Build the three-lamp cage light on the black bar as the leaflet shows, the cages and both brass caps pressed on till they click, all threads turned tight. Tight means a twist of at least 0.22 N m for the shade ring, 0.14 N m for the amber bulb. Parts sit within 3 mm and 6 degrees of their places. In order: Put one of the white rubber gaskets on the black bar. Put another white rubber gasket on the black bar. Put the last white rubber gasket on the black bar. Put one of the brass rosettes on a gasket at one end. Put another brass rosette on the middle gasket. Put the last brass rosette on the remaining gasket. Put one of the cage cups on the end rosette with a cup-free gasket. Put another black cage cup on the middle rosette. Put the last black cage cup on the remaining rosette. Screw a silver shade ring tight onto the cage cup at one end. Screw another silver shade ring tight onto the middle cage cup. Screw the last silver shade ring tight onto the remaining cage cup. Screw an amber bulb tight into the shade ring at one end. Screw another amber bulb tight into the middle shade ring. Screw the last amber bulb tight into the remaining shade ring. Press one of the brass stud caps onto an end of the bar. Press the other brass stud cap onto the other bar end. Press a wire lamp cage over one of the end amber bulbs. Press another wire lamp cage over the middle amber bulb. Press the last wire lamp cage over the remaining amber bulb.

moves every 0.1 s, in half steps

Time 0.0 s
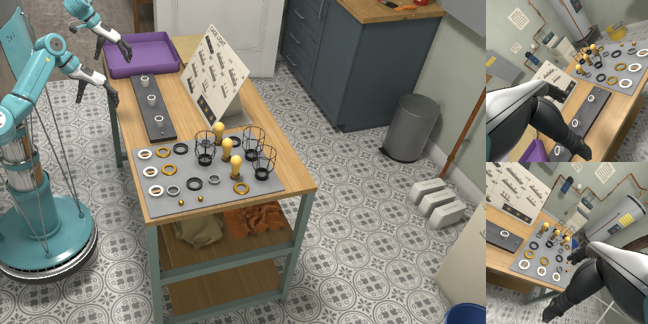C543 R397728559500600500600500502096t515488623i521606624m504606625e349706493 L393735636500600500400500498096t515512623i523394624m506394625e353700706

hold
hold
Li501500500
Li502500500m501500500
Li502500500m502500500
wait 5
B501498501
B505492502
B509484504
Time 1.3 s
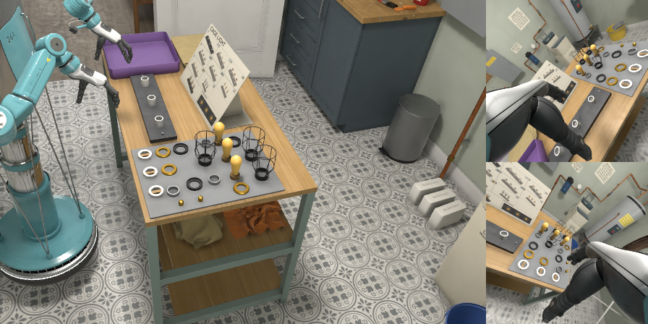C543 R398728557500600500600500503096t515488623i521606624m504606625e350706492 L394735635500600500400500497096t515512623i523394624m506394625e353700705

B514475505
B519468507
B523462509
B526456511
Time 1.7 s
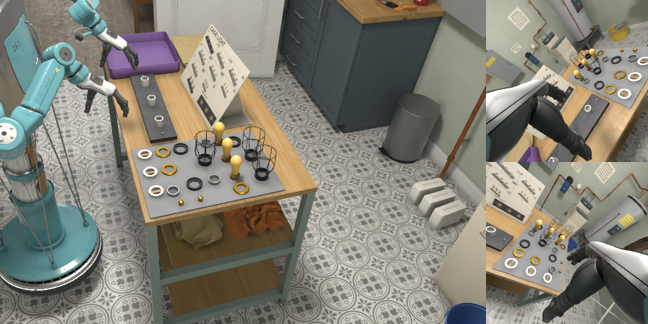C543 R409728545500600500600500505096t515488623i521606624m504606625e360706481 L402735622500600500400500495096t515512623i523394624m506394625e359700693

B528450512
B531446512
B533444513
B535442514
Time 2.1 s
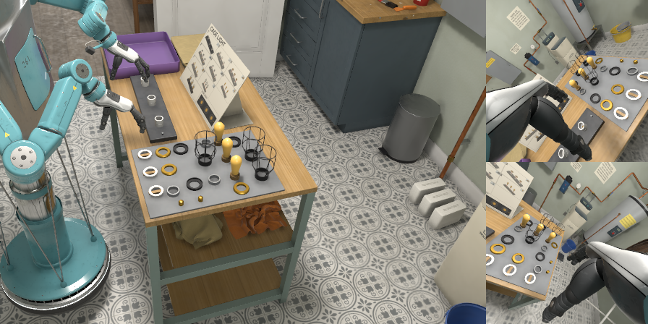C543 R425728526500600500600500509096t515488623i521606624m504606625e379706460 L416735603500600500400500491096t515512623i523394624m506394625e370700673

B535441514
B535441514
B534443514
B532445513
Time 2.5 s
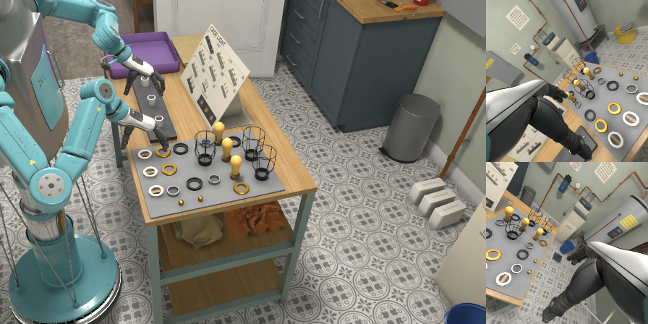C543 R445728506500600500599500513096t515488623i521606624m504606625e401706439 L432735582500600500401500487096t515512623i523394624m506394625e383700651

B530449512
B527453511
B524459510
B520465508
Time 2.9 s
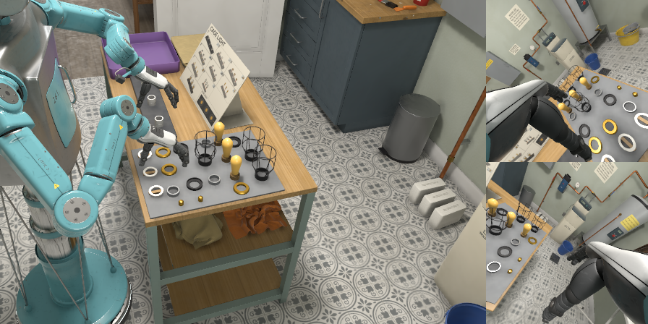C543 R460728491500600500599500516096t515488623i521606624m504606625e419706422 L445735567500600500401500484096t515512623i523394624m506394625e394700633

B517472507
B512479505
B507487503
B503494501
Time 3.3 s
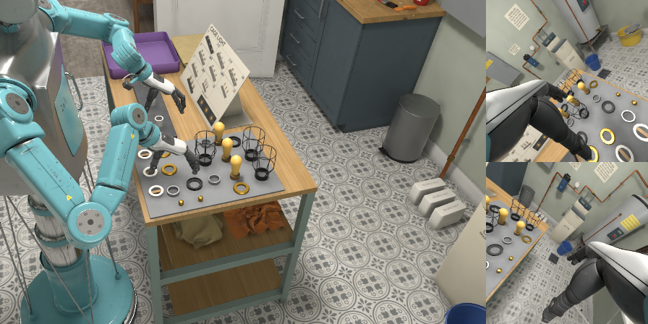C543 R466729485500600500598500518096t515488623i521606624m504606625e427706414 L450735561500600500402500482096t515512623i523394624m506394625e399700625

hold
hold
hold
hold
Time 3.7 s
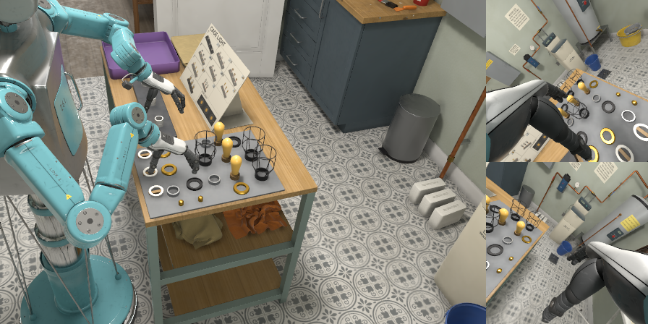C543 R466728486500600500598500518096t515488623i521606624m504606625e428706414 L450735562500600500402500482096t515512623i523394624m506394625e399700625

hold
hold
hold
R514494469502500494500 L497506486500514500500t500495501i501509501m500506500
R527486436503500488500 L494514472500530500500t500490501i501514501m500511500
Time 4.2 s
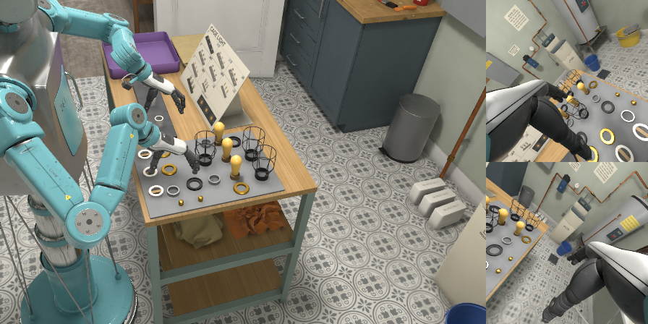C543 R467728484501600500598499518096t515488623i521606624m504606625e426705411 L450735561500600500401500486096t515511623i523397625m506395625e399700625

R533480409503500484500 L491520459500548500500t500488501i500514500m500512500
R532478393503500482500 L488522455500562500500t500488500i500504500m500512500
R527476380504500478500 L488526453500574500500t500495500i500504500m500505500
R518476374504500476500 L490526453498580500500t500496500m500505500
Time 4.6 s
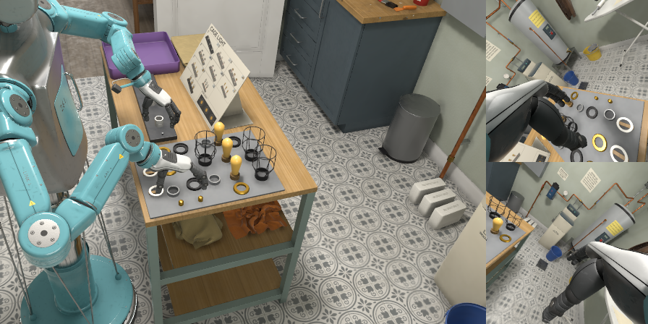C543 R474723462515599503597485517096t515488623i521606624m504606625e411691391 L448740552500600501404500529072t515497624i524409625m506409625e397700626

R509476381504500478500 L490524455498576500500t500492500i500507500m500503500e503482510
R501476392504500480500e419306460 L491522461498570500500t500498500i500501500m500502500e512480503
R496476394502500480500e425326492 L493526464498566500500i500499500
R487476387502500480500e414372505 L493530464498568500500
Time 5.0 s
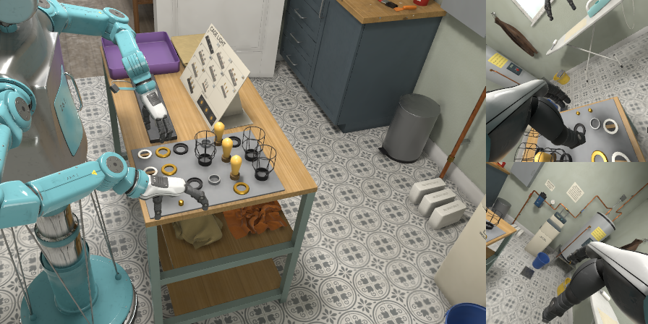C543 R476718438531595505594469517096t515488623i521606624m504606625e392654381 L446745543500600500432500573066t515494624i524413625m506412625e399696627

R475478386505500482500e406426507 L493532464500562500500
R472482396505500486500e408472503 L494532472500548500500
R476490426503500490500 L497526484498532500500
R487496465 L500514494
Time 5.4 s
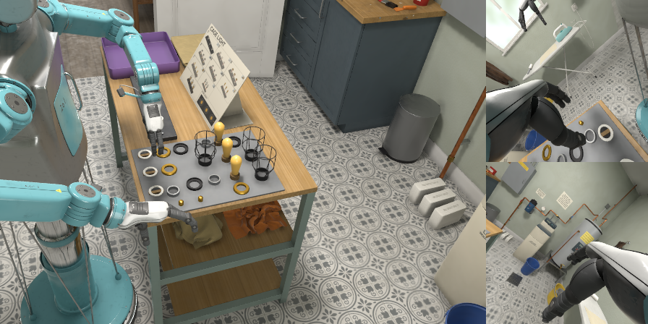C543 R471714417541591508589458516096t515488623i521606624m504606625e374645381 L444752537500600500462500593067t515495624i524412625m506412625e404696623

R497500492
hold
hold
R500502500 L500502500
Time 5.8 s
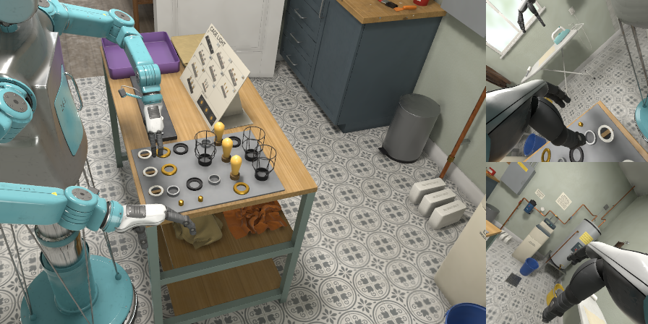C543 R471714416542591508589458516096t515488623i521606624m504606625e373645381 L444752537500600499463500593067t515495624i524412625m506412625e404696623

R500510500e498516498 L500512500e496520498
R500524500e496532498 L500524502e494540498
R500536500e496544500 L500536500e496554498
R500546500e496552500 L500544500e496560498
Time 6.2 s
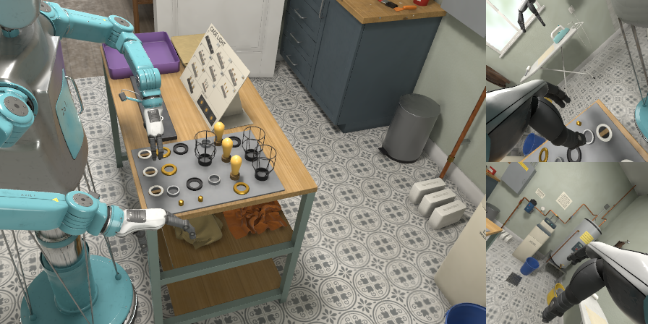C543 R471719416541591508589458516096t515488623i521606624m504606625e372651381 L444757537500600499463500593067t515495624i524412625m506412625e403703623

R502554500e498560498 L498554500e494566496
R500552500e498558498 L500554500e496562496
R500546500e498550500 L500548500e500556498
R500542500e498546502 L500542500e502552500
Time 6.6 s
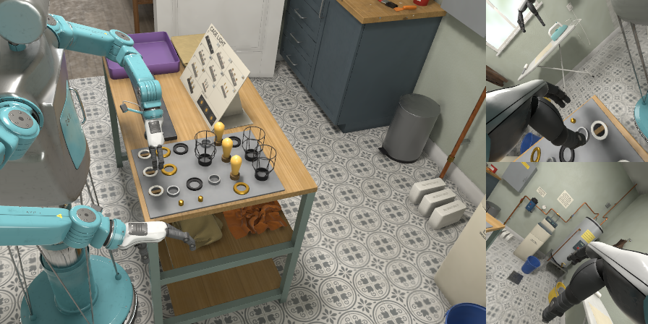C543 R471730416542591508589458516096t515488623i521606624m504606625e372663381 L444768537500600499463500593067t515495624i524412625m506412625e402716622

R500546500e498550502 L500546500e500556500
R500546500e498550502 L500546500e500556498
R500544500e498546502 L500544500e500554498
R500542502e498544502 L500542500e502552500
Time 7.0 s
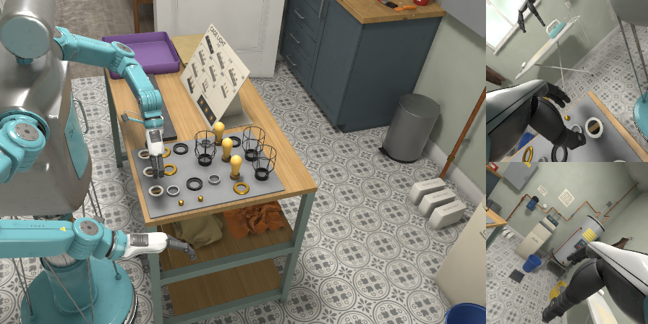C543 R471739416542591507589458516096t515488623i521606624m504606625e371673381 L444778537500600499463500593067t515495624i524412625m506412625e402728622

R500542502e498544502 L500542500e502552500
R500542500e498546502 L500542500e502552500
R500542500e496544502 L500540500e502552500
R500542500e496546504 L500540500e502552500
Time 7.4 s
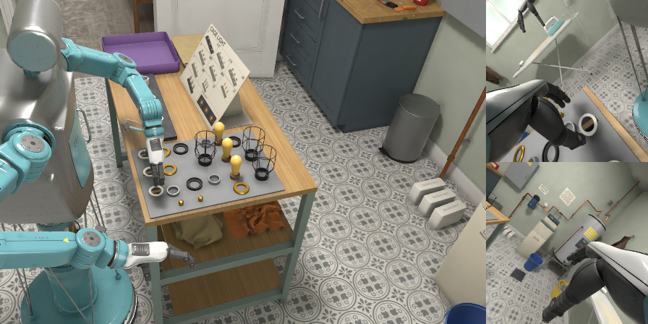C543 R471748416542591508589458516096t515488623i521606624m504606625e371683382 L444787537500600499463500593067t515495624i524412625m506412625e402739623

R500542500e494546504 L500542500e502554500
R500536500e494542506 L500538500e504554500
R500526500e492532507 L500526500e504548500
R498512500e492520505 Le502530498
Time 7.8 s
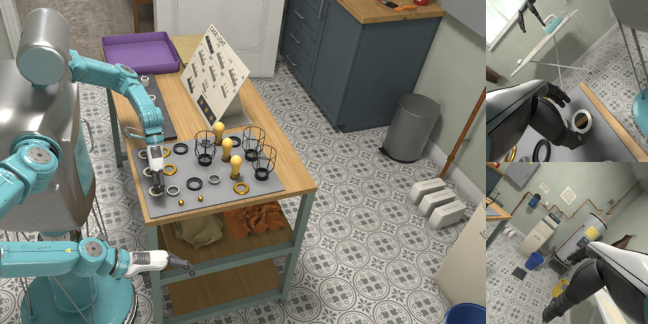C543 R471756416541591508589458516096t515488623i521606624m504606625e369691383 L444794537500600499463500593067t515495624i524412625m506412625e403750623

hold
hold
hold
L500504500
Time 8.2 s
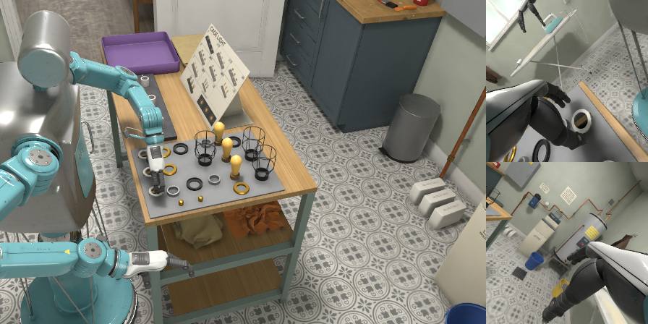C543 R470756416542591508589458516096t515488623i521606624m504606625e369692383 L444794537500600500463500593067t515495624i524412625m506412625e403751623

hold
L500504500
L500508500502502500500
L500512498
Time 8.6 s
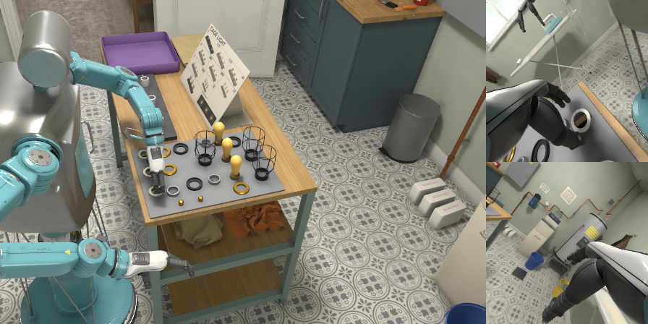C543 R471756416542591508589458516096t515488623i521606624m504606625e369692383 L444795537500600500464500593067t515495624i524412625m506412625e403751623

L500512498
L498512498
L498512500
L500512500
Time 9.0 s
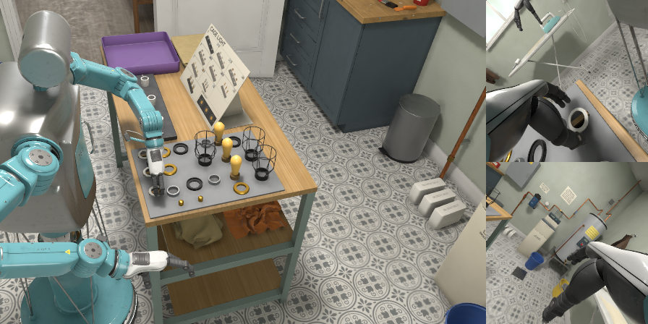C543 R471756416542591508589458516096t515488623i521606624m504606625e369692383 L444798537500600500464500593067t515495624i524412625m506412625e402752622

L500512500
L500512498
L500512498500500498500
L500512498
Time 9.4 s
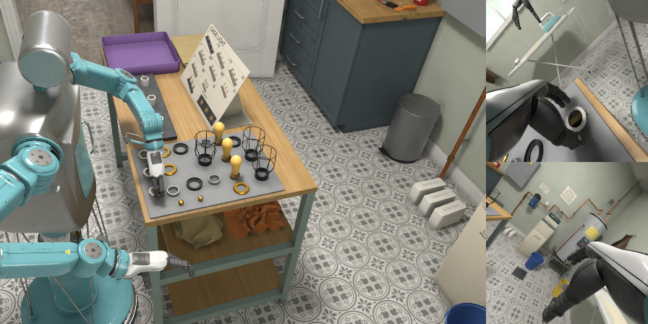C543 R471756416542591508589458516096t515488623i521606624m504606625e369692383 L444800536500600500464500593067t515495624i524412625m506412625e402753622

L500512500
L500512500
L500510500
L500508498
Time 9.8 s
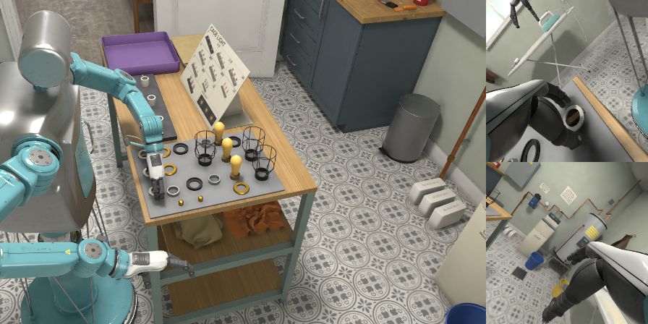C543 R471756416542591508589458516096t515488623i521606624m504606625e369692383 L444802536500600500464500593067t515495624i524412625m506412625e401754621

L500508500
L500508500
L500506502
L500506500
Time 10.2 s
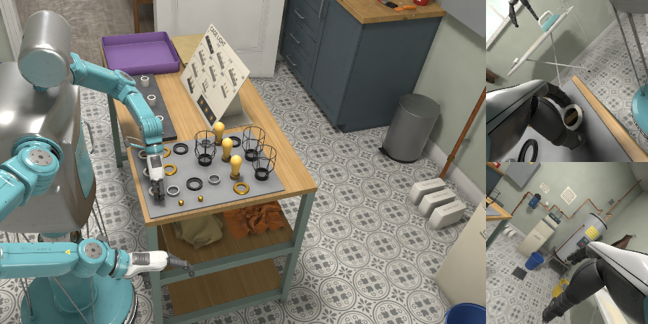C543 R471756416542591508589458516096t515488623i521606624m504606625e369692383 L444804536501600500464500593067t515495624i524412625m506412625e401755621

L500508500
L500500500
Lm501499500
hold
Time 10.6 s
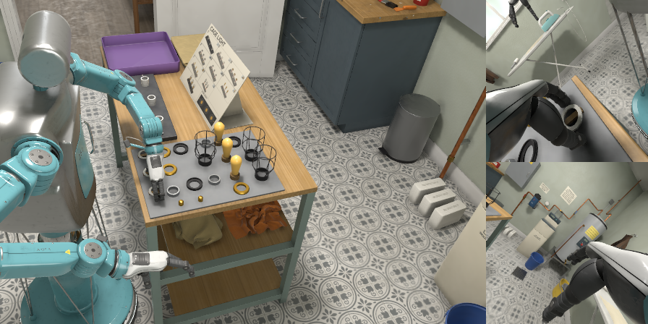C543 R471756416541591508589458516096t515488623i521606624m504606625e369692383 L444804536501600500464500593068t515495624i524412625m506412625e401755621

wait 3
Lt500497500i500503500m500503500
Lt500491500i500508500m500508500
Lt500499500i500501500m500501500
L500500502t500497500i500501500m500501500
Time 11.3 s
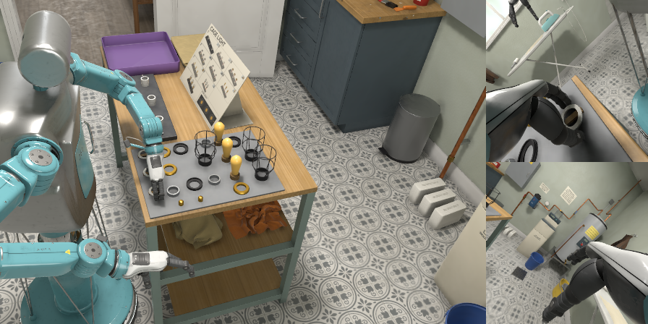C543 R471756416542591508589458516096t515488623i521606624m504606625e369692383 L444804536501600500464500593058t515490624i524417625m507416625e401755621

Lt500498500i500501500m500501500
L500500500
hold
Lt500498500i500502500m500502500
Lt500498500
hold
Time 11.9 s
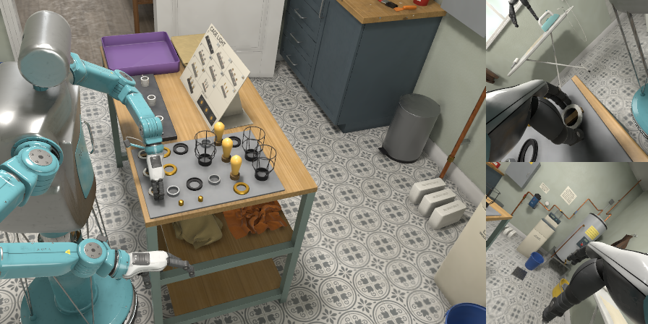C543 R471756416542591508589458516096t515488623i521606624m504606625e369692383 L444804536500600500464500593053t516487624i524418625m507418625e401755621

Lt500498500i500502500m500502500
hold
Lt500498500
Li500502500m500501500
Lt500498500m500501500
Li500502500m500502500
Li500502500
Lt500498500
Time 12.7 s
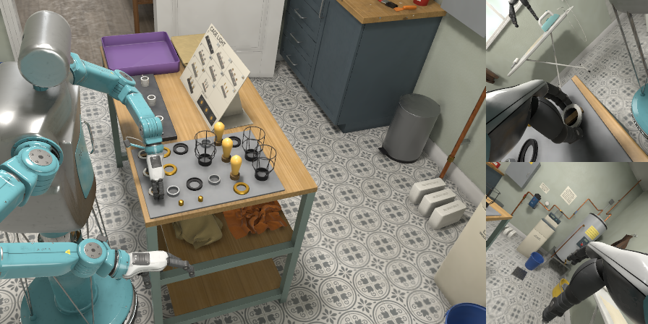C543 R471756416542591508589458516096t515488623i521606624m504606625e369692383 L444804536500600500464500593048t516484624i524421626m507421625e401755621

Li500502500
L500498502m500501500
L499484510t500498500m500502500
L498468522500496500500i500502500
L494456553500492500500t500498500
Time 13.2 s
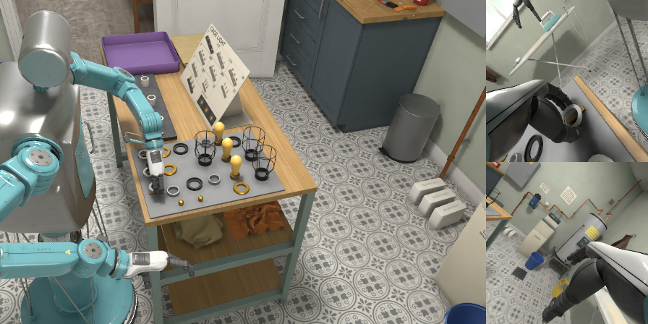C543 R471756416541591508589458516096t515488623i521606624m504606625e369692383 L444799540501600500462500593045t516483625i524423626m507422625e400753623

L493452583500488500500t500497500
L490452607500484500500m500501500
L489456615500482502500i500502500
L487458619500480502500m500502500
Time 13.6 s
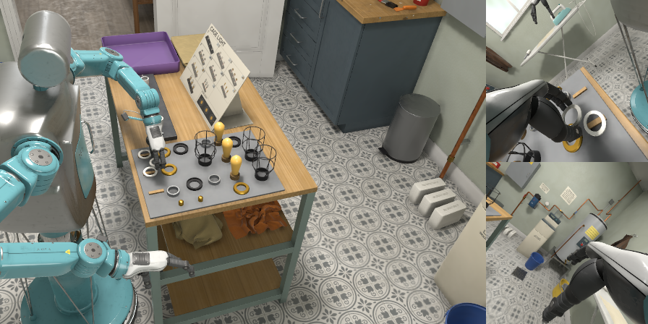C543 R471756416542591508589458516096t515488623i521606624m504606625e369692383 L442789562500600500451500587043t515482625i524424626m507423625e388741638

L490460621500478502500
L490460623500476500500
L490460623500476500500
L488462621500476502500
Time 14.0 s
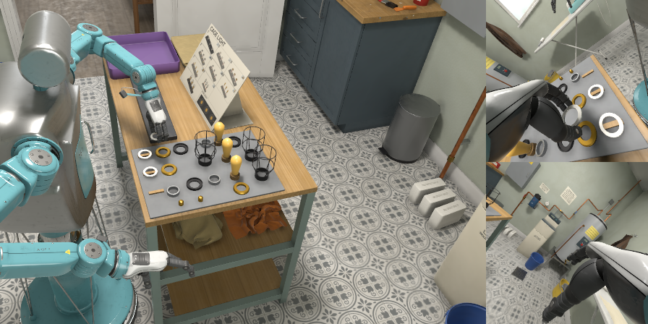C543 R471756416542591508589458516096t515488623i521606624m504606625e369692383 L439781588500600500437500578042t515482625i524424626m507424625e369723648

L488462621500476502500
L490464623500478500500t500499500
L490466623502480500500
L489474613502484502500
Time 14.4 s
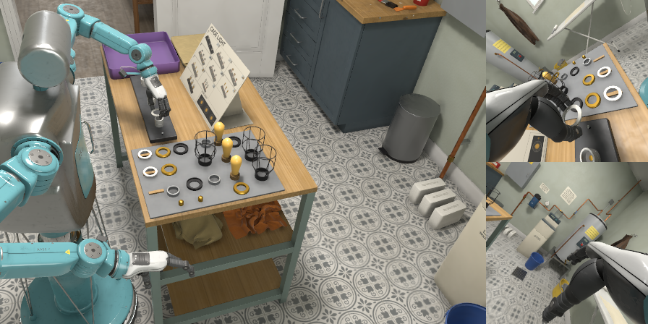C543 R471756416542591508589458516096t515488623i521606624m504606625e369692383 L436773614500600501426500567042t515482625i524424626m507424625e355707649

L490484599500486502500
L493502569
L497516538500496500500
L497516514
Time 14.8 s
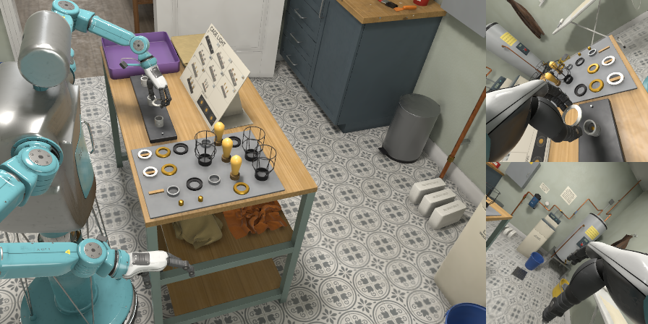C543 R471756416542591508589458516096t515488623i521606624m504606625e369692383 L435774627500600500422500563042t515482625i524424626m507424625e351702648

L498506504
hold
hold
L506536494511500513500
L509570489522500528500
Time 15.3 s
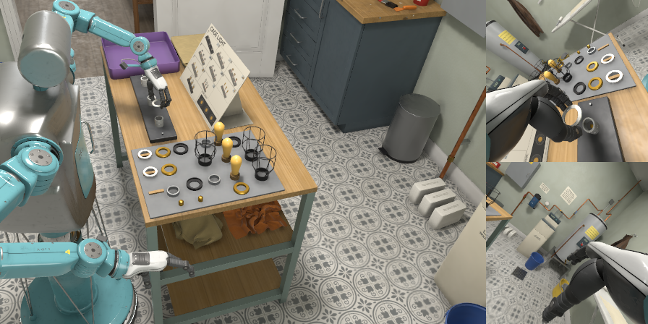C543 R470756416542591508589458516096t515488623i521606624m504606625e369692383 L435777627496600503422495563042t515482625i524424626m507424625e353704648

L513578489529500534500
L511566493531498534500
L508546495526498528500e560558493
L506530498518500521500
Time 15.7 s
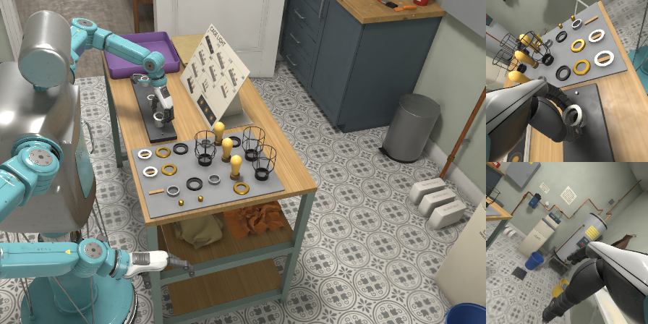C543 R471756416541591508589458516096t515488623i521606624m504606625e369692383 L436791626473594522427465558042t515482625i524424626m507424625e366720648

L504518498509500511500
L500512498
L500506500
hold
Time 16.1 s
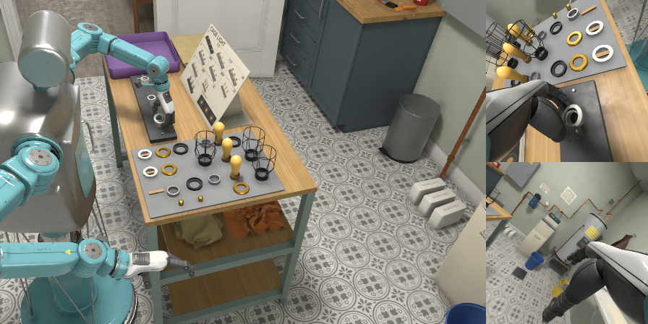C543 R471756416542591508589458516096t515488623i521606624m504606625e369692383 L436793626468591525429459557043t515482625i524424626m507424625e370723648

L500500500
hold
Lt500498500i500501500m500501500
L498500500t500499500m500501500
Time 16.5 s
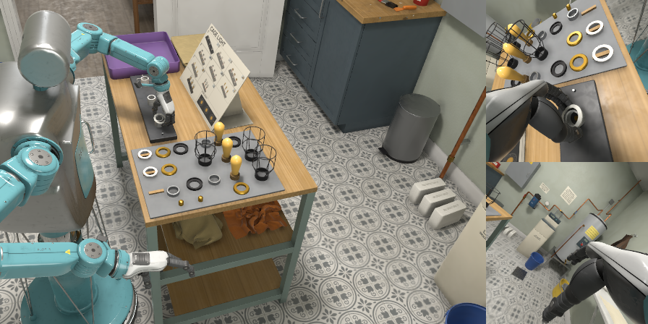C543 R471756416542591508589458516096t515488623i521606624m504606625e369692383 L436793626468591525429459557045t515484625i524424626m507423626e370723648

L496500502500500498500i500501500m500501500
L494500504496500494500
L492500505493502492500
L494498504493502492500t500495499i499503499m500502499
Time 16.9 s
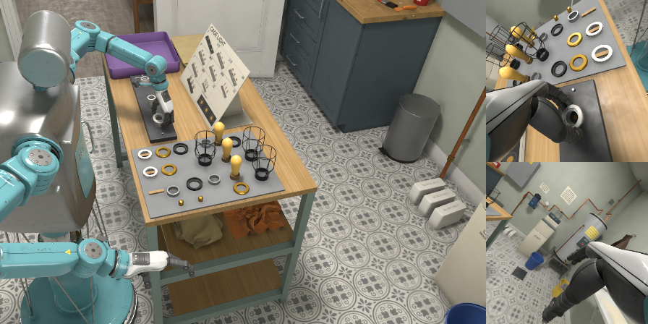C543 R471756416542591508589458516096t515488623i521606624m504606625e369692383 L436794626471593523428463558046t515485625i524423626m507423626e367721648

L496498504493502492500t500491499i499505499m500504499
L496500504491502493500m500505499
L496500504491502493500
L496500502493502492500t500493499
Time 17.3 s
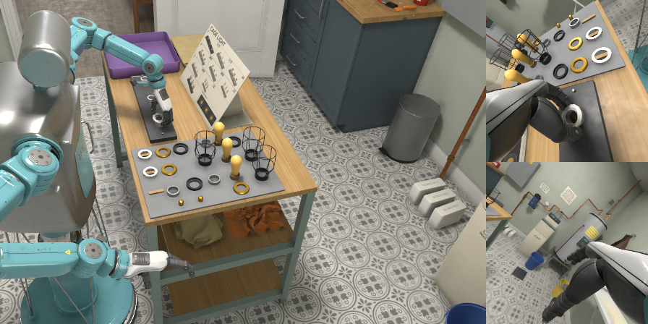C543 R471756416542591508589458516096t515488623i521606624m504606625e369692383 L435793627477596518427470561045t515483625i524423625m507423626e364718649

L496500502495500492500
L496500502496500494500
L498500502496502494500
L498500504496502494500
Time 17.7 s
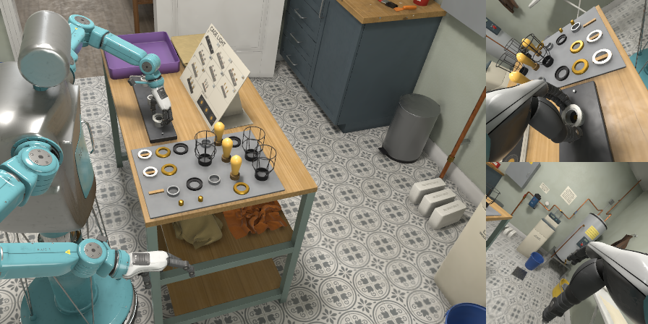C543 R471756416541591508589458516096t515488623i521606624m504606625e369692383 L435793627482597515426476563045t515483625i524423625m507422626e362716649

L498500504494502494500
L496500502494504494500
L496500502493504492500
L496500502493504492500
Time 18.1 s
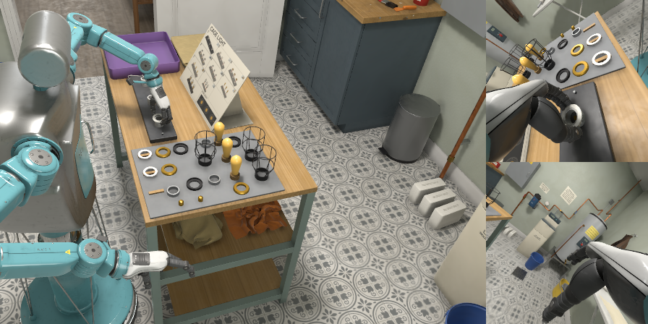C543 R471756416541591508589458516096t515488623i521606624m504606625e369692383 L435794627487599511426483565045t515483625i524423625m507422626e360715649

L496500502491506493500
L496500502491508491500
L496502502491508491500
L496502502491508493500
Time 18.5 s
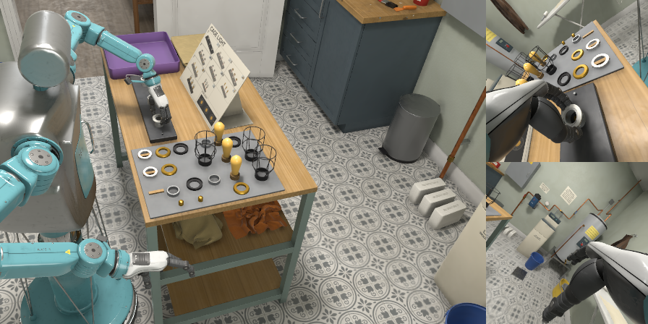C543 R471756416541591508589458516096t515488623i521606624m504606625e369692383 L435794627494600505429492570045t515483625i524423625m507422626e359713649

L498502502493510492500
L498502502496512494500
L498504502496514496500
L500506500496516496500
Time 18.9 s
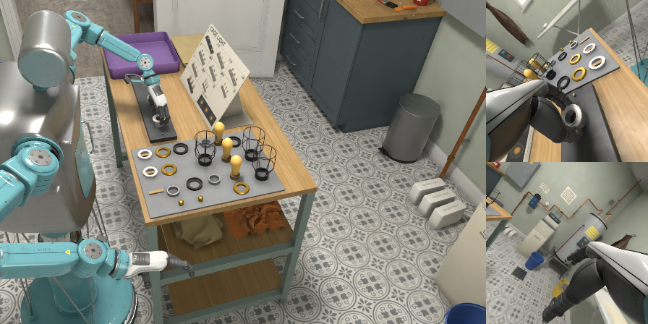C543 R471756416542591508589458516096t515488623i521606624m504606625e369692383 L435794627498600502435498576045t515483625i524423625m507422626e359713649

L500510500498518498500
L500516500498522498500
L500522500498522500500
L500522500500518500500
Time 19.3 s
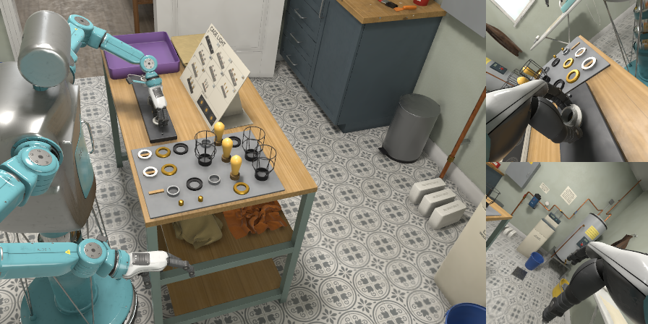C543 R471756416541591508589458516096t515488623i521606624m504606625e369692383 L435797627500600500446500584045t515484624i524424625m507423626e361718649

L500518500500512500500
L500510500
hold
hold
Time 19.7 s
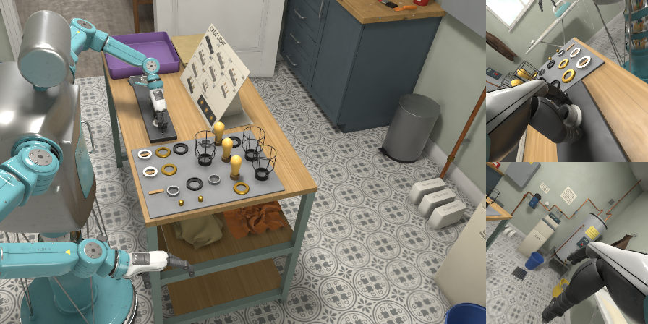C543 R471756416541591508589458516096t515488623i521606624m504606625e369692383 L435800627500600500451500587045t515484624i524424625m507423626e363720648

Lt500494499i500503500m500504499
Lt500498500i500501500m500501500
Lt500501500i500499500m500499500
L500496500t500501500i500499500m500498500
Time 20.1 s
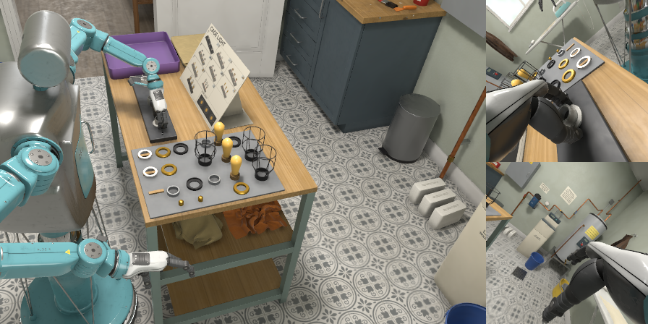C543 R471756416541591508589458516096t515488623i521606624m504606625e369692383 L435800627500600500451500587047t515485625i524423626m507422626e363720648

L498484498t500502500i500498500m500498500
L493470492t500502500i500497500m500497500
L472464474500502500500t500505500i500494500m500495500
L446468452500504500500t500507500i500492500m500493500
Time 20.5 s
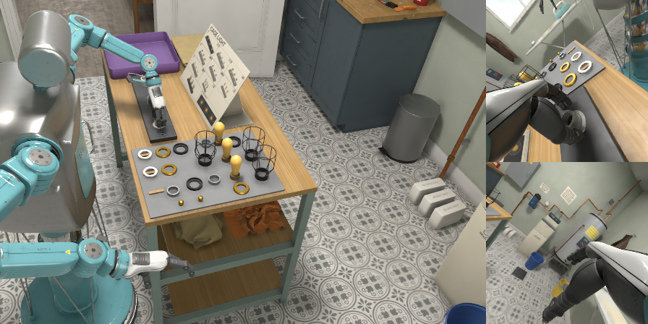C543 R471756416541591508589458516096t515488623i521606624m504606625e369692383 L432794625500600500451500587053t515487625i524419626m507419626e360715649

L420480428500504500500
L409490415500506500500
L414496406500506500500
L430498405498506500500
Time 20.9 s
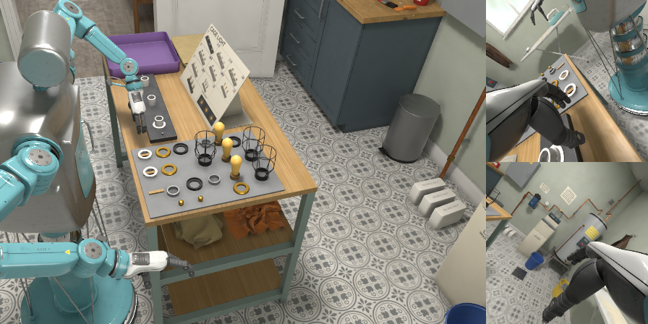C543 R470756416542591508589458516096t515488623i521606624m504606625e369692383 L415792608500600501455499589064t515493625i524414626m507414626e352702648

L460498401498506502500
L490498398498506502500
L526498398498506500500
L554500399500506500500
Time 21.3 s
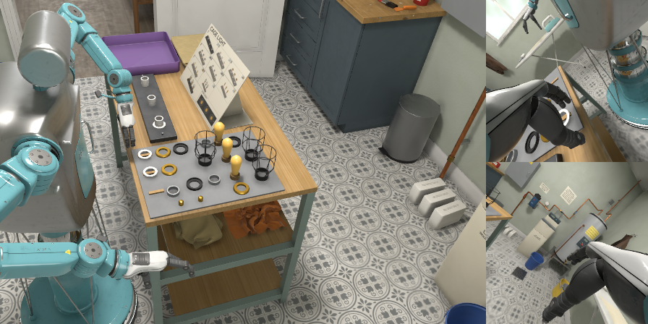C543 R471756416542591508589458516096t515488623i521606624m504606625e369692383 L412791586500600500459500591064t515493625i524414626m507414626e356709649

L576500402500506500500e585640483
L589502405500506500500e604632468
L587508411
L574518424500504498500
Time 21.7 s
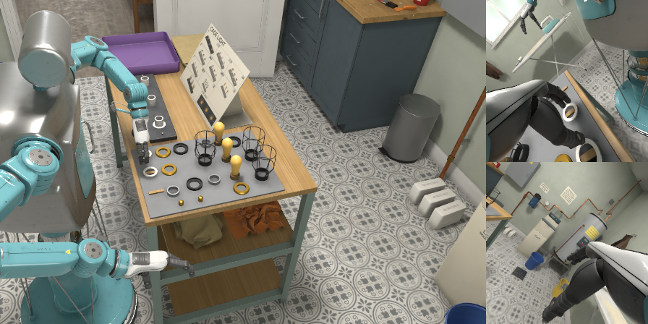C543 R471756416541591508589458516096t515488623i521606624m504606625e369692383 L429792566499600501463499593064t515493625i524414626m507413626e376737643

L546528450
L522534476
L508524493
hold
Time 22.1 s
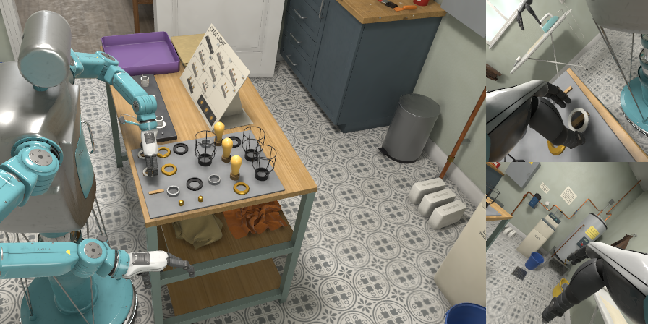C543 R471756416541591508589458516096t515488623i521606624m504606625e369692383 L436798560500600501464499593064t515493625i524414626m507413626e383746637

hold
L498500500
L498502500t501499500
L498508500t501495500i499502500m500503500
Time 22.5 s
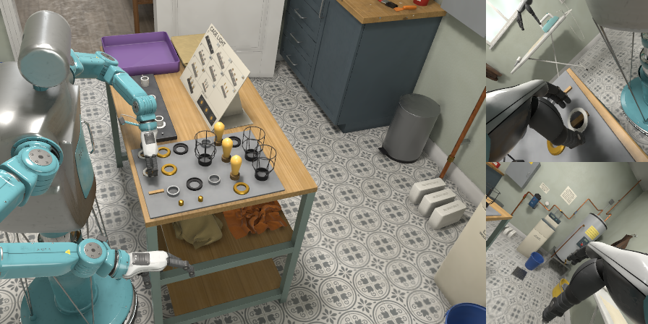C543 R471756416542591508589458516096t515488623i521606624m504606625e369692383 L436798560500600500464500593064t515493624i524414626m507414626e383746637

L498516500t500499500i499501500m500501500
L500522498i500501500
L500524498
L500518500
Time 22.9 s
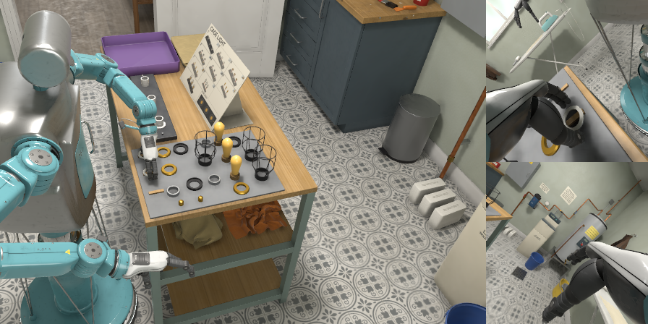C543 R471756416542591508589458516096t515488623i521606624m504606625e369692383 L435803559500600500464500593062t515492625i524415626m507415626e382747636

L500512502
hold
L500502500
hold
Lm499500500
Lt500498500i500502500m499503500
Lt500496500i500505500m500505500
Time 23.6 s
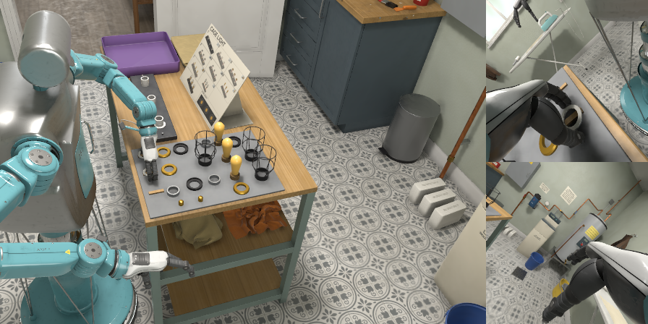C543 R471756416542591508589458516096t515488623i521606624m504606625e369692383 L435804559500600500464500593060t515491625i524416626m506415625e382748636

Lt500496500
Lt500496500i500505500m500505500
L500502500500500502500t500496500i500505500m500505500
Lt500496500m500505500
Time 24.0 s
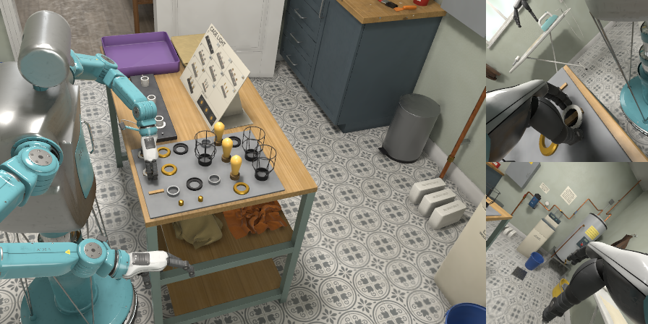C543 R471756416542591508589458516096t515488623i521606624m504606625e369692383 L436804559500600500464500593050t515486625i524422626m506420626e382748636

Lt500499500i500501500m500502500
Lt500498500i500501500m500502500
Li500502500
Lm500503500
Lt500498500
hold
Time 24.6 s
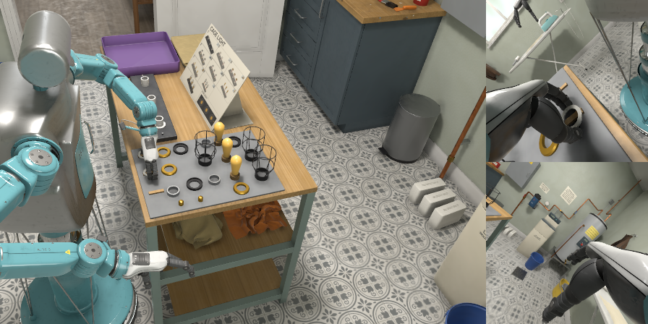C543 R471756416542591508589458516096t515488623i521606624m504606625e369692383 L436804559500600500464500593047t515484625i524424626m507421626e382748636

Lt500497500
L498500504i500502500m500503500
L499486510m500504499
L498470522
L494458553500502500500i499502500
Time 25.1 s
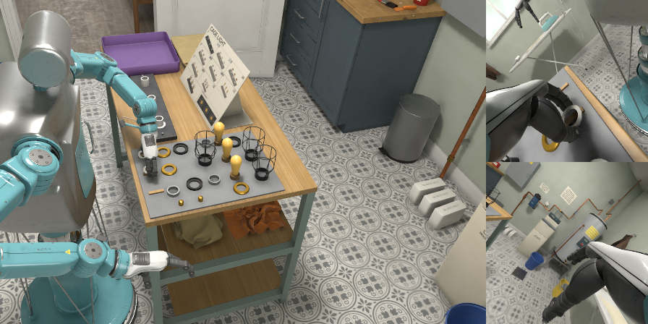C543 R471756416541591508589458516096t515488623i521606624m504606625e369692383 L435801562500600500464500593043t515483625i524425626m507424625e381745637

L489454583500504500500m500501500
L486456605500506500500
L487460613500506500500
L485462620500506500500
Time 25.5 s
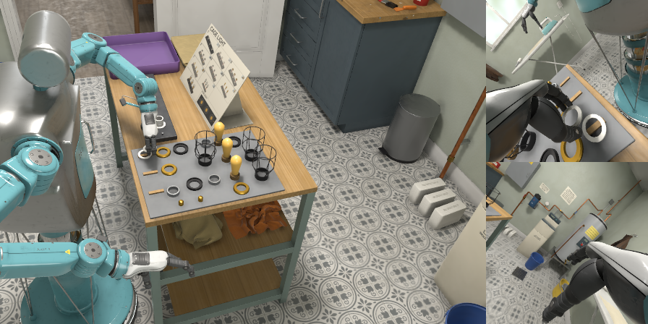C543 R471756416542591508589458516096t515488623i521606624m504606625e369692383 L432792582500600500467500594042t515483625i523426626m506425625e370729646

L486464622500506500500
L486466622500506502500
L486466622500508502500
L485466620500508500500
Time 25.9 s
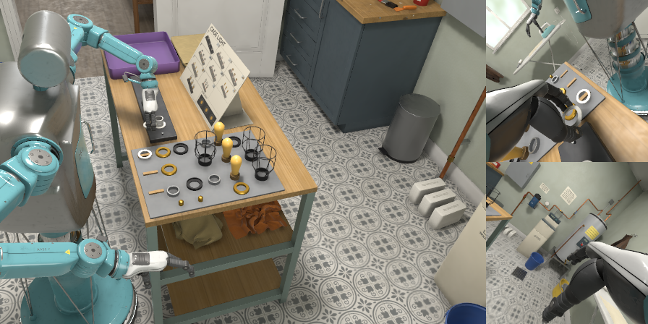C543 R471756416542591508589458516096t515488623i521606624m504606625e369692383 L429784608500600500472500596042t515483625i523426626m506425625e360715649

L485466620500508500500
L484466622500508502500
L486466622500506502500
L486470622502506500500
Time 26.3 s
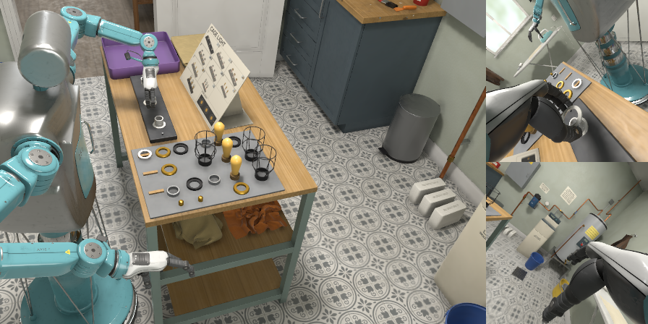C543 R471756416542591508589458516096t515488623i521606624m504606625e369692383 L426776634500600499476501597042t515483625i523426626m506425625e357709649

L486472622502506500500
L485480614502506502500
L488492597
L493508565502502502500
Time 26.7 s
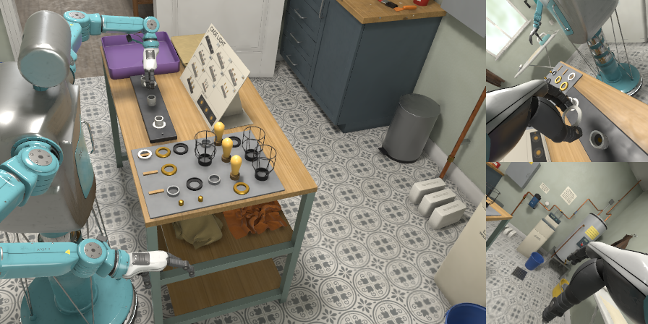C543 R471756416542591508589458516096t515488623i521606624m504606625e369692383 L423772657501600499480501598042t515483625i523426626m506425625e361713649

L497520534
L499516514
hold
L500502500
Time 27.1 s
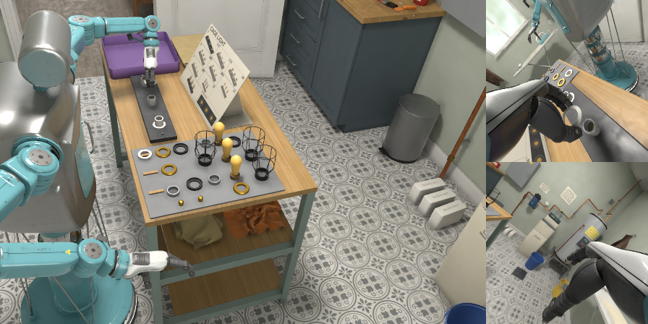C543 R471756416541591508589458516096t515488623i521606624m504606625e369692383 L422774662500600500480500598042t515483625i523426626m506425625e364716649

hold
hold
hold
L501534492516500503500
L503568486535500507500
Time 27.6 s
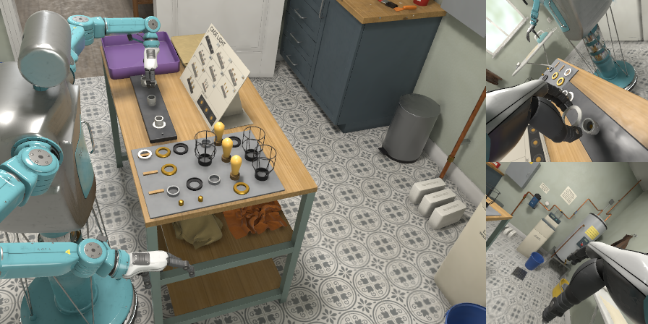C543 R471756416541591508589458516096t515488623i521606624m504606625e369692383 L422777662499600505480495598042t515483625i523426626m506425625e363716649

L503578484545502508500
L503566488545500508500
L503548490537500505500
L502532494526500504500
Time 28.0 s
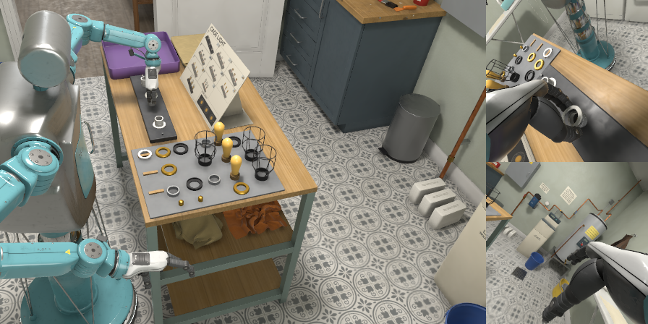C543 R471756416541591508589458516096t515488623i521606624m504606625e369692383 L423791660493594534482465592042t515483625i523426626m506425625e361715649

L500518498
L500512498504500500500
hold
hold
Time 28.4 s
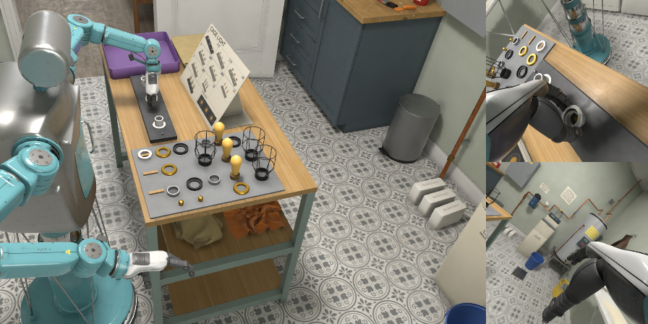C543 R471756416541591508589458516096t515488623i521606624m504606625e369692383 L423794660492591540482459589043t515483625i523425626m507424625e361716649

hold
L500500504498500500500t500499500i500501500
L498500506t500499500i500501500
L498500506494500498500t500499500i500501500
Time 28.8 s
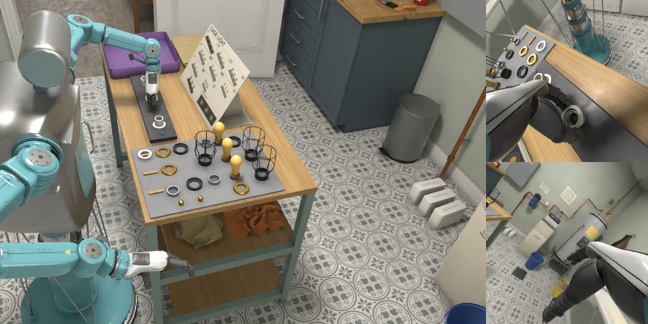C543 R471756416541591508589458516096t515488623i521606624m504606625e369692383 L423794661492592539482460590046t515485625i524425626m506424625e361716649

L499498508490500499500m500501500
L499498508484502497500i500501500
L499500508480504498500m500501500
L499500508478504498500t500498500
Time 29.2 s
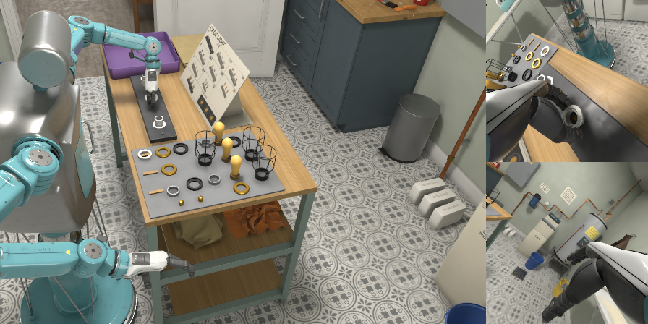C543 R471756416542591508589458516096t515488623i521606624m504606625e369692383 L422794662494596529483470594047t515485625i524424626m506423626e362718649

L499500508478504498500t500497500
L499500508480506498500m500502499
L498500506480510498500i499503499m500503499e522514496
L498500506482510497500i499504499
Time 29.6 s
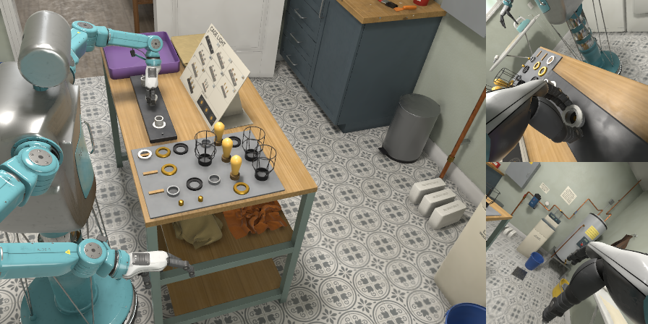C543 R471756416541591508589458516096t515488623i521606624m504606625e369692383 L422794662497599513487486598046t515484625i524423626m506422625e366722648

L500500504486510497500m500504499
L500502504488508499500t500495499i500504499m500502499
L500502502490510501500t501491498i500505499m500503499
L500502502494512500500
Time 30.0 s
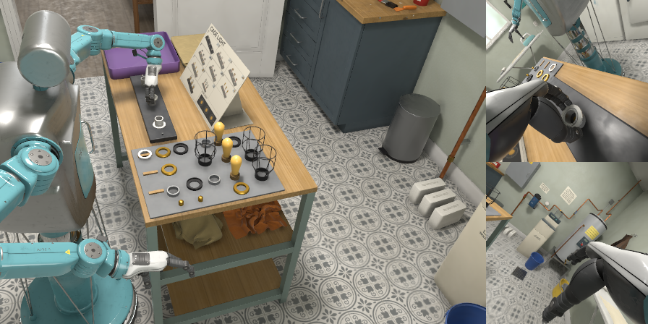C543 R471756416542591508589458516096t515488623i521606624m504606625e369692383 L422794662499600504494496600045t515484625i524424625m506422625e371725647

L500502500496514498500t500493499
L500506500496516498500m500504500
L500510500496518500500
L500516500498520500500
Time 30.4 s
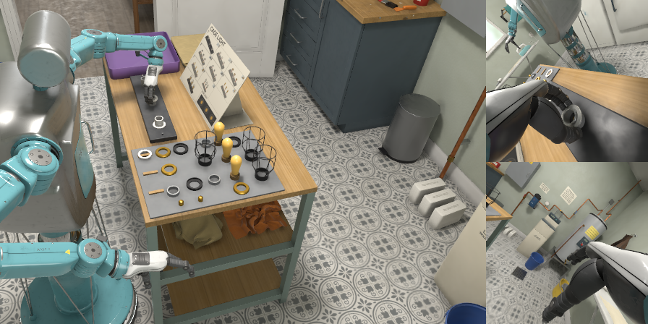C543 R471756416542591508589458516096t515488623i521606624m504606625e369692383 L422795662500600500505500600045t515484624i524424625m506423625e375728646

L500520500500522500500
L500522498500518502500
L500520498500512502500
L500512500500506500500
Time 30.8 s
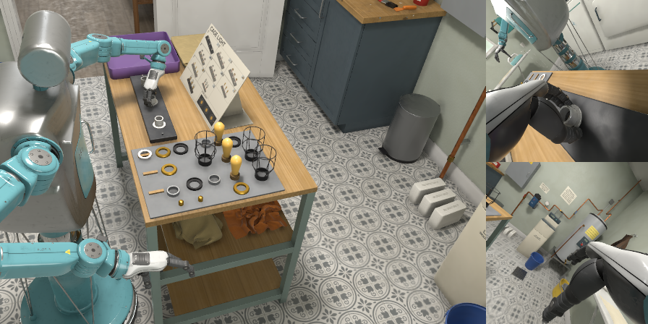C543 R471756416541591508589458516096t515488623i521606624m504606625e369692383 L422799662500600500518500598045t515484624i524424625m506423625e379731644

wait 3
Lt501494500i500503500m500502500
Lt500498500i500501500m500501500
L500500500t500501500i500499500m500499500
Lt500501500i500499500m500498500
Lt500502500i500498500m500498500
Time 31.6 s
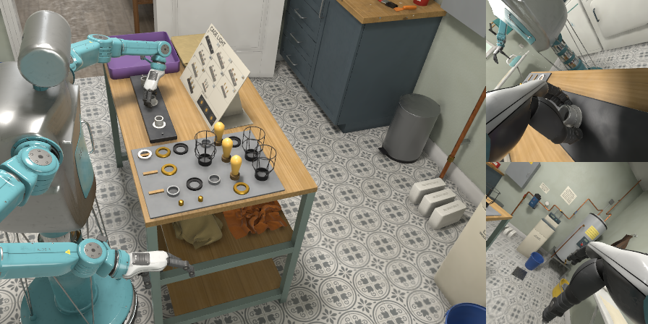C543 R471756416542591508589458516096t515488623i521606624m504606625e369692383 L422800662500600500519500598048t515485624i524423625m506422625e379731644

Lt500502500i500497500m500497500
Lt500505500i500494500m500494500
Lt500506500i500492500m500491500
Lm500491500
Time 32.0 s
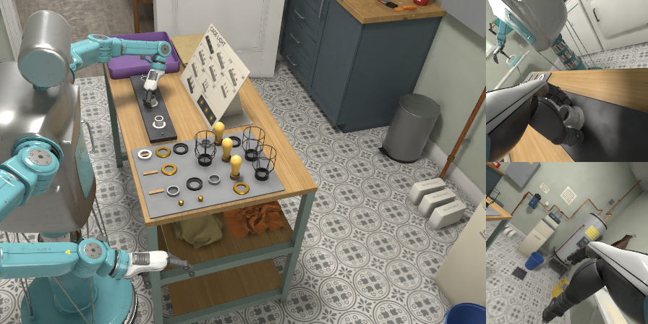C543 R471756416542591508589458516096t515488623i521606624m504606625e369692383 L422800662500600500519500598058t515490625i524417625m507416625e379731644

hold
Lm500496500
Lm500499500
L500498500
L500484500i499500500m500501500
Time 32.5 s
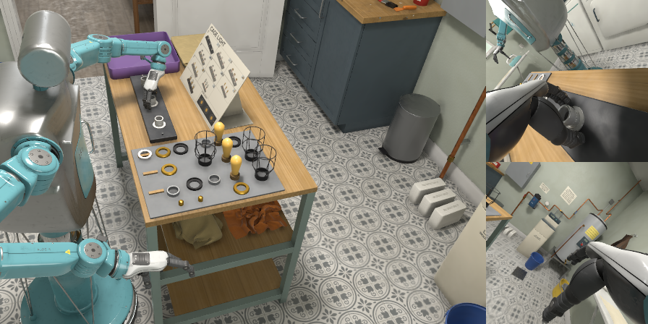C543 R471756416542591508589458516096t515488623i521606624m504606625e369692383 L422800662500600500519500598065t515492624i524414625m507410625e379731644

L500464498500498500500m500503500
L501442488500494500500m500503500
L502430474500490500500
L502436448500486500500
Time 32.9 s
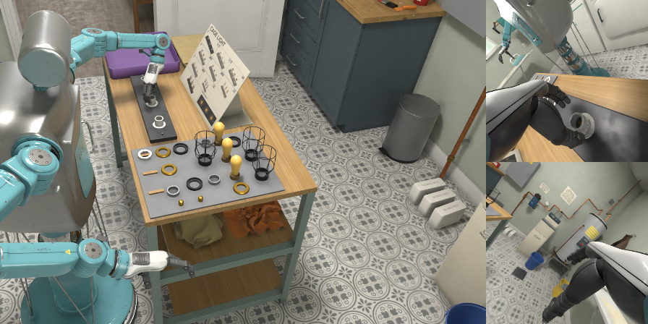C543 R471756416542591508589458516096t515488623i521606624m504606625e369692383 L422789660500600500515500599064t515493624i523414625m507413625e373725647

L504448423500484500500m500501500
L506468397498480500500
L506486379498476500500
L508504369498474500500
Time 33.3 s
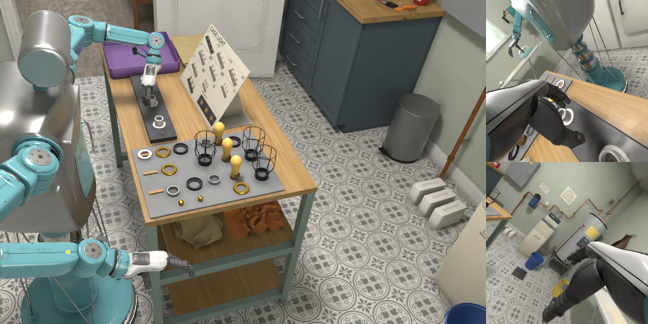C543 R471756416542591508589458516096t515488623i521606624m504606625e369692383 L424781640499600502501499600063t515493624i523414625m507414625e362716649

L508516367498472498500
L508524369496470498500
L508526369496472498500
L508530369498474498500
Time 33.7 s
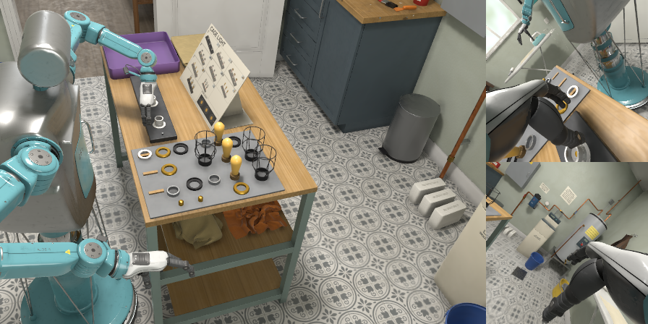C543 R471756416542591508589458516096t515488623i521606624m504606625e369692383 L425786612499600501481499598063t515493624i523414625m507414625e359713649

L508532371498476498500
L509534381498478498500e530550494
L506538399498484498500e533552491
L505538433498490498500
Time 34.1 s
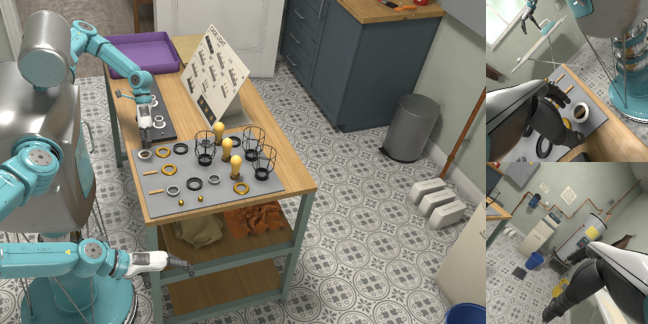C543 R471756416541591508589458516096t515488623i521606624m504606625e369692383 L427793587500600501466499594063t515493624i523414625m507414625e365723648

L501536466
L501524488
hold
hold
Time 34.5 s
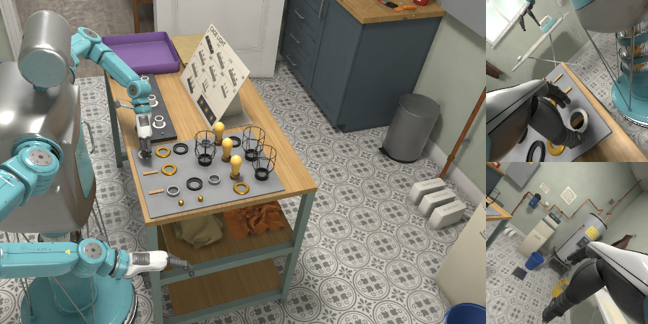C543 R471756416541591508589458516096t515488623i521606624m504606625e369692383 L427798583500600500464500593063t515493624i523414625m507414625e367728647

hold
L500510502500498500500t501498500i500501500m500501500
L500518502t501493500i500503500m500504500
L500524500t500498500i500501500m500501500
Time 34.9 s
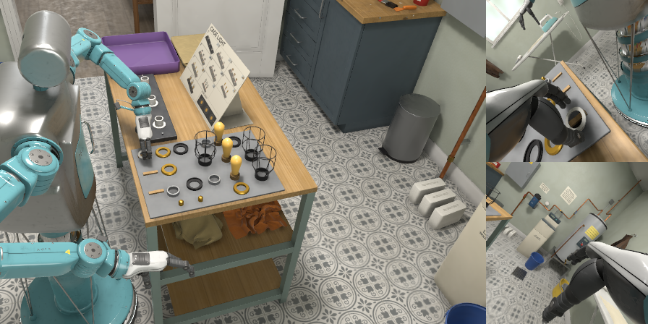C543 R471756416542591508589458516096t515488623i521606624m504606625e369692383 L427800583500600500464500593058t515489625i523416625m506416625e367728647

L500524500t500501500
L500518500
L500512500
hold
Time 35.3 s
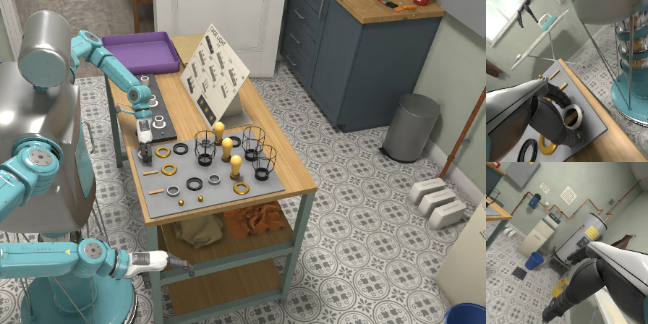C543 R471756416542591508589458516096t515488623i521606624m504606625e369692383 L427804583500600500464500593060t515491625i523415625m507415625e367730646

Lt500501500
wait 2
Lt500495500i500505500m500505500
hold
Li500505500m500505500
Lt500496500i500504500m500505500
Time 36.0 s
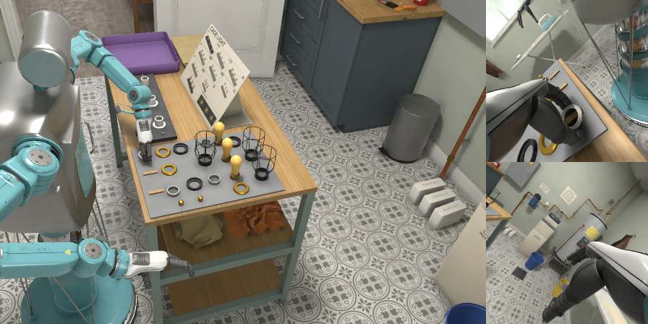C543 R471756416542591508589458516096t515488623i521606624m504606625e369692383 L427804583500600500464500593052t515487625i523420625m506419625e367730646

Lt500501500i501500500m500501500
Lt500498500i500501500m500501500
Lt500497500i500501500m500501500
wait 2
Lt500497500i500502500m500502500
hold
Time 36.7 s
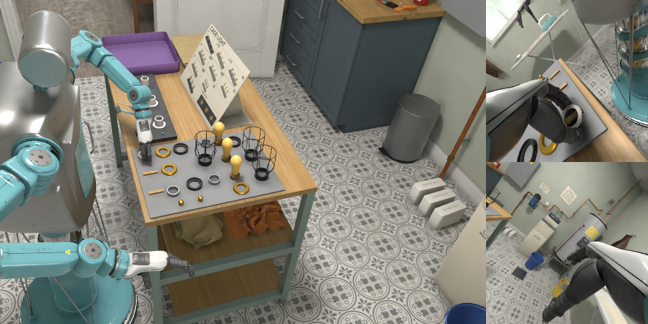C543 R471756416542591508589458516096t515488623i521606624m504606625e369692383 L427804583500600500464500593048t515485625i524423625m506422625e367730646

L500492506500498500500
L497476516500492500500
L494462545500480500500t500497500i500502500m500502500
L488454581500464500500
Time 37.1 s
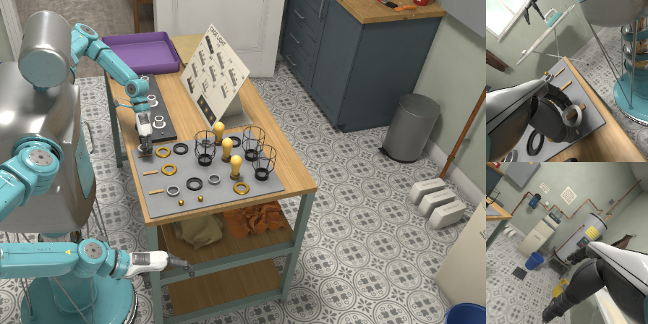C543 R471756416541591508589458516096t515488623i521606624m504606625e369692383 L426798590500600500454500589045t515483625i524424626m506423625e364725648

L485456610500448500500i500502500
L482458624500436500500
L480462630500428500500i500502500m500501500
L480464632500420500500
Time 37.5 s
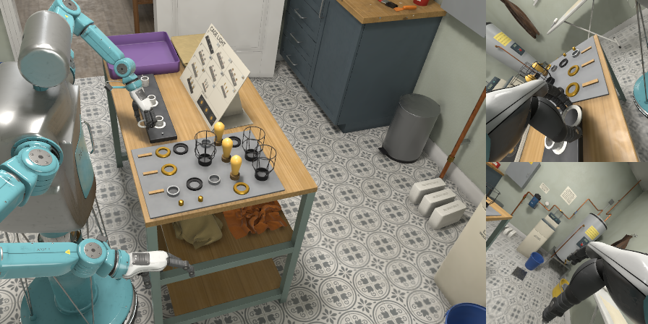C543 R471756416542591508589458516096t515488623i521606624m504606625e369692383 L422789616500600500418500557043t515483625i524425626m506424625e351699648

L483472616500426500500m500501500
L487480585500444500500
L491486563502458500500
L490486553500464500500
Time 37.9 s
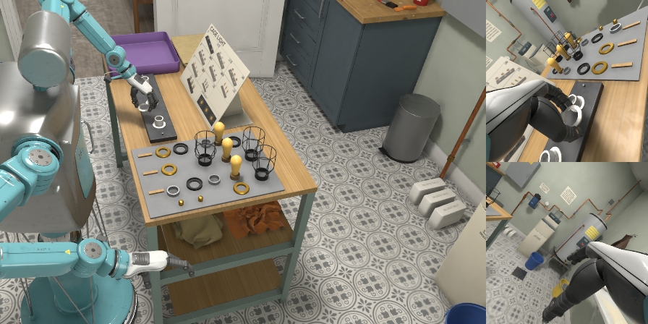C543 R471756416542591508589458516096t515488623i521606624m504606625e369692383 L419785634500600500402500520042t515483625i524425626m506425625e349684644

L492486551500466500500
L490482571500452500500
L486474601502432502500
L484466626502416500500
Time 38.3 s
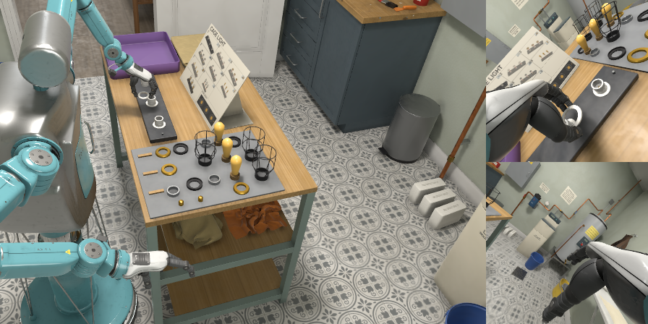C543 R471756416541591508589458516096t515488623i521606624m504606625e369692383 L417780651500600500402500479042t515483625i524425626m506425625e360670639

L481466634502414500500
L479468634502418500500
L479468634500424500500
L480472630500432500500
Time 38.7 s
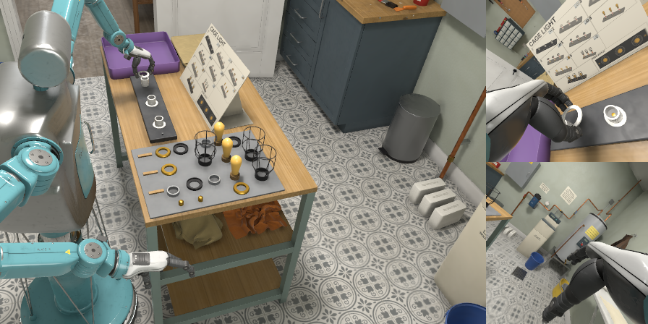C543 R471756416541591508589458516096t515488623i521606624m504606625e369692383 L413773679500600500430500429042t515483625i524425626m506425625e369664635

L482482622500444500500e546512502
L484496598502460502500
L489514563502474502500
L492518531502486500500
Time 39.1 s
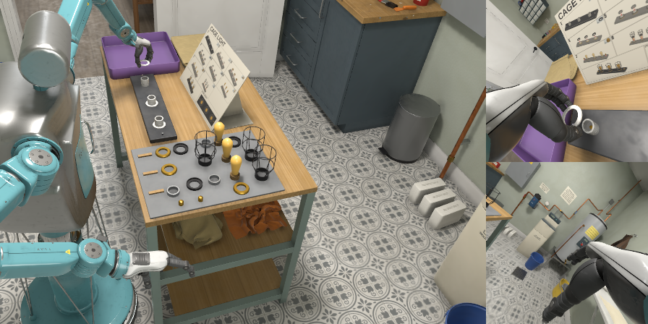C543 R471756416541591508589458516096t515488623i521606624m504606625e369692383 L410774697500600500451500413042t515483625i524425626m506425625e377668637

L495512510
hold
hold
L506534506485500509500
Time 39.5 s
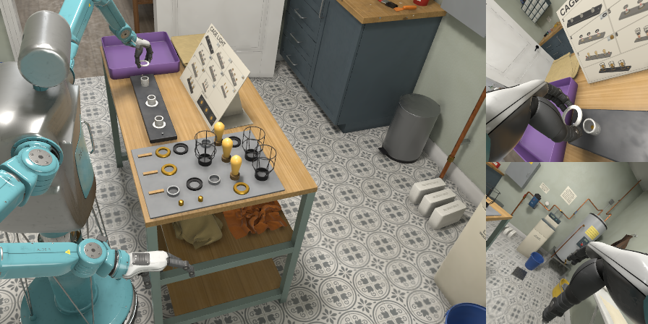C543 R471756416542591508589458516096t515488623i521606624m504606625e369692383 L410775698500600500452500412042t515483625i524425626m506425625e378670637

L511568513469500518500
L509580517460500523500
L507568513460500521500
L503548508467500517500
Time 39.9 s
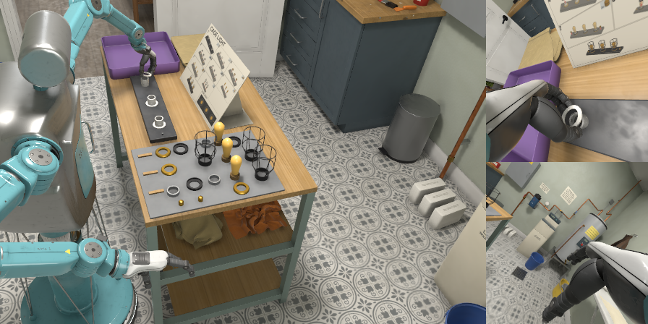C543 R471756416541591508589458516096t515488623i521606624m504606625e369692383 L411790699484595471454467417042t515483625i524425626m506425625e373690647

L498530506477500514500
L500516502
L500510500e498518504
L502504500500500498500
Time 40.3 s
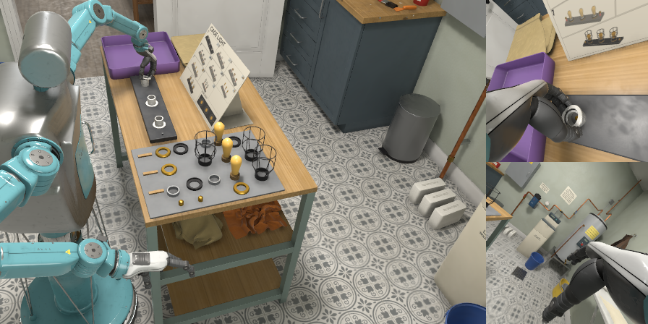C543 R471757416541591508589458516096t515488623i521606624m504606625e369692383 L411794699480591465456459420043t515483625i524425626m506425625e374700648

hold
hold
hold
L500502498i500501500
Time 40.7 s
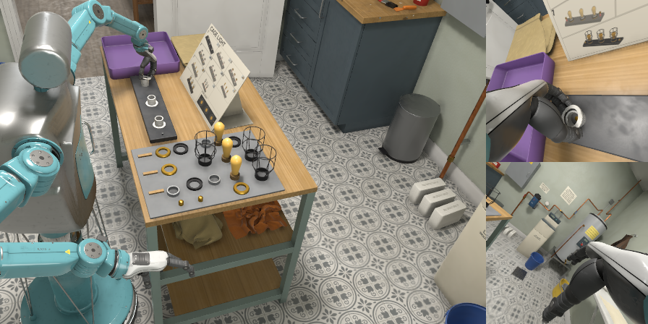C543 R471756416541591508589458516096t515488623i521606624m504606625e369692383 L411793699480591464456459420045t515485625i524424626m506424626e373701648

L500502496502500500500t500499500i500501500m500501500
L500500496504500498500t500499500i500501500m500501500
L498498494504500498500m500501500
L498500494504500498500i500501500
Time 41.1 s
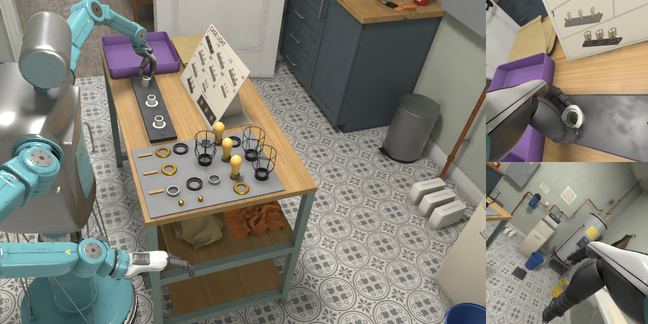C543 R471756416542591508589458516096t515488623i521606624m504606625e369692383 L411794699481592467455462419047t515486625i524424626m506423626e372699648

L498500496506500498500
L498500498508500495500
L498500496508502495500
L498500496509502493500t500497500
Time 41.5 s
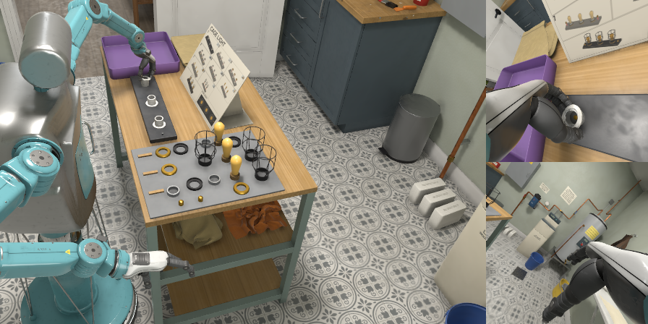C543 R471756416542591508589458516096t515488623i521606624m504606625e369692383 L410794698484595472454468417047t515486625i524424626m506423626e371696648

L498500496509502493500
L498498496510502495500m500502499
L498500496510502495500t500497500i499502500
L498500496509502493500
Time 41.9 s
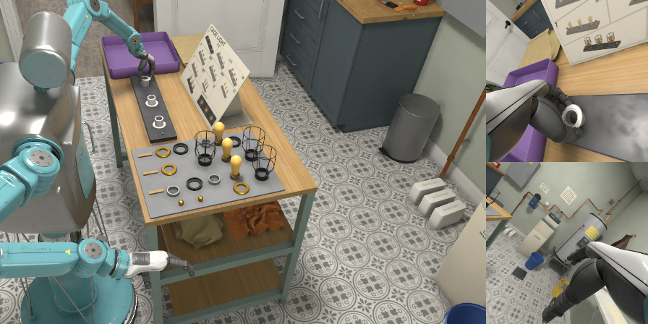C543 R471756416542591508589458516096t515488623i521606624m504606625e369692383 L410794698488597479451476416046t515485625i524423626m506423626e371692647

L498500496509504493500i499503499m500503499
L498500498508504495500t501495499i500504499
L498500498506502496500t501491498i500506499m500504499
L498500498506502496500
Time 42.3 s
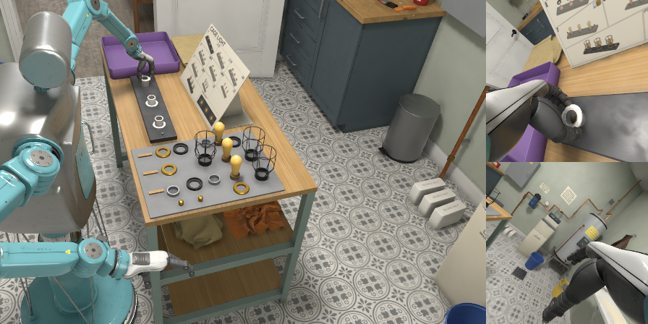C543 R471756416541591508589458516096t515488623i521606624m504606625e369692383 L410794698492599485449483416045t515484624i524424626m506423625e371689647

L500498498506504498500t500492499
L500500498506504498500t500493499
L500500498506502496500
L498500498506502496500
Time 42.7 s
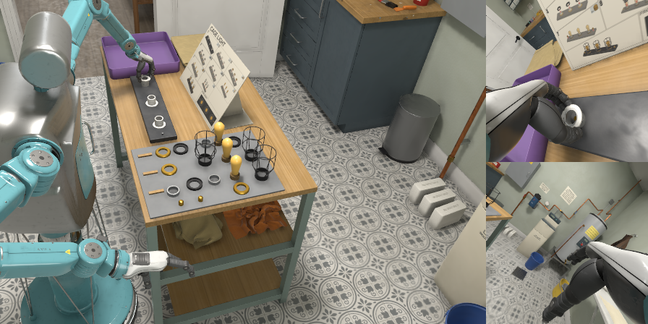C543 R471756416541591508589458516096t515488623i521606624m504606625e369692383 L410794698494599489446488416045t515484624i524424626m506423625e373688646

L498500498504504498500
L500500498504504498500
L500500500504502498500
L500500500504502498500
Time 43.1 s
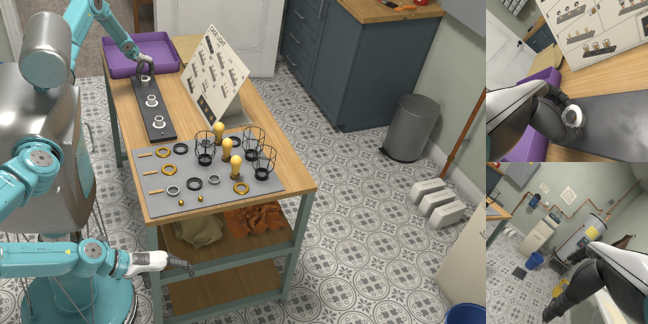C543 R471756416542591508589458516096t515488623i521606624m504606625e369692383 L410794698496600493444491417045t515484624i524424626m506423625e374687646

L500500498504504498500
L500502498504504498500
L500502500504504498500
L500500500504504498500
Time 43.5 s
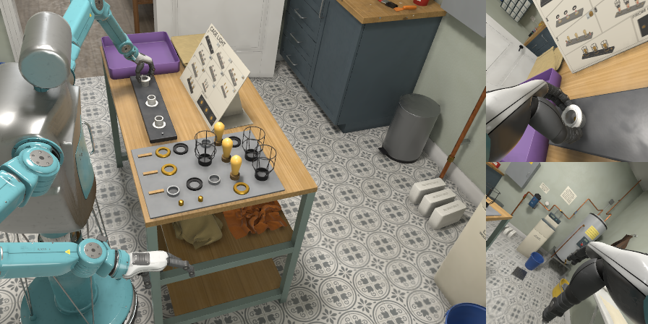C543 R471756416541591508589458516096t515488623i521606624m504606625e369692383 L410794697497600496442495419045t515484624i524424626m506423625e375687645

L500500500504506498500
L498500500504510498500
L498502500504512498500
L500504500504512498500
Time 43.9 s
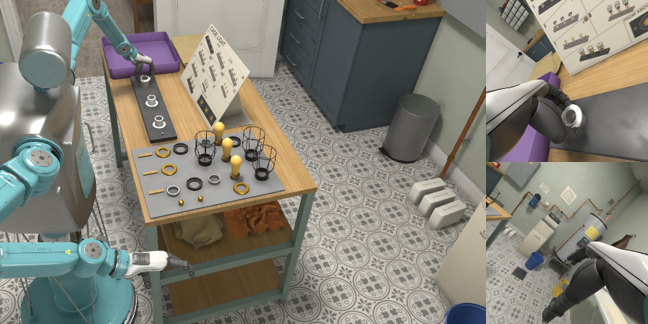C543 R471756416542591508589458516096t515488623i521606624m504606625e369692383 L410794697499600499436498423045t515484624i524424626m506423625e372687646

L500506500502510498500
L500506500502510498500
L500506500502510498500
L500508500502510500500
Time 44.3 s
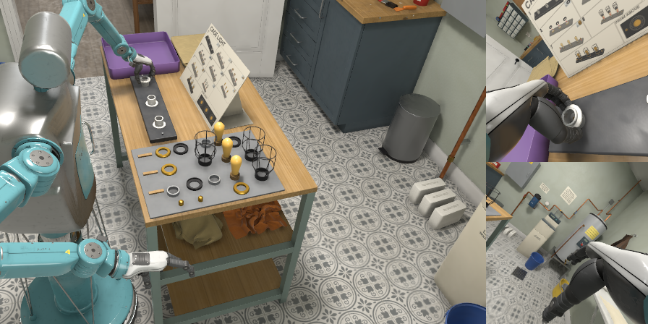C543 R471756416542591508589458516096t515488623i521606624m504606625e369692383 L410795698500600500430500428045t515484624i524424626m506423625e367690647

L498510502500510500500
L494510504500512500500
L498514502500512500500
L498520502500510500500
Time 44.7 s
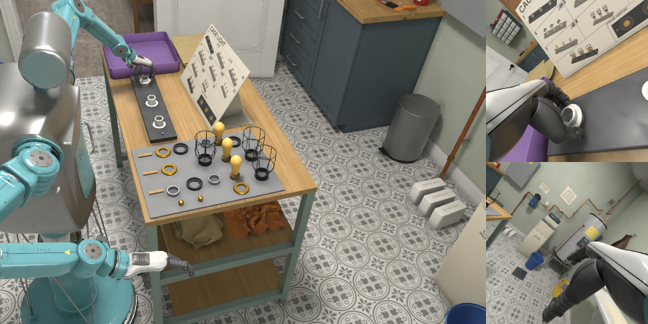C543 R470756416542591508589458516096t515488623i521606624m504606625e369692383 L410798698500600500425500434045t516484624i525424626m507424625e357697648

L500522500500510500500t498492499
hold
L502506500
Lt500496500i499500500m500499500
Lt500497500
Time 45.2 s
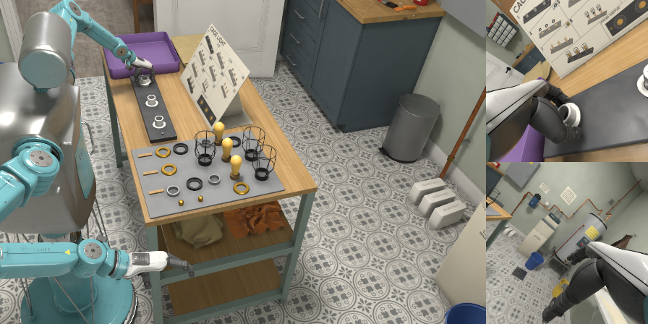C543 R471756416542591508589458516096t515488623i521606624m504606625e369692383 L410800697500600500423500437041t516483624i524428625m507426625e353702648

L500502502500500500500i500499500
Lt500497500
Re500500498 Lt500496500e492508501
Lt500495500i500501500m500501500
Re500500498 Le490510499
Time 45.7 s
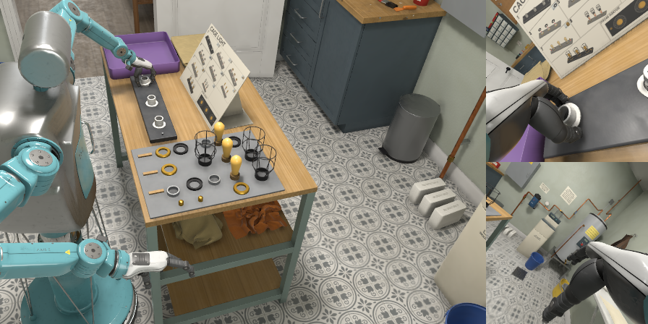C543 R470756416542591508589458516096t515488623i521606624m504606625e369692383 L410800697500600500422500437042t516484624i524427625m507425625e352703648

L500502502i500501500
Lt499500500i500496501m500496501
L500500502t499507500i500489501m500489501
Lt499511500i500485500m500486500
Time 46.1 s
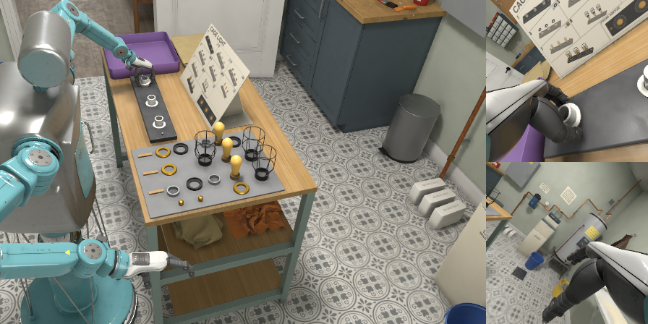C543 R471756416542591508589458516096t515488623i521606624m504606625e369692383 L410800697500600500422500437047t516485625i524424626m507422625e351703648

L500496502t499511500i500486500
L500482500t500506500i500489499
L504460496i500496499m500498500
L513438483500502500500i500500499
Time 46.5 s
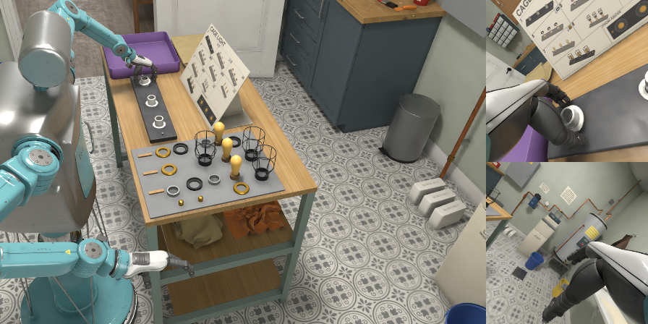C543 R471756416542591508589458516096t515488623i521606624m504606625e369692383 L410796697500600500423500437069t515495625i524409625m507411625e350700648

L523428466500506500500i500502500e481452489
L543436440500506500500
L560454417498506500500
L572474400498508500500
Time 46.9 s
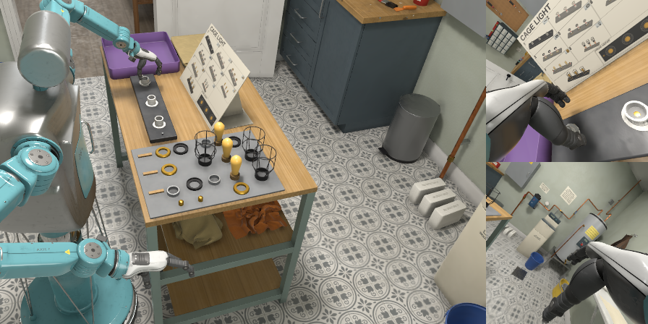C543 R470756416542591508589458516096t515488623i521606624m504606625e369692383 L419783686500600500420500440069t515495625i524411625m507411625e348691646

L578484394500510500500
L580490391500510500500
L580490391500510500500
L580486389500512500500
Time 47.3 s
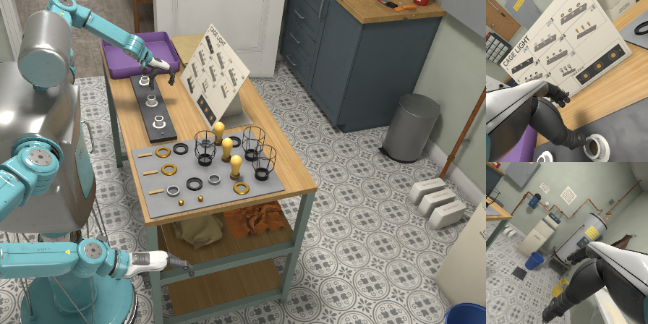C543 R471756416541591508589458516096t515488623i521606624m504606625e369692383 L435780663500600501416500446069t515495625i524411625m507411625e350698647

L580484389500512498500
L580480391498514498500
L578478394498514500500
L578474394500514500500
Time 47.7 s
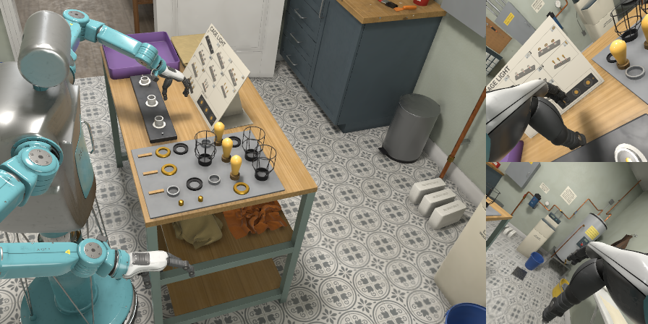C543 R471756416541591508589458516096t515488623i521606624m504606625e369692383 L452776640500600500411500454069t515495625i524411625m507411625e361714649

L578472392500514500500
L578470392500514500500
L578470394500514500500
L578468394500512500500e615544455
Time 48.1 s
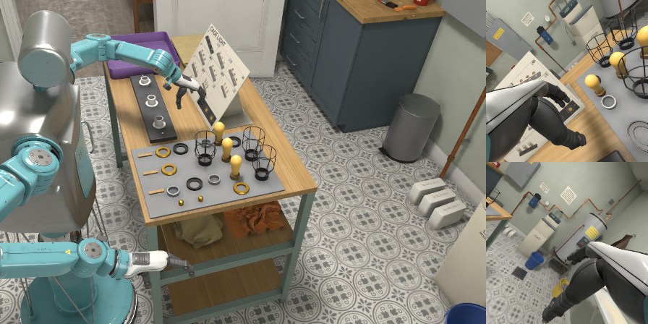C543 R471756416541591507589458516096t515488623i521606624m504606625e369692383 L469769617500600500407500463069t515495625i524411625m507411625e382731644

L576466392500514500500
L576466392500514500500
L576466394500514498500
L578464394500514498500
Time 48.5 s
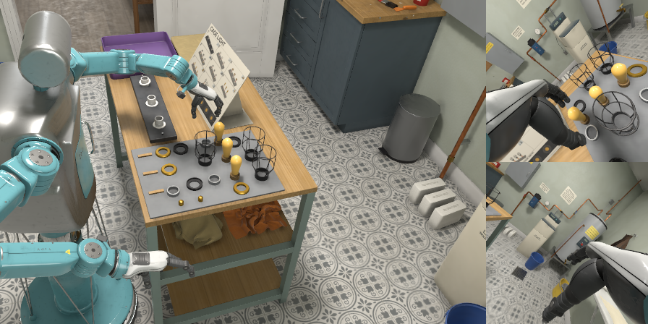C543 R471756416541591507589458516096t515488623i521606624m504606625e369692383 L485762595500600500404500473069t515495625i524411625m507411625e406736631

L578464394500514500500
L576464394500512500500
L574466396500512498500
L570470402500512498500e565464415
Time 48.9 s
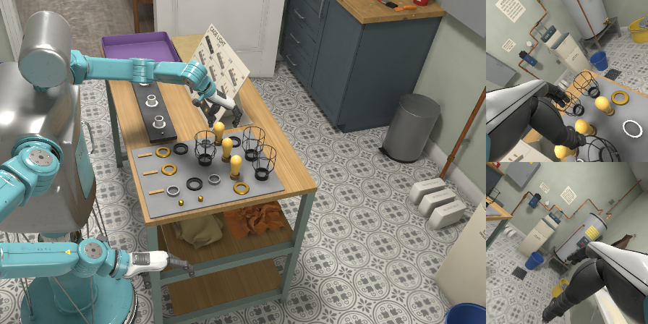C543 R471756416541591507589458516096t515488623i521606624m504606625e369692383 L501755572499600500402499482069t515495625i524411625m507411625e425732612

L565480411500510498500
L558502421500508498500
L549532434500508498500e525492438
L540566447500508498500e512508453
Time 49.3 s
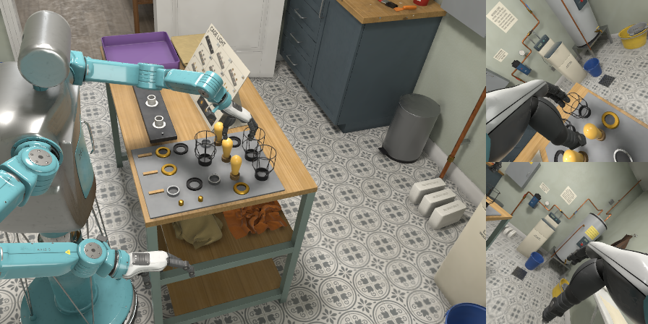C543 R471756416542591507589458516096t515488623i521606624m504606625e369692383 L514755555499600501401499488069t515495625i524411625m507411625e434727595

L533594459500508498500
L524618470498508498500
L517630481498508498500
L507632491500508498500
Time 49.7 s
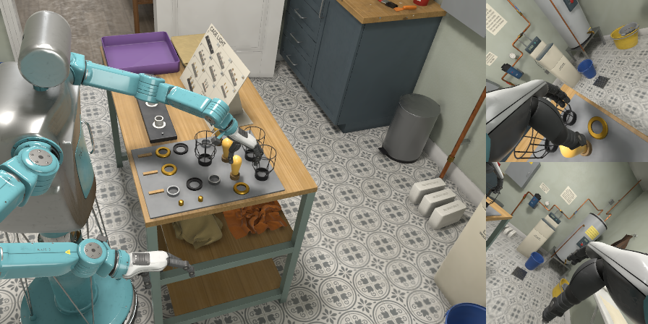C543 R471756416541591508589458516096t515488623i521606624m504606625e369692383 L519777547499600501400499495069t515495625i524411625m507411625e434734587

L504622496500506498500
L502596500498504498500
L500566502
L498532504
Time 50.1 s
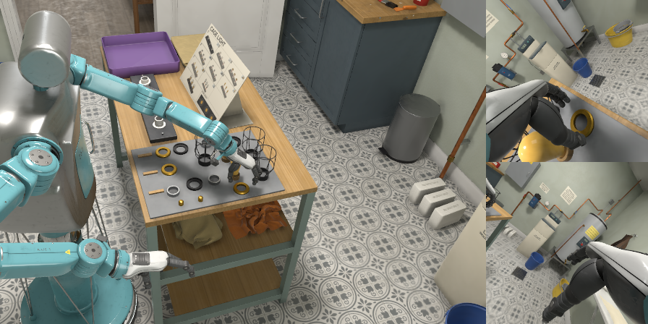C543 R471756416541591508589458516096t515488623i521606624m504606625e369692383 L520797547500600500400500498069t515495625i524411625m507411625e432741582

hold
L500502500
L500502500
L500502500
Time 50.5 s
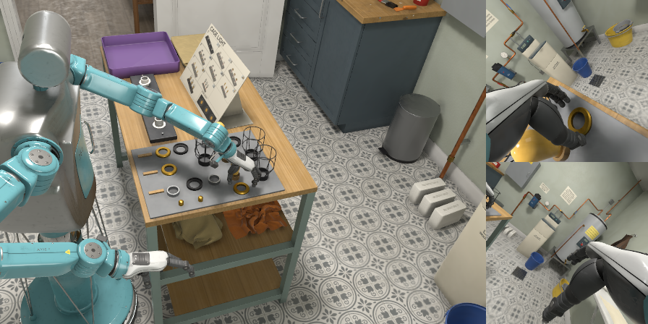C543 R471756416541591508589458516096t515488623i521606624m504606625e369692383 L520798547500600500400500498069t515495625i524411625m507411625e432742582

L498510500
L498520498
L500524498
L500524500
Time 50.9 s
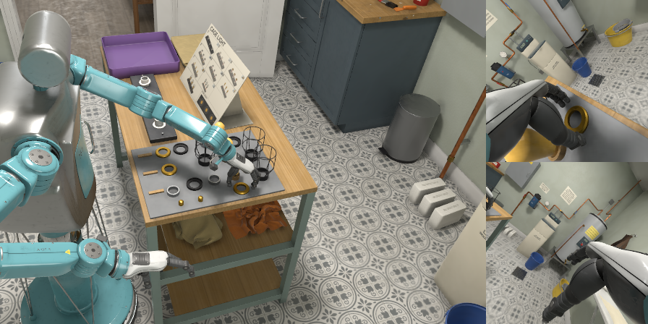C543 R471756416542591508589458516096t515488623i521606624m504606625e369692383 L520802546500600500400500498069t515495625i524411625m507411625e431743580

L500520502
L500516500
hold
hold
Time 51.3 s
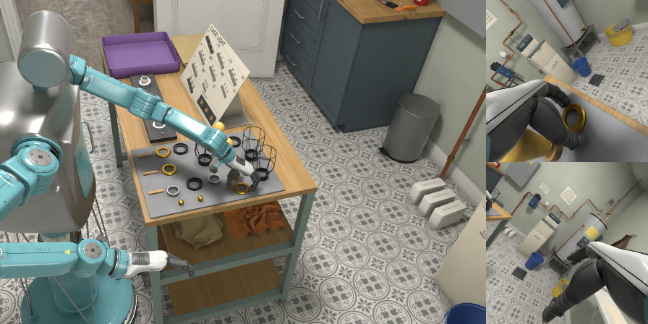C543 R470756416542591508589458516096t515488623i521606624m504606625e369692383 L520804547500600500400500498069t515495625i524411625m506411625e431743579

Li500501501m500501501
Lt500494500i500507500m500506500
Lt500489500i500512500m500511500
L498508500500500500500
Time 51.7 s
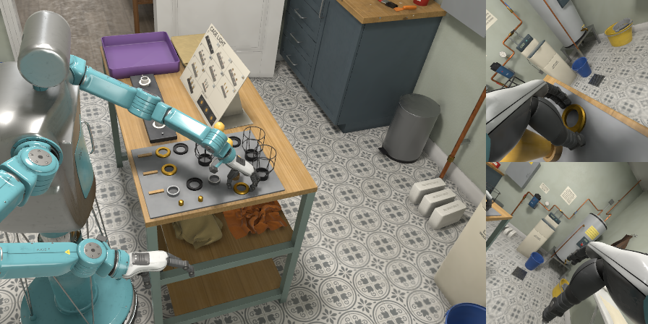C543 R470756416542591508589458516096t515488623i521606624m504606625e369692383 L520804546501600500400501498060t514494624i524419625m506418625e431744579

Lt501488500i500505500m500505500
Lt501499500i500501500
Lt501496500i500502500m500501500
Lt501491500i500505500m500504500
Lt502488499i500506499m500505499
hold
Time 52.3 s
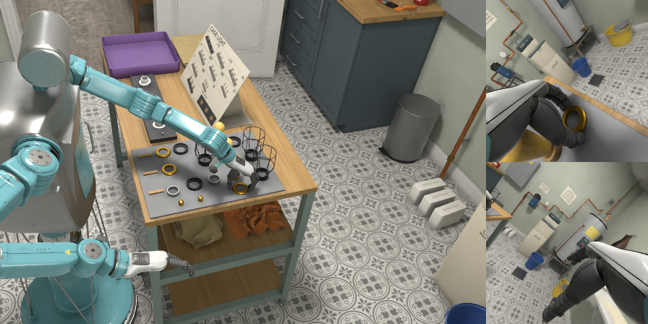C543 R470756416542591508589458516096t515488623i521606624m504606625e369692383 L520804546501600500400501498054t514492624i524423625m506423625e431744579

Lt501487499i499506499m500505499
L500508502
Lt501487500
hold
L500506502
L500502502
L500488502
L500468502e504486520
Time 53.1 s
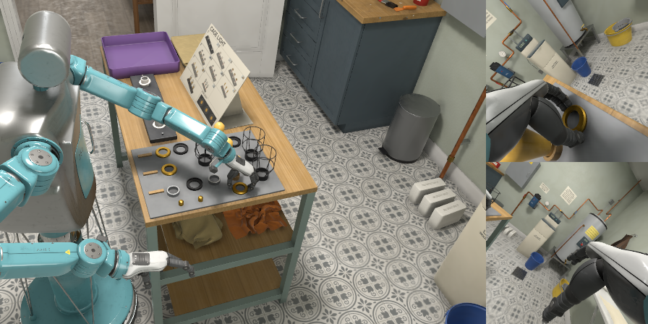C543 R471756416541591508589458516096t515488623i521606624m504606625e369692383 L520803547500600500400500498052t514491624i524423625m506423625e431744580

L500434502500504498500
L498404502500506500500
L496382504500508500500
L492372507500510500500
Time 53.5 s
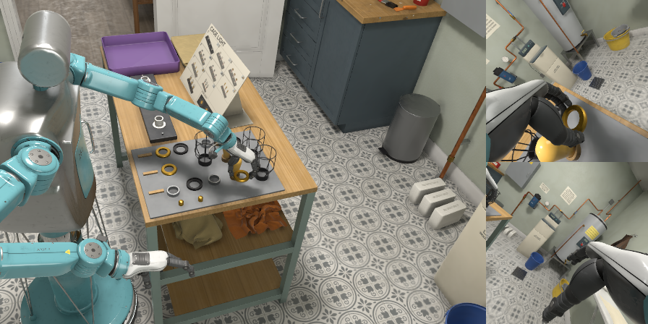C543 R471756416542591508589458516096t515488623i521606624m504606625e369692383 L519785547501600500400501502052t514491624i524423625m506423625e433738587

L487370513500510502500
L483374517500510502500e509446539
L474386524500512502500e504450546
L464402533500512502500
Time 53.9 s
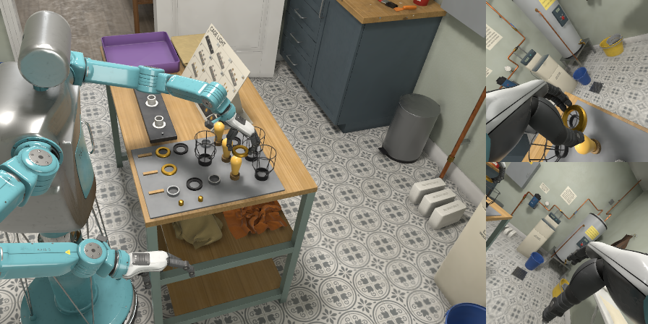C543 R471756416541591508589458516096t515488623i521606624m504606625e369692383 L515759550501600500400501509052t514491624i524423625m506423625e434728596

L455426544500510500500
L446456552500510500500
L435488563500512502500
L422516576500514502500
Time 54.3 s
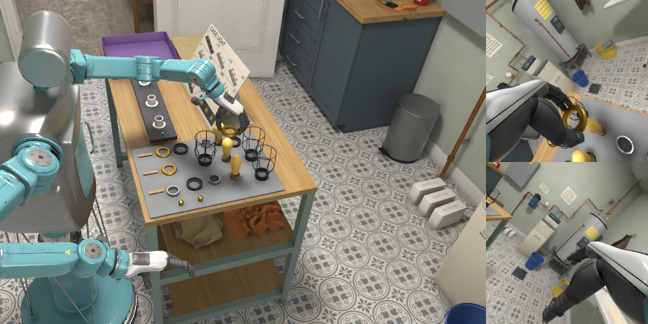C543 R471756416542591508589458516096t515488623i521606624m504606625e369692383 L504749561502600500402502517052t514491624i524423625m506423625e428727610

L413530587500514502500
L407536590500514502500
L405536590498514502500e395512593
L405534590498516502500e387498587
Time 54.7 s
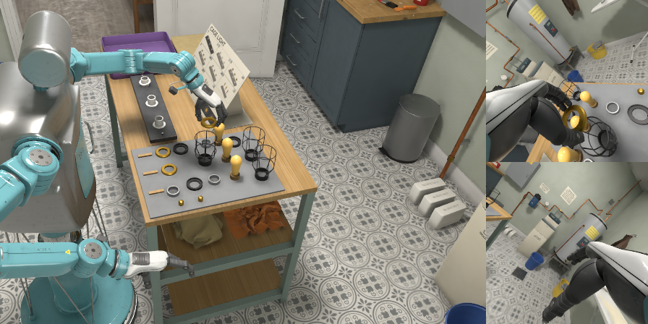C543 R471756416542591508589458516096t515488623i521606624m504606625e369692383 L485755579502600500404502527052t514491624i524423625m506423625e409732630

L405530592500516502500t500488499i500506500m500506499
L405530592500514502500
L405526592500514502500
L405522592500514502500
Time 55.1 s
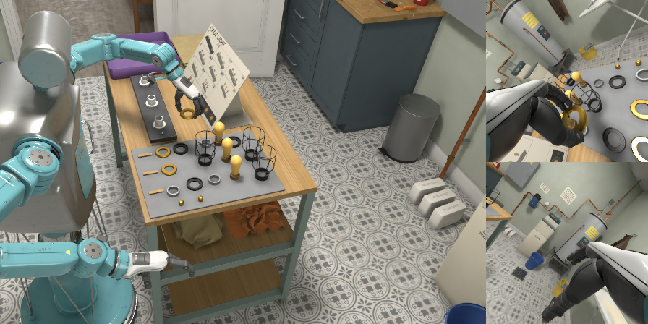C543 R471756416542591508589458516096t515488623i521606624m504606625e369692383 L465762598501600500407501538052t514491624i524423626m506423625e382727645

L405520592498512502500
L405518594498510502500
L409520589500510502500
L414526583500510502500
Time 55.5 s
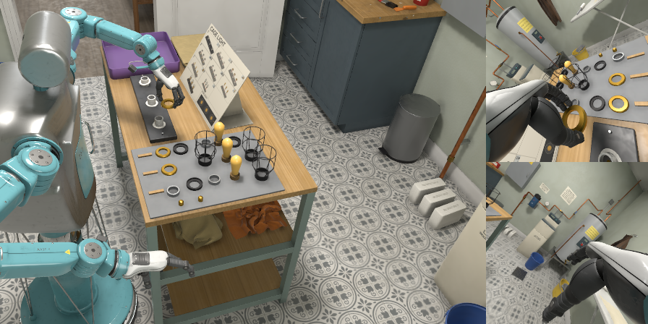C543 R470756416542591508589458516096t515488623i521606624m504606625e369692383 L445766617501600500411501545052t514491624i524423626m506423625e356707649

L435532563
L461534539500502500500
L481528520
L492514507
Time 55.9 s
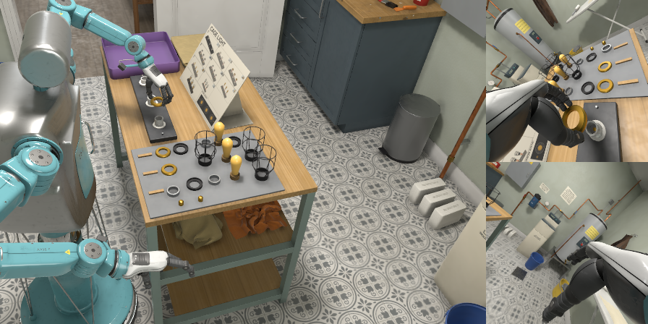C543 R471756416542591508589458516096t515488623i521606624m504606625e369692383 L435772627501600500412501548052t514491624i524423626m506423625e349697647

hold
hold
L502506500500500502500
L506536498501502508500
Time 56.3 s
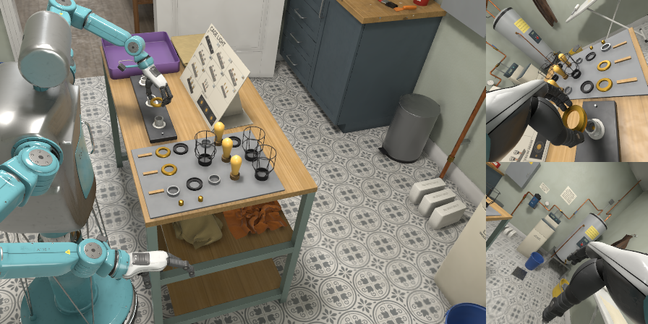C543 R471756416542591508589458516096t515488623i521606624m504606625e369692383 L435773627500600500412500548052t514491624i524423626m506423625e349698647

L510566497501502512500
L510574497499500512500
L506562500499500510500
L502544500501500508500
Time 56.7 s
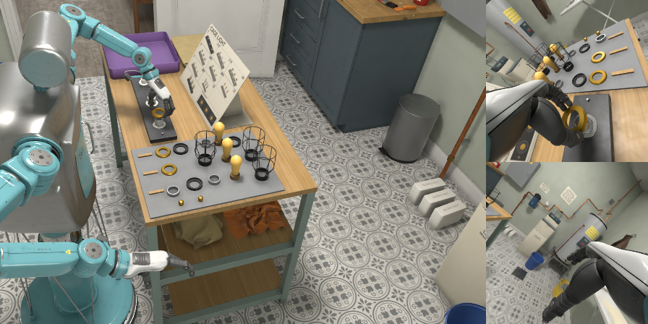C543 R471756416541591508589458516096t515488623i521606624m504606625e369692383 L436787627492600499413493549052t514491624i524423626m506423625e356708649

L500528500500500506500
L500516500
L500510500500502500500
L498506498500510500500
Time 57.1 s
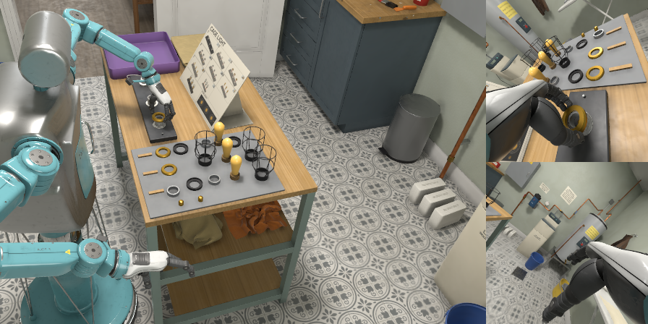C543 R471756416541591508589458516096t515488623i521606624m504606625e369692383 L436791627489599499413491549052t514491624i524423626m506423625e358712649

L496502498498518500500
L496502500498522496500
L498504500499524492500
L496506500499524488500
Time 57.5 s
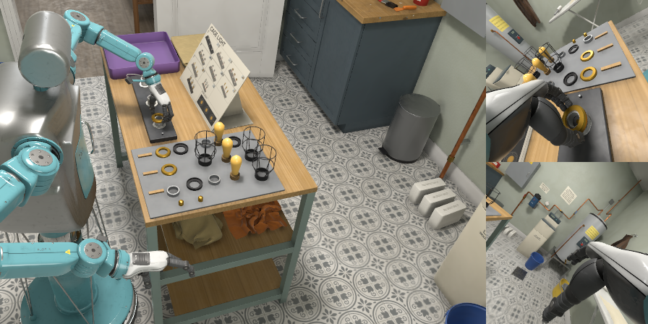C543 R471756416541591508589458516096t515488623i521606624m504606625e369692383 L436792626492600500421494562052t514491624i524423626m506423625e358713649

L496508498499522488500
L496518498501522490500
L498528498502522494500
L498530500500518496500
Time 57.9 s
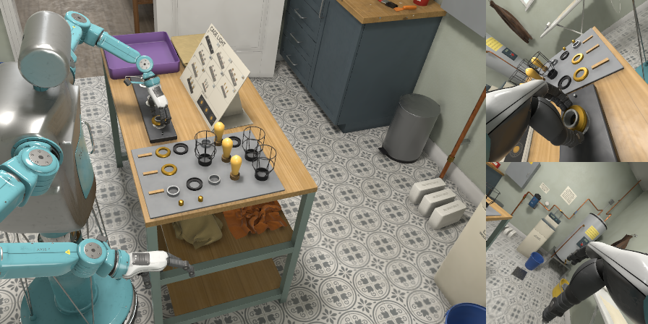C543 R471756416542591508589458516096t515488623i521606624m504606625e369692383 L435796626499600501432499574052t514491624i524423626m506423625e359715649

L500524500500512498500
L500512500500506500500
L500504500
hold
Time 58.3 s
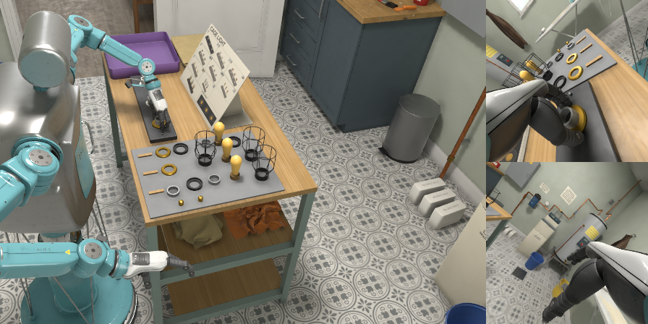C543 R471756416541591508589458516096t515488623i521606624m504606625e369692383 L435799626500600500437500577053t514491624i524423626m506423625e360717649

hold
Lt500494500i500503500m500503500
L500500500t500499500i500500501m500501500
Lt500501500i500499500m500499500
Lt500502500i500498500m500498500
Lt500502500i500498499m500498500
Lt500503500i500497500m500497500
Lt500506500i500489500m500490500
Lt501503500i500491500m500491500
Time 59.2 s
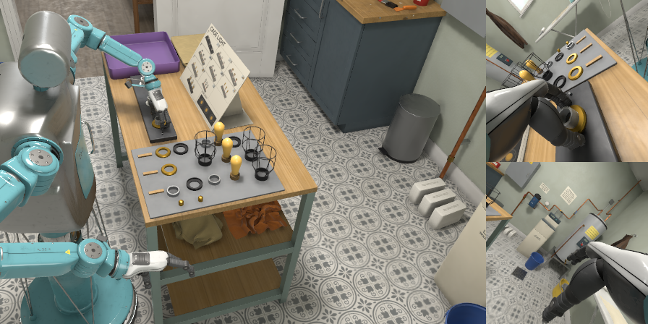C543 R471756416542591508589458516096t515488623i521606624m504606625e369692383 L435799626500600501437499577063t514496624i524417626m506417625e360717649

Lt501500500
hold
hold
Li499500500
L500490500
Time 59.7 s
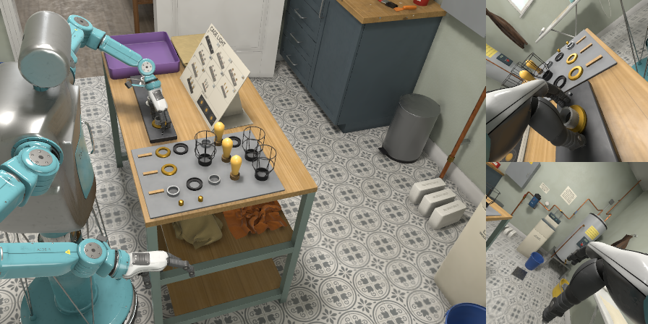C543 R471756416541591508589458516096t515488623i521606624m504606625e369692383 L435799626500600500437499577069t515496624i524411626m506411625e360717649

L498474498
L485462483
L464456455
L448462428
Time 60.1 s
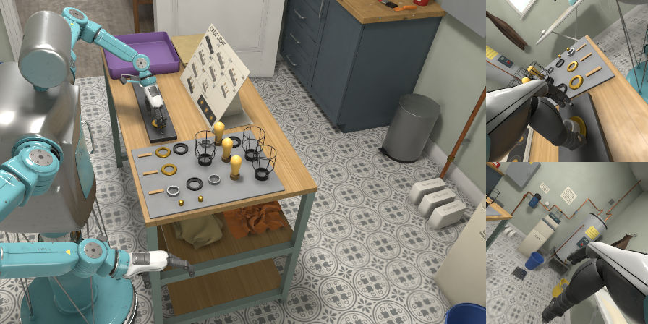C543 R471756416542591508589458516096t515488623i521606624m504606625e369692383 L431791620500600501437499577069t515496624i523411626m506411625e357710649

L441472408
L456482399498498500500
L486490397
L522500394
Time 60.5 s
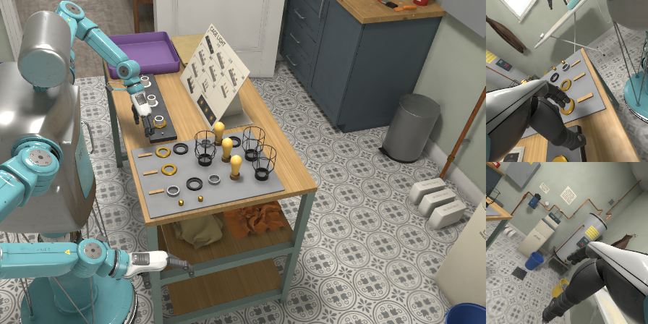C543 R470756416542591508589458516096t515488623i521606624m504606625e369692383 L424787599500600501436499577069t515496624i523411626m506411625e354704649

L556506393498498500500
L578510396e583636485
L590512401
L591518409500498498500
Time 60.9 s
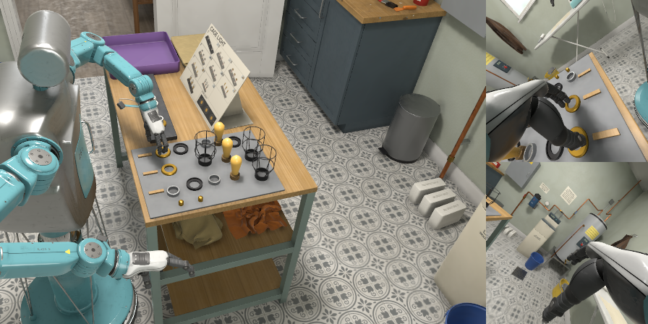C543 R471756416542591507589458516096t515488623i521606624m504606625e369692383 L441790577500600500435500576069t515496624i523411626m506411625e371731646

L582528415
L561534437
L535538463
L513532487500498500500
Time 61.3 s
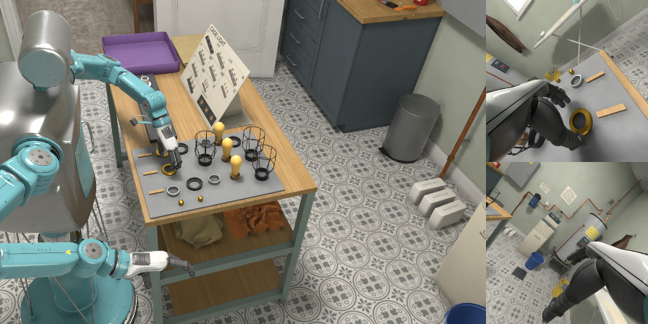C543 R471756416541591508589458516096t515488623i521606624m504606625e369692383 L452797565500600500435500576069t515496624i523411626m506411625e386747635

L502518498
hold
hold
hold
L500508500
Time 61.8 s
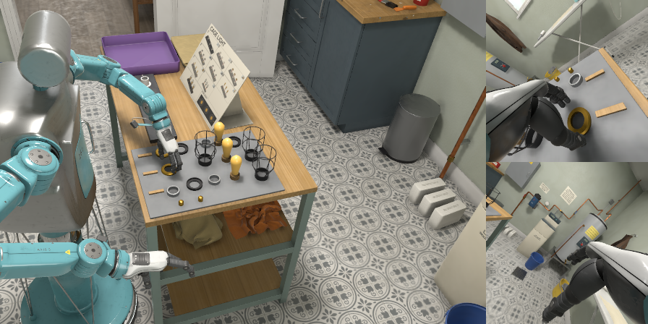C543 R471756416542591508589458516096t515488623i521606624m504606625e369692383 L452798566500600500434500575069t515496624i523411626m506411625e386748635

L500518500500500498500
L500524498
L500524500
L500522500
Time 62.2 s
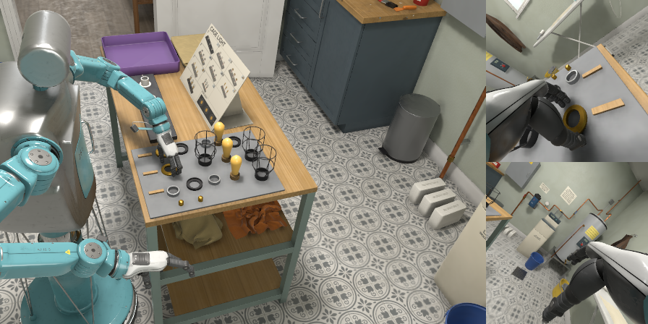C543 R471756416542591508589458516096t515488623i521606624m504606625e369692383 L452803566501600500434501575069t515496624i523411626m506411625e385749634

L500516500
L500510500
Lt500499500
hold
Lt500498500
Lt500496500i500501499m500503500
Lt500491500i500507499m500508500
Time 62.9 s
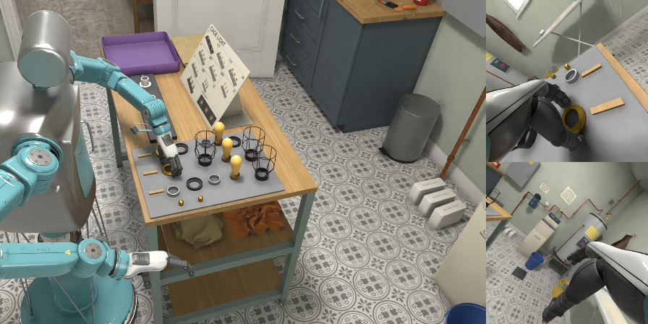C543 R470756416542591508589458516096t515488623i521606624m504606625e369692383 L452804565501600500434501575069t515497624i523412626m506412625e385750633

Lt500487500i500511500m500511500
Lt500494500i500501500m500502500
Lt501490500i500501500m500503499
Lt501485500i500502500m500505499
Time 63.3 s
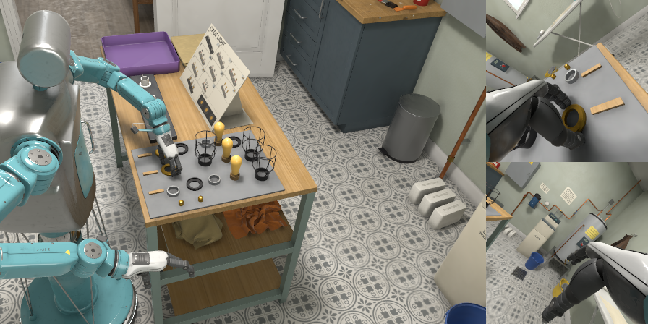C543 R470756416542591508589458516096t515488623i521606624m504606625e369692383 L452804565501600500434501575061t515493624i523418625m506417625e385750633

Li500504500
hold
Lt501487499i500504500m500503500
L500508500t501487499i500504500
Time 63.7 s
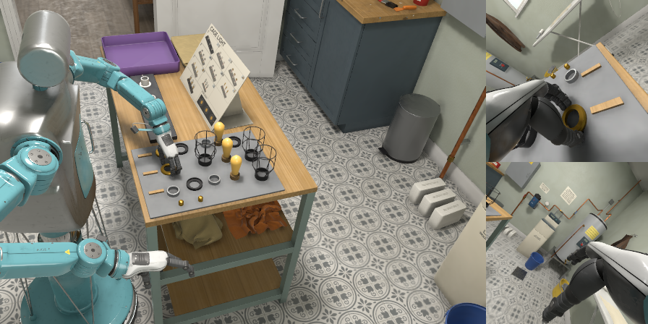C543 R470756416542591508589458516096t515488623i521606624m504606625e369692383 L452804566500600500434500575055t515491625i524419625m506421624e385750633

Lt501487499m500503500
Lt501487499i500505500m500504500
L500504500
L500498500m500505499
L498484504
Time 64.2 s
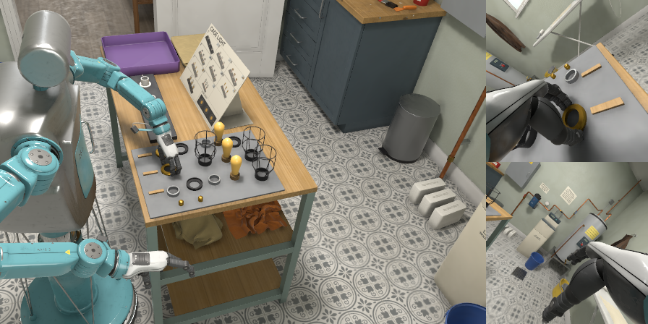C543 R471756416541591508589458516096t515488623i521606624m504606625e369692383 L452804565500600500434500575052t515488624i524420626m506421625e385750633

L495468514500502500500
L487456543500506500500
L478452574500510500500
L472452597498514500500
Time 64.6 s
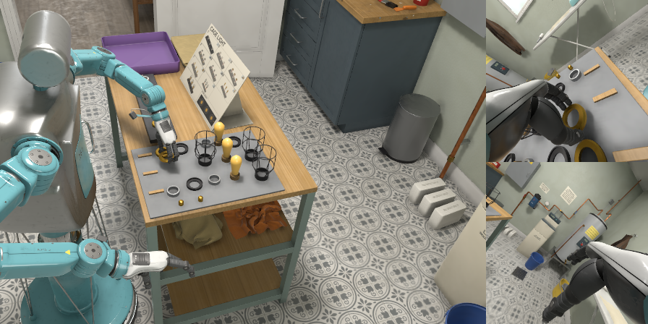C543 R471756416542591508589458516096t515488623i521606624m504606625e369692383 L448794577501600500438501579052t515488624i524420626m506421625e380742640

L467456609498516500500
L467460615500518500500
L465464617500520502500
L465464617500520502500
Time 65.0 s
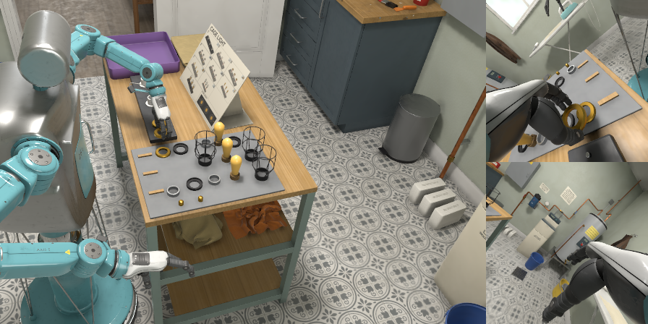C543 R471756416542591508589458516096t515488623i521606624m504606625e369692383 L441786601501600499449501586052t515488624i524420626m506421625e367725648

L465464617500520502500
L465464617500522500500
L465464617500522500500
L465464617500522502500
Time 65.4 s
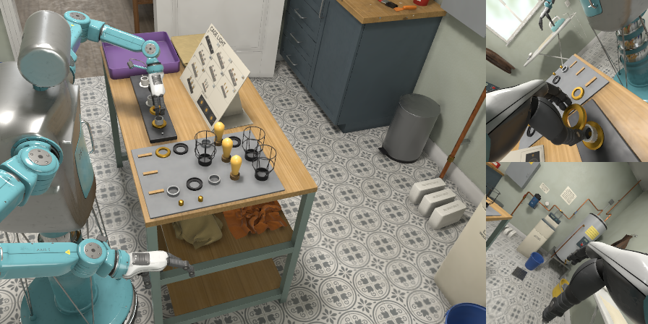C543 R471756416542591508589458516096t515488623i521606624m504606625e369692383 L434778626501600499463501593052t515488624i524420626m506421625e360713649

L465466617500522502500t500488499i499506499m500506499
L465468617502520502500
L465470615502518502500
L466480607502514502500
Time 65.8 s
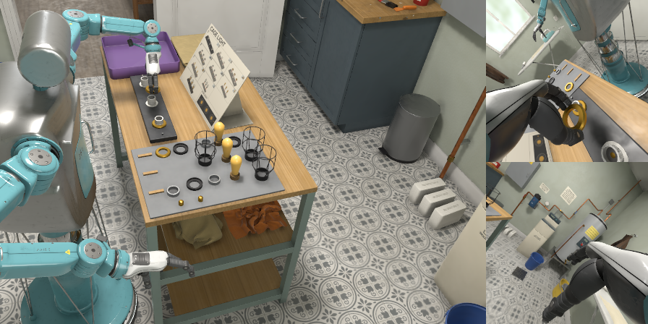C543 R471756416542591508589458516096t515488623i521606624m504606625e369692383 L426771650501600499476501597052t515488624i524420625m506421625e359711649

L471490595500510502500
L481506566500508502500
L489520535
L495518512
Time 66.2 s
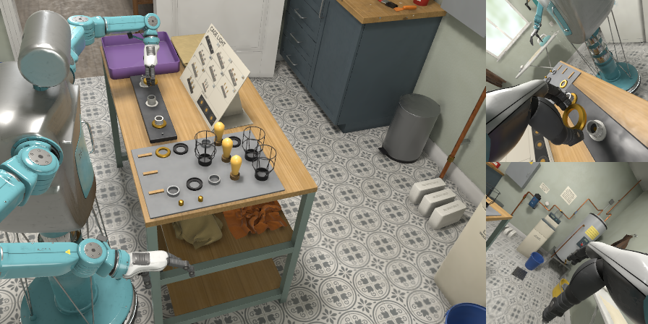C543 R471756416541591508589458516096t515488623i521606624m504606625e369692383 L423772662501600498481502598052t515488624i524420625m506421625e364716649

hold
L500502500502500502500
hold
L500506500
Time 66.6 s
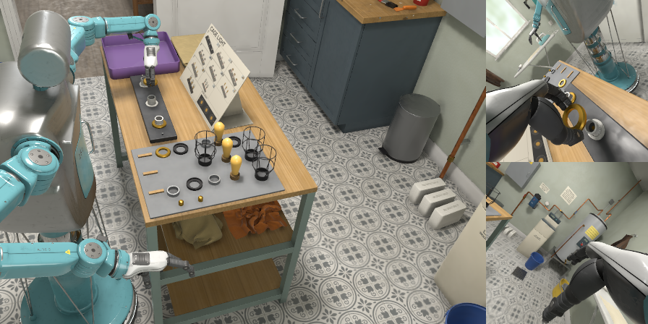C543 R471756416541591508589458516096t515488623i521606624m504606625e369692383 L422773662500600499481501598052t515488624i524420625m506421625e364717649

L502536498506500500500
L502568494510500499500
L502574494508500503500
L502562498506500506500
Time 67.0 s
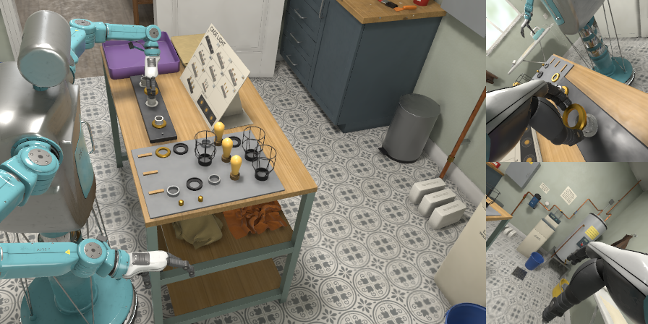C543 R471756416542591508589458516096t515488623i521606624m504606625e369692383 L423785662499600504481495598052t515488624i524420625m506421625e364719649

L502544500506500506500
L502528500
L502516498502500502500e506500500
L500510500
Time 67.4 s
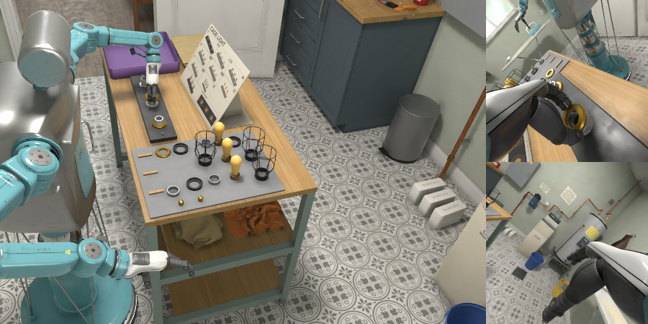C543 R471756416542591508589458516096t515488623i521606624m504606625e369692383 L423791662496600507481492598052t515488624i524420625m506421625e366722648

L498504502500510500500
L496502502498520500500
L498502502496524498500
L498504502494522496500
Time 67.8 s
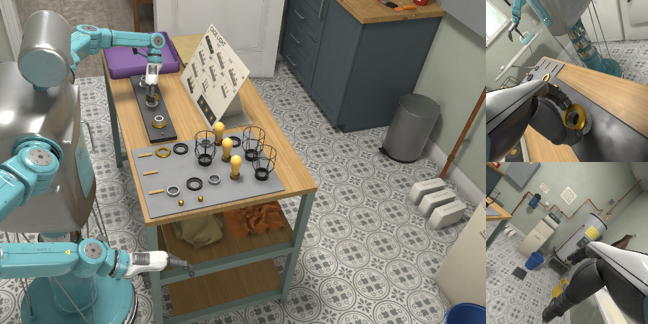C543 R471756416541591508589458516096t515488623i521606624m504606625e369692383 L423792662498600505494495600052t515488624i524420625m506421625e369724647

L498506502492522495500
L498508502491524493500
L498518502491524493500
L498528502496524496500
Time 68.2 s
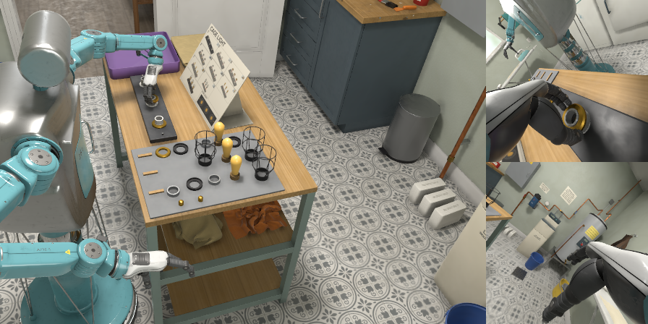C543 R471756416542591508589458516096t515488623i521606624m504606625e369692383 L422795662504600499511501599052t515488624i524420625m506421625e374728646

L500530500498518498500
L500524500500512500500
L500514500
L500504500
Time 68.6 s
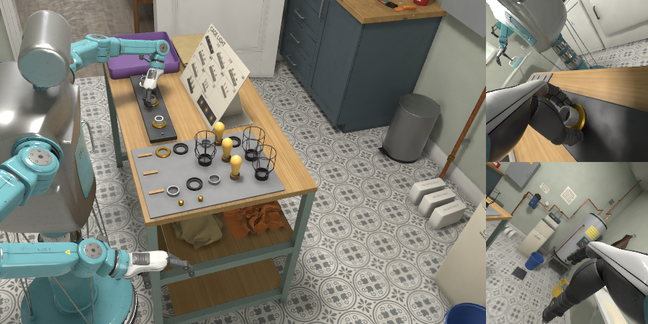C543 R471756416542591508589458516096t515488623i521606624m504606625e369692383 L422799662504600498519501598052t515488624i524421625m506421625e378731645

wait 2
Lt500494500i500502500m500503499
Lt500501500i500501500m500501500
L500500500i500499500m500499500
Lt500501500i500498500m500498500
Lt500501500i500497500m500497500
Lt500503500i500497500m500497500
Lt500506500i500493500m500493500
Lt500505500
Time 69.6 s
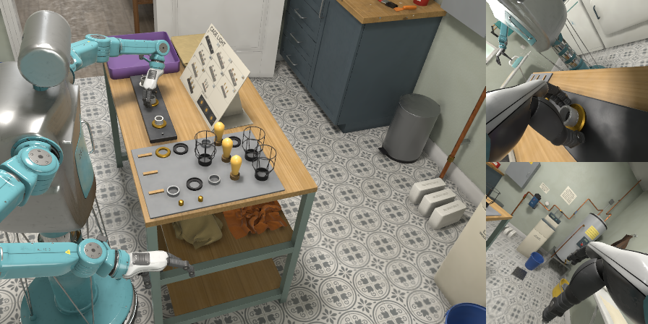C543 R471756416542591508589458516096t515488623i521606624m504606625e369692383 L422799662504600498519501598062t515493624i524415625m506416625e378731645

Lt500503500
hold
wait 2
L500490500
L500476500500498500500t500499500
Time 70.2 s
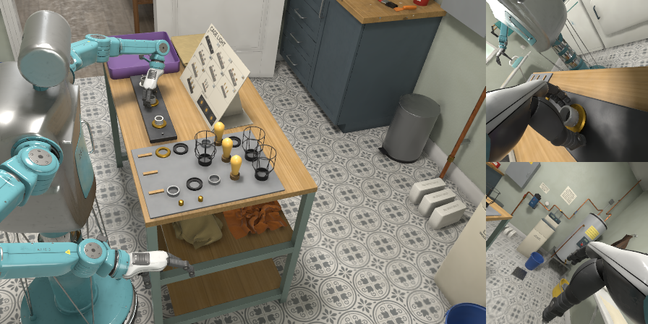C543 R471756416541591508589458516096t515488623i521606624m504606625e369692383 L422798662504600498519501598069t515496624i524412625m507412625e377731645

L502456494500494500500
L505438482500488500500
L509436465500482500500
L516446443500478502500
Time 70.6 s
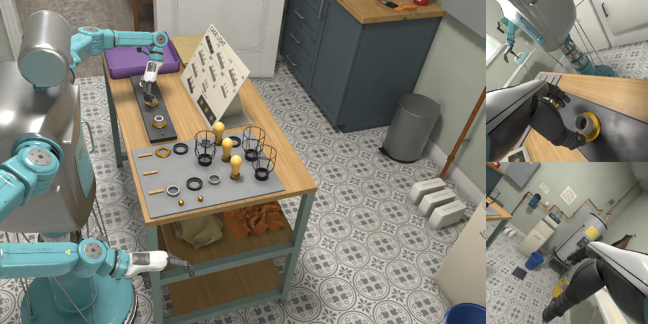C543 R471756416542591508589458516096t515488623i521606624m504606625e369692383 L423787658504600499511500599068t515495624i524411625m507412625e370724647

L524464420498474502500
L528480399498466500500
L531496387498460500500
L535508379498456502500
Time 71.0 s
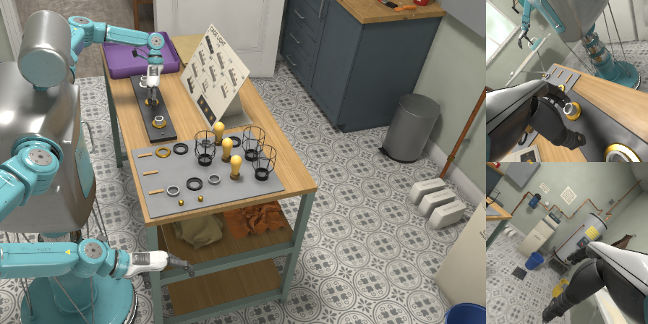C543 R471756416542591508589458516096t515488623i521606624m504606625e369692383 L429782639503600501487500599068t515495624i524411625m506412625e362717649

L536520375498452502500
L536526375498452500500
L534530377496454500500
L534532377496456500500e522534496
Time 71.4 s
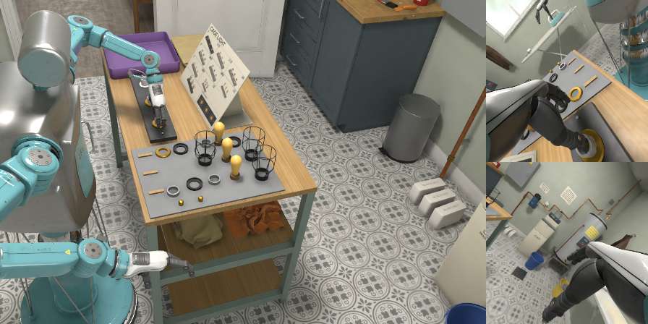C543 R471756416542591508589458516096t515488623i521606624m504606625e369692383 L436787613500600501455499589068t515495624i524411625m506412625e362718649

L535534383498462498500
L534536395498470498500
L524538420498480498500
L514538455498488498500
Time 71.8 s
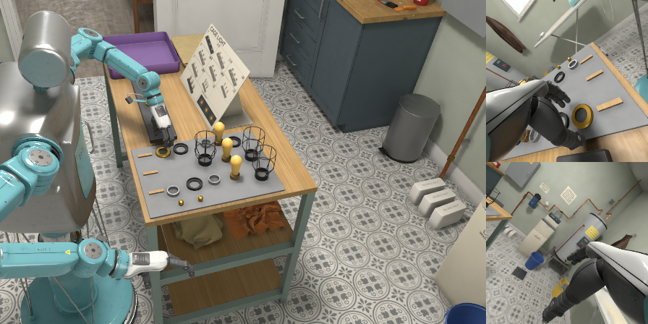C543 R471756416541591508589458516096t515488623i521606624m504606625e369692383 L443794592500600500436500577068t515495624i524411625m506412625e369729646

L507530481
L502516494
hold
hold
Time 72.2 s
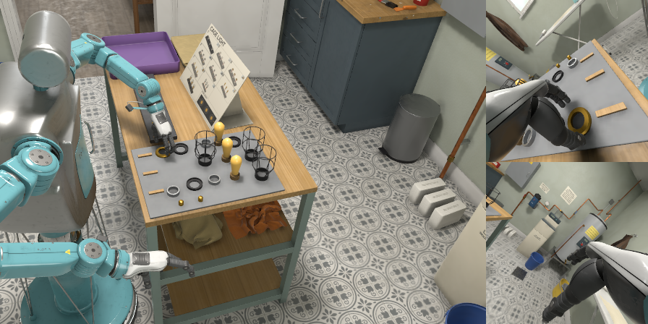C543 R471756416541591508589458516096t515488623i521606624m504606625e369692383 L443798589500600499434501576068t515495624i524411625m506412625e370732645

hold
L500510500
L500518500500498500500
L500524500
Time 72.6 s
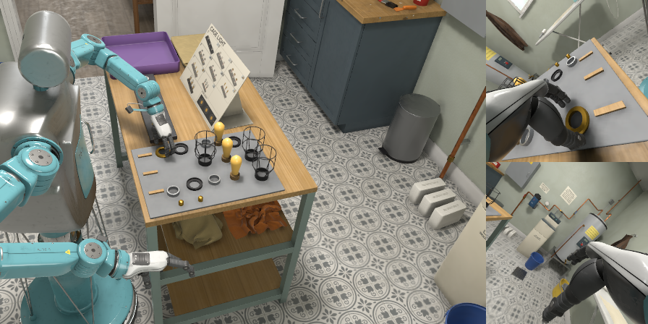C543 R471756416542591508589458516096t515488623i521606624m504606625e369692383 L443801589500600499434501575068t515495624i524411625m506412625e370733645

L500524500
L500522500
L500516500
L500508500
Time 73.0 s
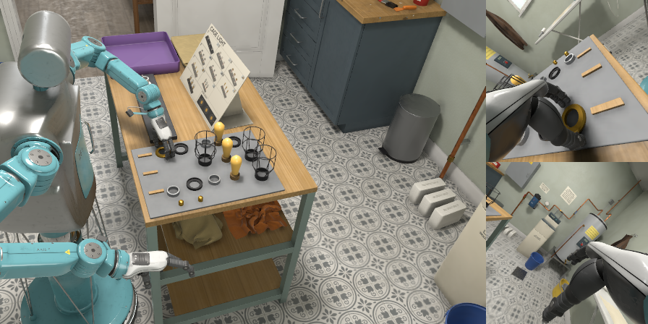C543 R470756416542591508589458516096t515488623i521606624m504606625e369692383 L443804589501600499434501575069t515496624i524411625m506412625e371735644

hold
hold
Lt500494500i500506500m500505500
Lt500488500i500512500m500511500
Lt500496500i500501500m500502500
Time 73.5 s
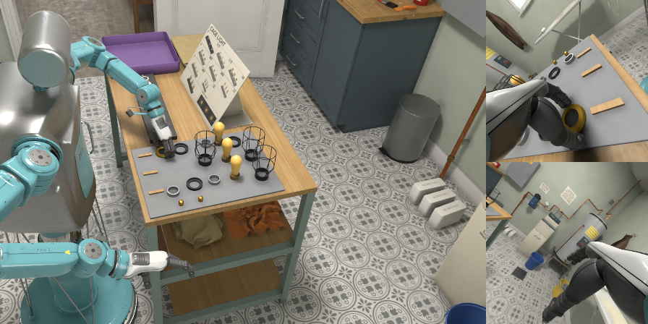C543 R470756416542591508589458516096t515488623i521606624m504606625e369692383 L443804589501600500434501575062t515494624i524419625m507416625e371735644

Lt501491500i500501500m500504500
Lt501486500i499502500m500505500
L500508500500500500500
Lt501486500
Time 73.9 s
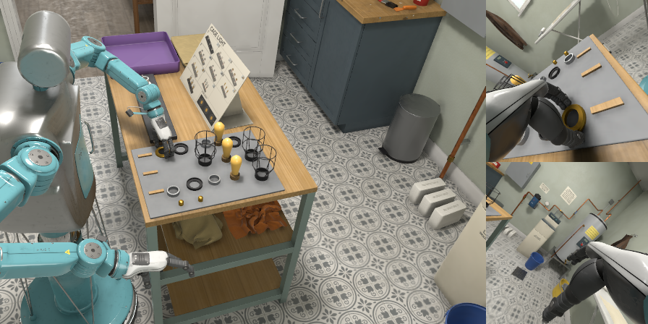C543 R470756416542591508589458516096t515488623i521606624m504606625e369692383 L443804589500600500434500575057t515491625i523419625m507419625e371735644

Lt501487499i500504500m500504499
Lt501487499
Li500505500m500504500
Lt500488499i500506500m500504500
L500506500
L500502500
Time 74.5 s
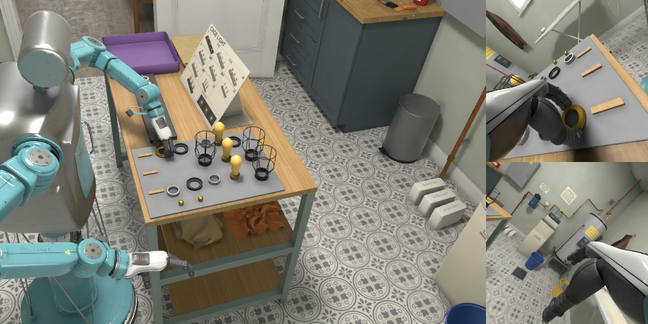C543 R470756416542591508589458516096t515488623i521606624m504606625e369692383 L443804589500600500434501575054t515489624i524420626m507420625e371735644

L498492502t500487499m500505499
L498474504500496500500
L495452518500488500500
L486438545500478500500
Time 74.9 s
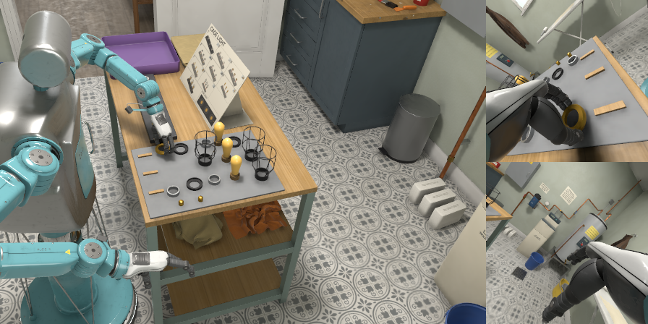C543 R471756416541591508589458516096t515488623i521606624m504606625e369692383 L443799591500600500431500572053t515488624i524420626m507420625e369731646

L476438576500466500500
L470448597500454500500
L467458611500446500500
L465466615500442500500
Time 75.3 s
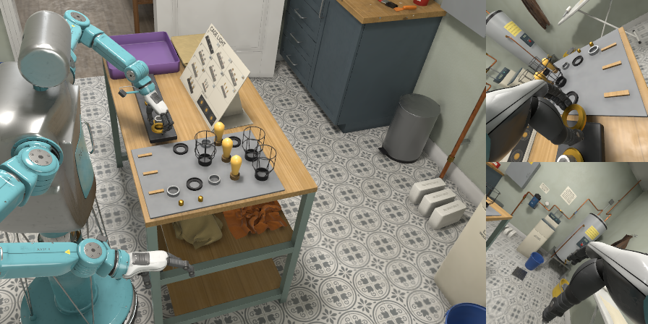C543 R471756416542591508589458516096t515488623i521606624m504606625e369692383 L437787610501600500412501547052t515488624i524420626m507420625e356710649

L463470619500438500500
L463472619500434500500e450422482
L463472619500432500500t502488499i499506499e450448480
L463472619500430500500
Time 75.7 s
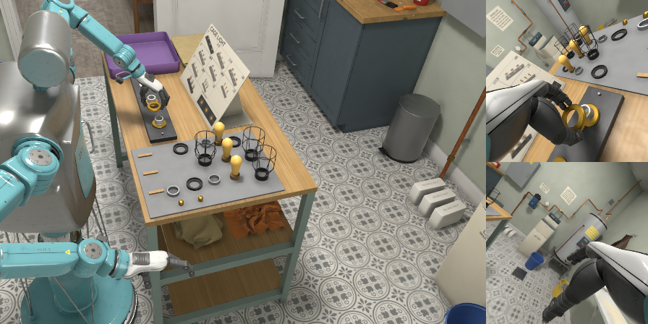C543 R471756416542591508589458516096t515488623i521606624m504606625e369692383 L429781635501600500400501502052t515488624i524420626m507420625e346692645

L463472619500428500500
L465472619500428500500
L465472619502432500500
L463474619502434502500
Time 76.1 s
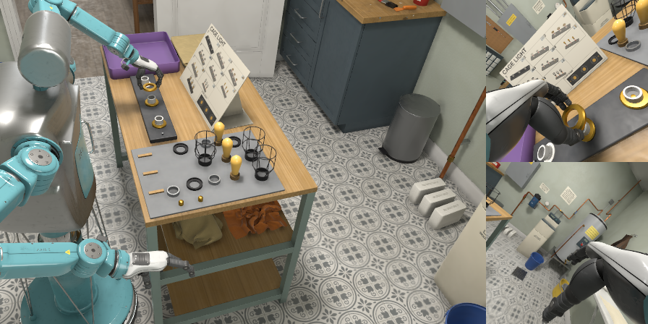C543 R471756416542591508589458516096t515488623i521606624m504606625e369692383 L421775660501600500412501452052t516488624i524420625m507420625e339688642

L463474619500438502500
L463474619500444500500
L465480613502452500500
L468488605502460500500
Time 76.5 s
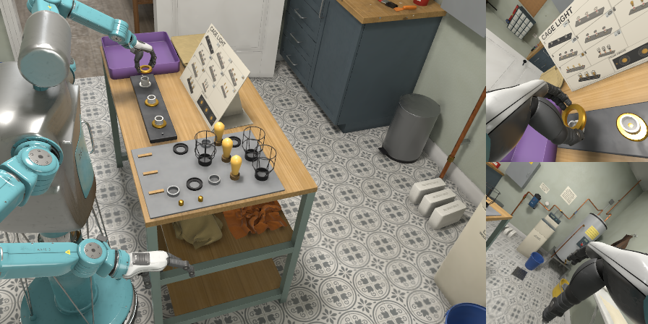C543 R471756416542591508589458516096t515488623i521606624m504606625e369692383 L413770685501600500439501421052t516488624i524420625m507420625e338687642

L476502582502472500500
L486516549500482500500
L494520523
L499512508502498502500
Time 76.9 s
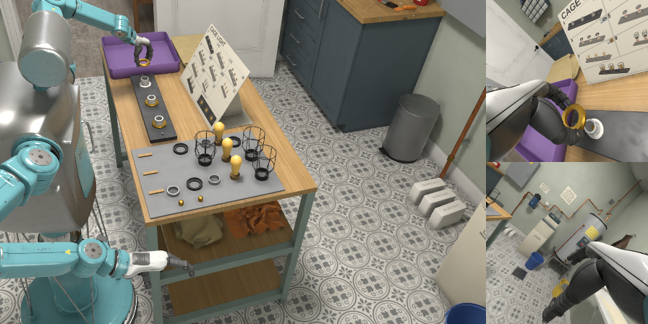C543 R471756416541591508589458516096t515488623i521606624m504606625e369692383 L410772697501600500452500412052t516488624i524420625m507420625e341690644

hold
Lt500488499
hold
L502518500496500500500
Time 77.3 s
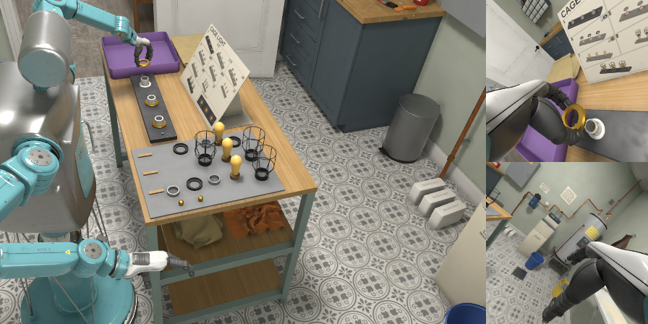C543 R471756416541591508589458516096t515488623i521606624m504606625e369692383 L410773698500600501452501412052t515488624i524420625m507420625e342691644

L502552504492500503500
L502574506488500503500
L502572506488500501500
L500554502492500501500
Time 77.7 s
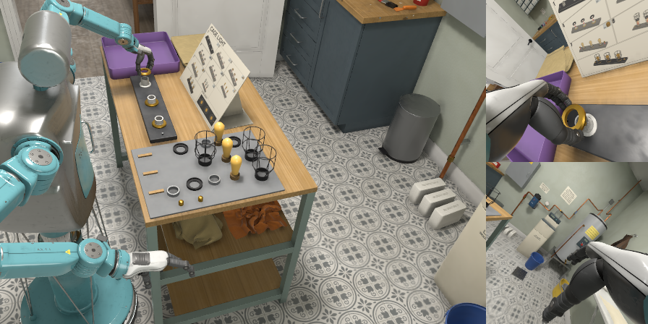C543 R471756416541591508589458516096t515488623i521606624m504606625e369692383 L410785698499600493452494413052t515488624i524420625m507420625e347698647

L498534500496500500500
L500520500496500500500
L500512502
L500508500500504498500
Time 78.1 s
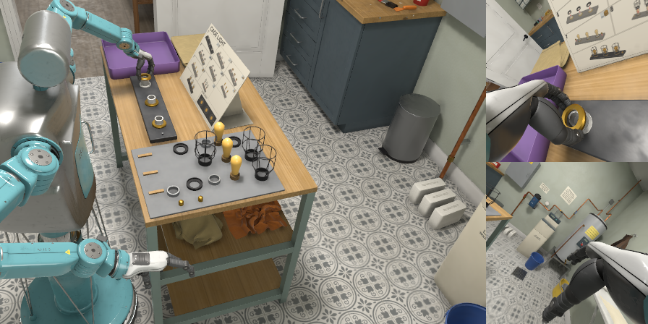C543 R471756416541591508589458516096t515488623i521606624m504606625e369692383 L410791698498600490452491413052t515488624i524420625m507420625e349701647

L500504498502514498500
L500500496504522498500
L500502496506524500500
L500506496508524499500
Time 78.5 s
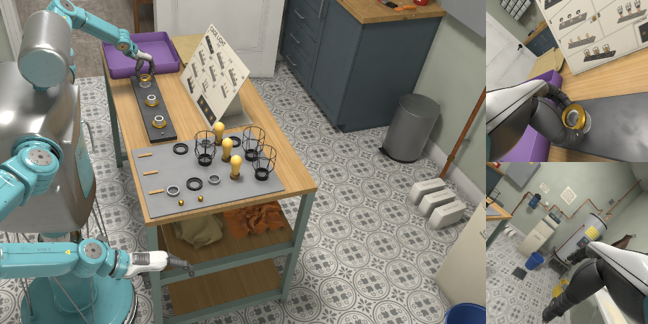C543 R471756416542591508589458516096t515488623i521606624m504606625e369692383 L410792698498600493440494420052t515488624i524420625m507420625e348700647

L500506496512522499500
L500512498512522499500
L500524498508524501500
L500532498504520502500
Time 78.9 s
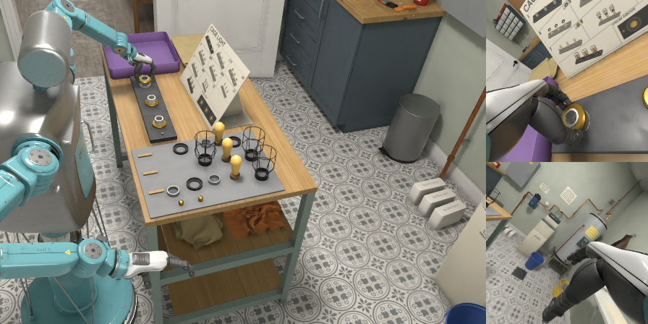C543 R471756416542591508589458516096t515488623i521606624m504606625e369692383 L410795698498600501428499431052t515488624i524420625m507420625e349701647

L500528498502514500500
L500518500500510500500
L500508500500504500500
hold
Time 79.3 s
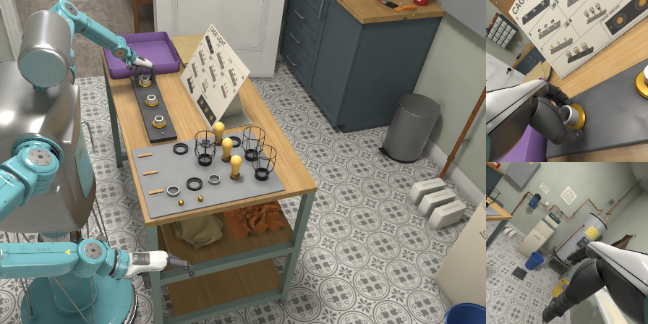C543 R471756416542591508589458516096t515488623i521606624m504606625e369692383 L410799697498600502423500437052t515488624i524421625m507420625e350703648

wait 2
Lt500494500i500503500m500503500
L500500500t501500500i500500501m500501500
Lt500501500i500499500m500499500
L500500500t500501500i500498500m500498500
Lt500502500m500497500
Lt500503500i500497500m500497500
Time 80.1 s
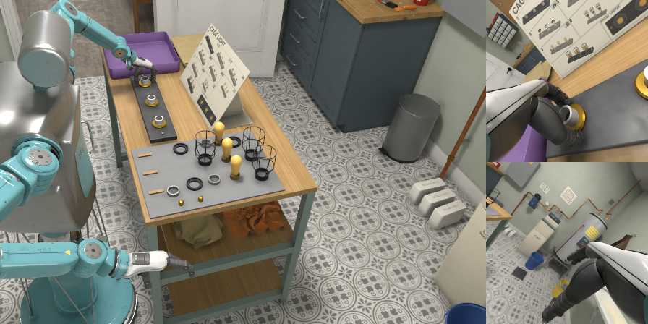C543 R471756416542591508589458516096t515488623i521606624m504606625e369692383 L410799697498600502423500437058t515491625i524418626m507417625e350703648

Lt500507500i500492500m500493500
Lt500505500
Lt500503500
hold
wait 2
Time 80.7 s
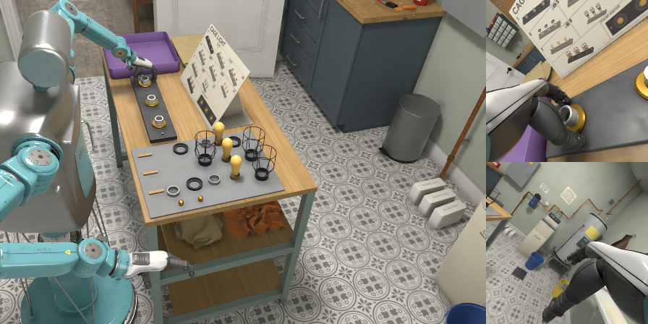C543 R471756416542591508589458516096t515488623i521606624m504606625e369692383 L410799697498600502423500437070t515496625i524411626m507411625e350703648

L500490500
L502472498500502500500
L509456483500504500500
L519448458500508500500e475466490
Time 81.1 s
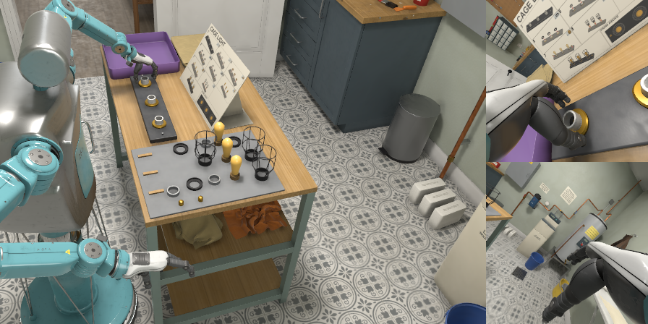C543 R471756416542591508589458516096t515488623i521606624m504606625e369692383 L411792695498600502421500438070t515496625i524411626m507411625e348700647

L530452425500512500500e471468488
L544460398500516500500
L551470384498518500500
L554478377498520498500
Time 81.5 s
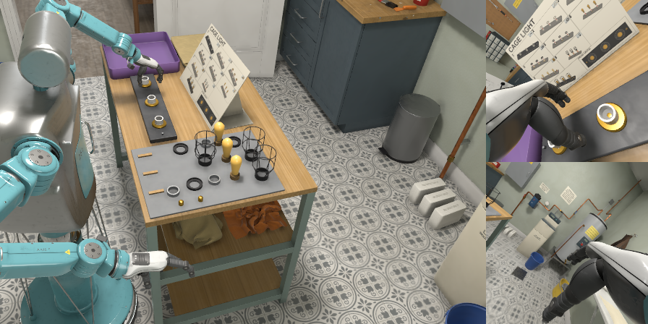C543 R471756416541591508589458516096t515488623i521606624m504606625e369692383 L421784674498600502415500448070t515496625i524411626m507411625e343695645

L556484375498524498500
L556488373498526500500
L556490375498526500500
L554488375500528500500
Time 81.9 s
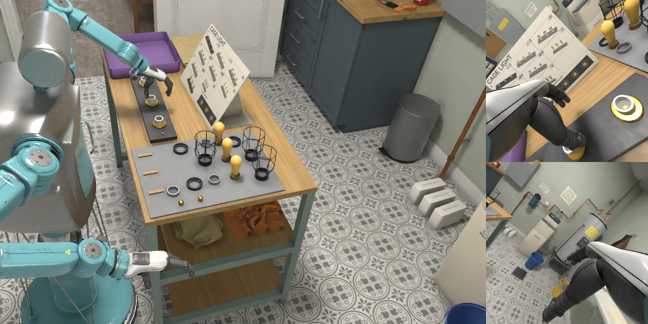C543 R471756416541591508589458516096t515488623i521606624m504606625e369692383 L433781647499600502407500464070t515496625i524411626m507411625e346698646

L554486375500530500500
L554484375498530500500
L556482377498530498500
L556480377498530498500
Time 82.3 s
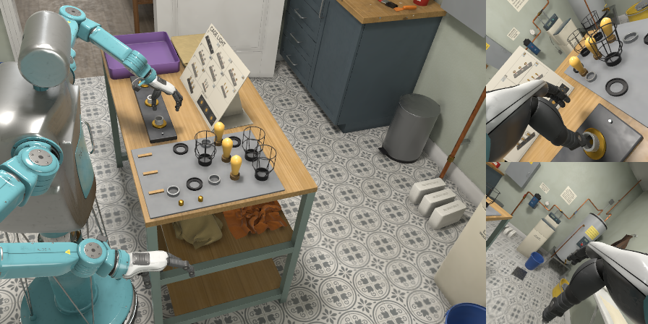C543 R471756416541591508589458516096t515488623i521606624m504606625e369692383 L445778621500600502401500486070t515496625i524411626m507411625e356708649

L554476377498530500500
L554472377498530500500e596564490
L554470377498530500500e605556482
L554466377500530498500e612550471
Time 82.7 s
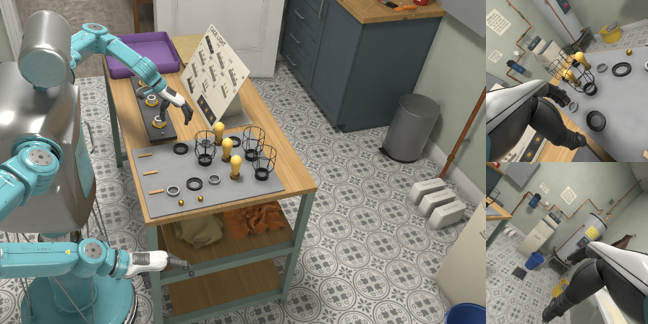C543 R471756416541591507589458516096t515488623i521606624m504606625e369692383 L456772595500600501400500508070t515496625i524411626m507411625e375722647

L553466379500530500500
L553464379498528500500
L551472384498526500500
L549486390500522498500
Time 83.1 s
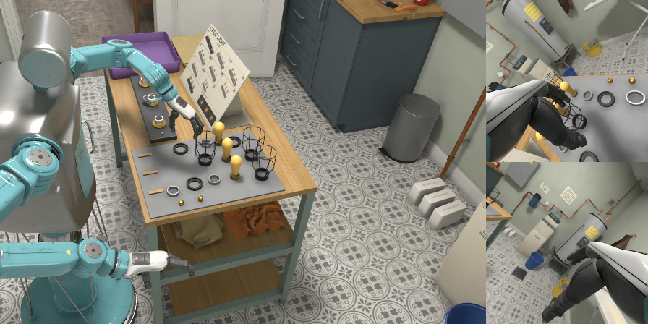C543 R471756416541591507589458516096t515488623i521606624m504606625e369692383 L467765570500600501404500527070t515496625i524411626m507411625e400730637

L544508402500520498500
L538528417498518498500e558520445
L529554434498516500500
L522574448498514500500
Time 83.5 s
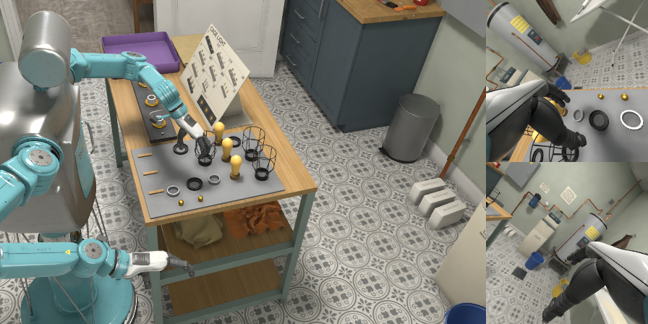C543 R471756416541591508589458516096t515488623i521606624m504606625e369692383 L475773553500600500408500539070t515496625i524411626m507411625e413735625

L515594463500514498500
L510606477500512498500
L505600488498510498500
L502578496498508498500
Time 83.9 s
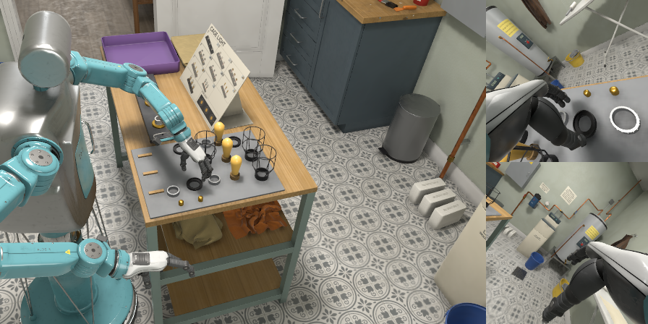C543 R471756416541591508589458516096t515488623i521606624m504606625e369692383 L477793548501600500412501547070t515496625i524411626m507411625e413745619

L500548500
L500520502
L500504502500500500500
L500500502
hold
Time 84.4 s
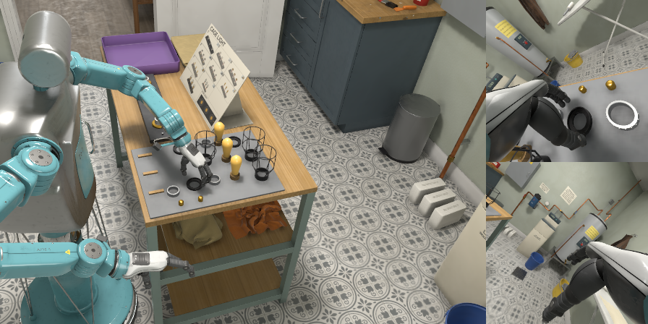C543 R471756416542591508589458516096t515488623i521606624m504606625e369692383 L477798548501600500412501548070t515496625i524411626m507411625e411747618

L500506500
L500516500
L500522500
L500526500
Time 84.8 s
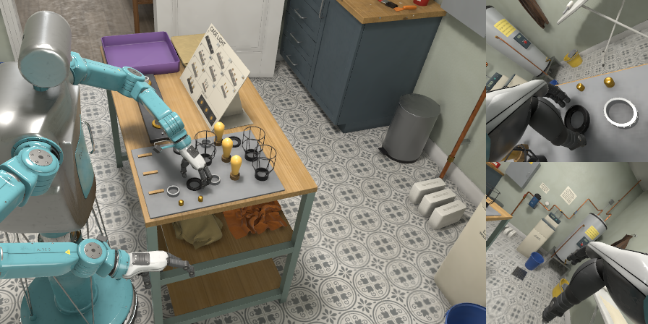C543 R471756416542591508589458516096t515488623i521606624m504606625e369692383 L477801548501600500412501548070t515496625i524411626m507411625e411748618

L500524500
L500516500e500500498
L500508500
hold
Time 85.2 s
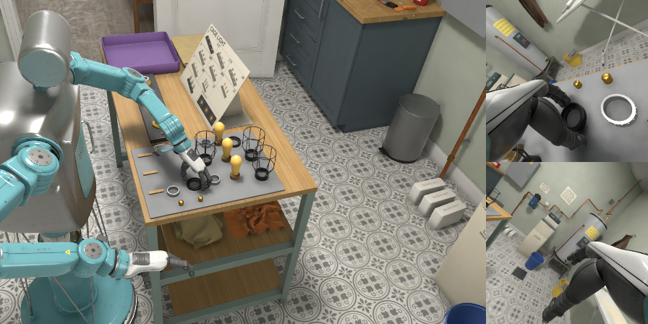C543 R471756416542591508589458516096t515488623i521606624m504606625e369692383 L477804548501600500412501548070t515496625i524411626m507411625e411749617

hold
Lt500498500i500502500m500503500
Lt500492500i500507500m500509500
Lt500488500i500511500m500512500
Li500510500m500506500
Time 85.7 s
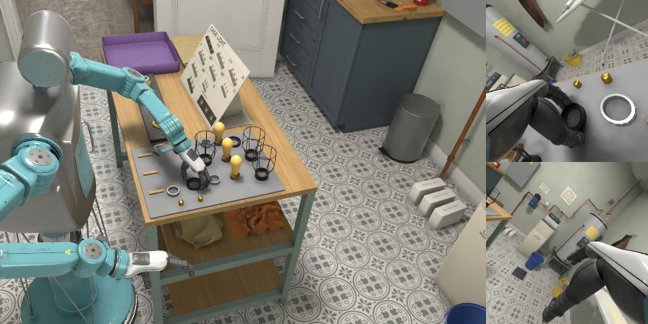C543 R470756416542591508589458516096t515488623i521606624m504606625e369692383 L477804548501600500412501548056t515491625i524419626m507419625e411749617

Lt500491500i500505500m500499500
Lt500499500i500500499m500501500
Lt501495500i500502500m500504500
Lt501493499i499503499m500505499
hold
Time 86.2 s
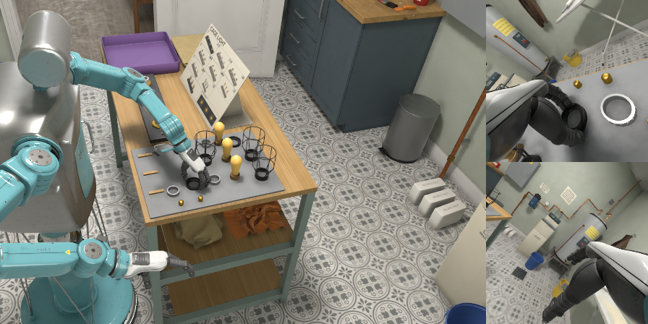C543 R471756416542591508589458516096t515488623i521606624m504606625e369692383 L477804548501600500412501548054t515490624i524421625m507421625e411749617

L500504500t500491499i499505499m500504499
L500506500
Li500504500
hold
L502506500
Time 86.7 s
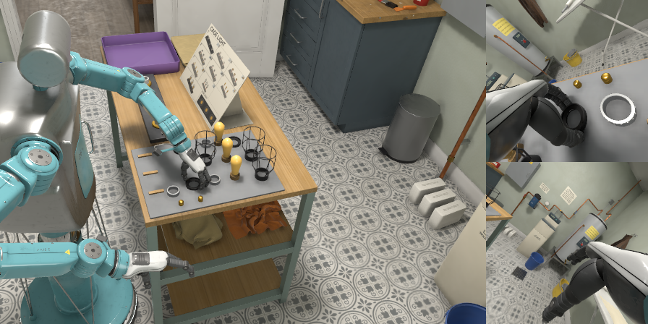C543 R470756416542591508589458516096t515488623i521606624m504606625e369692383 L477804548501600500412501548054t515491624i524421625m507422625e411749617

hold
L500506500t500488500i500505500m500504500
L500502500t501482499i499507500m500507499
L500494500t501481499
L496480504t501481498i499508499m499508498
L491462511i499510499
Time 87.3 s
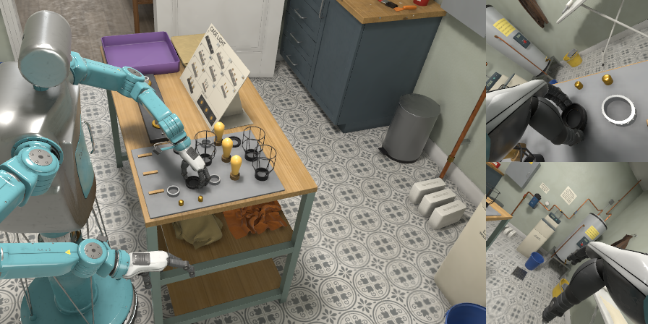C543 R471756416541591508589458516096t515488623i521606624m504606625e369692383 L476801549501600500412501548052t515489625i524421626m506422625e411748618

L471452536
L449448562
L430448582
L423454590
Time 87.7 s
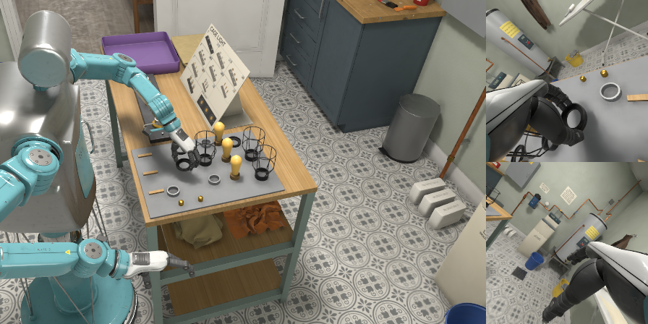C543 R471756416542591508589458516096t515488623i521606624m504606625e369692383 L465790562502600500412502548052t515489625i524421626m506422625e401742630

L423458596500500502500
L426458600
L430458606
L436458609
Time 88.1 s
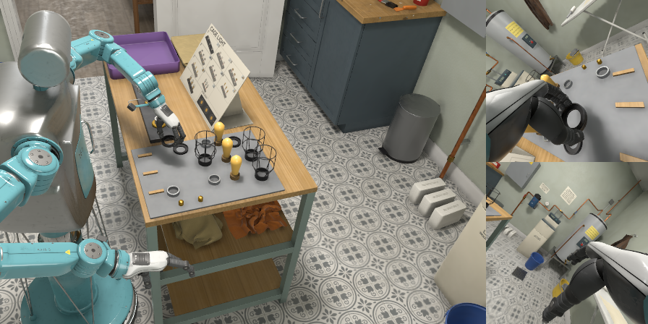C543 R471756416542591508589458516096t515488623i521606624m504606625e369692383 L450782584501600500412501548052t515489625i524421626m506422625e380728645

L445458615
L453458618
L461460619
L467462619t500483498
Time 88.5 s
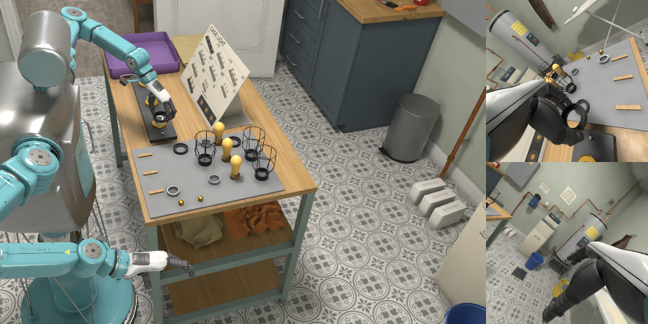C543 R471756416542591508589458516096t515488623i521606624m504606625e369692383 L440773608501600500412501548052t515489625i524421626m506422625e357709649

L471472611
L474484596e453470490
L481504568e475490494
L491516537
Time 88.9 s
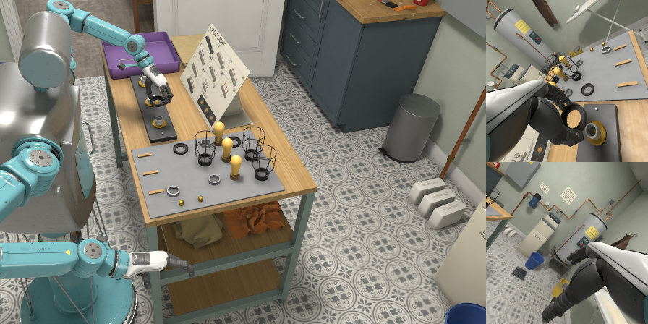C543 R471756416541591508589458516096t515488623i521606624m504606625e369692383 L435771626501600499412501548052t514489624i524421626m506422625e347702647

L495514514
L498508502
hold
hold
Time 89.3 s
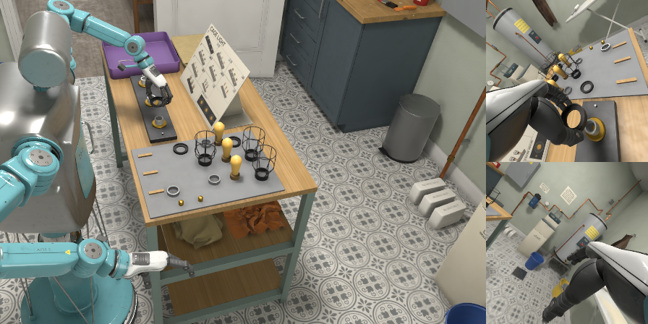C543 R471756416541591508589458516096t515488623i521606624m504606625e369692383 L435773627501600500412501548052t514489624i524421626m506422625e347702647

L506536500499500508500
L510570499495500516500
L510578501495500516500
L506562502497500512500
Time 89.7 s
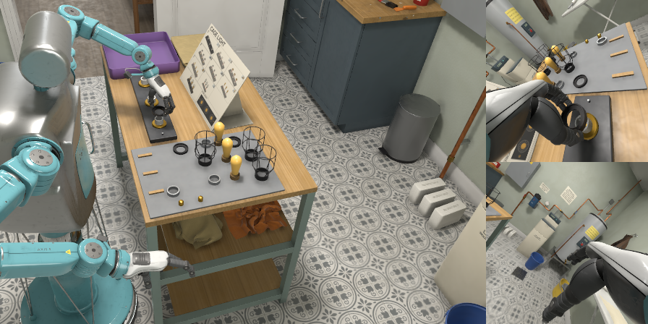C543 R471756416541591508589458516096t515488623i521606624m504606625e369692383 L436785627491600497413494548052t514489624i524421626m506422625e354708649

L500542500501500508500
L500528500500500504500
L500518500500500502500
L500510500
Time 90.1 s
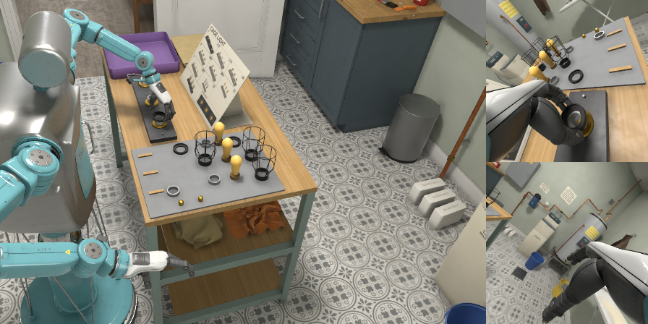C543 R471756416541591508589458516096t515488623i521606624m504606625e369692383 L436791627488599497413491548052t514489624i524421626m506422625e358712649

L500504500500510500500
L498502498498520498500
L498502498498522496500
L496504500499522492500
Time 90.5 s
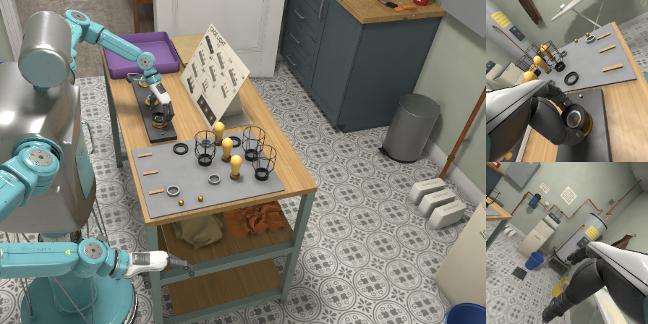C543 R471756416541591508589458516096t515488623i521606624m504606625e369692383 L436792627489599497420493559052t514489624i524421626m506422625e359713649

L496504500499524488500
L496506500501524488500
L498514498501524490500
L498520498500522494500
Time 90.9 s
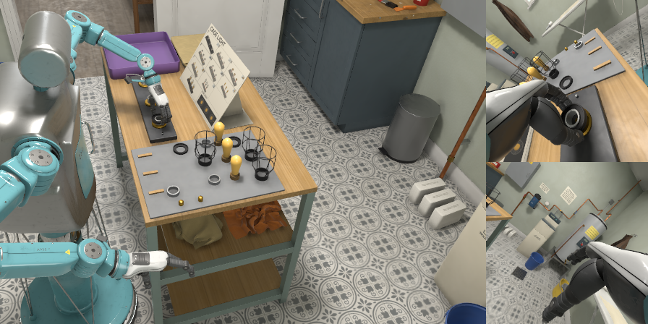C543 R471756416542591508589458516096t515488623i521606624m504606625e369692383 L435794627497600499431499572052t514489624i524421626m506422625e359713649

L500520500500518498500
L500516500500512500500
L500508500500506500500
hold
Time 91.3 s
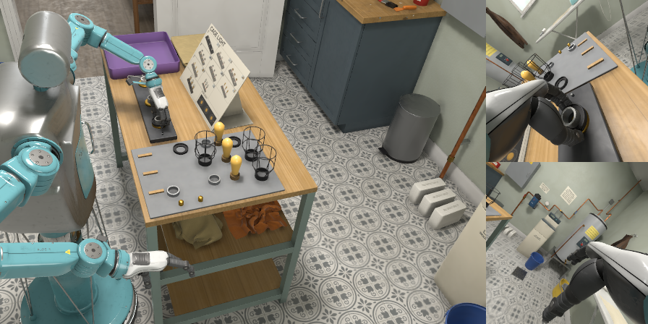C543 R471756416541591508589458516096t515488623i521606624m504606625e369692383 L435797627498600499437500577052t514489624i524421626m506422625e361716649

L500500500
hold
Lt500487499i499507499m501506499
Lt500496500i500502500m500502500
Lt500501500i500499500m500499500
Lt500501500i500498500
Lt500501500i500498500m500498500
Lt500502500i500498500m500498500
Lt500505500i500493500m500493500
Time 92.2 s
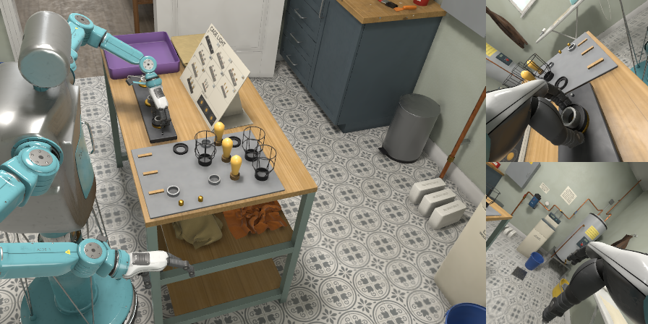C543 R471756416542591508589458516096t515488623i521606624m504606625e369692383 L435797627498600499437499577057t514492625i524419626m506419625e361715649

Lt501506500i500492500m500491500
Lt501503500
hold
hold
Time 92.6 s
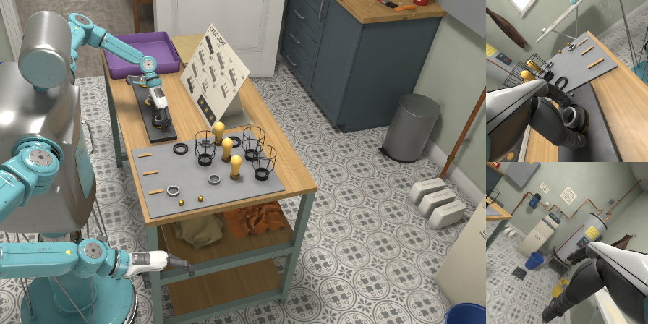C543 R471756416542591508589458516096t515488623i521606624m504606625e369692383 L435797627498600499437499577070t515496625i524411626m506411625e361715649

hold
L500496500
L500482500500498500500
L502466498500494500500
L511450485500482500500
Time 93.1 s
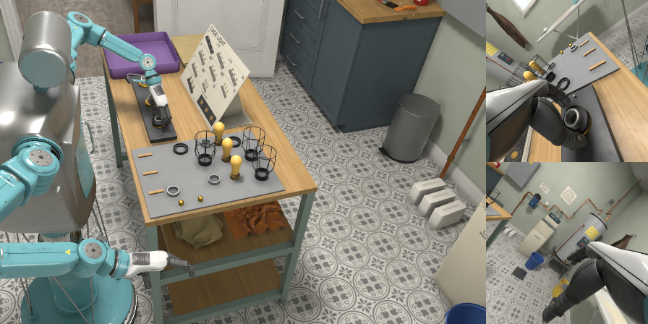C543 R471756416541591508589458516096t515488623i521606624m504606625e369692383 L436793626498600499435499576070t515496625i524411626m506411625e360714649

L522446472500470500500
L535462455502460498500
L544482442502454498500
L547498436500450498500
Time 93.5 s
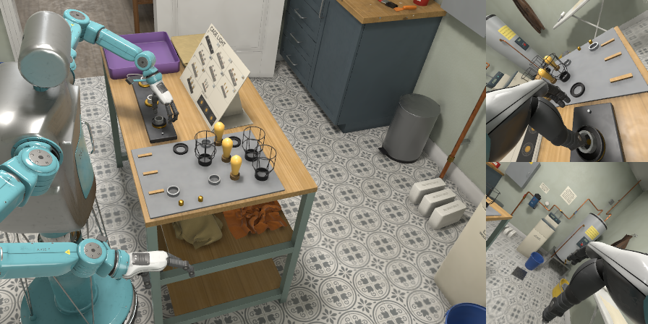C543 R470756416542591508589458516096t515488623i521606624m504606625e369692383 L442785618498600500417499556070t515496625i524411626m506411625e359712649

L547508436500450498500
L547516438500450498500
L549522438500450498500
L553532434502448498500
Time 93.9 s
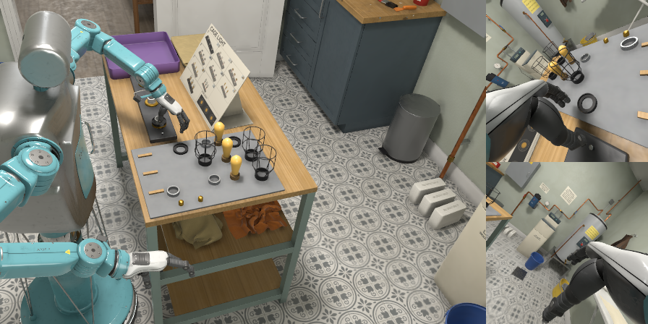C543 R471756416541591508589458516096t515488623i521606624m504606625e369692383 L452788605499600499403499524070t515496625i524411626m506411625e369722648

L551542436502450498500
L535544457502466498500
L515538481502484498500
L502522496500494498500
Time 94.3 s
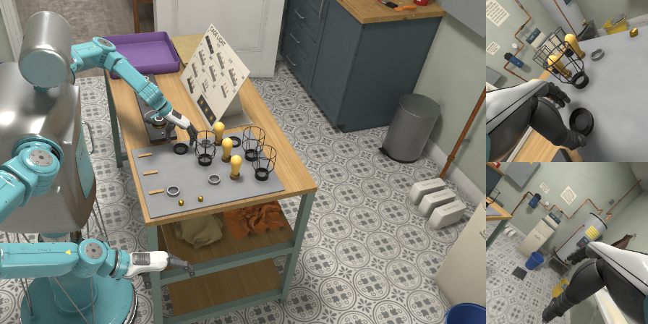C543 R471756416541591508589458516096t515488623i521606624m504606625e369692383 L460797595501600500400501499070t515496625i524411626m506411625e381735643

L500508500500498500500
hold
hold
L500510500
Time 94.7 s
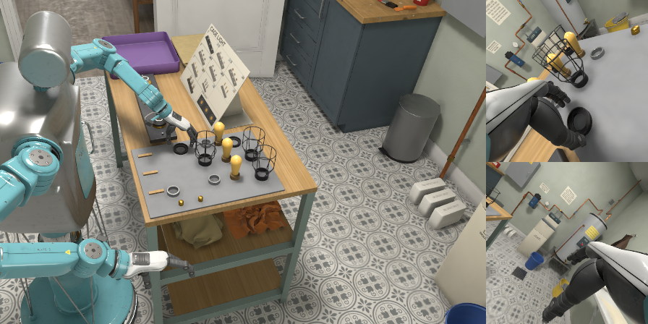C543 R471756416541591508589458516096t515488623i521606624m504606625e369692383 L460798595501600500400501498070t515496625i524411626m506411625e381736642

L500520500
L500528500
L500526500
L500520500
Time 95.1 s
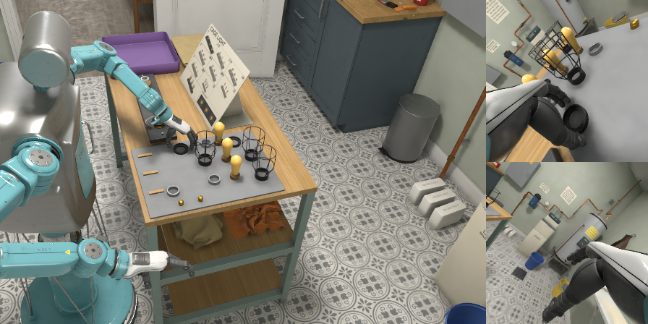C543 R471756416542591508589458516096t515488623i521606624m504606625e369692383 L460802595500600500400500498070t515496625i524411626m506411625e381738641

L500512500
L500506500
hold
hold
Lt500495500i500504500m500506500
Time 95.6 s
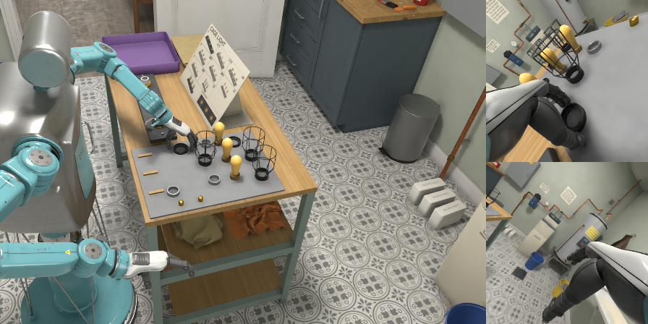C543 R471756416542591508589458516096t515488623i521606624m504606625e369692383 L460804595501600500400501498070t515496625i524411626m506411625e381739641

Lt500489500i500509500m500511500
Lt500488500i500510500m500512500
Lt500498500i500499500m500501500
Lt500495500i500499500m500500499
Lt501492499i500500499m500501499
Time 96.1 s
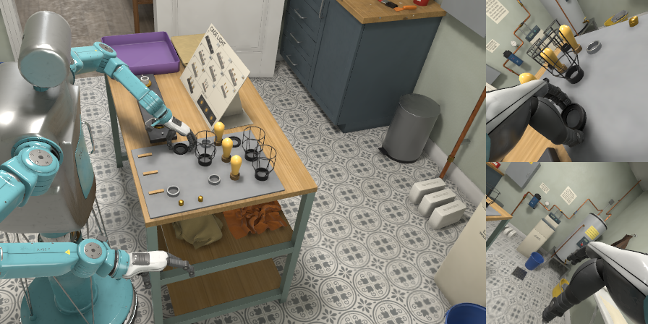C543 R471756416542591508589458516096t515488623i521606624m504606625e369692383 L460804595500600500400500498057t515490625i524417626m506418625e381738641

L500504502
L502506502t501492500i500504500m500504500
L502508502t500491500i500504500m500505500
hold
L500508500
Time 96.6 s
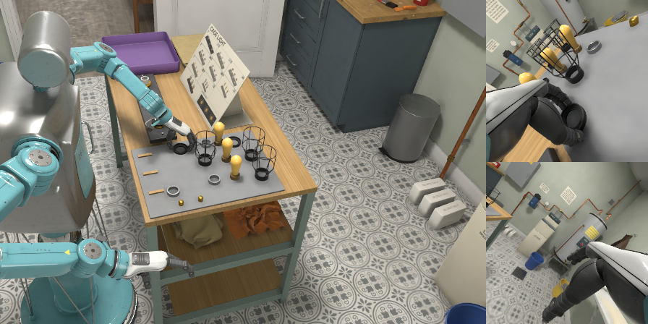C543 R470756416542591508589458516096t515488623i521606624m504606625e369692383 L460804595500600500400500498054t515489625i524420625m506420625e381739641

hold
Lt500490499
L500506500t500485499i500504500m500506499
L500500500t501482498i499506500m500507499
L498488504500498498500t501481498m500508499
L497470508500496498500i499507499m500509498
L486452525500488500500i499508499
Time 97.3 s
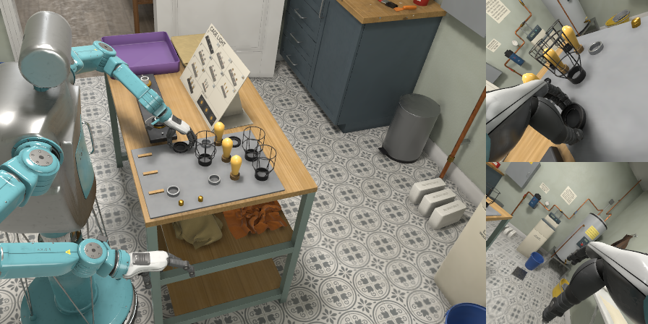C543 R471756416541591508589458516096t515488623i521606624m504606625e369692383 L460801596501600500400501496052t515487625i524419626m506419625e380737642

L472440552500478500500
L456438580500468500500
L447442596500458500500
L442446603500450500500
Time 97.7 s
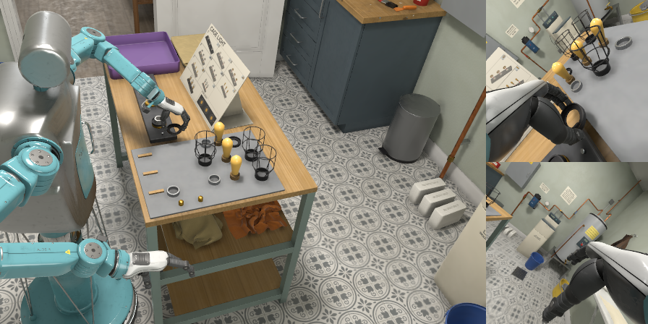C543 R471756416542591508589458516096t515488623i521606624m504606625e369692383 L451789611501600500403501474052t515487625i524420625m506420625e369725647

L440450605500446500500
L440454607500444502500
L440456609500444502500
L440458609500446500500
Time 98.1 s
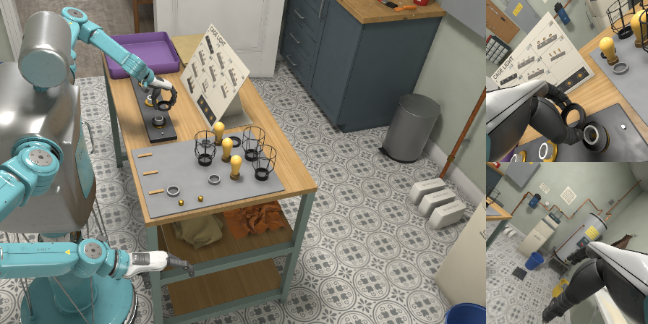C543 R471756416542591508589458516096t515488623i521606624m504606625e369692383 L438779633501600500421501438052t515487625i524420625m506420625e355708649

L440460609500448500500e443438488
L442466605500456502500
L446474599500464502500
L458490576502474502500
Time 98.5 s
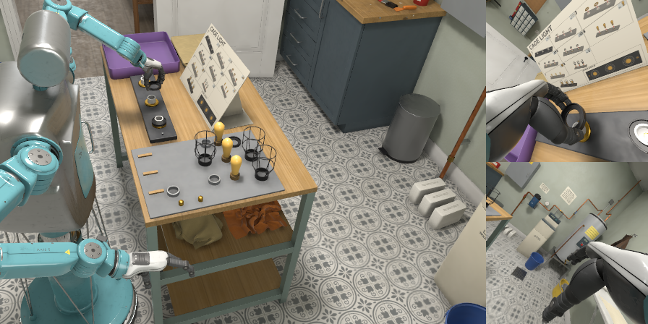C543 R471756416542591508589458516096t515488623i521606624m504606625e369692383 L426771656500600500446500416052t515487625i524420625m506420625e345696646

L474506548502486500500
L488514523500494500500
L495508508
hold
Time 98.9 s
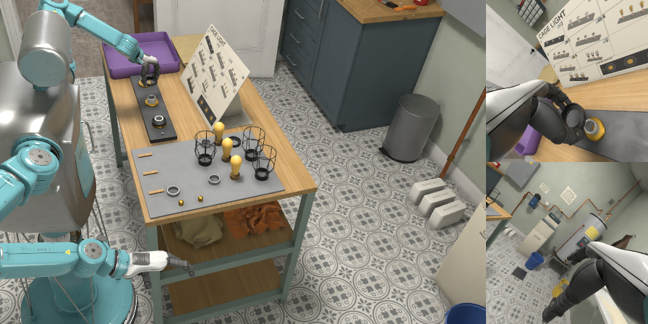C543 R471756416542591508589458516096t515488623i521606624m504606625e369692383 L422773662500600500452500412052t515487625i524420625m506420625e343694645

L500500500502500500500
hold
Lt500483497i500507499
L500518502496500500500
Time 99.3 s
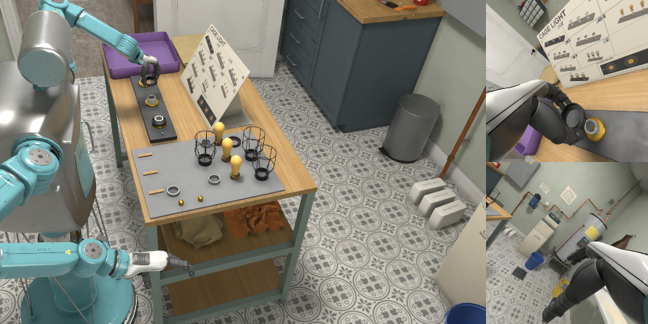C543 R471756416542591508589458516096t515488623i521606624m504606625e369692383 L422773662500600501452501412052t515487625i524420625m506420625e343694645

L500552504492500499500
L500574506490500499500
L500570504490500499500
L500554502490500499500
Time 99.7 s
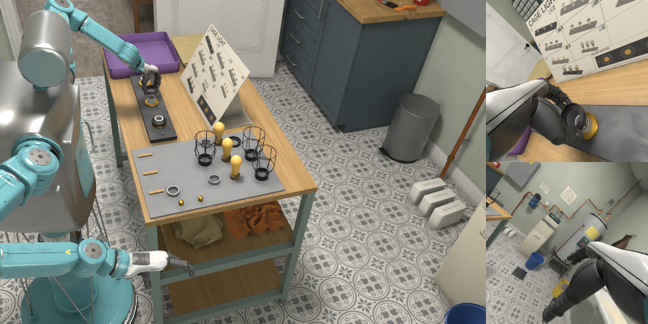C543 R471756416541591508589458516096t515488623i521606624m504606625e369692383 L422785663501600494452495413052t515487624i524420625m506420625e347699647

L500536500
L500522500496500498500
L500512500
L500506500500504500500
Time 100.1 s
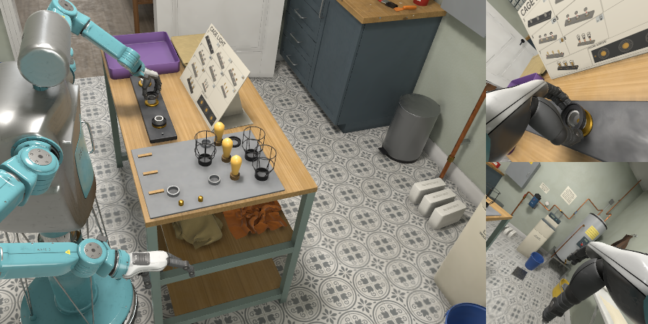C543 R471756416541591508589458516096t515488623i521606624m504606625e369692383 L422791663502599490452492413052t515487624i524420625m506420625e348701647

L500502498500514500500
L500502496502522498500
L500502498506524498500
L500504496510524499500
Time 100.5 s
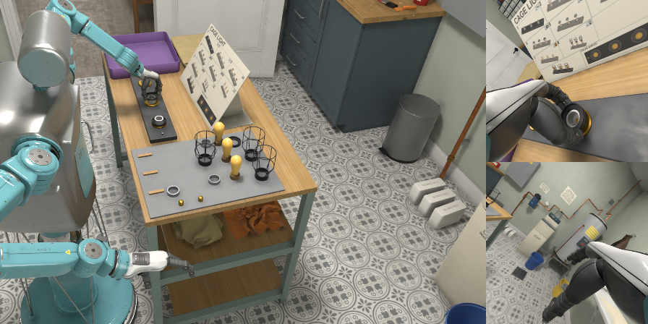C543 R471756416542591508589458516096t515488623i521606624m504606625e369692383 L423792662502600492440494420052t515487624i524420625m506420625e348700647

L500506496512524501500
L500512498512522499500
L500518498508522499500
L500520498504520500500
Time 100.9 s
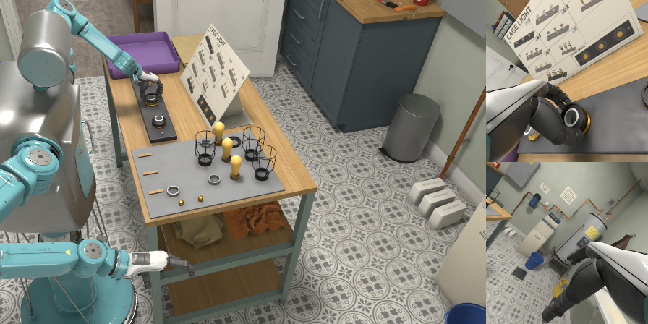C543 R471756416542591508589458516096t515488623i521606624m504606625e369692383 L422794662501600500428500431052t515487624i524420625m506420625e348700647

L500518500502516500500
L500512500
L500506500500504500500
hold
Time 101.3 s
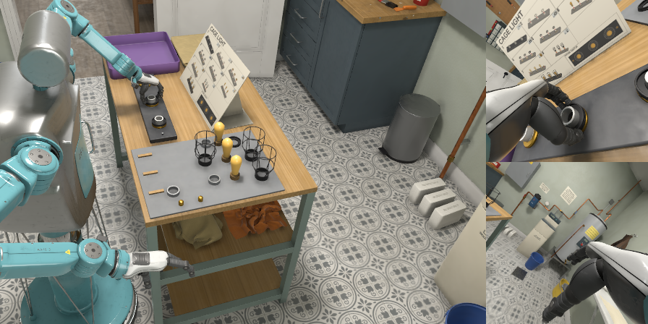C543 R471756416542591508589458516096t515488623i521606624m504606625e369692383 L422797662501600501423501437052t515487624i524420625m506420625e348701647

hold
Lt501487499i499505500m500507499
L500500500t500496500i500502500m500502500
Lt500501500i500499500m500499500
L500500500t500501500i500499500m500499500
Lt500501500i500498500m500498500
Lt500502500i500498500m500498500
Lt500505500i500495500m500494500
Lt500507500i500493500m500494500
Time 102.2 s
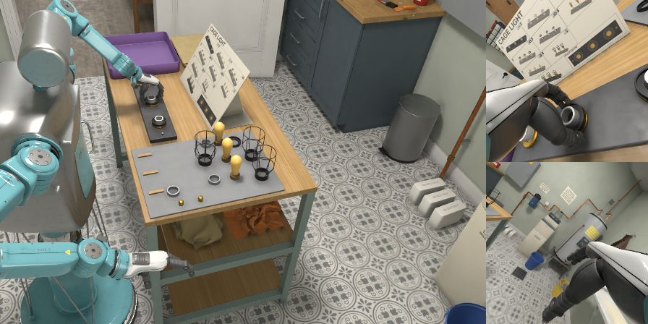C543 R471756416542591508589458516096t515488623i521606624m504606625e369692383 L422797662501600500422501437060t515491624i524416625m506416625e348701647

Lt500505500m500495500
hold
hold
hold
L500496500
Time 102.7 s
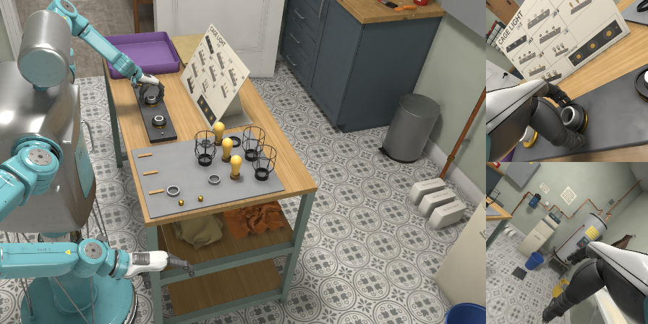C543 R471756416542591508589458516096t515488623i521606624m504606625e369692383 L422797662501600500422501437070t515496624i524411625m506411625e348701647

L502482498
L510468495500498500500
L534458479500496500500
L565454463500494500500
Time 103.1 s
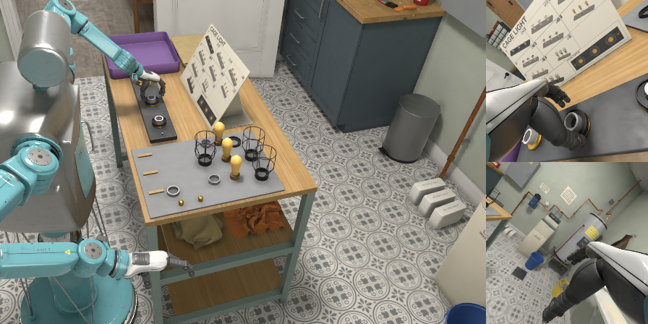C543 R470756416542591508589458516096t515488623i521606624m504606625e369692383 L426791660501600500423501436070t515496624i524411625m506411625e348700647

L592458447500494500500
L607462437500492500500
L615466433500490500500
L615466433500488500500
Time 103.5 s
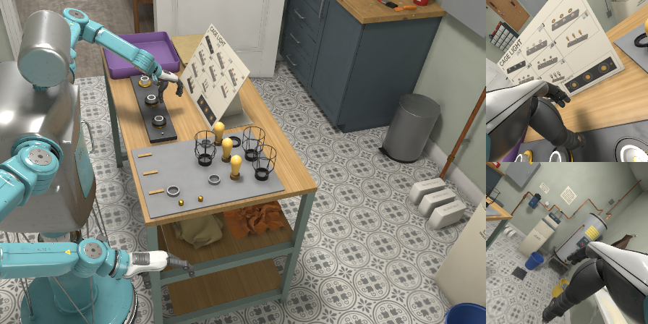C543 R471756416541591508589458516096t515488623i521606624m504606625e369692383 L447783648501600500427501431070t515496624i524411625m506411625e360713649

L613464435500488500500
L613462435502488500500e624562472
L613460435502486500500
L613456435502486500500
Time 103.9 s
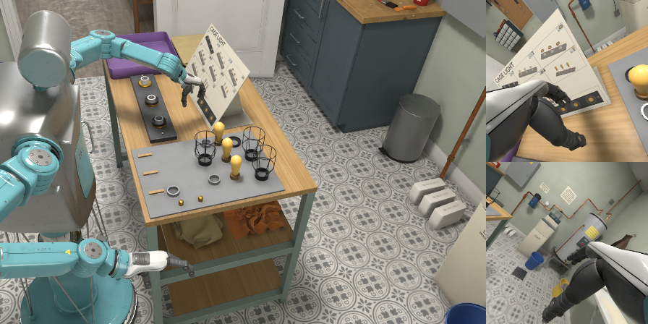C543 R471756416541591508589458516096t515488623i521606624m504606625e369692383 L471775634501600500434501425070t515496624i524411625m506411625e386728644

L609454435500486500500
L607452435500486500500
L602458440502488500500
L592474447502490500500
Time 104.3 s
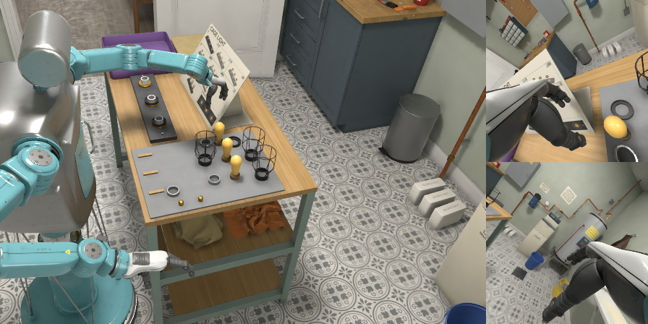C543 R471756416541591507589458516096t515488623i521606624m504606625e369692383 L494765621500600500442500418070t515496624i524411625m506411625e412729628

L577502456502492498500
L563532463502492498500
L550570470500492498500e537514441
L540602477500492498500e526526444
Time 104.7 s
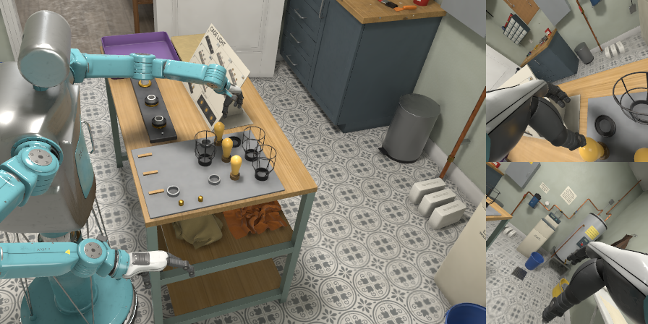C543 R471756416541591507589458516096t515488623i521606624m504606625e369692383 L508771612499600500448500415070t515496624i524411625m506411625e425729613

L525618488500492498500
L513620493500494498500
L506598500502496498500
L500568502
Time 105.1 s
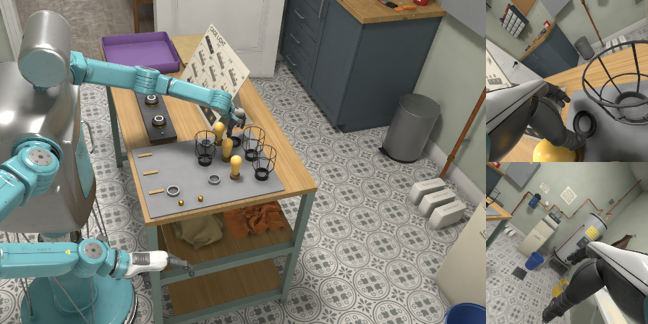C543 R471756416541591508589458516096t515488623i521606624m504606625e369692383 L512793610499600501452500412070t515496624i524411625m506411625e428736603

L498536502
hold
hold
hold
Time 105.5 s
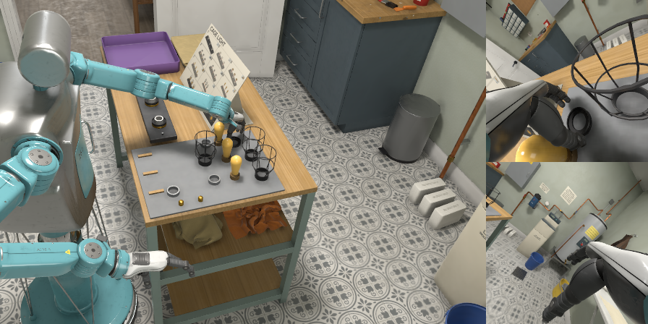C543 R471756416541591508589458516096t515488623i521606624m504606625e369692383 L512798610500600501452501412070t515496624i524411625m506411625e428738601

L500512500
L498522500
L498528500
L500526500
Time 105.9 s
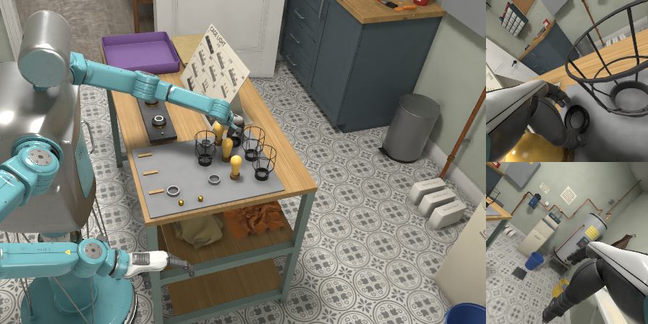C543 R471756416542591508589458516096t515488623i521606624m504606625e369692383 L512801611500600501452501412070t515496624i524411625m506411625e428739600

L500520500
L500512500
hold
hold
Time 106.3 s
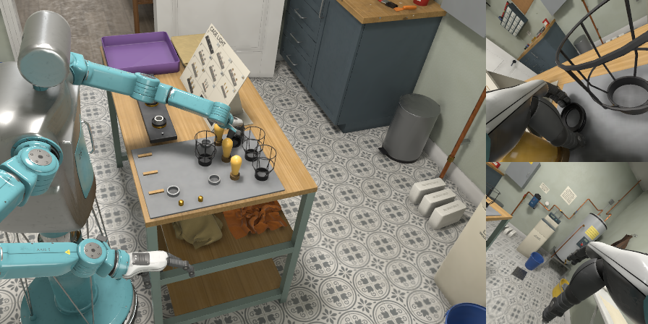C543 R471756416542591508589458516096t515488623i521606624m504606625e369692383 L512804611500600501452501412070t515496624i524411625m506411625e428740599

Lt501500500
hold
Lt501496500i500503500m500503500
Lt500491500i500509500m500508500
Lt500487500i500512500m500512500
Lt500496500i499501500m500501500
Lt501492500i499502500m500502500
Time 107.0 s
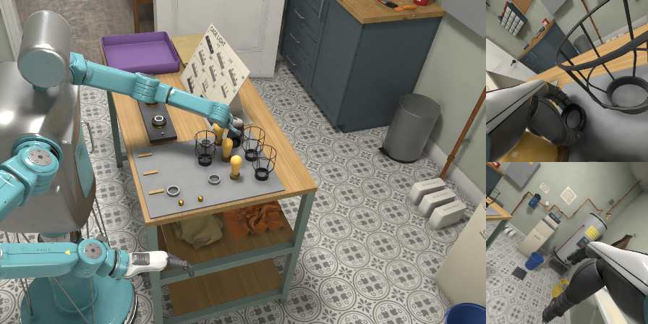C543 R470756416542591508589458516096t515488623i521606624m504606625e369692383 L512804610500600501452501412057t515490624i524418625m506418625e428740599

Lt501491500i499502500
L500504502t501490500m500503500
L500506502i500504500m500503500
L500508502t501490499m500503499
hold
L500510504
Lm500503500
L500508502500500500500
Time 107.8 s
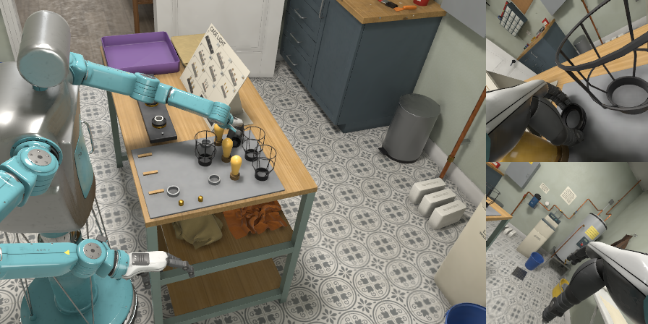C543 R470756416542591508589458516096t515488623i521606624m504606625e369692383 L512804610500600500452501412054t514489624i524420625m506419625e428740598

hold
hold
L500504502t501487499i500504499m500503499
L500496502t502482498i500507499m500506499
L500478502t502481498
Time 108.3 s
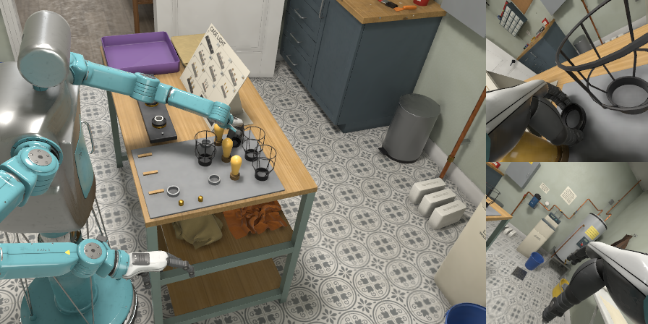C543 R471756416542591508589458516096t515488623i521606624m504606625e369692383 L512804610500600500452500412053t515488624i524420625m506419625e428740599

L498452502i499509499m500508499
L496418502e497470538
L494392506e498458546
L489374513
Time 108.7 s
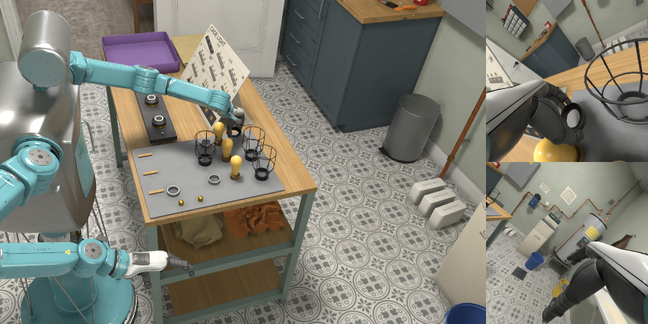C543 R471756416542591508589458516096t515488623i521606624m504606625e369692383 L511788611501600501452501412052t515487624i524420625m506419625e427735606

L479370518
L468376527
L457390538
L446414548
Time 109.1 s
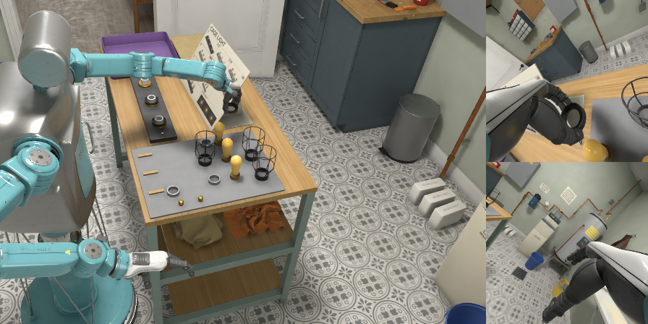C543 R471756416541591508589458516096t515488623i521606624m504606625e369692383 L505763617501600501452501413052t515487624i524420625m506419625e423727618

L436438557e451476566
L423462566
L410478577
L400492584
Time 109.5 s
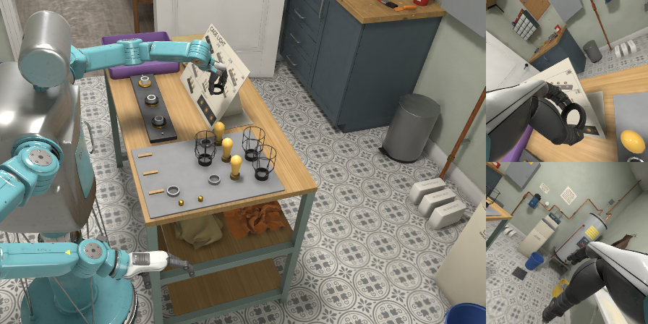C543 R471756416542591508589458516096t515488623i521606624m504606625e369692383 L489753630501600501452501413052t515487624i524420625m506419625e409724632

L397500588
L397506588
L397508588
L397512588
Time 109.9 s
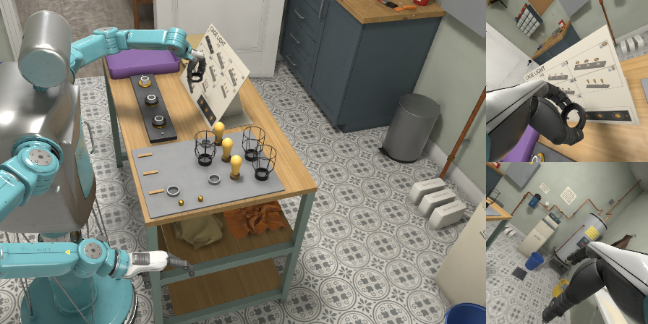C543 R471756416542591508589458516096t515488623i521606624m504606625e369692383 L467754649501600501452501413052t515487624i524420625m506419625e385722645

L397516588
L397520588
L397522588
L399524586
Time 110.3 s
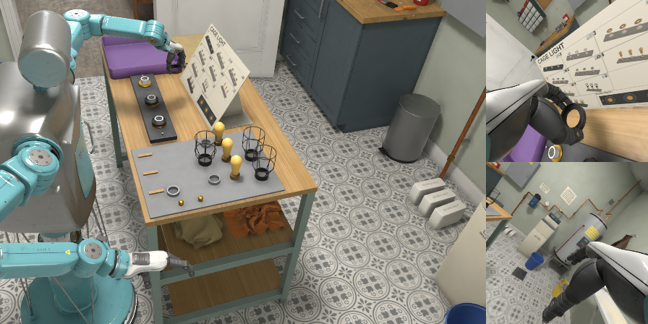C543 R471756416542591508589458516096t515488623i521606624m504606625e369692383 L445759667500600501451501413052t515487624i524420625m506419625e359709649

L399524586e413432485
L399524588
L399528588
L404534582
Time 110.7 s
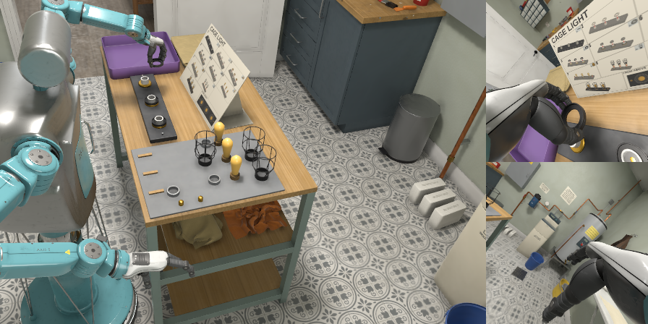C543 R471756416542591508589458516096t515488623i521606624m504606625e369692383 L423764686500600500452500413052t515487624i524420625m506419625e343696645

L415536573t500483498
L440536551
L466536529
L487524511
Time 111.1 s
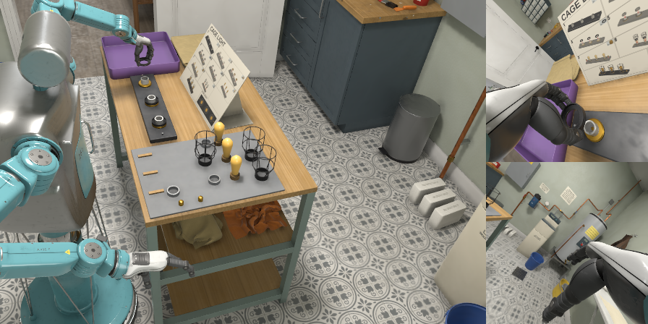C543 R471756416542591508589458516096t515488623i521606624m504606625e369692383 L410772697500600500452500413052t515487624i524420625m506419625e340693644

hold
L500500500
hold
L500506500
L500534502496498498500
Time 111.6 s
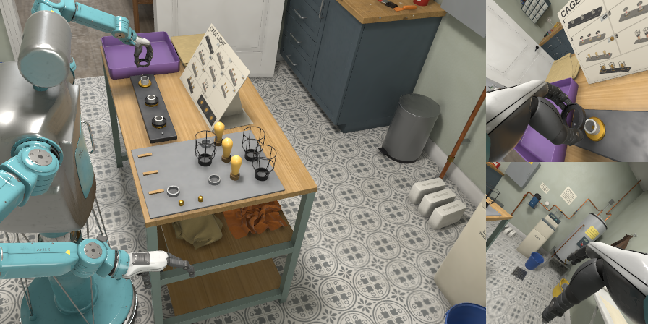C543 R471756416541591508589458516096t515488623i521606624m504606625e369692383 L410773698500600501452501412052t514487624i524420625m506419625e340693644

L500566504492498497500
L502574504490500497500
L500562504492500499500
L500542502494500500500
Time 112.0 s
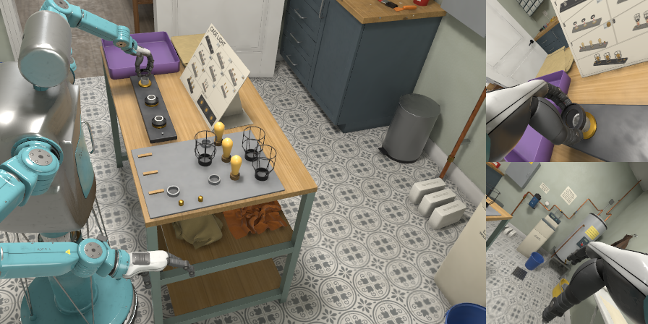C543 R471756416541591508589458516096t515488623i521606624m504606625e369692383 L410787698502600494452496412052t514487624i524420625m506419625e345699646

L500528500496500500500
L500516500
L500510500498502500500
L500504500500510498500
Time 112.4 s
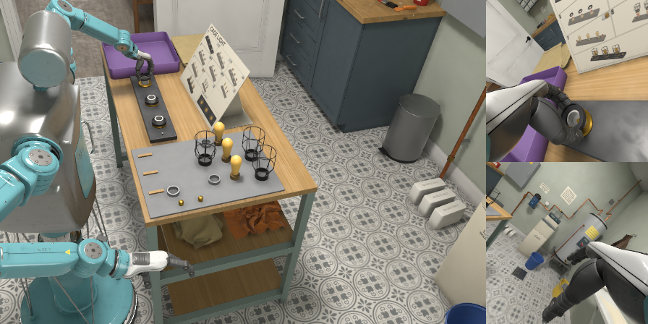C543 R471756416541591508589458516096t515488623i521606624m504606625e369692383 L410791698502600492452494413052t514487624i524420625m506419625e347701647

L500502498502518498500
L500502496504522498500
L500504496508524499500
L500506498510524499500
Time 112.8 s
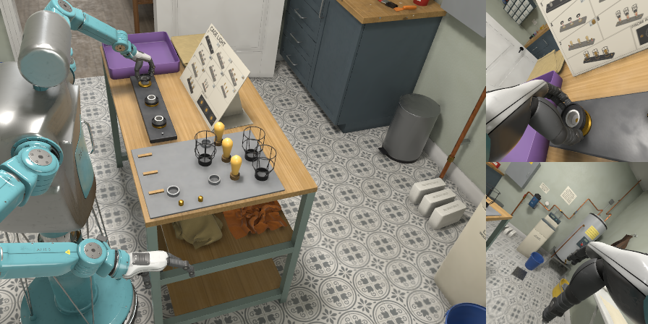C543 R471756416542591508589458516096t515488623i521606624m504606625e369692383 L410792697502600494439497421052t514487624i524420625m506419625e346701647

L500508496512524499500
L500512498510522499500t502483498
L500520498506522502500
L500522498502518502500
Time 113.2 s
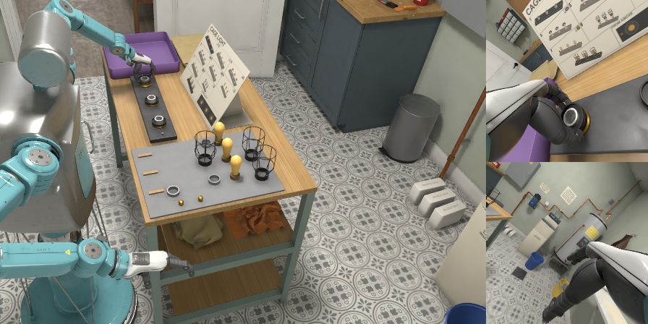C543 R471756416542591508589458516096t515488623i521606624m504606625e369692383 L410795697502600501426502432052t515487624i524420625m506419625e347701647

L500516498500512500500
L500508500
hold
hold
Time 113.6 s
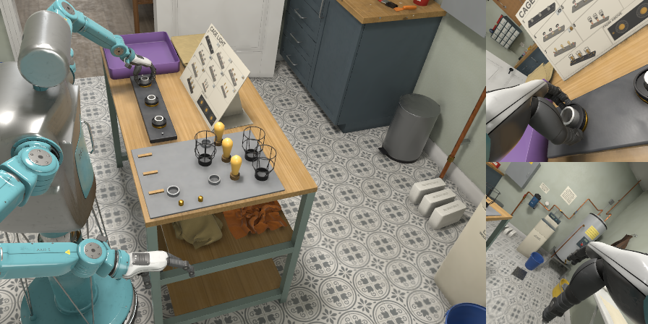C543 R471756416542591508589458516096t515488623i521606624m504606625e369692383 L410797697502600501423502436052t515487624i524420625m506419625e348703647

hold
Lt501491499i499505500m500504499
L498500500t500499500i500500501m500501500
Lt500501500i500499500m500499500
L500498500t500502500i500499500m500499500
L500484498t500502500i500498499m500498500
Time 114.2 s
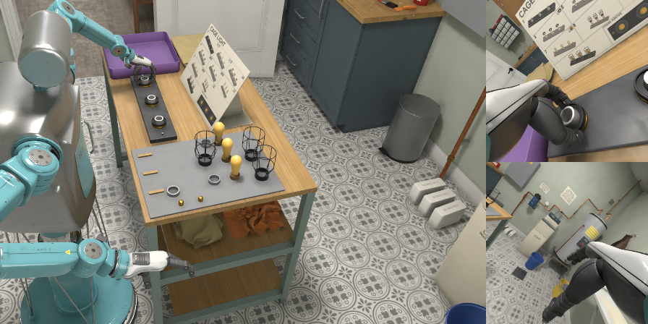C543 R471756416541591508589458516096t515488623i521606624m504606625e369692383 L410797697502600501423502436056t515489624i524418626m506417625e348702647

L504466494t500503500i500498500m500498500
L518456474500496500500t500507500i500493500m500493500
L538456449498494500500t500506500i500494500m500495500e481482493
L558468423498490500500t500504500
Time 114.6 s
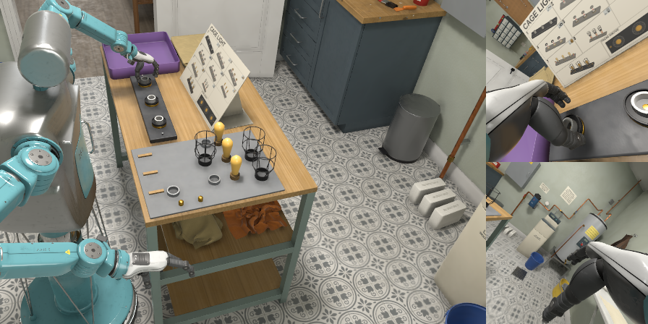C543 R471756416542591508589458516096t515488623i521606624m504606625e369692383 L415788690501600500425501434068t515495624i524412625m506411625e345698646

L573478406498486498500
L580490397500482498500
L580496395498482498500
L580502395498482498500
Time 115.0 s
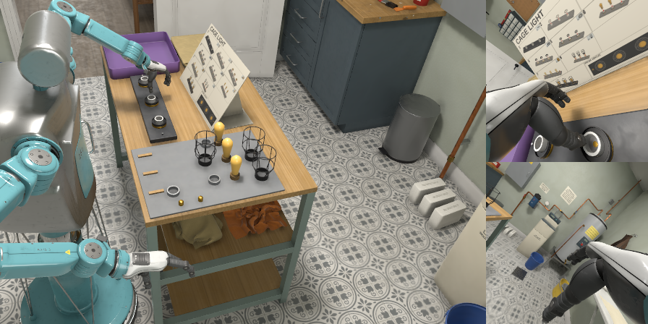C543 R471756416541591508589458516096t515488623i521606624m504606625e369692383 L432786668503600499434501425069t515496624i524411625m506411625e348703647

L580504395498480498500
L582506395498478496500
L580508395496478498500
L580508395496480498500
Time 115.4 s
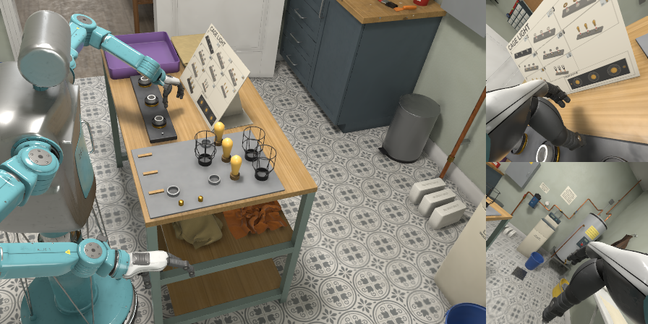C543 R471756416541591507589458516096t515488623i521606624m504606625e369692383 L449787646505600498446501416069t515496624i524411625m506411625e364716649

L582506397498480498500
L582506399498480498500e618562467
L584506399498480498500e621554454
L586508399500482498500e620548440
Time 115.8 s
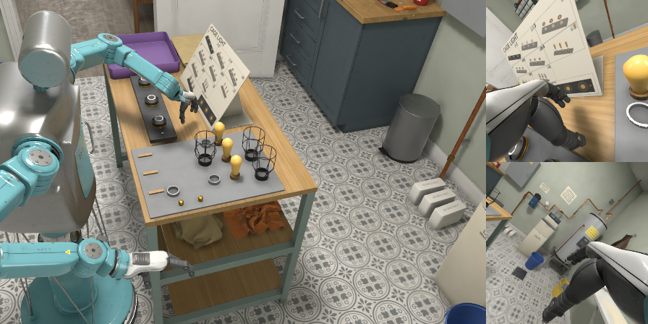C543 R471756416541591508589458516096t515488623i521606624m504606625e369692383 L467788624507600497459500409069t515496624i524411625m506411625e388729642

L586510401500484498500
L579516409500488498500
L568524424500492498500
L542534453500494498500
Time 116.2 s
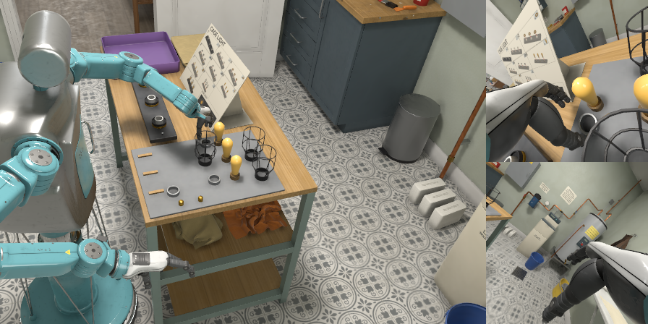C543 R471756416541591507589458516096t515488623i521606624m504606625e369692383 L483792607508600497467500406069t515496624i524411625m506411625e409738627

L520536476
L506526494
hold
hold
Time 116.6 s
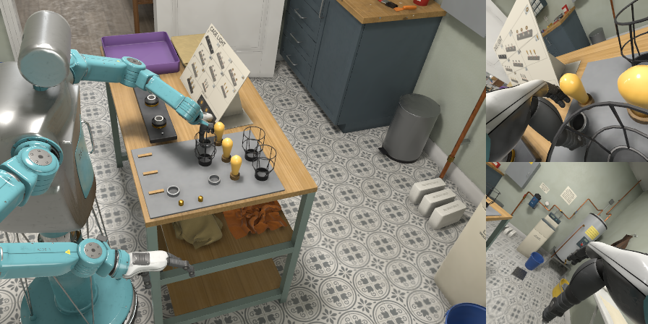C543 R471756416542591508589458516096t515488623i521606624m504606625e369692383 L484797605508600498468500405069t515496624i524411625m506411625e412740623

hold
L500498500t500494500i500506500m500505500
L500500500
L500508500m500505500
L500520500t501490500i499505500m500505499
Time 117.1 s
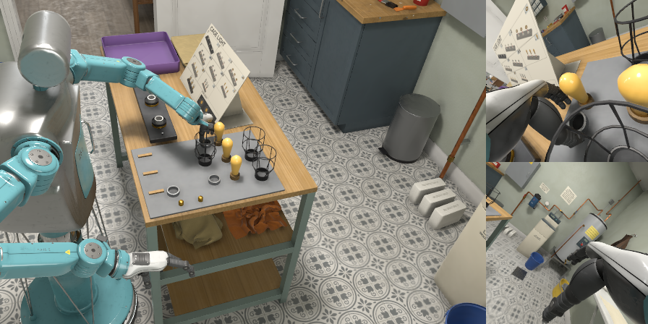C543 R471756416542591508589458516096t515488623i521606624m504606625e369692383 L484798605508600497468500405058t515490624i524417625m506416625e412741623

L500528500t500499500i500501500m500501500
L500528500
L500520500
L500512500
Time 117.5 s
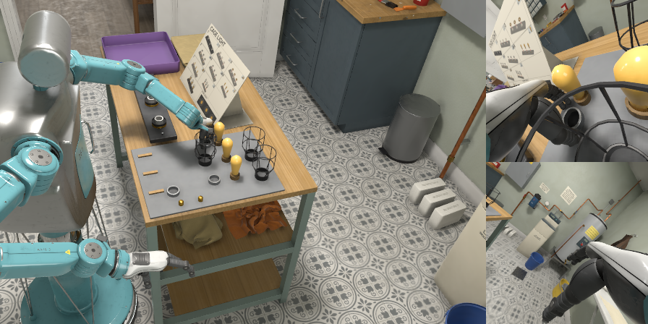C543 R471756416542591508589458516096t515488623i521606624m504606625e369692383 L484803605508600497468500405056t515489624i524418625m506417625e411743622

L500506500e502496502
hold
hold
hold
Lt500495500i500506500m500506500
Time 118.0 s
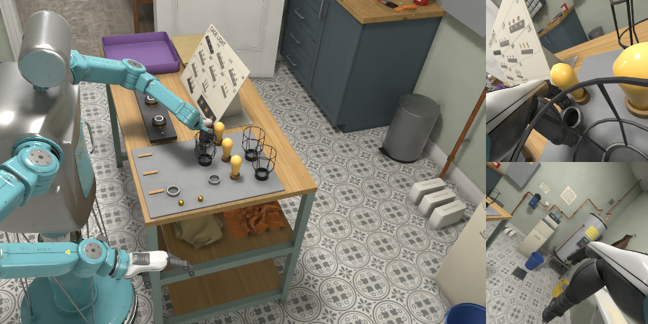C543 R471756416541591508589458516096t515488623i521606624m504606625e369692383 L484803605509600497468500405056t515489624i524418625m506417625e412742622

Lt500489500i500511500m500511500
Lt500488500i500512500m500512500
Lt500499500i500501500m500501500
Lt501496499i499501500m500501499
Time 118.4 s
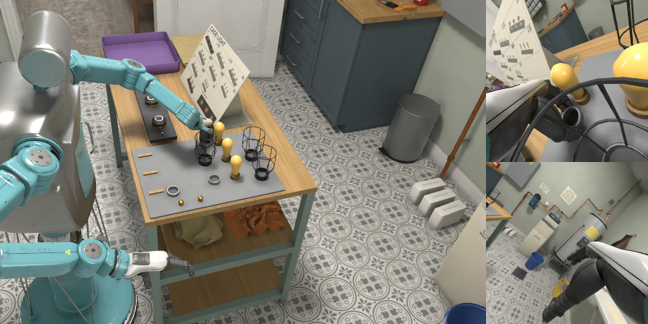C543 R471756416541591508589458516096t515488623i521606624m504606625e369692383 L484803605509600497468500405041t515482625i524426625m506426626e412742622

Lt501490498i499504499m500503498
Lt501487498i499506499m500506498
hold
L498492500t501488498i499508499m500507499
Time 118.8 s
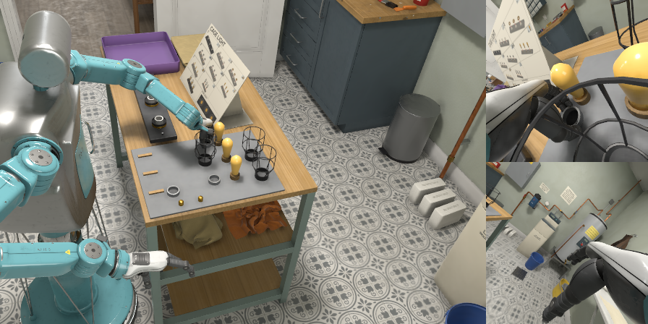C543 R471756416542591508589458516096t515488623i521606624m504606625e369692383 L484803605508600497468500405038t515480624i524426625m506426625e412742622

L494476502498498500500
L479456510498494500500t500490499i500507499m500506499
L454442522500488500500t500492499i500505499m500504499
L430436532500482502500t500491499
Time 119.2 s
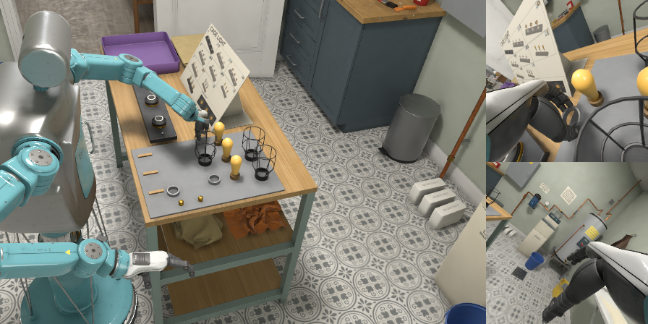C543 R471756416542591508589458516096t515488623i521606624m504606625e369692383 L477793608509600497474500403038t515481624i524427625m506427625e409740627

L413434539500478502500t501489498i499506499m500505499
L405436542500474502500t501488498e446468550
L403438542500470502500t501487498e444464549
L401440544500470502500m500506498e444450547
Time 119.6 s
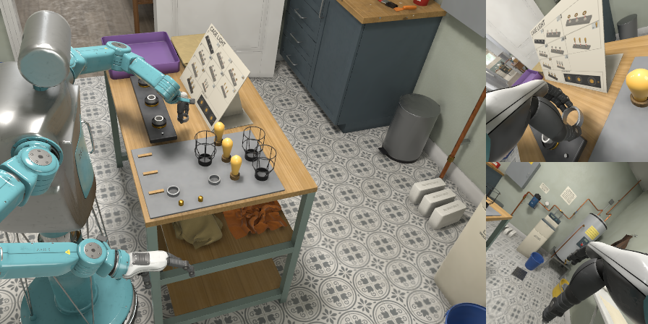C543 R471756416542591508589458516096t515488623i521606624m504606625e369692383 L458780617509600499493500400038t515480624i524427625m506427625e397733637

L399444544500472502500i499507499e440432549
L405452542500476502500e437428543
L415462537500480502500e436442533
L434480529498486502500
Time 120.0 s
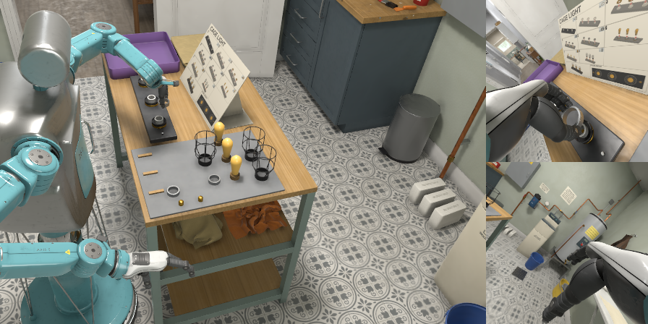C543 R471756416542591508589458516096t515488623i521606624m504606625e369692383 L439770625510600501509500400038t515480624i524427625m506427625e384720646

L459502517498492502500
L481512510t500489498i500506499m500505499
Lt500491498i500504499m500504499
L498502500500500502500
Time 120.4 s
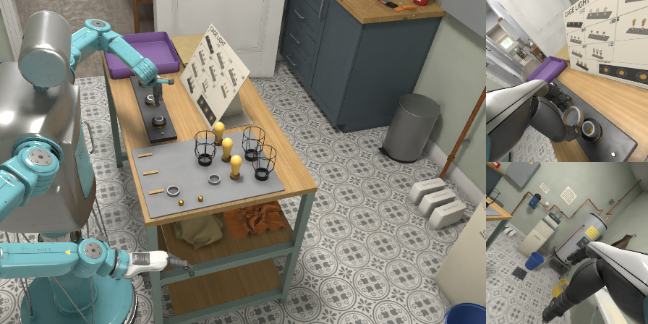C543 R471756416541591508589458516096t515488623i521606624m504606625e369692383 L435772627509600500511499401038t514481624i524427625m506427625e378718647

hold
Lt501491499
L498520502500500498500
L496554504496500496500
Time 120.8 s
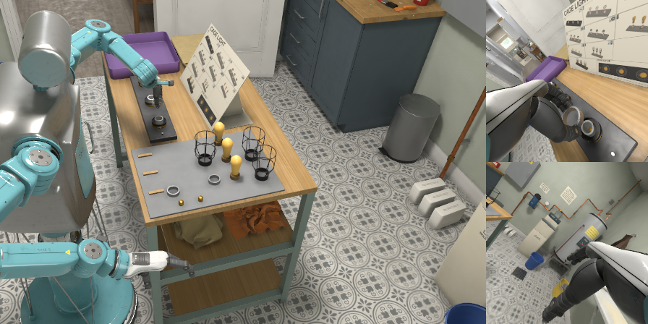C543 R471756416541591508589458516096t515488623i521606624m504606625e369692383 L435775627509600500511499401038t515481624i524427625m506427625e378719647

L496574504494500494500
L498570502496500494500
L498554500496500496500t501489498i499506499m500505499
L500536500t501487498
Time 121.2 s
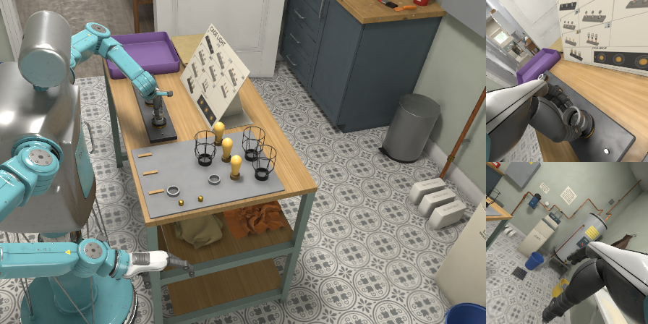C543 R471756416541591508589458516096t515488623i521606624m504606625e369692383 L434788627512599496511495401038t515481624i524427625m506427625e376722647

L500520502498500498500t501489498
L500512500
L500506500500494500500
L502504498500484500500
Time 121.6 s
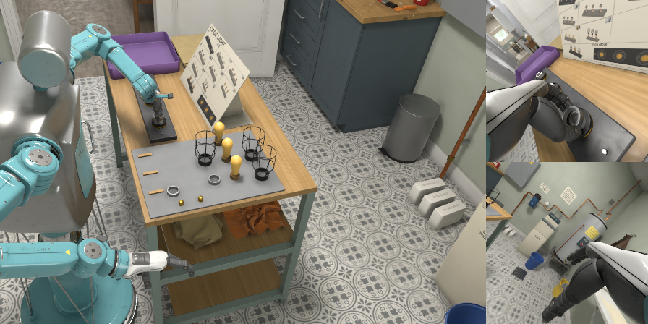C543 R470756416542591508589458516096t515488623i521606624m504606625e369692383 L434791627513599496514494401038t515480624i524427625m506427625e376723647

L502502498500478502500
L502504496502478504500
L502504498504476504500e529508492
L502506498506476504500
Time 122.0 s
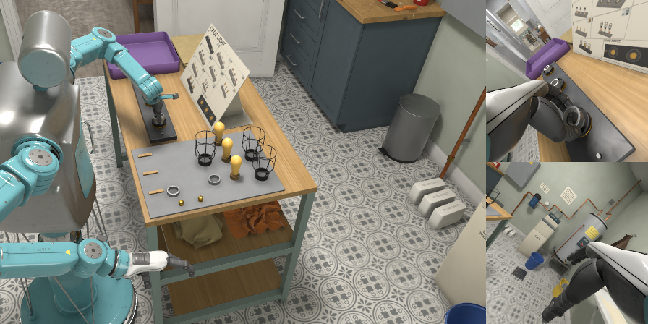C543 R471756416541591508589458516096t515488623i521606624m504606625e369692383 L435792627511599500531497405038t515480624i524427625m506427625e381726645

L500504498504482506500
L500502498
hold
hold
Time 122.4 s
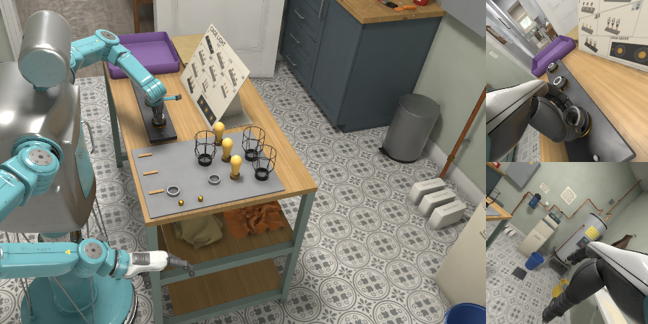C543 R471756416542591508589458516096t515488623i521606624m504606625e369692383 L435792627509600502536499407038t515480624i524427625m506427625e385727644

L500506500502500500500
L500512500502504500500
L500510500502534500500t501491498i499505499
L500504500500568500500t501491499m500504499
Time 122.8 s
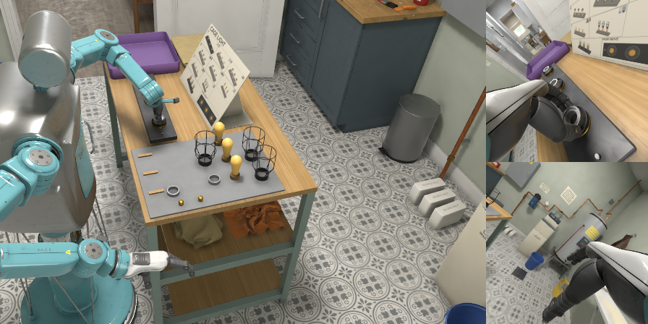C543 R471756416541591508589458516096t515488623i521606624m504606625e369692383 L435794627509600502520500402038t515480624i524427625m506427625e383727644

L500502500500594500500
L500502502498610500500
L500502502498618500500t500490498m500505498
L500502500500620500500
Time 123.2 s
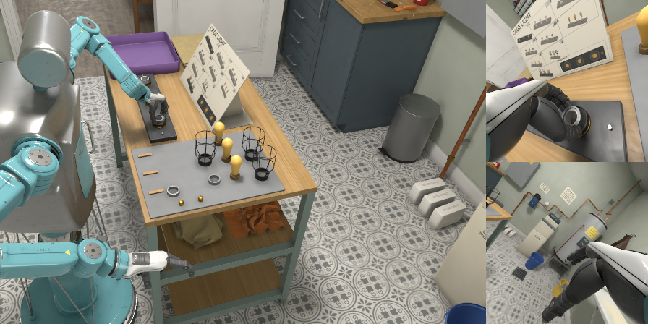C543 R470756416542591508589458516096t515488623i521606624m504606625e369692383 L435794627507600495444499417038t516481624i524427625m506427625e366718649

L500502500500614500500
L500502500498606500500
L500502500498588500500
L500502500498566498500
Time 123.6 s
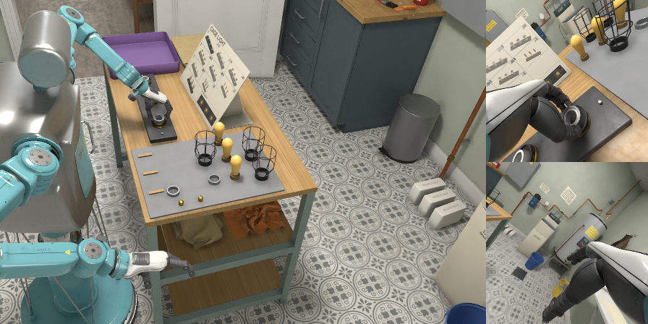C543 R471756416542591508589458516096t515488623i521606624m504606625e369692383 L435794627501600492404499474038t515480624i524426625m506427625e353709649

L500502500498552500500
L500502500498548500500
L500502500498548500500
L500502500500548500500
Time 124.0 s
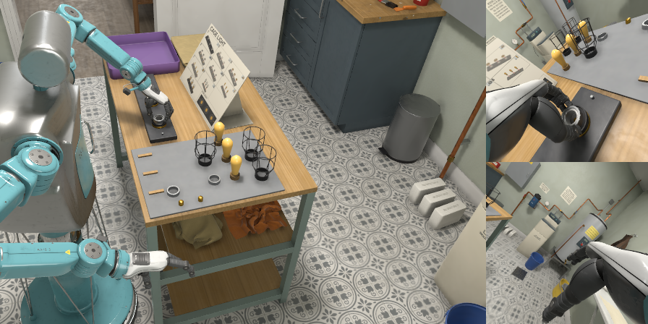C543 R471756416542591508589458516096t515488623i521606624m504606625e369692383 L435794627499600491400499509038t515480624i524426625m506427625e352708648

L500502500500548500500
L500502500500548500500
L500502500500548500500
L500502498500550502500
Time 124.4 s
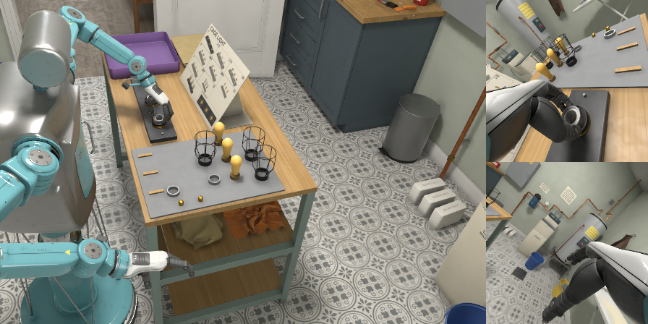C543 R471756416541591508589458516096t515488623i521606624m504606625e369692383 L435794627496600492409500542038t515480624i524426625m506427625e354709649

L500502498500568502500
L500502498500590500500
L502502498500606500500t499491498m500505499
L500502498500614500500e588546493
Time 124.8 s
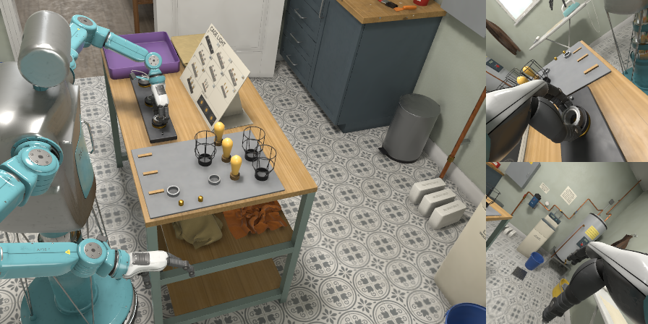C543 R471756416541591508589458516096t515488623i521606624m504606625e369692383 L435794627492600496454500589038t515481624i524427625m506427625e364717649

L500502498500618502500
L500502498502620502500
L500502498502622502500
L500502498502622502500
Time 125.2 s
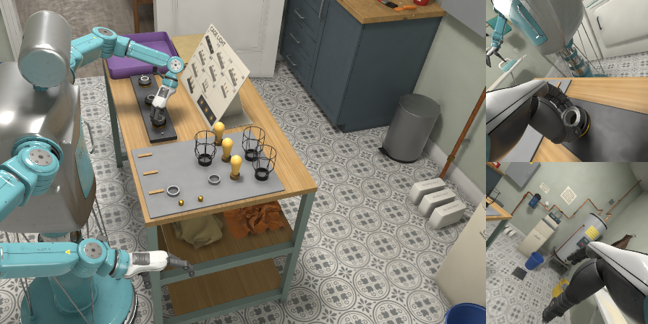C543 R471756416541591507589458516096t515488623i521606624m504606625e369692383 L435794627492600503539500592038t514481624i524428625m506428625e383725645

L500502498502620502500e574510472
L500502498502620500500
L498502498502618500500t500489499m500502500
L500500500502614500500e529494488
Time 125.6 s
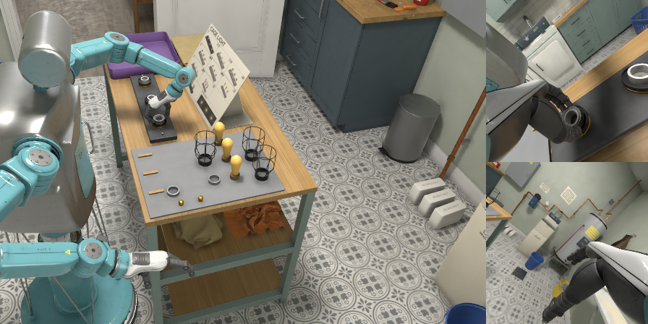C543 R471756416541591508589458516096t515488623i521606624m504606625e369692383 L435794627498600508595500531038t516482624i524428625m506429625e395726640

L500500500502588502500
L500502500502544502500
L500502500502512500500
Lt497489498
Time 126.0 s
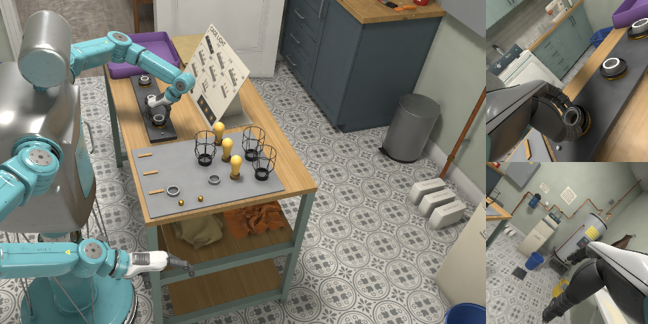C543 R471756416541591508589458516096t515488623i521606624m504606625e369692383 L435794627500600508600500502038t516481624i524427625m506428625e397725640

hold
L500502500496498498500t499495499i500502500m500502500
L500502504486496499500t501500500i500500501m500501500
L498502504486494499500t501501500i500499500m500499500
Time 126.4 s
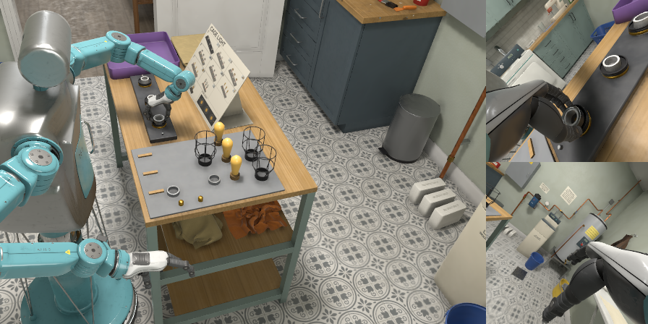C543 R471756416542591508589458516096t515488623i521606624m504606625e369692383 L435794627500600502600500504040t516482624i524427626m506428625e397725640

L498502502492496501500t500501500i500498500m500498500
L500502502498480500500t500502500i500497500m500497500
L500502502502448500500t500502500i500496500m500497500
L500500502502418500500t500504500i500497500m500496500e479496510
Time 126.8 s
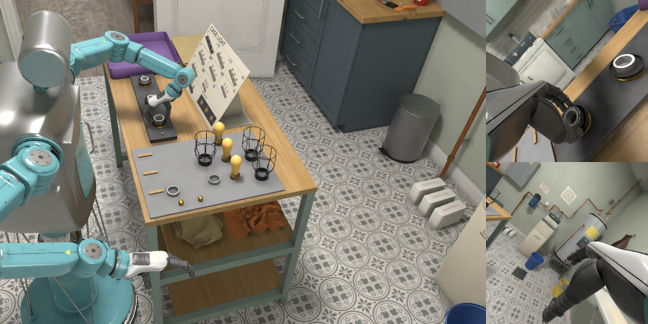C543 R471756416542591508589458516096t515488623i521606624m504606625e369692383 L435794627500600500596500530045t516485624i524423625m506425625e395726641

L500500502500396500500m500496500
L500500502500386498500t500501500
L500500502500382500500i500499500m500498500
L500500500500382500500
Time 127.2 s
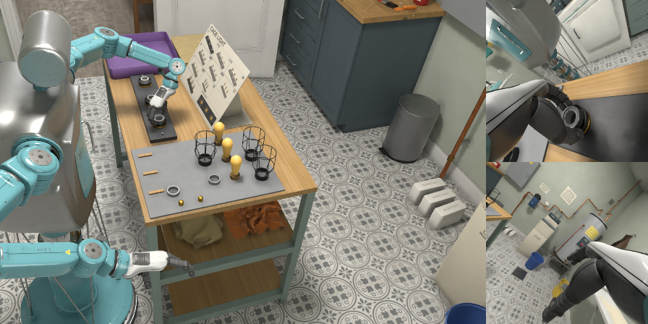C543 R471756416542591508589458516096t515488623i521606624m504606625e369692383 L435794627499600500542500591050t516487624i524422625m506421625e385724645

L500500500500382500500i500499500e414468525
L498498500500382498500
L498498500500382498500t499499500
L498498500500388498500
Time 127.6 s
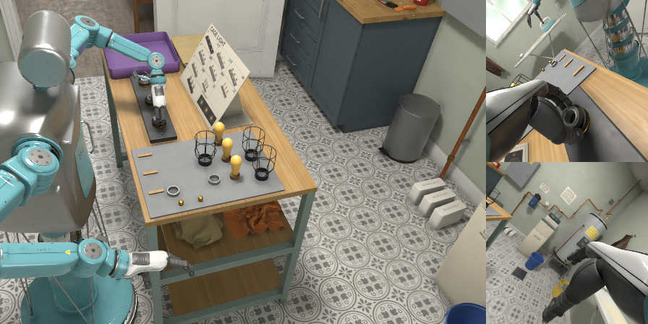C543 R471756416542591508589458516096t515488623i521606624m504606625e369692383 L435794627499600500459499591049t515486624i524421625m506421625e367717649

L500498500500400498500
L500500500500410500500
L500500500500426498500
L500498498500442498500
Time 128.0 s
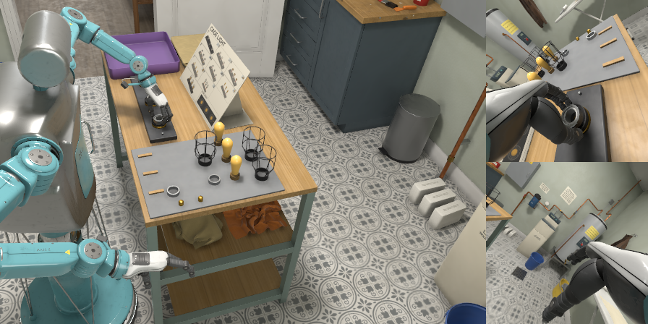C543 R471756416542591508589458516096t515488623i521606624m504606625e369692383 L435794627499600501414499551049t515486624i524421625m506420625e355710649

L498500498500450498500
L500500498500452500500
L500500496498452500500
L500500498500450500500
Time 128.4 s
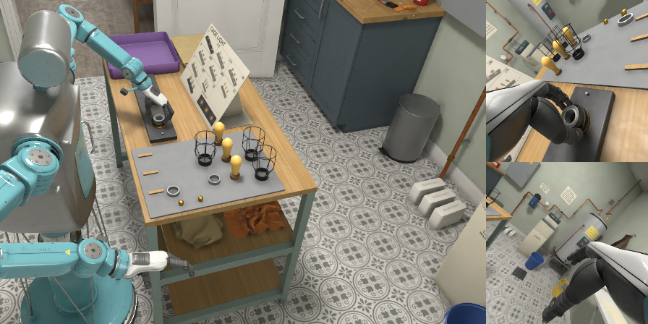C543 R471756416542591508589458516096t515488623i521606624m504606625e369692383 L434794627499600500402499519049t515486624i524421625m506420625e353708649

L500500500500446500500
L502498502500444500500
L502498502500446498500m500501500
L502500502502432498500
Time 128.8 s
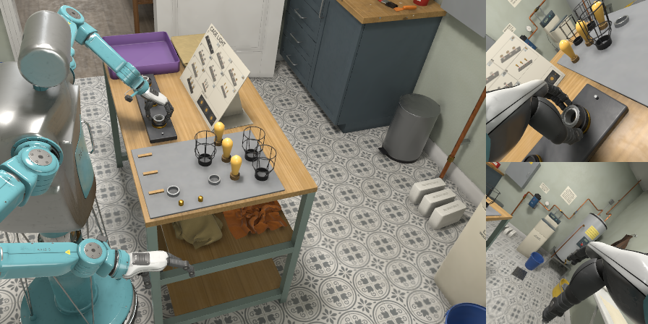C543 R471756416542591508589458516096t515488623i521606624m504606625e369692383 L435794627500600500402500479049t515486624i524421625m506421625e353709649

L500500500500406500500
L502498500500388500500
L502500500500382500500e588556497
L500502500500380500500
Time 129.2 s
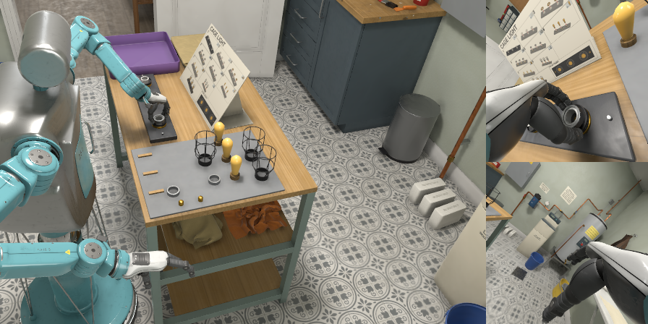C543 R471756416541591508589458516096t515488623i521606624m504606625e369692383 L435794627501600499448499415049t515486624i524421625m506421625e365718649

L500500500502380502500
L498500498502384504500
L500500498500388504500e580540472
L500500498500414502500
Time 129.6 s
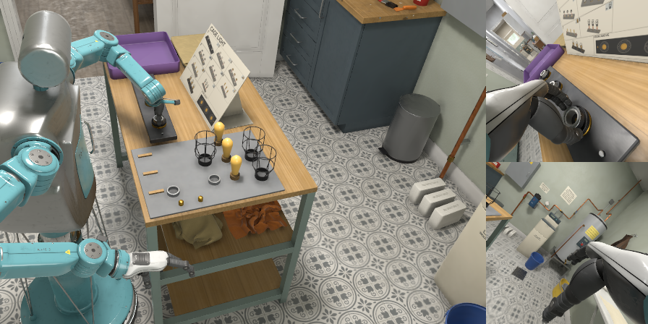C543 R471756416541591508589458516096t515488623i521606624m504606625e369692383 L435794627501600500527500404049t515486624i524421625m506421625e383728644

L500500496500458502500
hold
hold
hold
L500500500500502500500t500495500i500505500m500505500
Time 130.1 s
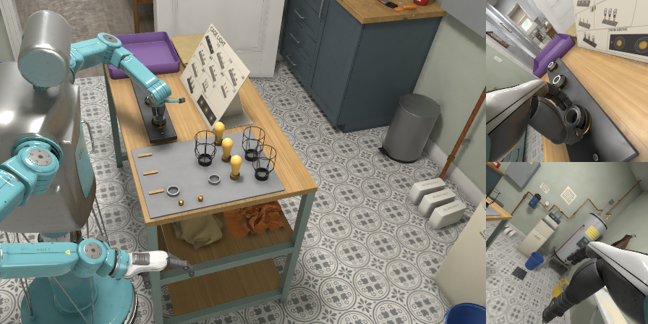C543 R471756416542591508589458516096t515488623i521606624m504606625e369692383 L435794627500600500536500407049t515486624i524421625m506421625e387730643

L500500502500506500500m500510500
L500500502500508502500t500495500i500505500m500505500
L500500500500512502500t500501500i500505500m500505500
L500502500500538500500t500499500i500501500m500501500
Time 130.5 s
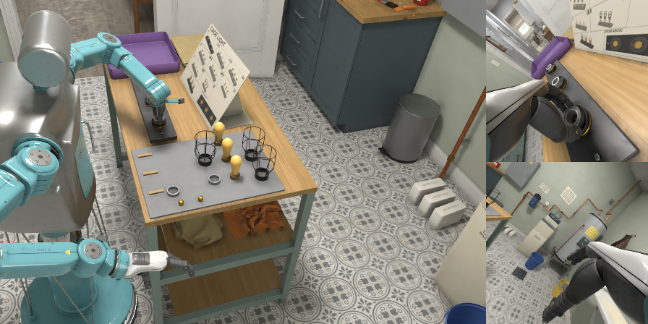C543 R471756416542591508589458516096t515488623i521606624m504606625e369692383 L435794627499600500531501405040t515483624i524427626m506427625e386729643

L500502500498568498500t500494499i499502499m500503499
L500500500498594500500t500489498i499503499m500504498
L500500498500610500500t500489498i499504499m500504499
L500500498500616500500t500492499m500503499
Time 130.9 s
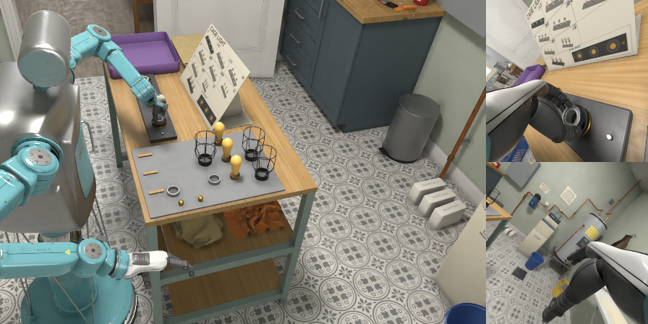C543 R471756416542591508589458516096t515488623i521606624m504606625e369692383 L435794627499600500469500405038t515481624i523426625m506428625e374723647

L500500498498618500500t500491499i500505499m500504499
L500500500498618500500
L498500498498614498500
L498500498498594498500
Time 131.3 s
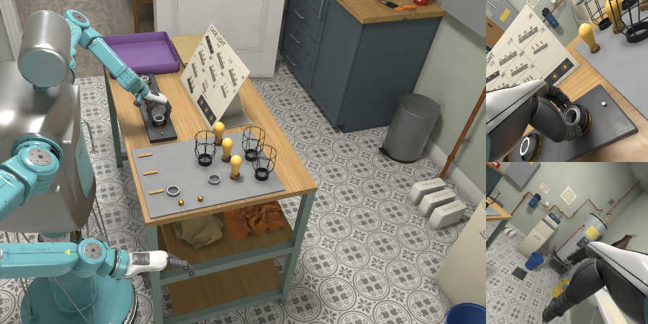C543 R471756416542591508589458516096t515488623i521606624m504606625e369692383 L435794627499600501408500461038t515480624i524426625m506428625e356711649

L498500498498572500500
L498500498498560500500
L498500498496556500500
L498500498498554502500
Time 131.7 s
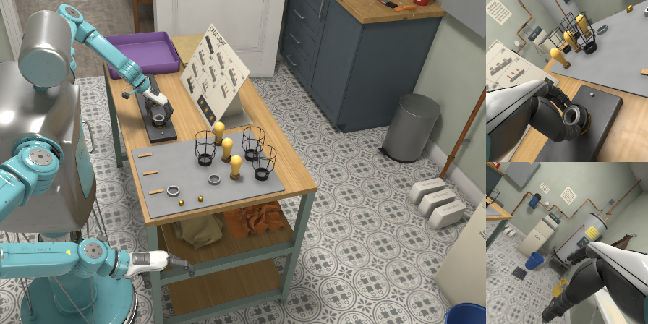C543 R471756416541591508589458516096t515488623i521606624m504606625e369692383 L435794627500600500400500509038t515479624i524426625m506427625e352708648

L498500500498550502500
L498500500498548500500
L498500498498548500500
L498502498498552502500
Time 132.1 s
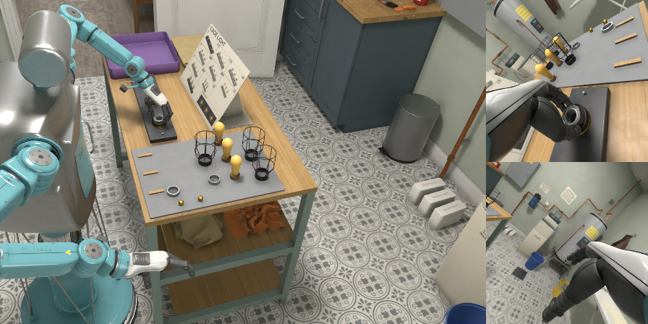C543 R471756416541591508589458516096t515488623i521606624m504606625e369692383 L435794627500600501410500543038t515479624i524426625m506427625e354708649

L498502498498564502500
L498500498498574502500
L498500498498586502500
L498500498500600502500e568540499
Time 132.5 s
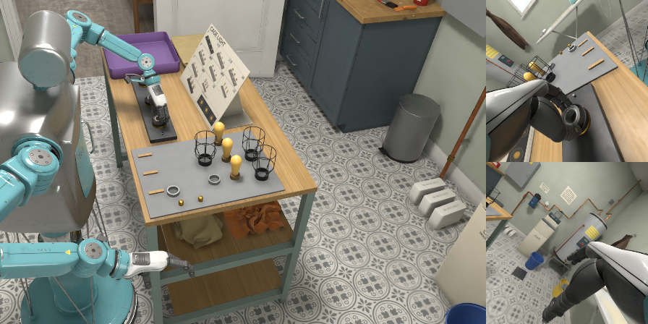C543 R471756416541591508589458516096t515488623i521606624m504606625e369692383 L435794627500600500444500583038t515479624i524426625m506427625e361714649

L498500498500612502500
L498500498500618502500
L498500498500618502500
L498500500500618500500e588524477
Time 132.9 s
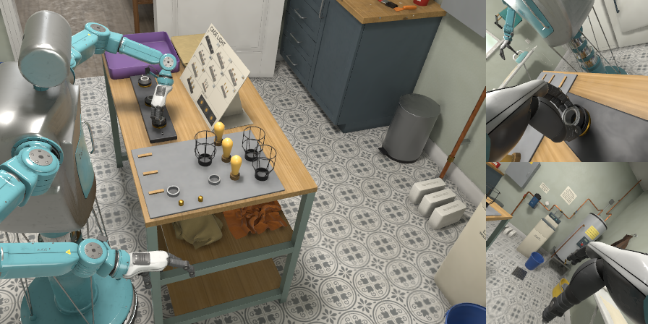C543 R471756416541591508589458516096t515488623i521606624m504606625e369692383 L435794627500600499524500597038t514480624i524427625m506427625e379723647

L498500500502618500500
L498500500502618500500
L498500500502616502500t501493499i500504500
L498500500502612502500e541498483
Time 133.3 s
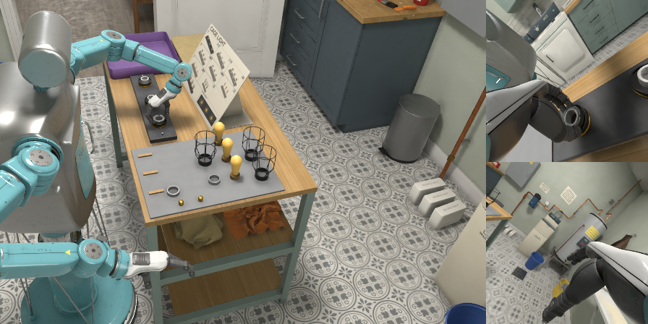C543 R471756416541591508589458516096t515488623i521606624m504606625e369692383 L435794627500600499589500545038t515481624i524427625m506428625e393726642

L498500502500596500500t501494499i500502500m500502499
L500500502500554500500t500493499i500502500
L500500500500518500500t500492499
Lt500491498i500504499m500503499
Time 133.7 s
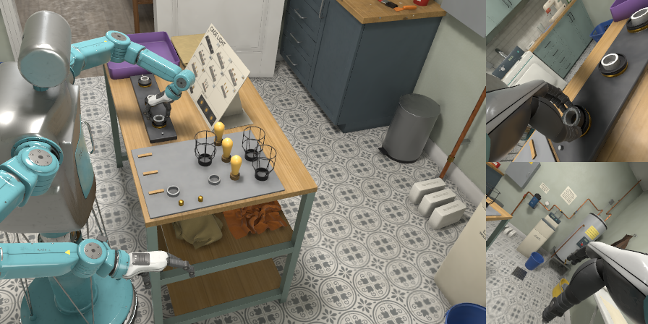C543 R471756416541591508589458516096t515488623i521606624m504606625e369692383 L435794627499600500600501502039t515482624i524427625m506428625e396725640

Lt501490498m500504499
Lt500494499i500503499m500503499
L500500500500496500500t500499500i500501500m500501500
L502500502500494500500t500501500i500499500m500499500
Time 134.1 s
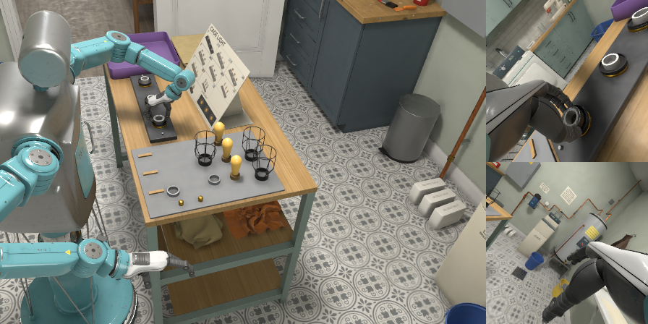C543 R471756416542591508589458516096t515488623i521606624m504606625e369692383 L435794627499600500600501504040t514482624i524427625m506428625e396725640

Lt500502500i500498500m500498500
L500500500500486498500t500502500i500497500m500497500
L500500500500458500500t500503500i500497500m500497500
L500500500500426500500t500503500i500496500m500496500
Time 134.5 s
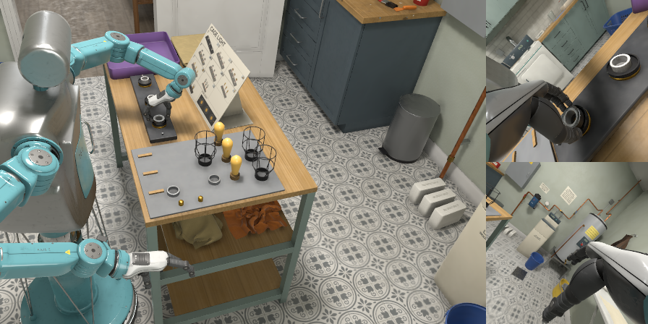C543 R471756416542591508589458516096t515488623i521606624m504606625e369692383 L435794627500600500597501525045t514485624i524423625m506424625e396726640

L500500500500402500500
L500500500500388500500e453492520
L500500500500384500500m500499500
L500500500500382500500t501500500
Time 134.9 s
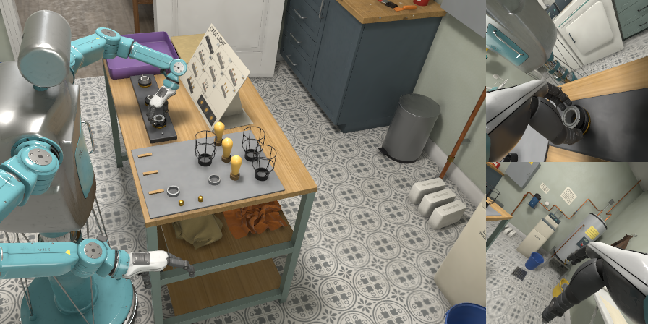C543 R471756416542591508589458516096t515488623i521606624m504606625e369692383 L435794627499600500549500587049t514486624i524421625m506422625e387725644

L500500500500382500500m500499500
L500498500500382498500
L500498500500382498500
L498498500500386498500
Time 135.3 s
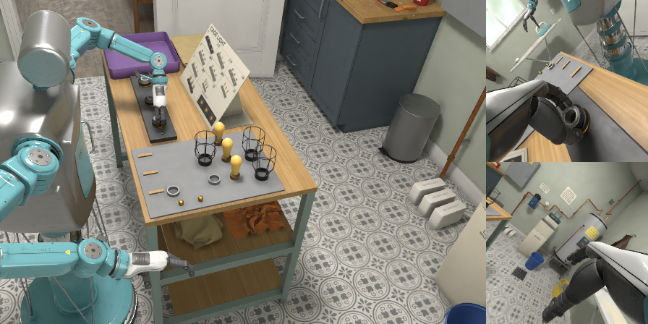C543 R471756416542591508589458516096t515488623i521606624m504606625e369692383 L435794627499600501465499594050t515486624i524421625m506421625e368719649

L498498500500396498500
L498500500500406498500
L500500498500420498500
L500500496500436498500
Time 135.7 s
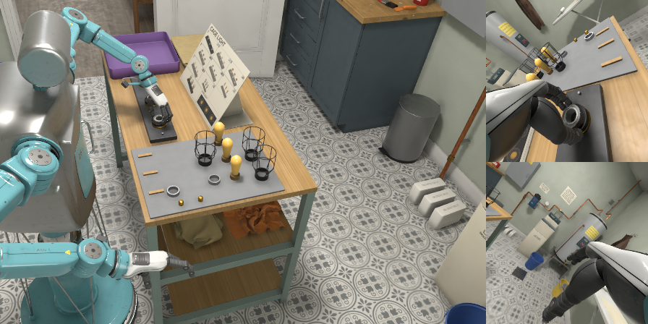C543 R471756416542591508589458516096t515488623i521606624m504606625e369692383 L435794627499600501415499553050t515486624i524421625m506421625e356710649

L500500496500448498500
L500500498500452500500
L500500498498452500500
L500498498500450500500
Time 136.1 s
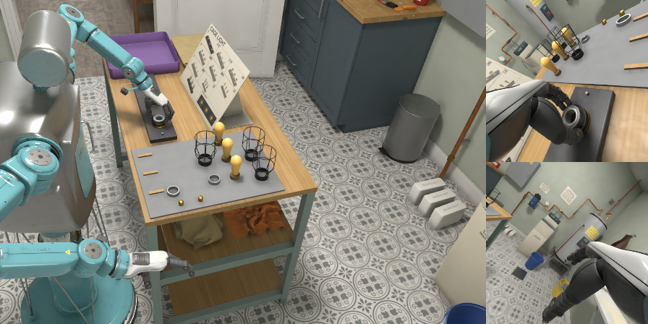C543 R471756416542591508589458516096t515488623i521606624m504606625e369692383 L435794627499600500402499521050t515486624i524421625m506421625e353708649

L500500500500446500500
L502498502500446498500
L502498500500446498500
L502500500500436500500
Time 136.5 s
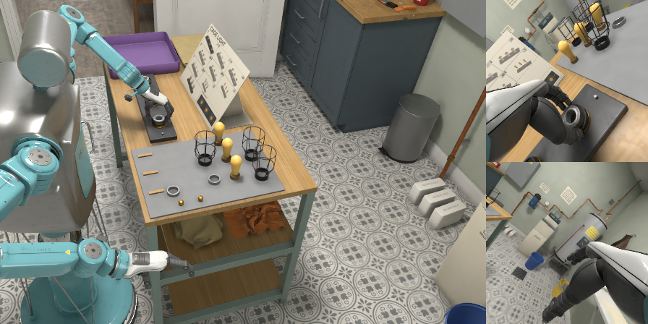C543 R471756416542591508589458516096t515488623i521606624m504606625e369692383 L435794627499600500402499481050t515486624i524421625m506421625e353708649

L502500500500412500500
L502500500502390500500
L502498500502382500500e584558497
L500500500500380500500
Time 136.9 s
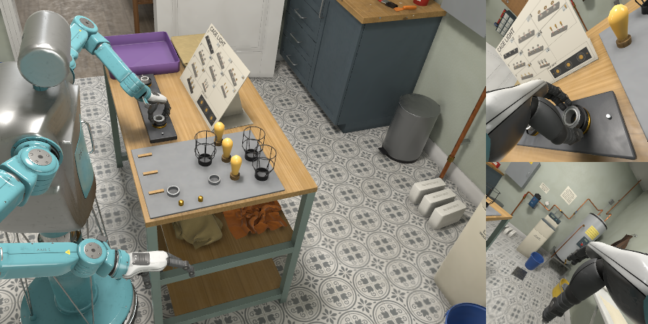C543 R471756416541591508589458516096t515488623i521606624m504606625e369692383 L435794627500600499444499417050t515486624i524421625m506421625e364718649

L500500502502380502500
L498502500502382502500
L500500498500388502500e582542471
L500500496500408504500
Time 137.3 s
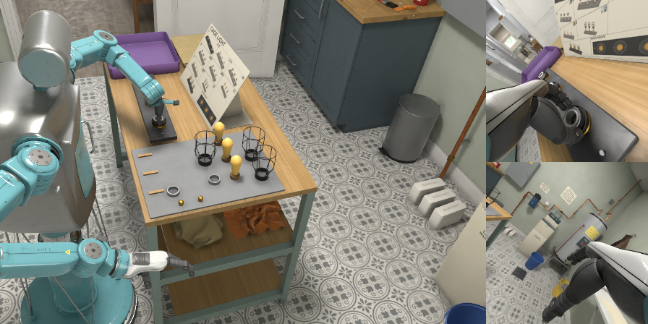C543 R471756416541591508589458516096t515488623i521606624m504606625e369692383 L435794627501600500523500403050t515486624i524421625m506421625e382728644

L500500498500448504500
L498502498
hold
hold
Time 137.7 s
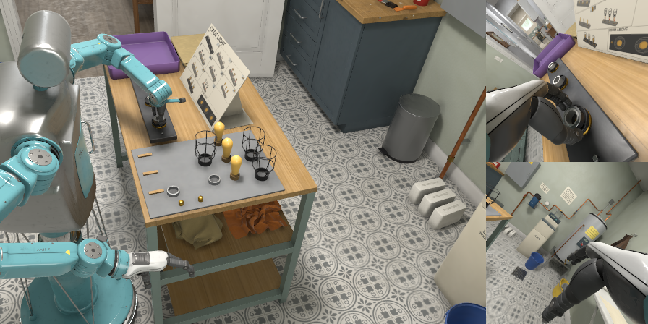C543 R470756416542591508589458516096t515488623i521606624m504606625e369692383 L435794627500600500537500407050t515486624i524421625m506421625e387730643

L500500500500504500500t500495500i500504500m501504500
L500500500500506500500t500490500i500505500m501509500
L500500500500508500500t500495500i500505500m500506500
L500500500500512500500t500501500i500505500m500504500
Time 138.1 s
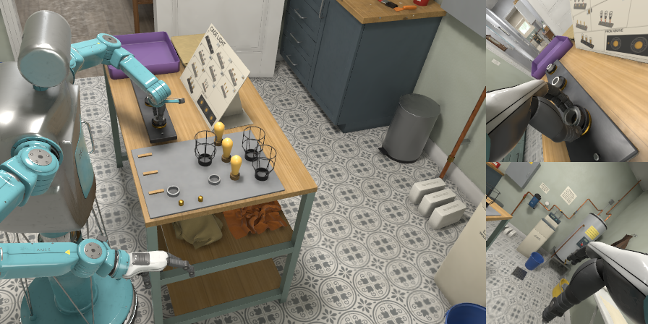C543 R471756416542591508589458516096t515488623i521606624m504606625e369692383 L435794627500600500532500405040t515481624i524426625m506426625e386730643

L500502500500538500500i500504500m500499500
L500502500498568500500t500499500i500499500m500499500
L500500500498594500500t500494500i499500500m500501500
L500500500498610498500t500490499i499503500m500504499
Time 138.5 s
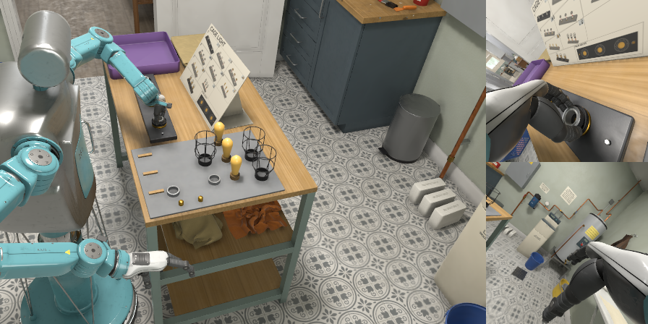C543 R471756416542591508589458516096t515488623i521606624m504606625e369692383 L435794627499600500479500402040t516481625i524426625m506426625e378726646

L500500500500616498500t500489498i499505499m500506499
L498500500500618500500
L498500500500618500500t499489498i500505499m500506499
L498500500498614500500
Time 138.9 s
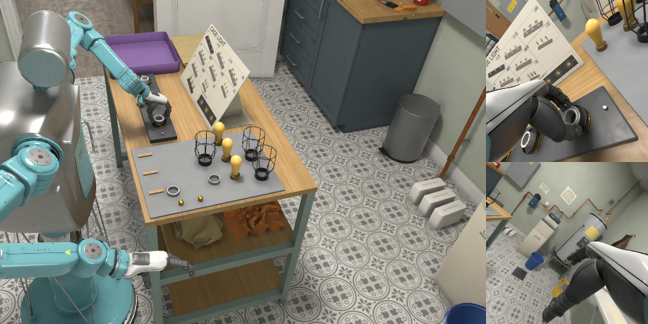C543 R471756416542591508589458516096t515488623i521606624m504606625e369692383 L435794627499600501412499452038t516480624i524427625m506427625e360714649

L498500502498594498500
L498500502498572498500
L498500502498560500500
L498502502498556500500
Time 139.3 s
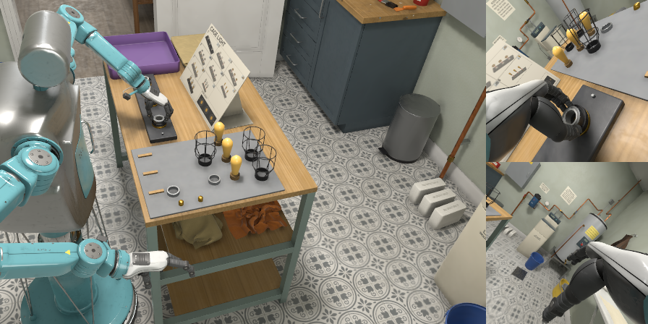C543 R471756416542591508589458516096t515488623i521606624m504606625e369692383 L435794627500600500400500504038t516480624i524427625m506426625e353708649

L500502502498552500500
L500500502498550500500
L500500502500550500500
L500500502500550500500
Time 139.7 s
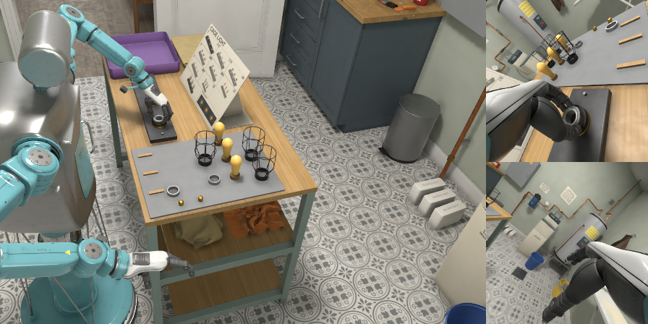C543 R471756416541591508589458516096t515488623i521606624m504606625e369692383 L435794627500600500408500539038t516480624i524427625m506426625e353708649

L500502502500552502500
L500502502500564502500
L500500500500576500500
L500500500500586500500t498490498
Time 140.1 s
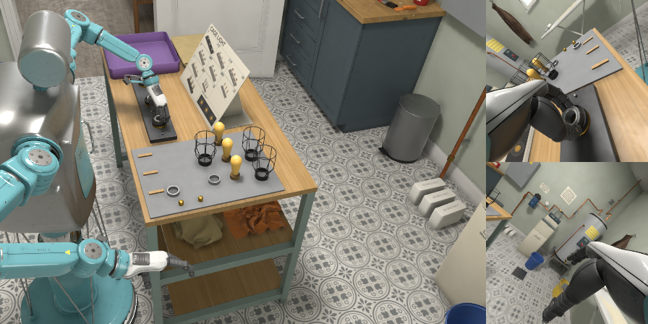C543 R471756416541591508589458516096t515488623i521606624m504606625e369692383 L435794627500600500437500578037t516480624i524427625m506427625e358712649

L500500500500600500500e568540499
L502500500500612500500
L502500500502620500500
L502500500502620500500
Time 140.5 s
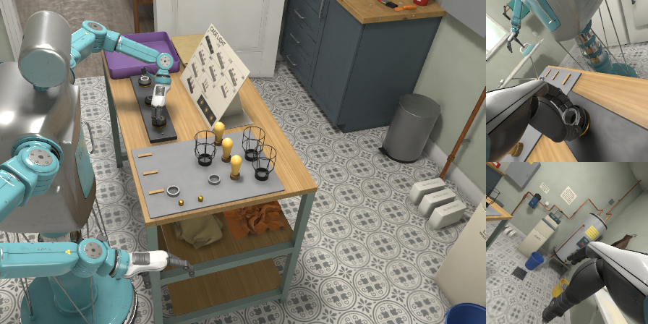C543 R471756416541591508589458516096t515488623i521606624m504606625e369692383 L435794627501600499513501599038t516480624i524428625m506427625e374721648

L502500500502620502500
L502500500502618502500e584518473
L502500500502618500500
L502500500502618500500
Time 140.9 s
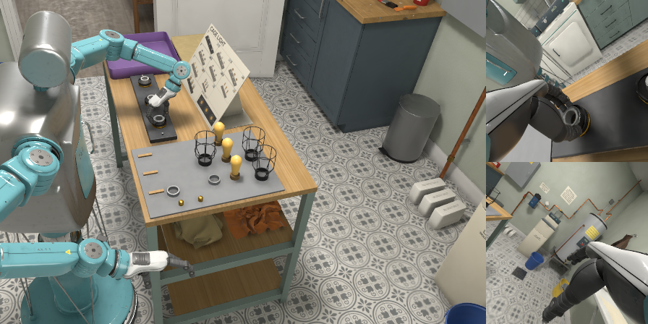C543 R471756416541591508589458516096t515488623i521606624m504606625e369692383 L435794627500600498583501555038t516481624i524428625m506427625e390726643

L502500498504614500500
L502500498504598500500e527496488
L502500500502558500500
hold
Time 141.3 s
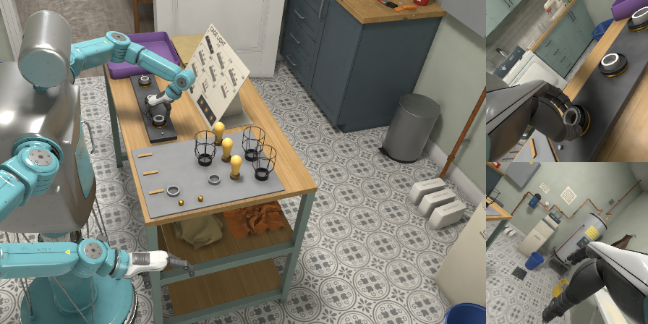C543 R471756416542591508589458516096t515488623i521606624m504606625e369692383 L435794627499600499600501502038t517481624i524428625m506428625e396726640

Lt496489498
hold
L500500498t498493499i500503500m500504499
L500500498500504498500t500498500i500501500m500501500
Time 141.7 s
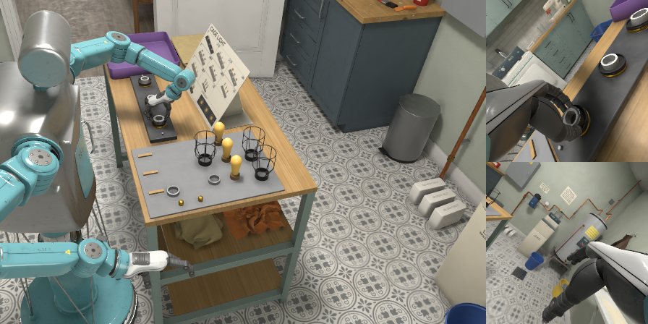C543 R471756416542591508589458516096t515488623i521606624m504606625e369692383 L435794627499600500600501502038t516481624i524428625m507427625e396726640

L500500500500506498500t501501500i500499500m500499500
Lt500501500i500498500m500498500
Lt500502500i500497500m500497500
Lt500502500i500497500m500497500
L500502500500492500500t500504500i500495500m500494500
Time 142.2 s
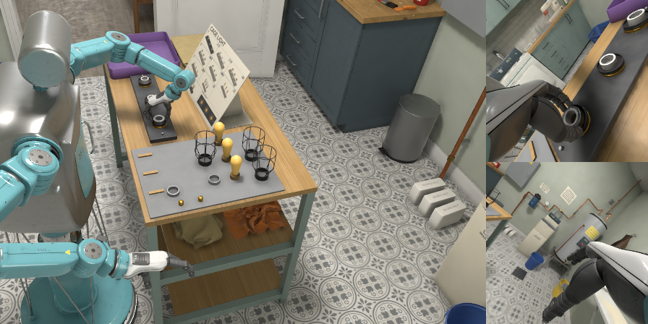C543 R471756416542591508589458516096t515488623i521606624m504606625e369692383 L435794627500600499600500500043t517483625i524425625m506425625e396726640

L498502500500464500500t499503500m500494500
L498500500500432500500m500494500
L500500502500408500500t499500500
L500500502500396500500m500500501
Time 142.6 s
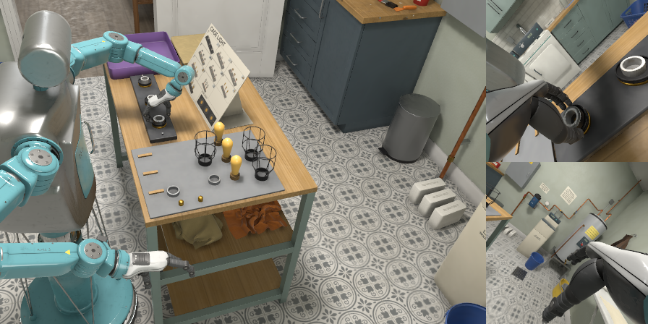C543 R471756416541591508589458516096t515488623i521606624m504606625e369692383 L435794627500600500591500542051t516486625i524421625m506419625e393726641

L500500500500390500500m500502500e452490522
L498500500500390500500
L500500500500390500500
L500498500500390500500
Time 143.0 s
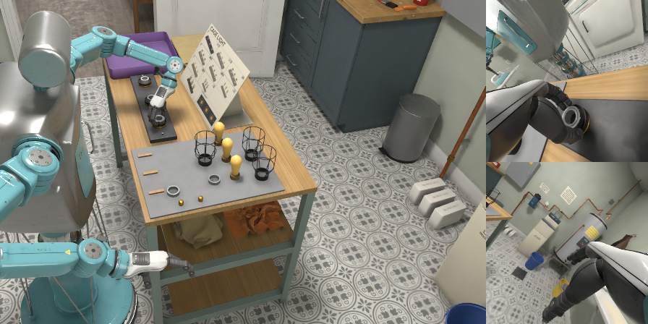C543 R471756416542591508589458516096t515488623i521606624m504606625e369692383 L435794627500600500532500595050t516486625i524421625m506420625e381724646

L500498500500390500500
L498500500500390498500
L498500500500390498500
L498498500500396498500
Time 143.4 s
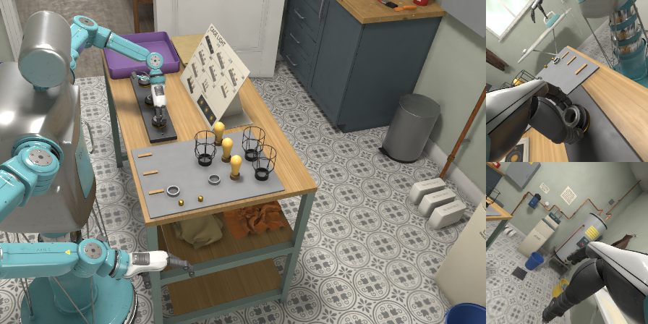C543 R471756416542591508589458516096t515488623i521606624m504606625e369692383 L435794627499600501454499589050t516486625i524421625m506420625e363716649

L500500498500414498500
L500500498500432498500
L498500498500440498500
L498500498500444498500
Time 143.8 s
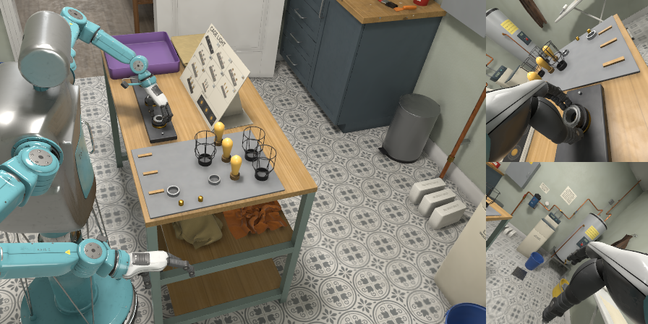C543 R471756416542591508589458516096t515488623i521606624m504606625e369692383 L435794627499600501414499551050t516486625i524421625m506420625e355710649

L500498498500448498500
L500498498498450500500
L500500498498452500500
L500500500500450500500
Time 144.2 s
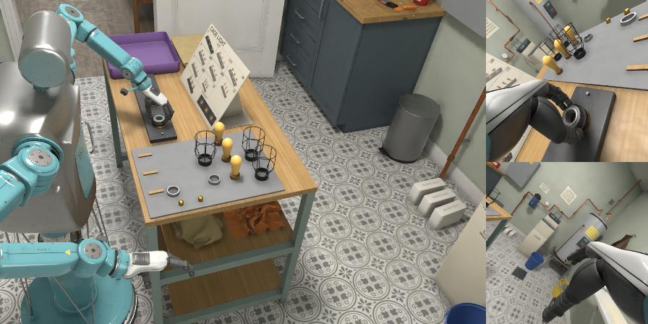C543 R471756416542591508589458516096t515488623i521606624m504606625e369692383 L434794627499600500401499517050t516486625i524421625m506420625e352708648

L500500500500442500500
L502500500500434500500
L502500502502428500500
L502498502502414500500
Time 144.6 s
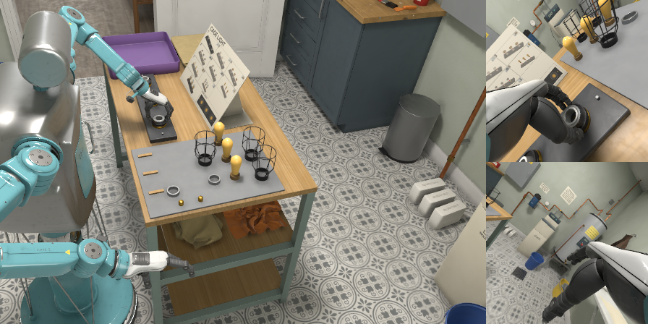C543 R471756416542591508589458516096t515488623i521606624m504606625e369692383 L435794627499600500404499471050t516486625i524421625m507420625e354710649

L502498500500398498500
L502500500500390498500e578552498
L502500500502388500500
L502498500502390502500
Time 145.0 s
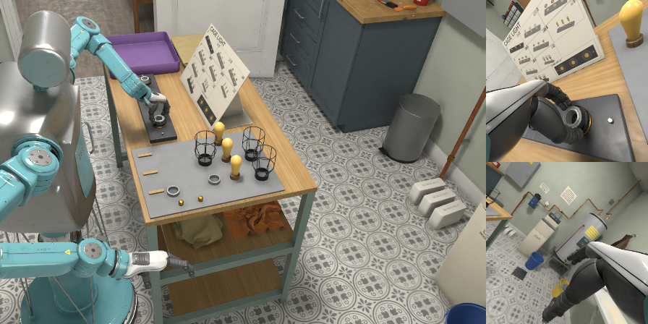C543 R471756416541591508589458516096t515488623i521606624m504606625e369692383 L435794627501600499451500413050t516486625i524421625m507420625e369720648

L498502498500390504500
L498502498500394502500
L500502498500402502500
L500502498500436502500
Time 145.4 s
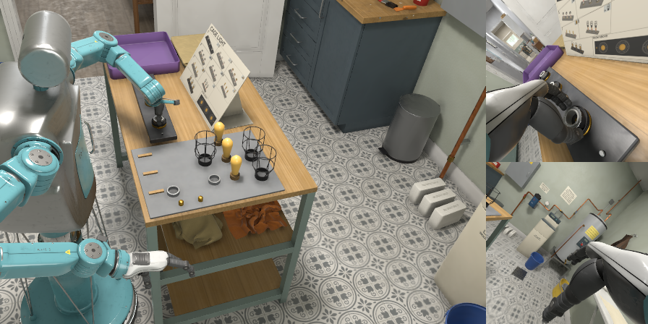C543 R471756416541591508589458516096t515488623i521606624m504606625e369692383 L435794627501600500525500403050t516486625i524421625m507420625e384730644

L500502498500474502500
hold
hold
L500500498498504502500t499498500i500502500m500502500
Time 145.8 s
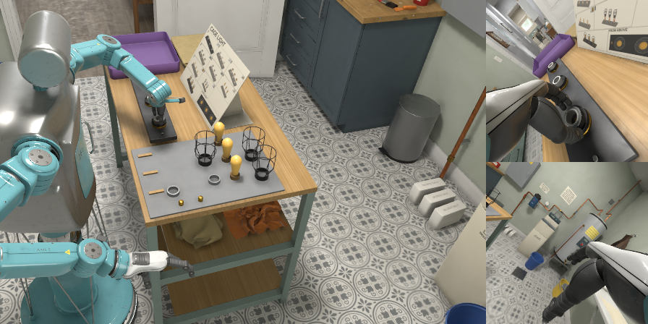C543 R471756416542591508589458516096t515488623i521606624m504606625e369692383 L435794627500600500536500407050t516486625i524421625m507420625e386731643

L500500500498506502500t499495500i500505500m500508500
Lt500495500m500510500
L500500500500504500500t500495500i500505500m500505500
L500500500500506500500t500501500i500505500m500501500
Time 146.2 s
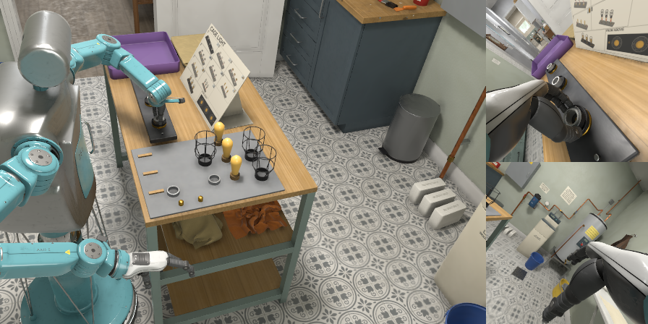C543 R471756416542591508589458516096t515488623i521606624m504606625e369692383 L435794627499600500533500406040t515482625i524426625m507428625e386731643

L500500500500512500500i500505500
L500500500500538498500t501490498i499503499m500505498
L500500500500568498500t501480496i499507498m500509497
L500500498500594500500t501480496i499508498m500509497
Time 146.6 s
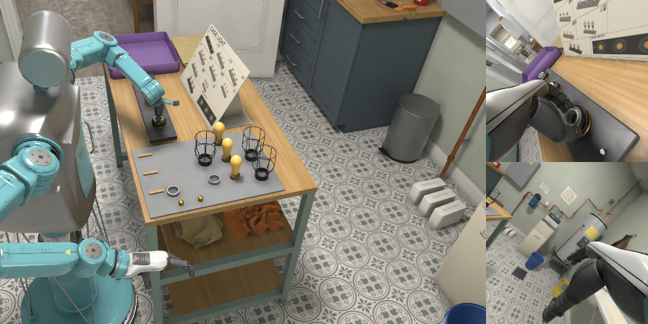C543 R471756416542591508589458516096t515488623i521606624m504606625e369692383 L435794627500600500506500400038t515481624i524427625m507428625e381728645

L500500500500608500500t501481496i499509498m499509498
L500500500498616500500t501479495i499511498m499511497
L500500500498618500500t502476494i499512498m500512497
L500500498498618500500t502475493m500512496
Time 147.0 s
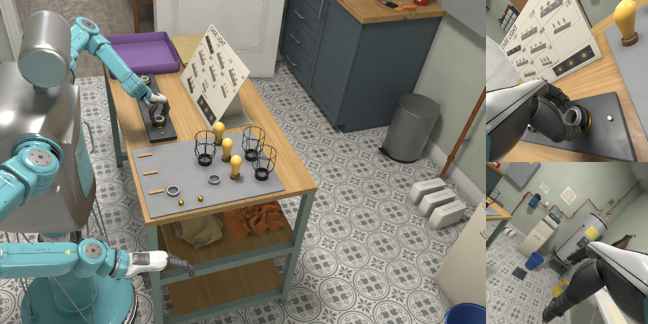C543 R471756416542591508589458516096t515488623i521606624m504606625e369692383 L435794627499600500431499427037t515480624i524428625m506429625e363717649

L498500498498614498500
L498500498498592498500i498513497
L498500498498570500500
L498500498498558502500
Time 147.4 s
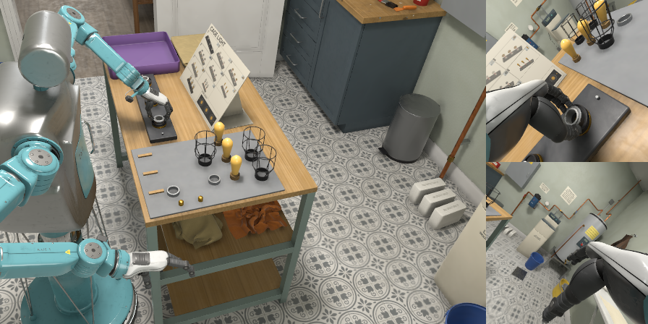C543 R471756416542591508589458516096t515488623i521606624m504606625e369692383 L435794627500600501401500488036t516479624i523427625m506428625e353709649

L498502498498556502500
L498502498498552500500t501477494m500513496
L498502498498550500500
L498500500498548502500
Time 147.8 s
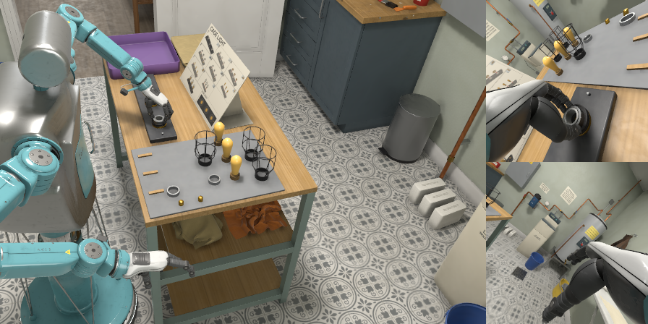C543 R471756416541591508589458516096t515488623i521606624m504606625e369692383 L435794627501600500404501527036t515479624i523427625m506428625e353708649

L498500500498548502500
L498502500498550502500
L498502500500562502500
L498500498500576502500
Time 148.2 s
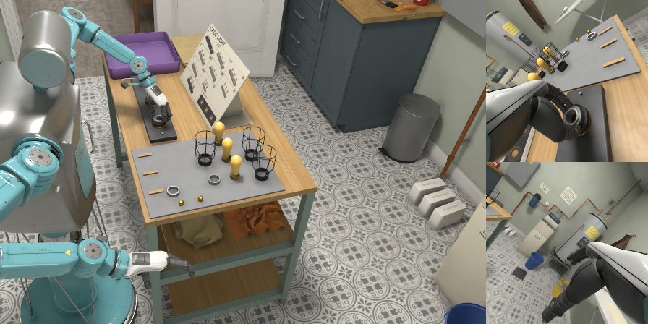C543 R471756416541591508589458516096t515488623i521606624m504606625e369692383 L435794627501600500421500561036t516479624i523427625m506428625e356711649

L498500498498588502500
L498502500498602502500e570540498
L498500500500614502500t500477494
L498500500502618502500
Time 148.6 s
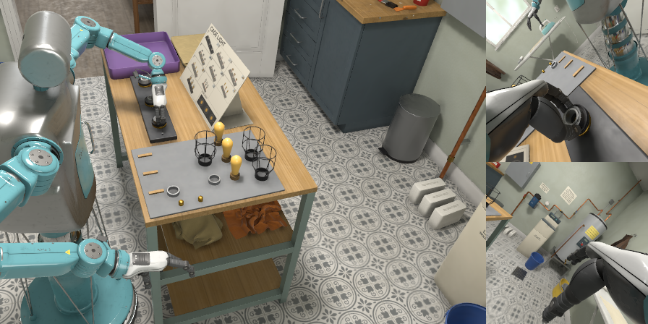C543 R471756416541591508589458516096t515488623i521606624m504606625e369692383 L435794627500600499482501598036t515479624i523427625m506428625e369719649

L496500500500618500500
L498500500500618500500
L498500500502618500500
L498500500502618500500
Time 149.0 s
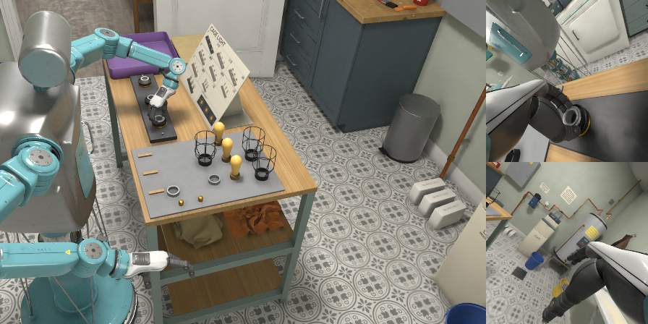C543 R471756416541591508589458516096t515488623i521606624m504606625e369692383 L435794627500600499563501578036t514480624i523428625m506428625e387726644

L498500500502616500500
L498500500502612500500e541500483
L498500502502596500500
L500500502500554500500
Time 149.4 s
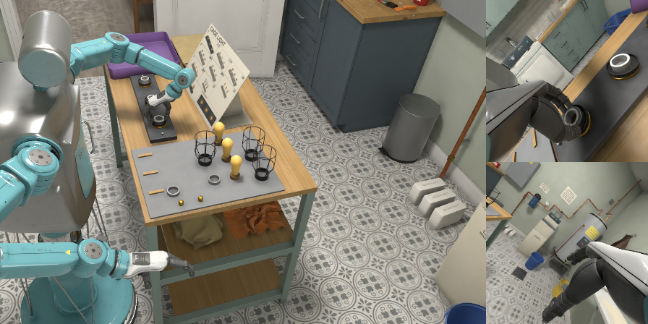C543 R471756416541591508589458516096t515488623i521606624m504606625e369692383 L435794627499600500600501510036t514480624i523428625m506429625e396726640

L500500502500518500500
L500500502500502498500
hold
hold
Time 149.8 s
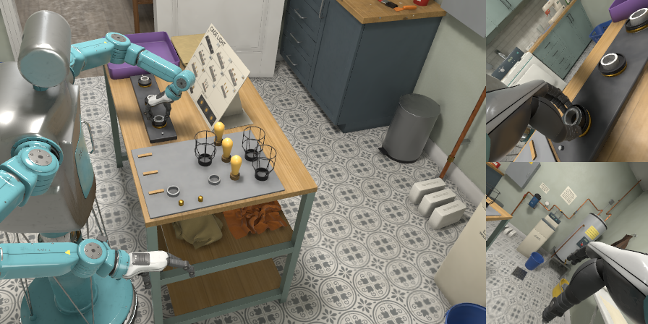C543 R471756416542591508589458516096t515488623i521606624m504606625e369692383 L435794627499600500600501501036t515480624i523428625m506429625e396727640

L500500502500502498500t500483496i500508498m500508497
L502500500500504498500t500496500i500502500m500502500e504490502
Lt500501500i500499500m500499500
Lt499501500i500499500m500498500
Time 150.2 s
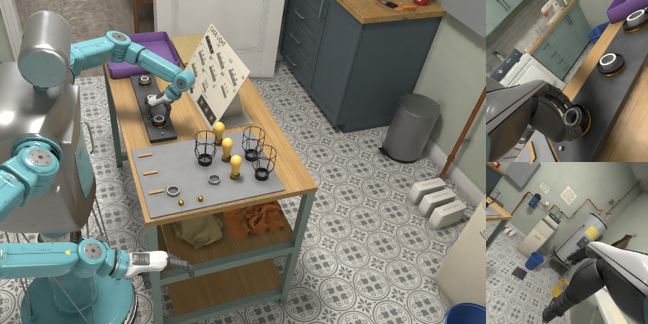C543 R471756416542591508589458516096t515488623i521606624m504606625e369692383 L435794627499600500600501499039t516482625i523426625m506428625e397725640

Lt499502500i500498500m500498500
L500500500500494500500t500502500i500498500m500497500
L500500500500472500500t500505500i500495500m500493500e498494502
L500502500500444500500t500504500i500495500m501493500
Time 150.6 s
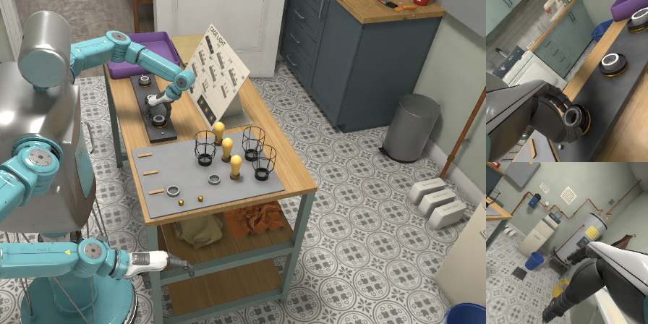C543 R471756416541591508589458516096t515488623i521606624m504606625e369692383 L435794627499600500600501507045t515484624i523423625m506425625e397725640

L500500500500418500500t500502500i500498500m501494500
L500500500500404500500m501498500
L500500500500400500500i501500500
L500500500500400500500m500501500
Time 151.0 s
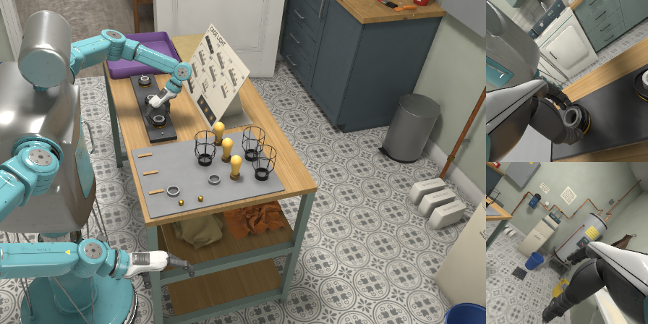C543 R471756416542591508589458516096t515488623i521606624m504606625e369692383 L435794627499600500574500567051t515486624i523421625m507419625e390725643

L500500500500404500500
L500498500500414498500
L500498500498446498500
hold
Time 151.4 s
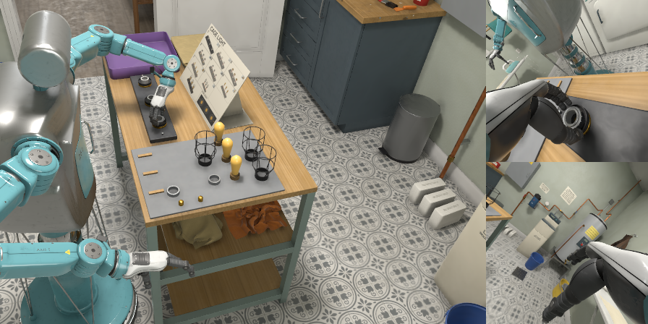C543 R470756416542591508589458516096t515488623i521606624m504606625e369692383 L435794627499600500525500597051t515486624i524421625m507420625e379723646

L500502500500498500500
hold
L500500500
Lt500497500i500503500m500503500
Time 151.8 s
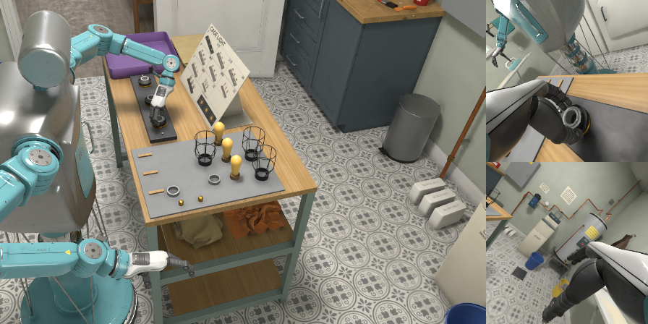C543 R471756416542591508589458516096t515488623i521606624m504606625e369692383 L435794627499600500524500597050t515486624i524421625m507420625e379723646

L500500500500502500500t500491500i500508500m500508500
L500500500500506498500t500497500i500501500m500501500
Lt500492499i499503500m500503499
L500500500500504500500t500492499m500504499
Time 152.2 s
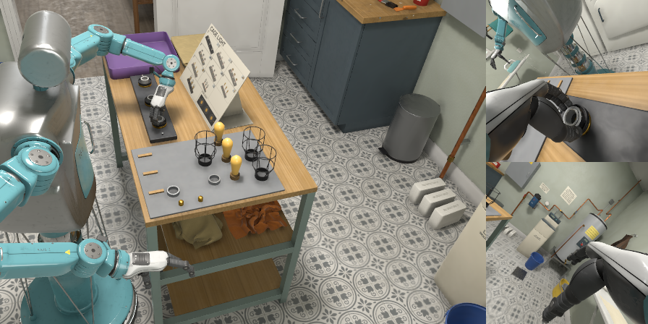C543 R471756416541591508589458516096t515488623i521606624m504606625e369692383 L435794627500600500526500596042t515481624i524425625m506424625e379723646

L500500500500506500500t500490498i499505499m500506498
L500500498500510500500t501489498i500506499m500505499
L500500498500526500500t500488498i500506499m500505499
L500500498500546500500t500487497m500505499
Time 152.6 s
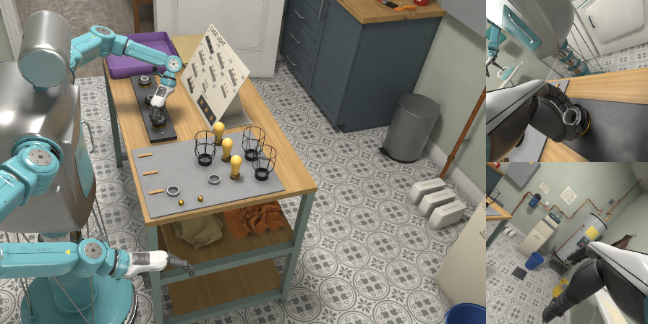C543 R471756416542591508589458516096t515488623i521606624m504606625e369692383 L435794627500600499539500592038t517480624i524427625m506427624e381724646

L500500498500560500500t499486497i500506499m500505499e543504487
L500502498500564500500t497485497
L498502500500544502500t497484497i499508499m500505499
hold
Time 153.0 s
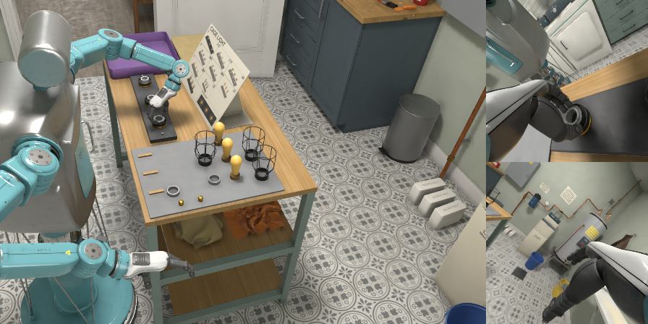C543 R471756416541591508589458516096t515488623i521606624m504606625e369692383 L435794627500600499569501573037t518480624i523426625m506428624e389725643

L498502500502504500500t496482496i499509499m500505499
L498502500
Lt496480495i500510498m501506498
L498502500500504500500
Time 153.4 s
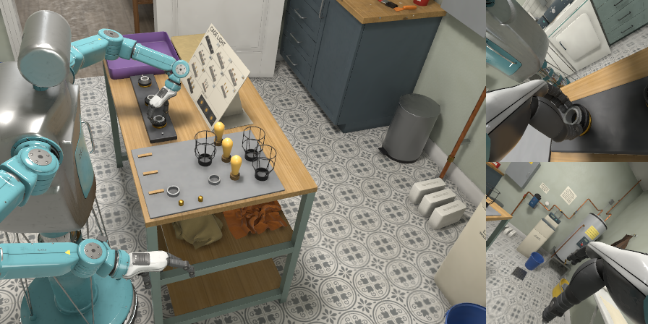C543 R471756416541591508589458516096t515488623i521606624m504606625e369692383 L435794627500600500569500572037t518479624i523426625m506428624e389725643

L498502500500528500500t496478495i500511498m501507498
L498502502500554500500
L498502500500574500500t495476494i499512498m500508498
L498502500500578500500
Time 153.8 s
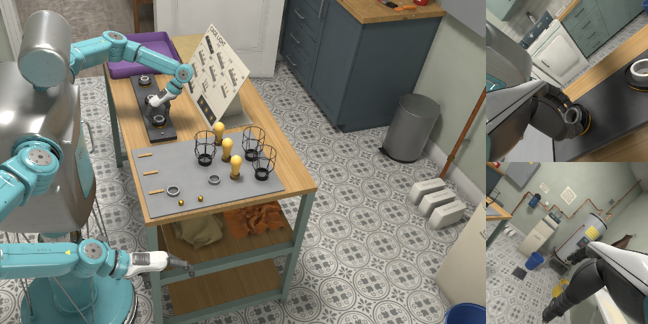C543 R471756416541591508589458516096t515488623i521606624m504606625e369692383 L435794627500600499592500540036t520479624i524427625m505428625e393726641

L498502500500552500500t493475493i498513497m501509497
L500502500500522500500
L500502498t491473492i499513497m501511497
hold
Lt495479494i500510498m501509497
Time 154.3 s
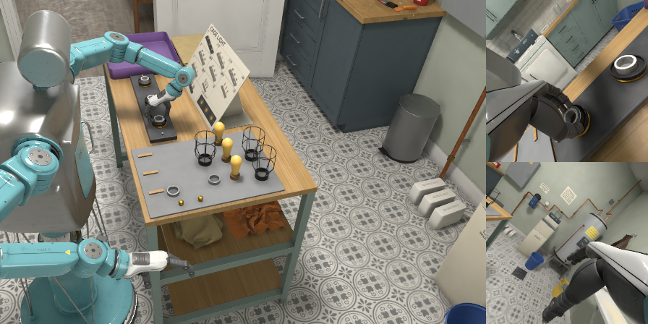C543 R471756416542591508589458516096t515488623i521606624m504606625e369692383 L435794627500600500597500525036t521479624i524427625m506428625e395726640

L500500498t497493498i500503499m500503499
Lt500501500i499499500m500499500
Lt499501500i499499500
L500496498t499502500i500498500m500498500
L500482498500498500500t499502500i500498500m500497500
L502464496500490500500t498506500i500494500m500494500
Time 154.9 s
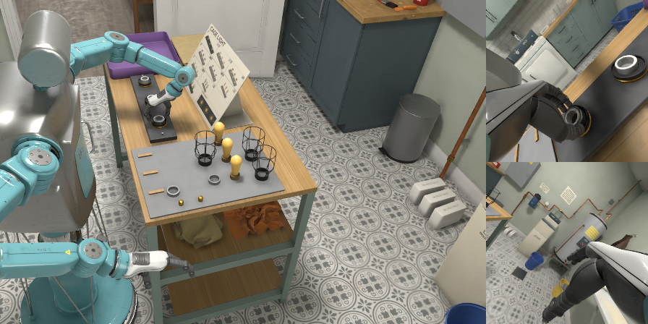C543 R471756416541591508589458516096t515488623i521606624m504606625e369692383 L435793627500600499597501525041t521482624i523425625m505425625e395726641

L503438484500472500500t496508500i500493500m500493500e487470513
L503416468500454500500t496506500m501494500
L507406441500432500500t496503500
L510408419500416500500
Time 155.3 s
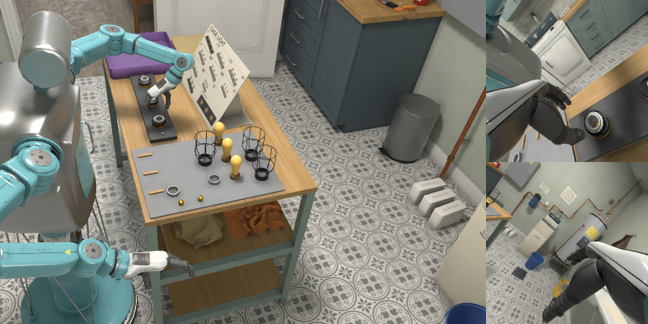C543 R471756416541591508589458516096t515488623i521606624m504606625e369692383 L436777620501600500584500554055t517489624i523418625m506418625e391720644

L511416407500404500500
L510426403498398500500
L512438403496396500500t499500500
L516446404496398500500e457474513
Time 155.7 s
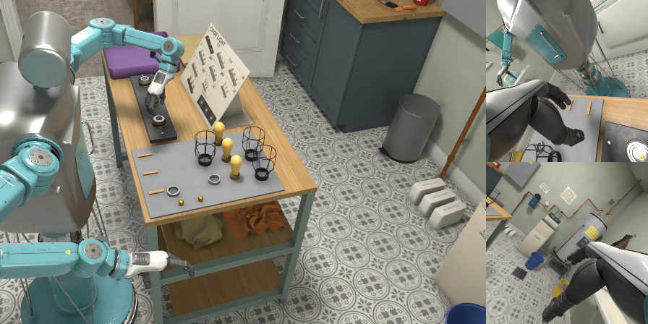C543 R471756416542591508589458516096t515488623i521606624m504606625e369692383 L438761600501600501528499596056t516489624i523418625m506417625e383715647

L523454408496400500500
L529462411496402500500
L538472419498406500500
L544480428498412498500
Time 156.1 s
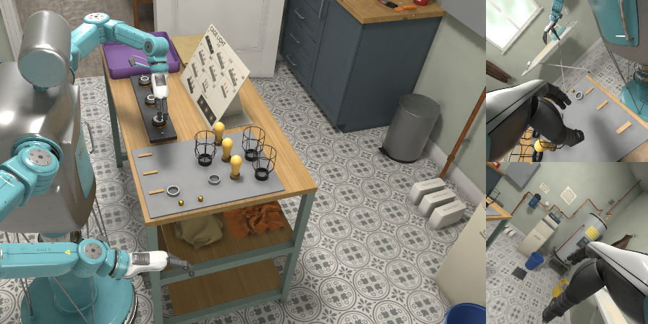C543 R471756416542591508589458516096t515488623i521606624m504606625e369692383 L444753582499600501459498591056t515489624i523418625m506417625e381712647

L551490436498416498500
L557500439498416498500
L568508444498412496500
L580518450500404496500
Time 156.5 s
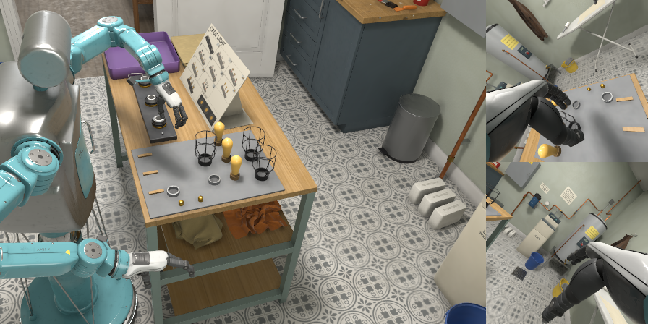C543 R471756416541591507589458516096t515488623i521606624m504606625e369692383 L456753569499600500413499550056t515489624i523418625m506417625e396712642

L589528455500398498500
L593538461500396498500
L593548465500398498500
L592562467502398496500
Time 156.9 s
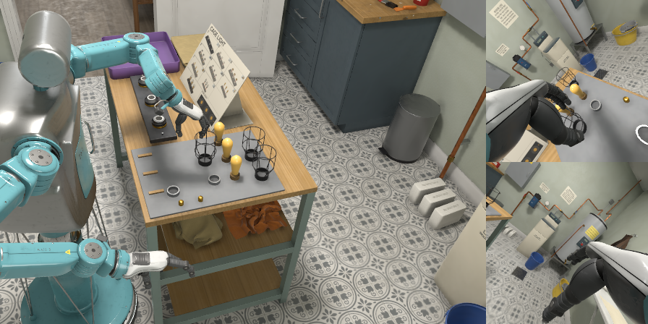C543 R471756416541591507589458516096t515488623i521606624m504606625e369692383 L475760561498600499402498479056t515489624i523418625m506417625e421718623

L586576469502400498500
L574588474502406498500e558546371
L561598479502414498500e540546374
L545604484504424498500
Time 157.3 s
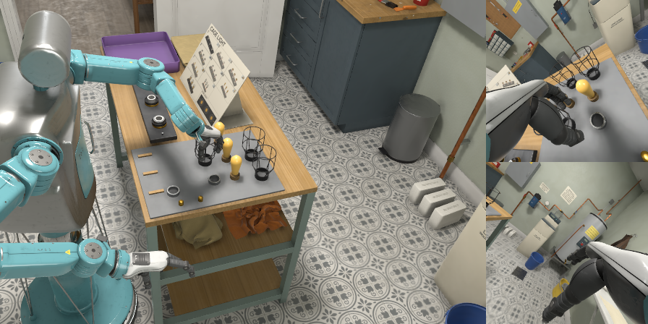C543 R471756416541591507589458516096t515488623i521606624m504606625e369692383 L491777556499600499438498422056t515489624i523418625m506417625e434728597

L527604490502438498500
L512586495502458498500
L502560500502476498500
L500530500
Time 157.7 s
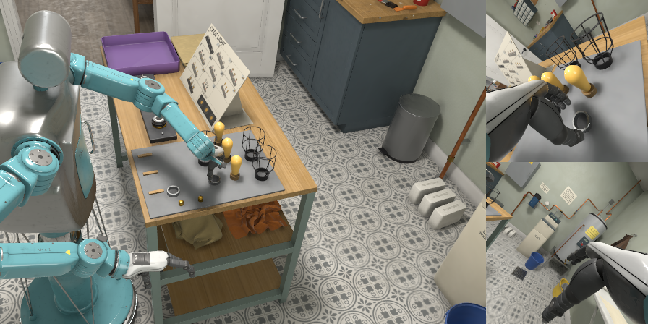C543 R471756416541591508589458516096t515488623i521606624m504606625e369692383 L494795554499600500467499406056t515489624i523418625m506417625e434736581

hold
L500502500
hold
L500504500
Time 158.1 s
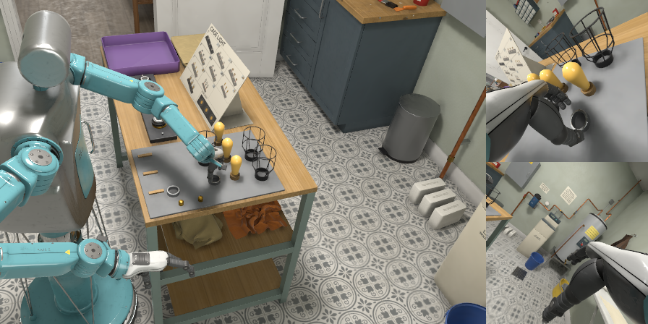C543 R471756416542591508589458516096t515488623i521606624m504606625e369692383 L494796554500600500468500405056t515489624i523418625m506417625e434737580

L502512500
L502522498
L500528498
L500528500
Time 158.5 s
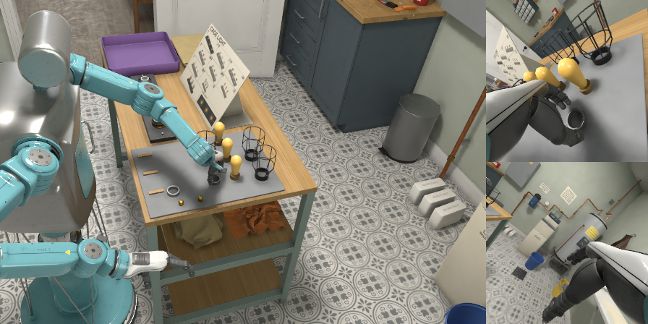C543 R471756416542591508589458516096t515488623i521606624m504606625e369692383 L495800554500600500468500405056t515489624i523418625m506417625e433738579

L500520500
L500512500
hold
hold
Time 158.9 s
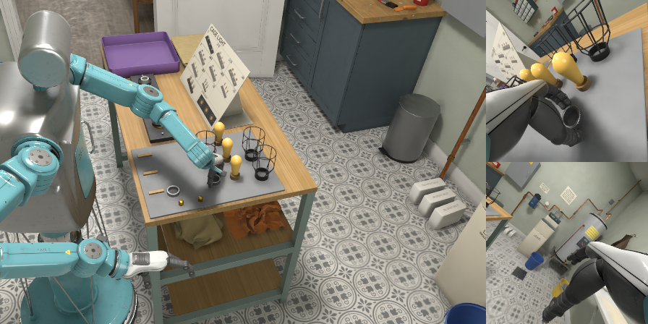C543 R471756416542591508589458516096t515488623i521606624m504606625e369692383 L495803554500600500467500405056t515489624i523418625m506417625e433740578

Lt500499500
Lt500494500i501506500m500506500
Lt500488500i501512500m500511500
Lt500488500i500512500m500512500
Lt500497500i500501500m500501500
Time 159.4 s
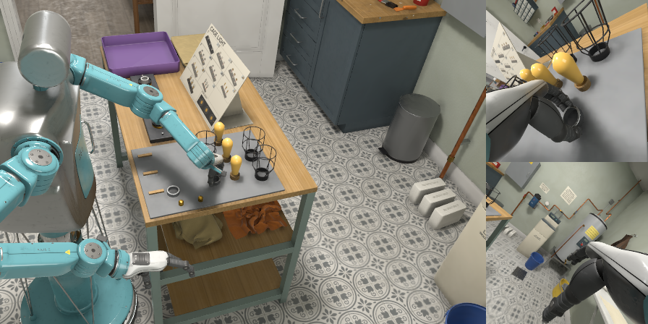C543 R471756416542591508589458516096t515488623i521606624m504606625e369692383 L495803554500600500467500405039t515481625i524427626m506426625e433740578

Lt501494499i499501500m500500499
Lt501488498i499504499m500502499
L500488500500498500500t501488498i499506499m500505499
L500468500t501488498i499509499m500507499
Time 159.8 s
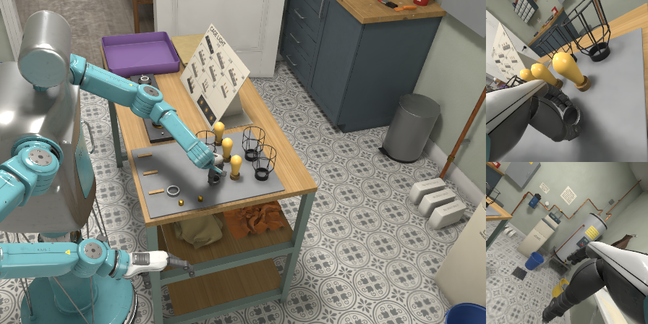C543 R471756416541591508589458516096t515488623i521606624m504606625e369692383 L495802554500600500468500405038t515479624i524425625m506426625e433740578

L500436500500496500500e513468517
L500404500500494500500t500492499i500506499m500505499e518452519
L500382502500490500500t500491498i500506499e519438517
L500372504500486500500t501489498i499507499e521416512
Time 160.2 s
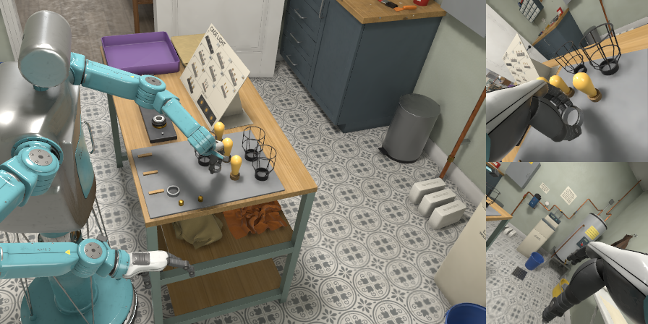C543 R471756416542591508589458516096t515488623i521606624m504606625e369692383 L495784554501600500472500404038t515480625i524427626m506427625e436730582

L498368504500486502500t501487498m500505499e523394508
L496368506500484502500m500506499e516382505
L497382512500484502500t501487497i499507498e506392502
L495402516500486502500e496414506
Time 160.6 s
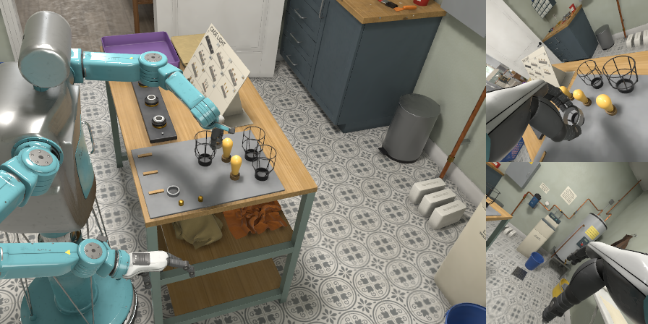C543 R471756416541591508589458516096t515488623i521606624m504606625e369692383 L494757556501600500483500401038t515480624i524427626m507427625e439708583

L490442527500488502500t501489498m500505499e495440514
L485484537500490500500t501491499i500505500m500504499e493468533
L472518556500490500500e486474555
L456540576500488500500e478474576
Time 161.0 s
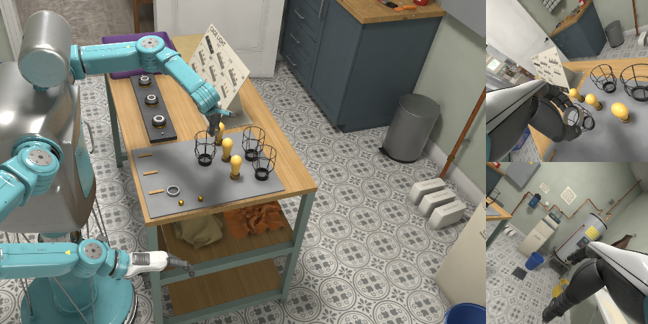C543 R471756416541591508589458516096t515488623i521606624m504606625e369692383 L491752564500600500491500400038t515480624i524427626m507427625e438699590

L443552591500484500500i499506499e470464581
L435558597500482502500t501488498e464472581
L432558598500482502500t501487497i499507498m499505498e460492583
L432560598500484502500t502486497m499506498e457512586
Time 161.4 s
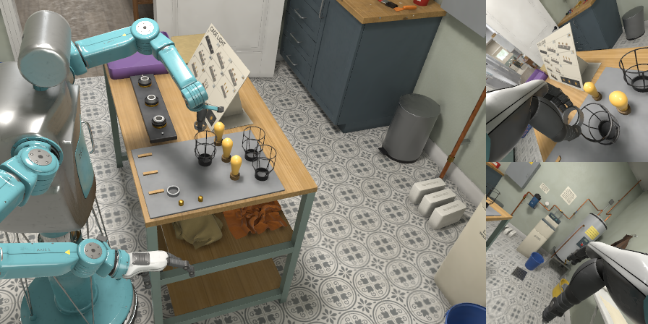C543 R471756416542591508589458516096t515488623i521606624m504606625e369692383 L477763584501600500503500400038t515480624i524427626m506427625e430694608

L435560593500486502500e454524582
L439558587500488502500e454524572
L451552568500492500500t501487498e460522555
L466542547500494500500e473524536
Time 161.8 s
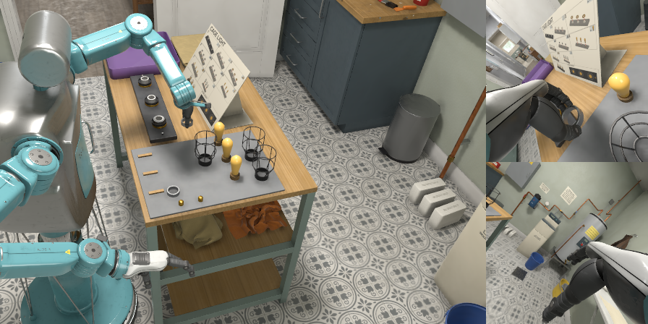C543 R471756416542591508589458516096t515488623i521606624m504606625e369692383 L465776602501600500511500401037t515480624i524427625m506427625e421699623

L482528526t500491498i499505499m500503499e484520521
Le494508506
hold
Lt501491499
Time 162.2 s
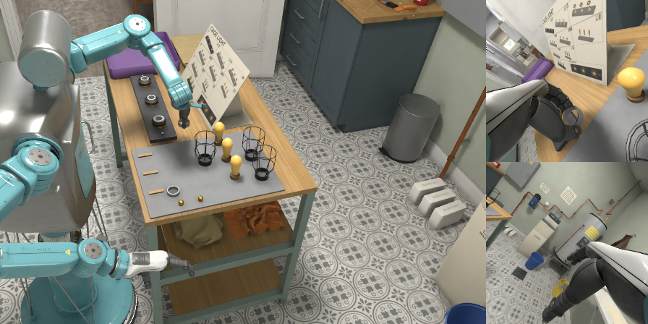C543 R471756416542591508589458516096t515488623i521606624m504606625e369692383 L462779605500600500513500401038t515480624i524426625m506427625e419701626

hold
B498504500
B493514500
B487526501
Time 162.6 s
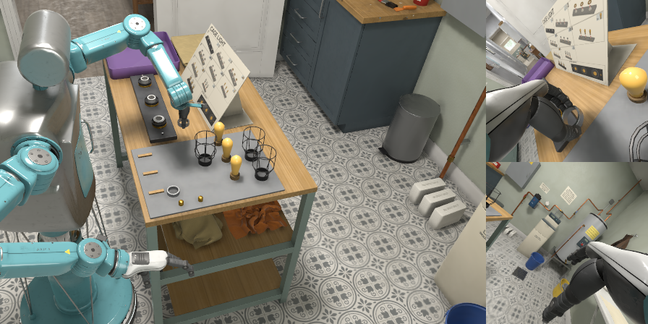C543 R469757418541591508589458516096t515488623i521606624m504606625e367692385 L461779606500600500513500401038t515480624i524426625m506427625e417701628

B482538501
B477547501
B474553501
B474554501
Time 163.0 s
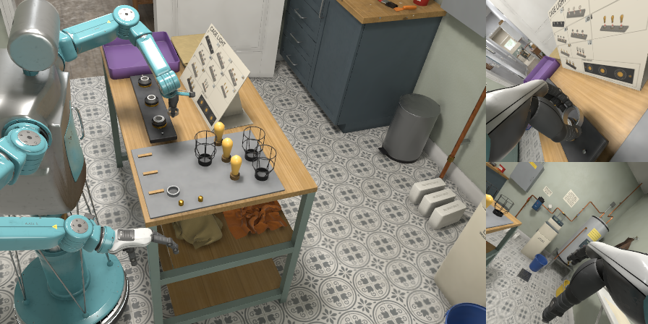C543 R457757436541591508589458516096t515488623i521606624m504606625e355692402 L448779624500600500513500401038t515480624i524426625m506427625e404701645

B476551501
B478545501
L502500498 B483535501
B488524500
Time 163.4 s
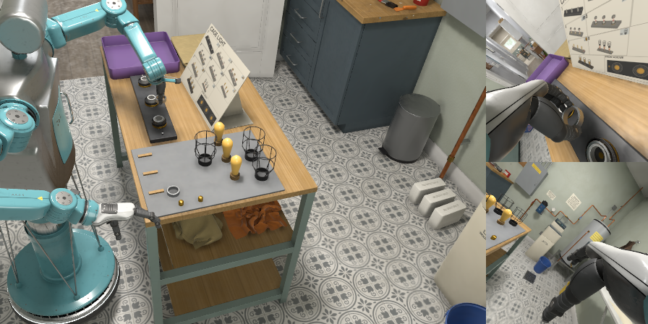C543 R444756455542591508589458516096t515488623i521606624m504606625e342692420 L434779643500600500513499401038t515480624i524426625m506427625e391701663

B495511500
hold
hold
hold
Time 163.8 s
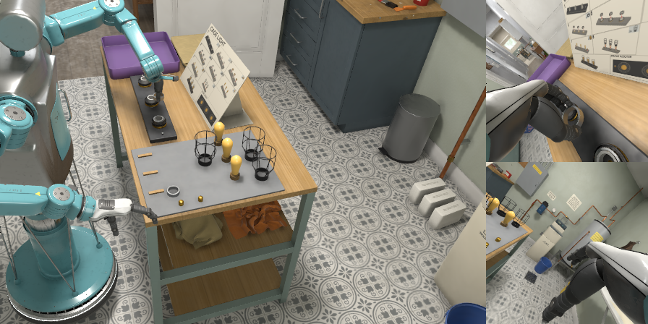C543 R442757456541591508589458516096t515488623i521606624m504606625e341692423 L433779645500600500513500401038t515480624i524426625m506427625e389701666

hold
hold
hold
hold
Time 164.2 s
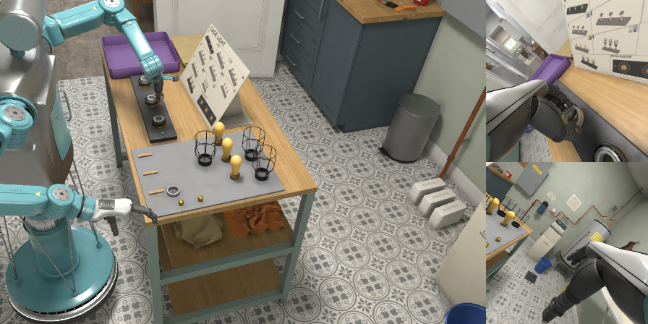C543 R442756457541591508589458516096t515488623i521606624m504606625e341692423 L433779645500600500513500401038t515480624i524426625m506427625e389701666

hold
L493490513500498500500t500491498
L484480525500494500500
L473466544500490500500
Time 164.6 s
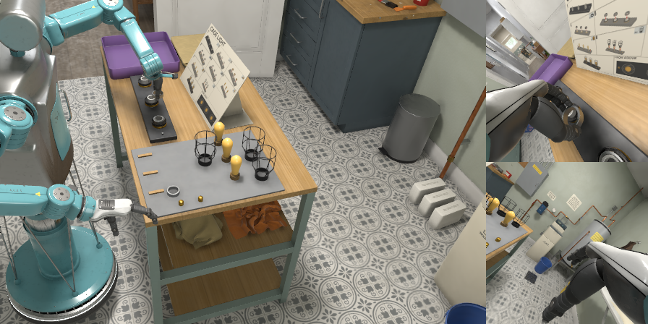C543 R442756457541591508589458516096t515488623i521606624m504606625e341692423 L431777648500600500515500401038t515480624i524426625m506427625e387700668

L465458559500484500500
L463460561500484500500
L466474555500486502500
L477498538500490502500
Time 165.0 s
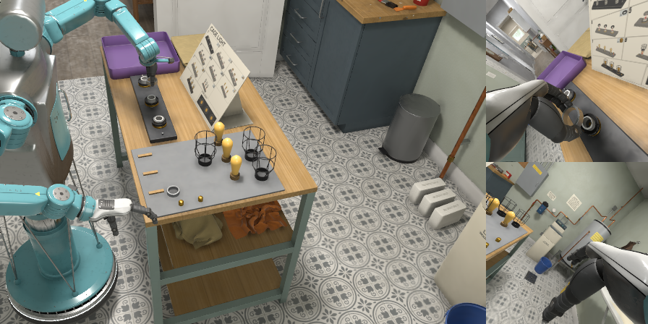C543 R442756457542591508589458516096t515488623i521606624m504606625e341692423 L424770660500600500526500403038t514480624i524426625m506427625e376698676

L489516519
L496516506e500498500
Le502494498
hold
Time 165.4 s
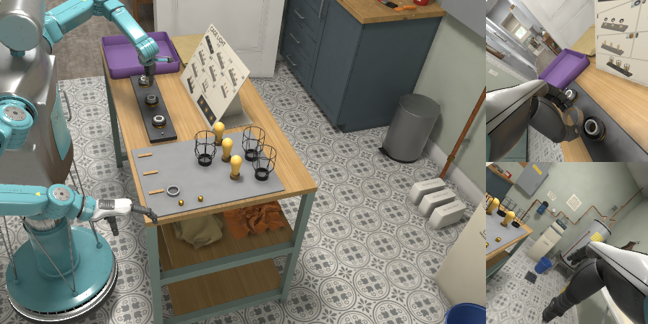C543 R442756457541591508589458516096t515488623i521606624m504606625e341692423 L422772662500600500528500404038t514480624i524426625m506427625e375698677

hold
L498538500500500498500
L498572500498498496500
L496578500496498494500
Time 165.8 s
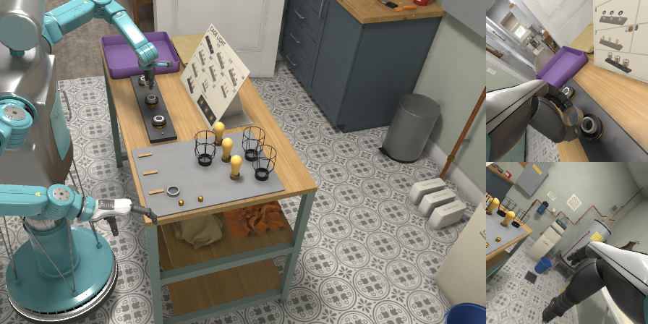C543 R442756457541591508589458516096t515488623i521606624m504606625e341692423 L422779662501600499528499404038t514480624i524426625m506427625e376702677

L498562502496500494500t501490499i500506499m501504499
L498542502t501488498i499507499m500505499
L498528500498500496500t501489499i499506499
L500516500t501491499i499505499m500504499e494516504
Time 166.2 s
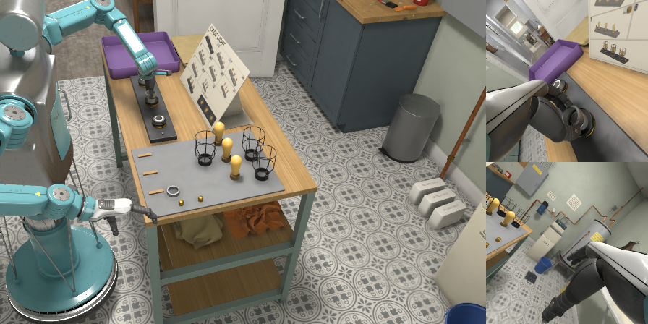C543 R442756457541591508589458516096t515488623i521606624m504606625e341692423 L422790662504600497528496404038t514480624i524427625m506427625e376707677

L500510500e494516504
L502506500500490500500
L504502498500482502500
L502502496500478504500
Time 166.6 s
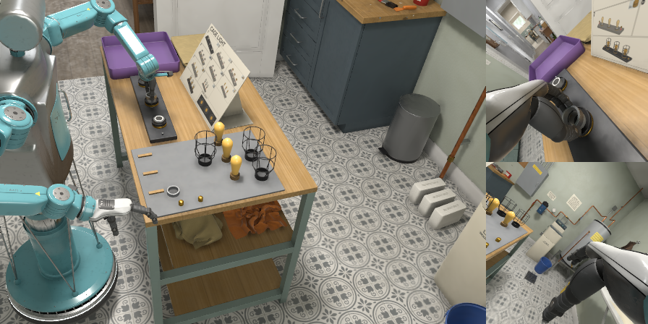C543 R442756457541591508589458516096t515488623i521606624m504606625e340692423 L422791662504600497534495406038t515480624i524427625m506427625e377709677

L502504498502476504500
L502506498504476506500
L502506498504478506500
L502504500502486504500
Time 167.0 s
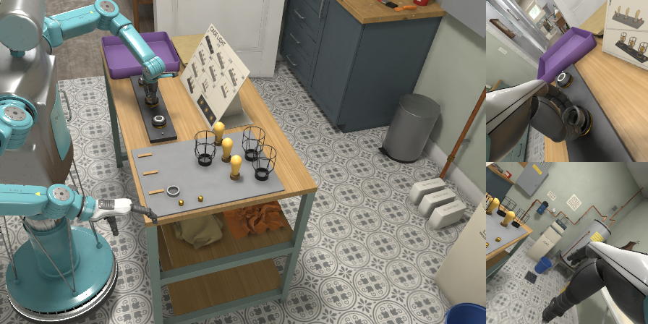C543 R442756457541591508589458516096t515488623i521606624m504606625e341692423 L422792662501600499550499413038t515480624i524427625m506427625e381711674

L500500500
hold
hold
L500506500500500502500
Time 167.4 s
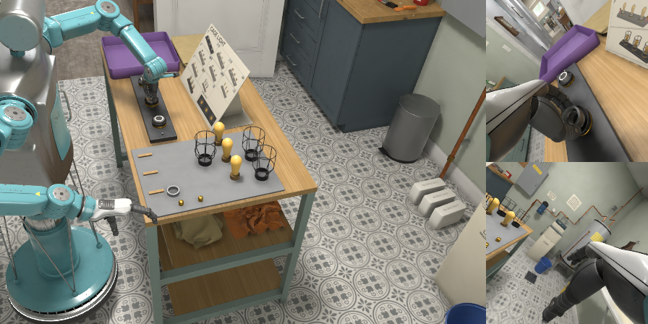C543 R442756457541591508589458516096t515488623i521606624m504606625e341692423 L422792662500600500552499415038t515480624i524427625m506427625e381711673

L500512500500506502500
L500510500500532502500t501492499
L500504500500564500500e483486513
L500502500500590500500t500491498e460488529
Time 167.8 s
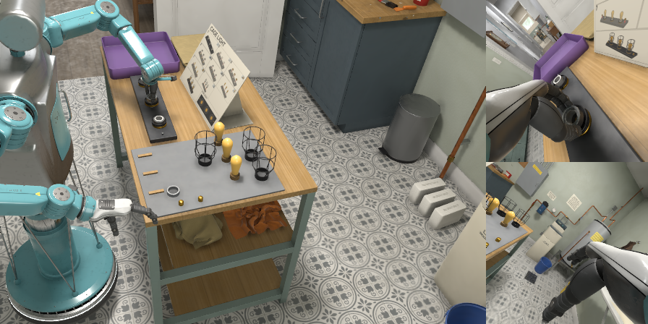C543 R442756457541591508589458516096t515488623i521606624m504606625e341692423 L422794662499600500531500405038t515480625i524427625m506427625e380711674

L500502500500606500500t500490498
L500502498500612500500t500489498i500506499m500504499e418502549
L500502498498614500500e401510548
L498502498498614498500
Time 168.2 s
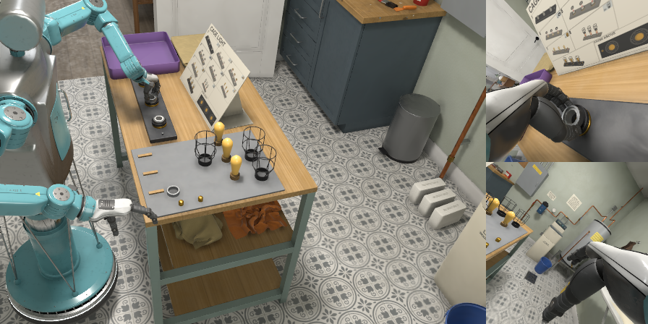C543 R442756457541591508589458516096t515488623i521606624m504606625e341692423 L422794662499600501454500411038t515480624i524427625m506427625e364711683

L498502500500614498500
L498502498500614500500e394506524
L498502500498608500500
L498502500498590500500
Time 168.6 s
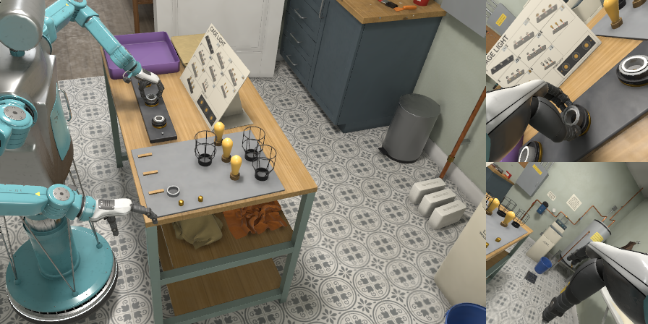C543 R442756457541591508589458516096t515488623i521606624m504606625e341692423 L422794662499600501404500472038t514479624i524426625m506426625e343711689

L498502500498570500500
L498502500498560500500
L498502500498556500500
L498502500498554500500
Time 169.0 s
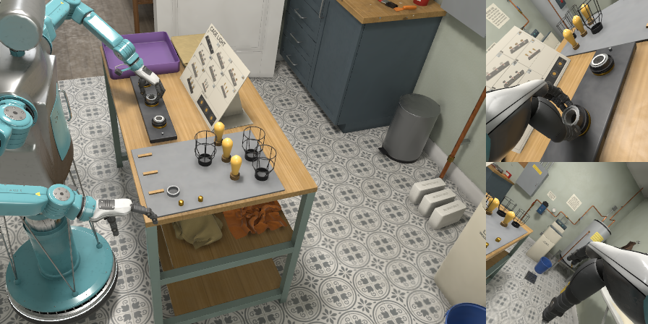C543 R442756457541591508589458516096t515488623i521606624m504606625e341692423 L422794662500600501402500520038t514479624i524426625m506426625e340710689

L500502500500550500500
L500502502500548500500t503490499
L500502502500548500500e514514497
L500502500500554500500
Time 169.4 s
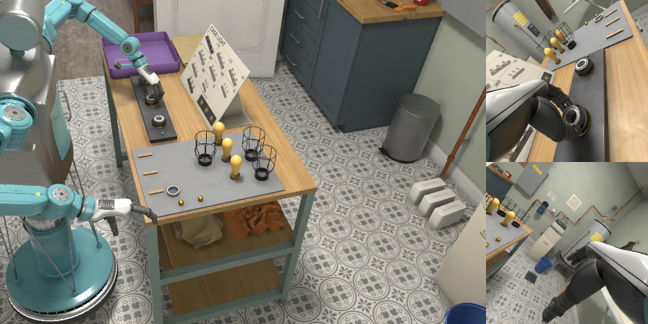C543 R442756457541591508589458516096t515488623i521606624m504606625e341692423 L422794662500600500415500553038t515480624i524426625m506427625e342710689

L498502500500568502500e530522496
L500502500500582502500
L500502500500594500500
L500502500500606500500
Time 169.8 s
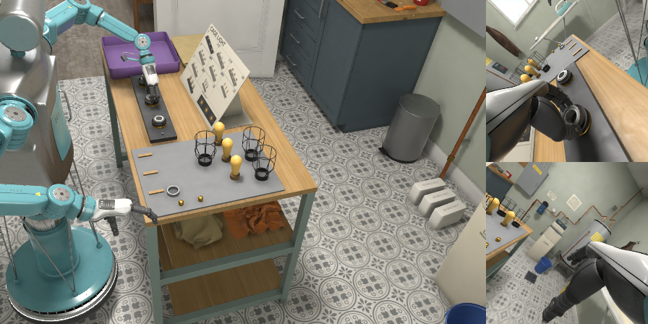C543 R442756457541591508589458516096t515488623i521606624m504606625e340692423 L423794662500600500456500590038t516480625i524426625m506427625e351715687

L500502498500612500500
L500502498500614500500
L500502500500616502500e596512450
L498502500502616502500
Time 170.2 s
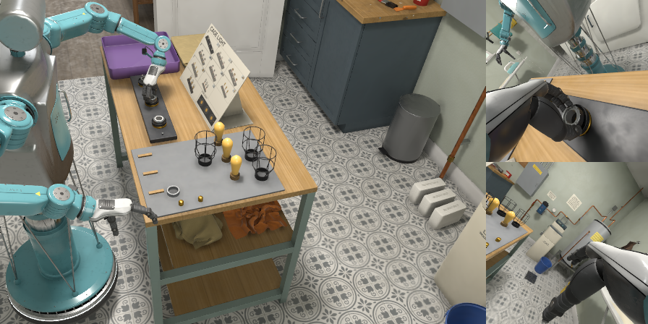C543 R442756457541591508589458516096t515488623i521606624m504606625e341692423 L423794662501600499536501593038t516480625i524427625m506427625e371719679

L500502500502614502500
L500502500502614502500t500489498e562492453
L500502500502612500500
L500502500502608500500e534478473
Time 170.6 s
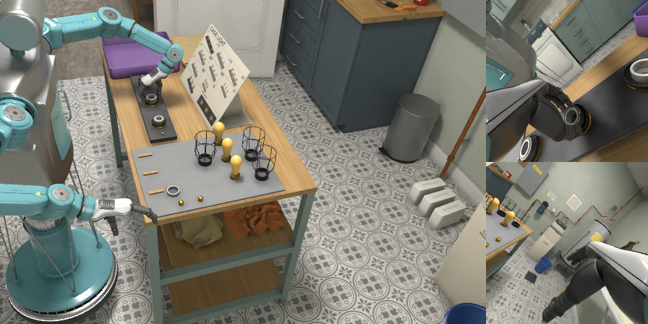C543 R442756457541591508589458516096t515488623i521606624m504606625e341692423 L423794662500600498593500537038t516480625i524427625m506427625e384718670

L500502500502578500500
L500500502502538500500
hold
Lt498489498
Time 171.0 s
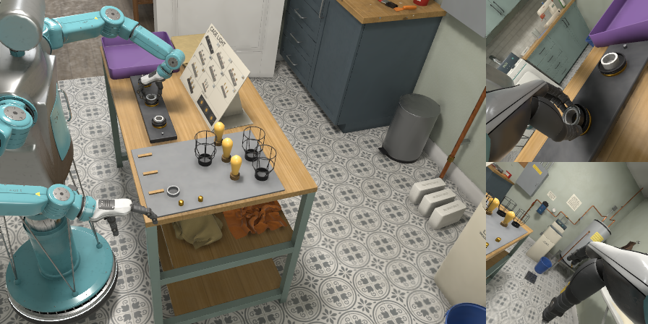C543 R442756457541591508589458516096t515488623i521606624m504606625e341692423 L422794662500600498600500502038t516480625i525427625m506427625e386716669

hold
L500502500502498500500t500495499i499503500m500502500
L500502500502496500500t501500500i500499500m500501500
L500502500502494500500t501501500m500499500
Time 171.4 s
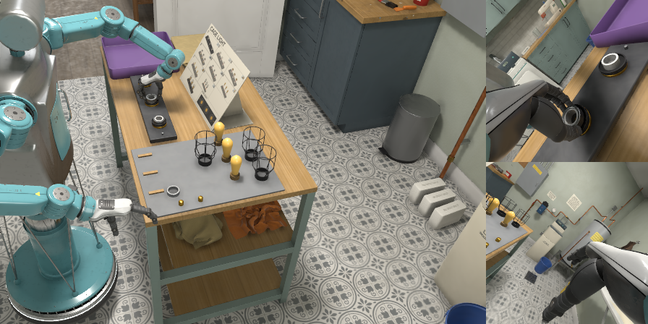C543 R442756457541591508589458516096t515488623i521606624m504606625e341692423 L422794662500600500600500503039t515481625i524426625m506427625e386716669

Lt501501500i500498500m500498500
L500500502500478500500t501502500i500498500m500497500
L500500502500448500500t501503500i500496500m500496500
L500500500500418500500t501505500m500496500
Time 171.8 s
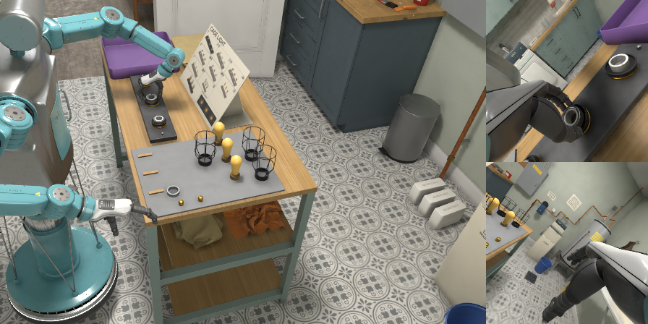C543 R442756457541591508589458516096t515488623i521606624m504606625e341692423 L422794662500600500597500522044t516483625i524424625m506424625e385717669

L498500500500400500500
L498500502500392500500t500502500e453502536
L500500502500388500500t499500500
L502500500500388498500t499499500
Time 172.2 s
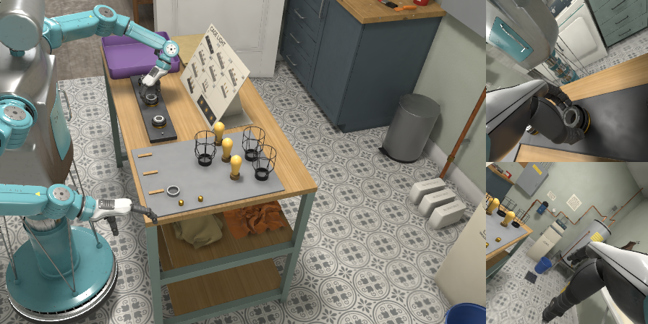C543 R442756457541591508589458516096t515488623i521606624m504606625e341692423 L422794662499600500554500584050t516487625i525422625m506421625e376718676

L500500500500388498500i499499500e412488551
L498498500500388498500
L498498500500386498500
L500498500498392498500
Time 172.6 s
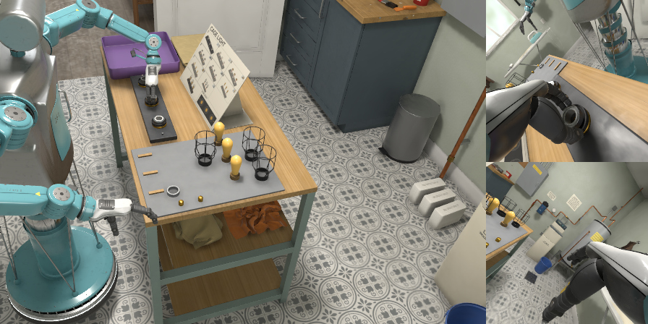C543 R442756457541591508589458516096t515488623i521606624m504606625e340692423 L422794662499600501475499597050t516486625i524421625m506421625e356716686

L500500500500400498500e423480520
L498500498500410498500
L500498496500426498500
L500500498500440498500
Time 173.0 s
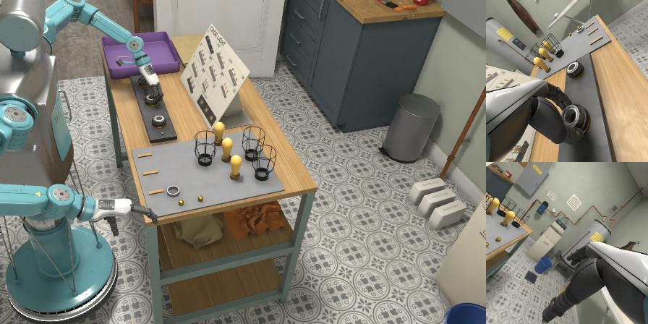C543 R442756457541591508589458516096t515488623i521606624m504606625e340692423 L422794662499600501421499561050t516486625i524421625m506421625e343712689

L500500498500446498500
L500500498498446498500
L500500498498446500500
L500500500500446500500
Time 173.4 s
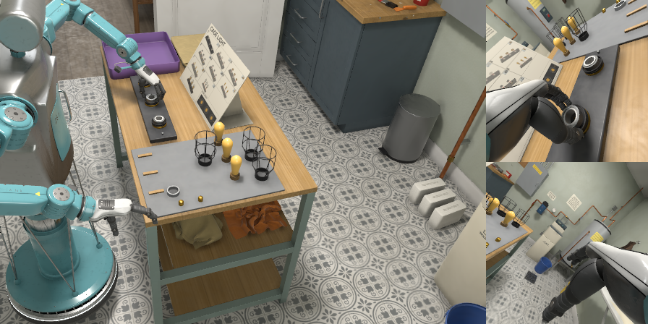C543 R442756457541591508589458516096t515488623i521606624m504606625e340692423 L422794662499600500404499527050t516486625i524421625m506421625e339712689

L500498500500444500500
L500498500500442500500
L500500500500428500500
L502500500500412498500
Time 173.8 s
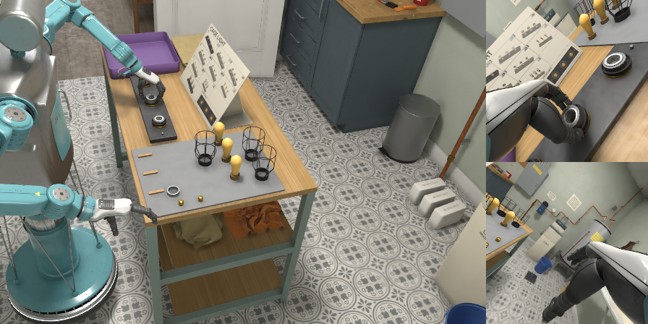C543 R442756457541591508589458516096t515488623i521606624m504606625e340692423 L422794662499600500402499482050t516486625i524421625m506421625e340714689

L502500502502400498500
L502500500502392500500e585516483
L502500500500388500500
L502500500500386500500
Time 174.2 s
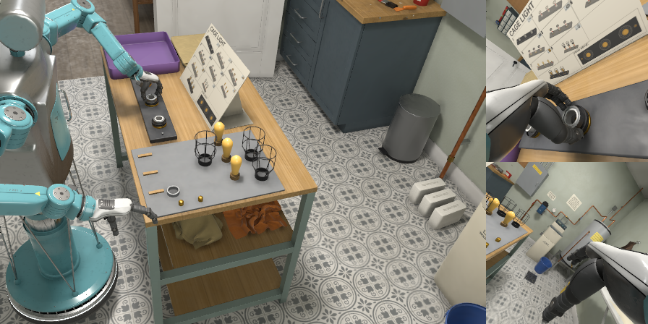C543 R442756457541591508589458516096t515488623i521606624m504606625e341692423 L423794662501600499441500419050t516486625i524421625m506421625e355717686

L500502500500386502500e593524461
L500500498500386502500
L500498498500390502500
L498500498500394504500e557522461
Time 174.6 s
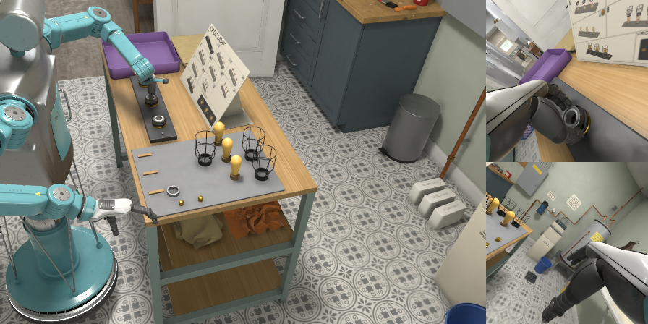C543 R442756457541591508589458516096t515488623i521606624m504606625e341692423 L422794662501600500519499402050t516486625i524421625m506421625e372723678

L500502498500422502500
L500500498500464502500
hold
hold
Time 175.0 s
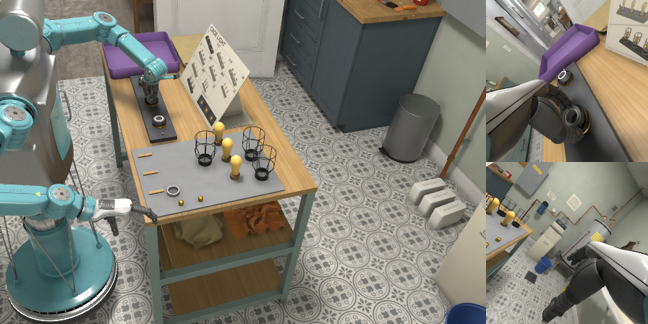C543 R442756457541591508589458516096t515488623i521606624m504606625e341692423 L422794662500600500552500415050t516486625i524421625m506421625e377725674

hold
L502502500500504500500t499495499i500506500m500506500
L502500500500506498500t499495499i500510500m500510500
L500500500500508498500t500495500i500505500m500504500
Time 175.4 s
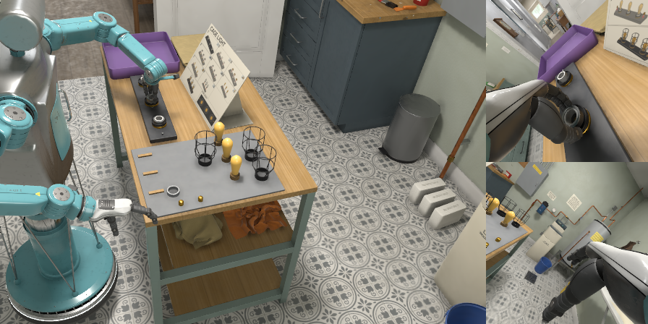C543 R442756457541591508589458516096t515488623i521606624m504606625e341692423 L422794662500600500550500413042t515483624i524425625m506426625e376725675

L500500500500512500500t500496500i500499500m500499500
L502500500500536500500t500499500i500501500m500501500
L502500500500564500500t500496499i500504499m500504499
L500500500500590500500t500493499i500506499m500507498e456478532
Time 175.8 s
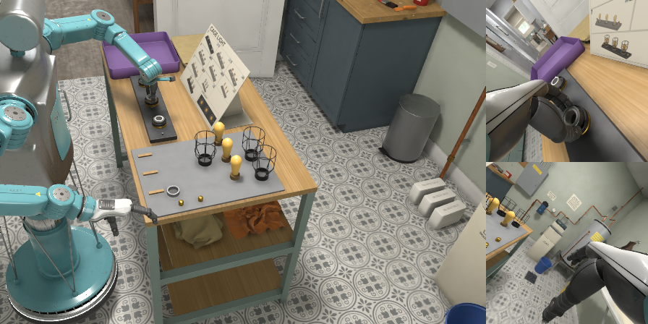C543 R442756457541591508589458516096t515488623i521606624m504606625e341692423 L423794662500600500526500403040t515481624i524426625m506426625e373723677

L498500500500606500500t500491499m500507498
L500500500500610500500t500491499i499505500
L500500500500612500500e415474537
L500500500500612500500m500506499
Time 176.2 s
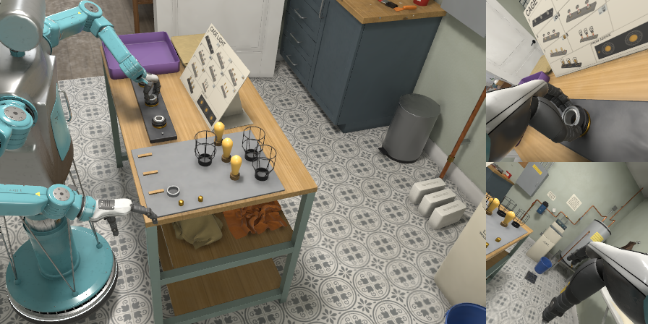C543 R442756457541591508589458516096t515488623i521606624m504606625e340692423 L423794662500600500450500414038t516481624i523428625m506427625e359718685

L498500500498612500500t499490499i500504499
L498500500498610500500
L498502500498606500500
L498502500498588498500e462482505
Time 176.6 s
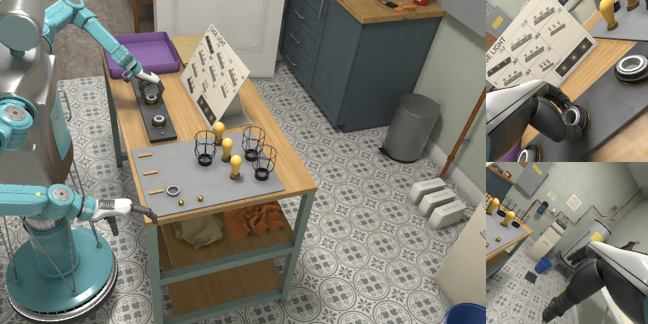C543 R442756457541591508589458516096t515488623i521606624m504606625e341693423 L422794662499600501403499477038t515480624i524427625m506427625e341714689

L498502502498568498500
L498502502498558500500
L500502502500556500500
L500500502500554500500
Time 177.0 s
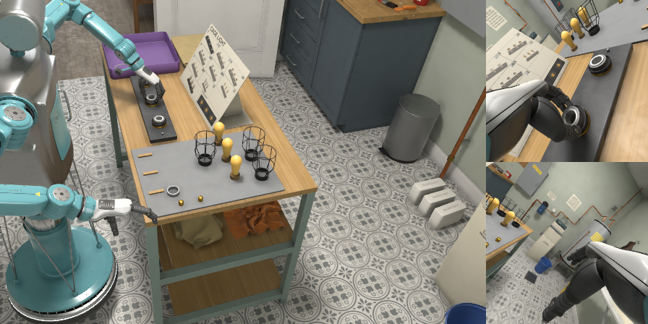C543 R442756457541591508589458516096t515488623i521606624m504606625e341692423 L422794662500600500403500523038t515480624i524427625m506427625e339712689

L500500502500552500500
L500502502500552500500
L500502502500554500500e518514497
L500502502502564500500
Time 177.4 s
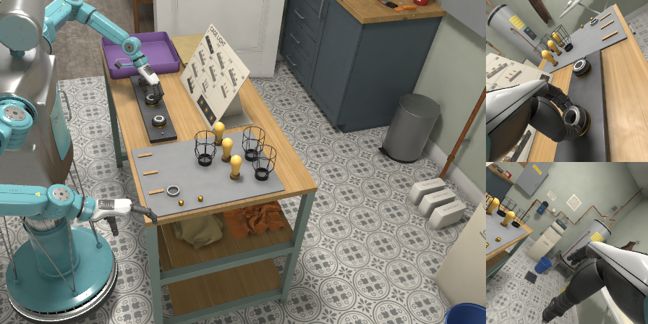C543 R442756457541591508589458516096t515488623i521606624m504606625e341692423 L422794662500600500418500557038t516480625i524427625m507427625e342712689

L500502502500580500500e540526493
L500500500500594500500
L500500500500604500500
L502502500500610500500
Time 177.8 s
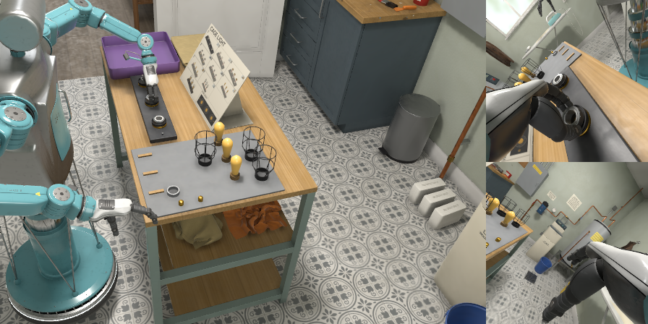C543 R442756457541591508589458516096t515488623i521606624m504606625e340692423 L422794662501600500469500595038t516480625i524427625m507427625e353717686

L502502500500614502500
L502500500502614502500
L500500500502614502500e590506451
L500502500502614502500
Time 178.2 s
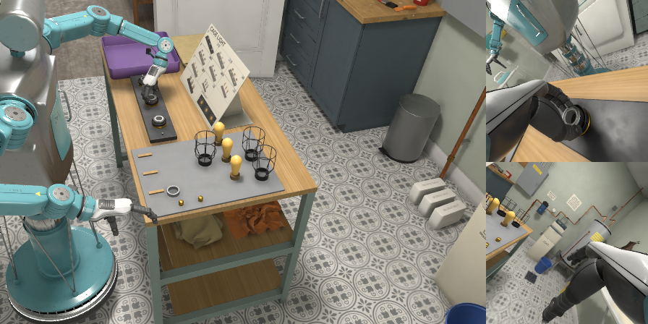C543 R442756457541591508589458516096t515488623i521606624m504606625e341692423 L422794662501600499548500588038t516480625i524427625m507427625e373721678

L502502500502614502500e568490452
L500500500502612502500
L500500500502610500500t497491498
L502500500502594500500e523488482
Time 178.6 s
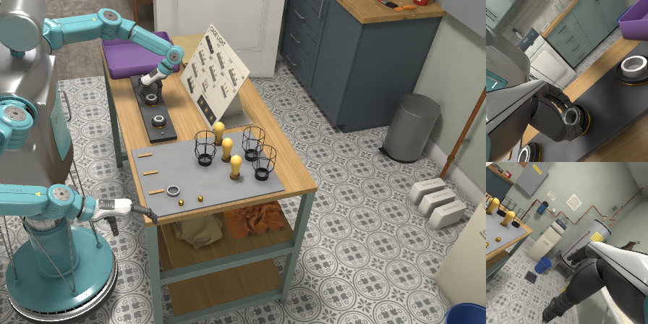C543 R442756457541591508589458516096t515488623i521606624m504606625e341692423 L422794662500600499597500526038t516481625i524428625m506427625e383719671

L502500500502554500500
hold
L500500498502504500500
hold
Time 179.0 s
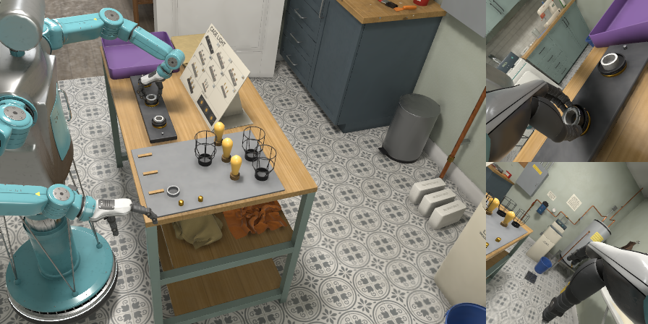C543 R442756457541591508589458516096t515488623i521606624m504606625e341692423 L422794662500600499600500502038t516481624i524428625m507427625e385718669

L500500500502500500500
Lt498494499i500503500m500504499
L500500500502496500500t500499500i500501500m500501500
L498500500500494500500t500501500i500499500m500499500
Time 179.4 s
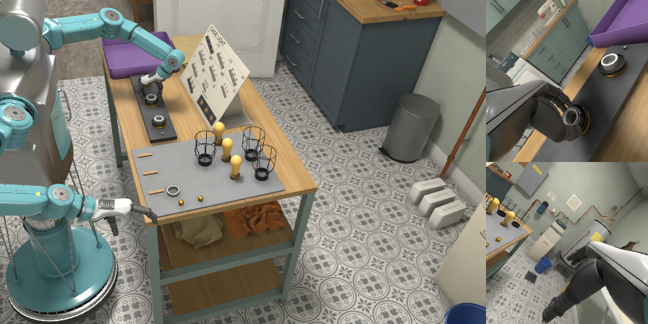C543 R442756457541591508589458516096t515488623i521606624m504606625e341692423 L422794662500600500600500503039t516481624i524428625m507427626e385718669

Lt500501500i500498500m500498500
L500502500500488500500t500502500i500497500m500497500
L500502500500460500500t500502500i500497500m500497500
L500500500500430500500t500504500i500496500m500494500
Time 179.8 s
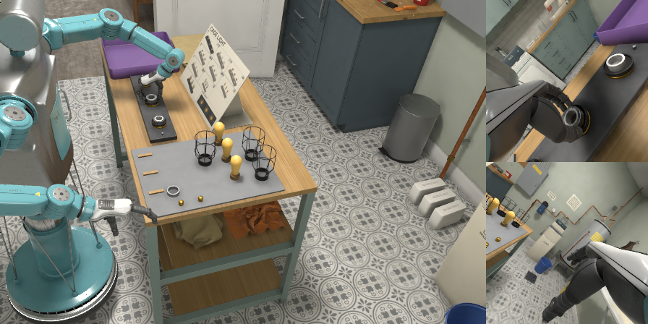C543 R442756457541591508589458516096t515488623i521606624m504606625e340692423 L422794662500600500599500517043t516484625i524425625m507425625e384719670

L498500502500406500500t500502500i500496500m500494500e474506522
L498502500500394500500
L500500500500388498500t499500500m500499500
L500498500500388498500m500501500e430496548
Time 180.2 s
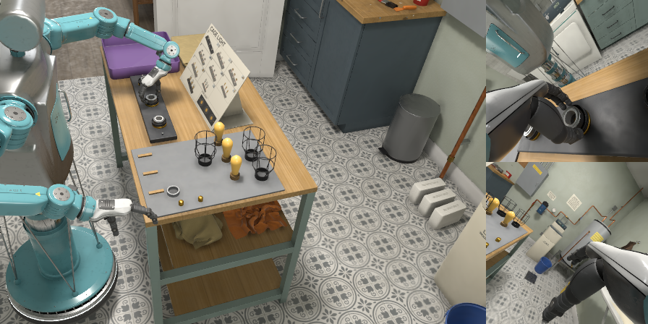C543 R442756457541591508589458516096t515488623i521606624m504606625e340692423 L422794662500600500561500579050t516486625i524421625m507419625e376720676

L500498502500388500500
L500498502500388500500
L500500500500388498500
L498500500498388498500e402478532
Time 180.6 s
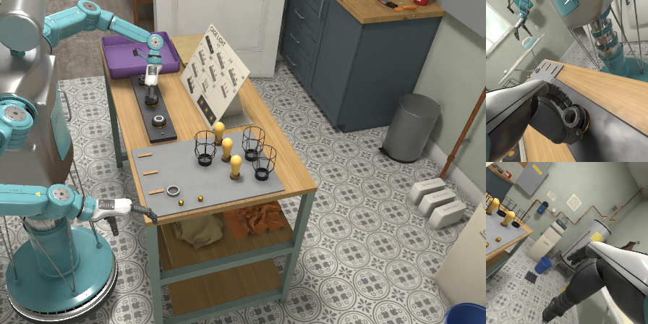C543 R442756457541591508589458516096t515488623i521606624m504606625e340693423 L422794662499600501484499599050t515486625i524421625m507420625e358718685

L498498500498394498500
L500500500500402498500
L500500498500418498500
L500498498500434498500
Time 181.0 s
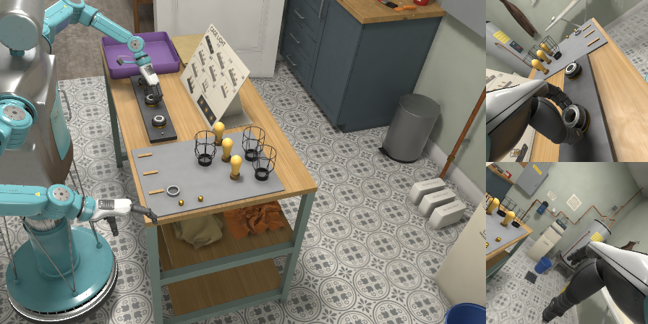C543 R442756457541591508589458516096t515488623i521606624m504606625e341693423 L422794663499600500423499564050t515486625i524421625m507420625e343714689

L500498498500444498500
L500500498500446498500
L498500498500444500500
L500500498500444500500
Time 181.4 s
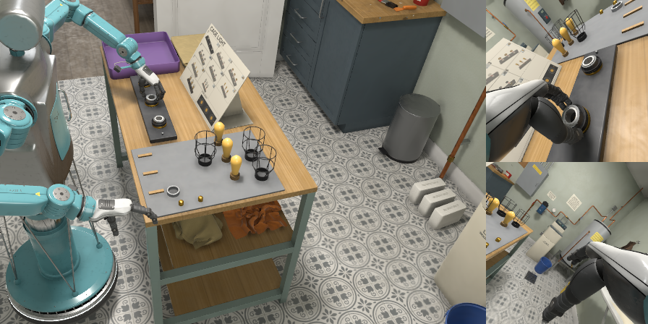C543 R442756457541591508589458516096t515488623i521606624m504606625e341692423 L422794662499600500404499528050t515486625i524421625m507420625e338713689

L502500500500444498500
L502500500500442498500
L500500500500428500500
L500498500500412500500
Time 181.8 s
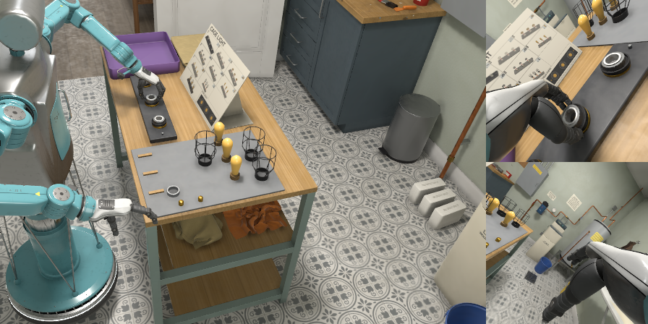C543 R442756457541591508589458516096t515488623i521606624m504606625e341692423 L422794662499600500401499484050t515486625i524421625m507420625e339715689

L502498500500400498500e559518491
L502500500500392498500
L502498502502388500500
L500500500500388502500
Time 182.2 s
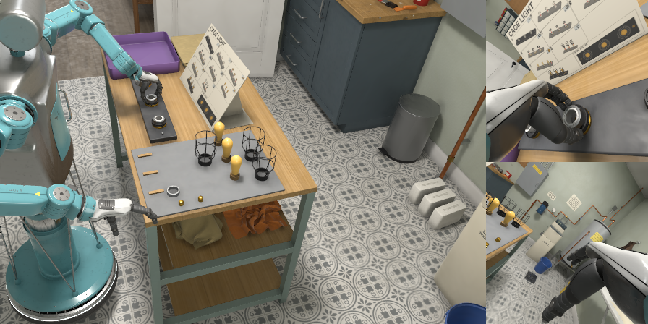C543 R442756457541591508589458516096t515488623i521606624m504606625e341692423 L422794662501600499440500420050t515486625i524421625m507420625e353720686

L500500500500388502500e591528463
L500502500500386502500
L500500498500388502500
L498500498500394504500e561524459
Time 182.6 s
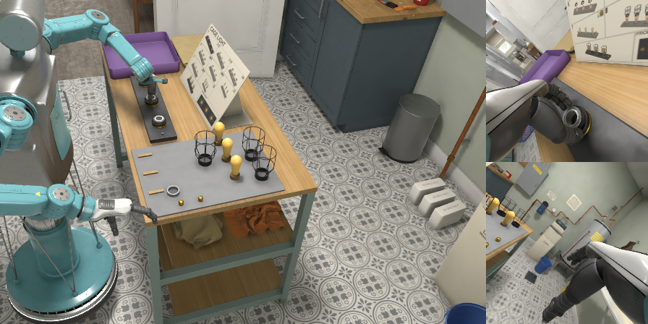C543 R442756457541591508589458516096t515488623i521606624m504606625e341692423 L422794663501600500517499402050t515486625i524421625m507420625e370726678

L500500498500420502500
L500500498500460502500
hold
L500500500
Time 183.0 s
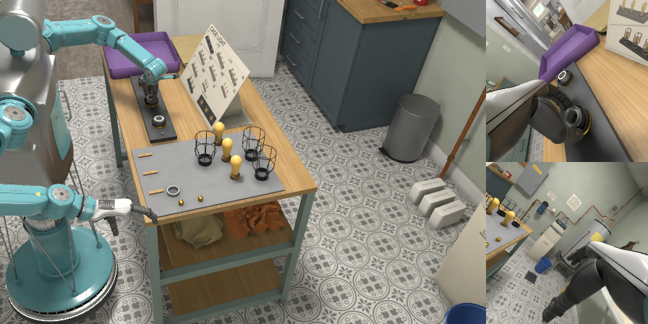C543 R442756457541591508589458516096t515488623i521606624m504606625e341692423 L422794662500600500552500414050t515486625i524421625m507420625e375728674

hold
hold
L500500500500502500500t500497500i500503500m500503500
L500500500500506498500t500495500i500505500m500508500
L500500500500506498500t500495500m500505500
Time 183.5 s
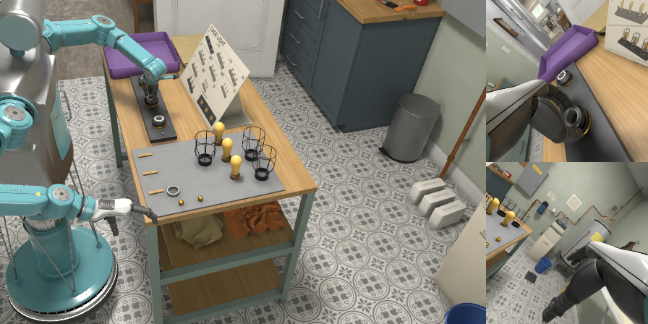C543 R442756457541591508589458516096t515488623i521606624m504606625e341692423 L422794662500600500550500413045t515484625i524423625m507424625e375728675

L500500500500512500500t500495500i500505500m500505500
L500500500500536502500t500501500i500505500m500505500
L500500502500564500500t500499500i500502500m500501500
L500500500500590500500t500495499i499501500m500501499
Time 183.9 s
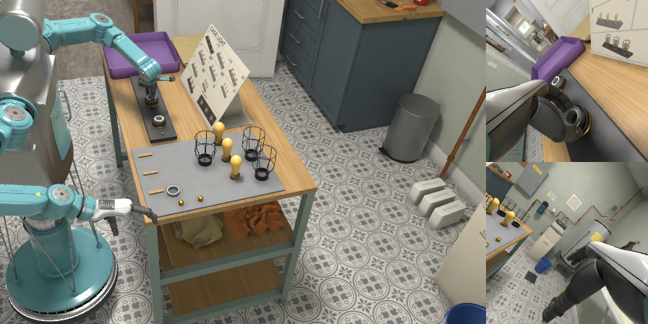C543 R442756457541591508589458516096t515488623i521606624m504606625e341692423 L422794663500600500526500404040t515483625i524427626m507428626e371727677

L500500498500606500500t501490499i499502500m500502499e439470539
L500500498500610500500t500488498i499504499m500504499
L500500500500612500500i499505499
L500500500500612500500t500489498i499507498m500507498
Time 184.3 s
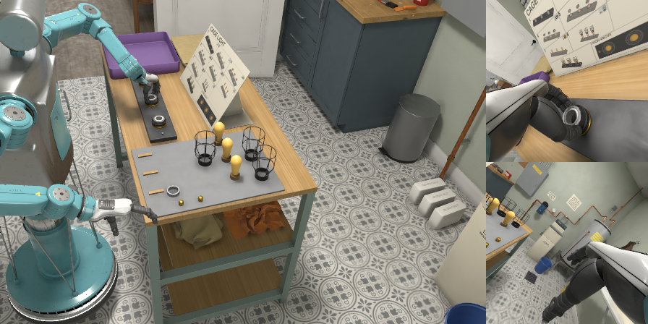C543 R442756457542591508589458516096t515488623i521606624m504606625e340693423 L422794662500600500450500414038t515480624i524426625m506427625e357721685

L498500500498612500500i500507499
L498500500498610500500
L498500498498606500500e439470511
L498500498498588500500
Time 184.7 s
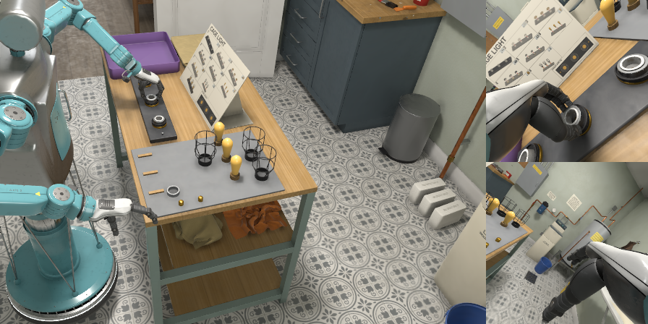C543 R442756457541591508589458516096t515488623i521606624m504606625e340693423 L422794662499600501403500476038t515480624i524426625m506427625e340715689

L498502498498570500500
L498502500498560500500
L498502500498556500500
L498500500498554502500
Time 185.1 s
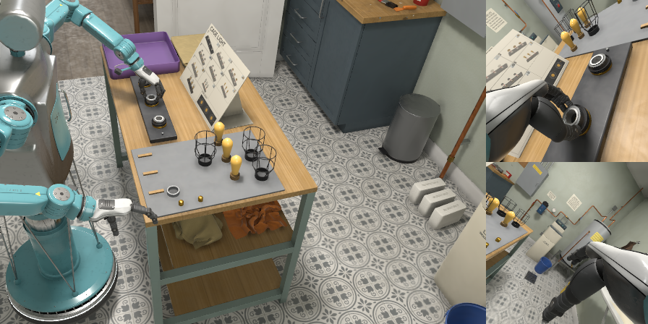C543 R442756457541591508589458516096t515488623i521606624m504606625e340693423 L422794662501600501403501524038t515480624i524426625m506427625e338713689

L498500500500554502500
L498502500500554502500
L498502500500556502500
L498502500498568504500
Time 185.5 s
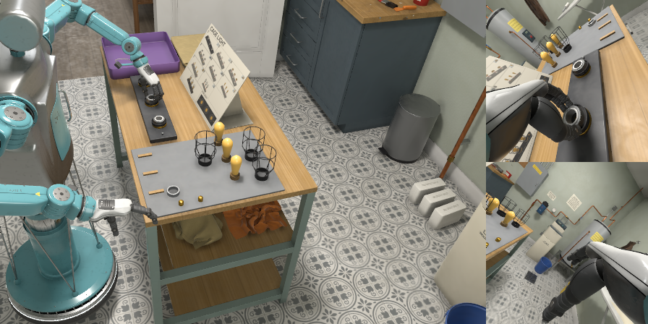C543 R442756457541591508589458516096t515488623i521606624m504606625e340692423 L422794662501600501420500560038t515480624i524426626m506427625e341714689

L498502500498584504500
L498502498498598502500
L496502498500606502500
L496502500500612502500
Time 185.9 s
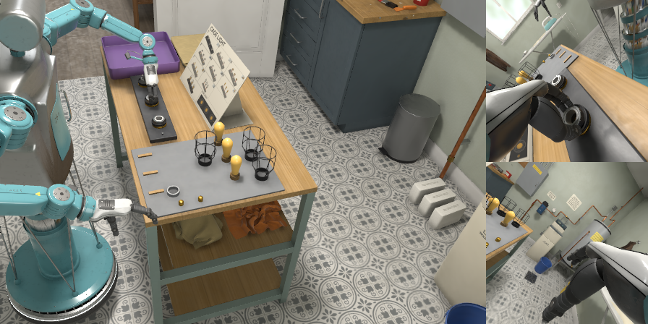C543 R442756457541591508589458516096t515488623i521606624m504606625e340692423 L422794662501600500475500597038t515480624i524427625m506427625e355718686

L498502500502614502500
L498502500502612502500e593510455
L498500500502612502500
L498500500502612500500e575496454
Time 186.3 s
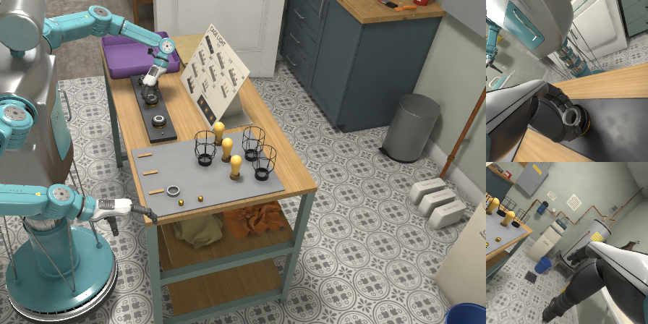C543 R442756457541591508589458516096t515488623i521606624m504606625e341692423 L422794662500600499554500584038t514481624i524427625m506428625e374721677

L498500500502612500500
L498500502502610500500e546488468
L498500502502606500500
L500500502502580500500
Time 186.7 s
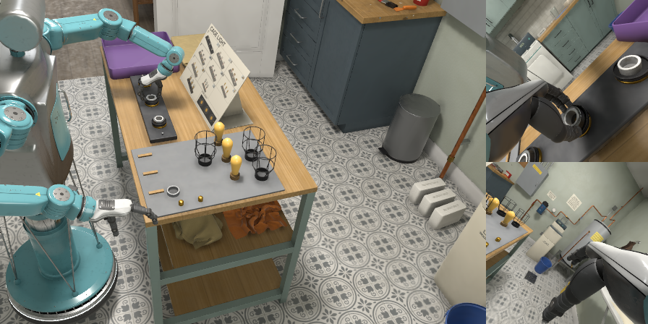C543 R442757457541591508589458516096t515488623i521606624m504606625e340693423 L422794662500600500598500520038t515481624i524428625m506428625e384719670

L500500502502540500500
hold
L500500502500500498500
hold
L500500502500500498500t501494499i499502499m500502499
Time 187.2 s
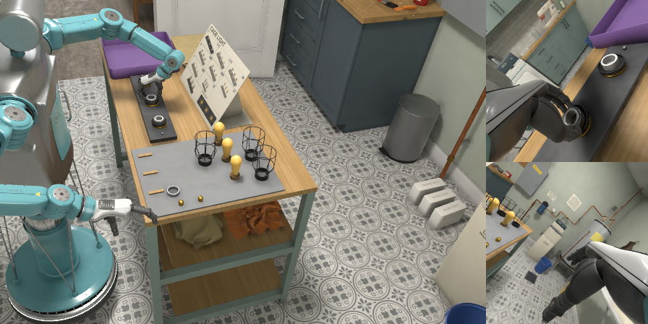C543 R442756457541591508589458516096t515488623i521606624m504606625e340692423 L422794662500600500600500501038t515481624i524428625m506428625e385718669

L502500500500502498500t501500500i500501500m500501500
L504500500500502498500t500501500i500499500m500499500
Lt500502500i500498500m500498500
Lt500502500i500498500m500497500
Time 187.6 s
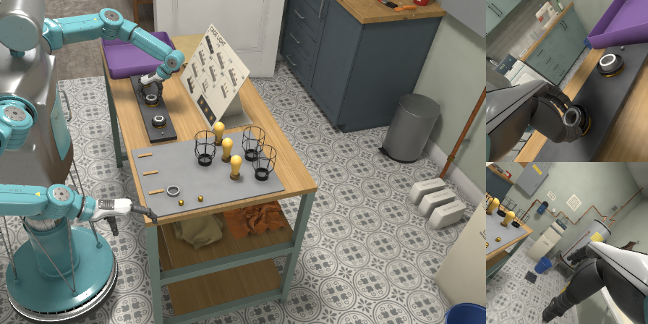C543 R442756457541591508589458516096t515488623i521606624m504606625e340692423 L422794662500600500600500499041t515483624i524426625m506427625e385718669

Lt500503500i500497500m500497500
L502500500500482500500t500503500i500495500m500494500
L500500500500452500500t500502500m501494500
L500502500498422500500m501496500e487506509
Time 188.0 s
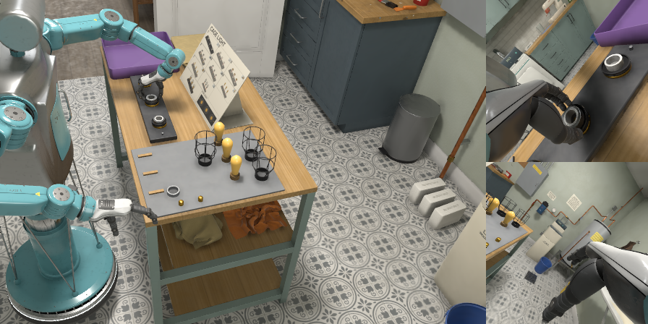C543 R442756457541591508589458516096t515488623i521606624m504606625e340693423 L423794662500600501599500515049t515486624i524422625m506421625e384719670

L500502500500400498500m500499500
L500500500500390498500m500501500
L498500500498386500500e441502543
L500498500498386500500t500499500
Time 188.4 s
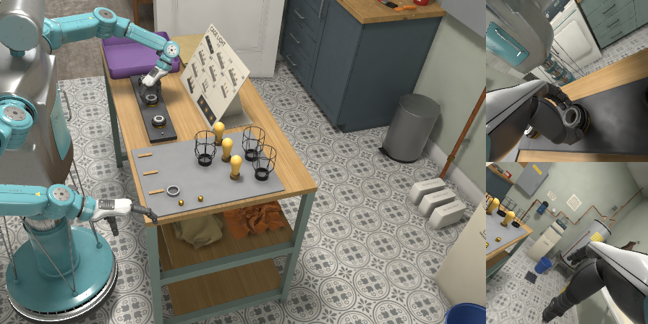C543 R442756457541591508589458516096t515488623i521606624m504606625e341693423 L423794662500600501560499580050t515486624i524421625m507420625e376720676

L500498500500386500500
L500498500500386498500e403486548
L498500500498386498500
L500500500498388498500
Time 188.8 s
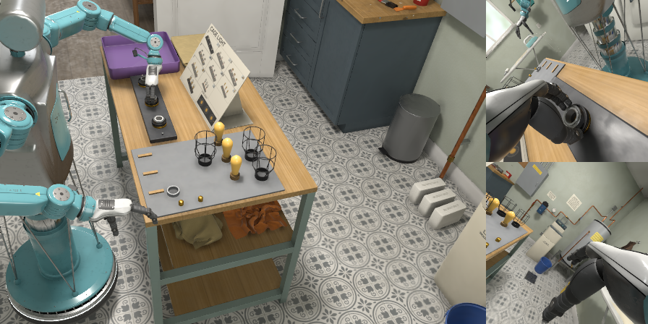C543 R442756457541591508589458516096t515488623i521606624m504606625e340693423 L423794662499600501481499598050t515486625i524421625m507420625e358718685

L500500500500392498500
L500498498500402498500
L498498498500422496500e448482508
L500498498500438496500
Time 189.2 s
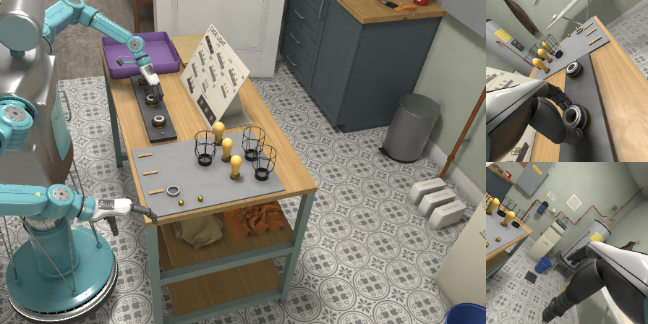C543 R442756457541591508589458516096t515488623i521606624m504606625e340692423 L422794663499600501422499563050t515486625i524421625m507420625e343714689

L500498498498444498500
L500500496498444500500
L500500496498444500500
L500498498500444498500
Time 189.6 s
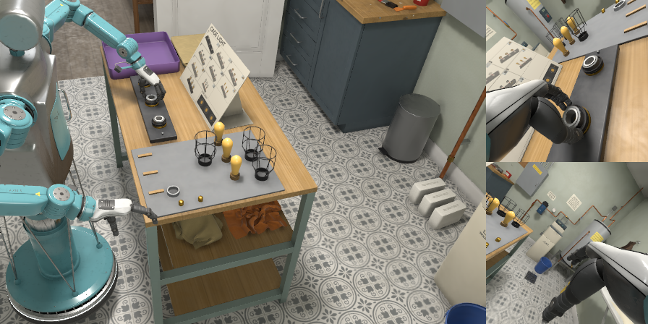C543 R442756457541591508589458516096t515488623i521606624m504606625e341693423 L422794662499600500404499527050t515486625i524421625m507420625e339713689

L500498500500444500500
L502500502500440500500
L502500502500426500500
L502500500500412498500
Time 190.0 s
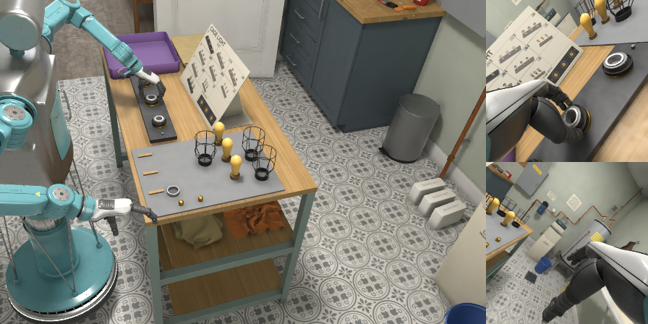C543 R442756457541591508589458516096t515488623i521606624m504606625e341692423 L422794662499600500402499482050t515486625i524421625m507420625e340715689

L502498500502400498500e559520491
L502498500502392500500
L502498500500386500500
L500502500500384500500e598528466
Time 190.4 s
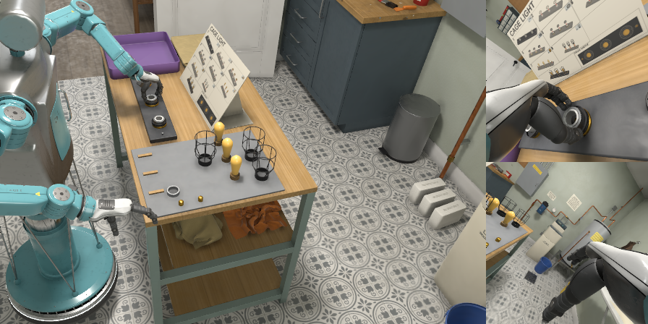C543 R442756457541591508589458516096t515488623i521606624m504606625e341692423 L423794662501600499442500418050t515486625i524421625m507420625e354720686

L500502500500386502500
L500500500500386502500
L498500498500388502500
L498500498500394504500e559524459
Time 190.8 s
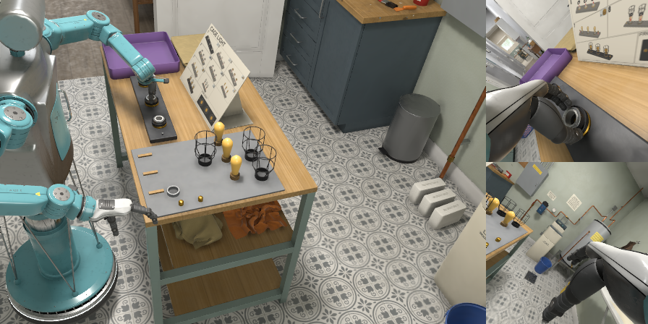C543 R442756457541591508589458516096t515488623i521606624m504606625e341692423 L423794663502600500521499402050t515486625i524421625m507420625e370727678

L500500498500426504500
L500500498500468502500
hold
L500500500500500500500
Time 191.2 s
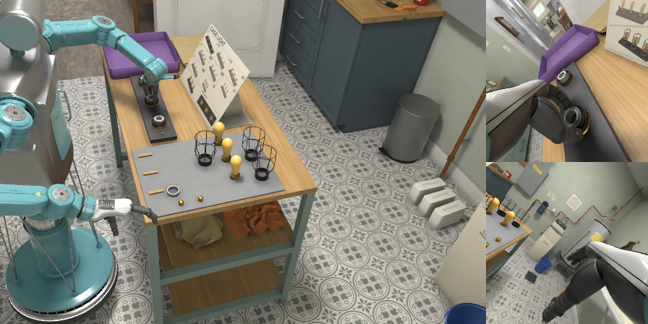C543 R442756457541591508589458516096t515488623i521606624m504606625e341692423 L422794662500600500552500415050t515486625i524421625m507420625e375728674

Lt500499500i500501500m500501500
L500500500500502500500t500495500i500507500m500507500
L500500500500506500500m500510500
Lt500495500m500505500
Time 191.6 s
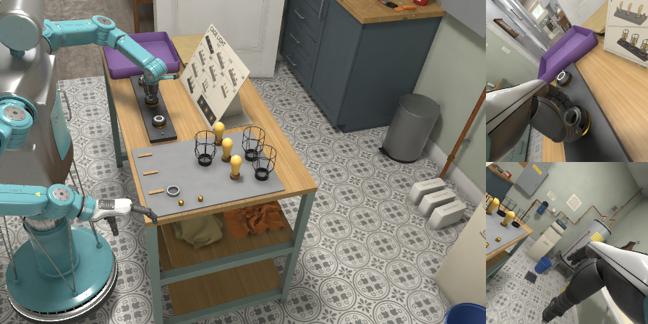C543 R442756457541591508589458516096t515488623i521606624m504606625e341693423 L422794662500600500550500413040t515482625i524426625m507426626e375728674

L500500500500504500500t500496500i500505500m500499500
L502500498500504500500t501493499i499503500m500503499
L500500500500506500500t501484496i499507498m499509497
L500500500500528500500t501482496i499508498m499511497
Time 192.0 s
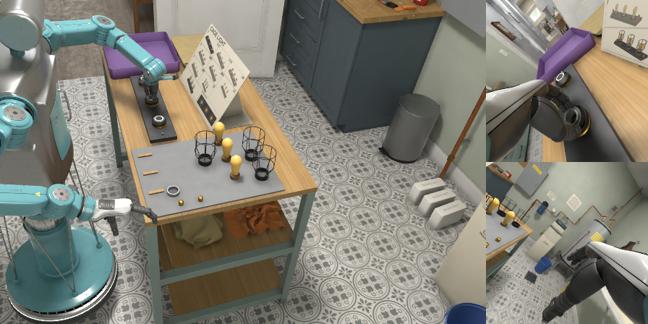C543 R442756457541591508589458516096t515488623i521606624m504606625e341693423 L423794662500600500545500411037t516480624i524427625m506426625e375728674

L500500500500558500500t501482496i499510498m500512497
L500500500500586500500
L500500500500606500500t501480496i499511498e441470539
L500500500500614500500t501477494m500513496
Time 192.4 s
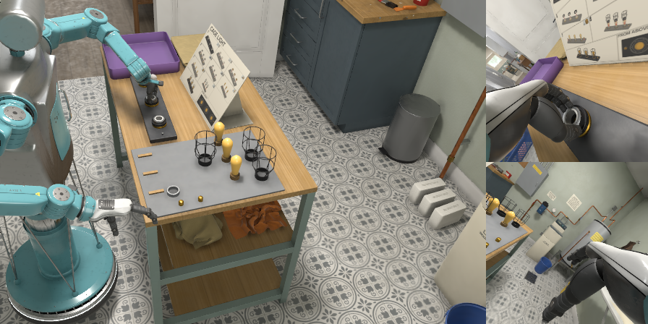C543 R442756457541591508589458516096t515488623i521606624m504606625e340693423 L423794662500600501481501402037t516480624i524428625m507427625e367724680

L500500500498616500500t501474493i498512497m499514496
L500500500498616500500
L500502500500616500500
L498502500500608500500
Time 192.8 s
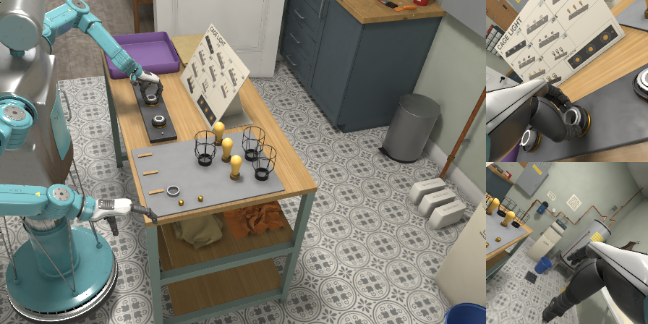C543 R442756457541591508589458516096t515488623i521606624m504606625e340693423 L423794662500600501414500449036t516480624i523429625m505428625e348718687

L498502500498600500500
L498502502498590500500e460474507
L498502502498574500500
L500502502498560500500
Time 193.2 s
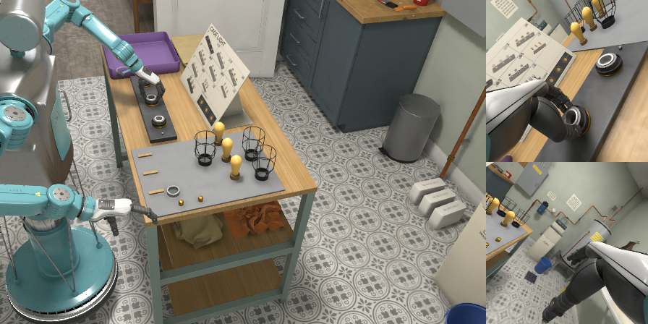C543 R442756457541591508589458516096t515488623i521606624m504606625e340693423 L422794662500600500400500508036t516480624i523428625m505428625e339714689

L500502502498554500500
L500502502500552500500
L500502502502554502500
L500502502502556502500t499474493
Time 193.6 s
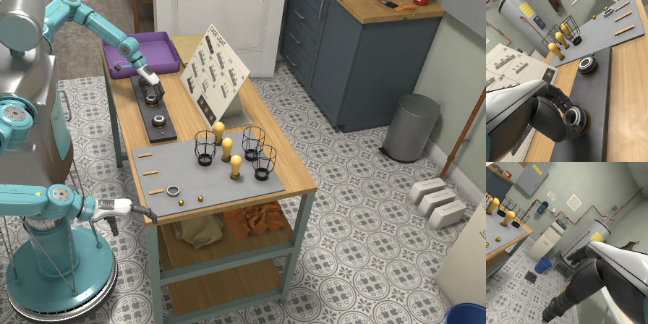C543 R442756457541591508589458516096t515488623i521606624m504606625e340693423 L422794662500600501411500545036t516480624i523428625m505428625e340713689

L500502502500556500500
L500502502500556500500
L502502502500574502500e537530491
L502502502500598502500
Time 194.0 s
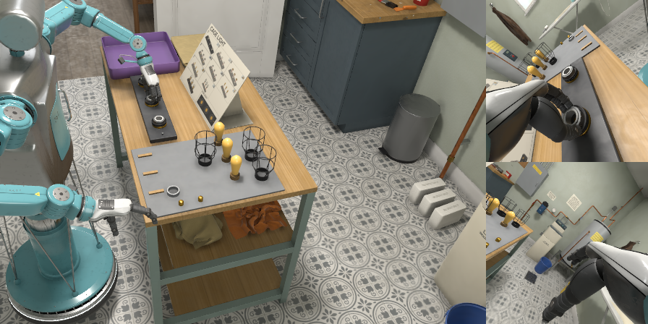C543 R442756457541591508589458516096t515488623i521606624m504606625e340692423 L422794662500600500442500582036t515480624i524428625m505428625e345716688

L502502502500612500500
L502502502500618500500e598522468
L502502502502618500500
L502502500502618502500
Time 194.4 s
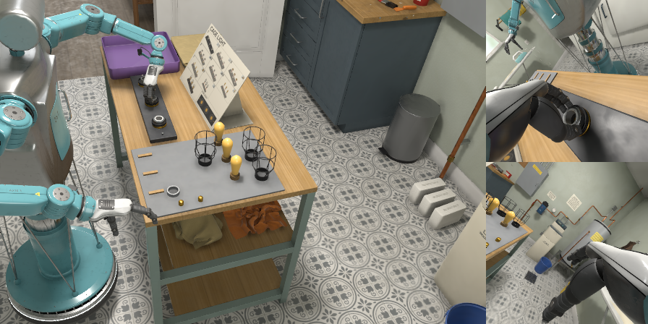C543 R442756457541591508589458516096t515488623i521606624m504606625e341693423 L422794662501600500523500597036t516480624i523428625m505428625e363721682

L502502500502614502500e592506451
L502502500502610502500
L502502500502578502500t497474493e551494466
L502502500502536502500
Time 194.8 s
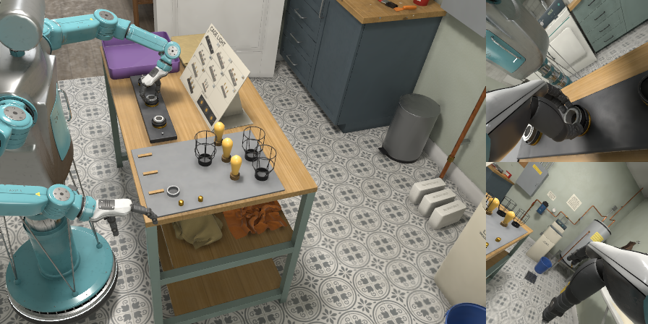C543 R442756457541591508589458516096t515488623i521606624m504606625e341692423 L422794662500600499576500565036t519479624i523428625m505429625e378722674

Lt493474492i500513497
hold
Lt495478494i500512498m501511496
Lt496490498i499505499m501505498
L500500500t500501500i499500500m499500500
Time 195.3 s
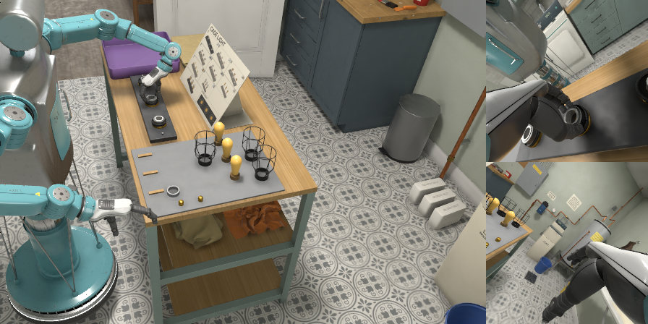C543 R442756457541591508589458516096t515488623i521606624m504606625e340693423 L423794662500600500577500564036t520480624i524428625m505428625e379721673

Lt500501500i499499500m500499500
Lt500501500i499498500m500498500
L502490500t499502500i500498500m500498500
L502476498500498500500t499504500i500496500m500496500
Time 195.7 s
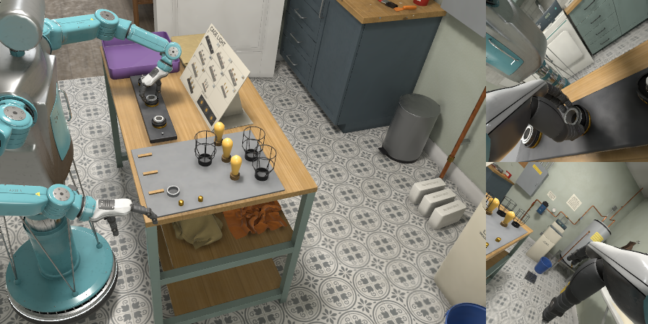C543 R442756457541591508589458516096t515488623i521606624m504606625e340693423 L423793662500600500577500563041t520482624i523425625m505426625e379721673

L506468475500494500500t497509500i500491500m500491500
L514472447500488500500t497507500i500493500m501492500
L525480414500480500500t497504500
L531488391500472500500t498501500e521496484
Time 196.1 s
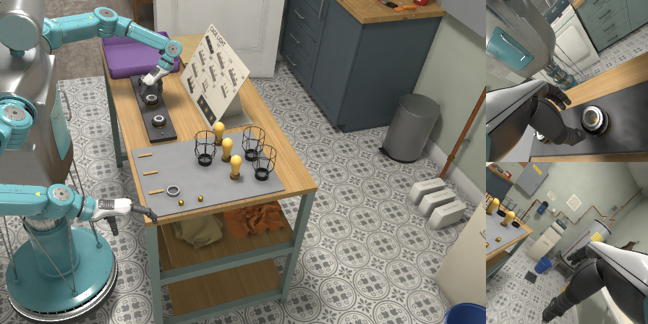C543 R442756457541591508589458516096t515488623i521606624m504606625e340693423 L426788652500600500571500570056t517489625i523418625m506418625e380719673

L535494379500466500500t498500500i501500500e526498480
L536498375500460500500e526504478
L536502373498458500500e528510474
L536502375498456498500e526508474
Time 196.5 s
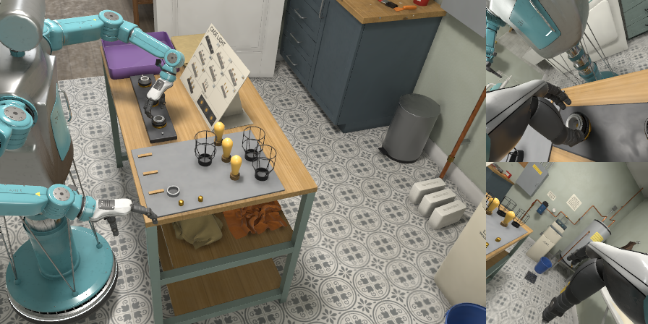C543 R442756457541591508589458516096t515488623i521606624m504606625e340693423 L433787626500600501550499587057t515490625i524418625m506417625e386720668

L536502375498452498500e526506472
L536502375498450498500e530506468
L536504375498450498500e533504461
L536504375498450498500e537500455
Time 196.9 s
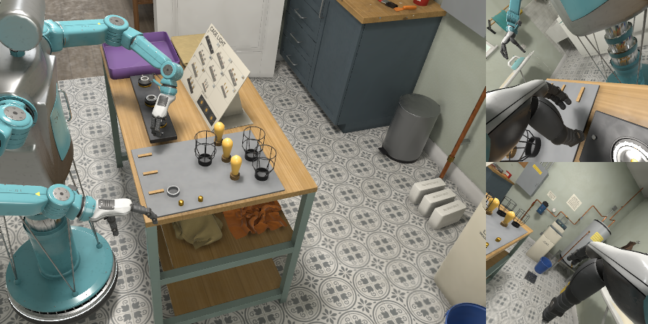C543 R442756457541591508589458516096t515488623i521606624m504606625e340692423 L441788599500600501517499599057t515490625i524418625m506417625e392721661

L536502375500450498500e540494447
L536502375500452498500e543488436
L536504375498454498500e546484424
L538504375498454498500e545480412
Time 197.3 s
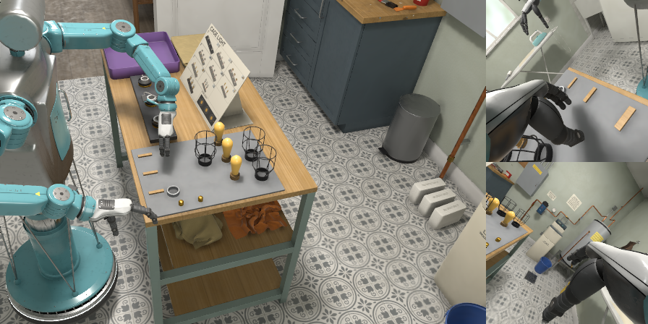C543 R442756457541591508589458516096t515488623i521606624m504606625e341692423 L448788573500600501482499598057t515490625i524418625m506417625e402719647

L538506375500458498500e542480398
L538508375500462498500e535482387
L535514383500468498500e525494386
L532522397500474496500e512520395
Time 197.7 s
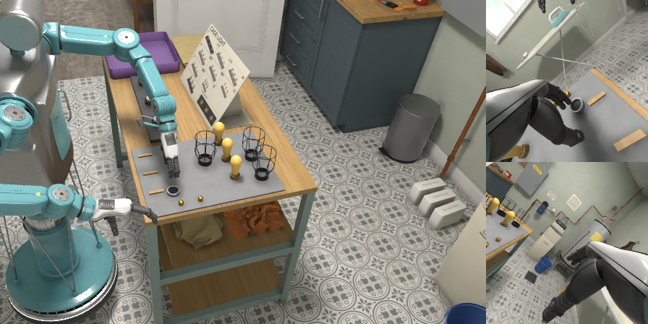C543 R442756457541591508589458516096t515488623i521606624m504606625e341693423 L456790547499600501456499590057t515490625i524418625m506417625e409716624

L522530428500482496500e500542426
L513536463500490498500e493546460
L507528489e495534482
L504514500500498498500
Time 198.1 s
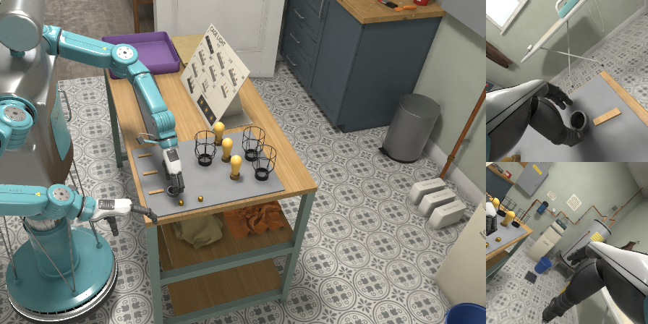C543 R442756457541591508589458516096t515488623i521606624m504606625e340693423 L459796537499600500449499586057t515490625i524418625m506417625e409724613

hold
hold
L500510500
L500520500
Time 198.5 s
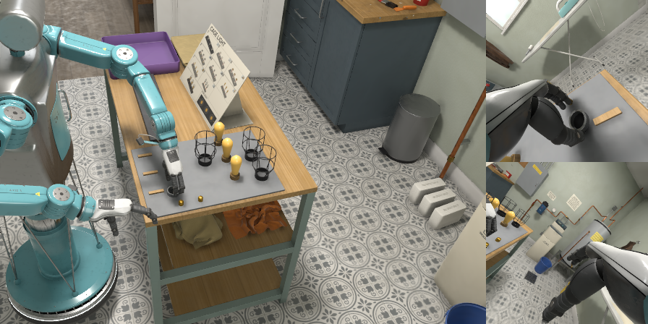C543 R442756457541591508589458516096t515488623i521606624m504606625e340693423 L459797537500600500448500585057t515490625i524418625m506417625e409725613

L500528500e492530495
L500526500e492534497
L500520500e492526497
L500512500e494518498
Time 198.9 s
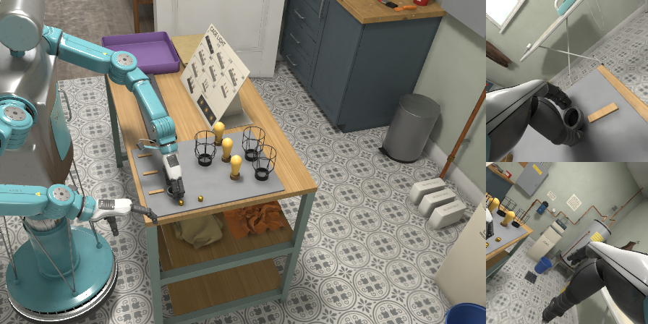C543 R442756457541591508589458516096t515488623i521606624m504606625e340693423 L459803537500600500448500586057t515490625i524418625m506417625e407731612

L500506500e498508498
L500504500
hold
hold
Lt500497500i500503500m501503500
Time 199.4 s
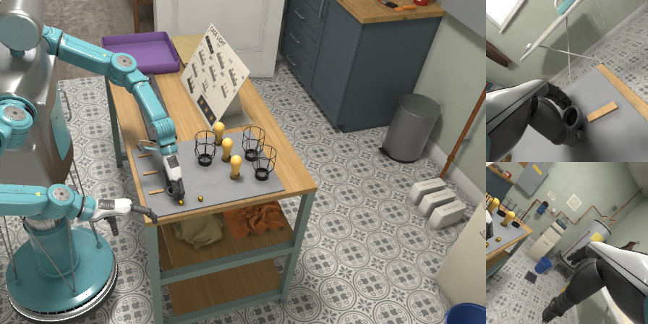C543 R442756457541591508589458516096t515488623i521606624m504606625e340693423 L459803537500600500448500585057t515489625i524418625m506417625e407732612

Lt500492500i500509500m501508500
Lt500488500i500512500m500512500
Lt500489500i500507500m500510500
Lt500497500i499501500m500502500
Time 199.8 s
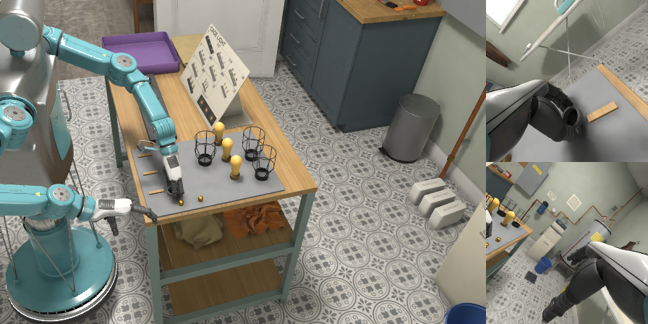C543 R442756457541591508589458516096t515488623i521606624m504606625e340693423 L459803537500600500448500586039t515481625i524427626m506427626e407732612

Lt500493498i499502499m500501498
Lt501488497i499505499m500504498
hold
L500498502t501488498i499508499m500507499
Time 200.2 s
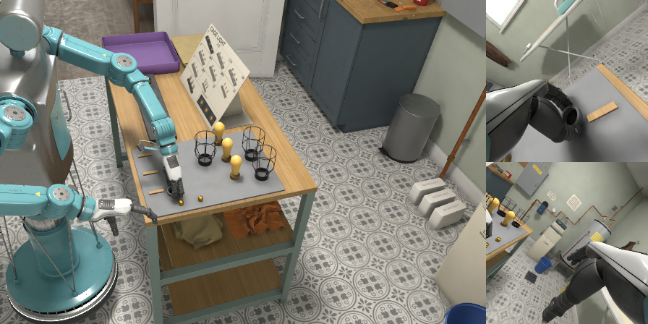C543 R442756457541591508589458516096t515488623i521606624m504606625e340693423 L459803537500600500448500586038t515480624i524426625m506426625e407732612

L498484506500496500500e501496516
L495468516500490500500e503492536
L486460549500476500500e502478572
L475460584500462500500
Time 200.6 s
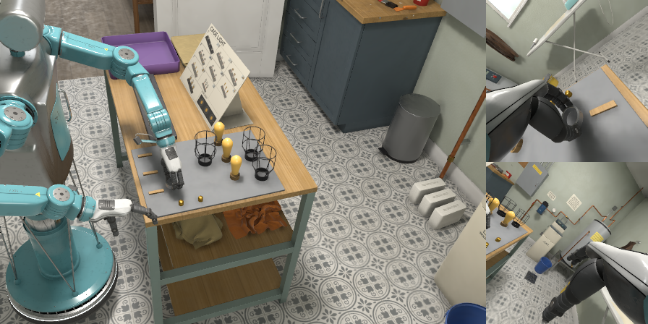C543 R442756457541591508589458516096t515488623i521606624m504606625e340693423 L457797544501600501438500578038t515480624i524427625m507427625e407729620

L467464609500450502500
L463470619498438502500
L462472625498428500500
L462476627500422502500
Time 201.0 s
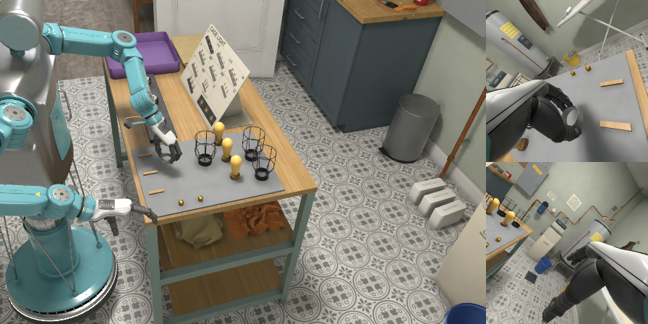C543 R442756457541591508589458516096t515488623i521606624m504606625e340693423 L449790569501600499409501542038t515480624i524427625m507427625e401727645

L462478627500416502500e458502574
L462478627502412502500e461500561
L460478628502406502500e464502549
L460478628500404504500e469498541
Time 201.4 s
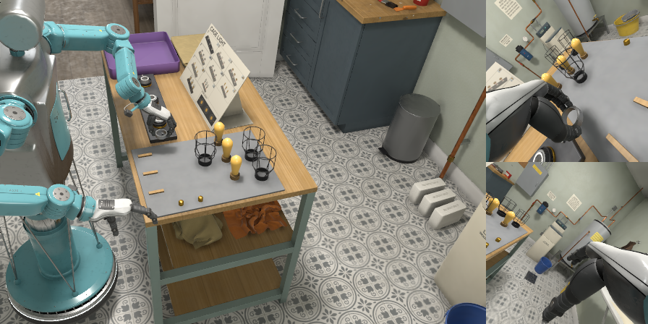C543 R442756457541591508589458516096t515488623i521606624m504606625e340693423 L441785596501600499402501478038t515480624i524427625m507427625e392728659

L460480628500402504500e473490536
L462478629502400502500e474492532
L462478627502400502500e472492530
L460480628502400504500e476468532
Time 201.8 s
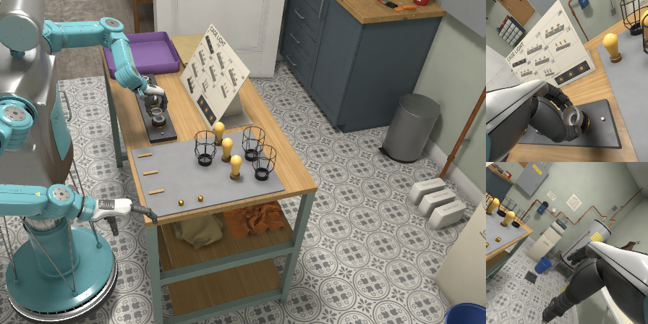C543 R442756457541591508589458516096t515488623i521606624m504606625e340693423 L433780623502600499441500420038t515480624i524427625m507427625e385726667

L460480628502400504500e481436534
L460478630502402504500e477422534
L460476630500404504500e467426535
L460476630500406504500e462440531
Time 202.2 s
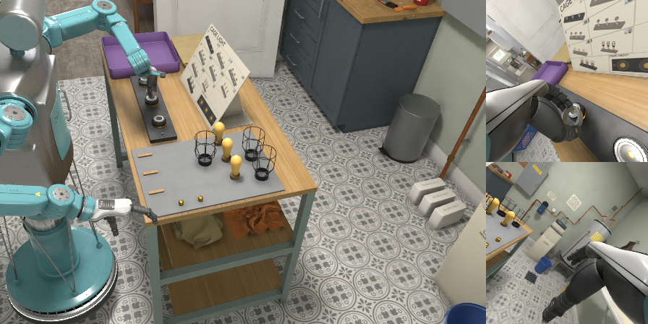C543 R442756457541591508589458516096t515488623i521606624m504606625e340693423 L425775650501600500507500400038t515480624i524427625m507427625e379712675

L460476628500412504500e451464534
L460476628500418502500e450474530
L462478627500424502500e452482526
L462482625500430502500e456488522
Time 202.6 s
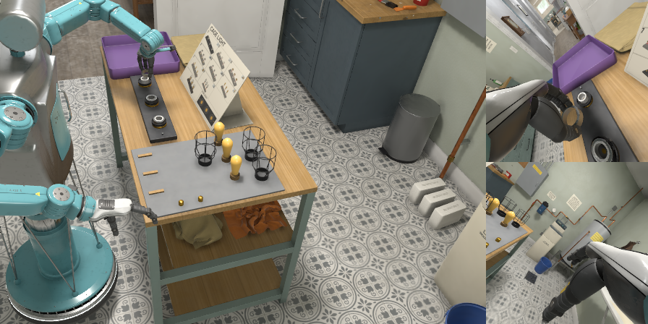C543 R442756457542591508589458516096t515488623i521606624m504606625e340693423 L416770677501600500561499421038t515480624i524427625m507427625e368706682

L463488619500442502500
L466498607500454500500
L478510574502468500500
L487520541502482500500
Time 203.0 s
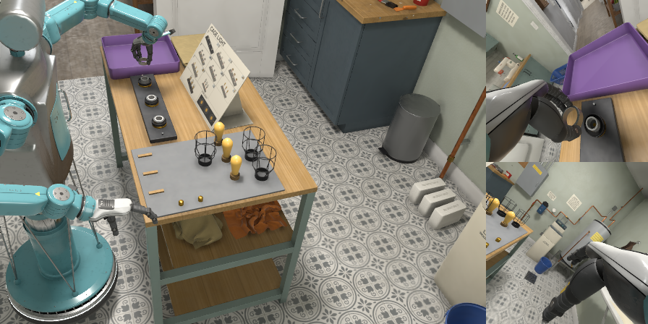C543 R442756457542591508589458516096t515488623i521606624m504606625e340693423 L410771696500600500582499443038t515480624i524427625m507427625e361706684

L495516516
hold
hold
hold
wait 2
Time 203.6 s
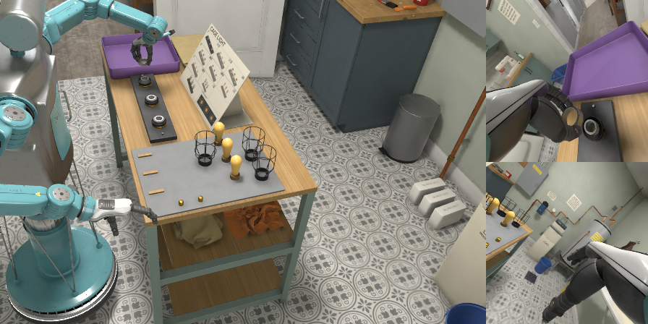C543 R442756457541591508589458516096t515488623i521606624m504606625e340693423 L410772698500600500583500444038t515480624i524427625m507427625e361707684

L502500498
hold
hold
Lt500488498i500507499
hold
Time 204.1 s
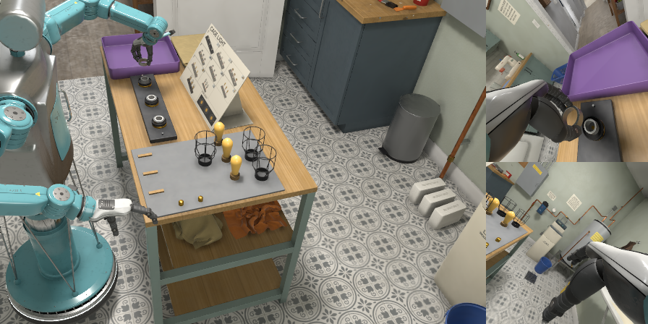C543 R442756457541591508589458516096t515488623i521606624m504606625e340693423 L410772697500600500583500444038t515480624i524427625m507427625e362707684

L500506500
L498536500500498496500
L496566502499498492500
L496574502499500492500
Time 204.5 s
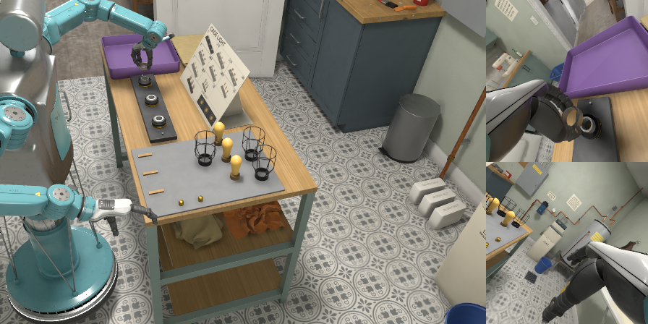C543 R442756457541591508589458516096t515488623i521606624m504606625e340693423 L410779698503600500583497445038t515480624i525427625m507427625e361710684

L498562500500500494500
L500544498500500494500
L498528500
L498516500
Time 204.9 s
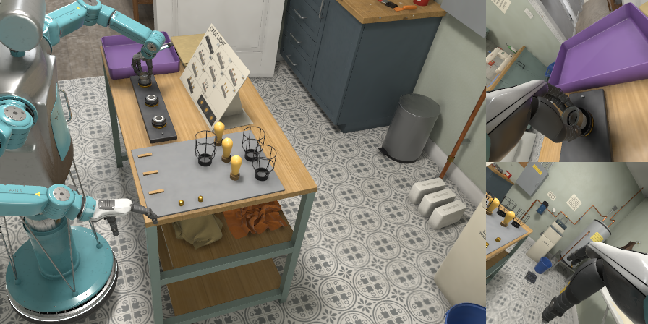C543 R442756457541591508589458516096t515488623i521606624m504606625e340693423 L410790698507600500583494445038t515480624i525427625m507427625e361713684

L500510500500498500500
L504504500500490500500e510496495
L504502500500482500500
L504502500500478502500
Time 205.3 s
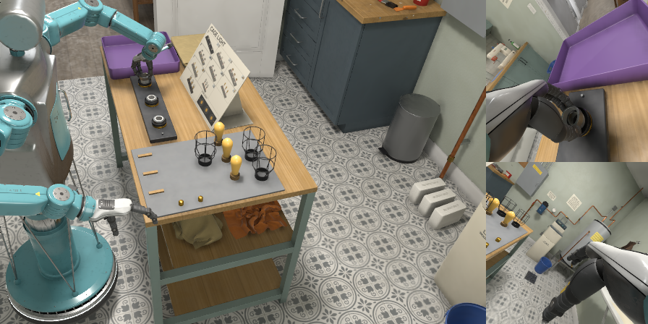C543 R442756457541591508589458516096t515488623i521606624m504606625e340693423 L410791698507600500587494451038t514480624i525427626m507427625e363713683

L502504500498476504500
L502506500498476506500
L502506500498478506500
L502504500500486504500
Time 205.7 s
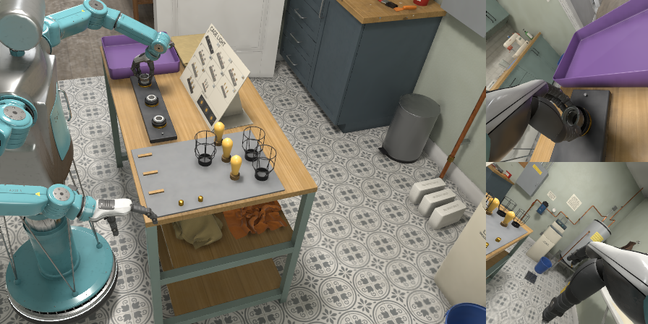C543 R442756457541591508589458516096t515488623i521606624m504606625e341693423 L410792698503600500594497466038t514480624i525427626m507427625e368715681

L502500500500496502500
Lt502488498
hold
L500502500
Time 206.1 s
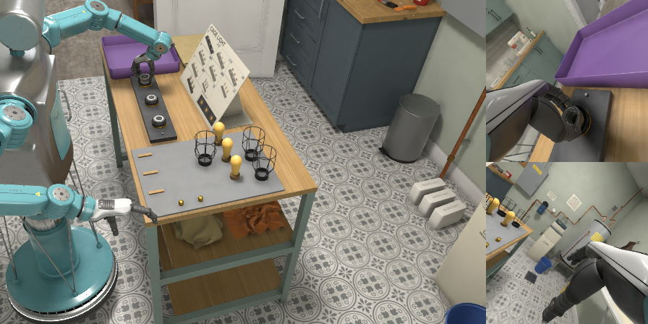C543 R442756457541591508589458516096t515488623i521606624m504606625e341693423 L410792698502600500595498468038t515480624i525427626m507427625e369716681

L500506500
L500512500500504502500t502489498m499506498
L502510500500532502500t502490498
L502504500500562500500t502490499i499506499
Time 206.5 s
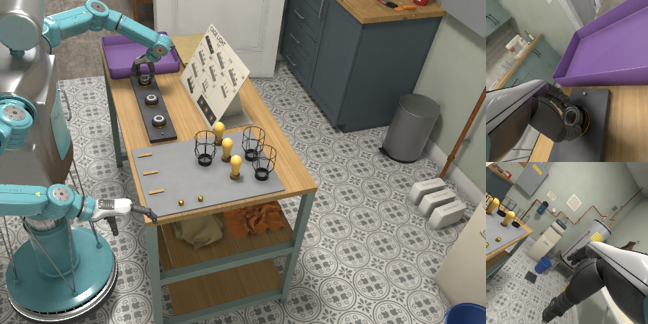C543 R442756457541591508589458516096t515488623i521606624m504606625e340693423 L410794698501600500591499459037t516480624i525427626m506427625e368716681

L502500500500588500500t501491499m500505499e460480521
L502500500500604500500
L502500500500610500500
L502502500498610500500
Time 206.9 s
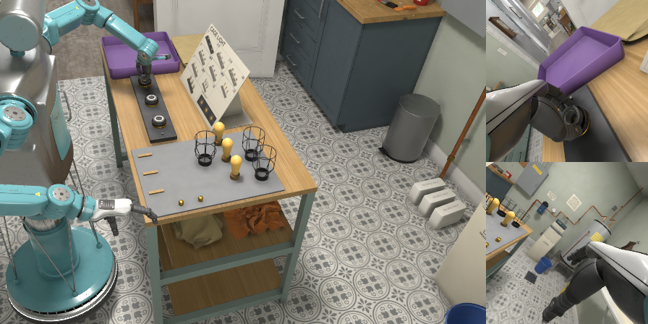C543 R442756457542591508589458516096t515488623i521606624m504606625e340693423 L410794698500600500542500409038t516480624i524427626m505427625e357713686

L502502500498610500500
L502502498500610498500
L502502498500610498500
L502502498498610500500
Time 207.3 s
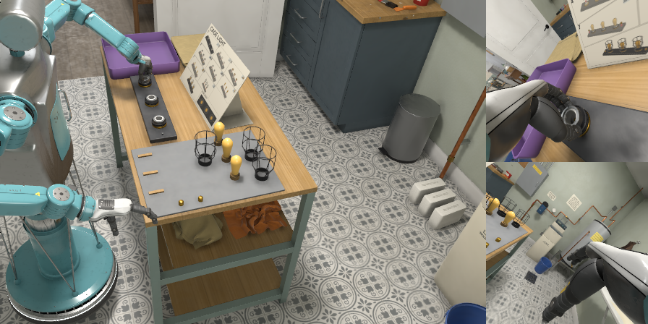C543 R442756457542591508589458516096t515488623i521606624m504606625e340693423 L410794697500600499464499407038t516480624i524428625m505427625e338712689

L500502498498606500500t500491499m501505499
L500502496498600500500
L500502498498584500500
L500502498498566498500
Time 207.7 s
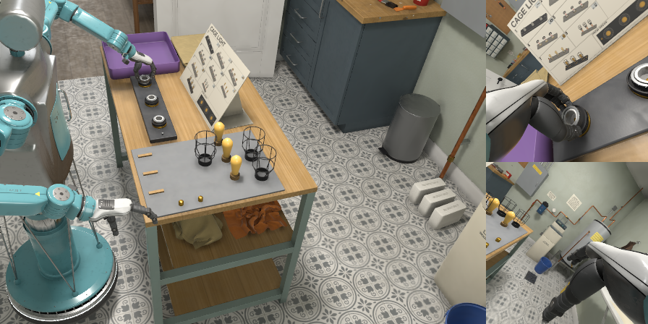C543 R442756457542591508589458516096t515488623i521606624m504606625e340693423 L410794697498600499412498453038t515480625i524428625m506427625e325711689

L500502498500556498500
L500502498500554500500
L500502498500552502500
L500502500500552502500
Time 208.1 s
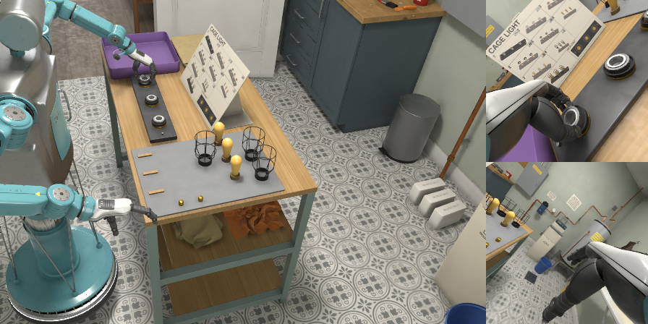C543 R442756457541591508589458516096t515488623i521606624m504606625e340693423 L410794697499600500400499491038t515481625i524428625m506427625e324711688

L500502500500552500500
L500502498500552500500
L498502498500558500500
L498502500500572502500
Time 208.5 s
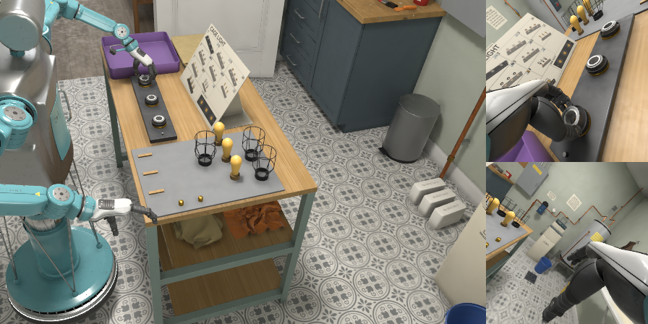C543 R442756457541591508589458516096t515488623i521606624m504606625e340693423 L410794697499600500404499529038t515481625i524428625m506427625e328712689

L500502500500584502500
L500502500500596500500e586506497
L498502500500604500500
L500502500500610502500
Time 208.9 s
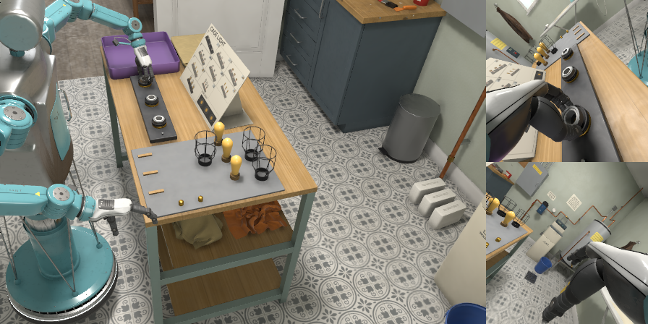C543 R442756457541591508589458516096t515488623i521606624m504606625e340693423 L410794697500600501443499582038t516481625i524428625m506427625e345713688

L500502500500612502500
L500502500500610502500t499490498m501504499
L500502500502604502500
L500502500502572502500
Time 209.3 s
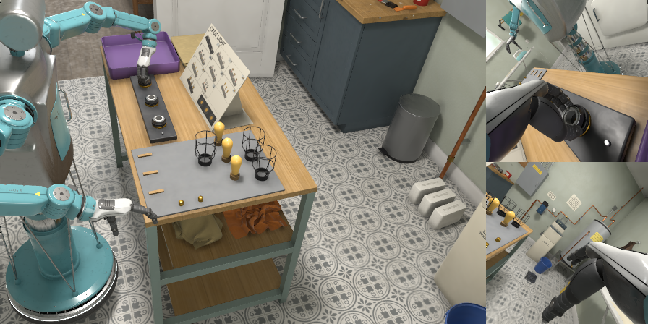C543 R442756457541591508589458516096t515488623i521606624m504606625e340693423 L410794697501600500518500598038t516481625i524428625m506428625e368720681

L500502500502532502500
hold
L500502502502502502500
Lt497489498m500503499
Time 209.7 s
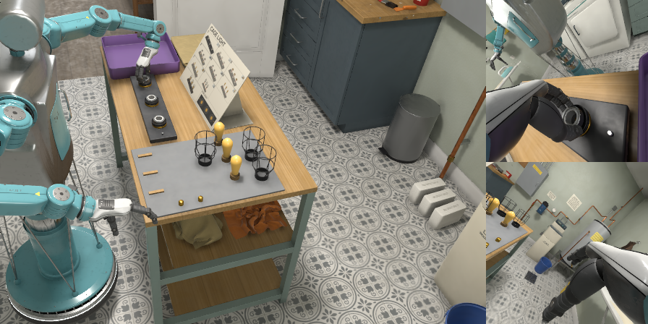C543 R442756457541591508589458516096t515488623i521606624m504606625e340693423 L410794697500600500532500595038t517481625i524428625m507428625e372721678

hold
Lt497490498i499504499
L500502500500498500500t499496500i499502500m500502500
L502502500500496500500t501500500i500499500m501500500
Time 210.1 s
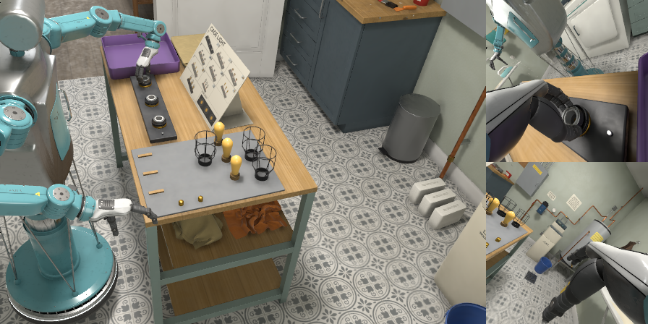C543 R442756457541591508589458516096t515488623i521606624m504606625e340693423 L410794697500600500531500595038t516481625i524428625m506427625e372721678

L502502500500496500500t501501500m500499500
L502502500500496500500t501502500i500498500m500498500
L502502500500474500500t500502500i500498500m500497500e481488512
L500502500500444500500t500504500i500496500m500496500
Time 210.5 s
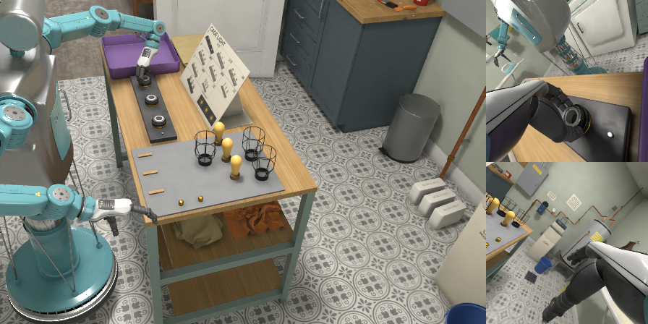C543 R442756457541591508589458516096t515488623i521606624m504606625e340693423 L410794697500600500523500597043t516484625i525425625m507426625e370721679

L498502502500416500500t499504500i500495500m500493501
L500500502500396500500t499502500m500494501
L500500502502388500500i499498500m499494501
L500498500500386498500t499499500m500499500
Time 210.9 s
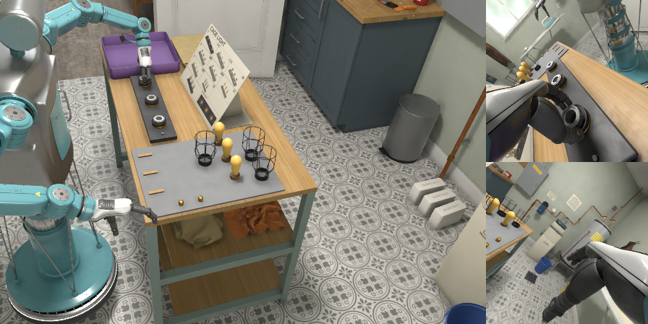C543 R442756457541591508589458516096t515488623i521606624m504606625e340693423 L410795698499600501455499589052t516487625i524421625m507419626e350716687

L500498500500392498500m500501500
L498498500500402498500m500502500
L500498500502414498500
L500498500500428498500
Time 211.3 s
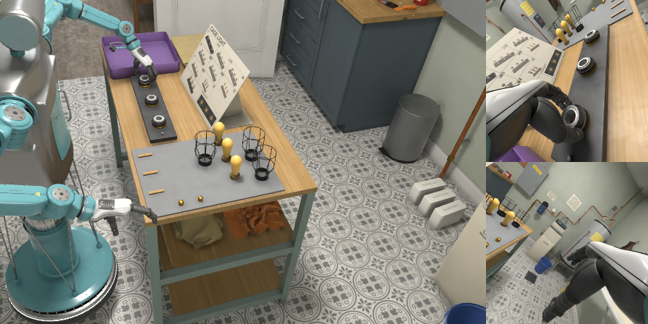C543 R442756457542591508589458516096t515488623i521606624m504606625e340693423 L410795698499600501407498537050t515486625i524421625m506420626e330712689

L500498500500442498500
L500500500500448498500
L502500498500450498500
L502498498500450500500
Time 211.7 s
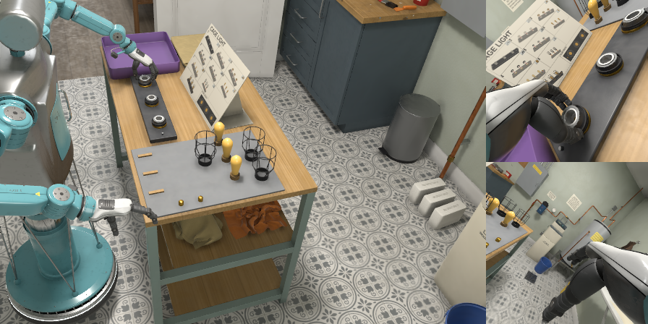C543 R442756457541591508589458516096t515488623i521606624m504606625e340693423 L410794697500600500400500498050t515486625i524421625m506420626e324711688

L500500500500448500500
L500500502500446500500
L500500502500446500500
L502500500500442500500
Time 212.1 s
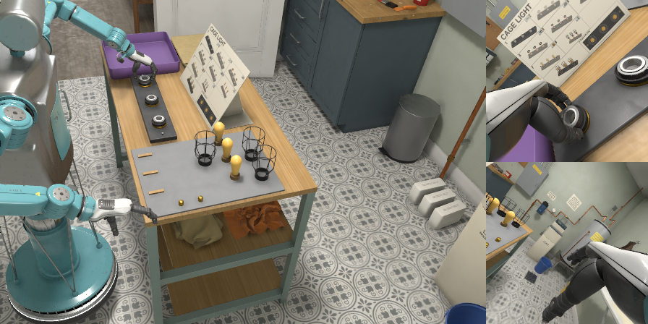C543 R442756457541591508589458516096t515488623i521606624m504606625e340693423 L410794697499600500408499461050t515486625i524421625m506420626e324711688

L502498500500424500500
L502498500502408498500
L502500502502396498500e571504504
L500500502500388500500
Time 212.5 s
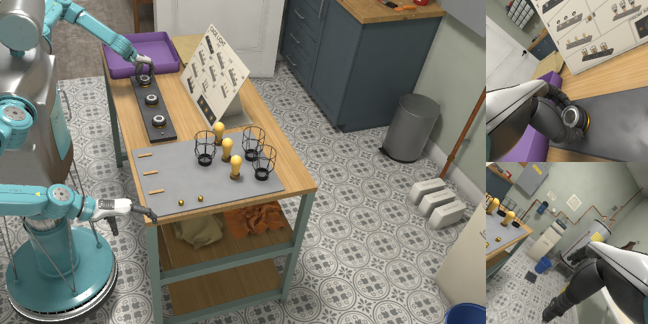C543 R442756457541591508589458516096t515488623i521606624m504606625e340693423 L410794697500600499449500414050t515486625i524421625m506420626e333712689

L500498502500386502500e604500494
L498502498500386502500
L502498500502384502500
L500500498500384502500
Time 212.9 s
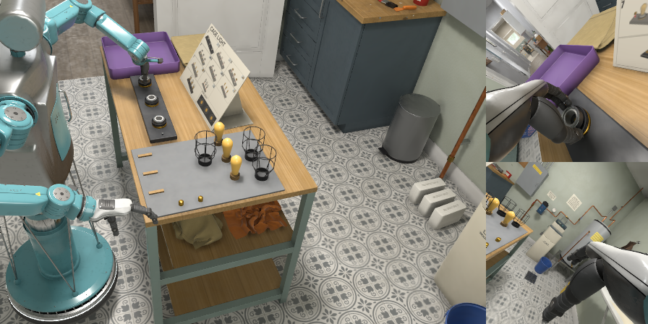C543 R442756457541591508589458516096t515488623i521606624m504606625e340693423 L410794698501600500529500404050t515486625i524421625m506420626e353713687

L500502498498384502500e582514471
L500502498498386502500
L500500498498390502500
L500500498500400500500
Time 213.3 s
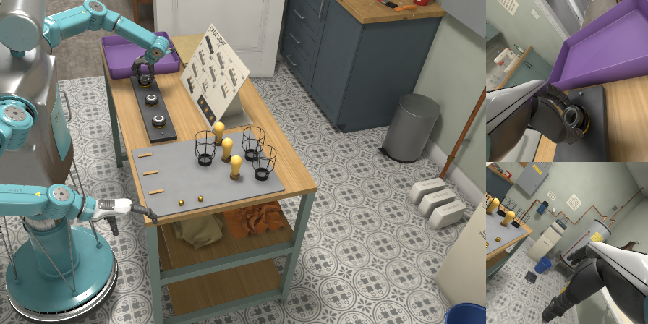C543 R442756457541591508589458516096t515488623i521606624m504606625e340693423 L410794697500600500590500457050t515486625i524421625m506420626e368717681

L500500500500436500500
L500500500500474500500
hold
hold
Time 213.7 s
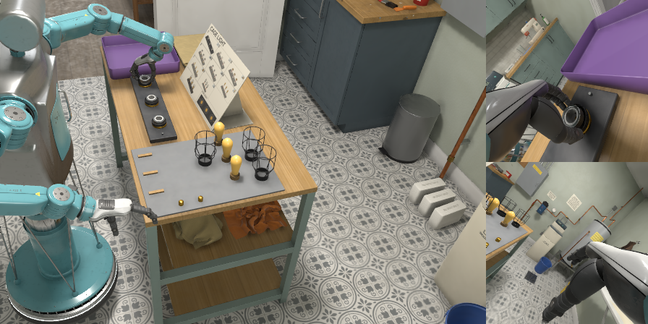C543 R442756457541591508589458516096t515488623i521606624m504606625e340693423 L410794697500600500599500486050t515486625i524421625m506420626e371719679

hold
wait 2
L498500502
hold
L500500502
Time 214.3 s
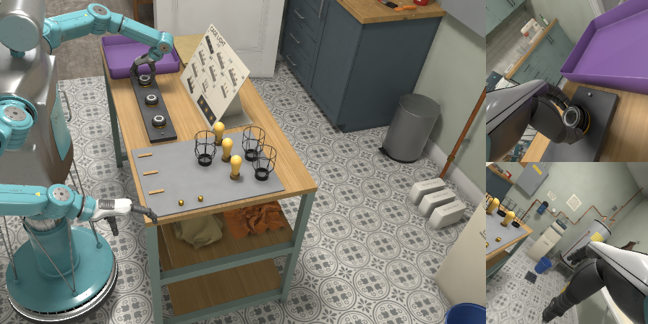C543 R442756457541591508589458516096t515488623i521606624m504606625e340693423 L410794698500600500599500485050t515486625i524421625m506420626e371719679

hold
hold
L500500500500504500500t500495500i500505500m500506500
L500500498500506500500t500490500i500510500
L500500500500508500500t500495500i500505500m500502500
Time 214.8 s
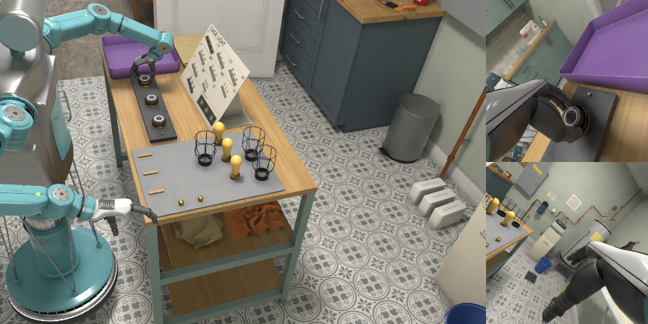C543 R442756457541591508589458516096t515488623i521606624m504606625e340693423 L410794698500600500599500483043t515482625i524425626m506423626e371719679

L500500500500512500500t500500499i500505500m500499500
L500500500500536500500t500496499i500502500m500504499e491486507
L500500500500566500500t500492498i500504499m500505498
L502500500500592500500t501488498i499505498m500507498
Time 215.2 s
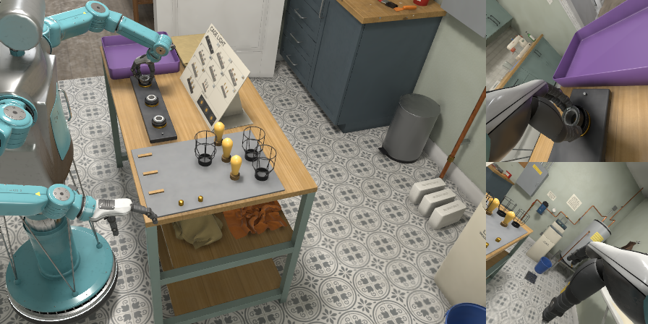C543 R442756457541591508589458516096t515488623i521606624m504606625e340692423 L410794698500600500591500458039t516481624i524427626m506425625e368717681

L500502500500606500500
L500500500500612500500t500490498i499506499
L498500500500612500500
L500500500500612500500e418486523
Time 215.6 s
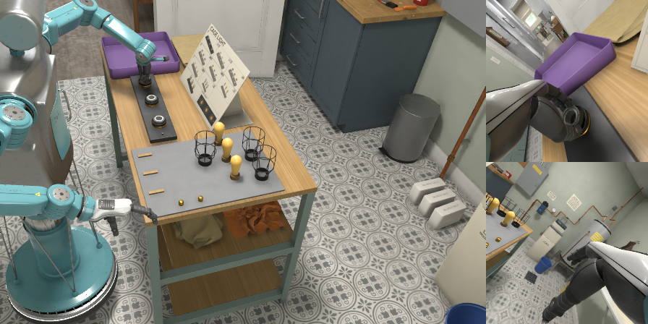C543 R442756457541591508589458516096t515488623i521606624m504606625e341693423 L410794698500600500533500405038t516480624i523427625m506426625e354714686

L500500500498612500500
L498500500498614500500
L498500500498614498500
L498502500500608498500t498490498
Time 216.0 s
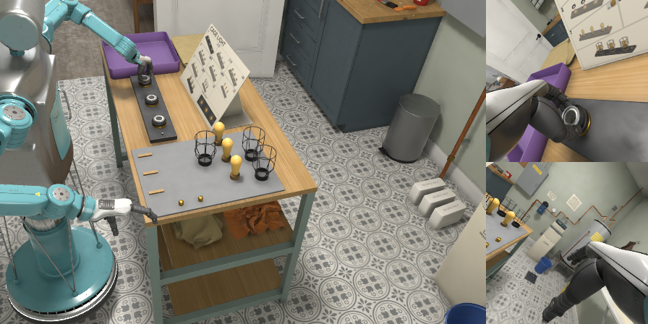C543 R442756457541591508589458516096t515488623i521606624m504606625e341693423 L410794697499600500452500412038t516480624i523427625m506426625e334712689

L498502500498602500500
L498502500498586500500
L498502502498568498500
L498502502498556500500
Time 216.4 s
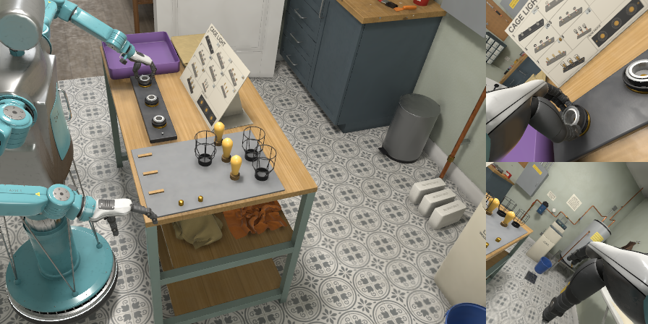C543 R442756457541591508589458516096t515488623i521606624m504606625e341693423 L410794697500600500409500458038t515480624i523427625m506426625e324711688

L500502502498552500500
L500502502500552500500
L500502502500552500500
L500502502500552502500
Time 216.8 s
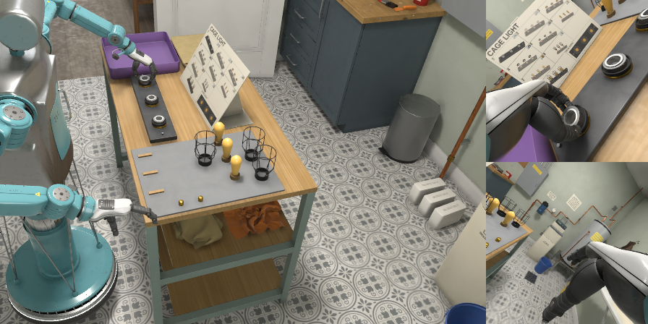C543 R442756457541591508589458516096t515488623i521606624m504606625e341693423 L410794697500600500400500495038t515480624i523427625m506426625e324711688

L500502502500552502500
L500502502502554502500
L500502502500564500500
L500502502500576500500
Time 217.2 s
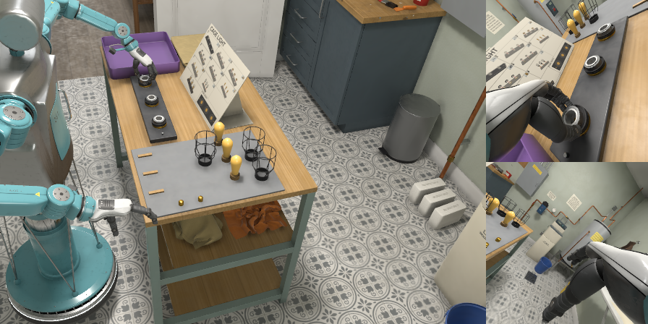C543 R442756457541591508589458516096t515488623i521606624m504606625e341693423 L410794697500600500406500534038t516480624i523427625m506426625e329711689

L500502502500586500500e574508502
L502502502502600502500
L502502502502610502500
L502500502500614502500
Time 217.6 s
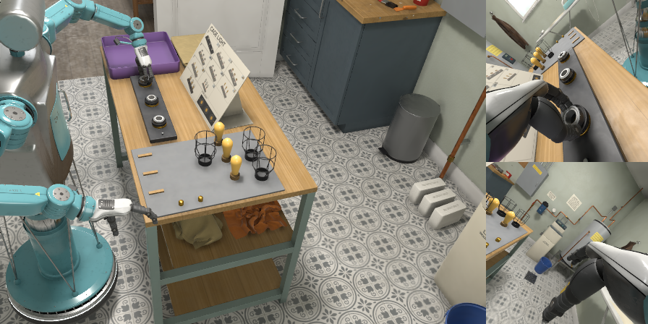C543 R442756457542591508589458516096t515488623i521606624m504606625e340693423 L410794698501600500450500587038t516480624i523427625m506426625e347714688

L502502500500614502500
L502502500502610502500
L502502500502594502500t497490499i500506499
L502500500502556502500
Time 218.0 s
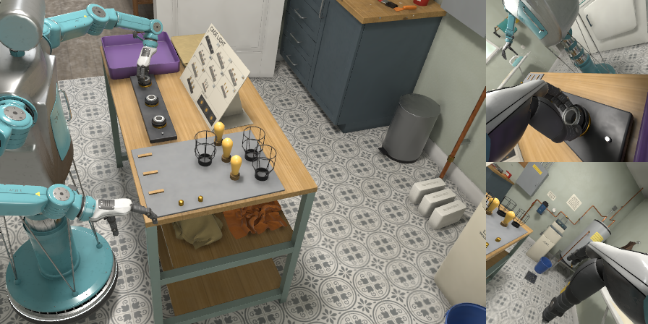C543 R442756457541591508589458516096t515488623i521606624m504606625e340693423 L410794698501600499524501597038t516480624i524427625m506426625e370721679

hold
hold
hold
L500502498500504502500t498494499i500504500m500503500
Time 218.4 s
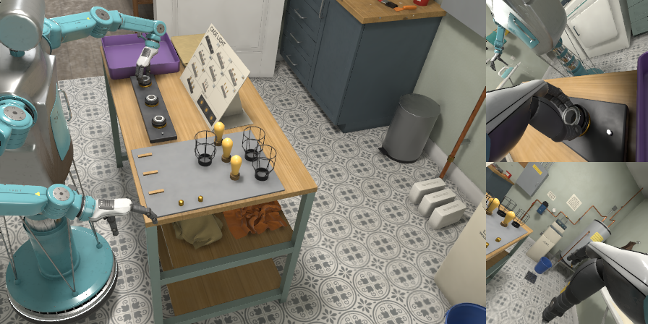C543 R442756457541591508589458516096t515488623i521606624m504606625e340693423 L410794698500600500532500595038t516480624i524427625m506426625e372722678

L500502498500506502500t500499500i500501500m500501500
Lt500501500i500499500m500499500
L500502500502502500500t500501500i500498500m500498500
Lt499501500i500497500m500497500
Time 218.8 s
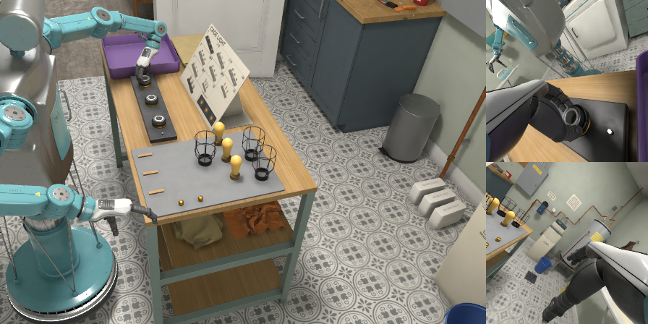C543 R442756457541591508589458516096t515488623i521606624m504606625e340693423 L410794697500600500534500594041t517482625i524427625m506425625e373722678

L500502500500496500500t499502500i500496500m500497500
L500502500500468502500t499504500i500494500m500495500
L498502500502434502500m500495500
L498500500502408500500e408472549
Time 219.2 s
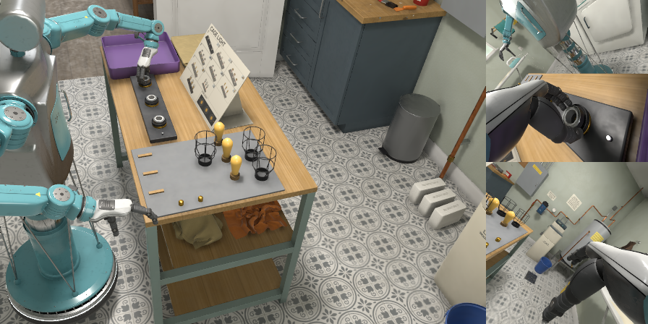C543 R442756457541591508589458516096t515488623i521606624m504606625e340693423 L410795697499600500512500599049t516485625i524421625m506421625e367721681

L498498502500392500500m499500500
L498498500500384500500m500501500
L498498500500384498500
L500498500500392496500
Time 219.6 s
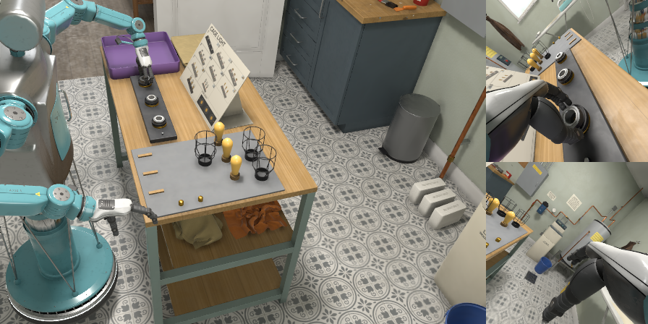C543 R442756457541591508589458516096t515488623i521606624m504606625e340693423 L410794698499600501436499577051t515486625i524421625m506420625e342714689

L498500500500398498500
L500498498500414498500t500499500
L500498498500432498500
L500500500500446498500
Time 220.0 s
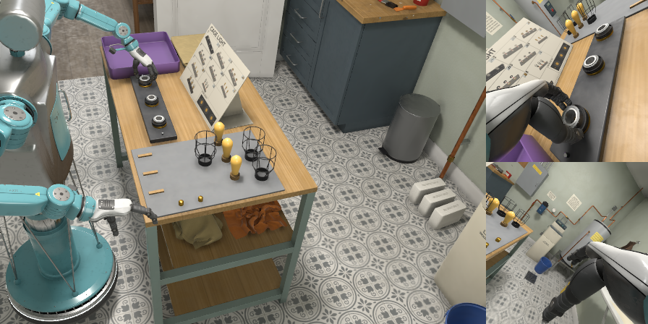C543 R442756457542591508589458516096t515488623i521606624m504606625e340693423 L410794698499600500403499525050t515486625i524420625m506420625e327711689

L500500500500450498500
L500498498500450500500
L500498498498450500500
L500500500500450500500
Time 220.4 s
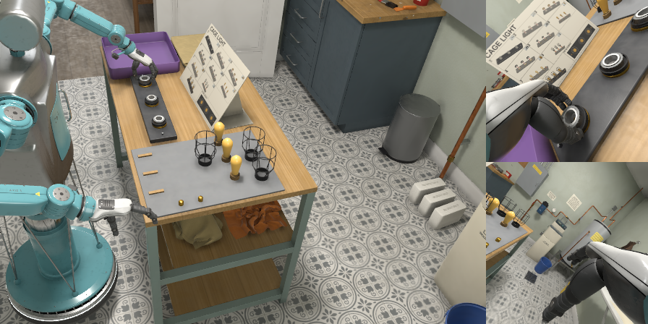C543 R442756457541591508589458516096t515488623i521606624m504606625e340693423 L409794697499600500401499489050t515486625i524420625m506420625e324711688

L502500500500448500500
L502500500500448498500
L500500502500440500500
L500500502502424500500
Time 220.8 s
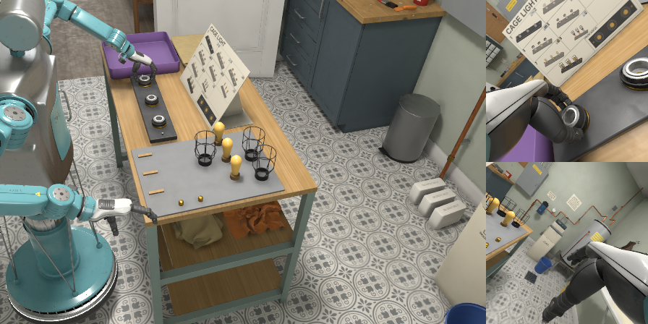C543 R442756457541591508589458516096t515488623i521606624m504606625e340693423 L409794697499600499413499451050t515486625i524420625m506420625e324711688

L502498500502408500500
L502498500500396500500e571510504
L502500500500388500500
L502500502502384500500e604506494
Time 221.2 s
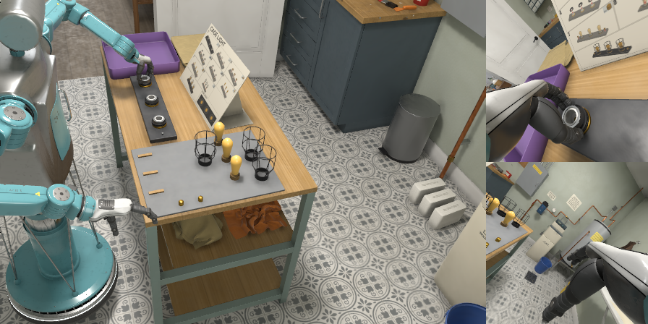C543 R442756457541591508589458516096t515488623i521606624m504606625e340693423 L410794698500600499467499406050t515486625i524420625m506420625e337713689

L498502500500382502500
L500498500500382502500
L500502498500384502500
L500502498500384502500
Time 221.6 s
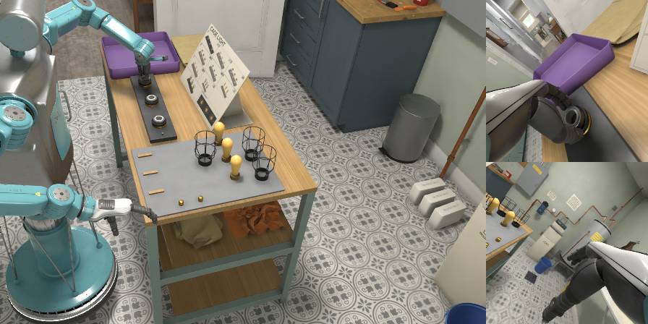C543 R442756457541591508589458516096t515488623i521606624m504606625e340693423 L410794698501600500549500413050t515486625i524420625m506420625e357715686

L500500498498384502500e572516470
L500500498498388502500
L502498498500400502500
L500502498500440502500
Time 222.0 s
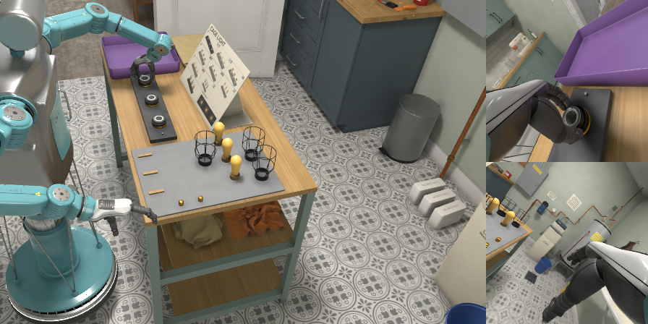C543 R442756457541591508589458516096t515488623i521606624m504606625e340693423 L410794697500600500597500476050t515486625i524420625m506420625e370720680

L500500500500478500500
hold
hold
L500500500500506500500t500497500i500503500m500502500
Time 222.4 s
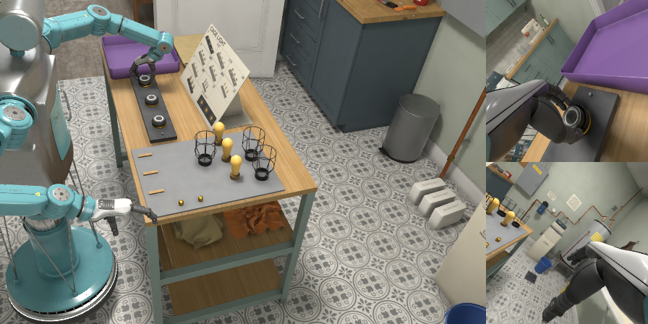C543 R442756457541591508589458516096t515488623i521606624m504606625e340693423 L410794697500600500599500485050t515486625i524420625m506420625e371720679

L500500500500508500500t500495500i500508500m500508500
L500500500500508500500i500505500m500510500
L500500500500512500500t500495500i500505500m500505500
L500500500500536500500t500499500i499501500m500499500
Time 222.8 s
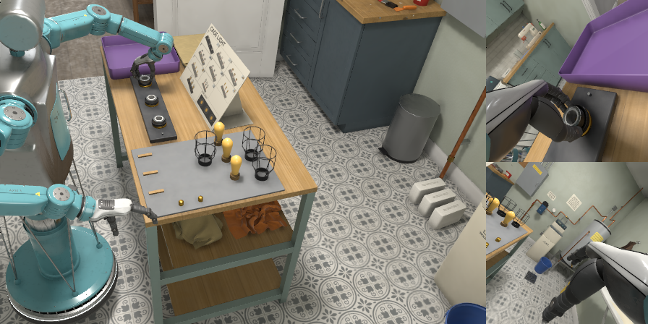C543 R442756457541591508589458516096t515488623i521606624m504606625e340693423 L410794697500600500598500479040t516482625i524426625m506427625e370720679

L500502500500566500500t500495499i499503499m500501499
L500502500500592498500t500491498i499504499m500503499e458478523
L500500500500606498500t500491498i500505499m500505499
L500500500500612500500t499490498
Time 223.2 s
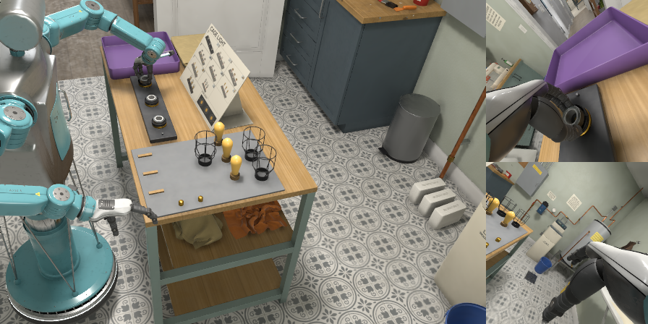C543 R442756457541591508589458516096t515488623i521606624m504606625e340693423 L410794697500600500568500426039t516481624i524427625m506427625e361716684

L500500500500612500500
L500500500500612500500
L500500500500614500500
L500500500498614500500
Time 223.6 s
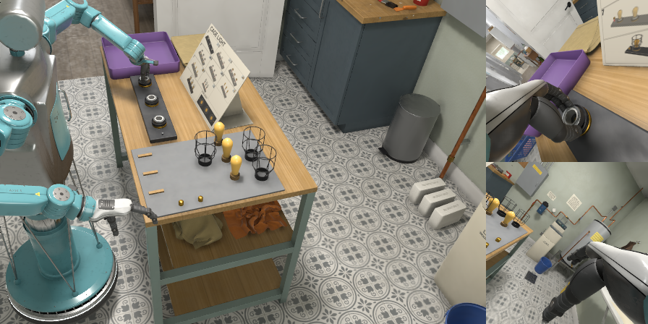C543 R442756457541591508589458516096t515488623i521606624m504606625e340693423 L410794698500600501491501400038t516480624i524427625m506427625e344714688

L500500498498612500500
L500500498498608498500
L500502498498604500500
L500502498498588500500
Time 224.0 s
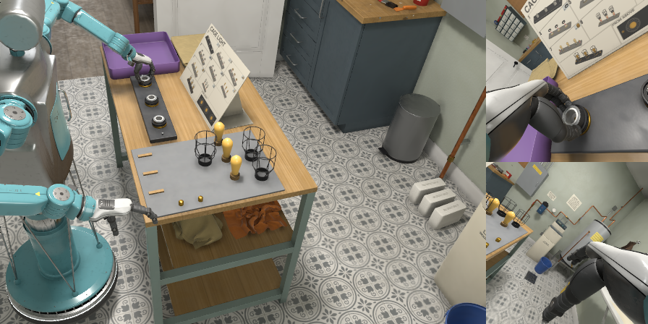C543 R442756457542591508589458516096t515488623i521606624m504606625e340693423 L410794697499600501423500437038t515480624i524426625m506426625e327711689

L500502498498568500500
L500502498498556500500
L500502498496552500500
L498502500496550500500
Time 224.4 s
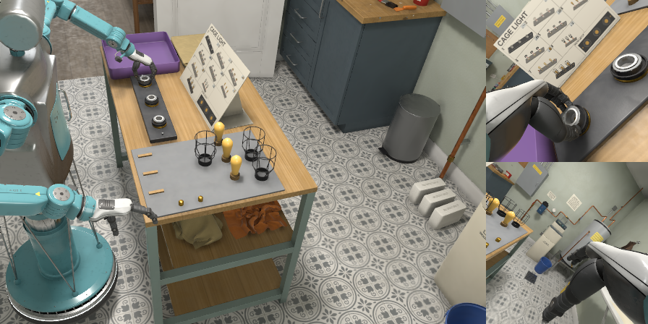C543 R442756457541591508589458516096t515488623i521606624m504606625e340693423 L410794697500600501403500478038t515480624i524426625m506426625e323710688

L500502500498550500500
L500502500498550502500t501492499
L500502500498550502500
L500502498500554502500t501493499
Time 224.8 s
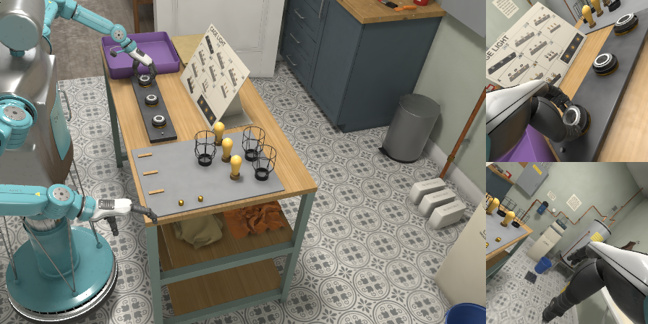C543 R442756457541591508589458516096t515488623i521606624m504606625e340693423 L410794698500600500401500514038t515480624i524427625m506427625e326711689

L498502498500566502500t500492499
L498502498500578502500m500506499
L500502498500588500500m500505499e574512502
L500502500500600500500
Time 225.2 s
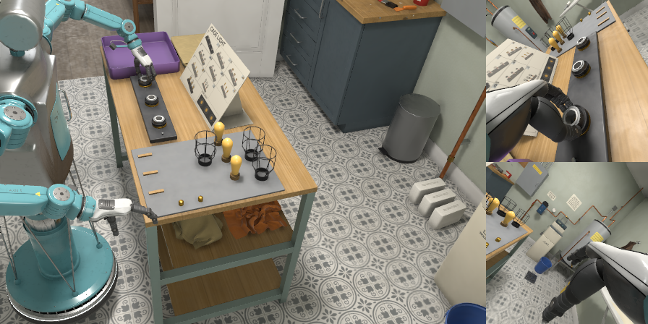C543 R442756457541591508589458516096t515488623i521606624m504606625e340693423 L410794697500600500422500562038t515481624i524427625m506427625e336713689

L500502500500612502500
L500502500500614502500
L500502500502612502500e623526460
L500502500502608502500
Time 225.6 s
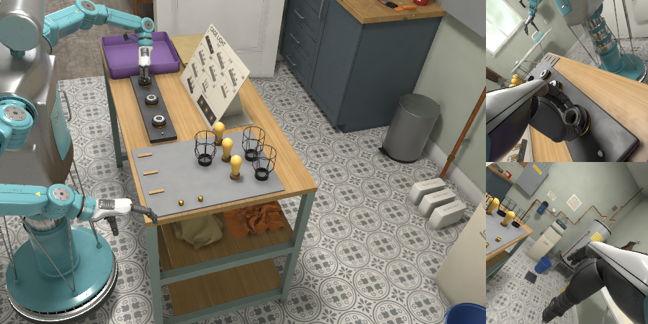C543 R442756457541591508589458516096t515488623i521606624m504606625e340693423 L410794697501600499491501600038t515481624i524428625m506427625e360718684

L500500500502590502500
L500500500502550502500
hold
hold
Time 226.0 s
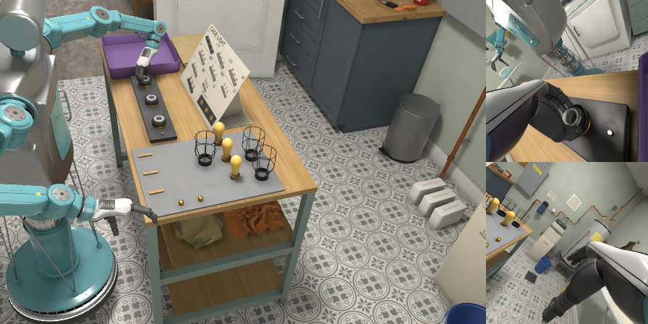C543 R442756457541591508589458516096t515488623i521606624m504606625e340693423 L410794697500600499532501595038t516481625i524428625m506428625e372722678

hold
L500500502502498502500t499494499i499502500m500502499
L498500502502496500500t500499500i500501500m500501500
L498502502500496500500t500501500i500499500m500499500
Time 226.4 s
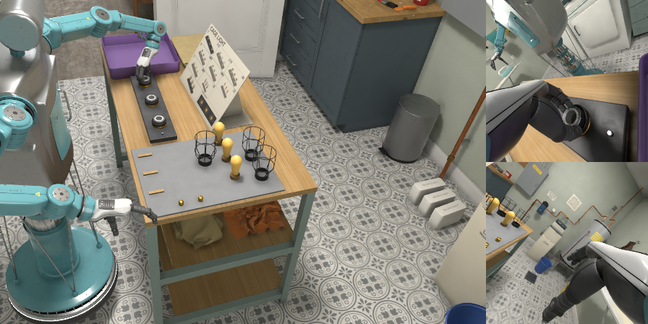C543 R442756457541591508589458516096t515488623i521606624m504606625e340693423 L410794697500600500531500595039t516482625i524428625m506427625e372721678

L500502502500492500500t500502500i500498500m500499500
L500502502500466500500t500502500i500498500m500498500
L500502502502434500500t500503500i500497500m500497500
L498502502502408500500t500504500i500496500m500495500e405470546
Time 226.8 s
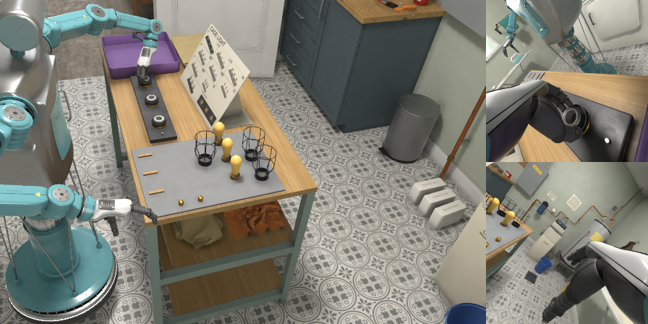C543 R442756457541591508589458516096t515488623i521606624m504606625e340693423 L410794698500600500506500600043t516484625i524425625m506425625e365720682

L500500500500394500500
L500500500500386498500m500496501
L500500500500386498500
L498500500500392498500
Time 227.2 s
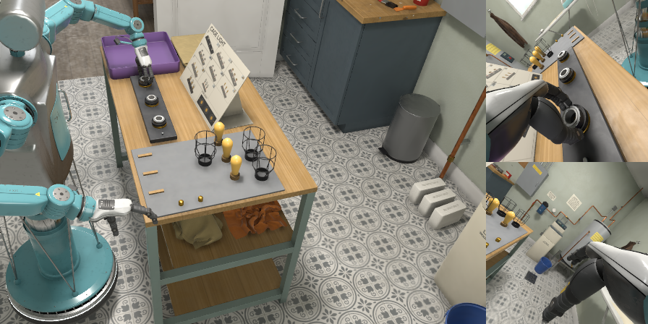C543 R442756457542591508589458516096t515488623i521606624m504606625e340693423 L410794698499600501433499575050t516487625i524422625m506421625e341714689

L500502500500402498500
L502500500500416498500
L500498500500434498500m500501500
L500498500500446498500
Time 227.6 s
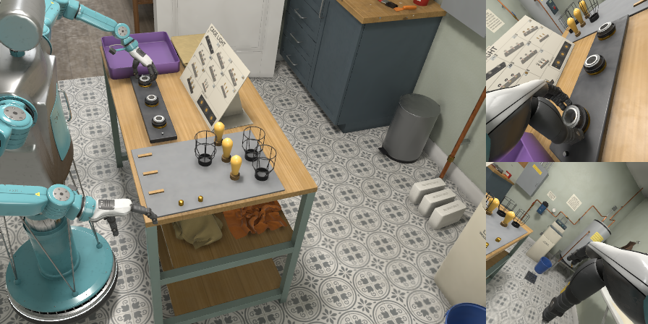C543 R442756457541591508589458516096t515488623i521606624m504606625e340693423 L409794698499600500403499522051t516487625i524422625m506420625e327711689

L500500500500450498500
L500500498500450500500t500499500
L502500498500450500500i500499500
L502500500500448500500
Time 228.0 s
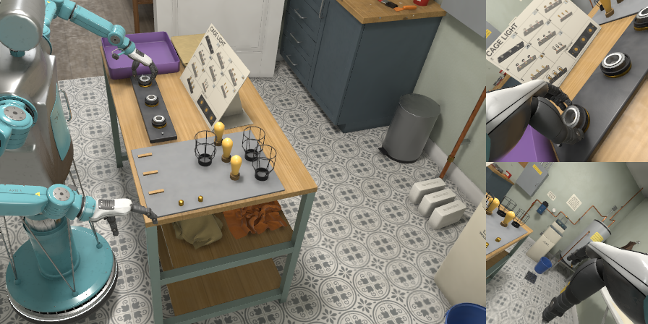C543 R442756457541591508589458516096t515488623i521606624m504606625e340693423 L410794697499600500401499486050t516487625i524422625m506421625e324711688

L500500502500448500500
L500498502500448498500
L500500500500440500500
L502500502500422500500
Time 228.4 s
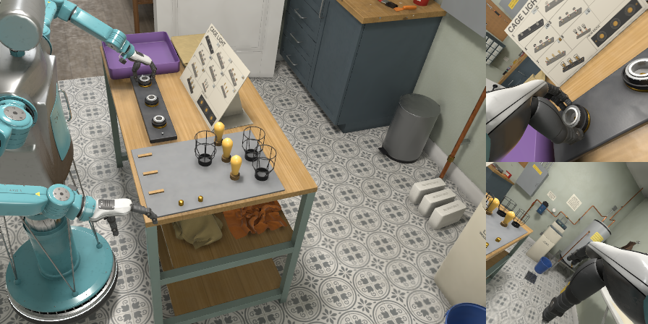C543 R442756457541591508589458516096t515488623i521606624m504606625e340693423 L409794697499600499414499449050t516486625i524421625m506420626e325711689

L502500502502406500500
L502498500502394500500e575510504
L502500500500386500500
L502498502502384500500e604504492
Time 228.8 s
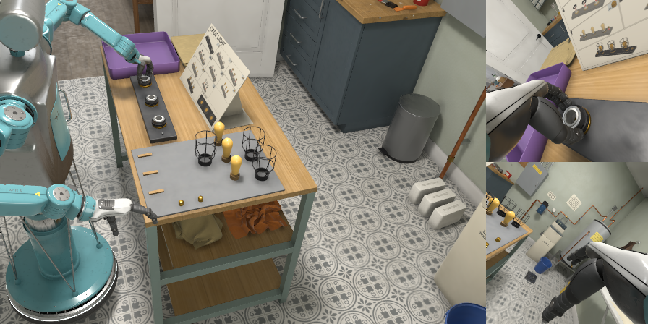C543 R442756457541591508589458516096t515488623i521606624m504606625e340693423 L410794698501600500471500404050t516486625i524421625m506421625e338713689

L498502500500386502500
L500500500500386502500
L500502498500384502500
L500500496500384502500e578514474
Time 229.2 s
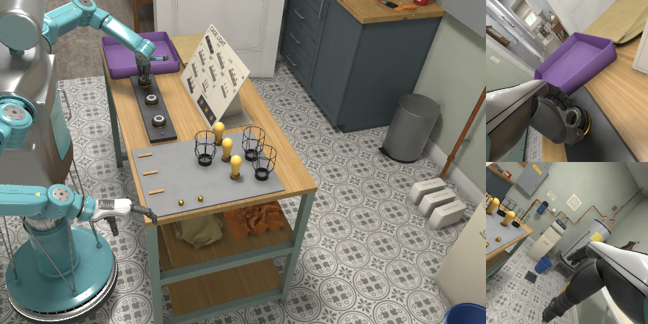C543 R442756457541591508589458516096t515488623i521606624m504606625e341693423 L410794698501600501552500414050t516486625i524421625m506421625e357716685

L500500496498386502500
L502498498498390500500
L500500498498404500500
L500500500500444500500
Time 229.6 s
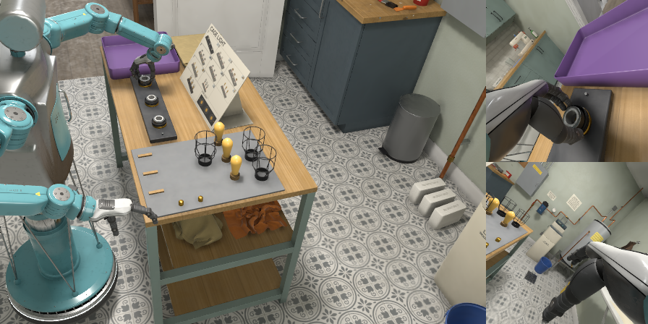C543 R442756457541591508589458516096t515488623i521606624m504606625e340693423 L410794698500600500597500476050t516486625i524421625m506421625e369720680

L500500500500480500500
L502500498500498500500
hold
Lt499496500i500503501m501504500
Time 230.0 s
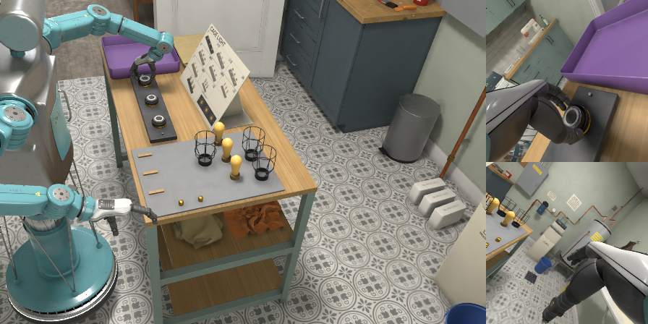C543 R442756457541591508589458516096t515488623i521606624m504606625e340693423 L410794697500600500599500485050t516486625i524421625m506421625e371720679

L500500502500504500500t499491500i500505501m501505500
L500500502500506500500t500494500i500505500m500505500
L500500500500508500500t500495500i500507500m500505500
L498500500500514500500t500501500m500502500
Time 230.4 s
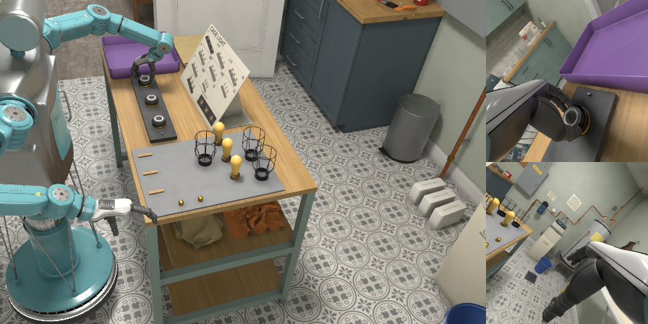C543 R442756457541591508589458516096t515488623i521606624m504606625e340693423 L410794698500600500598500481040t515481625i524426626m506426626e370720679

L500500500500536500500t500496499i499503499e487486507
L500502500500562500500t500491498i499503499m500502499
L500502500500584500500t500489498i499503499m500503499
L500500500500596500500t500491499
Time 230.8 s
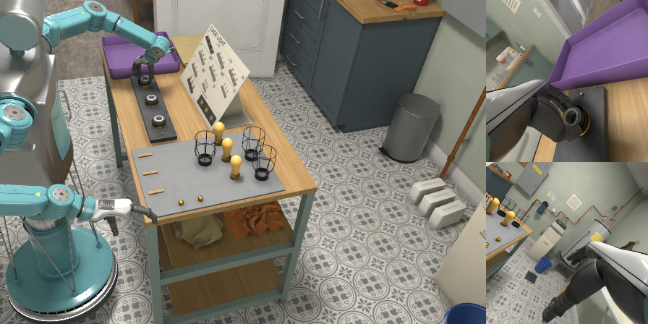C543 R442756457541591508589458516096t515488623i521606624m504606625e340693423 L410794698500600500582500443038t516480624i524427625m506426625e365717682

L500500500500602500500m500504499
L498500500500602500500t499490498i500504499
L498502500500600500500t499489498i500505499e429482522
L498502500500600500500
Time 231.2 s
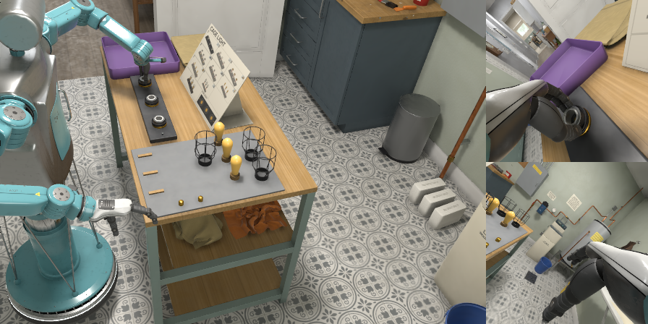C543 R442756457541591508589458516096t515488623i521606624m504606625e340693423 L410794698500600501522501402038t516480624i524427625m506426625e352714687

L500500500498598500500
L498500500498586500500t499490498
L498500500500550500500
hold
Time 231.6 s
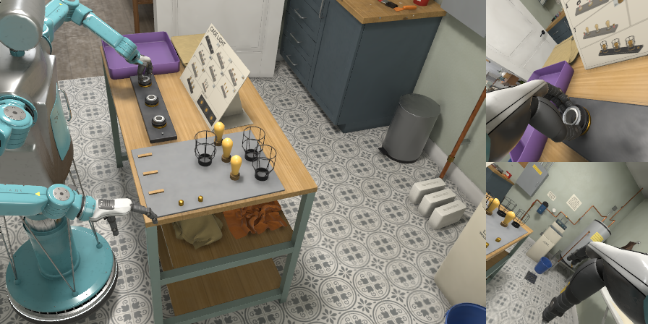C543 R442756457542591508589458516096t515488623i521606624m504606625e340693423 L410794697500600501465501406038t516480624i525427625m506426625e338713689

L500500502498502498500
hold
hold
L500502502500496500500t499493499i499504500m500504499
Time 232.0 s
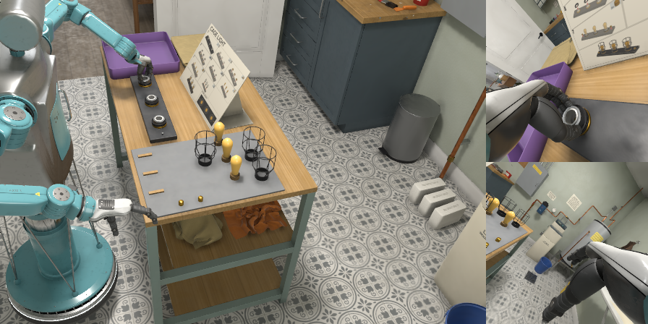C543 R442756457541591508589458516096t515488623i521606624m504606625e340693423 L410794697500600500464500407038t516480624i524427625m506426625e337712689

L500502502500494502500t500498500i500501500m500501500
L498500500500494502500t500501500i500499500m500499500
L498502500498492500500i500498500m500498500
L498502500498470500500t500501500i500497500m500498500
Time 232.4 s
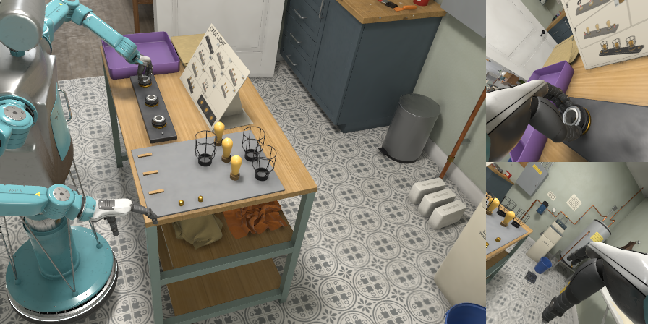C543 R442756457541591508589458516096t515488623i521606624m504606625e340693423 L410794698500600500468500405041t515482624i525426625m506425625e338713689

L498502500500444500500t500502500i500497500m500497500
L502502500500424500500t500504500i500495500m500495500
L502500500500410500500i500497500m500495500e581506486
L500500500500404502500m500496500
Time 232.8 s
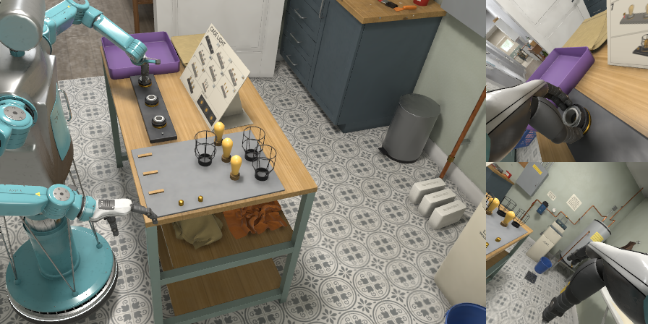C543 R442756457541591508589458516096t515488623i521606624m504606625e340693423 L410794698500600500519500402049t515485624i525421625m506420625e350714687

L502498502500404502500m500499500
L500500500500404500500i499500500m500501500
L500500500500406500500e556512477
L500498500500410502500
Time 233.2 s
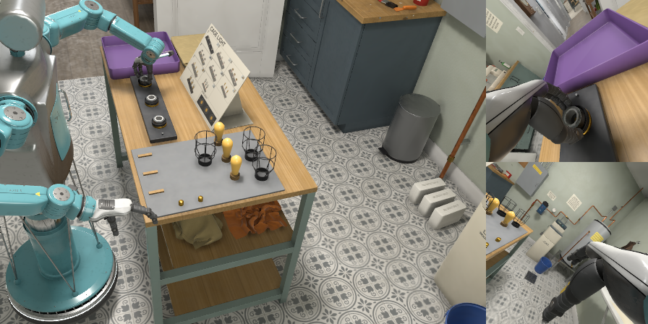C543 R442756457541591508589458516096t515488623i521606624m504606625e340693423 L409794698500600500578499438050t515486624i524421625m506420625e364717683

L502498500500418502500m500501500
L500500498500448500500
hold
hold
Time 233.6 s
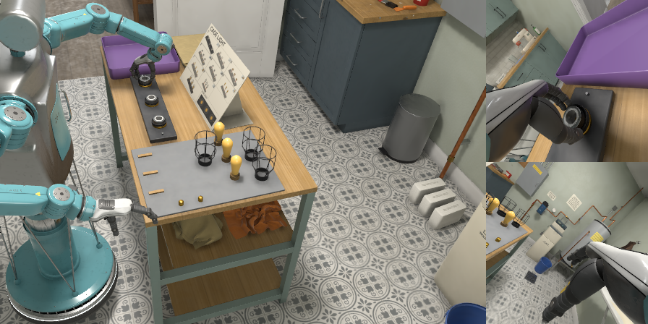C543 R442756457541591508589458516096t515488623i521606624m504606625e340693423 L410794697500600499596500473050t515486624i524421625m506421625e369719680

hold
L500500502502504500500t500497500i500503500m500503500
L500500502502506500500t500495500i500505500m500508500
L500500500500506500500i500505500m500505500
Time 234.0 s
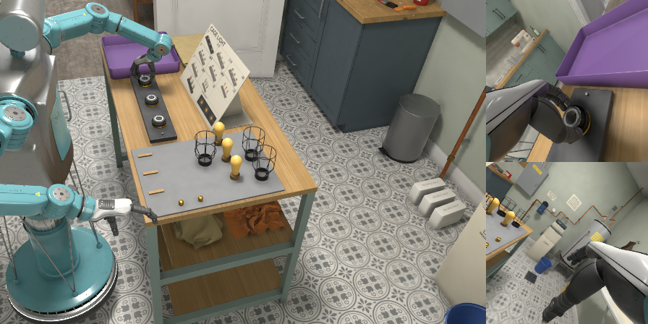C543 R442756457541591508589458516096t515488623i521606624m504606625e340693423 L410794698500600500596500471045t515484624i524424625m506424625e369719680

Lt500495500i500505500m500505500
L500500500500506500500t500501500i500505500m500500501
L500500500500512500500t500492499i500504499m500504499
L502500500500538500500t501481496i499508498m500509497
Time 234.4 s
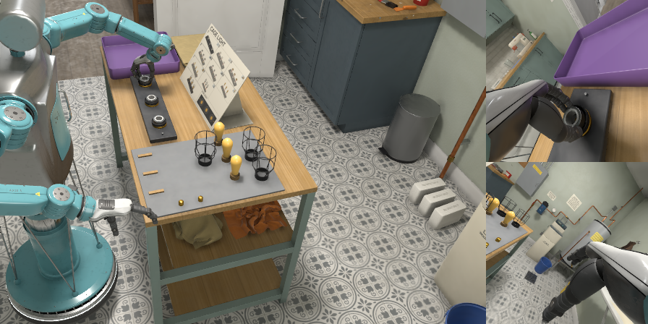C543 R442756457541591508589458516096t515488623i521606624m504606625e340693423 L410794698500600500594500466040t516482625i524428626m506427626e368719681

L502502500500566500500t501473493i499511497m500512495
L500500502500592500500e456480522
L500500502500608500500t501474493i498513497m500514496
L500500500500614500500
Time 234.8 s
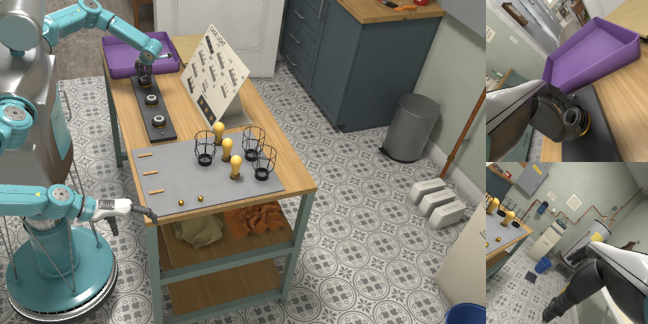C543 R442756457541591508589458516096t515488623i521606624m504606625e340693423 L410794698500600500556500417036t515480624i524428625m506427625e359715685

L500500500500616500500
L500500500500616500500
L498500500500616500500
L498502500498616500500
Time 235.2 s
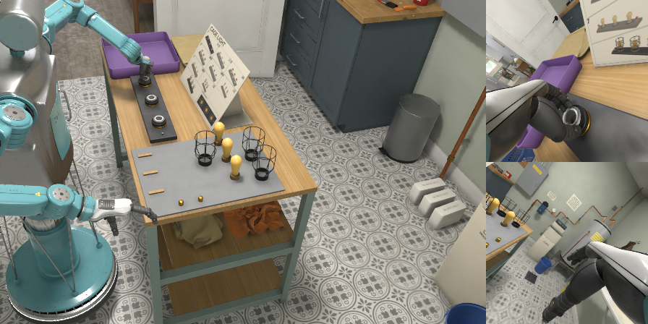C543 R442756457541591508589458516096t515488623i521606624m504606625e340693423 L410794698500600500475500403036t516480624i524428625m506428625e340713689

L498502500498614500500
L498502500500600500500
L498502500498586500500
L498502500498576500500
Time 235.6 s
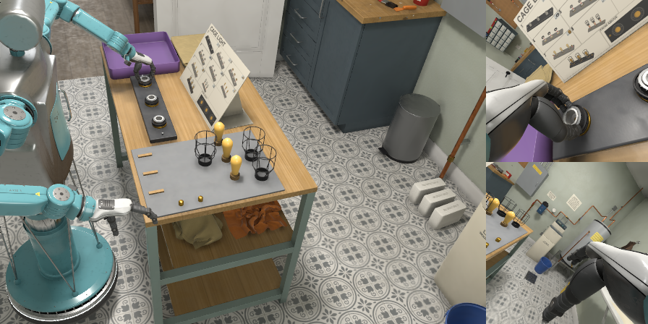C543 R442756457541591508589458516096t515488623i521606624m504606625e340693423 L410794698499600501416500446036t516480624i524428625m506427625e325711689

L498502500498566500500
L498502500498556500500
L498502500498550500500
L498502502498548502500
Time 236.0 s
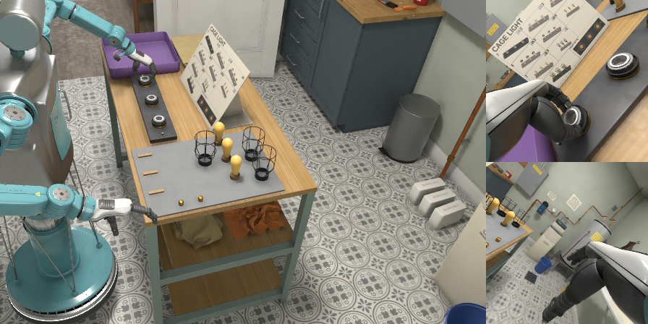C543 R442756457541591508589458516096t515488623i521606624m504606625e340693423 L410794697500600501401500487036t516479624i523428625m506427625e324710688

L498502502498550502500
L498502502498554502500
L498504500498556502500
L498502500498556502500
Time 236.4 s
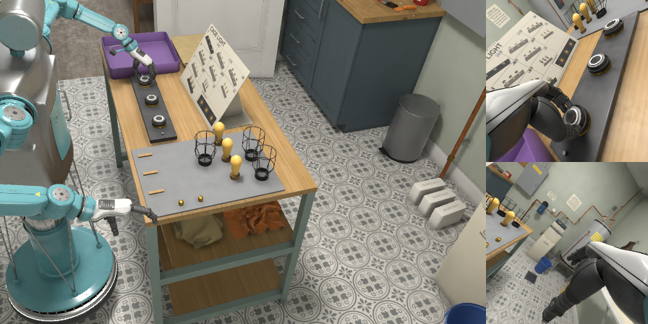C543 R442756457541591508589458516096t515488623i521606624m504606625e340693423 L410794698500600501403500525036t517480624i523428625m506428625e327711689

L498504502498566502500
L498504502500588502500e578510502
L498504502500606502500
L498504502500610502500
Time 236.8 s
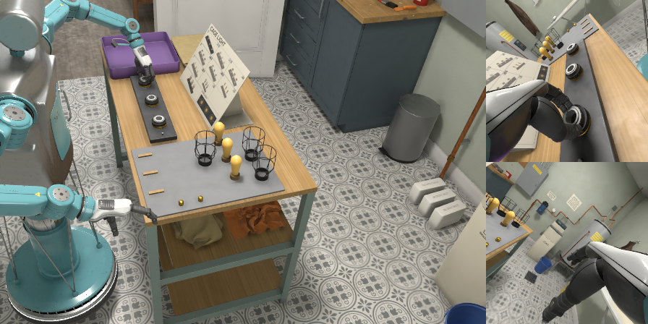C543 R442756457541591508589458516096t515488623i521606624m504606625e340693423 L410794698501600501435500576036t518479624i523428625m506428625e342713689

L498502500498592502500t498475493
L498502500500550502500
L500502500500516502500t493476493
hold
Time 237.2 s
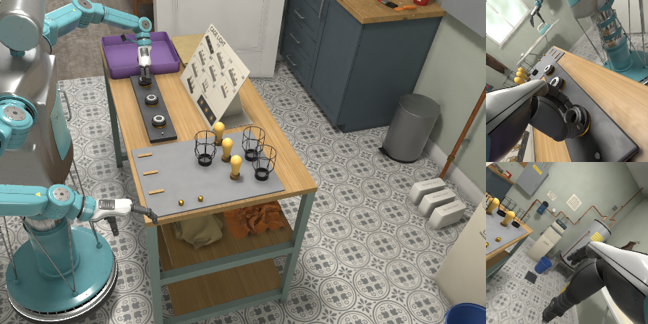C543 R442756457541591508589458516096t515488623i521606624m504606625e341693423 L410794698501600500471500596035t522479624i523428625m506428625e354717686

L498502500500502502500
Lt491475493i500513497
hold
Lt494485497i500508499m500508498
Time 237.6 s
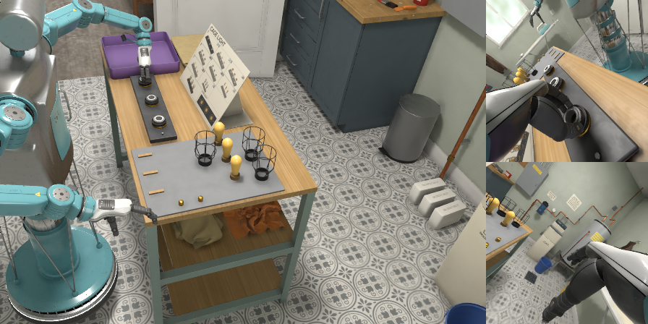C543 R442756457541591508589458516096t515488623i521606624m504606625e340693423 L410794698500600500472500596035t521479624i523428625m506428625e354717686

Lt499497500i499501500m500502500
L500500502t501501500i499499500m500499500
Lt501501500i499498500m500499500
L500496500t500502500i500498500m500498500
L502480498500498500500t500503500i500498500m500498500
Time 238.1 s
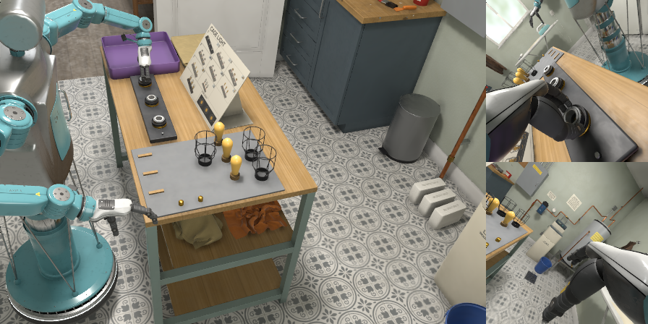C543 R442756457541591508589458516096t515488623i521606624m504606625e340693423 L410794698500600500472500596040t522481625i523425625m506426626e354717686

L513464487500494500500t498507500i500493500m501492500
L537458463500488500500t496508500i501492500m501490500
L563460435500480500500t495506500m500493500e498476502
L582466415500472500500t496503500e510476499
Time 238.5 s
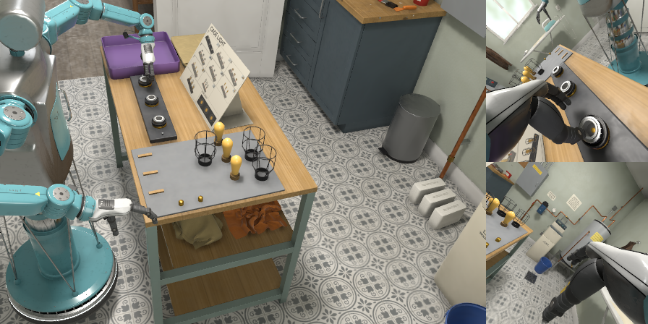C543 R442756457541591508589458516096t515488623i521606624m504606625e340693423 L417786690500600501464499593056t518489625i523418625m506417626e352713687

L589472405500464500500t497501500e518482497
L593478402498460500500e527486492
L594480400498456498500e539484489
L594482400500454498500
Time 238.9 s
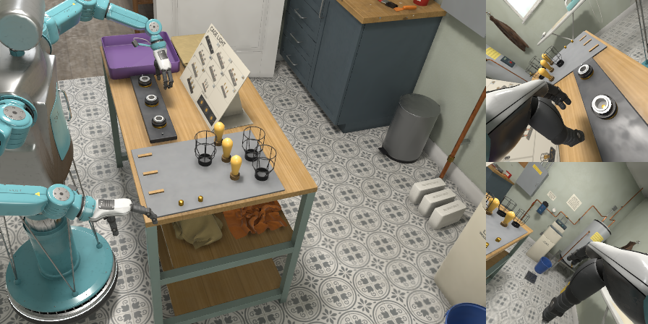C543 R442756457541591508589458516096t515488623i521606624m504606625e340693423 L436781670499600500439499580058t515490625i524417625m506417626e358709685

L594480400500452498500
L594480400500450498500
L595480402500450498500
L597480402500450498500e588460443
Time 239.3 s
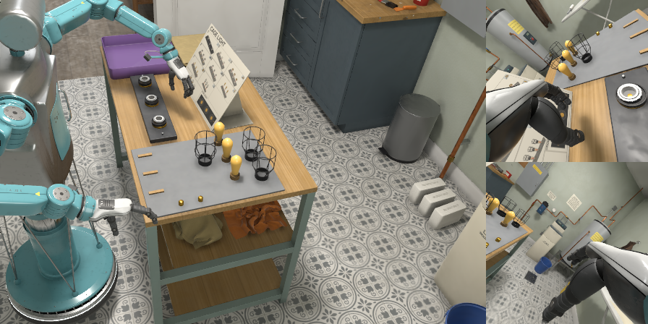C543 R442756457541591508589458516096t515488623i521606624m504606625e340693423 L456777649499600501415499553058t515490625i524417625m506417626e373702679

L596480400500452498500e591476433
L596480400500454498500e590482421
L594482400500456500500
L596482400500458498500
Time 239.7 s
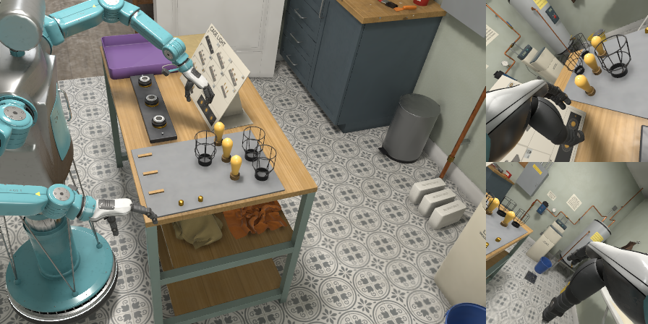C543 R442756457541591508589458516096t515488623i521606624m504606625e340693423 L476773628499600500403499523058t515490625i524417625m506417626e392698662

L595488404502464498500
L585498413502470498500
L569510430500478498500
L541526457500486498500
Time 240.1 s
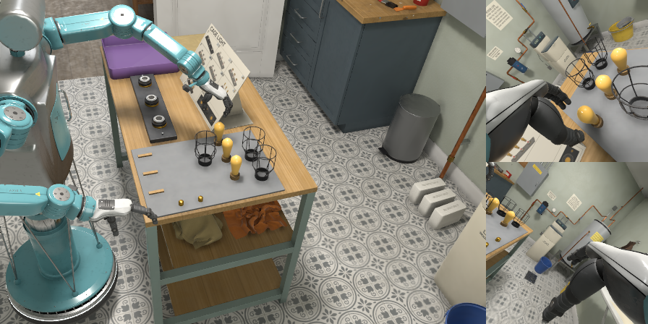C543 R442756457541591508589458516096t515488623i521606624m504606625e340693423 L494772610500600500400500501058t515490625i524417625m506417626e406702639

L519530482
L506520498
L502508500500498500500
L500502500
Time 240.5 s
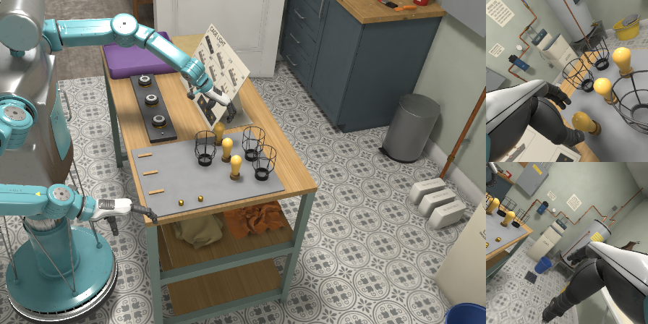C543 R442756457541591508589458516096t515488623i521606624m504606625e340693423 L496776608500600500400500498058t515490625i524417625m506417626e407706635

hold
L500506500
L502520502
L502534502
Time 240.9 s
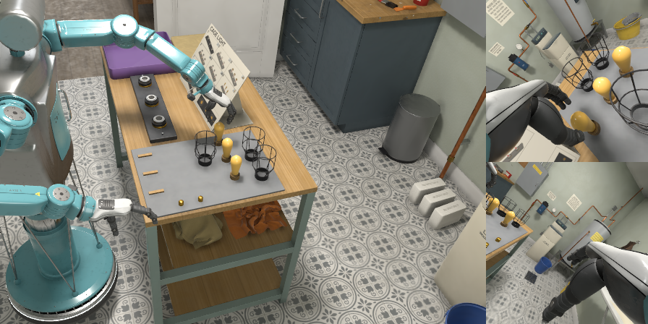C543 R442756457541591508589458516096t515488623i521606624m504606625e340693423 L496777608500600500400500498058t515490625i524417625m506417626e408707634

L502542502
L500540500
L500528500
L500516500
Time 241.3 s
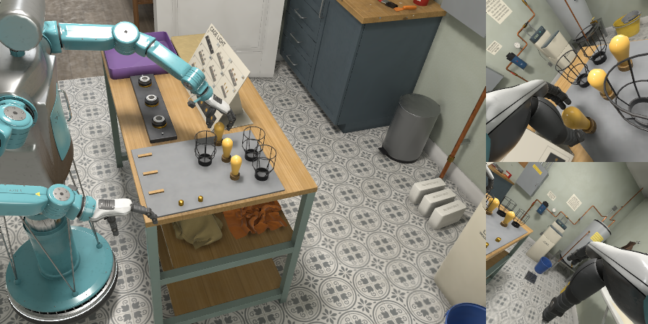C543 R442756457541591508589458516096t515488623i521606624m504606625e340693423 L496785608500600500400500498058t515490625i524417625m506417626e408712633

hold
hold
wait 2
Lt500498500i500502500m501502500
Lt500493500i500507500m501508500
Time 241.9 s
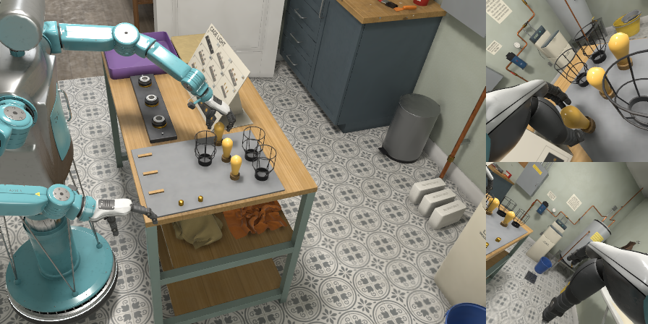C543 R442756457541591508589458516096t515488623i521606624m504606625e340693423 L496786608500600500400500498057t515489625i524417625m506417626e408713632

Lt500488500i500512500m500512500
Lt500489500i500512500m500513500
Lt500489500i500507500m500506500
Lt500502500i500505500m500501500
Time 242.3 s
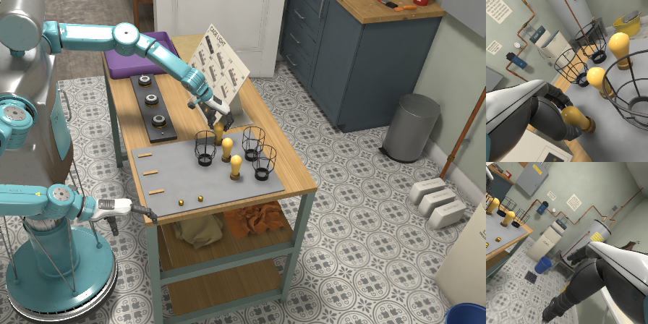C543 R442756457541591508589458516096t515488623i521606624m504606625e340693423 L496786608500600500400500498036t515480625i524429626m507428626e408713632

Lt500496499i500501500m500503499
Lt500491498i499504499m500506498
Lt501488498m500506498
L500488500t501490498
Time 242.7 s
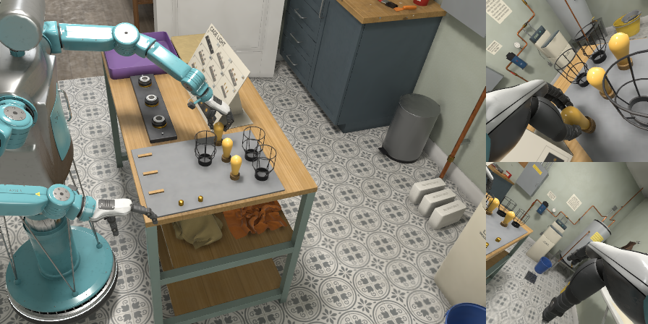C543 R442756457541591508589458516096t515488623i521606624m504606625e340693423 L496786608500600500400500498035t515480625i524430625m507429626e408713632

L498472500t501488498i500506499m500507498
L489460511500492500500
L476454524500482500500m499508498e487462543
L456456548500468500500t500487498
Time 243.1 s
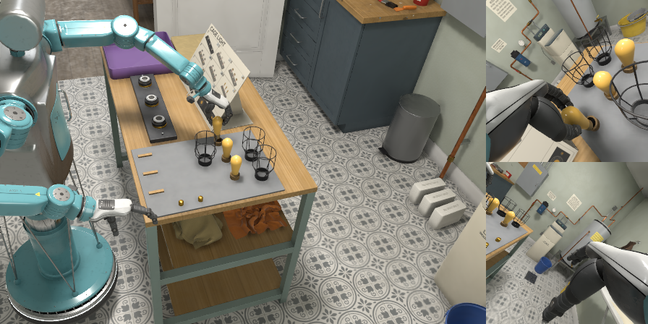C543 R442756457541591508589458516096t515488623i521606624m504606625e340693423 L494779611500600500400500492034t516479625i524430625m507429626e407707638

L433462569500456500500t501486497i499506499
L418470585500442500500t501485497m500508498
L413476591500432500500t501484496i499507498
L413480593500426502500m500509497e464462549
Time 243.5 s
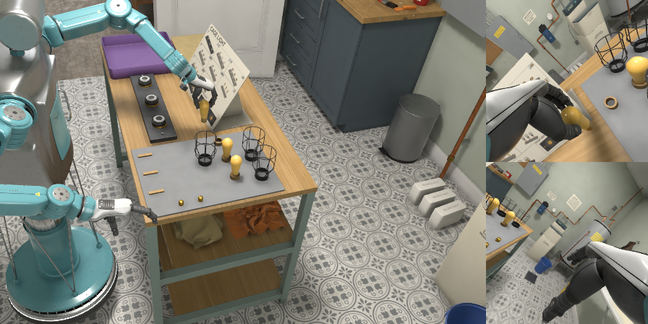C543 R442756457541591508589458516096t515488623i521606624m504606625e340693423 L478772627501600500411501454034t516479624i524430625m506429626e398697653

L413480593500420502500t501485497
L411480591500416502500
L409482593500412504500
L411482593500410504500
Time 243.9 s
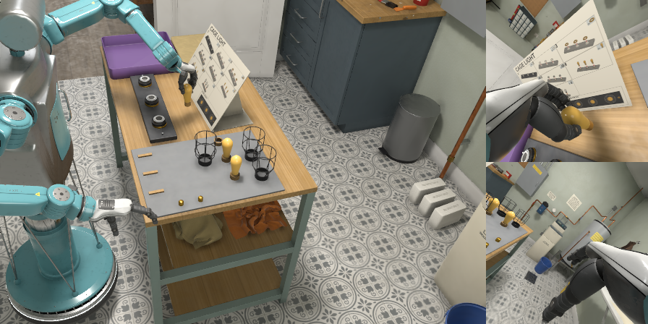C543 R442756457542591508589458516096t515488623i521606624m504606625e340693423 L459767646501600500453500412034t516479624i524430625m506430626e390692662

L411482591500410504500e467506537
L411480591500410502500
L411480593500412502500
L411480593500416504500
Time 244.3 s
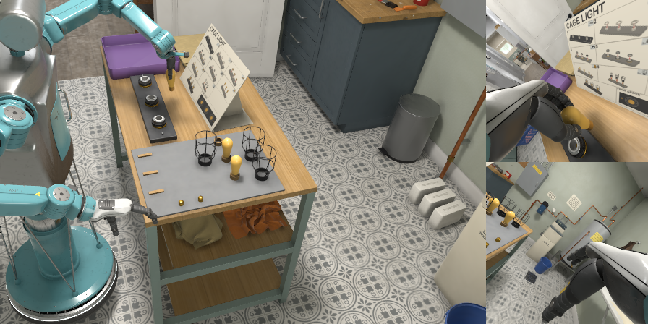C543 R442756457541591508589458516096t515488623i521606624m504606625e340693423 L441763666502600500516500401034t516479624i524431625m506430626e382693671

L411480591500418504500e453498534
L411482591500424502500
L411484593500430502500
L417490587498442502500
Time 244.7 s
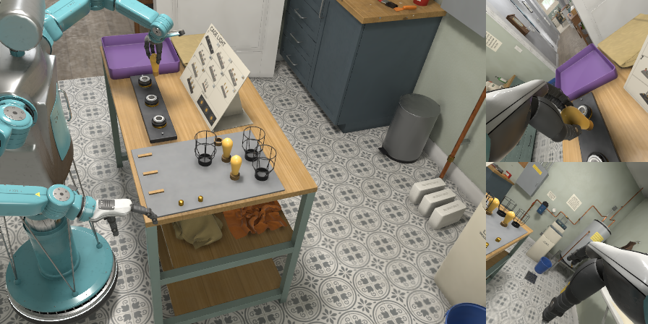C543 R442756457541591508589458516096t515488623i521606624m504606625e340693423 L422759685501600500565500424034t516479624i524431625m506430626e370694679

L426498578500454502500
L446512554500468502500
L470524530500480502500
L489520513
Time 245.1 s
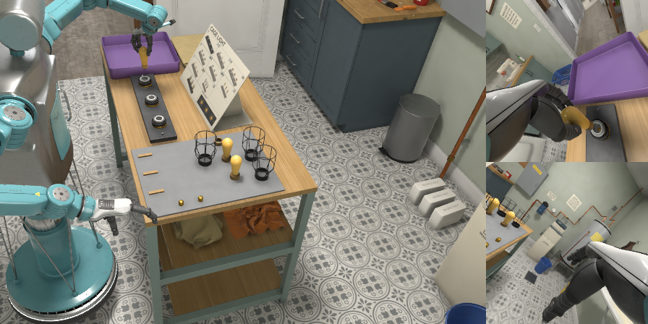C543 R442756457542591508589458516096t515488623i521606624m504606625e340693423 L410761697500600500583500444034t516479624i524431625m506430626e362697684

hold
hold
hold
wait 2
L500500498
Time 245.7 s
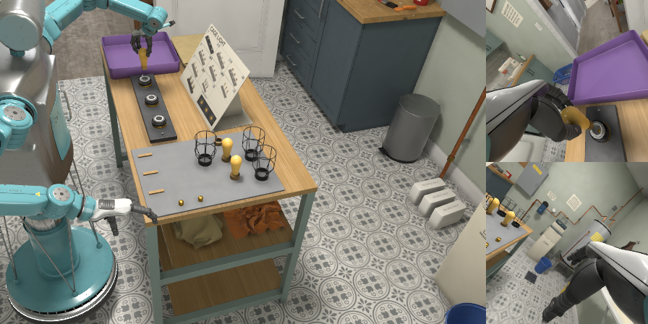C543 R442756457541591508589458516096t515488623i521606624m504606625e340693423 L410762698500600500583500444034t516479624i524431625m506430626e362697684

hold
hold
L502500500
hold
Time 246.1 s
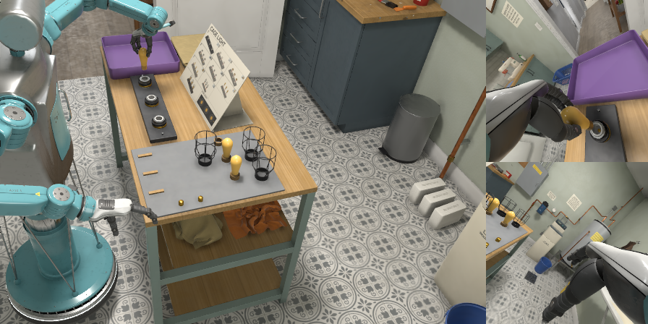C543 R442756457541591508589458516096t515488623i521606624m504606625e340693423 L410762697500600500583500444034t516479624i524431625m506430626e362697684

L500502500
L498516500500500496500
L496534500499498492500
L496544502499500492500
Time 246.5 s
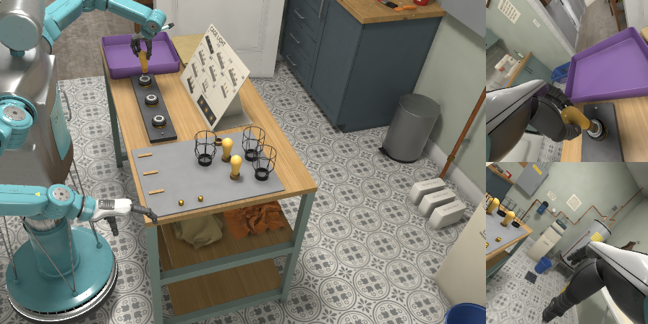C543 R442756457541591508589458516096t515488623i521606624m504606625e340693423 L410767697503600500583497445034t516479624i524431625m506430626e361699684

L498544500e500508502
L500532500500498500500
L500518500500496500500
L500514500498488500500
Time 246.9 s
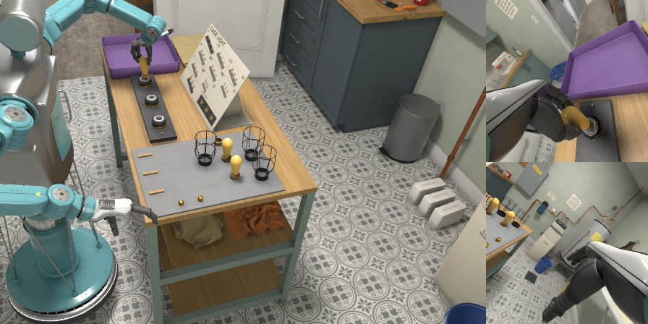C543 R442756457541591508589458516096t515488623i521606624m504606625e340693423 L410773697504600500584496446034t516479624i524431625m506430626e361700684

L500514500500482500500
L500510500500486500500
hold
L500500500
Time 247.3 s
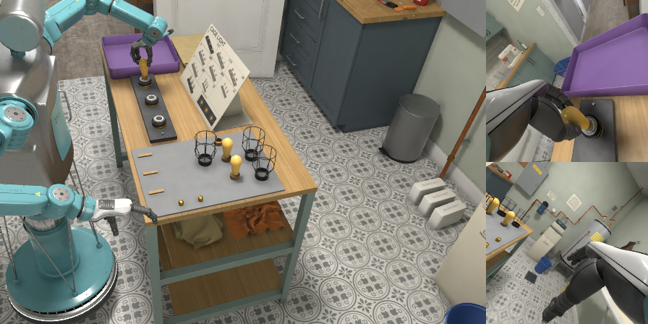C543 R442756457541591508589458516096t515488623i521606624m504606625e340693423 L410774697504600500588496453034t516479624i524431625m506430626e363701684

hold
L500500500500498500500
L500506500500490500500t501486497m500508498
L500512498500480500500t501487498i498506499m500507498
L500514498500478500500
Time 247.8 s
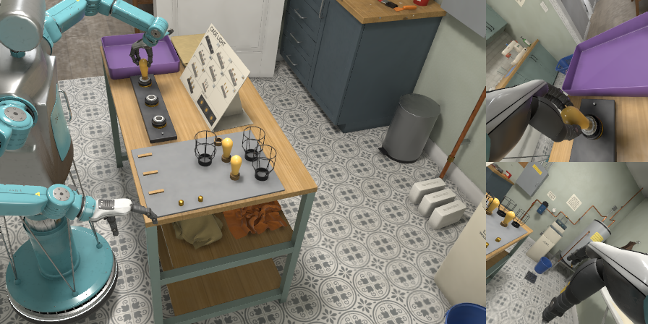C543 R442756457541591508589458516096t515488623i521606624m504606625e340693423 L410776697504600500592496460034t516479624i524430625m506430626e364702683

L500510500500484500500t500488498
L500506502500516500500i499505499
L502502502500554498500
L502500500500586498500
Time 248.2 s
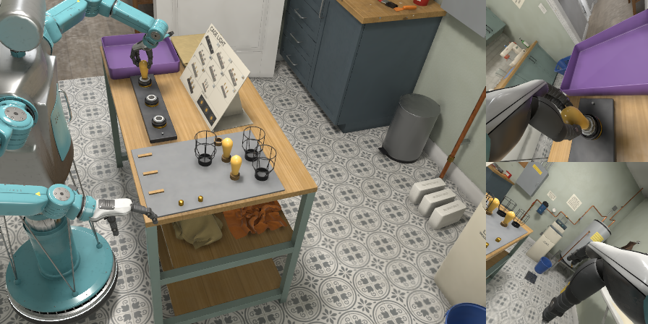C543 R442756457541591508589458516096t515488623i521606624m504606625e340693423 L410777698504600500586496450034t516480625i523430625m506430626e363703684

L500500500500604500500
L502502500500612500500m500506498
L502500502500614500500
L502500502500612500500
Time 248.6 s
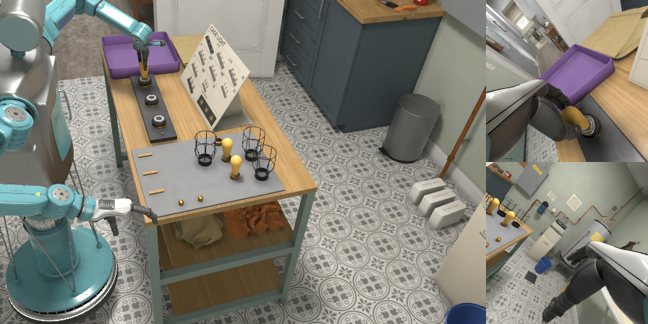C543 R442756457541591508589458516096t515488623i521606624m504606625e340693423 L410777698502600497525497403034t516479625i523430625m506430626e347704688

L502500502500612500500
L502500500498614500500
L502500500498614500500
L502500500500608498500
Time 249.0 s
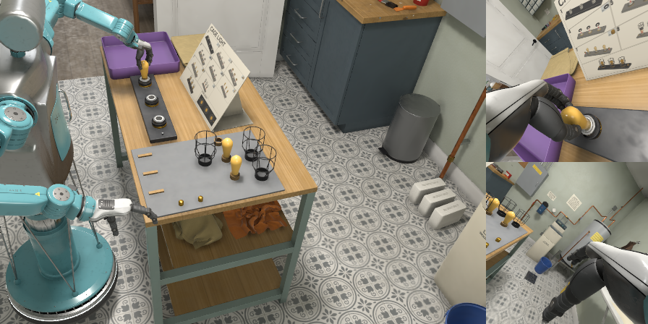C543 R442756457542591508589458516096t515488623i521606624m504606625e340693423 L410778698498600496446496416034t516480625i523430625m506430626e326711689

L502502500500600498500e447508492
L502502500500592500500
L502500500500584500500
L502500500500580500500
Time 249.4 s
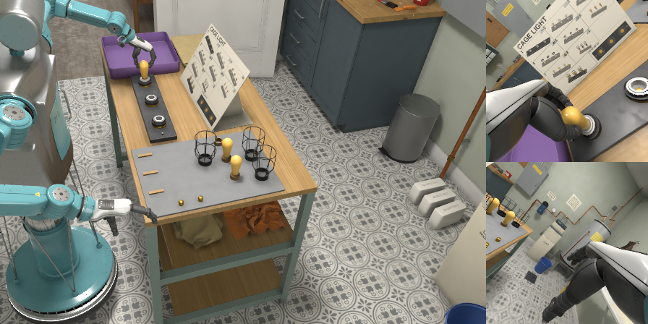C543 R442756457541591508589458516096t515488623i521606624m504606625e340693423 L410778698497600498405496469034t516480625i523430625m506430625e318712687

L502500500500580500500t499488498i500505499
L502500500500582500500
L502500500500582500500
L502502500500588502500
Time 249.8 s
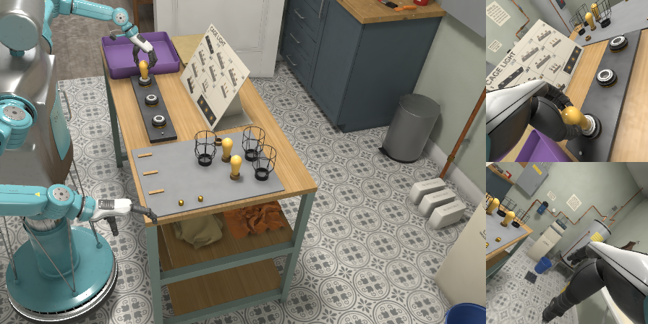C543 R442756457541591508589458516096t515488623i521606624m504606625e340693423 L410778698496600500404496527034t516480625i524430625m506430625e323710688

L502500498500598502500
L502500498500606500500
L502500498500612500500
L502500498500614502500
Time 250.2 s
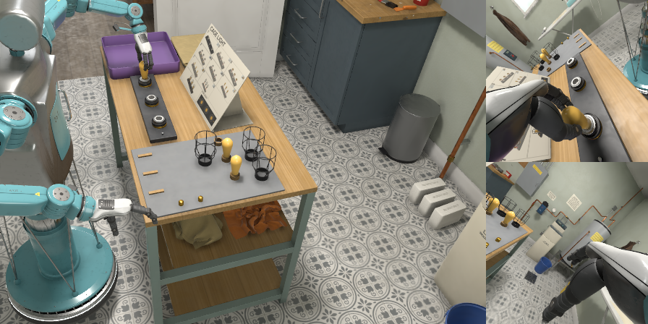C543 R442756457541591508589458516096t515488623i521606624m504606625e340693423 L410778697498600503447496585034t517480625i524430625m506430625e342708689

L502500498500614502500t497489498
L500500498500616502500
L500500498502616502500e598504468
L500500498502614504500
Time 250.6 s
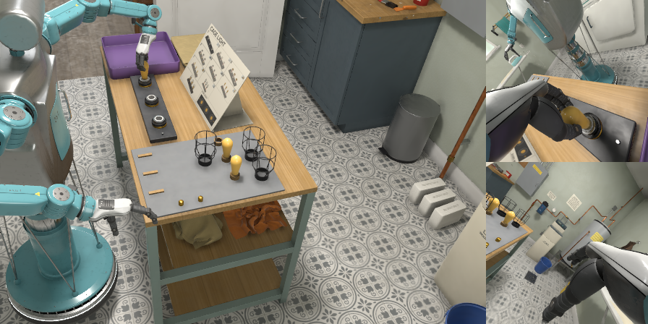C543 R442756457541591508589458516096t515488623i521606624m504606625e341693423 L410778697501600504527496596034t517479625i524430625m506430625e363710684

L500500498502608504500
L502500498502582502500t496488498
L502498498502542502500
hold
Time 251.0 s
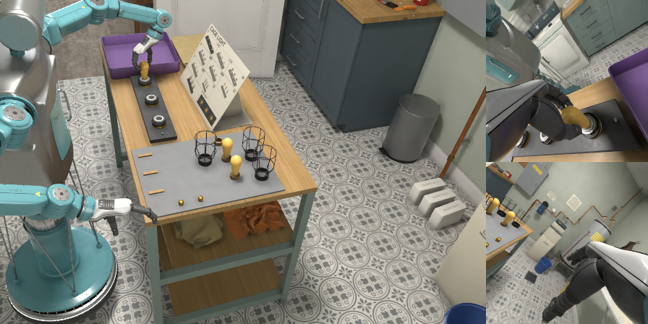C543 R442756457541591508589458516096t515488623i521606624m504606625e340693423 L410778697503600503574495567034t516479625i524430625m506430625e370709681

hold
L502500500496498504500t498492498i499504499m500505499
L500500502492496505500t499497500i500501500m500502500
L500500500494496504500t500501500i500499500m500499500
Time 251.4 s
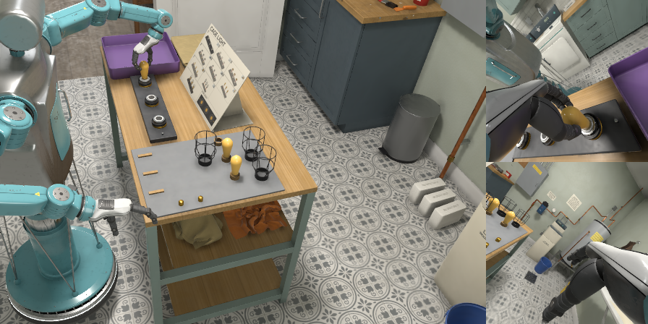C543 R442756457541591508589458516096t515488623i521606624m504606625e340693423 L410778697501600501574499568035t515480625i524429625m506429626e372710680

L500498500498492504500t500501500i500499500
L500500500500466502500t500502500i500498500m500498500e496500502
L500500500502436502500t500502500i500498500m500498500
L498500500502410500500t500505500i500495500m500494500
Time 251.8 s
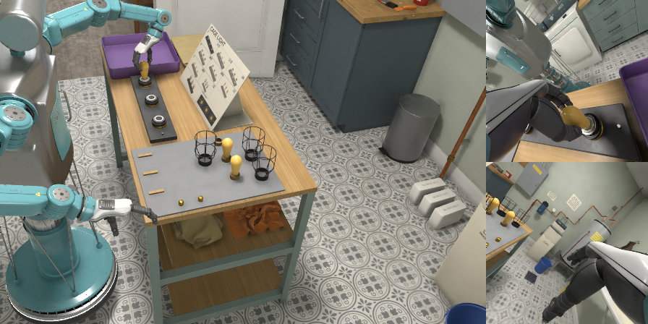C543 R442756457541591508589458516096t515488623i521606624m504606625e340693423 L410778697500600500555500584040t515482625i524427626m506427626e371711680

L498500500500396500500t500504500e424494534
L498498500498390500500t500502500
L498498500498388500500
L498500500500386500500
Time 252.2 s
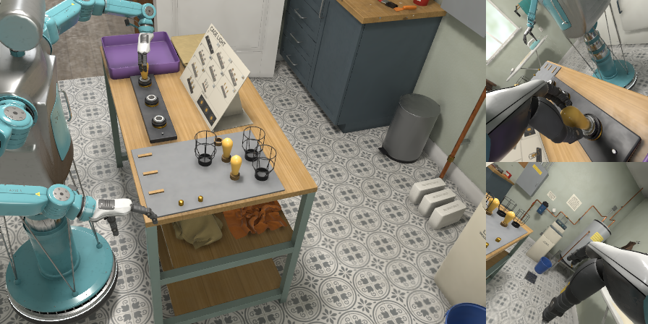C543 R442756457541591508589458516096t515488623i521606624m504606625e340693423 L410778697499600501480499598048t515485625i524423626m506422626e352710687

L498500500500386498500
L498498498500390498500t500499500
L498500498500394498500
L500498498500404498500
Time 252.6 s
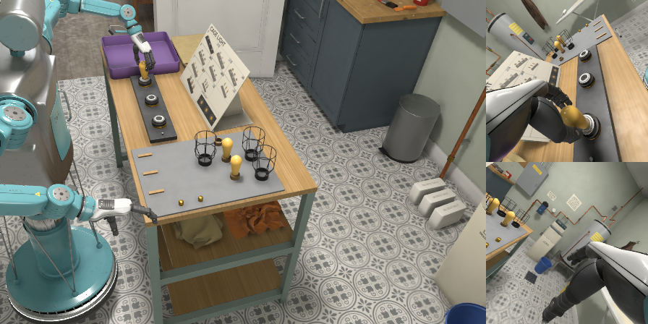C543 R442756457542591508589458516096t515488623i521606624m504606625e340693423 L409778698499600501415499553047t515484625i524422626m506422626e328710689

L500498498500416498500
L500500498500424498500e453504490
L500500498500426498500
L502500498500428498500
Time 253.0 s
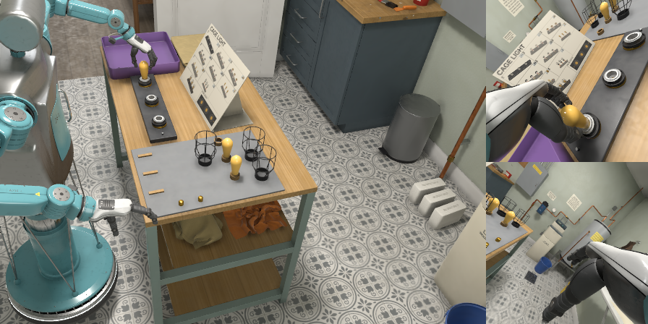C543 R442756457541591508589458516096t515488623i521606624m504606625e340693423 L409778697499600500400499497047t515484625i524422626m506422626e317711687

L502498498500426500500
L500500500500422500500
L502500502500416498500
L502500502502410498500
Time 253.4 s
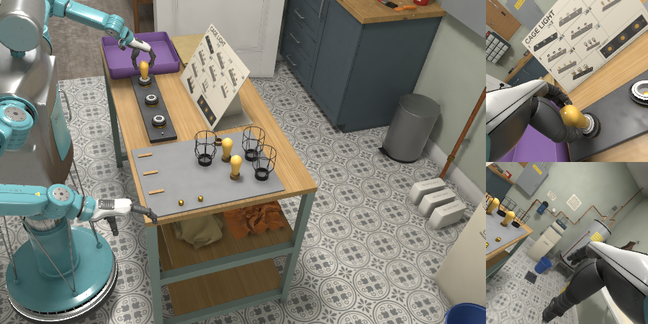C543 R442756457541591508589458516096t515488623i521606624m504606625e340693423 L409778697499600499417499444047t515484625i524422626m506422626e319710687

L502498502502400500500
L502498502500390500500e589496511
L502500500500386500500e605486508
L500500500502386502500
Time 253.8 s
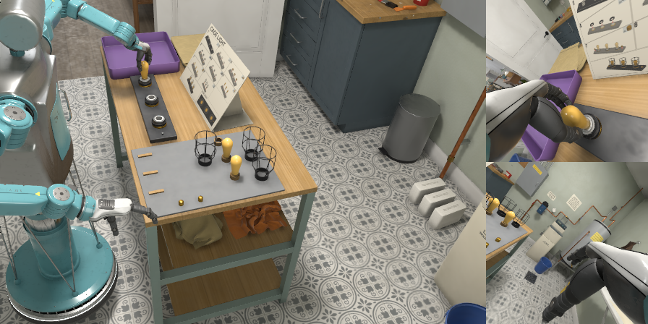C543 R442756457541591508589458516096t515488623i521606624m504606625e340693423 L410778697501600499479499402047t515484625i524422626m506422626e335709689

L500498502502386502500
L500502500500386502500
L500500500498386502500
L500500498498388502500
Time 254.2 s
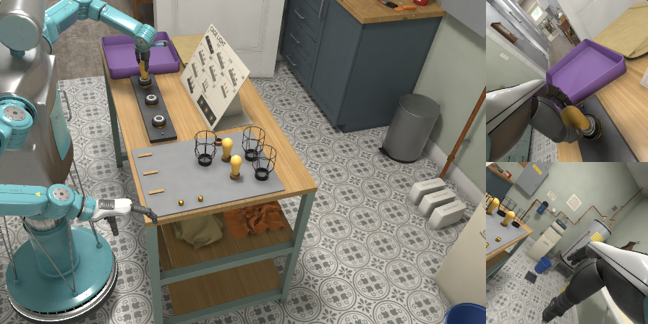C543 R442756457541591508589458516096t515488623i521606624m504606625e340693423 L410778698501600500558500418047t515484625i524422626m506422626e355709686

L500500498500392502500e564508477
L500500498500410502500
L500500500500448500500
hold
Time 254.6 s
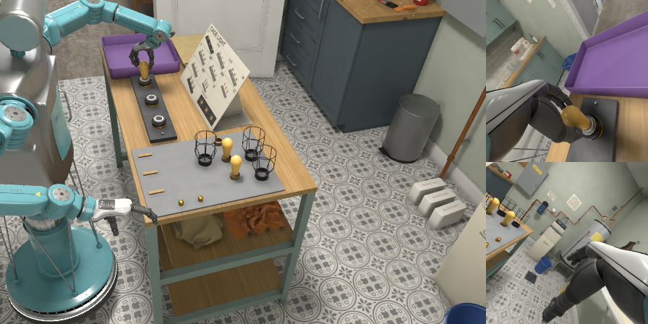C543 R442756457541591508589458516096t515488623i521606624m504606625e340693423 L410778697500600500595500467047t515484625i524422626m506422626e366711683

L500500500
hold
Lt500495500i500504500m500505500
L500500500500504500500t500490500i500510500m500511500
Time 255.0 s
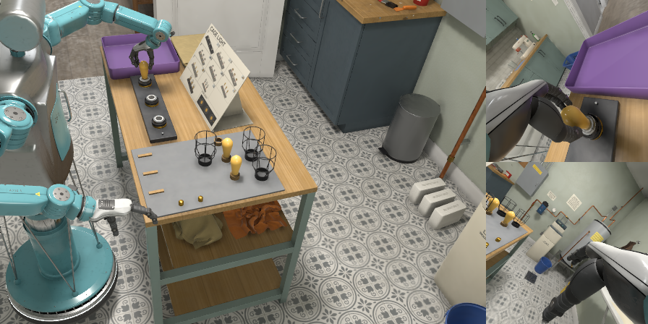C543 R442756457541591508589458516096t515488623i521606624m504606625e340693423 L410778697500600500595500468042t515482625i524425626m506424626e366711683

L500500500500506500500t500496499i500502500m500503499
Lt501489498i499505499m500505498
L500500500500504500500t501481495i499507498m500507497
L498500500500506500500t501479495i499510498m500509497
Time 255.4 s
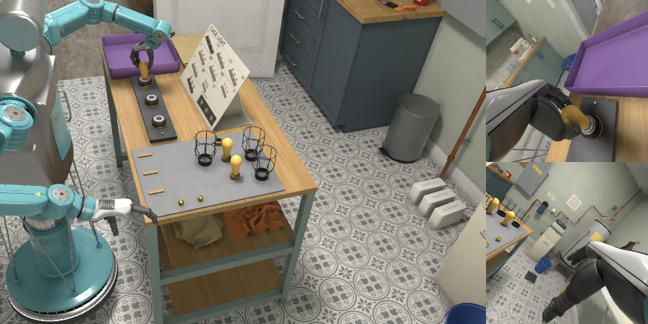C543 R442756457541591508589458516096t515488623i521606624m504606625e340693423 L410778697500600500593500464034t516478624i524428625m506428625e365711683

L498500500500516500500m500509497
L498500500500542500500t501479495i499511498m500510497
L498500500500572500500e463486515
L498500502500594500500
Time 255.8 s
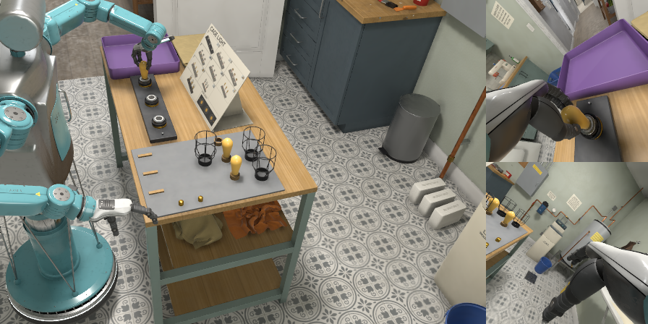C543 R442756457541591508589458516096t515488623i521606624m504606625e340693423 L410778697500600500573500432033t515478624i524429625m506429625e361709685

L500500502500608502500
L500500500500614500500
L500500500500614500500
L500500500500614500500
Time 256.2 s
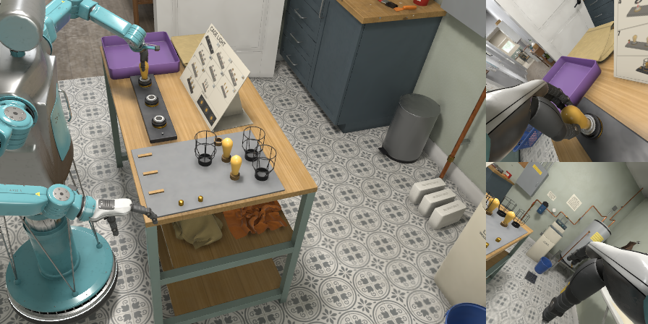C543 R442756457541591508589458516096t515488623i521606624m504606625e340693423 L410778697500600500500500400033t515477624i524429625m506429625e344709689

L500500500500614500500
L500500500498616500500
L500500498498612500500
L500500498498600498500
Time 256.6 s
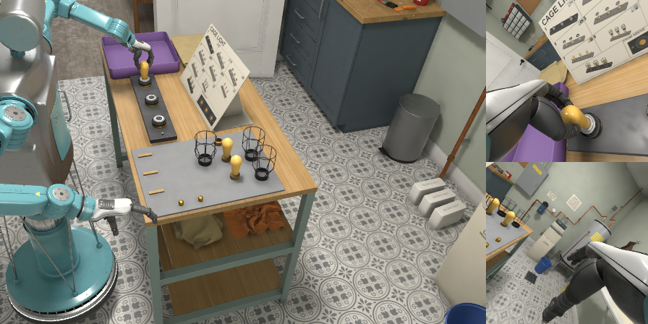C543 R442756457541591508589458516096t515488623i521606624m504606625e340693423 L409778697499600501427499432033t515477624i525428625m506428625e323711688

L500500498498590498500
L500500498498582498500
L500500498498576500500
L500500498498570500500
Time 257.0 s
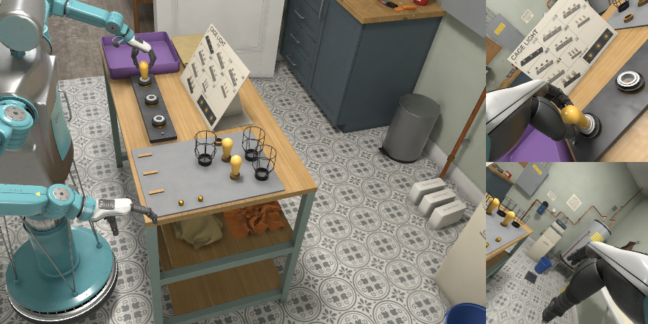C543 R442756457541591508589458516096t515488623i521606624m504606625e340693423 L409778698499600501401499485033t514477624i524428625m506428625e317710687

L500500498498570500500
L500500498498572500500
L500500498498574500500
L500500498498580500500t504480494
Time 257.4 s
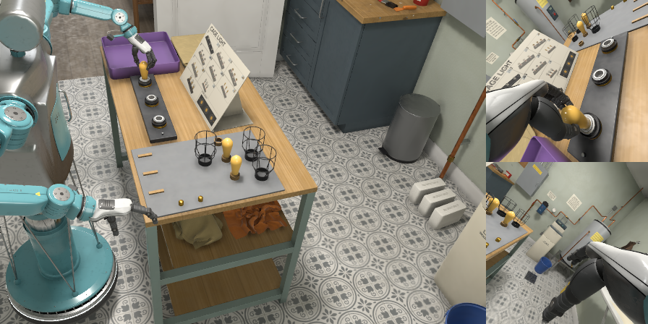C543 R442756457541591508589458516096t515488623i521606624m504606625e340693423 L410778698500600501407500537033t514477624i524429625m506428625e322710688

L500500498498596502500
L500500498498610502500e607496506
L500500498498614502500
L500500498500616502500
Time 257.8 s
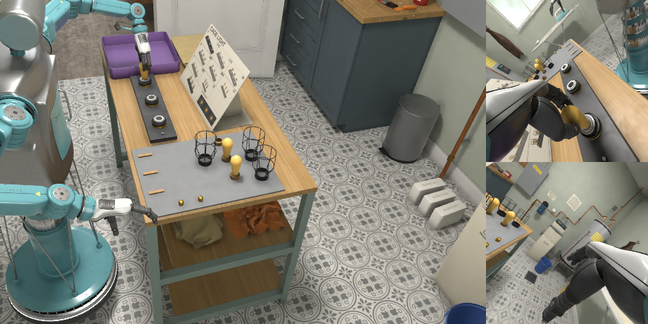C543 R442756457541591508589458516096t515488623i521606624m504606625e340693423 L410779698501600500460500592033t516477624i524429625m506428625e342710689

L500500496500616502500
L498500496500614502500e616506467
L498500498500610502500
L498500498500594504500t496479494m500507498
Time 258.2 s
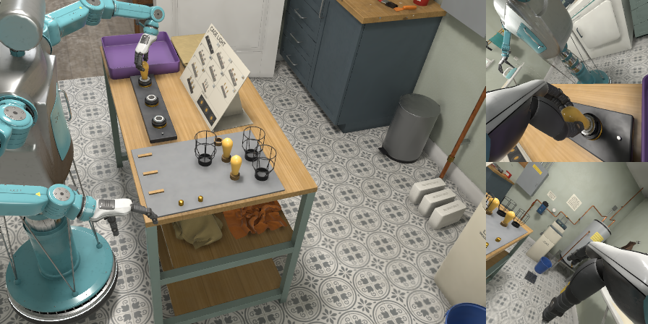C543 R442756457541591508589458516096t515488623i521606624m504606625e340693423 L410779697501600500538500592032t524477624i524430625m506430625e365712683

L500500498500556504500t492479495
hold
Lt490480495i499507498
hold
L500500500500500500500t488481494m501508498
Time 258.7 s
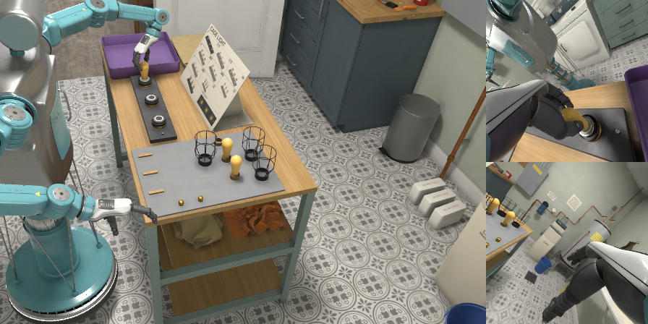C543 R442756457541591508589458516096t515488623i521606624m504606625e340693423 L409779698500600500552500585030t523476624i524431625m505429625e370712681

hold
hold
Lt489481494i499505499m501510497
L506500496t494486497i499504499m501507498
L508498493t497495499i500501500m500503499
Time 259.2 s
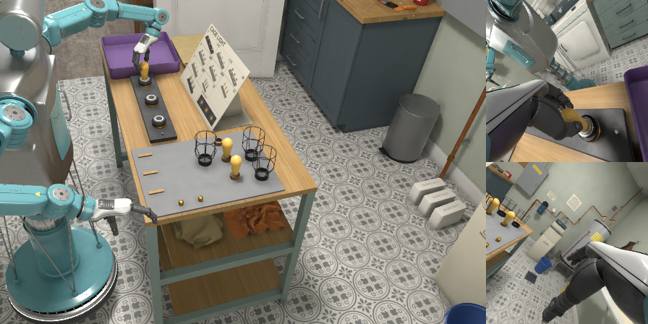C543 R442756457542591508589458516096t515488623i521606624m504606625e340693423 L408779698499600500552501585030t521476624i524432625m506428625e370712681

L509498491t500501500i500499500m500499500
hold
Lt499501500i500498500m500498500
Lt499501500i500498500m500497500
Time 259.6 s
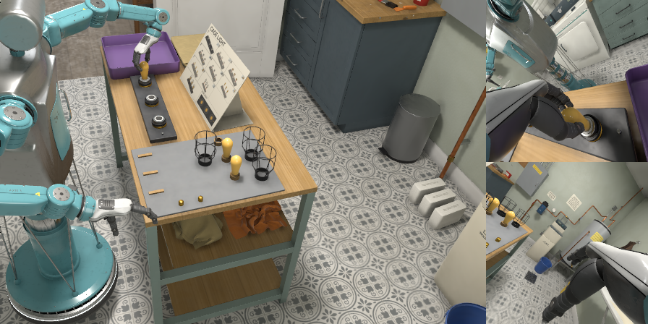C543 R442756457541591508589458516096t515488623i521606624m504606625e340693423 L409778697500600500553501585036t522480625i524430625m506427625e370712680

Lt497505500i500494500m500494500
Lt495511499i500487500m500489500
Lt493512499i500489500m500492500
Lt495507500
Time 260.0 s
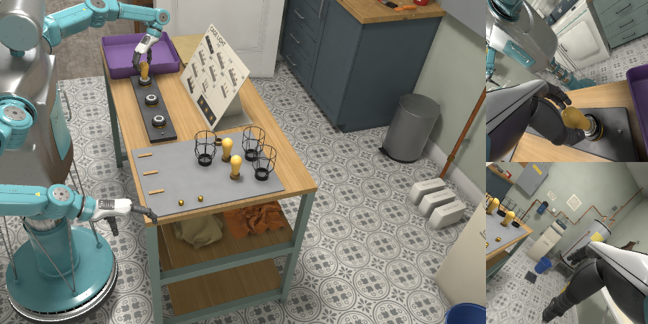C543 R442756457541591508589458516096t515488623i521606624m504606625e340693423 L410778697500600500552500585057t517490624i524418625m506417625e370712680

Lt498502500
Lt499499500
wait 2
L500498500
L502486500
L504470496500498500500
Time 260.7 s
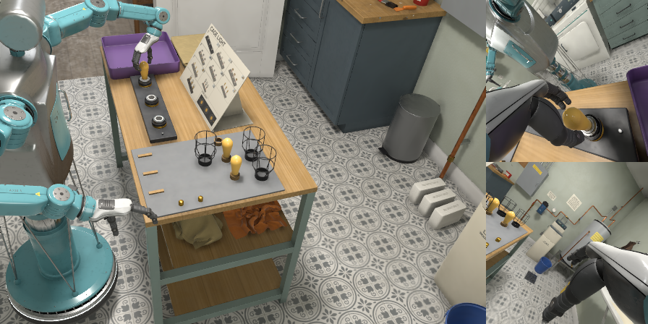C543 R442756457541591508589458516096t515488623i521606624m504606625e340693423 L410776697500600500552500585058t515490624i524417625m506417625e370712681

L516458479502492500500
L533456457500484500500
L553466432500474500500
L567480414500466500500
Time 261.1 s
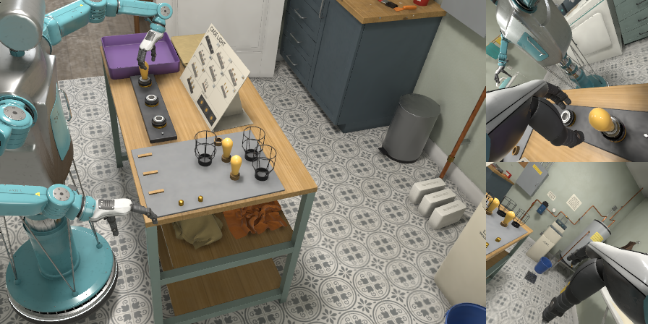C543 R442756457541591508589458516096t515488623i521606624m504606625e340693423 L418769686500600501539500592058t515490624i524417625m506417625e369708681

L575492406500462500500e517492491
L577502404498458498500e517490489
L575512404498458498500
L573518406498460498500
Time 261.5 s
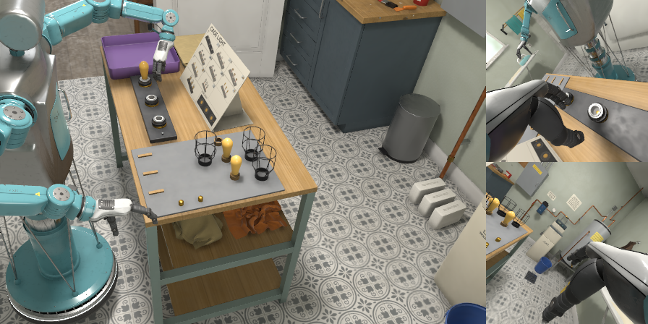C543 R442756457541591508589458516096t515488623i521606624m504606625e340693423 L434769666500600500511500599058t515490624i524417625m506417625e373707679

L569524412500466500500
L562524421500472500500
L547520440500480498500
L533514459498488498500
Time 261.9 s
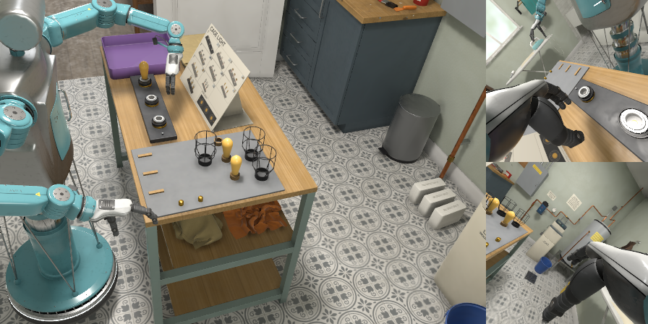C543 R442756457541591508589458516096t515488623i521606624m504606625e341693423 L446773652499600501493499600058t515490624i524417625m506417625e379709675

L517508481e511498491
L506504494
hold
hold
hold
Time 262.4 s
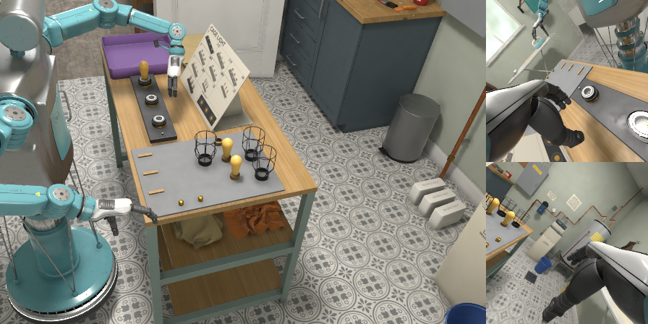C543 R442756457541591508589458516096t515488623i521606624m504606625e340693423 L447774650500600500492500600058t515490624i524417625m506417625e381709673

hold
L498502502
hold
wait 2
L500500502 B501497500
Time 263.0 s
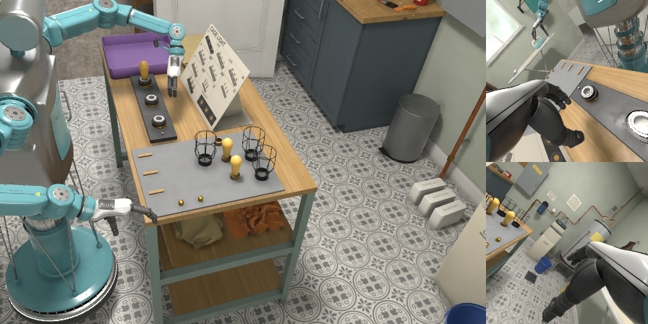C543 R442756457541591508589458516096t515488623i521606624m504606625e340693423 L447774650500600500492500600058t515490624i524417625m506417625e381709674

B505488500
B511475500
L504500494502500500500 B517463500
B521454500
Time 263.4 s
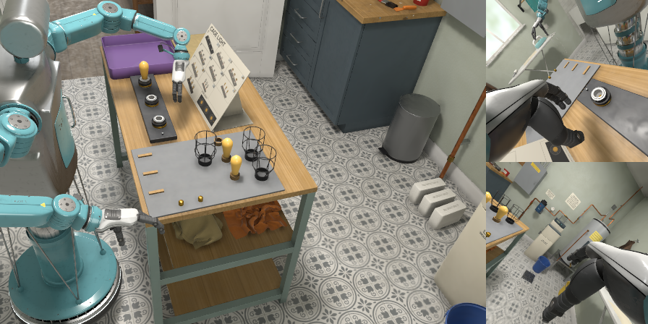C543 R450756446542591508589458516096t515488623i521606624m504606625e346693414 L454774639500600500492500600058t515490624i524417625m506417625e387709665

B523448500
B524445500
B524447500
B522452500
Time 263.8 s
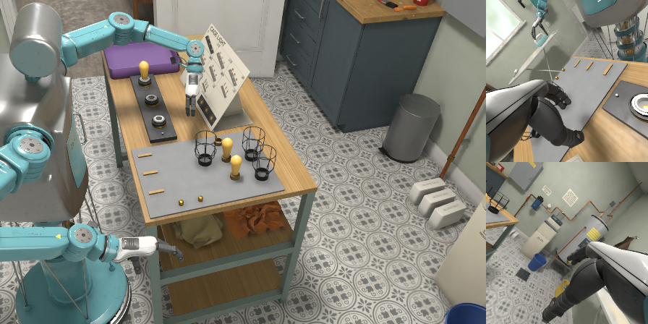C543 R464757424541591508589458516096t515488623i521606624m504606625e361693393 L469774618500600500492499600058t515490624i524417625m506417625e401709644

B518460500
B513470500
B508483500
hold
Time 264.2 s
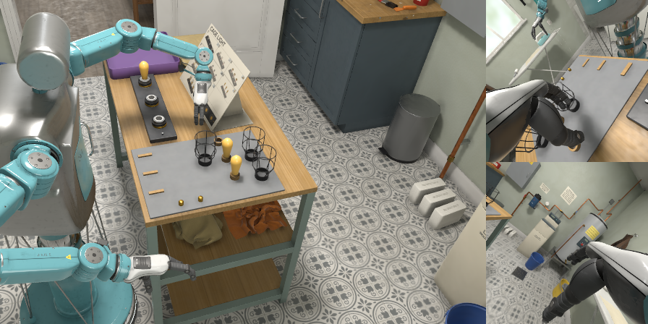C543 R472757414541591508589458516096t515488623i521606624m504606625e369693381 L476774607500600501492499600058t515490624i524417625m506417625e410709632

hold
hold
hold
hold
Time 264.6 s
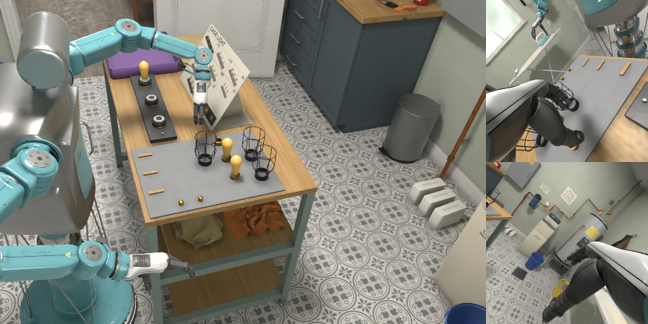C543 R471756415541591508589458516096t515488623i521606624m504606625e369693381 L476774608500600500492500600058t515490624i524417625m506417625e410709632

hold
hold
L509490487500498500500
L522476470500494500500
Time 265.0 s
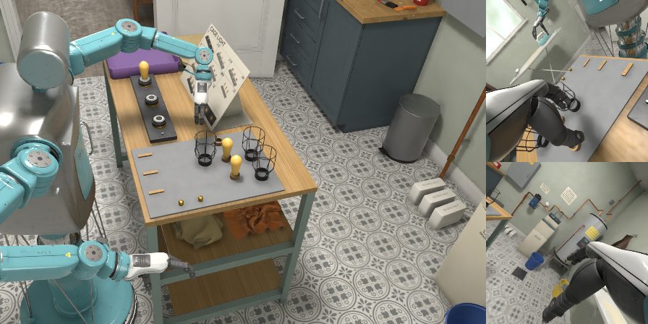C543 R471756415541591508589458516096t515488623i521606624m504606625e369693381 L477773607500600500491500600058t515490624i524417625m506417625e410709632

L540460451500488500500
L553446436500482500500
L562436423500478500500e537466463
L566434417500472500500e537462459
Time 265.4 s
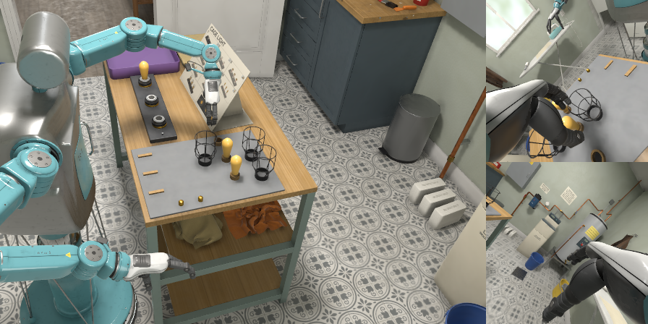C543 R471756415541591508589458516096t515488623i521606624m504606625e369693381 L489761592499600500477499597058t515490624i524417625m506417625e417704626

L567434414500468498500e539462455
L568438416500468498500e536464449
L562452421500470500500e538468443
L558472427500474500500
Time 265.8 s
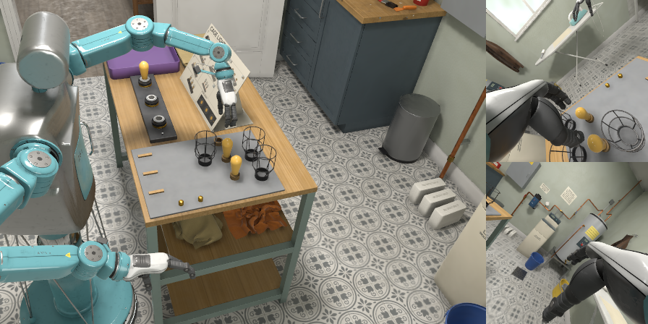C543 R471756415541591508589458516096t515488623i521606624m504606625e369693381 L502750575499600500456499590058t515490624i524417625m506417625e425696615

L553494436500478498500
L544518444500480498500
L535548455500480498500
L529570464500480498500
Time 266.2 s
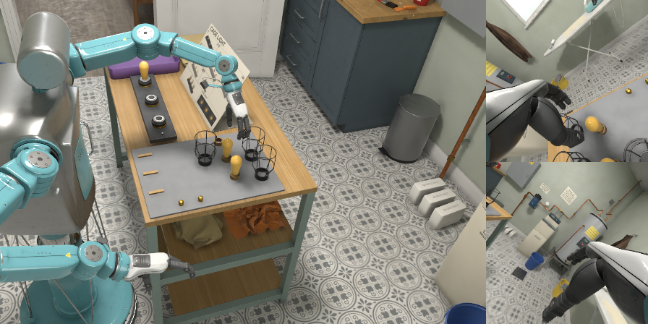C543 R471756415541591508589458516096t515488623i521606624m504606625e369693381 L511756564500600500443499582058t515490624i524417625m506417625e432698604

L518588476500482500500e511538481
L511592487498484498500e511538487
L506578496500488498500
L502554498
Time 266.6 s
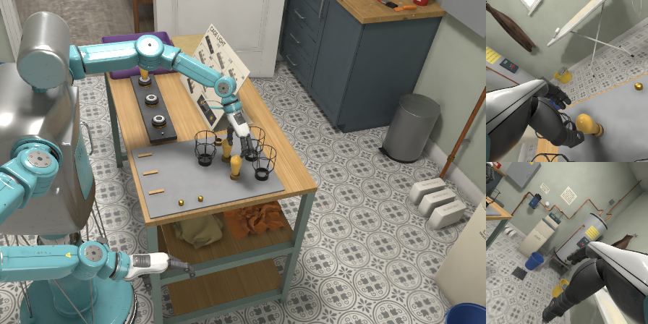C543 R471756415541591508589458516096t515488623i521606624m504606625e369693381 L514773561500600500434500576058t515490624i524417625m506417625e434706601

L500528500500498500500
hold
hold
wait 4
L500498500
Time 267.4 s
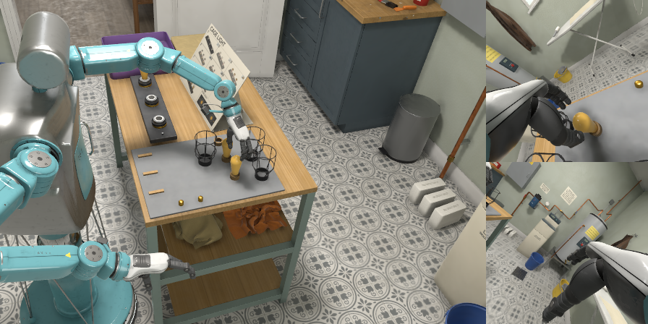C543 R471756415541591508589458516096t515488623i521606624m504606625e369693381 L514775561500600500434500575058t515490624i524417625m506417625e434708600

hold
hold
hold
L500518498
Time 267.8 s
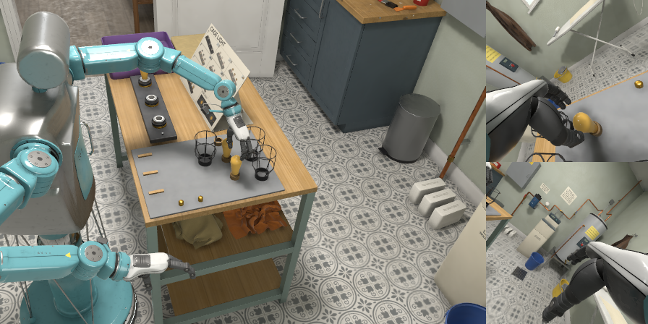C543 R471756415541591508589458516096t515488623i521606624m504606625e369693381 L514775561500600500434500575058t515490624i524417625m506417625e434708600

L500534498
L498544498
L500542500
L500532500
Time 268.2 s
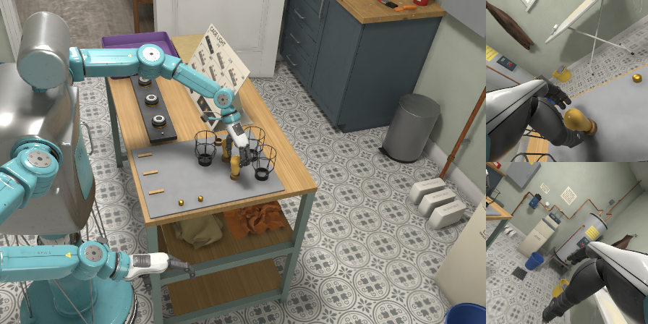C543 R471756415541591508589458516096t515488623i521606624m504606625e369693381 L513784561500600500434500575058t515490624i524417625m506417625e434714599

L500520500
hold
hold
hold
Lt500493500i500506500m500506500
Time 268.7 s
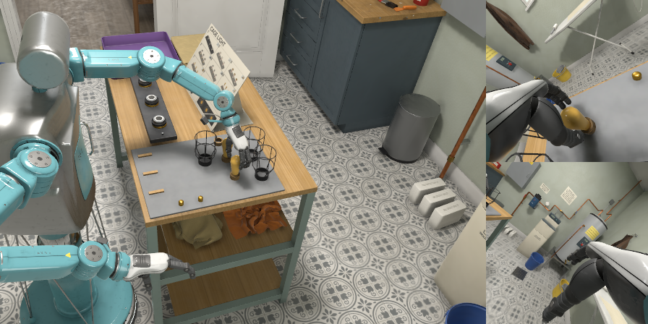C543 R471756415541591508589458516096t515488623i521606624m504606625e369693381 L513786561500600500434500575058t515490624i524417625m506417625e434715598

Lt500488501i500512501m500511500
Lt500488500i500512500m500512500
Lt500489500i500511500m500511500
Lt500497500i500506500m500505500
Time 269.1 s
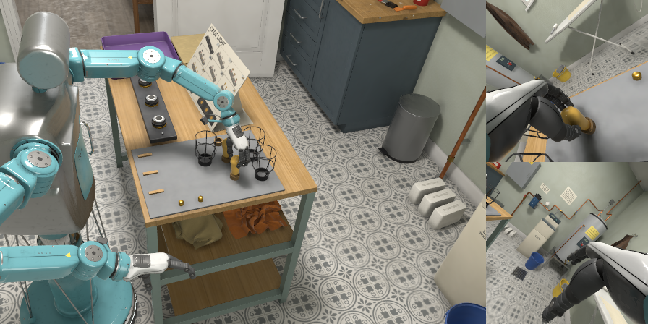C543 R471756415541591508589458516096t515488623i521606624m504606625e369693381 L513785561500600500434500575035t515480625i524430626m506429626e434715598

Li499501500m500501500
Lt501492498i499502499m500502498
Lt501486497i499504499m500505498
L500492500t501486497i499506499m500506498
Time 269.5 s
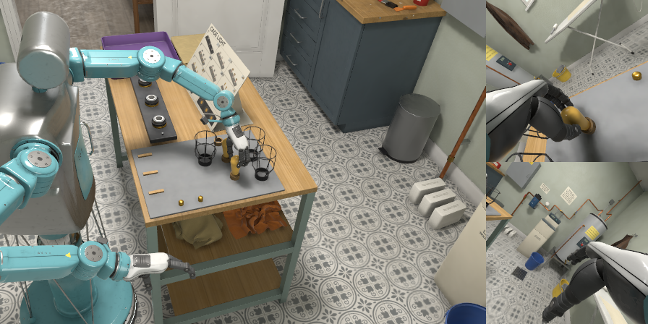C543 R471756415541591508589458516096t515488623i521606624m504606625e369693381 L513785561500600500434500575034t515478624i524429626m506428625e434715598

L500476500t501486497i499509498m500508498
L500450502500494498500
L498424504500484500500m500508498e492428523
L495402508500472500500
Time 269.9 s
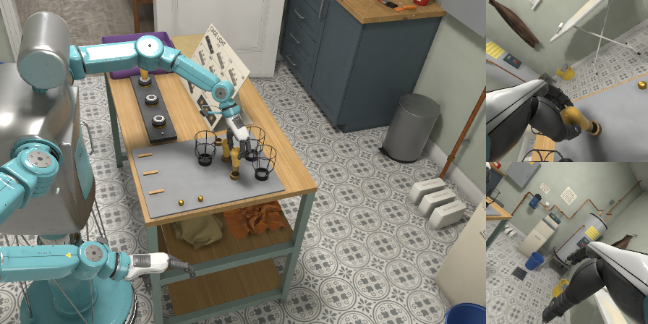C543 R471756415541591508589458516096t515488623i521606624m504606625e369693381 L513773562500600500428500570033t515479624i524430625m506429625e433707602

L489388515500462500500
L480388526500456500500e463400535
L473402538500456502500e455416538
L466424549498456502500e451438544
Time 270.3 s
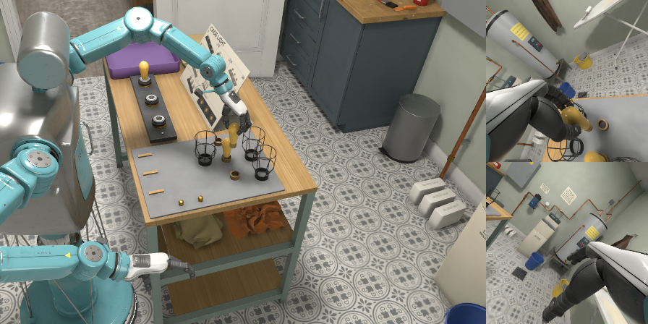C543 R471756415541591508589458516096t515488623i521606624m504606625e369693381 L509751568500600500411500545033t515479624i524430625m506429625e426686609

L458444555498456502500e448460552
L451466566500452502500e444478559
L444486579500448500500e443494563
L437506589500440500500e441518569
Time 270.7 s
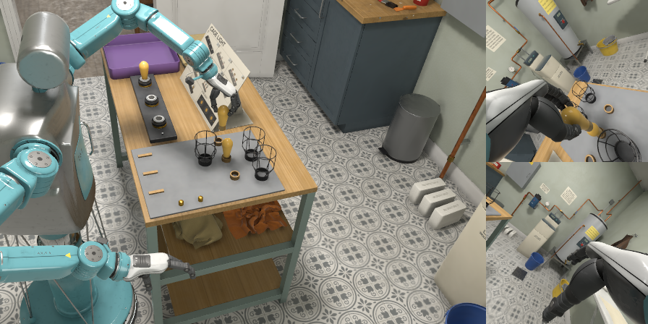C543 R471756415541591508589458516096t515488623i521606624m504606625e369693381 L497746583500600500401500510033t515479624i524430625m506429625e414680621

L433522596500434500500e441522563
L432536598500428500500e446530554
L430546598500424502500e452538548
L428552600500422502500e457536540
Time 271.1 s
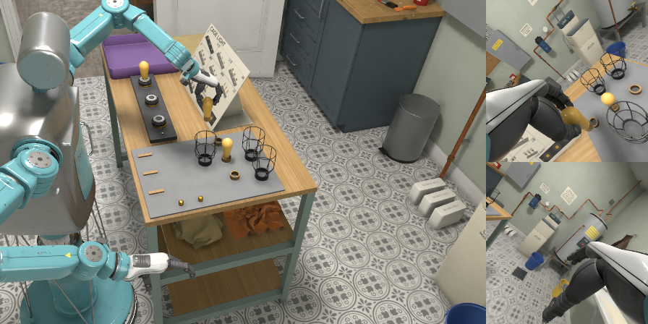C543 R471756415541591508589458516096t515488623i521606624m504606625e369693381 L483753604501600499409500458033t515479624i524430625m506429625e402687634

L426552600500422502500e459540535
L424548600500424502500t500485497e458540531
L420544601500424502500
L416538599502424502500
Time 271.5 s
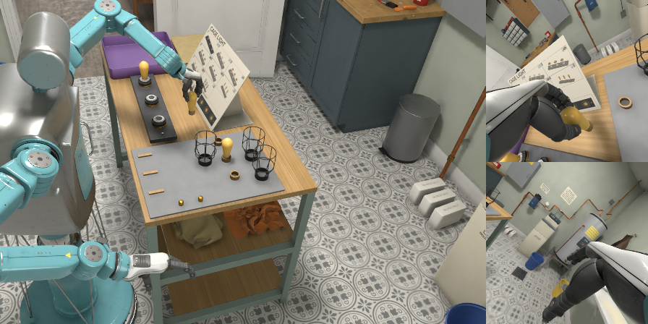C543 R471756415541591508589458516096t515488623i521606624m504606625e369693381 L466762625502600499445500417033t515479624i524430625m506429625e392695641

L413532597500428504500
L409524595500432504500
L403514594500434502500
L399500588500438502500
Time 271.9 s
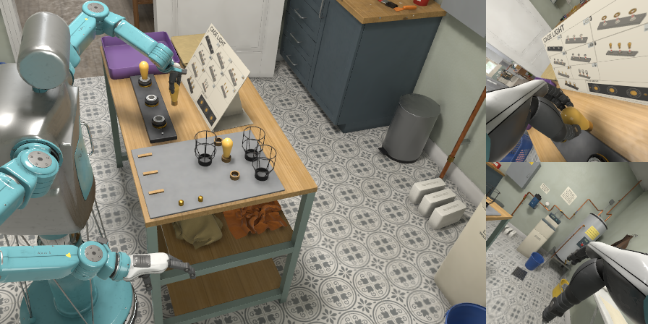C543 R471756415541591508589458516096t515488623i521606624m504606625e369693381 L447766644502600500491500400033t515479624i524430625m506429625e379701645

L396486582500444502500
L400480574500452504500
L409480565500462504500
L430486550500472502500
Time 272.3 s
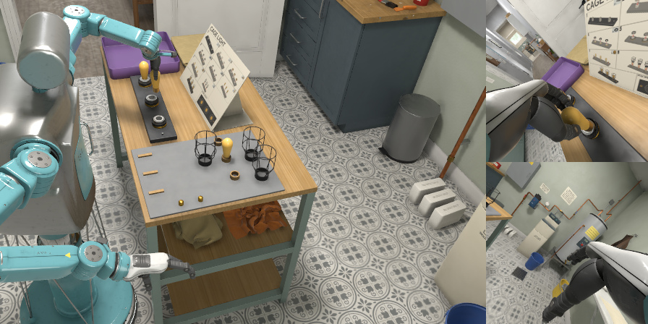C543 R471756415542591508589458516096t515488623i521606624m504606625e369693381 L427762659501600500523500403033t515479624i524430625m506429625e362707647

L456496530500484502500
L479502514500492502500
L492502507
hold
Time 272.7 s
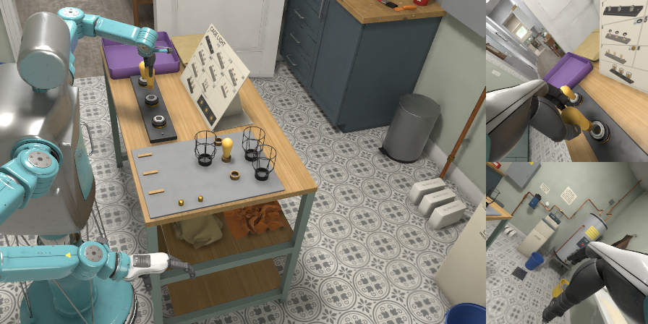C543 R471756415541591508589458516096t515488623i521606624m504606625e369693381 L422762662500600500528500404033t515479624i524430625m506429625e357709647

L500500500
hold
L500510500500500498500
L498530502498500494500
L498544502496500494500
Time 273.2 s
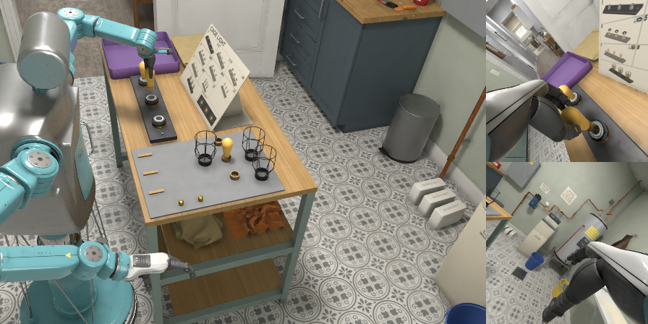C543 R471756415541591508589458516096t515488623i521606624m504606625e369693381 L422765662502600499528499404033t515479624i524430625m506429625e356709647

L498546502
L500536500
L500522500500498500500
L500514500500492500500
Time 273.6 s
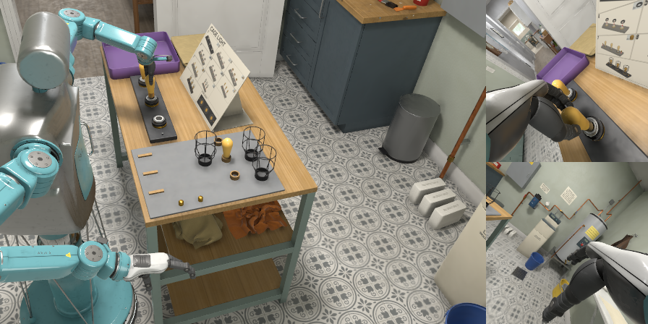C543 R471756415541591508589458516096t515488623i521606624m504606625e369693381 L422772662503600498529497404033t515479624i524430625m506429625e357710647

L500514500500484500500
L500512500500484500500
hold
hold
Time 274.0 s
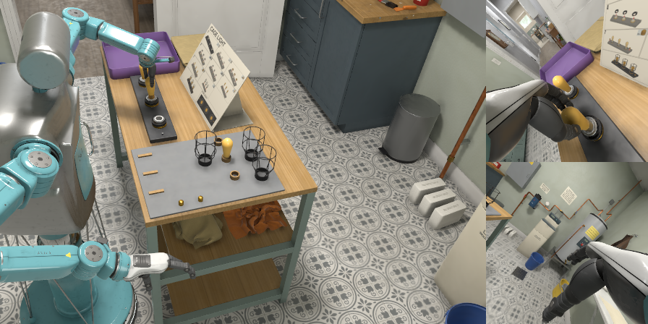C543 R471756415541591508589458516096t515488623i521606624m504606625e369693381 L422775663503600498537497407033t515479624i524430625m506429625e359709647

hold
L500506500500488500500t500487498i499507499
L500512500500476500500t500488498m500507498
L500512500500476500500i499506499m500506498
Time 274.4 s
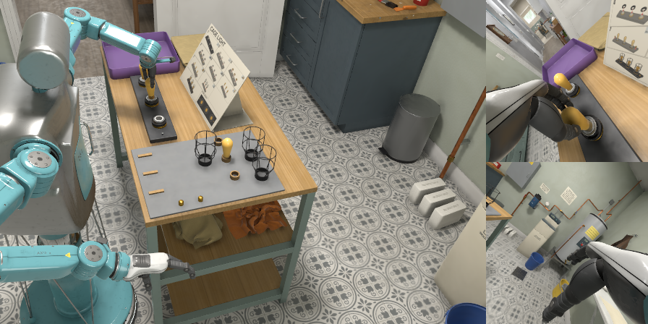C543 R471756415541591508589458516096t515488623i521606624m504606625e369693381 L422776663504600499545497411034t515479624i524430626m506429625e362708647

L500510498
L500506500500524500500t501488498
L498504500500564500500
L498504500498594500500t500489498
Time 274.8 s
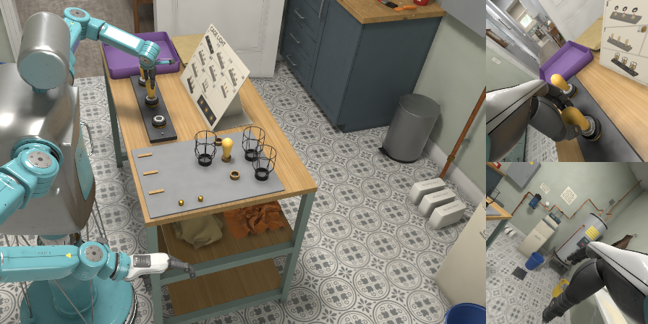C543 R471756415541591508589458516096t515488623i521606624m504606625e369693381 L422777663503600498531497405034t515479625i524430625m506430625e358710647

L500504500498610500500
L500504500500618500500
L500504498500618500500e403522470
L500504498500612498500
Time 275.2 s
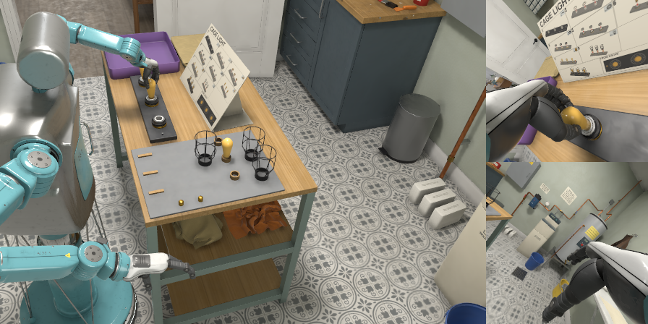C543 R471756415541591508589458516096t515488623i521606624m504606625e369693381 L423777662500600496452496412034t516479625i524430625m506430625e338715643

Re500502500 L500504498500604498500e457478483
Re500502500 L500504498500594500500e484454495
L500504500500584500500e502456502
L500504500500576500500
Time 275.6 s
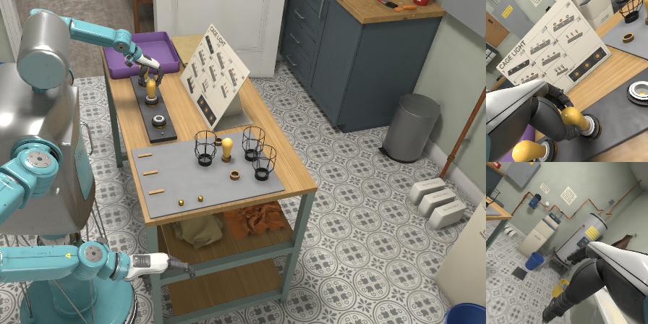C543 R471756415541591508589458516096t515488623i521606624m504606625e369693381 L423777662498600496407496463034t515479625i524431625m506430625e333708641

L500504500500574500500t499489498i499505499m501504499
L500502500500578500500
L500502500500582498500
L500504498500592500500
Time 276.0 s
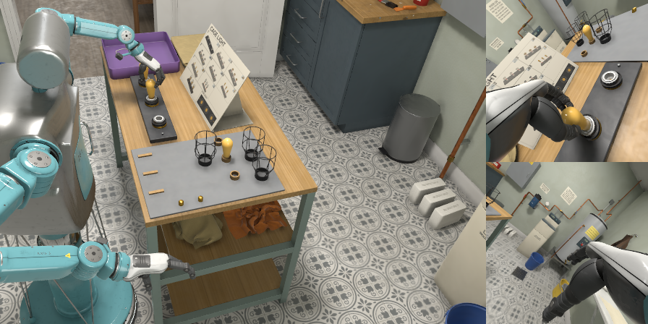C543 R471756415541591508589458516096t515488623i521606624m504606625e369693381 L423777662496600498402497517034t515479625i524430625m506430625e338709643

L500504498500606500500
L500504498500616500500
L500502498500618500500
L500502498500618500500
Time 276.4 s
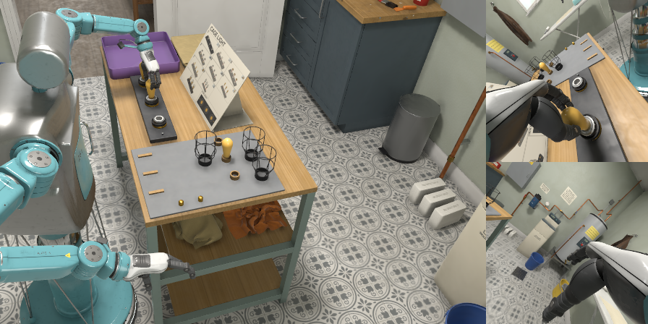C543 R471756415541591508589458516096t515488623i521606624m504606625e369693381 L422777662496600501443497582034t514480624i524431625m506430625e356710647

L500502498500620500500
L500502498500620502500e604498492
L500502498500620502500
L500502498502616502500
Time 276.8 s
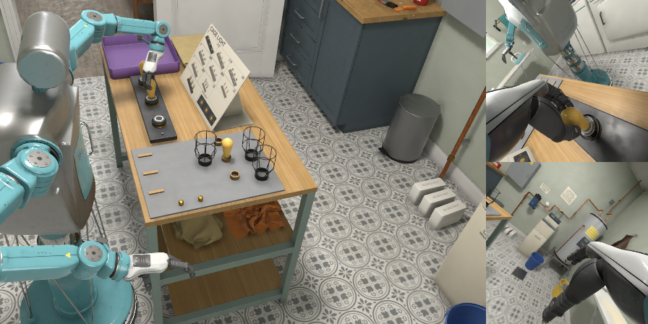C543 R471756415541591508589458516096t515488623i521606624m504606625e369693381 L422777662499600503525497597034t514480625i524431625m507430625e377710646

L500502498500612500500e547490490
L500502498500586500500
L500500498500544502500
hold
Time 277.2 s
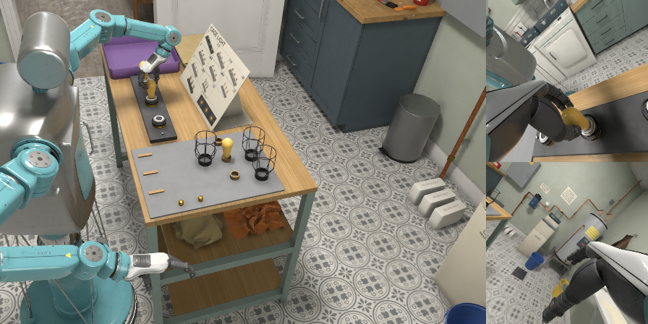C543 R471756415541591508589458516096t515488623i521606624m504606625e369693381 L422778662501600504574497567034t515480625i524431625m507430625e383709645

hold
hold
L502502500496498498500t500494499i500502500m500502500
L502502502492496499500t500499500i500500501m500501500
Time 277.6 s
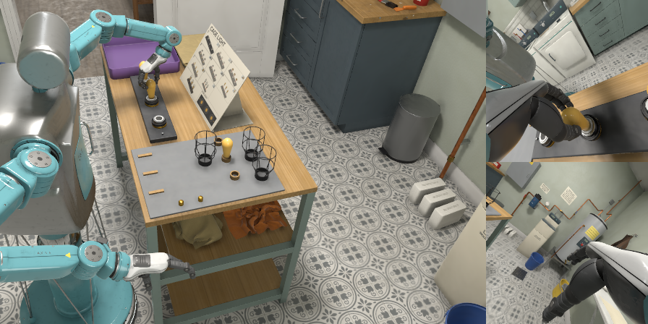C543 R471756415541591508589458516096t515488623i521606624m504606625e369693381 L422778662500600503574498567034t515480625i524431625m507430625e384709645

L502502502492496501500t500501500i500499500m500499500
L502502502496492500500t500502500i500499500m500498500
L500502502500468500500t500502500i500498499m500498500
L500500502500438500500t500503500i499498500m500497500
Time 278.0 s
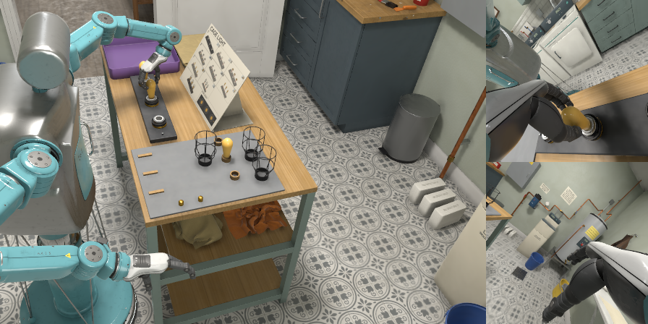C543 R471756415541591508589458516096t515488623i521606624m504606625e369693381 L422778662500600500566500575039t515482625i525428626m507428625e385710644

L500500500500414500500t500503500i499493500m500495500
L498500500500398500500t500502500i500494500
L498500500500392500500m500497500
L498500500500390498500
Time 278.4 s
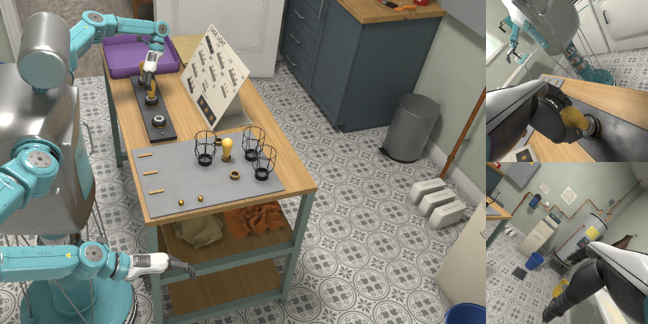C543 R471756415541591508589458516096t515488623i521606624m504606625e369693381 L422778662499600500502500600047t515485625i524422626m507423625e373711647

L500498500500390498500m500499500
L500498500500390498500t500499500
L500500500500390498500e387498487
L498500498500390498500
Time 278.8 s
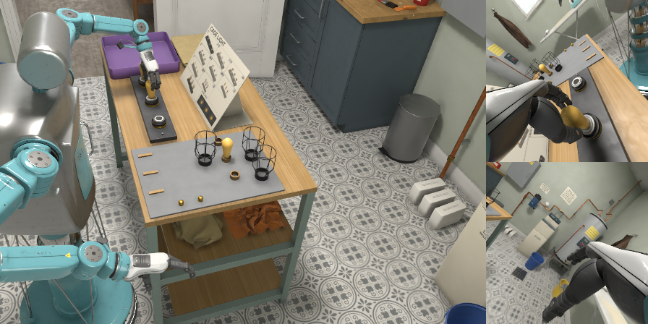C543 R471756415542591508589458516096t515488623i521606624m504606625e369693381 L422778662499600501429499571047t515484625i524422626m507422625e351710646

L500498498500394498500e404500478
L500498500500400498500
L500500500500414498500e457466483
L500500498502430498500
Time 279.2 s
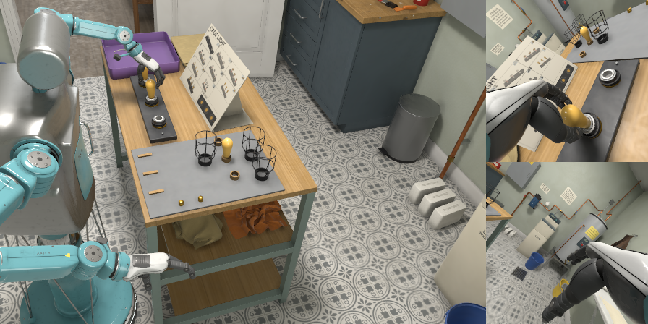C543 R471756415541591508589458516096t515488623i521606624m504606625e369693381 L422778663499600500400499506047t515484625i524422626m507422625e336707642

L502500496502438498500
L502498498500438498500
L500500498498438498500
L500500500500436498500
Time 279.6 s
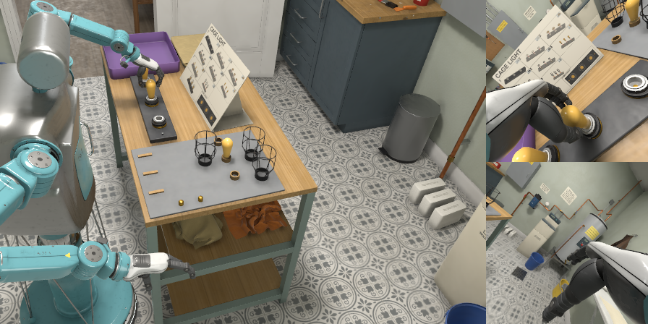C543 R471756415541591508589458516096t515488623i521606624m504606625e369693381 L422778662499600500407499462047t515484625i524422626m507422625e334702641

L502500500500434500500
L502498502500420500500
L502498502500402500500
L502500502502392500500
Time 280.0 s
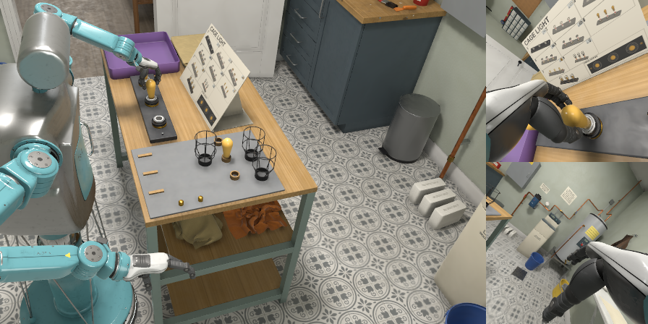C543 R471756415541591508589458516096t515488623i521606624m504606625e369693381 L422778662500600499443499418047t515484625i524422626m507422625e339705643

L502500502502390500500
L500500500500390500500
L500500500500388502500
L500500498500392502500
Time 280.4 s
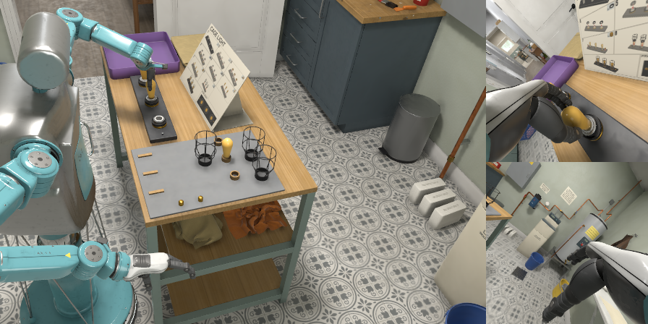C543 R471756415541591508589458516096t515488623i521606624m504606625e369693381 L422778663501600500520500402047t515484625i524422626m507422625e357710647

L500502498500398502500e589508503
L500502498498428502500
L502496500500468502500
hold
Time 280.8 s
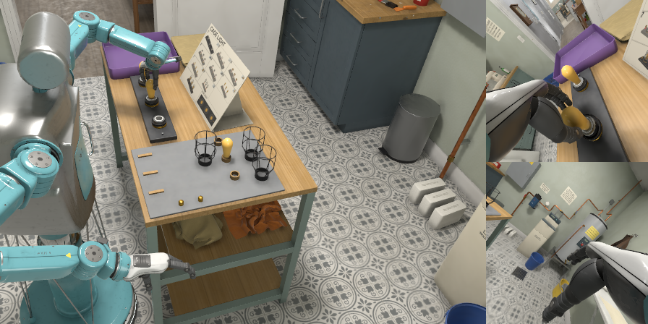C543 R471756415541591508589458516096t515488623i521606624m504606625e369693381 L422778662500600500566500425047t515484625i524422626m507422625e369711647

hold
L500502500500502500500t500498500i500502500m500501500
L500502500500506500500t500493500i500507500m500507500
Lt500493500i500508500m500508500
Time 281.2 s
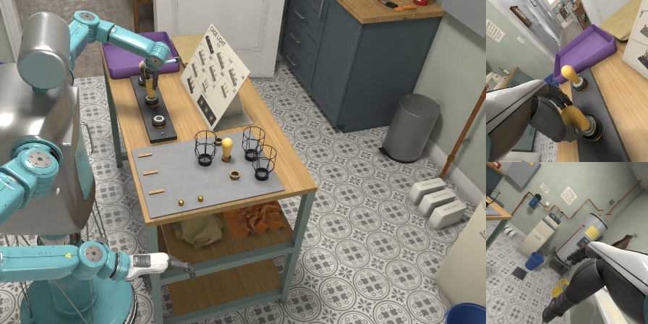C543 R471756415541591508589458516096t515488623i521606624m504606625e369693381 L422778662500600500564500423039t515481625i524426626m507426625e369711647

L500500500498504500500t500494499i499503499m500503499
L500500500500504500500t501488497i499504499m500503498
L500500500500510500500t501480495i499507498m499506497
L498500500500536500500t501480495i499509498m499507498
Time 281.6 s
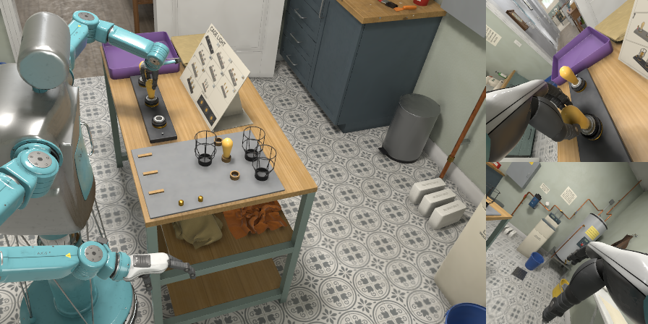C543 R471756415541591508589458516096t515488623i521606624m504606625e369693381 L422778662500600500558500419034t516477624i524428625m506428624e368711647

L498498502500564500500t501480495i499511498m500509498
L498500502500588500500
L498500502500602500500i499510498
L498500500500608500500
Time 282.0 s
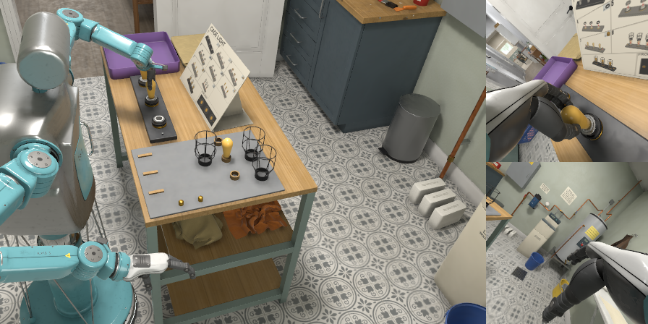C543 R471756415541591508589458516096t515488623i521606624m504606625e369693381 L422778662500600500498500400033t516477624i524428625m506429624e354710647

L500500500500610500500
L500500500498612498500
L498500500498610498500
L498500500500596498500
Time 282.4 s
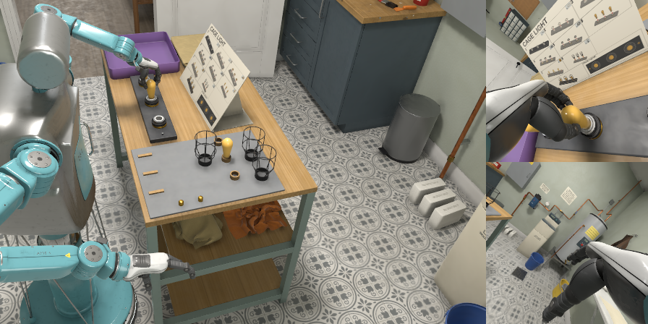C543 R471756415541591508589458516096t515488623i521606624m504606625e369693381 L422778662499600500428499431033t516477624i524428625m506429624e337705642

L498500498500580498500
L500500498500570500500
L500500500500566500500
L500500500500562500500
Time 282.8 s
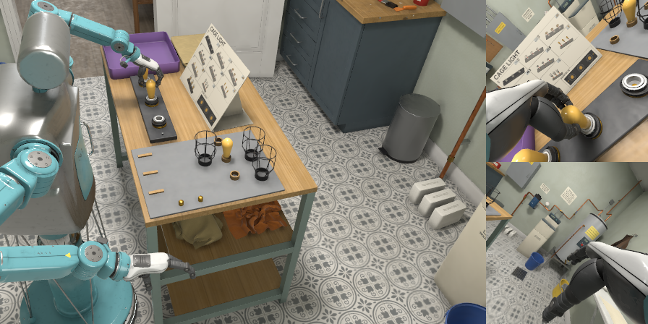C543 R471756415541591508589458516096t515488623i521606624m504606625e369693381 L422778662499600500403499475033t515477624i524428625m506429625e334702641

L498500500500560500500
L498502500500562500500e506536506
L500502500498574500500
L500502500498586500500
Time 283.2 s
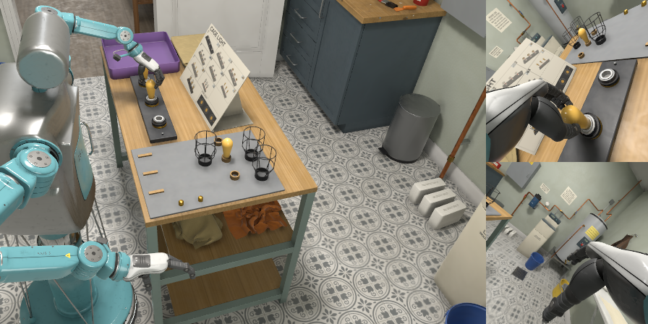C543 R471756415541591508589458516096t515488623i521606624m504606625e369693381 L422778662500600500403500524033t515477624i524428625m506429625e337707642

L500502498500596500500
L500500498500604500500
L500502498500610500500
L500502498500612500500
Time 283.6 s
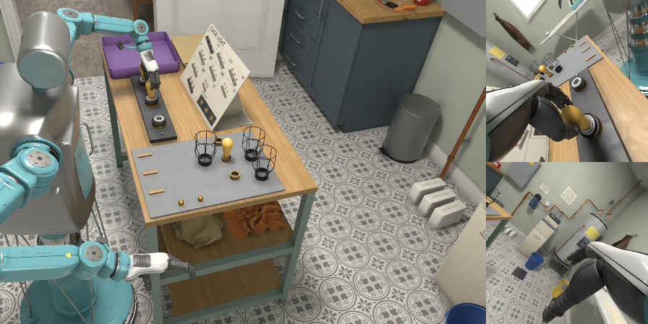C543 R471756415541591508589458516096t515488623i521606624m504606625e369693381 L422778662501600500446501584033t515477624i524428625m506429625e354710647

L498500498502610502500
L498502498502610502500
L498502498502610502500e600504492
L498502498502610502500
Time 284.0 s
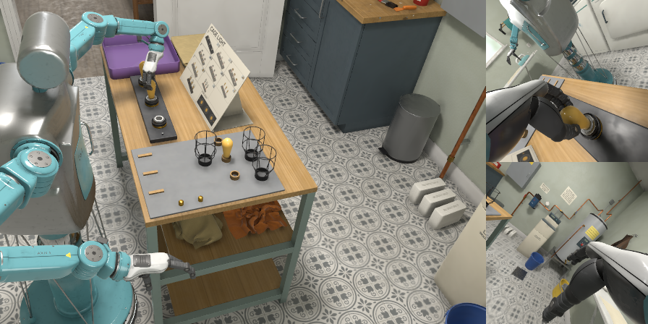C543 R471756415541591508589458516096t515488623i521606624m504606625e369693381 L422778662501600500523500597033t515478624i524429625m506429625e376712646

L498500500502608502500
L498500500502602502500
L498500500502572502500
L498500500502532502500
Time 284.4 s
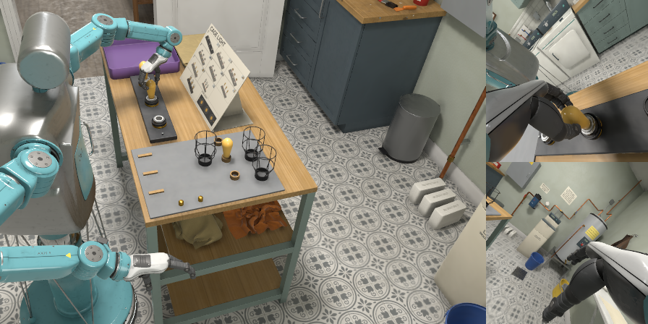C543 R471756415541591508589458516096t515488623i521606624m504606625e369693381 L423779662501600499574500567033t517478624i524429625m506429624e385712644

hold
Lt499480495m500507498
Lt498482495i499508498m500506498
L498500502502504500500t499492498i499504499m500503499
L498500502502506500500t500501500i500499500m501500500
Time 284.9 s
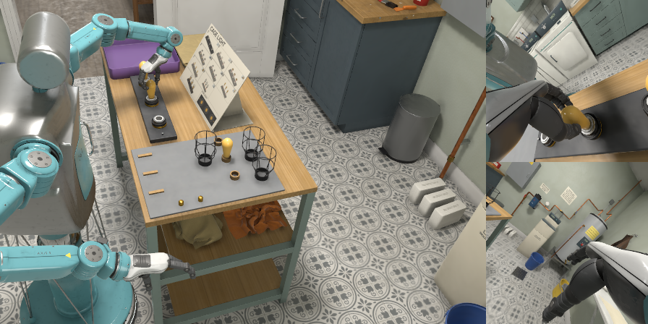C543 R471756415541591508589458516096t515488623i521606624m504606625e369693381 L423779662500600500575500566034t516478624i524428625m506429625e385712644

Lm500499500
L498500502500502500500t500501500i500498500m500498500
Lt500502500i500498500m500498500
Lt500503500i500496500m500496500
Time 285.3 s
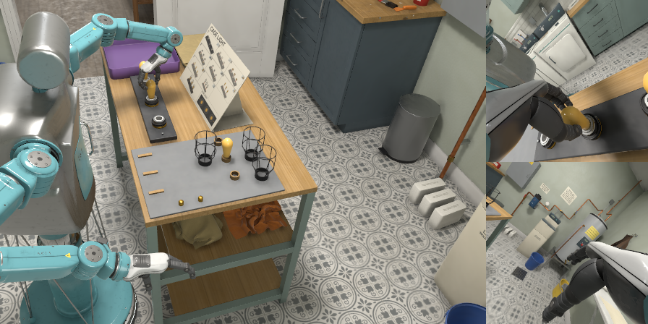C543 R471756415541591508589458516096t515488623i521606624m504606625e369693381 L422778662500600499577500564039t517480624i524426625m506427625e385712644

L500502500500480500500t499505500m500495500e500496500
L500502500500452500500t499503500i500497500
L500500500500426500500
L500500500500408500500
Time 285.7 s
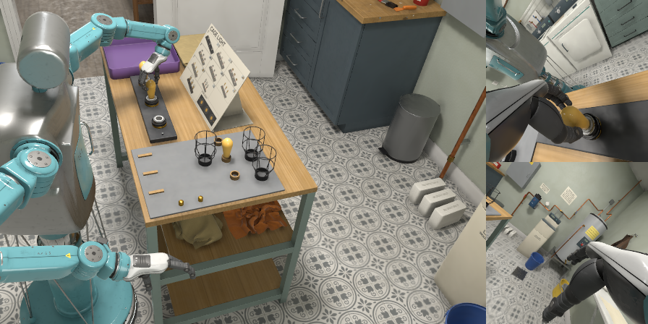C543 R471756415541591508589458516096t515488623i521606624m504606625e369693381 L422779662500600500553500585046t516484624i524423625m506422625e383712645

L500500502500400500500
L500500502500400500500
L500498500500400500500
L498498500500398498500t499500500
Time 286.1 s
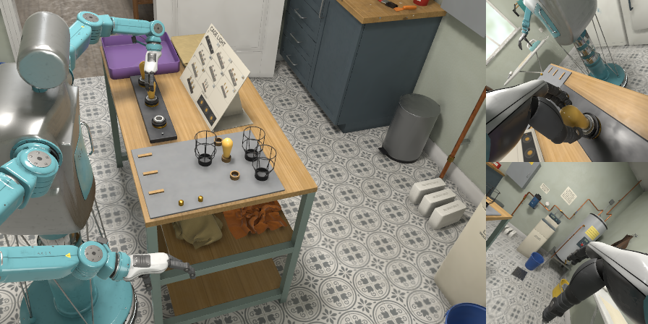C543 R471756415541591508589458516096t515488623i521606624m504606625e369693381 L422779663499600500483500599047t516484624i524422625m506422625e369712647

L498498500500402498500
L500500498500408498500
L502498498500434498500
hold
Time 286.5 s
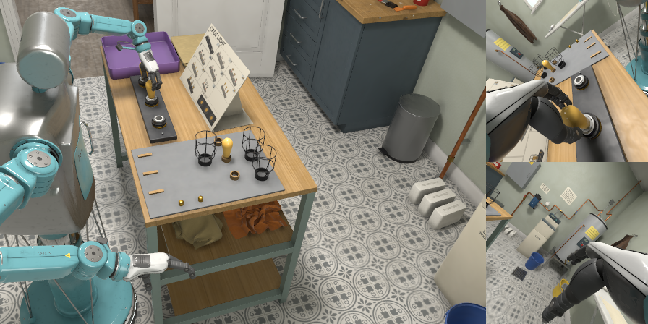C543 R471756415542591508589458516096t515488623i521606624m504606625e369693381 L422779662499600500428499570047t515484624i524422625m506422625e351709646

L500500500500494498500
hold
Lt500499500
L500500498500502500500t500493500i500506500m500506500
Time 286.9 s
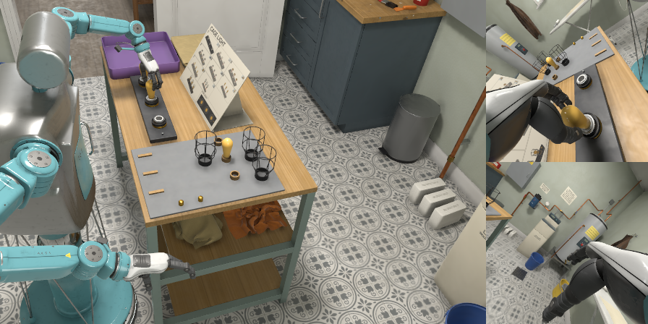C543 R471756415541591508589458516096t515488623i521606624m504606625e369693381 L422779663500600500426500568047t515484624i524422625m506422625e350709646

L500500500500506500500t500489500i500511500m500511500
L500500500500506500500t500496499i500501500m500501500
L500500500500504500500t501491498i499503499m500502499
L500500502500504500500t501483496i499506499m500505498
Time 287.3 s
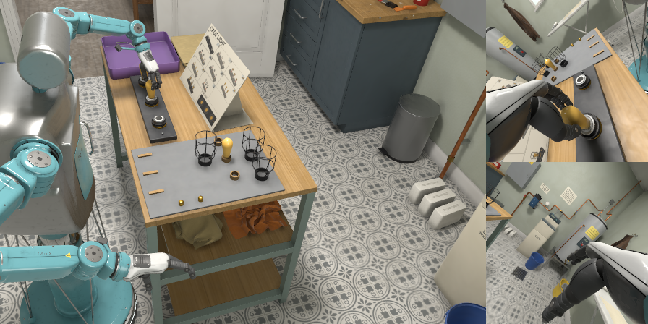C543 R471756415541591508589458516096t515488623i521606624m504606625e369693381 L422779662500600500429500570036t515478624i524426625m506426625e351709646

L500500500500506500500t501481496i499509499m500508498
L500500500500526500500t501481496i499511498m500510498
L502500500500554500500t501481495i499512497
L502502500500580500500m500510497
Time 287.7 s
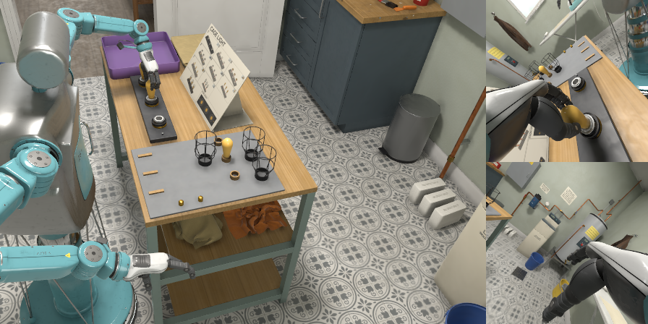C543 R471756415541591508589458516096t515488623i521606624m504606625e369693381 L422779663500600500444500583033t517476624i524428625m506428625e356710647

L500502498500596500500t498481495
L498502498500600502500
L498500498500598502500
L502500500500570500500t493481495
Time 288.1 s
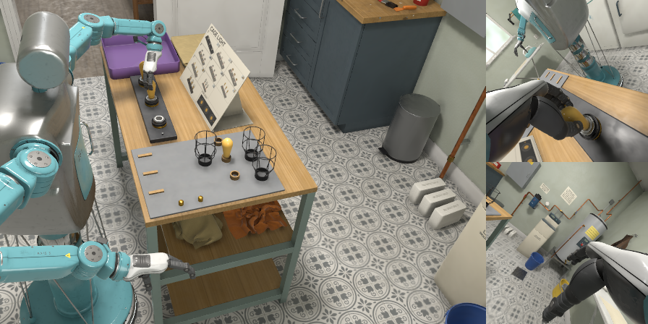C543 R471756415541591508589458516096t515488623i521606624m504606625e369693381 L422778662500600499510501600030t523475624i524430624m505429625e375713646

L504502500502532500500t490482495i499507499
L506500500502508500500t488483495m501510497
hold
Lt494486496m501509498
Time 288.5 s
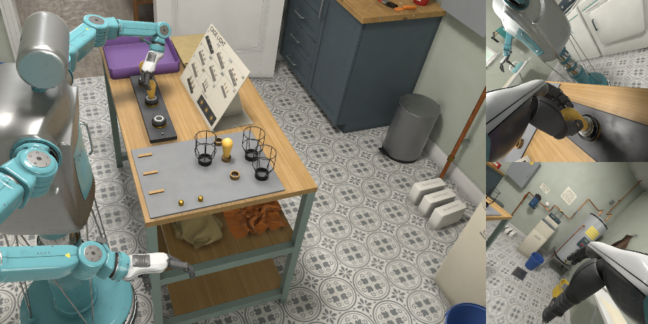C543 R471756415542591508589458516096t515488623i521606624m504606625e369693381 L421778663500600499523501597029t523474624i524431625m506428625e377714646

Lt494493498i500503499m500504499
Lt500501500i500499500m499500500
Lm499499500
L506500500t499502500i500498500m500498500
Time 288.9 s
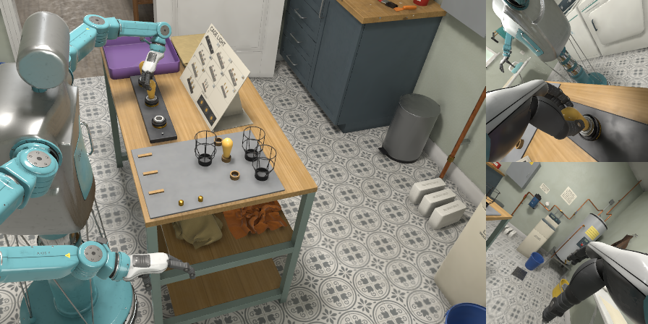C543 R471756415541591508589458516096t515488623i521606624m504606625e369693381 L422778662500600499524501597032t525476624i524430625m505427625e378714646

L506488500t498502500i500498500m500498500
L506472500502494500500t498504500i500496500m500496500
L513456489500484500500t494512500i499489500m500491500
L524446474500470500500t493512500i499489500m501491500
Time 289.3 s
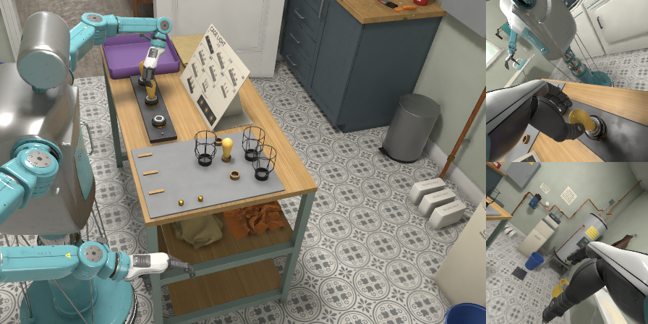C543 R471756415541591508589458516096t515488623i521606624m504606625e369693381 L424772661500600500516500599048t521484624i524422625m505420625e376712646

L547446454500454500500t494509500m501495500
L567454436500438500500t496503500i500498500m501498500e470480504
L584466423500422500500
L590476415500410500500
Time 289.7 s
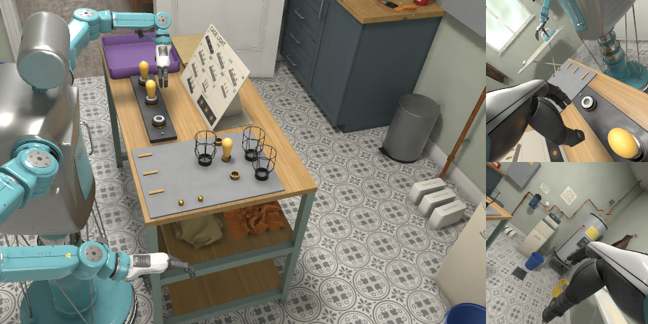C543 R471756415541591508589458516096t515488623i521606624m504606625e369693381 L439763647499600501468499595057t516490624i524417625m507417625e370709647

L586486415498406498500t499500500
L582490421498408496500
L575494430498414498500
L567496436500422498500
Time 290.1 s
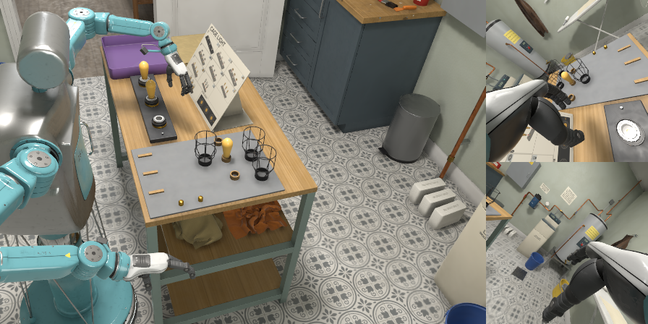C543 R471756415541591508589458516096t515488623i521606624m504606625e369693381 L455761631498600500418498557057t515490624i524417625m507417625e367708647

L562500443500426498500
L558500443500428496500
L558500443500430496500e554492494
L560500443500430498500e571494488
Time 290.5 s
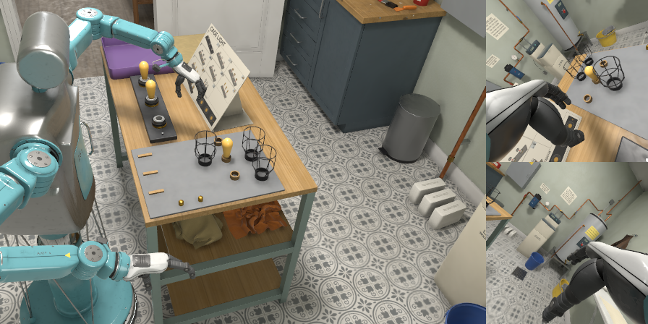C543 R471756415541591508589458516096t515488623i521606624m504606625e369693381 L468761619499600500400499508057t515490624i524417625m507417625e374708647

L565502439500424498500e597496478
L571504434500416498500
L581504427502410498500
L590508419502406500500
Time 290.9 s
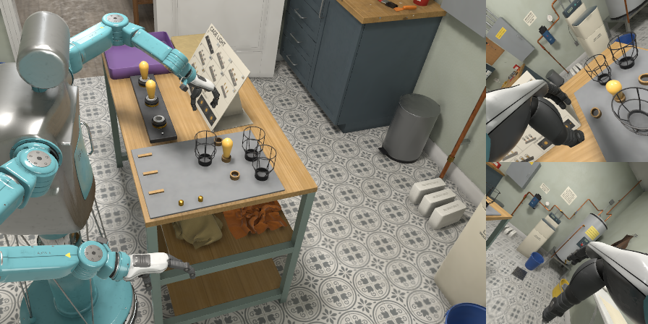C543 R471756415541591508589458516096t515488623i521606624m504606625e369693381 L483761605500600499414499449057t515490624i524417625m507417625e398707639

L591516413502408500500
L589526413502416500500e643514358
L578534424502430500500e611518359
L561542439502446500500
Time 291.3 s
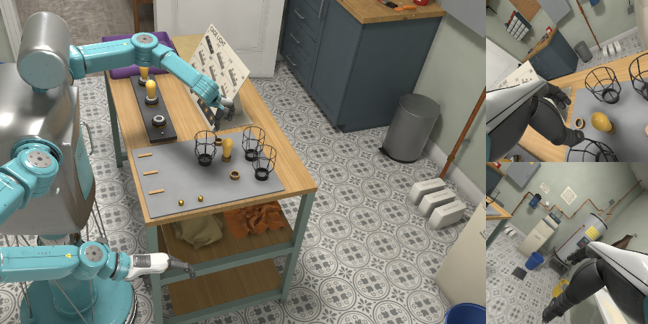C543 R471756415541591508589458516096t515488623i521606624m504606625e369693381 L501767588500600499455499411057t515490624i524417625m507417625e428710612

L537548461502464500500
L517548481502478500500
L506536496
L502518500500496500500
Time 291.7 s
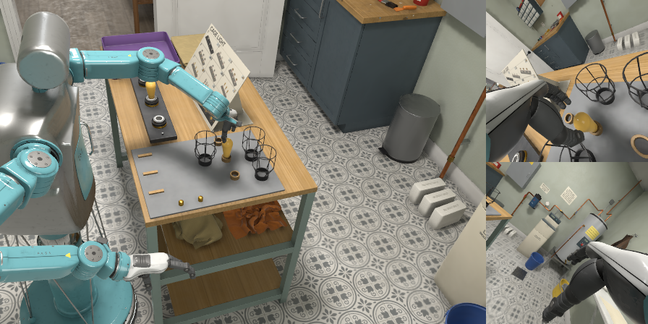C543 R471756415541591508589458516096t515488623i521606624m504606625e369693381 L505775585500600500468500405057t515490624i524417625m507417625e434716598

L500504500
hold
hold
L500510500
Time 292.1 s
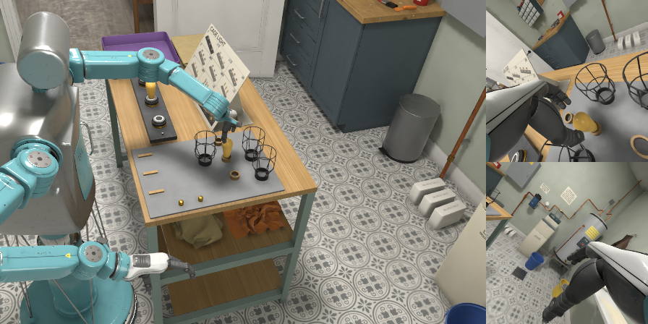C543 R471756415541591508589458516096t515488623i521606624m504606625e369693381 L505775585500600500468500405057t515490624i524417625m507417625e434716598

L502526500
L502538500
L500544500
L500538500500502498500
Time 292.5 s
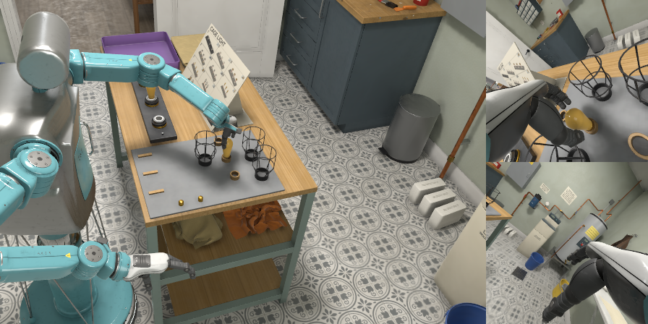C543 R471756415541591508589458516096t515488623i521606624m504606625e369693381 L505783585499600500468500405057t515490624i524417625m507417625e434720597

L500524500
L500512500
hold
hold
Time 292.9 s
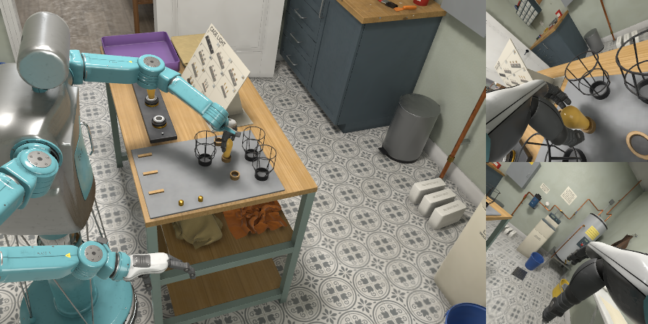C543 R471756415541591508589458516096t515488623i521606624m504606625e369693381 L505786585500600500467500405057t515490624i524417625m507417625e434722596

Lt500499500i500501500
Lt500493500i500507500m500506500
Lt500488500i500512500m500511500
Lt500488500i500512500m500512500
Lt500489500i500510500m500511500
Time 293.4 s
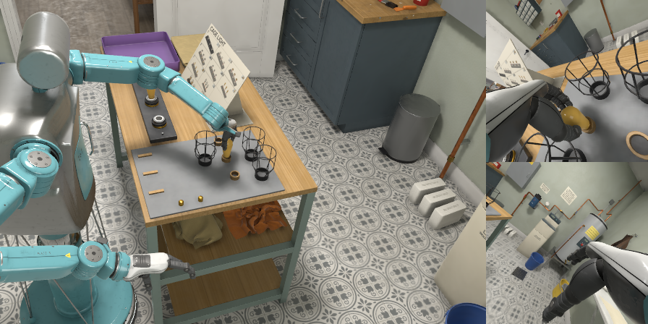C543 R471756415541591508589458516096t515488623i521606624m504606625e369693381 L505786585500600500467500405036t515480624i524428625m507428625e434722596

Lt500499500i500499500m500499500
Lt500494499i499501500m500500499
Lt501489497i499503499m500502498
Lt501493498m500503499
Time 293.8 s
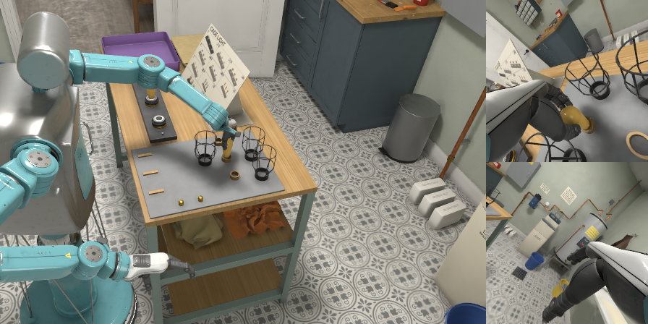C543 R471756415541591508589458516096t515488623i521606624m504606625e369693381 L505786585500600500467500405035t515478624i524427625m507427625e434722596

L500490500t501492499i500507499m500506499
L500474500
L500450500500498500500e502468506
L498428500500496500500t501490498m500504499e503456508
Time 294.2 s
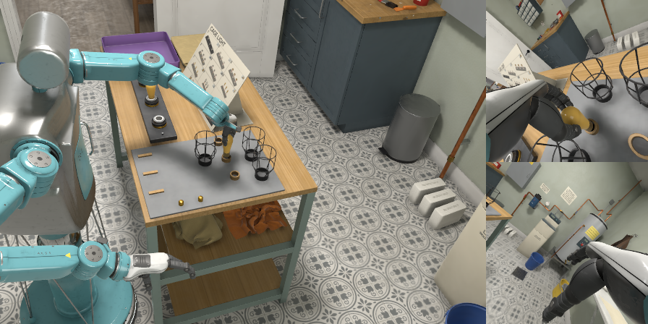C543 R471756415541591508589458516096t515488623i521606624m504606625e369693381 L505778585501600500468500405035t515479624i524429625m507429625e434719597

L494402504500492500500e501448512
L489386507500490502500e499444514
L477386514500488502500e494442521
L468398521500488500500t501488498i499506499e488446529
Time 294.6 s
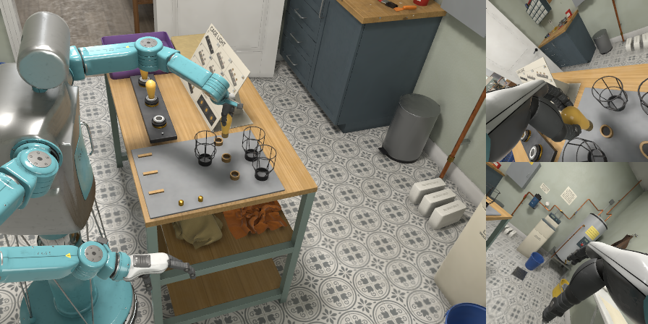C543 R471756415541591508589458516096t515488623i521606624m504606625e369693381 L501755587501600500475500403034t515479624i524429625m507429625e434707601

L456422528500488500500t501487498i499507499m499505499e475444542
L445450534500488502500t501486497e472446546
L429480544500486502500i499508498e459450559
L416508553500484502500m500506498e447456568
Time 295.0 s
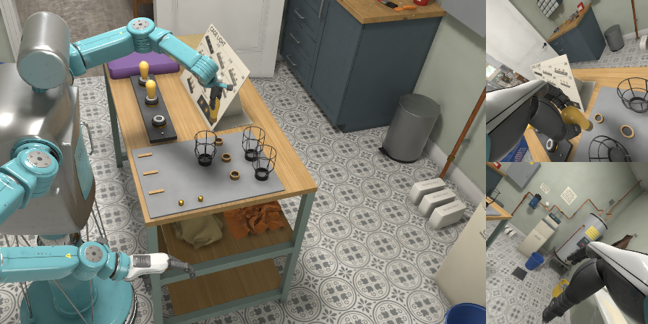C543 R471756415541591508589458516096t515488623i521606624m504606625e369693381 L488747594501600500484500401034t515478624i524429625m506429625e427696611

Re500498500 L404524560500484502500e439458569
L395530565498482502500e429456568
L391530567498482502500e425474568
L389526567498482502500
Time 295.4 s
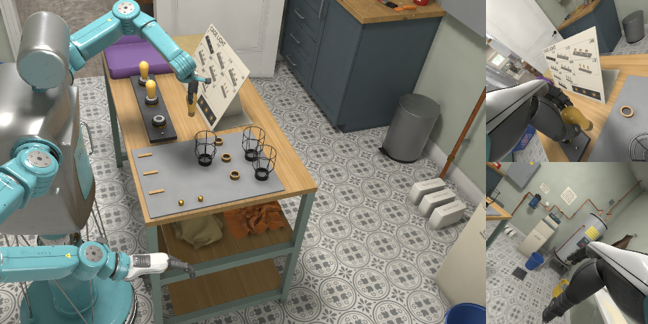C543 R471756415541591508589458516096t515488623i521606624m504606625e369693381 L466752608501600500497500400034t515478624i524429625m506429625e413688626

L389522567500482502500
L389516569500484502500
L393518565500486502500
L400524560500488502500
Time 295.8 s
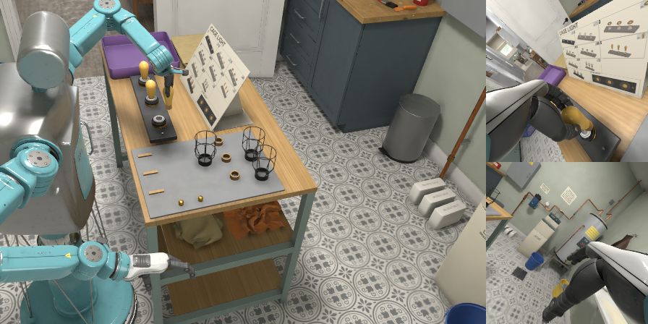C543 R471756415542591508589458516096t515488623i521606624m504606625e369693381 L443756622501600500508500400034t515478624i524429625m506429625e393693640

L425530546500492502500
L456534528500496502500
L481528512500498502500
L494514502
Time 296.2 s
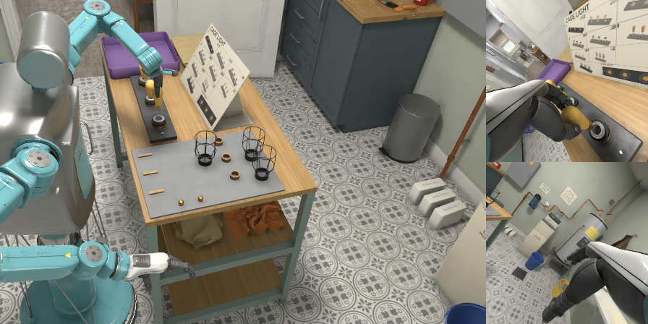C543 R471756415541591508589458516096t515488623i521606624m504606625e369693381 L435762627500600500511500401034t515478624i524429625m506429625e382699645

hold
hold
L500502500
L498520500500498498500
L498538500498498496500
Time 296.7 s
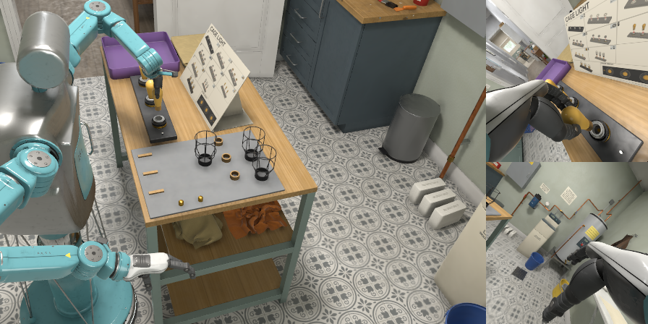C543 R471756415541591508589458516096t515488623i521606624m504606625e369693381 L435764627500600500511500401034t515478624i524429625m506429625e382699645

L498546500498500496500
L500542500
L500530500500498500500
L500518500500494500500
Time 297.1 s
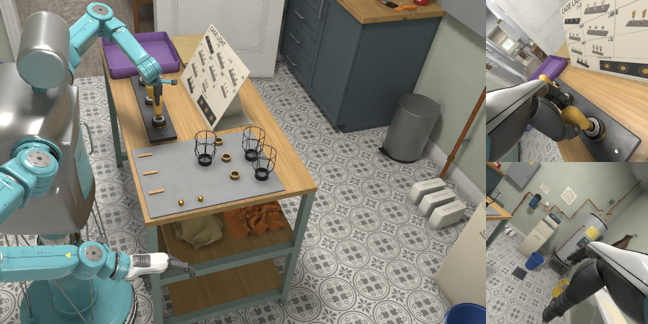C543 R471756415541591508589458516096t515488623i521606624m504606625e369693381 L435772627502600499512499401034t515478624i524429625m506429625e383702645

L500512500500488498500
L500512500500482500500
L500508500500486500500
hold
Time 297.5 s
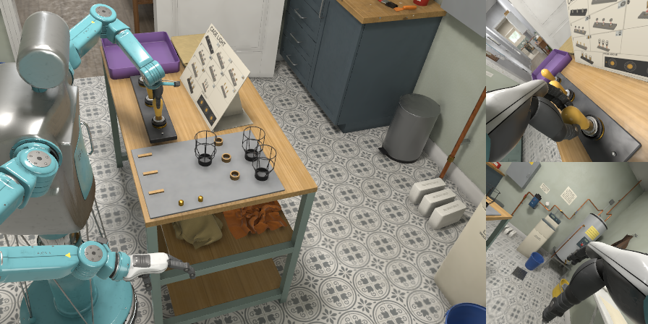C543 R471756415541591508589458516096t515488623i521606624m504606625e369693381 L435775627502600499521499402034t515478624i524429625m506429625e385703644

hold
L500506500500490500500
L500512500500478500500t501488498m500504499
L500514498500478500500t501489498i498507499e521498492
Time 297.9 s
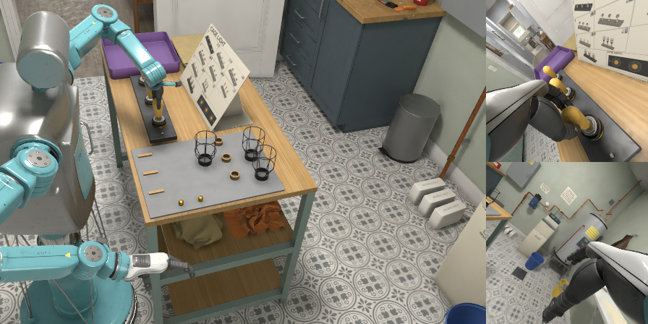C543 R471756415541591508589458516096t515488623i521606624m504606625e369693381 L435776627502600499529499404034t515478624i524429625m506429625e387703644

L500510500
L500504500500526500500t501489498
L498502500498564500500t500490498
L500504500498594500500m500503499
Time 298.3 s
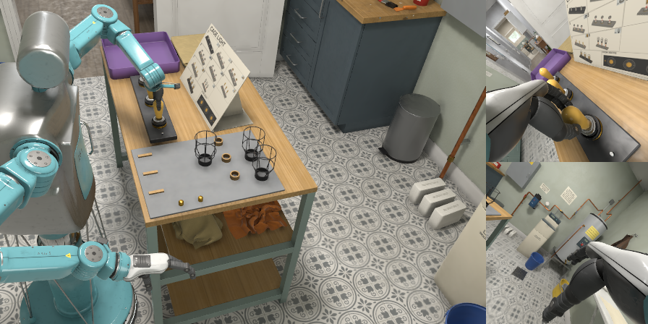C543 R471756415541591508589458516096t515488623i521606624m504606625e369693381 L435777627502600499513498401034t516478624i523428626m506429625e384703644

L500504500498612500500e385534521
L500502500500620500500i500507498
L498502500500622500500
L500502498500616498500
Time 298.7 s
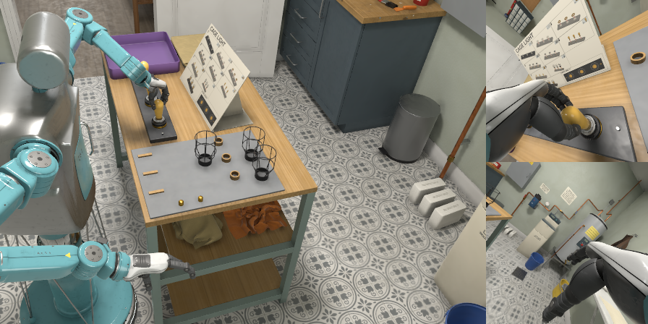C543 R471756415542591508589458516096t515488623i521606624m504606625e369693381 L435777627499600497436497423034t516478624i524429625m506429625e359710647

L498502498500610498500e401512488
L498502498500598498500
L498502500500588498500
L500502500500580500500
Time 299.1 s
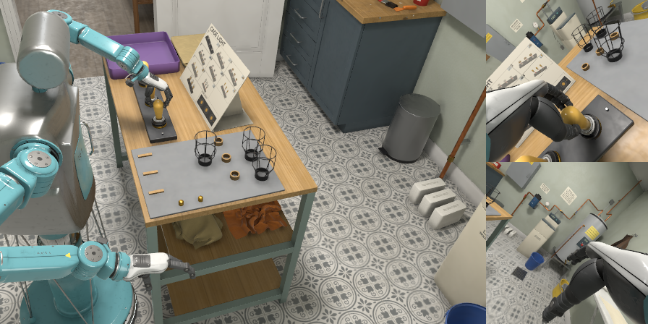C543 R471756415541591508589458516096t515488623i521606624m504606625e369693381 L435777627498600498401498485034t515478624i524429625m506428625e344711645

L500502500500578500500
L500502500500578500500
L500502500498578498500
L500502500498582500500
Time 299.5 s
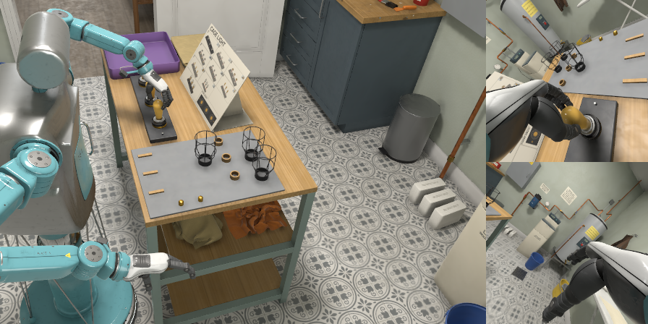C543 R471756415541591508589458516096t515488623i521606624m504606625e369693381 L435777627498600499408498540034t515478624i524429625m506428625e346710645

L500502500500590500500
L500502498500600500500
L500502498500610500500
L500502498500616500500e607492504
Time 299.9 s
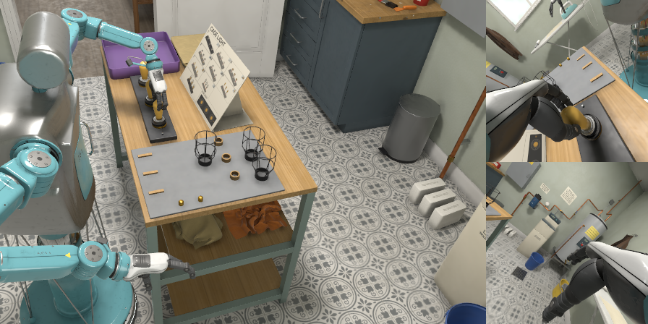C543 R471756415541591508589458516096t515488623i521606624m504606625e369693381 L435777627498600501457499590034t515478624i524429625m506429625e361710647

L500502498500620500500
L500500498502622502500
L500502498502620502500
L500502498502620502500e588496477
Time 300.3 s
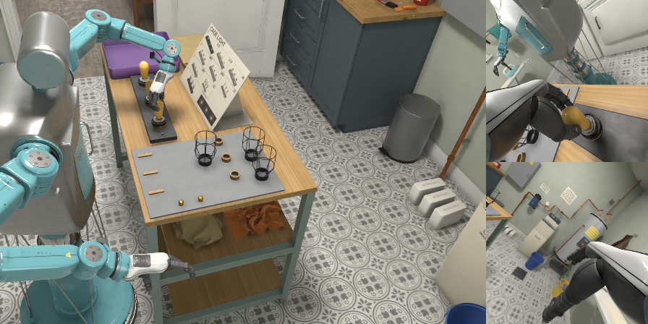C543 R471756415541591508589458516096t515488623i521606624m504606625e369693381 L435778627500600502541498591034t516479624i524429625m506429625e382709645

L498502498502620502500
L498502498502620502500e560490477
L498500498502616502500
L498500500502602502500t498490498m501501500
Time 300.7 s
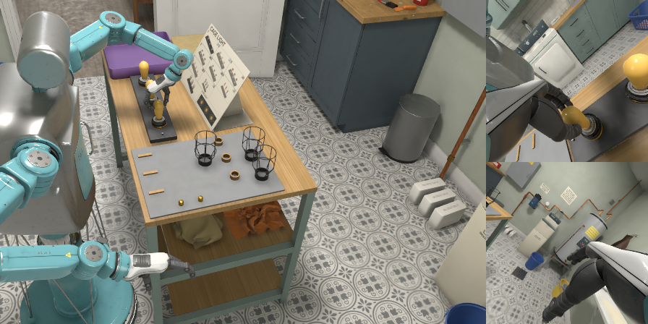C543 R471756415541591508589458516096t515488623i521606624m504606625e369693381 L435778627502600501596498529034t517479624i524429625m506430625e394707641

L500500500502562502500
hold
L500500498502504500500
hold
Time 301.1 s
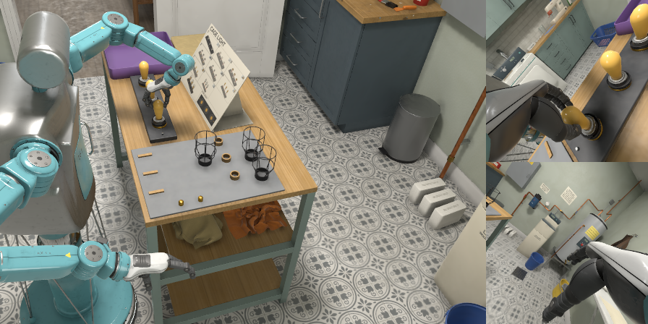C543 R471756415541591508589458516096t515488623i521606624m504606625e369693381 L435778627501600501600499502035t516479624i524429625m507429625e396707640

hold
L498500502498498502500t498493499i499504500
L498500504496494502500t500498500i500501500m500501500
Lt500501500i500499500m500499500
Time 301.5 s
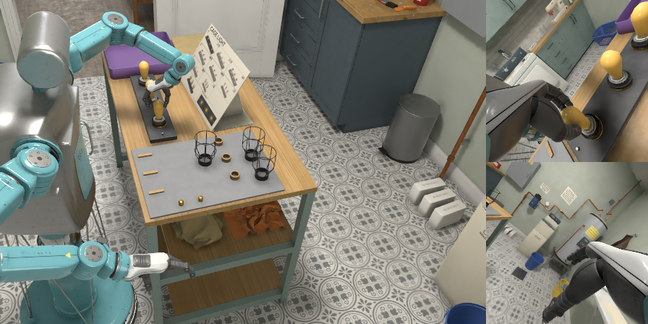C543 R471756415541591508589458516096t515488623i521606624m504606625e369693381 L435778627500600499600500504035t516480624i524429625m507429625e396707640

L498500502502492502500t501501500i500499500m500498500
L498502500502464502500t501502500i500498500m500497500
L498502500500432500500t501502500i500497500m500497500e485500507
L498500502500406500500t501503500i500496500m500496500
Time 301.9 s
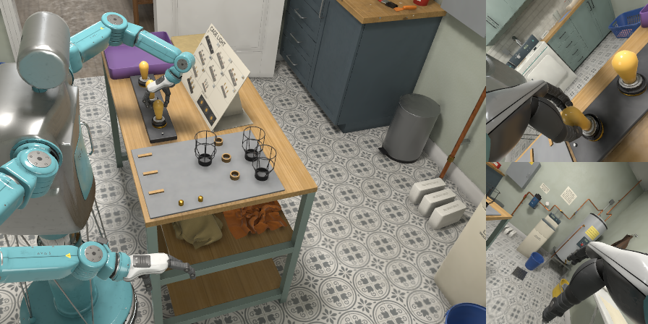C543 R471756415541591508589458516096t515488623i521606624m504606625e369693381 L435778627500600500596500529041t516483625i524427625m507426625e395708641

L500500502500390500500
L500500502500382500500t500501500i500498500
L500500502500382500500t499500500m500499500
L500498500500382500500i500499500e407498521
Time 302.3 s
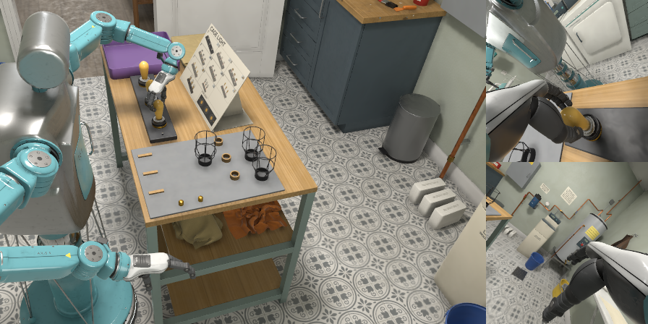C543 R471756415541591508589458516096t515488623i521606624m504606625e369693381 L435778627500600500543500591046t516484624i524424625m507423625e382709645

L498500500500382498500t499500500m499499500
L498500500500382498500i500499500
L498500500500384498500
L500500500500388498500
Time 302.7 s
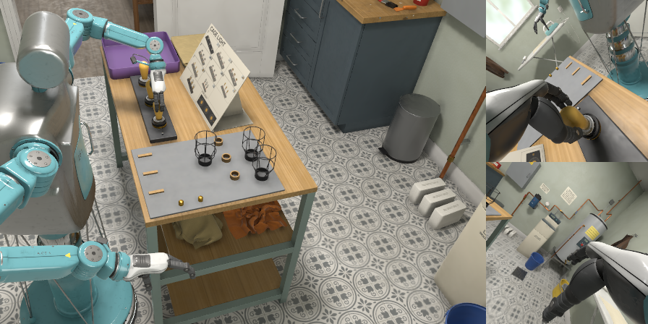C543 R471756415541591508589458516096t515488623i521606624m504606625e369693381 L434778627499600500459499591046t516484624i524423625m506422625e360710647

L500500498500394498500
L500498498500406498500e429504486
L500498498500418498500
L500500498500424498500
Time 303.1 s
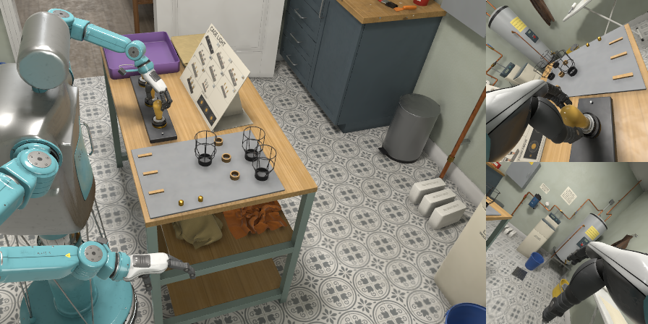C543 R471756415541591508589458516096t515488623i521606624m504606625e369693381 L434778627499600500410499543047t516484624i524423625m506422625e346710645

L500500498500426500500
Re502500500 L502498498500426500500e488506497
L502498500500426498500
L502498500500422498500
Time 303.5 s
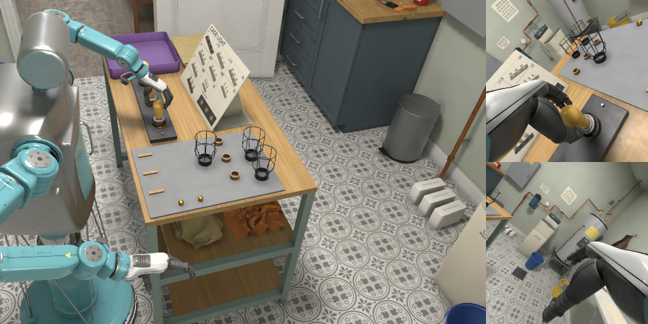C543 R471756415541591508589458516096t515488623i521606624m504606625e369693381 L434778627499600500400499491047t516484624i524423625m506422625e343711644

L500500500500412500500
L502500502500402500500
L502500502500394500500
L502500500502386500500
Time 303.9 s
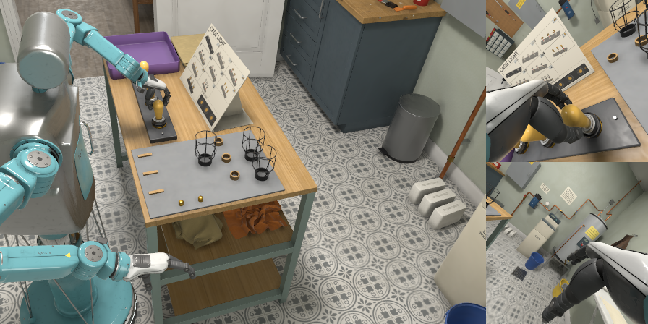C543 R471756415541591508589458516096t515488623i521606624m504606625e369693381 L434778627500600499429499429047t516484624i524423625m506422625e356711647

L502500500502382500500e638490499
L500500500502382502500
L500498502502384502500
L500502498500394504500e589502479
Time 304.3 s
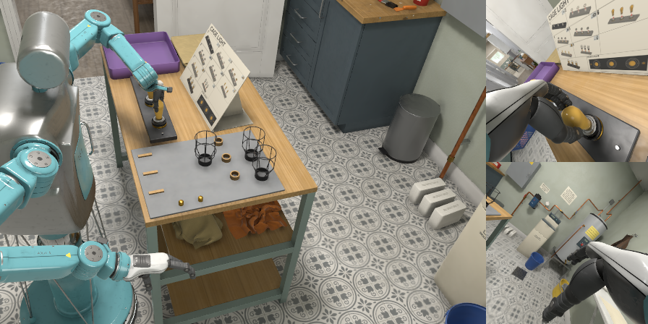C543 R471756415541591508589458516096t515488623i521606624m504606625e369693381 L435778627501600500506500400047t516484624i524423625m506422625e381709645

L500500498500430502500
L500500498500472502500
hold
hold
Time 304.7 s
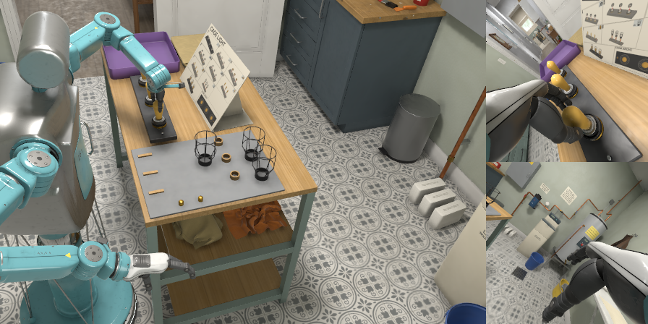C543 R471756415541591508589458516096t515488623i521606624m504606625e369693381 L434778627500600500536500407047t516484624i524423625m506422625e388710643

L500500500500504500500t499497500i500502500m500502500
L500500500500506500500t499492500i500508500m500508500
Lt500498500i500502500m500502500
L500500500498504500500t501494499i499502500m500502500
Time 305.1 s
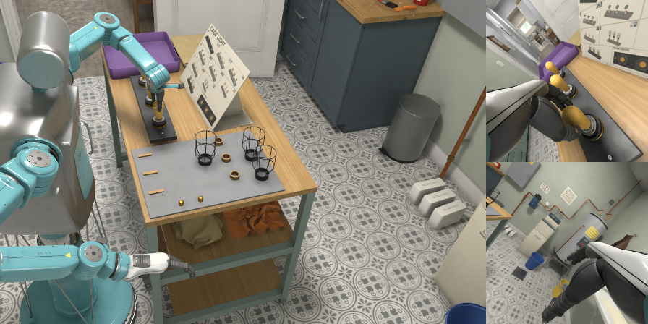C543 R471756415541591508589458516096t515488623i521606624m504606625e369693381 L435778627500600500534500406038t515481625i524427625m506427625e388710643

L500500500500506500500t501487497i499503499m500503498
L500500500500512500500t501484497i499506499m500506498
L500500502500538500500t501484497i499506499
L498500502500566500500t501483496i499507499m500506499
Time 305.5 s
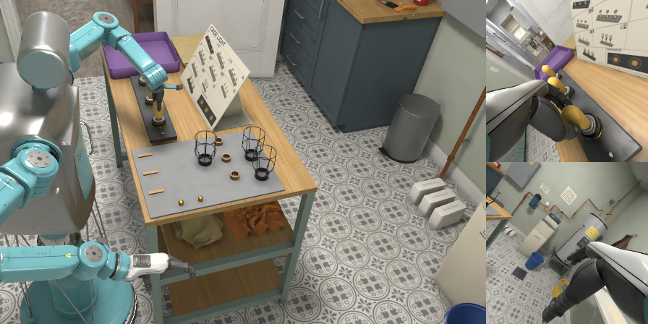C543 R471756415541591508589458516096t515488623i521606624m504606625e369693381 L435778627500600500521500402035t516478624i523428625m506428624e385710644

L498502502500594500500t501482496i499508499
L500502502500610500500t501480495i499510498m500509498
L500502502500618500500
L498502502500618500500
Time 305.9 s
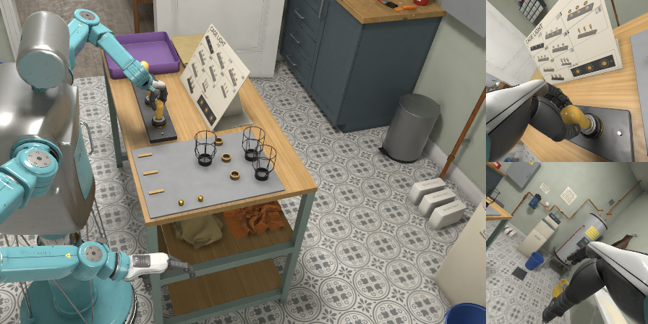C543 R471756415541591508589458516096t515488623i521606624m504606625e369693381 L435778627499600500449499414034t516477624i523428625m506429624e365710647

L498502500500614500500
L498502500498608498500e400504482
L498502500498596498500
L498502498498584498500
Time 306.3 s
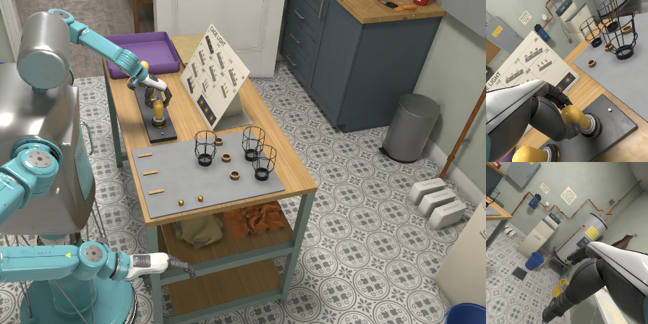C543 R471756415542591508589458516096t515488623i521606624m504606625e369693381 L435778627499600500404499474034t516477624i523428625m506428625e345711645

L498502498500578500500
L498502498500576500500
L498502500498574500500
L498502500498574500500
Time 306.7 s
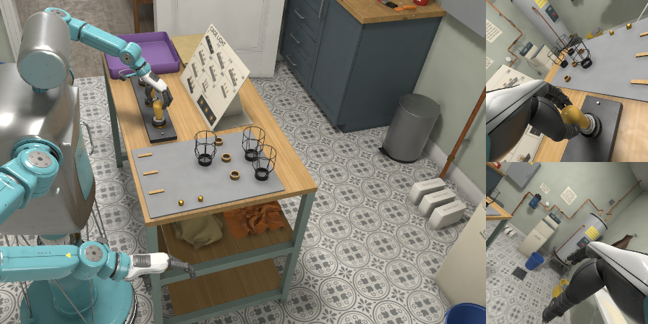C543 R471756415541591508589458516096t515488623i521606624m504606625e369693381 L435778627500600500404500528033t515477624i523428625m506428625e344709645

L498502498498578500500
L498502498500586500500
L498502498500592500500
L498502498500602502500
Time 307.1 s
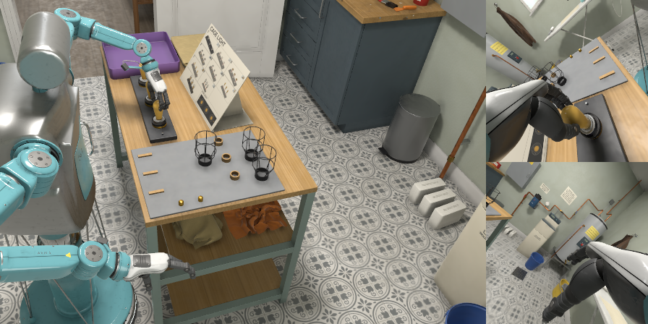C543 R471756415541591508589458516096t515488623i521606624m504606625e369693381 L435778627501600500437500578033t515477624i523428625m506428625e354710647

L498502498500612502500e599498506
L498502498500618502500
L498500498500618502500
L496500498500618502500
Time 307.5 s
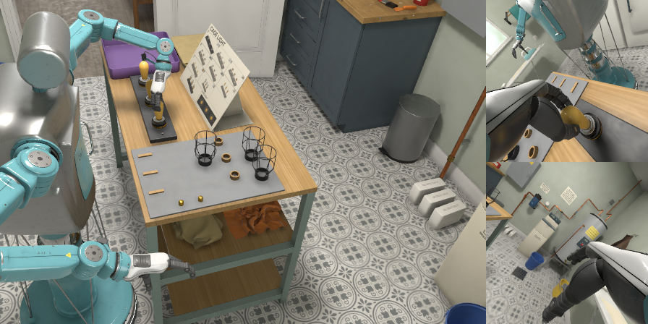C543 R471756415541591508589458516096t515488623i521606624m504606625e369693381 L435778627501600500515500599034t514477624i523428625m506428625e375710646

L496500498500618502500e591498479
L496500498502618502500
L496500500502618500500e566488477
L496502500502616500500
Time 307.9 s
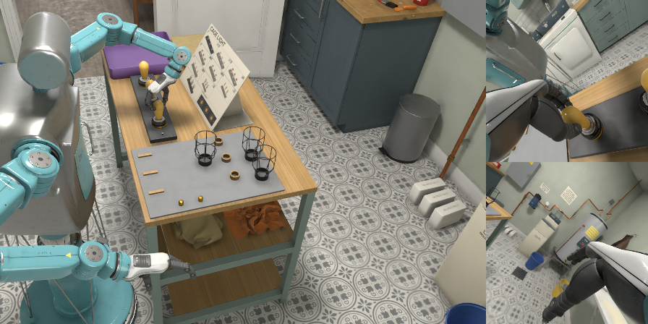C543 R471756415541591508589458516096t515488623i521606624m504606625e369693381 L435778627501600499585500553033t518478624i523429625m506430625e392709642

L496502500502608500500
L498502500502574502500t496479494m500506498
L498500500502532502500t493478494
hold
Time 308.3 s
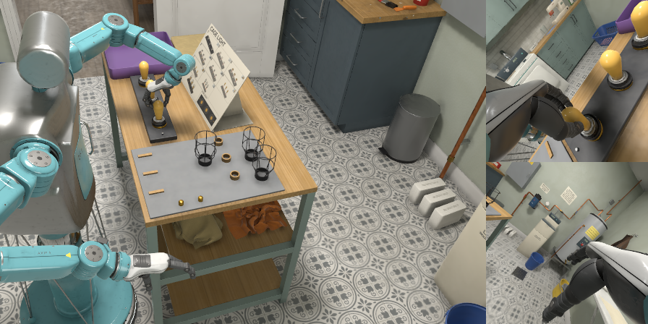C543 R471756415541591508589458516096t515488623i521606624m504606625e369693381 L435778627499600499600501503032t522478624i523431625m506430624e396708640

Lt491479495i500506499
L498502498t494483496i500505499m501505498
L498502500500504498500t496493499i500502500m500502500
L498502500500506498500t500501500i499500500m499500500
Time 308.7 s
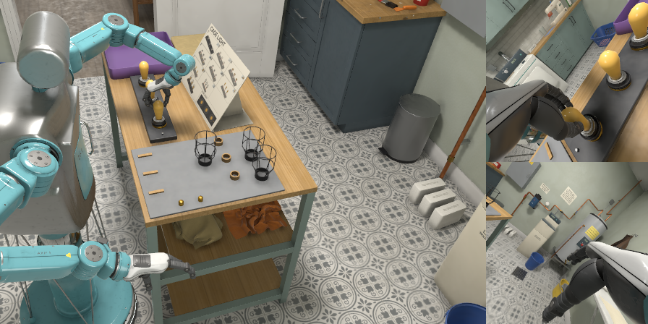C543 R471756415541591508589458516096t515488623i521606624m504606625e369693381 L435778627500600499600500501033t522478624i523430625m506430625e396708640

L498502500502506500500t500501500i500499500m500499500
Lt500501500i500498500m500498500
Lt499501500i500497500m500497500
L500500502500498500500t499504500i500495500m500495500
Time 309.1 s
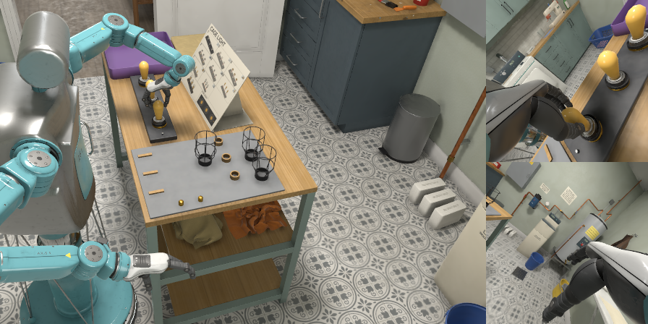C543 R471756415541591508589458516096t515488623i521606624m504606625e369693381 L434778627500600500600500499038t523481625i523428625m505427625e396708640

L500500502500478500500t495505499i500495500m501495500
L500500500500452498500t494504500
L500500500500432498500t495501500i501498501m501498501
L500500500500424500500t497500500i501498500e479500510
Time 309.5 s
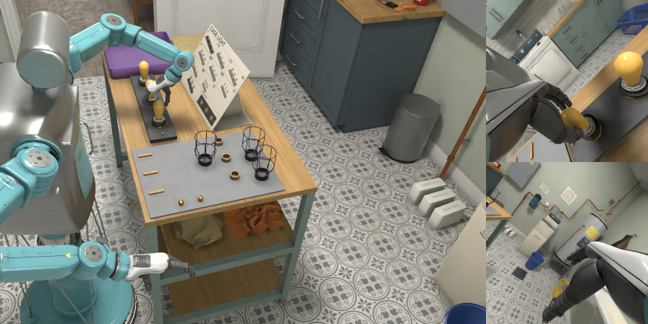C543 R471756415541591508589458516096t515488623i521606624m504606625e369693381 L434778627500600500593500536047t517485624i523423625m506423625e394709641

L500500500500444500500
L500500500500476500500
Lt499500500
L500500500
Lt499502501i500498501m500498500
Lt500503501i500497501m500496500
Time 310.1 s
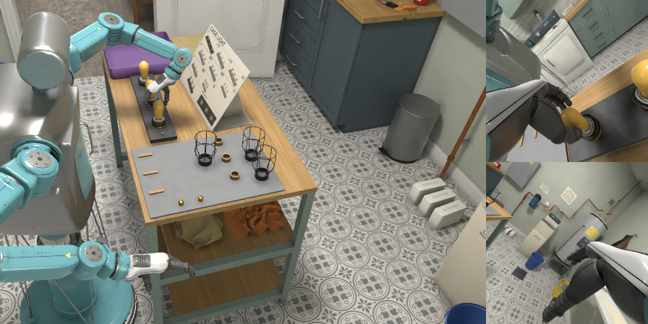C543 R471756415541591508589458516096t515488623i521606624m504606625e369693381 L434778627500600500585500552048t515485624i524421625m506422625e392709642

L500498500t500503500i500497500
hold
L500498500
L500486500
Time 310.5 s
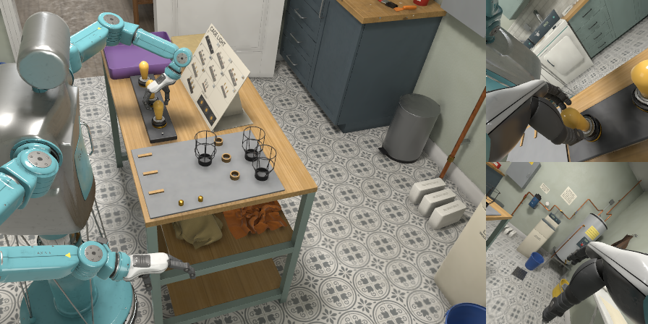C543 R471756415541591508589458516096t515488623i521606624m504606625e369693381 L434778627500600500586500552054t515488624i524419625m506419625e392709642

L502468498500498500500
L507450485500494500500
L513440467500490500500
L523454440500486500500
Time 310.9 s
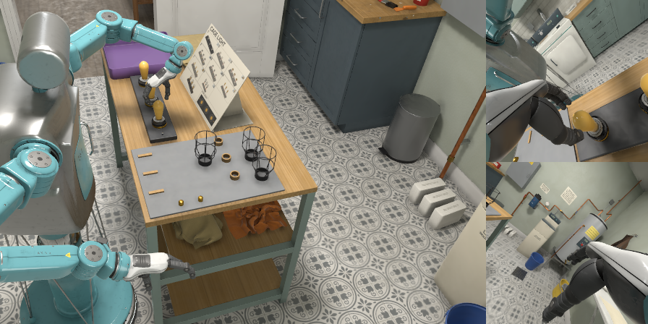C543 R471756415541591508589458516096t515488623i521606624m504606625e369693381 L436769624500600500583500555054t515488624i524419625m506419625e391706642

L535480413498482500500e533492485
L544510394498478500500e546498478
L547528386500474500500e556506471
L547542384500470500500e558514467
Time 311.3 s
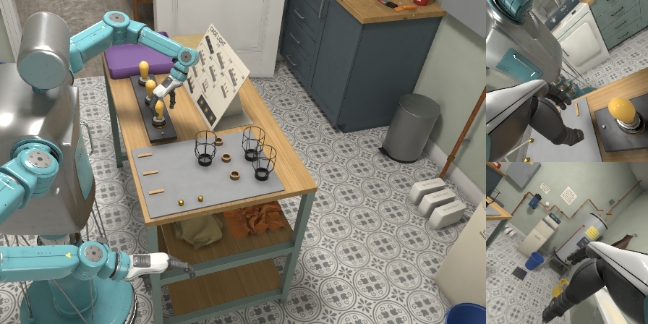C543 R471756415541591508589458516096t515488623i521606624m504606625e369693381 L444769604500600500574500567054t515488624i524419625m506419625e401706638

L547546384498468500500e553520466
L549546386498466500500e555524462
L551544386498466498500e559524455
L555542385498466498500e556522449
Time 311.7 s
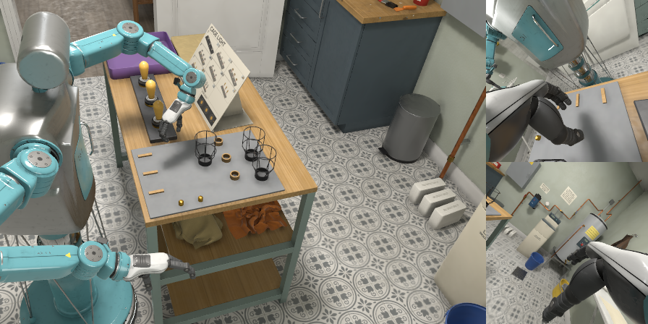C543 R471756415541591508589458516096t515488623i521606624m504606625e369693381 L455778579499600500556500583054t515488624i524419625m506419625e413710629

L557538385500466498500e556522443
L559534385500466498500e557524435
L563530387498468498500e555522429
L567524388498470498500e554520419
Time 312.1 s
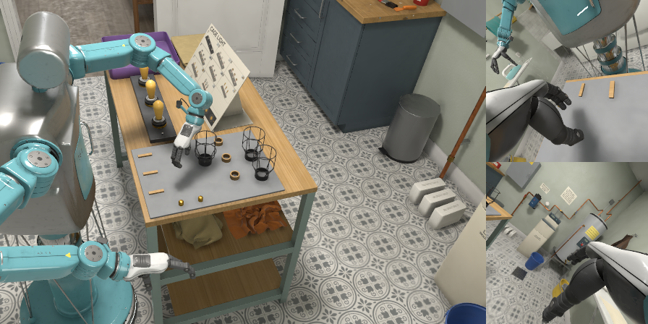C543 R471756415541591508589458516096t515488623i521606624m504606625e369693381 L467785555499600500535500594054t515488624i524419625m506419625e425715616

L570524390500474498500e551522410
L566526396500478498500e545526404
L561532409500482498500e533530405
L541538439500486496500e519530430
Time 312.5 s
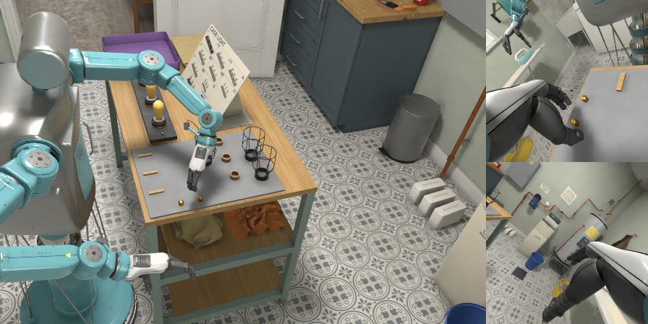C543 R471756415541591508589458516096t515488623i521606624m504606625e369693381 L481790534499600500519500598054t515488624i524419625m506419625e435720596

L522540468e507528457
L509530491
hold
hold
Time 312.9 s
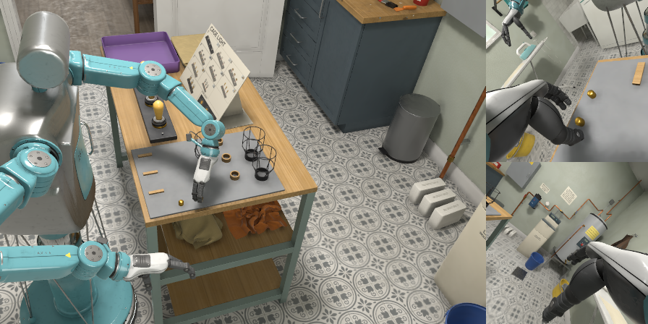C543 R471756415541591508589458516096t515488623i521606624m504606625e369693381 L484796529500600500516500599054t515488624i524419625m506419625e436724590

L500500500500500500500
hold
L500502500t500497500i500502500m500502500
L500510500t500492500i500507500m500508500
L500520502500498500500t500496500i500505500m500505500
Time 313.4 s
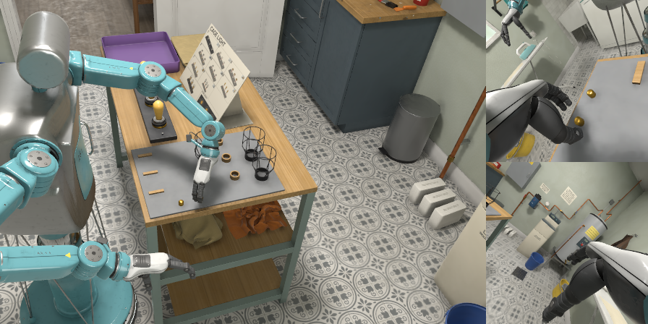C543 R471756415541591508589458516096t515488623i521606624m504606625e369693381 L484797529500600500516500599045t515484624i524423625m506423626e435725589

L500528502t501485498i499507499m500507498
L500528502t500498500i500502500m500503500
L500522500t500497500i500504500m500504500
L500514500t499500501i500503501m500503501
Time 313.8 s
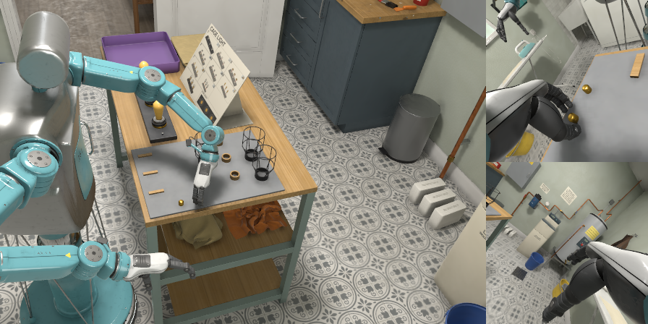C543 R471756415541591508589458516096t515488623i521606624m504606625e369693381 L484802530500600500515500599035t515478624i524427625m506428625e435728588

L500508498t500492499i500504500m500504499
Lt502475493i499511497m499511496
Lt500501500i500501500m500500501
Lm500497502
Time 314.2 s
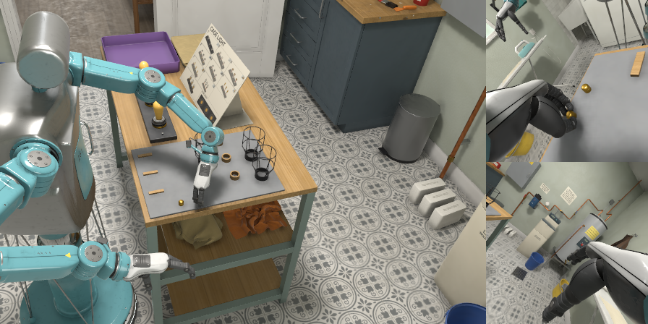C543 R471756415541591508589458516096t515488623i521606624m504606625e369693381 L484803530500600500515500599019t516467622i523433624m506433624e435729587

Lt499515503i501495502m501494502
Lt500502501i500501500m500502500
L500500498t500495500i500505500m500506500
L500500494t500494500m500505500
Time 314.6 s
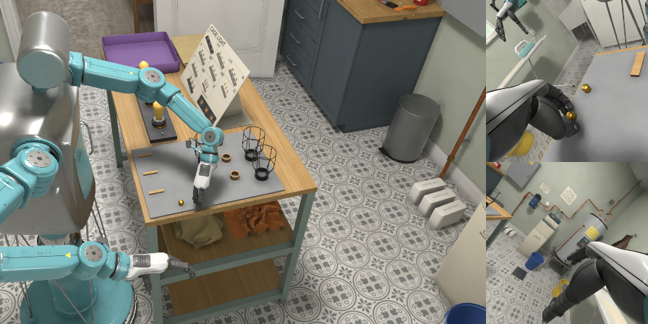C543 R471756415541591508589458516096t515488623i521606624m504606625e369693381 L484803529500600500515500599024t515473624i524433625m506434626e435729587

L500500494t500495500i500505500m500505500
Lt500496500i500505500m500505500
Lt500496500i500505500m500505500
L500500500t500496500i500505500m500506500
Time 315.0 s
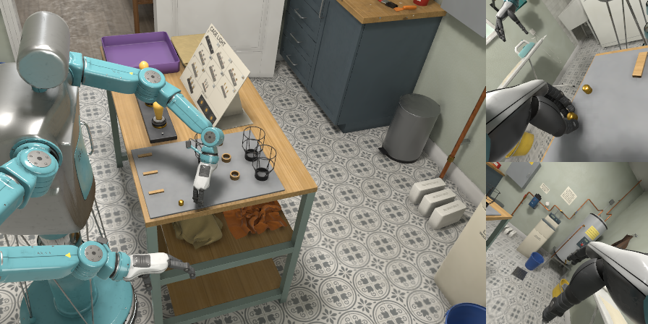C543 R471756415541591508589458516096t515488623i521606624m504606625e369693381 L484803529500600500515500599013t515468624i524439626m506440626e435729587

Lt500496500i500505500m500506500
Lt500498499i500502499m500502499
Lt500491497i499504498m500504497
L500500502t501484494i499506497m499506496
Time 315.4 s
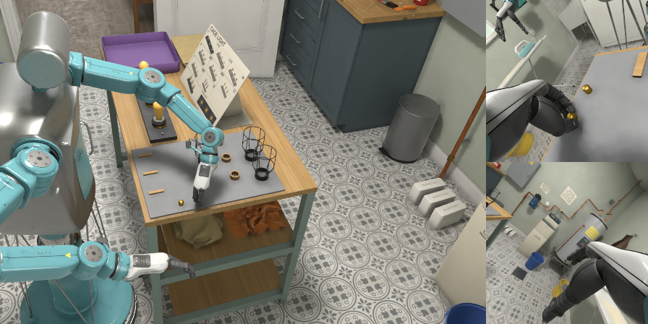C543 R471756415541591508589458516096t515488623i521606624m504606625e369693381 L484803529500600500515500599011t515467624i524441625m506441625e435729587

L498486504500502500500t502481493i498508497m499508496
L493470509t502483494
L478462532500506500500e496466552
L461464561500512500500t501489497i499506498m500506497e486462577
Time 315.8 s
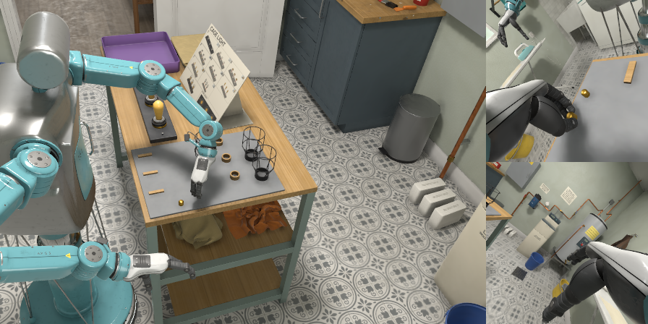C543 R471756415541591508589458516096t515488623i521606624m504606625e369693381 L481797533500600500518500598009t516466624i523441625m506442625e435725592

L445472587500516500500e471468595
L434478598500520500500t501487496i499507498m500507497e460476597
L428484604500524502500t501484495i499508498e453480592
L430486604500526502500t501483494m500508496e448482582
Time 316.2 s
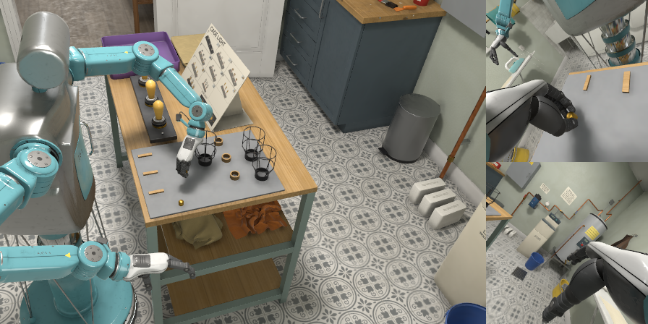C543 R471756415541591508589458516096t515488623i521606624m504606625e369693381 L467793554501600500533500594009t516465624i524441625m506442625e427719613

L430488604500526502500i498508497e444484577
L430488604500524502500e439484571
L434488600500522502500e437486565
L439488591500518502500e440488555
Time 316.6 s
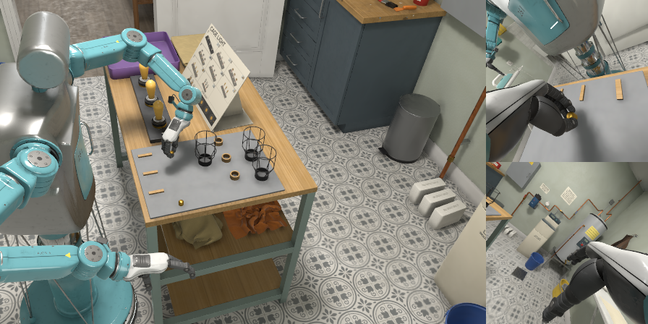C543 R471756415541591508589458516096t515488623i521606624m504606625e369693381 L452790575501600499548500588009t516465624i523441625m506442625e414716628

L452492572502512502500e453490540
L468494551502508502500
L482498526
L495500508
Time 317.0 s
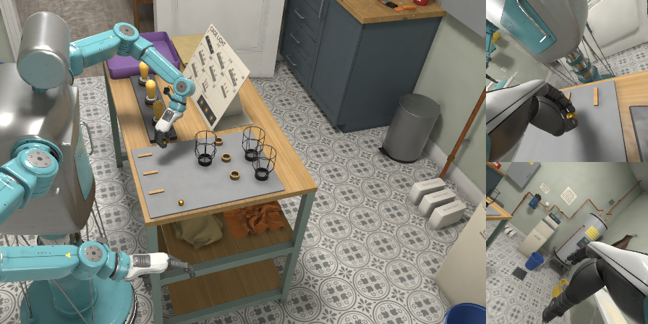C543 R471756415541591508589458516096t515488623i521606624m504606625e369693381 L446789584500600500552500585009t516465624i523441625m506442625e406714634

hold
hold
B500501499
B498509492
B495522478
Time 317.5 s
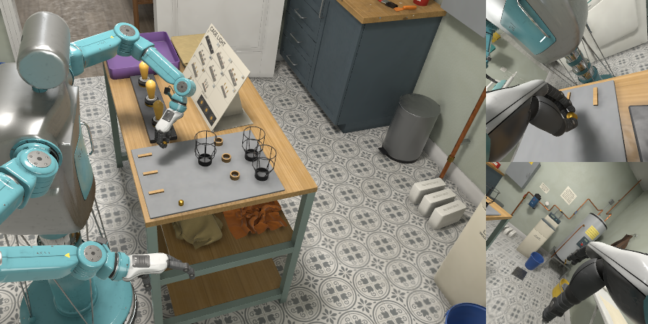C543 R470757415541591508589458515096t515488623i521606624m504606625e368693382 L447789584500600501553500585009t516465624i523441625m506442625e407714635

B492537464
B490546455
B490548454
B491540460
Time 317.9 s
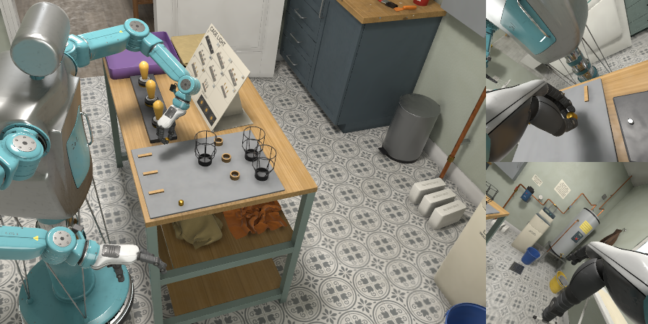C543 R450756420542591502590458505096t515488623i521606624m504606625e345693399 L448789590500600500563500578009t516465624i523441625m506442625e415714646

B494527473
hold
hold
hold
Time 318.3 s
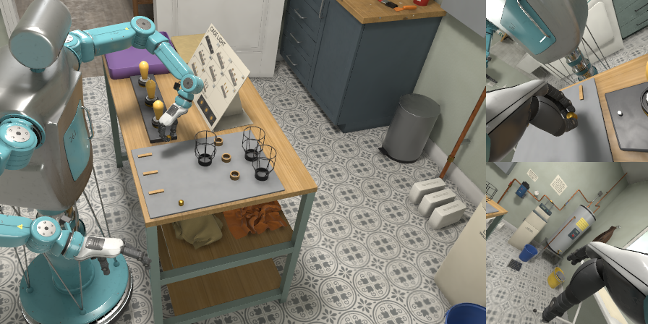C543 R443756422542591500591458500096t515488623i521606624m504606625e337693407 L449789593500600500566500575009t516465624i523441625m506442625e419714650

hold
hold
hold
hold
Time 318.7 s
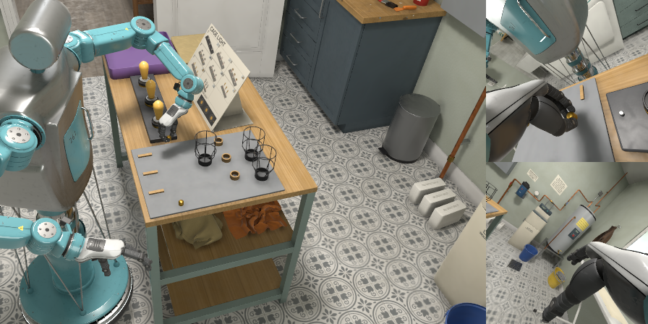C543 R444756422542591500591458500096t515488623i521606624m504606625e337693407 L449789592500600500566500575009t516465624i523441625m506442625e419714649

L493494513500502500500t500484495i499509497m500508497
L486486531500504500500
L478474552500508500500
L471468564500514500500
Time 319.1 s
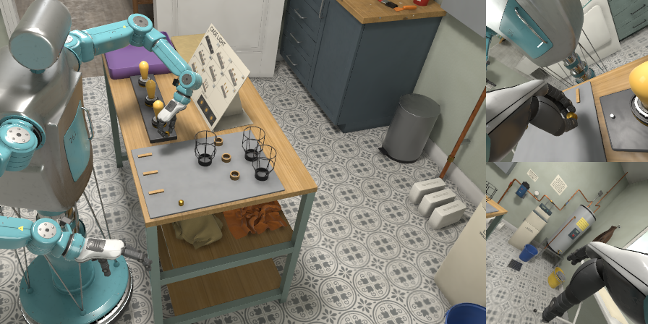C543 R444756422542591500591458500096t515488623i521606624m504606625e337693407 L447786598500600500569500573009t515465624i524442625m506441626e414713653

L467476569500514500500
L471488562500512500500
L481506542500508500500t501487496i498506498m499508497
L491520519t501489496m500507497e496500502
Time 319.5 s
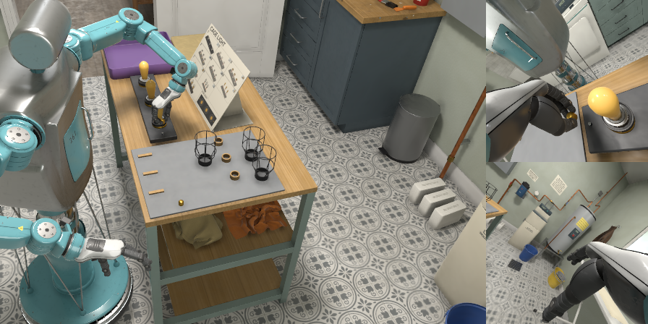C543 R443756422542591500591458500096t515488623i521606624m504606625e337693407 L441783611501600500575500566009t514466624i524442625m506441626e406712659

L496518506i498505498m500506497
hold
hold
hold
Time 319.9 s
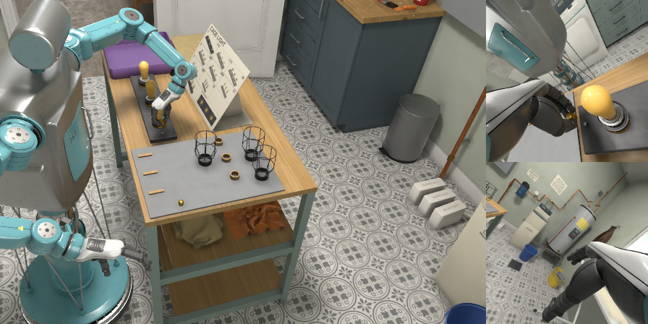C543 R444756422542591500591458500096t515488623i521606624m504606625e337693407 L440786611500600500575500566010t514466624i523441625m507441625e406711659

hold
hold
Lt502489497
L502500498
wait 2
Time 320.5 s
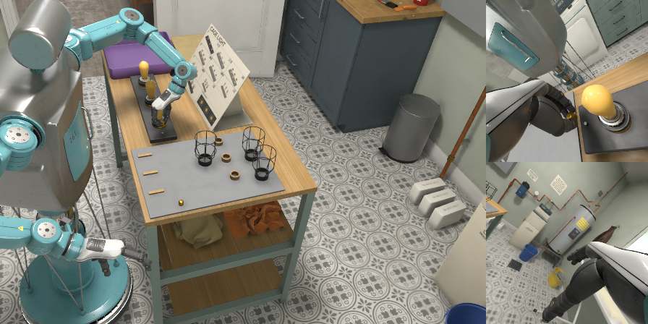C543 R444756422542591500591458500096t515488623i521606624m504606625e337693407 L441786611500600500575500566010t515466624i523441625m507441625e407712659

hold
L498524502500502502500
L498548502
L498552502500500500500
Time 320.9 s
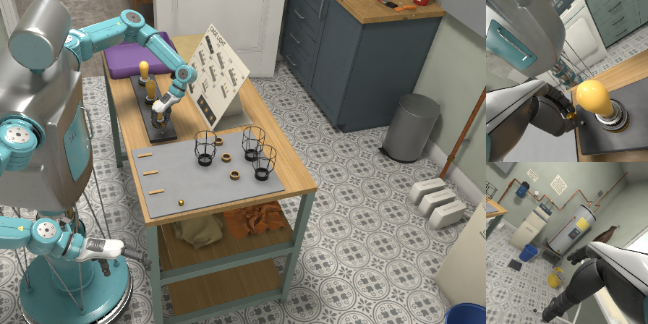C543 R443756422542591500591458500096t515488623i521606624m504606625e337693407 L440791611499600500575500566010t515466624i523441625m507441625e408714658

L500538502t502488496i499506498
L500524500
L500514500
L500510500
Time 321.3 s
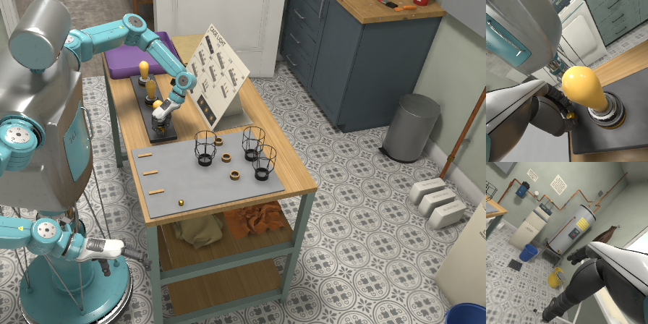C543 R444756422542591500591458500096t515488623i521606624m504606625e337693407 L440797612500600500575500566009t516466624i524441625m507441625e409716657

L500508500
hold
hold
hold
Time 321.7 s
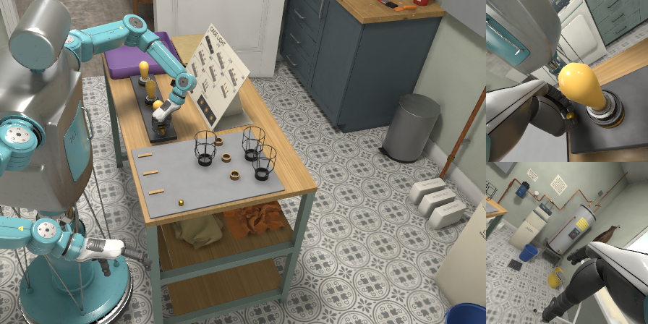C543 R444756422542591500591458500096t515488623i521606624m504606625e337693407 L440798612500600500575500566009t516466624i524441625m507441625e409717657

L500506500t502485495i499508498m499508497
L500512500t502484494i499508497m499508496
L500512500i498508497
L500510500t502484494
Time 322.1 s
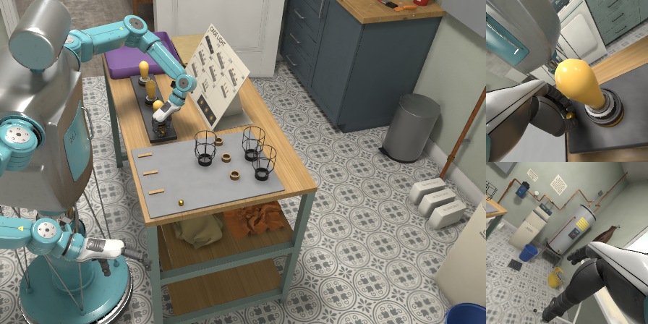C543 R444756422542591500591458500096t515488623i521606624m504606625e337693407 L441799612500600500575500566008t516466624i524442625m506442625e409717657

L498510500t502481493i498508497m500508496
L498512500t502478492i498510496m500509496
Lt502476491i498511496m500510496
hold
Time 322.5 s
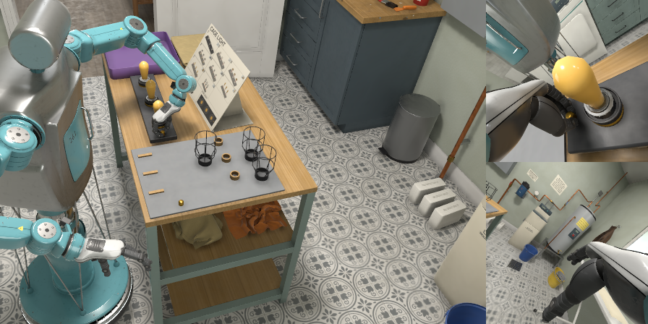C543 R443756422542591500591458500096t515488623i521606624m504606625e337693407 L441800612500600500575500566007t516465624i524443624m506443624e409718656

L498502500
L498496500
hold
hold
hold
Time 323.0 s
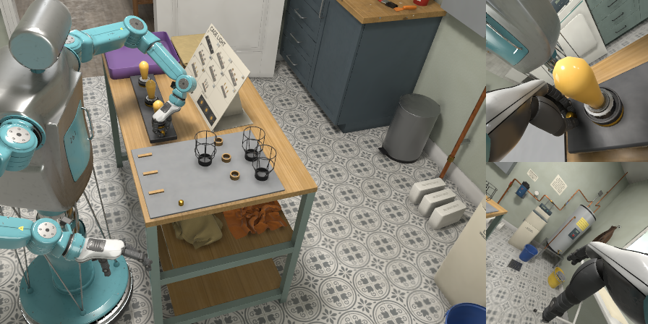C543 R444756422542591500591458500096t515488623i521606624m504606625e337693407 L441800612500600500575500566008t516465624i524442625m506442625e409718657

L498496500t500488496i499505498m500505498
Lt500499500i500500501m500501500
Lt500501500i500499500m500499500
Lt500501500i500498500m500498500
L500498500t500501499i500498499m500497499
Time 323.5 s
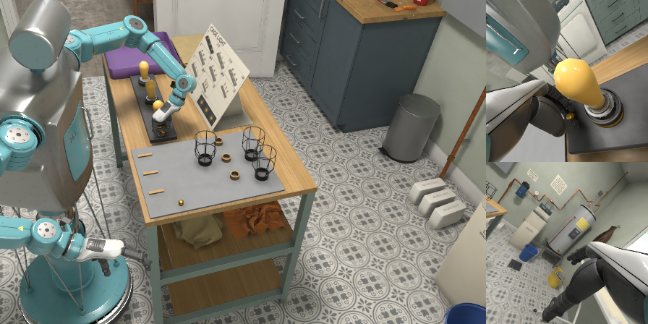C543 R444756422542591500591458500096t515488623i521606624m504606625e337693407 L440799612500600500575500566013t516469624i524441625m506441625e409718657

Lt500501500i500497500m500497500
Lt500508500i500492500m500490500
Lt499509500i500491500
Lt499506500i500493500m500493500
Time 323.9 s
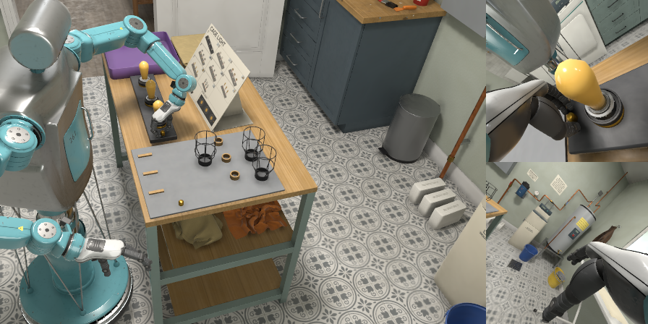C543 R444756422542591500591458500096t515488623i521606624m504606625e337693407 L440799612500600500575500566029t516476624i524432625m506431625e409718657

L500500500
hold
Li500499500
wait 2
L500492498
L500476498500498500500
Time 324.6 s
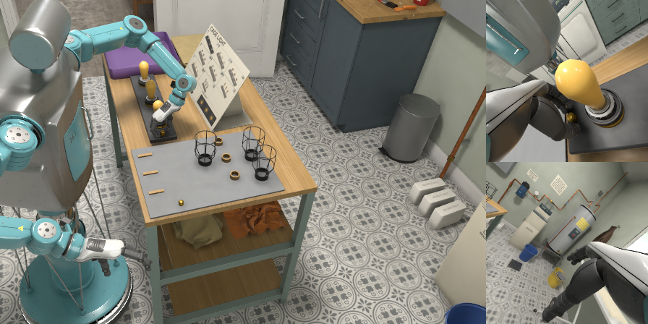C543 R444756422542591500591458500096t515488623i521606624m504606625e337693407 L440799611500600500575500566032t515477624i524430625m506430625e409717657

L506466479500492500500e504482500
L516466447500484500500e517484491
L527474414500474500500e532492477
L533484391500462500500e540500469
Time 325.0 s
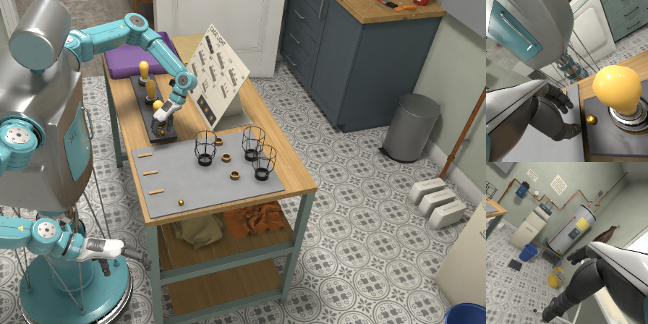C543 R444756422542591500591458500096t515488623i521606624m504606625e337693407 L443792601500600500567500574032t515477624i524430625m506430625e412715655

L536490377500452500500e543502462
L538494373498446500500e545502458
L540496372498444500500e545498454
L538498373498442498500e548496446
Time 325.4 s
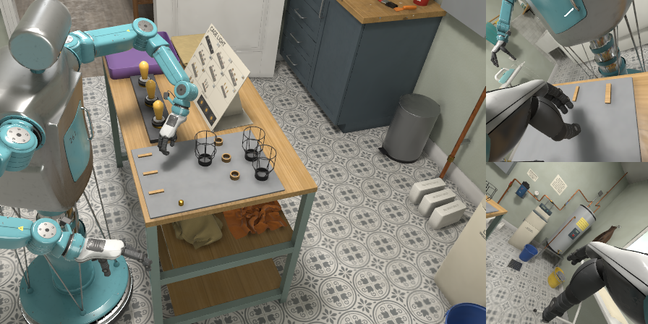C543 R444756422542591500591458500096t515488623i521606624m504606625e337693407 L452790575499600501536500593032t515477624i524430625m506430625e422715646

L538498373500440498500e551486436
L538496373500440498500e556472421
L538496371498442498500e557456405
L538498371498446498500e555448383
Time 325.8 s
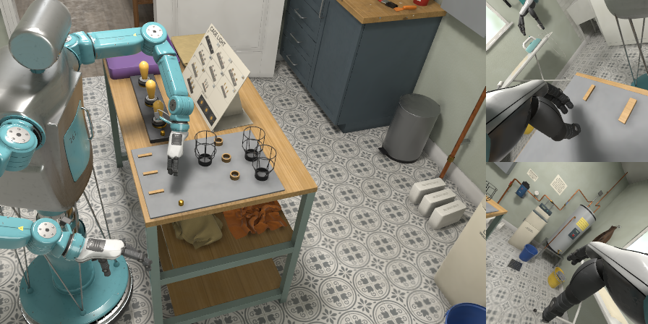C543 R444756422542591500591458500096t515488623i521606624m504606625e337693407 L460790548499600501494499600032t515477624i524430625m506430625e434709629

L537504379498454498500e544458376
L533514391498464498500e531492387
L526522418498474498500e516526426
L516532455500484498500e507548463
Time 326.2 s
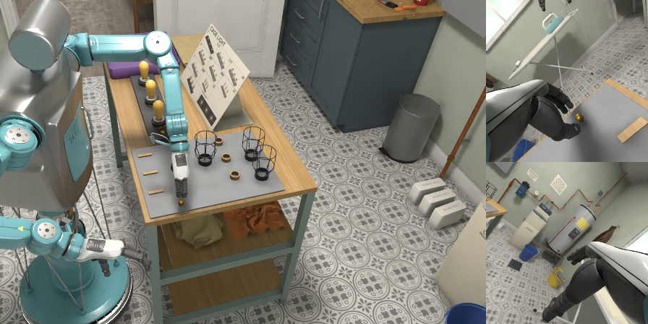C543 R444756422542591500591458500096t515488623i521606624m504606625e337693407 L466792526499600500467499594032t515477624i524430625m506430625e441707607

L509530483500492498500e501542490
hold
L502504500
hold
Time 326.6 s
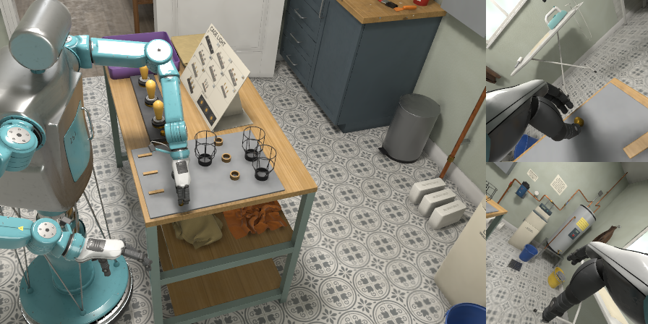C543 R443756422542591500591458500096t515488623i521606624m504606625e337693407 L467796523500600500464500593032t515477624i524430625m506430625e441712606

hold
hold
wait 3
L502512502
L502522502e498528500
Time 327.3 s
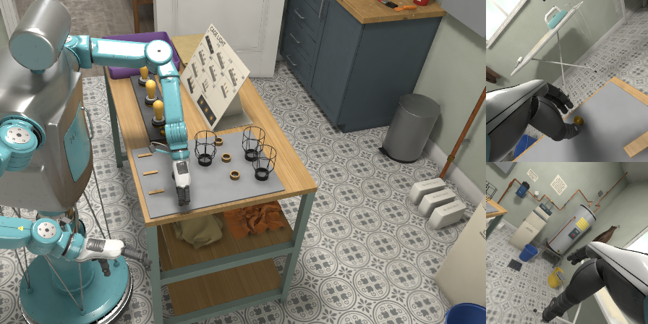C543 R443756422542591500591458500096t515488623i521606624m504606625e337693407 L467798524500600500464500593032t515477624i524430625m506430625e441713606

L502528500e494540504
L502528500
L500522500
L500514500
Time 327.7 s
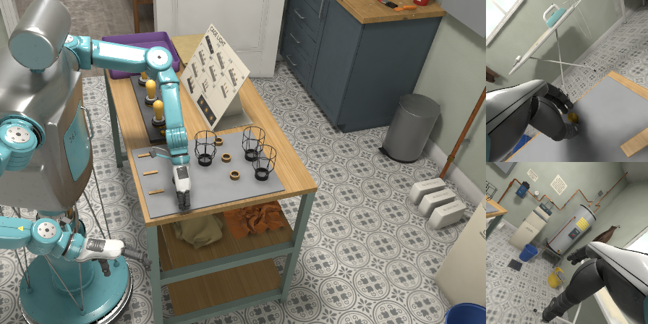C543 R443756422542591500591458500096t515488623i521606624m504606625e337693407 L468803524500600500464500593032t515477624i524430625m506430625e440719606

L500506500
hold
hold
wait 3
L500498498
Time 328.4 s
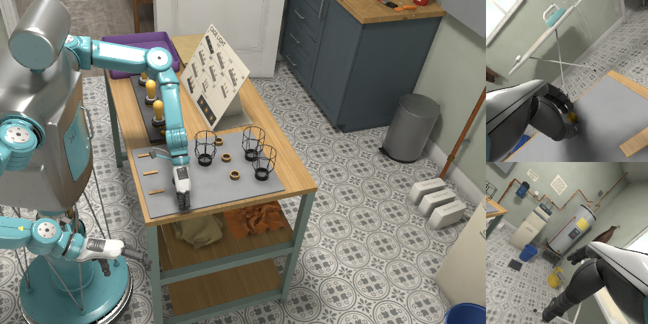C543 R444756422542591500591458500096t515488623i521606624m504606625e337693407 L468803524500600500464500593032t515477624i524430625m506430625e440720606

hold
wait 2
Lt500495500i500504500m500505500
hold
Lt500495500i500504500
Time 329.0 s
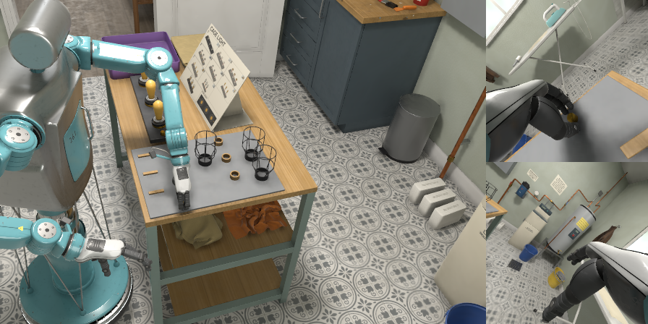C543 R444756422542591500591458500096t515488623i521606624m504606625e337693407 L467803523500600500464500593025t515474624i524433625m506433625e440719606

Lt500496500i500504500m500505500
Lt500496500i500504500
Lt500496500i500504500m500505500
Lt500496500i500504500m500505500
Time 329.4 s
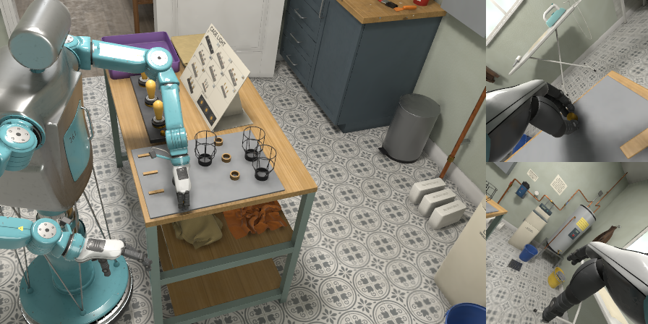C543 R444756422542591500591458500096t515488623i521606624m504606625e337693407 L467803523500600500464500593016t516469624i524437625m506438625e440719606

Lt500496500i500504500m500505500
Lt500501500i500504500m501500500
Li500504501m500499500
Lt500498499i499500500m500502499
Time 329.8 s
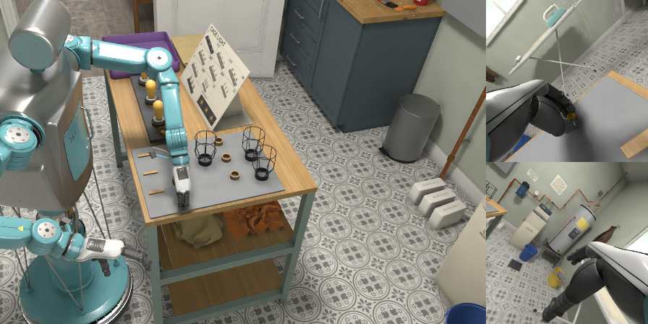C543 R444756422542591500591458500096t515488623i521606624m504606625e337693407 L468803523500600500464500593013t515469625i524441626m507440626e440719606

Lt500489497i499502498m499506498
Lt501485496i499505497m499508497
hold
L500488502m500507497
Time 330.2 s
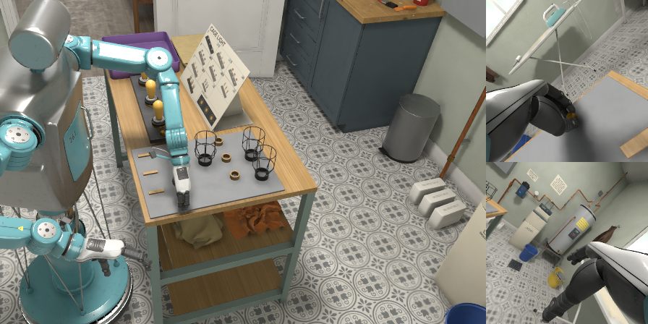C543 R444756422542591500591458500096t515488623i521606624m504606625e337693407 L467803523500600500464500593010t516466624i524441625m506441625e440719606

L500468502500498500500i499506498
L499444508500494500500t500487496
L497422518500490500500
L497414536500488500500t500486495i498506498m500508496
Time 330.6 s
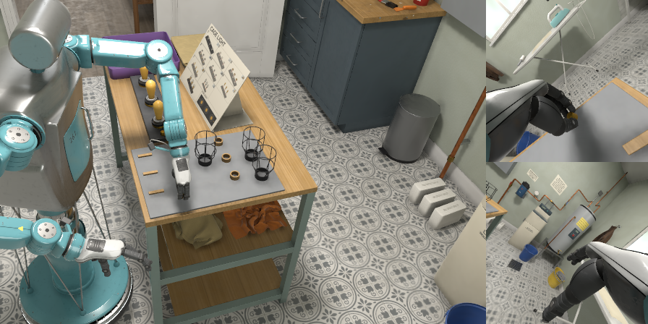C543 R444756422542591500591458500096t515488623i521606624m504606625e337693407 L467792525500600500460500592009t515466624i524442625m506441625e440713610

L496420554500486500500t501484495i498507498m500509496e487442559
L494432575500484500500t501483494m499510496e476448576
L493442593500482502500e465456587
L491454609500480502500i498508497e452470598
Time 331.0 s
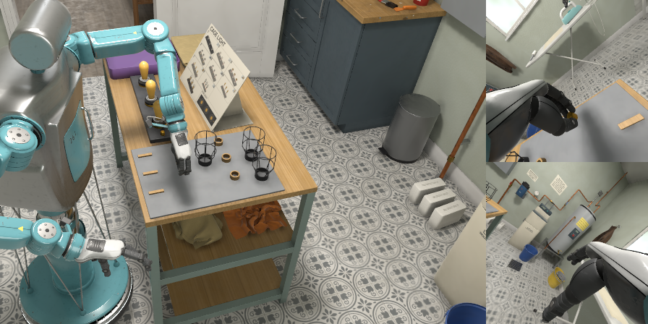C543 R444756422542591500591458500096t515488623i521606624m504606625e337693407 L466777540501600500450501586009t515466624i524441625m506442625e435702626

L490468623500476502500e436478607
L488480633500474502500e424488606
L489488637502472502500e416492599
L489494637502470500500
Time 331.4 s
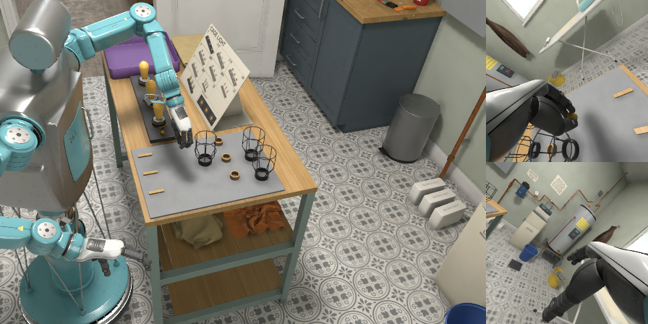C543 R443756422542591500591458500096t515488623i521606624m504606625e337693407 L464772567500600500435501576009t515466624i523442625m506442625e419699648

L491498637502470500500
L489500639500468502500
L489500637500466502500
L489500637502466502500
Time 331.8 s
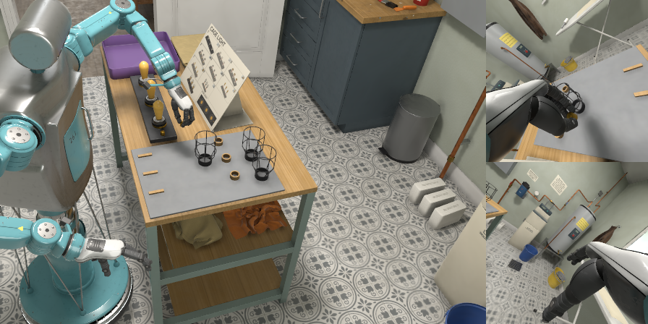C543 R444756422542591500591458500096t515488623i521606624m504606625e337693407 L462771597500600499419501558009t515466624i523442625m506442625e397703664

L489500635502466502500
L489498635502466500500
L487496637500466500500
L485498638500466500500
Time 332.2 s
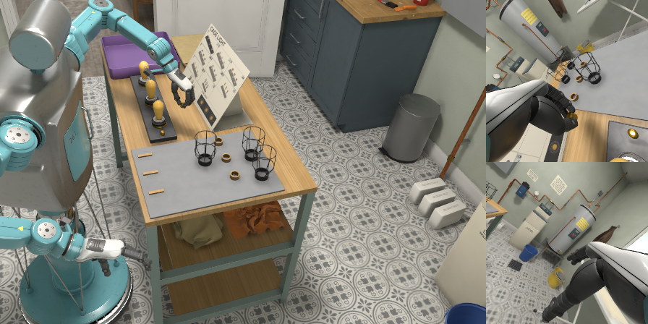C543 R444756422542591500591458500096t515488623i521606624m504606625e337693407 L459771625500600499407500536009t515466624i523442625m506442625e375709670

L483498636502464500500e424526502
L479496634502464502500e434528497
L476494632500466500500e440524497
L472492633502466500500e449518494
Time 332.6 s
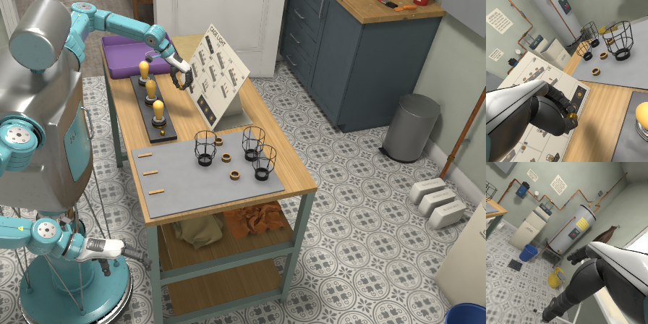C543 R444756422542591500591458500096t515488623i521606624m504606625e337693407 L455770654501600499401501511009t515466624i523442625m506442625e360714670

L464494633502466502500e457518493
L462490629502468500500e457518491
L454490624500470500500t500483495i499507498m500510495e461516491
L445486617502470500500e465514491
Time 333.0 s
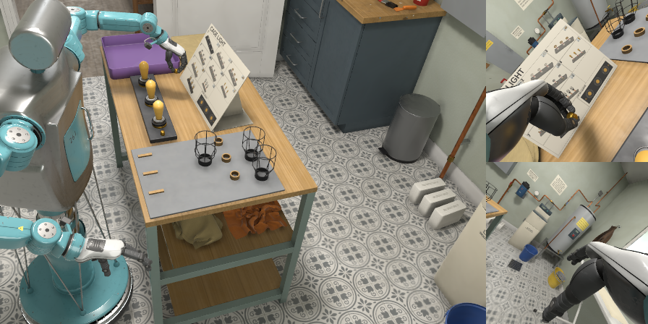C543 R444756422542591500591458500096t515488623i521606624m504606625e337693407 L446768682500600499401500488009t515466624i523442625m506442625e351718669

L438484605502472500500e463516489
L429480588502476500500
L417480571500478502500
L406484558500478502500
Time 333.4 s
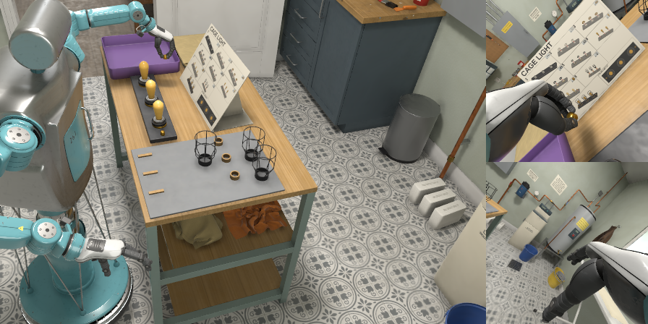C543 R444756422542591500591458500096t515488623i521606624m504606625e337693407 L431764701500600499405500470009t515466624i524442625m506442625e342721666

L396494552502478500500e438520471
L401516544502480500500e441522469
L418540535500484502500e456524471
L442564527500486502500
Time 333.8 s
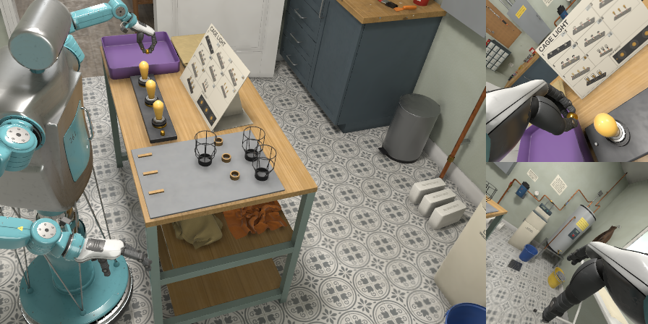C543 R443756422542591500591458500096t515488623i521606624m504606625e337693407 L410767710500600500410500456009t515466624i524442625m506442625e330725660

L461582519500486500500
L477582510500488500500
L490568503500492500500
L498544500
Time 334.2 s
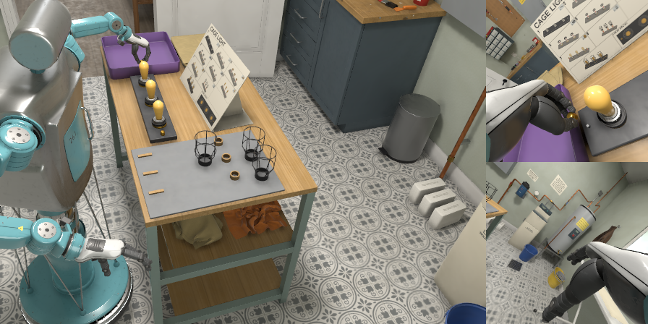C543 R443756422542591500591458500096t515488623i521606624m504606625e337693407 L405783713500600500414500449009t515466624i524442625m506442625e328729657

L500520500
hold
hold
hold
L500524500500498500500e502512496
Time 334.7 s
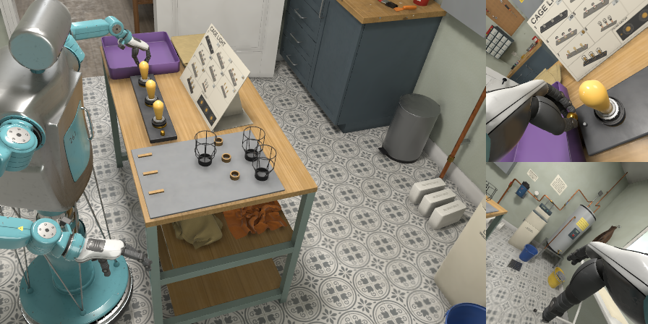C543 R443756422542591500591458500096t515488623i521606624m504606625e337693407 L405786713500600500414500449009t515466624i524442625m506442625e328730657

L498546500e506522496
L498548500
L500538500
L500524500
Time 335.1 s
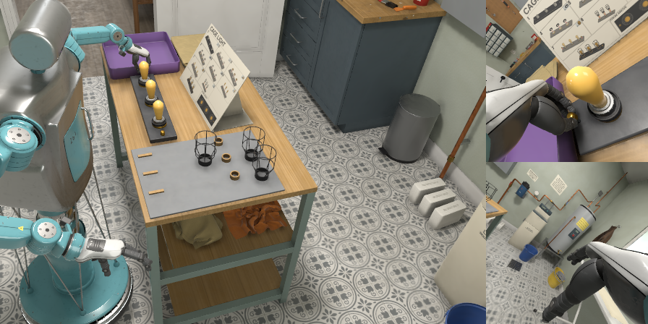C543 R444756422542591500591458500096t515488623i521606624m504606625e337693407 L404795713500600500415500448009t515466624i524442625m506442625e329733656

L500514500
L500510500
L500508500
hold
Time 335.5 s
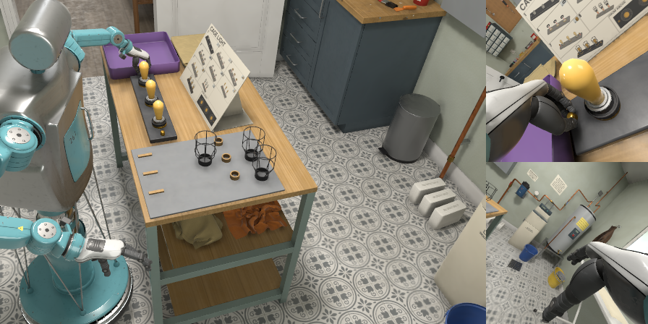C543 R443756422542591500591458500096t515488623i521606624m504606625e337693407 L404798713500600500415500448009t515466625i524442625m506442625e330734656

L500502500
hold
hold
L500504500t502480492m500512494
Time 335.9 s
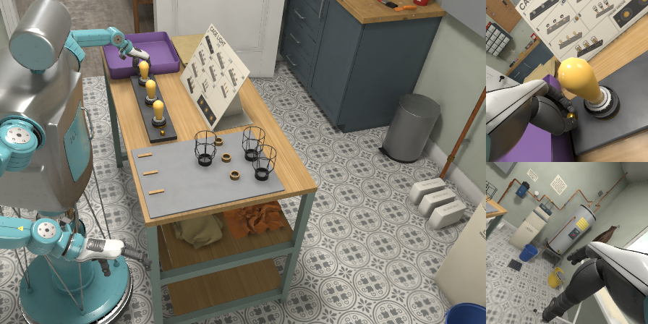C543 R444756422542591500591458500096t515488623i521606624m504606625e337693407 L404798713500600500415500448009t515466625i524442625m506442625e330734656

L500510500t502476490i498509497m499514493
L500512500i498510496
L500510500t502476490m499514492
L500512500
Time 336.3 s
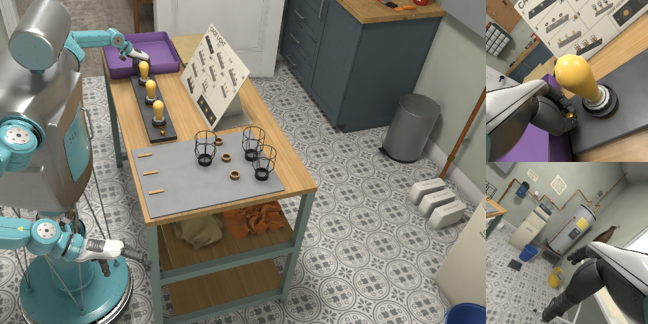C543 R443756422542591500591458500096t515488623i521606624m504606625e337693407 L404799713500600500415500448007t515465624i524442625m505443625e330735656

L500514500
hold
Li498508497m500513494
L500504500
L500500500
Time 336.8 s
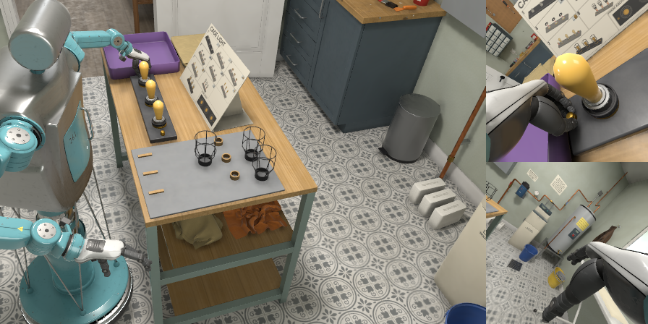C543 R443756422542591500591458500096t515488623i521606624m504606625e337693407 L404799713500600500415501448008t515466624i524443625m507442625e330735656

L500498500
hold
L500500500
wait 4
L498502500
hold
hold
Lt501487496i499504499m499507497
L500500500t500501500i500501500m500501500
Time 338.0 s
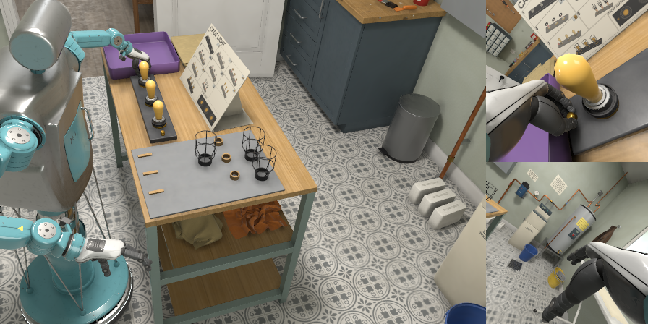C543 R444756422542591500591458500096t515488623i521606624m504606625e337693407 L404799713500600500415500448009t515466624i524442625m507442625e330735656

Li500499500m500499500
Lt500502500i500499500m500499500
Lt500501500i500498500m500498500
Lt500502500i500497500m500497500
Lt500507500i500491500m500491500
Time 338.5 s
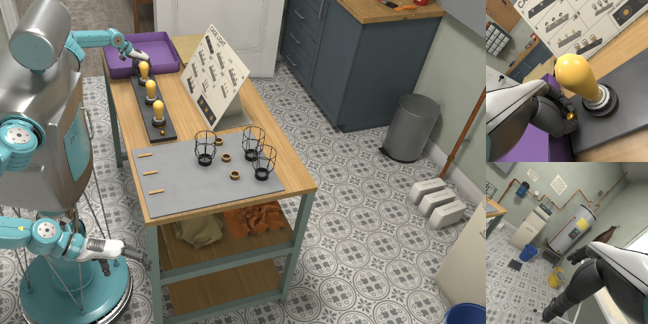C543 R444756422542591500591458500096t515488623i521606624m504606625e337693407 L404799713500600500415500448015t515469625i524439625m507439625e330734656

Lt500512500i499485500m500486500
Lt500516500i500482500m500483500
Lt500518500i500482500m500483500
Lt500518500i500483500m499483500
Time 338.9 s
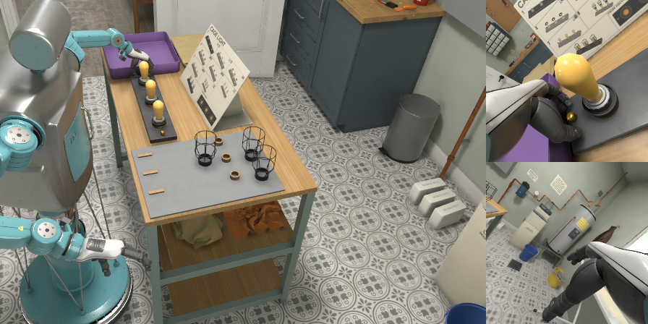C543 R444756422542591500591458500096t515488623i521606624m504606625e337693407 L404799713500600500415500448050t515485625i524420625m507420625e330734656

Lt500518500i500483500m499483500
Lt500518499i500486500m500483499
Lm500488500
Li500494500
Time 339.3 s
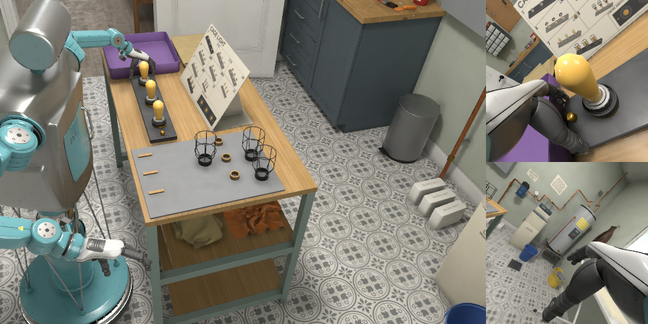C543 R444756422542591500591458500096t515488623i521606624m504606625e337693407 L404799713500600500415500448091t515507624i524401626m507400625e330734656

hold
hold
hold
hold
hold
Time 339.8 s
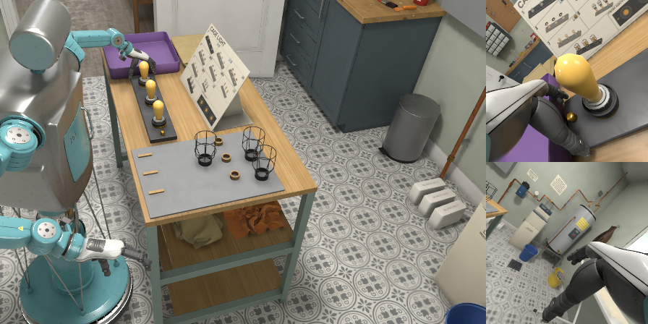C543 R444756422542591500591458500096t515488623i521606624m504606625e337693407 L404799713500600500415500448096t515509624i524398625m506397626e330734656

L500490500
L500474500
L500448498e490486499
L504418496500502500500e488478501
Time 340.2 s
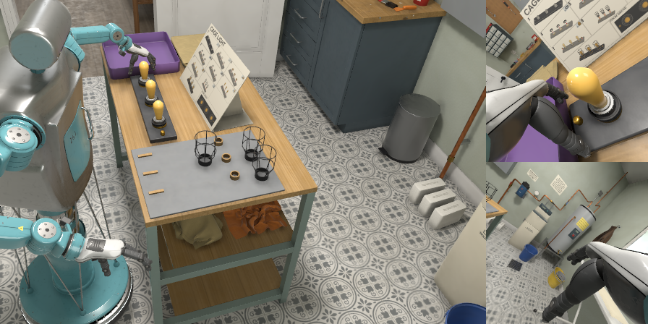C543 R444756422542591500591458500096t515488623i521606624m504606625e337693407 L404791713500600500415500448096t515509624i524398625m506397626e329733656

L509398489e490472505
L517390483500502500500e492468507
L528396472500502500500e499466510
L541408457500504502500e511472515
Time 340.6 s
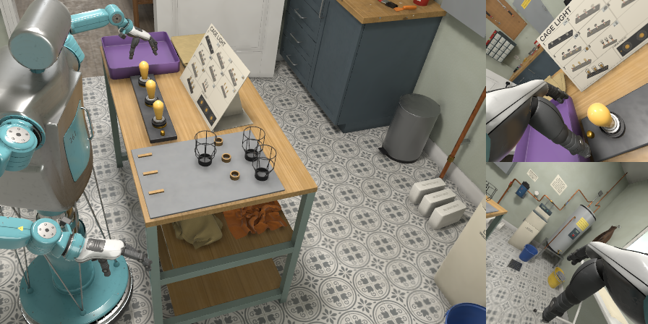C543 R443756422542591500591458500096t515488623i521606624m504606625e337693407 L409769708500600500414500449096t515509624i524398625m506397626e327726657

L556430441
L567456429498502500500
L576482416498504500500
L583496409e546490524
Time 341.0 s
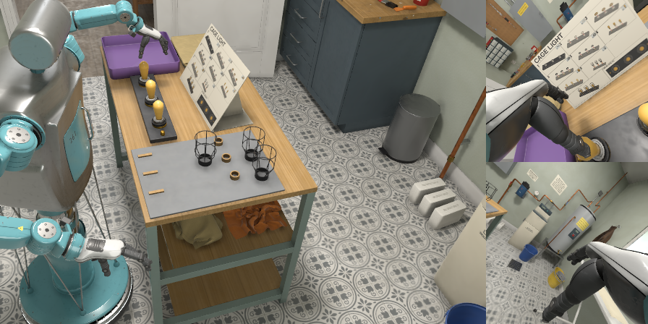C543 R443756422542591500591458500096t515488623i521606624m504606625e337693407 L423761692499600500413500452096t515509624i524398625m506397626e332722661

L589504405500504500500e556488528
L591504403500504498500e566484529
L589506403500504498500e578480528
L589504403498504500500
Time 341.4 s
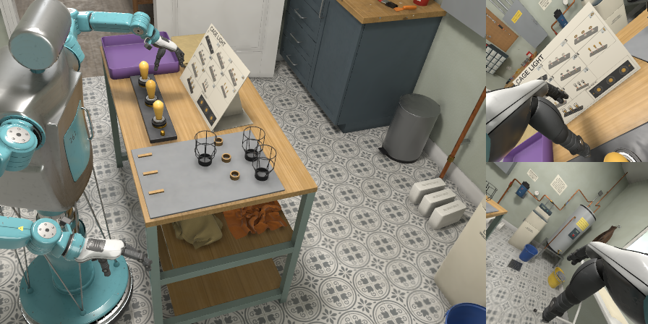C543 R443756422542591500591458500096t515488623i521606624m504606625e337693407 L443762672500600500411500454096t515509624i524398625m506397626e346719667

L589502403498504500500
L589506403500504500500
L591504403500504498500
L589504403500504498500
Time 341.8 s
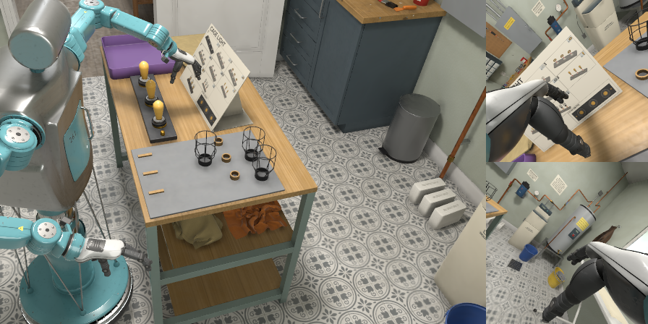C543 R444756422542591500591458500096t515488623i521606624m504606625e337693407 L462763651500600500410500456096t515509624i524398625m506397626e369709671

L589504405500504498500
L589504405498504500500
L591502405498504500500
L593502404500506498500e620472442
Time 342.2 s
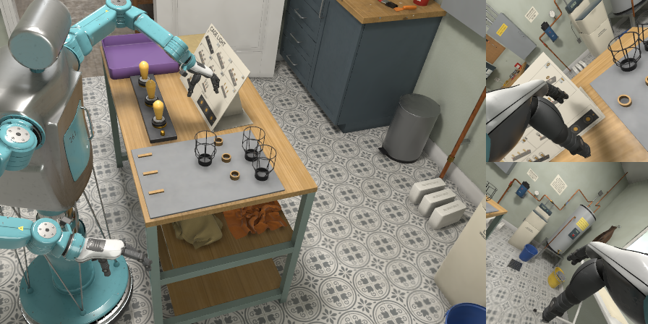C543 R444756422542591500591458500096t515488623i521606624m504606625e337693407 L481764631499600500409499459096t515509624i524398625m506397626e396702664

L593502406
L593500408500504498500
L593502408
L595500410500504500500
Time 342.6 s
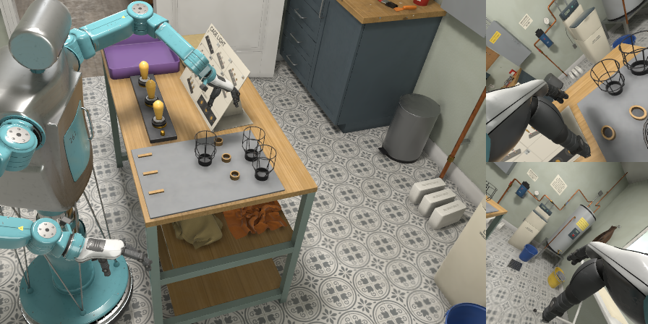C543 R444756422542591500591458500096t515488623i521606624m504606625e337693407 L501764611499600500408499461096t515509624i524398625m506397626e419699648

L600498414e582502397
L604496420500504498500e575508388
L603500430e563522385
L594510442e553534381
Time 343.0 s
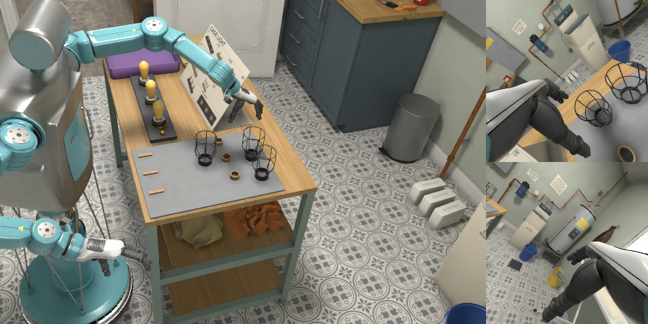C543 R443756422542591500591458500096t515488623i521606624m504606625e337693407 L522764595499600500407499463096t515509624i524398625m506397626e435701625

L571522458500502498500
L538530479
L514528497
L504516504
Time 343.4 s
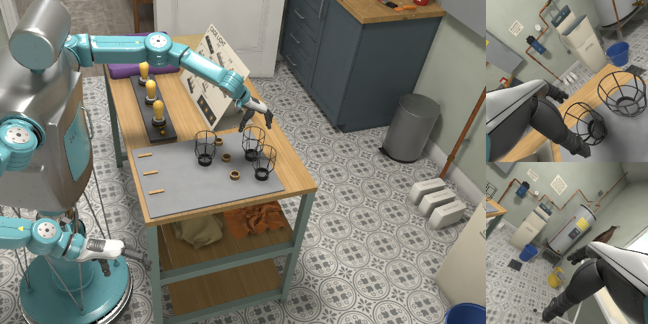C543 R444756422542591500591458500096t515488623i521606624m504606625e337693407 L529769590499600499407499464096t515509624i524398625m506397626e440708610

hold
hold
L500500502
L500504502
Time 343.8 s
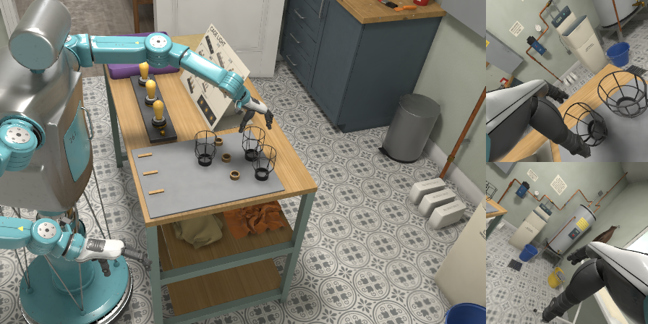C543 R443756422542591500591458500096t515488623i521606624m504606625e337693407 L530770590500600500407500464096t515509624i524398625m506397626e440709610

L500514502
L500522500
L500526500
L500522500
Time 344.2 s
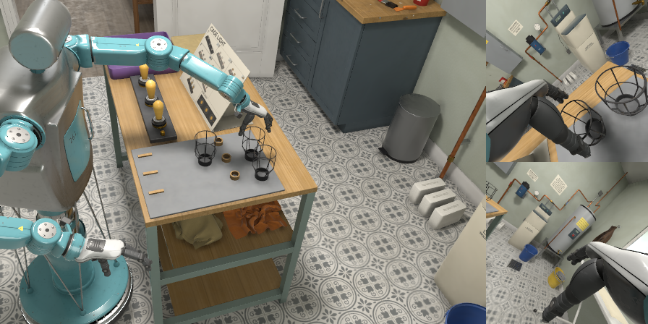C543 R444756422542591500591458500096t515488623i521606624m504606625e337693407 L530774590500600500407499464096t515509624i524398625m506397626e440711610

L500516500
L500508500
L500504500
hold
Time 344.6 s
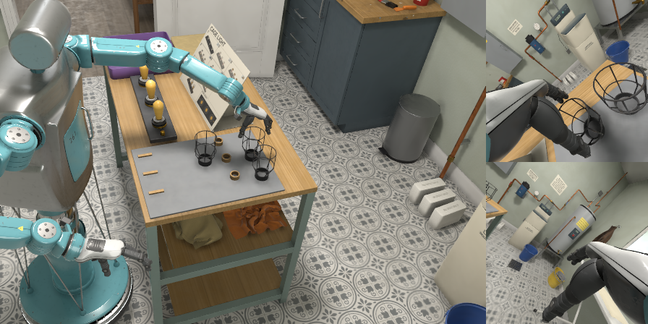C543 R444756422542591500591458500096t515488623i521606624m504606625e337693407 L530776590500600500407500464096t515509624i524398625m506397626e440712609

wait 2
Lt500492501i500504500m500505500
Lt500487501i500509500m500510500
Lt500487500i500510499m500511499
Lt500490500i500510500m500511500
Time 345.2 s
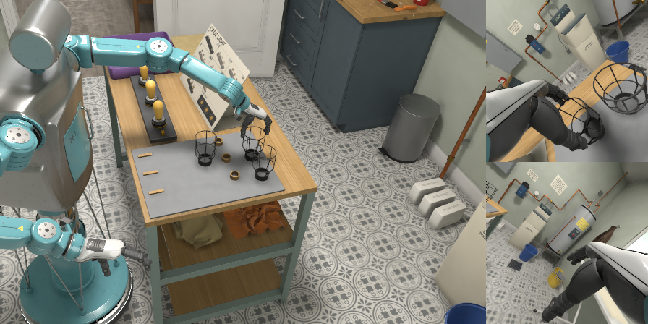C543 R444756422542591500591458500096t515488623i521606624m504606625e337693407 L530776590500600500407500464077t515499625i524406626m506406625e440712609

Lt500501500i500499500m501500500
Lt500496501i499499501m500500501
Lt501491501i499501500m500501500
Lt500492501
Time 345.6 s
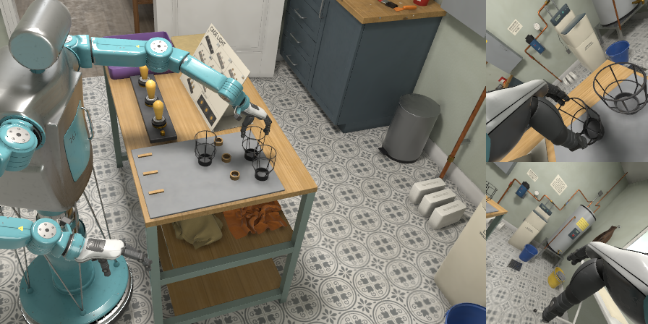C543 R444756422542591500591458500096t515488623i521606624m504606625e337693407 L530776590500600500407500464077t515498625i524406626m506406626e440712609

L498490502i500503500m500504499
L494474504502498500500t500494500i500504500m500505499
L477458518502494498500i500504501
L451452536500490500500m500504500e478448578
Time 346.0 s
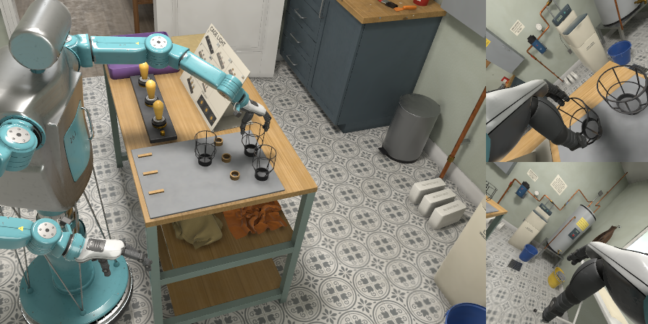C543 R444756422542591500591458500096t515488623i521606624m504606625e337693407 L528771592500600501407500462075t515498625i524407625m506407625e439709614

L426452558500486500500e462440601
L409456569498482500500
L402460574498480502500
L400462576500476502500
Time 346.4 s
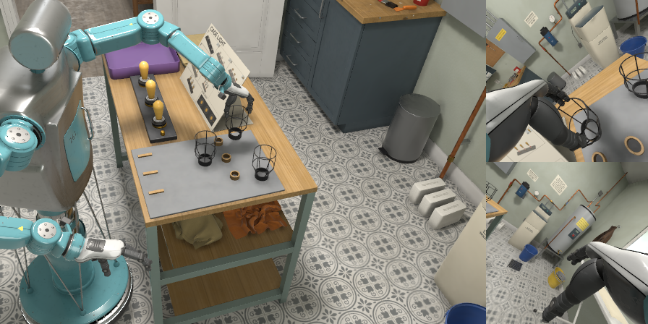C543 R443756422542591500591458500096t515488623i521606624m504606625e337693407 L510762605501600500413501451075t515498625i524407626m506407625e429698636

L404464580500474502500
L406464584500472502500e430480576
L413464589500472504500e425482566
L419462595500472502500e423492562
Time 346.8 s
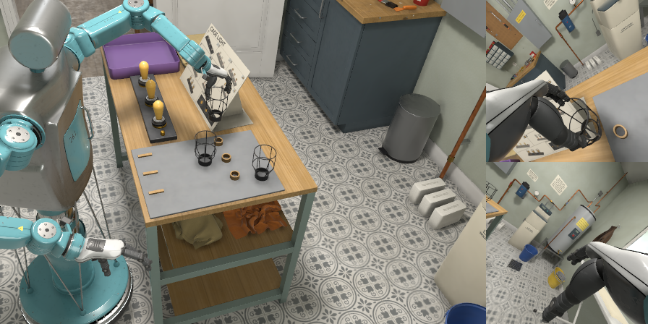C543 R443756422542591500591458500096t515488623i521606624m504606625e337693407 L491754623501600500424501435075t515498625i524407626m506407625e414694652

L426464600500472502500e422502556
L432462606500470502500e422508550
L438462609500472502500e425512542
L447462613500474502500e427514536
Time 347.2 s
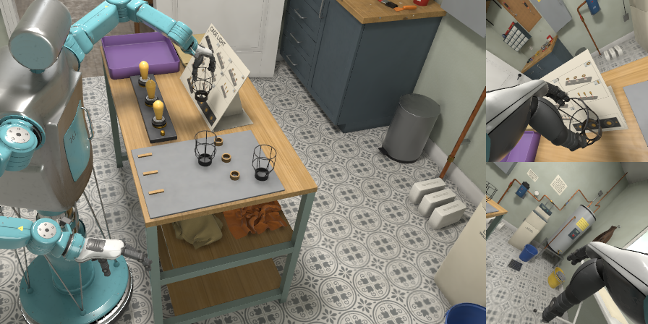C543 R443756422542591500591458500096t515488623i521606624m504606625e337693407 L476746644501600500439501421075t515498625i524407626m506407625e397696663

L453464614500474502500e438516527
L457464616500476502500e444520523
L459464614502478502500e449516516
L460468607502482502500
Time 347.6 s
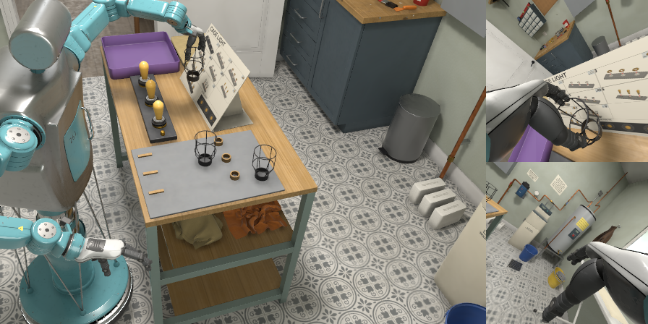C543 R443756422542591500591458500096t515488623i521606624m504606625e337693407 L466739669500600500453500412075t515498625i524407626m506407625e384699668

L469472589502486500500
L477480566500492500500
L487488539500496500500
hold
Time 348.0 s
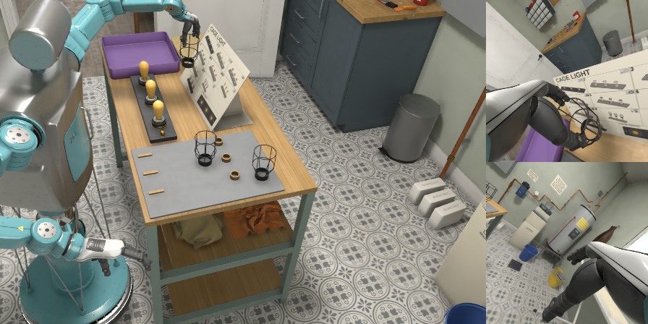C543 R444756422542591500591458500096t515488623i521606624m504606625e337693407 L461734683500600499459500409075t515498625i524407626m506407625e379702669

L500498502
hold
hold
B498496503
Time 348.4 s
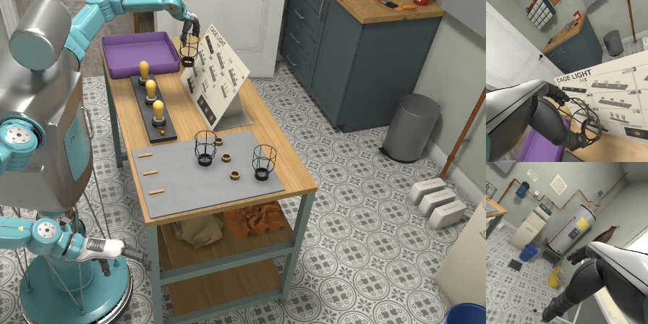C543 R444756422542591500591458500096t515488623i521606624m504606625e337693407 L461734684500600500459500409075t515498625i524407626m506407625e379702669

B493486510
B486473520
B479461529
B475454535
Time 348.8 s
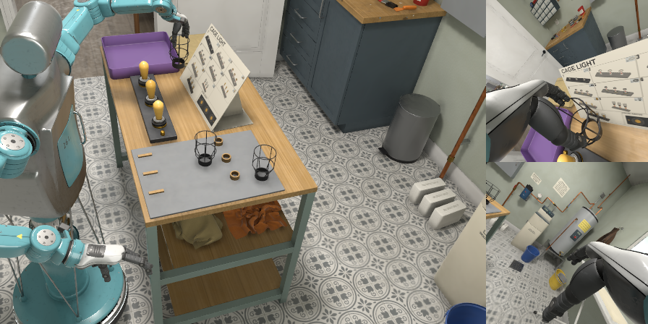C543 R444756417542591502591458505096t515488623i521606624m504606625e339693396 L448734679500600500465500406075t515498625i524407626m506407625e367702660

B474452536
B476455534
B481463528
B487475519
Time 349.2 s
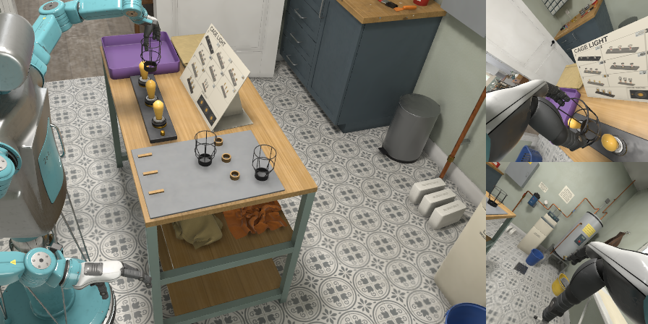C543 R446756406542591507590458514096t515488623i521606624m504606625e343693375 L422734668500600500474500403075t515498625i524407626m506407625e344702642

B494489508
hold
hold
hold
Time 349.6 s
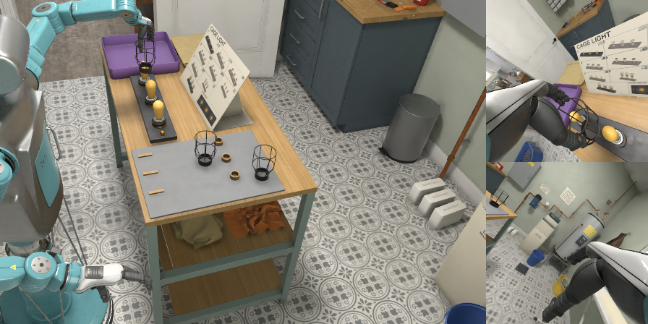C543 R446756406541591507589458516096t515488623i521606624m504606625e344693373 L419734667500600500476500403075t515498625i524407626m506407625e341702639

hold
hold
hold
hold
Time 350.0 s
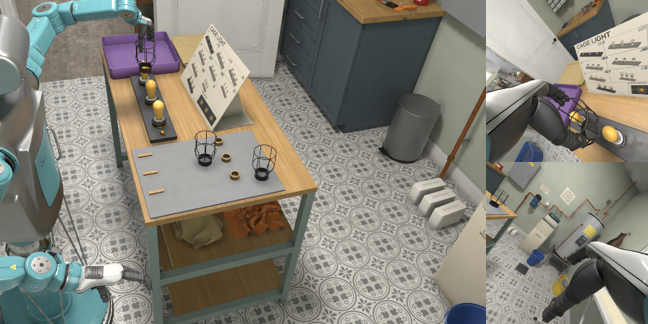C543 R446756406542591507589458516096t515488623i521606624m504606625e344693373 L419734667500600500476500403075t515498625i524407626m506407625e341702639

hold
L493496519500496500500
L488494545500492500500
L478490576500482500500
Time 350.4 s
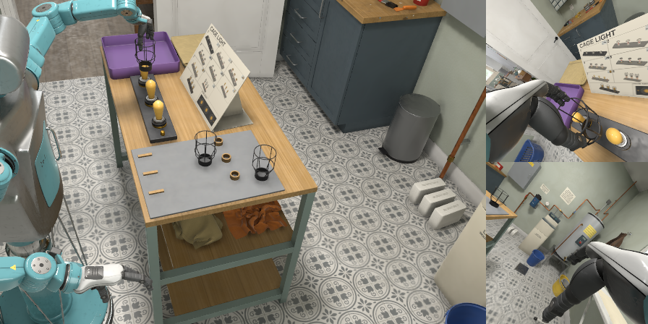C543 R446756405542591507589458516096t515488623i521606624m504606625e344693373 L418734671500600500478500402075t515498625i524407626m506407625e341702639

L470486599500474500500
L467490609500472500500
L470500603502474500500
L478516572502480500500
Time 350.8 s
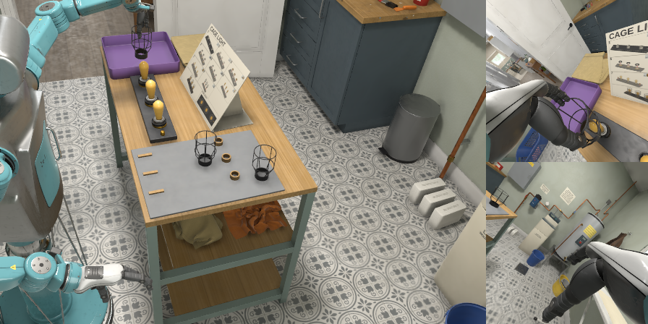C543 R446756405542591507589458516096t515488623i521606624m504606625e344693373 L411732692500600499497499400075t515498625i524407626m506407625e345700638

L489526539502490502500
L495520516502496502500
L498508504502498500500
hold
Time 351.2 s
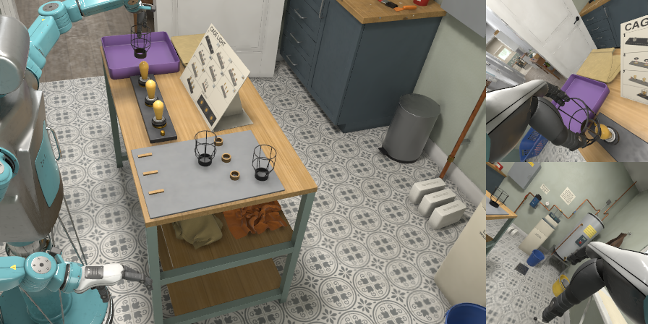C543 R446756405542591507589458516096t515488623i521606624m504606625e344693373 L410736697500600500502500400075t515498625i524407626m506407625e346700638

hold
hold
hold
L502498500
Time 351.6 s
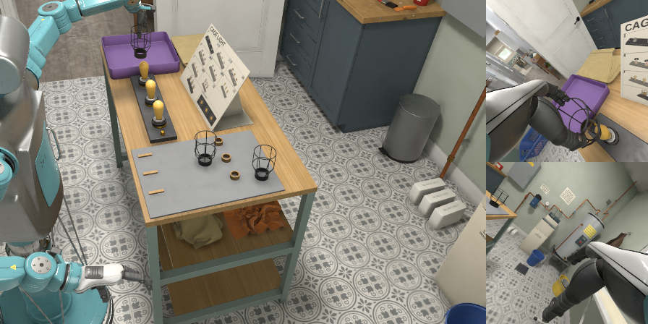C543 R446756405542591507589458516096t515488623i521606624m504606625e344693373 L410736697500600500502500400075t515498625i524407626m506407625e346700638

hold
hold
hold
L498518498501500490500
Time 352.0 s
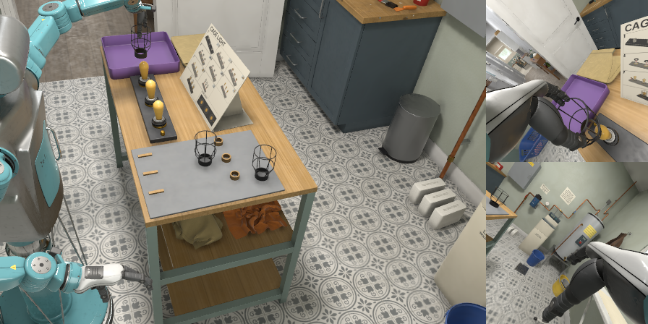C543 R446756405542591507589458516096t515488623i521606624m504606625e344693373 L410736697501600500502500400075t515498625i524407626m506407625e346700638

L496536496501500482500
L494542498501500486500
L498538498500500494500
L502544498
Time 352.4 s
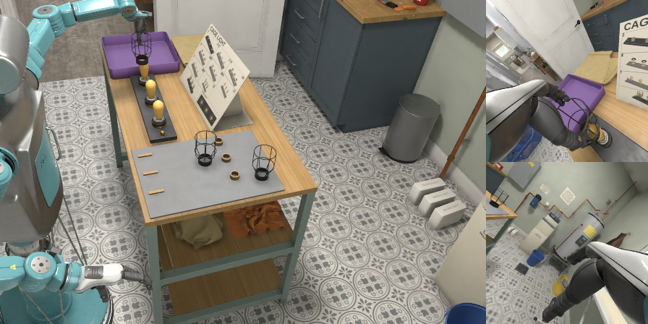C543 R446756405542591507589458516096t515488623i521606624m504606625e344693373 L410745697509600501502500400075t515498625i524407626m506407625e340704639

L502550500
L500556500t499492500i500503500
L498560500
L498554500
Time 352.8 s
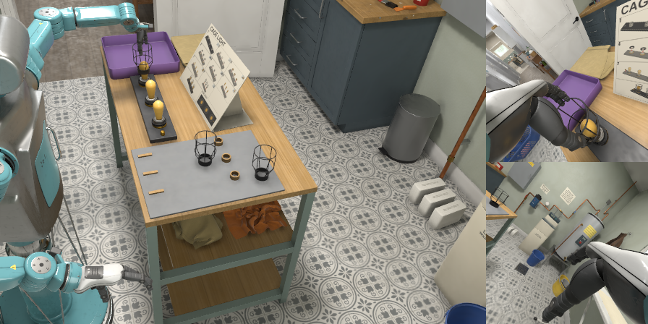C543 R446756405542591507589458516096t515488623i521606624m504606625e344693373 L410757697509600501502500400075t514497624i524407626m506407625e340706639

L500544500
L500534500
L500526500500504500500
L500516500500516500500t501493500m500504500
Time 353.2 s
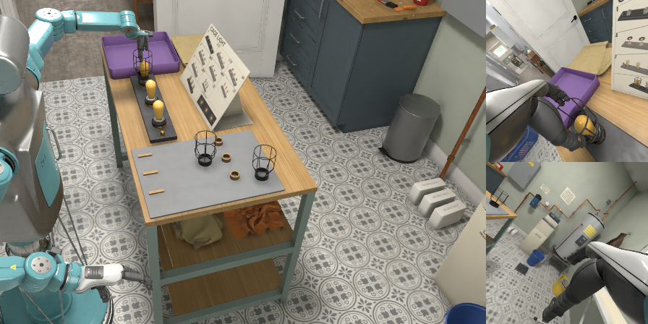C543 R446756405541591507589458516096t515488623i521606624m504606625e344693373 L410764697509600500500500400075t514497624i524407626m506407625e340707639

L498510500500530498500
L498506500500536498500
L498506500500538500500
L500508500500538500500
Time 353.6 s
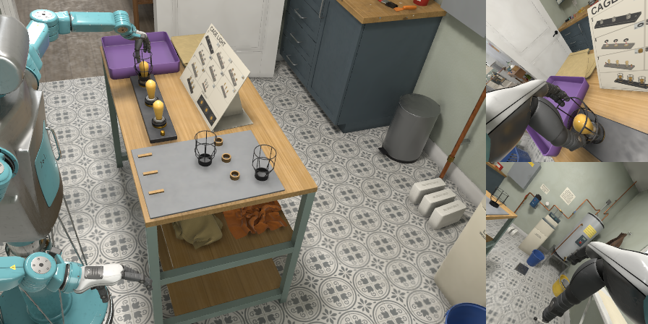C543 R446756405542591508589458516096t515488623i521606624m504606625e344693373 L410765697509600498474500403073t514496624i524407625m506408625e335709639

L500510502500538500500t501492501i499507500m500505500
L498510502500538500500
L498506502500538500500
L500502500500538500500t501491500
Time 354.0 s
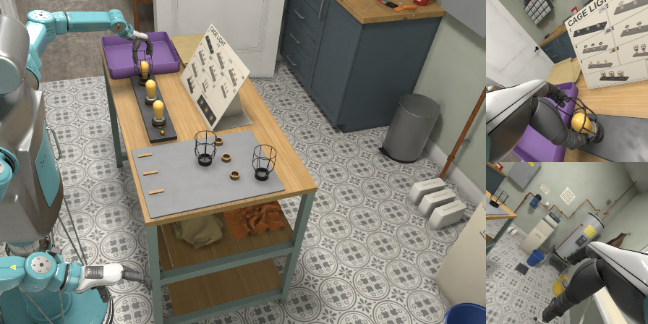C543 R446756405542591507589458516096t515488623i521606624m504606625e344693373 L409767697508600496448500414070t515496625i524409625m506411625e333710639

L500502500500538500500
L500504502500538500500
L500504502500534500500
L500502500500522498500
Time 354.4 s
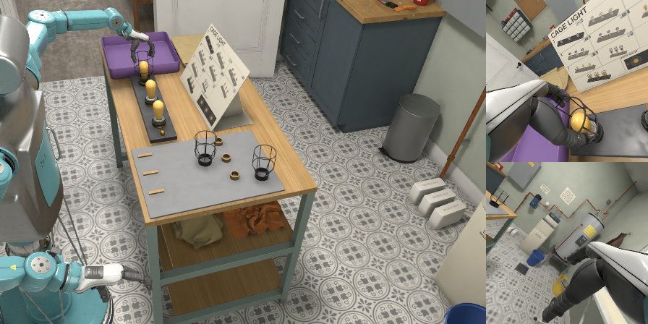C543 R446756405542591507589458516096t515488623i521606624m504606625e344693373 L409768697506600494428500430069t515495624i524409625m506411625e333710639

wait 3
Lt500496500i500503500m500501500
L500498500t500501500i500501500m500501500
Li500499500m500499500
Lt500501500i500498500m500498500
Lt500501500i500497500m500497500
L500500500502500502500t500502500i500497500m500497500
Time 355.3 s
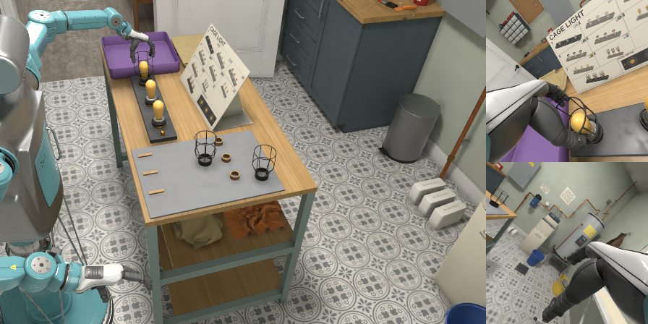C543 R446756405542591507589458516096t515488623i521606624m504606625e344693373 L409768697507600493427500431074t515497624i524406625m506409625e333710639

L502502500509500507500t500509500i500492500m500491500
L504504500513500513500t500514499i499492500m500486500
L504514502509500511500t500512499i499494500m500488500
L500522500i500495499
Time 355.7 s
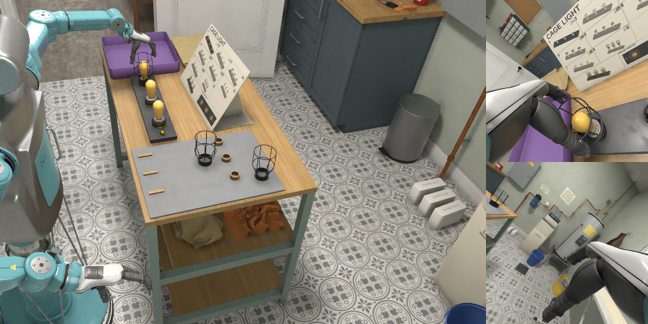C543 R446756405542591507589458516096t515488623i521606624m504606625e344693373 L410769697500600500427500431096t515510624i524397625m506396626e334709639

L498526500
L500524500
L500516500
hold
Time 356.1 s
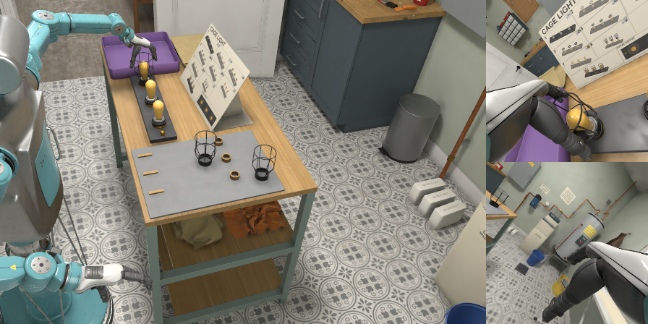C543 R446756405542591507589458516096t515488623i521606624m504606625e344693373 L410774697500600500427500431096t515512623i524394624m506394626e335710639

hold
hold
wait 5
L500504500
L500508500
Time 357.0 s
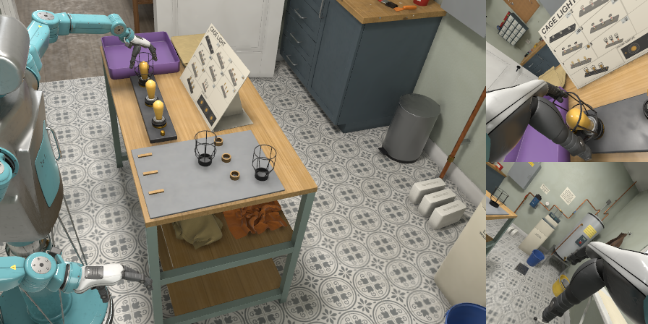C543 R446756405542591507589458516096t515488623i521606624m504606625e344693373 L409774697500600500427500431096t515512623i524394624m506394626e335710639

L500510500
L500512500
L500512500
L500514500
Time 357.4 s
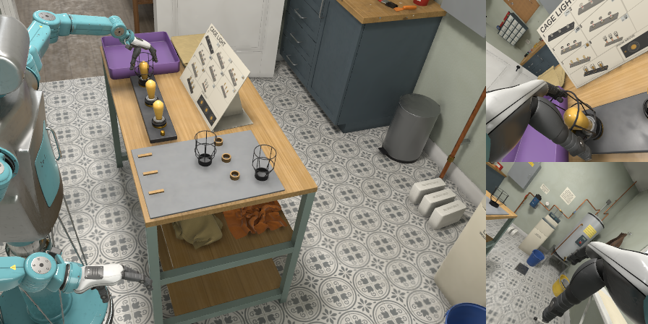C543 R446756405542591507589458516096t515488623i521606624m504606625e344693373 L410776697500600500427500431096t515512623i524393624m506394626e336710639

L498516500i499502501
L498516500t501500500
L498518500
L496522500t501498501i499505502
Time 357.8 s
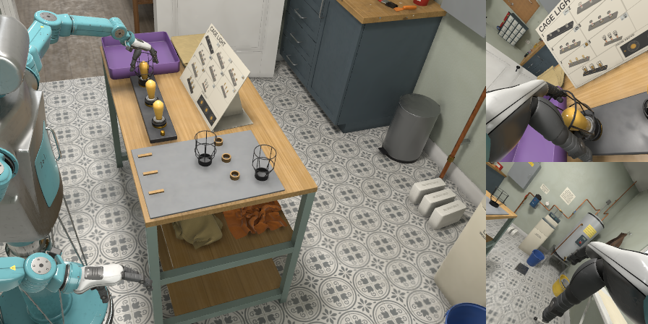C543 R446756405542591508589458515096t515488623i521606624m504606625e344693373 L410778697501600500427501432096t515515622i524391623m506394626e337710639

L494522500500500502500t501496501
L494524500i499506502
L494528502t500493502i499507502
L494528502
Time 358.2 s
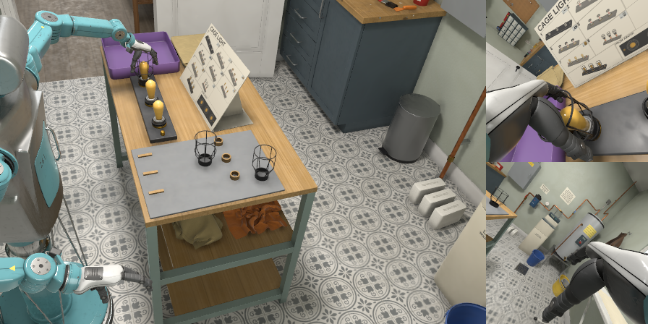C543 R446757405542591508589458515096t515488623i521606624m504606625e344693373 L410779697501600500427501432096t516514622i524395624m506394626e338710639

L492530503t500494502i499505502
L494534502
L500504504500500500500
Lt500493502i499507502
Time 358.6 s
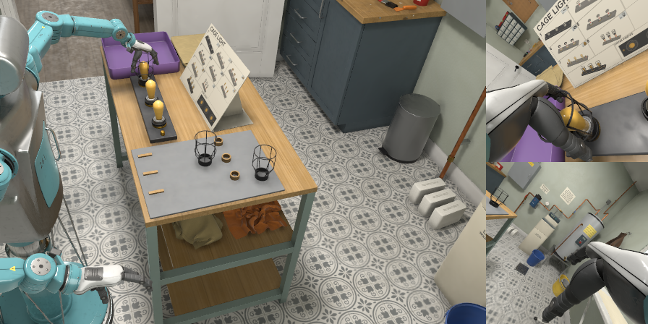C543 R446757405542591508589458516096t515488623i521606624m504606625e344693373 L411779697500600500427500432096t516514622i524392624m506394626e338710639

Li499508502
Lt499491502
Li499507502
Lt499493501
Lt498496500
hold
Li498507502
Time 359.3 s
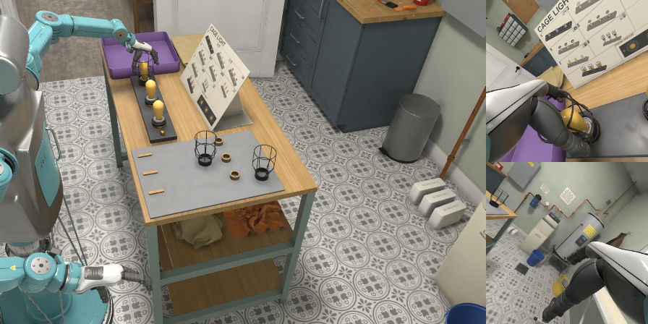C543 R446756405542591508589458515096t515488623i521606624m504606625e344693373 L411779697501600501427501432096t516509623i524394624m506394626e338710639

Li498507502
L496508502
L496494502
L496478502i499507502
L494464504
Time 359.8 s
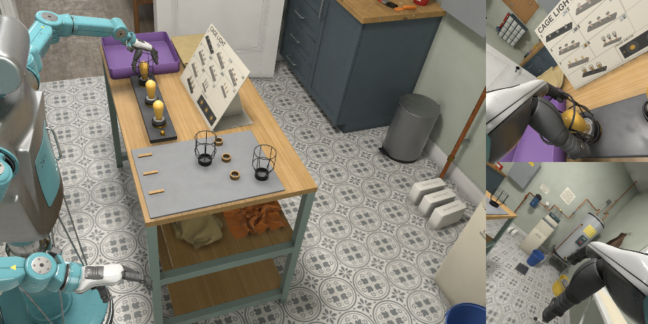C543 R446756405541591507589458516096t515488623i521606624m504606625e344693373 L411777697501600500427501432096t515509622i523399626m506394626e337710639

L494454502i499501501
L500448494t500500501i500497499
L509446485t501504501i500495499
L527458460500498500500t501504500i501494498
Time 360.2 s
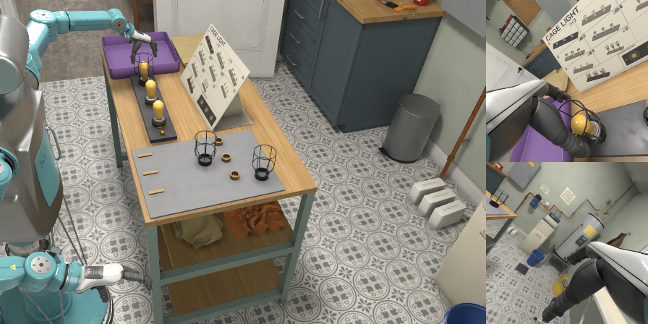C543 R446756405542591507589458516096t515488623i521606624m504606625e344693373 L411767696501600500427501432096t515509623i523399626m506394626e334709639

L545472430500496500500t501503500i501495499
L561482405500494500500
L568490392498492500500
L571496386498492500500
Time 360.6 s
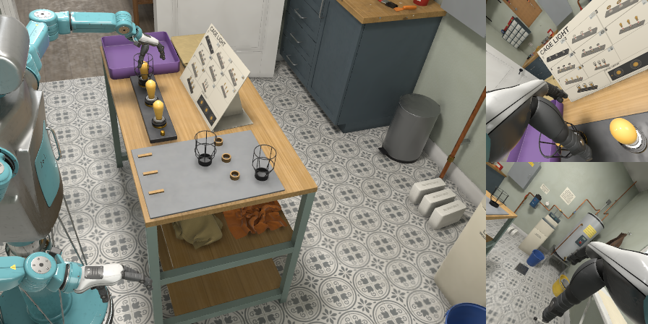C543 R446756405542591507589458516096t515488623i521606624m504606625e344693373 L423762678501600500430501429096t515512623i524395624m506394625e336708639

L571500386500492500500
L571500386500492500500e562486501
L571500386498492500500
L571498386498492500500
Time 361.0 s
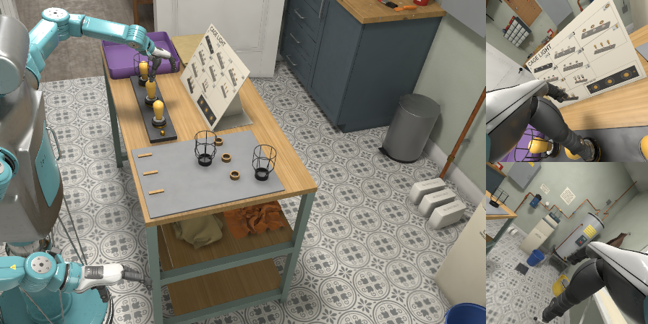C543 R446756405542591507589458516096t515488623i521606624m504606625e344693373 L438762654501600500434501425096t515512623i524394624m506394625e348706639

L571502386498490502500
L571502386500490500500
L573500386500492500500e603484464
L571500386500492500500e607486453
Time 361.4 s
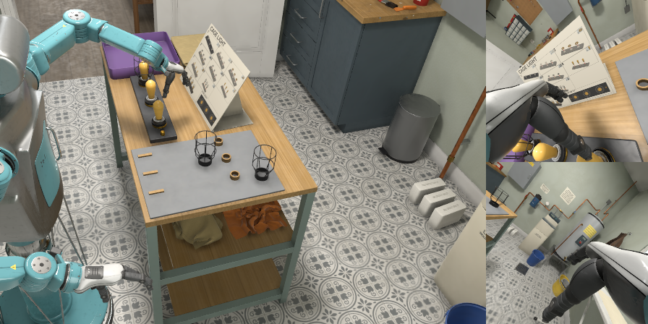C543 R446756406541591507589458516096t515488623i521606624m504606625e344693373 L453762630500600500440500420096t515512623i524394624m506394625e369704633

L571498386500490500500e604486444
L569502386498492500500
L571500386500492500500
L571504386500492500500
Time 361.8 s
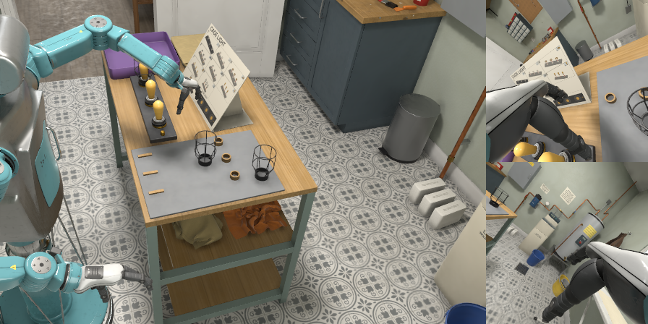C543 R446756405541591507589458516096t515488623i521606624m504606625e344693373 L468762606500600500445500416096t515512623i524394624m506394625e391702620

L571506386500494500500e585504405
L564512397500496500500e573508404
L555516409500496500500e557514409
L537526439e537520435
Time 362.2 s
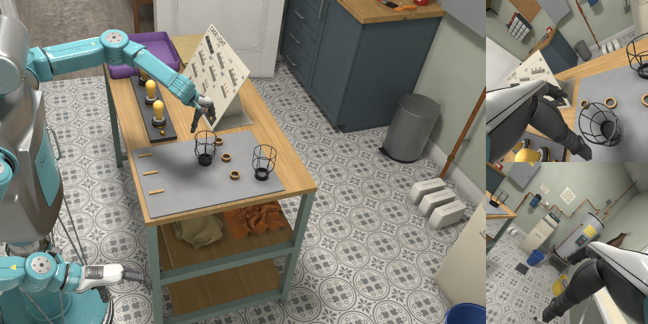C543 R446756405541591507589458516096t515488623i521606624m504606625e344693373 L482764584499600500449499414096t515512623i524394624m506394625e407705599

L520532470e517520467
L505524492500500498500e505512490
hold
L500500500
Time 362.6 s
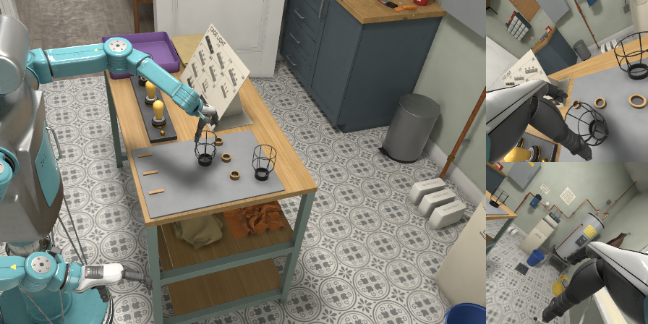C543 R446756406542591507589458516096t515488623i521606624m504606625e344693373 L485769580500600500449500414096t515512623i524394624m506394625e409707595

hold
L500502502t500498501i500503501m500502500
L500512500t500497501i500505502
L502522500t500488503i500508503m500506501
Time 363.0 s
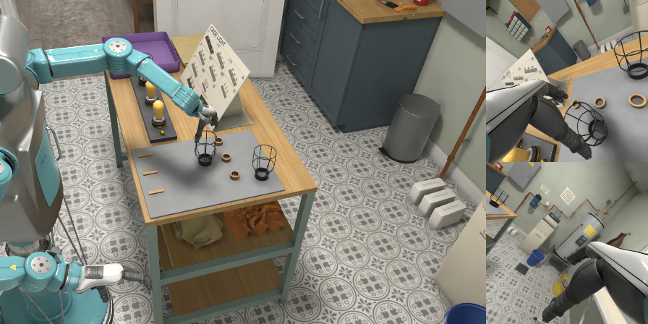C543 R446756405542591507589458516096t515488623i521606624m504606625e344693373 L485770580500600500449500414096t516510624i524398625m506396625e409708595

L502528500t500499500i500501500m501500500
L500528500m500501500
L500520500i500496499
L500514500
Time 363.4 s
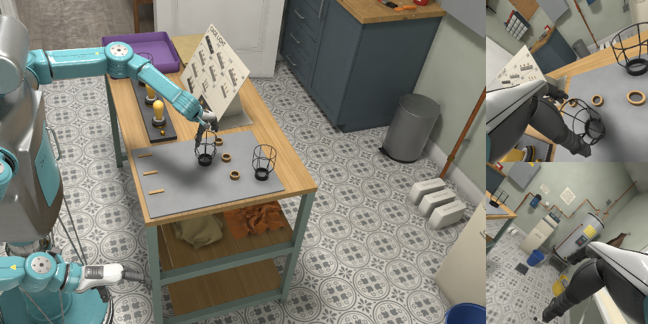C543 R446756405542591507589458516096t515488623i521606624m504606625e344693373 L485775580500600500449500414096t516509624i524397625m506397626e410711594

hold
hold
hold
Lt499492501i500504500m500504500
Lt499487501i500509500m500510500
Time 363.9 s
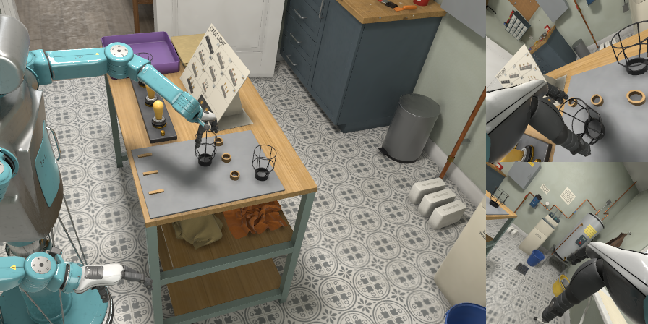C543 R446756405542591507589458516096t515488623i521606624m504606625e344693373 L485776580500600500449500414090t515505624i524400626m506400626e410711594

Lt500486501i500511500m500511500
Lt500489500i500511500m500511500
Lt500501500i500499500m500500499
Lt500496500i500499500m500500499
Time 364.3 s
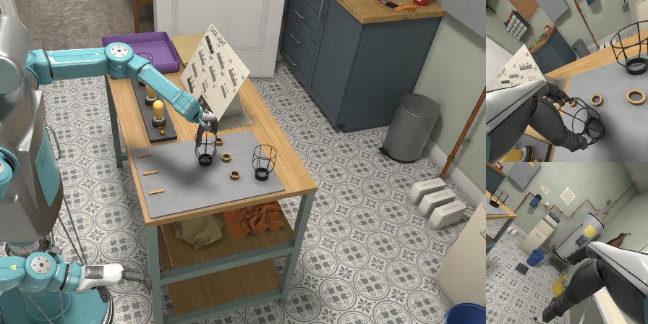C543 R446756405542591507589458516096t515488623i521606624m504606625e344693373 L485776580500600500449500414079t515500624i524406625m506406625e410711594

Lt500491501i500501501m500501500
Lt500492501
L498492502t500493500i500505500m500505500
L494476506t500494500m500506500
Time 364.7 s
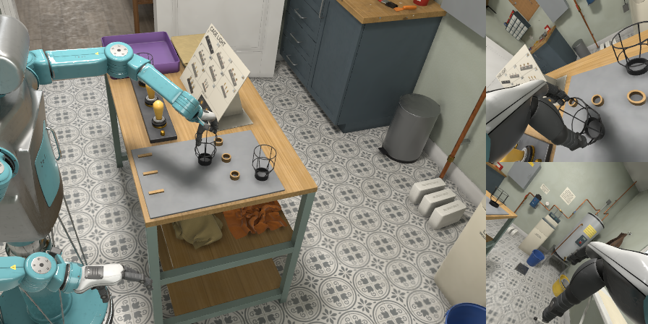C543 R446756405542591507589458516096t515488623i521606624m504606625e344693373 L485775580500600500449500414076t515498625i524406626m506406625e409711594

L484458521
L465444545t500492500m500504500
L449436568e456458576
L438434583e442456583
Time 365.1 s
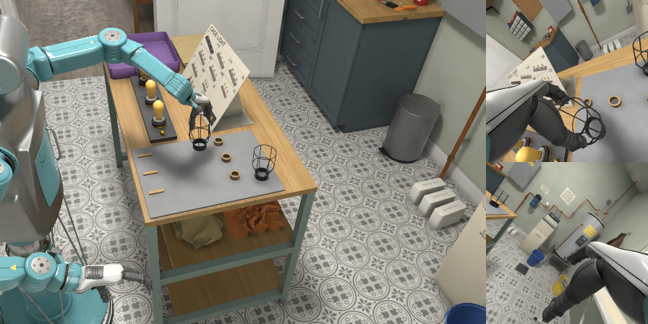C543 R446756405542591508589458516096t515488623i521606624m504606625e344693373 L477763591500600500449500414076t515498624i524407625m506406625e403705605

L435434587e428460584
L431434590500498500500
L431436592
L431438592500498502500
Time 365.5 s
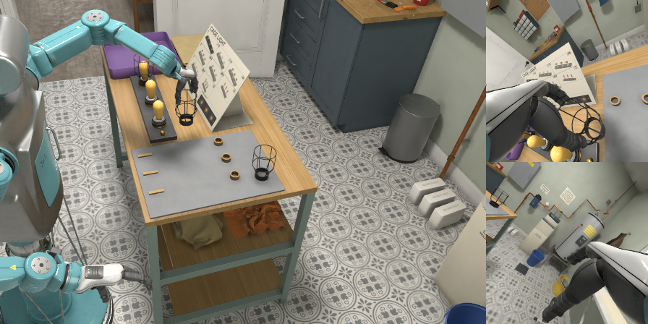C543 R446756405542591508589458516096t515488623i521606624m504606625e344693373 L462749610501600500450500414076t515498624i524407625m506406625e387698622

L431440592
L431440592e413484545
L429440594500498502500
L429442594
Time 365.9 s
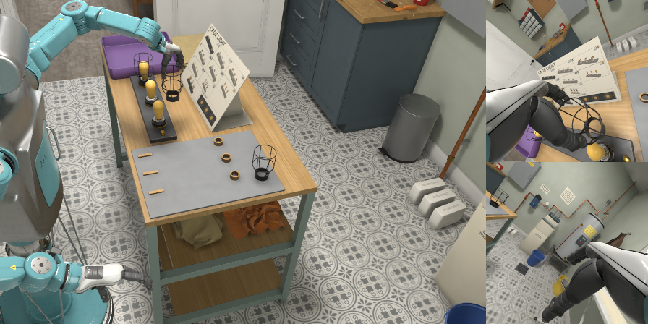C543 R446756405542591508589458516096t515488623i521606624m504606625e344693373 L447737630500600500451500413076t515498624i524407625m506406625e368695633

L429448596
L429452596500498500500
L427460596
L429474592
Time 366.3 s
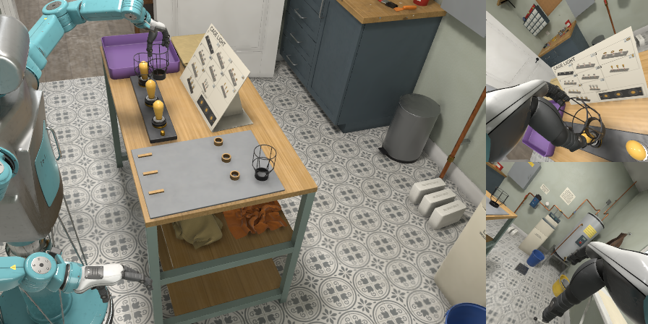C543 R446756405542591508589458516096t515488623i521606624m504606625e344693373 L432727650501600499451500413076t515498624i524407625m506406625e351698638

L438496581
L455522564
L469538543
L484544521502498502500
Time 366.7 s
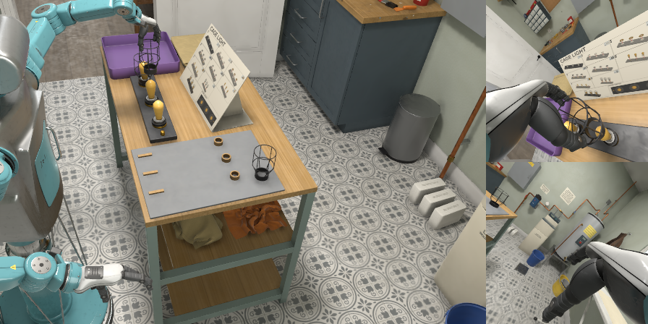C543 R446756405542591508589458516096t515488623i521606624m504606625e344693373 L423732662500600500451500413076t515498624i524407625m506406625e340703639

L495536508
L500520502
L500506500
hold
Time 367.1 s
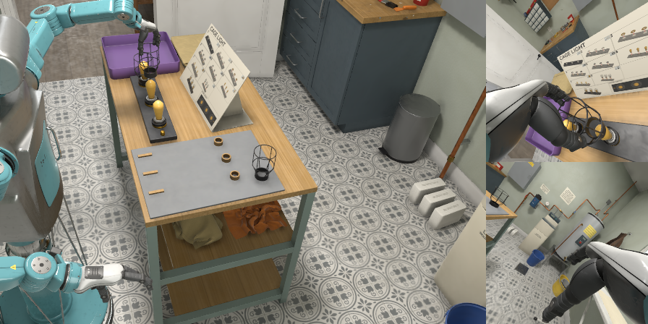C543 R446756405542591507589458516096t515488623i521606624m504606625e344693373 L422736662500600500452500412076t515498624i524407625m506406625e339704639

hold
L500516496504500500500
L499534492508500501500
L500542494
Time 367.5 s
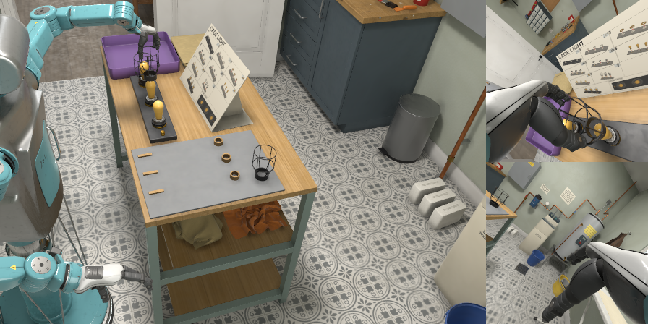C543 R446756405542591507589458516096t515488623i521606624m504606625e344693373 L422741661499600504452503412076t515498624i524407625m506406625e338705639

L502540498
L500544500
L500550500
L500556500
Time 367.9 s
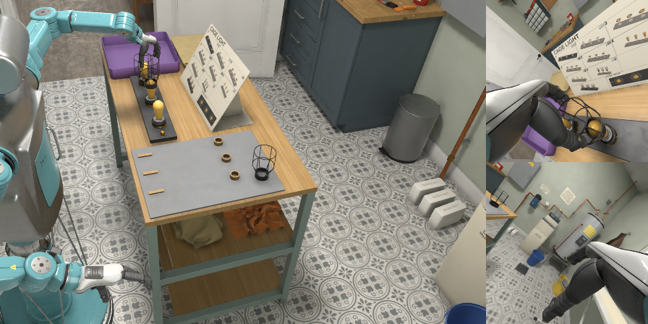C543 R446756405542591507589458516096t515488623i521606624m504606625e344693373 L423751661499600504452503412076t515498624i524407625m506406625e337707639

L500560500
L500554500
L500544500t501492501i498503501m501504500
L500534500
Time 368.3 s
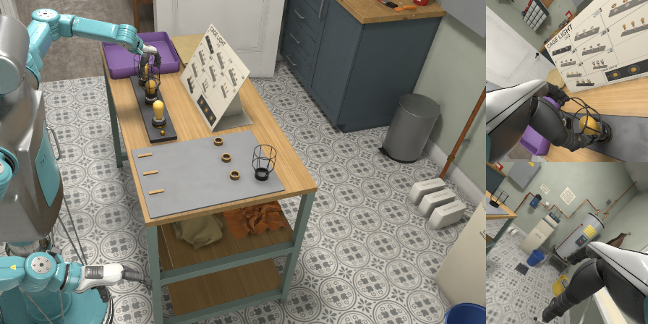C543 R446756405542591507589458516096t515488623i521606624m504606625e344693373 L422762661499600504452503412076t515498624i524406626m506406625e337708639

L500526500500502500500
L500516500500516500500
L498510500500530500500
L498508500500536500500
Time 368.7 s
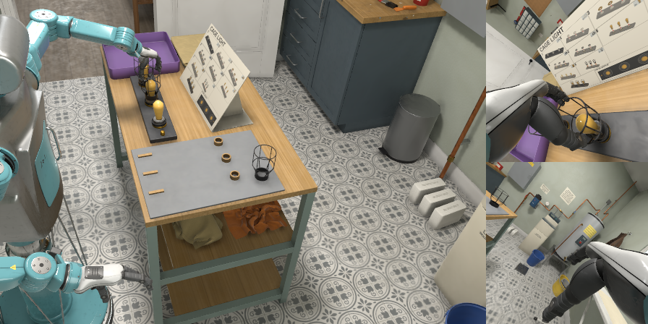C543 R446756405542591508589458516096t515488623i521606624m504606625e344693373 L422765661499600504440503420075t516497625i523406626m507406625e335709639

L498510500500538500500
L500510500500538500500i500505500m500504500
L498508500500538500500
L498506500500538500500
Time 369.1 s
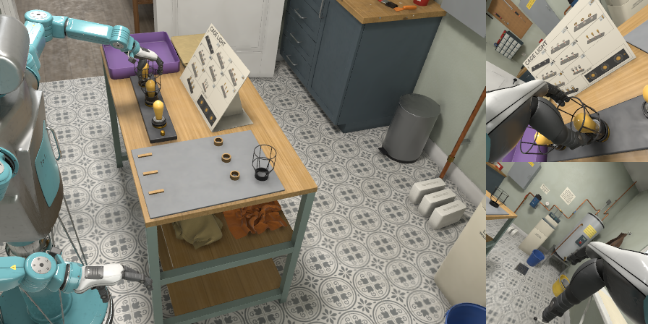C543 R446756405542591507589458516096t515488623i521606624m504606625e344693373 L422767661500600504420503440072t516496625i523408625m507408625e331709638

L498504502500538500500e486508495
L500504502500538500500
L500502500500538498500
L498502500500538500500t499494500i500504500
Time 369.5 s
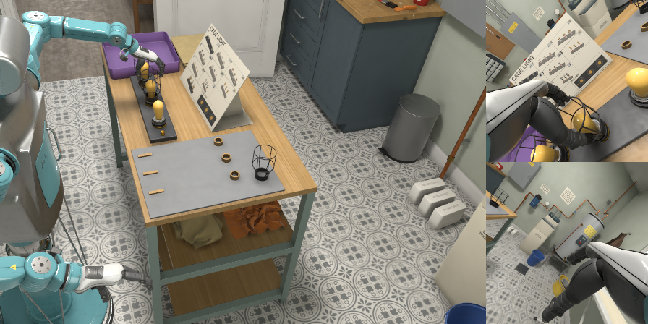C543 R446756405542591507589458516096t515488623i521606624m504606625e344693373 L422768662502600504407503464072t516496625i523408625m507408625e328710638

L498504502500534500500
L500502500500522500500
hold
hold
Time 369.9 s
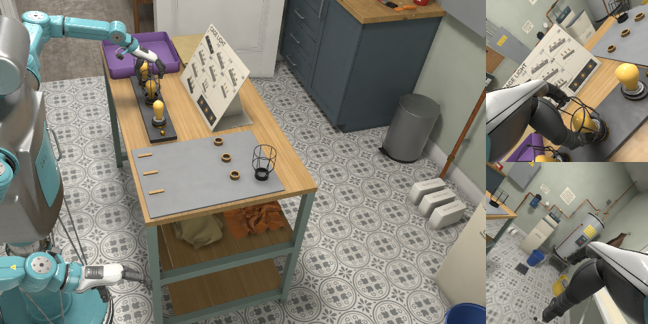C543 R446756405542591507589458516096t515488623i521606624m504606625e344693373 L422768662502600504403503477072t515495625i523408625m507408625e328710638

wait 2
Lt500496500i500503500
Lt500499500i500501500m500501500
L500498500t500501500i500499500m500499500
Lt500501500i500498500m500498500
Lt500501500i500498500m500497500
Lt500502500i500497500m500497500
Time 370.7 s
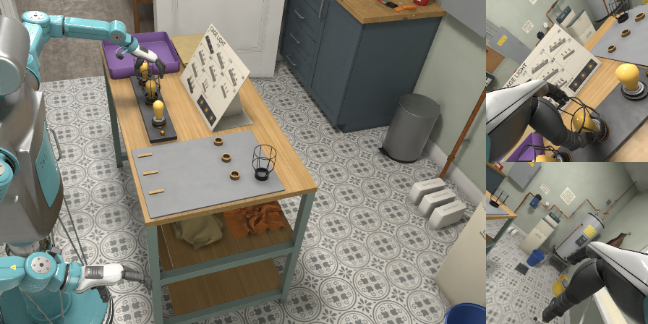C543 R446756405542591507589458516096t515488623i521606624m504606625e344693373 L422768662502600504403503477076t515498624i524406625m507406625e328710638

L502502502496500502500t500506500i500495500m500494500
L502506504492500505500t500513499i500492501m500488500
L502514504t501513498i500493500m500489500
L500522502i500495500
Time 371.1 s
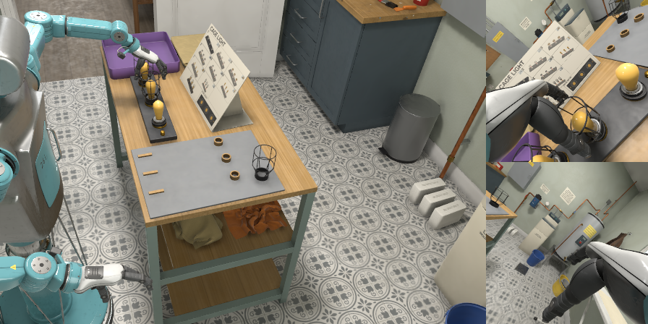C543 R446756405542591507589458516096t515488623i521606624m504606625e344693373 L422770662500600500403500477096t515511623i524397625m507394626e330710638

L500526500t500503499i500497499m499499499
L500524500m499500500
L500516500
Li500496499
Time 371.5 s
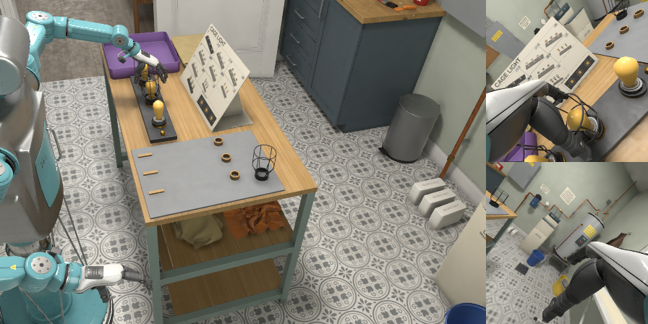C543 R446756405542591507589458516096t515488623i521606624m504606625e344693373 L422774662500600501403500477096t515512623i524398625m506393625e331710638

Li500495498
L498500500498500500500i500495498
Li500496498
L500500500i501495498
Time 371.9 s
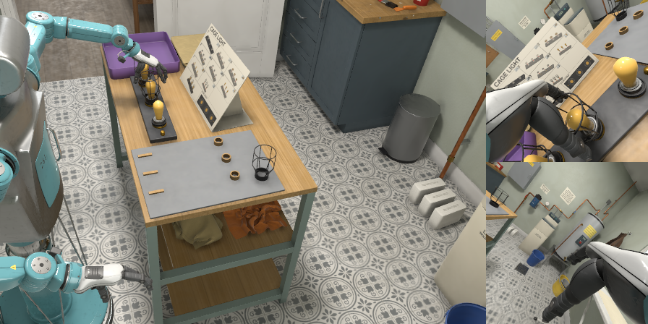C543 R446756405542591507589458516096t515488623i521606624m504606625e344693373 L422774662500600500403500477096t515512623i524395625m506393626e331710638

hold
hold
Li500497499
Li500499500
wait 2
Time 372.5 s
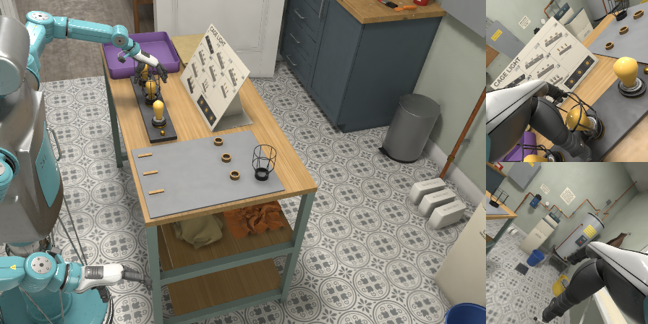C543 R446756405542591507589458516096t515488623i521606624m504606625e344693373 L422774662500600500403500477096t515512623i524394624m506393626e331710638

L500502500i500501500
L500506500
L500510500
L500512500
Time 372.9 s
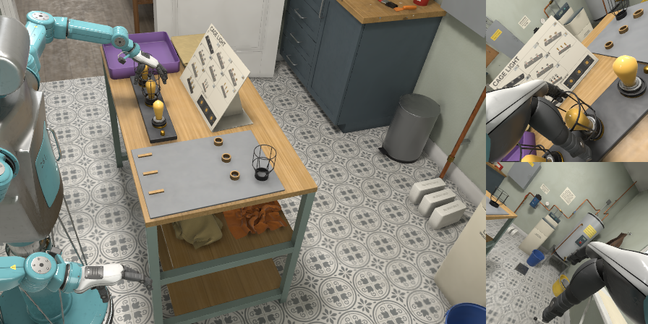C543 R446756405542591507589458516096t515488623i521606624m504606625e344693373 L422775662500600500403500477096t515512623i524395624m506393626e331710638

L500512500
L500512500
L500512500
L500512500
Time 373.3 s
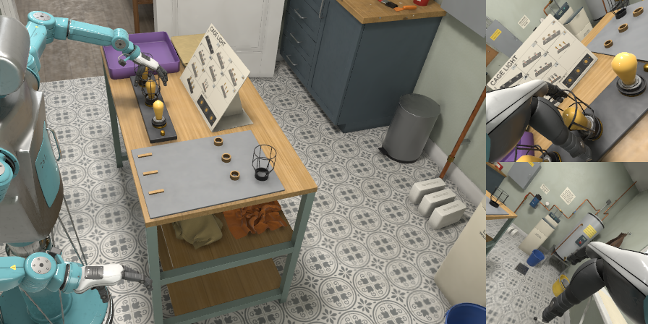C543 R446756405542591507589458516096t515488623i521606624m504606625e344693373 L422777662500600500403500477096t515513623i524393624m506393626e332711639

L498514500
L498516500
L498518502t501499501
L498520502t501498501
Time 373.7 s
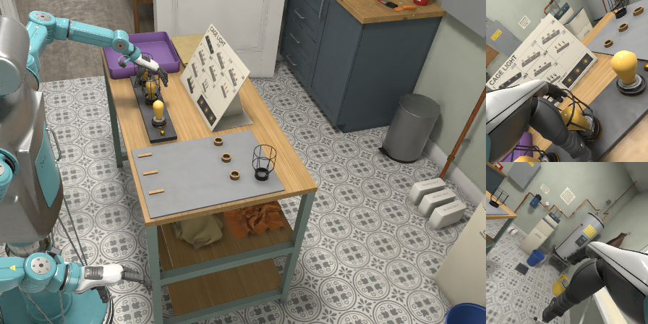C543 R446756405542591508589458516096t515488623i521606624m504606625e344693373 L423779662501600500403501477096t515516622i524392623m506393626e332711639

L496524502i499503501
L496528502t500493502i499505501
L496532502t500492503i499507502
L500502504500500500500t500492503i499508503
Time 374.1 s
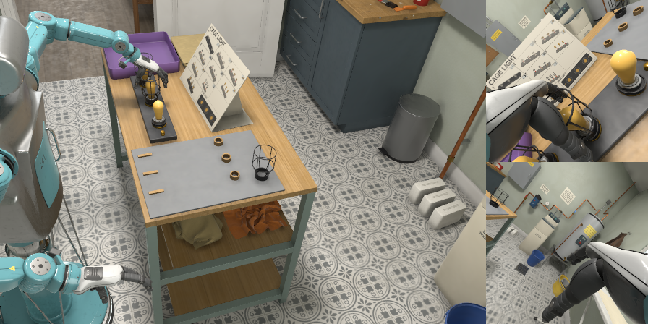C543 R446757405542591508589458515096t515488623i521606624m504606625e344693373 L423779662501600500403501477096t515515622i524395624m506393626e333711639

Li499508503
L500504504t500492502i499510503
L498504504500500500500t500489503i498511503
Li498511503
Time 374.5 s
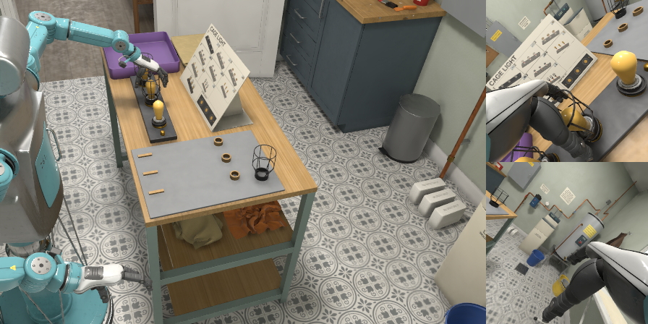C543 R446756405542591508589458515096t515488623i521606624m504606625e344693373 L423779662501600500403501477096t516513623i524398625m506393626e332711639

Lt499492502i498510502
Li499510502
Li499510502
Lt499493502
Lt498494501i499508502
Lt498495501
Lt498496500
Li499509502
hold
Lt498497501
L492496503500500502500
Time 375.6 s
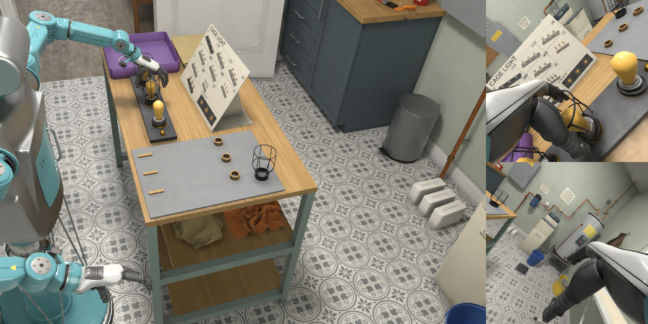C543 R446756405542591508589458516096t515488623i521606624m504606625e344693373 L423778662501600500403501477096t516510623i523402626m506393626e333711639

L492480503
L492464503t499496501
L494454502
L500448498t500502500i499504501
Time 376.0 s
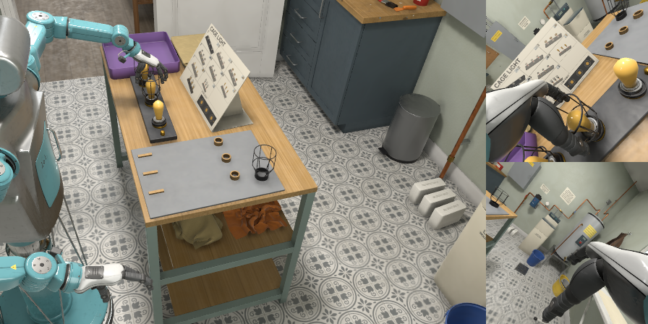C543 R446756406542591507589458516096t515488623i521606624m504606625e344693373 L423772662500600500403500477092t514507624i523406627m506393626e331710638

L508442493t501505500i499503501
L530450474500496500500i499500500
L560466447500494500500t501503500i500494499
L585482427500492500500i501488497
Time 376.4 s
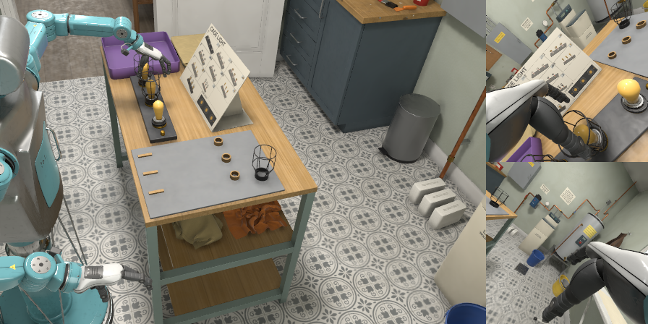C543 R446756405542591507589458516096t515488623i521606624m504606625e344693373 L429762656500600500403500475096t515512623i522407628m506393626e335709639

L598494416500490500500i502488497
L601498410500488500500
L601500410500488500500e607486485
L601502410500488500500i500498499e609486477
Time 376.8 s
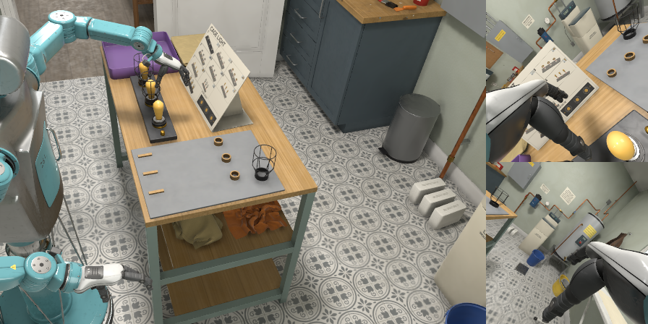C543 R446756406541591507589458516096t515488623i521606624m504606625e344693373 L450762638499600500406499467096t515512623i524395625m506393626e355707638

L603502410500488498500e616488465
L600504414500488500500
L594504416500490500500
L575512432500494500500
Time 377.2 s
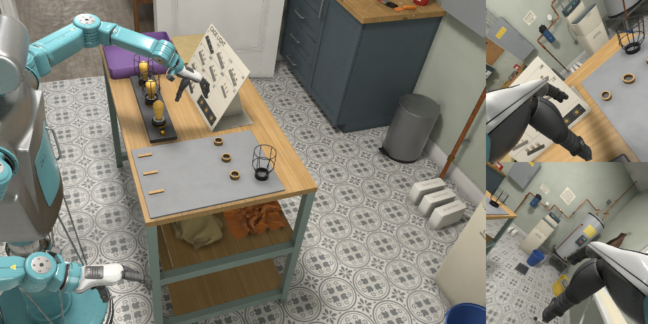C543 R446756405541591507589458516096t515488623i521606624m504606625e344693373 L471762620499600500409499459096t515512623i523398626m506393626e378706629

L554514452500496498500
L530514476
L511506491
hold
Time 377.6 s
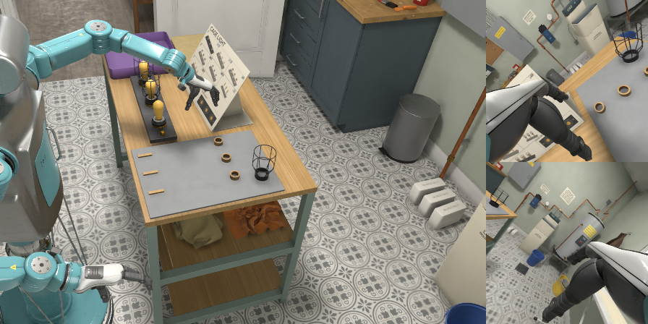C543 R446756405542591507589458516096t515488623i521606624m504606625e344693373 L479765613499600500409499458096t515512623i523398626m506393626e387707623

hold
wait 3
L498500500
hold
L498500502
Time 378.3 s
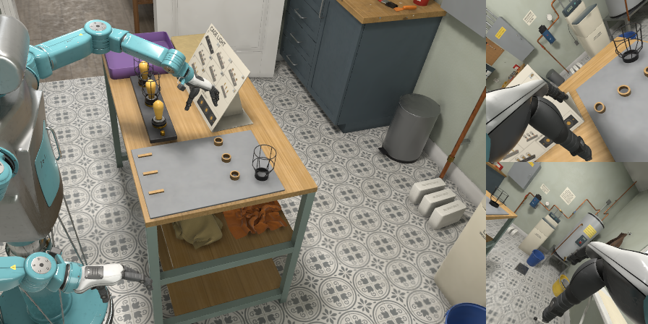C543 R446756405542591507589458516096t515488623i521606624m504606625e344693373 L478765613500600500409500458096t515512623i523398626m506393626e386707623

hold
L500500500
hold
B502500498
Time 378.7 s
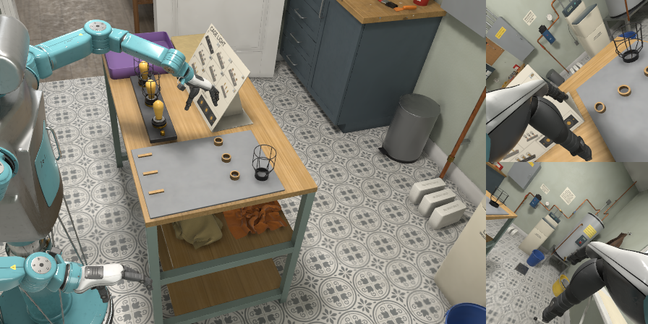C543 R446756405542591507589458516096t515488623i521606624m504606625e344693373 L478764613500600500409500458096t515512623i523398626m506393626e386707623

B511497490
B526493477
B540490465
B548488458
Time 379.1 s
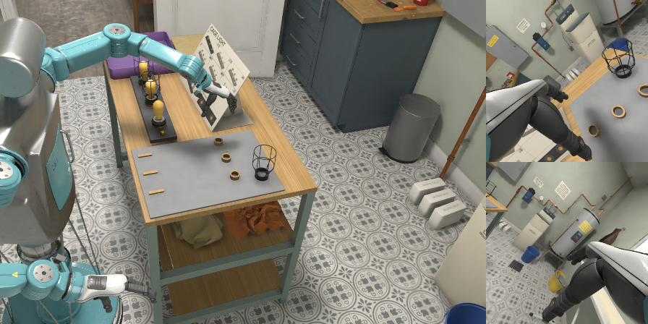C543 R451756396542591504590458508096t515488623i521606624m504606625e346693372 L500764600500600500406500465096t515512623i523398626m506393626e404707619

B547488459
B538490466
B524494478
hold
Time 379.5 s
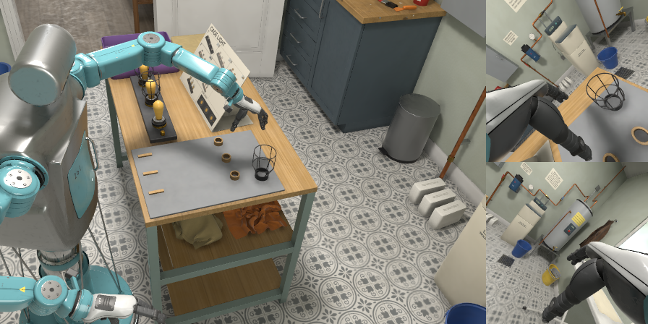C543 R457757384542591501591458500096t515488623i521606624m504606625e350693370 L524765584499600500404499474096t515512623i523398626m506393626e433707610

hold
hold
hold
hold
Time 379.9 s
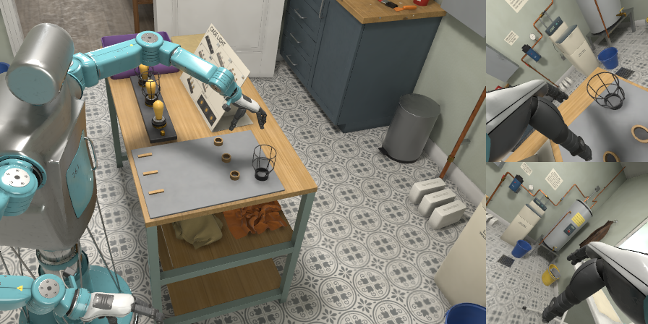C543 R456756385542591501591458501096t515488623i521606624m504606625e350693370 L522764585500600500404500473096t515512623i523398626m506393626e433707610

hold
hold
hold
hold
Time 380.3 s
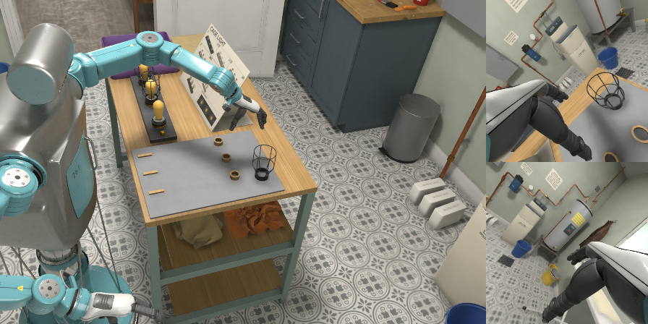C543 R456756385542591501591458501096t515488623i521606624m504606625e350693370 L522764585500600500404500473096t515512623i523398626m506393626e433707610

hold
hold
hold
L513498485t500497501i500499500m500504500
L528496468500498500500
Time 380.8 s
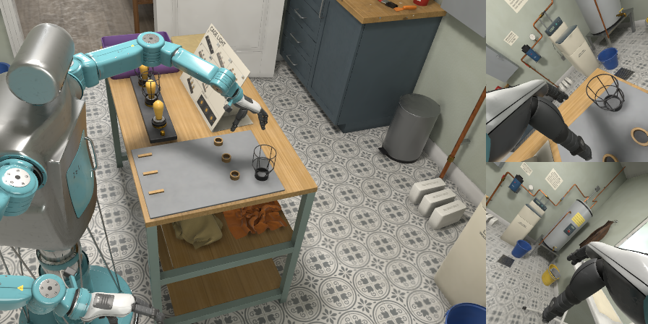C543 R456756385542591500591458501096t515488623i521606624m504606625e350693370 L524764583500600500404500473096t515511623i523398626m506395626e434707609

L548496444500494500500
L561496429500492500500
L562504425500494500500
L555514433502494498500
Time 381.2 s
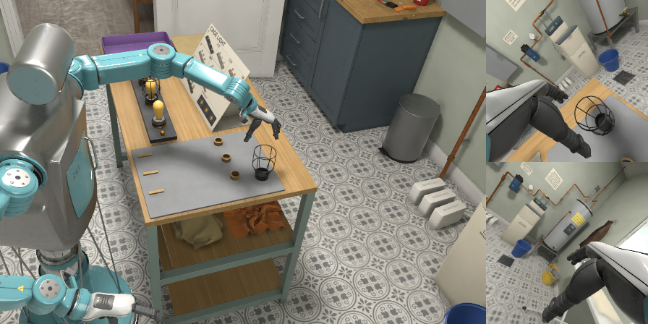C543 R456756385542591500591458501096t515488623i521606624m504606625e350693370 L536765569499600499405499469096t515509624i523398625m506397626e445709593

L537524457
L517532481500498498500
L504522498
L500508500
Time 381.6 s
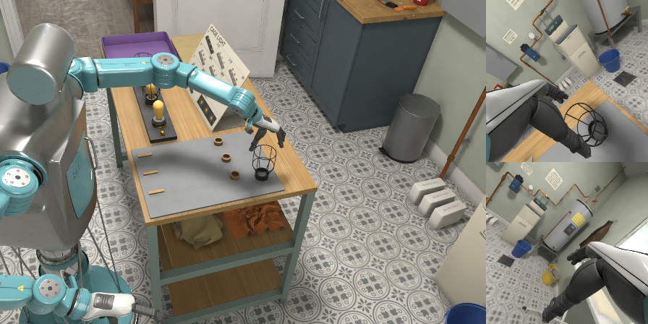C543 R456756385542591500591458501096t515488623i521606624m504606625e350693370 L539769565500600500406500467096t515509624i523398625m506397626e449712584

hold
hold
hold
L500510500
L500520500
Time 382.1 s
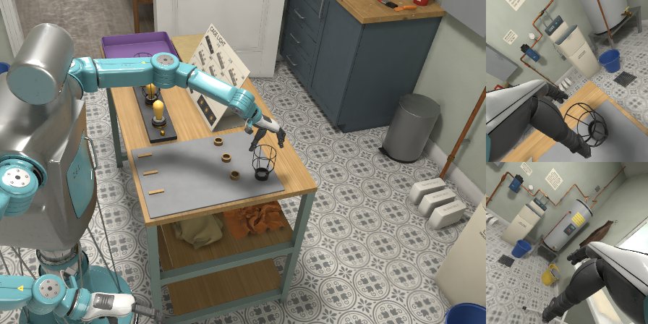C543 R456756385542591501591458501096t515488623i521606624m504606625e350693370 L539770565500600500406500467096t515509624i523398625m506397626e448712585

L500528500
L500526500
L500520500
L500512502e504498496
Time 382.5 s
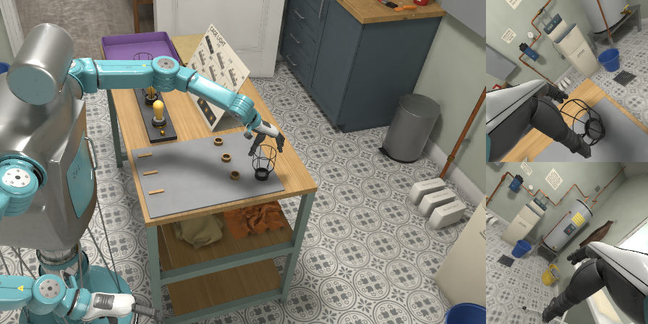C543 R456756385542591501591458501096t515488623i521606624m504606625e350693370 L539775565500600500406500467096t515509624i523398625m506397626e449715584

hold
L500500500
hold
hold
Lt500496501i500501500m500502500
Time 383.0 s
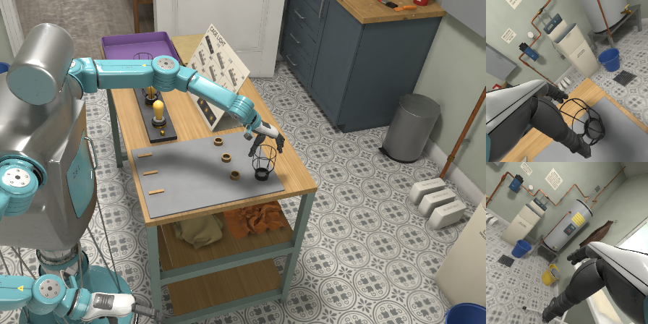C543 R456756385542591501591458501096t515488623i521606624m504606625e350693370 L539776565500600500406500467096t515509624i523398625m506397626e449714584

Lt500491501i500507500m500508500
Lt500488500i500511500m500511500
Lt500490500i501511500m500511500
Lt500491500i501510500m500511500
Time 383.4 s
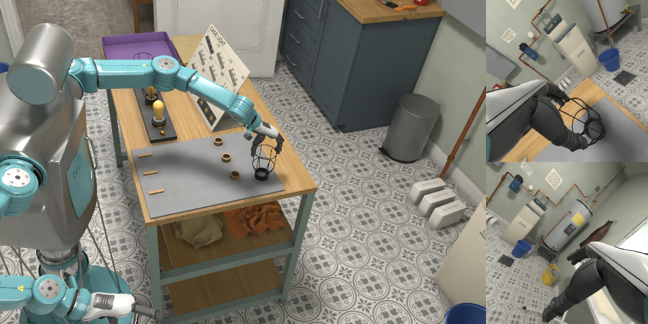C543 R456756385542591501591458501096t515488623i521606624m504606625e350693370 L539776565500600500406500467077t515500624i524408626m506407626e449714584

Lt500499500i500499500m501500500
Lt500494501i499499500m501500500
Lt500492501i499500500
L500498500t500491501i499504501m500504500
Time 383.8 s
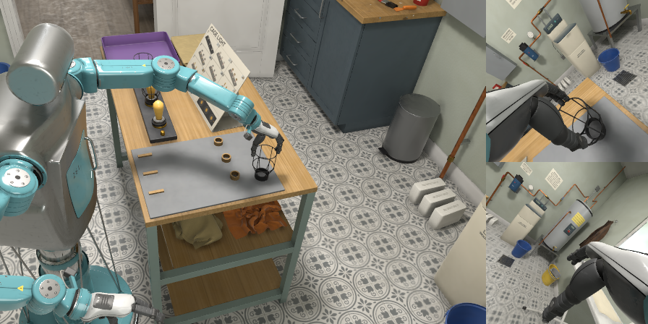C543 R456756385542591501591458501096t515488623i521606624m504606625e350693370 L539776565500600500406500467077t515499625i524407625m507406626e449714584

L496484502i500505500
L488466505500502500500
L465450517500508500500
L438442527500514500500
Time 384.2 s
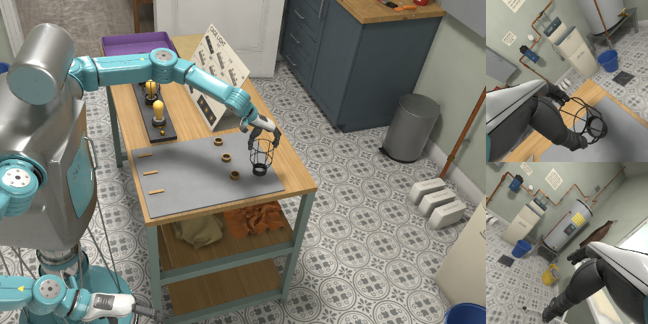C543 R456756385542591501591458501096t515488623i521606624m504606625e350693370 L534768567500600500404500471076t515499625i524407625m507407626e446711590

L415444539500520500500
L401448544500522502500
L403454544500522502500e421472593
L411460537498520502500
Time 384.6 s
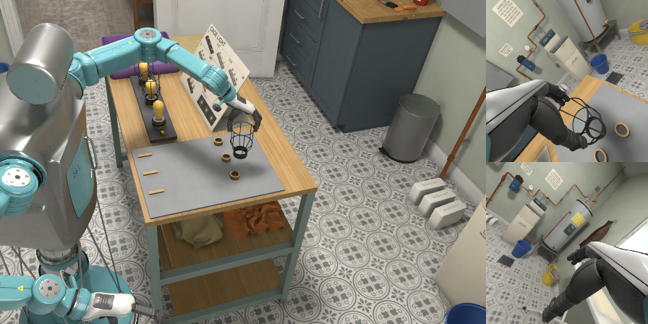C543 R456756385542591501591458501096t515488623i521606624m504606625e350693370 L515758576501600501401501486076t515499625i524407625m507407626e431705611

L432470527498514502500
L453480520
L477490510500502502500
L492496503t501493501i499504501
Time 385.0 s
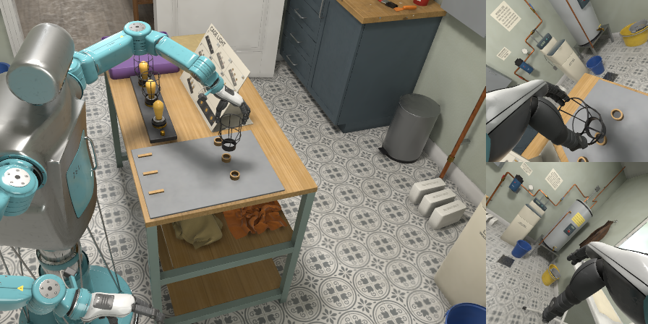C543 R456756385542591501591458501096t515488623i521606624m504606625e350693369 L506754579500600500400500490076t515499625i524407625m507407626e422703620

hold
hold
B500500501
B500500509
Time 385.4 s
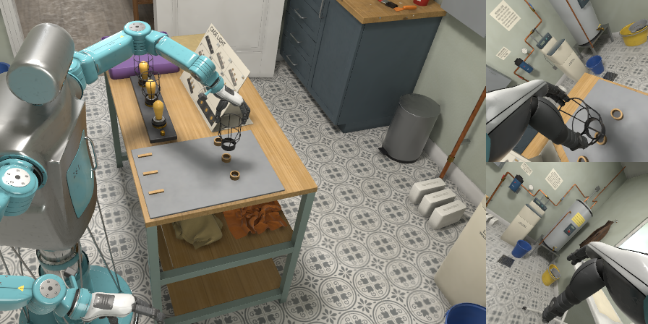C543 R456756385542591501591458501096t515488623i521606624m504606625e350693369 L506754580500600500401500490077t516499625i524407626m507407626e422703620

B500501525
B501501542
B502501555
B502502563
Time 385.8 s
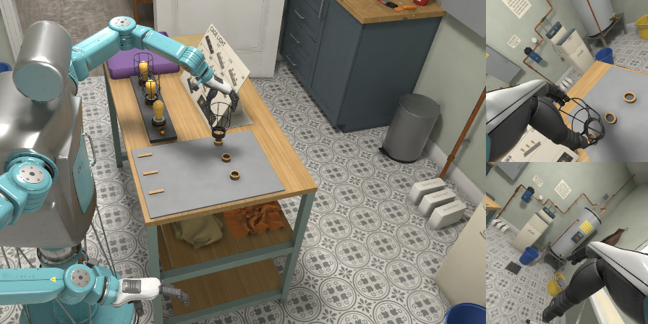C543 R471756400542591506590458513096t515488623i521606624m504606625e365693369 L494754599500600500403500476077t516499625i524407626m507407626e408703626

B502502566
B501502563
B501501555
B501501542
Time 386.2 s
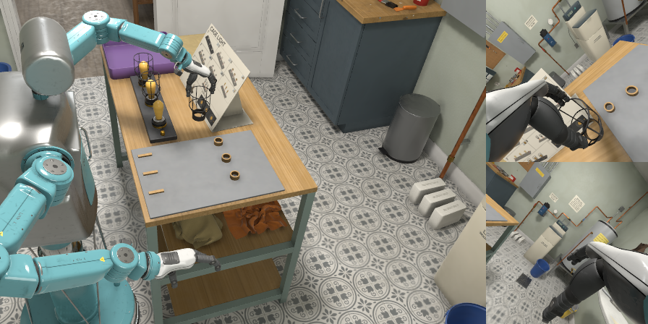C543 R488756422540591514586458529096t515488623i521606624m504606625e390693373 L474754621500600500409500459076t516499625i524408626m507407626e384703633

B501501525
B500500509
hold
hold
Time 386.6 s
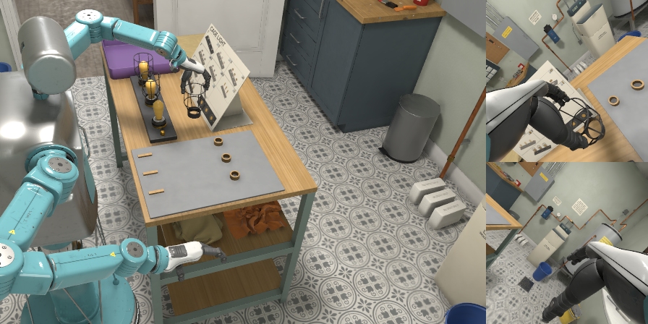C543 R490756425539591515585458532096t515488623i521606624m504606625e396693374 L471754624500600500410500457076t516499625i524408626m507407626e378703634

hold
hold
hold
hold
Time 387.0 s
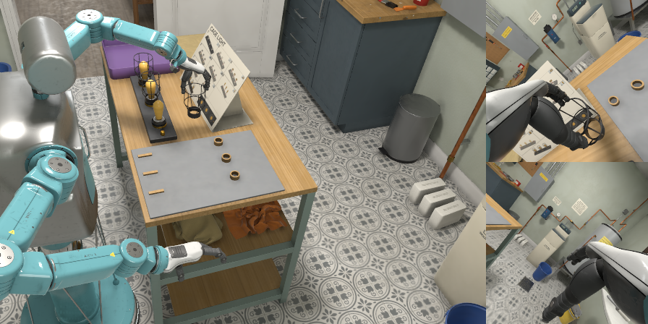C543 R490756425539591515585458532096t515488623i521606624m504606625e396693374 L471754624500600500410500457076t516499625i524408626m507407626e378703634

L488486501500502500500
L470470502500506500500
L442452505500512500500
L418440506500516500500
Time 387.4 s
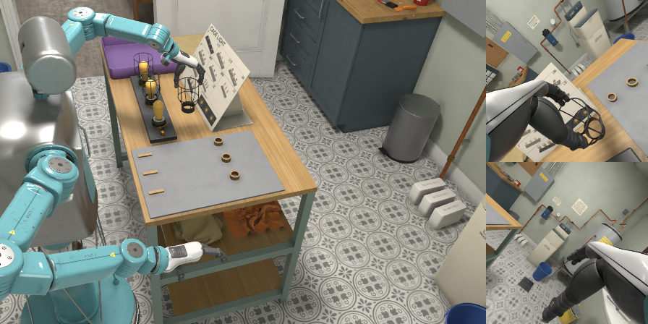C543 R490756425539591515585458532096t515488623i521606624m504606625e396693374 L462747625500600500407500462076t516499625i524408626m507407626e371702635

L400434506500520500500
L394436506500524500500
L400448506498522502500
L412464507498516502500
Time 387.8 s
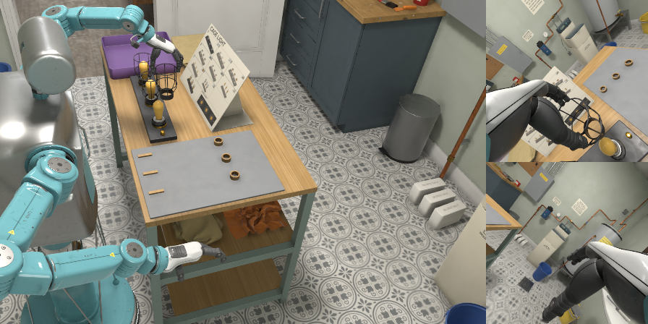C543 R490756425540591515585458532096t515488623i521606624m504606625e396693374 L441735626501600500403501477076t516499625i524408626m507407626e350703636

L440490505498510502500
L468510503500506502500
L488514501
hold
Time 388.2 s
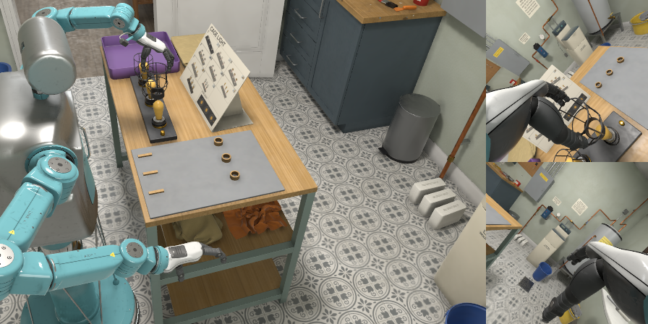C543 R490756425539591515585458532096t515488623i521606624m504606625e396693374 L435736627500600501402500480076t516499625i524408626m507407626e341705635

hold
hold
hold
hold
L502498498
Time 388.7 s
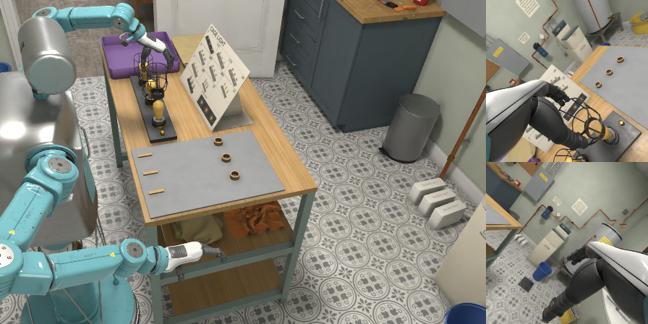C543 R490756425539591515585458532096t515488623i521606624m504606625e396693374 L435736627500600500402500480076t516499625i524408626m507407626e342705635

hold
hold
L500500500
hold
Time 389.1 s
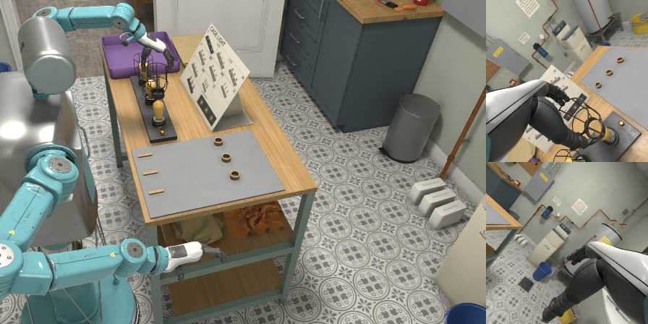C543 R490756425539591515585458532096t515488623i521606624m504606625e396693374 L435736627500600500402500480076t516499625i524408626m507407626e342704635

L500502500
L498516498502500498500
L498532498504500498500
L498540500
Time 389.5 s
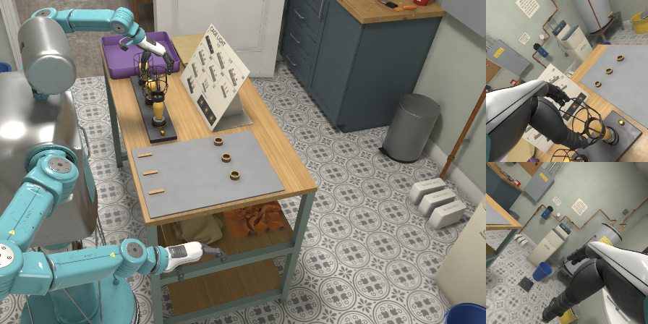C543 R490756425539591515585458532096t515488623i521606624m504606625e396693374 L435740626501600502402501480076t516499625i524408626m507407626e341705635

L500540500
L500544500
L500548500
L500556500
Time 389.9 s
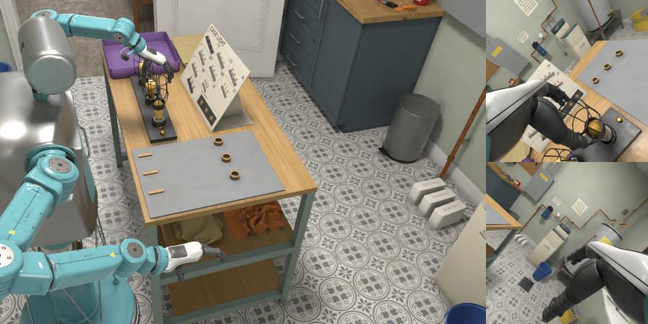C543 R490756425539591515585458532096t515488623i521606624m504606625e396693374 L435750627501600502402501480076t516499625i524408626m507407626e339707634

L500562500
L500554500
L500544500
L500532500
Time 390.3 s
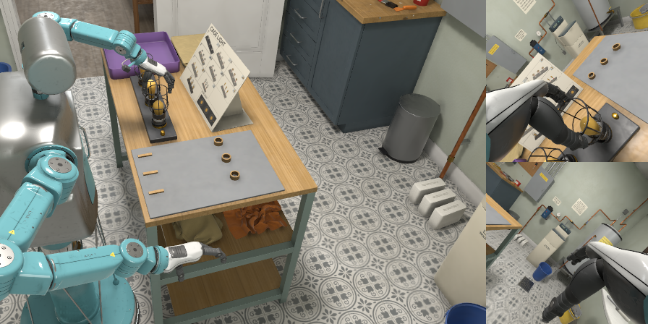C543 R490756425539591515585458532096t515488623i521606624m504606625e396693374 L435761627501600502402501480076t516499625i524408626m507407626e339708634

L500526498500504500500
L500518500500516500500
L500510500500530500500
L498508500500536498500
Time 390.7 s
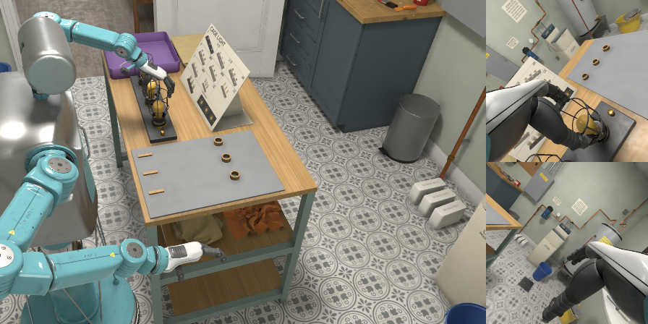C543 R490756425539591515585458532096t515488623i521606624m504606625e396693374 L435765626501600502400501495076t516499625i524408626m506407626e339709634

L498508502500538498500
L498508502500538500500
L500506500500538500500
L502506500500538500500
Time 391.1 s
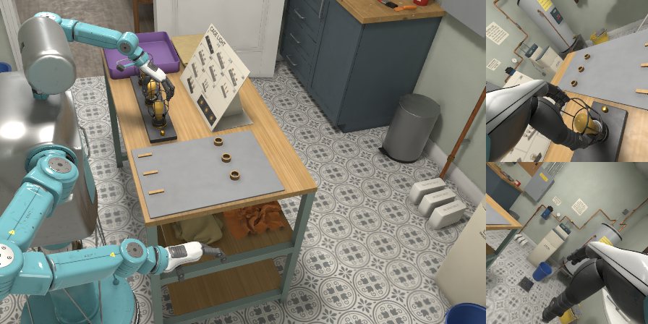C543 R490756425539591515585458532096t515488623i521606624m504606625e396693374 L435766627502600501403502523076t516499625i524408626m506407626e340709635

L500504502500538500500
L500504502500538500500
L500506500500538500500
L500506500500538500500
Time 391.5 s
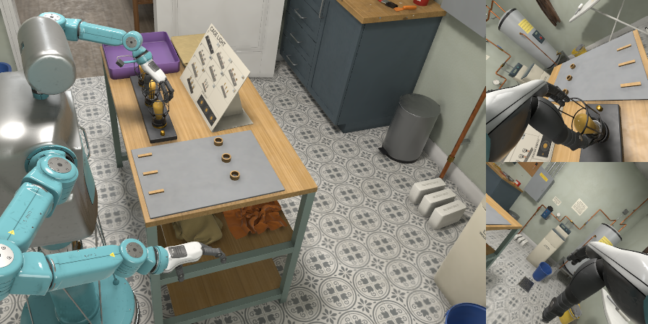C543 R490756425539591515585458532096t515488623i521606624m504606625e396693374 L435767627503600501413502548076t517499625i523408626m506408626e343709635

L500506500502536500500t499492500i500503500e525496506
L500506500502524500500
hold
L500502500
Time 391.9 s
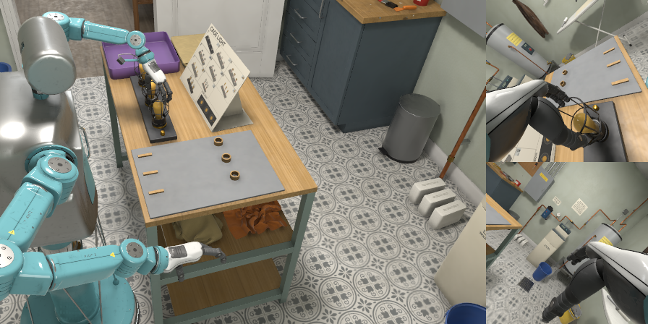C543 R490756425539591515585458532096t515488623i521606624m504606625e396693374 L435768627503600501420502560074t516498625i524408626m506408626e346709636

hold
Lt499496500
Lt500499500i500501500m500501500
L500500500t500501500i500499500m500499500
Lt500501500i500498500m500498500
Lt500501500i500497500m500497500
L502502502498500502500t500502500i500497500m500497500
L502508502498500504500t500506500i500494500m500494500
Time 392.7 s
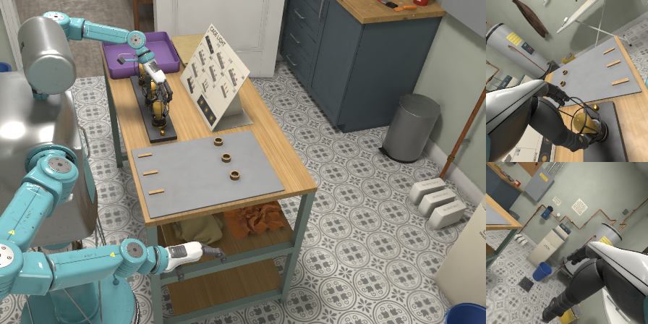C543 R490756425539591515585458532096t515488623i521606624m504606625e396693374 L435768627502600501420501560079t516500624i524405626m506406626e347709636

L502516500498500504500t499511499i500490499m500489500
L500522500t499510499i500491499m500490500
L498524500
L500524500
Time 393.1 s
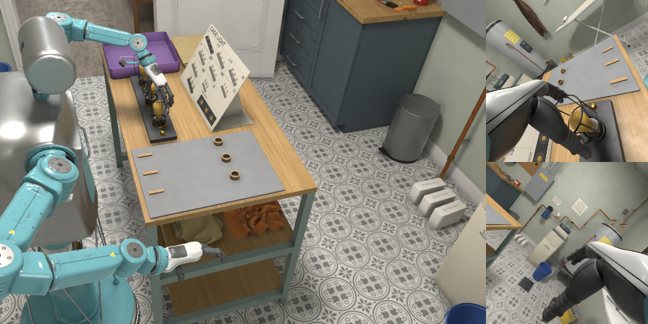C543 R490756425539591515585458532096t515488623i521606624m504606625e396693374 L435772627500600500420500560096t515511623i524394624m507395626e348709636

L500516500
L500506500
hold
hold
L500502500
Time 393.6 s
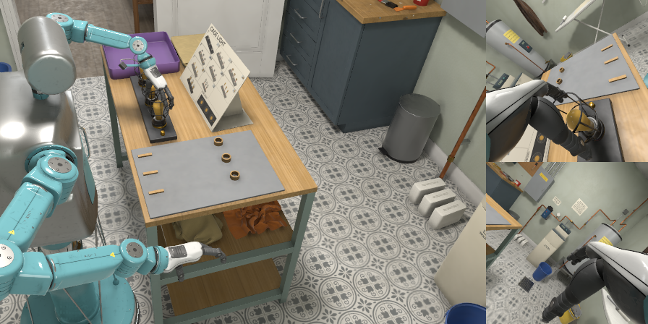C543 R490756425539591515585458532096t515488623i521606624m504606625e396693374 L435774627500600500420500560096t516512623i524394624m507394626e349710636

L500508500
L500512500
L500512500
L500512502
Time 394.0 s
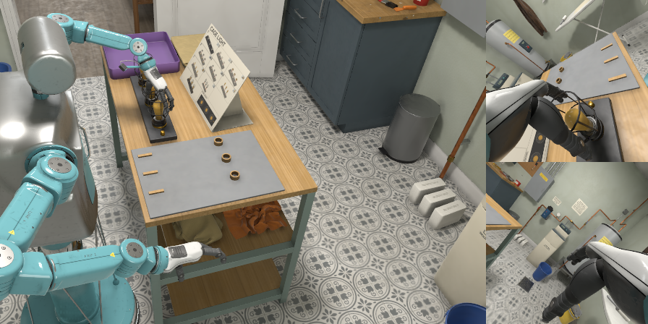C543 R490756425539591515585458532096t515488623i521606624m504606625e396693374 L435775627501600500420501560096t515512623i524394624m507394626e349710636

L500514502
L498516502
L498518502
L498520502
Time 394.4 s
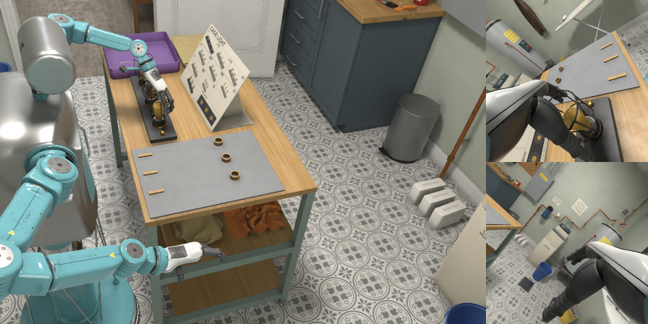C543 R490756425539591515585458532096t515488623i521606624m504606625e396693374 L435777627501600500420501560096t515515622i524392623m507394626e349710636

L498520502t499496501i499504501
L498522502
L498524504t499494502i499505502
L500522504
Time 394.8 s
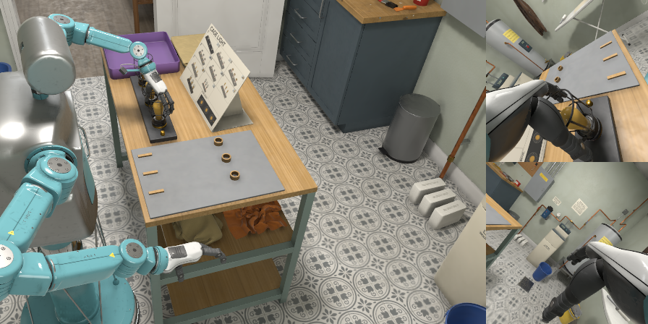C543 R490756425540591515585458532096t515488623i521606624m504606625e396693374 L435779627501600500420501560096t515515622i524392623m507394626e350711636

L500526502t500494502
L498530502t500491503i500507503
L500502504t500489503i499509503
Lt499489503i499509503
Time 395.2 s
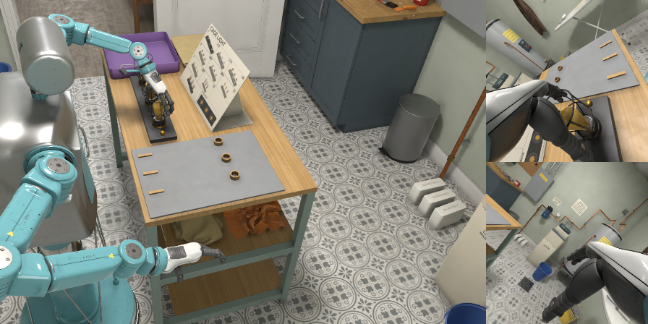C543 R490757425540591515585458531096t515488623i521606624m504606625e396693374 L435779626501600501420500560096t515515622i524392624m507394626e350711636

Lt499489503
Lt499490502i499506502
Lt498492502
Lt498494501
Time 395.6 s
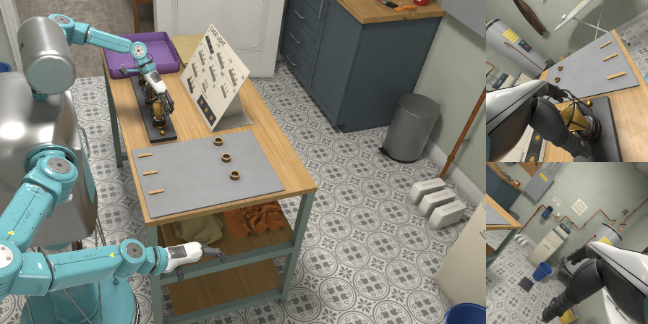C543 R490756425540591515585458532096t515488623i521606624m504606625e396693374 L435779626501600500420501560096t516510623i524394624m507394626e350711636

Lt498498500
Lt497498500
hold
L500494504
L500480504
L500466506i498507501
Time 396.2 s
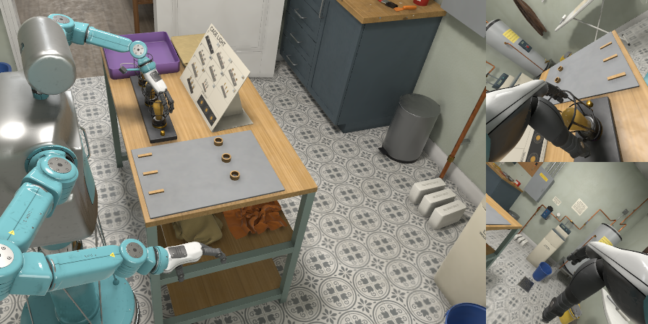C543 R490756425539591515585458532096t515488623i521606624m504606625e396693374 L435777626501600500420500560096t515509623i524397625m507394626e349711636

L500458504t499498500i498505501
L500448500500496502500t501501500
L498436500500490502500t501504500i501495499
L488416501500476500500i502493498
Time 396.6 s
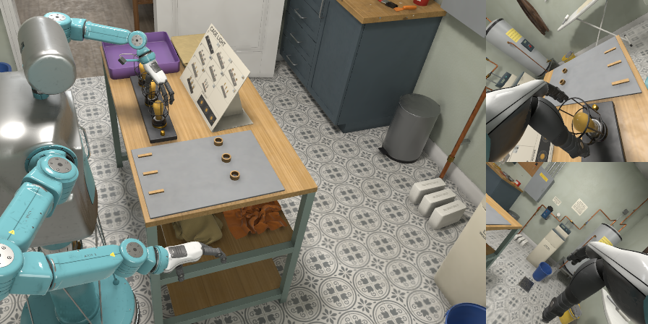C543 R490756425539591515585458532096t515488623i521606624m504606625e396693374 L435766627500600500418500557096t514510623i522400626m507394626e347709636

L476396500500462500500t501503500
L466390499500454500500t501501500
L464398499498454502500i500499500
L470420498498466502500
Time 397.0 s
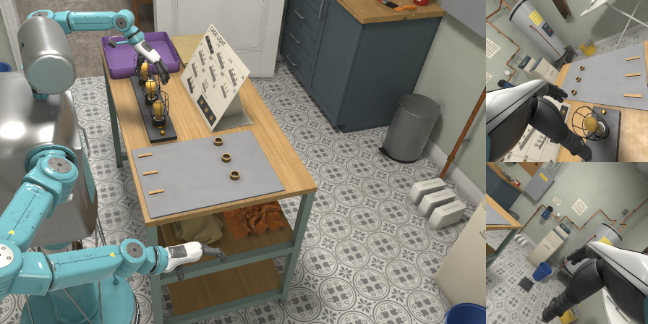C543 R490756425540591515585458532096t515488623i521606624m504606625e396693374 L428744627500600500405500530096t515513623i524394624m507394626e336707634

L478446500498480502500
L486470501500490500500
hold
L500498500
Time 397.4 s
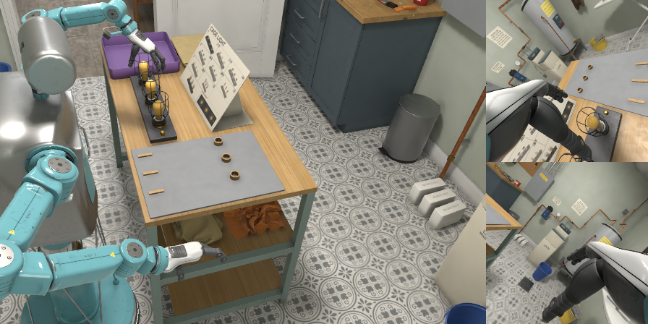C543 R490756425540591515585458532096t515488623i521606624m504606625e396693374 L425736627500600500402500520096t515512623i524394624m507394626e333706633

hold
hold
hold
hold
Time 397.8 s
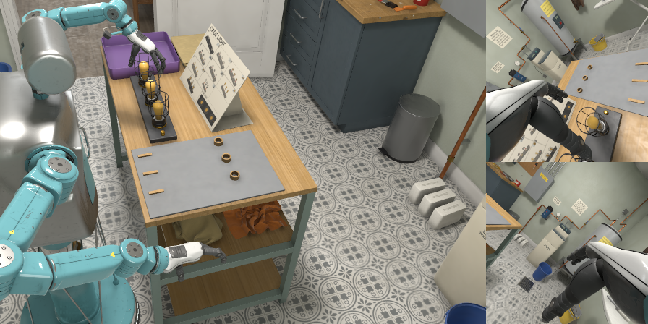C543 R490756425539591515585458532096t515488623i521606624m504606625e396693374 L425736627500600500402500520096t515512623i524394624m507394626e333706633

hold
hold
hold
hold
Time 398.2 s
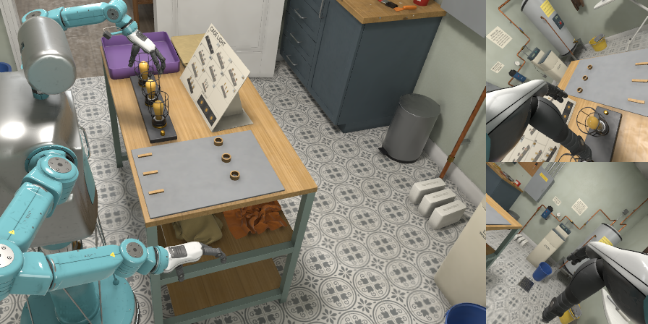C543 R490756425539591515585458532096t515488623i521606624m504606625e396693374 L425736627500600500402500520096t515512623i524394624m507394626e333706633

hold
hold
hold
hold
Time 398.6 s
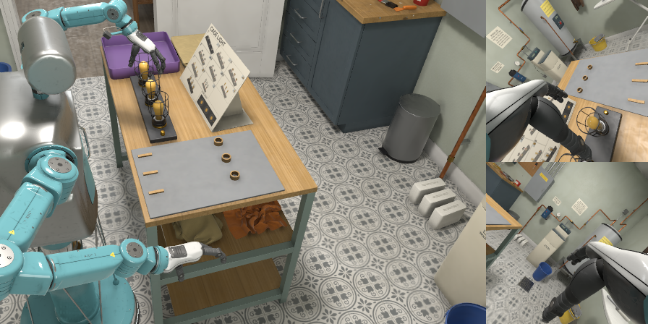C543 R490756425539591515585458532096t515488623i521606624m504606625e396693374 L425736627500600500402500520096t515512623i524394624m507394626e333706633

done
